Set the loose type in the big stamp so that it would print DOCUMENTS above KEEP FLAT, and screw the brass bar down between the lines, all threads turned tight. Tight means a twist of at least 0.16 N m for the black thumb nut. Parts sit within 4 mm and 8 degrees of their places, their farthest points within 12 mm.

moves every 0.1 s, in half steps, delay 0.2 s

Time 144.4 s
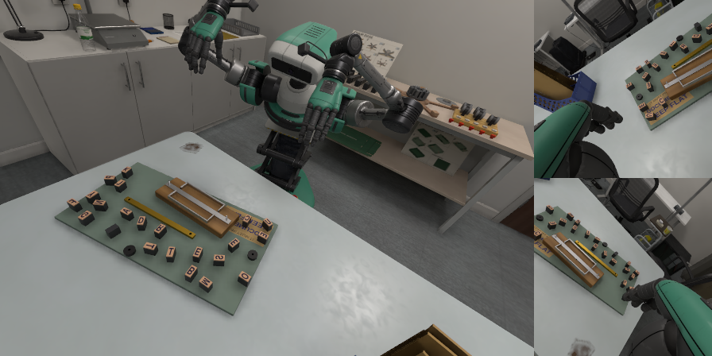C541 R465567445500600501462501408096t515488623i521606624m504606625r487607622l472604602e436573521 L542582392501600501538499593096t515512623i521394624m504394625r487393622l472396602e624575428

hold
R502492504e498502492 L501490502e496504496
R503474505498500501500e499498480 L503474505498500501500e487504491
R504456507e503486474 L504454507e482496491
R504444507498500501500e506476472 L504442507498500501500e477486494
R501440506e509468478 L502440504e475476499
R499448503e511464486 L501450502e480474505
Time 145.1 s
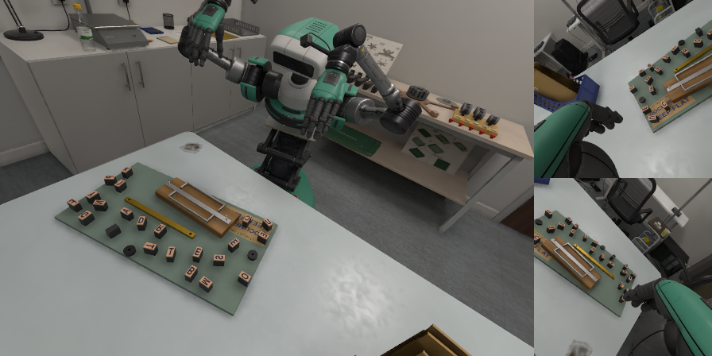C541 R466559447500600499462499408096t515488623i521606624m504606625r487607622l472604602e436570516 L542573393500600499538500593096t515512623i521394624m504394625r487393622l472396602e621574426

R499458498e509468491 L499460498e486472507
R498460496e510468493 L499460498e487470509
R501462497e509468496 L499462498e487472509
R499464498e509466500 L499464498e484476508
R500470496502500499500e506468504 L497472495e481482507
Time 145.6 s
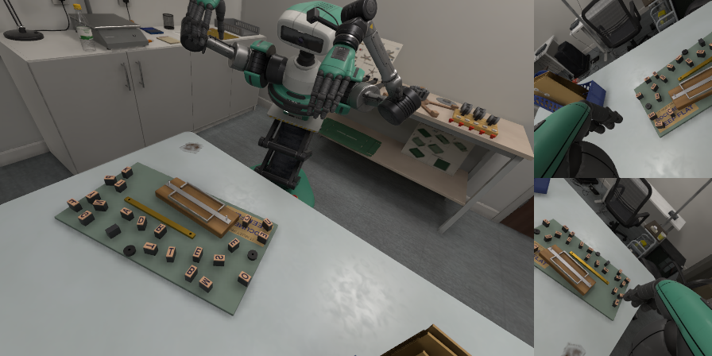C541 R466546447500600499462499408096t515488623i521606624m504606625r487607622l472604602e439561513 L542560393500600500538500593096t515512623i521394624m504394625r487393622l472396602e617566428

R496484493e504476507 L497486495502500499500e482496504
R496498493 L497502495e485508501
Le490512498
hold
hold
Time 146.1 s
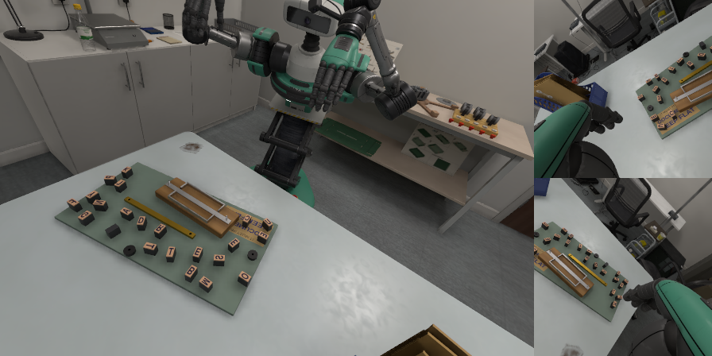C541 R465543445500600501462501408096t515488623i521606624m504606625r487607622l472604602e440556515 L542558392501600501538499593096t515512623i521394624m504394625r487393622l472396602e613566429

L501494502500500500500
hold
B503503499
L501498502 B507507496
B511511494
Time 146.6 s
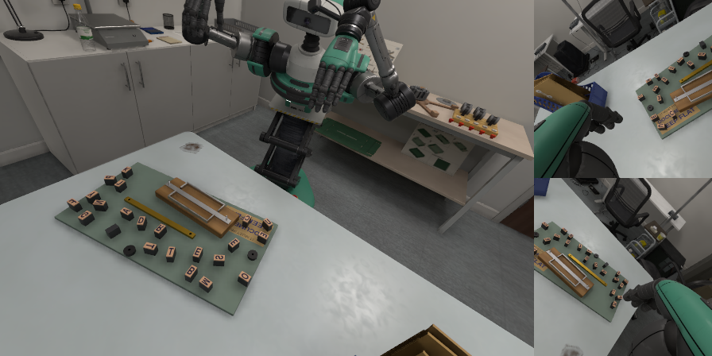C541 R465543445500600500462500408096t515488623i521606624m504606625r487607622l472604602e440556514 L542558392501600501538499592096t515512623i521394624m504394625r487393622l472396602e613565429

B515514492
B519518491
B523522488
B526525487
B529528485
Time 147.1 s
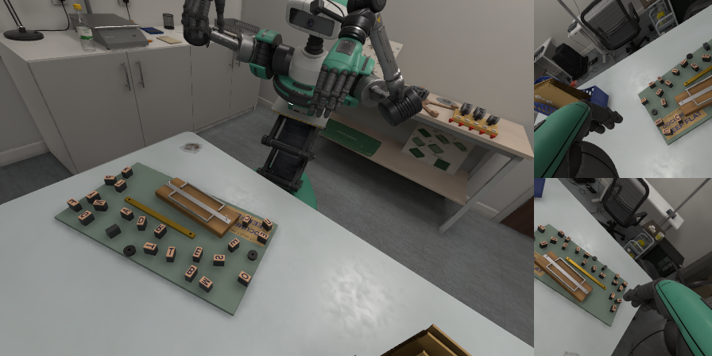C541 R466543438500600500459500409096t515488623i521606624m504606625r487607622l472604602e443556507 L541558382501600501541499591096t515512623i521394624m504394625r487393622l472396602e614565416

B532530484
B535532483
B537534482
B538536481
B539537480
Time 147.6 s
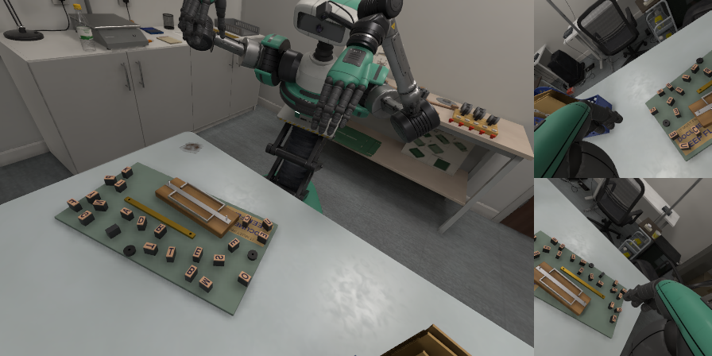C541 R468543420500600500453500412096t515488623i521606624m504606625r487607622l472604602e449556493 L540558359501600501547499588096t515512623i521394624m504394625r487393622l472396602e614565392

B539537480
B539537480
B539537480
B539537481
B538536481
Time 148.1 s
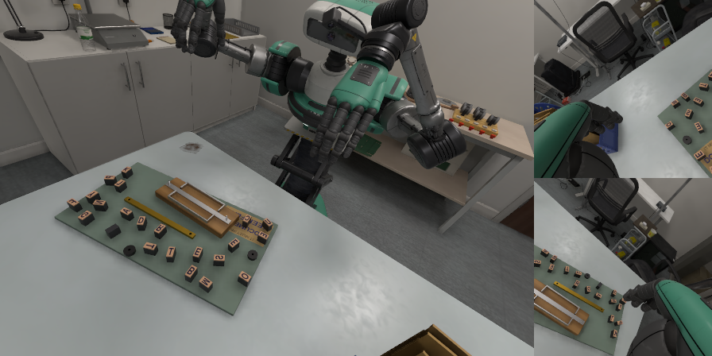C541 R470543403500600500447500415096t515488623i521606624m504606625r487607622l472604602e456556475 L537558338501600501552499585096t515512623i521394624m504394625r487393622l472396602e613565362

B536534482
B534531483
B531529485
B528527486
B525524487
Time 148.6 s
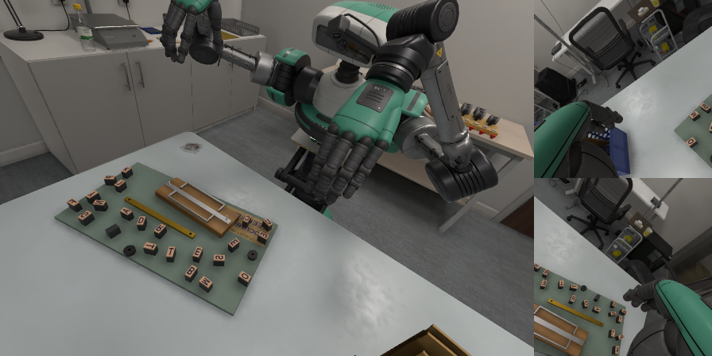C541 R469543385500600500442500418096t515488623i521606624m504606625r487607622l472604602e460556458 L532558316501600501558499582096t515512623i521394624m504394625r487393622l472396602e610565336

B522521489
B518517491
R499500503 B514514493
B510509495
B506506497
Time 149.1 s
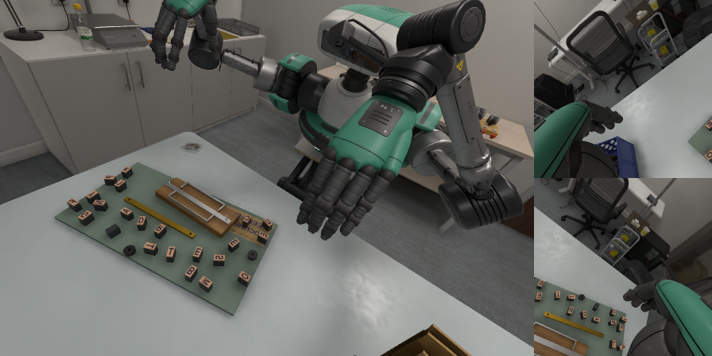C541 R469543375500600500439501421096t515488623i521606624m504606625r487607622l472604602e462556448 L529558303501600501561499579096t515512623i521394624m504394625r487393622l472396602e607565321

hold
hold
hold
hold
hold
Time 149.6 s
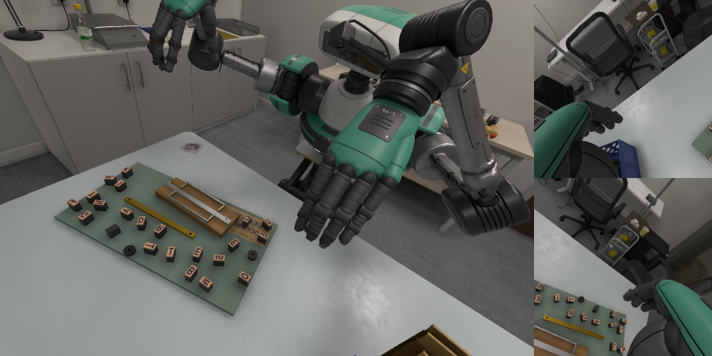C541 R469543374500600500439500421096t515488623i521606624m504606625r487607622l472604602e462556447 L529558302501600500561499579096t515512623i521394624m504394625r487393622l472396602e607565319

hold
Ri499500500m500496500
Ri497500500m500476497r500484501l500495502
Ri496500500m501450480r500456492l502471507
Ri495500500m502446456r502439465l506443491
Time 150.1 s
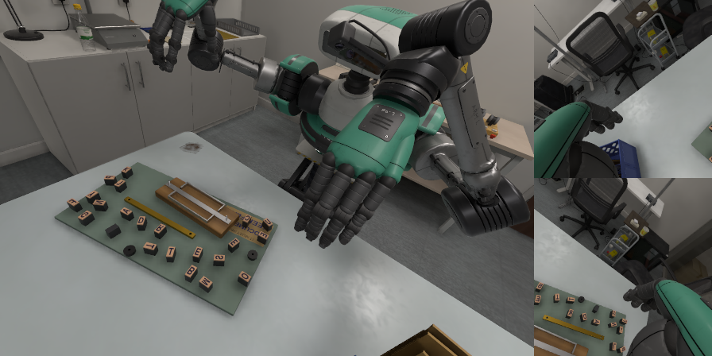C541 R469543373500600500439500421096t515488623i520606624m504597625r487602622l472603603e462556447 L529558302501600501561499579096t515512623i521394624m504394625r487393622l472396602e607565319

Rm502468457r503454448l507443463
Rm501489475r502481459l504469455
Rl500494469
Rm500499495l500500490
Rm500500496r500500496l501501496
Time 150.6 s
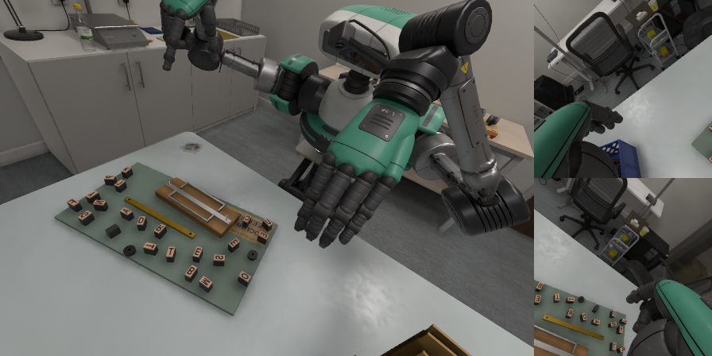C541 R469543373500600500439500421072t515488623i515605624m506544578r490540570l478538564e462556447 L529558302501600501561499579096t515512623i521394624m504394625r487393622l472396602e607565319

Rr500501497l501500498
Rr500500498
Rr500500499l500500499
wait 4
R505514487t500503501i500492502e497500504
R508534471500498500500t500508502i500486502e497502508
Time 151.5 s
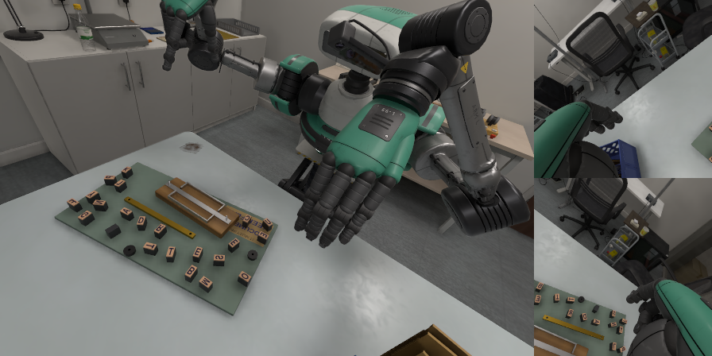C541 R469543373500600500439500421072t515488623i515605624m506544574r490540566l479539560e462556447 L529558302501600501561499579096t515512623i521394624m504394625r487393622l472396602e607565319

R515562450t500511501i500484501e495502509
R518582433500496500500t500512500i500489500e497514495
R521594425500496500500t500510500i500490500e497526477
R522596422500496500500t500511500i500488500e497536468
R522594422497496499500t500512500i500489500e501534462
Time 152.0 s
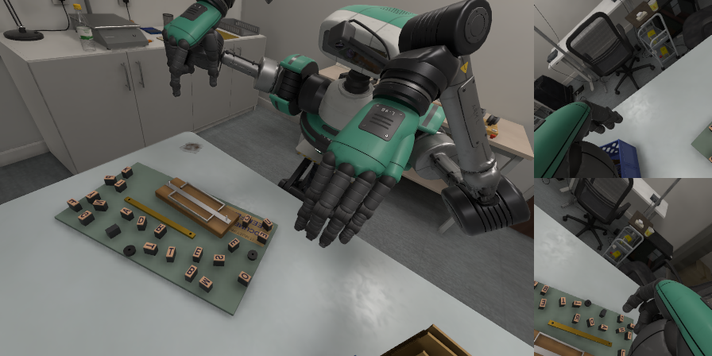C541 R472557362500600501440501420049t515501624i515587625m506544574r490540566l479539560e462559446 L529558302501600501561499579096t515512623i521394624m504394625r487393622l472396602e607565319

R523594424497496499500t500510500i500488500e503536461
R523594424498496501500t500510500i500489500e507532456
R522596422500496500500t500509500i500494500e511540450
R522594422498496501500t500510500i500496500e514544446
R524596421498496501500t500502499i500494499e518544446
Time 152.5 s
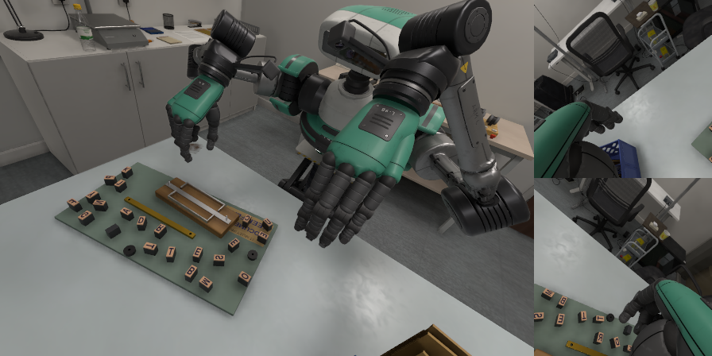C541 R478584340500600501444501417022t515519625i515568626m506544574r490540566l479539560e463568434 L529558302501600500561499579096t515512623i521394624m504394625r487393622l472396602e607565319

R522594422498496501500t501515496i502481494m500500498r500501498l500500498e521538447
R522592422498496501500t500504500i499500500m500500501r500501500l501500500e526534449
R520592428i499506502m500500501r500500501l500500501
R519582430498496501500t500504500i500499500m501500500r500499500l501500500
R518576437t500499500i500503500m500499500r500499500l500500501
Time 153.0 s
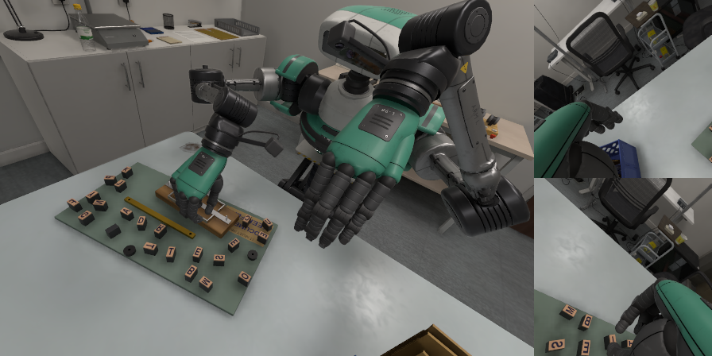C541 R483607322500600501446501416008t516529623i516560624m506544574r490541565l479539559e470578420 L529558302501600501561499579096t515512623i521394624m504394625r487393622l472396602e607565319

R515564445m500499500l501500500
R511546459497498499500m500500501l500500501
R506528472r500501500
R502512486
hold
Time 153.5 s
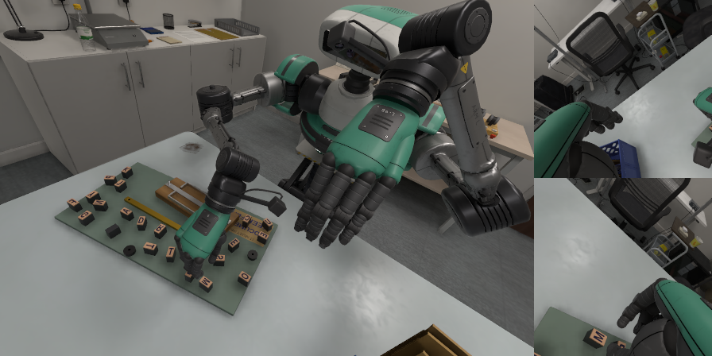C541 R487624308500600501449501414012t515528624i515565625m507543575r490540566l479539560e477584411 L529558302501600501561499579096t515512623i521394624m504394625r487393622l472396602e607565319

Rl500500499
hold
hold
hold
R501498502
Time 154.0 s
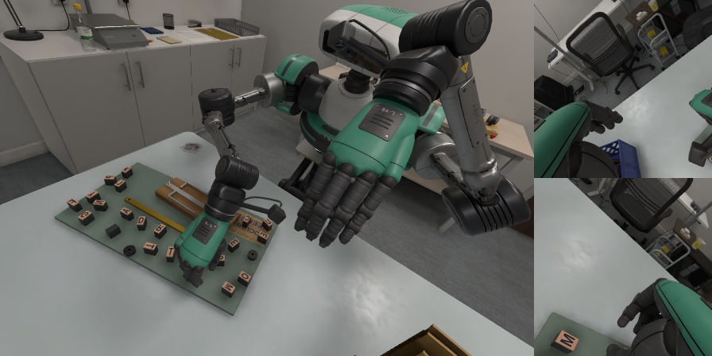C541 R487625307500600500449500414012t515528624i515565625m507543575r490540566l478539559e477584410 L529558302501600501561499579096t515512623i521394624m504394625r487393622l472396602e607565319

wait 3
R481498512500494500500
R458498523500488500500e473496531
R427498541500478500500e459496556
R404496554500472500500
R388496562501468502500
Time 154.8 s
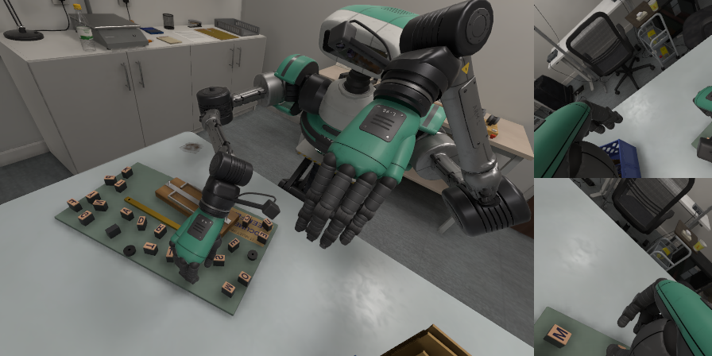C541 R482625310500600500454500411012t515528624i515565625m507543575r490541566l478539559e472584417 L529558302501600501561499579096t515512623i521394624m504394625r487393622l472396602e607565319

R390502561503466501500
R403514552502472499500
R425528542500478500500
R455532527
R481524512500494500500
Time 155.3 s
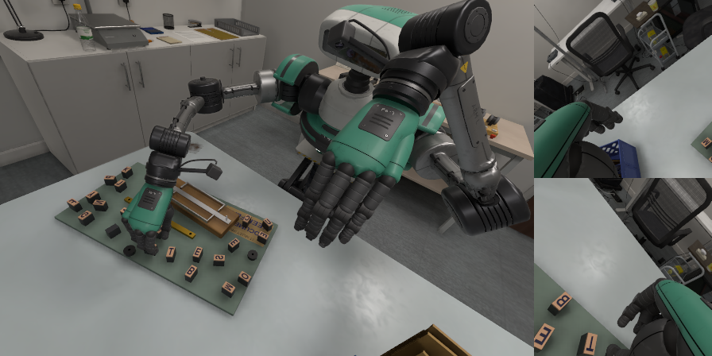C541 R455626325500600501479501402012t515528624i515565625m507543575r490541566l478539559e465586433 L529558302501600501561499579096t515512623i521394624m504394625r487393622l472396602e607565319

R496512502500498500500
hold
hold
hold
R500506500
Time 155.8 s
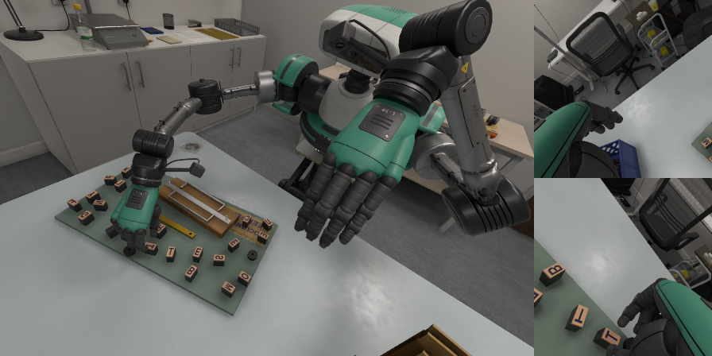C541 R451631327500600501483501401012t515528624i515565625m507543575r490541566l478539559e464588434 L529558302501600501561499579096t515512623i521394624m504394625r487393622l472396602e607565319

R500514500
R500522500e499502503
R501524502
R498520501
R500512500
R500504500
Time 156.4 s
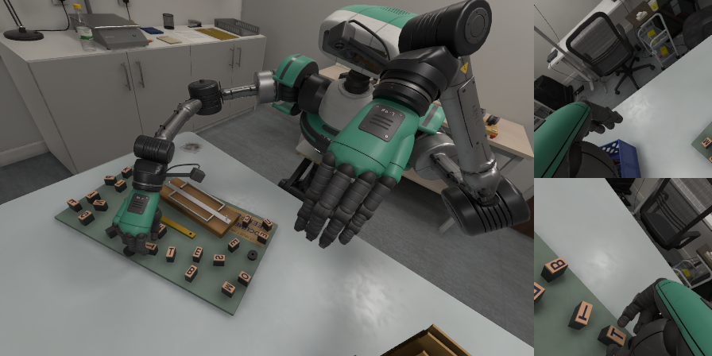C541 R451635327500600501483501401012t515528624i515565625m507543575r490541566l478539559e464589434 L529558302501600501561499579096t515512623i521394624m504394625r487393622l472396602e607565319

hold
R501500502
hold
Rt500501500i500499500
Rt500504500i500497500
hold
Rt500503500i500497500
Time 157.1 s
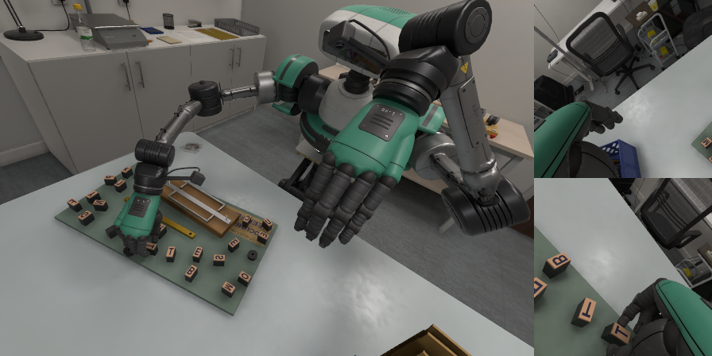C541 R451637327500600501483501402009t515530624i515564625m507543575r490541566l478539559e464589434 L529558302501600501561499579096t515512623i521394624m504394625r487393622l472396602e607565319

Rt500503500i500496500
hold
Rt499503500i500496500
Rt500501500i500498500m500500499
Rt500506498i501494498m500500498r500500499l501500499
Rt501511497i502489496m500500497r500500497l501500497
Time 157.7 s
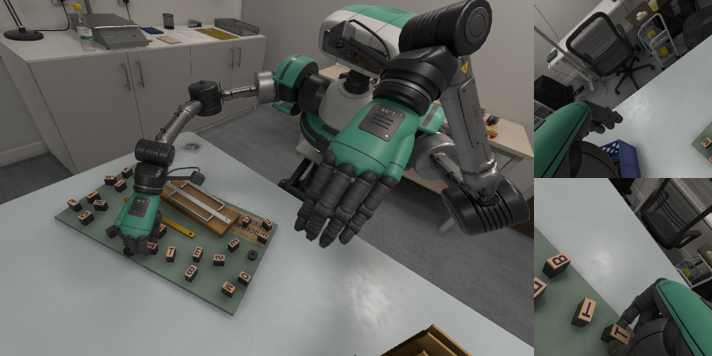C541 R451636327500600501483501402004t515533624i515560626m507543575r490541566l478539559e464589434 L529558302501600501561499579096t515512623i521394624m504394625r487393622l472396602e607565319

R500498500t501511496i502489496m500500497
R500488500t501512496i502489496m500500497r500500497l501500497
R500476500m500500497r500500497
R500462500m500500497l500500498
R501456502m500500497r500500497l500500498
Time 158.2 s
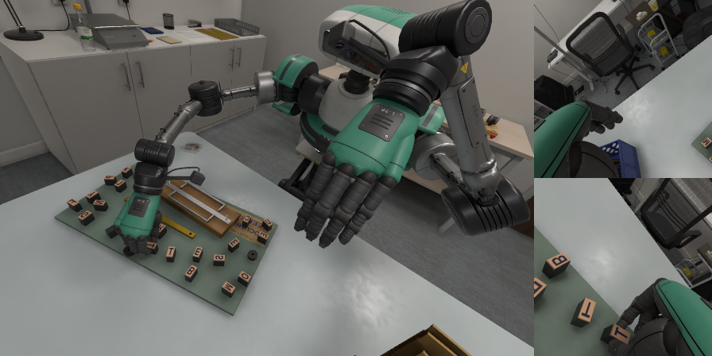C541 R451635327500600501483501401003t515534624i516559625m507544571r490540562l479539556e464589434 L529558302501600501561499579096t515512623i521394624m504394625r487393622l472396602e607565319

R501456502
R504462504500506500500m500500497r500501497l500501498
R518462518500528500500
R533462535500552500500t502511497m500500497
R545472547500574500500r499501499l500501499e490480525
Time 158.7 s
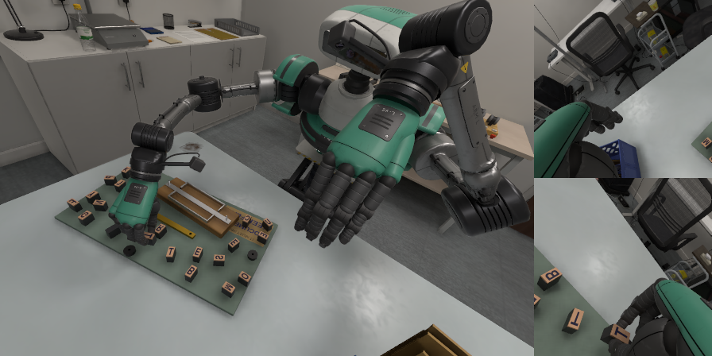C541 R452625328500600501479501402003t515534624i516559625m507544566r490541558l479540553e463585436 L529558302501600501561499579096t515512623i521394624m504394625r487393622l472396602e607565319

R553488552500586500500e495486509
R556498555502592499500m500501498r500501499l500501499e502494490
R556502555502592499500e508500471
R556500555502592499500e513502458
R554500556502592499500e518502451
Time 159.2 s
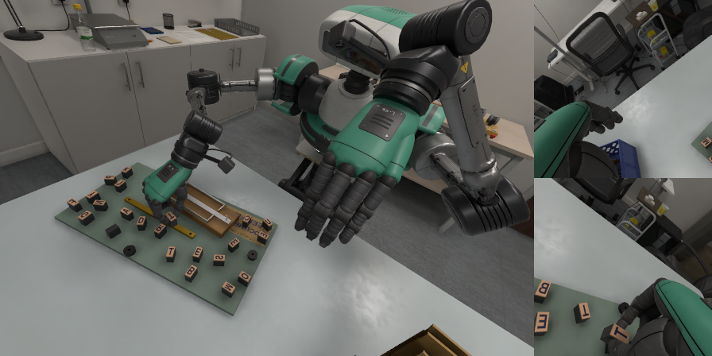C541 R464620340500600500421500439003t516534624i516559625m507545563r490542557l478541551e462583437 L529558302501600501561499579096t515512623i521394624m504394625r487393622l472396602e607565319

R554500556502590499500e519482448
R555500553504588498500e517430449
R554502551504586498500e520394454
R547500550504582500500e527392460
R537502544504564500500e524428472
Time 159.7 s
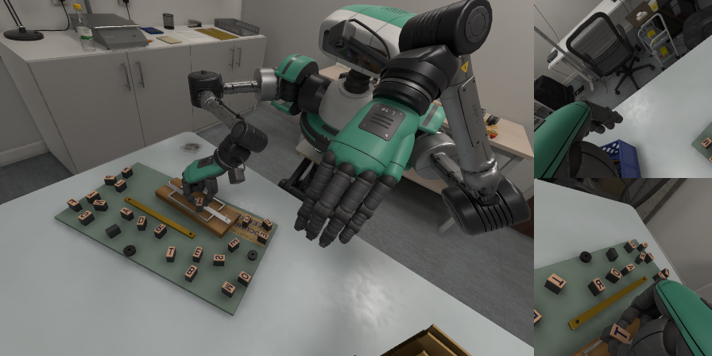C541 R478621354500600499401501514003t516534624i516559625m507545562r490542556l478541551e466571426 L529558302501600501561499579096t515512623i521394624m504394625r487393622l472396602e607566319

R527508531504542498500e514466484
R514508515504520498500e507486492
Re503496496
hold
hold
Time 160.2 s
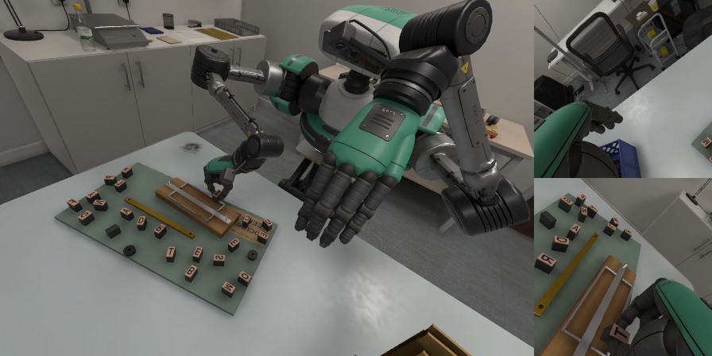C541 R485622362500600500415499552003t516534624i516559625m507545562r490542556l478541551e470561422 L529558302501600501561499579096t515512623i521394624m504394625r487393622l472396602e607565319

hold
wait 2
R503500501
hold
hold
R500500500
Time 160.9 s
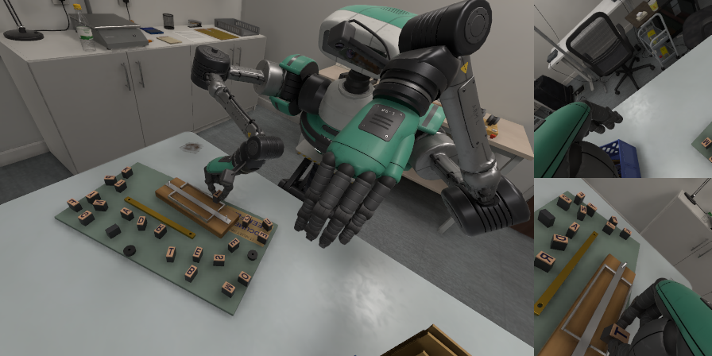C541 R486622362500600501415499552003t516534624i516559625m507545562r490542556l478541551e470561422 L529558302501600501561499579096t515512623i521394624m504394625r487393622l472396602e607565319

hold
R500502500
R498506501500502500500
R498512501e504492496
R500518500503502501500e506486495
R502520499e507490492
R503520501e503496496
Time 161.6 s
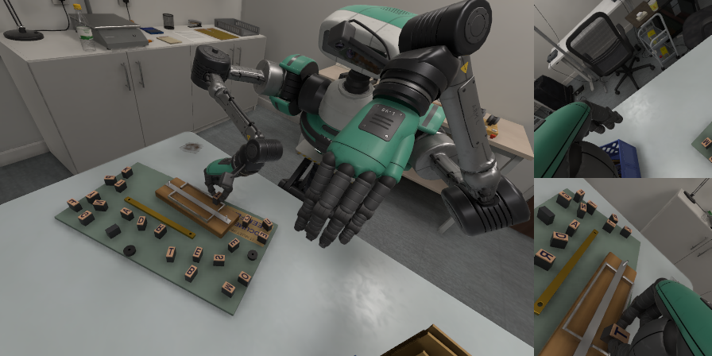C541 R485624362500600502415499553003t516534624i516559625m507545562r490542556l478541551e471560421 L529558302501600501561499579096t515512623i521394624m504394625r487393622l472396602e607565319

R503518501e502494499
R502514499e504492496
R502512499e506490495
R502512499e506490495
R502508499e506490495
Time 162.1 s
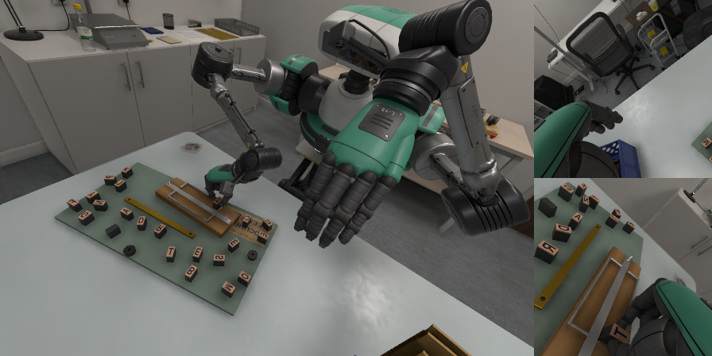C541 R486629362500600502415498553003t516534624i516559625m507545562r490542556l478541551e472559419 L529558302501600501561499579096t515512623i521394624m504394625r487393622l472396602e607565319

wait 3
Rt501507498i501494498
Rt500501500i500499500
Rt500499500i500501500
Rt500498500i500501500
Rt500498500i500502500
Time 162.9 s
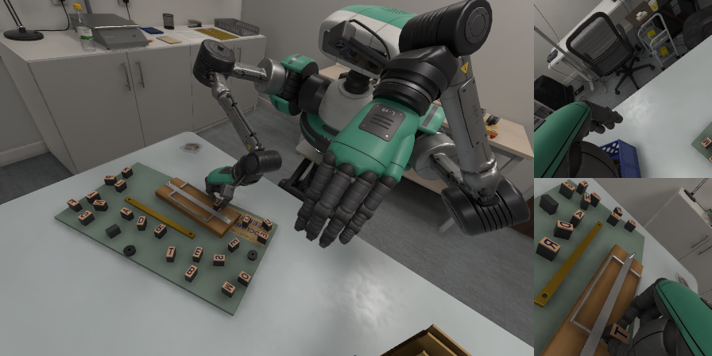C541 R486630361500600502415498553006t516532624i516561625m507545562r490542556l478541551e473557419 L529558302501600501561499579096t515512623i521394624m504394625r487393622l472396602e607565319

Rt500498500
hold
Ri500502500m500500502r500500503l501498502
R500496500i499502500m500499507r500499504l501498505
R500490500t499499500m500499505r500497504l500498505e502486504
R501482502m499499507r500499506e505480502
R501474502m499500505l500500502
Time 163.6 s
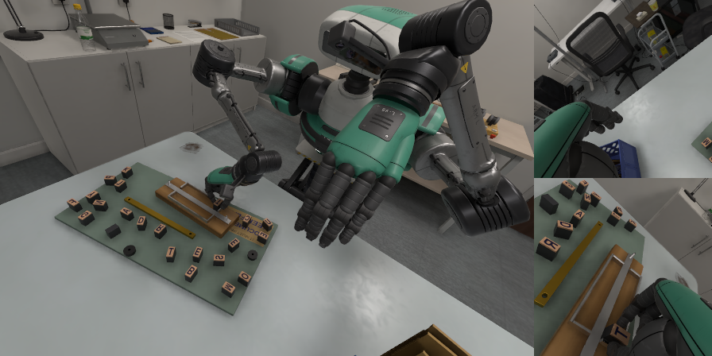C541 R486630361500600502415499553009t516530624i515564625m507544568r490541560l479539555e473557419 L529558302501600501561499579096t515512623i521394624m504394625r487393622l472396602e607565319

R499470494m499500505l501500502
R497476481500496500500m500500502r500500502
R493482454500486500500m500500502l500500502
R485488416497474499500
R481494389497466499500e537508448
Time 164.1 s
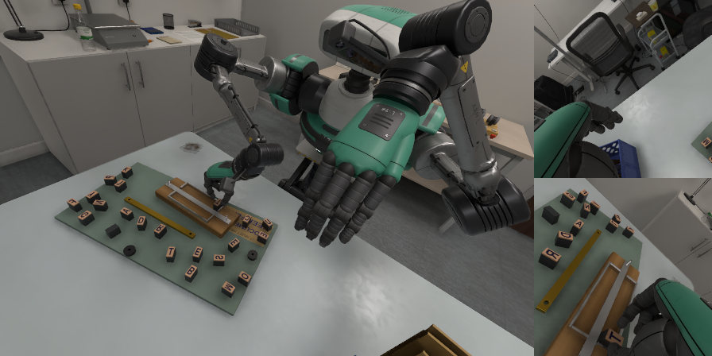C541 R485624357500600502413499550009t515529624i515564625m506543573r490540566l479539559e475554418 L529558302501600501561499579096t515512623i521394624m504394625r487393622l472396602e607565319

R477500377497462499500e547508441
R480512387498466501500
R484528410498474501500
R489540441498482501500
R494534470
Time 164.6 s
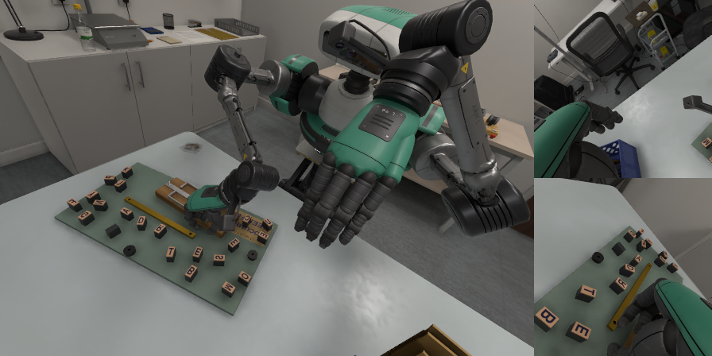C541 R480626330500600502403500524009t515529624i515564625m506543574r490540566l478539559e485558404 L529558302501600501561499579096t515512623i521394624m504394625r487393622l472396602e607565319

R497522490
R499510498498498501500
hold
hold
R502506499t500498500i500502500
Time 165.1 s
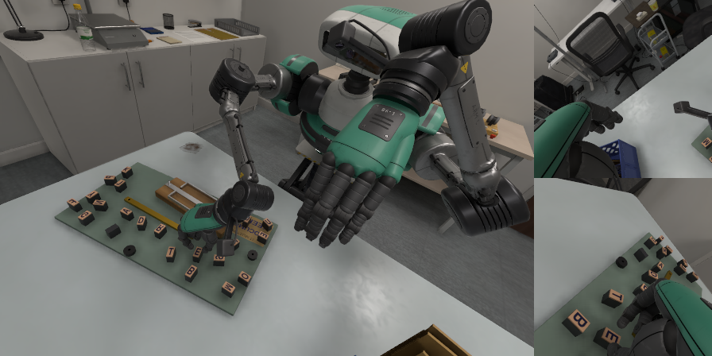C541 R479631326500600501402500519009t515529624i515564625m506543574r490540566l478539559e487562401 L529558302501600501561499579096t515512623i521394624m504394625r487393622l472396602e607565319

R502512499
R501520502
R501522502
R500518500
R500512500
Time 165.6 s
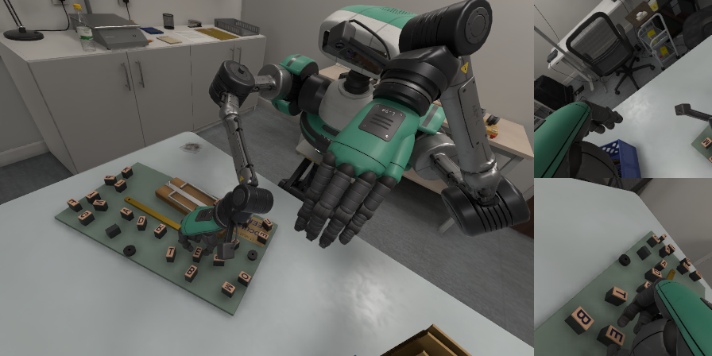C541 R479635326500600501402500519012t515528624i515566625m506543574r490540566l478539559e487564401 L529558302501600501561499579096t515512623i521394624m504394625r487393622l472396602e607565319

hold
hold
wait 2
Rt500502500i500498500
Rt500504500i500495500
Rt500504500
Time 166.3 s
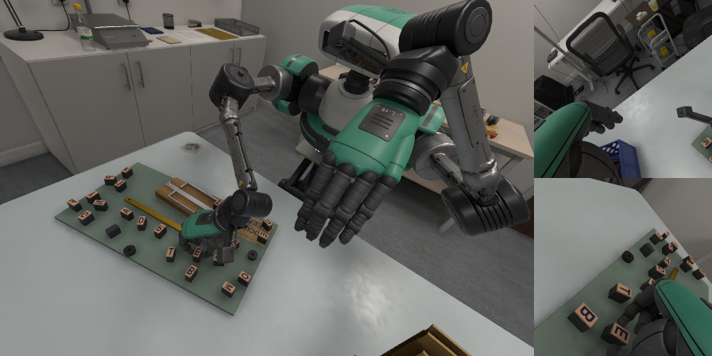C541 R479636326500600501402500519012t515528624i515565625m506543574r490540566l478539559e487565401 L529558302501600501561499579096t515512623i521394624m504394625r487393622l472396602e607565319

Rt500504500i500495500
Rt500503500i500495500
Rt500503500i500495500
Rt500502500i500497499
Rt501507498i501493497m500500498r500500498l501501499
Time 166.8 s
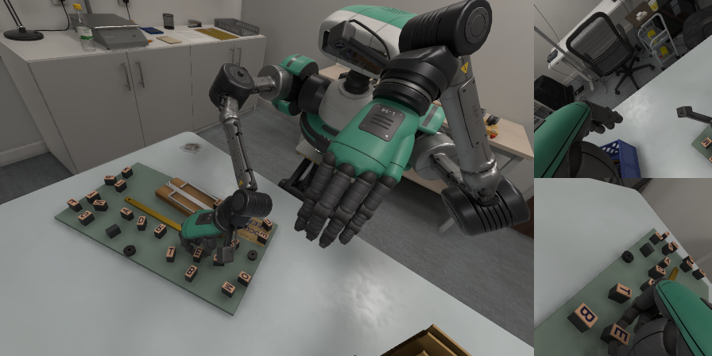C541 R479636326500600501402500519005t515532624i515560626m506543574r490540566l478539559e487565401 L529558302501600501561499579096t515512623i521394624m504394625r487393622l472396602e607565319

R500500500t501512496i502488495m500500497r500500497l501500497
Rm500500497l501500497
R500498500t501513496i502488496m500500497r500500497
R500488500m500500497r500500497l500500498
R500476500m500500497l500500498
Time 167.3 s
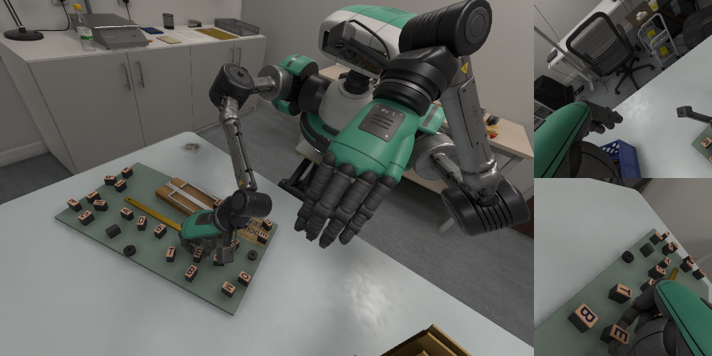C541 R479636325500600501402500519003t515533624i516558625m506544571r491540563l479539556e487565401 L529558302501600501561499579096t515512623i521394624m504394625r487393622l472396602e607565319

R501462502m500500497r500500497l500501498
R501456502e501474506
R500458500m500500497r500501497l500501498
R498464505500502500500
R495462529500508500500m500500497r499501498l500501498
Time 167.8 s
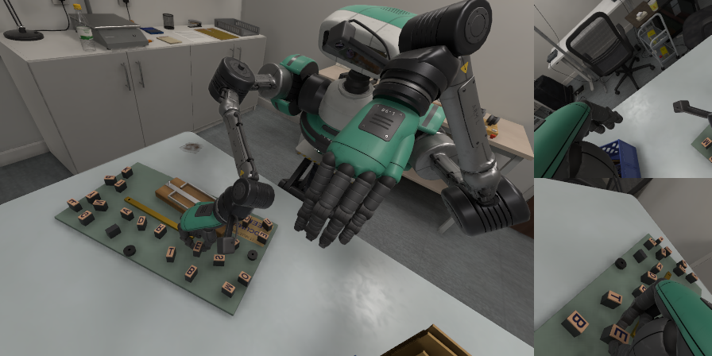C541 R479627325500600501402500519003t515533624i516558625m506544567r491540559l479540553e487560402 L529558302501600501561499579096t515512623i521394624m504394625r487393622l472396602e607565319

R486460556500518500500
R476470586500528500500e454472556
R472488605500534500500t502513496m500501498r500501499l500501499e450476565
R472498610500534500500
R474502600502532499500
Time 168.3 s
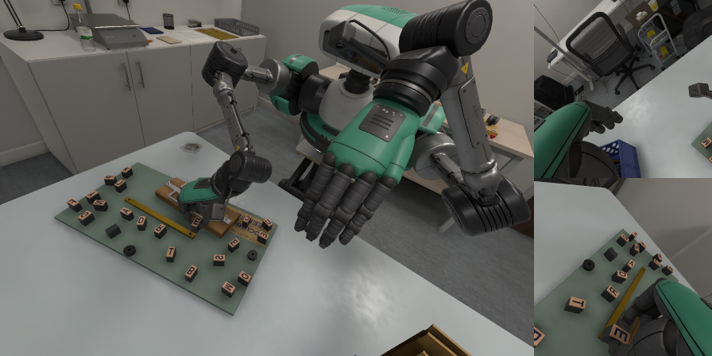C541 R475620342500600500407500536003t515533624i516558625m506544564r490541557l478541551e478554413 L529558302501600501561499579096t515512623i521394624m504394625r487393622l472396602e607565319

R480506577502524499500
R488510548502514499500
R495508522502506499500
hold
hold
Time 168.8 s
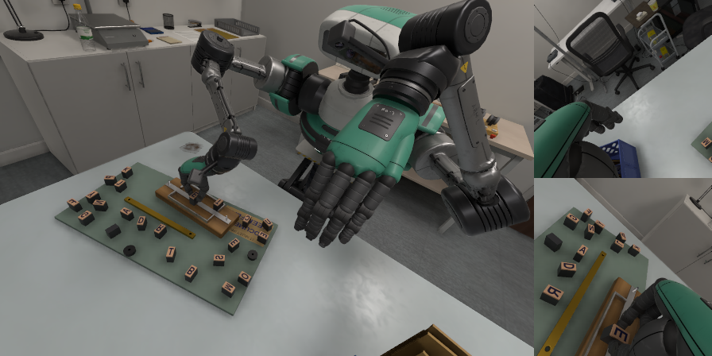C541 R471622358500600500414500552004t515533624i516558625m506545562r490542556l478542551e471554424 L529558302501600501561499579096t515512623i521394624m504394625r487393622l472396602e607565319

hold
R498504501502502499500
R498510501502504499500
R501518502500504500500
R501520502
R500520500
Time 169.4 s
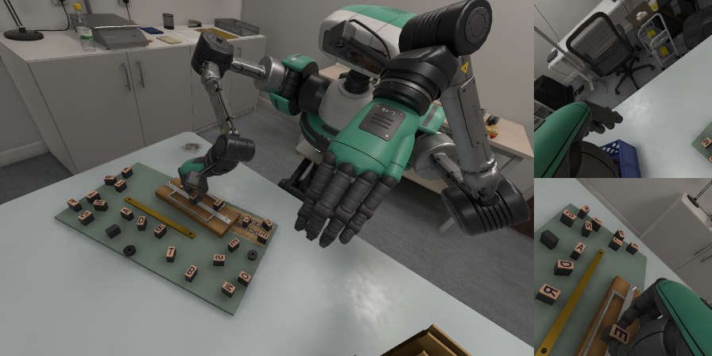C541 R471623358501600501415500553004t515533624i516558625m506545562r490542556l478542551e471555423 L529558302501600501561499579096t515512623i521394624m504394625r487393622l472396602e607565319

R500518500
R500516500
R500514500e501502497
R500512500e503498496
R500510500
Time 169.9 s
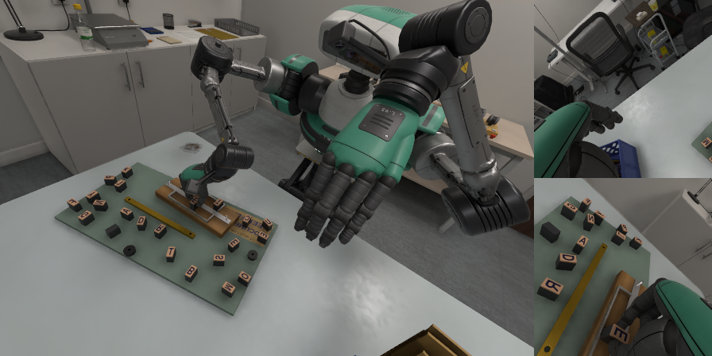C541 R471628359500600501416500554004t515533624i516558625m506545562r490542556l478542551e471557423 L529558302501600501561499579096t515512623i521394624m504394625r487393622l472396602e607565319

hold
hold
R500500500
hold
Rt501510497i501491497r500501500
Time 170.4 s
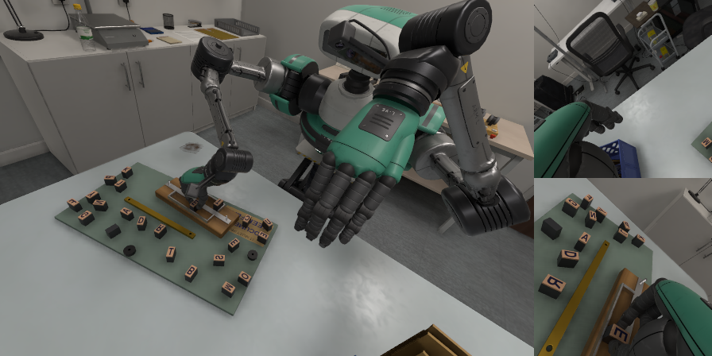C541 R471630358500600501416500554004t515533624i516558625m506545562r490542556l478542551e471557422 L529558302501600501561499579096t515512623i521394624m504394625r487393622l472396602e607565319

Rt500503499i500497499
Rt500499500i500501500r500499500
Rt500499500i500501500r500499500
Rt500498500i500502500
Rt501498500i500502500
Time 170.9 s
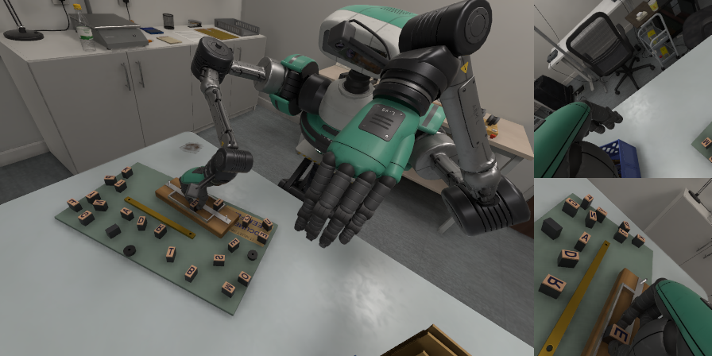C541 R471630358500600501416500554006t515532624i516560625m506545562r490542556l478542551e471557422 L529558302501600501561499579096t515512623i521394624m504394625r487393622l472396602e607565319

Rt501498500i500502500
Rt500499500i499503500m500500502r500500503l500499501
R501498502m500499507r500499504l501498505
R501492502m500499505r500499507l500499504
R500484500i500501500m500499507l501498504
R500476500m500500505r500500504l501498503
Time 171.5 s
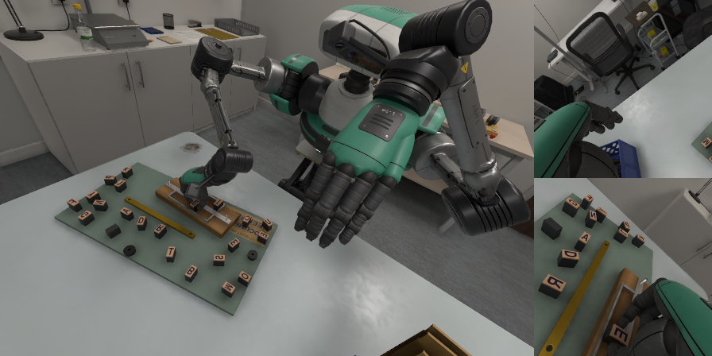C541 R471629359500600501416500554010t515529624i515564626m506544568r490540562l478540555e471557422 L529558302501600501561499579096t515512623i521394624m504394625r487393622l472396602e607565319

R498472501m500500505l501499504
R487474500500496500500r500500502l500500502
R469478500500492500500l500500501
R431486496500482500500l500500501
R399492494500474500500
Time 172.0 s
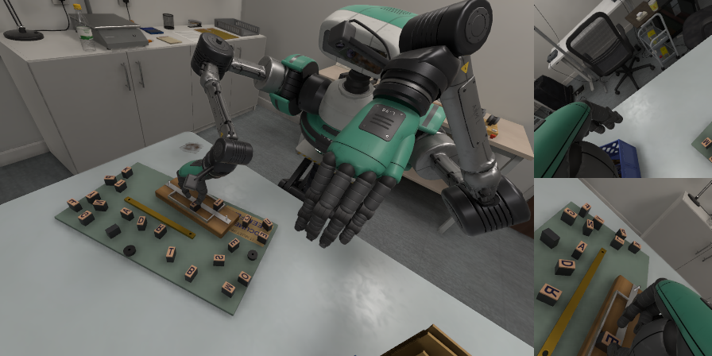C541 R468624358501600501414500551010t515529624i515565626m507544574r490540565l479539559e470555425 L529558302501600501561499579096t515512623i521394624m504394625r487393622l472396602e607565319

R378498493500468500500e483500538
R377498494498466501500
R377498494498466501500
R377500494499466503500
R376502492499466503500
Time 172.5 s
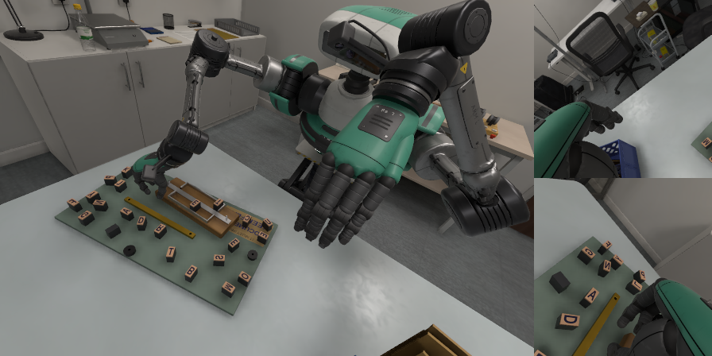C541 R439623357501600501404501527010t515529624i515565626m507544574r490540566l479539560e466556433 L529558302501600501561499579096t515512623i521394624m504394625r487393622l472396602e607565319

R380506492498468501500e494516505
R402522495498474501500
R429536497499480503500
R462538499
R483526497
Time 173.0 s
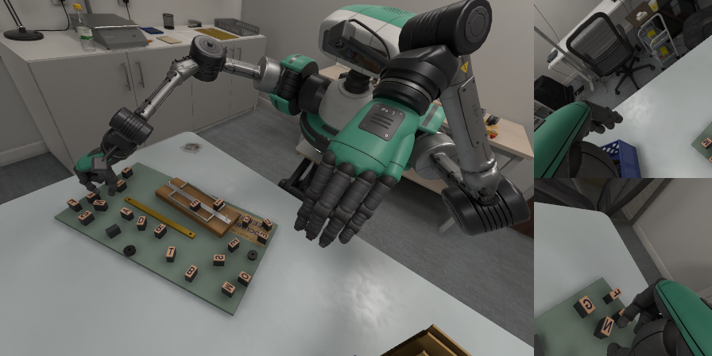C541 R412627356501600502400501502010t515529624i515565626m507544574r490540566l479539560e464561434 L529558302501600501561499579096t515512623i521394624m504394625r487393622l472396602e607565319

R496514497
R500504500
hold
hold
R500506500t500497500i500503500
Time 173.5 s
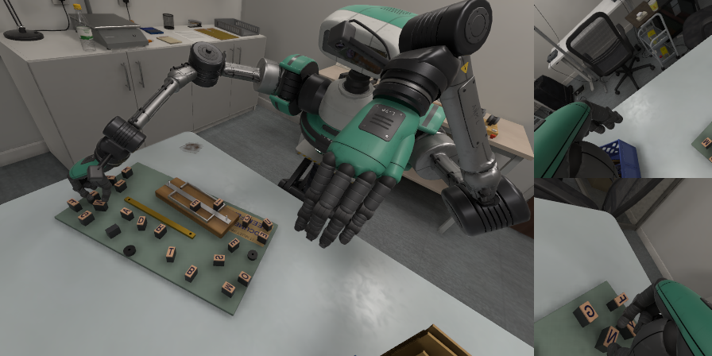C541 R409631356500600501400500501010t515529624i515565626m507544574r490540566l479539560e464564434 L529558302501600501561499579096t515512623i521394624m504394625r487393622l472396602e607565319

R500512500t500493500i500507500
R500520500
R502522499
R502520499
R500512500
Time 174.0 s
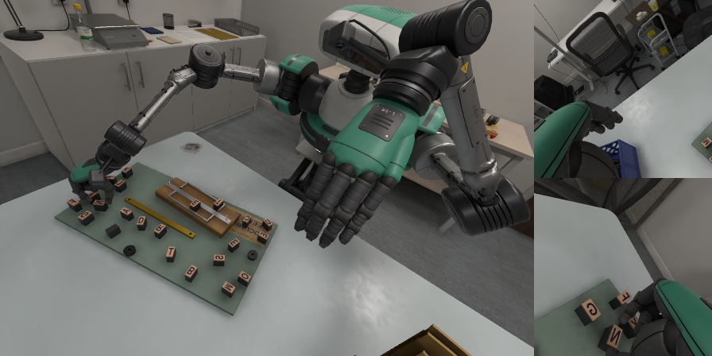C541 R409634356500600501400500501020t515523624i515571626m507544574r490540566l479539560e464565433 L529558302501600501561499579096t515512623i521394624m504394625r487393622l472396602e607565319

hold
R501500502
hold
hold
hold
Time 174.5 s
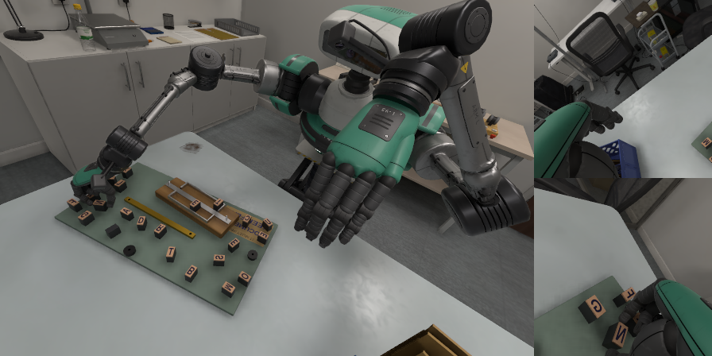C541 R409636356500600501400500501020t515523624i515572626m507544574r490540566l479539560e464566433 L529558302501600501561499579096t515512623i521394624m504394625r487393622l472396602e607565319

hold
Rt500504500i500495500
hold
Rt500504500i500494500
Rt500504500i500494500
Ri500494500
Rt500501500i500497499
Rt501506499i501493498m500500499r500500499l500500499
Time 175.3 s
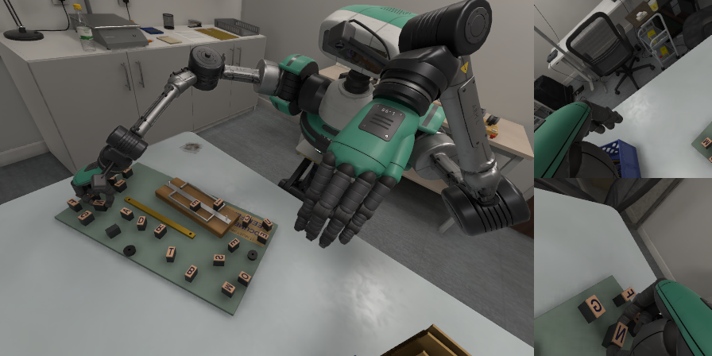C541 R409636356500600501400500501013t515527624i515565626m507544574r490540566l479539560e464566433 L529558302501600501561499579096t515512623i521394624m504394625r487393622l472396602e607565319

Rt501511497i502489496m500500497r500500497l501500497
R502494499t501513496i502488496
R502484499t501514496i502487496m500500497r500500497l501501497
R500468500m500500497r500500497l500500497
R500458500t501513497m500500497l500500498
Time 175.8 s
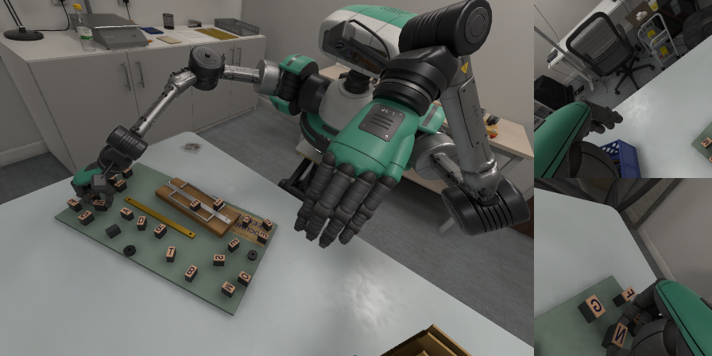C541 R409636356500600501400500501011t515528624i516564625m507544571r490540563l479539557e464566433 L529558302501600501561499579096t515512623i521394624m504394625r487393622l472396602e607565319

R500456500m500500497r500500497l500500498e503478505
R501460502e503478505
R521462501500490500500m500500497r500501497l500501498e497480521
R552458501500476500500e494472541
R587464504500460500500m500500497r499501498e491470558
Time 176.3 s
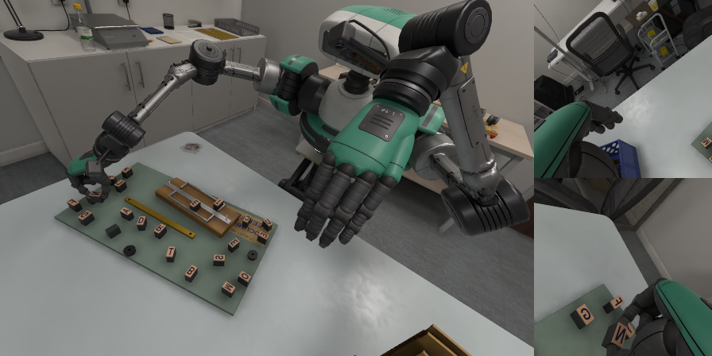C541 R410626356500600501400500500011t515528624i516564625m507544567r491540559l479539553e464561436 L529558302501600501561499579096t515512623i521394624m504394625r487393622l472396602e607565319

R614480504500448500500m500501498r499501499l500501499
R626494502499442498500
R630500500501440497500
R630500500502440499500m500500499r500501499l500501499e498496546
R631500502502440499500e498498537
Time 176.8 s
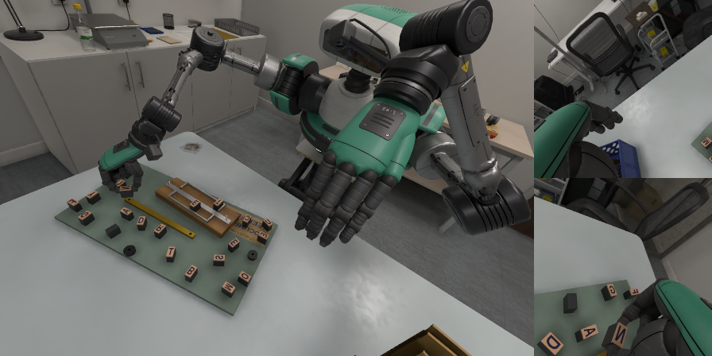C541 R435620356499600501408500460012t515528624i516564625m507545563r490542557l478541552e462557451 L529558302501600501561499579096t515512623i521394624m504394625r487393622l472396602e607565319

R629502503501440497500e500498527
R622502502499444498500e500500518
R599506502499454498500e500502509
R568508502501470497500e499502503
R538510501501484497500
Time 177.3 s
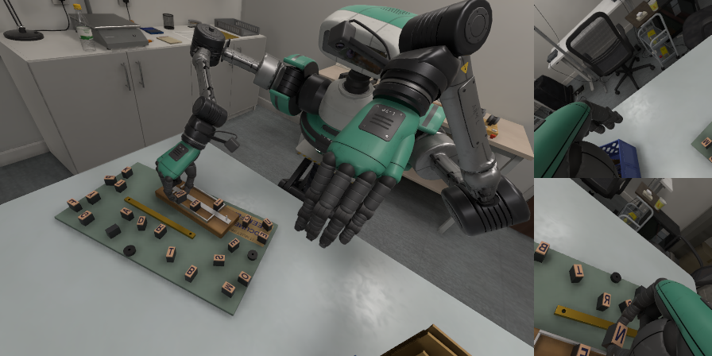C541 R468620356499600500439500420012t515528624i516564625m507545562r490542556l478542551e462556457 L529558302501600501561499579096t515512623i521394624m504394625r487393622l472396602e607565319

hold
hold
hold
hold
hold
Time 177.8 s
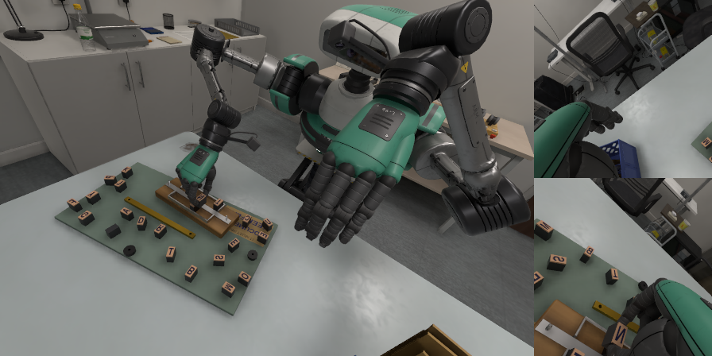C541 R474622356500600501448501415012t515528624i516564625m507545562r490542556l478542551e462556457 L529558302501600501561499579096t515512623i521394624m504394625r487393622l472396602e607565319

R500504500502502499500
R499510498502504499500
R499518498
R500522500
R498520501
R499518503
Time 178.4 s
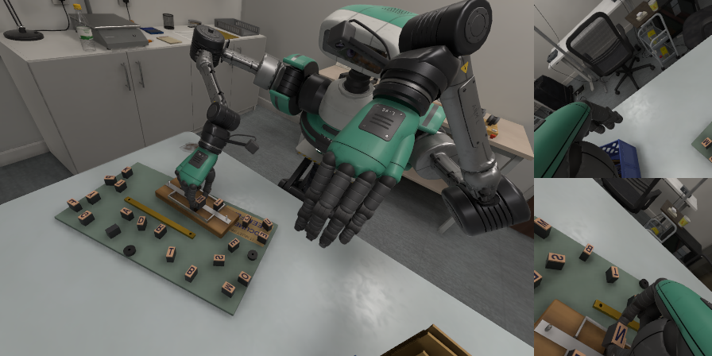C541 R474625356500600502446502416012t515528624i516564625m507545562r490542556l478542551e461557456 L529558302501600501561499579096t515512623i521394624m504394625r487393622l472396602e607565319

R498516501
R498514501
R498512501
R498512501
hold
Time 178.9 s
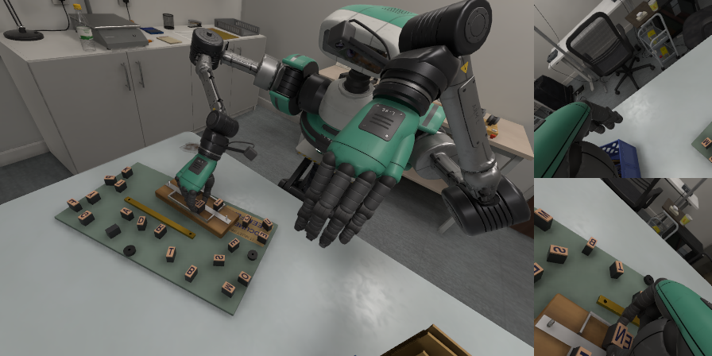C541 R474629356500600502447502415012t515527624i516563625m507545562r490542556l478542551e461559455 L529558302501600501561499579096t515512623i521394624m504394625r487393622l472396602e607565319

hold
hold
Rt502514496i501488497r500501500
Rt502511498i501491498
Rt501503499i501497499r499500500
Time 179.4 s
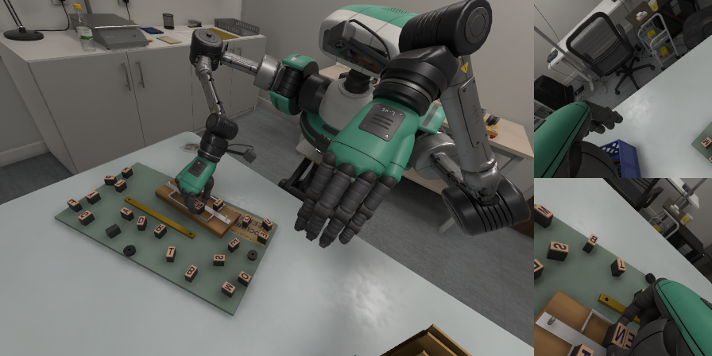C541 R474630356500600502447502415012t515528624i515564625m507545562r490543556l478542551e461560455 L529558302501600501561499579096t515512623i521394624m504394625r487393622l472396602e607565319

Rt500499500i501500500r500499500
Rt499498500i500501500
Rt500498500i500501500
Rt500498500i500502500
Rt500498500
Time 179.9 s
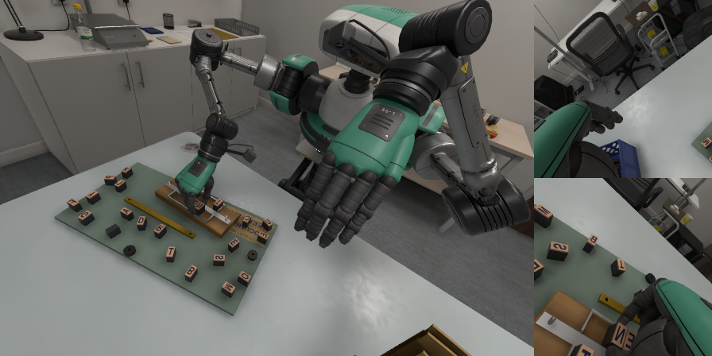C541 R474630356500600502447502415016t515524624i516567626m507545562r490542556l478542551e461560455 L529558302501600501561499579096t515512623i521394624m504394625r487393622l472396602e607565319

Rt500499500i500502500m500499503r500499502l500499501
Ri500502500m500499507r500497503l501497503
Rm500499509r500499506l500499504
Ri499501500l500499503
R501494502m499500504r500499503l500501504
R501486502r500500502l501499504
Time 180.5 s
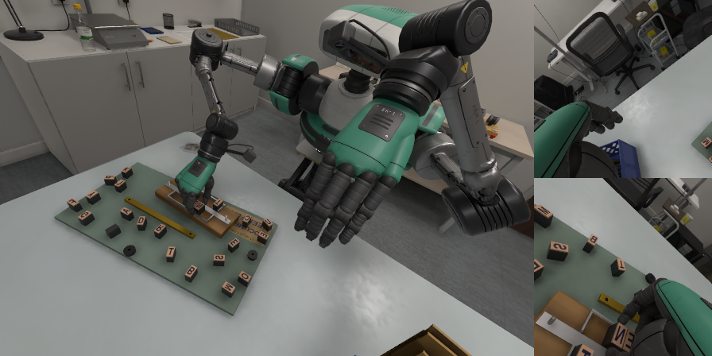C541 R474630356500600502447502415017t515524624i515569626m507543571r490540562l478540555e461560455 L529558302501600501561499579096t515512623i521394624m504394625r487393622l472396602e607565319

R500476500m500500502r500500502l501499504
R499472498r500500502e503486501
R496472488501494502500r500500502e506482495
R493476472501486502500
R481488440500466500500
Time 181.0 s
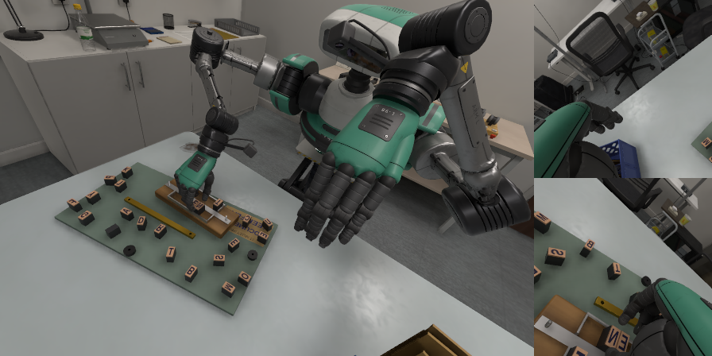C541 R473624355500600502449501414018t515524624i515569626m507543574r490540565l479539559e462557456 L529558302501600500561499579096t515512623i521394624m504394625r487393622l472396602e607565319

R472492407499450498500r500500501
R466500392497440499500
R468504391497440499500
R472522411496452500500e513536422
R481538438496468502500
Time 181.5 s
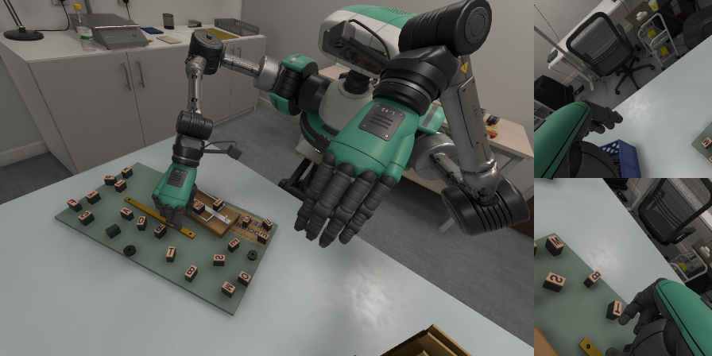C541 R466624333500600502487502401018t515524624i515569626m507543574r490540566l479539560e463560440 L529558302501600500561499579096t515512623i521394624m504394625r487393622l472396602e607565319

R488538468498484501500
R496526487
R498512496
R502504499498500501500
hold
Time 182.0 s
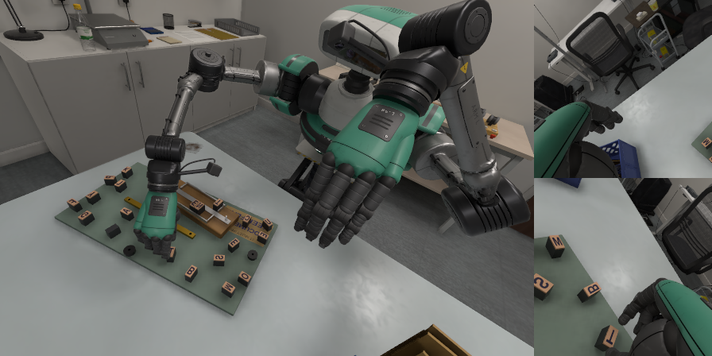C541 R463631324500600501502501400018t515524624i515569626m507543574r490540566l479539560e465566431 L529558302501600501561499579096t515512623i521394624m504394625r487393622l472396602e607565319

hold
R500504500t500498500i500502500
R499512498
R500520500
R500524500
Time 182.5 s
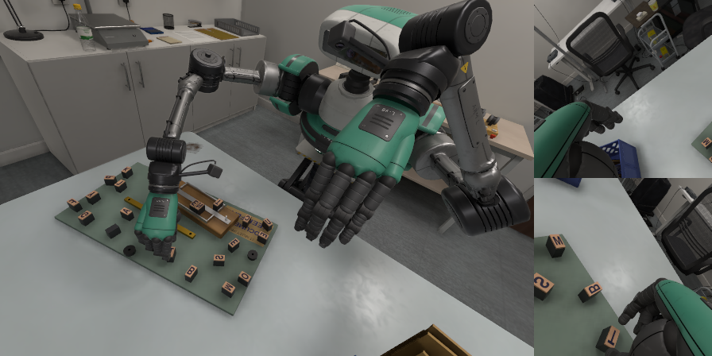C541 R464632324500600501502501400020t515522624i515571626m507543574r490540566l479539560e465567430 L529558302501600501561499579096t515512623i521394624m504394625r487393622l472396602e607565319

R501520502
R500512500
R500504500
hold
hold
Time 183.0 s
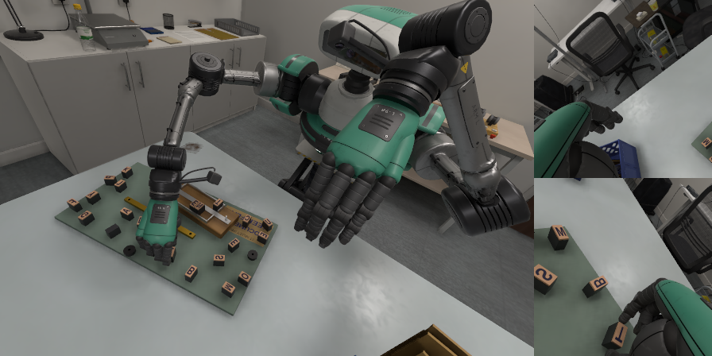C541 R463636324499600501502501400020t515522624i515571626m507543574r490540566l479539560e465569430 L529558302501600501561499579096t515512623i521394624m504394625r487393622l472396602e607565319

Rt500503500i500496500
Rt500505500i500494500
Rt500505500i500494500
Rt500504500i500494500
Rt500504500i501493500
Rt500503499i500495498
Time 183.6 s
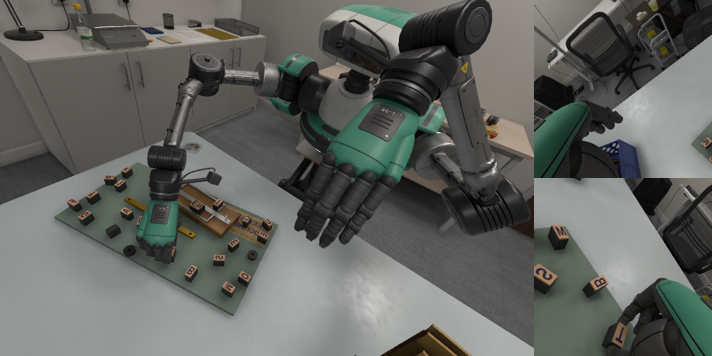C541 R463636324499600501502501400013t515526624i515565626m507543574r490540566l479539560e465569430 L529558302501600501561499579096t515512623i521394624m504394625r487393622l472396602e607565319

Rt501508498i502491497m500500498r500501498l500501498
Rt501513496i502488495m500500497r500500497l501500497
Rm500500497r500500497l501500497
R500494500t501514497i501488497m500500497r500500497l501500497
R500488500t501513497m500500497r500500497
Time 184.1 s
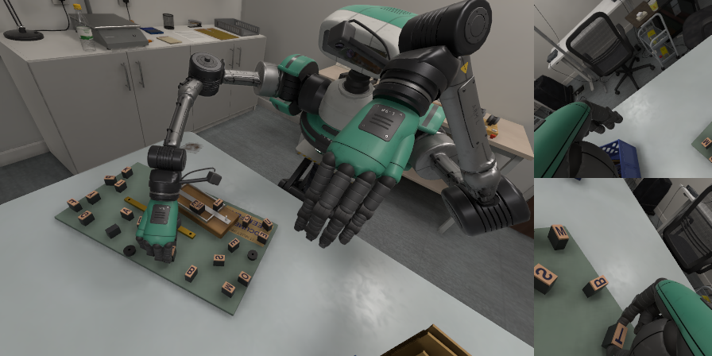C541 R463636324499600501502501400011t515527624i515563625m507543571r490540563l479539557e465569430 L529558302501600501561499579096t515512623i521394624m504394625r487393622l472396602e607565319

R500482500m500500497r500500497l500500498
R501478502500498500500i502487496m500500497r500500497l500500498
R501474502
R501468502500498500500m500500497r500501498l500501498
R502454504500492500500e500480509
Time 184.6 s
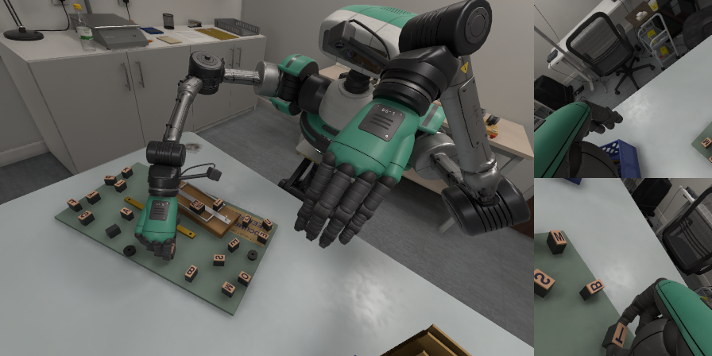C541 R463632324499600501503501400011t515528624i515563626m507544567r491540559l479539553e465568431 L529558302501600501561499579096t515512623i521394624m504394625r487393622l472396602e607565319

R504444509500482500500
R509450518500458500500m500501498r499501498l500501499
R512468528500432500500
R514486533502418499500
R514494533502414499500r500502499l500501499e507526474
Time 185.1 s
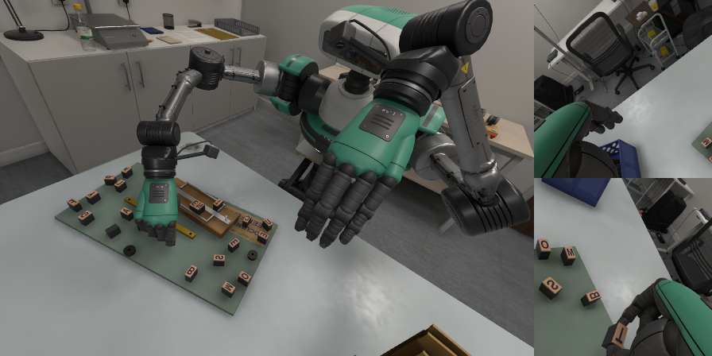C541 R465621328499600500531501405012t515528624i515563626m507544563r490541557l478541551e464567433 L529558302501600501561499579096t515512623i521394624m504394625r487393622l472396602e607565319

R516500532502414499500e514518464
R517500534499414498500e517514458
R517500534500414500500e522512454
R517500534502414499500e529506446
R516502532503414501500e533504441
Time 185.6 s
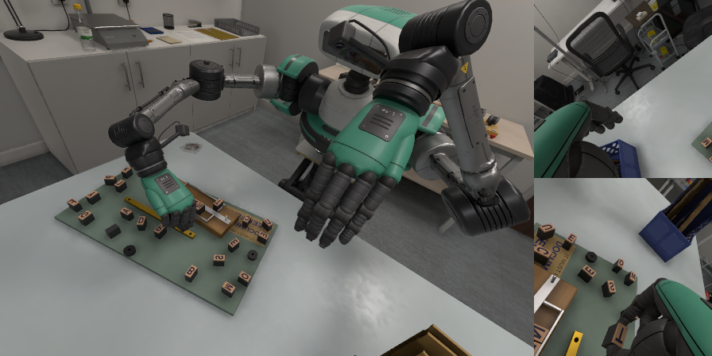C541 R469620336499600499588500453012t515528624i515563626m507545563r490543556l478542551e467572425 L529558302501600501561499579096t515512623i521394624m504394625r487393622l472396602e607565319

R516500532503414501500e535500445
R517502534503414501500e535498449
R517502534503414501500e532496457
R517500534503414501500e526494467
R517500534503416501500e519484479
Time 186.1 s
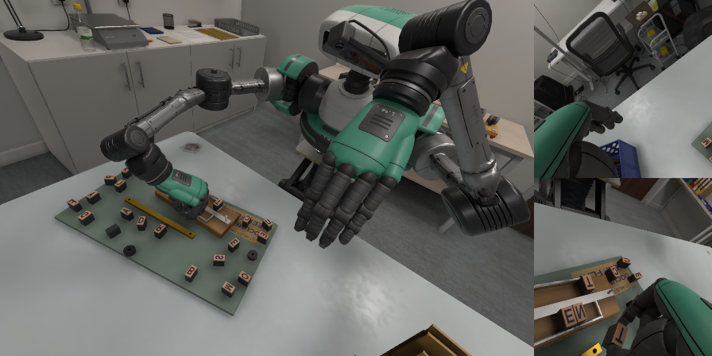C541 R473620345500600499596500527012t515528624i515563626m507545563r490543556l478542551e475572413 L529558302501600501561499579096t515512623i521394624m504394625r487393622l472396602e607565319

R514502533501418502500e513464489
R513502531501424502500e509456496
R512506528503444501500e504470500
R511508522503464501500
R504506512501482502500
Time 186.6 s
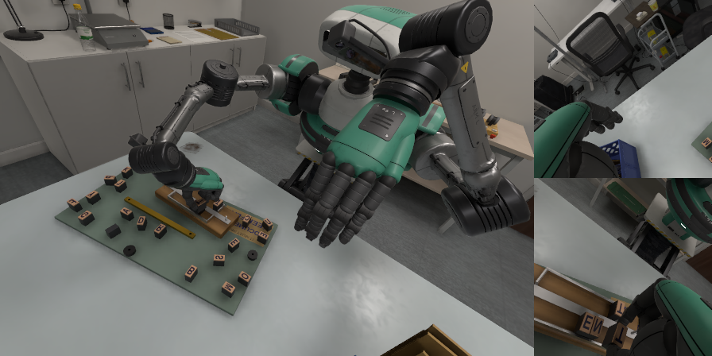C541 R477621353500600500558500581012t515528624i515563626m507545563r490543556l478542551e477565410 L529558302501600501561499579096t515512623i521394624m504394625r487393622l472396602e607565319

R502502504500494500500
hold
hold
R503504501
R504510500500502500500
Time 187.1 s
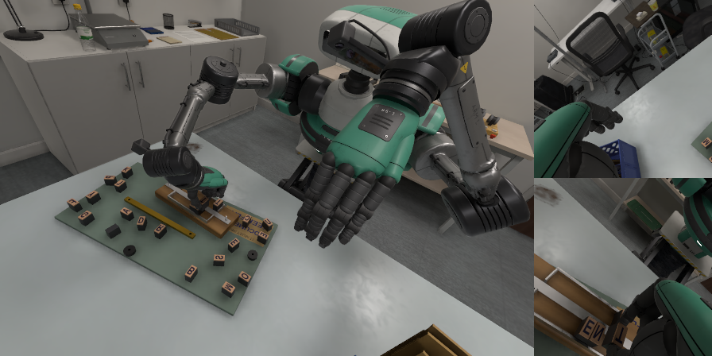C541 R477622354500600500552500585012t515528624i515563626m507545563r490543556l478542551e477565411 L529558302501600501561499579096t515512623i521394624m504394625r487393622l472396602e607565319

R503518501
R500522500
R498522501
R500518500
R498514501
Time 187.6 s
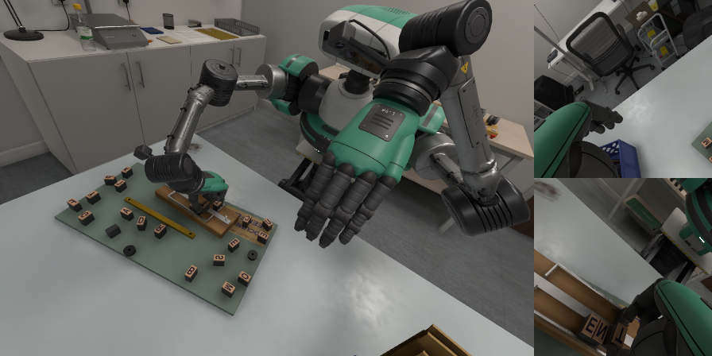C541 R478626354500600500553500585012t515528624i515563626m507545563r490543556l478542551e476567411 L529558302501600501561499579096t515512623i521394624m504394625r487393622l472396602e607565319

R498514501
R497512504
R498512501
R498506501
hold
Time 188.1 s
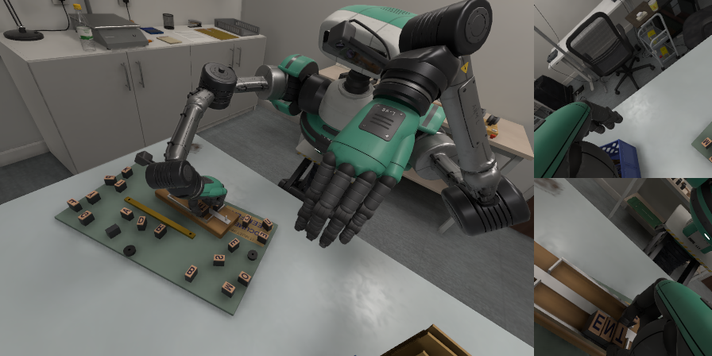C541 R477630354500600500553500585012t515528624i515563626m507545563r490543556l478542551e476569411 L529558302501600501561499579096t515512623i521394624m504394625r487393622l472396602e607565319

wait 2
Rt501506498i501493498
Rt500499500i500499500
Ri500501500
Rt500499500i500502500
Rt500498500i500502500
Rt500497500i500502500
Ri500503500m500500501
Rt500499500i500503500m500499505r500499502l500499501
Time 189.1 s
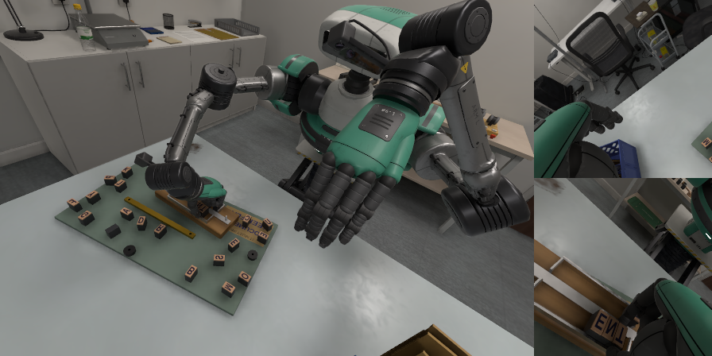C541 R477630354500600500553500585017t515524624i515567626m507545563r490543556l478542551e476569411 L529558302501600501561499579096t515512623i521394624m504394625r487393622l472396602e607565319

Rt500501500m500498507r500498506l501498505
Rm499499507r500498505l500498504
R500496500m499500503r500497504l501498506
R500488500m500500502r500498503
R501480502m500500502r500499503l501500504
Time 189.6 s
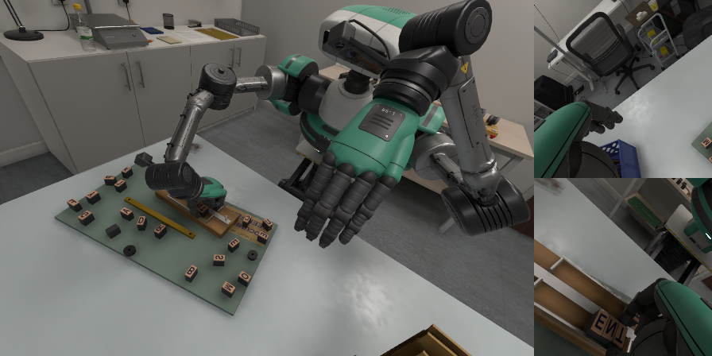C541 R477630354500600500553500585017t515524624i515570626m506543571r490540561l478539556e476569411 L529558302501600501561499579096t515512623i521394624m504394625r487393622l472396602e607565319

R501474502l500500502
R504474496500506500500m500501502r500501502e504484496
R507476483499514498500
R518480460496534496500
R532490433494562492500m500500501
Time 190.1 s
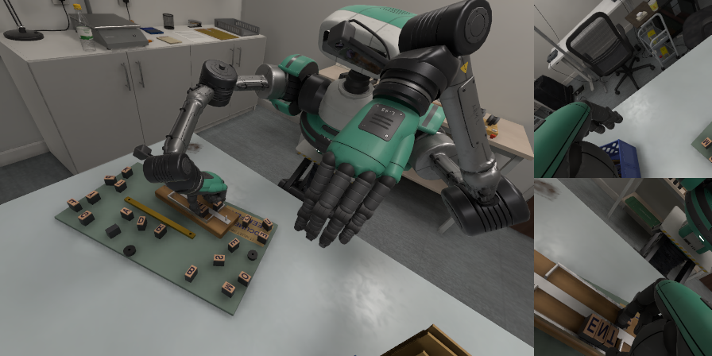C541 R478624353500600500556500583018t515524624i515570626m506543573r490540565l479539559e477566410 L529558302501600501561499579096t515512623i521394624m504394625r487393622l472396602e607565319

R541496415491582491500r500500501
R546500408488588493500e510510488
R546498408486588494500e496500504
R548498407485588496500e487496515
R548500407484590499500e480494523
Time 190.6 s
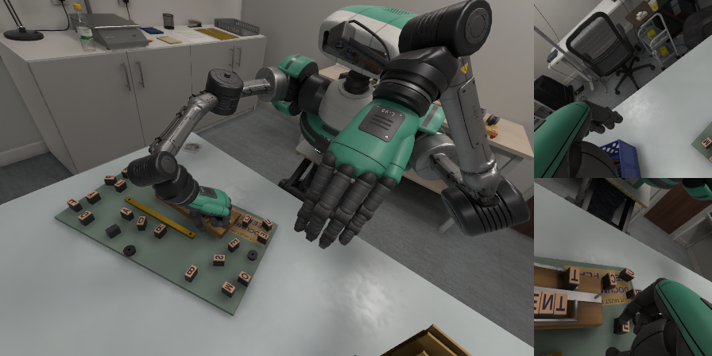C541 R488623332503599490595500530017t515524624i515570626m507543574r490540566l479539560e481570405 L529558302501600501561499579096t515512623i521394624m504394625r487393622l472396602e607565319

R548500407482590500500e480486523
R545510415483580502500
R537530430486562503500
R526540454490540503500
R513534478494520501500
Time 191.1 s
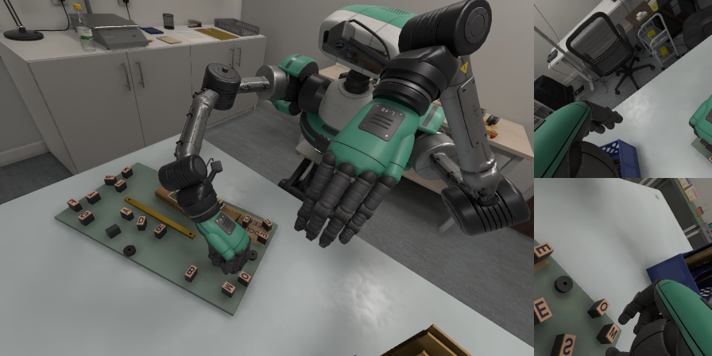C541 R499627308489597480590501457017t515524624i515570626m507543574r490540566l479539560e479568407 L529558302501600501561499579096t515512623i521394624m504394625r487393622l472396602e607565319

R505520493
hold
hold
hold
R499506498t500498500i500501499
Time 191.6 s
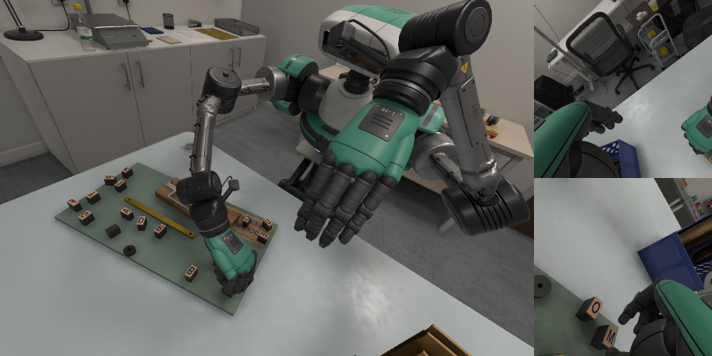C541 R500631306488597479588500452017t515524624i515570626m507543574r490540566l479539560e480570407 L529558302501600501561499579096t515512623i521394624m504394625r487393622l472396602e607565319

R499512498
R500520500
R500522500i500501500
R500520500
R500512500
hold
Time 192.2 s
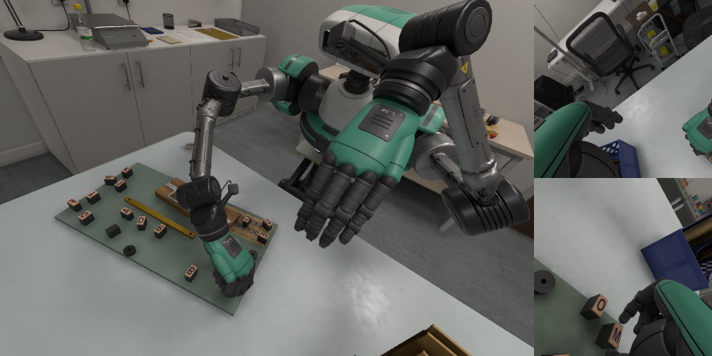C541 R500635306488597479588500452020t515523624i515571625m507543574r490540566l479539560e480572406 L529558302501600501561499579096t515512623i521394624m504394625r487393622l472396602e607565319

hold
hold
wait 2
Re502492499
R501498502
hold
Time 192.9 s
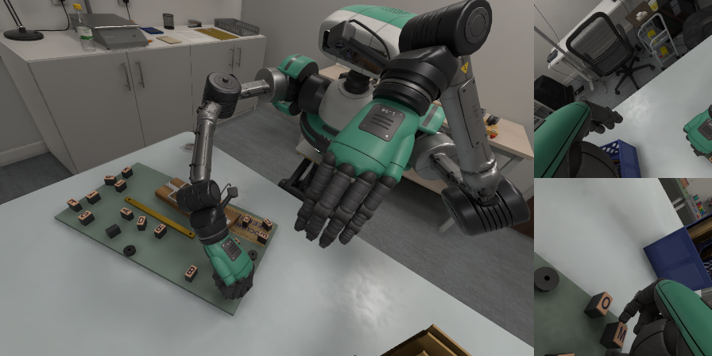C541 R499636306488597479588500452020t515523624i515571625m507543574r490540566l479539560e480572406 L529558302501600501561499579096t515512623i521394624m504394625r487393622l472396602e607565319

hold
hold
Rt500505500i500496500
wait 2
Rt500504500i500496500
hold
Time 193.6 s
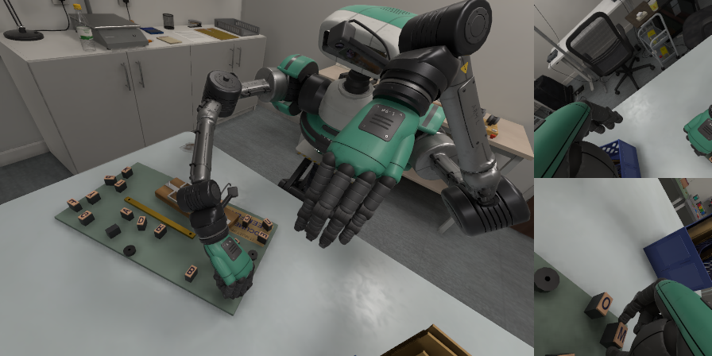C541 R500636306488597479588500452014t515527624i515568625m507543574r490540566l479539560e480572406 L529558302501600501561499579096t515512623i521394624m504394625r487393622l472396602e607565319

Rt500499500i500499500
Rt500503499i500497499r500500499
Rt501509498i501492498m500500497r500500497l500501498
Rt501513497i501489497l501500497
Rm500500497r500500497l501501497
R500492500t501512497i502488497m500500497r500500497l501501497
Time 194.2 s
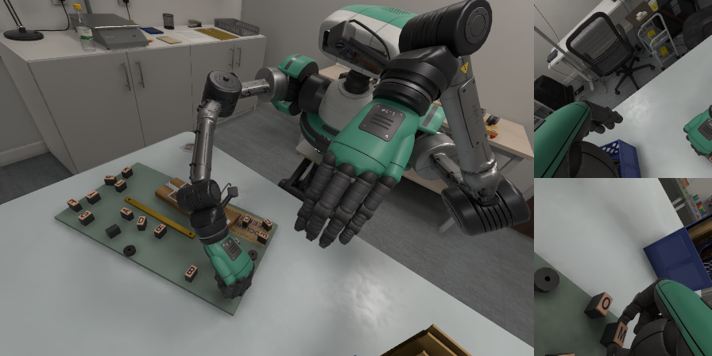C541 R500636306488597479588500452011t515529624i515566625m507543572r490540564l479539558e480572406 L529558302501600501561499579096t515512623i521394624m504394625r487393622l472396602e607565319

R500482500m500500497r500500497
R500470500m500500497r500500497l500500498
R501460502m500500497r500500497l500500498
R501458502
R499462503m500500497r500501498l500501498
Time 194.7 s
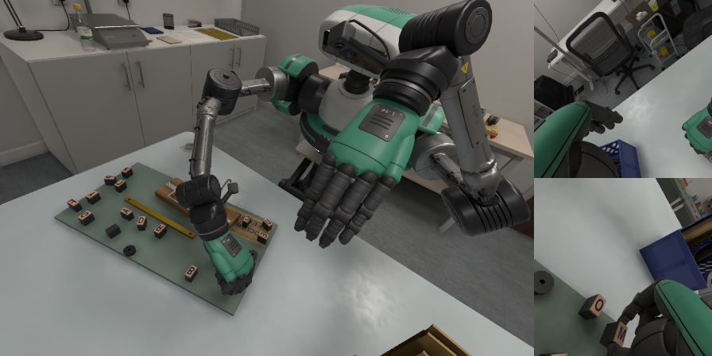C541 R500630306488597479588500452010t515529624i516565625m507543567r491540559l479540553e480569407 L529558302501600501561499579096t515512623i521394624m504394625r487393622l472396602e607565319

R493466512503510501500
R480460532501528502500e472446543
R467462554500548500500m500501498r499501499l500501499e460424573
R458478577499566498500e464406589
R451494587500576500500e487396587
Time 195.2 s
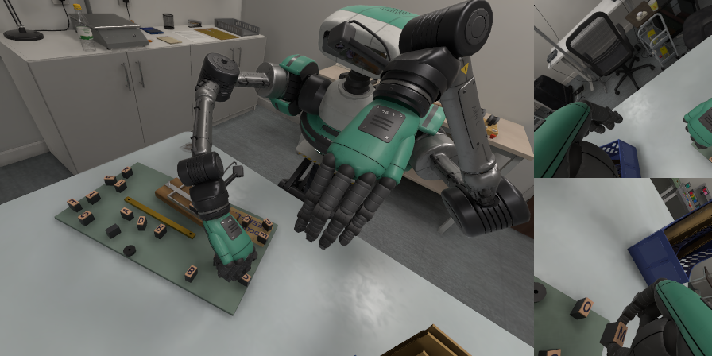C541 R494621314483597483574501432011t515529624i516565625m507544563r490541557l478542552e475558415 L529558302501600501561499579096t515512623i521394624m504394625r487393622l472396602e607565319

R451502589502578499500r500502499e525376568
R453502581502574499500e557372543
R456500573502566499500e548408534
R460498567502560499500e517456539
R457502571502566499500e486492549
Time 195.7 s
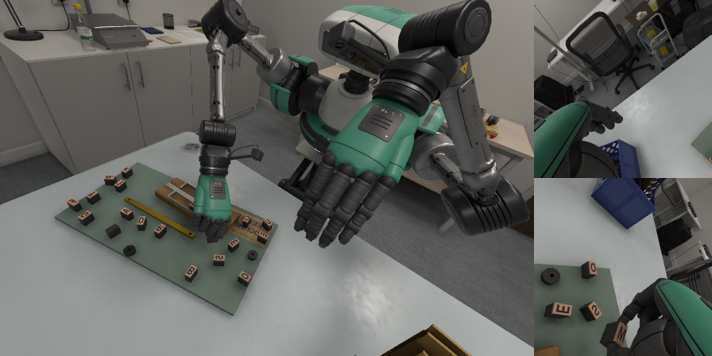C541 R483620333476597495524500403011t515529624i516565625m507544563r490543556l478542551e480530432 L529558302501600501561499579096t515512623i521394624m504394625r487393622l472396602e607565319

R449500577501574502500e465516560
R448498579499576503500e455534562
R448498579501574502500e454544556
R459504565503558501500e462546541
R472506543503536501500e474538524
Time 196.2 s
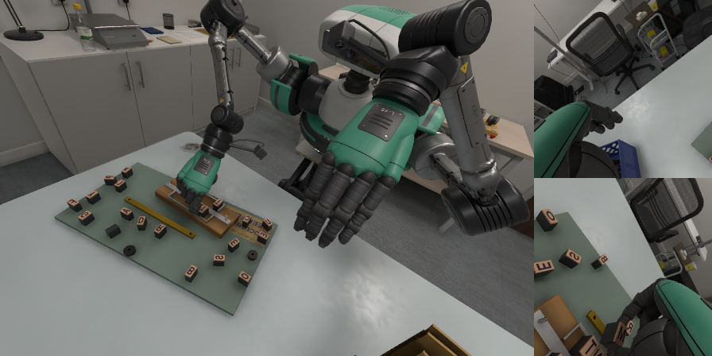C541 R471621354478597509463500407011t515529624i516565625m507544563r490543556l478542551e472535447 L529558302501600501561499579096t515512623i521394624m504394625r487393622l472396602e607565319

R486508521503518501500e483526511
R495504507
hold
hold
R498502501500502500500
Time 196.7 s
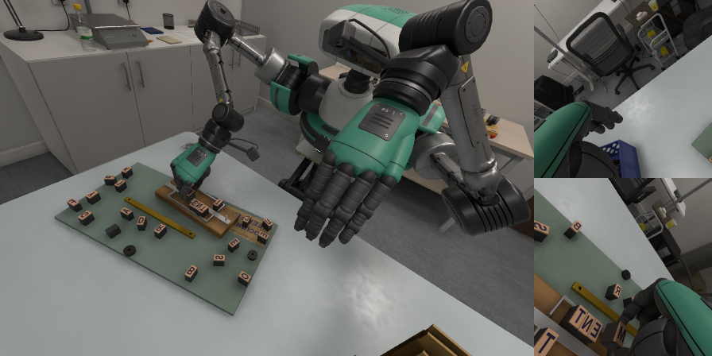C541 R467622360479597514448501415011t515529624i516565625m507544563r490543556l478542551e468540450 L529558302501600501561499579096t515512623i521394624m504394625r487393622l472396602e607565319

R499508503498504501500e492516502
R499516503e489522501
R501520502e488524499
R500520500e491520495
R502518499e491522495
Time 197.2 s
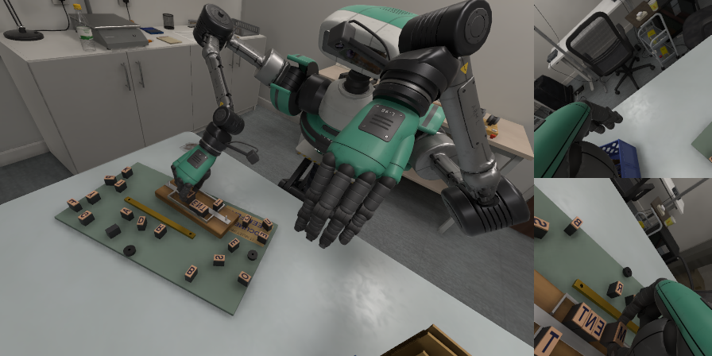C541 R467625360479597513446500416011t515529624i516565625m507544563r490543556l478542551e466544450 L529558302501600501561499579096t515512623i521394624m504394625r487393622l472396602e607565319

R502516499e492520497
R502514499e492522497
R502510499e493520499
R502510499e495514498
Re496512497
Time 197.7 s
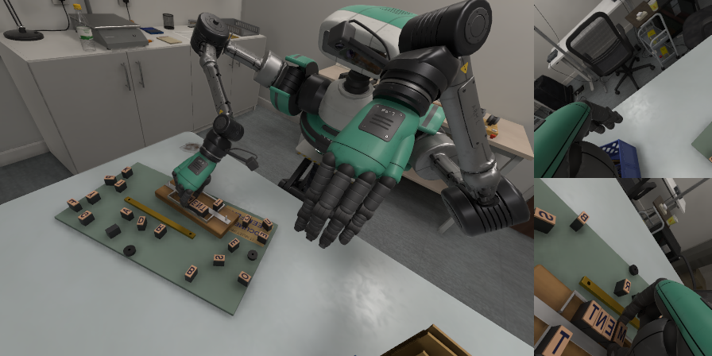C541 R467629360479597513446500416011t515529624i516565625m507544563r490543556l478542551e464549450 L529558302501600501561499579096t515512623i521394624m504394625r487393622l472396602e607565319

hold
hold
hold
Rt502509498i501492498
Rt500503499i500497499
Rt500499500i500501500
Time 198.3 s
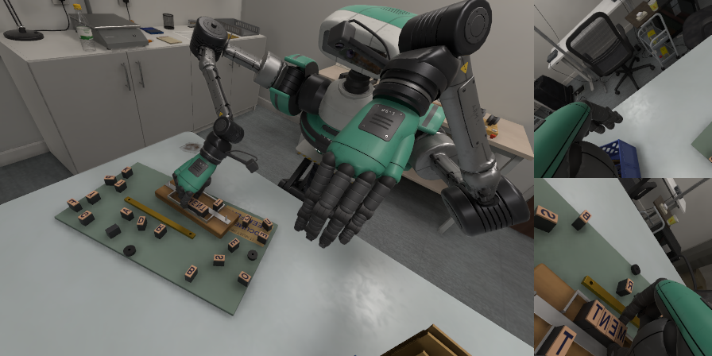C541 R467630360479597513446500416011t515529624i516565625m507544563r490543556l478542551e464551449 L529558302501600501561499579096t515512623i521394624m504394625r487393622l472396602e607565319

Rt500499500i500501500
Rt500498500i500502500
Ri500502500
hold
Rt500498500m500499503r500499502l500499502
Rm500499506r500499504
R500494500m500500506r500497505l501498505
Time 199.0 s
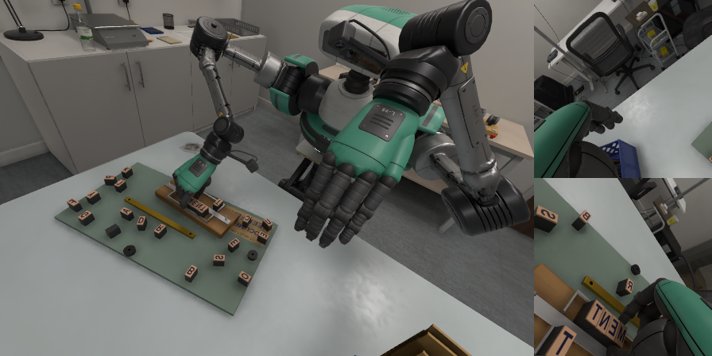C541 R467630360479597513446500416016t515526624i516569625m507544563r490543556l478542551e464551449 L529558302501600501561499579096t515512623i521394624m504394625r487393622l472396602e607565319

R500486500t500499500m500500506r500499506l500499504e497504508
R500478500m499500505l500500503e496506511
R501474502m499500502r500500504l500500502e496508511
R491474500499508498500m500500502
R478478495498522496500i499500500m500500502l500500501
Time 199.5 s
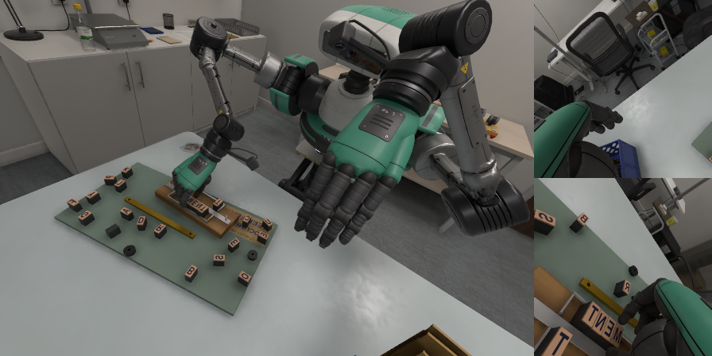C541 R467627360479597513446500416017t515524624i516569625m506543572r490541564l478540557e463552451 L529558302501600501561499579096t515512623i521394624m504394625r487393622l472396602e607565319

R454484487495546494500l500500501
R433492482492568493500
R421498481489580492500e509500446
R421498481488582493500e511500445
R422498483487582495500l501499501e512506443
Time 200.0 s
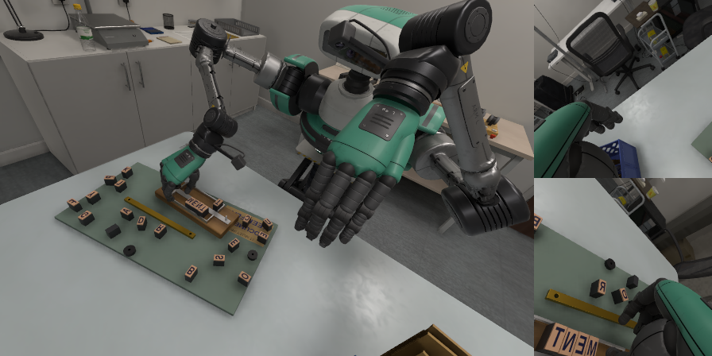C541 R457623357489598515419500441017t515524624i515569625m506543574r490540566l478540558e464552444 L529558302501600501561499579096t515512623i521394624m504394625r487393622l472396602e607565319

R422498483486582498500e512512438
R422500483487582500500e517518436
R425506484487580502500e519526435
R437520486488566504500e518532437
R453538490492548502500
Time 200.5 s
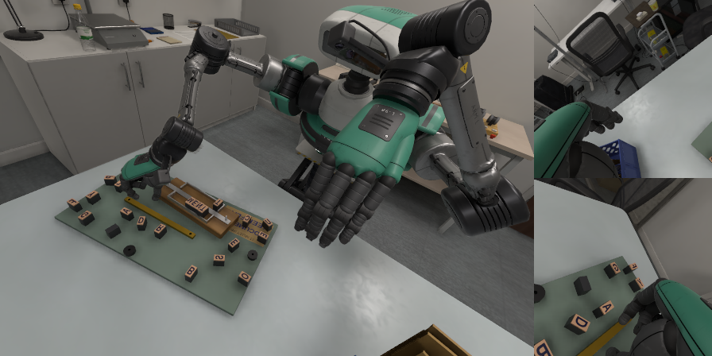C541 R437623353501600506401500511017t515524624i515569625m506543574r490540566l479539559e468556429 L529558302501600501561499579096t515512623i521394624m504394625r487393622l472396602e607565319

R471536495495526503500
R486526498
R496510500
R500502500500500500500
hold
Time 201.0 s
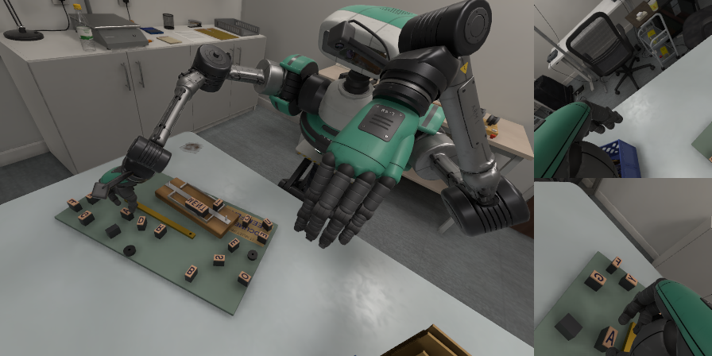C541 R428631351500600501408500540017t515524624i515569625m506543574r490540566l479539559e470562421 L529558302501600501561499579096t515512623i521394624m504394625r487393622l472396602e607565319

hold
R501504502t500498500i500502500
R501510502
R501518502
R500522500
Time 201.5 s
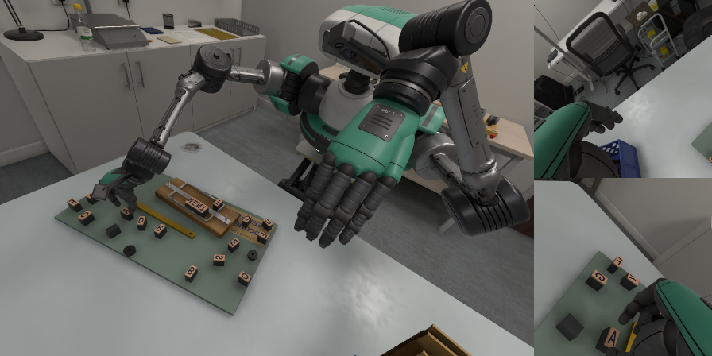C541 R428631351500600501409500540019t515523624i515571625m506543574r490540566l479539559e470562421 L529558302501600501561499579096t515512623i521394624m504394625r487393622l472396602e607565319

R500518500
R500510500
hold
hold
hold
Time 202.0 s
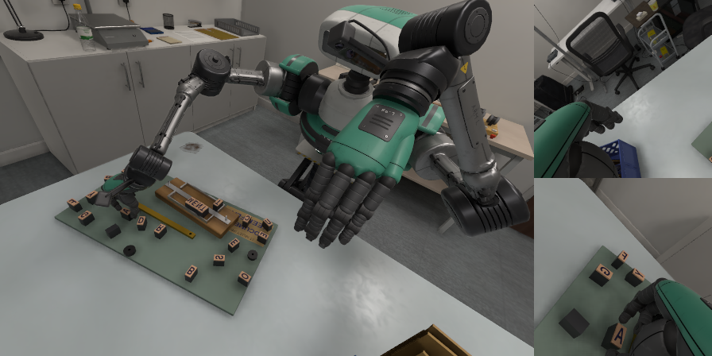C541 R428635351500600501408500540020t515522624i515571625m506543574r490540566l479539559e470564421 L529558302501600501561499579096t515512623i521394624m504394625r487393622l472396602e607565319

Rt500505500i500495500
hold
Rt500505500i500495500
Rt500504500i500495500
Rt500504500i500495500
Rt500502499i500497499
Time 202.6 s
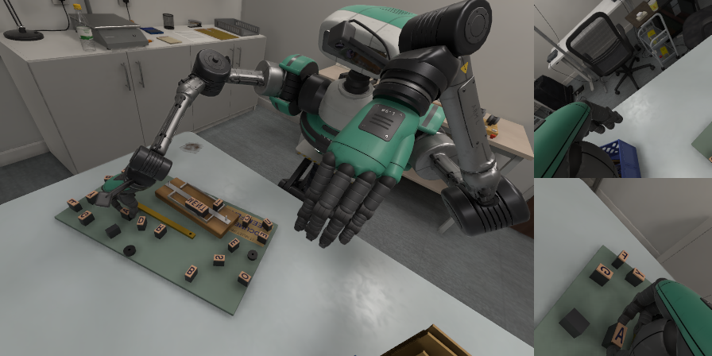C541 R428635351500600501408500540013t515527624i515566626m506543574r490540566l479539559e470564421 L529558302501600501561499579096t515512623i521394624m504394625r487393622l472396602e607565319

Rt501507498i501493498m500500498r500500498l500500498
Rt501512496i502488496m500500497r500500497
R502494499m500500497r500500497l501500497
R503484501t501512497i501488497m500500497r500500497
R501470502m500500497r500500497l501501498
R498460501m500500497r500500497l500500498
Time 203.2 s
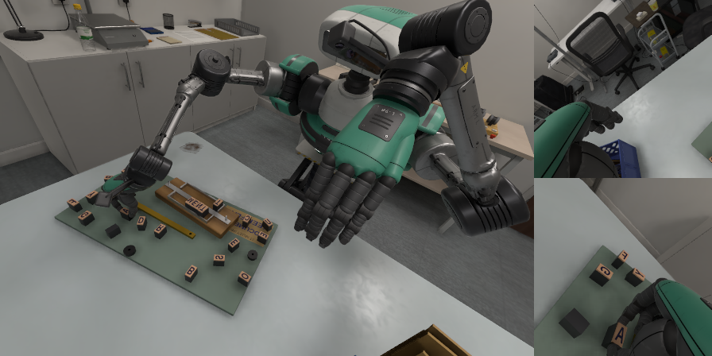C541 R428635351500600501408500540011t515529624i516565625m506544571r490540563l479539557e470564421 L529558302501600501561499579096t515512623i521394624m504394625r487393622l472396602e607565319

R500456500m500500497r500500497l500500498
R503462501e504476503
R518464505500488500500i502488496m500500497r500501497l500501498
R543458510500468500500
R569462517500446500500m500500497l500501498
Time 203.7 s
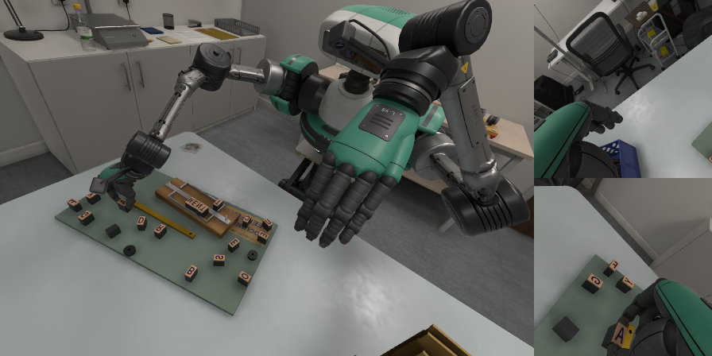C541 R429625351500600501407500538011t515529624i515565625m506544566r491540558l479540553e470558423 L529558302501600501561499579096t515512623i521394624m504394625r487393622l472396602e607565319

R590478524500428500500t501513497m500501498r499501499
R603494527500420500500e479478588
R609500526502416499500
R609502526502416499500i502488497m500501499r500502499l500501499
R609500526501416497500
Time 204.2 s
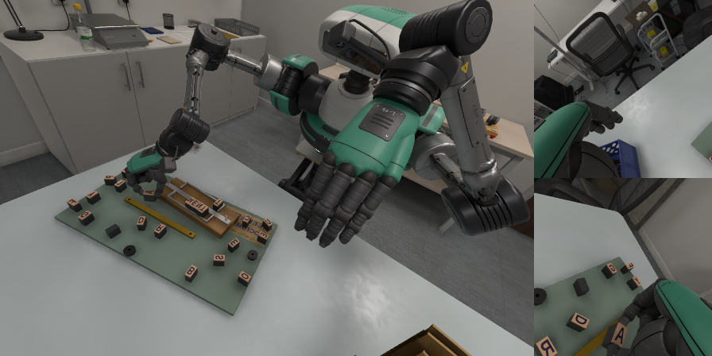C541 R452620356499600501403500477011t515529624i515565625m506545563r490541557l478541551e464551444 L529558302501600501561499579096t515512623i521394624m504394625r487393622l472396602e607565319

R605500526501418497500e492508569
R601502524499420498500e496506560
R584506521499436498500
R559510515501458497500
R530508507502478499500
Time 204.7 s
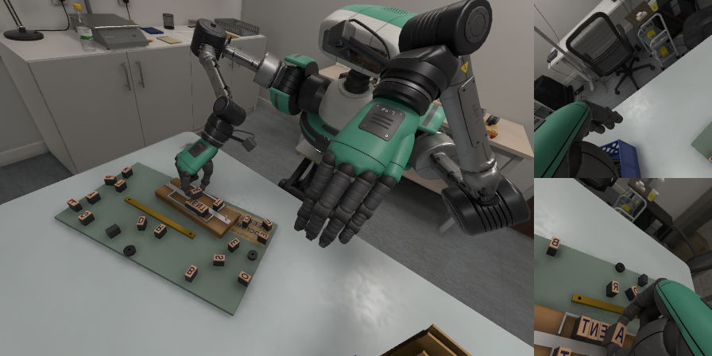C541 R476620362499600500436500423011t515529624i515565625m506545562r490543556l478542551e462554460 L529558302501600501561499579096t515512623i521394624m504394625r487393622l472396602e607566318

R513506503
hold
R500498500499500498500
R500498500
hold
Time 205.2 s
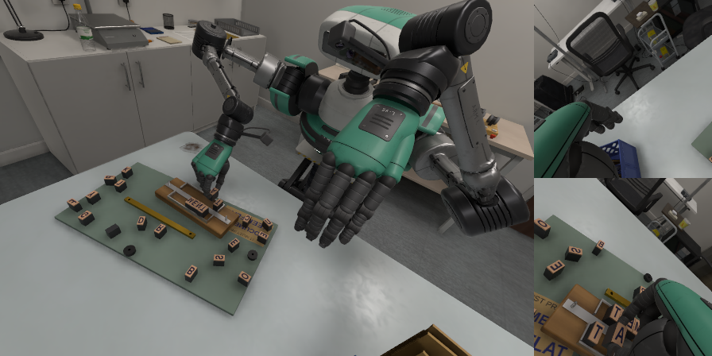C541 R482621363500600501448501415011t515529624i515565625m506545562r490543556l478542551e462555461 L529558302501600501561499579096t515512623i521394624m504394625r487393622l472396602e607565319

R500502500
R500506500498502501500
R501512502
R501520502
R501522502
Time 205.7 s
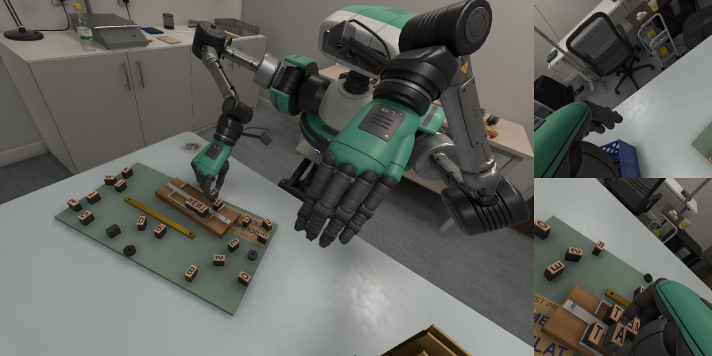C541 R482622363500600500447500415011t515529624i515565625m506545562r490543556l478542551e462555461 L529558302501600501561499579096t515512623i521394624m504394625r487393622l472396602e607565319

R500520500
R502518499
R502516499
R502514499
R502512499
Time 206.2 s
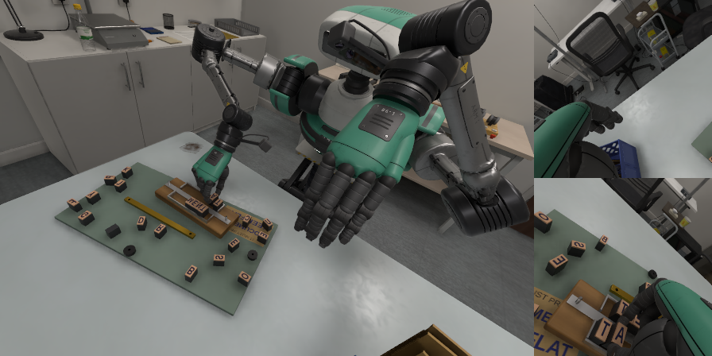C541 R482628363500600500447500415011t515529624i515565625m506545562r490543556l478542551e461557460 L529558302501600501561499579096t515512623i521394624m504394625r487393622l472396602e607565319

R502508499
hold
hold
R501502502t501509498i501490498
Rt500503499i500497499
Rt500499500i500501500
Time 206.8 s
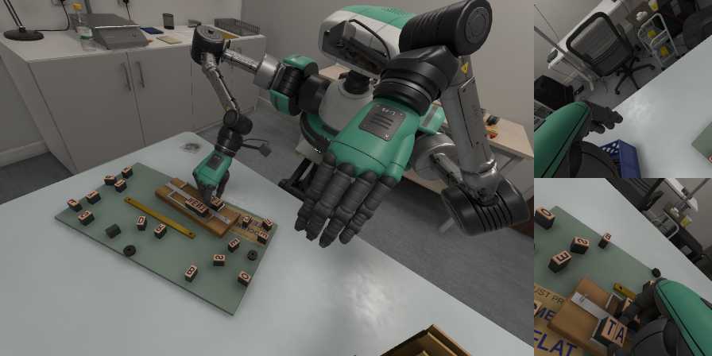C541 R483630363499600500447500415011t515529624i515565625m506545562r490543556l478542551e461558459 L529558302501600501561499579096t515512623i521394624m504394625r487393622l472396602e607565319

Rt500499500
Rt500498500i500502500
Rt500497500i500503500
Rt500498500
hold
R499500498i500503500
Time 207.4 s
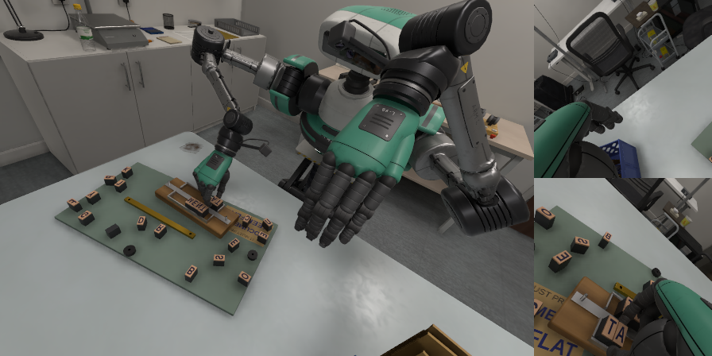C541 R483630363499600500447500415016t515525624i515567625m506545562r490543556l478542551e461558459 L529558302501600501561499579096t515512623i521394624m504394625r487393622l472396602e607566319

R499494498
R499488498i500504500
R500480500
R503476501i500503501e503488505
R513476498500490500500i500500501m500500501e503488505
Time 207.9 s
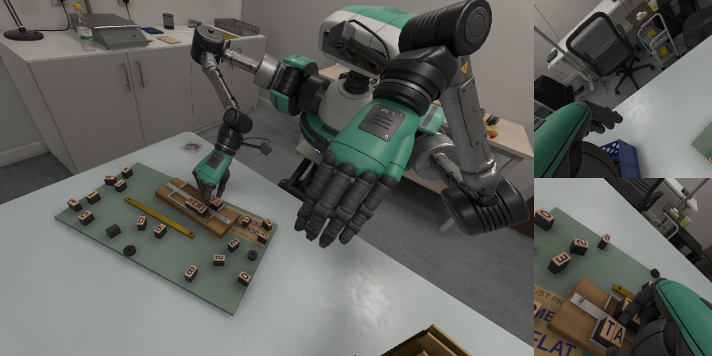C541 R483627363500600500447500415018t515525624i515570625m506545562r490543556l478542551e461557460 L529558302501600501561499579096t515512623i521394624m504394625r487393622l472396602e607566319

R528478493500476500500i500498500m500499505r500498504l500499504e502490504
R556486486500448500500t500499500m500499506l500499503e503490496
R580492481500424500500m500500506r500498507l501498505
R594496478500412500500m500501504r500500504l500499502
R598498476502408499500m500500502r500500504l500500502
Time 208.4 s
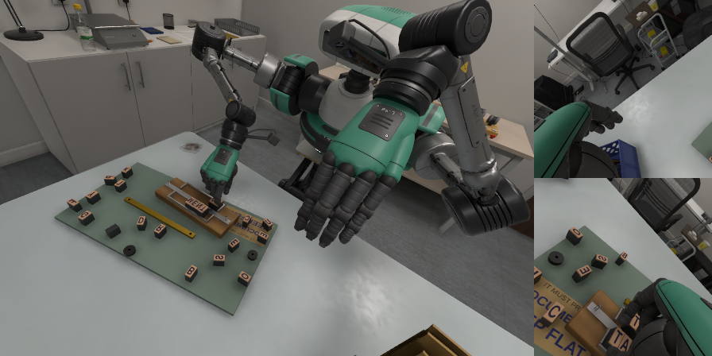C541 R493623360500600500478500402017t514525624i515569625m506544568r490541561l478540554e462555459 L529558302501600501561499579096t515512623i521394624m504394625r487393622l472396602e607565319

R597502474502406499500m500500502l500500502
R595504475499410498500m500500502r500500502e505506437
R581520480499424498500m500500502r500500502e505520433
R564536484499444498500m500500502l501500502e504528440
R538538492499468498500r500499501
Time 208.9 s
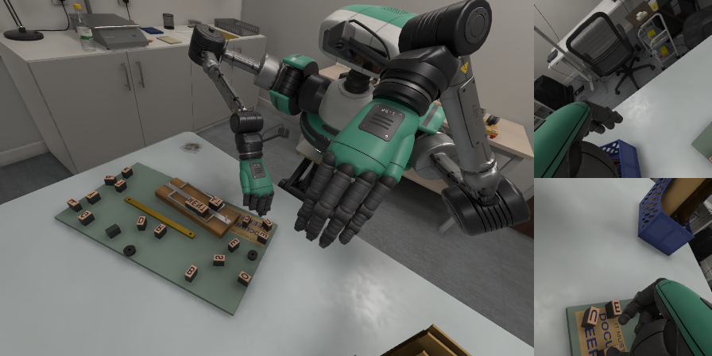C541 R518626354499600501557501418018t514525624i515569625m506545572r490541565l478540558e463556445 L529558302501600501561499579096t515512623i521394624m504394625r487393622l472396602e607565319

R518528496499486498500m500499501
Rm500499501
Rl500499501
hold
hold
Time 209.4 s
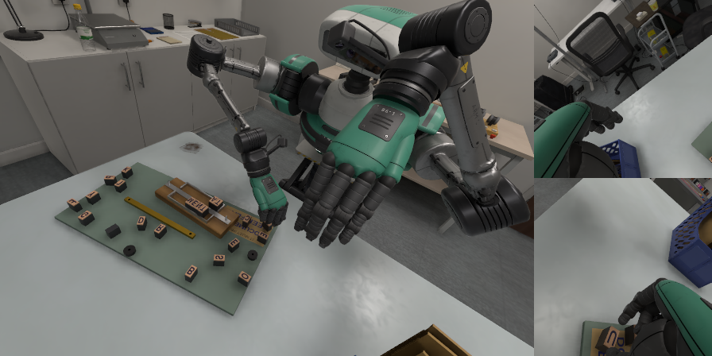C541 R522631353500600500565500424017t514525624i515569625m507543574r490540566l479539560e463560439 L529558302501600501561499579096t515512623i521394624m504394625r487393622l472396602e607565319

R500508500t501498500i500502500
R500514500
R500520500
R500524500t500499500
R500520500
R500512500
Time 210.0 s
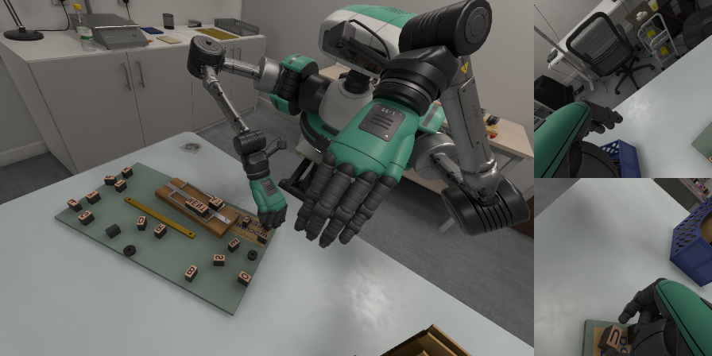C541 R522634353500600501565501424020t515523624i515571625m507543574r490540566l479539560e463561438 L529558302501600501561499579096t515512623i521394624m504394625r487393622l472396602e607565319

hold
R501502502
hold
hold
Rt500502500i500498500
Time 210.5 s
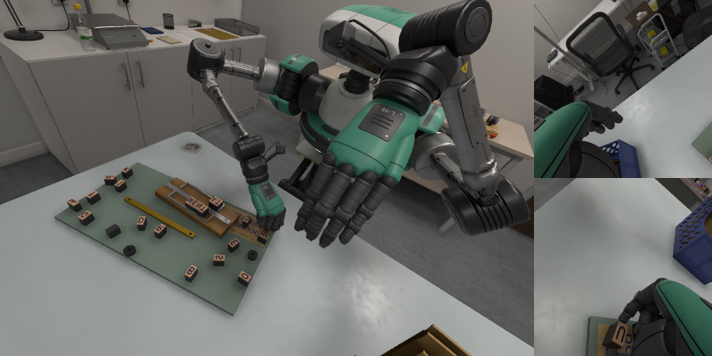C541 R522637353500600501565501424020t515522624i515571625m507543574r490540566l479539560e463562438 L529558302501600501561499579096t515512623i521394624m504394625r487393622l472396602e607565319

Rt500504500i500495500
Rt500504500
Rt500504500i500495500
Rt500503500i500495500
Rt500503500i500495500
Ri500496499l500500499
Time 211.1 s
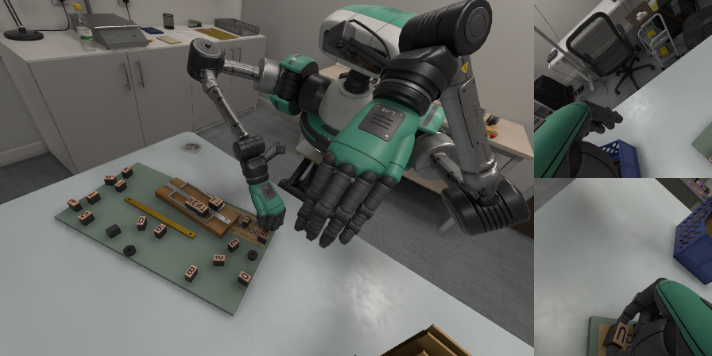C541 R522637353500600501565501424013t515527624i515566626m507543574r490540566l479539560e463562438 L529558302501600501561499579096t515512623i521394624m504394625r487393622l472396602e607565319

Rt500508498i501492497m500500497r500500497l501501498
R500498500t501512497i502488496l501500497
R500488500m500500497r500500497l501500497
R500476500t501513497i502488497m500500497r500500497
R501464502m500500497r500500497l501500497e503482505
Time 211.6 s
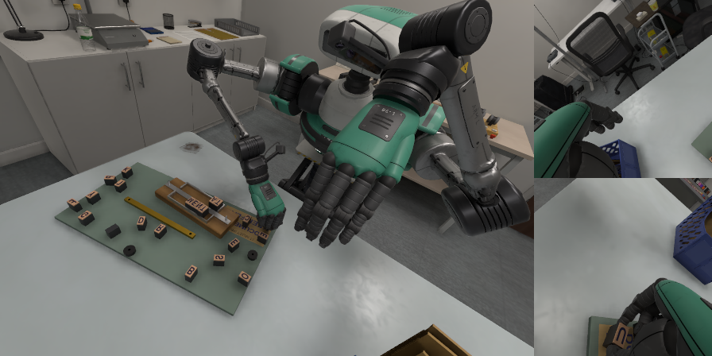C541 R522636353500600501565501424011t515528624i515564625m507544571r490540564l479539557e463562438 L529558302501600501561499579096t515512623i521394624m504394625r487393622l472396602e607565319

R501456502m500500497r500500497e504476507
R500458500
R494462501500496500500m500500497r500501497l500500498
R470462503500476500500
R445460507501452502500m500500497l500501498
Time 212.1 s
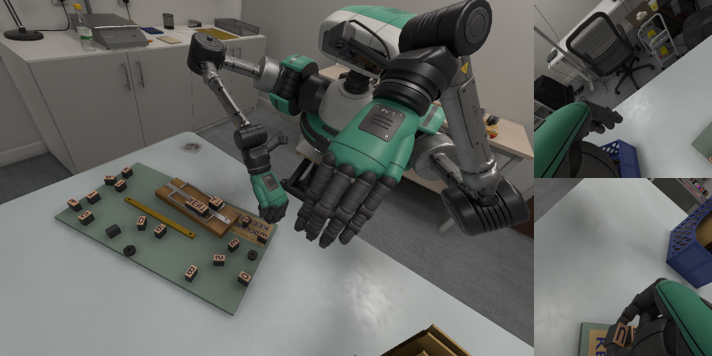C541 R521626353500600500566500425011t515528624i516564625m507544567r491540559l479539554e463558440 L529558302501600501561499579096t515512623i521394624m504394625r487393622l472396602e607565319

R425472510500428500500
R413488514502416499500m500501498r499501499l500501499e497536486
R407498515502410499500e505530464
R406498513500408500500e511520450
R406500513502408499500r500501499l500501499e518514437
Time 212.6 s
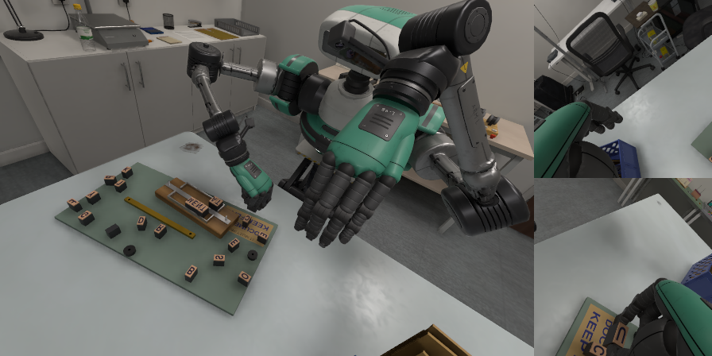C541 R505620356499600500595501468011t515528624i516564625m507544563r490541557l479540552e462566439 L529558302501600501561499579096t515512623i521394624m504394625r487393622l472396602e607565319

R406500513503408501500e524504437
R407500515501408502500e527502433
R407502515501410502500e528502439
R409504514502414504500e529492446
R417504512502420504500e532466453
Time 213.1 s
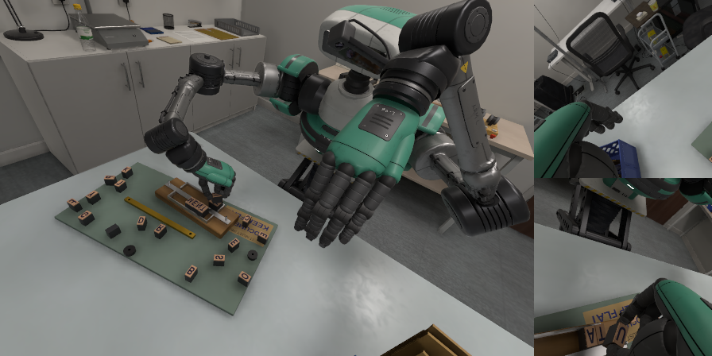C541 R478620360501600499584499554012t515528624i516564625m507545563r490542556l478541551e467569425 L529558302501600500561499579096t515512623i521394624m504394625r487393622l472396602e607565319

R436504510502440504500e528458466
R455506509502464504500e519470479
R476508505502484504500
hold
hold
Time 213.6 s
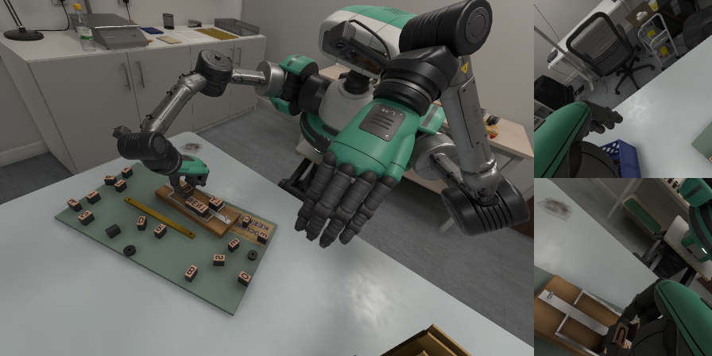C541 R464622362501600500553499585012t515528624i516564625m507545563r490542556l478541551e472563417 L529558302501600501561499579096t515512623i521394624m504394625r487393622l472396602e607566319

hold
R503504501499502503500
R501512502
R501518502500502500500
R501522502
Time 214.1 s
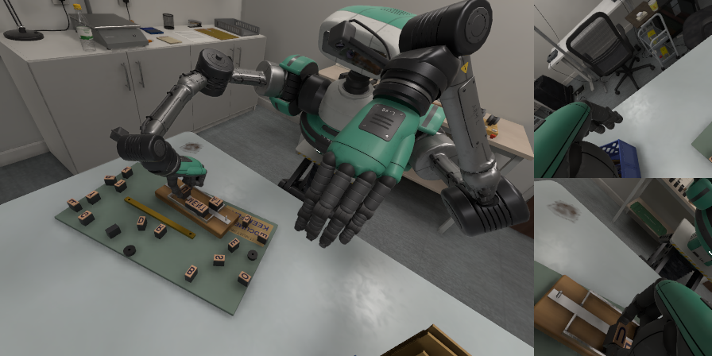C541 R464623362500600500553500585012t515528624i516564625m507545563r490542556l478541551e472563417 L529558302501600501561499579096t515512623i521394624m504394625r487393622l472396602e607565319

R501522502
R502520499
R502516499
R504514498
R502512499
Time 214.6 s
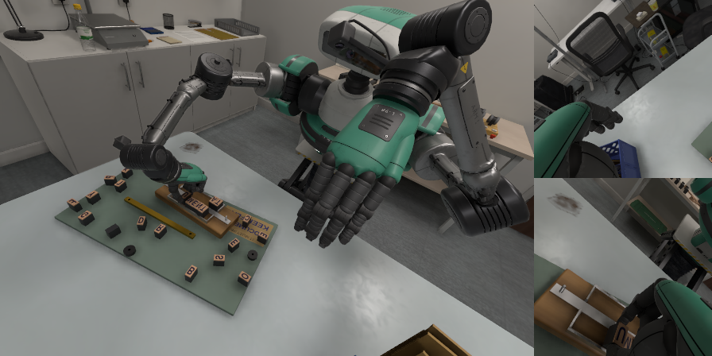C541 R464628362500600500553500585012t515528624i516564625m507545563r490542556l478541551e472566417 L529558302501600501561499579096t515512623i521394624m504394625r487393622l472396602e607566319

R502510499
hold
hold
hold
Rt501506498i500494498r500501500
Rt500501500i500500501r500500499
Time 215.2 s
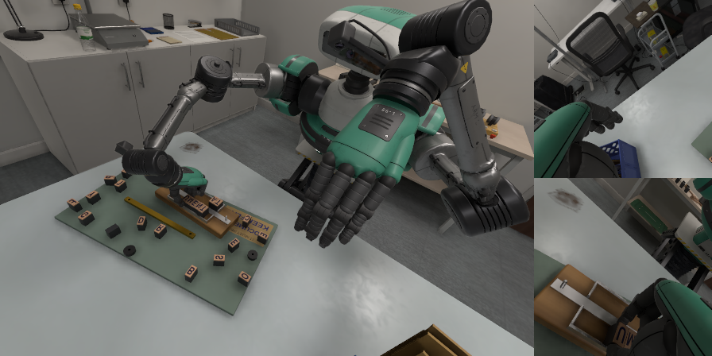C541 R464630362500600500553500585011t515528624i516564626m507545563r490542556l478541551e472567417 L529558302501600501561499579096t515512623i521394624m504394625r487393622l472396602e607565319

Rt500499500i500501500r500499500
Rt500498500i501501500r500499500
Rt500498500i500501499
Rt500497500i500502500r500501500
Ri500503500
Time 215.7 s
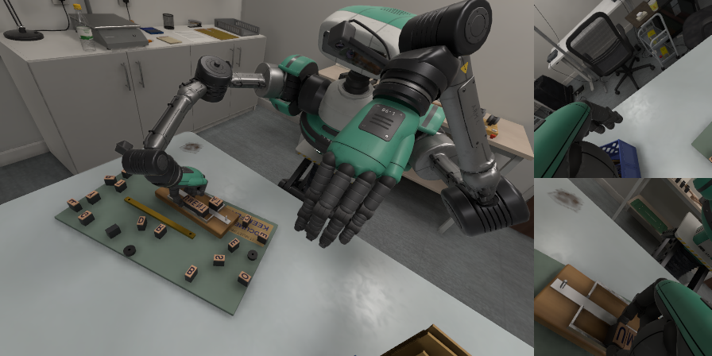C541 R464630362500600500553500585015t515526624i516567626m507545563r490541556l478541551e472567417 L529558302501600501561499579096t515512623i521394624m504394625r487393622l472396602e607566319

Rt500499500m500499504r500499502l500499501
Rm500498507r500499506l500498505
Ri499500500m500498507r500499505
R500496500m499500506
R500490500m499501504r500500502l500501503
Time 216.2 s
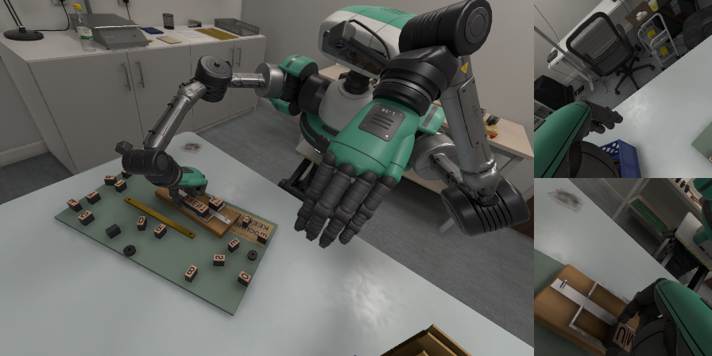C541 R464630362500600500553500585017t515524624i516569626m507543569r490541561l478539555e472567417 L529558302501600501561499579096t515512623i521394624m504394625r487393622l472396602e607566319

R501480502m500500502r500500502l500501503
R501474502m500501502l501500502
R506472499r500500502l501500501e504482503
R517474498r500500502l500500501
R544480494500496500500l500499501
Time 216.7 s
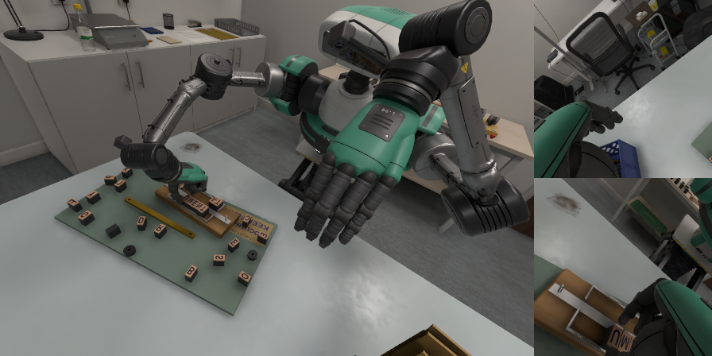C541 R465626362500600500553500585018t515524624i515570626m506543574r490541564l479540558e472564417 L529558302501600501561499579096t515512623i521394624m504394625r487393622l472396602e607565319

R579490488500492500500r500500502
R605496482500490500500e513488485
R613496480500488500500e520486477
R614498482500488500500e522492473
R612502482499490498500e526496467
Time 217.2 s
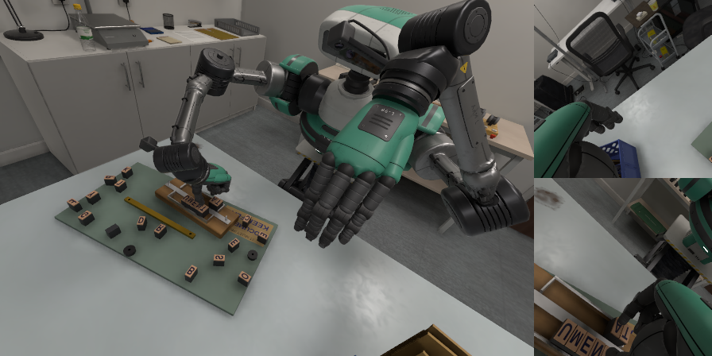C541 R488623358499600500546500589018t515524624i515570626m506544574r490540566l479539559e475561415 L529558302501600501561499579096t515512623i521394624m504394625r487393622l472396602e607565319

R598516485501492497500e526506467
R572532487502494499500e523514471
R545538491499496498500e514518479
R521530496499498498500e506514490
R507518501
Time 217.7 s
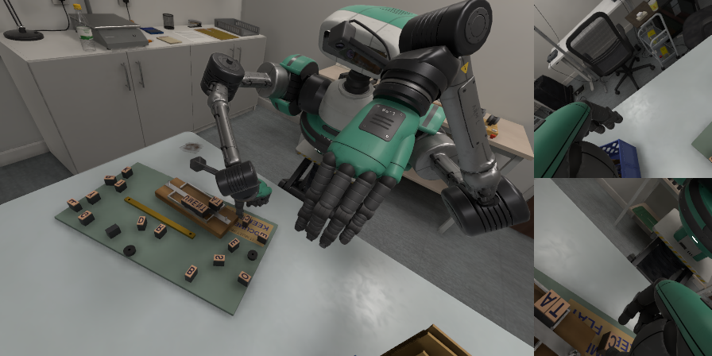C541 R506628354500600500541500591018t515524624i515570626m506544574r490540566l479539559e481563407 L529558302501600501561499579096t515512623i521394624m504394625r487393622l472396602e607565319

hold
hold
hold
R499506498t500498500i500502500
R497512499
R498520501
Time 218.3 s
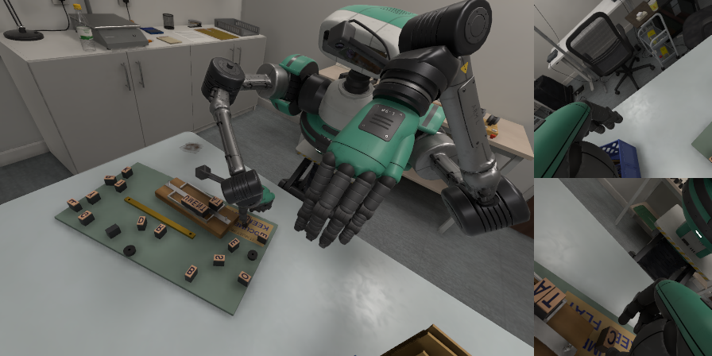C541 R507631354500600500541500591018t515524624i515570626m506544574r490540566l479539559e481564407 L529558302501600501561499579096t515512623i521394624m504394625r487393622l472396602e607565319

R500522500
R500518500
R500512500
hold
hold
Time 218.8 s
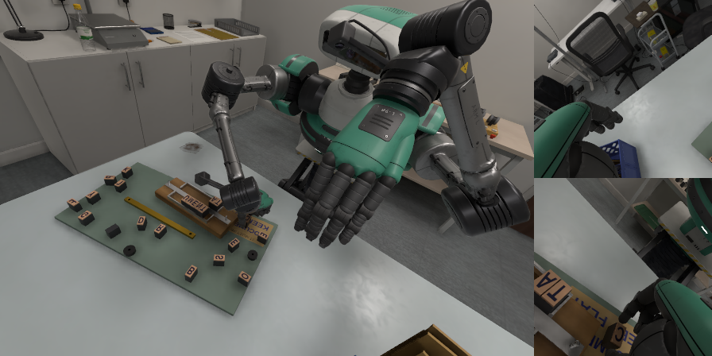C541 R507636354500600500541500591021t515522624i515571626m506544574r490540566l479539559e481567406 L529558302501600501561499579096t515512623i521394624m504394625r487393622l472396602e607565319

hold
Rt500505500i500493500
hold
Rt500505500i500493499
Rt500504500i500493500
Rt500502499i500495499
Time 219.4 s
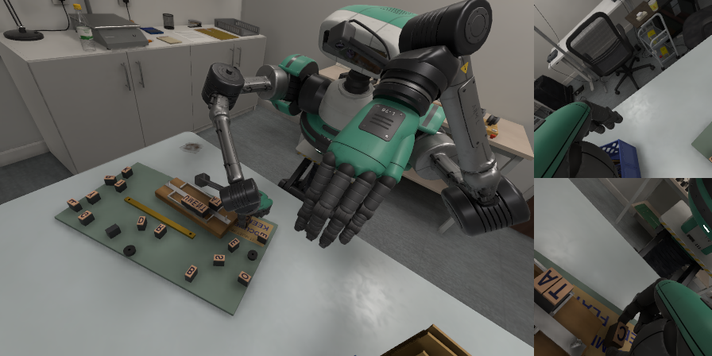C541 R507636354500600500541500591014t515526624i515566626m506544574r490540566l479539559e481567406 L529558302501600501561499579096t515512623i521394624m504394625r487393622l472396602e607565319

Rt500507498i501491497m500500498r500500498l500500499
Rt501512497i502487496m500500497r500500497l501500497
Rt501514496i502488496m500500497
R500494500t502515496m500500497r500500497l501501497
R501484502m500500497r499500497
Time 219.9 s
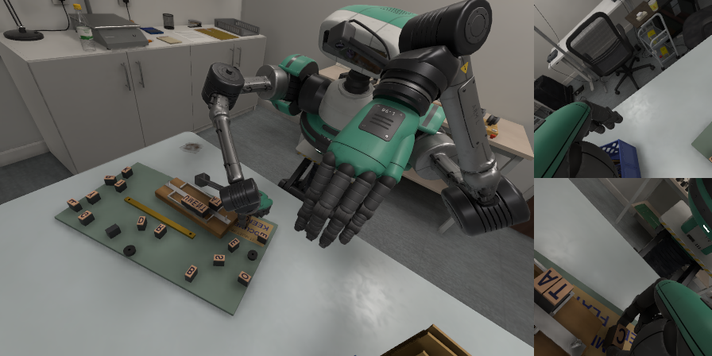C541 R507636354500600500541500591012t515526624i515562625m506544572r491540564l479539557e481567406 L529558302501600501561499579096t515512623i521394624m504394625r487393622l472396602e607565319

R501470502t501513497m500500497l500500498
R500460500i502487496m500500497r500500497l500500498e502476504
R500456500
R500460500500502500500m500500497r500501497l500501498
R493464504500516500500
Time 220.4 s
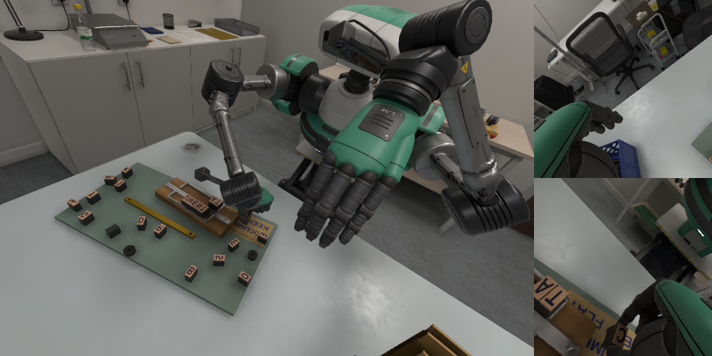C541 R507629354500600500541500591012t515527624i515563625m506544567r490540560l479540554e481563407 L529558302501600501561499579096t515512623i521394624m504394625r487393622l472396602e607565319

R479460504500540500500m500500497r500501498l500501498
R466466508500564500500e466482544
R458482510500582500500e456488560
R456494511500590500500m500501499r499501499l500501499e452494571
R456498511500592500500e452500579
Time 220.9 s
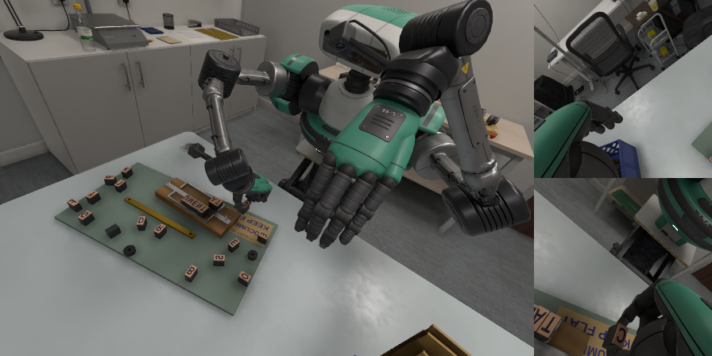C541 R502621355500600500568500573012t515527624i515563625m506544564r490541557l478541551e474559416 L529558302501600501561499579096t515512623i521394624m504394625r487393622l472396602e607566318

R458498510500590500500e458498586
R458498510500590500500e464496585
R458498510499592498500e469494591
R456500511499592498500e476492595
R456498511500590500500e483490591
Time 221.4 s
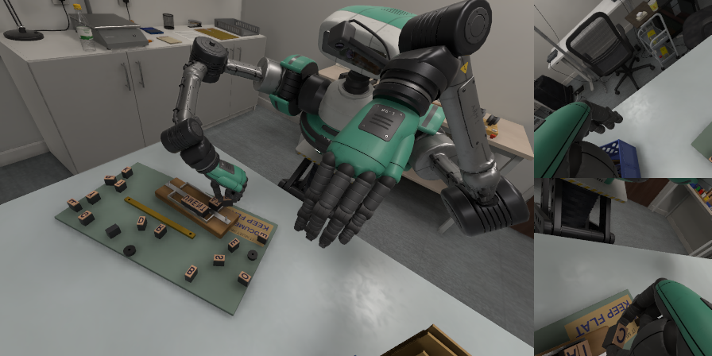C541 R491620357499600501600501500012t515527624i515563625m506545563r490542556l478542551e464558437 L529558302501600501561499579096t515512623i521394624m504394625r487393622l472396602e607565319

R456500511500590500500e489504590
R457498508498590501500
R457498508498592501500
R458498510500592500500e502498568
R458498510500592500500e502510557
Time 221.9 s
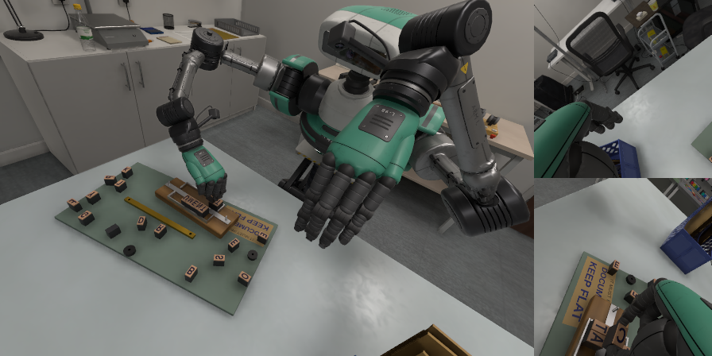C541 R479620360500600500568501427012t515527624i515563625m506545563r490542556l478542551e461558459 L529558302501600501561499579096t515512623i521394624m504394625r487393622l472396602e607565319

R458500510500590500500e502514548
R457498508500592500500e503506532
R458500510500590500500e502506517
R458500510501586502500e499506503
R462506508501572502500e498502492
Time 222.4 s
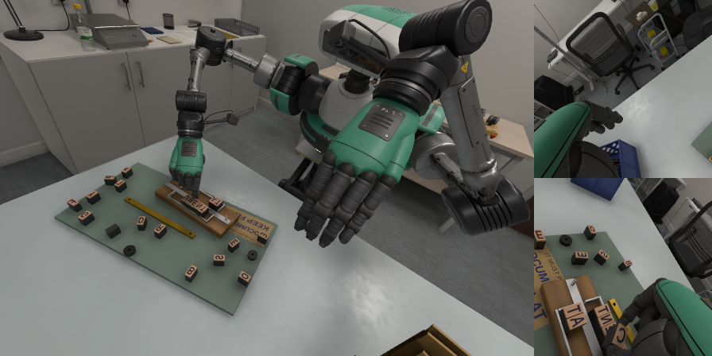C541 R468620362501600501493501400012t515527624i515563625m506545563r490542556l478542551e462560470 L529558302501600501561499579096t515512623i521394624m504394625r487393622l472396602e607565319

R469506504501552502500
R480508505501530502500
hold
hold
R500500500
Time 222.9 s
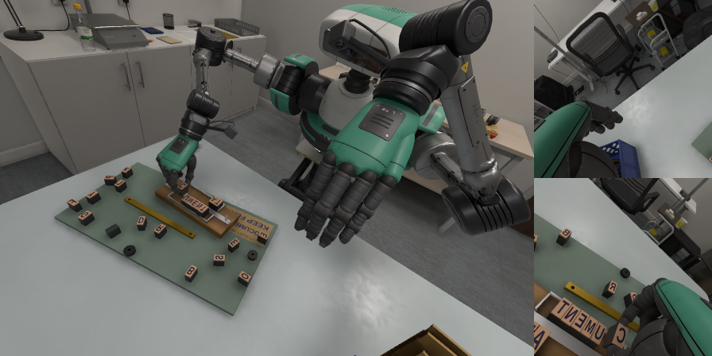C541 R461622364500600500448500415012t515527624i515563625m506545563r490542556l478542551e462560469 L529558302501600501561499579096t515512623i521394624m504394625r487393622l472396602e607565319

hold
R500502500502502499500
R499506498
R498512496500502500500
R499520498
R501522502
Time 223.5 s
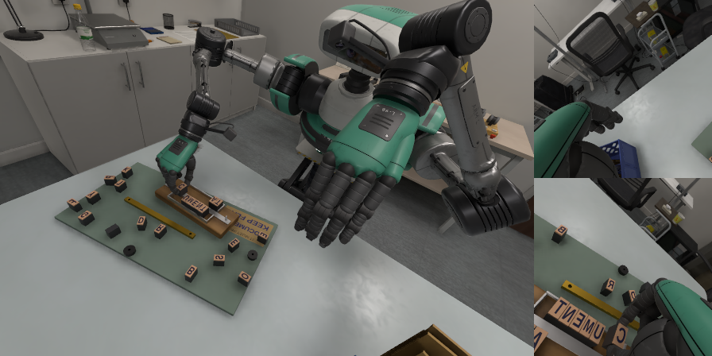C541 R460623364500600501447501415012t515527624i515563625m506545563r490542556l478542551e462560468 L529558302501600501561499579096t515512623i521394624m504394625r487393622l472396602e607565319

R503520501
R502516499
R504516498
R504514498
R502510499
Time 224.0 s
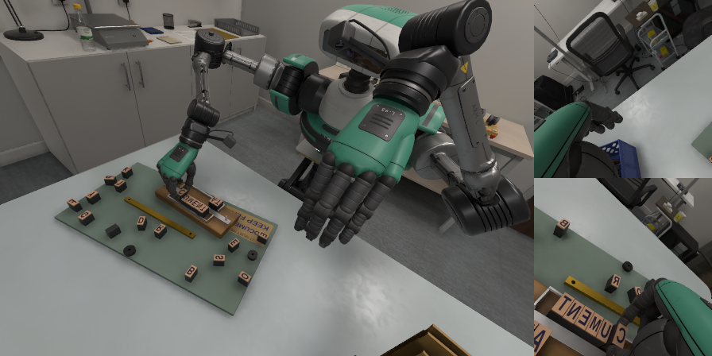C541 R461629364500600501447501415012t515527624i515563625m506545563r490542556l478542551e461562467 L529558302501600501561499579096t515512623i521394624m504394625r487393622l472396602e607565319

R500506500
hold
hold
hold
Rt501507499i501494499
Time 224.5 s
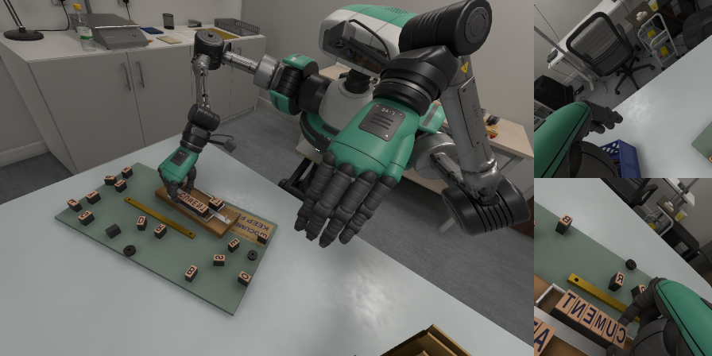C541 R461630363500600501447501415012t515527624i515563625m506545563r490542556l478542551e461562466 L529558302501600501561499579096t515512623i521394624m504394625r487393622l472396602e607565319

Rt500501500i500499500
R500500500t500499500i500501500
Rt500498500i500501500
Rt500498500i500502500
Rt500498500i500503500
Rt500498500
Rt500499500i500503500m500500502r500499502l500499501
Rt500501500m500500506r500498506l501498505
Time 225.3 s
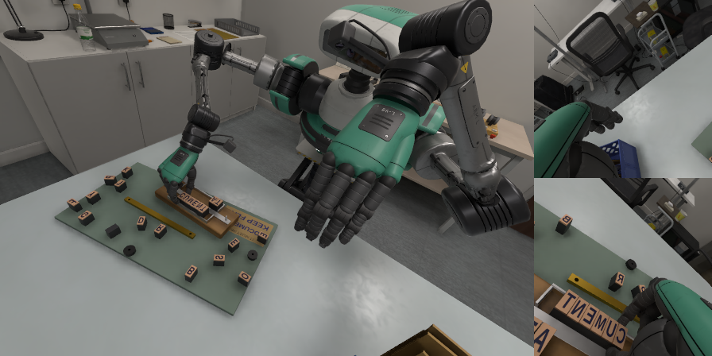C541 R461630363500600501447501415018t515524624i515567626m506545563r490542556l478542551e461562466 L529558302501600501561499579096t515512623i521394624m504394625r487393622l472396602e607565319

Rl500499504
R501496502m500500504l500500504
R501490502m500498505r500500502l501499504
R500482500r500500502
R500476500m500499504r500500502l501499503
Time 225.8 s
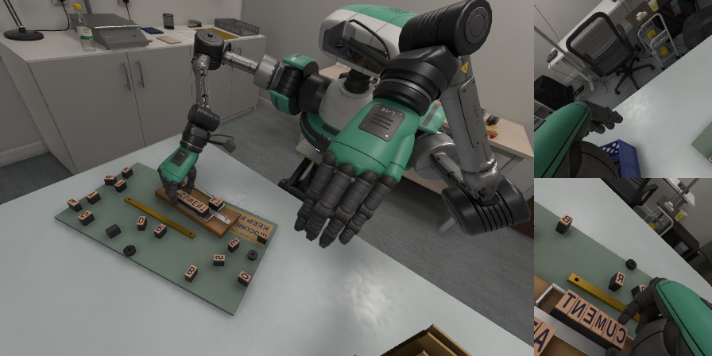C541 R461630364500600501447501415018t515524624i515569626m507545569r490540562l478540556e461562467 L529558302501600501561499579096t515512623i521394624m504394625r487393622l472396602e607565319

R494472501r500500502
R482474504500498500500r500500502
R453480512500494500500e506498521
R415490522500488500500e504506527
R388496526500486500500e503514530
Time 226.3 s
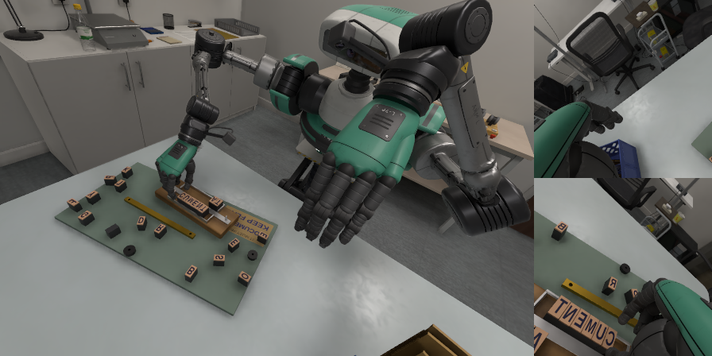C541 R458624364500600501448501415017t515524624i515569626m507543574r490540565l479539559e462561469 L529558302501600501561499579096t515512623i521394624m504394625r487393622l472396602e607565319

R378498529500484500500e502516521
R379500531500484500500e500514509
R380500528500484500500e499510494
R394512526498486501500
R419530520498488501500
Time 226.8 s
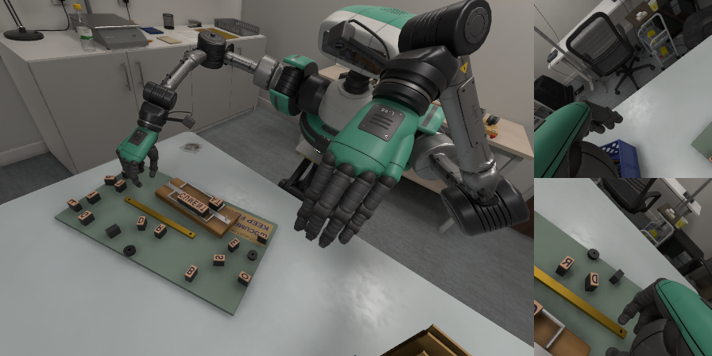C541 R426624372501600501461502408017t515524624i515569626m507543574r490540566l479539560e462564473 L529558302501600501561499579096t515512623i521394624m504394625r487393622l472396602e607566319

R449542514501492502500
R474532506
R492518502
hold
hold
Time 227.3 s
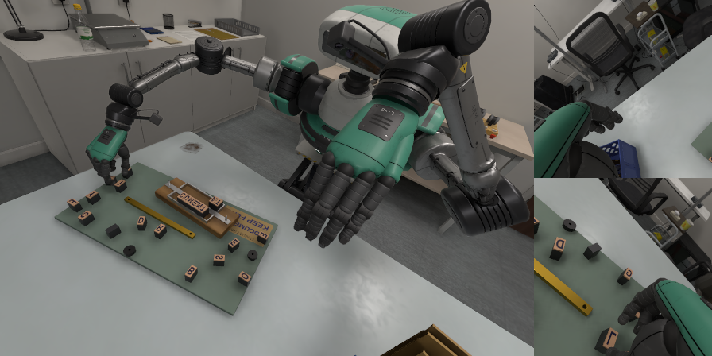C541 R414631375500600501466501406017t515524624i515569626m507543574r490540566l479539560e461568470 L529558302501600501561499579096t515512623i521394624m504394625r487393622l472396602e607565319

hold
R500500500
R500502500t500498500i500502500
R501508502
R501514502
R499520503
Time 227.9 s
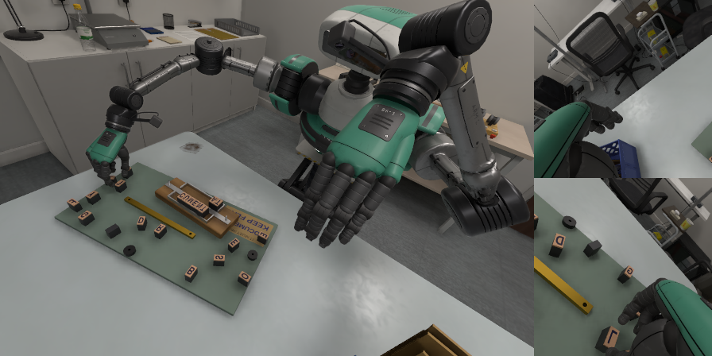C541 R414632375500600501466501406019t515523624i515571626m507543574r490540566l479539560e461568470 L529558302501600501561499579096t515512623i521394624m504394625r487393622l472396602e607565319

R500520500
R500514500
R500506500
R500502500
hold
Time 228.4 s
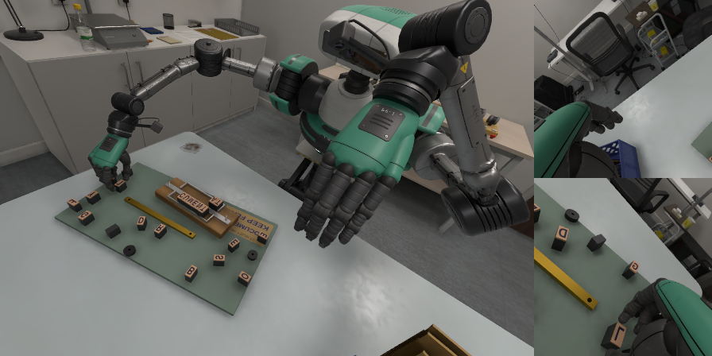C541 R414636375500600501466501406020t515522624i515571626m507543574r490540566l479539560e460569469 L529558302501600501561499579096t515512623i521394624m504394625r487393622l472396602e607565319

hold
Rt501506500i500493500
hold
Rt500505500i500493499
Rt500504500i500493500
Rt500504499i500494499
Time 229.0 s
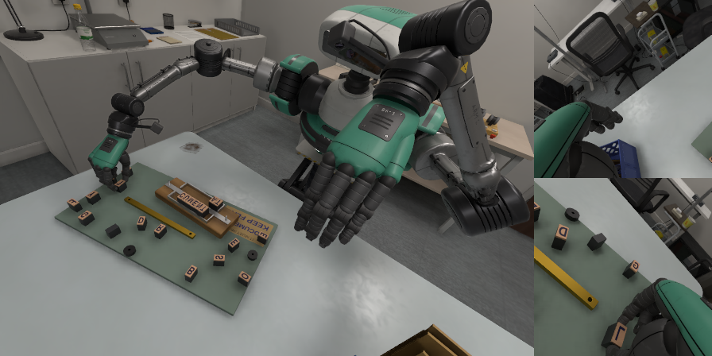C541 R414636375500600501466501406013t515527625i515566626m507543574r490540566l479539560e460569469 L529558302501600501561499579096t515512623i521394624m504394625r487393622l472396602e607565319

Rt500509498i501490497m500500497r500501498l500500498
Rt501513496i502486495r500500497l501500497
Rt501514496m500500497r500500497
R501494502t501515496i502487496m500500497r500500497l501501497
R501482502m500500497r500500497
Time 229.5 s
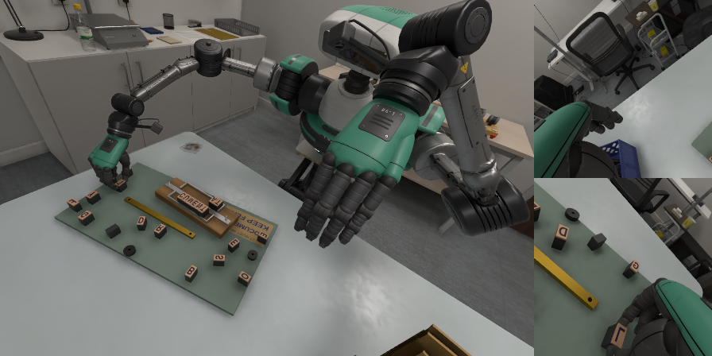C541 R414636375500600501466501406011t515527624i515563625m507544571r490540563l479539557e460569469 L529558302501600501561499579096t515512623i521394624m504394625r487393622l472396602e607565319

R500468500m500500497r500500497l500500498
R500458500m500500497r500501497l500500498e502486504
R502454499e503486505
R503460501500498500500m500500497r500501497l500501498e502486504
R513462498500484500500
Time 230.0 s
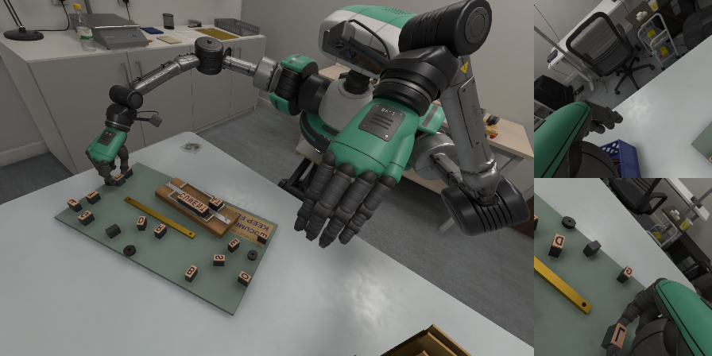C541 R414628375500600501466501406011t515527624i515563625m507544567r490541559l479540553e461567470 L529558302501600501561499579096t515512623i521394624m504394625r487393622l472396602e607565319

R531460496500460500500
R550464493500436500500m500501498r500501499l500501499
R563482491500420500500
R569494490501410497500
R571500489501406497500e495502453
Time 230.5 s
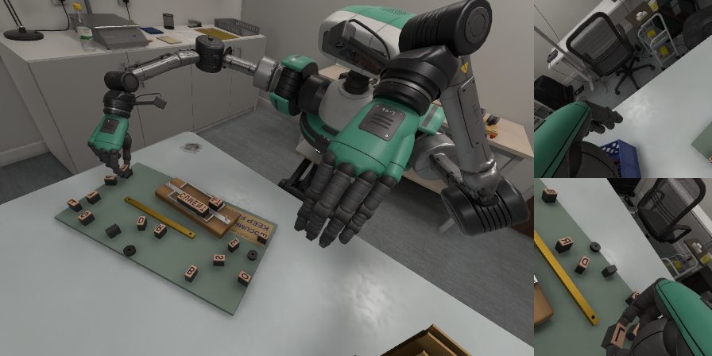C541 R423620374499600501506501400012t515527624i515563625m507545563r490542556l478541551e461567469 L529558302501600501561499579096t515512623i521394624m504394625r487393622l472396602e607565319

R571500489499406498500e495500445
R571500489500408500500e497500439
R571500489502408499500e500502433
R571502489502408499500e503502429
R571502489501408497500e506502428
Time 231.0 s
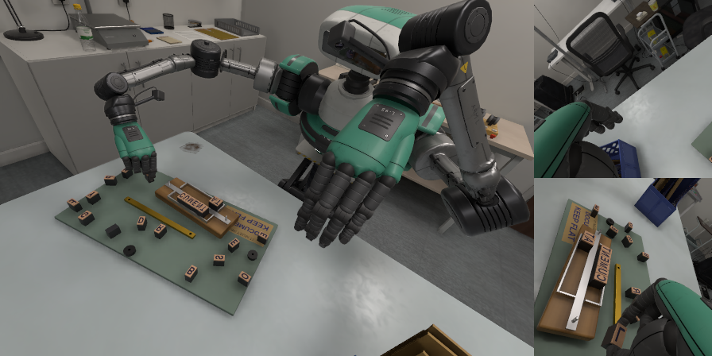C541 R442620371499600500582501443012t515527624i515563625m507545563r490542556l478541551e460567456 L529558302501600501561499579096t515512623i521394624m504394625r487393622l472396602e607566318

R571500489501408497500e511500428
R571500489502408499500e515496426
R571500489501408502500e517494431
R569500490500408500500e520494437
R569498490502408499500e523494437
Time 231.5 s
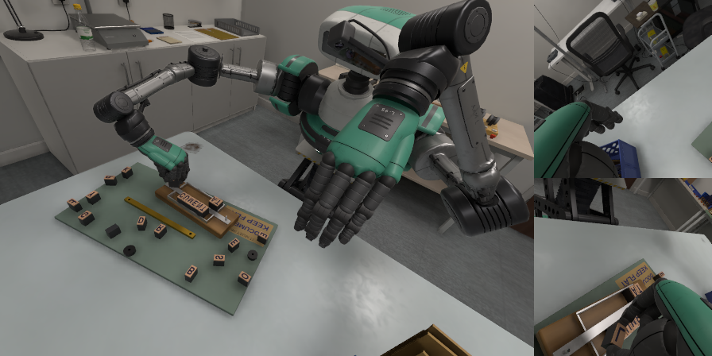C541 R459620368500600500599500514012t515527624i515563625m507545563r490542556l478541551e462567438 L529558302501600501561499579096t515512623i521394624m504394625r487393622l472396602e607565319

R569500490502410499500e523492444
R566500489500414500500e523492451
R556504492500430500500e519494462
R542506495500454500500
R526508498500476500500
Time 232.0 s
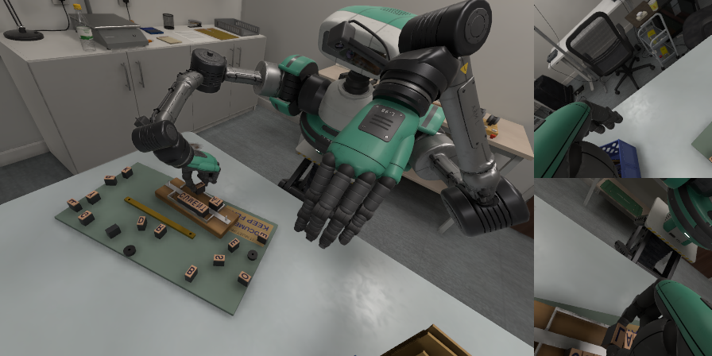C541 R476620366500600500561500579012t515527624i515563625m507545563r490542556l478541551e468565425 L529558302501600501561499579096t515512623i521394624m504394625r487393622l472396602e607565319

R511504499500490500500
hold
hold
R501504502
R502512504498502501500
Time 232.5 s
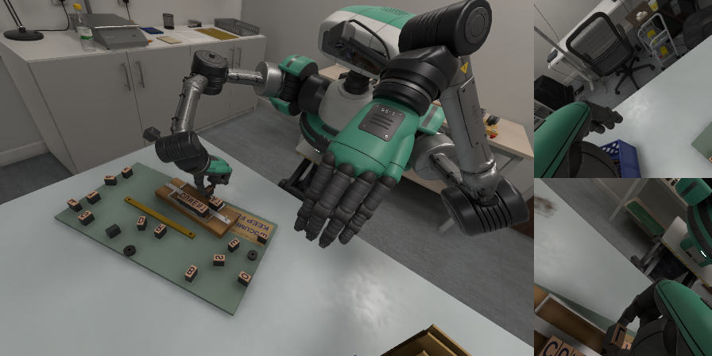C541 R479621365500600500552500585012t515527624i515563625m507545563r490542556l478541551e469565423 L529558302501600501561499579096t515512623i521394624m504394625r487393622l472396602e607566319

R502518504
R501522502498500501500
R502522499
R502518499
R502514499
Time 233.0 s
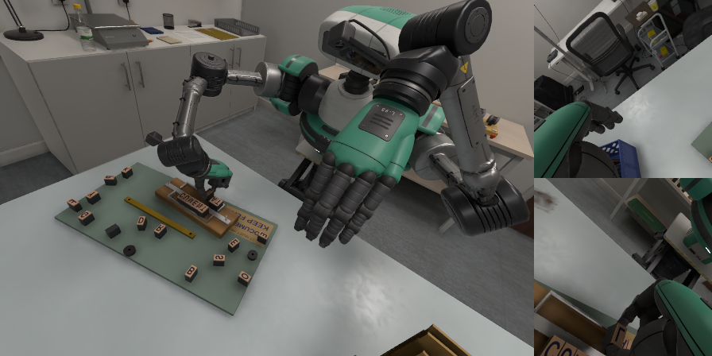C541 R479626365500600499552501585012t515527624i515563625m507545563r490542556l478541551e468567424 L529558302501600501561499579096t515512623i521394624m504394625r487393622l472396602e607566319

R502514499
R502514499
R502512499
hold
hold
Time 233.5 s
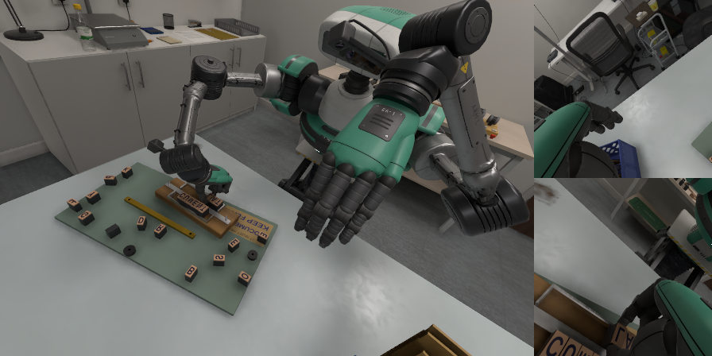C541 R480630365500600499552501585012t515527624i515563625m507545563r490542556l478541551e468569423 L529558302501600501561499579096t515512623i521394624m504394625r487393622l472396602e607566319

R501500502
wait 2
Rt501510498i501491498
Rt500503499i500497499
Rt500499500i500501500
Rt500499500i500501500
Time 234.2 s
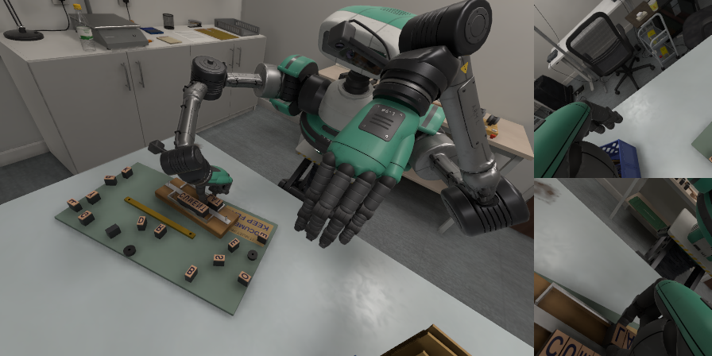C541 R480630365500600499552501585012t515527624i515564626m507545563r490542556l478541551e468569423 L529558302501600501561499579096t515512623i521394624m504394625r487393622l472396602e607566319

Rt500498500i500502500
Rt500497500i500502500
Rt500496500i500503500
Rt500496500
Rt500495500
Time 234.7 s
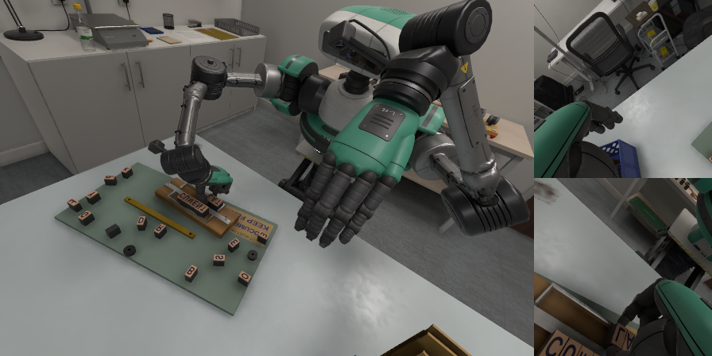C541 R480630365499600499552501585015t515526624i515566626m507545563r490542556l478541551e468569423 L529558302501600501561499579096t515512623i521394624m504394625r487393622l472396602e607566319

hold
R499500498t500495501
R499494498t500495501
R499488498t500494501
R500480500e503482501
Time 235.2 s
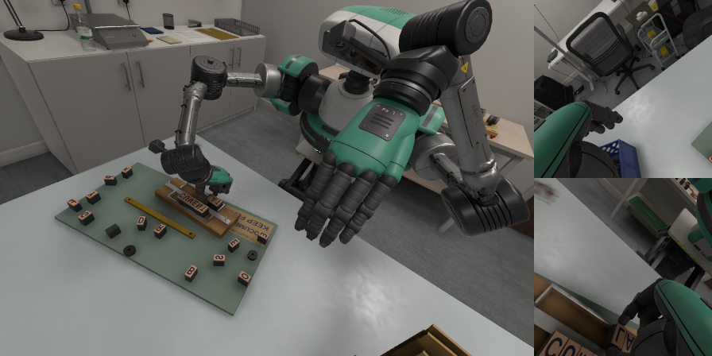C541 R480630365499600499552501585017t515524624i515568626m507545563r490542556l478541551e468569423 L529558302501600501561499579096t515512623i521394624m504394625r487393622l472396602e607566319

R501474497500502500500e504482498
R509472487500510500500
R518478469500526500500t500501500i500501500m500500501r500500501l500500501
R533486437500552500500t500505500m500499505r500500503
R549494411500576500500m500498507r500499503l501498505
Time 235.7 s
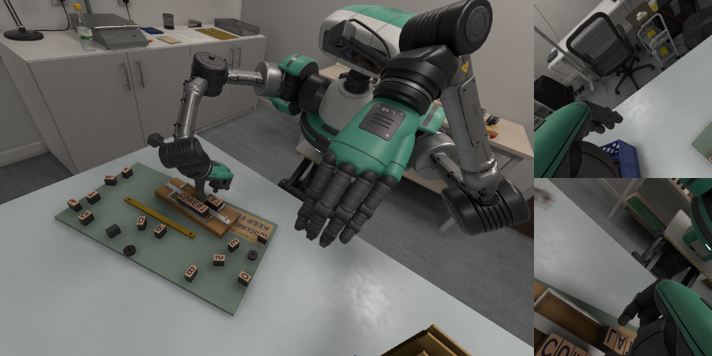C541 R481624364499600499557501582023t515519625i515568626m507545563r490542556l478541551e469566421 L529558302501600500561499579096t515512623i521394624m504394625r487393622l472396602e607565319

R557498398502588499500m499499507r500498507l500499503e532510453
R558498396499590498500m499500506r500499505l501498504e529504459
R558500396497590499500r500500504l501498503e524500468
R559500395497590499500r500500502l501499503
R558500393497590499500r500500502
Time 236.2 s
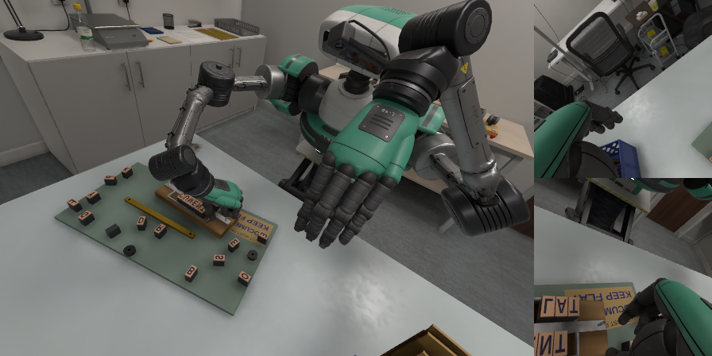C541 R493623340499600501596501527018t515524625i515570626m506543572r490540564l479539556e477568410 L529558302501600501561499579096t515512623i521394624m504394625r487393622l472396602e607565319

R557504398497586499500m500500501
R546522417497570499500l500500501e518500482
R532538439497550499500
R516536465497528499500
R506526486
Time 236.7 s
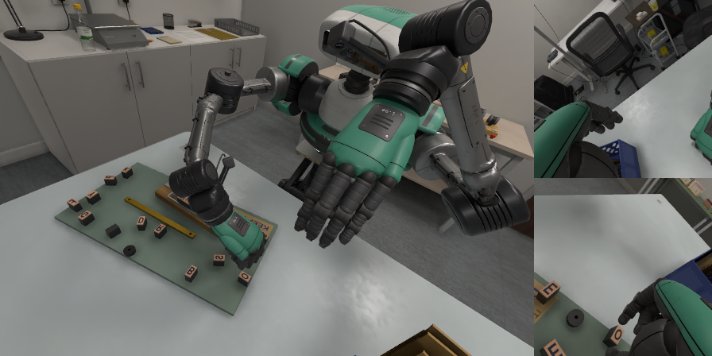C541 R507626315499600501591501458018t515524625i515570626m506543574r490540566l479539559e483569404 L529558302501600501561499579096t515512623i521394624m504394625r487393622l472396602e607565319

R503514496
R502506499498500501500
hold
hold
R499504503t500498500i500502500
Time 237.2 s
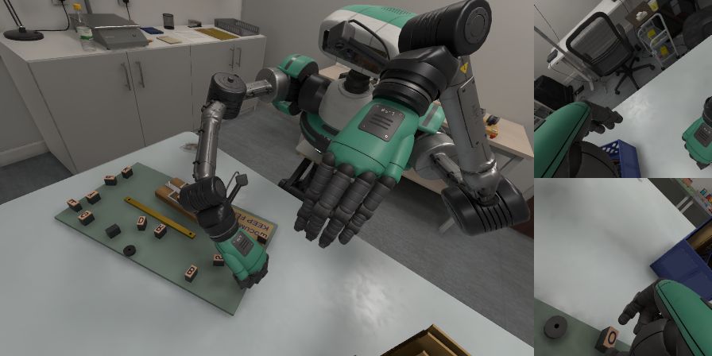C541 R508631312500600500587500451018t515524625i515570626m506543574r490540566l479539559e484571403 L529558302501600501561499579096t515512623i521394624m504394625r487393622l472396602e607565319

R499510503
R499520503
R498522501
R500520500
R500512500
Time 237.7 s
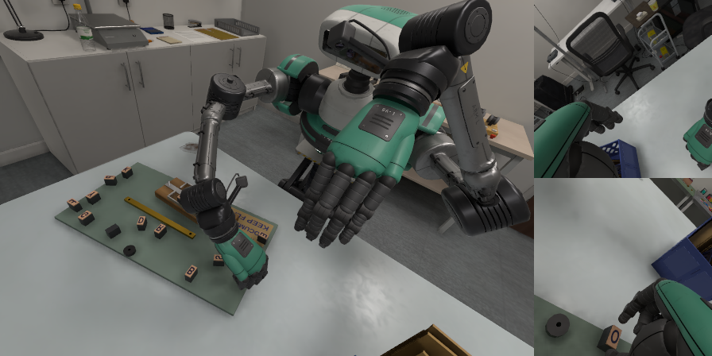C541 R508634312500600500587500451020t515522625i515571626m506543574r490540566l479539559e483573403 L529558302501600501561499579096t515512623i521394624m504394625r487393622l472396602e607565319

hold
hold
hold
Rt501507500i500493500
hold
Rt500506500i500493500
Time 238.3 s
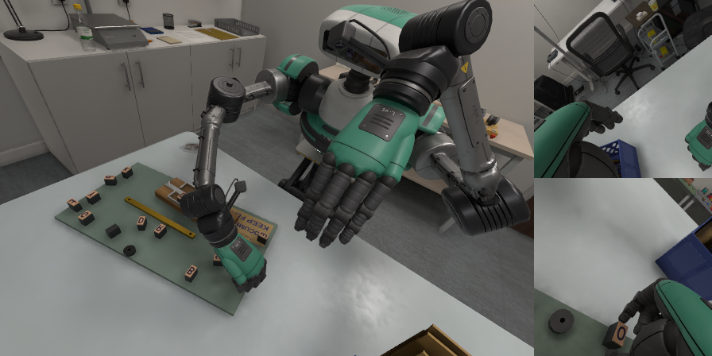C541 R508636312500600500587500451018t515523625i515570626m506543574r490540566l479539559e483574403 L529558302501600501561499579096t515512623i521394624m504394625r487393622l472396602e607565319

Ri500493500
Rt500505498i501493498
Rt501510497i502489496m500500497r500500497l500501498
Rt501515495i502487495l501500497
Rt501515496m500500497r500500497l501500497
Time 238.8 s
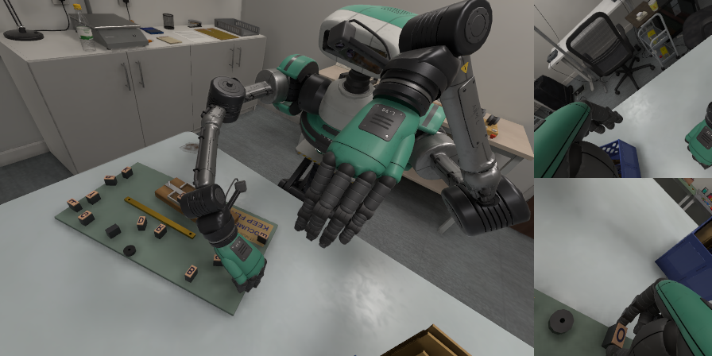C541 R508636312500600500587500451012t515527624i516564626m506543573r490541565l479539559e483574403 L529558302501600501561499579096t515512623i521394624m504394625r487393622l472396602e607565319

R500496500m500500497r500500497l501501497
R500492500t501513497m500500497l500500498
R502486499m500500497r500500497l500500498
R501482502m500500497r500500497l500500498
R501476502
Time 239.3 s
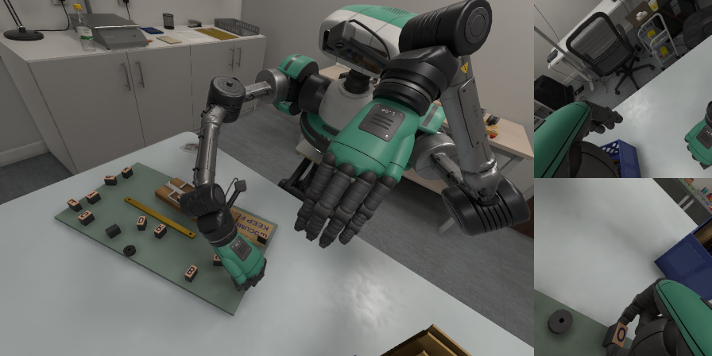C541 R508635312500600500587500451011t515528624i515564625m506543568r490540561l479539554e483573403 L529558302501600501561499579096t515512623i521394624m504394625r487393622l472396602e607565319

R499472503m500500497r500501497l500501498
R497464504500502500500e496474504
R495450507500506500500
R478446522500520500500t502514496m500501498r499501499l500501499
R451458549501542502500
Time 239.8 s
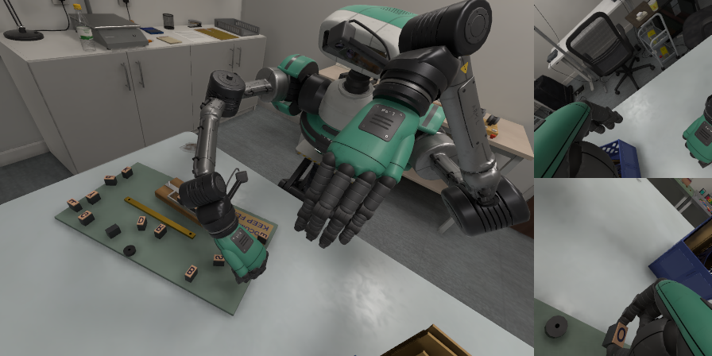C541 R507626313500600500586500450011t515528624i515564625m506543565r491541557l479540552e482568405 L529558302501600501561499579096t515512623i521394624m504394625r487393622l472396602e607566319

R431476572500562500500e428444612
R423488583499570498500e439438624
R424496585501572497500e458438617
R425500584502572499500
R425500584502574499500e484456604
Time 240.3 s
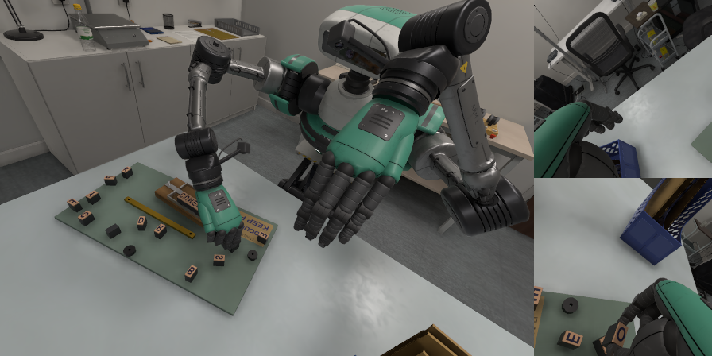C541 R490621330500600500550500413011t516528624i515564625m506544563r490542556l478541551e467554431 L529558302501600501561499579096t515512623i521394624m504394625r487393622l472396602e607565319

R424500585502574499500e485480601
R423500583502572499500e484504599
R420498582501572502500e484526595
R422500581501572502500e485546588
R425502578503570501500e489554577
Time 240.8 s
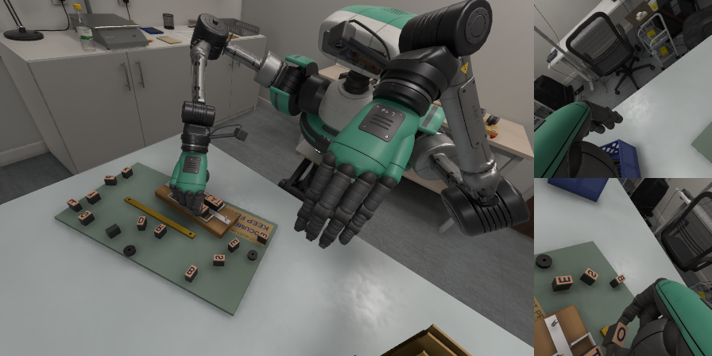C541 R469621354500600500481500402011t516528624i515564625m506544563r490542556l478541551e463551458 L529558302501600501561499579096t515512623i521394624m504394625r487393622l472396602e607565319

R435504563503556501500e495542554
R457508544503536501500e499526534
R476506523503518501500e499516516
hold
R496500502
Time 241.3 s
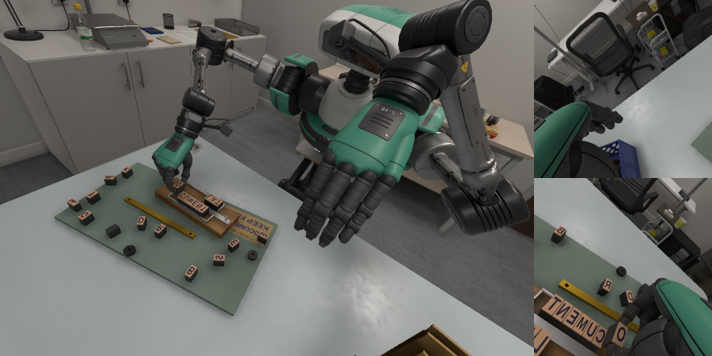C541 R458622366501600500449501414011t516528624i515564625m506544563r490542556l478541551e462561471 L529558302501600501561499579096t515512623i521394624m504394625r487393622l472396602e607565319

hold
hold
R500504500
R497510499503500501500
R497518499
R500522500
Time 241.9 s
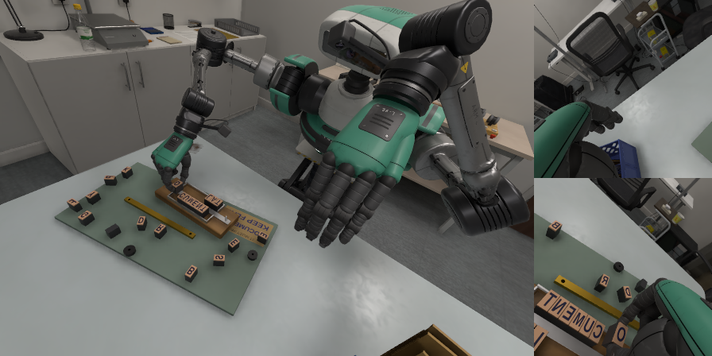C541 R457623366500600501448501415011t516528624i515564625m506544563r490542556l478541551e462561471 L529558302501600501561499579096t515512623i521394624m504394625r487393622l472396602e607565319

R502520499
R502518499
R502516499
R502514499
R502510499
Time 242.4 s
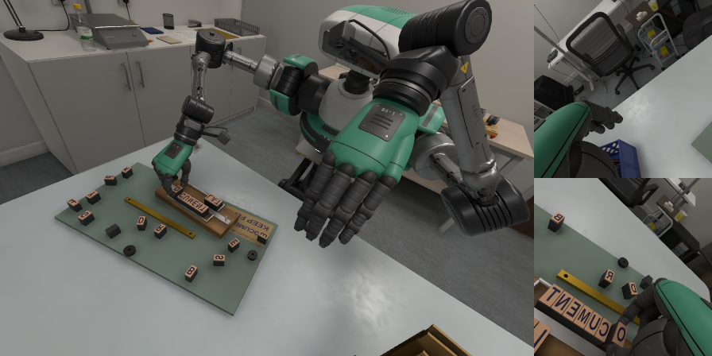C541 R457628366500600502448502415011t516528624i515564625m506544563r490542556l478541551e461562469 L529558302501600501561499579096t515512623i521394624m504394625r487393622l472396602e607565319

R502510499
hold
hold
hold
Rt500506499i501493499
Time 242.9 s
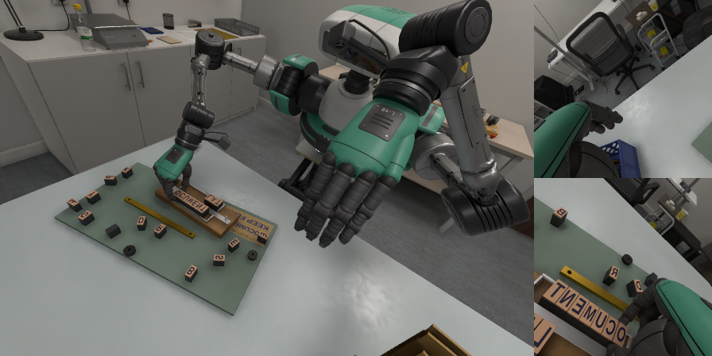C541 R457630366500600502448502415011t516528624i515564625m506544563r490542556l478541551e461563469 L529558302501600501561499579096t515512623i521394624m504394625r487393622l472396602e607565319

Rt500499500i500499500
Ri500501500
Rt500499500i500502500
Rt500499500i500502500
Rt500498500i500503500
Rt500498500
Rm500500502r500500501l500499501
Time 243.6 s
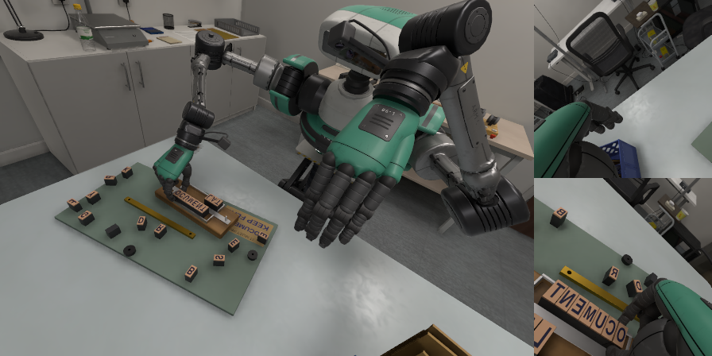C541 R457630366500600502448502415015t515526624i515567626m506544563r490542556l478541551e461563469 L529558302501600501561499579096t515512623i521394624m504394625r487393622l472396602e607565319

Rm500499506r500499502l501498503
Rm500498507r500499506l501499505
R501496502r500499504l500499504
R501490502m500499503
R500482500m500500502r500500502l500500502
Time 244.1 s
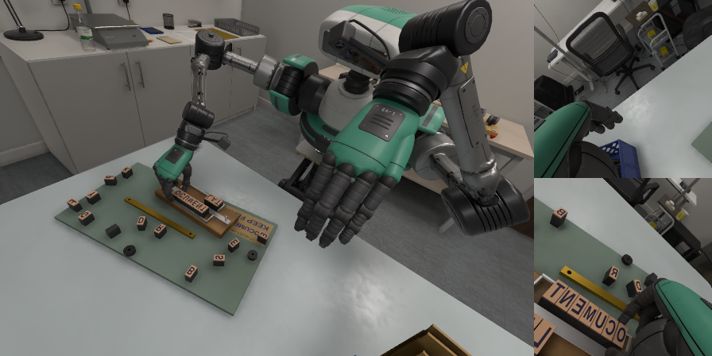C541 R457630366500600502448502415017t515524624i515569626m506543569r490541561l479539555e461563469 L529558302501600501561499579096t515512623i521394624m504394625r487393622l472396602e607565319

R500474500m500500502
R498472496500498500500m500500502r500500502l501500502
R493474490500492500500m500501502r500500502
R477482471500474500500r500500502l500500502e500488482
R455490446499450498500m500501501r500500502e497490459
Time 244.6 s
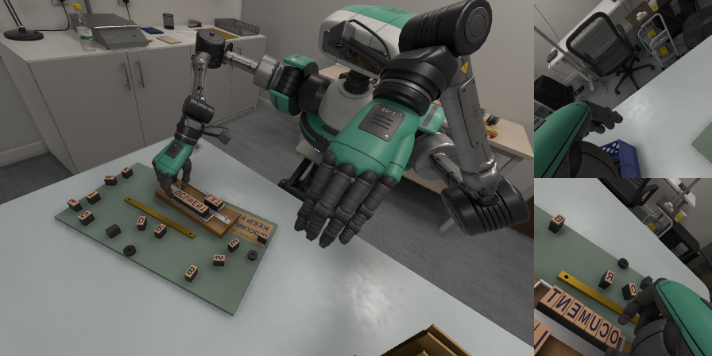C541 R457625365500600502449502414017t515524624i515569626m506542572r490541564l479539558e461562469 L529558302501600501561499579096t515512623i521394624m504394625r487393622l472396602e607565319

R439498427499436498500m500501501l500500501
R436502420498432501500
R445512429496440502500e495542422
R462530450496458500500
R478540473497476499500
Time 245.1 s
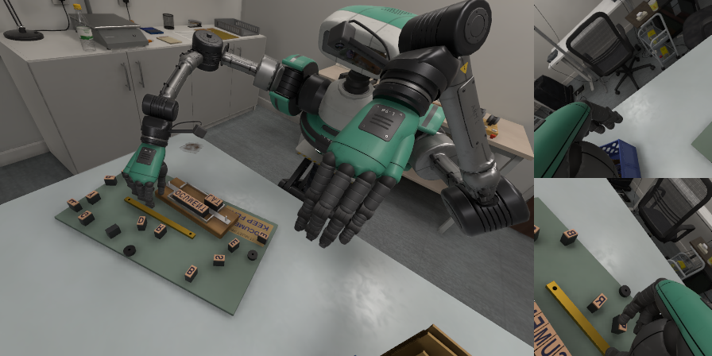C541 R444624350500600502494502400018t515524624i515569626m506543574r490541566l478539560e460564453 L529558302501600501561499579096t515512623i521394624m504394625r487393622l472396602e607565319

R489532487
R496518496
R499506498500500500500
hold
R501500502
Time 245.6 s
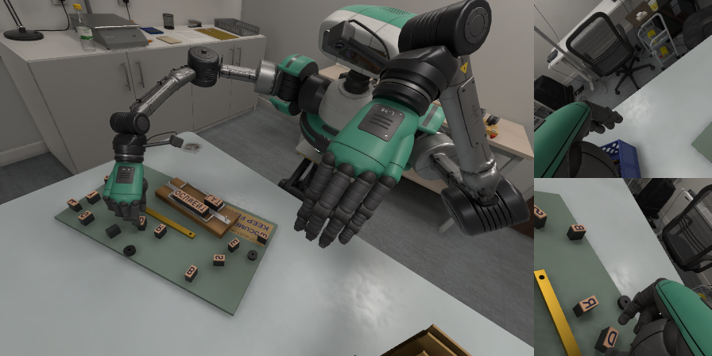C541 R440631344500600501509501400018t515524624i515569626m506544574r490541566l478539560e460570446 L529558302501600501561499579096t515512623i521394624m504394625r487393622l472396602e607565319

hold
R498502501t500498500i500502500
R498508501
R501516502
R501522502
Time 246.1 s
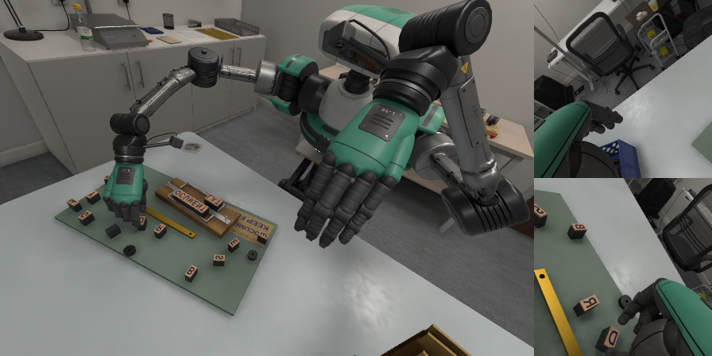C541 R440631344500600501509501400019t515523624i515570626m506544574r490541566l478539560e460570446 L529558302501600501561499579096t515512623i521394624m504394625r487393622l472396602e607565319

R501522502
R500518500
R500510500
hold
hold
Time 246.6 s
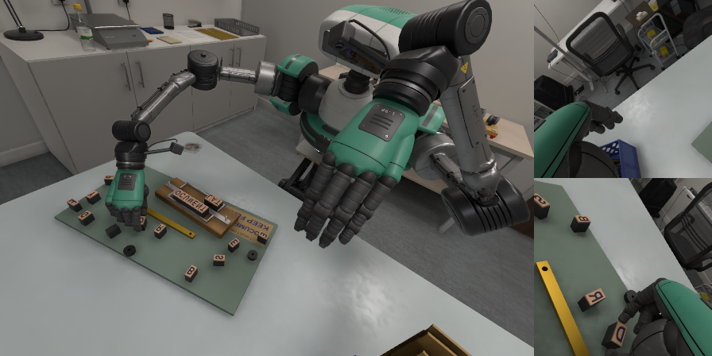C541 R440636345500600501510501400020t515522624i515571626m506544574r490541566l478539560e460572446 L529558302501600501561499579096t515512623i521394624m504394625r487393622l472396602e607565319

hold
Rt500506500i500494500
hold
Rt500506500i500494500
Rt500505500i500493500
Rt500503499i500495499
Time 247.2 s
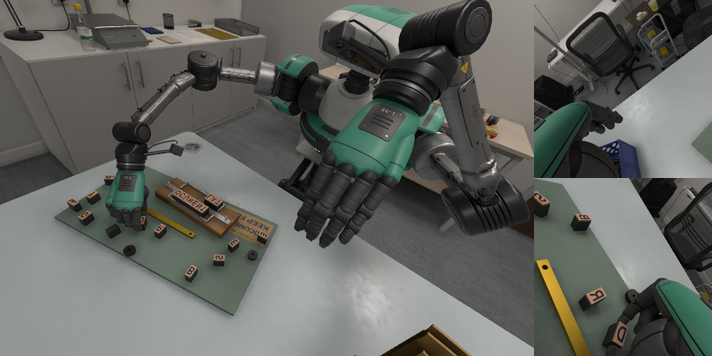C541 R440637345500600501510501400012t515527625i515565627m506544574r490541566l478539560e460572446 L529558302501600501561499579096t515512623i521394624m504394625r487393622l472396602e607565319

Rt500507498i501491497m500500498r500500498l501500498
Rt501513496i502487495m500500497r500500497
Rt501514496m500500497r500500497l501501497
R502494499t501515496i502487496m500500497r500500497
R502484499m500500497r500500497l501500498
R500470500t501513497m500500497r500500497l500500498
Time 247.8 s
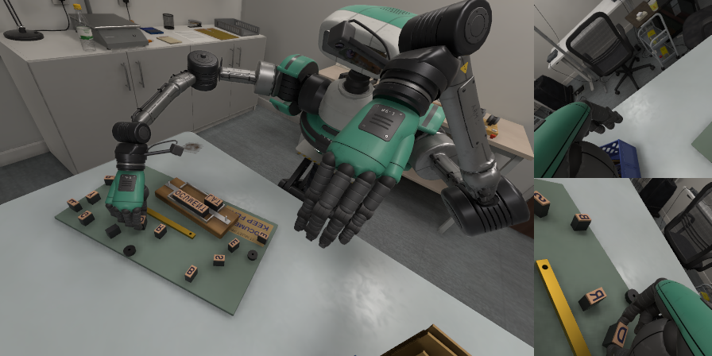C541 R440637345500600501509501400011t515528624i515564625m507544571r490541562l479540557e460572446 L529558302501600501561499579096t515512623i521394624m504394625r487393622l472396602e607565319

R498458501m500500497r500500497l500500498
R501456502
R501464502t501514496m500500497r500501497l500501498e501480502
R504466509500506500500
R513458522500518500500m500500497l500501498
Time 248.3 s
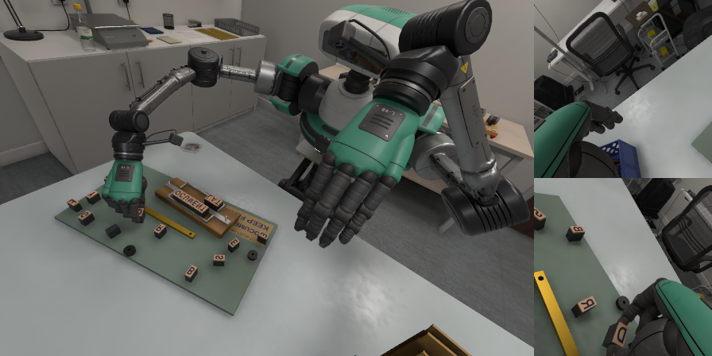C541 R440628345500600501510501400011t515528624i515564625m507544566r490541558l479540553e460569447 L529558302501600501561499579096t515512623i521394624m504394625r487393622l472396602e607565319

R527460545500534500500
R538476568501552502500m500501498r500501499l500501499
R549492581502564499500
R552500582501566497500
R543502568500556500500
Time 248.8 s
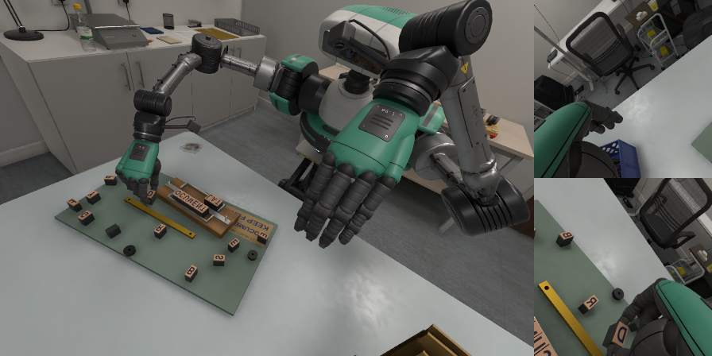C541 R447621357500600501475501403011t515528624i515564625m507545563r490542556l478542551e461562464 L529558302501600501561499579096t515512623i521394624m504394625r487393622l472396602e607565319

R528506547500536500500e510502538
R515508526502518499500
R505506511502508499500
hold
hold
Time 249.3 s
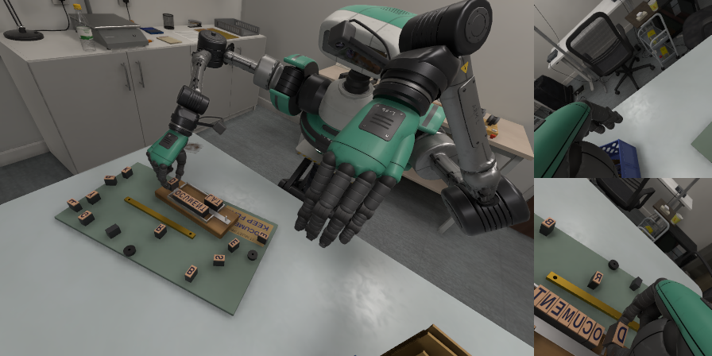C541 R454622368500600501448500415011t515528624i515564625m507545563r490542556l478542551e462563474 L529558302501600501561499579096t515512623i521394624m504394625r487393622l472396602e607565319

hold
R500504500
R498512501502500499500
R500518500
R500522500
R502522499
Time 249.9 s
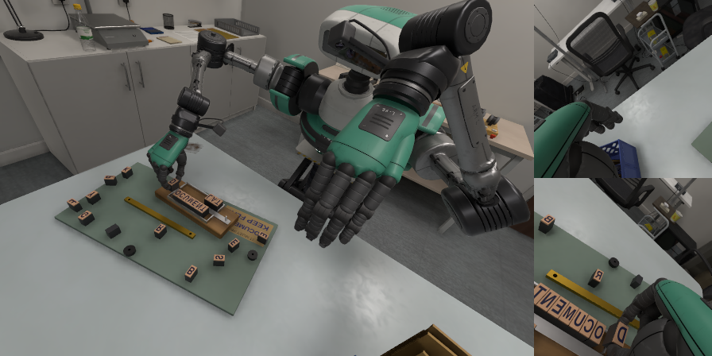C541 R454624368500600502448502415011t515528624i515564625m507545563r490542556l478542551e462563473 L529558302501600501561499579096t515512623i521394624m504394625r487393622l472396602e607565319

R504520498
R504516498
R502512499
R500512500
R500510500
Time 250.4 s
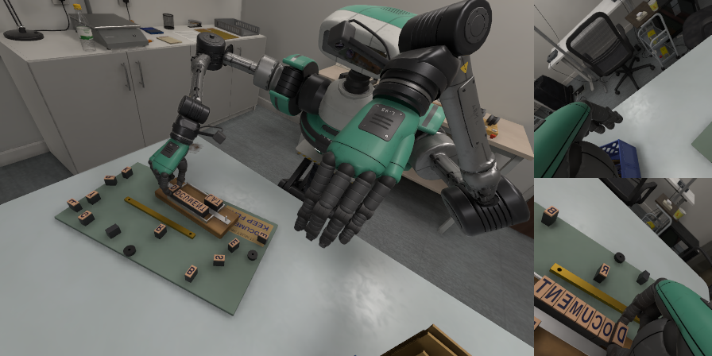C541 R454629368500600502448502415011t515528624i515564625m507545563r490542556l478542551e461564472 L529558302501600501561499579096t515512623i521394624m504394625r487393622l472396602e607565319

hold
hold
hold
Rt501507499i501493499
Rt500499500i500499500
Ri500501500
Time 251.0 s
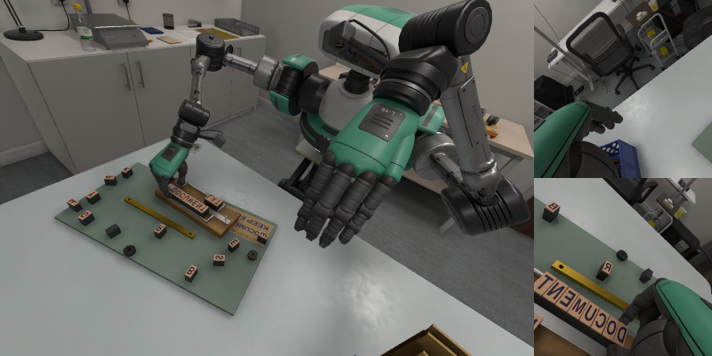C541 R454631368500600502448502415012t515528624i515564626m507545563r490542556l478542551e461565472 L529558302501600501561499579096t515512623i521394624m504394625r487393622l472396602e607565319

R501500502t500499500i500501500
Rt500499500i500502500
Rt500498500i500503500
Rt500497500
Rt500498500m500499504r500499502l500499501
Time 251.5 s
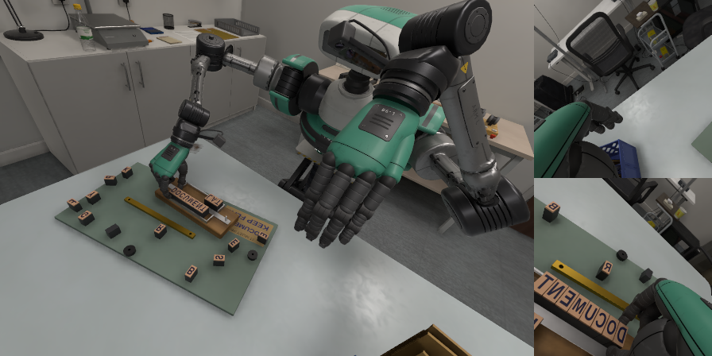C541 R454631368500600502448502415016t515525624i515567626m507545563r490542556l478542551e461565472 L529558302501600501561499579096t515512623i521394624m504394625r487393622l472396602e607565319

Rm500498507r500498506l501498505
Rm500498507l500499503
R500496500m499500506l501498504
R500488500m499501504r500500502l501498503
R500480500m500500502r500500502
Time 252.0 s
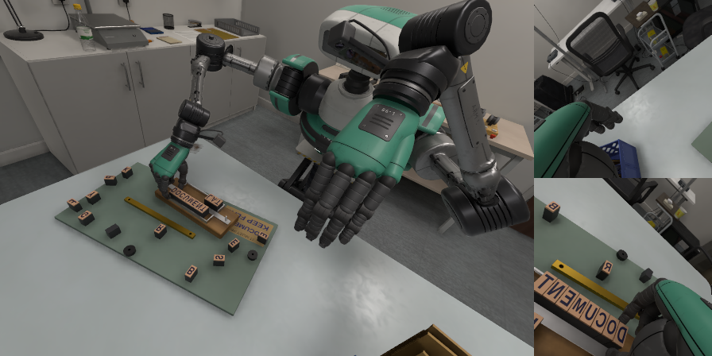C541 R454631368500600502448502415017t515524624i515569626m507543570r490540562l478540555e461565472 L529558302501600501561499579096t515512623i521394624m504394625r487393622l472396602e607565319

R500474500t500501500m500500502r500500502l500500502
R495472498499506498500r500500502
R480472496499514498500r500500502
R453480490496534496500l500501501e498486483
R415490482492560493500e497482462
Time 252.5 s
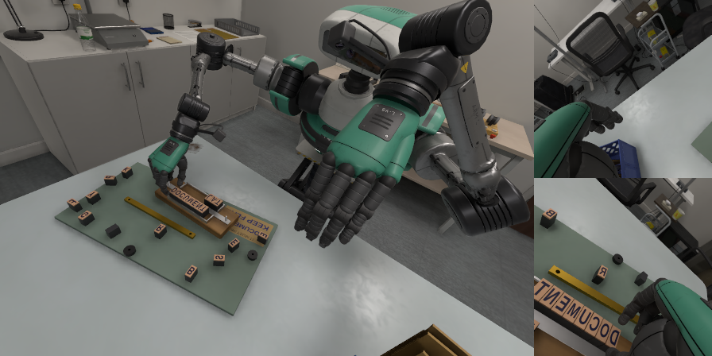C541 R453625368501600501445501416017t515524624i515569626m506543573r490540565l479539559e462564472 L529558302501600501561499579096t515512623i521394624m504394625r487393622l472396602e607565319

R389496475489580492500e494482443
R379500473490588494500
R379498473487590495500
R382498474486588498500
R385500475485588501500e508500400
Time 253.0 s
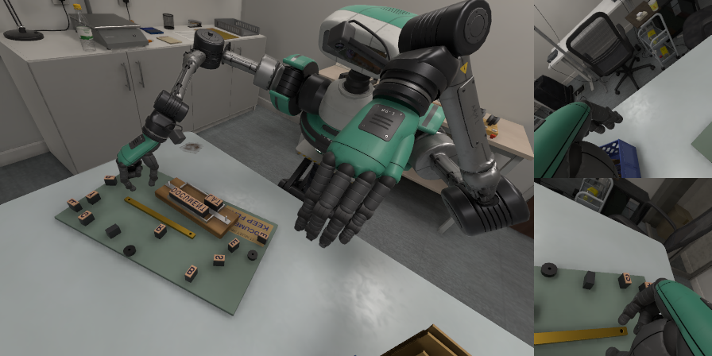C541 R429623362505600492407502462017t515524624i515569626m506543573r490540566l479539559e461561458 L529558302501600501561499579096t515512623i521394624m504394625r487393622l472396602e607565319

R386502474486586503500e516508383
R396510476489578505500e525524385
R419532480491560504500e527540393
R446542486493540504500
R472536494497520504500
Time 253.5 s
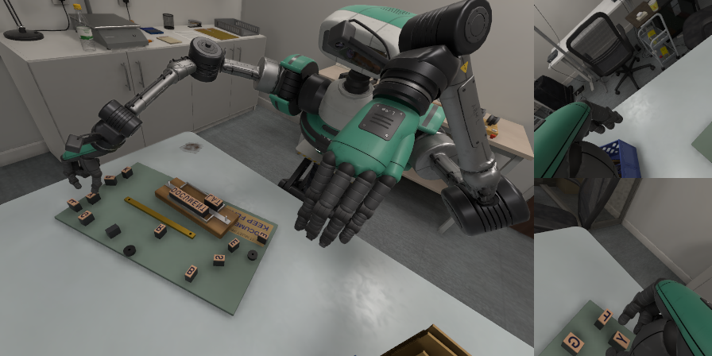C541 R400624355493598480406500534017t515524624i515569626m506543573r490540566l479539559e465565430 L529558302501600500561499579096t515512623i521394624m504394625r487393622l472396602e607565319

R490520498
R498508501
hold
hold
R500506500t500499500i500501500
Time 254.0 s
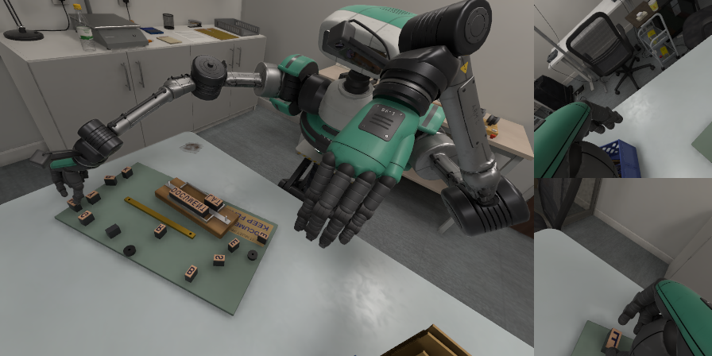C541 R394631354489597479411500546017t515524624i515569626m506543573r490540566l479539559e467569424 L529558302501600501561499579096t515512623i521394624m504394625r487393622l472396602e607565319

R500512500t500498500i500502500
R500518500
R501520502
R501518502m500500501
R500512500
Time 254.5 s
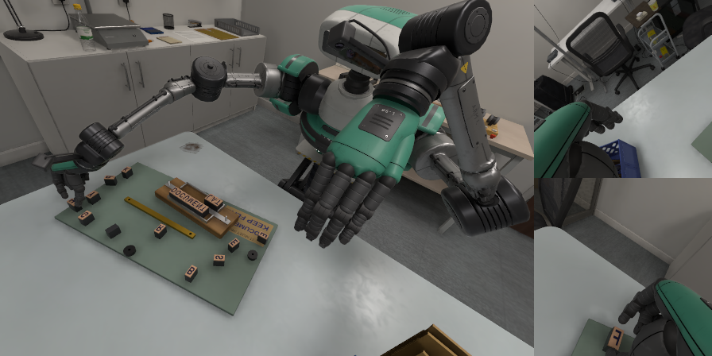C541 R394633354489597479411500546020t515523624i515571626m506543574r490540566l479539559e467571424 L529558302501600501561499579096t515512623i521394624m504394625r487393622l472396602e607565319

hold
hold
hold
Rt501505500i500493500
hold
Rt500505500i500493500
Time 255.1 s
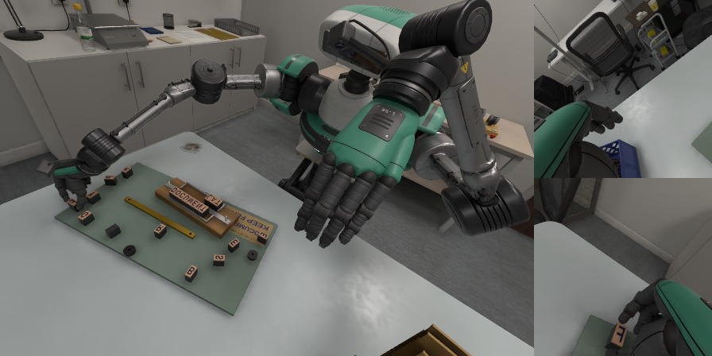C541 R394636354489597479411500546019t515523624i515571626m506543574r490540566l479539559e467572424 L529558302501600501561499579096t515512623i521394624m504394625r487393622l472396602e607565319

Rt500505500i501493500
Rt500503499i500494498m500500499
Rt501508498i501490497m500500497r500500498l500500498
Rt501513496i502486495r500500497
Rt501514496i502488496m500500497l501500497
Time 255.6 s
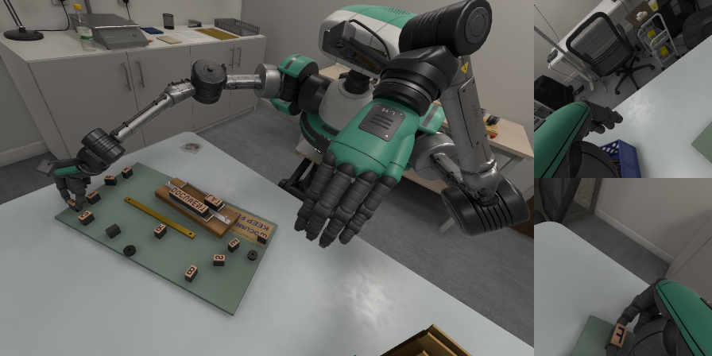C541 R394636354489597479411500546012t515526625i515564626m506543574r490540566l479539559e467572424 L529558302501600501561499579096t515512623i521394624m504394625r487393622l472396602e607565319

R501494502t501515496i502487496m500500497r500500497
R501482502m500500497r500500497l501501498
R500468500t501514497m500500497l500500498
R502458499m500500497r500500497l500500498
R503458501
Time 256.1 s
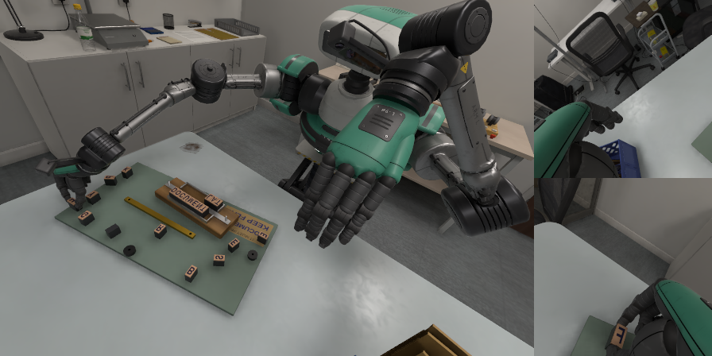C541 R394634354489597479411500546011t515527624i515563625m506544569r491540561l479540555e467571424 L529558302501600501561499579096t515512623i521394624m504394625r487393622l472396602e607565319

R501462502m500500497r500501497l500501498
R515462504500492500500
R539458507500478500500m500500497r499501498l500501498e480460559
R569462513500462500500e476452590
R595480520500448500500
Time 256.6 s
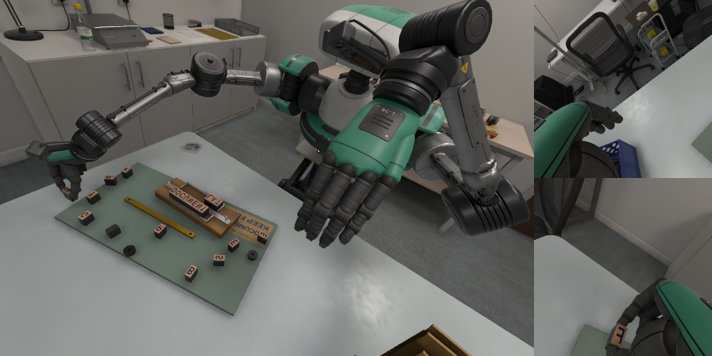C541 R397624354490597479409499542011t515527625i515563626m507544565r491541557l479541553e465564431 L529558302501600501561499579096t515512623i521394624m504394625r487393622l472396602e607565319

R612494523500440500500m500501499r500502499l500501499
R616500523499438498500
R614500519501436497500
R614500519501436497500e498506581
R614500519501436497500e501508573
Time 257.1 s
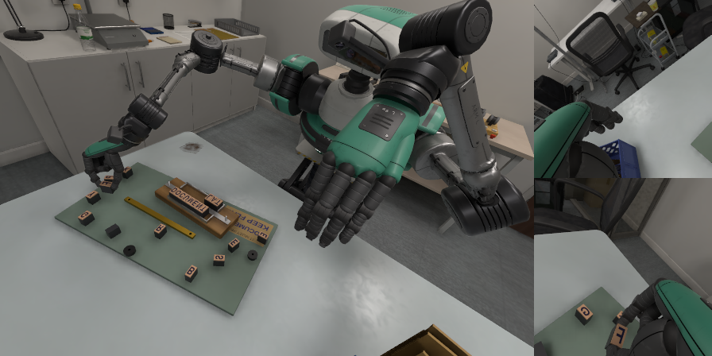C541 R425620359502597477401499490012t515527625i515563626m507545563r490543556l478542551e461560457 L529558302501600501561499579096t515512623i521394624m504394625r487393622l472396602e607565319

R615500521499436498500e504512567
R615502521501436497500e504516558
R614500519502436499500e504516549
R612502518502438499500e504516540
R606502516499442498500e504512531
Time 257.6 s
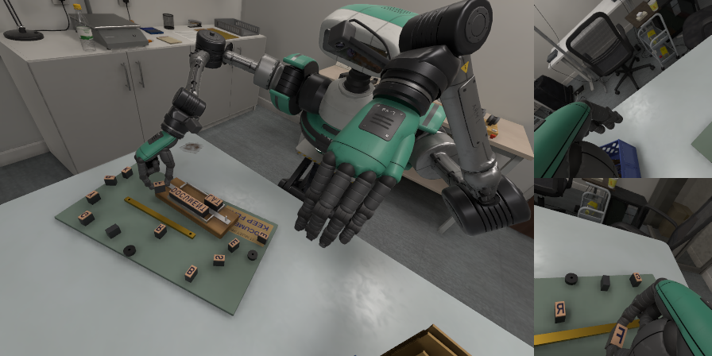C541 R455620364514597482421500438012t515527625i515563626m507545563r490543556l478542551e462563473 L529558302501600501561499579096t515512623i521394624m504394625r487393622l472396602e607565319

R589504512499452498500e504508521
R561508510501468497500e500506509
R532510506501484497500e499504503
R512506501e501500502
hold
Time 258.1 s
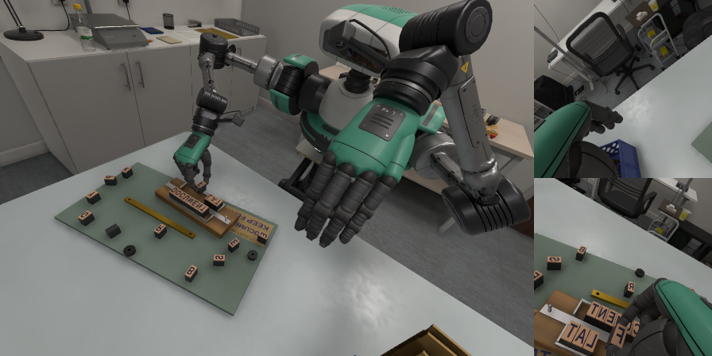C541 R475621367520597488447501415012t515527625i515563626m507545563r490543556l478542551e463565478 L529558302501600501561499579096t515512623i521394624m504394625r487393622l472396602e607565319

hold
R501500502
R500502500
R502506499
R502512499
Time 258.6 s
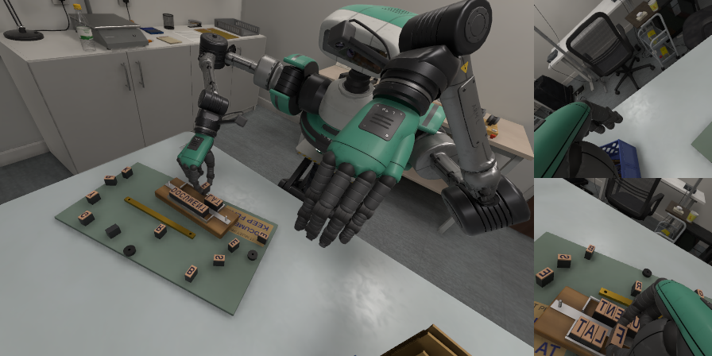C541 R475622367521597488448501415012t515527625i515563626m507545563r490543556l478542551e463565478 L529558302501600501561499579096t515512623i521394624m504394625r487393622l472396602e607565319

R500518500
R500522500
R502520499
R502518499
R502514499
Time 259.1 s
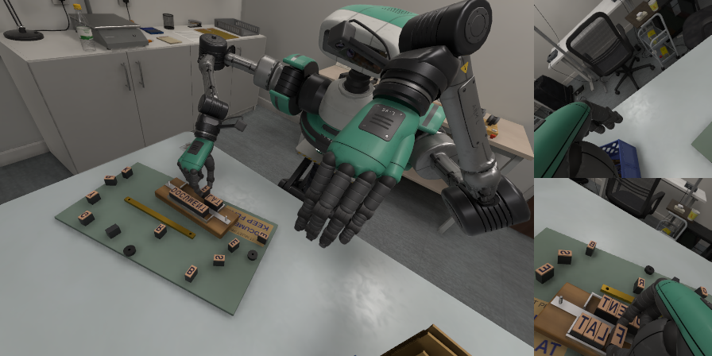C541 R475626367521597488448501415012t515527625i515563626m507545563r490543556l478542551e462566477 L529558302501600501561499579096t515512623i521394624m504394625r487393622l472396602e607565319

R502512499
R504514498
R502512499
R501504502501500502500
R501500502
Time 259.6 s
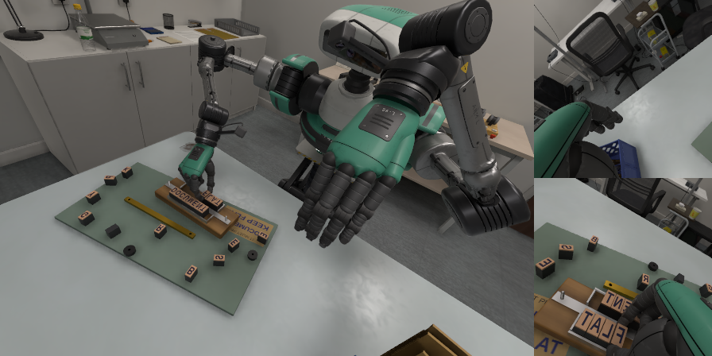C541 R476630367521597488448501415012t515528625i515563626m507545563r490543556l478542551e462567476 L529558302501600501561499579096t515512623i521394624m504394625r487393622l472396602e607565319

hold
hold
Rt501507498i501493498
Rt499500500i500499500
Rt500499500i500501500
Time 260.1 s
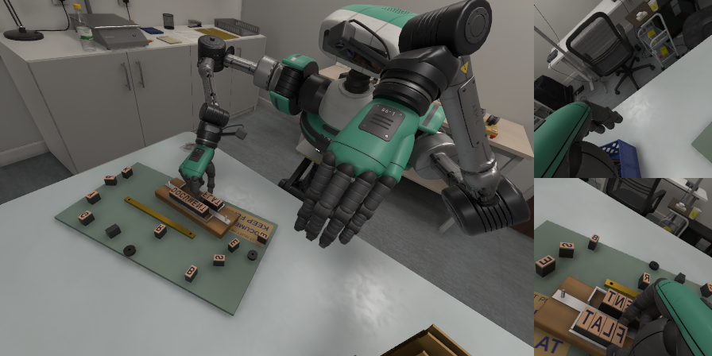C541 R476630367520597489448501415012t515528624i515564626m507545563r490543556l478542551e462567476 L529558302501600501561499579096t515512623i521394624m504394625r487393622l472396602e607565319

Rt500498500i500501500
Rt500498500i500502500
Rt500497500i500503500
Ri500504500
Ri500505500
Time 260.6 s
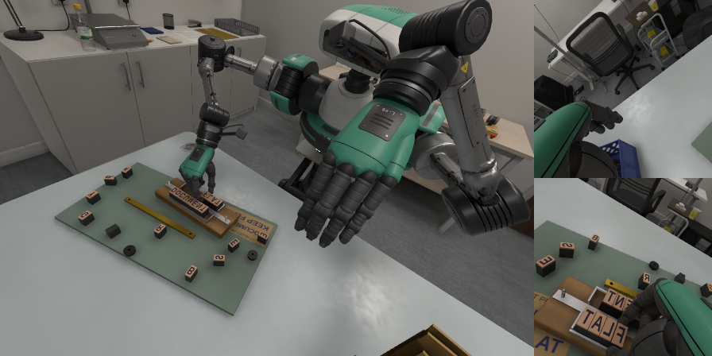C541 R476630367520597488448501415015t515525625i515566626m507545563r490543556l478542551e462567476 L529558302501600501561499579096t515512623i521394624m504394625r487393622l472396602e607565319

hold
Ri499505500
R499498498i499506500
R499492498
R499484498
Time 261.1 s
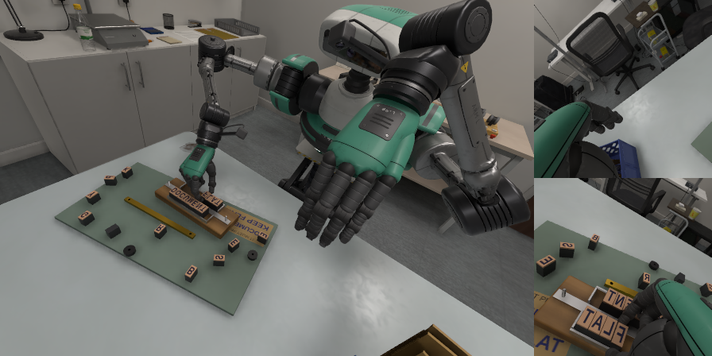C541 R476630367520597488448501415018t515523625i515567625m507545563r490543556l478542551e462567476 L529558302501600501561499579096t515512623i521394624m504394625r487393622l472396602e607565319

R499476498i499505501
R501472493500504500500i500504501
R507474483501510502500i500501501m500500501
R519480457505528506500t500501500i500497500m500499505r500497503l500500503e490462427
R532490421510550511500m500499506r500498506l501498505e496436357
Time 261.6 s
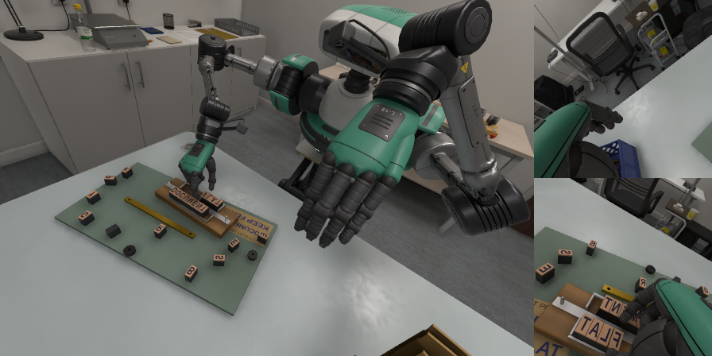C541 R476625365520597488445501417021t515523625i515573626m507545563r490543556l478542551e462565475 L529558302501600501561499579096t515512623i521394624m504394625r487393622l472396602e607565319

R541496395512568512500i500497499m500500506r500499505l501497504
R545498384513574513500m500500503r500500503l500498504
R547498383514576511500m500500502r500500502l500499504
R548500385516574510500m500500502r500500502e600496301
R544512400514564506500r500500502e606516336
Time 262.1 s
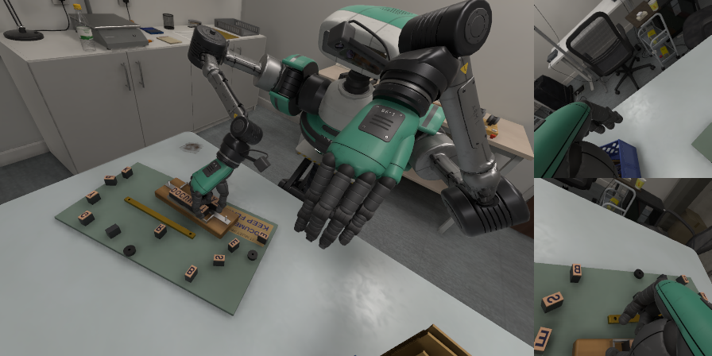C541 R485623340504600493409501459018t515524625i515570625m507543570r490540562l478539558e469553429 L529558302501600501561499579096t515512623i521394624m504394625r487393622l472396602e607565319

R535530422511548504500m500500502r500500502e593532380
R521540452507530501500m500500502r500500502
R509534478m499500502r500500502
R501518493m499500502
R500506500498500501500
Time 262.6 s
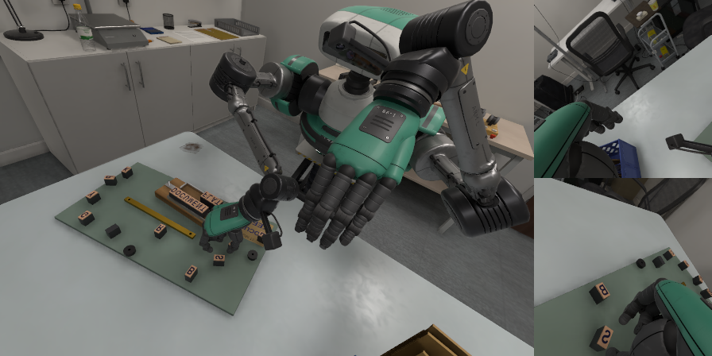C541 R492630323500600502400500496017t515524625i515570625m506543573r490540565l478539559e488560401 L529558302501600501561499579096t515512623i521394624m504394625r487393622l472396602e607566319

R500500500
Ri500499500
hold
hold
R500504500t500498500i500502500
R500510500
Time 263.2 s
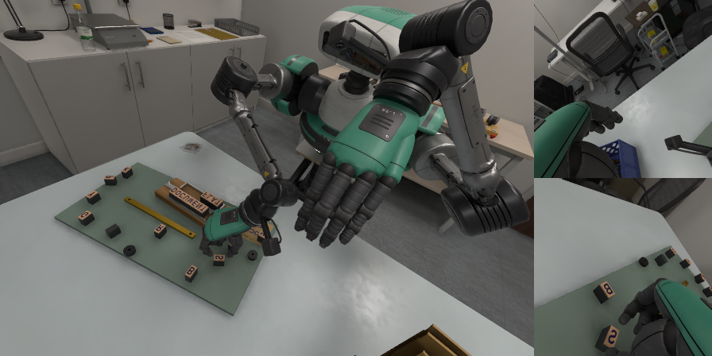C541 R492631323500600501400500496017t515524625i515570625m506543574r490540566l478539559e488560401 L529558302501600501561499579096t515512623i521394624m504394625r487393622l472396602e607566319

R500518500
R500520500
R500518500
R500512500
hold
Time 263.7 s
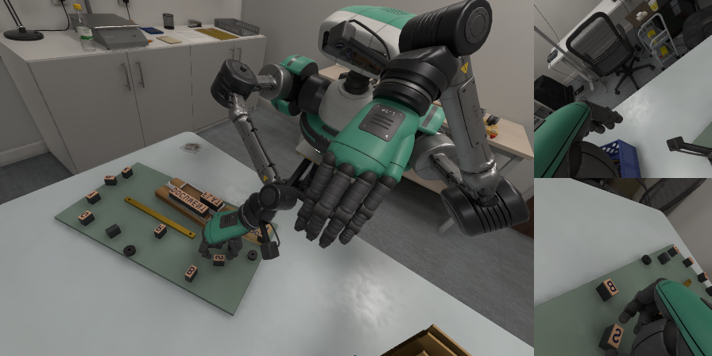C541 R492634323500600501400500496020t515522625i515572625m506543574r490540566l478539559e488563400 L529558302501600501561499579096t515512623i521394624m504394625r487393622l472396602e607566319

hold
hold
Rt500506500i500495500
hold
Rt500506500i500495500
Rt500505500i500495500
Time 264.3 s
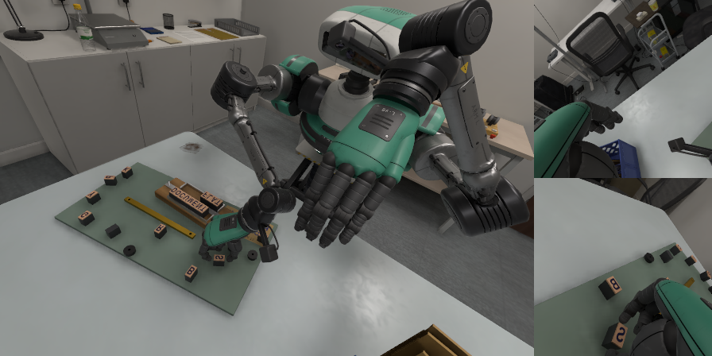C541 R492636323500600501400500496016t515525625i515569625m506543574r490540566l478539559e488563400 L529558302501600501561499579096t515512623i521394624m504394625r487393622l472396602e607566319

Rt500505500i500495500
Rt500504499i500496499
Rt501509497i501491497m500500498r500500497l500500498
Rt501513496i502487496m500500497l501500497
R501494502m500500497r500500497
R501482502t501513496m500500497r500500497l501501497
R500470500m500500497r500500497
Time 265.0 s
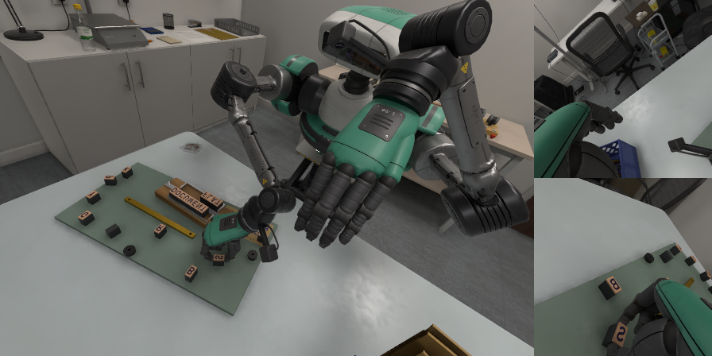C541 R492635323500600501400500496010t515529624i515565625m506543571r490540563l479539557e488563400 L529558302501600501561499579096t515512623i521394624m504394625r487393622l472396602e607566319

R500460500m500500497r500500497l500500498
R500458500m500500497r500500497l500500498e503474505
R499462503
R496464511500490500500m500500497r500501498l500501498
R491460527500476500500
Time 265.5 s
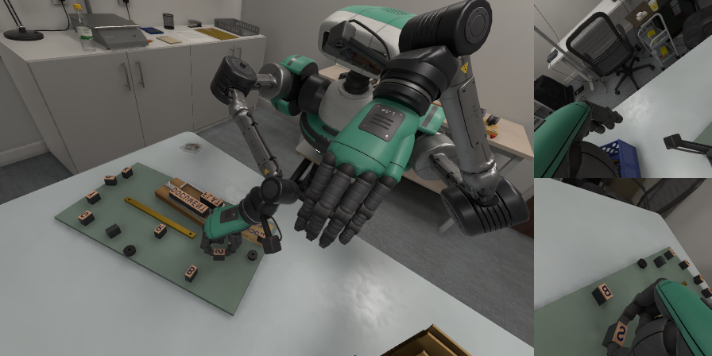C541 R492627323500600501400500496010t515530624i515566625m506543567r490540559l479540553e488558401 L529558302501600501561499579096t515512623i521394624m504394625r487393622l472396602e607565319

R481464543500458500500
R472478561500440500500m500501498r499501499l500501499
R470492571502430499500e422482612
R470498575502426499500e431488626
R474500573500428500500i502487497m500501499r500501499
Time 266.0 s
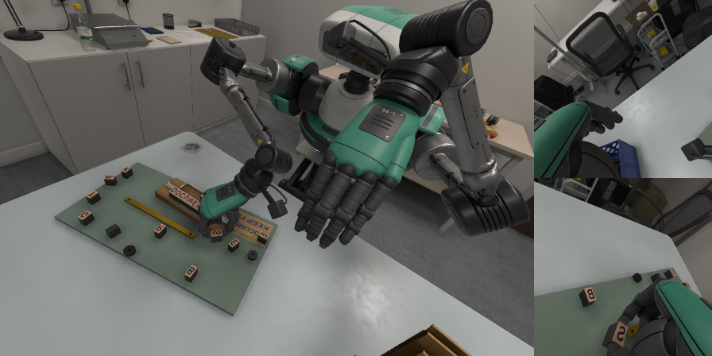C541 R488620333499600501407500462010t515530624i515566625m506544564r490541557l478541551e474552421 L529558302501600501561499579096t515512623i521394624m504394625r487393622l472396602e607565319

R475502571499432498500
R477504558502444499500
R483508542502462499500
R491508522500480500500
R495504509
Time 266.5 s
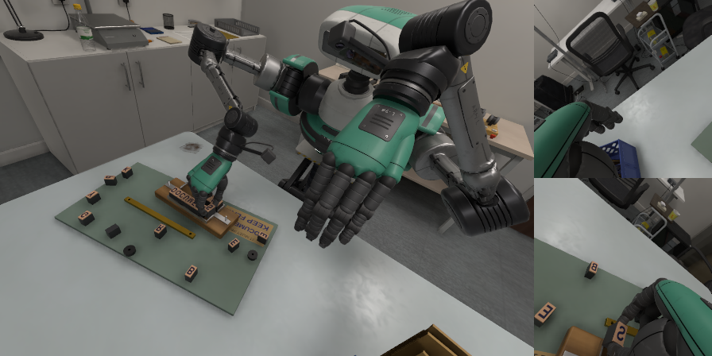C541 R481621350500600501443501418011t515530624i516566626m506545562r490542556l478541551e463555449 L529558302501600501561499579096t515512623i521394624m504394625r487393622l472396602e607566319

hold
hold
R502504499500502500500
R503510501498504501500
R501518502
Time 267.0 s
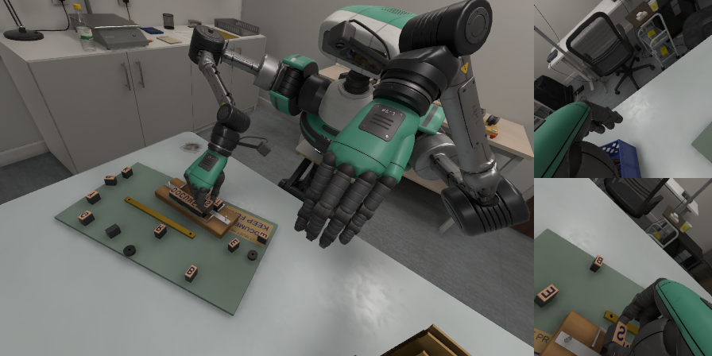C541 R480622352500600501447500415011t515530624i516566626m506545562r490542556l478541551e462556451 L529558302501600501561499579096t515512623i521394624m504394625r487393622l472396602e607565319

R501522502498502501500e500502496
R498522501
R498518501
R496518502
R498514501
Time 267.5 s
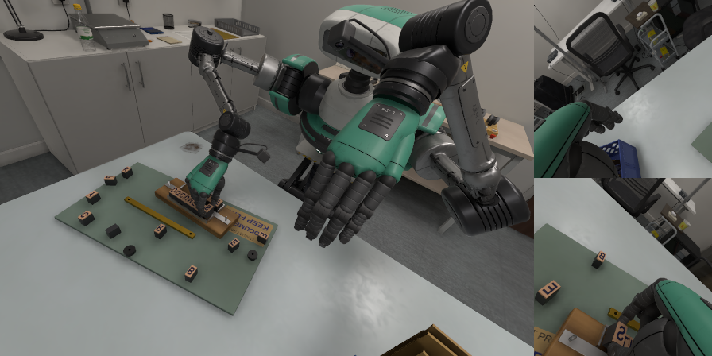C541 R480627352499600500446499416011t515530624i516566626m506545562r490542556l478541551e462557450 L529558302501600501561499579096t515512623i521394624m504394625r487393622l472396602e607565319

R498512501
R500510500
R500506500
Rt502512497i501487496r500501499
hold
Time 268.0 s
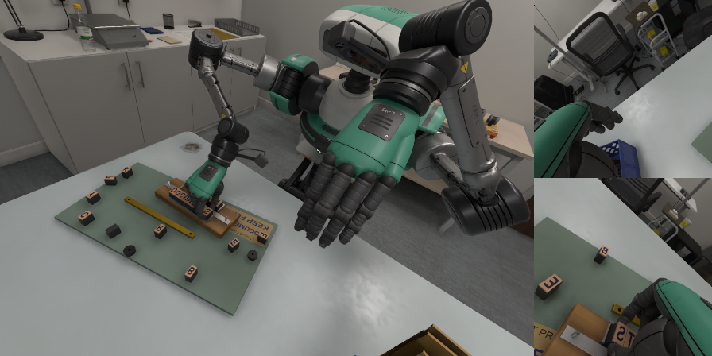C541 R480630352499600499446499416011t515530624i516565626m506545562r490542556l478541551e462559449 L529558302501600501561499579096t515512623i521394624m504394625r487393622l472396602e607565319

hold
Rt501507499i501494499
Rt500501500i501500500
Rt500499500i500501500
Rt500499500i500502500r500499500
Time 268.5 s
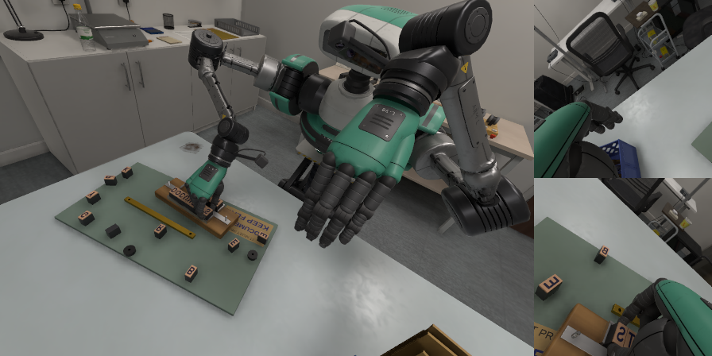C541 R480630352499600500446499416012t515529624i515566626m506545562r490543556l478541551e462559449 L529558302501600501561499579096t515512623i521394624m504394625r487393622l472396602e607565319

Rt500498500i500502500
Rt500497500i500502500
Rt500496500
hold
Rt500495500
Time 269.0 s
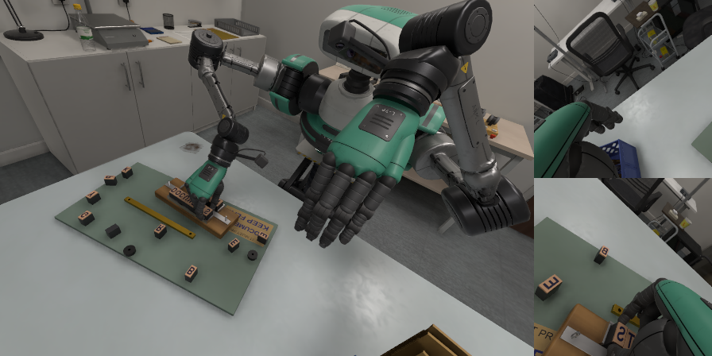C541 R480630352499600500446499416014t515528624i515569626m506545562r490542556l478541551e462559449 L529558302501600501561499579096t515512623i521394624m504394625r487393622l472396602e607565319

hold
R501500502
R502494504t500495501
R502484504
R501476502t500495501
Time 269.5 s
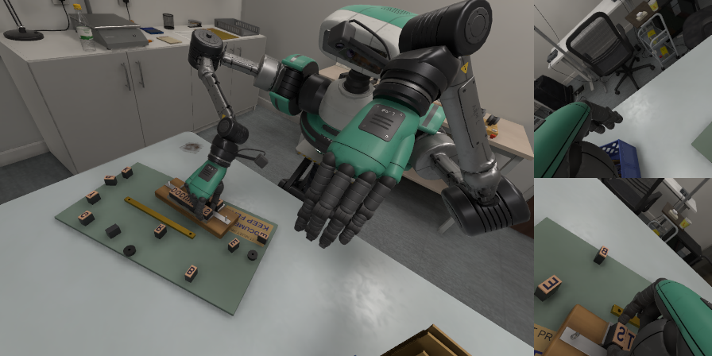C541 R480629352499600500446499416016t515526624i515569626m506545562r490542556l478541551e462558449 L529558302501600501561499579096t515512623i521394624m504394625r487393622l472396602e607565319

R495472498
R484474495m500500501r500500501
R456482488t500501500m500499505r500500503l501498503
R422490478500502500500t500502500m500499506r500499504l500498505e499500503
R396496471502504499500m500500506r500498507e500500496
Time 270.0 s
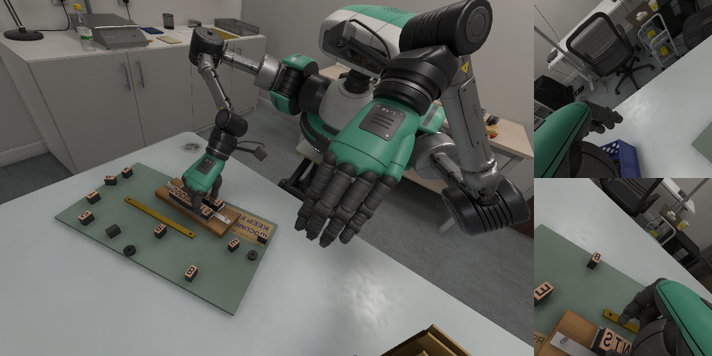C541 R476624351499600500446499416020t515522625i515569626m506545564r490542557l479541552e462557451 L529558302501600501561499579096t515512623i521394624m504394625r487393622l472396602e607565319

R388498468m500501504e500504491
R388498468500504500500t500501500m500501503r500499504l501500502e500508482
R391498469m500500502r500500502e501510475
R389500470500504500500m500500502r500500502l500500502
R388502468m500500502l500500502
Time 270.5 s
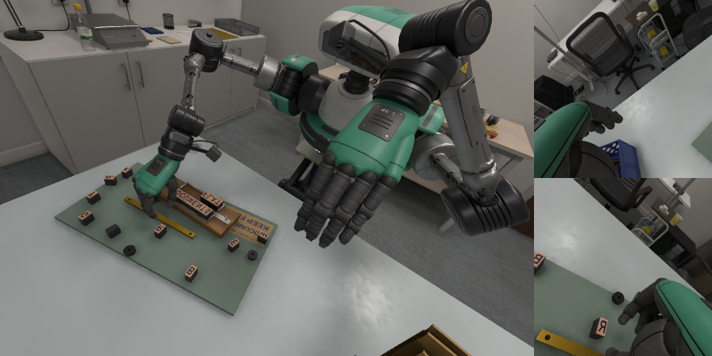C541 R448623343500600501444501417018t515524625i515569626m506545571r490540565l479539557e462559447 L529558302501600501561499579096t515512623i521394624m504394625r487393622l472396602e607566319

R403514472m500500502
R428532480498502501500
R455540486m500499501l500500501
R479534495m500499501
R493518499
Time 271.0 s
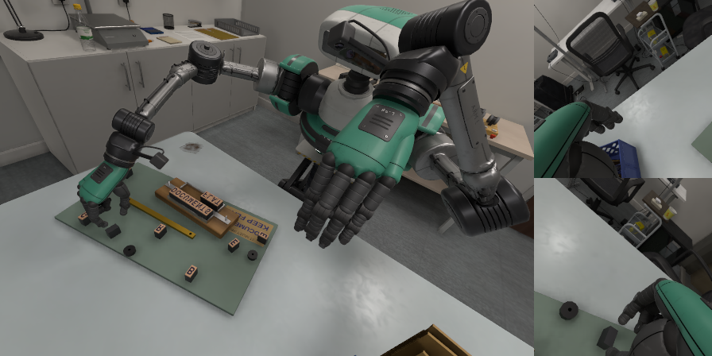C541 R426630337501600501442501418017t515524625i515569626m506544574r490540566l478539559e463565438 L529558302501600501561499579096t515512623i521394624m504394625r487393622l472396602e607565319

hold
hold
hold
R500506500t500498500i500502500
R500512500
R502518499t500498500e502500495
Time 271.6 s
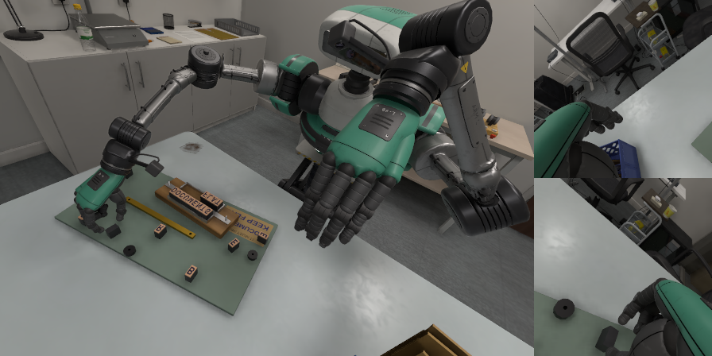C541 R425631337500600500442500418017t515524625i515570626m506543574r490540566l478539560e463567437 L529558302501600501561499579096t515512623i521394624m504394625r487393622l472396602e607565319

R502522499
R500518500
R500512500
R500504500
hold
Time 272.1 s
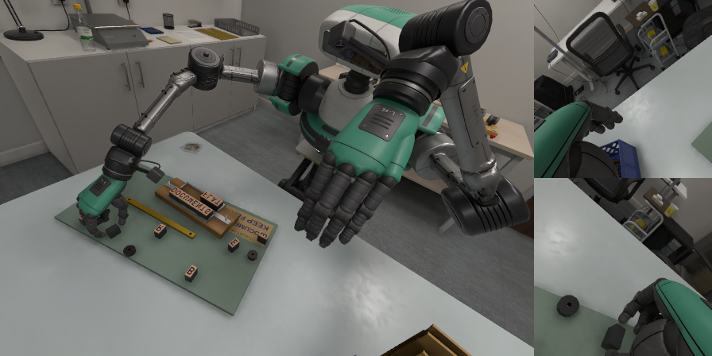C541 R425636337500600501442500418020t515522625i515571626m506543574r490540566l478539560e463568436 L529558302501600501561499579096t515512623i521394624m504394625r487393622l472396602e607565319

hold
Rt500504500i499496500
Rt500506500i499494500
Rt500506500i500494500
Rt500505500i501493500
Rt500501500i500497500
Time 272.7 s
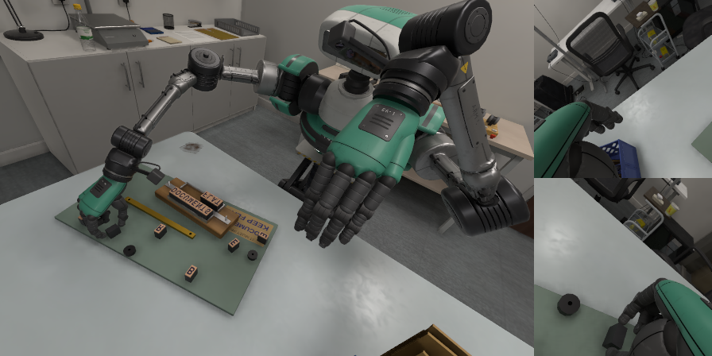C541 R425636337500600501442500418014t515526625i515567626m506543574r490540566l478539560e463568436 L529558302501600501561499579096t515512623i521394624m504394625r487393622l472396602e607565319

Rt501505498i501493498r500500499l501500499
Rt501511497i501489496m500500497r500500497l501500497
Rt501514496i502487496
Rm500500497r500500497l500500497
R501494502t501514496m500500497r500500497
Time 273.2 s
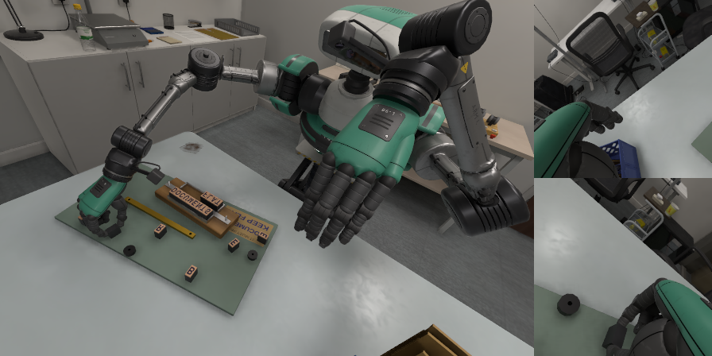C541 R425636337500600501442500418011t515527624i515564625m506544572r490540564l479539558e463568436 L529558302501600501561499579096t515512623i521394624m504394625r487393622l472396602e607565319

R500490500m500500497r500500497l500500498
R500482500i502487496m500500497r500500497l501501498
R500478500
R501472502m500500497r500501497l500501498
R504466503
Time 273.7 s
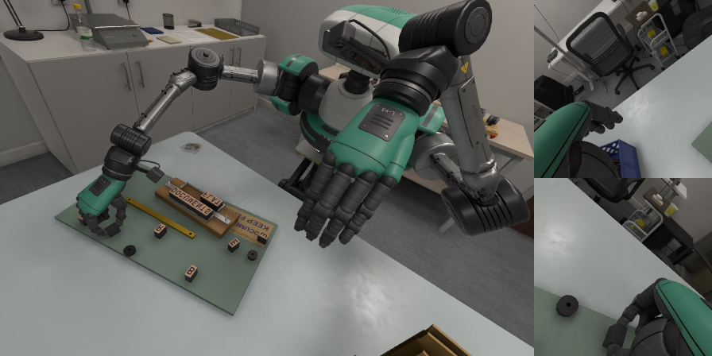C541 R425634337500600500442500418011t515528624i515564626m507544568r491540560l479540554e463567437 L529558302501600501561499579096t515512623i521394624m504394625r487393622l472396602e607565319

R510452506m500500497l500500498
R520440513r499501499l500501498
R551450535503498501500e495466549
R582470558502496499500m500501498r499501499e493468575
R600488571500496500500e492482587
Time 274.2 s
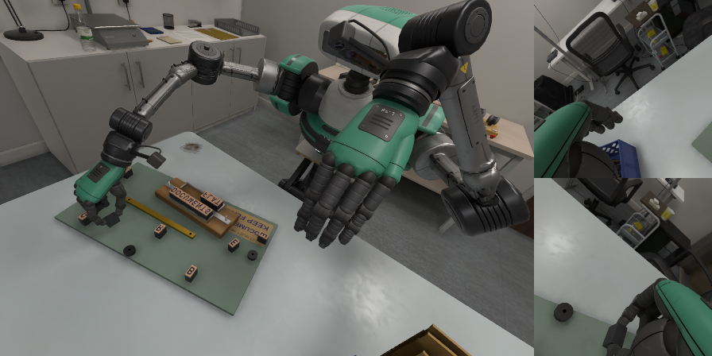C541 R430622340500600501442500418011t515528624i515564625m507544564r490541557l478542551e462561443 L529558302501600501561499579096t515512623i521394624m504394625r487393622l472396602e607565319

R604498575500496500500e493494581
R605502573502494499500t502513497r500502499e501502573
R605500573e502504568
R602502570501496497500e503508561
R592504564501496497500e505508551
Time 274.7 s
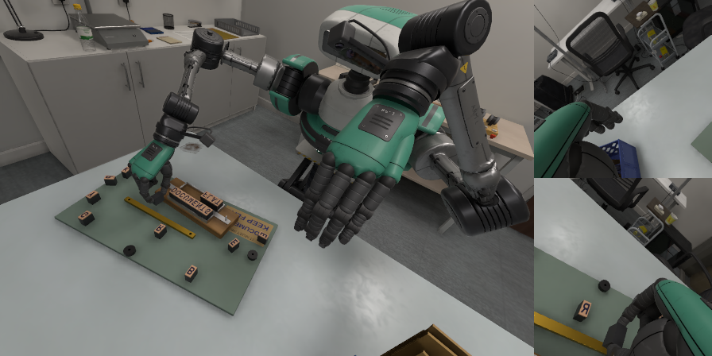C541 R454620356499600500446500416011t515528624i515564625m507545562r490543556l478542551e461559463 L529558302501600501561499579096t515512623i521394624m504394625r487393622l472396602e607565319

R568506547502496499500
R543512532
R521508514
hold
hold
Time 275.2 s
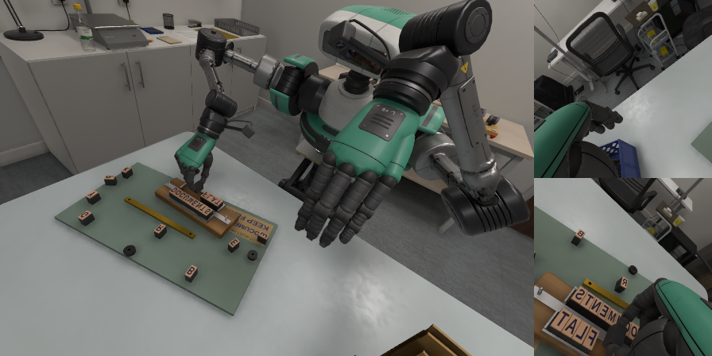C541 R472622369499600500448500415011t516528624i515564625m507545562r490543556l478542551e462561472 L529558302501600501561499579096t515512623i521394624m504394625r487393622l472396602e607566319

hold
R500504500
R501508502500498500500
R501516502
R501520502
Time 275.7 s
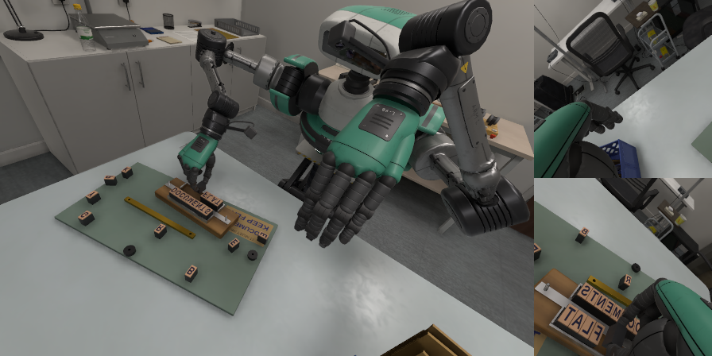C541 R472623369500600501448501415011t516528624i515564625m507545562r490543556l478542551e462562471 L529558302501600501561499579096t515512623i521394624m504394625r487393622l472396602e607565319

R502522499
R502520499
R502516499
R502514499
R502512499
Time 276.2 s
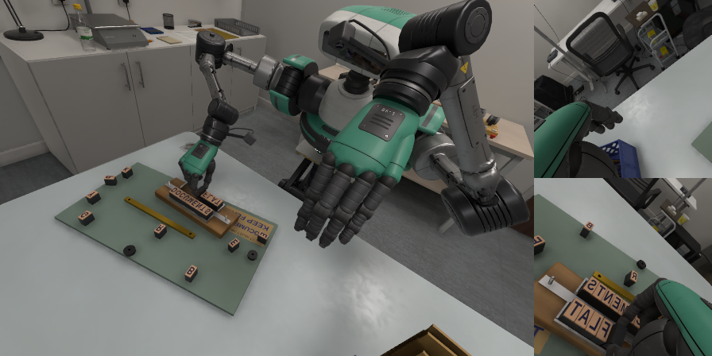C541 R473628369500600501448501414011t516528624i515564625m507545562r490543556l478542551e461563471 L529558302501600501561499579096t515512623i521394624m504394625r487393622l472396602e607566319

R502512499
hold
hold
hold
Rt500507498i501494498
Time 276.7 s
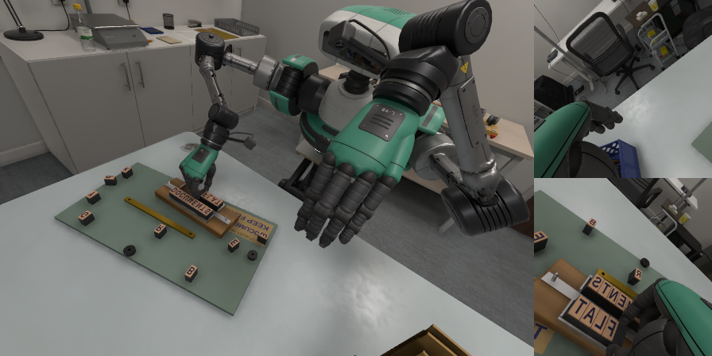C541 R473630369499600501448500414011t516528624i515564625m507545562r490543556l478542551e461564470 L529558302501600501561499579096t515512623i521394624m504394625r487393622l472396602e607565319

Rt500499500i500499500
Ri500501500
Rt500499500i500502500
Rt500498500i500503500
R500502500t500498500i500504500
Rt500498500i500504500
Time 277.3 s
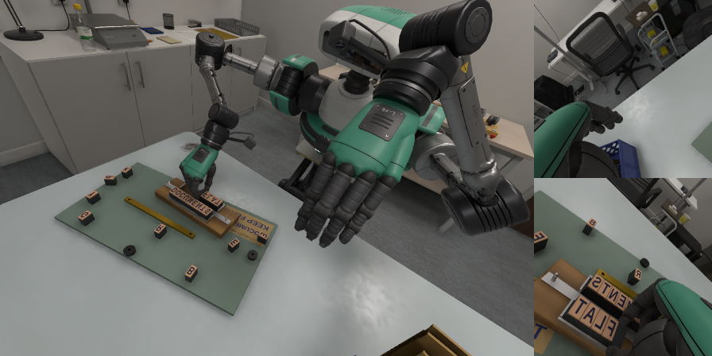C541 R473630369499600501448500414014t515526624i515565625m507545562r490543556l478542551e461564470 L529558302501600501561499579096t515512623i521394624m504394625r487393622l472396602e607565319

Rt500499500i500505501
R500498500i500505501
R500492500i500505501
R499484498i500505500
R499476498
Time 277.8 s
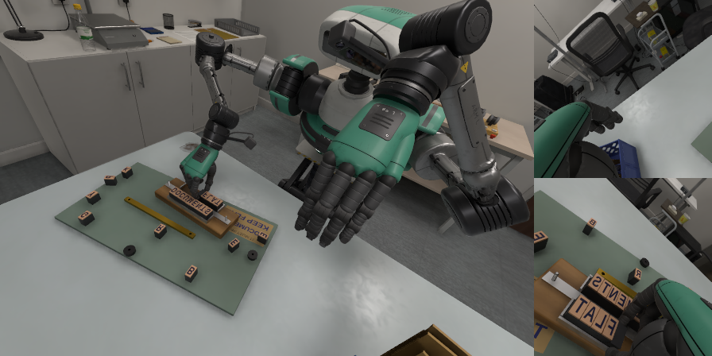C541 R473630369499600501448500414017t515524624i516567625m507545562r490543556l478542551e461564470 L529558302501600501561499579096t515512623i521394624m504394625r487393622l472396602e607566319

R494472501500502500500
R484472504500506500500i499499500
R457480508500518500500m500499505r500498504l500499504e504494512
R419490513500532500500i500498500m500499506l500499503e504498512
R394496517500540500500t500501500m500500506r500498507l501498505e502502513
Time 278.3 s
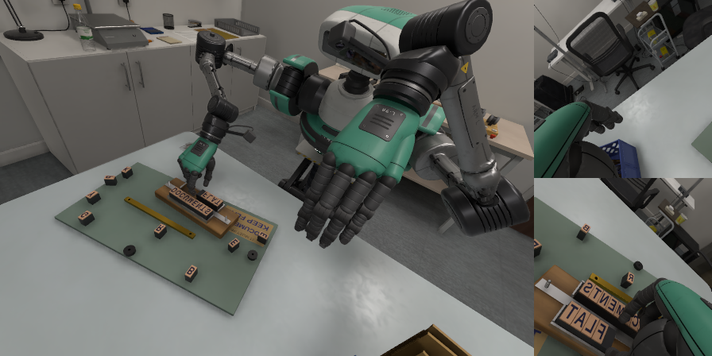C541 R470624369499600501446500416019t515524624i515571625m507545562r490543556l478542551e462563472 L529558302501600501561499579096t515512623i521394624m504394625r487393622l472396602e607565319

R386500518500544500500m500500506r500500504l500500503e500504504
R385498517500544500500m500500505r500500504l500500503e499500498
R386500518501544502500m500499503l500500502e497498490
R386500518501546502500m499500502r500500502e496498484
R385498517501546502500r500500502l500500501e495496476
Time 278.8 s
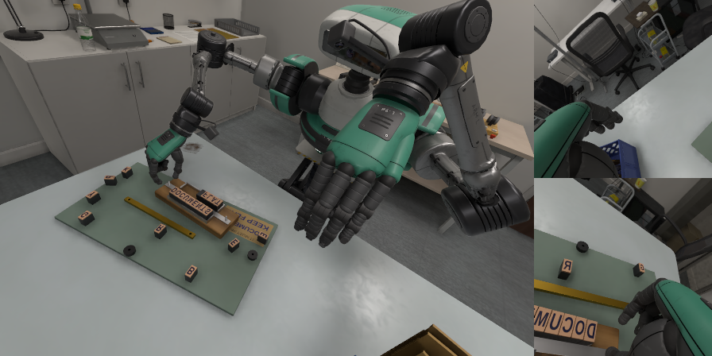C541 R443623374501600501419501441017t515525624i515570625m507543572r490541564l478540557e462563473 L529558302501600500561499579096t515512623i521394624m504394625r487393622l472396602e607565319

R385500517500544500500l501500501e496496469
R385502517498544501500m500500501r500499501e497492462
R401514516499538503500e497502462
R426530512501528502500l500499501e496506464
R454538507501516502500
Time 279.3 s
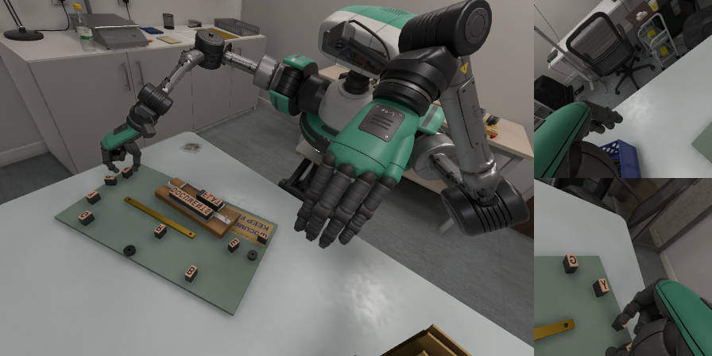C541 R413624378501600501403501477017t515525624i515570625m506543574r490540566l479540559e461562465 L529558302501600501561499579096t515512623i521394624m504394625r487393622l472396602e607565319

R479532502499508503500
R494518501
R500508500
R500500500500500500500
hold
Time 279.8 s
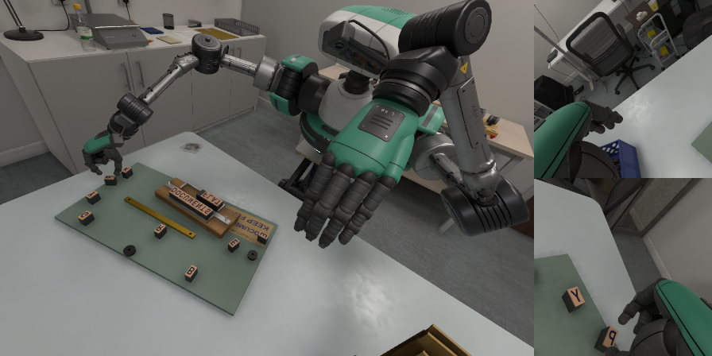C541 R405631380500600501401500488017t515525624i515570625m506543574r490540566l478539559e460564461 L529558302501600501561499579096t515512623i521394624m504394625r487393622l472396602e607565319

hold
R502504499t500497500i500502500
R502510499
R500518500
R500520500
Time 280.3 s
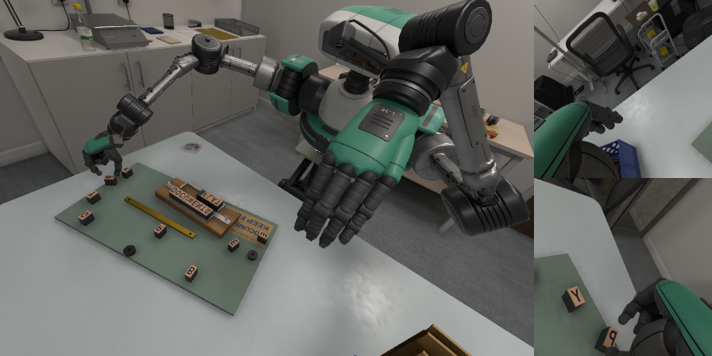C541 R405632380500600501401500488019t515523624i515571625m506543574r490540566l478539559e460564461 L529558302501600501561499579096t515512623i521394624m504394625r487393622l472396602e607565319

R501518502
R501512502
hold
R500500500
hold
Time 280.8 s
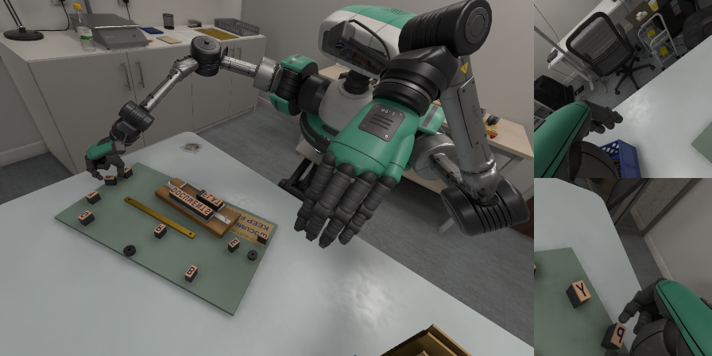C541 R405636380500600501401500488021t515522624i515571625m506543574r490540566l478539559e460566460 L529558302501600501561499579096t515512623i521394624m504394625r487393622l472396602e607565319

hold
Rt500504500i500497500
Rt500506500i500495500
Rt500506500
Rt500505500i500495500
Rt500505500i500495500
Rt500501499i500498499
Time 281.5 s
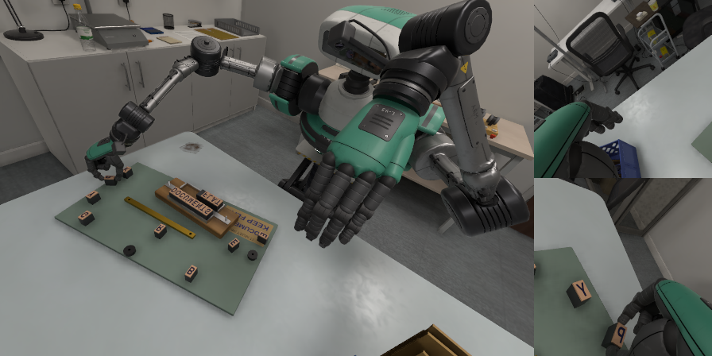C541 R405636380500600501401500488012t515528625i516567626m506543574r490540566l478539559e460565460 L529558302501600501561499579096t515512623i521394624m504394625r487393622l472396602e607565319

Rt500505498i500494498m500500499r500500499l500500499
Rt501511497i501490497m500500497r500500497l501500497
R500498500t501513497i501488497
R500488500m500500497r500500497l501501497
R500476500t501512497i502488497m500500497r500500497
R501464502m500500497r500500497l501501498
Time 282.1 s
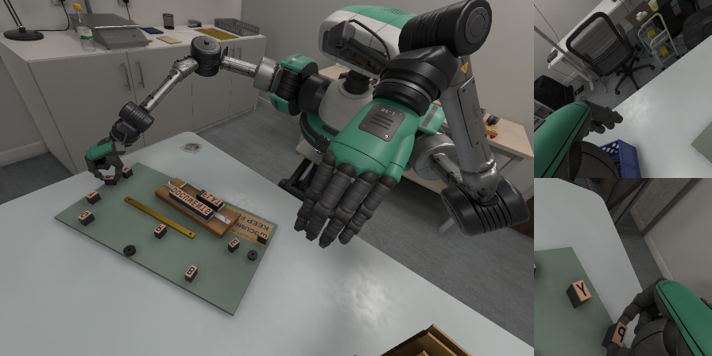C541 R405634380500600501401500488010t515529624i515565625m506543571r490540562l479540556e460565460 L529558302501600501561499579096t515512623i521394624m504394625r487393622l472396602e607566319

R501456502m500500497r500500497l500500498
R502456499
R508462498500496500500m500500497r500501497l500500498
R538462495500484500500e503484519
R570460492500472500500m500500497l500501498
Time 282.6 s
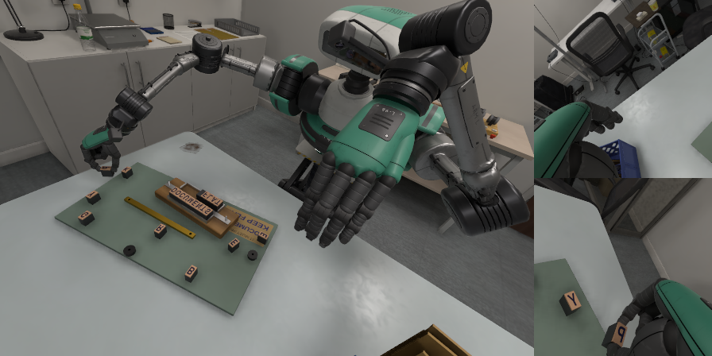C541 R405625380500600501401500487010t515529624i516565625m506544567r490540559l479540553e460563462 L529558302501600501561499579096t515512623i521394624m504394625r487393622l472396602e607565319

R601470488500460500500m500501498r500501499
R619490488502452499500
R626500484502448499500
R628502483499448498500m500501499r499501499l500501499e508506530
R628500483499448498500e507502523
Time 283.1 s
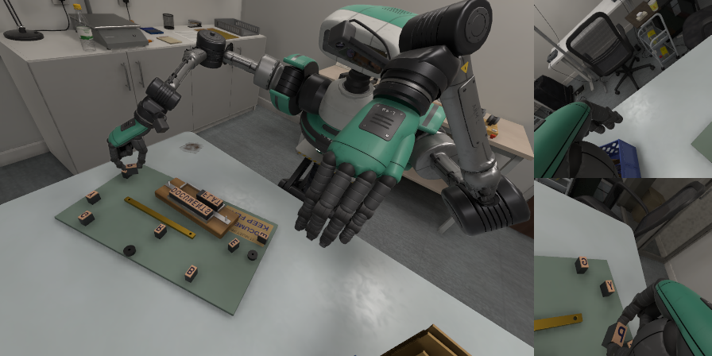C541 R431620376499600501412500453011t515529624i516565625m506544564r490541557l478541551e462563472 L529558302501600501561499579096t515512623i521394624m504394625r487393622l472396602e607565319

R628498483499446498500e506500513
R624504485501448497500e502500508
R613504484501454497500
R583504488501468497500
R553508494499480498500
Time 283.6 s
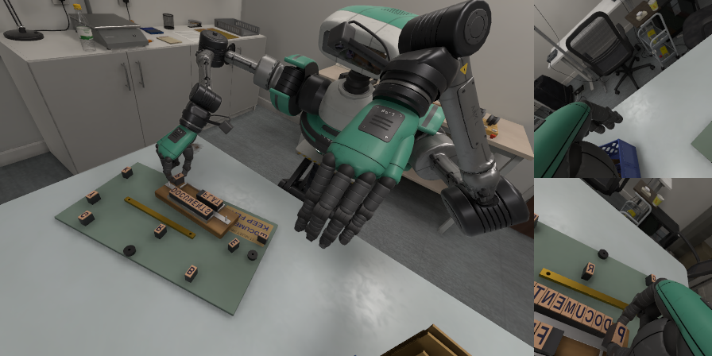C541 R464620371500600501443501418011t515529624i516565625m506545563r490542556l478542551e463563476 L529558302501600501561499579096t515512623i521394624m504394625r487393622l472396602e607565319

R526508498
hold
hold
hold
R498504501500502500500
R499510503498502501500
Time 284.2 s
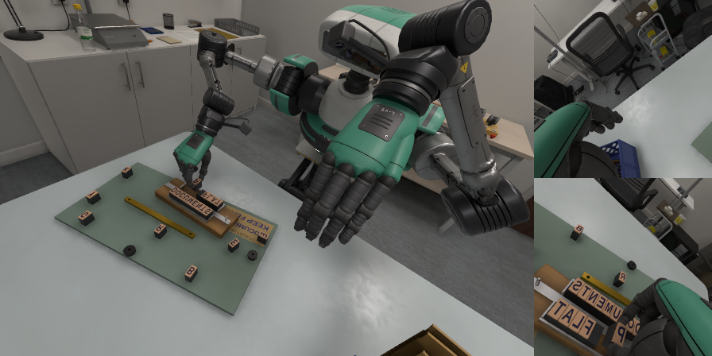C541 R469621371500600500448501415011t515529624i516565625m506545563r490542556l478542551e462563475 L529558302501600501561499579096t515512623i521394624m504394625r487393622l472396602e607565319

R499518503
R501522502
R502522499
R502518499
R502516499
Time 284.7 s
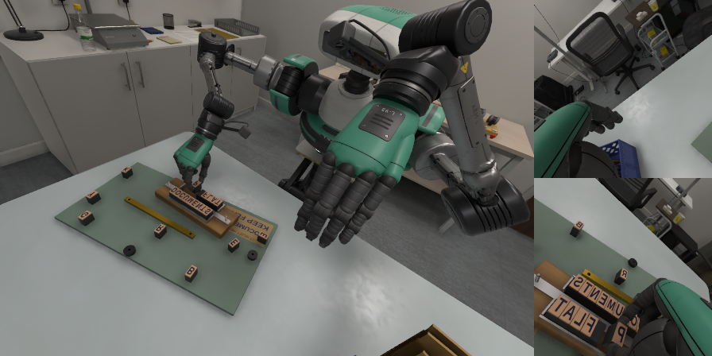C541 R469625371500600500447500415011t515529624i516565625m506545563r490542556l478542551e462564475 L529558302501600501561499579096t515512623i521394624m504394625r487393622l472396602e607565319

R502514499
R502512499
R502512499
hold
hold
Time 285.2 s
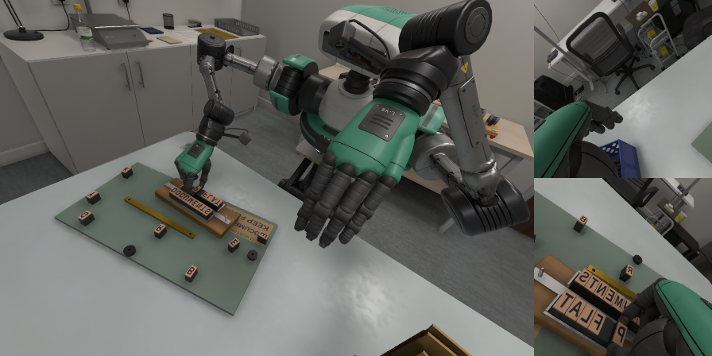C541 R469629371500600500447500415011t515529624i516565625m506545563r490542556l478542551e462565474 L529558302501600501561499579096t515512623i521394624m504394625r487393622l472396602e607565319

hold
Rt501506499i501494499
Rt500499500i500499500
Ri500501500
Rt500499500i500502500
Rt500499500i500503500
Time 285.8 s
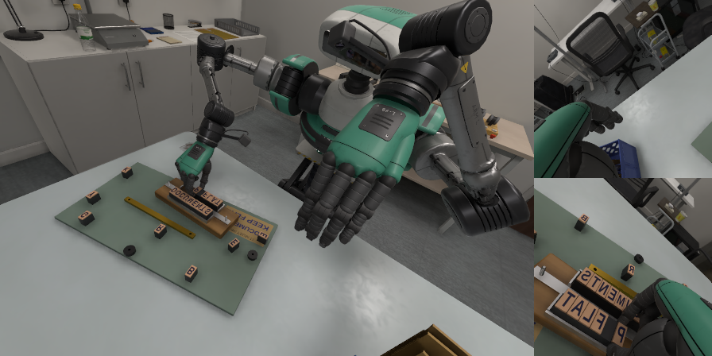C541 R470630371500600500447500415013t515527624i516565626m506545563r490542556l478542551e462565474 L529558302501600501561499579096t515512623i521394624m504394625r487393622l472396602e607565319

Rt500498500
R500502500i500503500
Ri500504500
R500498500
R500492500i500505501
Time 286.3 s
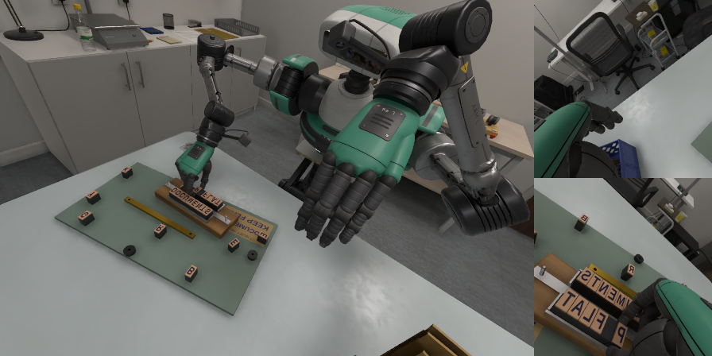C541 R470630371500600499447499415016t515525624i516566625m506545563r490542556l478542551e462566474 L529558302501600501561499579096t515512623i521394624m504394625r487393622l472396602e607565319

R500484500i500505501
R500476500
R507472496500506500500e499484494
R517474489500514500500i499498500m500499503r500499502l500499501e499478476
R541480475500534500500m500499506r501497503l501498505e496462433
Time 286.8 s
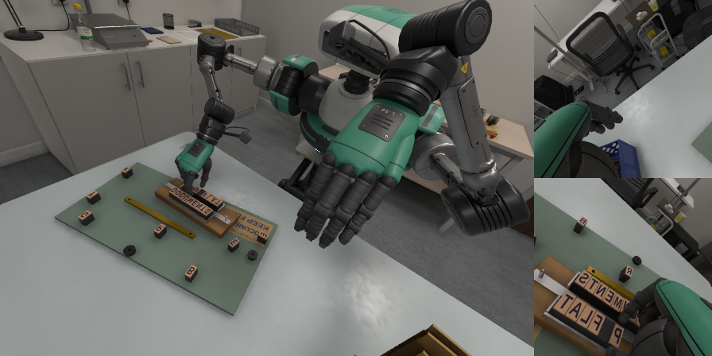C541 R470626371500600500447500415018t515525624i516571626m506545563r490542556l478542551e462564474 L529558302501600501561499579096t515512623i521394624m504394625r487393622l472396602e607565319

R571492458502562499500m500500506r500499506l500499504e499448371
R591494446502580499500m500501504r500500504l501498504
R600500441501588502500m500501503r500499503l501499504
R600500441501588502500m500500502r500500502l501499504e561476307
R600500441500588500500m500500502r500500502e582490323
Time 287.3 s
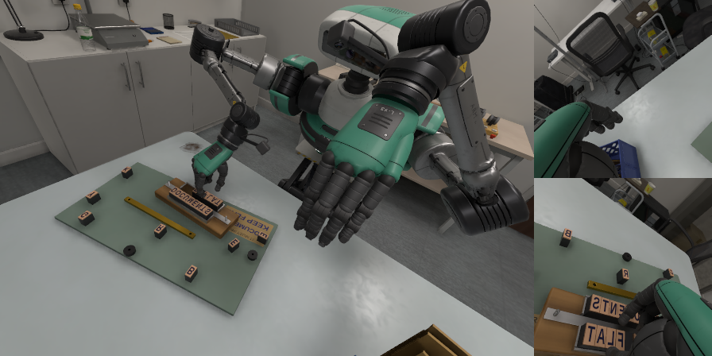C541 R485623362500600500414500449017t515525624i515570626m506545569r490540562l478539556e464553441 L529558302501600501561499579096t515512623i521394624m504394625r487393622l472396602e607565319

R600500441499588498500m500500502r500500502e598494346
R600500441500588500500r500500502e611502364
R591510448500576500500m500500502e603516393
R573532459500558500500e584528422
R546538475499538498500m500499501e557526452
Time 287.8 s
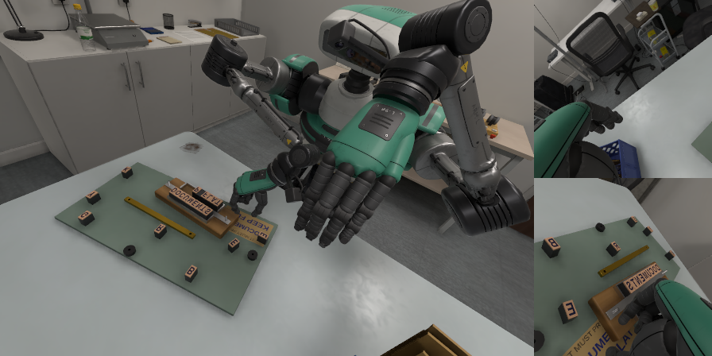C541 R510623346499600501403499525017t515525624i515569626m506545572r490540565l479539559e489553402 L529558302501600500561499579096t515512623i521394624m504394625r487393622l472396602e607566319

R523532488499518498500m500499501e528522475
R506518495
hold
hold
hold
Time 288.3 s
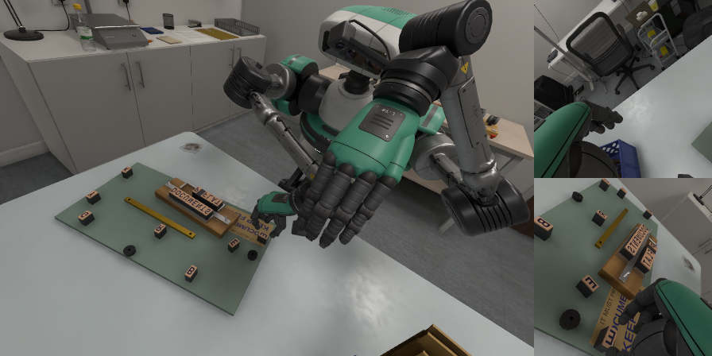C541 R519631341500600501412500547017t515525624i515569626m506544574r490540565l479539559e497558396 L529558302501600501561499579096t515512623i521394624m504394625r487393622l472396602e607566319

R501504502t500497500i500502500
R500512500e496518497
R500518500
R498520501
R499518503
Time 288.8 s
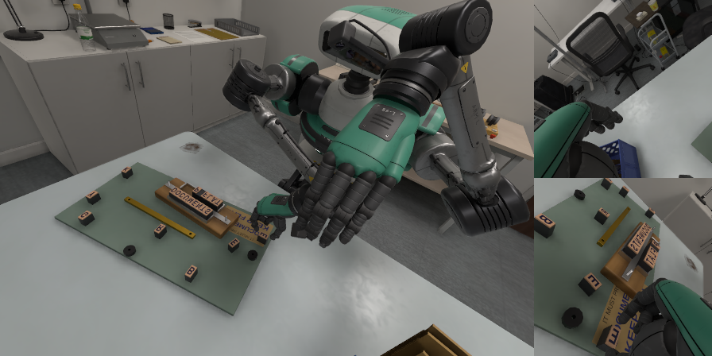C541 R519633341500600501411500546020t515522624i515571626m506544574r490540565l479539559e496560395 L529558302501600501561499579096t515512623i521394624m504394625r487393622l472396602e607565319

R500512500e496514500
Re496514500
hold
hold
hold
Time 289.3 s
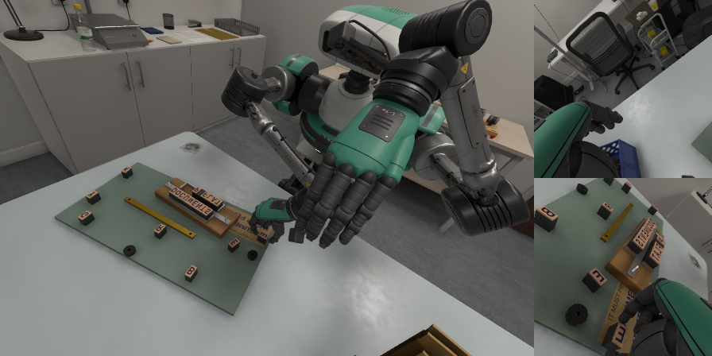C541 R519635341500600501411500546021t515522624i515571626m506544574r490540565l479539559e496563395 L529558302501600501561499579096t515512623i521394624m504394625r487393622l472396602e607565319

Rt500504500i500496500
Rt500506500i500494500
Ri500494500
Rt500505500i500493500
Rt500501500i500497500
Rt501505499i501493498m500500499
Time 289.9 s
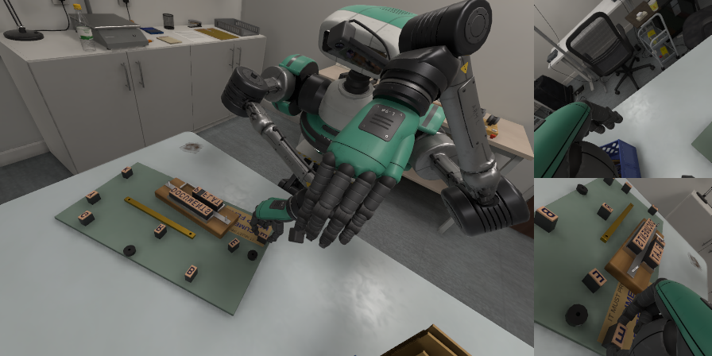C541 R519635341500600501411500546013t515527625i515566626m506544574r490540565l479539559e496563395 L529558302501600501561499579096t515512623i521394624m504394625r487393622l472396602e607565319

Rt501510497i502489496m500500497r500500498l500501498
Rt501514496i502487496r500500497l501500497
R501498502m500500497r500500497l501500497
R501488502t501514496m500500497r500500497l501500498
R500476500i502487496m500500497r500500497l500500498e505476502
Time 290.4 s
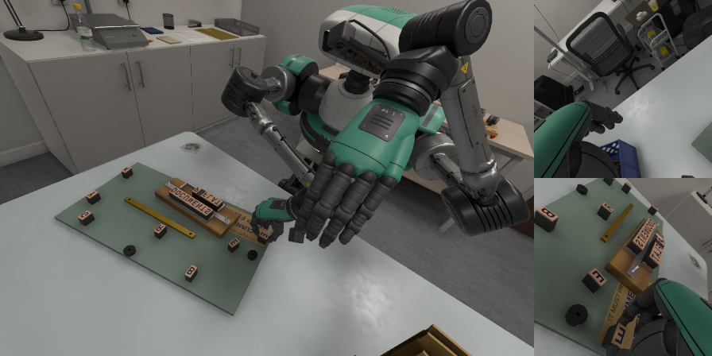C541 R519635341500600501411500546011t515528624i516564625m507544571r490540563l479539557e496563395 L529558302501600501561499579096t515512623i521394624m504394625r487393622l472396602e607565319

R500464500m500500497r500500497l500500498e511458504
R501458502
R501460502t501513497m500500497r500501497l500501498
R493464504500496500500e500470509
R470462517500478500500m500500497l500501498e480444532
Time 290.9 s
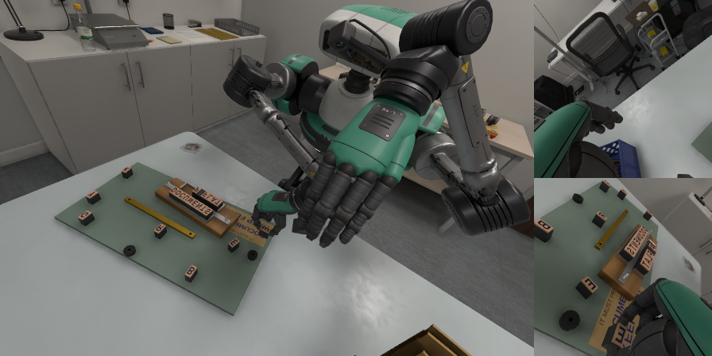C541 R519627342500600500411500546011t515528624i516564626m507544567r490540559l479540554e497556396 L529558302501600501561499579096t515512623i521394624m504394625r487393622l472396602e607565319

R444460535500454500500
R418470550500432500500m500501498r500501499l500501499
R400488559500420500500
R394498561500414500500
R395500563500412500500r499502499l500501499
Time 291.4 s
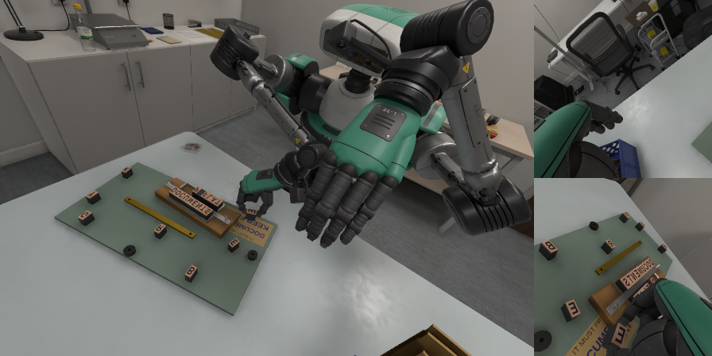C541 R503620351500600500400500504011t515528624i516564626m507545563r490541557l478541551e481545415 L529558302501600501561499579096t515512623i521394624m504394625r487393622l472396602e607565319

R396500565501412502500
R398498564501412502500
R401498560500416500500
R407500555500424500500
R429506542500446500500
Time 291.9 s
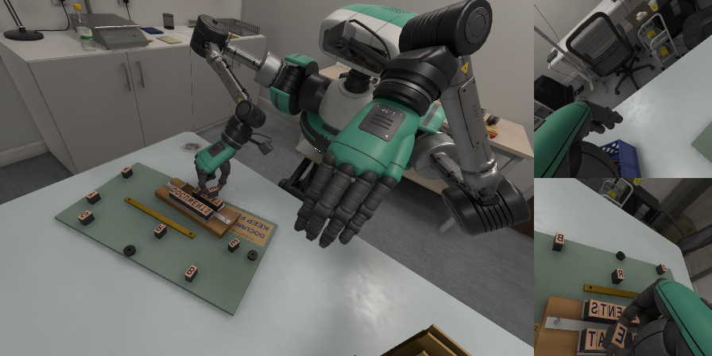C541 R474620368501600501431501427012t515528624i516564626m507545563r490543556l478542551e463553461 L529558302501600501561499579096t515512623i521394624m504394625r487393622l472396602e607565319

R455510527501468502500
R481506512
hold
R498500501500500500500
hold
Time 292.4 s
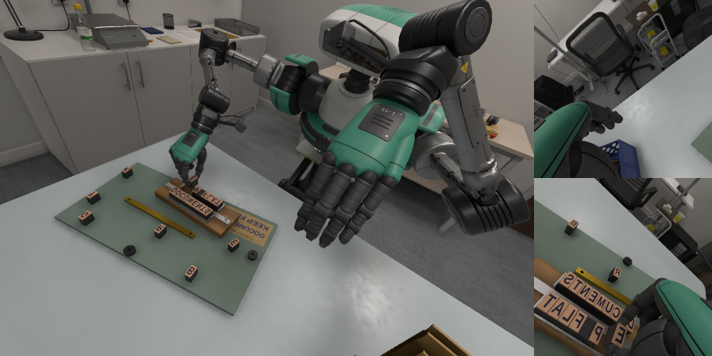C541 R466621373500600501448501415012t515528624i516564626m507545563r490543556l478542551e463562477 L529558302501600501561499579096t515512623i521394624m504394625r487393622l472396602e607565319

hold
R501502502498502501500
R500508500499504503500
R500516500
R502522499
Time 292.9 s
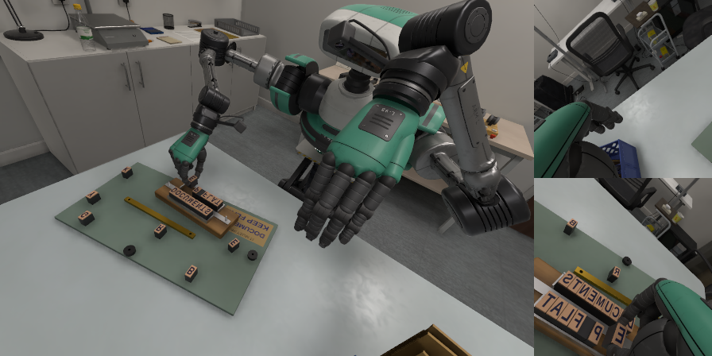C541 R466622373499600500447500415012t515528624i516564626m507545563r490543556l478542551e463562477 L529558302501600501561499579096t515512623i521394624m504394625r487393622l472396602e607565319

R503522501
R503518501
R502514499
R504514498t502514496e495512498
R502514499e496514497
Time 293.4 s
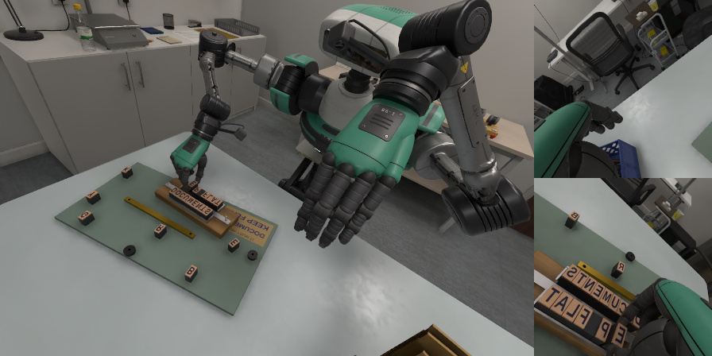C541 R466628373499600501446500416011t515528624i516564626m507545563r490543556l478542551e463563476 L529558302501600501561499579096t515512623i521394624m504394625r487393622l472396602e607565319

R502514499e500516500
hold
hold
hold
hold
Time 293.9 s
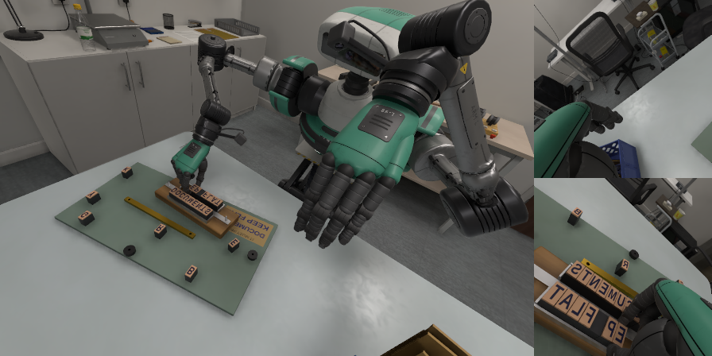C541 R466630373499600501446500416011t515528624i516564626m507545563r490543556l478542551e462566476 L529558302501600501561499579096t515512623i521394624m504394625r487393622l472396602e606566318

Rt501510497i501490497
Rt500503499i500497499
Rt500499500i500501500
Rt500499500i500501500
Rt500498500i500502500
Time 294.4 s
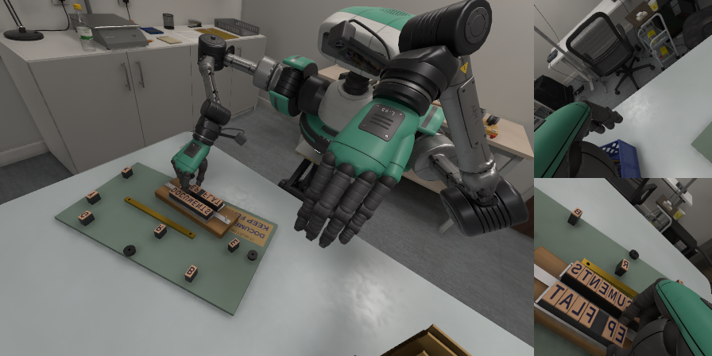C541 R466630373499600501446500416013t515527624i515565626m507545563r490543556l478542551e462566476 L529558302501600501561499579096t515512623i521394624m504394625r487393622l472396602e606566318

Rt500498500i500502500
Rt500498500i500503500
Ri500504500
hold
R500496500i500504501
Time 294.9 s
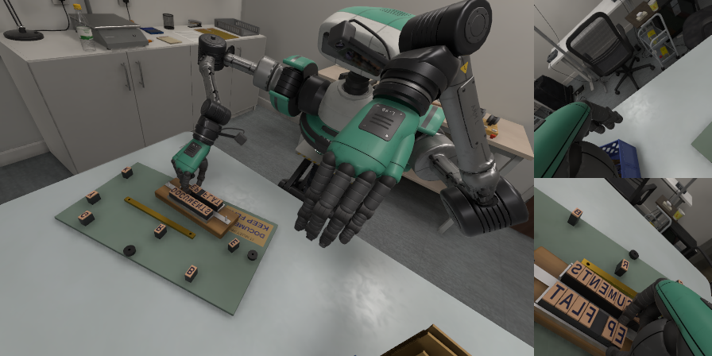C541 R466630373499600501446500416016t515524624i516566625m507545563r490543556l478542551e462566476 L529558302501600501561499579096t515512623i521394624m504394625r487393622l472396602e606566318

R500488500i500505501
R500480500
R501474497
R510474488i500500499m500500501
R523476475500502500500i500499500m500499504r500499504l500498503
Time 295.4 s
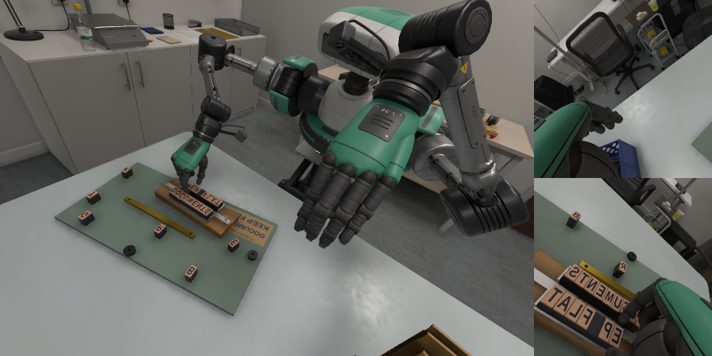C541 R466626373499600501446500416019t515524624i516571626m507545563r490543556l478542551e462565476 L529558302501600501561499579096t515512623i521394624m504394625r487393622l472396602e606566318

R548486447500506500500i499498500m500498507l500499503
R572494420502510499500m500499507r500498507l501498506
R584500405502512499500m500500506l501499504e503458358
R587498401499514498500r500501503l500500503e517464355
R586498404497514499500r500500502l500500502e531470360
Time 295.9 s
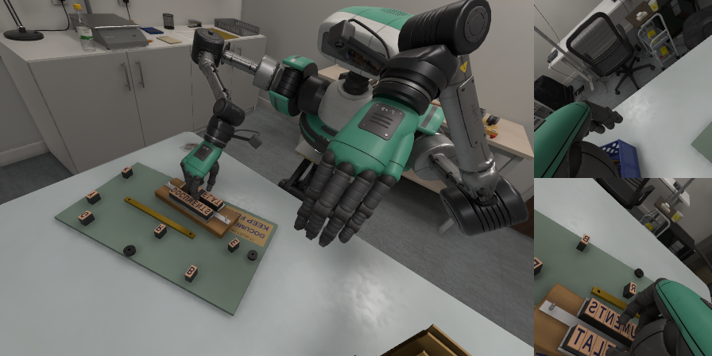C541 R480623357499600502441501419017t515524624i515569626m507543571r490541563l478540556e461558454 L529558302501600501561499579096t515512623i521394624m504394625r487393622l472396602e607566318

R583504407497512499500m499500502r500500502e541486370
R569520423498508501500e541500393
R552538443500506500500r500499501l501500501
R529536468r500499501
R512528488
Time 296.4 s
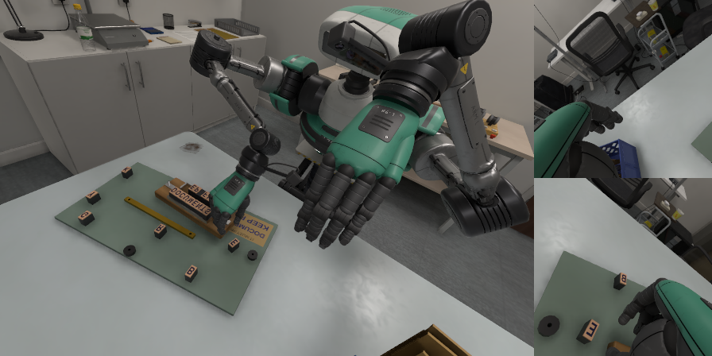C541 R499628335500600501433501425017t515524624i515569626m506543574r490540565l479540559e470555424 L529558302501600501561499579096t515512623i521394624m504394625r487393622l472396602e607565319

R501512497l500499501
hold
hold
R501498502
R501500502t500498500i500502499
R500506500
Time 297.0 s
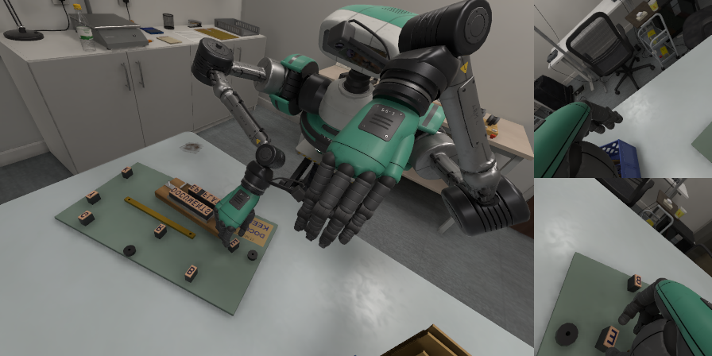C541 R500631334500600501433501425017t515524624i515569626m506543574r490540566l478539560e471557421 L529558302501600501561499579096t515512623i521394624m504394625r487393622l472396602e607565319

R500512500i500502500
R500516500
R500520500
R500518500
R501512502
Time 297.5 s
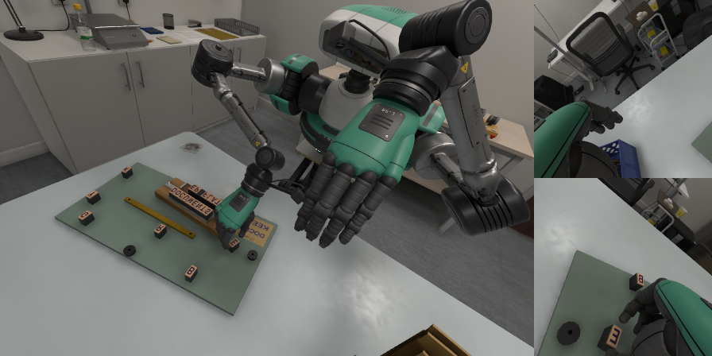C541 R500633334500600501433501425020t515522624i515572625m506543574r490540566l478539560e471559420 L529558302501600501561499579096t515512623i521394624m504394625r487393622l472396602e607565319

hold
hold
hold
Rt500505500i500495500
hold
Ri500495500
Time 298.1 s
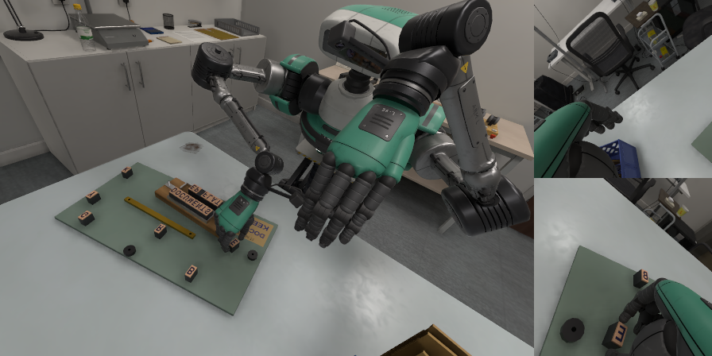C541 R500636334500600501433500425019t515523624i515571625m506543574r490540566l478539560e471560420 L529558302501600501561499579096t515512623i521394624m504394625r487393622l472396602e607565319

Rt500504500i500495500
Ri500495500
R500500500t500499500i500498500
Rt501504499i501494498m500500499r500500499l501501499
R500500500t501510498i501490497m500500497r500500497l501500497
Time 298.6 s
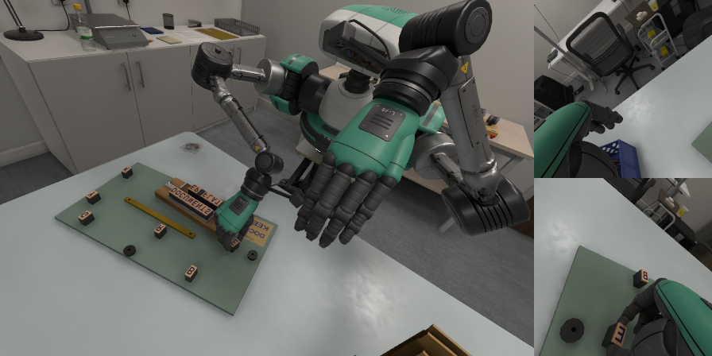C541 R500636334500600501433500425013t515527624i515566626m506543574r490540566l478539560e471560420 L529558302501600501561499579096t515512623i521394624m504394625r487393622l472396602e607565319

Rt501513496i501488496l501500497
Rm500500497r500500497l501500497
R500494500t501513497i502488497m500500497r500500497l501500497
R500482500t501513497m500500497r500500497
R501468502m500500497r500500497l500500498e501482506
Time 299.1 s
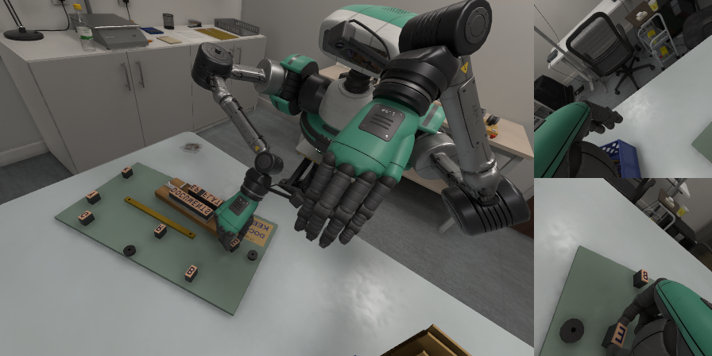C541 R500636334500600501433501425011t515528624i515564625m506543570r490540562l479539556e471560420 L529558302501600501561499579096t515512623i521394624m504394625r487393622l472396602e607565319

R501458502e502476508
R501458502i502487496m500500497r500501497l500501498e502478508
R500462500
R490466512500498500500m500500497
R474460529500496500500r500501499l500501499
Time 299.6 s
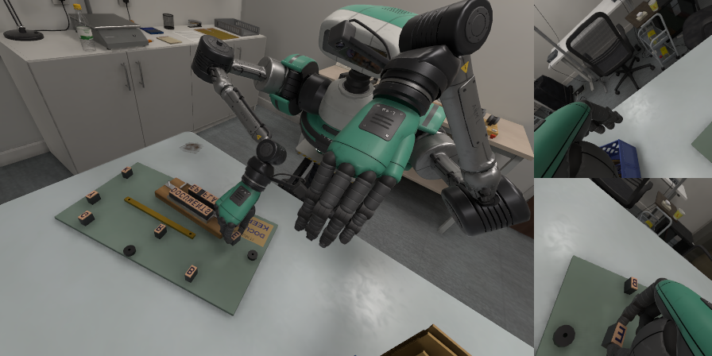C541 R500626334500600501433500425011t515528624i516564625m506544566r490540558l479540552e471555422 L529558302501600501561499579096t515512623i521394624m504394625r487393622l472396602e607565319

R453464550500494500500
R436478570500492500500m500501499r500501499l500501499e462498595
R426494581500490500500e465506613
R423498583500488500500e472514619
R423502583502488499500m500501499r499501499
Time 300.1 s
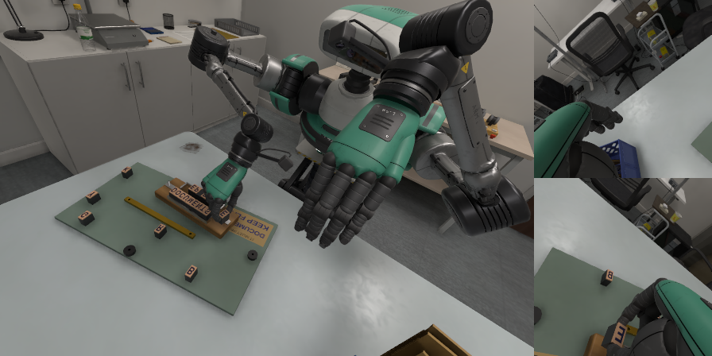C541 R487620348500600500438500422011t515528624i516564625m506544563r490541557l478541551e464554442 L529558302501600501561499579096t515512623i521394624m504394625r487393622l472396602e607565319

R425500582502490499500
R426498579500490500500
R429500578500490500500
R443504564502492499500
R461508542
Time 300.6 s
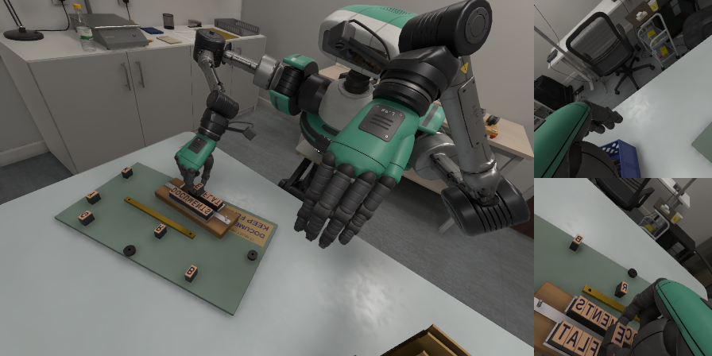C541 R468620369500600500446500416012t515528624i516564625m506545562r490542556l478541551e462563473 L529558302501600501561499579096t515512623i521394624m504394625r487393622l472396602e607565319

R479508521
R491504509
hold
hold
hold
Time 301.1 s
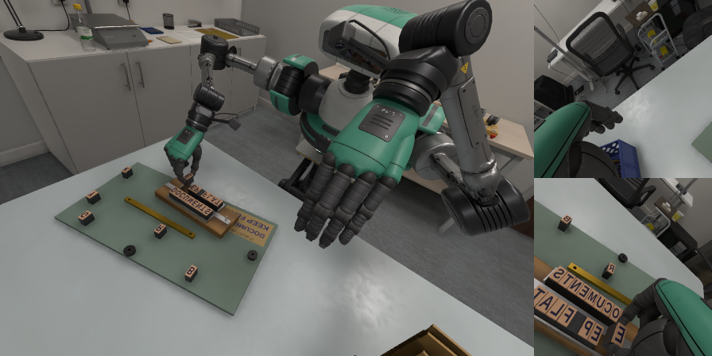C541 R462621375501600501448501415012t515528624i516564625m506545562r490542556l478541551e463567480 L529558302501600501561499579096t515512623i521394624m504394625r487393622l472396602e607565319

R500504500498500501500
R501510502498502501500
R501518502
R501520502
R502520499
R502518499e498498496
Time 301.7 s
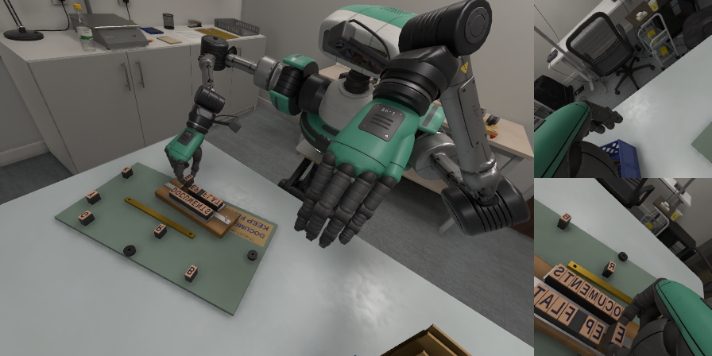C541 R462624375500600501447500415012t515528624i516564625m506545562r490542556l478541551e463568480 L529558302501600501561499579096t515512623i521394624m504394625r487393622l472396602e607565319

R502516499e498492496
R502514499e500498496
R504512498
R502512499
hold
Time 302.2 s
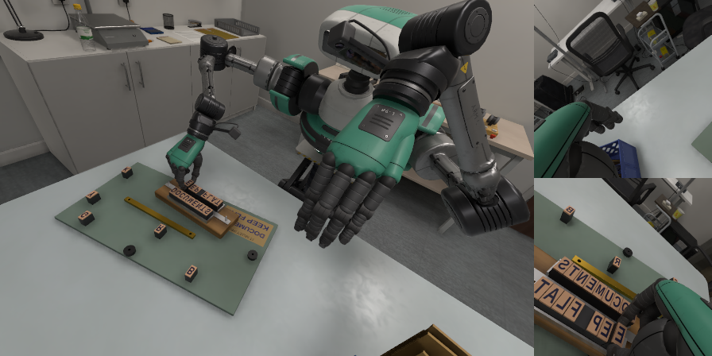C541 R463629375500600500447500415012t515528624i516564625m506545562r490542556l478541551e463567479 L529558302501600501561499579096t515512623i521394624m504394625r487393622l472396602e607565319

R501502502
hold
hold
R500500500t501510498i501491498r500501500
Rt500503499i500497499
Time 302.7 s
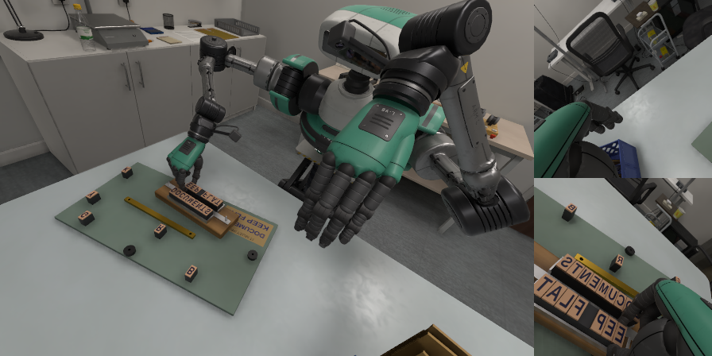C541 R463630375500600500447500415012t515528624i516564625m506545562r490542556l478541551e463568479 L529558302501600501561499579096t515512623i521394624m504394625r487393622l472396602e607565319

Rt500499500i500501500r500499500
Rt500499500i500501500r500499500
Rt500498500i500502500
Rt500498500i500503500
Rt500498500
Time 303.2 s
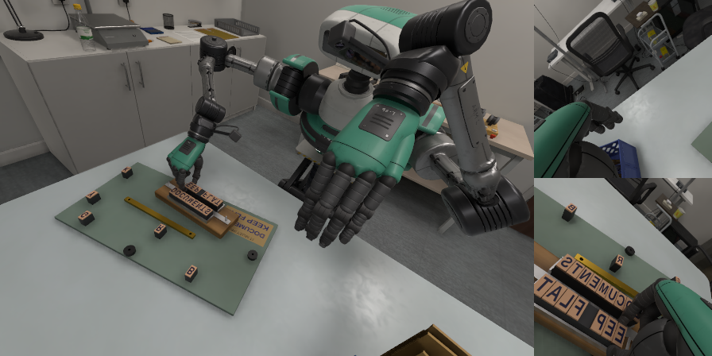C541 R463630375500600500447500415014t515526624i516566625m506545562r490542556l478541551e463568479 L529558302501600501561499579096t515512623i521394624m504394625r487393622l472396602e607565319

Rt500499500i500503500
Ri500504500
R500494500
R500488500
R500480500i500504501
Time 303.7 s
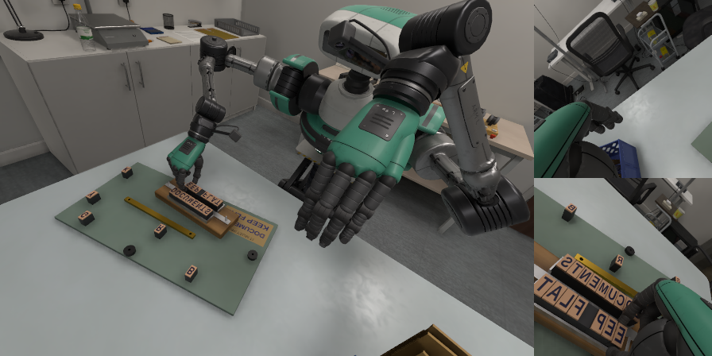C541 R463630375500600500447500415016t515525624i516566625m506545562r490542556l478541551e463568479 L529558302501600501561499579096t515512623i521394624m504394625r487393622l472396602e607565319

R498476501i500502501
R490474503i500499500m500500501r500500501l500500501
R475476508500496500500m500499505r500498503l501498502
R444484517501492502500m500499506r500499506l501498505
R414492525500488500500i499500500m500500506r500499504l500499504
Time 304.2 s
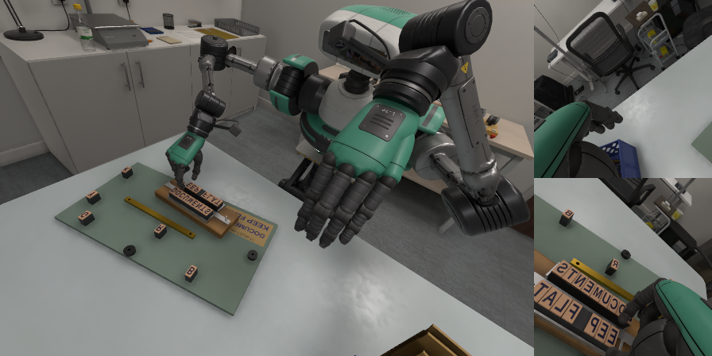C541 R461624376500600500448500415018t515525624i516569625m506545564r490541558l478541552e464567481 L529558302501600501561499579096t515512623i521394624m504394625r487393622l472396602e607565319

R397498531500486500500m500500506r500500503l500500502
R395500532500486500500m500499505r500500502l500500502
R395500532500486500500r500500502
R396500529500484500500m500500502r500500502
R394502530501484502500r500500502l500500502e496494491
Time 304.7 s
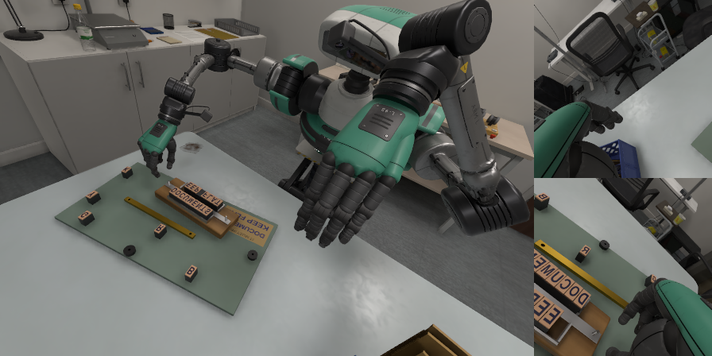C541 R439623382500600501457501410017t515525624i515570625m506543573r490540563l478539557e466571487 L529558302501600501561499579096t515512623i521394624m504394625r487393622l472396602e607565319

R401506529501486502500r500500502e492490484
R422522523501490502500
R448538517501492502500r500500501l501500501
R472536507
R488524504
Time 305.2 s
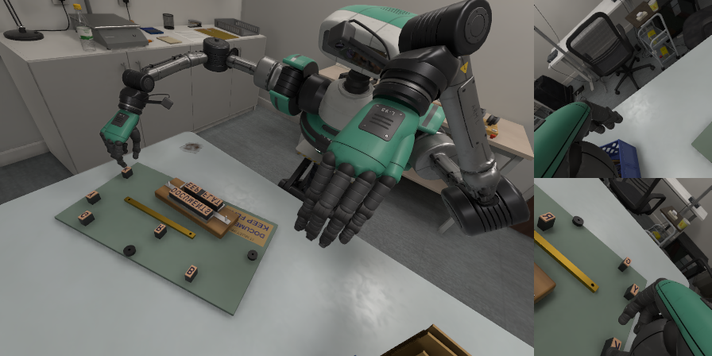C541 R415627389500600501468501405017t515525624i515570625m506544574r490540566l478539559e464570483 L529558302501600501561499579096t515512623i521394624m504394625r487393622l472396602e607566319

R496510502
hold
hold
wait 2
R502504499t500497500i500502500
R501510502
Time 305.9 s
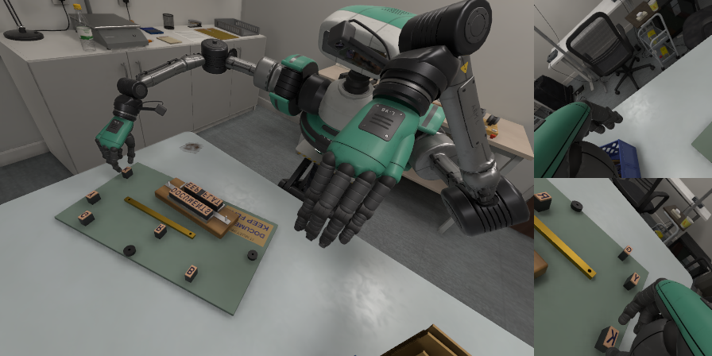C541 R412631390500600501469501405017t515525624i515570625m506544574r490540566l479539560e464570482 L529558302501600501561499579096t515512623i521394624m504394625r487393622l472396602e607565319

R501518502
R500522500
R500518500
R500512500499500498500
hold
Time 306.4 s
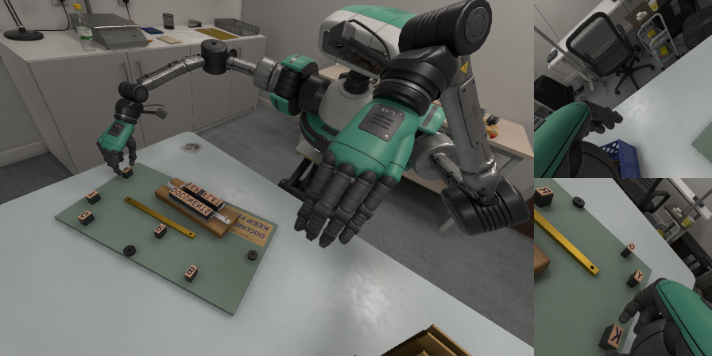C541 R412635390500600501469501405021t515522624i515571625m506544574r490540566l479539560e463571482 L529558302501600501561499579096t515512623i521394624m504394625r487393622l472396602e607565319

hold
hold
Rt501505500i500495500
hold
Rt500505500i500494500
Rt500504500i500494500
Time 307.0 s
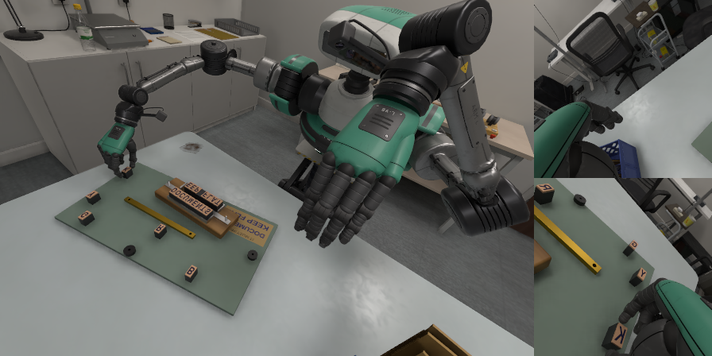C541 R412636390500600501469501405018t515524624i515569626m506544574r490540566l479539560e463571482 L529558302501600501561499579096t515512623i521394624m504394625r487393622l472396602e607565319

Rt500504500i500494500
Rt500502500i500497499
Rt500507498i501493497m500500498r500500498l500500499
Rt501512497i502488496m500500497r500500497l500500497
R500498500t501513496m500500497r500500497
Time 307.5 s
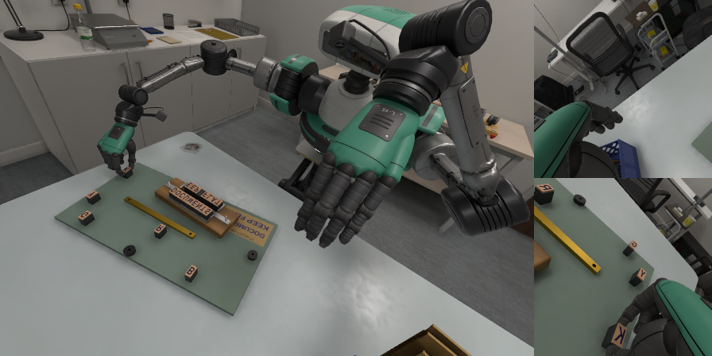C541 R412636390500600501469501405013t515527625i515565626m506544574r490540566l479539560e463571482 L529558302501600501561499579096t515512623i521394624m504394625r487393622l472396602e607565319

R500492500i502488497m500500497r500500497l501500497
R500486500t501513497m500500497r500500497
R501480502t501512497i502487496m500500497r500500497l501501498
R503476501m500500497r500500497l500500498
R502472499
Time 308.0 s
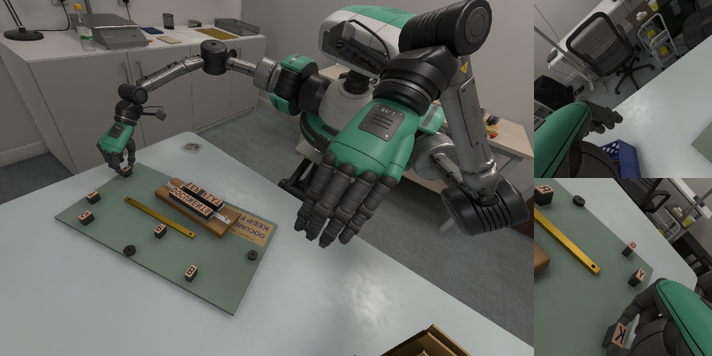C541 R412634390500600501469501405011t515528624i516564625m506544569r490540561l479539555e464571482 L529558302501600501561499579096t515512623i521394624m504394625r487393622l472396602e607565319

R504464498m500500497r500501497l500500498
R508450498
R530446492500504500500m500500497l500501498
R564456484501510502500
R591474477501514502500m500501498r499501499l500501499
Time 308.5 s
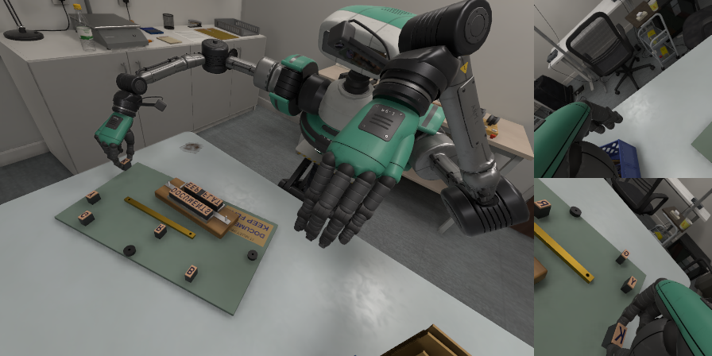C541 R413625390500600501468501405011t515528624i516564625m507544565r490541557l479540552e464570484 L529558302501600501561499579096t515512623i521394624m504394625r487393622l472396602e607565319

R604488471500514500500e506498517
R607496469499514498500e502496508
R610500470499514498500r500502499l500501500e498494496
R608502471502516499500e495492489
R602500472502514499500e492484479
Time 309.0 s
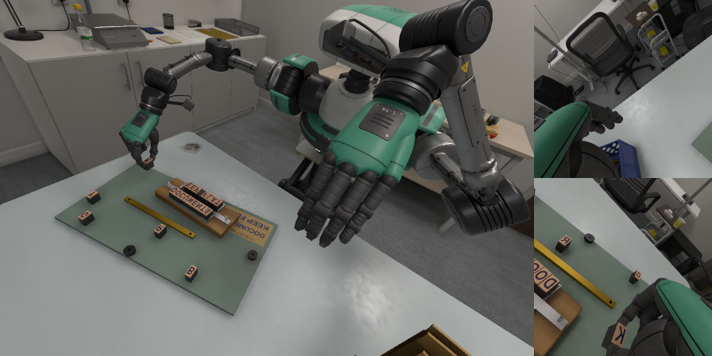C541 R438620383500600501457501410012t515528624i516564625m507545563r490542556l478541551e466570487 L529558302501600501561499579096t515512623i521394624m504394625r487393622l472396602e607565319

R585504478499512498500
R557508485499508498500
R531510491
hold
R502500499
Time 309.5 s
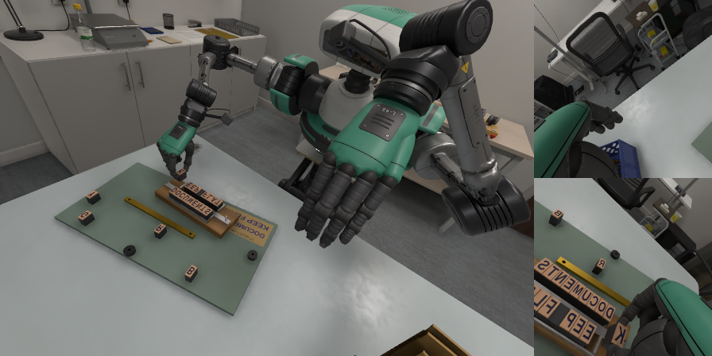C541 R459621377500600501448501414012t515528624i516564625m507545563r490543556l478542551e464567482 L529558302501600501561499579096t515512623i521394624m504394625r487393622l472396602e607565319

hold
hold
R501502502500502500500
R499508503498504501500
R501516502
R501522502
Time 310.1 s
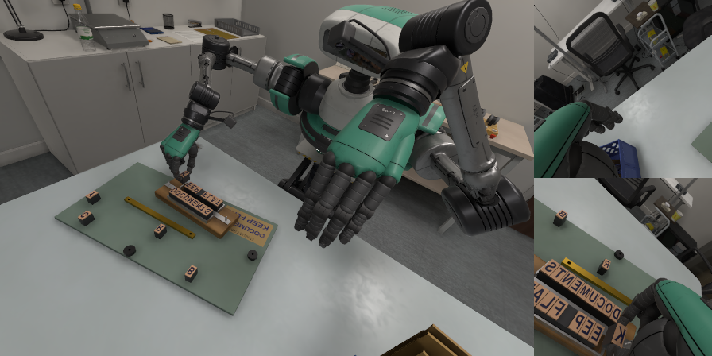C541 R459622377500600501448501415012t515528624i516564625m507545563r490543556l478542551e464567483 L529558302501600501561499579096t515512623i521394624m504394625r487393622l472396602e607565319

R502522499
R504518498
R504514498
R502514499
R500514500
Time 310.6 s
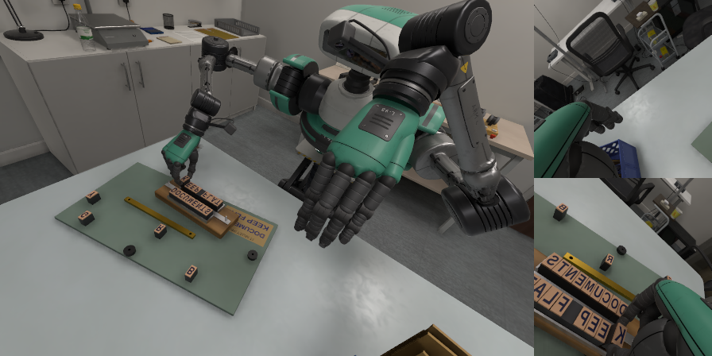C541 R460627377500600501447500415012t515528624i516564625m507545563r490543556l478542551e464568482 L529558302501600501561499579096t515512623i521394624m504394625r487393622l472396602e607565319

R500512500
hold
R501502502
hold
hold
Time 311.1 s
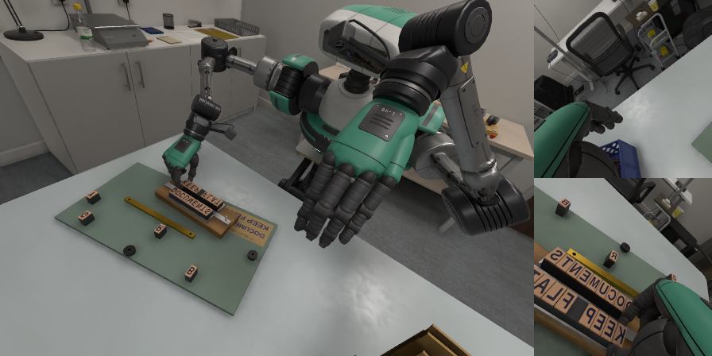C541 R460630377500600501447500415012t515528624i516564625m507545563r490543556l478542551e464569482 L529558302501600501561499579096t515512623i521394624m504394625r487393622l472396602e607565319

Rt502510498i501491498
Rt500503499i500497499
Rt500499500i500501500
Ri500501500
Rt500498500i500502500
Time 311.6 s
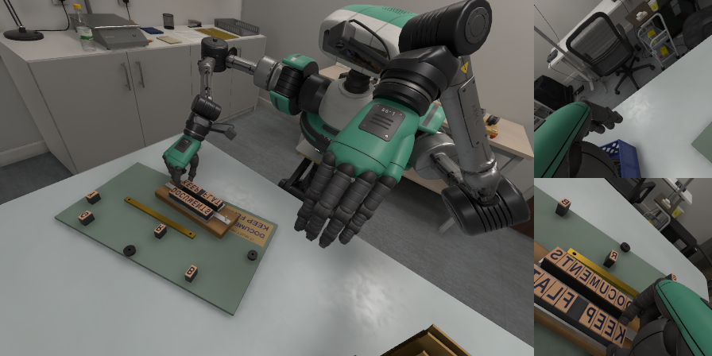C541 R460630377500600501447500415013t515527624i515565625m507545563r490543556l478542551e464569482 L529558302501600501561499579096t515512623i521394624m504394625r487393622l472396602e607565319

Rt500498500i500502500
Rt500498500
Rt500499500i500503500
R500498500
R500486500
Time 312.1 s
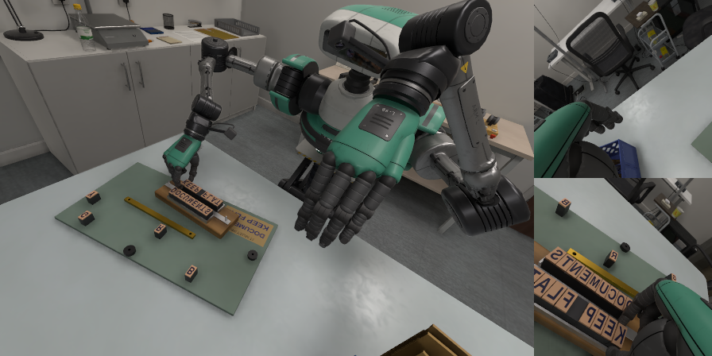C541 R460630377500600500447500415016t515525624i515566625m507545563r490543556l478542551e464569482 L529558302501600501561499579096t515512623i521394624m504394625r487393622l472396602e607565319

R500474500
R500468500m500500501
R502470499m500499505r500499502l500500503
R502482499m500499506r500498506l501498505
Rm500500506r500499504l501497504
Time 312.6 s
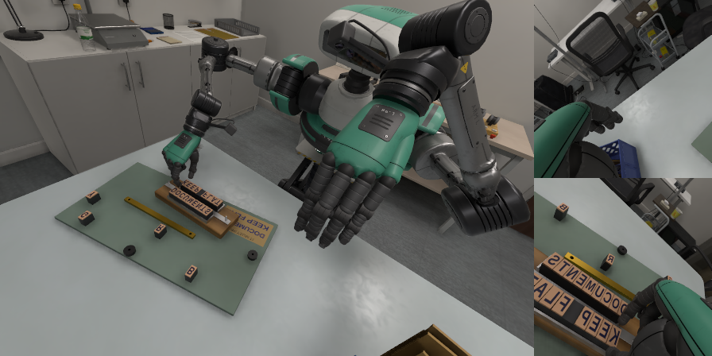C541 R460625377500600500447500415017t515525624i515569625m507545563r490543556l478542551e464568482 L529558302501600501561499579096t515512623i521394624m504394625r487393622l472396602e607565319

R500498500m500500506r500499506l501498504
Rm500499505r500499505l500499504
R499498498l500500503
R493500486m500500502e494488483
R487500469500502500500r500500501e489480465
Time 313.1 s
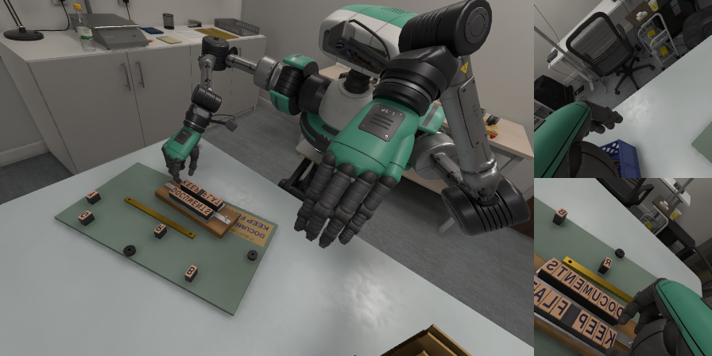C541 R460623377500600501447500415017t515525624i515569625m507543573r490540565l478539559e464568482 L529558302501600501561499579096t515512623i521394624m504394625r487393622l472396602e607565319

R478500442500504500500e485472438
R471502423500504500500e485470416
R468504413500504500500
R467510416500504500500
R473524433
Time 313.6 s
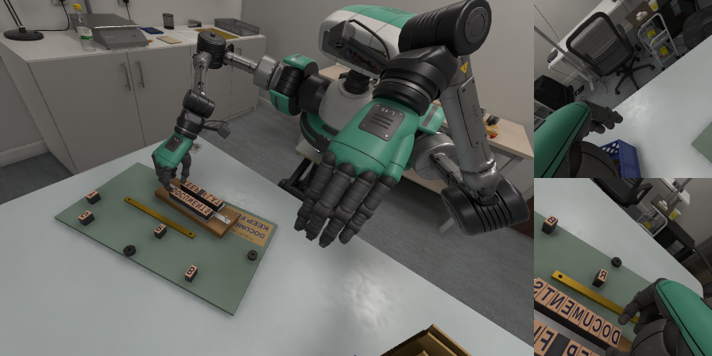C541 R454624361500600501445501417017t515525624i515569625m507544574r490540566l478539559e461561466 L529558302501600501561499579096t515512623i521394624m504394625r487393622l472396602e607565319

R482534455498502501500
R491532478
R497522490
hold
R500504500
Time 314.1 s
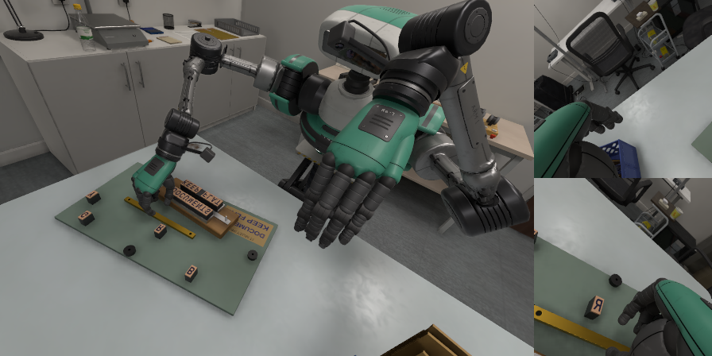C541 R449631351500600501443501418017t515525624i515569625m507544574r490540566l478539559e460562454 L529558302501600501561499579096t515512623i521394624m504394625r487393622l472396602e607565319

hold
hold
R500502500
R500508500
R502518499
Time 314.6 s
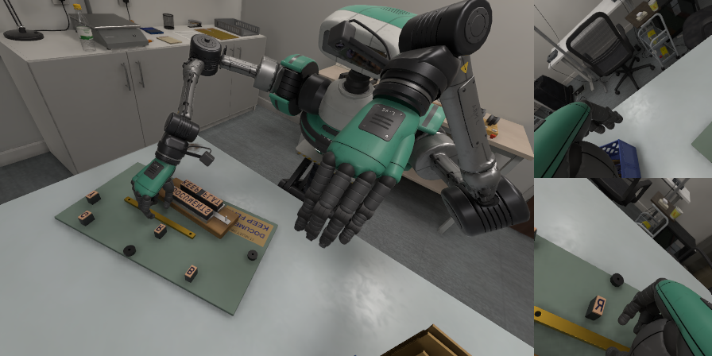C541 R449631350500600501443500418017t515525624i515569625m507544574r490540566l478539559e460563454 L529558302501600501561499579096t515512623i521394624m504394625r487393622l472396602e607565319

R503524501
R501526502e500502496
R500524500
R499516498
R500512500
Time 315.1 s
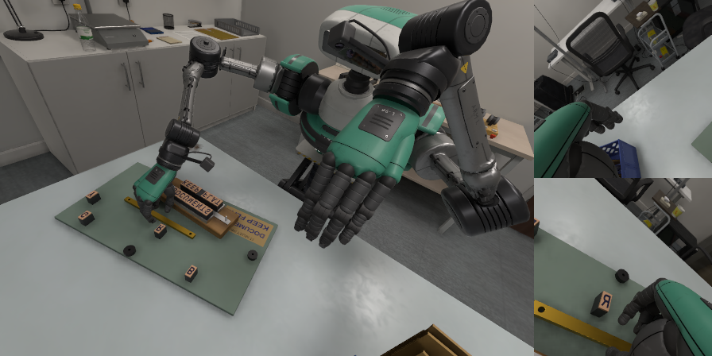C541 R449637350500600501444500417017t515525624i515569625m507544574r490540566l478539559e460564452 L529558302501600501561499579096t515512623i521394624m504394625r487393622l472396602e607565319

R498504496
R496500493
R495498489
R493500486
R494500487
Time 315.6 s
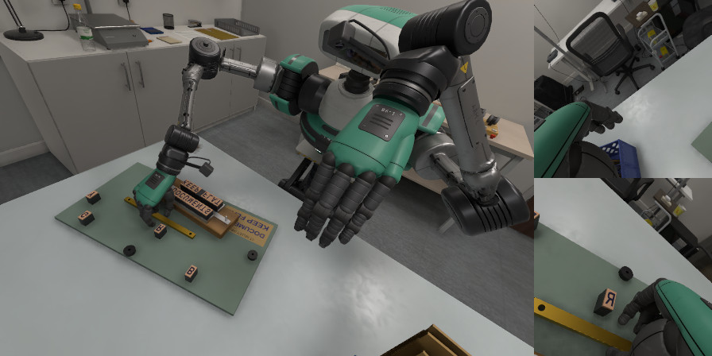C541 R449639349500600501443500418017t515524624i515569625m507544574r490540566l478539559e460565451 L529558302501600501561499579096t515512623i521394624m504394625r487393622l472396602e607565319

R496500491
Rt500502500
hold
hold
Rt500502500
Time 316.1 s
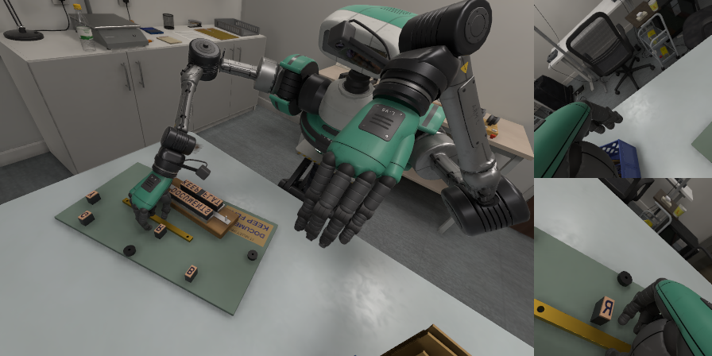C541 R448639347500600501443501418018t515524624i515569625m507544574r490540566l478539559e460565449 L529558302501600501561499579096t515512623i521394624m504394625r487393622l472396602e607565319

hold
hold
R499498498
R498498496t500499500
R498500496
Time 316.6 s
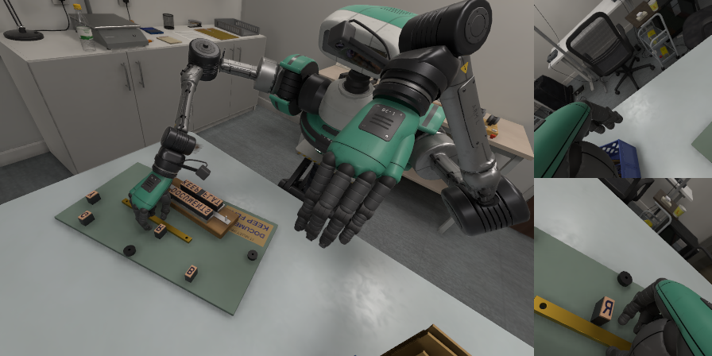C541 R448639347500600501443500418016t515526624i515569625m507544574r490540566l478539559e460565449 L529558302501600501561499579096t515512623i521394624m504394625r487393622l472396602e607565319

R498500496
hold
R500496500
R501490502
R501478502
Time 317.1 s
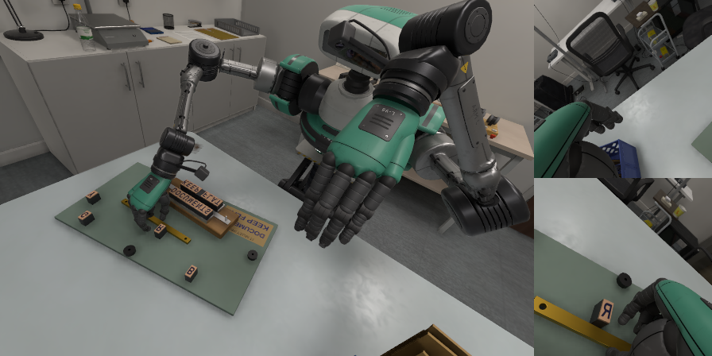C541 R447639346500600501444501417017t515524624i515569625m507544574r490540566l478539559e461565448 L529558302501600501561499579096t515512623i521394624m504394625r487393622l472396602e607565319

R501468502
R501460502
R502458504e503480505
R501460502
R503462501
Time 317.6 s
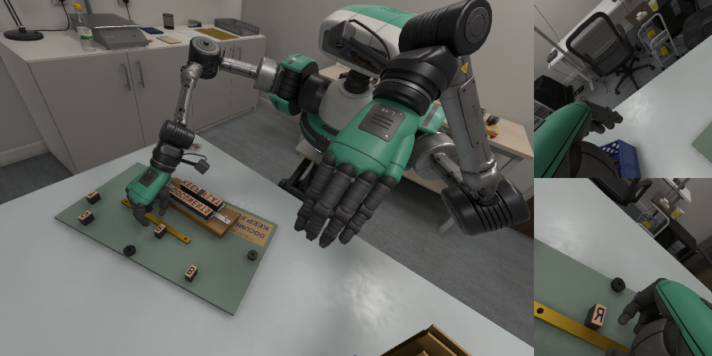C541 R447632347500600501443500418017t515524624i515569625m507544574r490540566l478539559e461562450 L529558302501600501561499579096t515512623i521394624m504394625r487393622l472396602e607565319

R501468502
R501476502
R501486502
hold
R500498500
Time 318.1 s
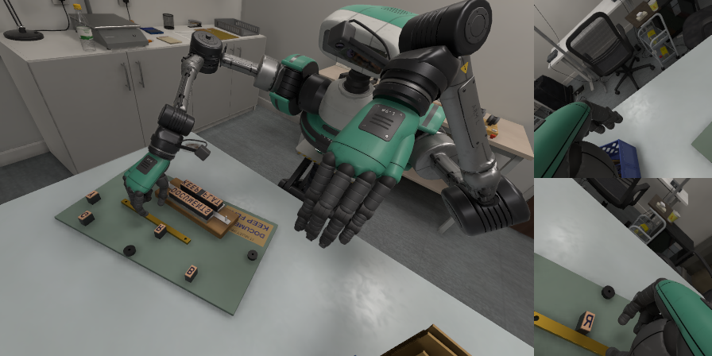C541 R448624347500600501443500418017t515524624i515569625m507544574r490540566l478539559e461560451 L529558302501600501561499579096t515512623i521394624m504394625r487393622l472396602e607565319

R500498500
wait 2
Li498500500m500512501r500507501l500501501
Li496500500m500543488r500533498l502518507
Li495500500m501558464r502561474l505549500
Lm502542455r502553453l507562474
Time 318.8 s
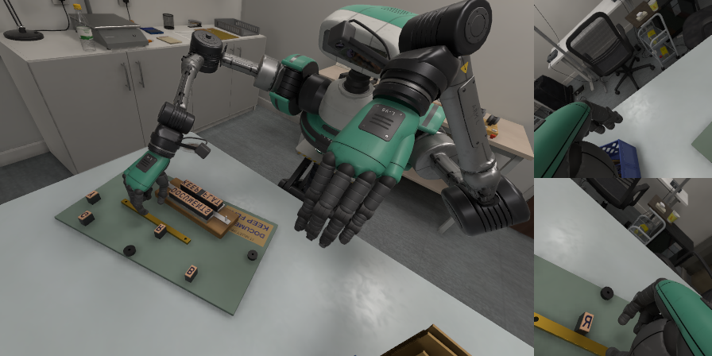C541 R448623347500600501443500418017t515524624i515569625m507544574r490540566l478539559e461560451 L529558302501600501561499579096t515512623i520394624m504403626r488399622l472397603e607565319

Li498500500m502518467r504528453l505542452
Lr502506474l503514463
Lm500502493r500501492l500498483
Lm500500496r500500495l500499494
Rt500499500i499502500
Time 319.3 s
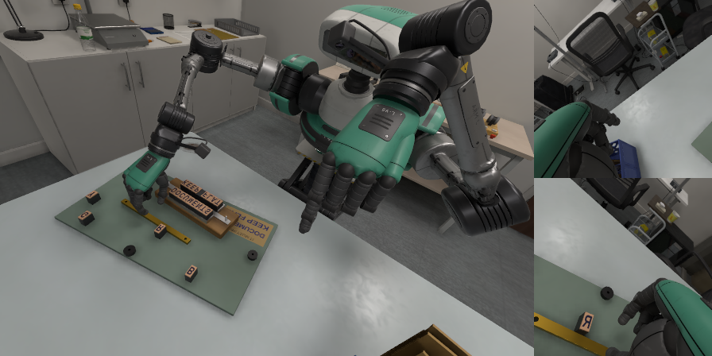C541 R448623347500600501443500418017t515524624i515569625m507544574r490540566l478539559e461560451 L529558302501600501561499579072t515512623i515395624m506457578r490460570l479462564e607565319

Rt500493502i499510502
Rt500480502i499522502
Rt500470500i500530499
Rt501472496i501525496
hold
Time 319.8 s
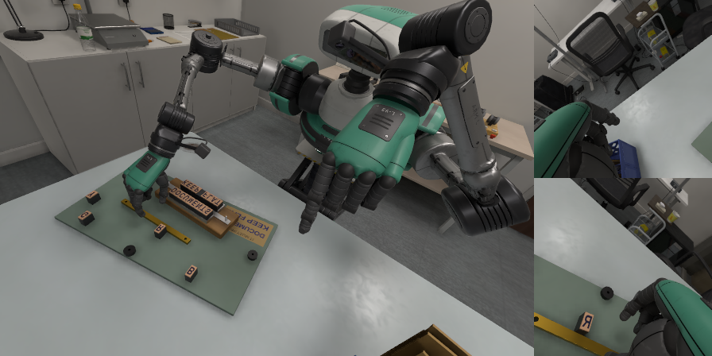C541 R448623347500600501443500418048t515505627i514592627m507544574r490540566l478539559e461560451 L529558302501600501561499579072t515512623i515394624m506456575r490460566l478461560e607565319

Rt500492498
hold
hold
hold
R494500505t500504501i500496500 L487514509t500496501i500503501e502500499
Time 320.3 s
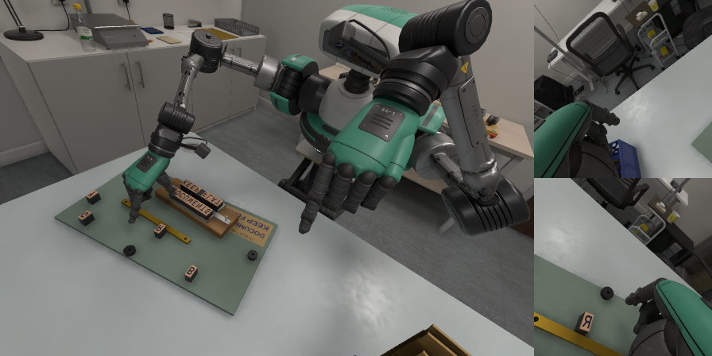C541 R448623347500600501443500418071t515487623i515603625m507544574r490540566l478539559e461560451 L529558302501600501561499579072t515512623i515394624m506456575r490460566l478461560e607565319

R483500511499498498500t500509502i500490501 L470532517501498502500t500491502i500509502e506498499
R471500519497496495500t500513501i500489500 L450558529502496504500t500488501i500511501e500500500
R462498523496496496500t500512499i500493498 L432576538503494505500t500488500i500512499e483512502
R455500527496496496500t500510495i500492490 L424590544504494504500t500490495i500511492
R455502527496496493500t500510489i500489483 L419592544504494504500t500490489i500513485
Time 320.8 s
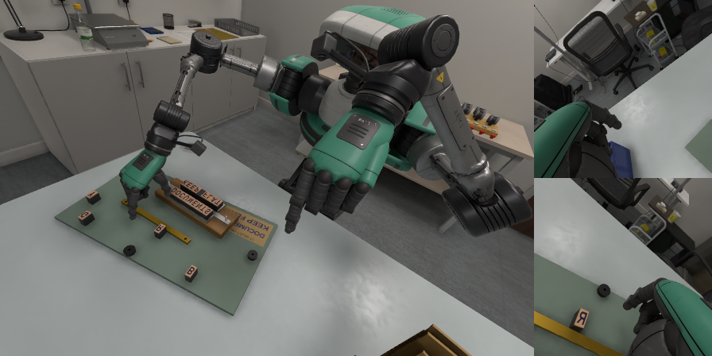C541 R444623349502600500445501417053t515499625i515590626m507544574r490540566l478539559e461561455 L521566306499600501560499580055t515501625i515406625m506456575r490460566l478461560e606566319

R455500527496494493500t501511484i501490485 L419590544503494505500t501489483i501511484
R456500528497494495500t501510487i501491491e499508521 L422590545503494505500t500491487i501510491
R455500527496496496500t501512493i501490498e500504518 L424590544503494505500t500489493i501510497
R457502526495496494500t501511498i501489500 L422590545503494505500t501489498i501511500
R459514525497496495500t501511499i501495500 L422592545503494505500t502489499i501505500
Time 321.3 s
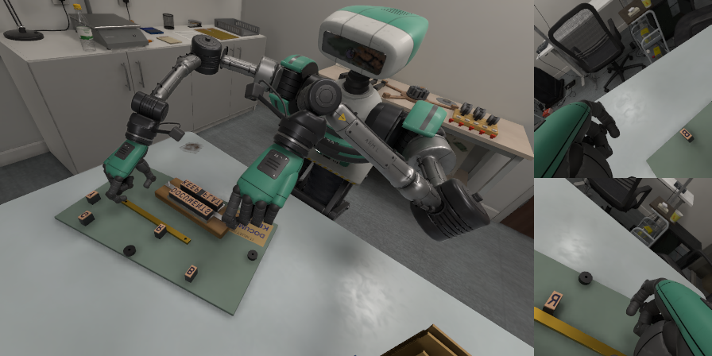C541 R432624356507600497449501414028t516517608i516574608m507544574r490540566l478539559e460564462 L501590318495600504555499583028t516484608i516425608m506456575r490460566l478461560e593576322

R462520523497496495500t500505500 L422588545502494508500t501494499i500502499
R474524515498496496500t499497499i500498499m500500499r500500499 L425586542502494508500t500500498i501505497m500500498r500499499l501499499e447530533
R483526511t500495500i500498500m499500500r500500501 L430582539503496505500t499504500i500503500m500500499l501499500e449526537
R492526506t501501500i500498500r500500501 L439576535502496504500t500499500e453526537
R496526504500500500500 L448572530500496504500m500500501e461528535
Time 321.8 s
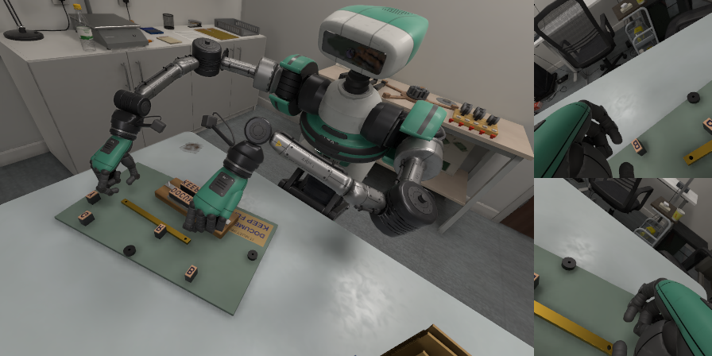C541 R424628362512599494452501412015t517525606i517566607m507544574r490540565l478539559e460568463 L480613329490599506551500586013t517473606i518435606m506456574r490460566l479461559e578585330

R497528504t500504500 L463568520i500501500e476528528
R496524502t500501499i501497499r500500499 L478562513501498502500t501493497i502508496m500500499r500500499l500500499e486524521
R498516501t500503498i501495498m500500498r500500497l501500498 L489546505t500499500i500499500m500500501r500500501l500501500
R500510500t500500499i500499500m501500500r500500499l501500500 L495530503i499498501m500500501r500500501
R500504500t500503500i500499500m501500500 L498512501i499496502m500500501
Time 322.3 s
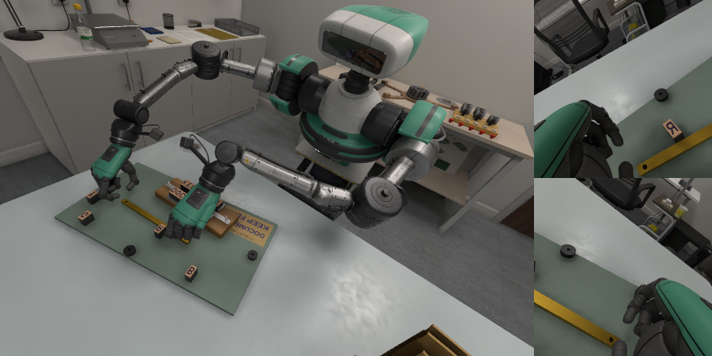C541 R422636363512599495452501412010t517528606i518563607m506544573r490540565l478539559e460570463 L470632336489599507548499587005t518468605i519440606m506457574r490460565l479461559e572591337

Rt500500501i499503501m500500501r500500502 Lt500501501
Rr500500501l500500501
hold
Rm500500501
hold
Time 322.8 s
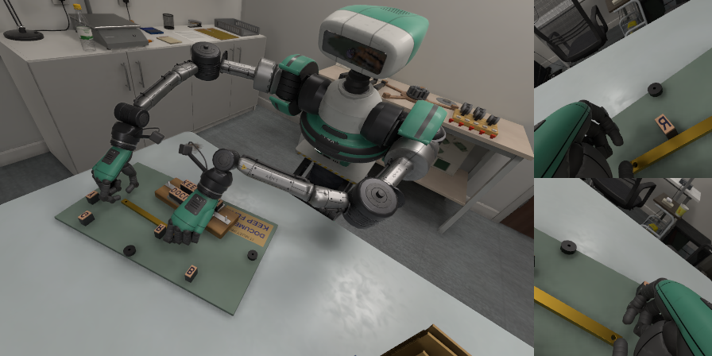C541 R422636363512599494452501412010t517529606i518565607m506543574r490540566l479539560e460570463 L469634336488599507548500588010t517471607i518436608m506457575r490460566l479461560e572592338

R500500500 L500502500
R500506500 L503508501
R500514500 L504516503
R501520502 L504524503
R501522502 L503528501
R500522500 L503530501
R502520499 L501526502
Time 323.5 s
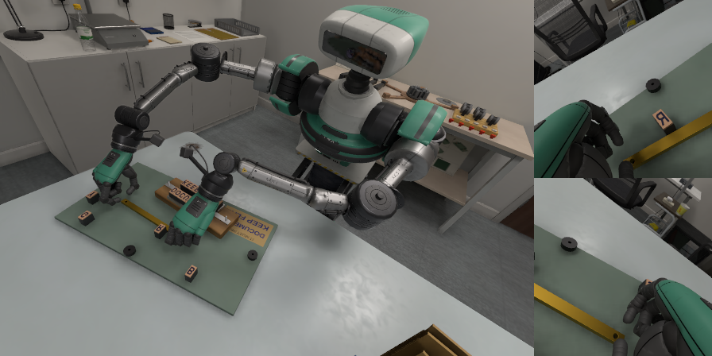C541 R422639363512599494452501412010t517529606i518565607m506543574r490540566l479539560e459571462 L470638336488599507548500588010t517471607i518436608m506457575r490460566l479461560e572594338

R502518499 L501522502
R500512500 L501514502
R500506500 L500510500
L500504500
hold
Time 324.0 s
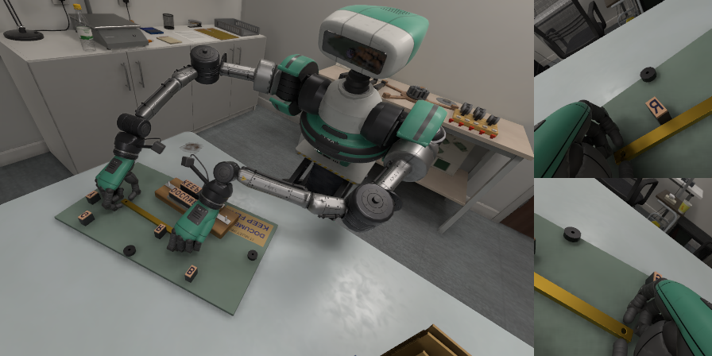C541 R422644363512599494452501412010t517529606i518565607m506543574r490540566l479539560e459573461 L470644336488599507548500588010t517471607i518436608m506457575r490460566l479461560e573597339

R500500500 L501500502
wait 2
Rt500505500i500495500 Lt500495500i500505500
hold
Ri501495500 Li501505500
Rt500498500i501495500 Li501505500
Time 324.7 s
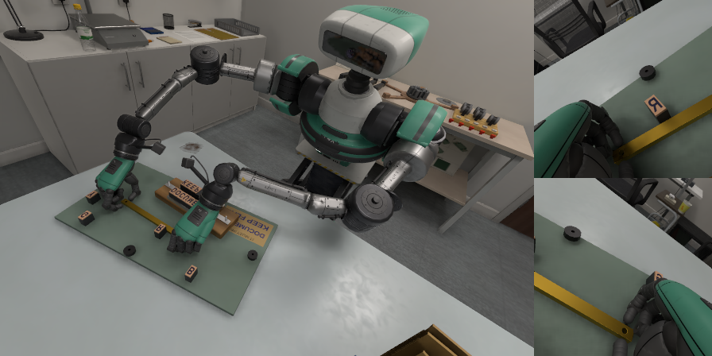C541 R422644363512599494452501412007t517532606i518563608m506543574r490540566l479539560e459573461 L470644336488599507548500588006t517468606i518438608m506457575r490460566l479461560e573597339

Ri500499500 Lt500502499i500502499
Rt500501499i500498499m500500499r500500499l500500499 Lt500499498i500503498m500500498r500500498l500499499
Rt501505498i501496497m500500497r500500497l500500497 L500500500502500499500t501495497i501505497m500500497r500500497l501500497
Rt501506497i501495497l501500497 Li501505497m500500497l501500497
R501498502m500500497r500500497 L501496502t501493497i501507497m500500497r500500497l501500497
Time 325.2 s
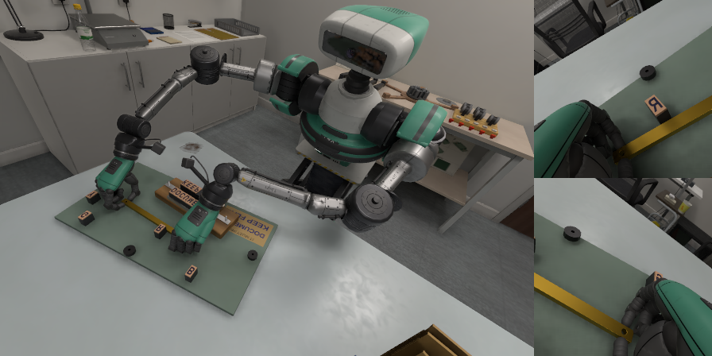C541 R422644363512599494452501412003t518533606i518559607m506543573r490540565l479539558e459573461 L470644336488599507548499588003t518467606i518441607m506457573r490460565l479461558e573597339

R501492502t500506498i501493497m500500497r500500497l501501498 L501492502m500500497r500500497
R502484504m500500497l501500498 L501484502m500500497r500500497l500500498
R504472503m500500497r500500497l500500498 L502474504m500500497r500500497l500500498
R504464503m500500497l500500498 L504464503
R503458501m500500497r500501497l500500498 L504458503m500500497r500499497l500499498e498478492
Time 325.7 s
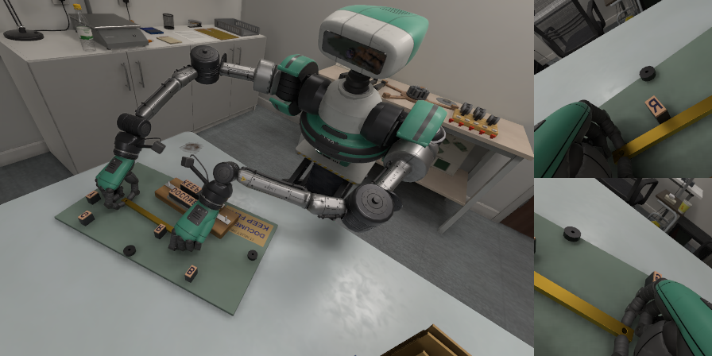C541 R422643363512599495452501412003t518534606i518559608m506543569r490540561l479539555e459572463 L470642337489599508548499587002t518466606i518441608m507457568r491460561l479461555e573596338

R501456502e502484508 L502456504
R504454503m500500497r500501498l500501498e502482508 L502456504m500500497l500499498
R513458509e504486521 L512456507t500494497m500499498r499499498l500499499
R529462519m500501498r499501498e505490533 L528462515
R547472528500502500500e508494547 L544474525500502500500
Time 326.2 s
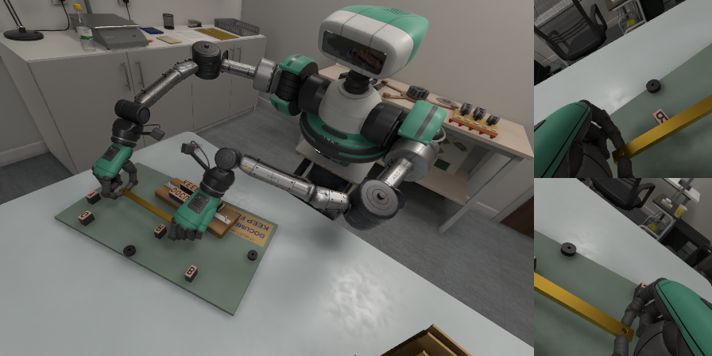C541 R423632364512599494452501412003t518534606i518559608m506544564r490541557l479540552e460568465 L471632337488599508548499588003t518466606i518441608m507456564r491459557l479460552e573591336

R560484535500504500500m500501499r499501499l500501499e511496553 L555484531500504500500m500499499r500498499l500499499
R570498541 L565498537500504500500
R570500541499502498500 L567502536500504500500
R566504539499504498500 L562506534
R556506532 L553506530501504497500
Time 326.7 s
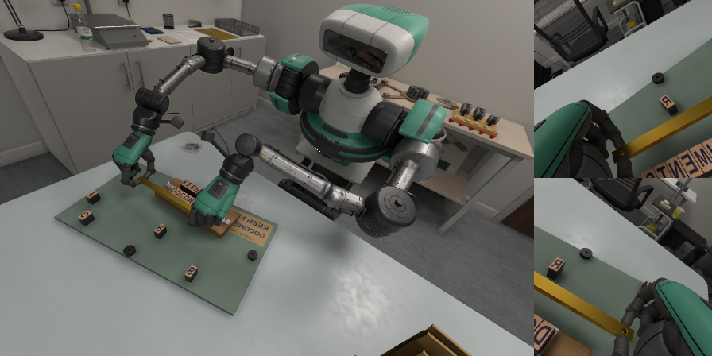C541 R437628372511599494450500413003t518534606i518559608m506545562r490542556l478541551e463569479 L484627345488599507550500587003t518466606i518441608m507455563r490457556l478458551e583593330

R541508524502502499500 L538510523
R521510512 L520512513
R506508504 L504510504
hold
hold
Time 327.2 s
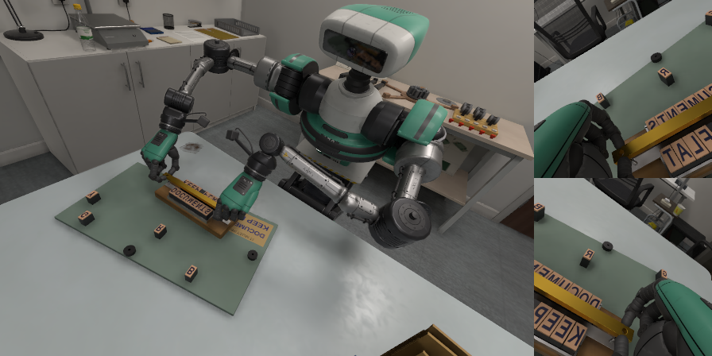C541 R447630378512599494448501415003t517534606i518559608m506545562r490542556l478542551e465571486 L494629350489599508552499585003t517466606i518441608m507455563r490457556l478458551e588595328

hold
R501500502498500501500 L501500502499500503500
R501502502 L502504504
R501502502498500501500 L502504504498500501500
hold
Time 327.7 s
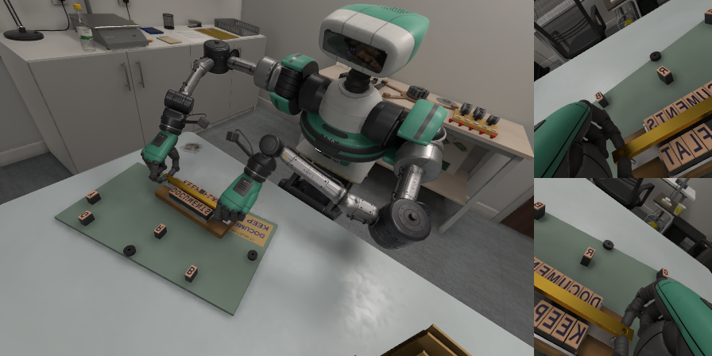C541 R447630378512599493448500415003t517534606i518559608m506545562r490542556l478542551e465572486 L494630350488599508552500585003t517466606i518441608m507455563r490457556l478458551e588596328

R501500502 L500500500
R503502501
R502504499 L500502500
L500502500
R500502500 L500502500
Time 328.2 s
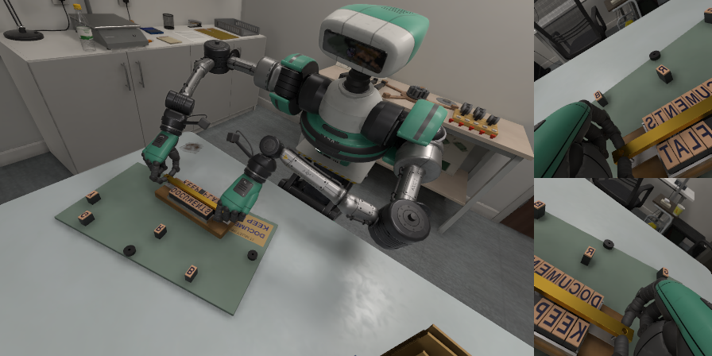C541 R447631378511599493448500415003t517534606i518559608m506545562r490542556l478542551e465572486 L494631350488599507552500586003t517466606i518441608m507455563r490457556l478458551e588596328

hold
hold
hold
R501498502498500501500 L501500502498500501500
hold
R503500501498500501500 L503500501498500501500
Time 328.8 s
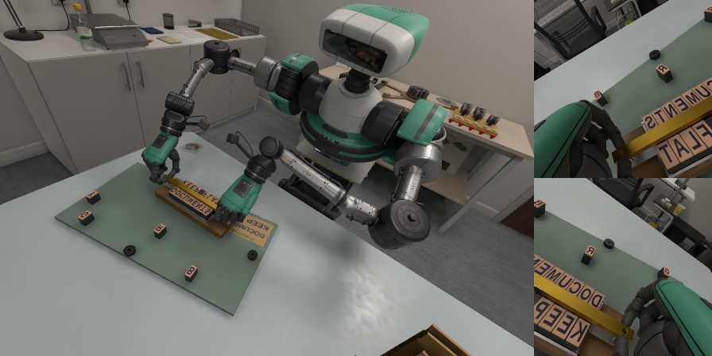C541 R447631378511599492448499415003t517534606i518559608m506545562r490542556l478542551e465572487 L494631350488599507552501585003t517466606i518441608m507455563r490457556l478458551e588596328

R502502499 L503500501
R500504500 L500504500
R500504500 L500504500
R501504502 L500504500
R501504502 L501504502
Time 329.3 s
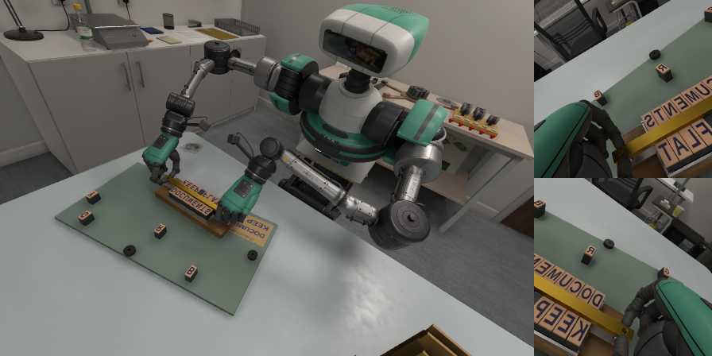C541 R447632378511599491448498415003t517534606i518559608m506545562r490542556l478542551e465572487 L494632350487599506552501585003t517466606i518441608m507455563r490457556l478458550e588597328

R501504502 L501504502
R500504500 L500504500
Lt501494498
hold
hold
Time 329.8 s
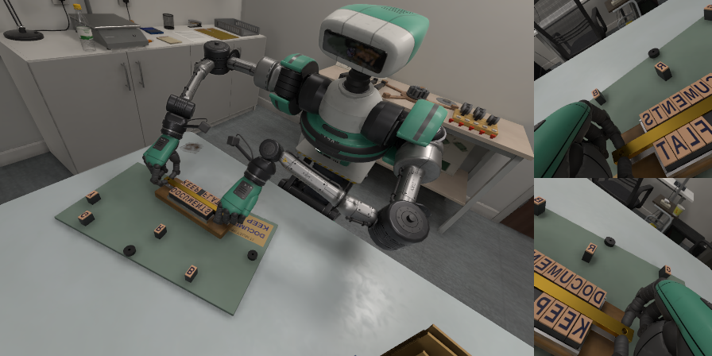C541 R447634378511599491448498415003t517534606i518559608m506545562r490542556l478542551e465572487 L494634350487599506552502585003t517466606i518441608m507455563r490457556l478458551e588597328

R502502499 L503502501
R502508499 L503508501
R501512502 L501512502e501500497
R501512502 L500512500
R500510500 L500510500
R500506500 L500506500
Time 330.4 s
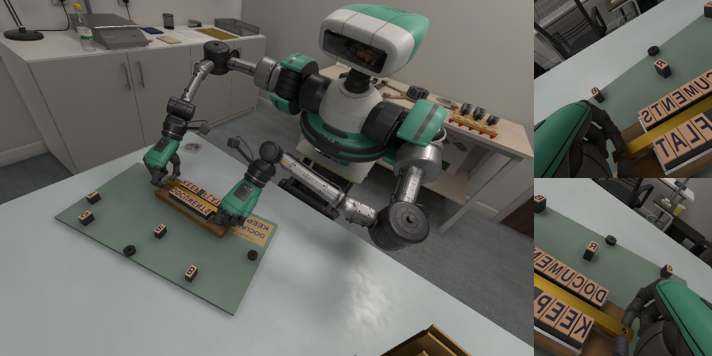C541 R447636378511599491448498415003t517534606i518559608m506545562r490542556l478542551e465573486 L494636350487599506552501585003t518466606i518441608m507455563r490457556l478458551e588598328

hold
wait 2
Rt500503499i500496498 Lt501497499i501504498
Rt500500501i500499500 Lt499500500i500501500
Rt500499500i500501500 Lt500501500i500499500
Rt500498500i500502500 Lt500502500i500498500
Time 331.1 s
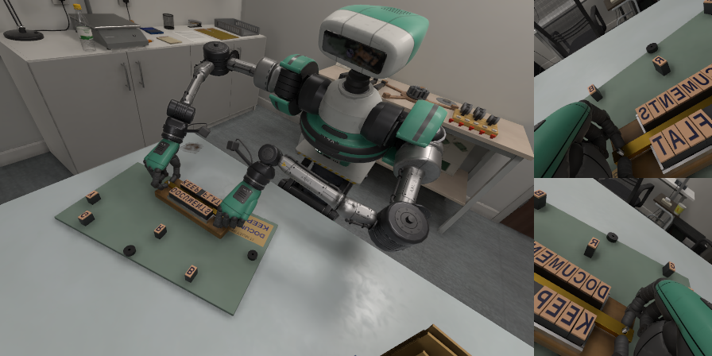C541 R447637378511599491448498415004t517533606i518559608m506545562r490542556l478542551e465573486 L494637350487599506552501585004t518467606i518441608m507455563r490457556l478458551e589598328

Rt500498499i500502499 Lt501503500i500498499
Rt500497500i500503500 Lt500503501i499497500
Ri499504500m500499502r500499502l500499501 Lt500502500i499496500m500501502r500501502l500501501
Rm500499506r500499504l500499503 Lm500501506r500502504l500501503
Rl501498506 Lm500502507r500504505l501502506
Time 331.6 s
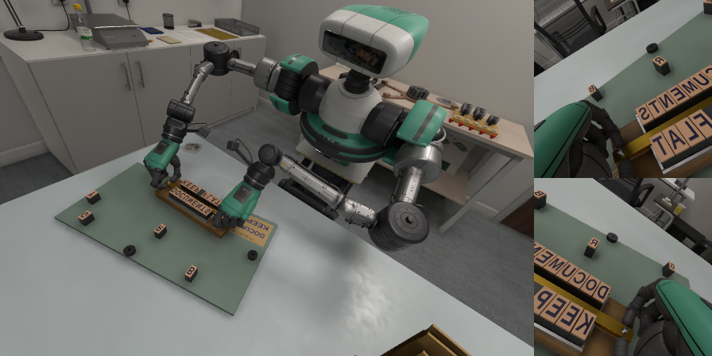C541 R447637378511599491448498415009t517530606i518562608m506545562r490542556l478541551e465573486 L494637350487599506552501585009t518470607i518438608m507455563r490457556l478458551e588598328

Rm500500506r500499506 Lm500501507r500501506l500501504
R502494499m500500506l500500502 L500496500m500500505r500500504
R502486499m500500505r500499505l500500502 L500486500m500500504r500499503l500500502
R500474500r500500502 L501474502r500500502
R501462502r500500502l501499503 L501460502r500500502
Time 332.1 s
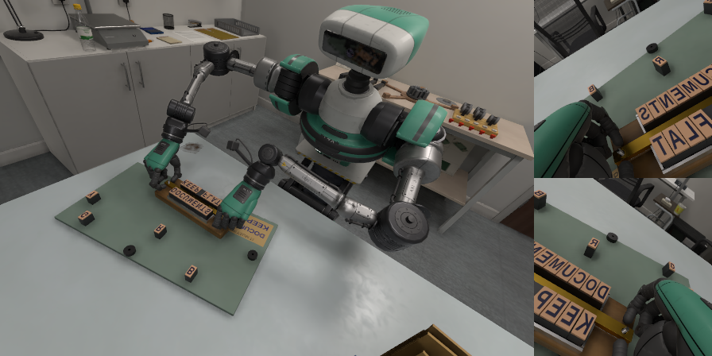C541 R447636378511599491448498415010t517529606i517565608m506543572r490540563l478540556e465573486 L494636350487599506552501585010t518471606i517435608m507457572r490459563l478460556e588598328

R501454502m500500501l501500502 L500452500l501500502
R500452500 L502452499r500500501
R500460500 L501462502
R500472500 L500472500l500501501
R500484500 L500484500
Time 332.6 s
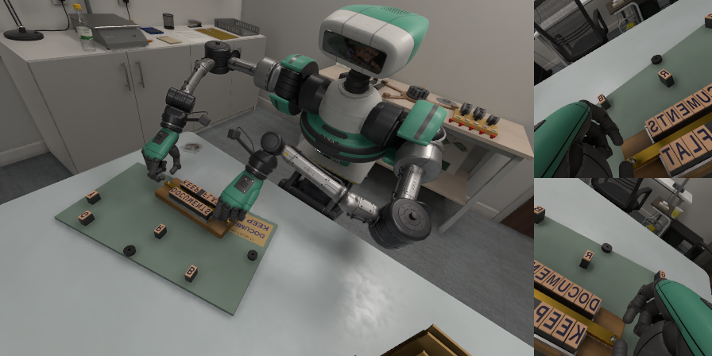C541 R447625378511599491448498415010t517529606i517565608m506543574r490540566l479539560e466572488 L494625350487599506552502585010t518471607i517435608m507457574r490459566l479460559e587594328

Le498490496
hold
hold
L500498500
hold
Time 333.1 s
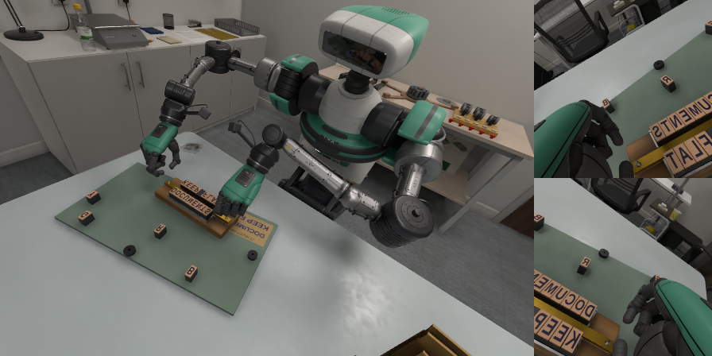C541 R447623378511599491448498415010t517529606i517565608m506543574r490540566l479539560e466572488 L494624350487599506552501585010t518471607i517435608m507457574r490459566l479461560e587592327

hold
Lt500503504i500496505m499500504
Lt500513514i500484515m499494523
Lt500525517i502470516m498471543
Lt499533512i505468509m497448543
Lt499528503i506478501m500449525
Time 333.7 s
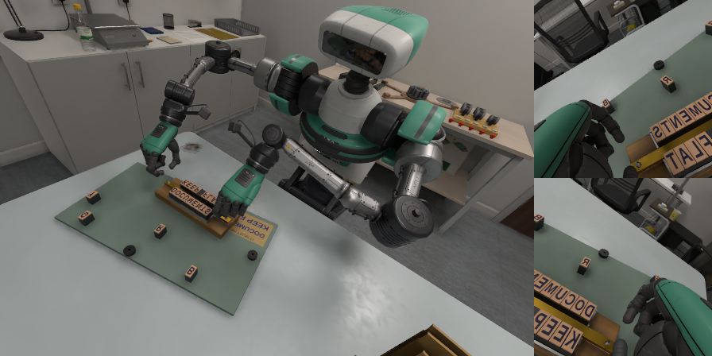C541 R447623378511599491448498415010t517529606i517565608m506543574r490540566l479539560e466572488 L494623350487599506552501585036t518484620i517417624m505450601r490459566l478461560e587592327

Lt498515498m503467506
Lt498506498i502497499m503484500
hold
hold
hold
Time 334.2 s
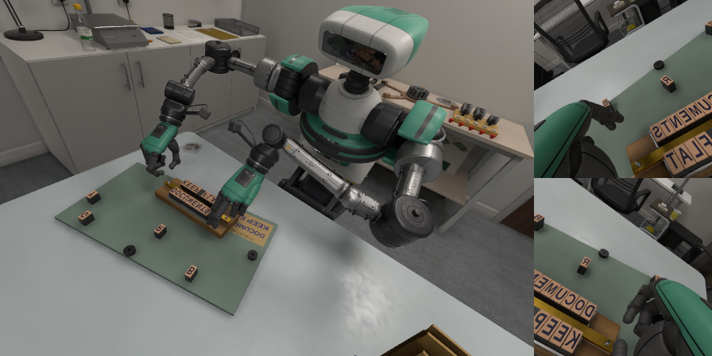C541 R447623378511599491448498415010t517529606i517565608m506543574r490540566l479539560e466572488 L494623350487599506552501585096t515512623i523394624m506394625r490459566l478461560e587592327

Rt501497504i500504506m500500504
Rt501487514i500516515m499504521
Rt500474517i502530516m498527542
Rt500467511i505533508m499552543
Rt499473503i505519502m500555526
Rt497485499i504507499m502533506
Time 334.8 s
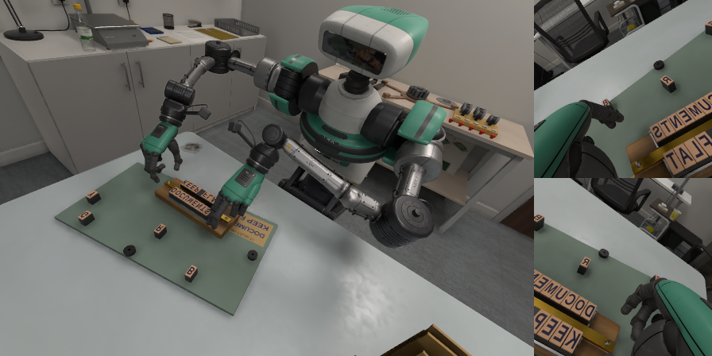C541 R447623378511599491448498415065t518503624i519596626m504569618r490540566l479539560e466572488 L494623350487599506552501585096t515512623i523394624m506394625r490459566l478461560e587592327

Rt497494499i502503499m502516500
Rm501506500
hold
hold
R498498483501494502500t500506501i501494501m500498500e490484480 L507498492499490498500t500493501i500505501m500502500
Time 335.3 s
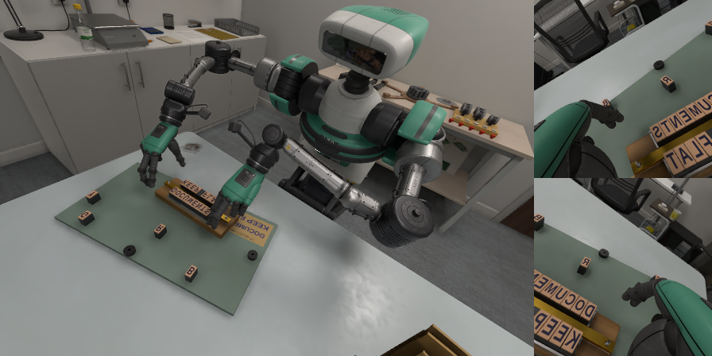C541 R447623378511599491448498415096t515488623i523605624m506606625r490540566l479539560e466572488 L494623350487599506552501585096t515512623i523394624m506394625r490459566l478461560e587592327

R495498458502488504500t500512501i500488501m500492500 L518498482498480496500t500487501i500511501m500508500
R490498427503480505500t500515501i500485501m500488500 L530500470497464495500t500484501i500514501m500512500
R490502402504472507500t500513500i500487500m500488500 L540502460496452493500t500486500i500512500m500512500
R487500388502468508500t500512500i500488500m500488500 L544500454496446491500t500487500i500511500m500512500e495480498
R486498386500468509500t500514500i500488500m500488500 L548500452497444490500t500486500i500511500m500512500e495460494
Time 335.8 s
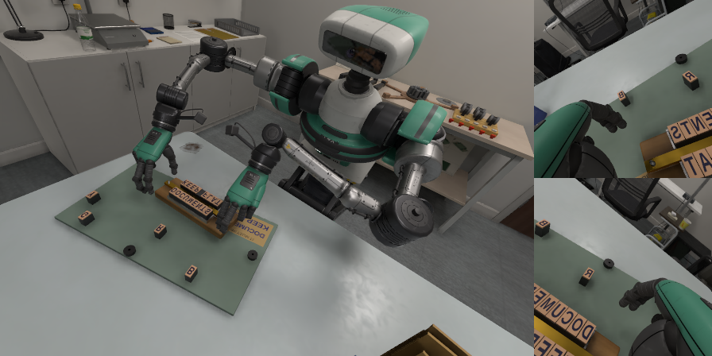C541 R445624365509599495460499408073t515504624i523589625m506594625r490540566l479539560e461567473 L500623344490599501531502595073t515495624i523409626m506406625r490459566l479461560e586592327

R486498386500468509500t500514500i500488500m500488500 L547504450497442490500t500487500i500512500m500512500e496450493
R486500386501468511500t500512500i500489500m500488500 L546510453499446489500t500490500i500512500m500512500e496444493
R486510391498470510500t500503500i500495500m500488500 L536520460500456491500t500498500i500505500m500512500e499458494
R487524402497474508500t500502500i500497500m500495500 L527532469501470493500t500499500i500505500m500505500e501482497
R491540433498482505500t500499500i500499500 L516540483500484496500t500498500m500504500e502494499
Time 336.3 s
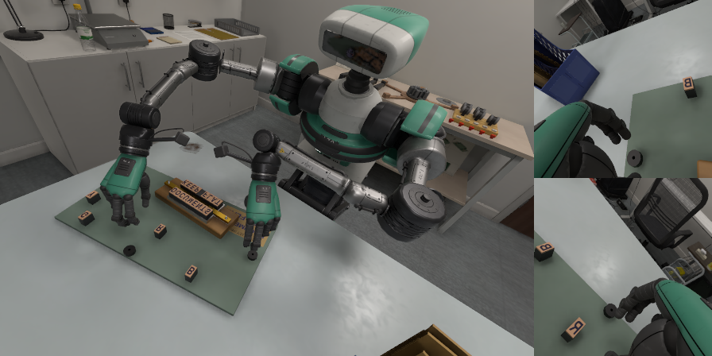C541 R441624336502600498488498401037t515521624i523572625m506575625r490540566l479539560e461567442 L511626332499600497484503599038t515479624i523426626m506425625r490459566l479461560e586581325

R496546464t500504499i500497499m500499499r500500499 L509536491499492498500t500501500i500501500m500501500e500490500
R496542488499498503500t500501500i500499500m500497500r501500500 L505526497t500495499i500503499m500504499r500500499l500500499e500490500
R498526496t500502500i500499500m500498500 L502514499t500500501i500501500m500501500r500501500l501500500e500490500
Rt500506499i500497500m500497499r500500498l500500498 Lt500495499i500503499m500502499l500500499e500494500
R502504499t500501500i500499500m500499500r499500500l500499500 L501504502t500500501i500499500m500499500r500500501l500500501
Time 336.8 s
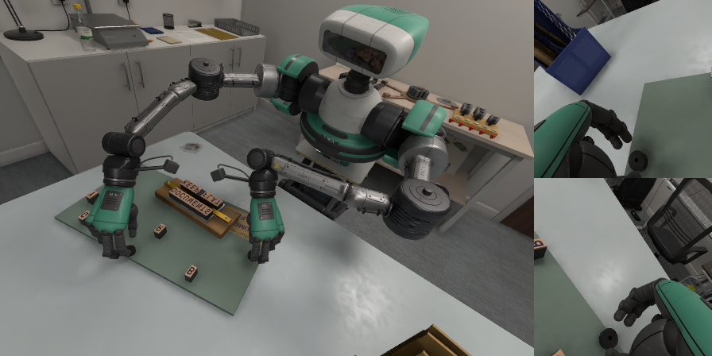C541 R439634326500600498497498400033t515523624i523570625m506571625r491540566l479539560e465573430 L514634329501600497476504597032t515477624i523430625m506430625r490460565l479461559e586579325

Ri500501500l500500501
Rt500497501l500500501
L500498500t500501500
hold
Ll500500499
L500496500
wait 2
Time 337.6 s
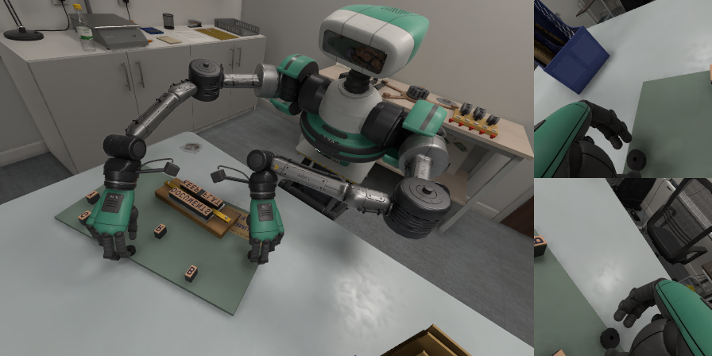C541 R439634326500600497497497400032t515523625i523570625m506570625r490540566l478539560e465573430 L514634330501600497476503597033t515477625i523429625m506429625r490460566l478461560e586579325

hold
R500506500500498500500 L501506502e498496501
R498512501 L501514502e496492500
R500520500 L500520500e496492500
R498520501 L500522500502500499500e496494502
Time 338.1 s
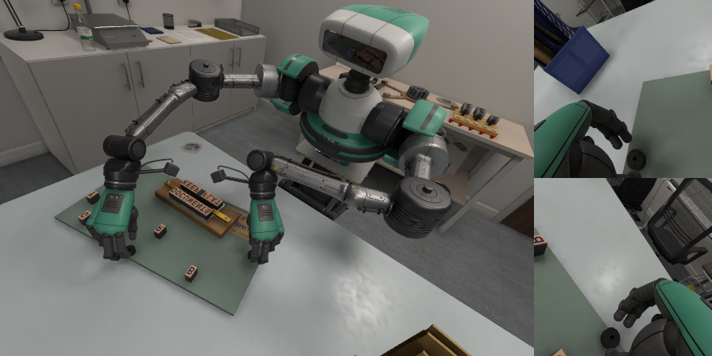C541 R439636326500600498497498400032t515523625i523570625m506570625r490540566l478539560e465574429 L514635330501600497476504597033t515477625i523429625m506429625r490460566l478461559e586578325

R500516500 L500514500e496492502
R501510502 L501508502e496490502
L503506501
hold
hold
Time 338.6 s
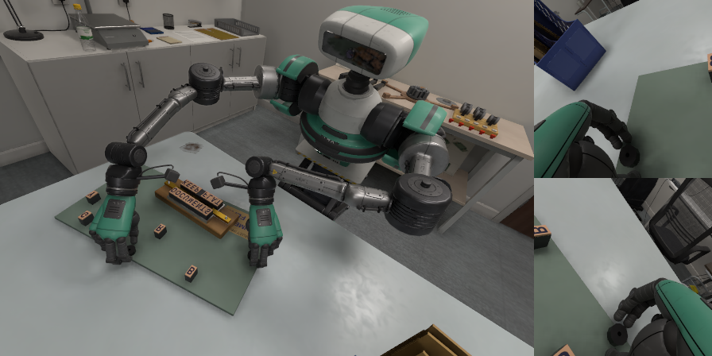C541 R439639326500600498497498400032t515523625i523570625m506570625r490540566l478539560e465576429 L514639330501600497476503597033t515477625i523429625m506429625r490460566l478461559e585576326

hold
Rt500506500i500496500m500495500 Lt500494499i500504500m500504500
hold
Rt500506500i500496500m500495500 Li500504500m500504500
Rt500507499i500496500m500495500 Lt500496500i500504500m500504500
Rt500507499i500496500m500495500 Li500504500m500504500
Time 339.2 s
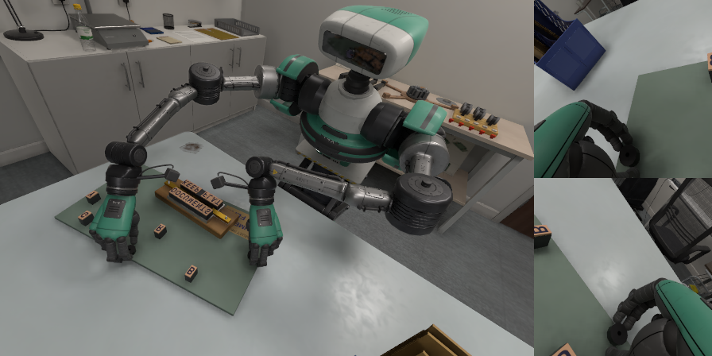C541 R439639326500600498497498400025t515526625i523566625m506565625r490540566l478539560e465576429 L514639330501600497476503597024t515472624i523434625m506434625r490460566l478461559e585576325

Rt500507499i500496500m500495500 Lt500500501i500502500m500504500
Rt500503499i501500500m500499500 Lt500502500i500499500m500504500
Rt501508498i500499499m500498498r500500499l500500499 Lt500499500i500501500m500499500
Rt501513497i499496499m500496498r500500497l501500497 Lt500493498i500503499m500501499r500500499
Rt501516496i499494499m500494498 Lt501488497i499505498m500503498r500500497l501499498
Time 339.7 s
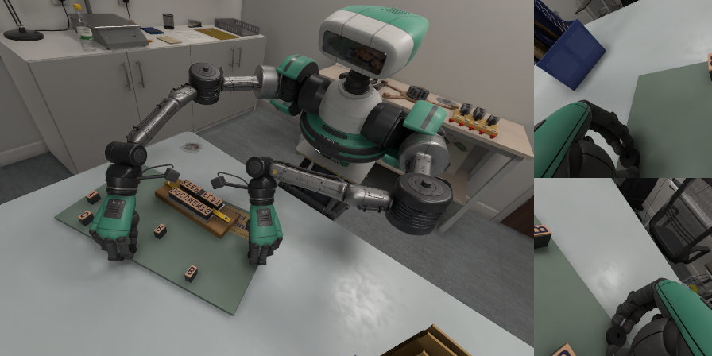C541 R439639326500600498497498400021t515527625i524563625m506562625r490540566l478539559e465576429 L514639330501600497476503597022t515473625i524435625m506437625r490460566l478461559e585576325

R499498498t501514496m500494498r500500497l501501497 L500498500t501487497i499506499m500505498l501499497
R499494498t501515496i499494498m500493497r500500497 L500492500t501489497i499506499r500500497e496486502
R502488499t501514496l501500498 L500486500m500505498r500500497l501500498e496476502
R501480502i499493498r500500497l500500498 L500480500i499507498r500500497l500500498e497472504
R501474502l500500498 L501480502t501489497m499506498r500500497l500500498e497476504
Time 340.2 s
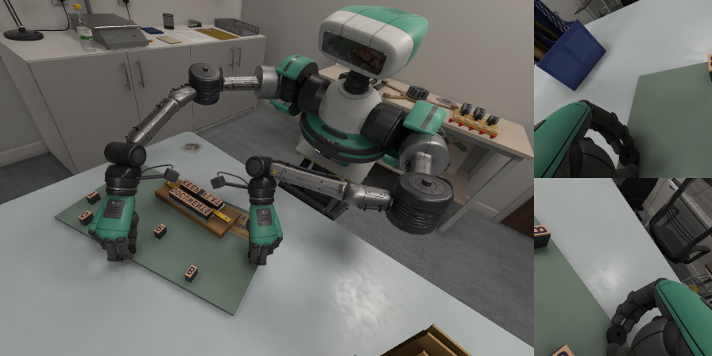C541 R439638326500600498497498400018t515529624i524563625m507562625r490540561l479540555e465575429 L514638329501600497476503597019t515470624i524435626m507437625r490460562l479460556e585574326

R501470502r500501497l500500498 L499480503r500500497l500500498e497476504
R503466505500496500500 L500482500l500499498e497474504
R501450511500488500500r500501498l500501498 L500474500r500499497l500499498e497470504
R503448530500470500500 L499468503l500499498e498468505
R508462556500442500500 L498466505e495462509
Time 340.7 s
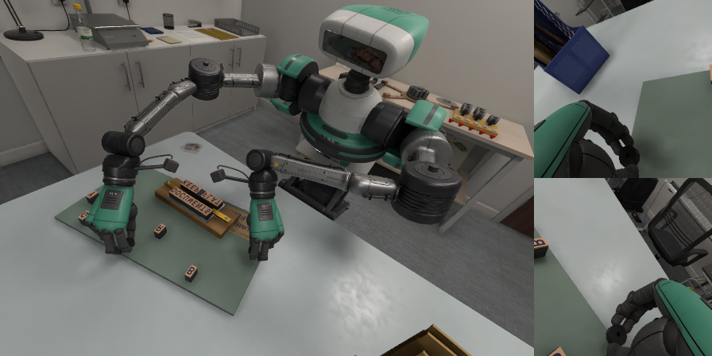C541 R439630327500600497501497400018t515529624i524563625m507562625r490541558l478540552e464572431 L514633329501600497476503597018t515470624i524436625m506438625r490460558l479459553e585567326

R510478573500422500500r500502499l500501499 L490466512500498500500r499499499l500499499e489462514
R510494580500414500500 L481470521
R510500580501414497500 L472476529500496500500
R512502579501414497500 L466486535500496500500m500505498r500498499
R512500579502412499500 L462496541500494500500
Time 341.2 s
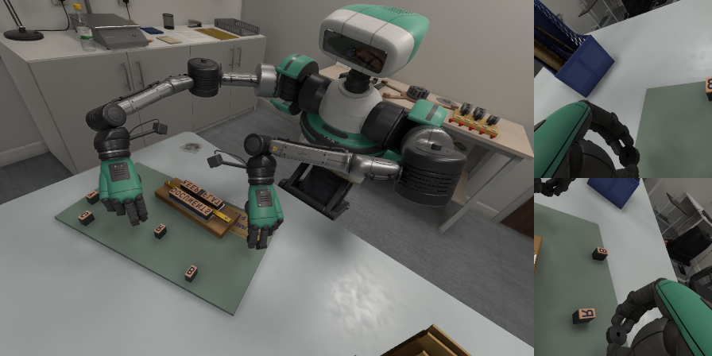C541 R442624344501600498560497420018t515529624i524563625m507562625r490542556l478542551e462575436 L510625334501600497475503597018t515470624i524436625m506438625r490458556l478458551e581560330

R512500579502412499500e505498479 L461498542
R512500579502414499500e505494482 L461498542500496500500e453506537
R512500579502414499500e504494489 L461500542500496500500e456510537
R512500579502414499500e502496499 L462502541500496500500e460522536
R514504578504418498500e495498509 L465510537500496500500e464538531
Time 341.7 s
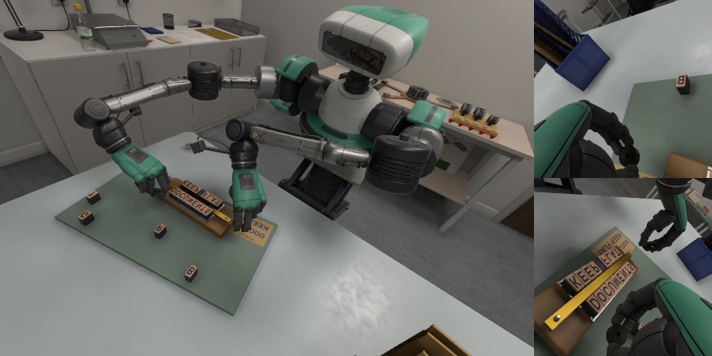C541 R445624366503600499600497492018t515529624i524563625m507562625r490542556l478542551e463575434 L499624345502600497470503595018t515470624i524436625m506438625r490457556l478458551e569562339

R511508562504434500500e495500516 L474512529e472534525
R505514542503460501500e495502516 L484510517501498502500
R504512522502480499500 L495506507
hold
hold
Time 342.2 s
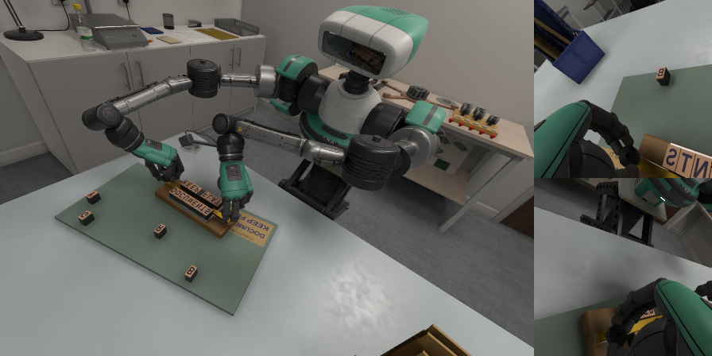C541 R447626378503600501595497532018t515529624i524563625m507562625r490542556l478542551e462575437 L494626350502600498468503595018t515470624i524436625m506438625r490457556l478458551e563568344

R500500500
hold
R501500502 L500500500498500501500
R502502499 L501502502497500504500
R502504499502500499500
L502502499
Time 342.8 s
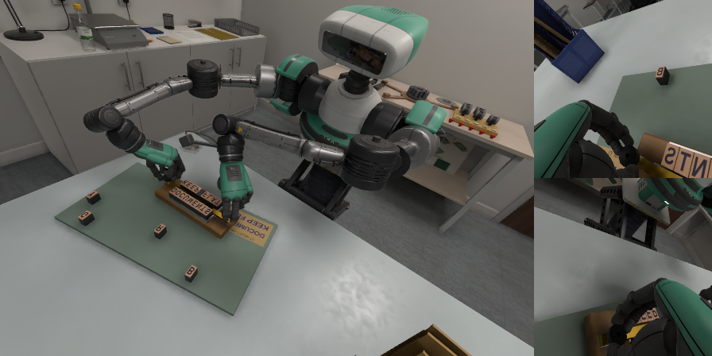C541 R447627378504600502595496532018t515529624i524563625m507562625r490542556l478542551e462575437 L494627350501600497468503595018t515470624i524436625m506438625r490457556l478458551e563568344

R500502500 L500502500
R500502500 L500504500
R503504501 L501504502
R503506501 L500504500
R500506500 L500504500
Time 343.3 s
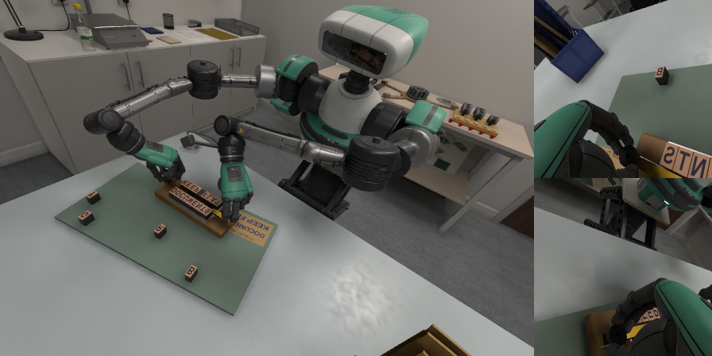C541 R447628378504600503595495532018t515529624i524563625m507562625r490542556l478542551e462576437 L494628351500600496468503595018t515470624i524436625m506438625r490457556l478458551e564569344

R500504500 L500506500
R500504500
hold
hold
L500500500
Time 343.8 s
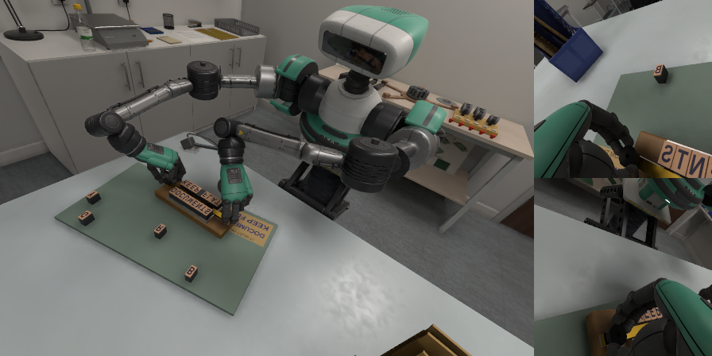C541 R447629378504600502595495532018t515529624i524563625m507562625r490542556l478542551e462576436 L494629351500600496468503595018t515470624i524436625m506438625r490457556l478458551e563570344

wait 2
R500500500500524500500t502515496i498492497m499492497 L502500499500522500500t500487496i499508497e515510481
R498500501501550502500t502516496m499491497 L502500499500548500500t500486496m500506498
R499500503499580503500 L502498499500580500500
R499500503498602501500e484500606 L502498499500602500500
R499500503497614499500 L502498499500612500500
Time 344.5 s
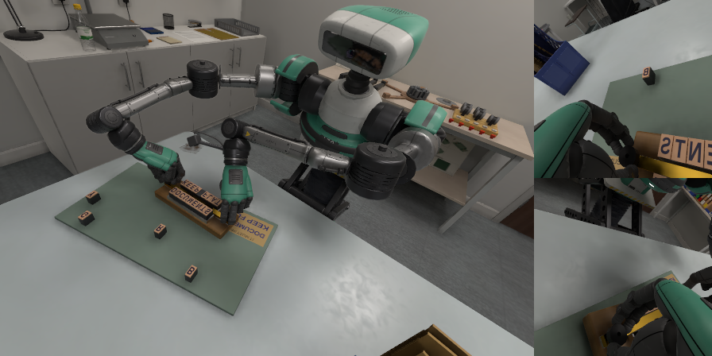C541 R447629378503600502600497501018t515530625i524563625m506562625r490542556l478542551e460577445 L494629350499600497499503600018t514470624i524437625m506438625r490457556l478458551e569570338

R499500503499616498500 L502498499500614500500e592488439
R499500503500616500500 L500498500501616502500
R499500503498616501500 L500498500501616502500e590500456
R501500502498610501500 L500498500501608502500
R501500502498602501500 L500500500502600499500
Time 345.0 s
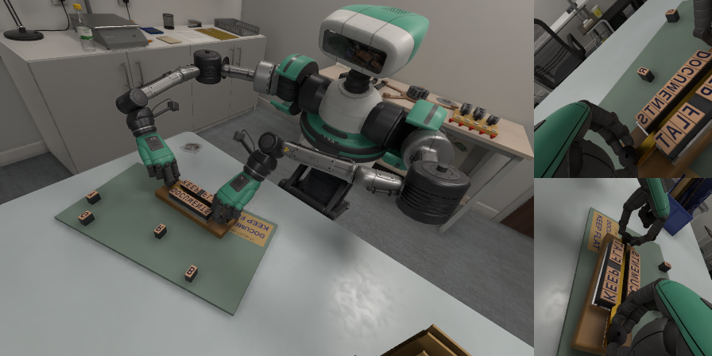C541 R447629378502600499554498416018t516530625i524563625m506562625r490542556l478542551e461576474 L494629350498600500585502553018t514470624i524436625m506438625r490457556l478458551e591567323

R501500502498594501500 L500500500502594499500
R503500501498586501500 L500498500503588501500
R503500501497582499500 L499498498501584502500t502487496
R503500501499586498500 L499498498503584501500
R503500501500590500500 L497498499503588501500e466562512
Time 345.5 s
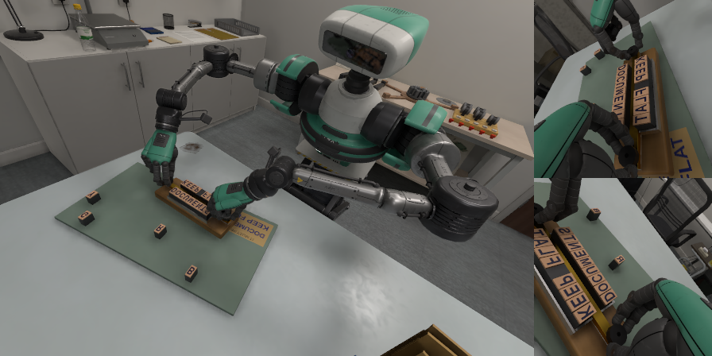C541 R447629379499600497468497405018t516530625i524563625m506562626r490542556l478542551e465575486 L494629350499600502594501467018t514470624i524436625m506437625r490457556l478458551e599573320

R502500499501596502500e484490459 L498500501500596500500
R502500499500606500500 L500500500500606500500
R500500500500604500500 L498498501500604500500
R500500500501586502500 L499498503503586501500
R500498500501560502500 L501498502500560500500
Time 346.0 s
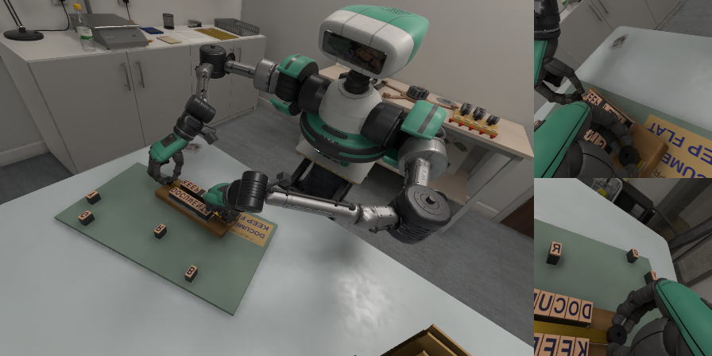C541 R447629379498600498410497457018t515529625i524563625m506561626r490542556l478542551e461574476 L494629350502600504543503410018t515470624i524436625m506438625r490457556l478458551e583584327

R500498500501530502500 L501498502500530500500
hold
R500500500502502499500t501517495
hold
hold
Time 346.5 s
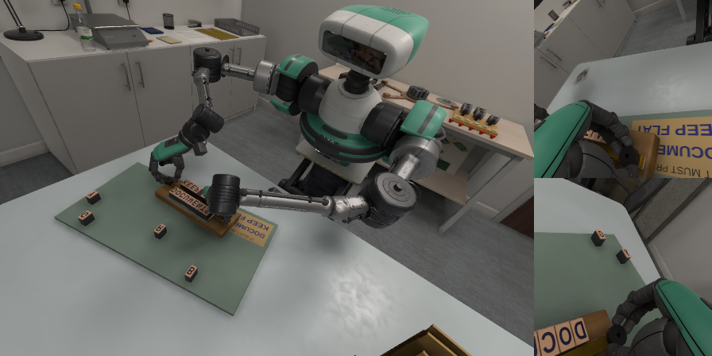C541 R447629378496600499402496482018t515529625i524562625m506561625r490542556l478542551e460574468 L494629351502600504517504402018t515470624i524436625m506438625r490457556l478458551e575583333

R500498500t500510497i499496499m500495498 L502498499498500501500t501491498i499505499m500504499
R500498500500498500500t500502500i500499500m500499500 L502496499498498501500t500499500i500501500m500501500
R503494501501484502500t500499500i500501500m500501500 L502494499501484502500t500501500i500499500m500499500
R503492501502466504500t500499500i500502500m500502500 L504490498503464505500t500502500i500499500m500499500e546500466
R503488501499434503500t500499500i500502500m500502500 L504486498503434505500t500502500i500498500m500498500e576498451
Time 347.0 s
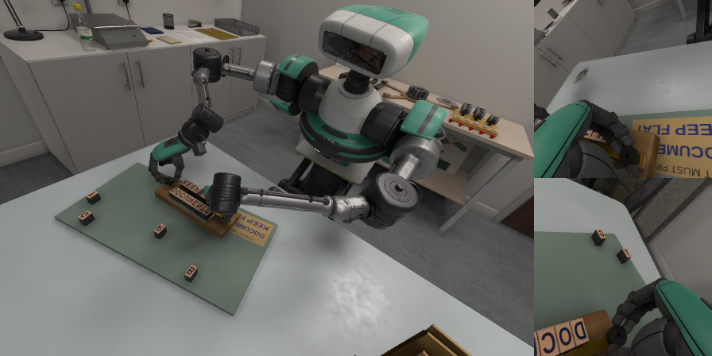C541 R447629379496600500402496478021t515527625i524563625m506562626r490542556l478542551e460574469 L494629350502600504521503402021t515471624i524435625m506436626r490457556l478458551e577584332

R503484501498408501500t500498500i500502500m500502500 L504484500501410502500e593488449
R502488504500400500500t500497500i500503500m500503500 L504490503501400502500m500499499e588480456
R501496502500402500500i500501500m500504500r500499502l500499502 L502494504501402502500t500501500m500498500r500502504l501502502e573466468
R498500501499406498500t500500499i500501500m500503499r500499504l500499503 L501498502501406502500m500498500l501503503
R496498500497410499500r500497505l501497504 L501498502501412502500r500502507l500501504
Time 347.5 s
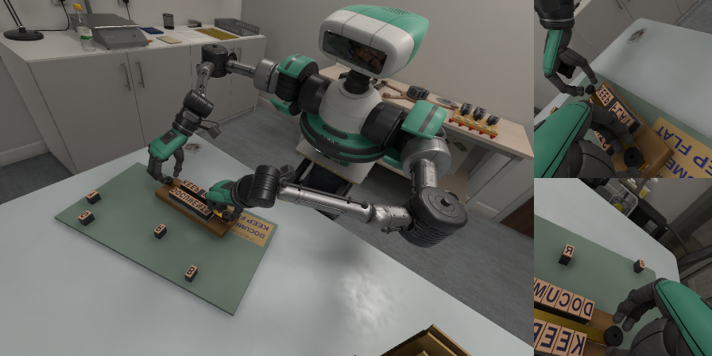C541 R448627379497600498450497414028t515524625i524567625m506567626r490542557l478541552e465575485 L494627350497600502586504449025t514473624i524433625m506434625r490458558l479460552e596579321

R498498501497414499500i500501500r500499506l501499505 L502498504501414502500i500499500r500500504l500501503e510468497
R498500501499414498500 L500500504502414499500r500500504
R497500499499412498500r500501503l500500503 L499500503500410500500l500500502
R497500499499406498500r500500502e481496449 L498500501500406500500r500500502l500500502
R498500501499396498500r500500502l500500502 L498500501500396500500r500500502
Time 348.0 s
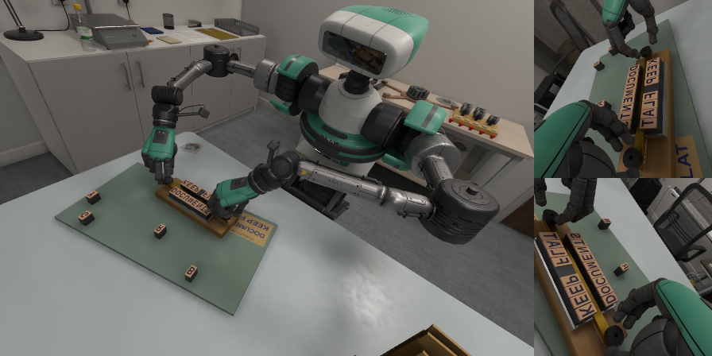C541 R447627379501600497517496402028t515525624i524568625m506568625r490541564l478539558e464575483 L494627351496600499599504516026t514474624i524432625m506433625r490459564l478461556e598572320

R497496499500386500500t500501500 L498498501500386500500l501500502e414492538
R499500498500382500500 L496498500500380500500r500501501
R500500496500382500500 L497500499499380498500e398504564
R501508497500384500500 L498506501499384498500l500500501
R501510497502394499500 L501510502498394496500
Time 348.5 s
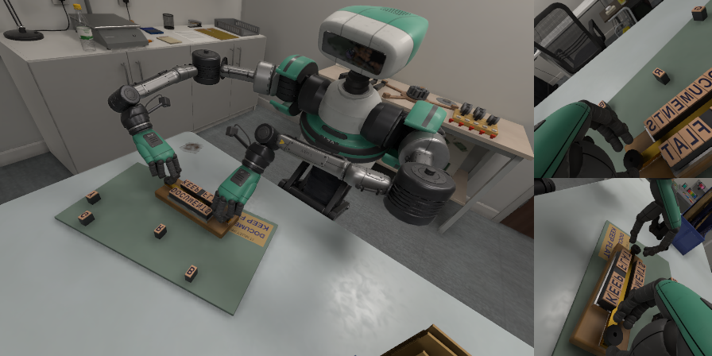C541 R447627378504600498591495460027t515526624i524568625m506568625r490541566l478539559e459576458 L494627351498600497541504591026t514474624i524432625m506433625r490460566l479461559e578571330

R502516499503420501500 L502516504500420496500
R502512499503448501500 L501514502501448497500e463514538
R501508502503474501500 L503508501499474498500
hold
R501500502501500502500
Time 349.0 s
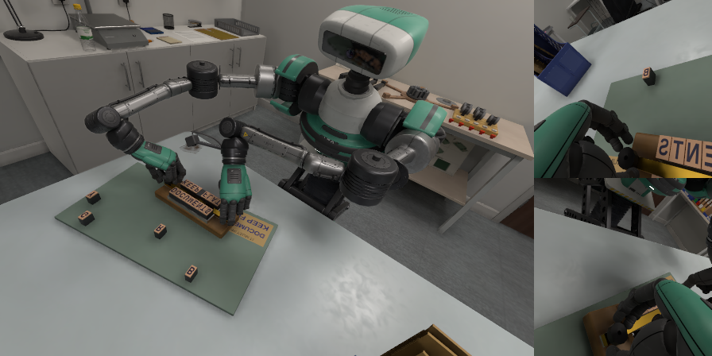C541 R447629378506600502598494521027t515526624i524568625m506568625r490541566l478539559e462577439 L494629351502600495479505598026t514474624i524432625m506433625r490460566l479461560e565576342

hold
hold
R500500500500492500500t500503500i500497500m500497500 L499500503500494500500t501497500i500503500m500503500
R500500500500488500500t500504500i500496500m500496500 L500500504t501495500i500505500m500505500
R500500500500510500500t500504500i500496500m500496500e497494508 L500500504500516500500m500505500
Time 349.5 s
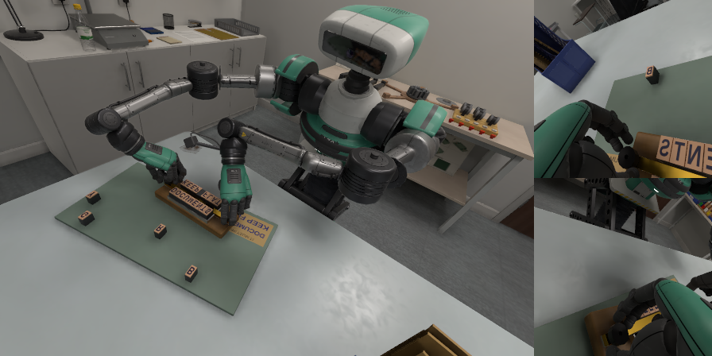C541 R447629378505600502597495523026t515527624i524567625m506567625r490541566l478539559e462577439 L494629351502600495478505597025t514473624i524433625m506433625r490460566l479461560e564576343

R500500500500542500500t500504500m500496500e490494538 L501500502500544500500t500499500i499505500m501500500
R501500502500576500500t500502500m500499500 L502500499501578502500t500496498i499503499m500503498r500500499
R500500504500602500500t501507498i499496499m500497499r500500498l501500498 L502500499503602501500t501489497i499504498m500506497r500500497l500500498e574476434
R500500504498614501500t501513496i499493498m500495497r500500497 L503500501500612500500t502485496i499506498m500508497l501500497
R501500502498616501500t501514496i499493498m500493497l501500497 L503498501500614500500r500500497
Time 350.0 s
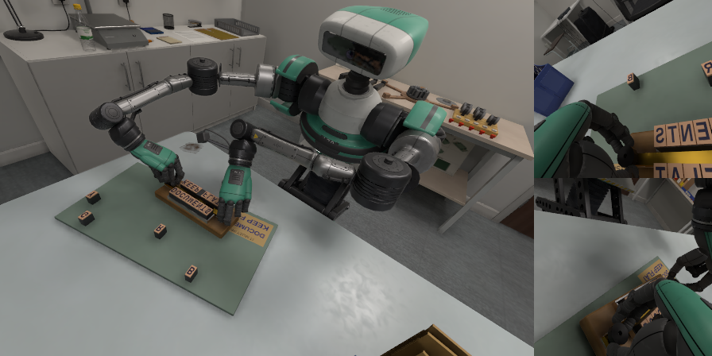C541 R447630378505600500597495478020t515530624i524565625m506565625r490541566l478539559e459577451 L494630351500600496526504596019t515471624i524437625m506436625r490460565l479461559e574573333

R501500502497616499500t501513496i499492498r500500497 L503498501500616500500t501485496r500500497l501499497e596494446
R501498502497614499500t501514496i498492498m500493498r500500497l501500498 L502498499503614501500t501486496i499507498r500500497
R503498501498606501500r500500497l500500498 L500500500501604502500r500500497l500500498e573500471
R503500501500596500500r500500497l500500498 L500500500503596501500t501487496r500500497l500500498e549492482
R503500501498588501500 L500500500502588499500
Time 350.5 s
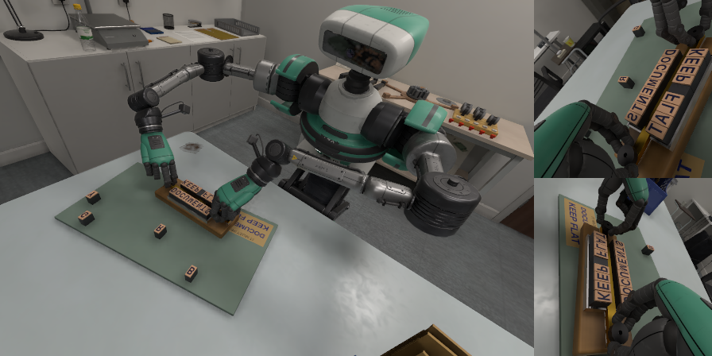C541 R447630379501600497534497406018t515531624i524564625m506564625r491540561l479539555e463576480 L494630351497600498595504530018t515469624i524436625m506436625r490460560l479460555e596571321

R502500499497584499500r500501497l500501498 L499500498500582500500r500499498l500499498
R502500499499580498500 L499500498501580502500
R502500499500582500500 L499498498501582502500
R502500499500588500500t502515495r499501499l500501498e492492479 L497498499501588502500t501486496r499499499l500499499e467570514
R502500499500594500500 L499500498500594500500
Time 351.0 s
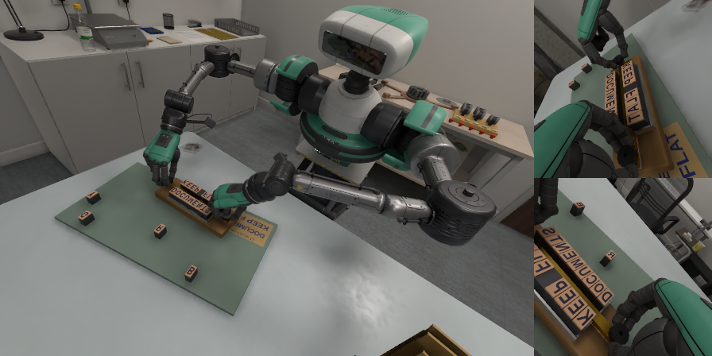C541 R448630379498600497461496408018t514531624i523564625m506564625r491541557l479540552e465576487 L494630351497600502590504458018t515469624i524436625m506436625r490459557l479459552e599576320

R499500498500604500500 L499500498500602500500
R499500498501608502500t503514496m500492497r500501499l500501500 L497500499500608500500r500499499
R499498498501594502500e478494410 L498500501503594501500
R499498498503570501500 L500500500500570500500
R500498500503538501500 L501498502498538501500
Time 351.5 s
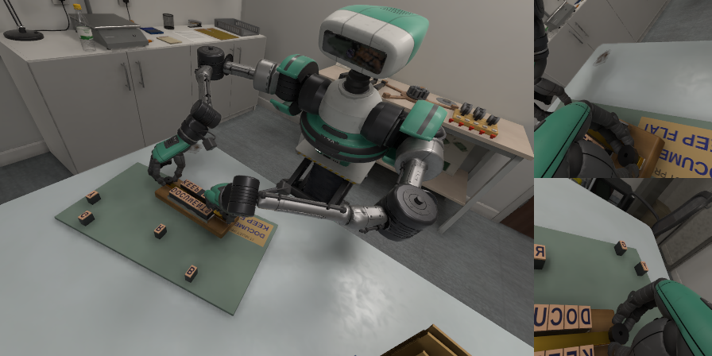C541 R448630378495600498405495470018t515531624i523564625m506564625r490543556l478542551e461574471 L494630351499600506526506404018t516470624i524436625m506437625r490458556l478458551e579585330

R500498500503516501500 L501498502497514499500
hold
Rt502510497i500495498m499496498
Rt502508498i500496499m500497499 Lt500489497i499505499m499505498r500499500
Rt500503500i500499500m500499500 Lt500496499i500502499m500502499
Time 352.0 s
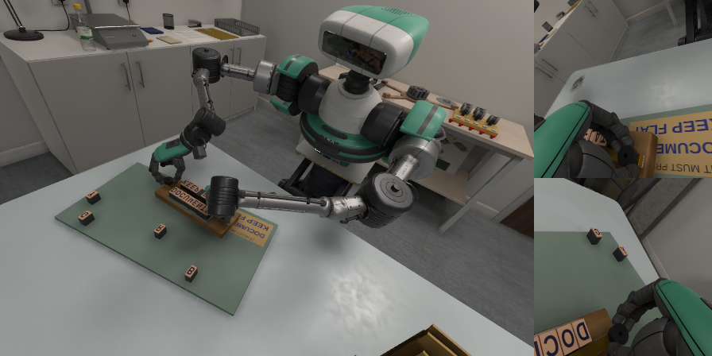C541 R448630378495600500401495487019t515530624i524563625m506563625r490543556l478542551e460574466 L494630351500600505510505401018t515470624i524436625m506437625r490458556l478458551e574584334

R500496500500496500500t499500500i499501500m501500500 L500496500500498500500t500501500i500499500m500499500r500501500
R500492500500484500500t500499500i499501500m500501500 L500492500500484500500t500501500m501499500r500501500
R501488502500466500500t500499500i500502500m500502500 L500488500500466500500t500502500i500498500m500498500
R501484502500436500500t500498500i500503500m500503500 L502486499500436500500t500502500i500497500m500498500e571498454
R502486504502410499500 L504486500498408501500m500498500e593492445
R500490504500398500500 L504490500500396500500i500499500r500500502l500501501e598484449
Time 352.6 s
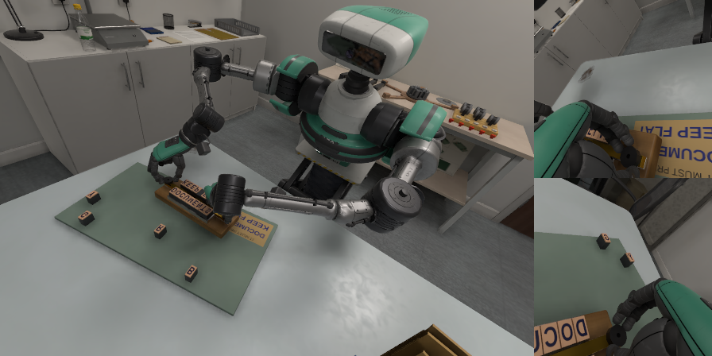C541 R448628378495600499407495463024t515527625i524566626m506566626r490543556l478542551e461574473 L494628351500600505533505406024t515473624i524434625m506434625r490458556l478458551e581584329

R499496503499396498500r500499504l500500502 L504494503501396502500m500499500r500500504e582472462
R499500503499400498500l501498505 L501500502501402502500r500501503l501502505
R498500501499408498500r500497504l501497504 L499498503501408502500t500501500r500501506l501501504
R498500501499412498500r500499505l501498504 L502498504501412502500i499500500
R496500500497412499500r500499505l500500503 L502498504500412500500r500500504l500500502e500476500
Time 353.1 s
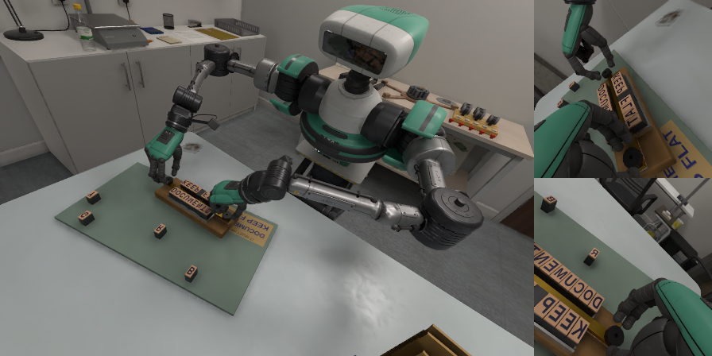C541 R448627379498600497469497405027t515526625i523568625m506567626r490541560l479540555e465575487 L494627351497600502594504466026t515474624i524433625m506432625r490459561l479461555e600577320

R496500500497410499500r500501503l500500503 L499498503500410500500
R497500499499404498500r500500502 L496500502500404500500r500500502l500500502
R497498499499394498500e477498422 L498500501500394500500e436490523
R499498498499386498500l500500501 L498500501500386500500l500500502
R499498498498382501500 L497498499497382499500e402496551
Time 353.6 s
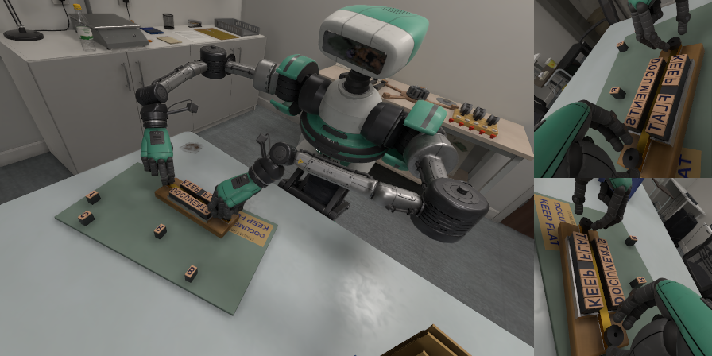C541 R447627379503600497550496414027t515526625i523568625m506567626r490540565l479539559e462575476 L494627351497600499588504547027t515474624i523432625m506432625r490459566l478461558e593573322

R501502497500384500500 L498500501499382498500
R501506497500388500500 L498506501499386498500e404512568
R502514499503402501500 L501514502499402498500l501500500e420510564
R500516500503430501500 L501516502498428496500e443508551
R500510500503458501500 L501512502499456498500
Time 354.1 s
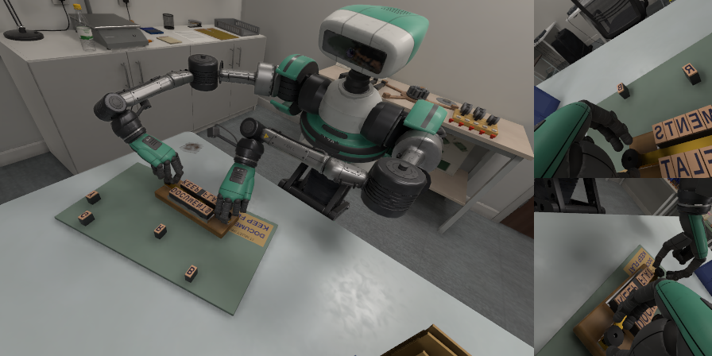C541 R447628378506600499600494494027t515526625i523568625m506567626r490540566l478539560e460576447 L494628351499600496510504599027t515474624i523432625m506432625r490459566l478461559e571574336

hold
R500500500501494502500
hold
hold
hold
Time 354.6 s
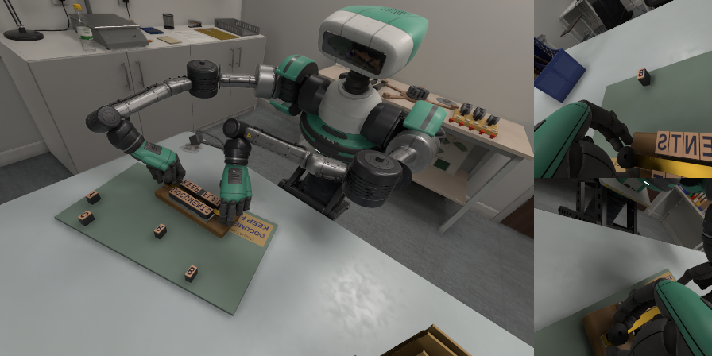C541 R447630378505600501599494513027t515526625i523568625m506567626r490540566l478539560e461577441 L494630351501600495491505599027t515474624i523432625m506432625r490459566l479461559e567575340

hold
hold
L501500502
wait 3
R500498500500490500500t500506500i500495500m500494500 L502498499500492500500t500495500i500504500m500505500
R500498500500484500500 L503498501
R502498499500508500500t500506500i500494500m500497500 L503498501500512500500t500495500i500505500m500505500
R501500502501542502500t500504498i500498499m500497498e492496542 L501500502500544500500t500498499i500501499m500502499
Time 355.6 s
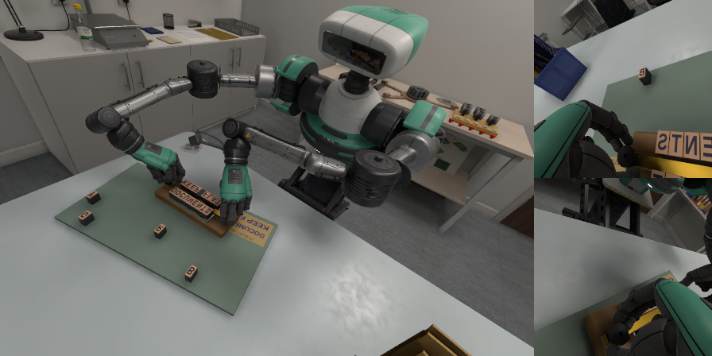C541 R447630378506600501598494519021t515529625i524565626m507565626r490540566l478539560e461577439 L494630351501600495487505599021t515471625i523435625m506435626r490459566l479461559e566576341

R499500503501578502500t501510497i499496498m499495497r500500498l501500498 L500500500500578500500t500493498i500504499m500504498r500500498l500500499
R499500503498602501500t502516495i499493498m499492497r500500497 L503500501500602500500t501486496i499506498m499506497r500500497l500500497e576478438
R502500504497614499500i499492498r500500497l501500497 L504500500500612500500t501485496i499507498m499508497
R502498504497616499500m500492497r500500497e506492629 L503498501500614500500i499507498r500500497l501500497e596488441
R503500501500616500500r500500497l500500498 L502498499502616499500r500500497
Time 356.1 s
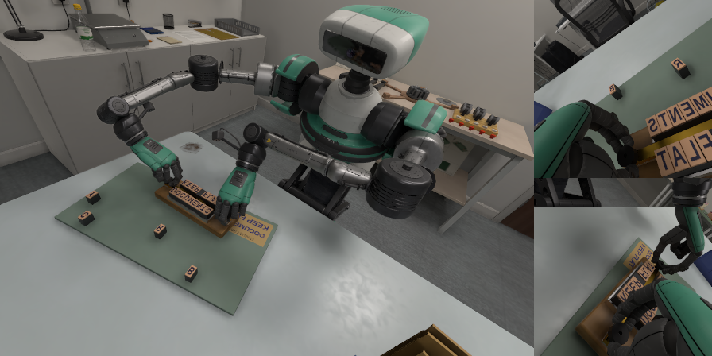C541 R447630378504600498583496444018t515531624i524564625m506564625r490540563l479539557e459577460 L494630351498600496562504579018t515469624i524436625m506436625r490460563l479461557e581572328

R503500501500616500500t501515495r500500497l500500498 L504498498503614501500r500500497l501499498e586500462
R503500501498606501500r500500497l500501498 L502500499503604501500r500500497l500500498e568492475
R503500501498592501500 L502500499501592502500
R503498501497586499500r500501498l500501498 L501498497501586502500r500499497l500500498
R504500500497584499500 L498500496503582501500
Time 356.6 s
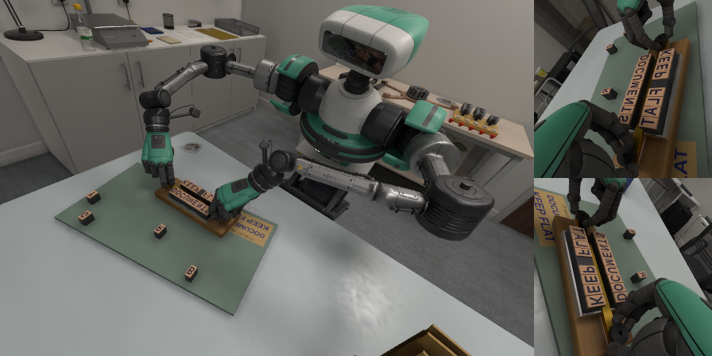C541 R447630379500600497512497401018t515531624i524564625m506563625r490540559l479540554e464575484 L495630351497600499600504505018t515469624i524436625m505436625r491460559l479460554e599571320

R504500500500582500500 L498500496500580500500
R502500499500584500500r499501498l500501498 L498498496500582500500r499499499l500499499e473564509
R502500499500592500500 L498498496500592500500
R500498500500600500500 L499500498502600499500
R499498498501608502500t503515496r500502499e474490417 L499500498502608499500r500499499l500499499
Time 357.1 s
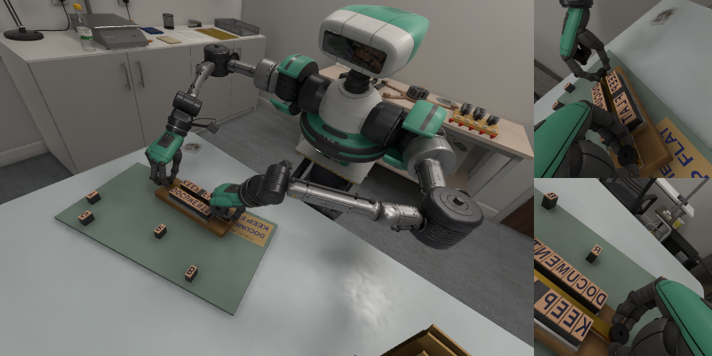C541 R448630379498600497441496420018t514531624i524563625m506564625r490541556l478542551e465575485 L494630351497600503576504435018t516469624i524436625m506437625r490458557l479459552e595582321

R499498498501610502500 L498500501502608499500
R499498498501592502500 L498500501502592499500
R500498500503568501500 L501498502501566497500e424482553
R500498500503536501500 L501498502499536498500
hold
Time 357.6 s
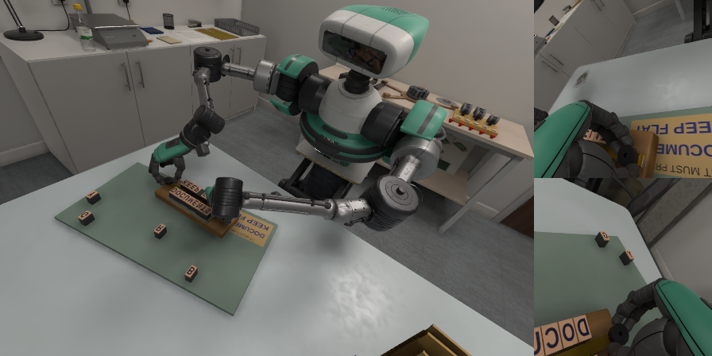C541 R448630378495600499401495489018t515530624i524563625m506564625r490543555l478542551e460574466 L494630351500600506505506400018t516469624i524436625m506437625r490457556l478458551e573583334

hold
R501498502502502499500
hold
hold
Rt502511497i499495498m500495498 Lt499490497i499505498m501505498
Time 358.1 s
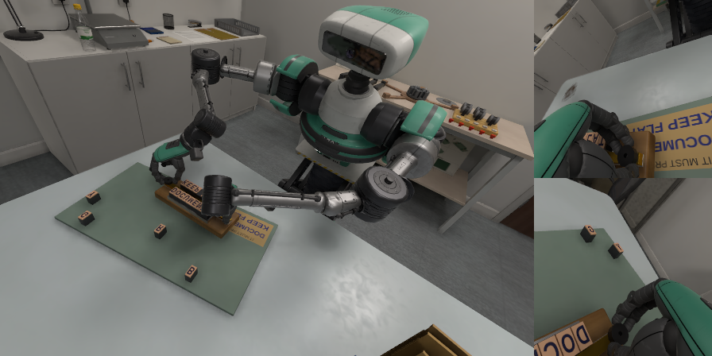C541 R448630378495600500400495495018t515531624i524563625m506564625r490543555l478542551e459574463 L494630351500600505499505400018t516469624i524436625m506437625r490457556l478458551e571583336

R500496500500496500500t500503499i500498499m500498499 L501496502500498500500t500497499i500502499m500501499
R500492500500484500500t500499500i500501500m500501500 L501492502500484500500t500501500i500499500m500499500
R501486502500466500500t500499500i500501500m500501500e504490536 L502486499500464500500i500498500m499499500
R501482502500434500500t500499500i500502500m500502500e511492568 L503484501500434500500t500501500i500498500m500498500
R502482504500408500500t500498500i500503500m500503500e519500593 L503484501500408500500t500502500i500498500m500498500
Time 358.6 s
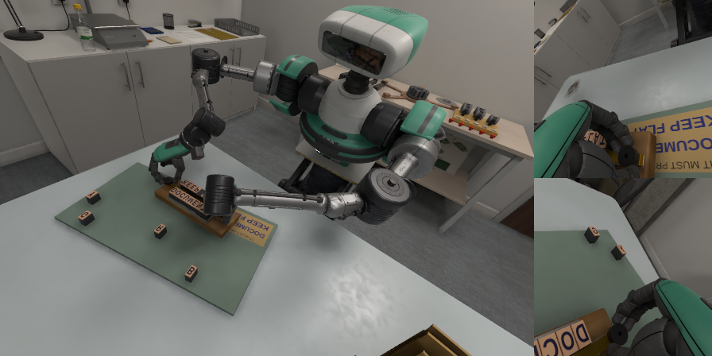C541 R448629378495600500402495483022t515528625i524565625m506565625r490543555l478542551e460574467 L494629351500600505511505401022t515472624i524435625m506435625r490457556l478458551e575583333

R500490504500396500500t500497500e525506595 L504490503500394500500m500498500
R499498503500394500500r500498504l500499503 L504496503501392502500t500502500r500502503l500501501
R498500501498400501500t500499500r500499503 L501498502501400502500r500502506l501502505e572460469
R498500501497410499500r500498506l501498506 L501500502501410502500m501499500r500502506l500502504
R498498501499416498500i499500500r500499504l500499503 L502498504501416502500r500500503l501502504
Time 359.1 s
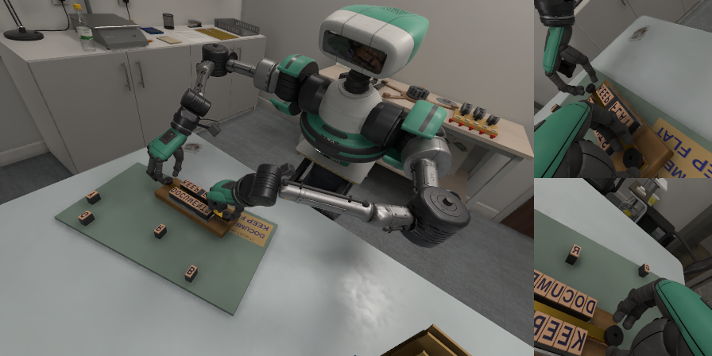C541 R448627378497600498449496414027t515526625i524568625m506568626r490542558l478541553e465574486 L494627351497600502583504445026t515474624i524433625m505433625r490459559l478459553e597578321

R498498501499418498500l500500503 L502498504501416502500r500500502l500501504e513466498
R498500501499416498500r500500502l500500502 L500500504501414502500r500500502
R497500499499412498500r500500502 L499500503500412500500r500500502l500500503
R497502499499402498500r500500502 L498500501500402500500r500500502
R497500499499392498500r500500502l501500501e476500416 L497500499500390500500r500500502e427488529
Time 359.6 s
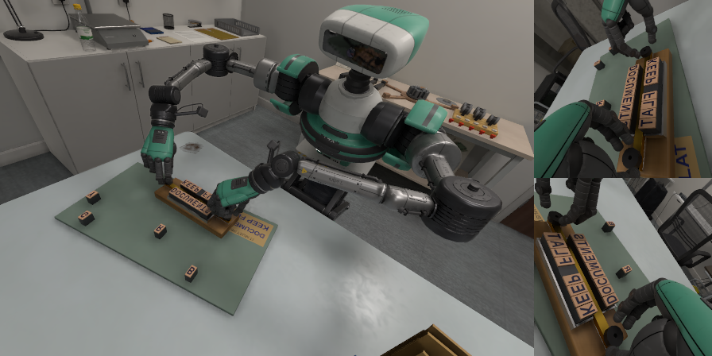C541 R447627379501600497522497402027t515526625i523568625m506568626r490541563l478540558e464575483 L495627351496600499598504517026t515474624i524433625m506432625r490460564l478461559e598570320

R499498498498386501500r500500502 L496498500500382500500
R499496498498382501500 L497498499499378498500e396496556
R502500499500380500500l500499501 L498500501499378498500
R501502497502380499500e506496363 L498502501499378498500
R501506497503382501500 L501506502501382497500
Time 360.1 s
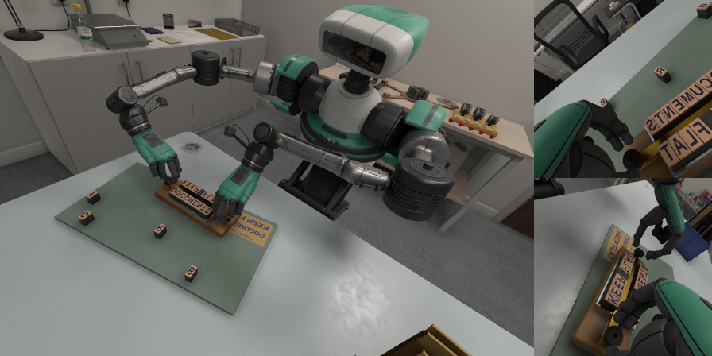C541 R447627378505600498594495466027t515526625i523568625m506568626r490541566l479539559e459576456 L494627351498600496537504593026t515474624i524433625m506432625r490460566l478461560e577569331

R501508497502390504500 L501510502500388496500e424520580
R502512499504414503500e522492422 L504514503500412496500e443502566
R500512500503442501500e515482450 L502512504499442498500e464488549
R499506503501470502500e510484475 L501508502500470500500e482492522
hold
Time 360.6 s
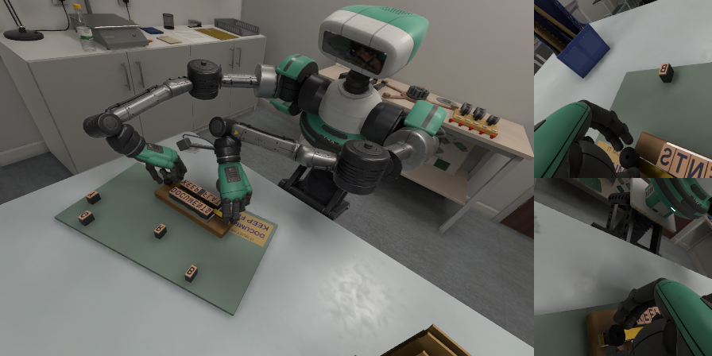C541 R447629378506600502588494547027t515526625i523568625m506568626r490541566l478539560e464574432 L494629351503600496455505589026t515474624i524433625m506432625r490460566l478461560e560572348

R501500502501498502500
hold
hold
hold
R501500497500486500500t500506500i500495500m500495500e506488486 L501498502500490500500t500495500i500504500m500505500e494494510
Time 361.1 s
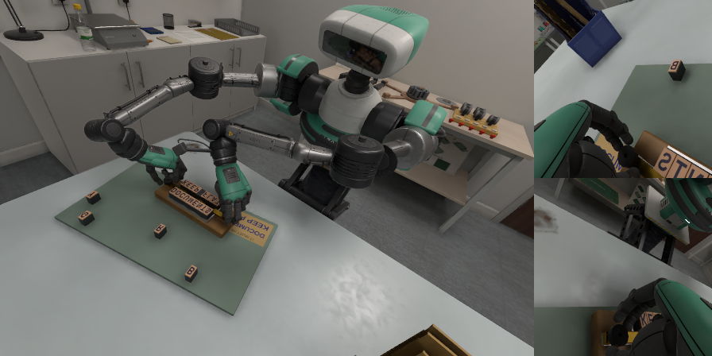C541 R447629378505600503586495551027t515526625i523568625m506568626r490541566l478539560e464573432 L494630351503600496451505587026t515474624i524433625m506432625r490460566l478461560e559572349

R501500497500478500500e509480478 L501498502500486500500e491492513
R499500498500502500500t500505500i500495500m500494500 L503500501500508500500t500495500i500504500m500505500
R498500501500538500500t500503499i500498499m500498499 L503500501500542500500t500498499i499500500m500501499e520500468
R499500503500576500500t500509497i499495498m500496497r500500498l501501498e481500552 L501500502500578500500t500492498i499503499m500504498r500500499l501499499e542504441
R499500503500602500500t501515495i499493497m500493496r500500497 L500500500500602500500t500486496i499506498m499506497r500500497l501500497e562504427
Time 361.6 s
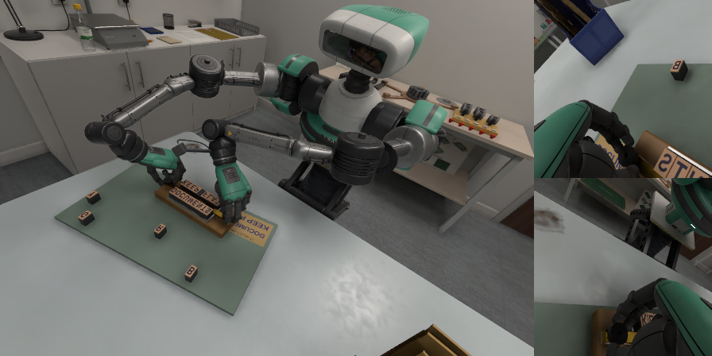C541 R447630378505600503587494548020t515529625i524565626m506564626r490541566l478539560e464571431 L494630351503600496457505590021t516471625i524435625m507436626r490460566l478461560e561571348

R499498503500616500500t502515495i499493498r500500497l501500497 L502498499500614500500t501485496i499508498m499507498l501500497
R501498502500618500500r500500497l501500497 L503498501500616500500m500508497r500500497l501500497
R501498502498618501500r500500497e492494631 L503498501500616500500r500500497l501500497
R502498504498618501500r500500497l500500498 L502498499501616502500r500500497
R502498504497618499500i499492498r500500497l500500498 L503498501501616502500t501485495r500500497l500500498
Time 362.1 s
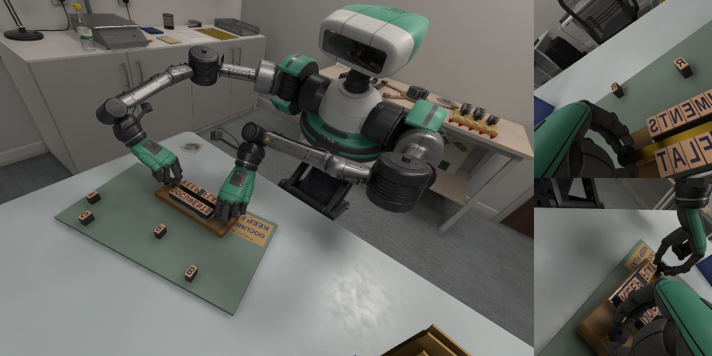C541 R447630378504600499589496455018t516531624i524564625m507564625r490540561l479539556e459570458 L494630351499600496551504586018t515469624i524436625m506436625r490460562l480461556e580569329

R502498504497616499500t501512496i499493498m499494498l500500498 L503500501501614502500
R503498501498604501500t501514496m499493498r500501497l500501498 L502500499502602499500r500499497l500499498
R504498500498592501500i498493498l500501498 L501500497502590499500
R504498500498584501500 L499500498502584499500
R504498500498582501500m500494498r499501499l500501499 L499500498503580501500t501486496r499499499l500499499
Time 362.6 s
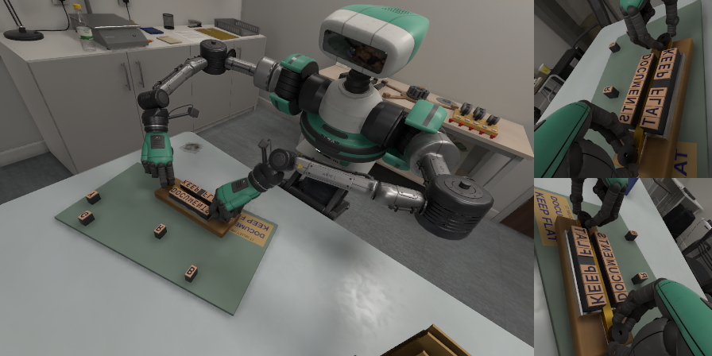C541 R447630378501600497515497401018t516531624i524564625m506563625r490541557l479540552e464571483 L495630351497600499600503508018t515469624i524436625m506436625r491459558l479460552e599571320

R504500498500580500500 L499500498501580502500
R504500498500582500500 L499498498501582502500
R502498499500588500500r500502499 L497498499500588500500r500499499l500499499e461570517
R502498499498592501500 L499500498500590500500
R499498498498584501500 L500500500501582502500
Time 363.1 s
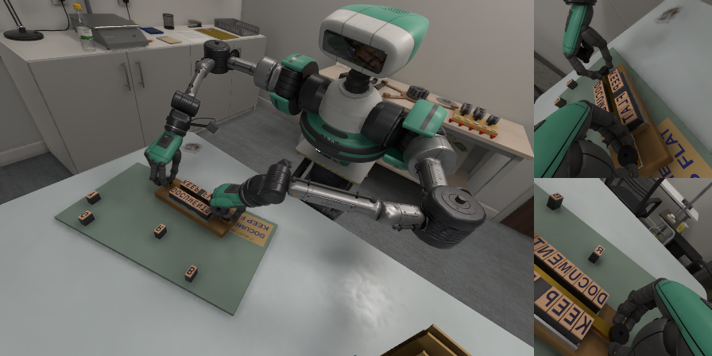C541 R448630378498600497444496417018t514531624i523564625m506564625r490542556l478541551e465572485 L494630351497600503580504439018t515470624i524436625m507436625r490458557l478459551e596582321

R499498498501570502500 L501498502501568502500
R500498500503544501500 L501498502500544500500
hold
hold
Rt502510497i500495499m500496498
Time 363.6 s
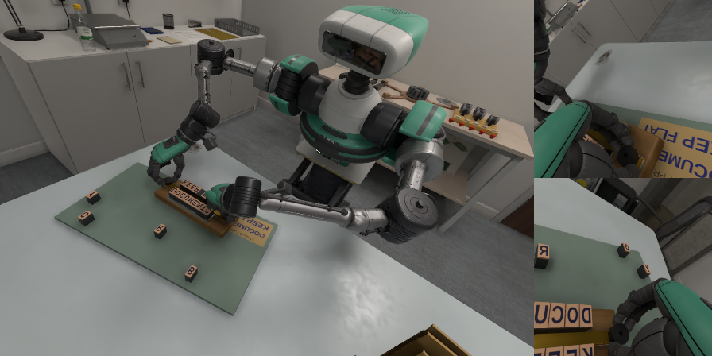C541 R448630378495600498412495454018t515531624i523564625m506564625r490543556l478541551e462570475 L494630351499600505541505409018t515469624i524436625m507436625r490458556l478458551e585587327

Rt501508498i500496499 Lt501487496i499506498m499506498r500499500
Rt500503499i500498499m500498499 Lt500495498i500502499m500502499
R500496500t499500500i499500500m500500501 Lt500501500i500499500m500499500r500501500
R501492502500488500500t500499500i499501500m500501500 L500492500500488500500t500501500i500499500r500501500
R501488502500472500500t500499500i500502500m500502500 L500488500500470500500t500501500i500498500m500498500
R501484502500442500500t500499500i500502500m500502500 L503484501500442500500t500502500i500498500m500498500
R503484501500416500500m500502500 L503486501500416500500i500498500m500498500
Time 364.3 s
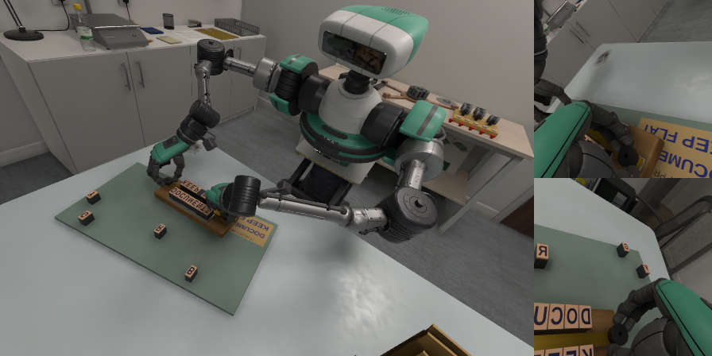C541 R447629378496600498414495449022t515528624i523566625m506565625r490543556l478541551e462570477 L494629351499600505546505412022t515472624i524435625m506435625r490458556l478458551e587586326

R501490502500406500500t500499500m500502500r500499501l500500501 L503488501500408500500t500502500r500500501l500501501
R498496501499410498500t500498500r500498503 L502494504501412502500m500499500r500502503e548460480
R496500502499414498500r500496504l501498505 L500498504501416502500r500501506l500501504e530464488
R496500502499416498500r500498506l500499503 L502500504500416500500r500501504l500501503
R498500501500418500500i500501500 L501500502502416499500r500500503l501501505
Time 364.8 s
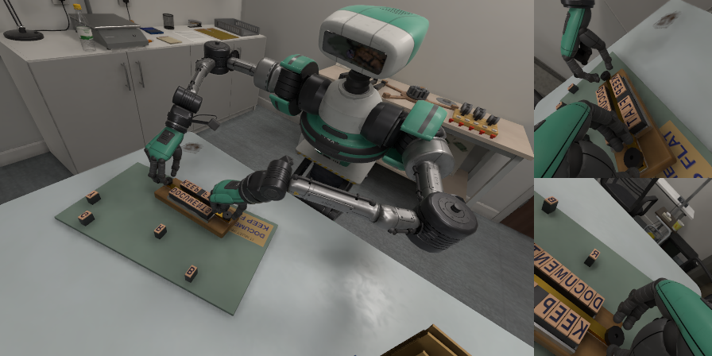C541 R448627378499600497470497405026t515527624i523567625m506568625r490542558l478541552e465572487 L494627351496600502593504464026t515474624i524432625m506433625r490460558l478459552e600579320

R497498499498414501500l500500502e485490461 L498496501500412500500r500500502l500500503
R497500499499404498500r500500502 L499500503500402500500r500500502l500500503
R497498499499394498500r500500502l500500503 L496498502498392501500r500500502l500500502
R499498498499386498500r500500502l500500502 L496500500500386500500r500500502
R499500498499382498500r500500502e485496380 L498500501499382498500r500500502e401502552
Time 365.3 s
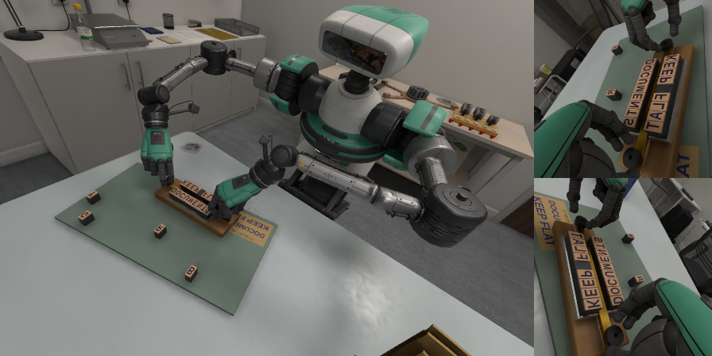C541 R447627378502600497546496412027t515526624i523568625m506568625r490540564l478540557e461571474 L495627352496600499591504542027t515474624i524432625m506432625r490460563l478460558e593576322

R501500497500382500500l501500501 L498500501499382498500r500500502l501500501
R501498497500382500500 L499500503499382498500l501501501e402486573
R502506499501386502500l501499501 L499506503499386498500e411484578
R502510499501394502500 L500508500498394496500e424488576
R502514499503418501500 L501514502501418497500e445494561
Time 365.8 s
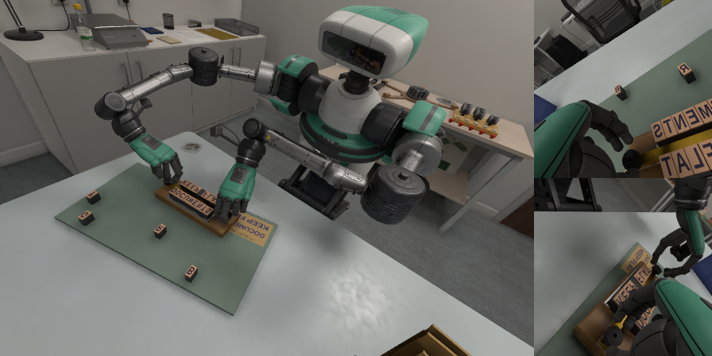C541 R447627378506600499600494495027t515526624i523568625m506568625r490540566l479540559e461571443 L494627351499600496511504599027t515474624i524432625m506432625r490460566l479461560e569575338

R499512498503446501500 L500510500499446498500e467488541
R500508500504474503500 L501504502500474500500e484490521
hold
R501498502501498502500 L501498502500498500500
hold
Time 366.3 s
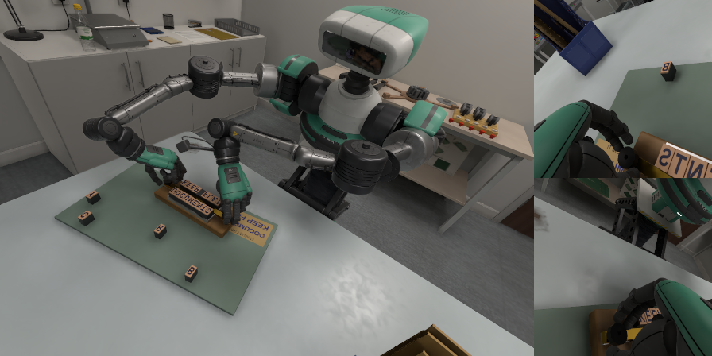C541 R447629378505600503589494546027t515526624i523568625m506568625r490540566l479539560e464572432 L494629351503600496459505591027t515474624i524432625m506432625r490460566l479461560e561573347

R500500500
R499500498500498500500t500502500i500498500m500497500 L500500500t500498500i500502500m500503500
R500500500500490500500t500505500i500496500m500495500 L500502500500494500500t500495500i500504500m500505500e496496506
R500500500500488500500i500496500m500495500 L501502502500490500500i500504500m500505500e494490510
R500500500500510500500t500504500i500496500m500495500 L501502502500512500500t500496500i500505500m500505500e505486493
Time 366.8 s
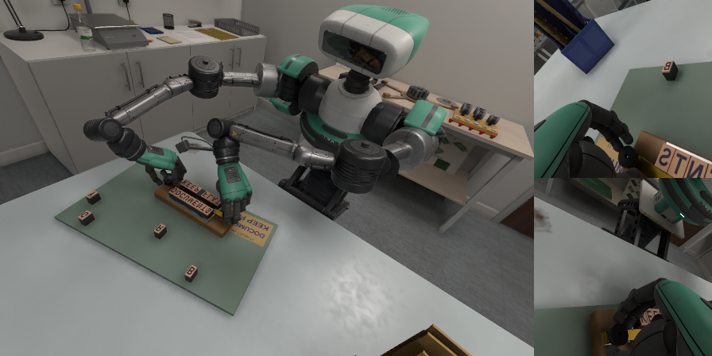C541 R447630378505600503588494547025t515527624i523567625m506566626r490540566l479539560e464572431 L494630351503600495458505591024t515473624i524433625m506434625r490460566l479461560e561573348

R498500501500542500500i500499500m500498499 L501502502500544500500i499501500m500502499
R498500501500578500500t501508498i500496499m500496498r500501498l500500498 L503502501500578500500t501492498i499504499m500505498r500500498l500499498e546500444
R499502503500604500500t502514496i499494498m500493497r500500497 L501500502500602500500t501486496i499506498m500507497r500500497l500500497
R499500503500616500500t502514495i499493497m500492496r500500497l501500497e477496621 L501500502502614499500t501485495i499507498l501500497e581498424
R502500504498618501500t501515495i499491497m500490496r500500497 L503500501500618500500t501484495i499508498m499509497r500500497l501500497
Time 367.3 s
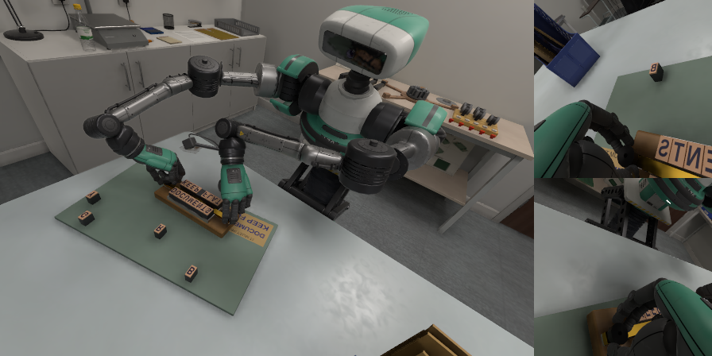C541 R447630378505600502599495515019t515530624i524565626m506564626r490540565l479539558e461573442 L494630351501600495491505599019t515470624i524436625m506436625r490460565l479461558e568571339

R501500502498618501500m500491497r500500497l501501497 L502500499501618502500r500500497
R501498502497618499500i499492498r500500497e509498632 L502498499501616502500r500500497l500500498
R502500504497614499500r500500497l500500498 L502500499500612500500r500500497l500500498
R504500503498610501500r500500497l500500498 L502500499500608500500e576502469
R503500501498600501500 L502500499502598499500r499499497l500499498
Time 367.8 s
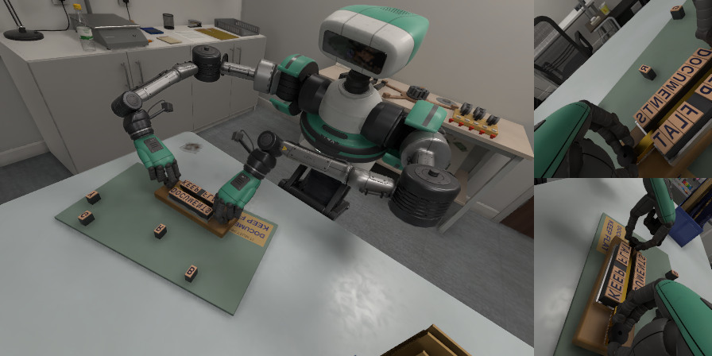C541 R447630378503600497563496423018t515531624i524564625m506563625r490540560l479540554e461572474 L494630351497600497582504558018t515469624i524437625m506437626r491460560l479461554e592571322

R503500501498588501500 L502500499503586501500
R503500501497582499500t502516496r500501498l500501499 L501500497503580501500
R504500500499580498500 L498500496502580499500r500499499l500499499
R504500500500580500500 L498500496502580499500
R504500498500582500500r499501499l500501499 L499500498500582500500e472564512
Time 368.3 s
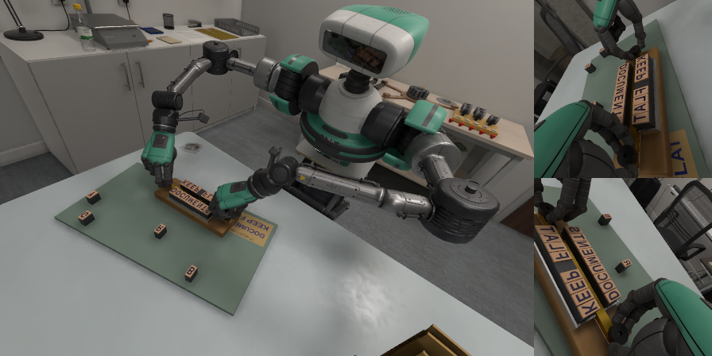C541 R447630378499600496486496401018t515530624i524563625m506563625r490541557l479540552e465573486 L495630351496600501598504480018t515469624i524437626m506437626r490460557l479460552e600574320

R504500498500590500500 L499500498500588500500r500498499l500499499
R502500499500598500500 L499500498502596499500
R501500497501590502500r500502499 L499500498502590499500
R501500497501574502500 L500500500502574499500
R502498499501548502500 L500500500502546499500t499485495i498508497
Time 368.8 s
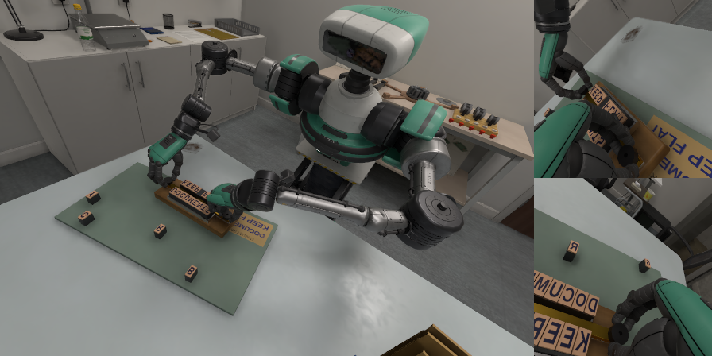C541 R447630378496600498416495446018t514530624i524563625m506563626r490542556l478542551e462571478 L494630351498600504549505413018t516469624i524436626m506437625r490457556l478458551e587585325

Lt499486496
Rt504516495 L500500500499504498500
hold
R500500500t503514496i498494499m499492497 Lt500491498i499505499m501505498
Rt501506498i499497499m500496498 L500498500500500500500t500496499i500502500m500502499
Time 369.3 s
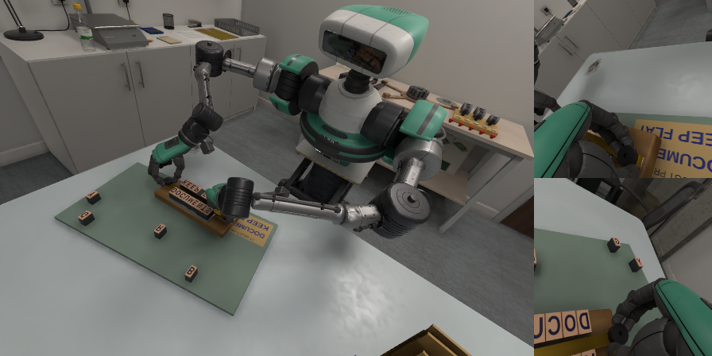C541 R447630378495600499407495464018t515531624i524563625m506563626r490543556l478542551e461570472 L494630351499600505530505405018t515470624i524437625m506437625r490457556l478458551e581586329

R499498498t499500500i500500499m500501500 Lt500499500i500499500m499500500
R500494500500490500500t499499500i501501500 L500494500500490500500t500501500m499499500
R500488500500474500500t499499500i500502500m500502500 L500490500500474500500t500501500i500498500m500498500
R501486502500444500500t500499500i500502500m500502500 L503486501500444500500t500502500i500498500m500498500
R501484502502416499500t500497500i500503500m500503500 L503484501500414500500t500502500i500498500m500497500e578482459
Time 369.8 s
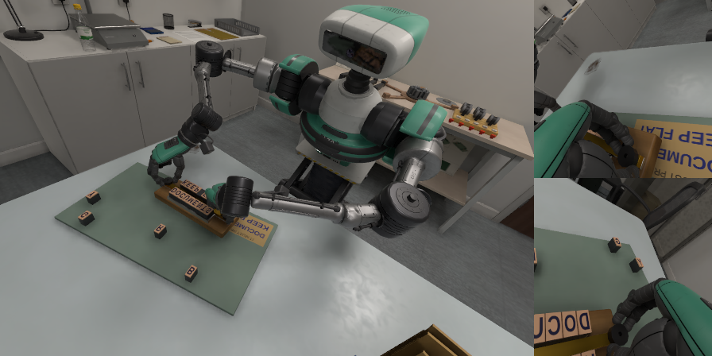C541 R447630378495600499409495460022t515528625i524565625m506565626r490543556l478542551e461571474 L494630351499600505535505406022t515472625i524435625m505436626r490457556l478458551e583586328

R501488502502404499500i500501500 L504488503500404500500m500498500e579470461
R499494503499406498500m500502500r500498502l500499502 L504494503500408500500m501498500r500502503l500501501e560462472
R498500501497410499500r500499504l500499503 L502500504500412500500r500502506l501502505
R496498500497414499500i500501500r500497505l501497504 L501498502501414502500r500501504l500502504
R496498502499416498500r500499506l501499505 L502498504501416502500r500500502l501502506e508478498
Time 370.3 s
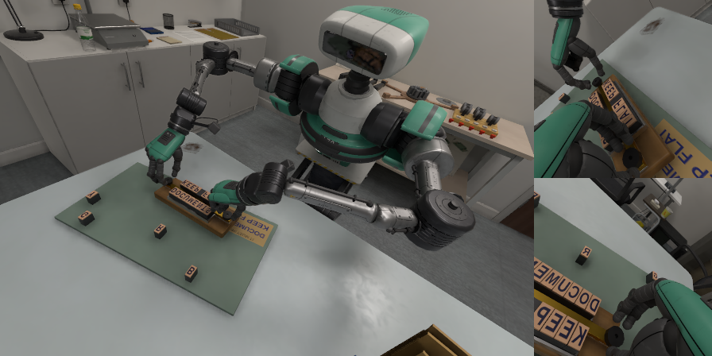C541 R448627378498600498459497409028t514525625i524567625m506568626r490542557l478541552e465573486 L495628351497600502589503454026t515474625i524433625m506432626r490459558l478459551e599578320

R496498502499414498500t501501500 L499498503501414502500r500500502
R497500499500410500500r500500504l500500503e483490453 L498500501500408500500l501500504
R497500499497404499500 L498500501500402500500r500500502l500500502
R499498498497396499500r500500502l500500502 L498498501500394500500r500500502e428492527
R499500498499388498500e480498392 L498500501500388500500r500500502
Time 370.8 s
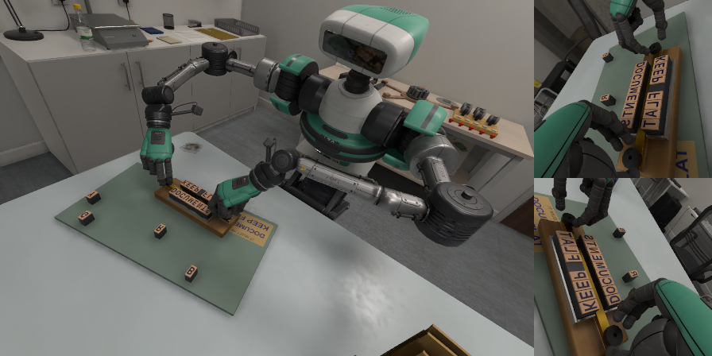C541 R447627378501600497535497406028t515526625i524568625m506568626r490540564l479539558e462572477 L495627352496600499595504530027t515474625i524433625m506432626r490459563l479461559e595574321

R501500497500382500500 L497500499499384498500r500500502
R500498496500382500500 L498500501499382498500e397508567
R502504499502386499500 L499506503500384496500r500501501e403500575
R502508499503390501500 L499510503498388496500e412492579
R502514499501412502500 L501512502499412498500e435498563
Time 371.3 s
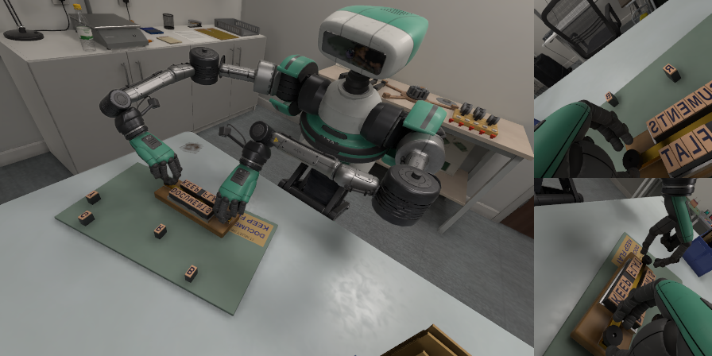C541 R447627378505600498598494479027t515526625i524568625m506568626r490540566l478539560e460572447 L494627351498600496527504596027t515474625i524433625m506432626r490459565l479461559e572574334

R502514499501440502500 L501512502499440498500
R500508500503468501500 L503508501499468498500
hold
hold
R501500502
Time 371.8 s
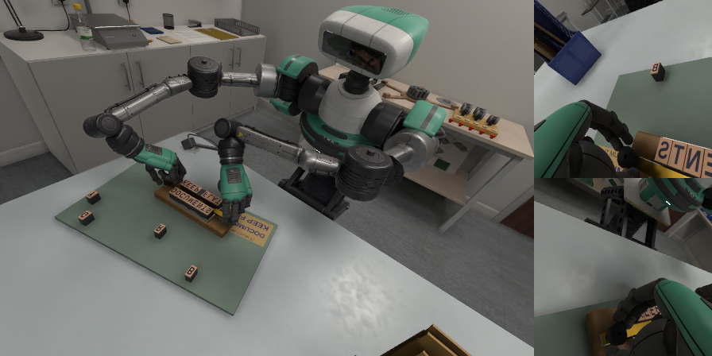C541 R447630377506600502593494536027t515526625i524568625m506568626r490540566l478539560e463573434 L494630352502600495469505595027t515474625i524433625m506432626r490460566l479461559e563575344

Rt500503500m500497500 Lt500497500i500502500m500503500
R501502502501494502500t500506500i499496501m500494500 L500500500502494499500t500494500i500505500m500506500
R501502502501488502500t500506500m500494500 L501500502502488499500i500505500m500506500e494494510
R500502500500506500500t500501500i500495500m500495500 L501500502500506500500t500498499i500501499m500501499
R499502503500536500500t500504499i500498499m500497499 L501500502500536500500t501492498i499503499m500503498r500500499l500500499
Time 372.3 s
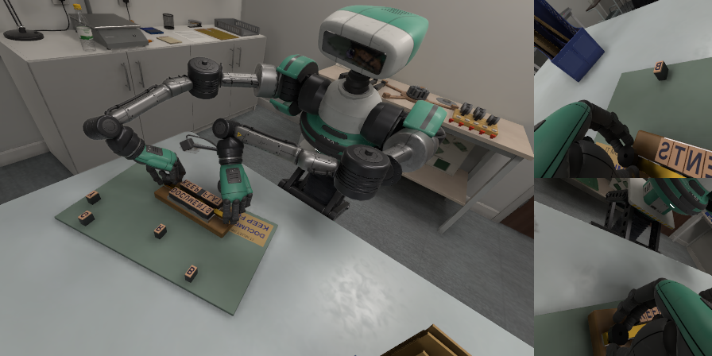C541 R447630378505600503592494540021t515529625i524565626m506564626r490540566l478539560e463573433 L494630352503600496466505594020t515471625i524436626m506436626r490460566l479461559e562575345

R499502503498572501500t500511497i499496499m500495498r500500498l501500498e481500565 L502500499500572500500t501487496i499506498m500506497r500500497l501500497e542474450
R499502503498600501500t501517495i499494498m500493497r500500497 L502498499501598502500t501485495i499508498m500508497
R499502503500616500500t502518495m500492497r500500497l501500497 L503498501501612502500r500500497l501499497
R499502503500620500500t502518495i499493498m499491497r500500497e492496631 L503498501500616500500t501485495i498508498r500500497l501499497e591478432
R501502502500620500500r500500497l501500498 L502498499500618500500t501485496r500500497
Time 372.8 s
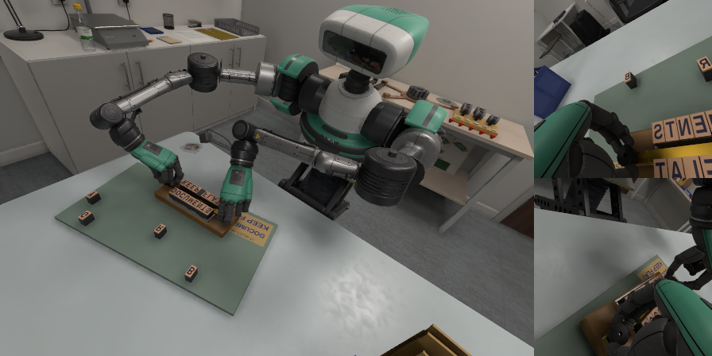C541 R447630378505600499597495476018t515530625i524564625m507564625r490540563l479539557e459574451 L494630352499600496530504595018t515469624i524436625m506436625r490460563l479461556e574570333

R502502504498620501500r500500497l500500498 L502498499500618500500r500500497l500500498e597492448
R502502504497612499500r500500497l500500498 L502498499501610502500
R501502502497602499500 L502498499503600501500r499499497l500500498e567496473
R503502501498594501500m500491496r500501497l500501498 L500500500503592501500e544494485
R503500501498588501500 L498500501503586501500
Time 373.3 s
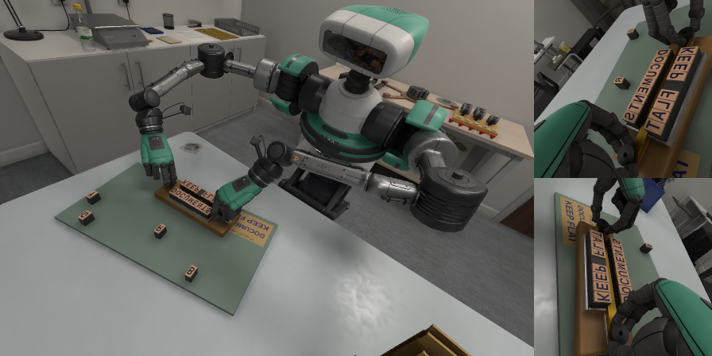C541 R447630378502600497533496406018t516531625i524564625m506563626r490540559l479539554e463573480 L495630351497600498596504527019t517469624i522434626m506437625r490460558l479460553e596568321

R502502499498582501500 L499500503502582499500t496485495i501511497m499505498r500499499l500499499
R504502498500580500500r499501499l500501498 L496500502502580499500
R504500498498582501500 L496498500500582500500t499490497i500511497m500501500r500498499l500499499e486568503
R504500498498586501500 L497498499501584502500t500499500i500507498m500499501l500499499e472590512
R501500497498594501500t501517494r500502499 L501500497503592501500t502499500i500504499e450582525
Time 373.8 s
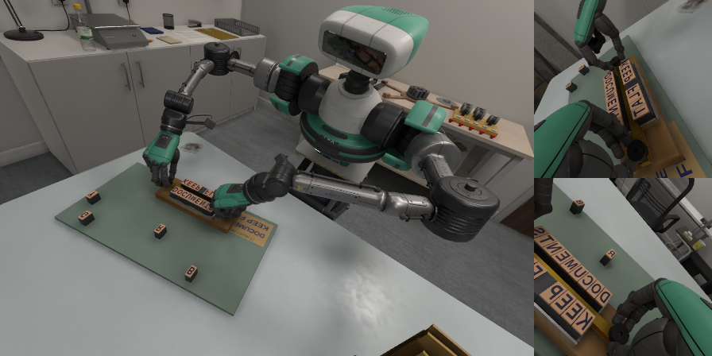C541 R447630378498600497453496412018t516531625i524564625m506563625r490542557l478541551e465574486 L494630351497600502586504449003t514459621i523438625m506443623r490458556l478459551e598575320

R501500497500606500500e477478427 L503502496502604499500t502498500i500504499m501500500
R499500498499602503500 L502500499500602500500t502495499i500506499m500502500
R497500499499584503500 L501500502500584500500t500508503i501501501m500497502r500502510l501503509
R497500499501556502500 L501500502500556500500i501498501
Li501495501
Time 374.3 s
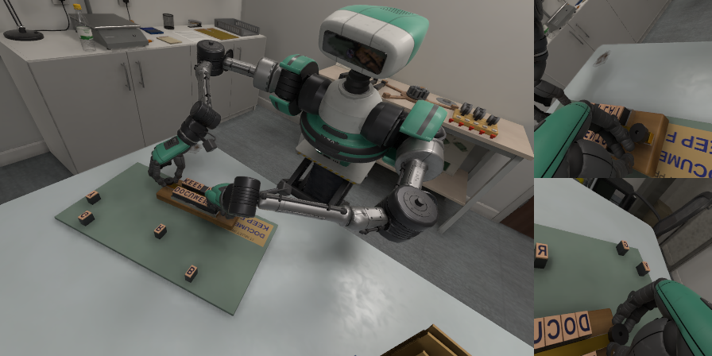C541 R448630378495600499404495472018t516530625i524563625m506562625r490543556l478541551e461570471 L494630351499600506523506403004t516461623i523444624m506441625r490459562l479461556e581586329

Li501494501
R498498501500502500500 L503500501497500499500i502493502
Li502493502
Li502493502
R500500500 L500500500500500500500
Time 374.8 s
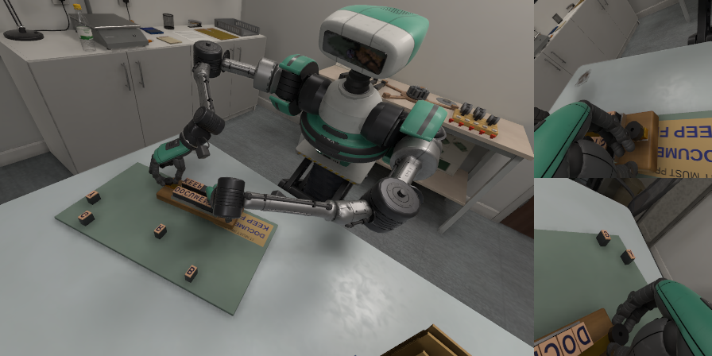C541 R448630378495600500402495479018t515530625i523563625m506562625r490543556l478541551e460569467 L494630351500600506517506402011t515466625i524441625m506439625r490460566l479461560e577585332

Li501494502
L501500502i501494502
hold
hold
L500496500
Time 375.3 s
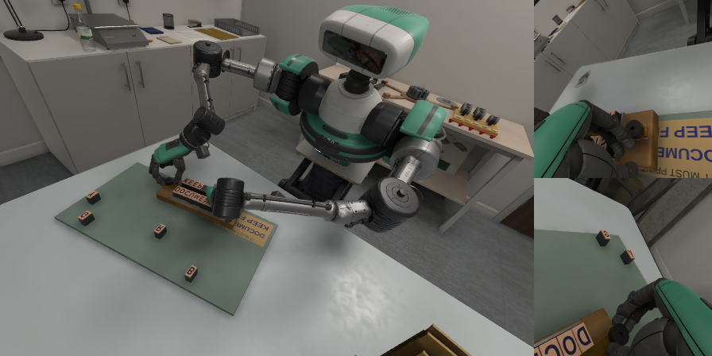C541 R448630378495600500402495479018t515530624i524563625m506563625r490543556l478541551e460569467 L494630351500600507517507402012t515467625i524439626m506439625r490460566l479461560e577586332

L500490500
L500484500i500496500
Rm500493497l500501500 L501480502
L500482500i500498500
Rt500513497i499496499m500495499 L499484498i500503500
Li500504499
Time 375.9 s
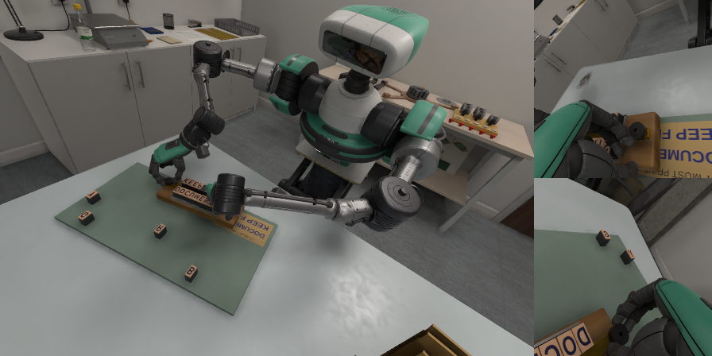C541 R448630378495600500402495479018t515530624i524563625m506563625r490543556l478542551e460569467 L494627351500600507517507402015t515467625i524435626m506439625r490460566l479461560e577584332

Rt500513496 L500496500
Rt501515495m500494497
Rt500513496m500494498
Rt500511497i500497499m500495498 Lt500503500i500498500m500498500
Rt500504500i500499500m500498500 Lt500507500i500494500m500493500
Rt500499500i500501500m500501500
Rt500499500i500501500
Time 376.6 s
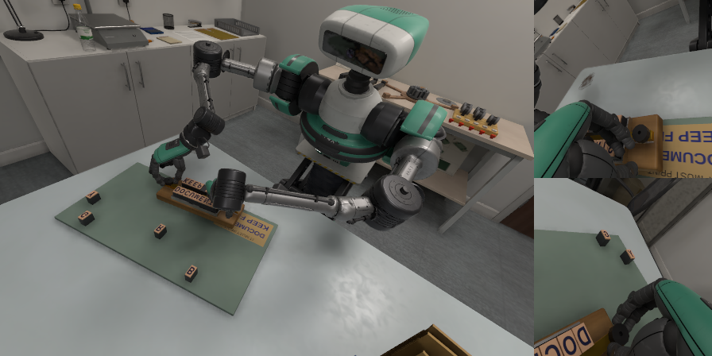C541 R448630378495600500402495479019t515530624i524564625m506563626r490543556l478542551e460569467 L494625351500600506517506402015t515468625i524438625m506438625r490460566l479461560e577583331

Rt500499500i500502500m500502500
Rt500498500i500503500m500503500
Rt500497500m500503500
hold
Rm500501500
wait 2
R501498502r500498502l500499502
Rt500501500r500499503l500499503
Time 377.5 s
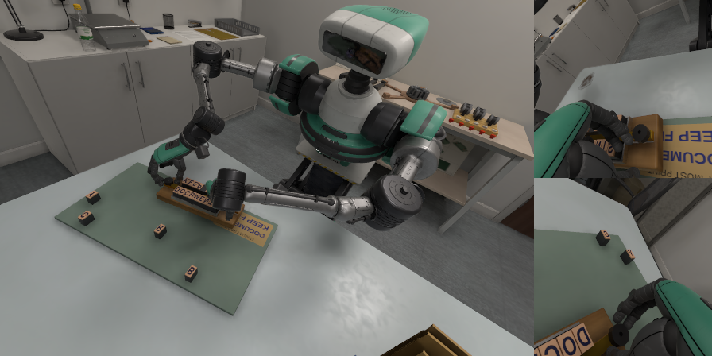C541 R448630378495600500402495479028t515525625i524568626m506568626r490543556l478542551e460569467 L494625351500600506517506402026t515473625i524433625m506432625r490460566l479461560e577583331

R500492500r500498507l500499503
R500486500r500500505l501498505
R500482500r500499502l501499503
R501482502r500500502l500500503
R500486500r500500502l500500502
R500490500r500500502
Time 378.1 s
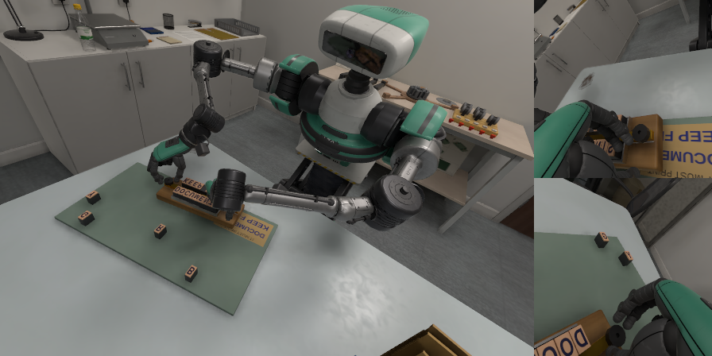C541 R448627378495600500402495479027t515526625i524568626m506568626r490541563l478540557e460569467 L494625351500600506517506402026t515473625i524433625m506432625r490460566l479461560e577583331

Rr500500502
Rl501500501
Rr500499501
Rr500499501
R500498500500498500500l500499501 L501500502500498500500t500501500i500499500
R500498500500486500500 L501502502500490500500
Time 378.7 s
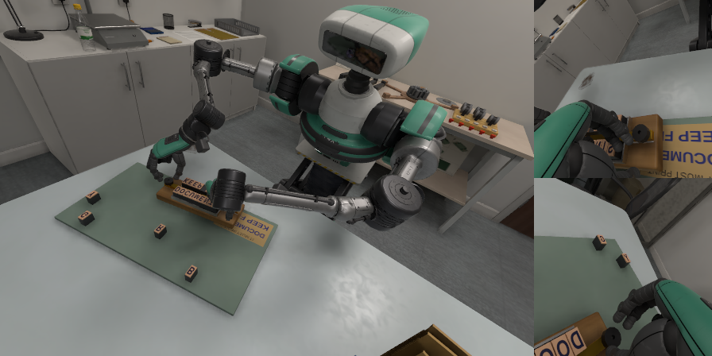C541 R448626378495600500402495479027t515526625i524568626m506568626r490540566l479540559e460569468 L494625351500600506517506402026t515473625i524433625m506432625r490460566l479461560e577583331

R500496500500468500500 L501504502500478500500
R501498502500442500500 L503502505500452500500
R501498502500418500500 L505500506500428500500e576502456
R501498502500406500500 L506498508500414500500e585492456
R501498502499404498500 L504498509500412500500e576480464
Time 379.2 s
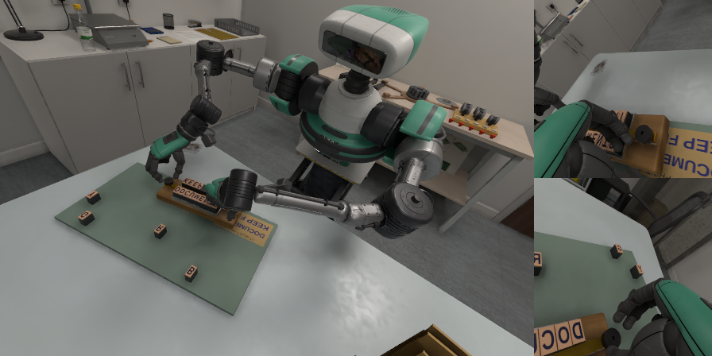C541 R448626378496600499418496444027t515526625i524568626m506568626r490540566l478539560e462571478 L495626352499600505547505412027t515474625i524432625m506432625r490460566l479461560e587585326

R499500503499408498500 L505498511501414502500
R498500501497412499500 L504498509501418502500
R498498501497412499500 L503498510500420500500
R497498499499412498500 L503498510500420500500
R497500499499410498500e486492462 L503500510500416500500
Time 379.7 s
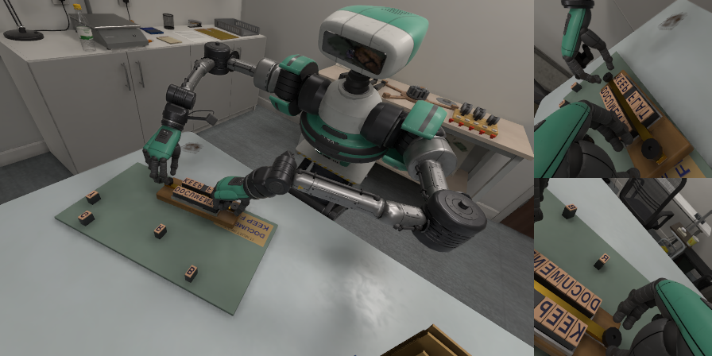C541 R448626378499600497485497401027t515526625i524568626m506568626r490540566l478539560e465573486 L496626354496600502595505468027t515474625i524432625m506432625r490460566l479461560e601578319

R499498498497406499500 L504500507502414499500
R500498500497404499500 L503498510500412500500
R500500500500404500500e480496419 L503500510500410500500e441490520
R499500498500404500500 L502500508500408500500e429490528
R499498498500404500500 L501500506499410498500e422494536
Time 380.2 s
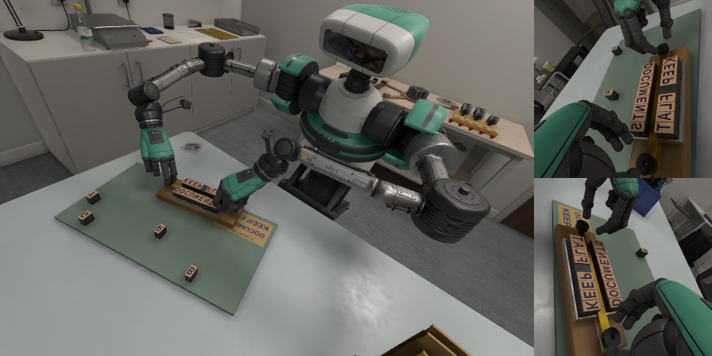C541 R447626378504600497569496427027t515526625i524568626m506568626r490540566l478539560e461572472 L497626356496600498587505550027t515474625i524432625m506432625r490460566l479461560e594573322

R501498497500402500500 L502498508499410498500
R502500499500402500500 L503500510501410497500
R502500499501404502500e510498394 L504502509501410497500e422500554
R500500500501404502500 L504500509501410497500e428476558
R500498500501406502500 L504498509499412498500e434482560
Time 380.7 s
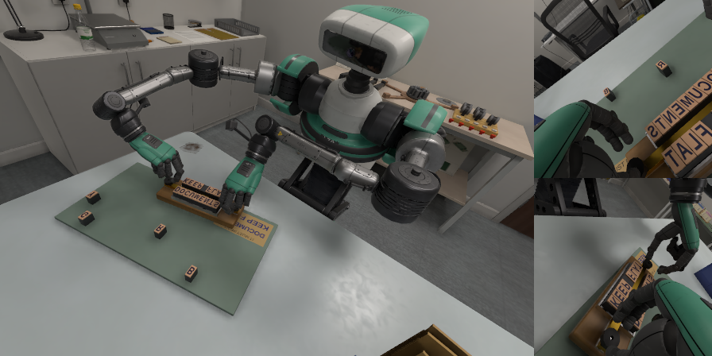C541 R448626378506600500600494496027t515526625i524568626m506568626r490540566l478539560e460572446 L497626358498600497533504594027t515474625i524432625m506432625r490460566l479461560e575573332

R500502500503410501500e524482423 L504498509501416497500e444496559
R500500500502428504500e524466441 L502500508501432497500e456492546
R498498501502450504500e519464462 L503498505499454498500e474482533
R499498503501472502500 L502498504499474498500
R498498501501488502500
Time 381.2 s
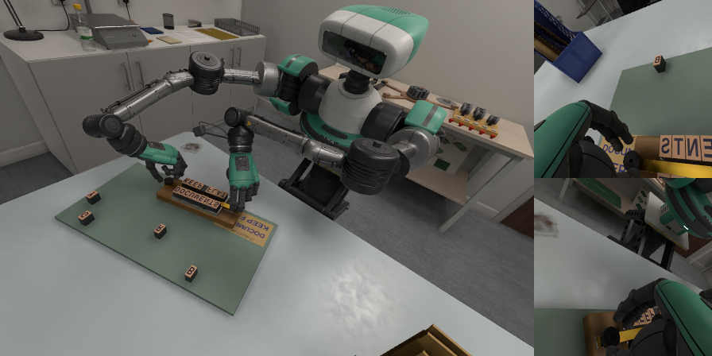C541 R448626378505600503580494560027t515526625i524568626m506568626r490540566l478539560e465567429 L498626360502600496470505595027t515474625i524432625m506432625r490460566l479461560e563569345

R500500500 Le499494503
hold
hold
hold
R500502500500496500500 L502500499500508500500
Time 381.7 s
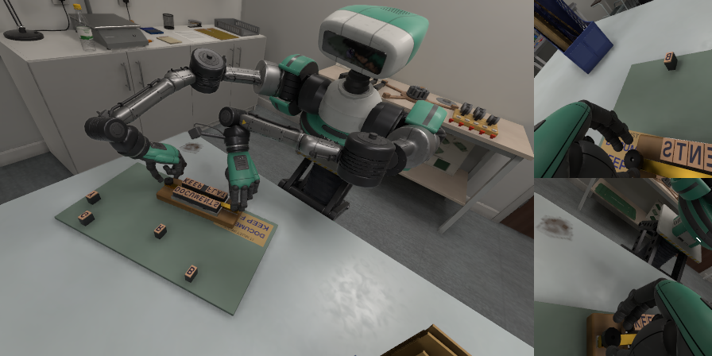C541 R447626378504600504576495565027t515526625i524568626m506568626r490540566l478539560e466566428 L498626360503600496465505594027t515474625i524432625m506432625r490460566l479461560e562568346

R500506500500490500500 L503502501500516500500
R502510499500488500500 L503504501501528502500
R502512499500488500500e505498491 L504506503501534502500
R502514499500492500500 L503512501500528500500
R500512500 L501516502500514500500e506514490
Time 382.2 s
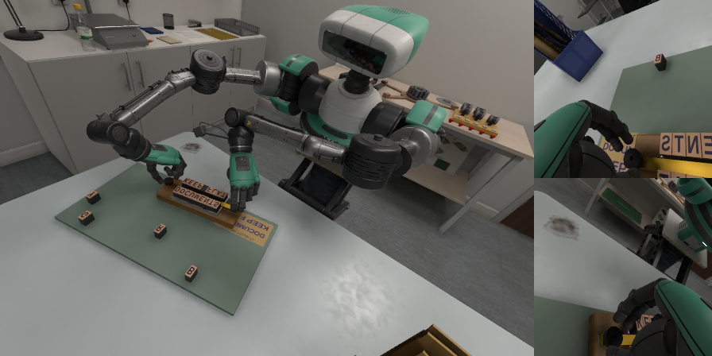C541 R447628378504600504571494570027t515526625i524568626m506568626r490540566l478539560e466566427 L498627360501600496482504598027t515474625i524432625m506432625r490460566l479461560e565567343

R500512500 L501516502e502524495
R500508500 L500512500e499520498
Le500512500
R501500502
hold
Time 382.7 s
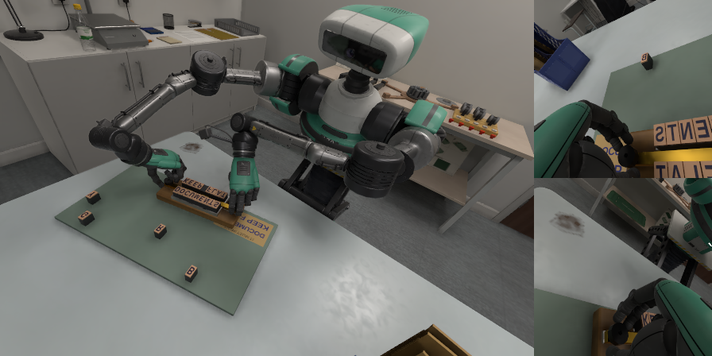C541 R448630378504600504570494571027t515526625i524568626m506568626r490540566l478539560e467567426 L498630360501600496488504599027t515474625i524432625m506432625r490460566l479461560e566571341

hold
Rt500504500i500497500m500496500 Lt500496500i500502500m500503500
Rt500506500i500494500m500494500 Lt500494500i500505500m500505500
Rt500506500i500494500m500494500 Lt500494500m500505500
Rt500504499i500498499m500498499 Lt500498500i500505500m500501500
Rt501509497i499497498m500496497r500500498l500501498 Lt500494498i499502499m500503498
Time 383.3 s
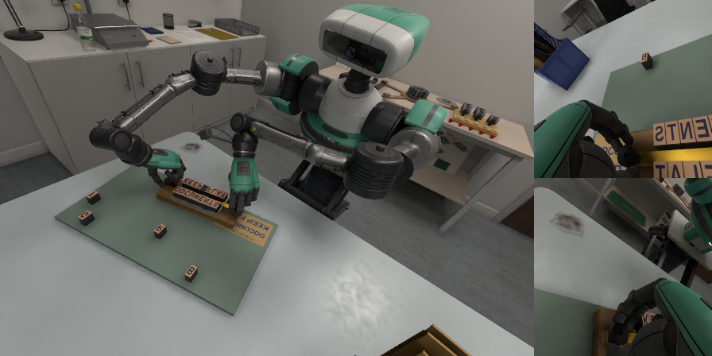C541 R447630378504600504570494571020t515529625i524564626m506564627r490540566l478539560e467567426 L499630360501600496488504599020t515471625i524435626m506435626r490460566l479461560e566571341

Rt501515495i499494498m500494497r500500497l501500497 Lt501488496i498505498m500506497r500500497l500499498
R500498500500504500500t501515495i499493498m500493497r500500497l501501497 L501500502500504500500t501483495i498507498m500508497l501500497
R501498502500522500500t501515495i499492498m500492497r500500497l501501497 L501498502500522500500t502484495i499507498r500500497l501500497
R501498502500544500500r500500497 L503498501500546500500m500508497r500500497l501500497
R501498502500572500500r500500497l500500498 L502498499500576500500i499508498r500500497
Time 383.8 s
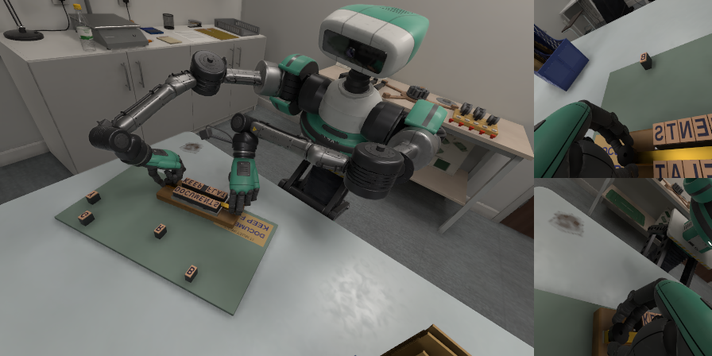C541 R447630378504600504574494567018t515531624i524564625m506564625r490540563l479540556e466567427 L498630360501600496494504600018t515469624i524435625m506436625r490460563l479461557e566571340

R501498502500594500500t503516495m499491496r500500497l500500498e476498563 L502498499500598500500t501486496r500500497l500500498e568472444
R502498499498604501500 L502498499500608500500r500500497l500500498
R502500499498608501500t506517495i499497499m498488495r500501497l500501498 L503498501501610502500e591486441
R503498501497608499500t501515496i500499500m499491497l500501498 L501498502501610502500i499507498r500499498l500499498
R501496502497606499500t498506498 L501498502501610502500e587500459
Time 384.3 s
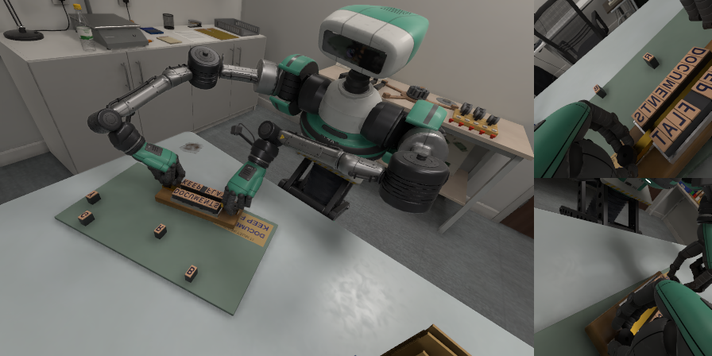C541 R447631378505600501600495494008t517537622i523557623m506562625r490540558l479540553e461568445 L499630360498600497570503571018t515469624i524436625m506436625r490460559l479461553e584566327

R499496503498600501500t499502499r500501499l500501499 L503500501500602500500
R499498503498592501500l500501499 L502500499502594499500r499499499l500499499e550488484
R499498503498584501500t501503499i500498499m499493497r499501499 L503500496502586499500
R498498501498578501500t500502500r499501499 L501500497503580501500
R498500501501576502500i500498500r499502499 L500500496503576501500i498509497r500499499l500499499
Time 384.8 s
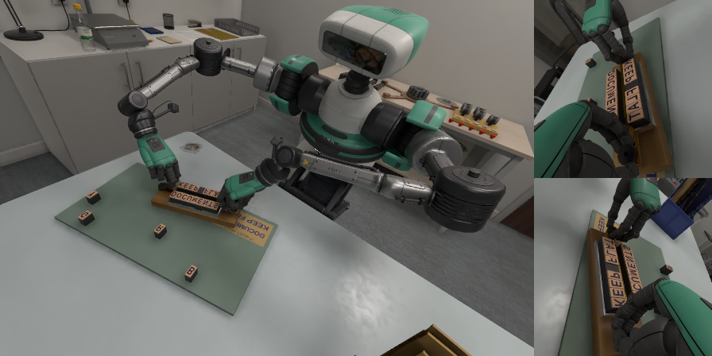C541 R448630378503600497561496421000t516545620i523557624m506559624r490542556l478542551e461568472 L499630360497600500600503491018t516468624i524435626m506435625r490458557l478459551e599565320

R498502501501576502500t499489504i501504502m500505503r500498510l501497509 L501500497502578499500e493540499
R498502501500574500500t499488504m501508504 L499500498502578499500
R500504500500550500500m501509505 L500500500502552499500
Rm501510505
Rt500498501m500510505
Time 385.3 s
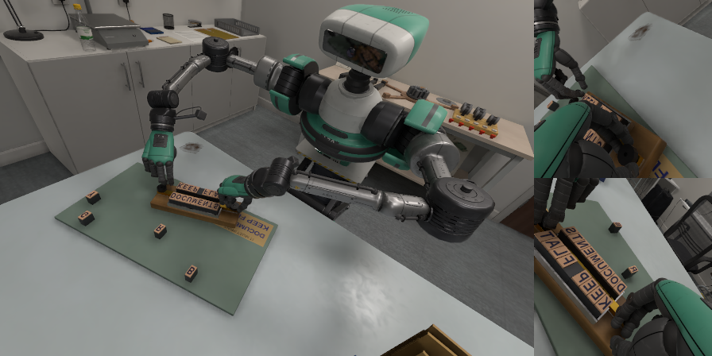C541 R448630378501600495502495400009t515534624i524560625m506556623r490540566l479539560e465569485 L499630360497600503574504433018t516468624i524435625m506436625r490457556l478458551e597574320

Rm500511504
R500500500500500500500m500512504 L500500500500500500500
R499500498m500512504
Rm500511504
Lt499486495i499508498
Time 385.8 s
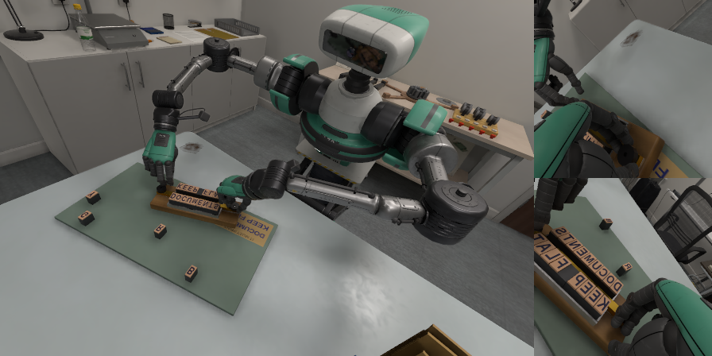C541 R448629378501600494501494400012t515533625i524560625m506560625r490540566l479539560e465570485 L499630360496600503574504433018t516469624i524435625m506436625r490457556l478458551e597575320

hold
hold
R500500500m501508502
R500494500m501507501
R500488500
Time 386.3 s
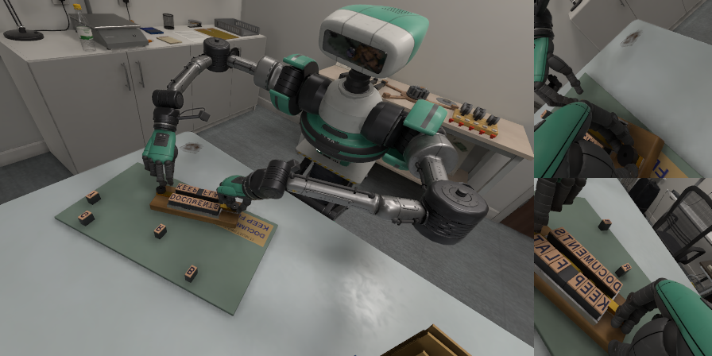C541 R448629378501600494501494400014t515533625i524560625m506562627r490540566l479539560e465570485 L499630360497600503574504433018t514469624i524436625m506436625r490457556l478458551e597575320

R501484502
R501482502m500501500
R501486502m499494498
R500492500m499493498
hold
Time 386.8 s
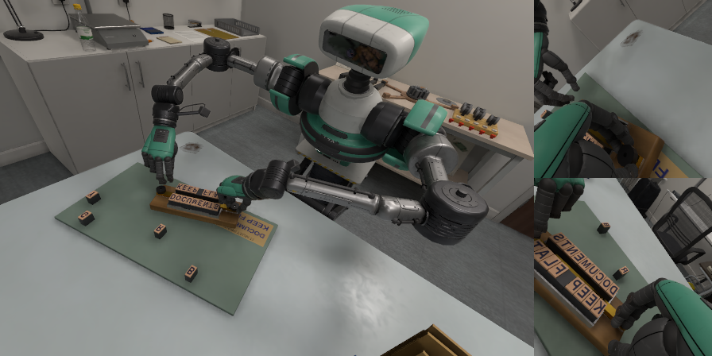C541 R448625378501600495502495400015t515533625i524560625m507566627r490540566l479539560e465569486 L499630360497600503574504433018t514469624i524436625m506436625r490457556l478458551e597575320

Lt501486496
Rm500499500
Rt500498500i500503500m500502500 Lt501489497i499505498m499506498
Rt500493500i500507500m500506500 Lt500496499i500502499m500502499
Lt500501500i500499500m500499500
Lt500501500i500499500
Lt500502500i500498500m500498500
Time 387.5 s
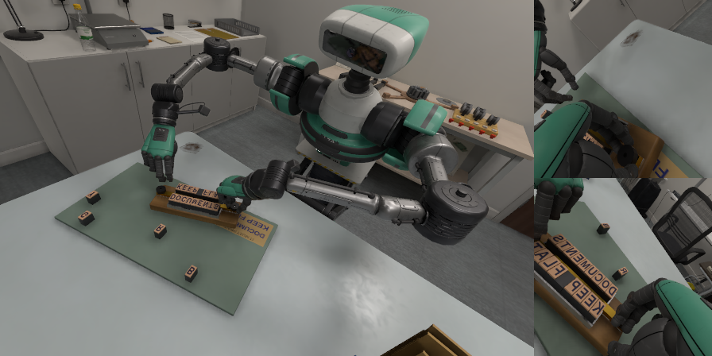C541 R448625378501600495502495400023t515528625i524566625m506566625r490540566l479539560e465569486 L499630360497600503574504433020t515470624i524435625m506435625r490457556l478458551e597575320

Li500498500m500498500
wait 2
Li500501500
hold
L500498500
L500494500
L500488500
L500482500
L500480500t500501500r500501501l500501501
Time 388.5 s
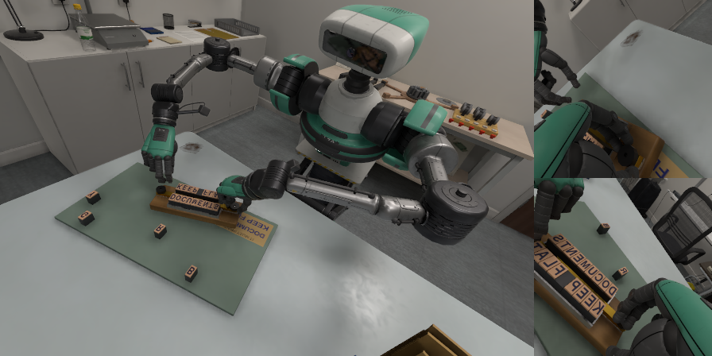C541 R448625378501600495502495400026t515526625i524567625m506567625r490540566l479539560e465569486 L499630360497600503574504433024t515472624i524433625m506433625r490457556l478458551e597574320

L500484500i500499500r500502503
L500490500t500502500r500502506l501502505
Ll501501504
hold
Lr500500502l501501503
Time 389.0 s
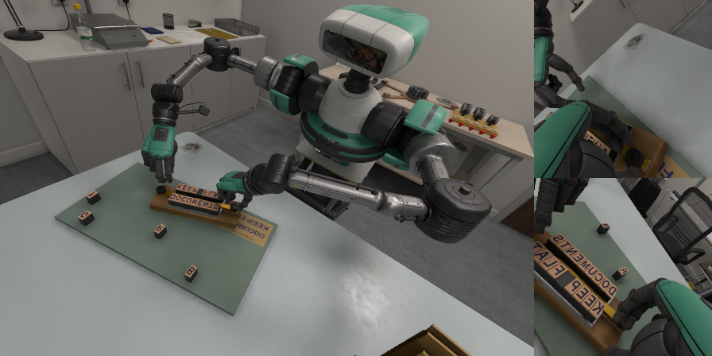C541 R448625378501600495502495400026t515526625i524567625m506567625r490540566l479539560e465569486 L499626360497600503574504433026t514474624i524433625m506433625r490460561l478460555e597573320

Lr500500502
R499498498i500501500m500501500 Lm500499500r500500502l500501503
R494502483 L501498502r500500502
R489506465501500502500 Lr500500502
R487506455503500501500 L500498500502500499500l500499501
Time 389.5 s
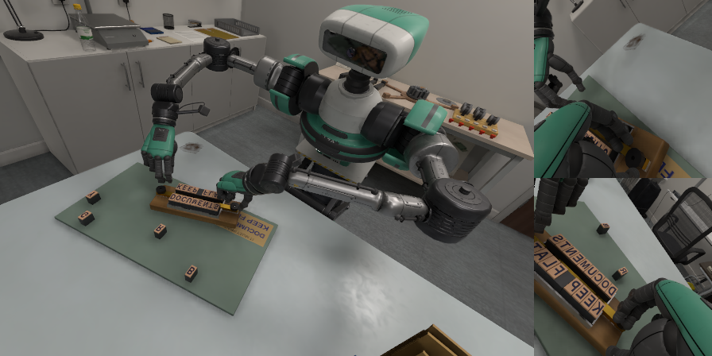C541 R447625376501600495502495400027t515526625i524568625m506568625r490540566l479539560e465569484 L499626360497600503574504433027t514474624i524433625m506432625r490460565l478462559e597573320

R488502457 L500500500
R491500473
hold
hold
hold
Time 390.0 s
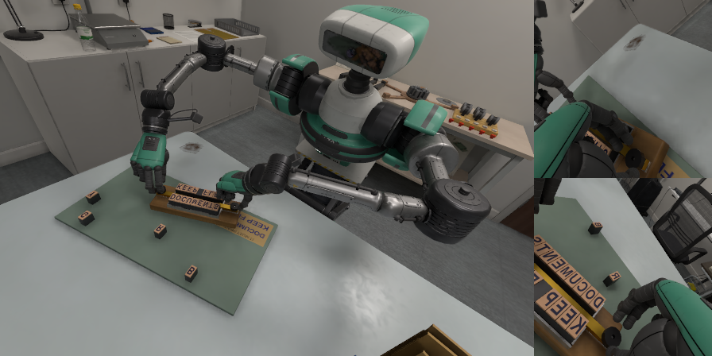C541 R445626369500600497502497400027t515526625i524568625m506568625r490540566l479539560e462566475 L499626360497600504574505433027t514474624i524433625m506432625r490460566l478461560e597573320

R500500500500490500500 L501498502501486502500
R500500500500480500500 L501498502501470502500
R500500500501466502500 L500498500500450500500e519454497
R500500500501456502500e495500476 L500498500500434500500
R500500500500450500500 L501498502500426500500
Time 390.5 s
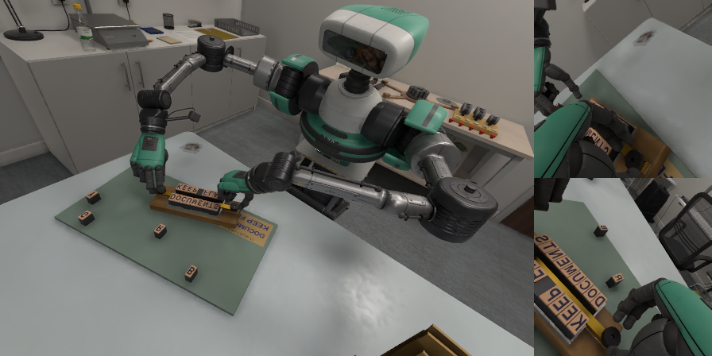C541 R445626369500600497515497401027t515526625i524568625m506568625r490540566l479539560e461567474 L499626360496600503586505449027t514474624i524433625m506432625r490460566l478461560e600569320

R500498500499450498500 L502498504502426499500e496470506
R500498500499448498500 L502498504502422499500
R499500498500444500500 L499500503500418500500
R499500498500442500500e497502444 L498496501498414501500
R500500500500442500500 L498498501500414500500
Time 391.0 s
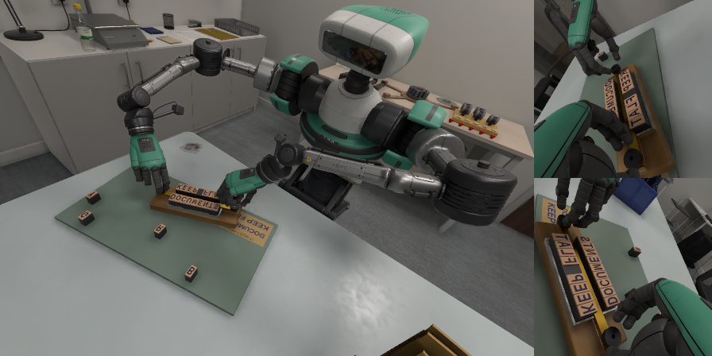C541 R445626369503600497562496422027t515526625i524568625m506568625r490540566l479539560e460568464 L499626360496600500598504521027t514474624i524433625m506432625r490460566l478461560e598560322

R498498501500442500500 L498498501500414500500
R500500500501442502500 L498500501500414500500e427496538
R499500498500444500500 L499500503499412498500
R499500498500444500500 L499500503499412498500
R500502500501444502500 L501502502499416498500e430512548
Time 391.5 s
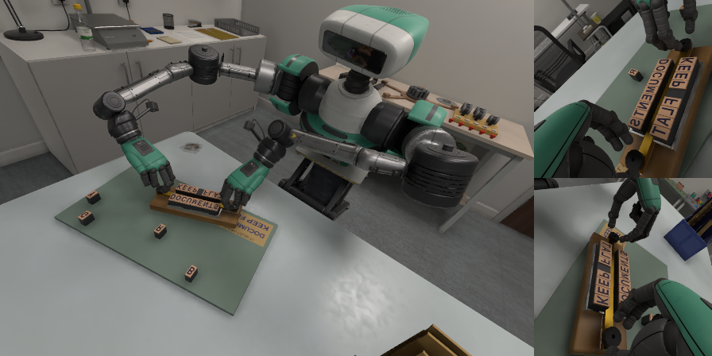C541 R445626369504600498593495463027t515526625i524568625m506568625r490540566l479539560e460569447 L498626360497600497555505583027t514474624i524433625m506432625r490460566l478461560e582559330

R500500500501446502500e516502434 L500500500499420498500
R500498500500456500500 L501498502499432498500e452534535
R500496500500468500500 L502498504499452498500
R502500499501482502500 L501502502500474500500
L500500500500490500500
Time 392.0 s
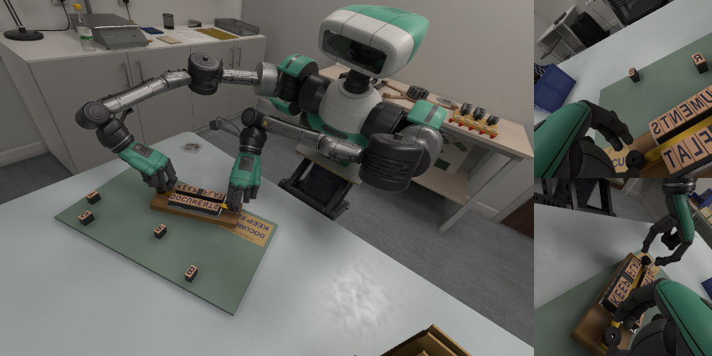C541 R444626369505600500600495499027t515526625i524568625m506568625r490540566l479539560e464570432 L499626360500600495503505600027t514474624i524433625m506432625r490460566l478461560e568565339

hold
hold
hold
R500500500500506500500 L501502502500508500500e505512493
R500502500500510500500 L501502502500516500500e510514488
R501508502500516500500 L500504500500526500500
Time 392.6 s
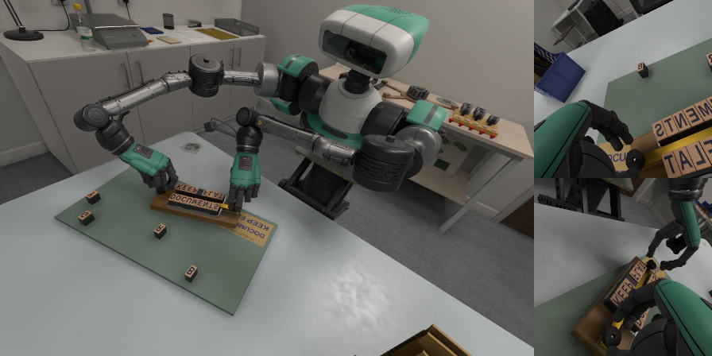C541 R445626369504600500600496502027t515526625i524568625m506568625r490540566l479539560e464570431 L499626360500600495499505600027t514474624i524433625m506432625r490460566l478461560e568566340

R503512501500518500500 L500506500500532500500
R501514502500512500500 L501514502500526500500
R500514500 L501518502500514500500
R500512500 L500516500
R500508500 L502510499
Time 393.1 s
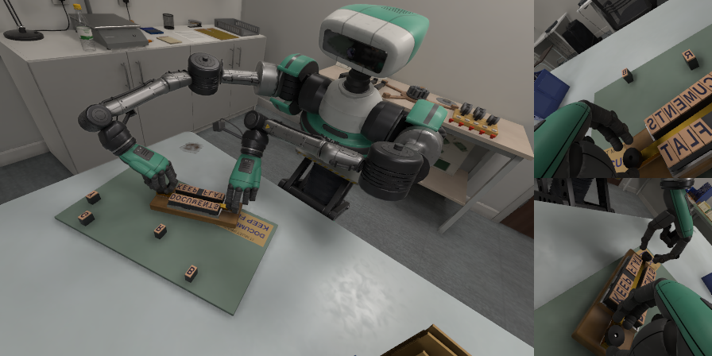C541 R445629369504600500599496490027t515526625i524568625m506568625r490540566l479539560e463571435 L499629361499600495521505598027t514474624i524433625m506432625r490460566l478461560e571567336

hold
hold
hold
Rt500507500i500496500m500495500 Lt501496500i500504500m500505500
hold
Ri500496500m500495500 Lt500496500i500505500m500505500
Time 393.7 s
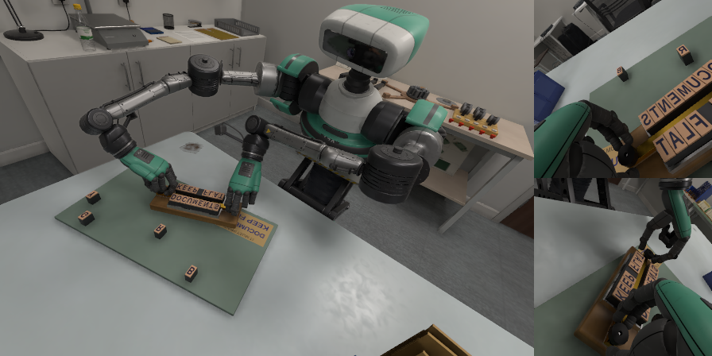C541 R445630369504600500599496490027t515526625i524568625m506567625r490540566l479539560e463572435 L499630361499600495521505598026t514474624i524433625m506432625r490460566l478461560e571568336

Rt500503499i499500500m500499500 Lt500496500i499499500m500499500
Rt501509497i499497499m500497498r500500499l500500499 Lt500496499i499503499m500503499
Rt501515495i499494498m500494497r500500497l500500497 Lt501490497i499506498m500506497r500500497l501500498
Rt501518495i499492498m500492497l501500497 L500500500t502486495i499509497m500509496
Rt501516495r500500497 Li499508498r500500497l501500497
R501500502500512500500r500500497l501501497 L500498500500510500500i499508498r500500497
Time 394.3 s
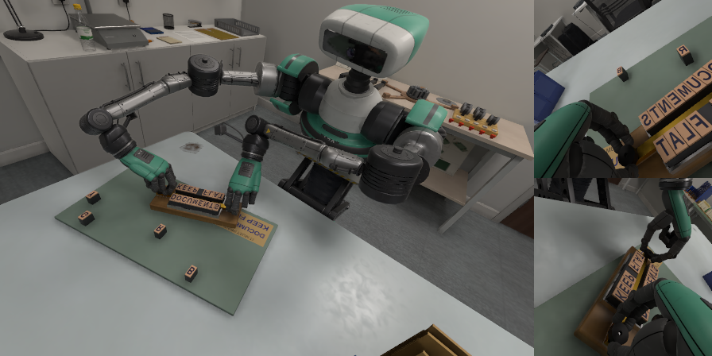C541 R445630369504600500599496490018t515531624i524565625m506564625r490540564l479539557e463572435 L499630360500600495521505598018t515469624i524436625m506436625r490460564l479461558e571568336

R501500502500532500500 L500498500500530500500t501486496m499508498r500500497l501500498
R501500502500558500500r500500497l500500498e484488571 L500498500500556500500r500500497l500500498e543484465
R501500502500582500500t502516495r500501497l500500498 L500498500500582500500
R501500502500598500500 L503500501500598500500m500507497r500499497l500500498e582486448
R501500502498604501500i499494498r500501498l500501498 L503500501500602500500
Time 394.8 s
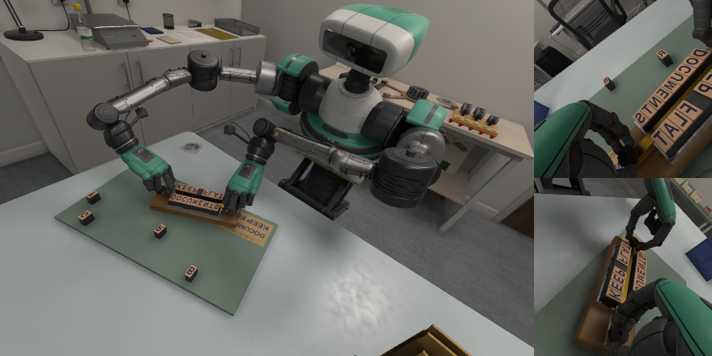C541 R445630369503600499589497454018t514531624i524564625m506564625r490540559l479540554e460570448 L499630360498600496555505583018t515470624i524437625m506437625r490460560l479460555e579566330

R503500501498602501500e505486605 L503500501503600501500r500499498l500499498e583498461
R503500501498596501500 L502500499503596501500
R501500502498590501500r500501499l500501499 L502500499502590499500
R501500502498584501500 L500500500502582499500t502486496r499499499l500499499e533490490
R503500501500578500500 L500500500503576501500
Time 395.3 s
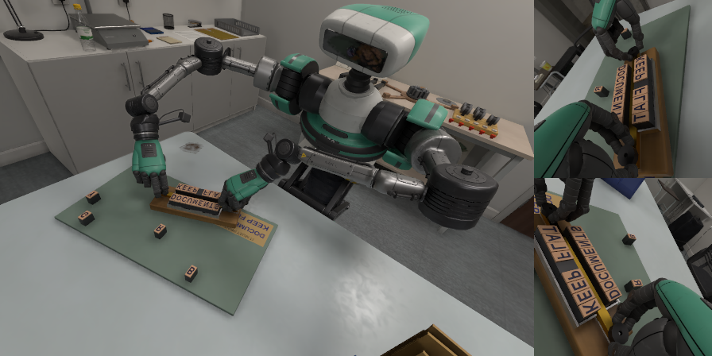C541 R445630369500600497522497402018t514531624i524564625m506564625r490541557l478541552e461567472 L499630360496600499599504512018t515469624i524436625m506436625r490459557l478460552e598565321

R502500499500576500500r500501499e505498515 L500500500501572502500
R502500499500574500500e500514509 L500498500501572502500r500498499l500499499e499552494
R502500499498576501500e496524497 L499498498500574500500e490586498
R501500497500584500500 L499500498500582500500e473600509
R499498498500594500500 L499500498500594500500
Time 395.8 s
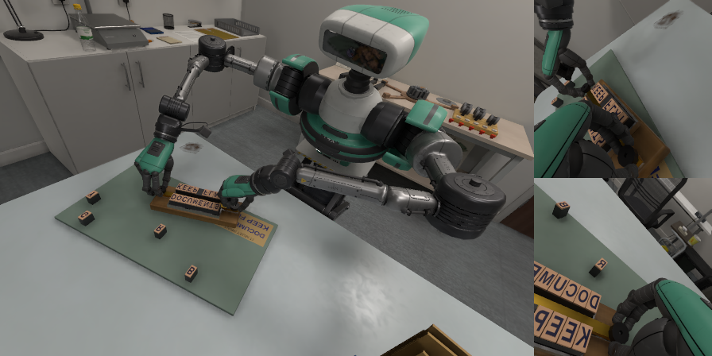C541 R445631369498600497456497410018t514532624i524564625m506564625r490542556l478542551e462569476 L499630360497600503586504448018t515469624i524436625m506437625r490457556l478458551e600574320

R499498498500590500500 L500500500501590502500
R499498498501574502500 L500500500501572502500
R499498498501546502500 L500500500500544500500
R497498499501522502500
R498498501
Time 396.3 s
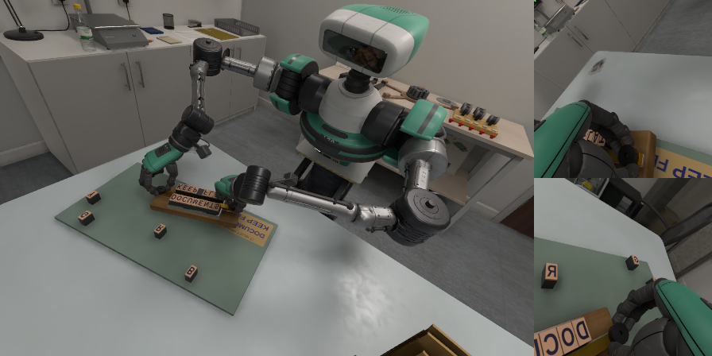C541 R446630369496600498410496458018t514531624i524564625m506564625r490543556l478542551e460567465 L498630360499600506534506406018t516469624i524436625m506437625r490457556l478458551e587585326

L503498501500500500500
Rt503515495 Lt500487496m500506498
R498498501502500499500t501507498i499497499m500496498 Lt500494498i499503499m500503499
Rt499500500i500501500m500501500 Lt501500500i500499500m500500499
R500494500500490500500t499499500 L500494500498492501500t500501500m500499500
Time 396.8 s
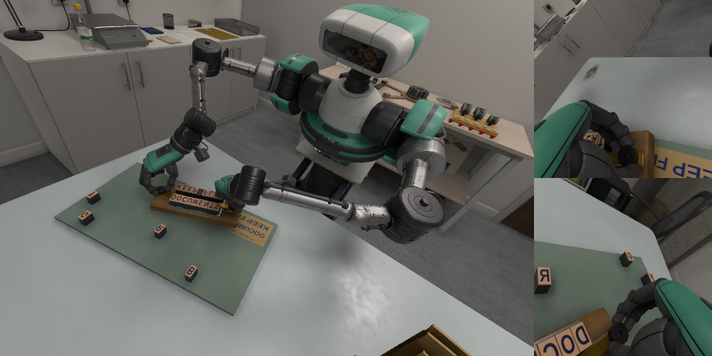C541 R445630369496600499409496459019t515531624i524564625m506564625r490543556l478542551e460567464 L499630360499600506534506406018t515470624i524436625m506437625r490457556l478458551e587585326

R501488502500476500500t499499500i500502500m500502500 L500490500498476501500t500501500i500499500m500499500
R499486503500450500500t500499500i500502500m500503500 L502486499500450500500t500502500i500498500m500498500e544480476
R499484503502422499500t500499500i500503500m500503500 L503484501500422500500
R499488503500408500500t500499499i500501500 L503486501500408500500
R499492503500410500500t500498500i500499500r500499502l500499501 L502492504500410500500t500501500m500499500r500501502l500501501
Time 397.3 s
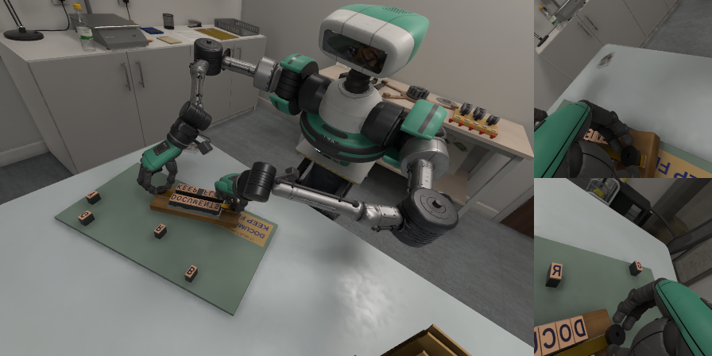C541 R445628369497600499428497431025t515528625i524567625m506567625r490543556l478542551e461569472 L499628360498600504563504423024t516472624i524433625m506434625r490457556l478458551e595581322

R499500503500414500500t500498500i500499500r500499504l501497503e505502524 L502498504500414500500t500501500m500499500r500502505l501502505
R497500499499416498500r500497505l501498505 L502500504501416502500t500501500r500501504l500501503e516464496
R496498500497416499500i500501500r500499506l500499503 L501498502501416502500t500501500i499500500r500503504l501501505
R497498499499414498500l500500502 L499498503500414500500r500502504l500500503
R498500501500408500500r500501503l500500502e489520454 L498498501500406500500
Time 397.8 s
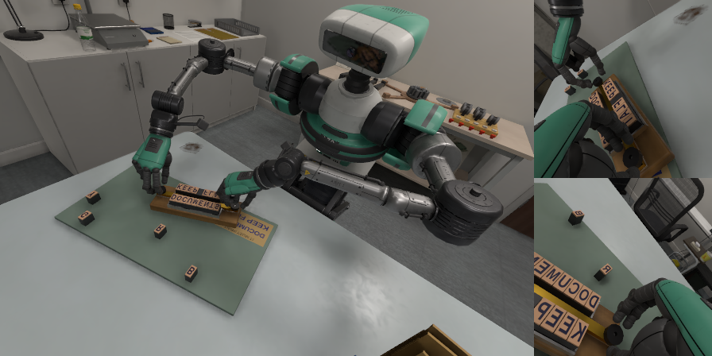C541 R445627369499600497497497400027t515526624i524567625m506568625r490540562l479539556e462570476 L499627360496600501599504489026t515473624i524433625m506433625r490459561l478460555e602572319

R499500498499400498500r500500502 L496498502500400500500r500500502l500500502e437492522
R499502498499392498500r500500502l500500502 L496500500500392500500r500500502
R500496496497388499500 L496498502497388499500e403496548
R502506499500390500500l501500502 L501506502499390498500r500500502l501501501
R501510497500398500500 L500510500499398498500r500499501e412516557
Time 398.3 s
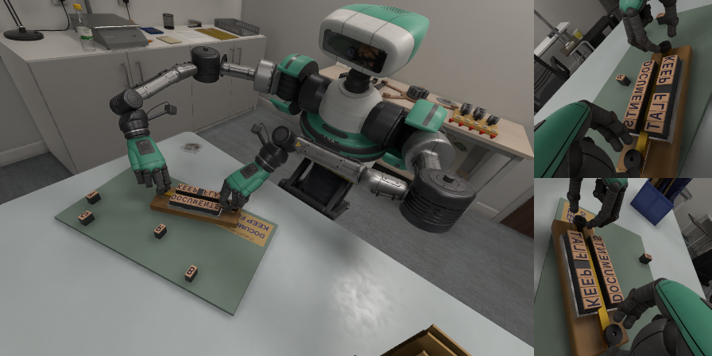C541 R445627369503600497582496443027t515526624i524568625m506568625r490540566l478539558e459573457 L499627361497600497564504577026t515474624i523432625m506433625r490460565l478460559e585571326

R502514499503422501500 L500514500499420498500e433516549
R500514500503448501500 L501514502499448498500e453504537
R499508503501474502500 L501508502499474498500e477498520
R501502502 L501502502499490498500
hold
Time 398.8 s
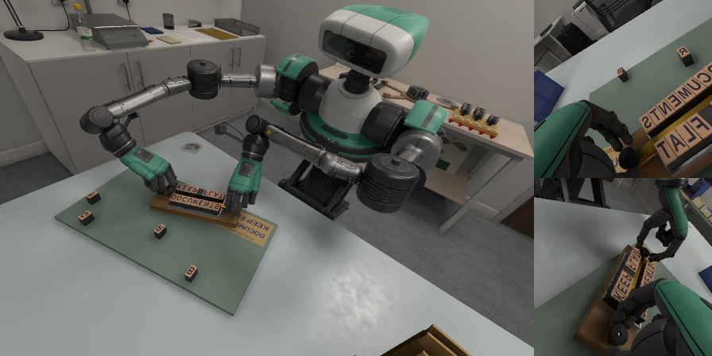C541 R445630369505600499599495490027t515526624i524568625m506568625r490540566l479539560e463576436 L499630360499600495518505598027t515474624i523433625m506433625r490460566l479461559e571573336

hold
hold
hold
R501500497500496500500t500505500i500496500m500495500 L502500504500494500500t500496500i500505500m500505500e496494504
R501500497500498500500 Le496486504
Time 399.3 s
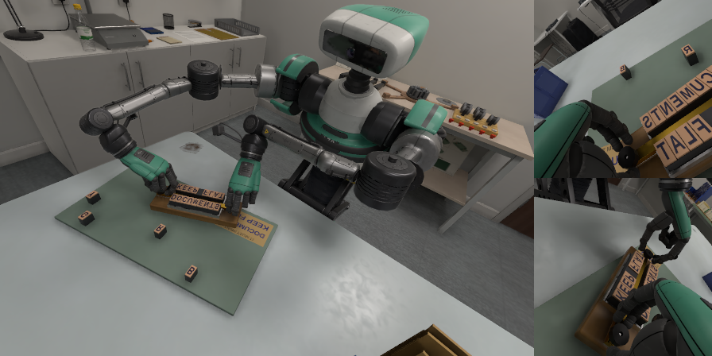C541 R445630369504600500599496490027t515526624i524568625m506568625r490540566l479539560e463576436 L499630360500600495517505598027t515474624i523433625m506433625r490460566l479461559e571573336

R501500497500516500500t500505500i500496500m500495500 L501500502500512500500t500496500i500505500m500505500e505472497
R500500500501542502500t501500500i500496500m500498500 L501500502500538500500t500501500i500501500m500501500
R499502503501572502500t501506498i499499499m500498499 L501500502500570500500t500495499i500504499m500502499r500500499
R499502503500592500500t501512497i499496499m500495498r500500497l500500498e483496614 L503500501502592499500t500489497i499506498m500505498r500500497l500500497
R499502503497602499500t501517495i498494498m499493497l500500497 L502500499500602500500t500487496i499508497m500506497l501500497
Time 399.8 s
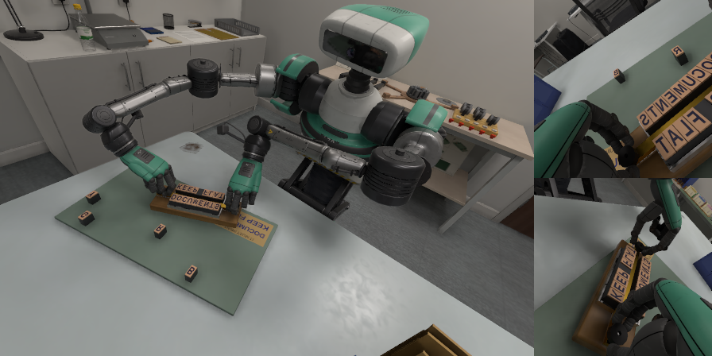C541 R445630368503600499590497457020t515529624i524564625m506564625r490540566l479539560e461576444 L499630361498600496547505588020t516471624i524436626m506436625r490460565l479461559e575568333

R501500502497606499500r500500497 L502500499501604502500t500487496i499508497m500507497r500500497
R503500501498604501500i499493498m500492497r500500497l501500497e507488604 L503500501501602502500i499509497r500500497l501499498
R502500499498600501500t503515495 L499500503503600501500t497486496m500504499l500500498
R502500499497592499500t504516495r499500497l501501498 L499500503502594499500t497486496m500502499r500500497l500500498
R502500499497586499500i499495499r499500497l500500498 L499500503502588499500l500500498e535498489
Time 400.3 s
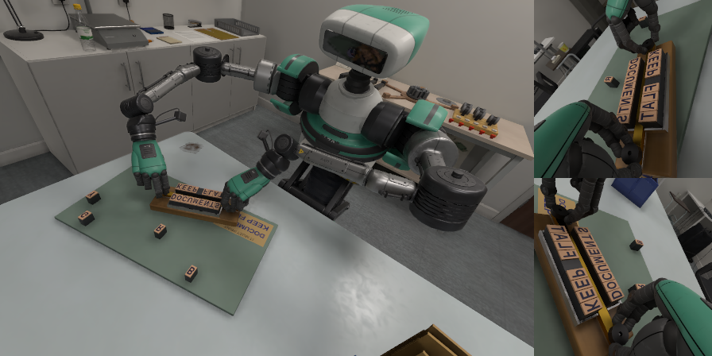C541 R445631369500600498530498405018t513530624i524563624m507563625r491540561l479539555e460573471 L499631360496600499596504527017t520470624i522433626m506443623r490460561l479460555e596568321

R503500501500582500500 L498498501501582502500t500492498i500510498m500501500r500499497l500499498
R502500499500580500500t506516495r500501497l500500498 L500498500501580502500t500496499l500499498
R502500499500580500500 L502500499501578502500t500498499m500501500r500499498l500499498
R499500498500586500500 L502500499502584499500t500497499i499510497m500503499r500499498e480578505
R499500498501596502500t509516496m499492497r500501499l500501499 L502502499501594497500l500499499
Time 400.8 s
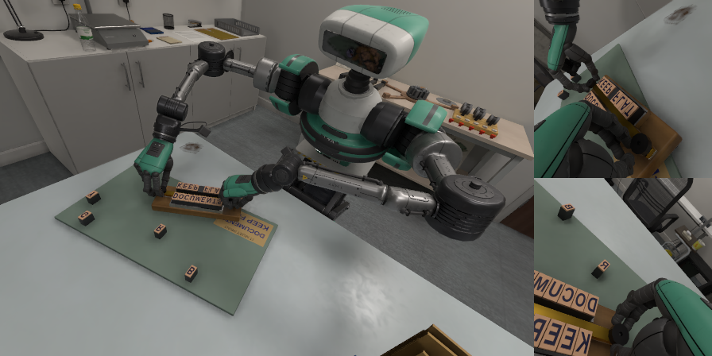C541 R446631369499600497459497409018t511530624i525563625m507564625r490541557l479540552e462572476 L499630360496600502589505456001t517457620i523437625m506444623r490459558l478459552e600572320

R498498496501592502500 L504502500502592499500t500498500m500502500r499499499
R497498499499574503500 L505500502502574499500t498512504i501500500m501494503r500501507l501502506
R496498500501546502500t510517495i498494498m499496498r500501499l500501499 L506500504501544497500t498511504
Ri498493498m500498499 L505500506501520497500t499509503i502495502
hold
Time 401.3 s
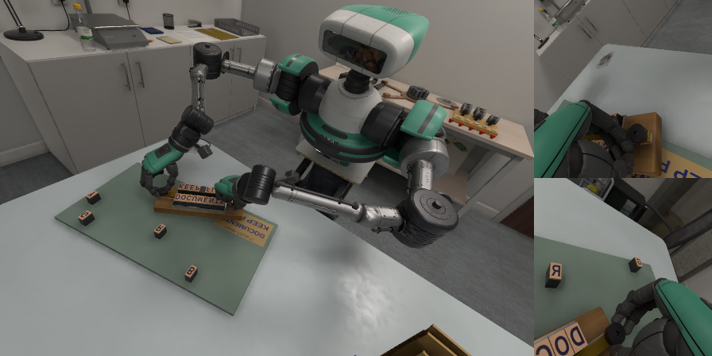C541 R446631368496600498412496453014t512531624i525564625m506557623r490542556l478541551e460571466 L498630360497600505544506411007t515463623i522442624m506441625r490459562l479461556e590584324

Lt500502501i502496502r500500502l500500502
R500498500500500500500 L500498500500500500500
Rt509514496i497492497m500499500r499501500 Li503496501r500500502l500500502
Li502496501
hold
Li501496501
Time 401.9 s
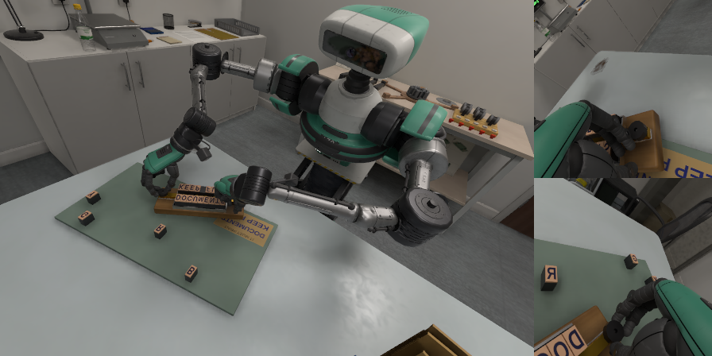C541 R446631368496600499411496454014t513532624i524565625m506557623r490543556l478541551e460571465 L498630360497600506542507410013t515467625i524440626m507440625r490459566l479461560e589584324

hold
L504496503
L504490503
L504484503i500497500
L504480503
L503482501
L500484500i499501500
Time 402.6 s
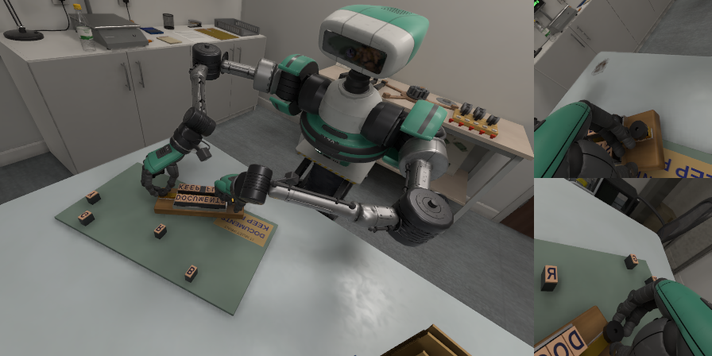C541 R446631368496600499411496454014t513532624i524565625m506557623r489543556l478541551e460571465 L498628360497600506542506410014t515467625i524437626m507440625r490459566l479461560e590583324

Li499503500
L500496500
hold
hold
Rt506508498i499494498 Lt500504499i500496499m500495500
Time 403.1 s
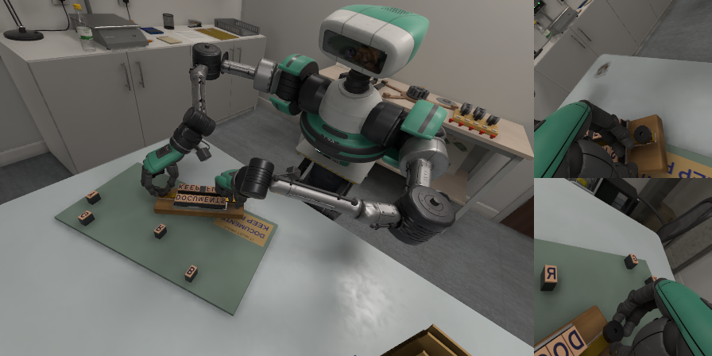C541 R446631368496600499411496454014t513532624i524565625m506557623r489543556l478541551e460571465 L498625360497600506542506410013t515467625i523439626m507440625r490459566l479461560e589583324

Rt501501500i500499500m500499500 Lt500506499i500493499m500493500
Rt500499500i500501500m500501500 Lt500506500i500494500
Rt500499500i500502500m500502500
Rt500498500i500502500m500503500
Rt500498500i500503500m500504500
Rt501498500i500501500
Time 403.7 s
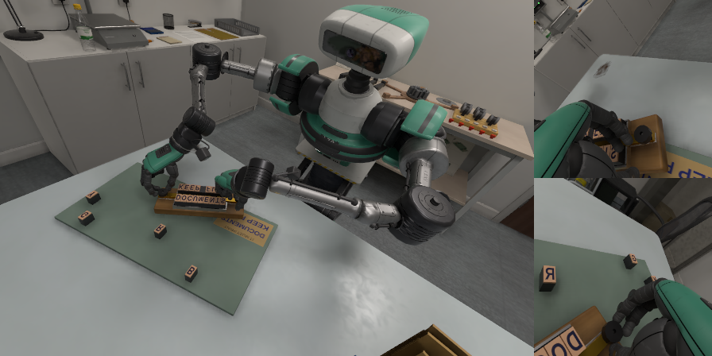C541 R446630368496600499411496454018t513530624i524567625m506558623r489543556l478541551e460571465 L498625360497600506542506410026t515474624i523433625m507433625r490459566l479461560e589583324

Ri500498500
Rt501499500i500498500m500504501r500498503l500499503
R501500502t501499500i500499500m500505502r500499503
R501498502r500498506l501498506
R501492502t501499500i500501500l501499503
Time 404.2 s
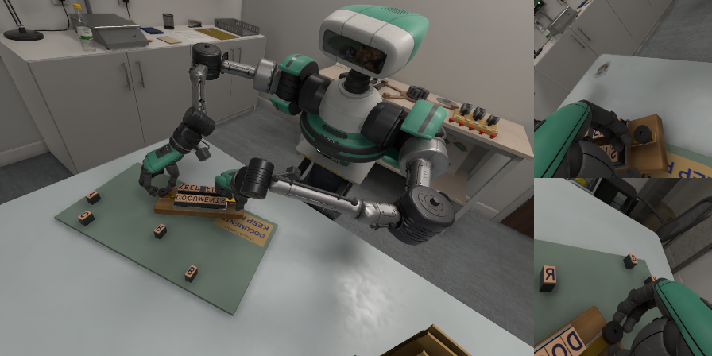C541 R446630368496600499411496454023t514527624i524567625m506565624r490542558l478540553e460571465 L498625360497600506542506410026t515474624i523433626m507433625r490459566l479461560e589583324

R500484500m500501500r500500502
R500480500m500501500r500500502l500500502
R500482500r500499503
R501488502
R500492500r500500502l501500502
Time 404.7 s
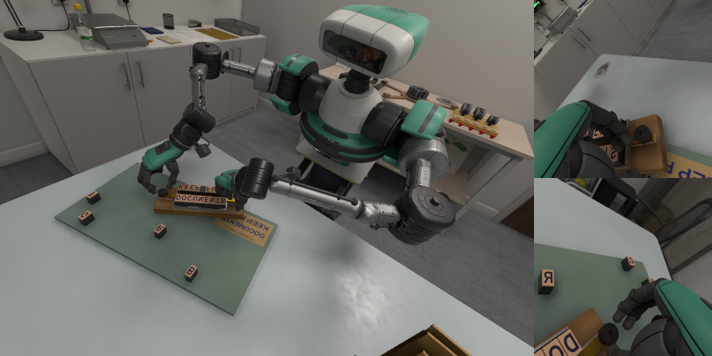C541 R446627368496600499411496454026t515527624i524567625m506567625r490540564l478539558e460570465 L498625360497600506542506410026t515474624i523433626m507433625r490459566l479461560e589583324

R500496500
hold
hold
R502500499500486500500t500499500m500501500 L501502502500490500500m500499500
R502500499500470500500 L502504504500476500500
R501500502500446500500 L502504508500450500500e540484482
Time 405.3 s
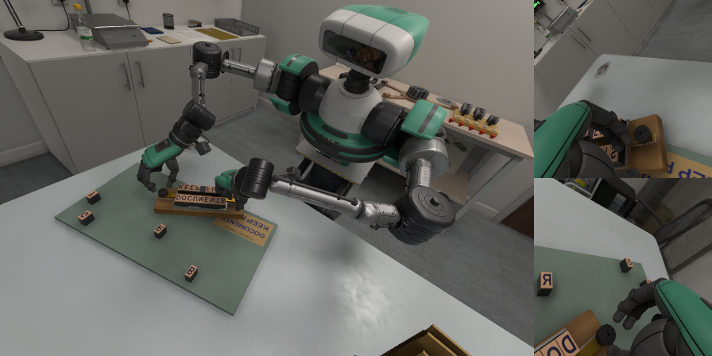C541 R446626368496600499413496451026t515527624i524568625m506567625r490540566l479539559e460570466 L498626360497600506544506411027t515474624i523433626m507433625r490459566l479461560e590583324

R500498500500426500500 L503500510500428500500e552468479
R500498500498418501500 L504496512500418500500e550456480
R502498499497420499500 L504498513500418500500
R500500500499422498500 L504500513502418499500e521462494
R499496498498420501500 L504498513502418499500e504482500
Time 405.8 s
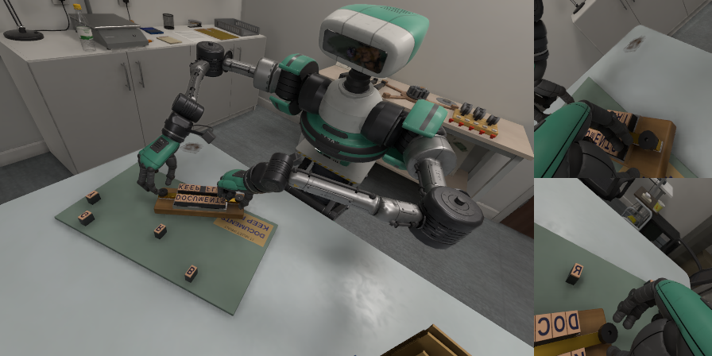C541 R446627368497600497450496414027t514526624i524568625m506568625r490540566l479539559e462572476 L499626362496600503583505445027t515474624i523433626m507432625r490459566l479461560e600575319

R499498498498418501500 L504498512500416500500e487494504
R501500497499416498500 L502498513500412500500e467496510
R498500496499414498500 L499498512500410500500e448492517
R501500497499412498500 L501498511500408500500e433492527
R501500497498412501500 L501500511500408500500e423496534
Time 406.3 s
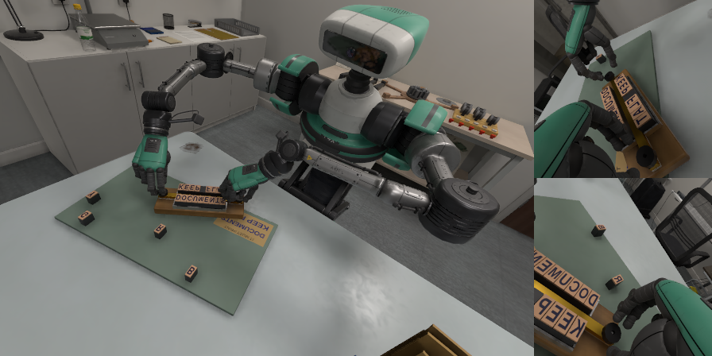C541 R446626368501600497520497402027t514526624i524568625m506568625r490540566l479539559e461573471 L500626365496600500599504516027t515474624i523433626m507432625r490459566l479461560e596572321

R503496496498412501500 L502498513500408500500e418498541
R503500496500414500500 L504500512499412498500e417492548
R501500497500418500500 L503498510501416497500e420492555
R501500497500434500500 L503500510501430497500
R502498499500456500500 L502500508499452498500e457498535
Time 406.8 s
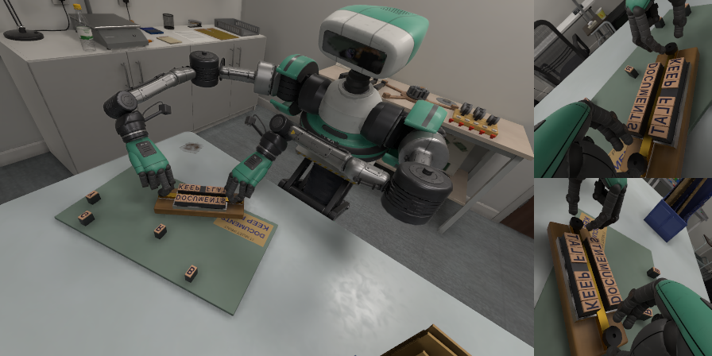C541 R447626367504600497582495444027t514526624i524568625m506568625r490540566l479539559e460575450 L501626367496600497558505581027t515474624i523433626m507432625r490459566l479461560e577570331

R502500499501476502500 L503500505499474498500e475492521
R500500500501490502500 L501498502499488498500
R500498500
hold
hold
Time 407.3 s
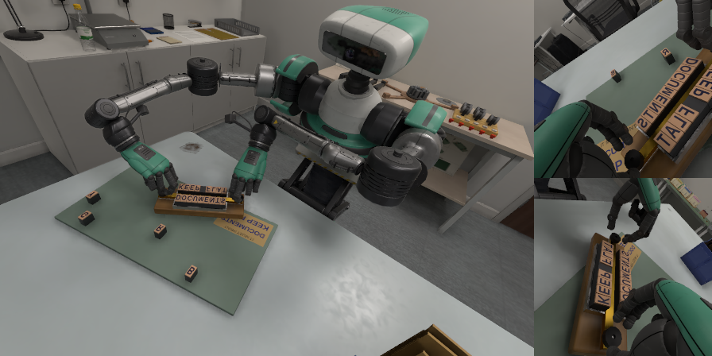C541 R447626367505600499595495470027t514526624i524568625m506568625r490540566l479539559e461575442 L501626369498600496530505595027t515474624i523433626m507432625r490459566l479461560e571569336

R500502500500498500500 L502502499500494500500e495492507
R500506500500496500500 L502504499500484500500e490490512
R500512500500496500500 L503508501500474500500
R501518502 L503518501500470500500
R500516500500498500500 L501520502500478500500
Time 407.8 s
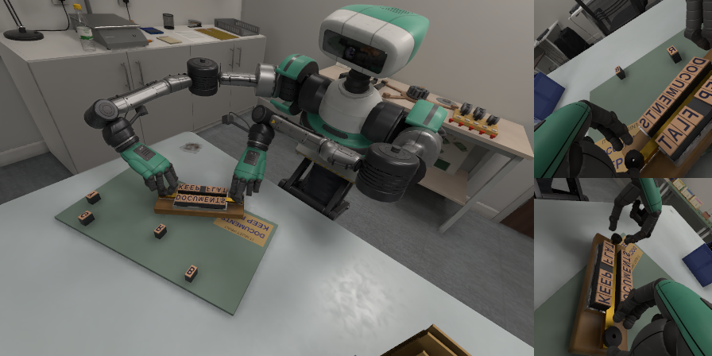C541 R447628367505600499596495472027t514526624i524568625m506568625r490540566l479539559e461576441 L501627369499600495520505598027t515474624i523433626m507432625r490459566l479461560e569569338

R500510500 L500516500500490500500
R502504499 L500508500
R502502499
hold
hold
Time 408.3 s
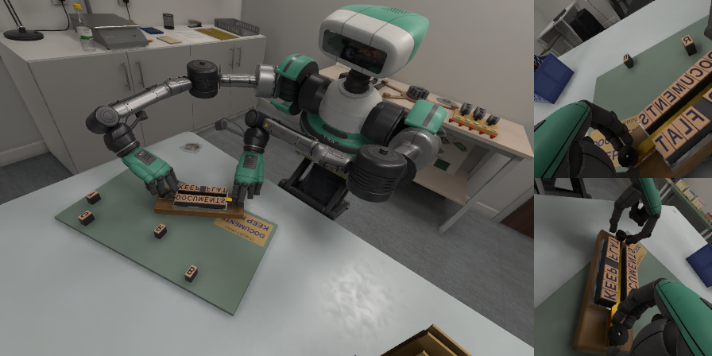C541 R447630366505600499596495472027t514526624i524568625m506568625r490540566l479539559e461577441 L501630369499600495510505599027t515474624i523433626m507432625r490459566l479461560e567571340

Rt501503500i500497500m500497500 L500500500500498500500t500496500i500504500m500503500
R501500502500504500500t501504500i500496500m500496500 Lt500495500i500505500m500505500
R501500502500520500500i500495500m500496500 L503500501500512500500t500495500i500506500
R499500503500542500500t500499500i500495500m500496500 L503500501500532500500t500500499i500501500m500505500
R499500503500568500500t500501500i499499500m500499500e488492584 L502500499500554500500t500494498i500504498m499502499e534480470
R499502503500590500500t501508498i499498499m500497499r500500499l500500499 L500500500500568500500t500488497i499507498m499504498r500500497l500500497
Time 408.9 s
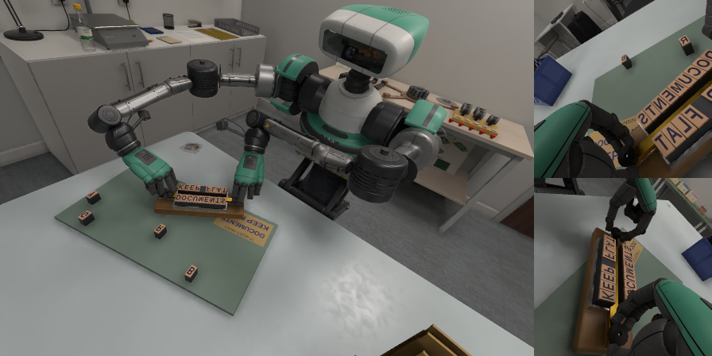C541 R447630367505600498589495454021t515527624i525563626m506564625r490540566l479539559e460577446 L501630369499600496524505597021t516472624i524435626m507437626r490459566l479461560e569571338

R499502503500600500500t502514496i498495498m500494497r500500497l500500497 L501498502500576500500m500502498l501500497
R500500500498602501500t502514496i499494498m499492496l501500497 L501498502500578500500i499508498m500503499r500500497e563484455
R500500500498596501500t504514496i499494498m499491496r500500497 L500498500500574500500t497488497i499510497r499500497l501499498
R500500500498588501500t507513497r500500497l501501498 L500498500500568500500t495487496i499512497m500504499l500500498
R499498498498578501500t510514497i499497500m499490497l501501498e508484538 L500498500500560500500t493487496i499512497m500502499r500500497l500500498
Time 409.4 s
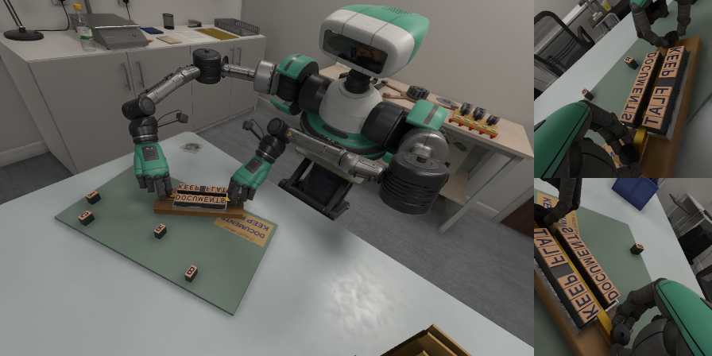C541 R447631367501600497531496405018t509530623i524560624m506566625r490540563l479539556e460574470 L502630368497600497574504567019t520469624i523433626m506439624r490459562l479460556e582567328

R499498498498564501500i499500500m499489496r500500497l500500498 L501500502503550501500t496486495m500503498r500499497l500500498
R497498499497544499500t511514497l500500498 L501500502503534501500t500487496i499515496m500503499l500499498e530496488
Rt508514496i500501500m499487495r500501497l500500498 Lt504491498i499515496r500499497l500499498
Ll500499498
Ri500499500r500501498l500501498 Li499516496m500501500r500499498
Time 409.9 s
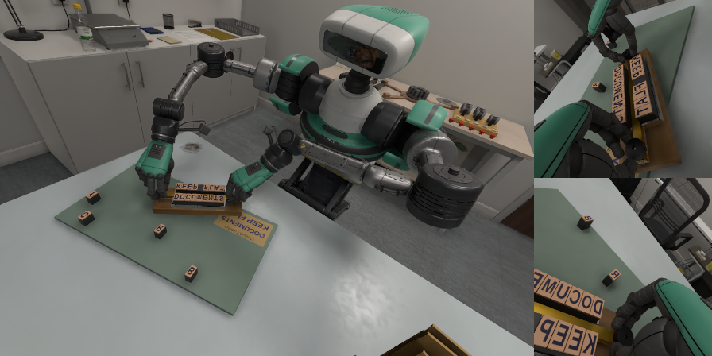C541 R447631367499600495485495401016t513531624i523558624m506566625r490541558l479540553e462572476 L501630368496600498593505536010t517463623i523433627m506443623r490459557l478459552e591566323

Rt506514496 Lt501491497i499514496m500501500
R498498501t503507498m500494498l500501500 Lt500496499i499507499
Rt500499500i500501500m500501500r500500501l500499501 L502498504t499500500i499500500m500499500r500501501l500500501
R496494502503492501500i500502500l500499501 L502496504500496500500t500501500i500499500m500498500
R496490502503476501500t501499500i500503500m500501500 L501490502500488500500t500502500i500499499m500497500
R496488502502454499500t501498500i500503500m500502500 L499488503500476500500t500503500i500499499m500497500
R497486499500432500500t500498500 L498486501500466500500t500504500i500498499m500496500
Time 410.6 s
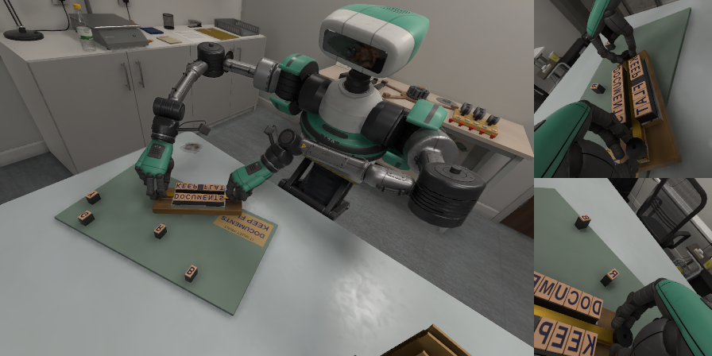C541 R447630367499600496492496400020t513529624i524560624m506568626r490541558l478540552e462572475 L502630369496600498592505539014t517465624i524430627m506442623r490459557l478459552e591566324

R497488499500414500500i500501500 L500490500499458498500t499506500i500498499m500494501r500500503l501501502
R499494498500400500500t501498500i500503501m500499500r500500502l501500502 L500494500501452497500t499506501i500501500m500494502r500501504l501502503e458494523
R499500498499388498500i500504501r500500504 L498498501500446500500t499505501i500503500m500495502l500501502
R499506498499386498500i500504501r500499503l501499505 L498504501500446500500t499503501r500500502l500500502
R499510498500394500500t501499500r500500502 L500510500500450500500m500498501r500500502l500500502
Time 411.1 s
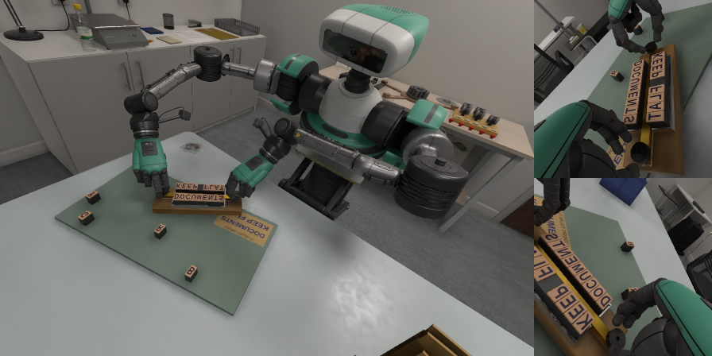C541 R446628367502600497556496417025t513527624i524564624m506569626r490541559l478540553e459575460 L501627369497600498574504567024t516472624i523430626m506435624r490460560l479461555e581565329

R502514499500420500500i500502500r500500502l500500504 L500514500500462500500t499501500
R502514499503448501500r500500502l500500502 L501514502500476500500r500500502l500500502
R502510499503476501500i500501500r500500502 L501508502499490498500r500500502
R500504500t499502500r500500502 Lr500500502l501500502e496494504
Lr500500502
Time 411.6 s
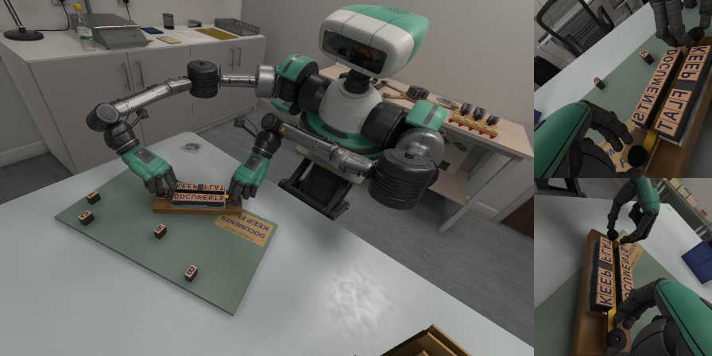C541 R446630367506600498597494475029t515524624i524567625m506568626r490541563l479539559e462578439 L501630369498600497547504588027t515474625i523432626m506433625r490460563l478461557e574568333

R500502500501500502500t499503500
R500502500t499500500i500498500m500496499r500500501l500500501 L499500503500504500500t500496500i500505500m500503500l500500501
R496502500500496500500i500496500m500494499 L492500511500522500500t500494500i500507500m500505500
R491504500t500499500m500494500 L489500519500536500500i500507500m500505500
Ri500496500 L491498513500528500500t501498499i500502499m500500499
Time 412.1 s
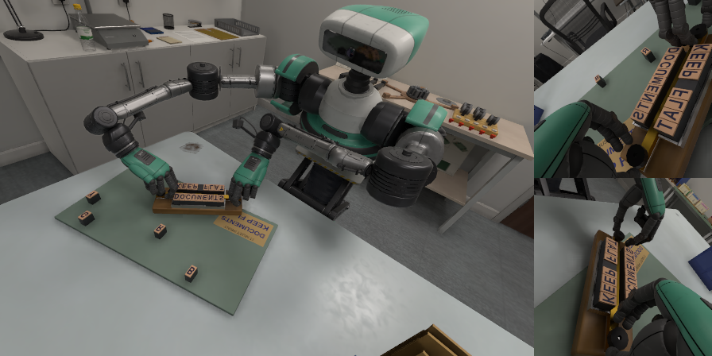C541 R446630367505600499597495476027t515524624i524567625m506566625r490541565l479539560e462578439 L501630369498600496549504587024t515473625i523434626m506434625r490460566l479461559e574567333

R496502500501506502500i500496500m500498500 L495500507501518502500t503493498i500505498m500501499r500500499l500500499
R496502502501532502500t500504499i500499500m500498499l500500499 L497500504501534502500t503487496i499508497m500504498r500500497l500500497e527492482
R497504504501558502500t501510498i499497499m500496498r500500498l501500498 L499498503500558500500t503484495i499509497m500506498l501500497
R499504503500572500500t501515497i499495498m499493497r500500497l501500497e485494592 L500498500500570500500r500500497
R499502503500568500500t502515497m499492497 L500498500501566502500t500486496i499511497r500500497l501499498
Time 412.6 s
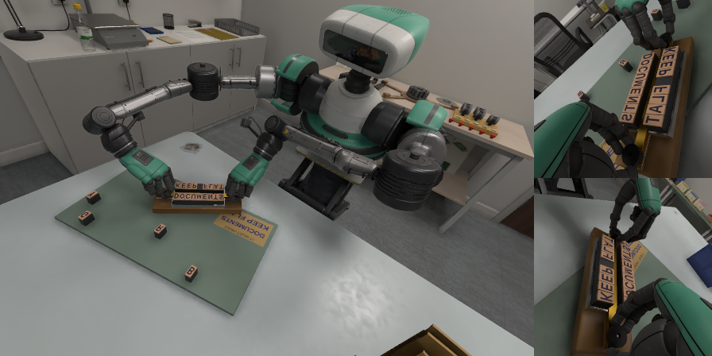C541 R445630366505600499593495464022t515526624i524562625m507562625r490541566l478539559e461578445 L500630371497600497573504568017t515470624i524436626m506440624r490460564l479461558e581566329

R501502502499542498500i499496499m499491497r500500497l501500497 L500498500501542502500t497486496l500500498
R500502500497516499500t505515496i499496499m500490496r500500497 Li499512497m500501500r500500497l500500498
R500502500498504501500t507515496i499495499l500500498 Lt502491497i499510497l500500498
Rr500500497l500500498 Li499510497m500502500r499499497l500499498
Lt503492498l500499498
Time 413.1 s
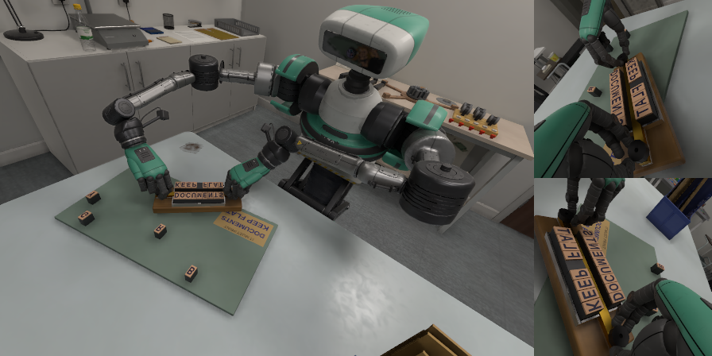C541 R445631367504600497573495432018t511528624i524560624m507562626r491540561l479539555e459577456 L500630371496600498593505536006t514462622i523438626m506443623r491460559l479460554e588567325

Rt508515496r499501497l500501498 Lt502494499i499509497l500499498
L498494501t502497500i499508498m500499501r500499499
L498488501t502500500i499507498m500497501l500499499
Rm499490496r500501499l500501499 L499482498t502501500i499506498m500497501r500498500e501484502
L499478498500500500500i499505499m500497501r500499501l500500501
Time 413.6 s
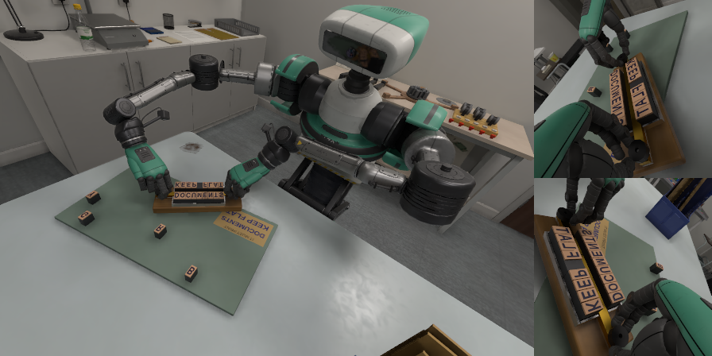C541 R445631367504600497573495432018t512528624i524560624m507561625r490541557l479540552e459577456 L499630371496600499593504537007t515463623i524438626m506444623r490459557l478459552e588566325

L500480500t500501501i500503500r500500502l501501502
Rt509515496r500501499l500501499 L500486500t499504501i501497501m500498501r500502505l501502505
Lt499504501
hold
Lr500500502l500500502
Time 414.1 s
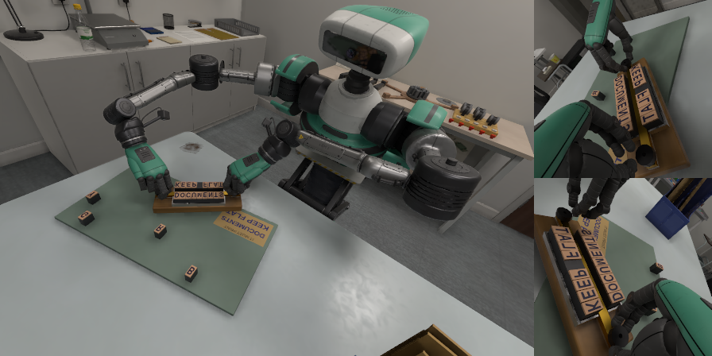C541 R445631367504600497573495432018t512528624i524560624m507561625r490542556l478542551e459577456 L499626371496600499593504536010t516465624i524441625m506440625r490459561l479460555e588563325

Lr500500502
Rt507511497i499497499m499493497 Lt500504500i500496500m500496500r500500502l500500502
Rt502503500i500499500m500498500 Lt500507500i500493500m500493500r500500502l500500502
Rt500499500i500501500m500501500 Lr500500502
Rt500499500i500502500m500501500
Rt501499500i500503500m500502500
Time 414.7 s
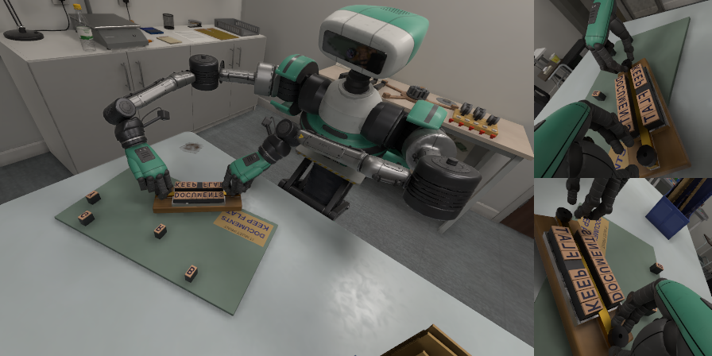C541 R445631367504600497573495432020t512526624i524560624m507562626r490543556l478542551e459577456 L499626371496600499593504537024t515473624i524434625m506434625r490459565l478460559e588564325

Rt501498500m500502500
Ri500503501
Rt500499500i500503501
Rt500502500i500504501
hold
R500500500
R500496500i500503501
R500490500
R500482500i500501500
R500480500i500499500
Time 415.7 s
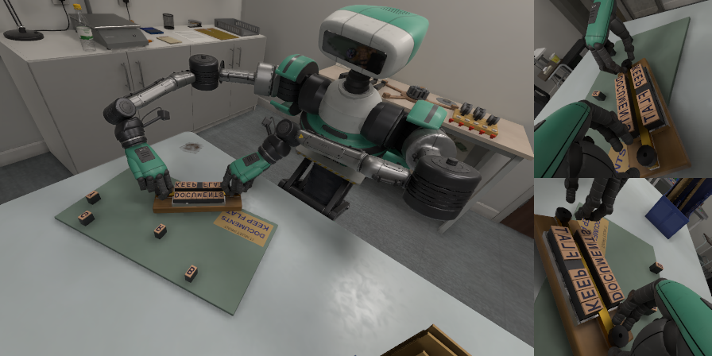C541 R445630367504600497573495432024t512526624i524565625m507565626r490543556l478542551e459577456 L499626371496600499593504537026t515474624i524433625m506433625r490459566l478460559e588564325

R500484500
R500490500t501500500i500501500m500503500r500500503l501498504
Rt502500500i500502500r500499504l500499503
Rr500498507l501498505
Rr500499504l500500503
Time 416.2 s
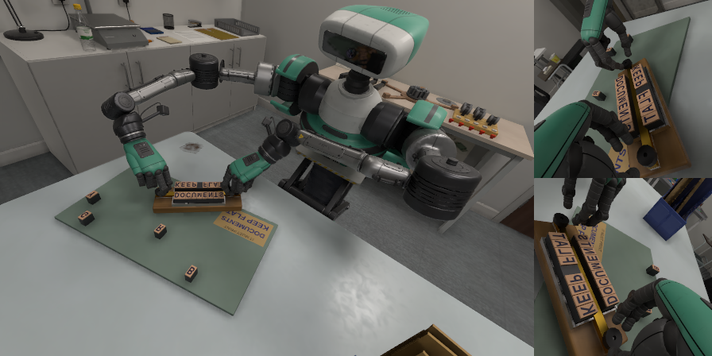C541 R445627367503600497573495432025t513526624i524565625m507566626r490542558l478540553e459576456 L499626371496600499593504537026t515474624i524433625m506433625r490459566l478460559e588564325

Rt501500500i500501500m500500499r500501503l500500503
R500498500500498500500r500500502l500500502 L500500500500496500500i500499500
R500496500500494500500r500500502 L501500502500486500500
R500496500500486500500l500500501 L499502507500468500500
R500498500500472500500r500499501l501500501 L497502513500440500500e444496532
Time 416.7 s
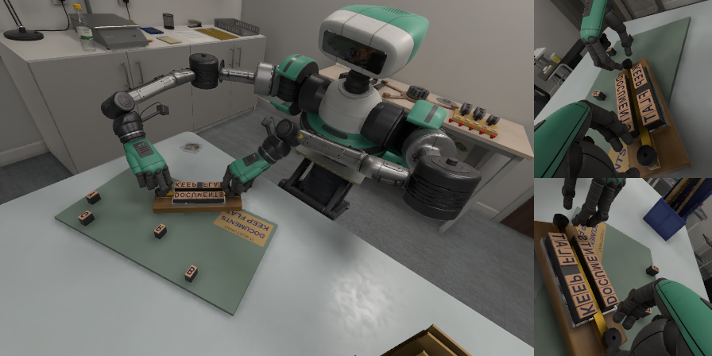C541 R445626367504600497574495433026t515526624i524567625m507567625r490541564l478540558e459576456 L499626371496600499591504540027t515474624i524432625m506433625r490459566l478460559e588564325

R498500501500458500500r500499501 L496502515500418500500e421498553
R498500501500454500500r500499501 L495500518500410500500e417504561
R498500501500458500500l500499501 L497500517499416498500e423526561
R500500500502468499500 L499500512499436498500e444538545
R499498498502480499500 L499500507499460498500e469532527
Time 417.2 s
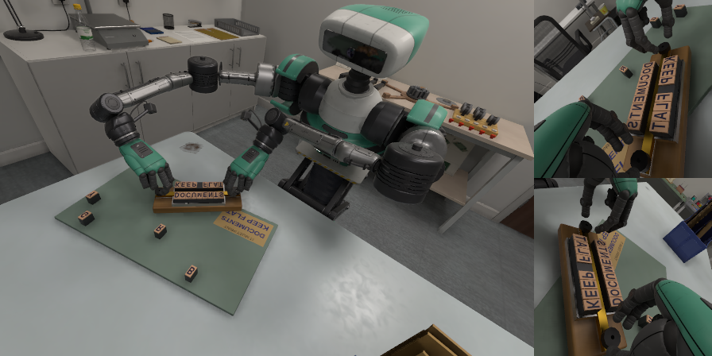C541 R445626367505600498590495458026t515526624i524567625m507567625r490540566l479540559e460576444 L499626374497600497553504584027t515474624i524432625m506433625r490459566l478460559e570565337

R502498499501490502500 L500498504500482500500
L502498504500494500500
hold
L500500500
hold
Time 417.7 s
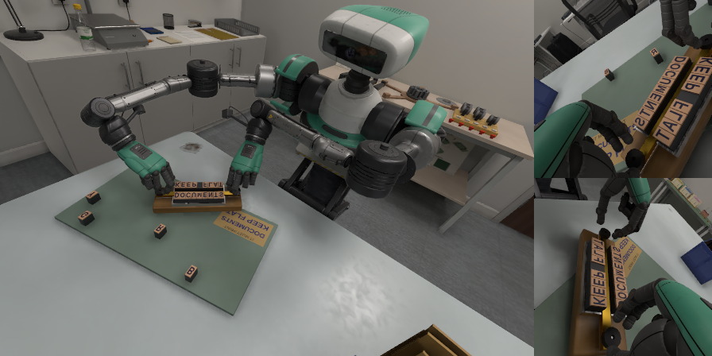C541 R445626367505600499595495470026t515526624i524567625m507567625r490540566l479539560e461576441 L499626376499600496530504595027t515474624i524432625m506433625r490459566l478460559e566570341

hold
R500500500
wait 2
L500500500498498501500
R499502498500492500500 L500500500498490501500
R499504498500482500500 L500504500500480500500
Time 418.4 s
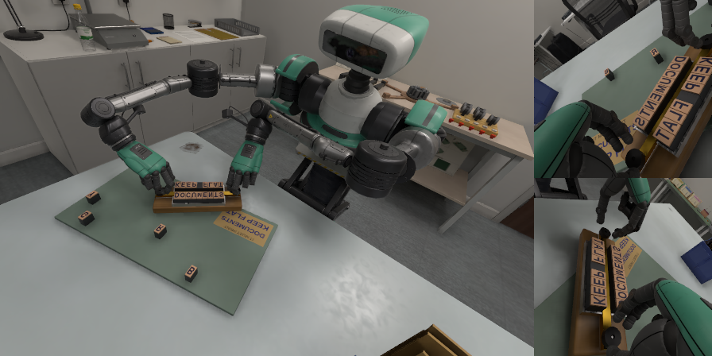C541 R445626367505600499595495470026t515526624i524567625m507567625r490540566l479539560e461576441 L498626376499600496530504595027t515474624i524432625m506433625r490459566l478460559e566570341

R502512499500478500500 L498512501500472500500
R502520499500480500500 L498520501500472500500
R500520500500488500500 L501520502500482500500
R500512500 L502514499
R500504500
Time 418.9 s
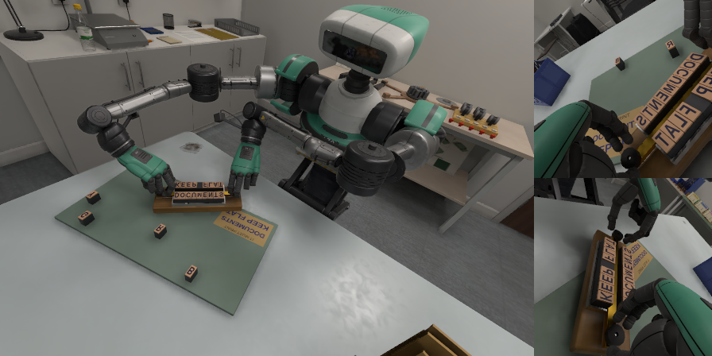C541 R445630366505600499599495484026t515526624i524567625m507567625r490540566l479539560e463578434 L498629376500600495511505599027t515474624i524432625m506433625r490459566l478460559e562573345

hold
Ri500501500
hold
Rt500502500i500498500m500498500 Lt500498500i500503500m500502500
Rt500504500i500496500m500496500 L501500502500498500500t500496500i500505500m500504500
R500500500500504500500m500496500 L501500502500500500500i500505500
R501502502500530500500t500501500i500496500m500496500e486494540 L500500500500524500500t500496500i500505500m500504500
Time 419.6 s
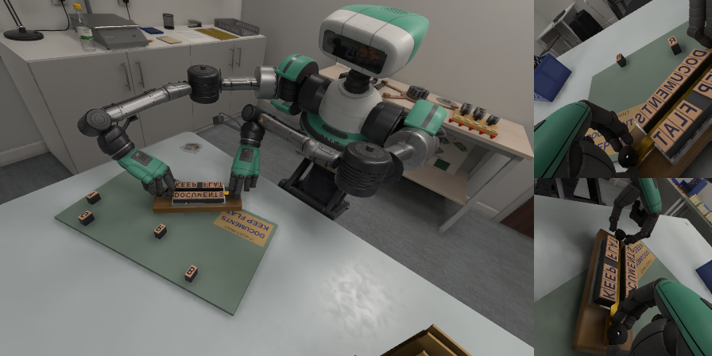C541 R445630366505600499599495484023t515528624i524566625m506566625r490540566l479539560e463578434 L498630376500600495510505599023t515473624i524435626m506435625r490459566l478460559e562574345

R501502502500556500500i499500500m499500500 L500498500500554500500t500498500i499502500m501500500
R499502503500570500500t501506498i499499499m500498499r500500499l500501499 L502498499500570500500t500492498i499505498m500502499r500500498l501500499
R501502502500568500500t502513497i499496499m500495498r500500497l501500497 L500500500500568500500t500487496i499507497m500504498r500500497l501500497
R501500502498546501500t504516496i499494499m500493498l501500497 L500500500500544500500t498490497r500500497
Rm499493497r500500497l501501497 L498498501500518500500t497489497r500500497l501500497
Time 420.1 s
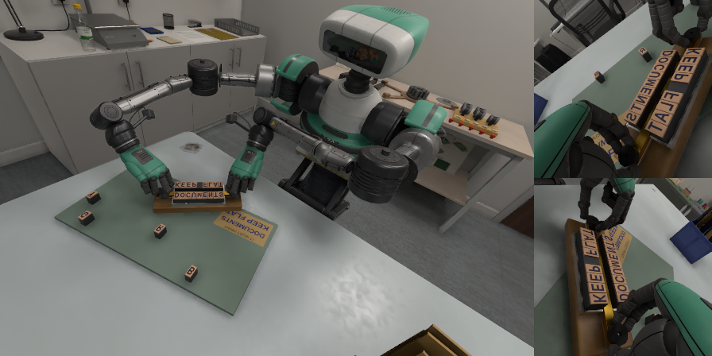C541 R445631367504600498583496444020t512529624i524564625m506563625r490540565l479539558e460577450 L499630376498600496550505587019t518471624i524435626m506438624r490459564l479460558e570571337

Rt507516496i499495499r500500497l501500497 Lt496487496i499511497r500500497
Rr500500497l500500498 Lt495486496r500500497l500500498
R500500500500504500500r500500497l500500498 L499498503501504502500r500500497l500500498
R500502500500522500500 L498498501501522502500t494487496l500500498
R502502499500542500500i498494498r500501497l500501498 L496498502502544499500r500499497l500499498
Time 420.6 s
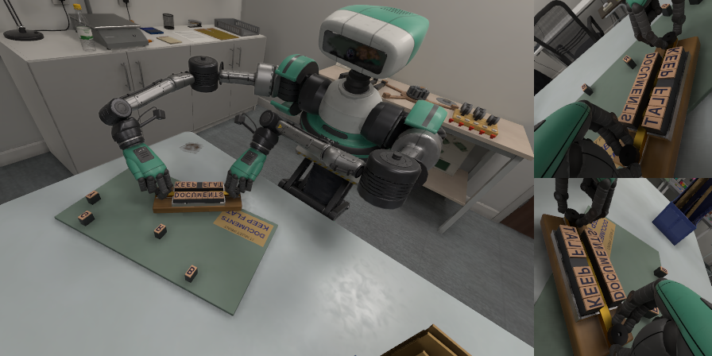C541 R445630367504600497577495437018t512530624i524563625m506563625r491540560l479539554e459577454 L499630375498600496557505582019t519470624i523434626m506439624r490460560l479460554e572571335

R502502499500570500500e502488572 L496498502502570499500i500510497l500499498
R500502500500588500500t509516496i498496499l500501498 L496500502503588501500t498486496m500503499
R502500499498582501500t512516496m500493498r499501499l500501499 L496500502501582502500m500502499r499499499l500499499e568496457
R504500500497560499500 L499498503501562502500t499485495i500511497m500502499
R504498500497534499500t515515496i499494498m500495498r499501499l500501499 L499496503501536502500t500490497i500508498m500501500r499498499
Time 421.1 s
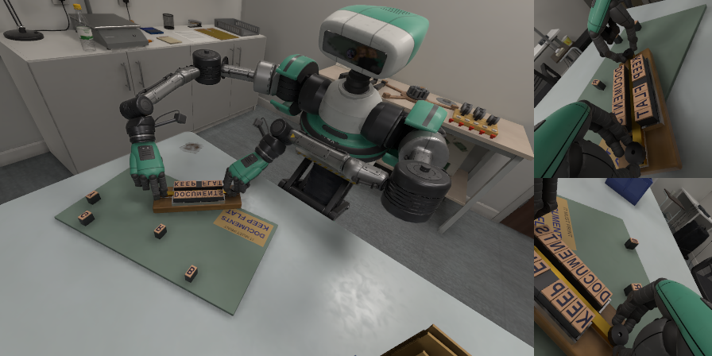C541 R445631367501600496526496403016t508531623i524563625m506561624r490541557l478541551e460575469 L498630375496600498594504533009t516465623i523439624m506442623r490458556l478459551e585570326

Lt501494498i500504499
Rt514512496i498491497m500498499r500502499 Lt501502501i501500500m500497501
Li500500501m500498501
R503498501500498500500 L500500500m500499501r500500501
R503498501502488499500 Li500501500l500500501
R502500499502478499500 Lt500499500m500501500
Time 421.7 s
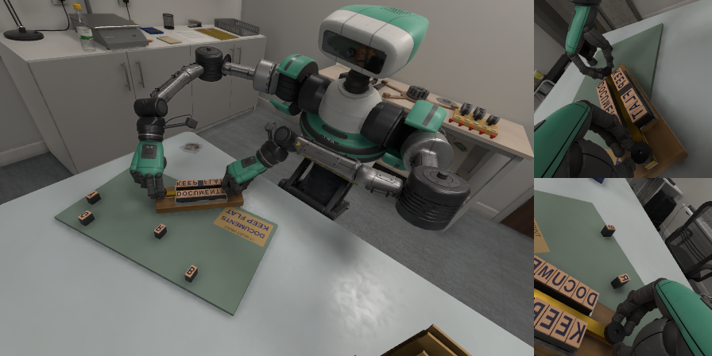C541 R445631367501600495516495401013t510533623i524564625m506558623r490543556l478542551e461575472 L498630375496600499597505523007t515463622i523442625m506441624r490457556l478458551e588570324

R502500499500470500500
R503498501500470500500i498490497m500500501 Lr500501501
R503498501500480500500 Lt501500500l501501501
Rm500499499
Lm500500501r500500501
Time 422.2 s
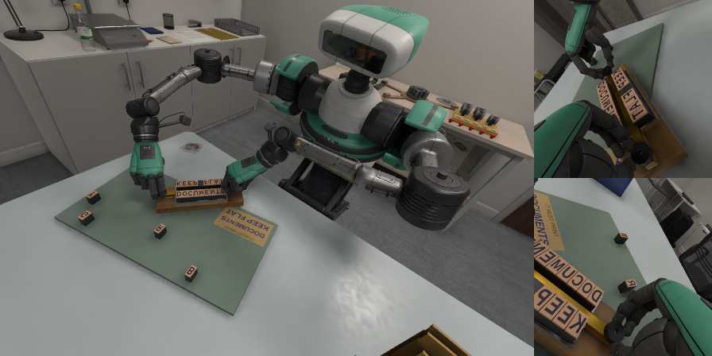C541 R444631366502600495535495407014t513532623i523565625m506558624r490543556l478542551e460576468 L498630375496600499597504523006t515463623i523442624m506442624r490458557l478458552e588570324

Lt500501501l501500501
L501498502i500499501m500499501r500500501
L501494502r500500501
L502488499l500500501
L502484499t500504501i500498500m500498500r500502507l501501506
L500480500
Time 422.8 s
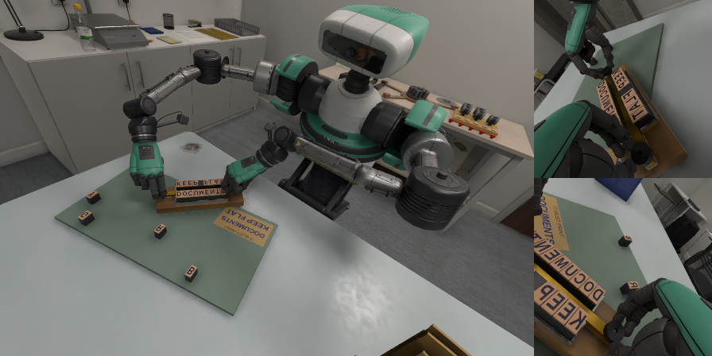C541 R444631366502600495537495407014t514532623i523565625m506557623r490543556l478542551e460576468 L498630375496600499597504523008t515464623i523441625m506441625r490458559l479459554e588570324

L501482502l500501504
L503484501t500501500
L502490499
hold
hold
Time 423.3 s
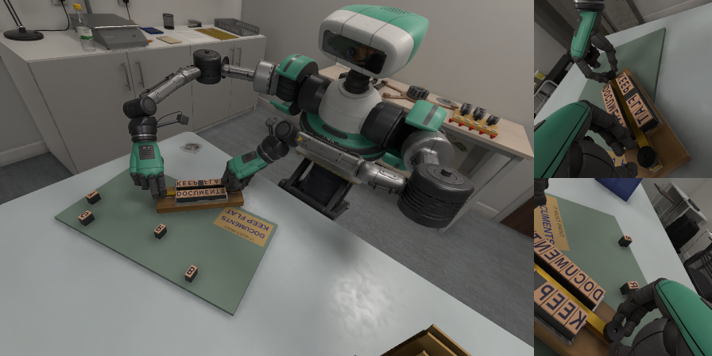C541 R444631367502600495537495407014t514532623i523565625m506557623r490543556l478542551e460576468 L498626375496600499597504523013t515467624i523440625m506439625r490460566l478461559e589568324

hold
Rt505506499i499495499 Lt500506500i500493500m500494500
Rt499500500i500499500 Lm500493500
Rt500499500i500501500m500501500 Lt500505500
R503500501t501499500i500502500m500502500
Rt502498500i500502500m500503500
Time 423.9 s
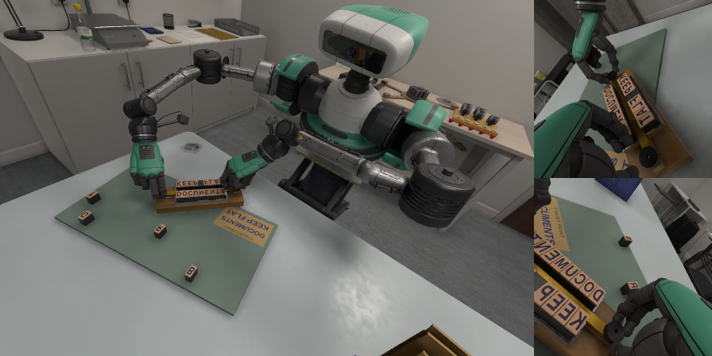C541 R445631366502600495537495407016t512531624i524566626m506558623r490543556l478542551e460576468 L498626375496600499597504523025t515473624i523433625m506432625r490460566l478461559e589568324

Rt502498500i500502500m500503500
Rt502498500i500501500
Ri500499500
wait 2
R500496500
R500490500
R500484500501500502500
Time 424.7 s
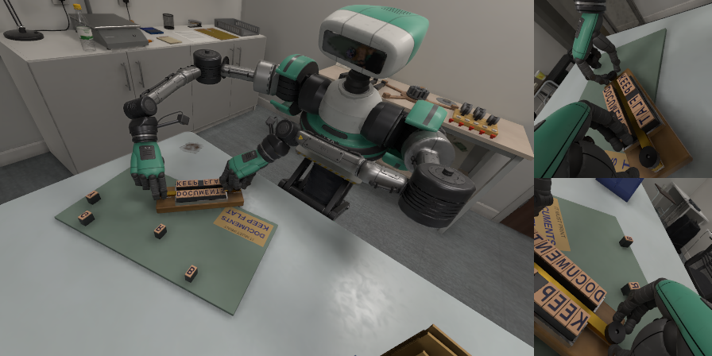C541 R445631367502600495537495407021t514528624i524567626m506561622r490543556l478542551e460576468 L498626375496600499597504523026t515473624i523433625m506432625r490460566l478461559e589568324

R501482502t500501500
R501482502
R500486500t500499500m500504501r500499502l500499501
R500492500t501498501m500505502r500498506l501498505
Rm500505502r500499504l500498504
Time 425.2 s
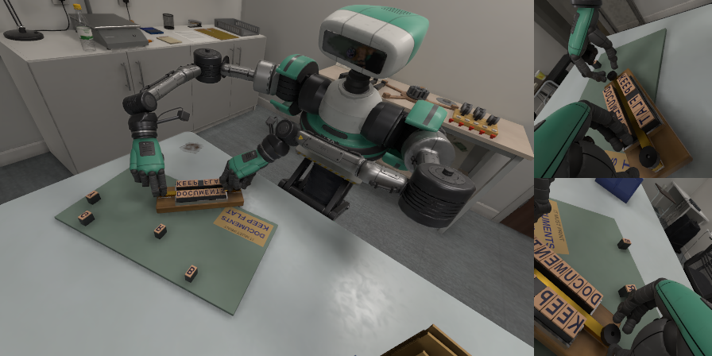C541 R445627367501600496537496407021t514529624i524567626m506562623r490543556l478542551e460575468 L498626375496600499597504523026t515473624i523433625m506432625r490460566l478461559e589568324

Rr500497504l501499506
Rr500498504
Rl501500504
R500498500500494500500t500499500i500501500m500501501r500500502l500500502 L501500502500494500500t500501500
R500498500500486500500r500500502 L500502504500484500500
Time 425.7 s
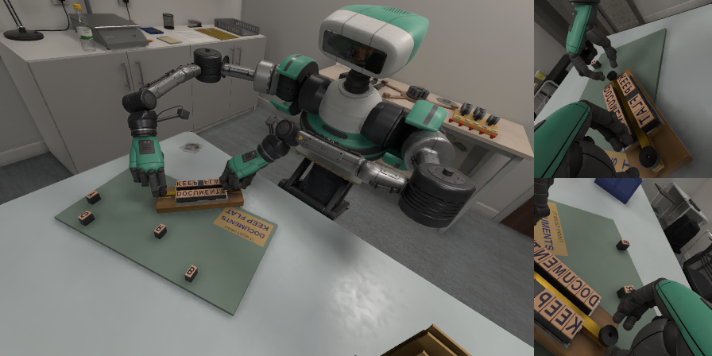C541 R445627367501600496537496407025t515527625i524567626m506567625r490539563l479539558e460575468 L498626375496600499597504523026t515473624i523433625m506432625r490460566l478461559e589568324

R503498501500468500500r500501501e497496475 L501504511500464500500e467492519
R503498501500450500500r500501501 L501502515500438500500e442490536
R503498501500438500500 L501500520500424500500e427494547
R504500503502438499500r500500501 L502498521500420500500e423502556
R503500501502448499500 L502500517499432498500
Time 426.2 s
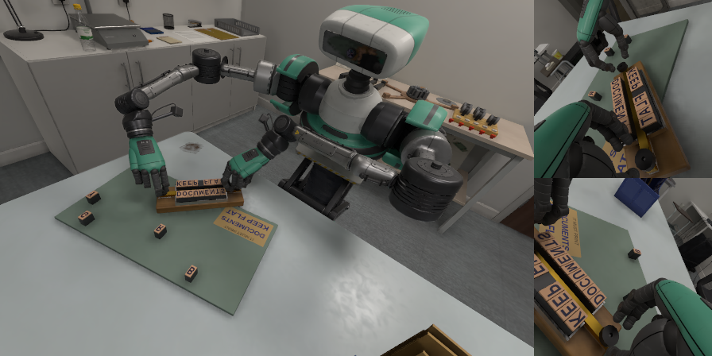C541 R445626367503600496565495424027t515526624i524568626m506568626r490540566l478539559e459575460 L499626378496600498581504559027t514474624i523433625m506432625r490460566l478461559e578567330

R502498499500462500500 L502498513499452498500
R503500501500478500500 L502500508500474500500
L500500504500488500500
hold
hold
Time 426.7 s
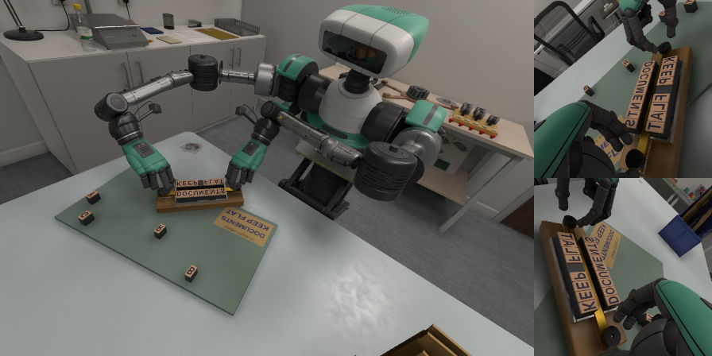C541 R446626367504600497584495447027t515526624i524568626m506568626r490540566l478539559e460576451 L499626381497600497554504584027t514474624i523433625m506432625r490460566l478461559e568569339

hold
R500504500 L502504499500498500500
R502508499500502500500 L502508499500494500500
R502516499 L500514500
R500518500 L500518500500496500500e496520502
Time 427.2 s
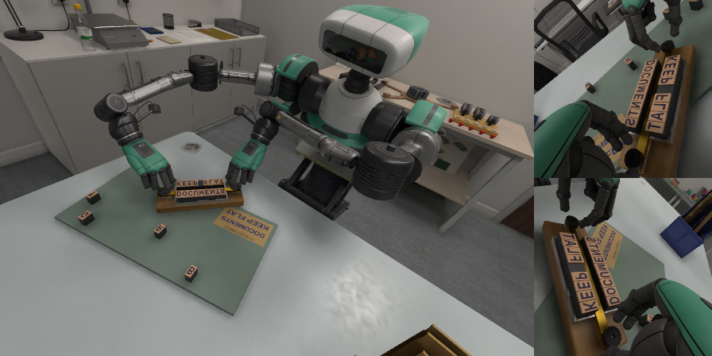C541 R446627367504600498584495446027t515526624i524568626m506568626r490540566l478539559e460576451 L499627381498600497551504586027t514474624i523433625m506432625r490460566l478461559e568569339

R500516500 L500516500e498526501
R500510500 L502510499e500524500
R500504500 Le500514500
hold
hold
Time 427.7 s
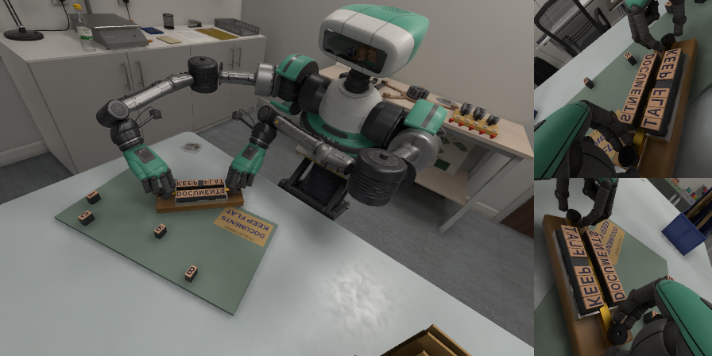C541 R446631367504600498584495446027t515526624i524568626m506568626r490540566l478539559e460577451 L499630381498600497550504587027t514474624i523433625m506432625r490460566l478461559e568574339

hold
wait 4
Rt500506500i500494500m500494500 Lt501496500i500504500m500504500
hold
Rt500505500i500496500m500494500 Lt500496500i500504500m500504500
Rt501506498i499495498m500498498 Lt500501500i500499500m500504500
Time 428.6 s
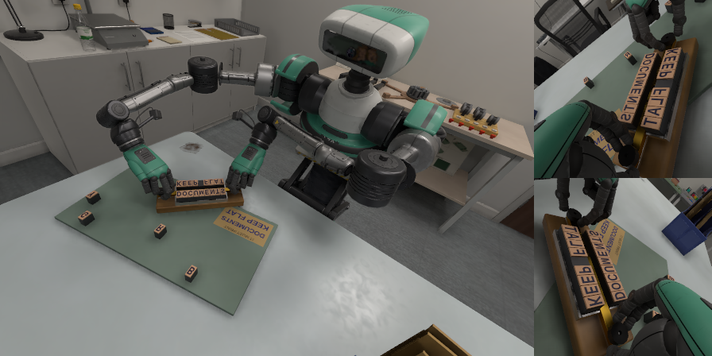C541 R446631367504600498584495446021t515529625i524566626m506564626r490540566l478539559e460577451 L499630380498600496550504587022t515472624i524434625m506435625r490460566l478461559e568574339

Rt502516495i499490497m500494497r500500498l501500498 Lt501491498i499505499m500503499r500499499l500500499
Rt503525491i498486495m500490495r500500497 Lt502480494i499510497m500507497r500500497l501500497
Rt502526490i498485495m500489495r500500497l501500497 Lt502480493i499511496m500507496
Rt502526490i498484495r500500497 Lt502482494i499510497r500500497l501499497
R503498501500502500500t502527489i498483494m499488494r500500497l500500498 L500498500500504500500t502481494i498510497m500508497r500500497
R503498501500508500500r500500497l500500498 L500498500500510500500r500500497l500500498
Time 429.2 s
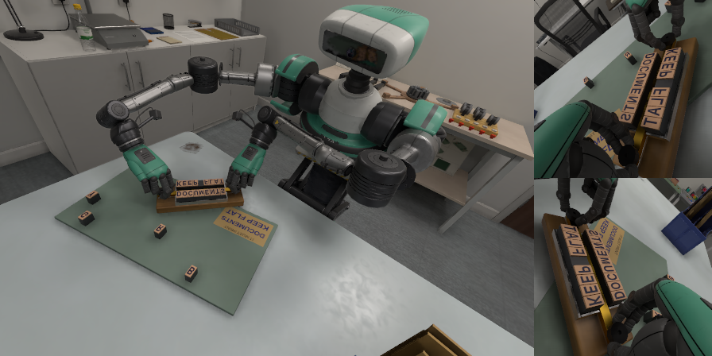C541 R446631367504600498584495445018t515531624i523565626m506562625r490540563l479540556e460577451 L499630380498600497550504587018t515469624i524436625m506437624r490460563l479461556e568574339

R503498501500512500500m499488495r500500497l500500498 L502498499500512500500r500500497l500500498
R503498501500514500500 L502498499500514500500
R503498501500514500500t503526490r500501497l500501498 L500498500500514500500r500499497l500499498
R503498501500514500500t503523492i498486496m500490496l500501498 L500498500500516500500
R502498499500514500500t504517495i499489497m501492497l500501498 L501498502498516501500t501480493i498511497l500499498
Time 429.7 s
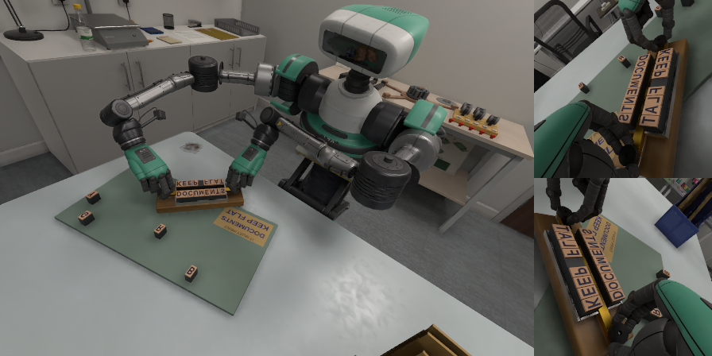C541 R446631367504600497578495437017t513531624i524564625m505562625r490540559l479540553e459577455 L499630380498600497558504581018t516470624i524436625m506438625r490460559l478460553e570574337

R500498500500514500500i499490497m501493497r499501499 L501498502500514500500t500477492i498513496m499509496r500499499
R500498500500514500500t505516495i499492497l500501499 L500498500500514500500t500475490i498515495m499510495l500499499
R501498502500514500500t505518494r500502499 L500498500500516500500t500474490i498516495m500511495r500499499
R501498502500516500500t506519494i498491497m499491497 L501498502500516500500t499474490r499499499
R501498502498516501500t507523492i497489497m499489496 L501498502501514502500m500510496r499499499
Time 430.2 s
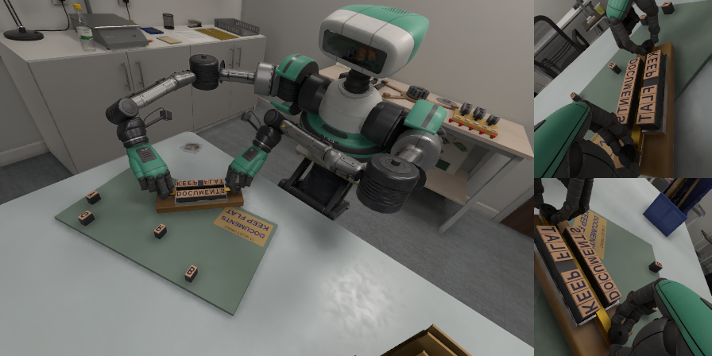C541 R446631367504600497569495428018t512530624i525563625m507563625r490542556l478542551e459577458 L499630380497600497569504573017t518469624i523435625m505439624r490458557l478458551e573573334

R500498500498516501500t508525491i497488496m499488495 L501498502500514500500
R500498500500514500500 L501498502500516500500
R502498499500512500500t509524492 L500498500500514500500t496475490r500499500
Rt510523492i498489496m500489495
Rm500490495 L501498502
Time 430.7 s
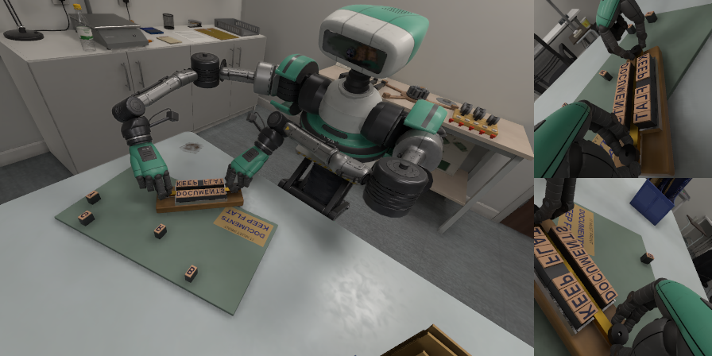C541 R446631367503600496560495420017t511530624i524562625m506562625r490542556l478542551e459577462 L499630380497600497577504564017t519469624i523435626m505439624r490457556l478458551e575573332

Rt511522493i498490497m499491496
Rt511521493 Lt495475490m500509496
hold
R503498501500498500500m500492497
R502498499500486500500e499494485 L501498502500506500500t494476490e504492498
R502498499500472500500t511520493 L500498500500510500500
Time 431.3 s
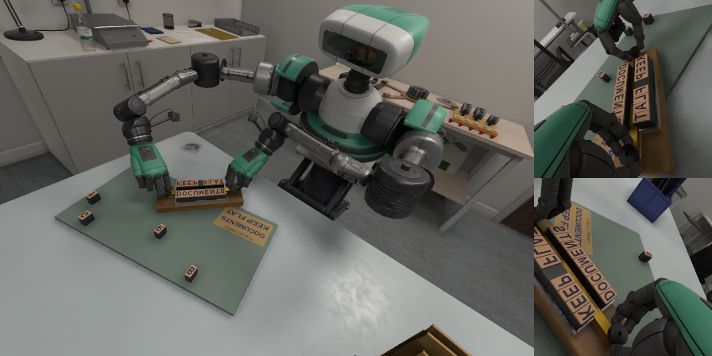C541 R446631367503600496560495420017t512530624i525563625m505561625r490542556l478542551e459577463 L499630380497600497577504563017t518469624i523435626m505439624r490457556l478458551e576573332

R502498499500464500500 L500498500500512500500
R502500499500466500500 L500498500500512500500
R503500501502478499500 L502498499500510500500
hold
hold
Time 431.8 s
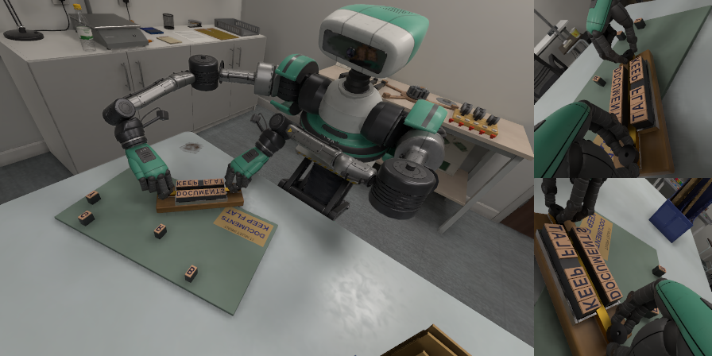C541 R446631367504600497578495437017t517530624i525563626m506561625r490542556l478542551e459577454 L499630380497600498582504557017t516469624i523436626m505439625r490457556l478458551e577572331

R503498501500500500500t505522493i497488496m500494497
hold
L500498500500506500500t494475490i499515495m501509496
L500498500500512500500
L501498502500514500500
L501498502500516500500
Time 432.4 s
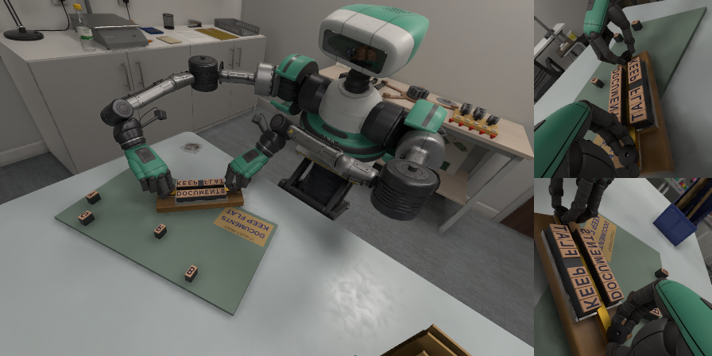C541 R446631367504600497578495438017t516530624i524563626m506561625r490542556l478542551e459577454 L499630380497600498584504553017t516469624i524436626m506438625r490457556l478458551e578572330

L501498502500516500500t494476490i498513495m500509496
L500498500500514500500
Rt504521493i498489496 L500498500500510500500t494477491
Lt495475490i498514495
Lt500476491
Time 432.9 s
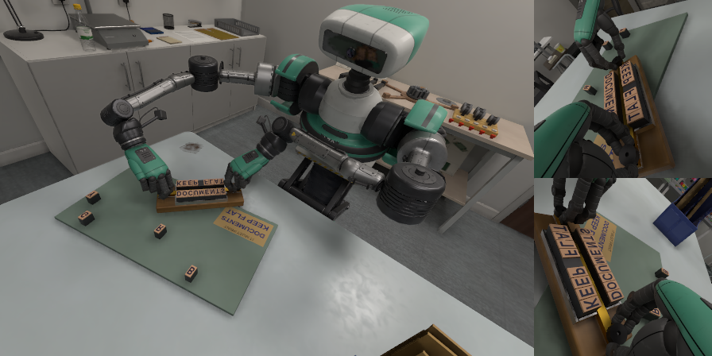C541 R446631367504600497578495438017t516530624i524563626m506561625r490542556l478542551e459577454 L499630380497600498590504544015t511468623i524436625m506440624r490457556l478458551e581572328

Rt504523492i498488496
Rt503518494i498490497m500495498 L501498502501498502500t501482494i498511497m500506498
R501498502500498500500t501506498i499497499m500498499 L501498502501482502500t500494498i499504499m500502499
Rt500499500i500501500m500501500 L499498503500468500500t500501500i500499500m500499500e471496519
R500500500500498500500t501499500i500501500m500501500 L499498503499474498500t500501500i500499500m500499500
R500498500t501498500i500502500m500502500 Lt500501500i500498500m500498500
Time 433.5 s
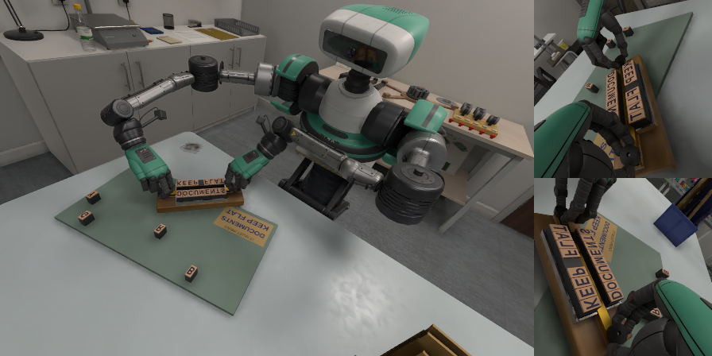C541 R446631367504600497579495439020t515528624i524564626m506562625r490542556l478542551e459577454 L499630380496600498584504554018t511470623i525436625m506439625r490457556l478458551e578572330

R501492502t501498500i500502500m500502500 L501492502500506500500t500501500i500498500m500498500
R501488502t500497500i500503500m500503500 L499488503t500502500i500497500m500497500
R501484502500496500500t500498500m500503500r500499501l500499501 L499484503500478500500t500502500i500499500
R500486500500492500500m500503500r500497503l500500503 L498488501500444500500
R500496500500490500500t499500500r500498506l500499503 L499498503500424500500t502501500m500498500r500502503l501502502e442506549
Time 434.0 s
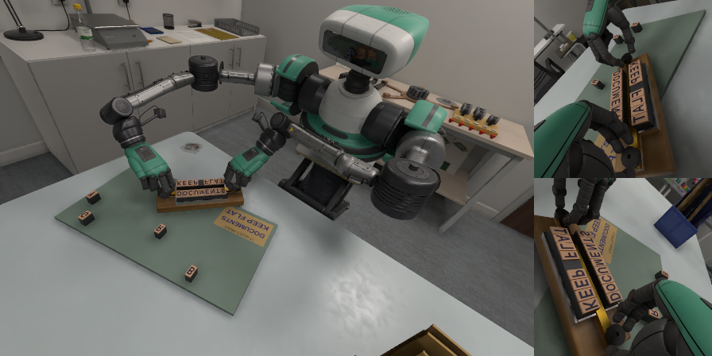C541 R446629367504600497580495440027t516525624i524568626m506565625r490542556l478541551e459577454 L499628380497600498580504560024t510472624i525432625m506435625r490457556l478458551e576571331

R500508500500490500500l501497504 L498508501499422498500t504501500i499500500r500503504l500501503
R501514502500492500500r500500503l501498505 L500512500497440499500t504501501r500502506l501502505
R500514500t500501500r500500502 L501514502498460501500
R500508500500498500500m501501500r500500502l500501503 L500508500500480500500m500499500l500500502
Rr500500502l500500502 Lr500500502l500500502
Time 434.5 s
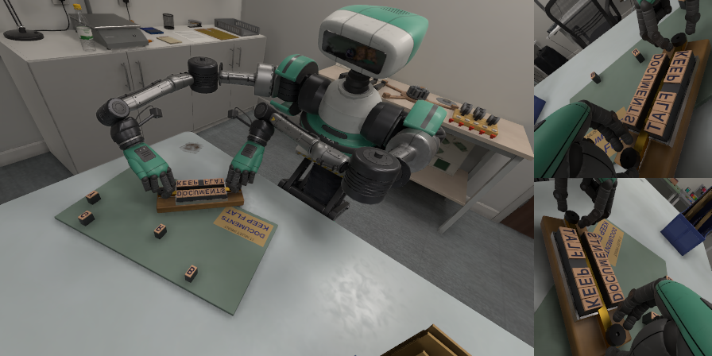C541 R446630367504600498584495446028t515525624i524568626m506567625r490540563l479539558e460578451 L499630381498600496536504593027t514474624i524432625m506433625r490460562l479461556e565575342

Rr500500502 Lr500500502l501501502
L503500501r500500502l501501503
Rr500500501 Lr500500502
Rt500503500i499496500m500498500 Lt501496500i500503500m500502500
Rt500505500i499494500m500496500 L501500502500498500500t501494500i500505500m500504501
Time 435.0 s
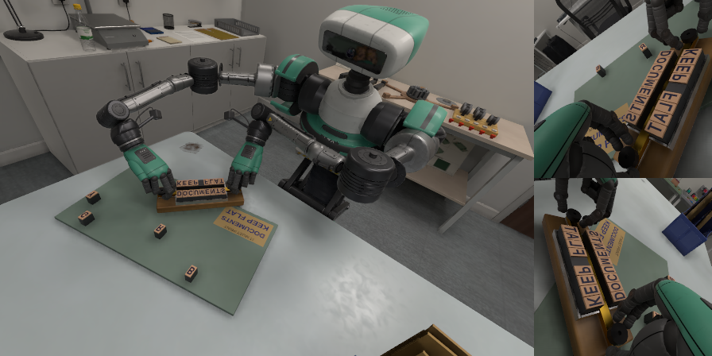C541 R446631367504600498584495446028t515526624i524568626m507568625r490540565l479539560e460578451 L499630381499600496533504594027t514474625i524432625m506432625r490460565l479461559e564576343

R501498502500502500500i500494500m500496500 L502500504i500505500
R501498502500504500500t500499500i500498499m500496500 L502500504500498500500t500500499i500502500m500505500
R501500502500508500500t500502499i500497499m499500500 Lt501493498i499504499m500502499
R501500502500510500500t501512497i499492498m499496499r500501499l500500499e499492512 Lt502483495i498509497m499507497r500500498l500499498
R501498502500510500500t502522493i498488496m499492496r500500497l501500497 Lt503473490i498514495m499511494r500500497l501500497
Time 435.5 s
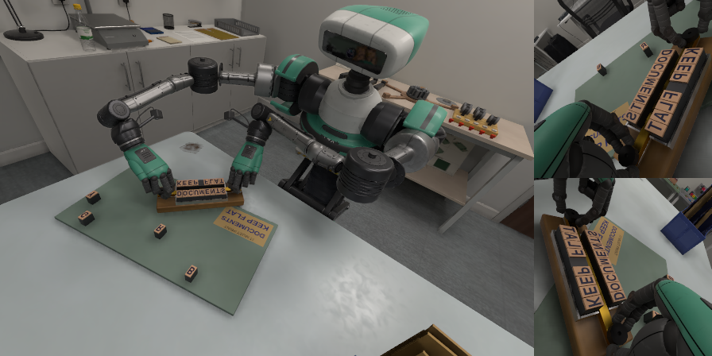C541 R446631367504600497582495443022t515528624i524565626m506564625r490540566l479539560e459578452 L499630381499600496532504595020t515471624i524436626m507436626r490460566l479461560e564576343

R501498502500510500500t502517495i499490497m500494497 Lt503472489i498515494m499512494r500500497l501500497
R501498502500510500500t502518494i499488496m500494497r500500497l501501497 Lt502480493i498512496m500508496r500500497l501500497
R501498502500510500500t503519494r500500497l501500497 Lt502479493i498513496m500508497r500500497
R501498502500510500500t503520493i498487496m500493497l500500498 Lt503476491i498515495m500510496r500500497l500500498
R503498501500510500500t504523492i497486495m500491496r499500497l500500498 Lt502482494i498512496m500508497r500499497l500500498
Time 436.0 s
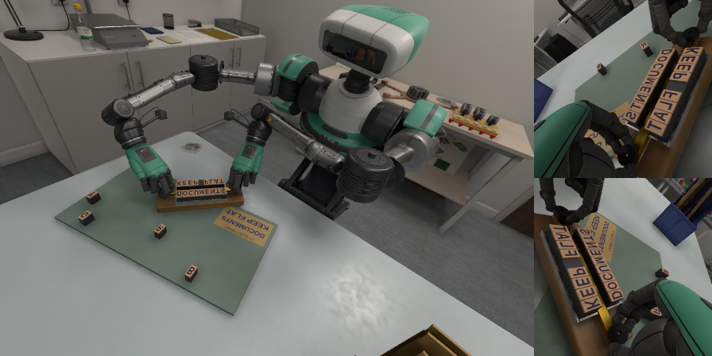C541 R446631367504600497577495436018t514530624i524564626m506563624r491540561l479539556e459577455 L499630381499600496532504595018t515469624i524435625m506437625r490460561l479461555e564576343

R502498499500510500500t504518494i498488496m500493497l500500498 Lt502480493l500499498
R500498500500508500500r500501497l500501498 Lt503478492i498514495m500510496r500499497l500499498
R500498500500510500500t505522493m499492497r500501498l500501498 Lt502482494i499512496m500508497l500499498
R500498500500510500500t506524491i497487496m499490496 Lr500499498
R501498502500510500500t506522492i497488496m500492496r500501499l500501499 Lt502479493i498513496m499509496l500499499
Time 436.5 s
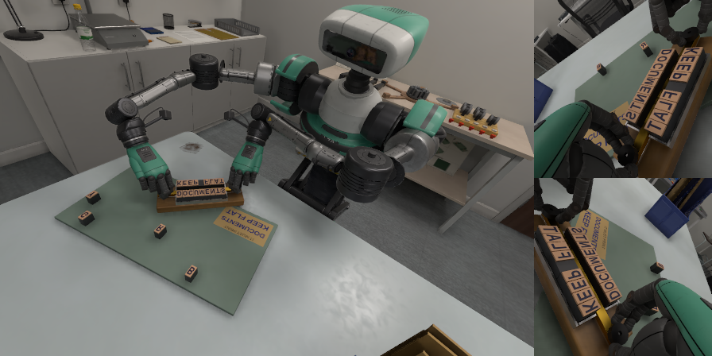C541 R446631367504600497570495429017t513531624i525563625m506563624r490541557l479540552e459577458 L499630381499600496532504595018t515469624i524435625m507437625r490459557l478460552e564576343

Rt507524492i497486496m500490496l500501499 Lt502476491i498515495m499510495r500499499
R502498499t508526490i497485495m500489495r500501499 Lt503474490i497516495m499512495r499498499
Rm499488495r499501499l500501499
Rm499489495r499502499 Lm500511496
Rt508525491i496486495 Lt502481494i499512496m500508497l500499500
Lt502482494m500507497
Rt509524491m500490496
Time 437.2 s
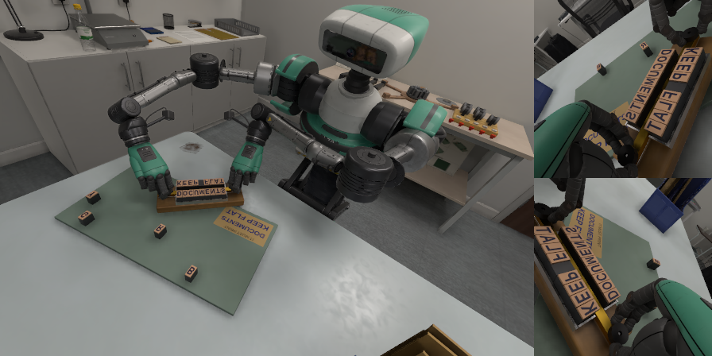C541 R446631367504600497568495427017t513531624i524563626m506563624r490543556l478542551e459577459 L499630381499600496532504595018t515469624i524436626m506437625r489457556l478458551e564576343

R502496499 Lt502479493i498513496m500509497
Lt503476491i498515495m500510496
Rt510523491i498487495m500491496 Lt503474490i498516494m500511495
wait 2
R502498499498506501500t509524491
R502498499498510501500t510526490i497486495m499490496
R501496502500512500500
R501496502500514500500
R503496501500514500500
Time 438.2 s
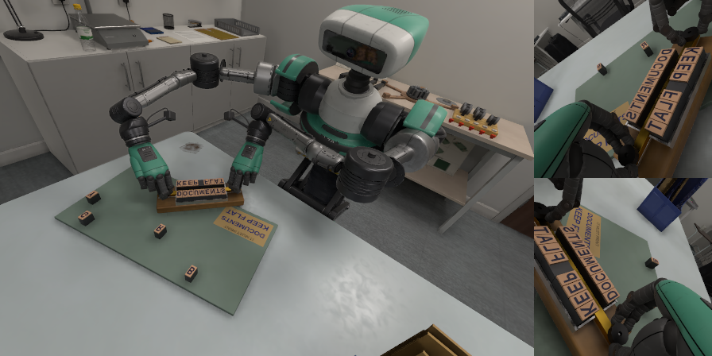C541 R446631367503600496565495424017t513530624i525562625m506563624r490543556l478542551e459577461 L499630381499600496532504595017t515469624i524436625m507437625r489457556l478458551e564576343

R502498499500512500500t511526490
hold
R501498502500504500500
hold
Rt513525490
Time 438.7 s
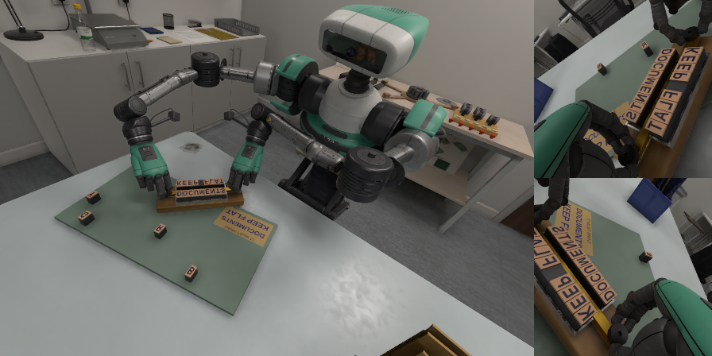C541 R446631367503600496559495419017t513530624i525562625m506562624r490543556l478542551e459576463 L499630381499600496532504595017t515469624i524436625m507437625r489457556l478458551e564576343

R502496499500498500500t510519494i497489497m500493498 Lt502480493i498512496m499508497
R502498499500478500500t503507499i499496499m500498499 Lt501493498i499504499m500503499
R502498499500460500500t500499500i500501500m500501500 Lt500501500i500499500m500499500
R500498500500468500500t500499500 Lt500501500i500499500
Rt500499500i500502500m500502500 Lt500502500i500498500m500499500
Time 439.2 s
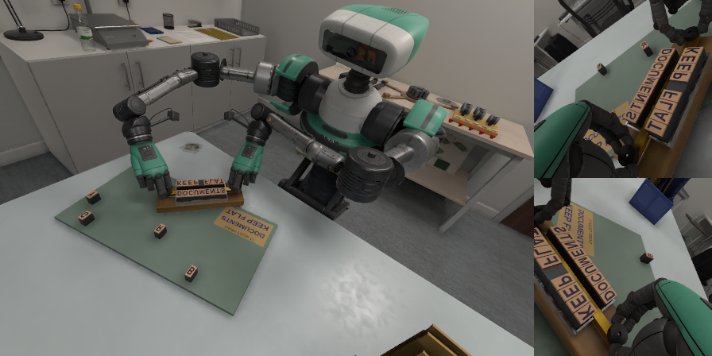C541 R446631367503600497567495426019t513529624i525563626m506563625r490543556l478542551e459577459 L499630381499600496532504595019t515469624i524435625m506436625r489457556l478458551e564576343

R501494502500498500500t500499500i500502500m500502500 L501494502t500502500i500498500m500498500
R501488502t500498500i500503500m500503500e500488500 L501488502t500502500i500498500
R500476500i500502500m500501500 L500476500m500498499
R500464500t501499500r500499502l500499501 L502466499
R502454508i499501500r501496504l501497503 L508454503m501500500r500502502l501501502e502456499
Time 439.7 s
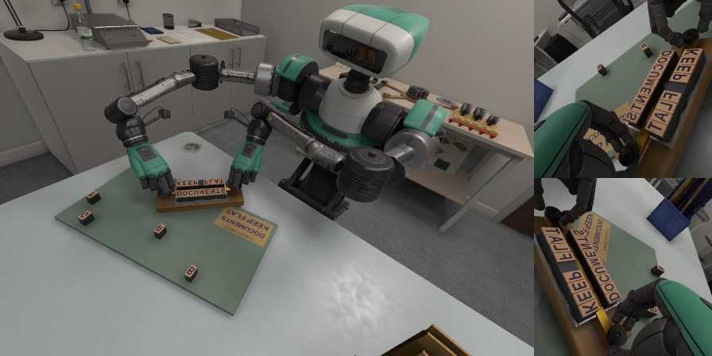C541 R446629367504600497574495433025t513526624i525567626m506566625r490543556l478542551e459576457 L499629381499600496532504595025t515473624i524432626m506433625r489457556l478458551e564575343

R503444519t502500500m500501501r500499505l500499504 L517444507i500501500m500500501r500501504l500501502e506428499
R503436546r500499503l501499503 L541436515r500502507l501502505e515410499
R506430566r500501505l501499505 L563430523r500500504l500501503e529396499
R508432579 L574430528r500500503l501502504
R508436574l500500504 L571436527r500500502
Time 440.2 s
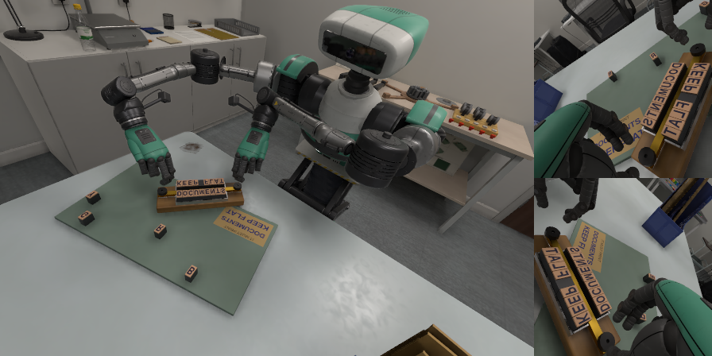C541 R446615373504600497574495433027t515526624i524568626m506567626r490541561l478540555e460572465 L504615383499600496532504595025t515473624i524433626m507433625r490459561l478460555e567557343

R503454556r500500502 L554454520l501501503e538402519
R502470535 L535470512r500500502e537394531
R502486517r500499501 L516484505e523440520
R501494506r500499501 Lr500501501
L499500498
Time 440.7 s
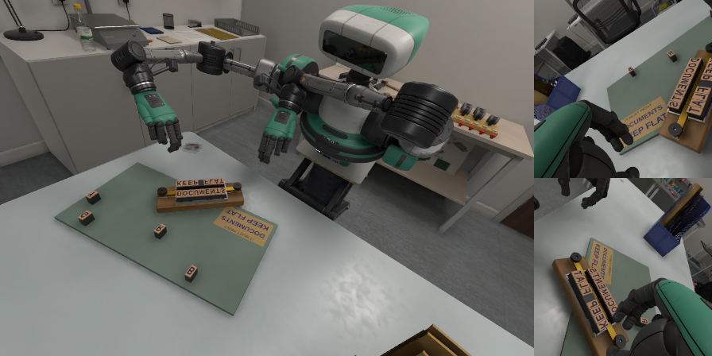C541 R448603388504600496574495433027t515526624i524568626m506567626r490541565l478539560e462571476 L518603388498600496532505595025t515473624i524433626m506433625r490459565l479461559e575538346

Lr500501501
R501502497500502500500m500501500 L498500501500498500500t500501500i500499500
R500514487501508502500 L487512497500490500500
R498534470500518500500 L472532489500480500500
R496558446500530500500 L448556481500464500500
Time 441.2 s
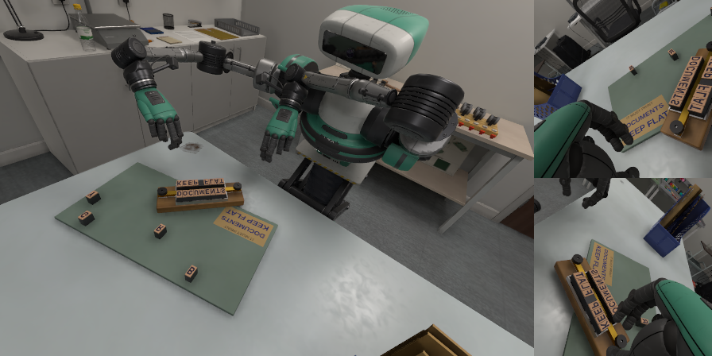C541 R448604387503600497572495431027t515526624i524568626m506568626r490540566l478539560e462571476 L518604388499600496529504596026t514474624i524432626m506433625r490460566l479461559e574538347

R494576429500540500500e495508480 L431572474500452500500e435570526
R494578429500540500500 L431574474500450500500e436598523
R494566438498536501500 L441568476498458501500e449598519
R497548454498526501500 L455548482498470501500e466576517
R499524467498516501500 L471526490499482503500e482544513
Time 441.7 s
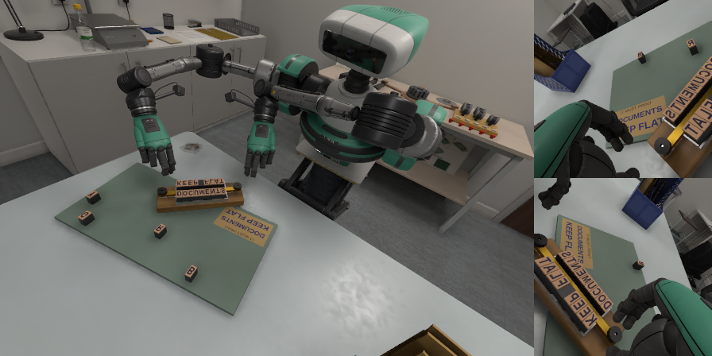C541 R447620373503600497551496414027t515526624i524568626m506568626r490540566l478539560e460574470 L504619383501600496496504600027t514474624i524432626m506433625r490460566l479461559e560557352

R502514486 L487514497
R499502494498502501500
R500500500
L500498500500500500500
hold
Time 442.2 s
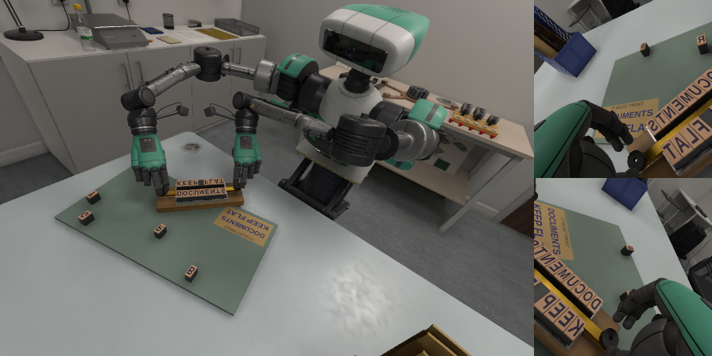C541 R446625367502600496542496409027t515526624i524568626m506568626r490540566l478539560e460574468 L499624381501600496485505599027t514474624i524432626m506433625r490460566l479461559e557562354

hold
R500504500 L503506501
R500510500500498500500 L503512501500498500500
R500520500 L501520502
R500524500 L500524500500498500500e494526501
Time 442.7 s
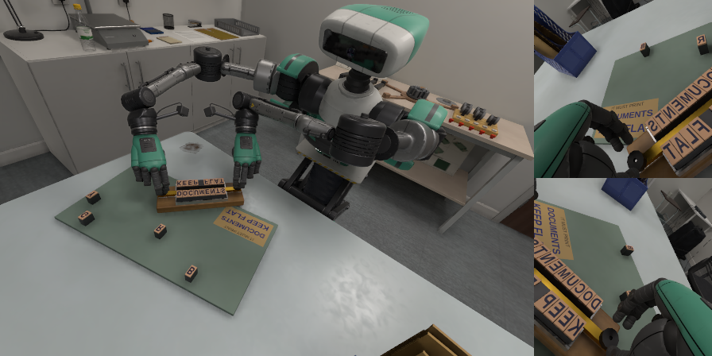C541 R446626367502600496542495409027t515526624i524568626m506568626r490540566l478539560e460574468 L499625381501600496485505599027t514474624i524432626m506433625r490460566l479461559e557563355

R501522502 L500522500e496530497
R500512500 L500514500e498526496
R500504500
hold
hold
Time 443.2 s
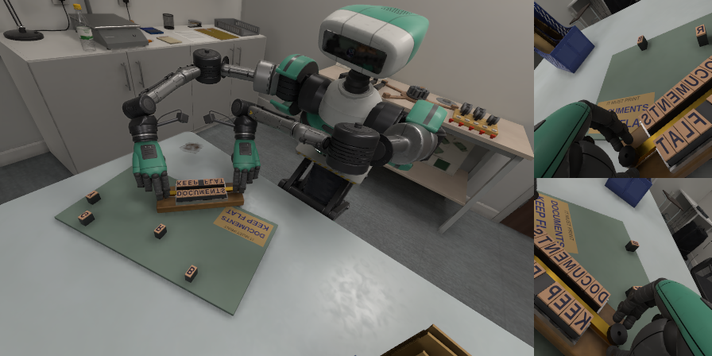C541 R446630367502600496542495410027t515526624i524568626m506568626r490540566l478539560e460575468 L499630381501600496483505599027t514474624i524432626m506433625r490460566l479461559e557569354

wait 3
R503498501t500505500i500494500m500494500 L500500500t501495500i500506500m500505500
hold
Rt500505500i500494499m500494499 Li500506500m500505500
Rt501503499i499497499m500499499 Li499502499m500502499
Rt501509497i499495498m500497498r500500498l501500498 L500500500t501492498i499504498m500504498r500500498l500499499
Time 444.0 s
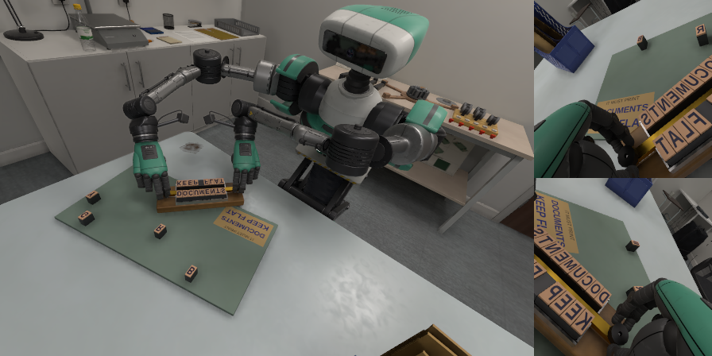C541 R446631367502600496543495410020t515528625i524563626m506564625r490540566l478539560e460575468 L499630381501600496483505599020t515471625i524436626m507436626r490460566l479461559e557569354

R499498503500502500500t502515495i499493497m500494497r500500497 L501500497500504500500t501486496i499507498m499506497r500500497l501500497
R499498503500506500500t502516495i499492497r500500497l501500497 L503500492500506500500t501484495i499508498m499507497l501500497
R498498505500510500500t501515496m500493498r500500497 L503500487500508500500m500508497r500500497l501499497e510508484
R498498505500512500500i498491498m500493497r500500497l501500498 L503500483500512500500r500500497l501499498e512514479
R497498508500514500500r500500497l500500498 L504498480500514500500m500507498l500500498e514510475
R497498508500516500500r500500497l500500498 L503500479500516500500r500499497l500500498e516502474
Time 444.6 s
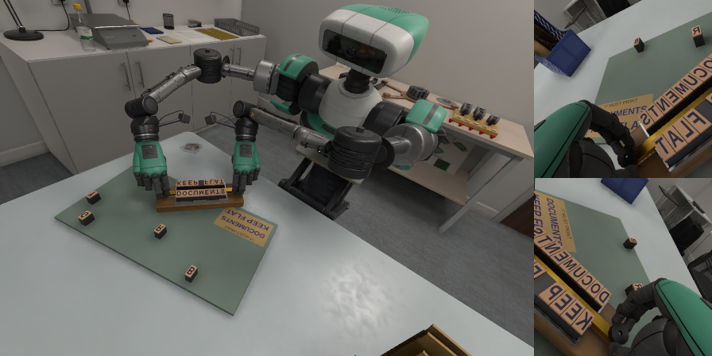C541 R446631368502600496536495407018t515530624i524563625m507563625r490540561l479539556e460575470 L499630379501600496491504600018t515471624i524438625m507438625r490460561l479460555e558570351

R498498510500516500500 L502498477498516501500
R498498510500516500500r500501497l500501498 L502498477498518501500m500506498r500499497l500499498
R498498510500516500500 L502500477500518500500
R500498509500516500500 L500500478500516500500
R500498509500516500500r499501499l500501498 L499500476500516500500r500499499l500499499e518504478
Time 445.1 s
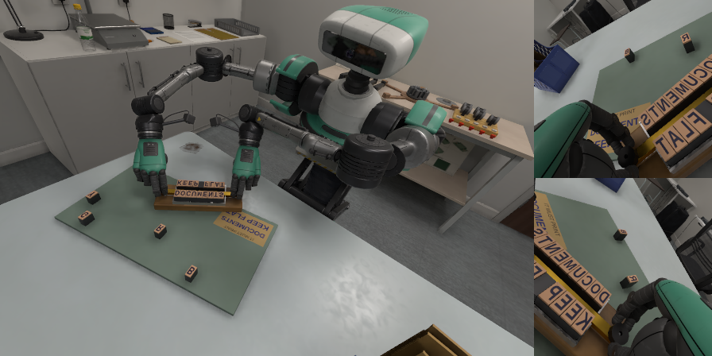C541 R445631371501600496523496403018t515530624i524563626m507563625r491541558l479540553e461575474 L499630374500600496505504600018t515471624i524438625m506438625r490459558l478459552e563569345

R500498509500518500500 L499500476500516500500e520506477
R500498509500518500500 L499500476500516500500
R502498508501516502500r500501499 L497500477500516500500r500499499
R502498508500516500500 L497500477500516500500
R502498508500516500500 L498500479500518500500
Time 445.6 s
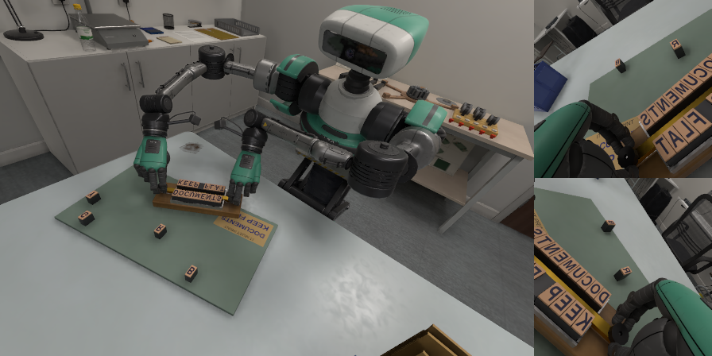C541 R445631373500600496508496400018t515530624i524563626m507563625r490542556l478541551e462575479 L499630368500600496519504598018t515471624i524438625m506438625r490458557l478458551e567569340

R503498510500516500500 L497500477498516501500
R503498510500516500500 L497500477500516500500
R504498509500516500500 L495500476501516502500
R504498507500516500500 L495500476501516502500
R504498507501516502500 L496498478500518500500
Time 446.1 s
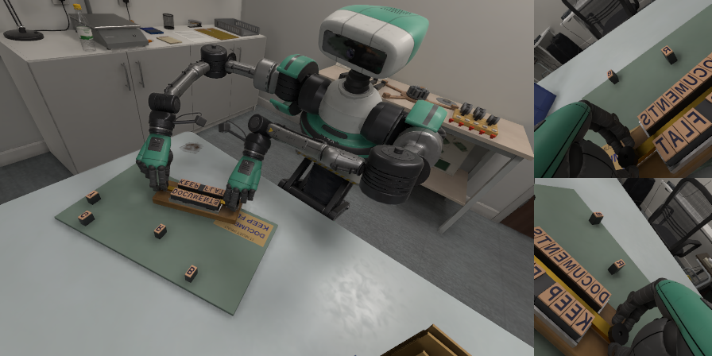C541 R445631375500600496493496400018t515530624i524563626m507563625r490542556l478541551e464575483 L498630362499600496533504594018t515471624i524438625m506438625r490457556l478458551e573568335

R504498509501516502500 L495498476498518501500e521506483
R504498509500516500500 L493500477498516501500e521506483
R506498508500516500500 L494500479500516500500
R506498508500518500500 L494500479500516500500
R508498507500516500500 L494500479500516500500
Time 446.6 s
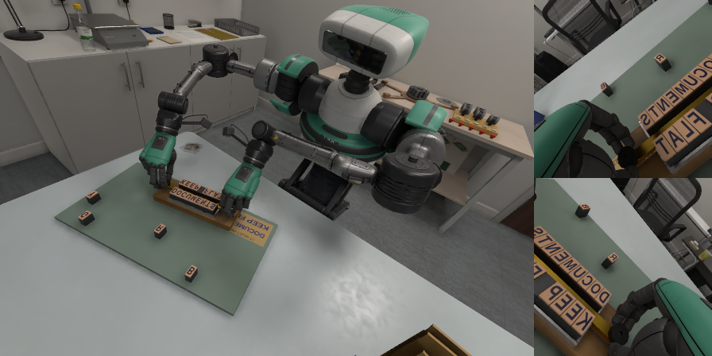C541 R446631377499600496479496402018t515530624i524563626m507563625r490542556l478541551e465575485 L496630356498600496547504588018t515471624i524438625m506438625r490457556l478458551e578568331

R508498507500516500500 L493500481501516502500
R505498506500514500500 L494500483501514502500
R504498504500510500500 L495500485500510500500
R504498503500506500500 L495500489500506500500
R503498501500504500500 L496500493500504500500
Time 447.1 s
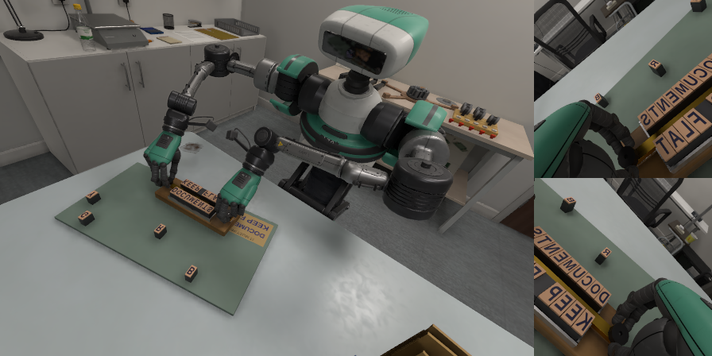C541 R448631379498600496465496406018t514530624i524563626m507563625r490542556l478541551e466575487 L495630352498600497559504581018t515471624i524438625m506438625r490457556l478458551e582568328

R503498501t503515496m499493498r500501500
hold
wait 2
R500498500500506500500t503521493i498488496m500490496 L500500500500506500500t502476492i498510497m499509496
R502498499500510500500t504523491i498486495m500488495 L500500500500510500500t503472489i498512496m499511495
R502498499500512500500t504525491i498485495m500487495 L500500500501512502500t503471489i498513496m499512495
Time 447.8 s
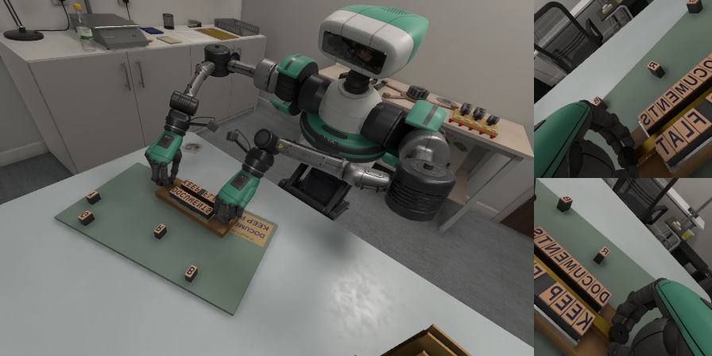C541 R448631379498600496464496407018t515531624i524563626m506563626r490543556l478541551e466575487 L494630351498600497560504580018t515471624i524438625m506438625r490457556l478458551e583569327

R502498499500512500500 L499498498501512502500t503471489
R502498499500512500500 L500498500500512500500t502471489
R502498499500512500500t505524492i497487496m499488495 L500500500500512500500t501473489
R502498499500514500500t505522492i498488496m499489495 L498500501500514500500t501476491i498512496m501510496
R502498499500514500500t505520493i498489496 L498500501500514500500t500478492i498511496m501509496e511496495
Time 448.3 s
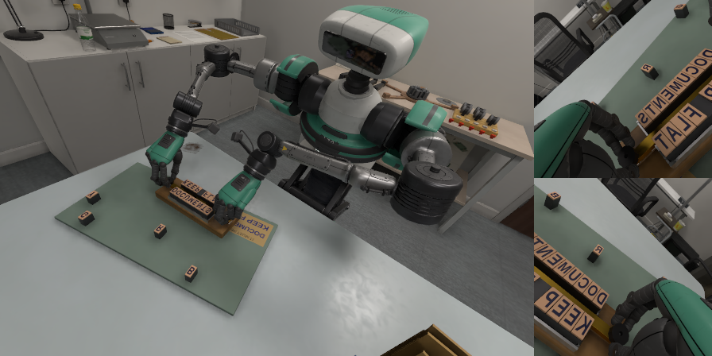C541 R448631379498600496454496411017t513531624i524562625m506563626r490543556l478541551e465575487 L494630351497600497568504573017t516470624i524438626m505438625r490457556l478458551e586569326

R500498500500512500500t506519494i498490497m500490496 L498500501500514500500t499480493i498510496m500508496
R500498500500512500500t507518494i498491497 L499500503500512500500t498480494i498509497m500507497
Ri498492497m500491496 Lt498481494
Rt508517495 Lt498478493i498511497m500508497
L499500503501502502500
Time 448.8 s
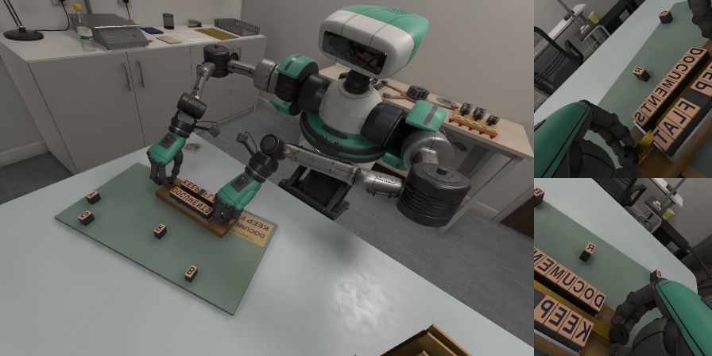C541 R448631379497600497445496417017t512530624i525561625m506563626r490543556l478541551e465575486 L494630351497600497576504565017t517470624i524437625m506439625r490457556l478458551e588568325

Rt508519494i498491497m499490496
Rt508521493i498490497m499489495 Lt497479493
Rt509521493 Lt496480493i499510497m500507497
R502498499500504500500i497490497e498492496 L499500503500504500500
R502498499500508500500 L501500502500508500500t496481494
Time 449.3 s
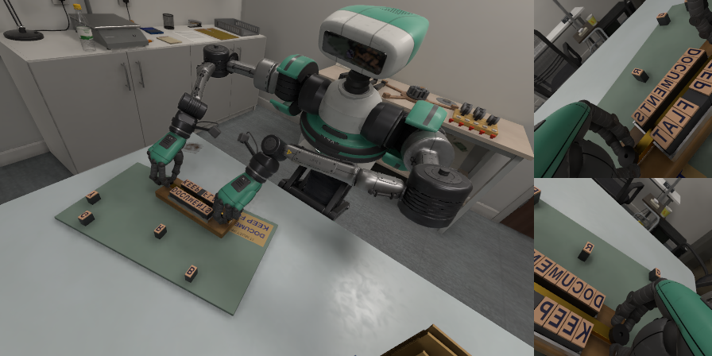C541 R448631379497600497445496417017t512530624i525561625m506563625r490543556l478541551e465575486 L494630351497600498576504565017t517470624i524437626m506438625r490457556l478458551e588568324

R503498501500508500500m500489496 L500500500500510500500
R503500501500508500500t510521493 L498500501500508500500
R500498500500510500500 L499500503500508500500i498509497
R500498500500510500500 L501500502500508500500
hold
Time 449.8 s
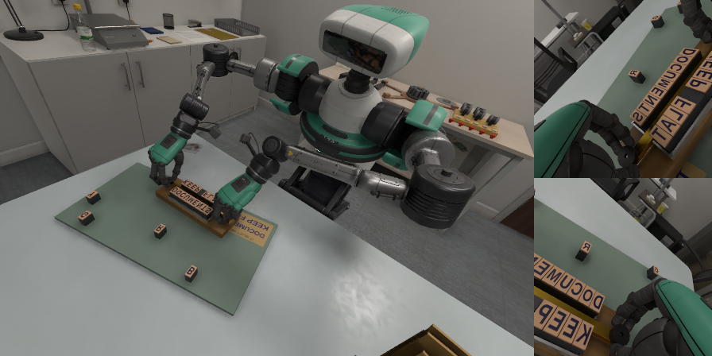C541 R448631379497600497440496420017t512530624i524562625m506564626r490543556l478541551e465574485 L494630351497600498579504561017t516470624i524438626m506438625r490457556l478458551e589568324

L499500503500504500500
Rt511520494
Lt495481493i499510497
hold
R502500499500504500500t512520494i498491497m500490496 L500500500500506500500
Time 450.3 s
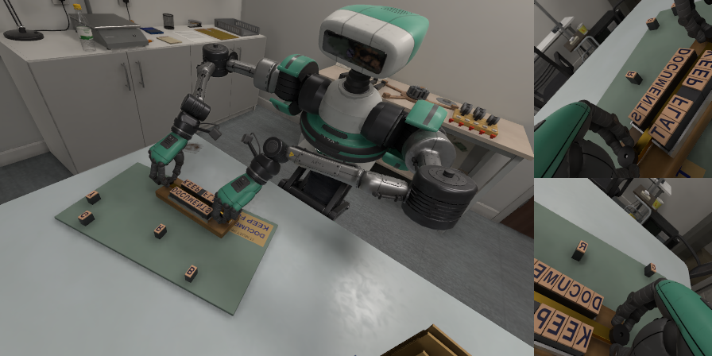C541 R448631379497600497438496422018t512530624i524561625m506563626r490543556l478541551e464574485 L494630351497600498581504558017t516470624i524437626m506438625r490457556l478458551e590568324

R502500499500506500500 L500500500500512500500t496480493i498510497
R502498499500506500500t512519494 L500500500500514500500t497478492i498511496m501509496
R502500499502506499500m499490496 L500500500500514500500
R502500499500506500500 L498500501500514500500
R502498499500506500500 L499498503500514500500t496477491
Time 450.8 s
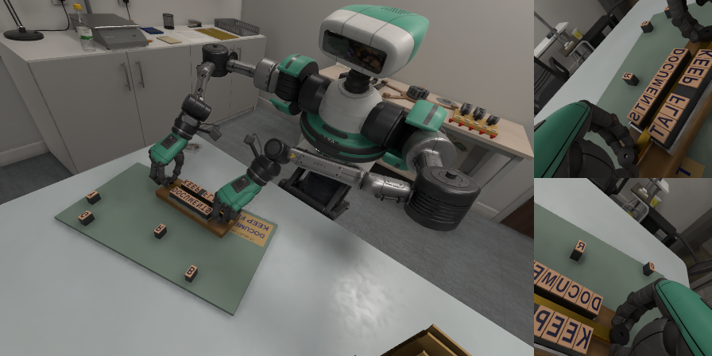C541 R448631379497600497436496423018t513530624i524561625m507563626r490543556l478541551e464574484 L494631351497600498585504552017t515470624i524437625m506438625r490457556l478458551e592569323

R502500499500506500500 L499498503500514500500t497476491i498511496
R502500499500506500500 L499500503501514502500i498512496e510492497
L499500503501510502500t496475490i498513496m499510496
L499498503500506500500t496474490i499514496
hold
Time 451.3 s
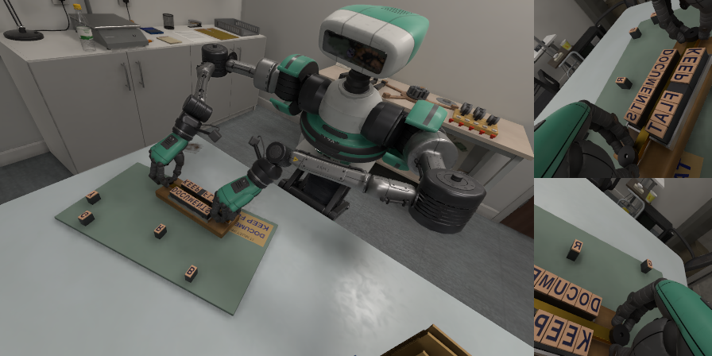C541 R448631378496600498433496426018t512530624i524561625m506563626r490543556l478541551e464574483 L494631351496600498590504543018t516470624i523437625m507438625r490457556l478458551e594568322

Lm500510496
Lt495476490i498514495
R502498499500504500500 L499500503500506500500t494477491i498513495m501508496
R502498499500508500500 L499500503500510500500t494478492i498513496m501508497
R504500498500510500500 L499500503502510499500
R502500499500510500500 L499500503502510499500t494476491
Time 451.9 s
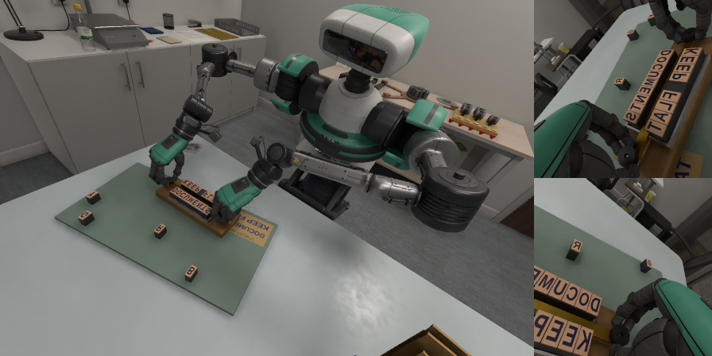C541 R448631379496600498432496427018t512530624i524561625m506563626r490543556l478541551e464574483 L494631351496600498591504540018t516470624i523436626m506438625r490457556l478458551e594568322

R502500499500510500500 L499500503501512502500t493476491
R502500499500510500500 L499500503501512502500
R502500499500510500500 L499500503500510500500t493478492m500508497
R500498500500510500500t507521493m500488495 L498500505500510500500
Lt498481493i499513496m500506498
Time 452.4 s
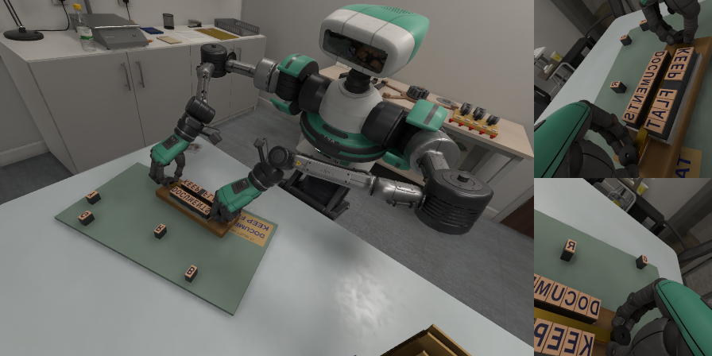C541 R448631378496600498426496433017t517530624i523560625m506564626r490543556l478541551e463574481 L494631351496600499594504533017t512469624i523436626m507439625r490457556l478458551e596568321

Rt507522492 Lt498481494i499512496m500505498
L498500505502504499500t498482494
Rt506521493 Lm500504498
hold
R500500500500498500500t505516495i499495498m499490496 L499500507500498500500t499486496i499509498m500503499
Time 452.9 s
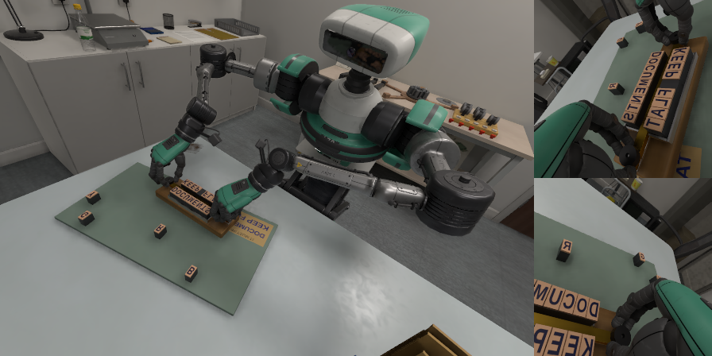C541 R448631378496600498424496435017t517530624i523560625m506564626r490543556l478541551e463574481 L494631350496600499595504530017t512470624i523436626m507439625r490457556l478458551e596568321

R503500501500478500500t502506499i500498500m500497499 L499500507500478500500t499495499i500503499m500501500
R503498501500460500500t500499500i500501500m500501500 L501500506500462500500t500501500i500499500m500499500
R501498502499468498500i500501500m500501500 L500500504500470500500t500501500i500498500
R501498502499490498500t500498500i500502500m500502500 L500498504t501502500i500498500m500499500
R499494503500514500500t500498500i500502500m500502500 L500494504502506499500t501502500i500497500m500498500
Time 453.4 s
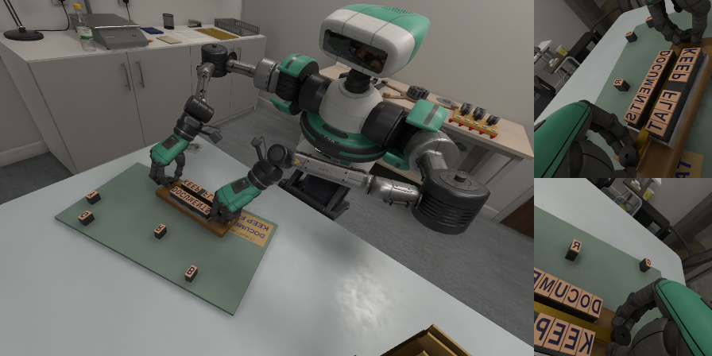C541 R449631378497600498438496421020t517528625i523562625m506565626r490543556l478541551e464574484 L494630351496600498588505547021t511472624i523435626m506437625r490457556l478458551e593569323

R496488504498524501500t500496500i500503500m500504500 L499488507t501504500i500496500m500496500
R496484504498502501500t500498500 L498484505500474500500t500502500e478486511
R497486504500472500500 L500484504499432498500m501498499e446484527
R497496504500454500500i500502500m500500499r500499502l500499502 L499496503499408498500m500500499e424494540
R499508503500452500500t499500500i500502500m500499499r500500504l501498505 L499508503500406500500t501499500m500499500r500501504l500501503
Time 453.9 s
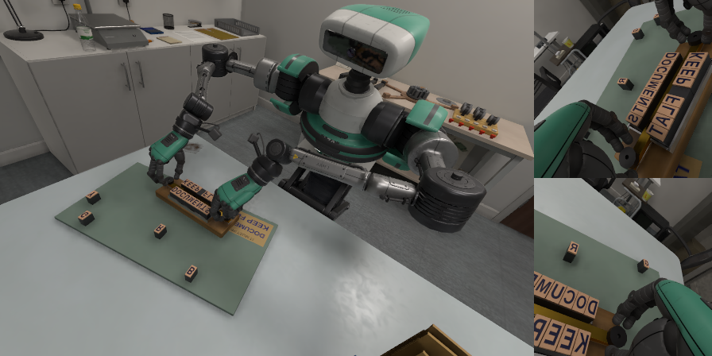C541 R448628379496600497435495424027t516525625i523565625m506569626r490543556l478541551e465574485 L494628352497600498582504557028t512475624i523431626m506433626r490457556l478458551e588567325

R500514500500462500500i500502500r500499504l500499504 L498514501498426501500t502499500i500501499
R500514500500476500500m500499500r500497504 L500512500497450499500
R500508500500488500500r500498504l500500502 L502510499499474498500r500500502l500500502
Rr500499505 Lt501500500r500500502
L502500499
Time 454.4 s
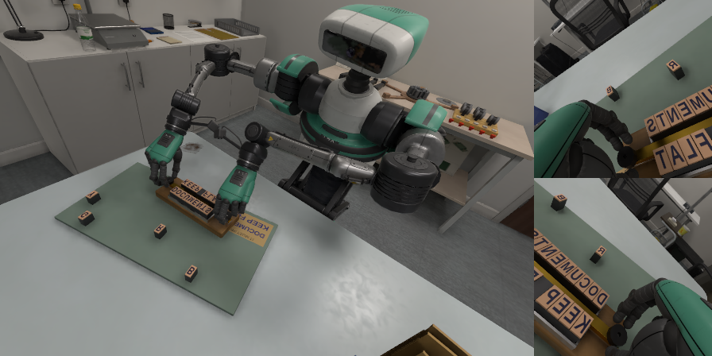C541 R448631379498600496463496407028t516525625i524567626m506568625r490540562l478540555e466575488 L494630352499600496533504594028t513474624i523432625m507432625r490458560l478459554e575570333

Rl500500502 Lr500500502l501500501
Rt499503500i500497500m500497500l501499503 Lt501497500i500502500m500503500r500501505l501502504
Rt499506500i500495500m500495500 L501500502500496500500t501495500i500504500m500505500
R501498502500498500500i500495500m500495500 L501500502500494500500m500501500
Rt500501500i500495500m500495500 Lt500496500i500504500l500500501
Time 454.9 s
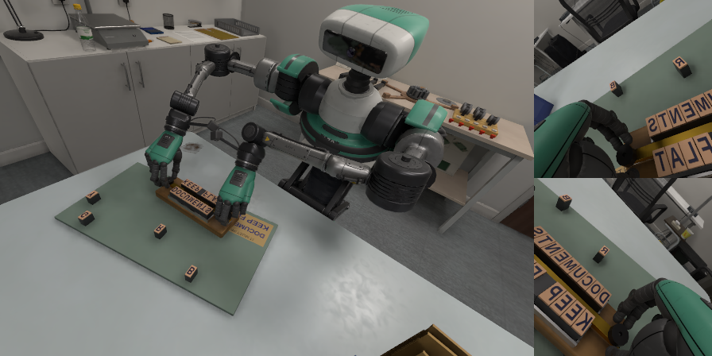C541 R448631379498600496464496407024t515527625i524566626m506566625r490540566l479539559e466575488 L494630352499600496531504595025t515473624i523433625m507433626r490459565l479461558e574570333

Rt501508498i499495499m500496499 Lt500496500i500499500
Rt502524492i498488496m500490495r500500498l500501498 Lt501494498i500503499m500505498r500500499
Rt504536484i497482493m499484492r500500497l501500497 Lt502479492i498511496m499513495r500500497l501499498
R500500500500504500500r500500497l501500497 Lt504468485i497519494m499519492
R500498500500510500500i497481493m500484493r500500497l501500497 Lt503475489i498515495m499515494r500500497l501500497
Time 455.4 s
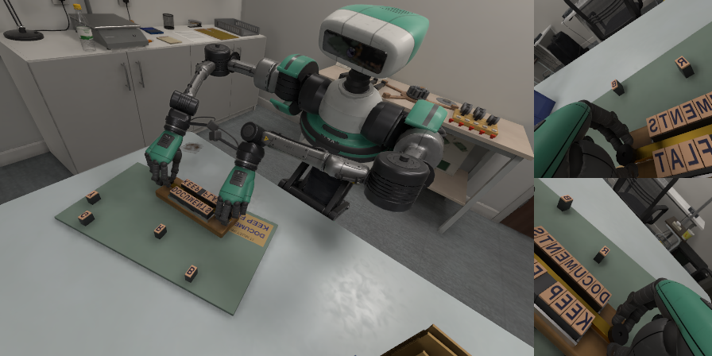C541 R448631379498600496464496407017t515531624i524563626m506563625r490540564l479539558e466575488 L494631352499600496529504596019t515468624i524435625m506433625r490459565l479461559e574570333

R500498500500512500500t503533486r500500497 Lt504473489i498515495m499516494r500500497l500500497
R502498499500512500500t503531487i498482493m500485493r500500497l500500498 Lt504470486i498517494m499518492
R502498499500512500500t503529488i498484494m499486493r500500497l500500498 Lt504475490i498514496m500515495r500500497l500500498
R502500499500512500500t503526490i498487495m499488494l500500498 Lt504471487i497515495m500516493r500500497l500499498
R502498499500512500500t504523492i497488496m499489495r500501497l500501498 Lt504475489i497513495m500514494l500499498
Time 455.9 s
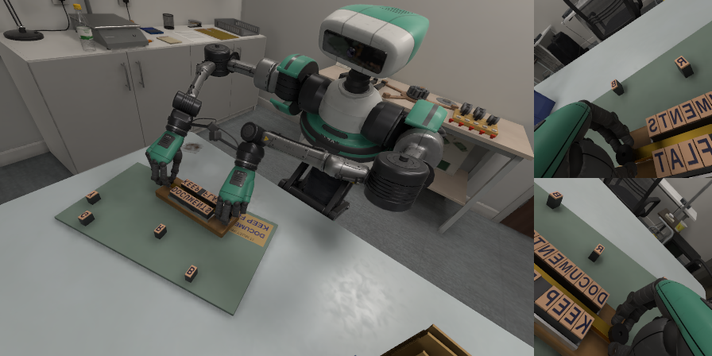C541 R448631379498600497455496411017t514531624i525562626m507563625r491540560l479539554e466575487 L494631352499600496529504596017t515467624i524436625m506434625r490459561l479460555e574570333

R502498499500512500500t504522492i497489496 Lr500499497l500499498
R500498500500510500500t505521493l500501499 Lt504475490l500499498
R501498502500510500500i498490497m499489496r499501499l500501499
R501498502500512500500t506524492i498489496m499488495 Li498513496r499499499l500499499
R500498500500512500500t507525491i498488496r499501499l500501499 Lt504471487i498515495m499516493
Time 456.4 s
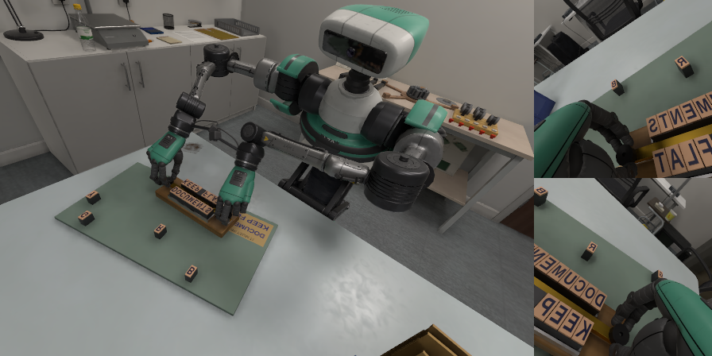C541 R448631379497600497447496415017t513530624i524562625m506563625r490541557l479541552e465575486 L494631352499600496529504596017t515467623i524436625m506435625r491459557l478459552e574570333

R500498500498512501500m500487494r500502499 Lt505467484i497517494m499518492r499499499
R500498500500512500500i497488496 Lt506464482i497519493m499520491r500499499
R500498500500508500500t508525491 Lt505467485i497517494m499518492
Lt505464482i497519493m499520491
R501498502t510525491 Lm499519491
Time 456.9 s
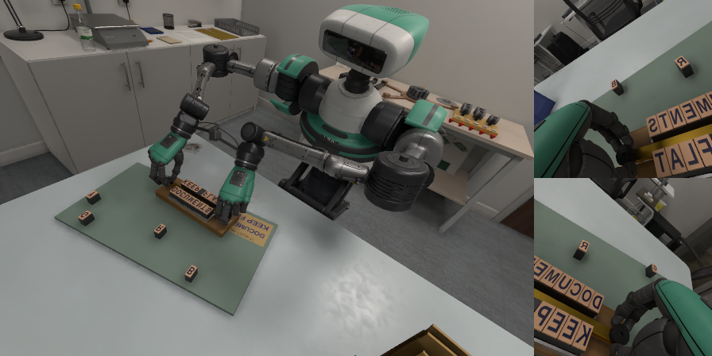C541 R448631379497600497439496421017t511531624i524561625m506563625r490543556l478542551e465575485 L494631352499600496529504596017t515467623i524436625m506435625r490457556l478458551e574570333

hold
Lt506465482
R500498500500504500500
R500500500500506500500
R500500500501508502500t511525491 Lt506466483
R500498500501508502500
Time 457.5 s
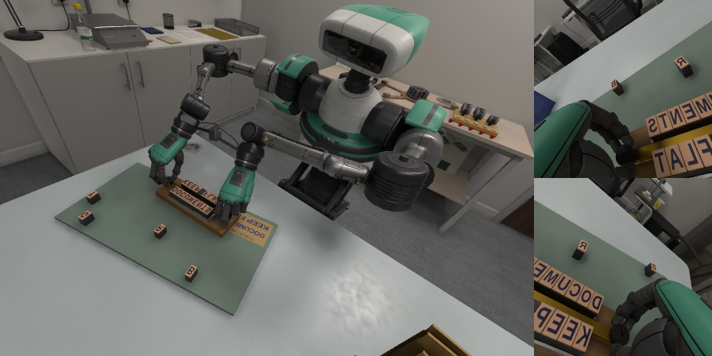C541 R448631379497600497438496422017t512531624i524561625m506563625r490543556l478542551e465575485 L494631352499600496529504596016t514467623i524436625m505435625r490457556l478458551e574570333

R502498499500508500500
R500498500500506500500
R500500500500506500500t513525491 Lt505467484i497518493m500518492
R502500499500506500500
R502498499500506500500
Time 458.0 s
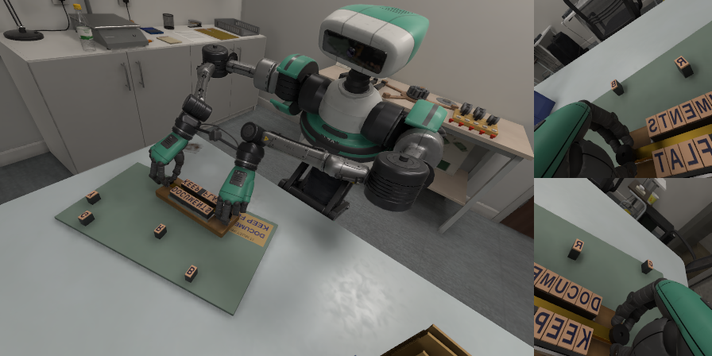C541 R448631379496600497434496425017t512531624i524561625m507563625r490543556l478542551e464575484 L494631352499600496529504596016t514467623i523436625m505435625r490457556l478458551e574570333

hold
hold
R500500500500504500500
hold
R502498499500506500500t514525490
R502498499500506500500
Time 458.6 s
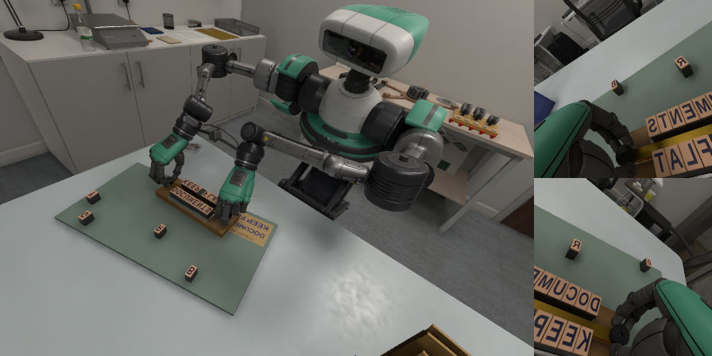C541 R448631379496600498432496427017t512530624i524561625m507563625r490543556l478542551e464575483 L494631352499600496529504596016t514467623i523436625m505435625r490457556l478458551e574570333

R502500499500506500500
R502498499500506500500e497492495
R502498499500508500500t514527490i497487495m499486494 Le500494500
hold
R500498500500504500500t515528489
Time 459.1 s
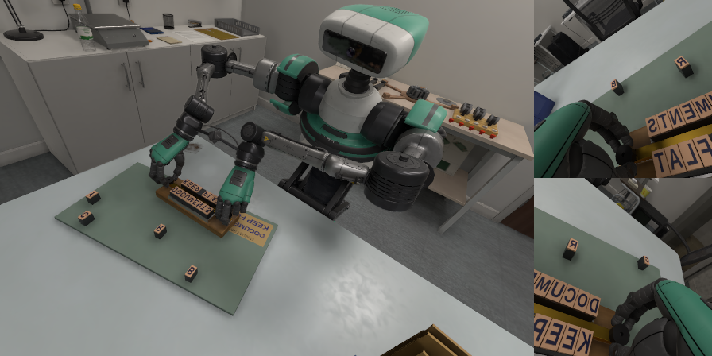C541 R448631379496600498429496430017t513530624i524561625m507563625r490543556l478542551e464574482 L494631352499600496529504596016t514467623i523436625m505435625r490457556l478458551e574570333

Rt515527489
Rt514527490 L501498502
Rt513526490m499487494
hold
R500500500500500500500 L501498502500504500500
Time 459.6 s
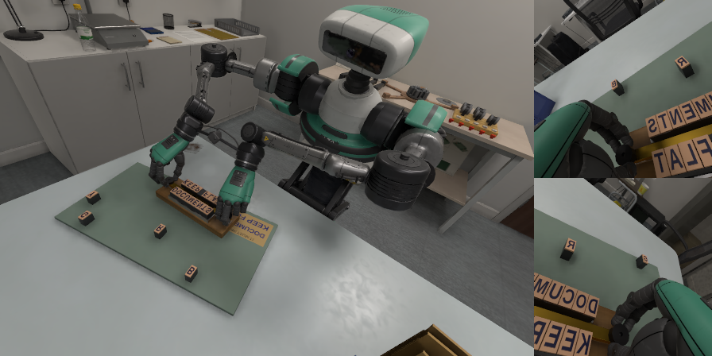C541 R448631379496600498428496431017t514530624i524561625m506563625r490543556l478542551e464574482 L494631352499600496529504596016t514467623i523436625m505435625r490457556l478458551e574569333

R500500500500498500500 L501498502500508500500
R503498501500498500500 L501498502500512500500
R503498501500498500500 L500498500500512500500
R502498499500498500500 L500498500500512500500
R500498500498496501500 L501498502500512500500t504470486i498517493m501517492
R502498499498496501500 L501498502500512500500t504468485i498518493
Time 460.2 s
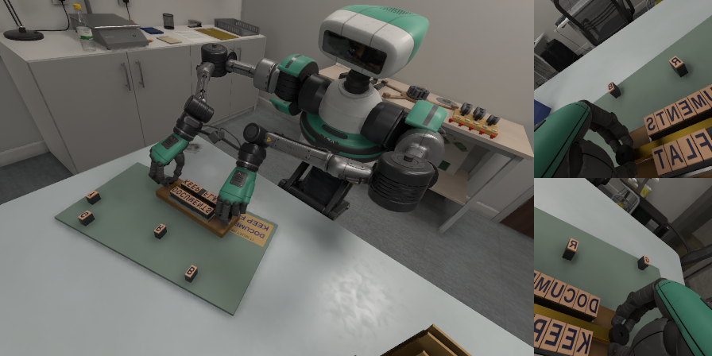C541 R448631379496600498430496429017t515530624i524561625m506563625r490543556l478542551e464574483 L494631352499600496537504593016t515467623i523436625m505435625r490457556l478458551e576569332

R502500499500496500500 L501498502501512502500t503467484i498520493m500518492
R502500499500496500500 L501498502501512502500t502466484
R502498499500496500500 L499498503500512500500i497520492
L499498503500512500500
R502498499500496500500t512528489 L501498502500512500500t501468485i497519492m500517492
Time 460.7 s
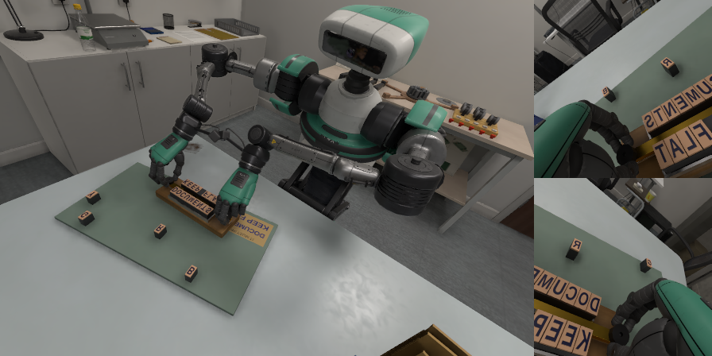C541 R448631379496600498433496426017t515530624i524561625m506562625r490543556l478542551e464574484 L495631352498600496546504589016t517467623i524436625m505436625r490457556l478458551e579569330

L501498502500514500500
R502498499500496500500 L501498502500512500500e509492496
L501498502501508502500t499467484i499520492
hold
L499498503500502500500t499466483i499521492m501517492
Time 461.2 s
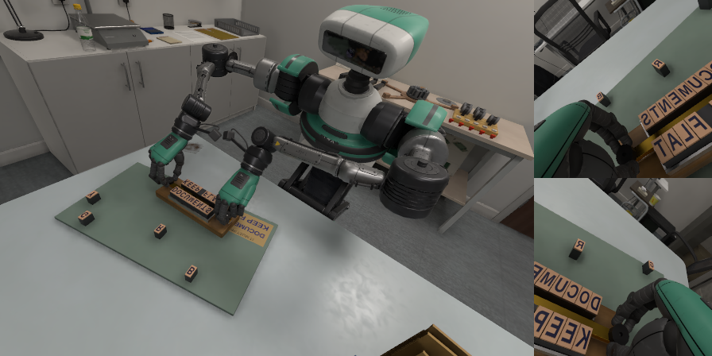C541 R448631379496600498437496423017t516530624i524562625m506562625r490543556l478542551e464574484 L495631352498600497555504584016t518467623i522435625m504436625r490457556l478458551e581568329

Rt510527490 Lt498466483
hold
L499498503500504500500m501516492
L499498503500506500500t497467484i496519492
L499498503501506502500
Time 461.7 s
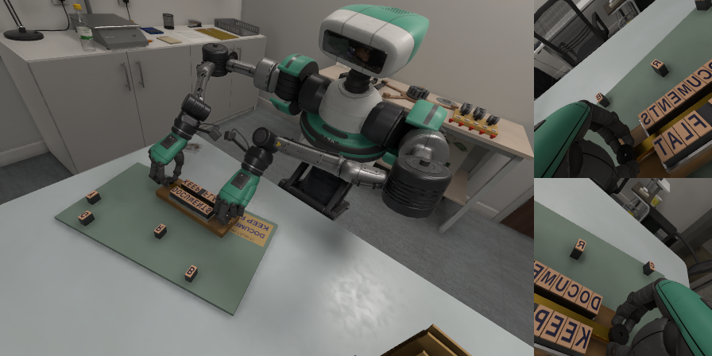C541 R448631379496600498437496423017t516530624i524562625m506562625r490543556l478542551e464574484 L495631352498600497555504583016t518467623i525436625m506436625r490457556l478458551e581568329

R504500498 L499498503501506502500t497468485i496519493m499516493
L499498503500506500500
L499498503500508500500
L499498503500508500500
Lt496468485
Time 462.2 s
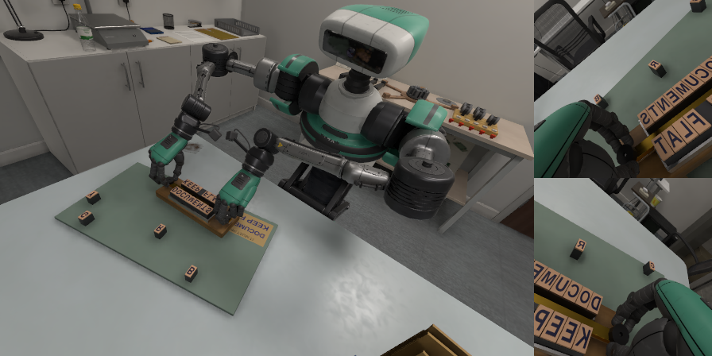C541 R448631379496600498437496423017t516530624i524562625m506562625r490543556l478542551e464574484 L495631352498600497558504581016t517467624i523436625m505436625r490457556l478458551e582568328

Rt509527490m500489495 L499498503500506500500
L499498503500508500500
hold
L501498502501506502500
Lt495468485
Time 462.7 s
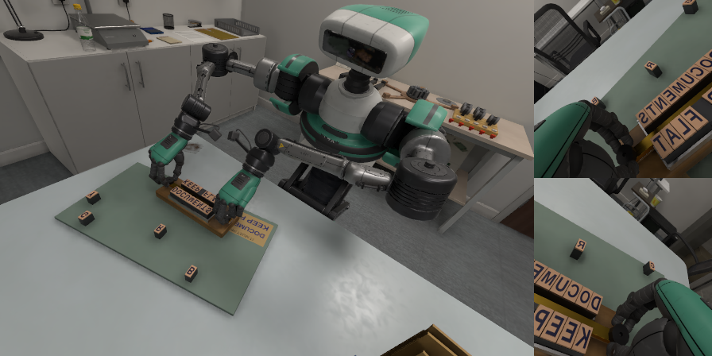C541 R448631379496600498437496423017t516530624i524562625m506562625r490543556l478542551e464574484 L495631352498600497562504578016t517467624i523436625m505436625r490457556l478458551e583568327

L499498503500504500500
hold
hold
R502498499499494498500t507520494i498490497m499491497 L499498503500484500500t497476490i498515495m501512495
R502498499497488499500t502507498i499497499m500497499 L499498503500470500500t498491498i499505499m500504499
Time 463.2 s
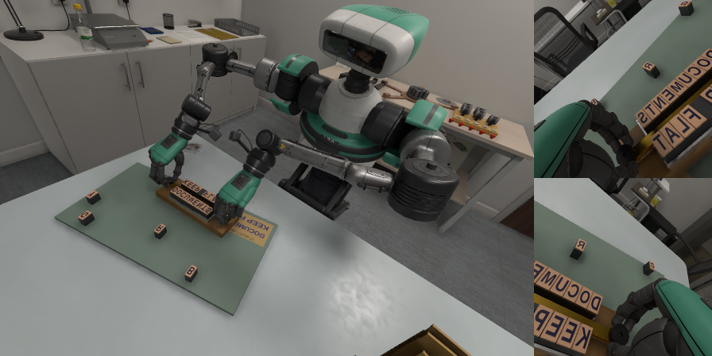C541 R448631379496600498437496423017t516530624i524562625m506562625r490543556l478542551e464574484 L495631352498600497563504577016t516467624i523436625m505436625r490457556l478458551e583568327

Rt500499500i500501500m500501500 L499498503500476500500t500501500i500499500m499500500
Ri500501500 L499498503500490500500i500498500m499499500
R502494499t501499500i500502500m500502500 L500494500t501501500i500498500m500499500
R503488501502500499500t501498500i500502500m500502500 L500488500t501502500i500498500m501499500
R503476501t501495500i500505500m500506500r500499501l500499501 L500476500t500506500i500496500m501496499r500501501l500501501e501480502
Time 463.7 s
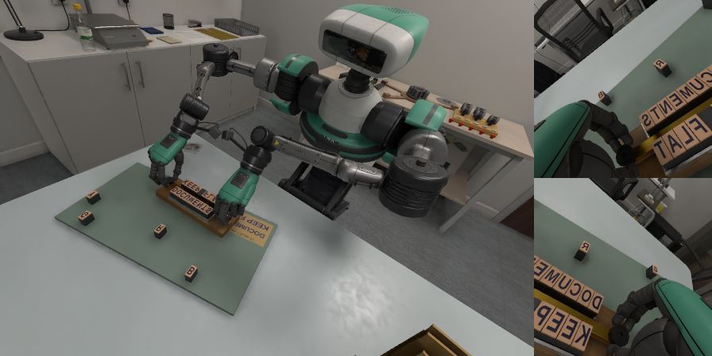C541 R448631379497600497441495420021t515527625i524563626m506564625r490543556l478542551e465574485 L494630352498600497551504586021t516469624i523433625m504433626r490457556l478458551e580569329

R501466502i500505500m500506500r500499502 L503464501t499507500i500497500m501495499r500501502l500500503e504476500
R500454509t500498500m500504500r500498506l500499504 L509452505t499505500i500499500m501497500r500502506l500501504
R501444520m500501500r500499504 L519444506m501500500r500501504l501503504
R503436543501500502500m500499500r500497504l501499506 L540436514m500502500r500502504l501502504
R506432566r500498503 L563432523r500502503l501501504
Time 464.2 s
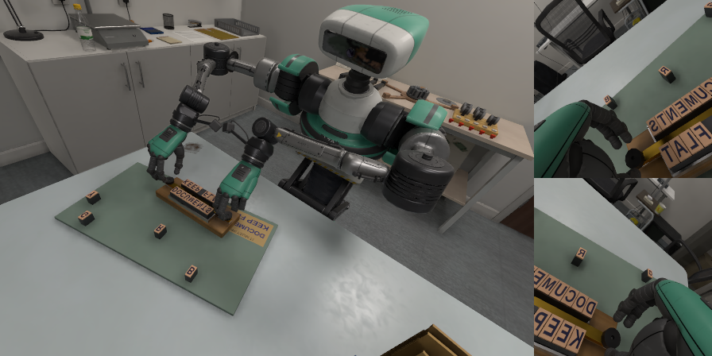C541 R448623380497600497441496420032t516523625i524569626m506571626r490541560l478540553e466573487 L495622353498600497551504586032t516476624i523430625m506428625r490459560l478459555e581563329

R507432577r500499503l501499504 L574432528m500501500r500501503e542462486
R506436575 L571438527
R504452558r500501501 L554454520r500499501l500500501
R503470537r500501501 L535470512r500499501
R501486515r500501501 L516486505r500499501
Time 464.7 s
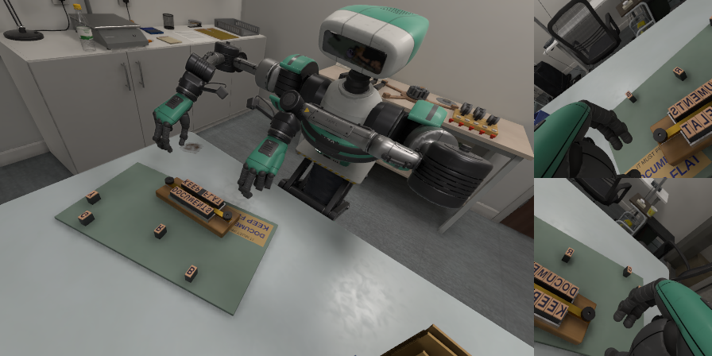C541 R450606396496600497441495420032t516523625i524569626m506570625r490539564l479539559e474575502 L511606358497600496551504586031t516476624i523430625m506430625r490461564l479461559e591556326

Rr500501501
Lr500500501
hold
hold
hold
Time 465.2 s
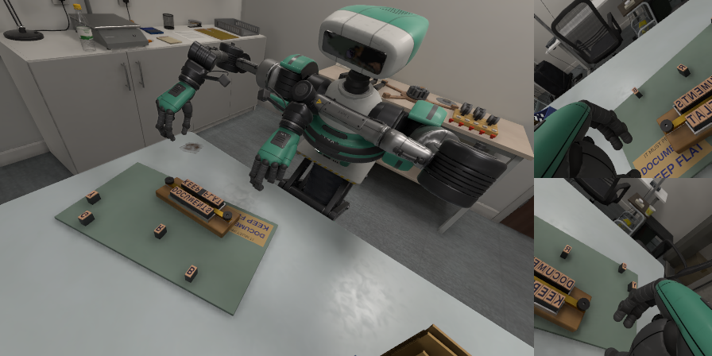C541 R450603399497600497441496419032t516523625i524569626m506570625r490540566l479539560e475575503 L514603359498600497551504586031t516476624i523430625m506430625r490460566l478461560e592555325

hold
hold
hold
hold
hold
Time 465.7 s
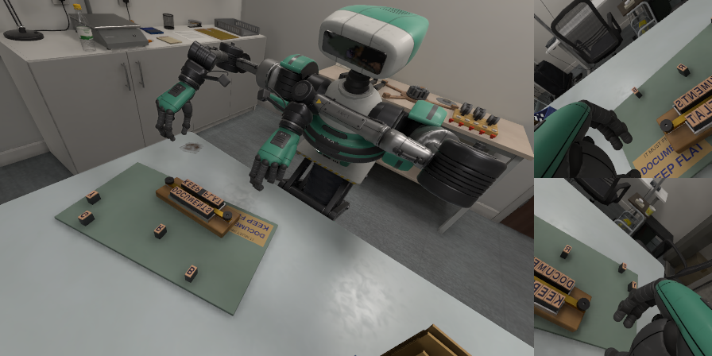C541 R450603399497600497441496419032t516523625i524569626m506570625r490540566l479539560e475575503 L514603359498600497551504586031t516476624i523430625m506430625r490460566l479461560e592555325

hold
hold
hold
hold
hold
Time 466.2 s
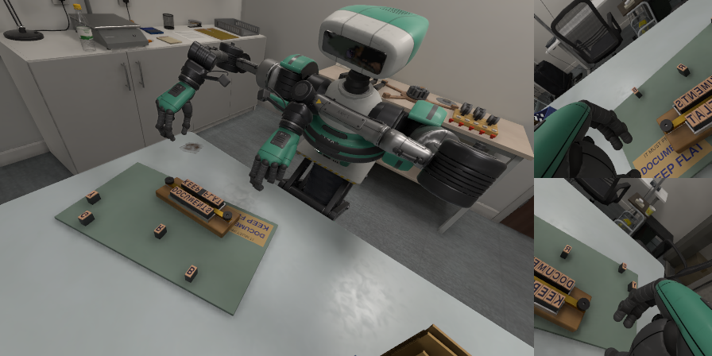C541 R450603399497600497441496419032t516523625i524569626m506570625r490540566l479539560e475575503 L514603359498600497551504586031t516476624i523430625m506430625r490460566l479461560e592555325

done
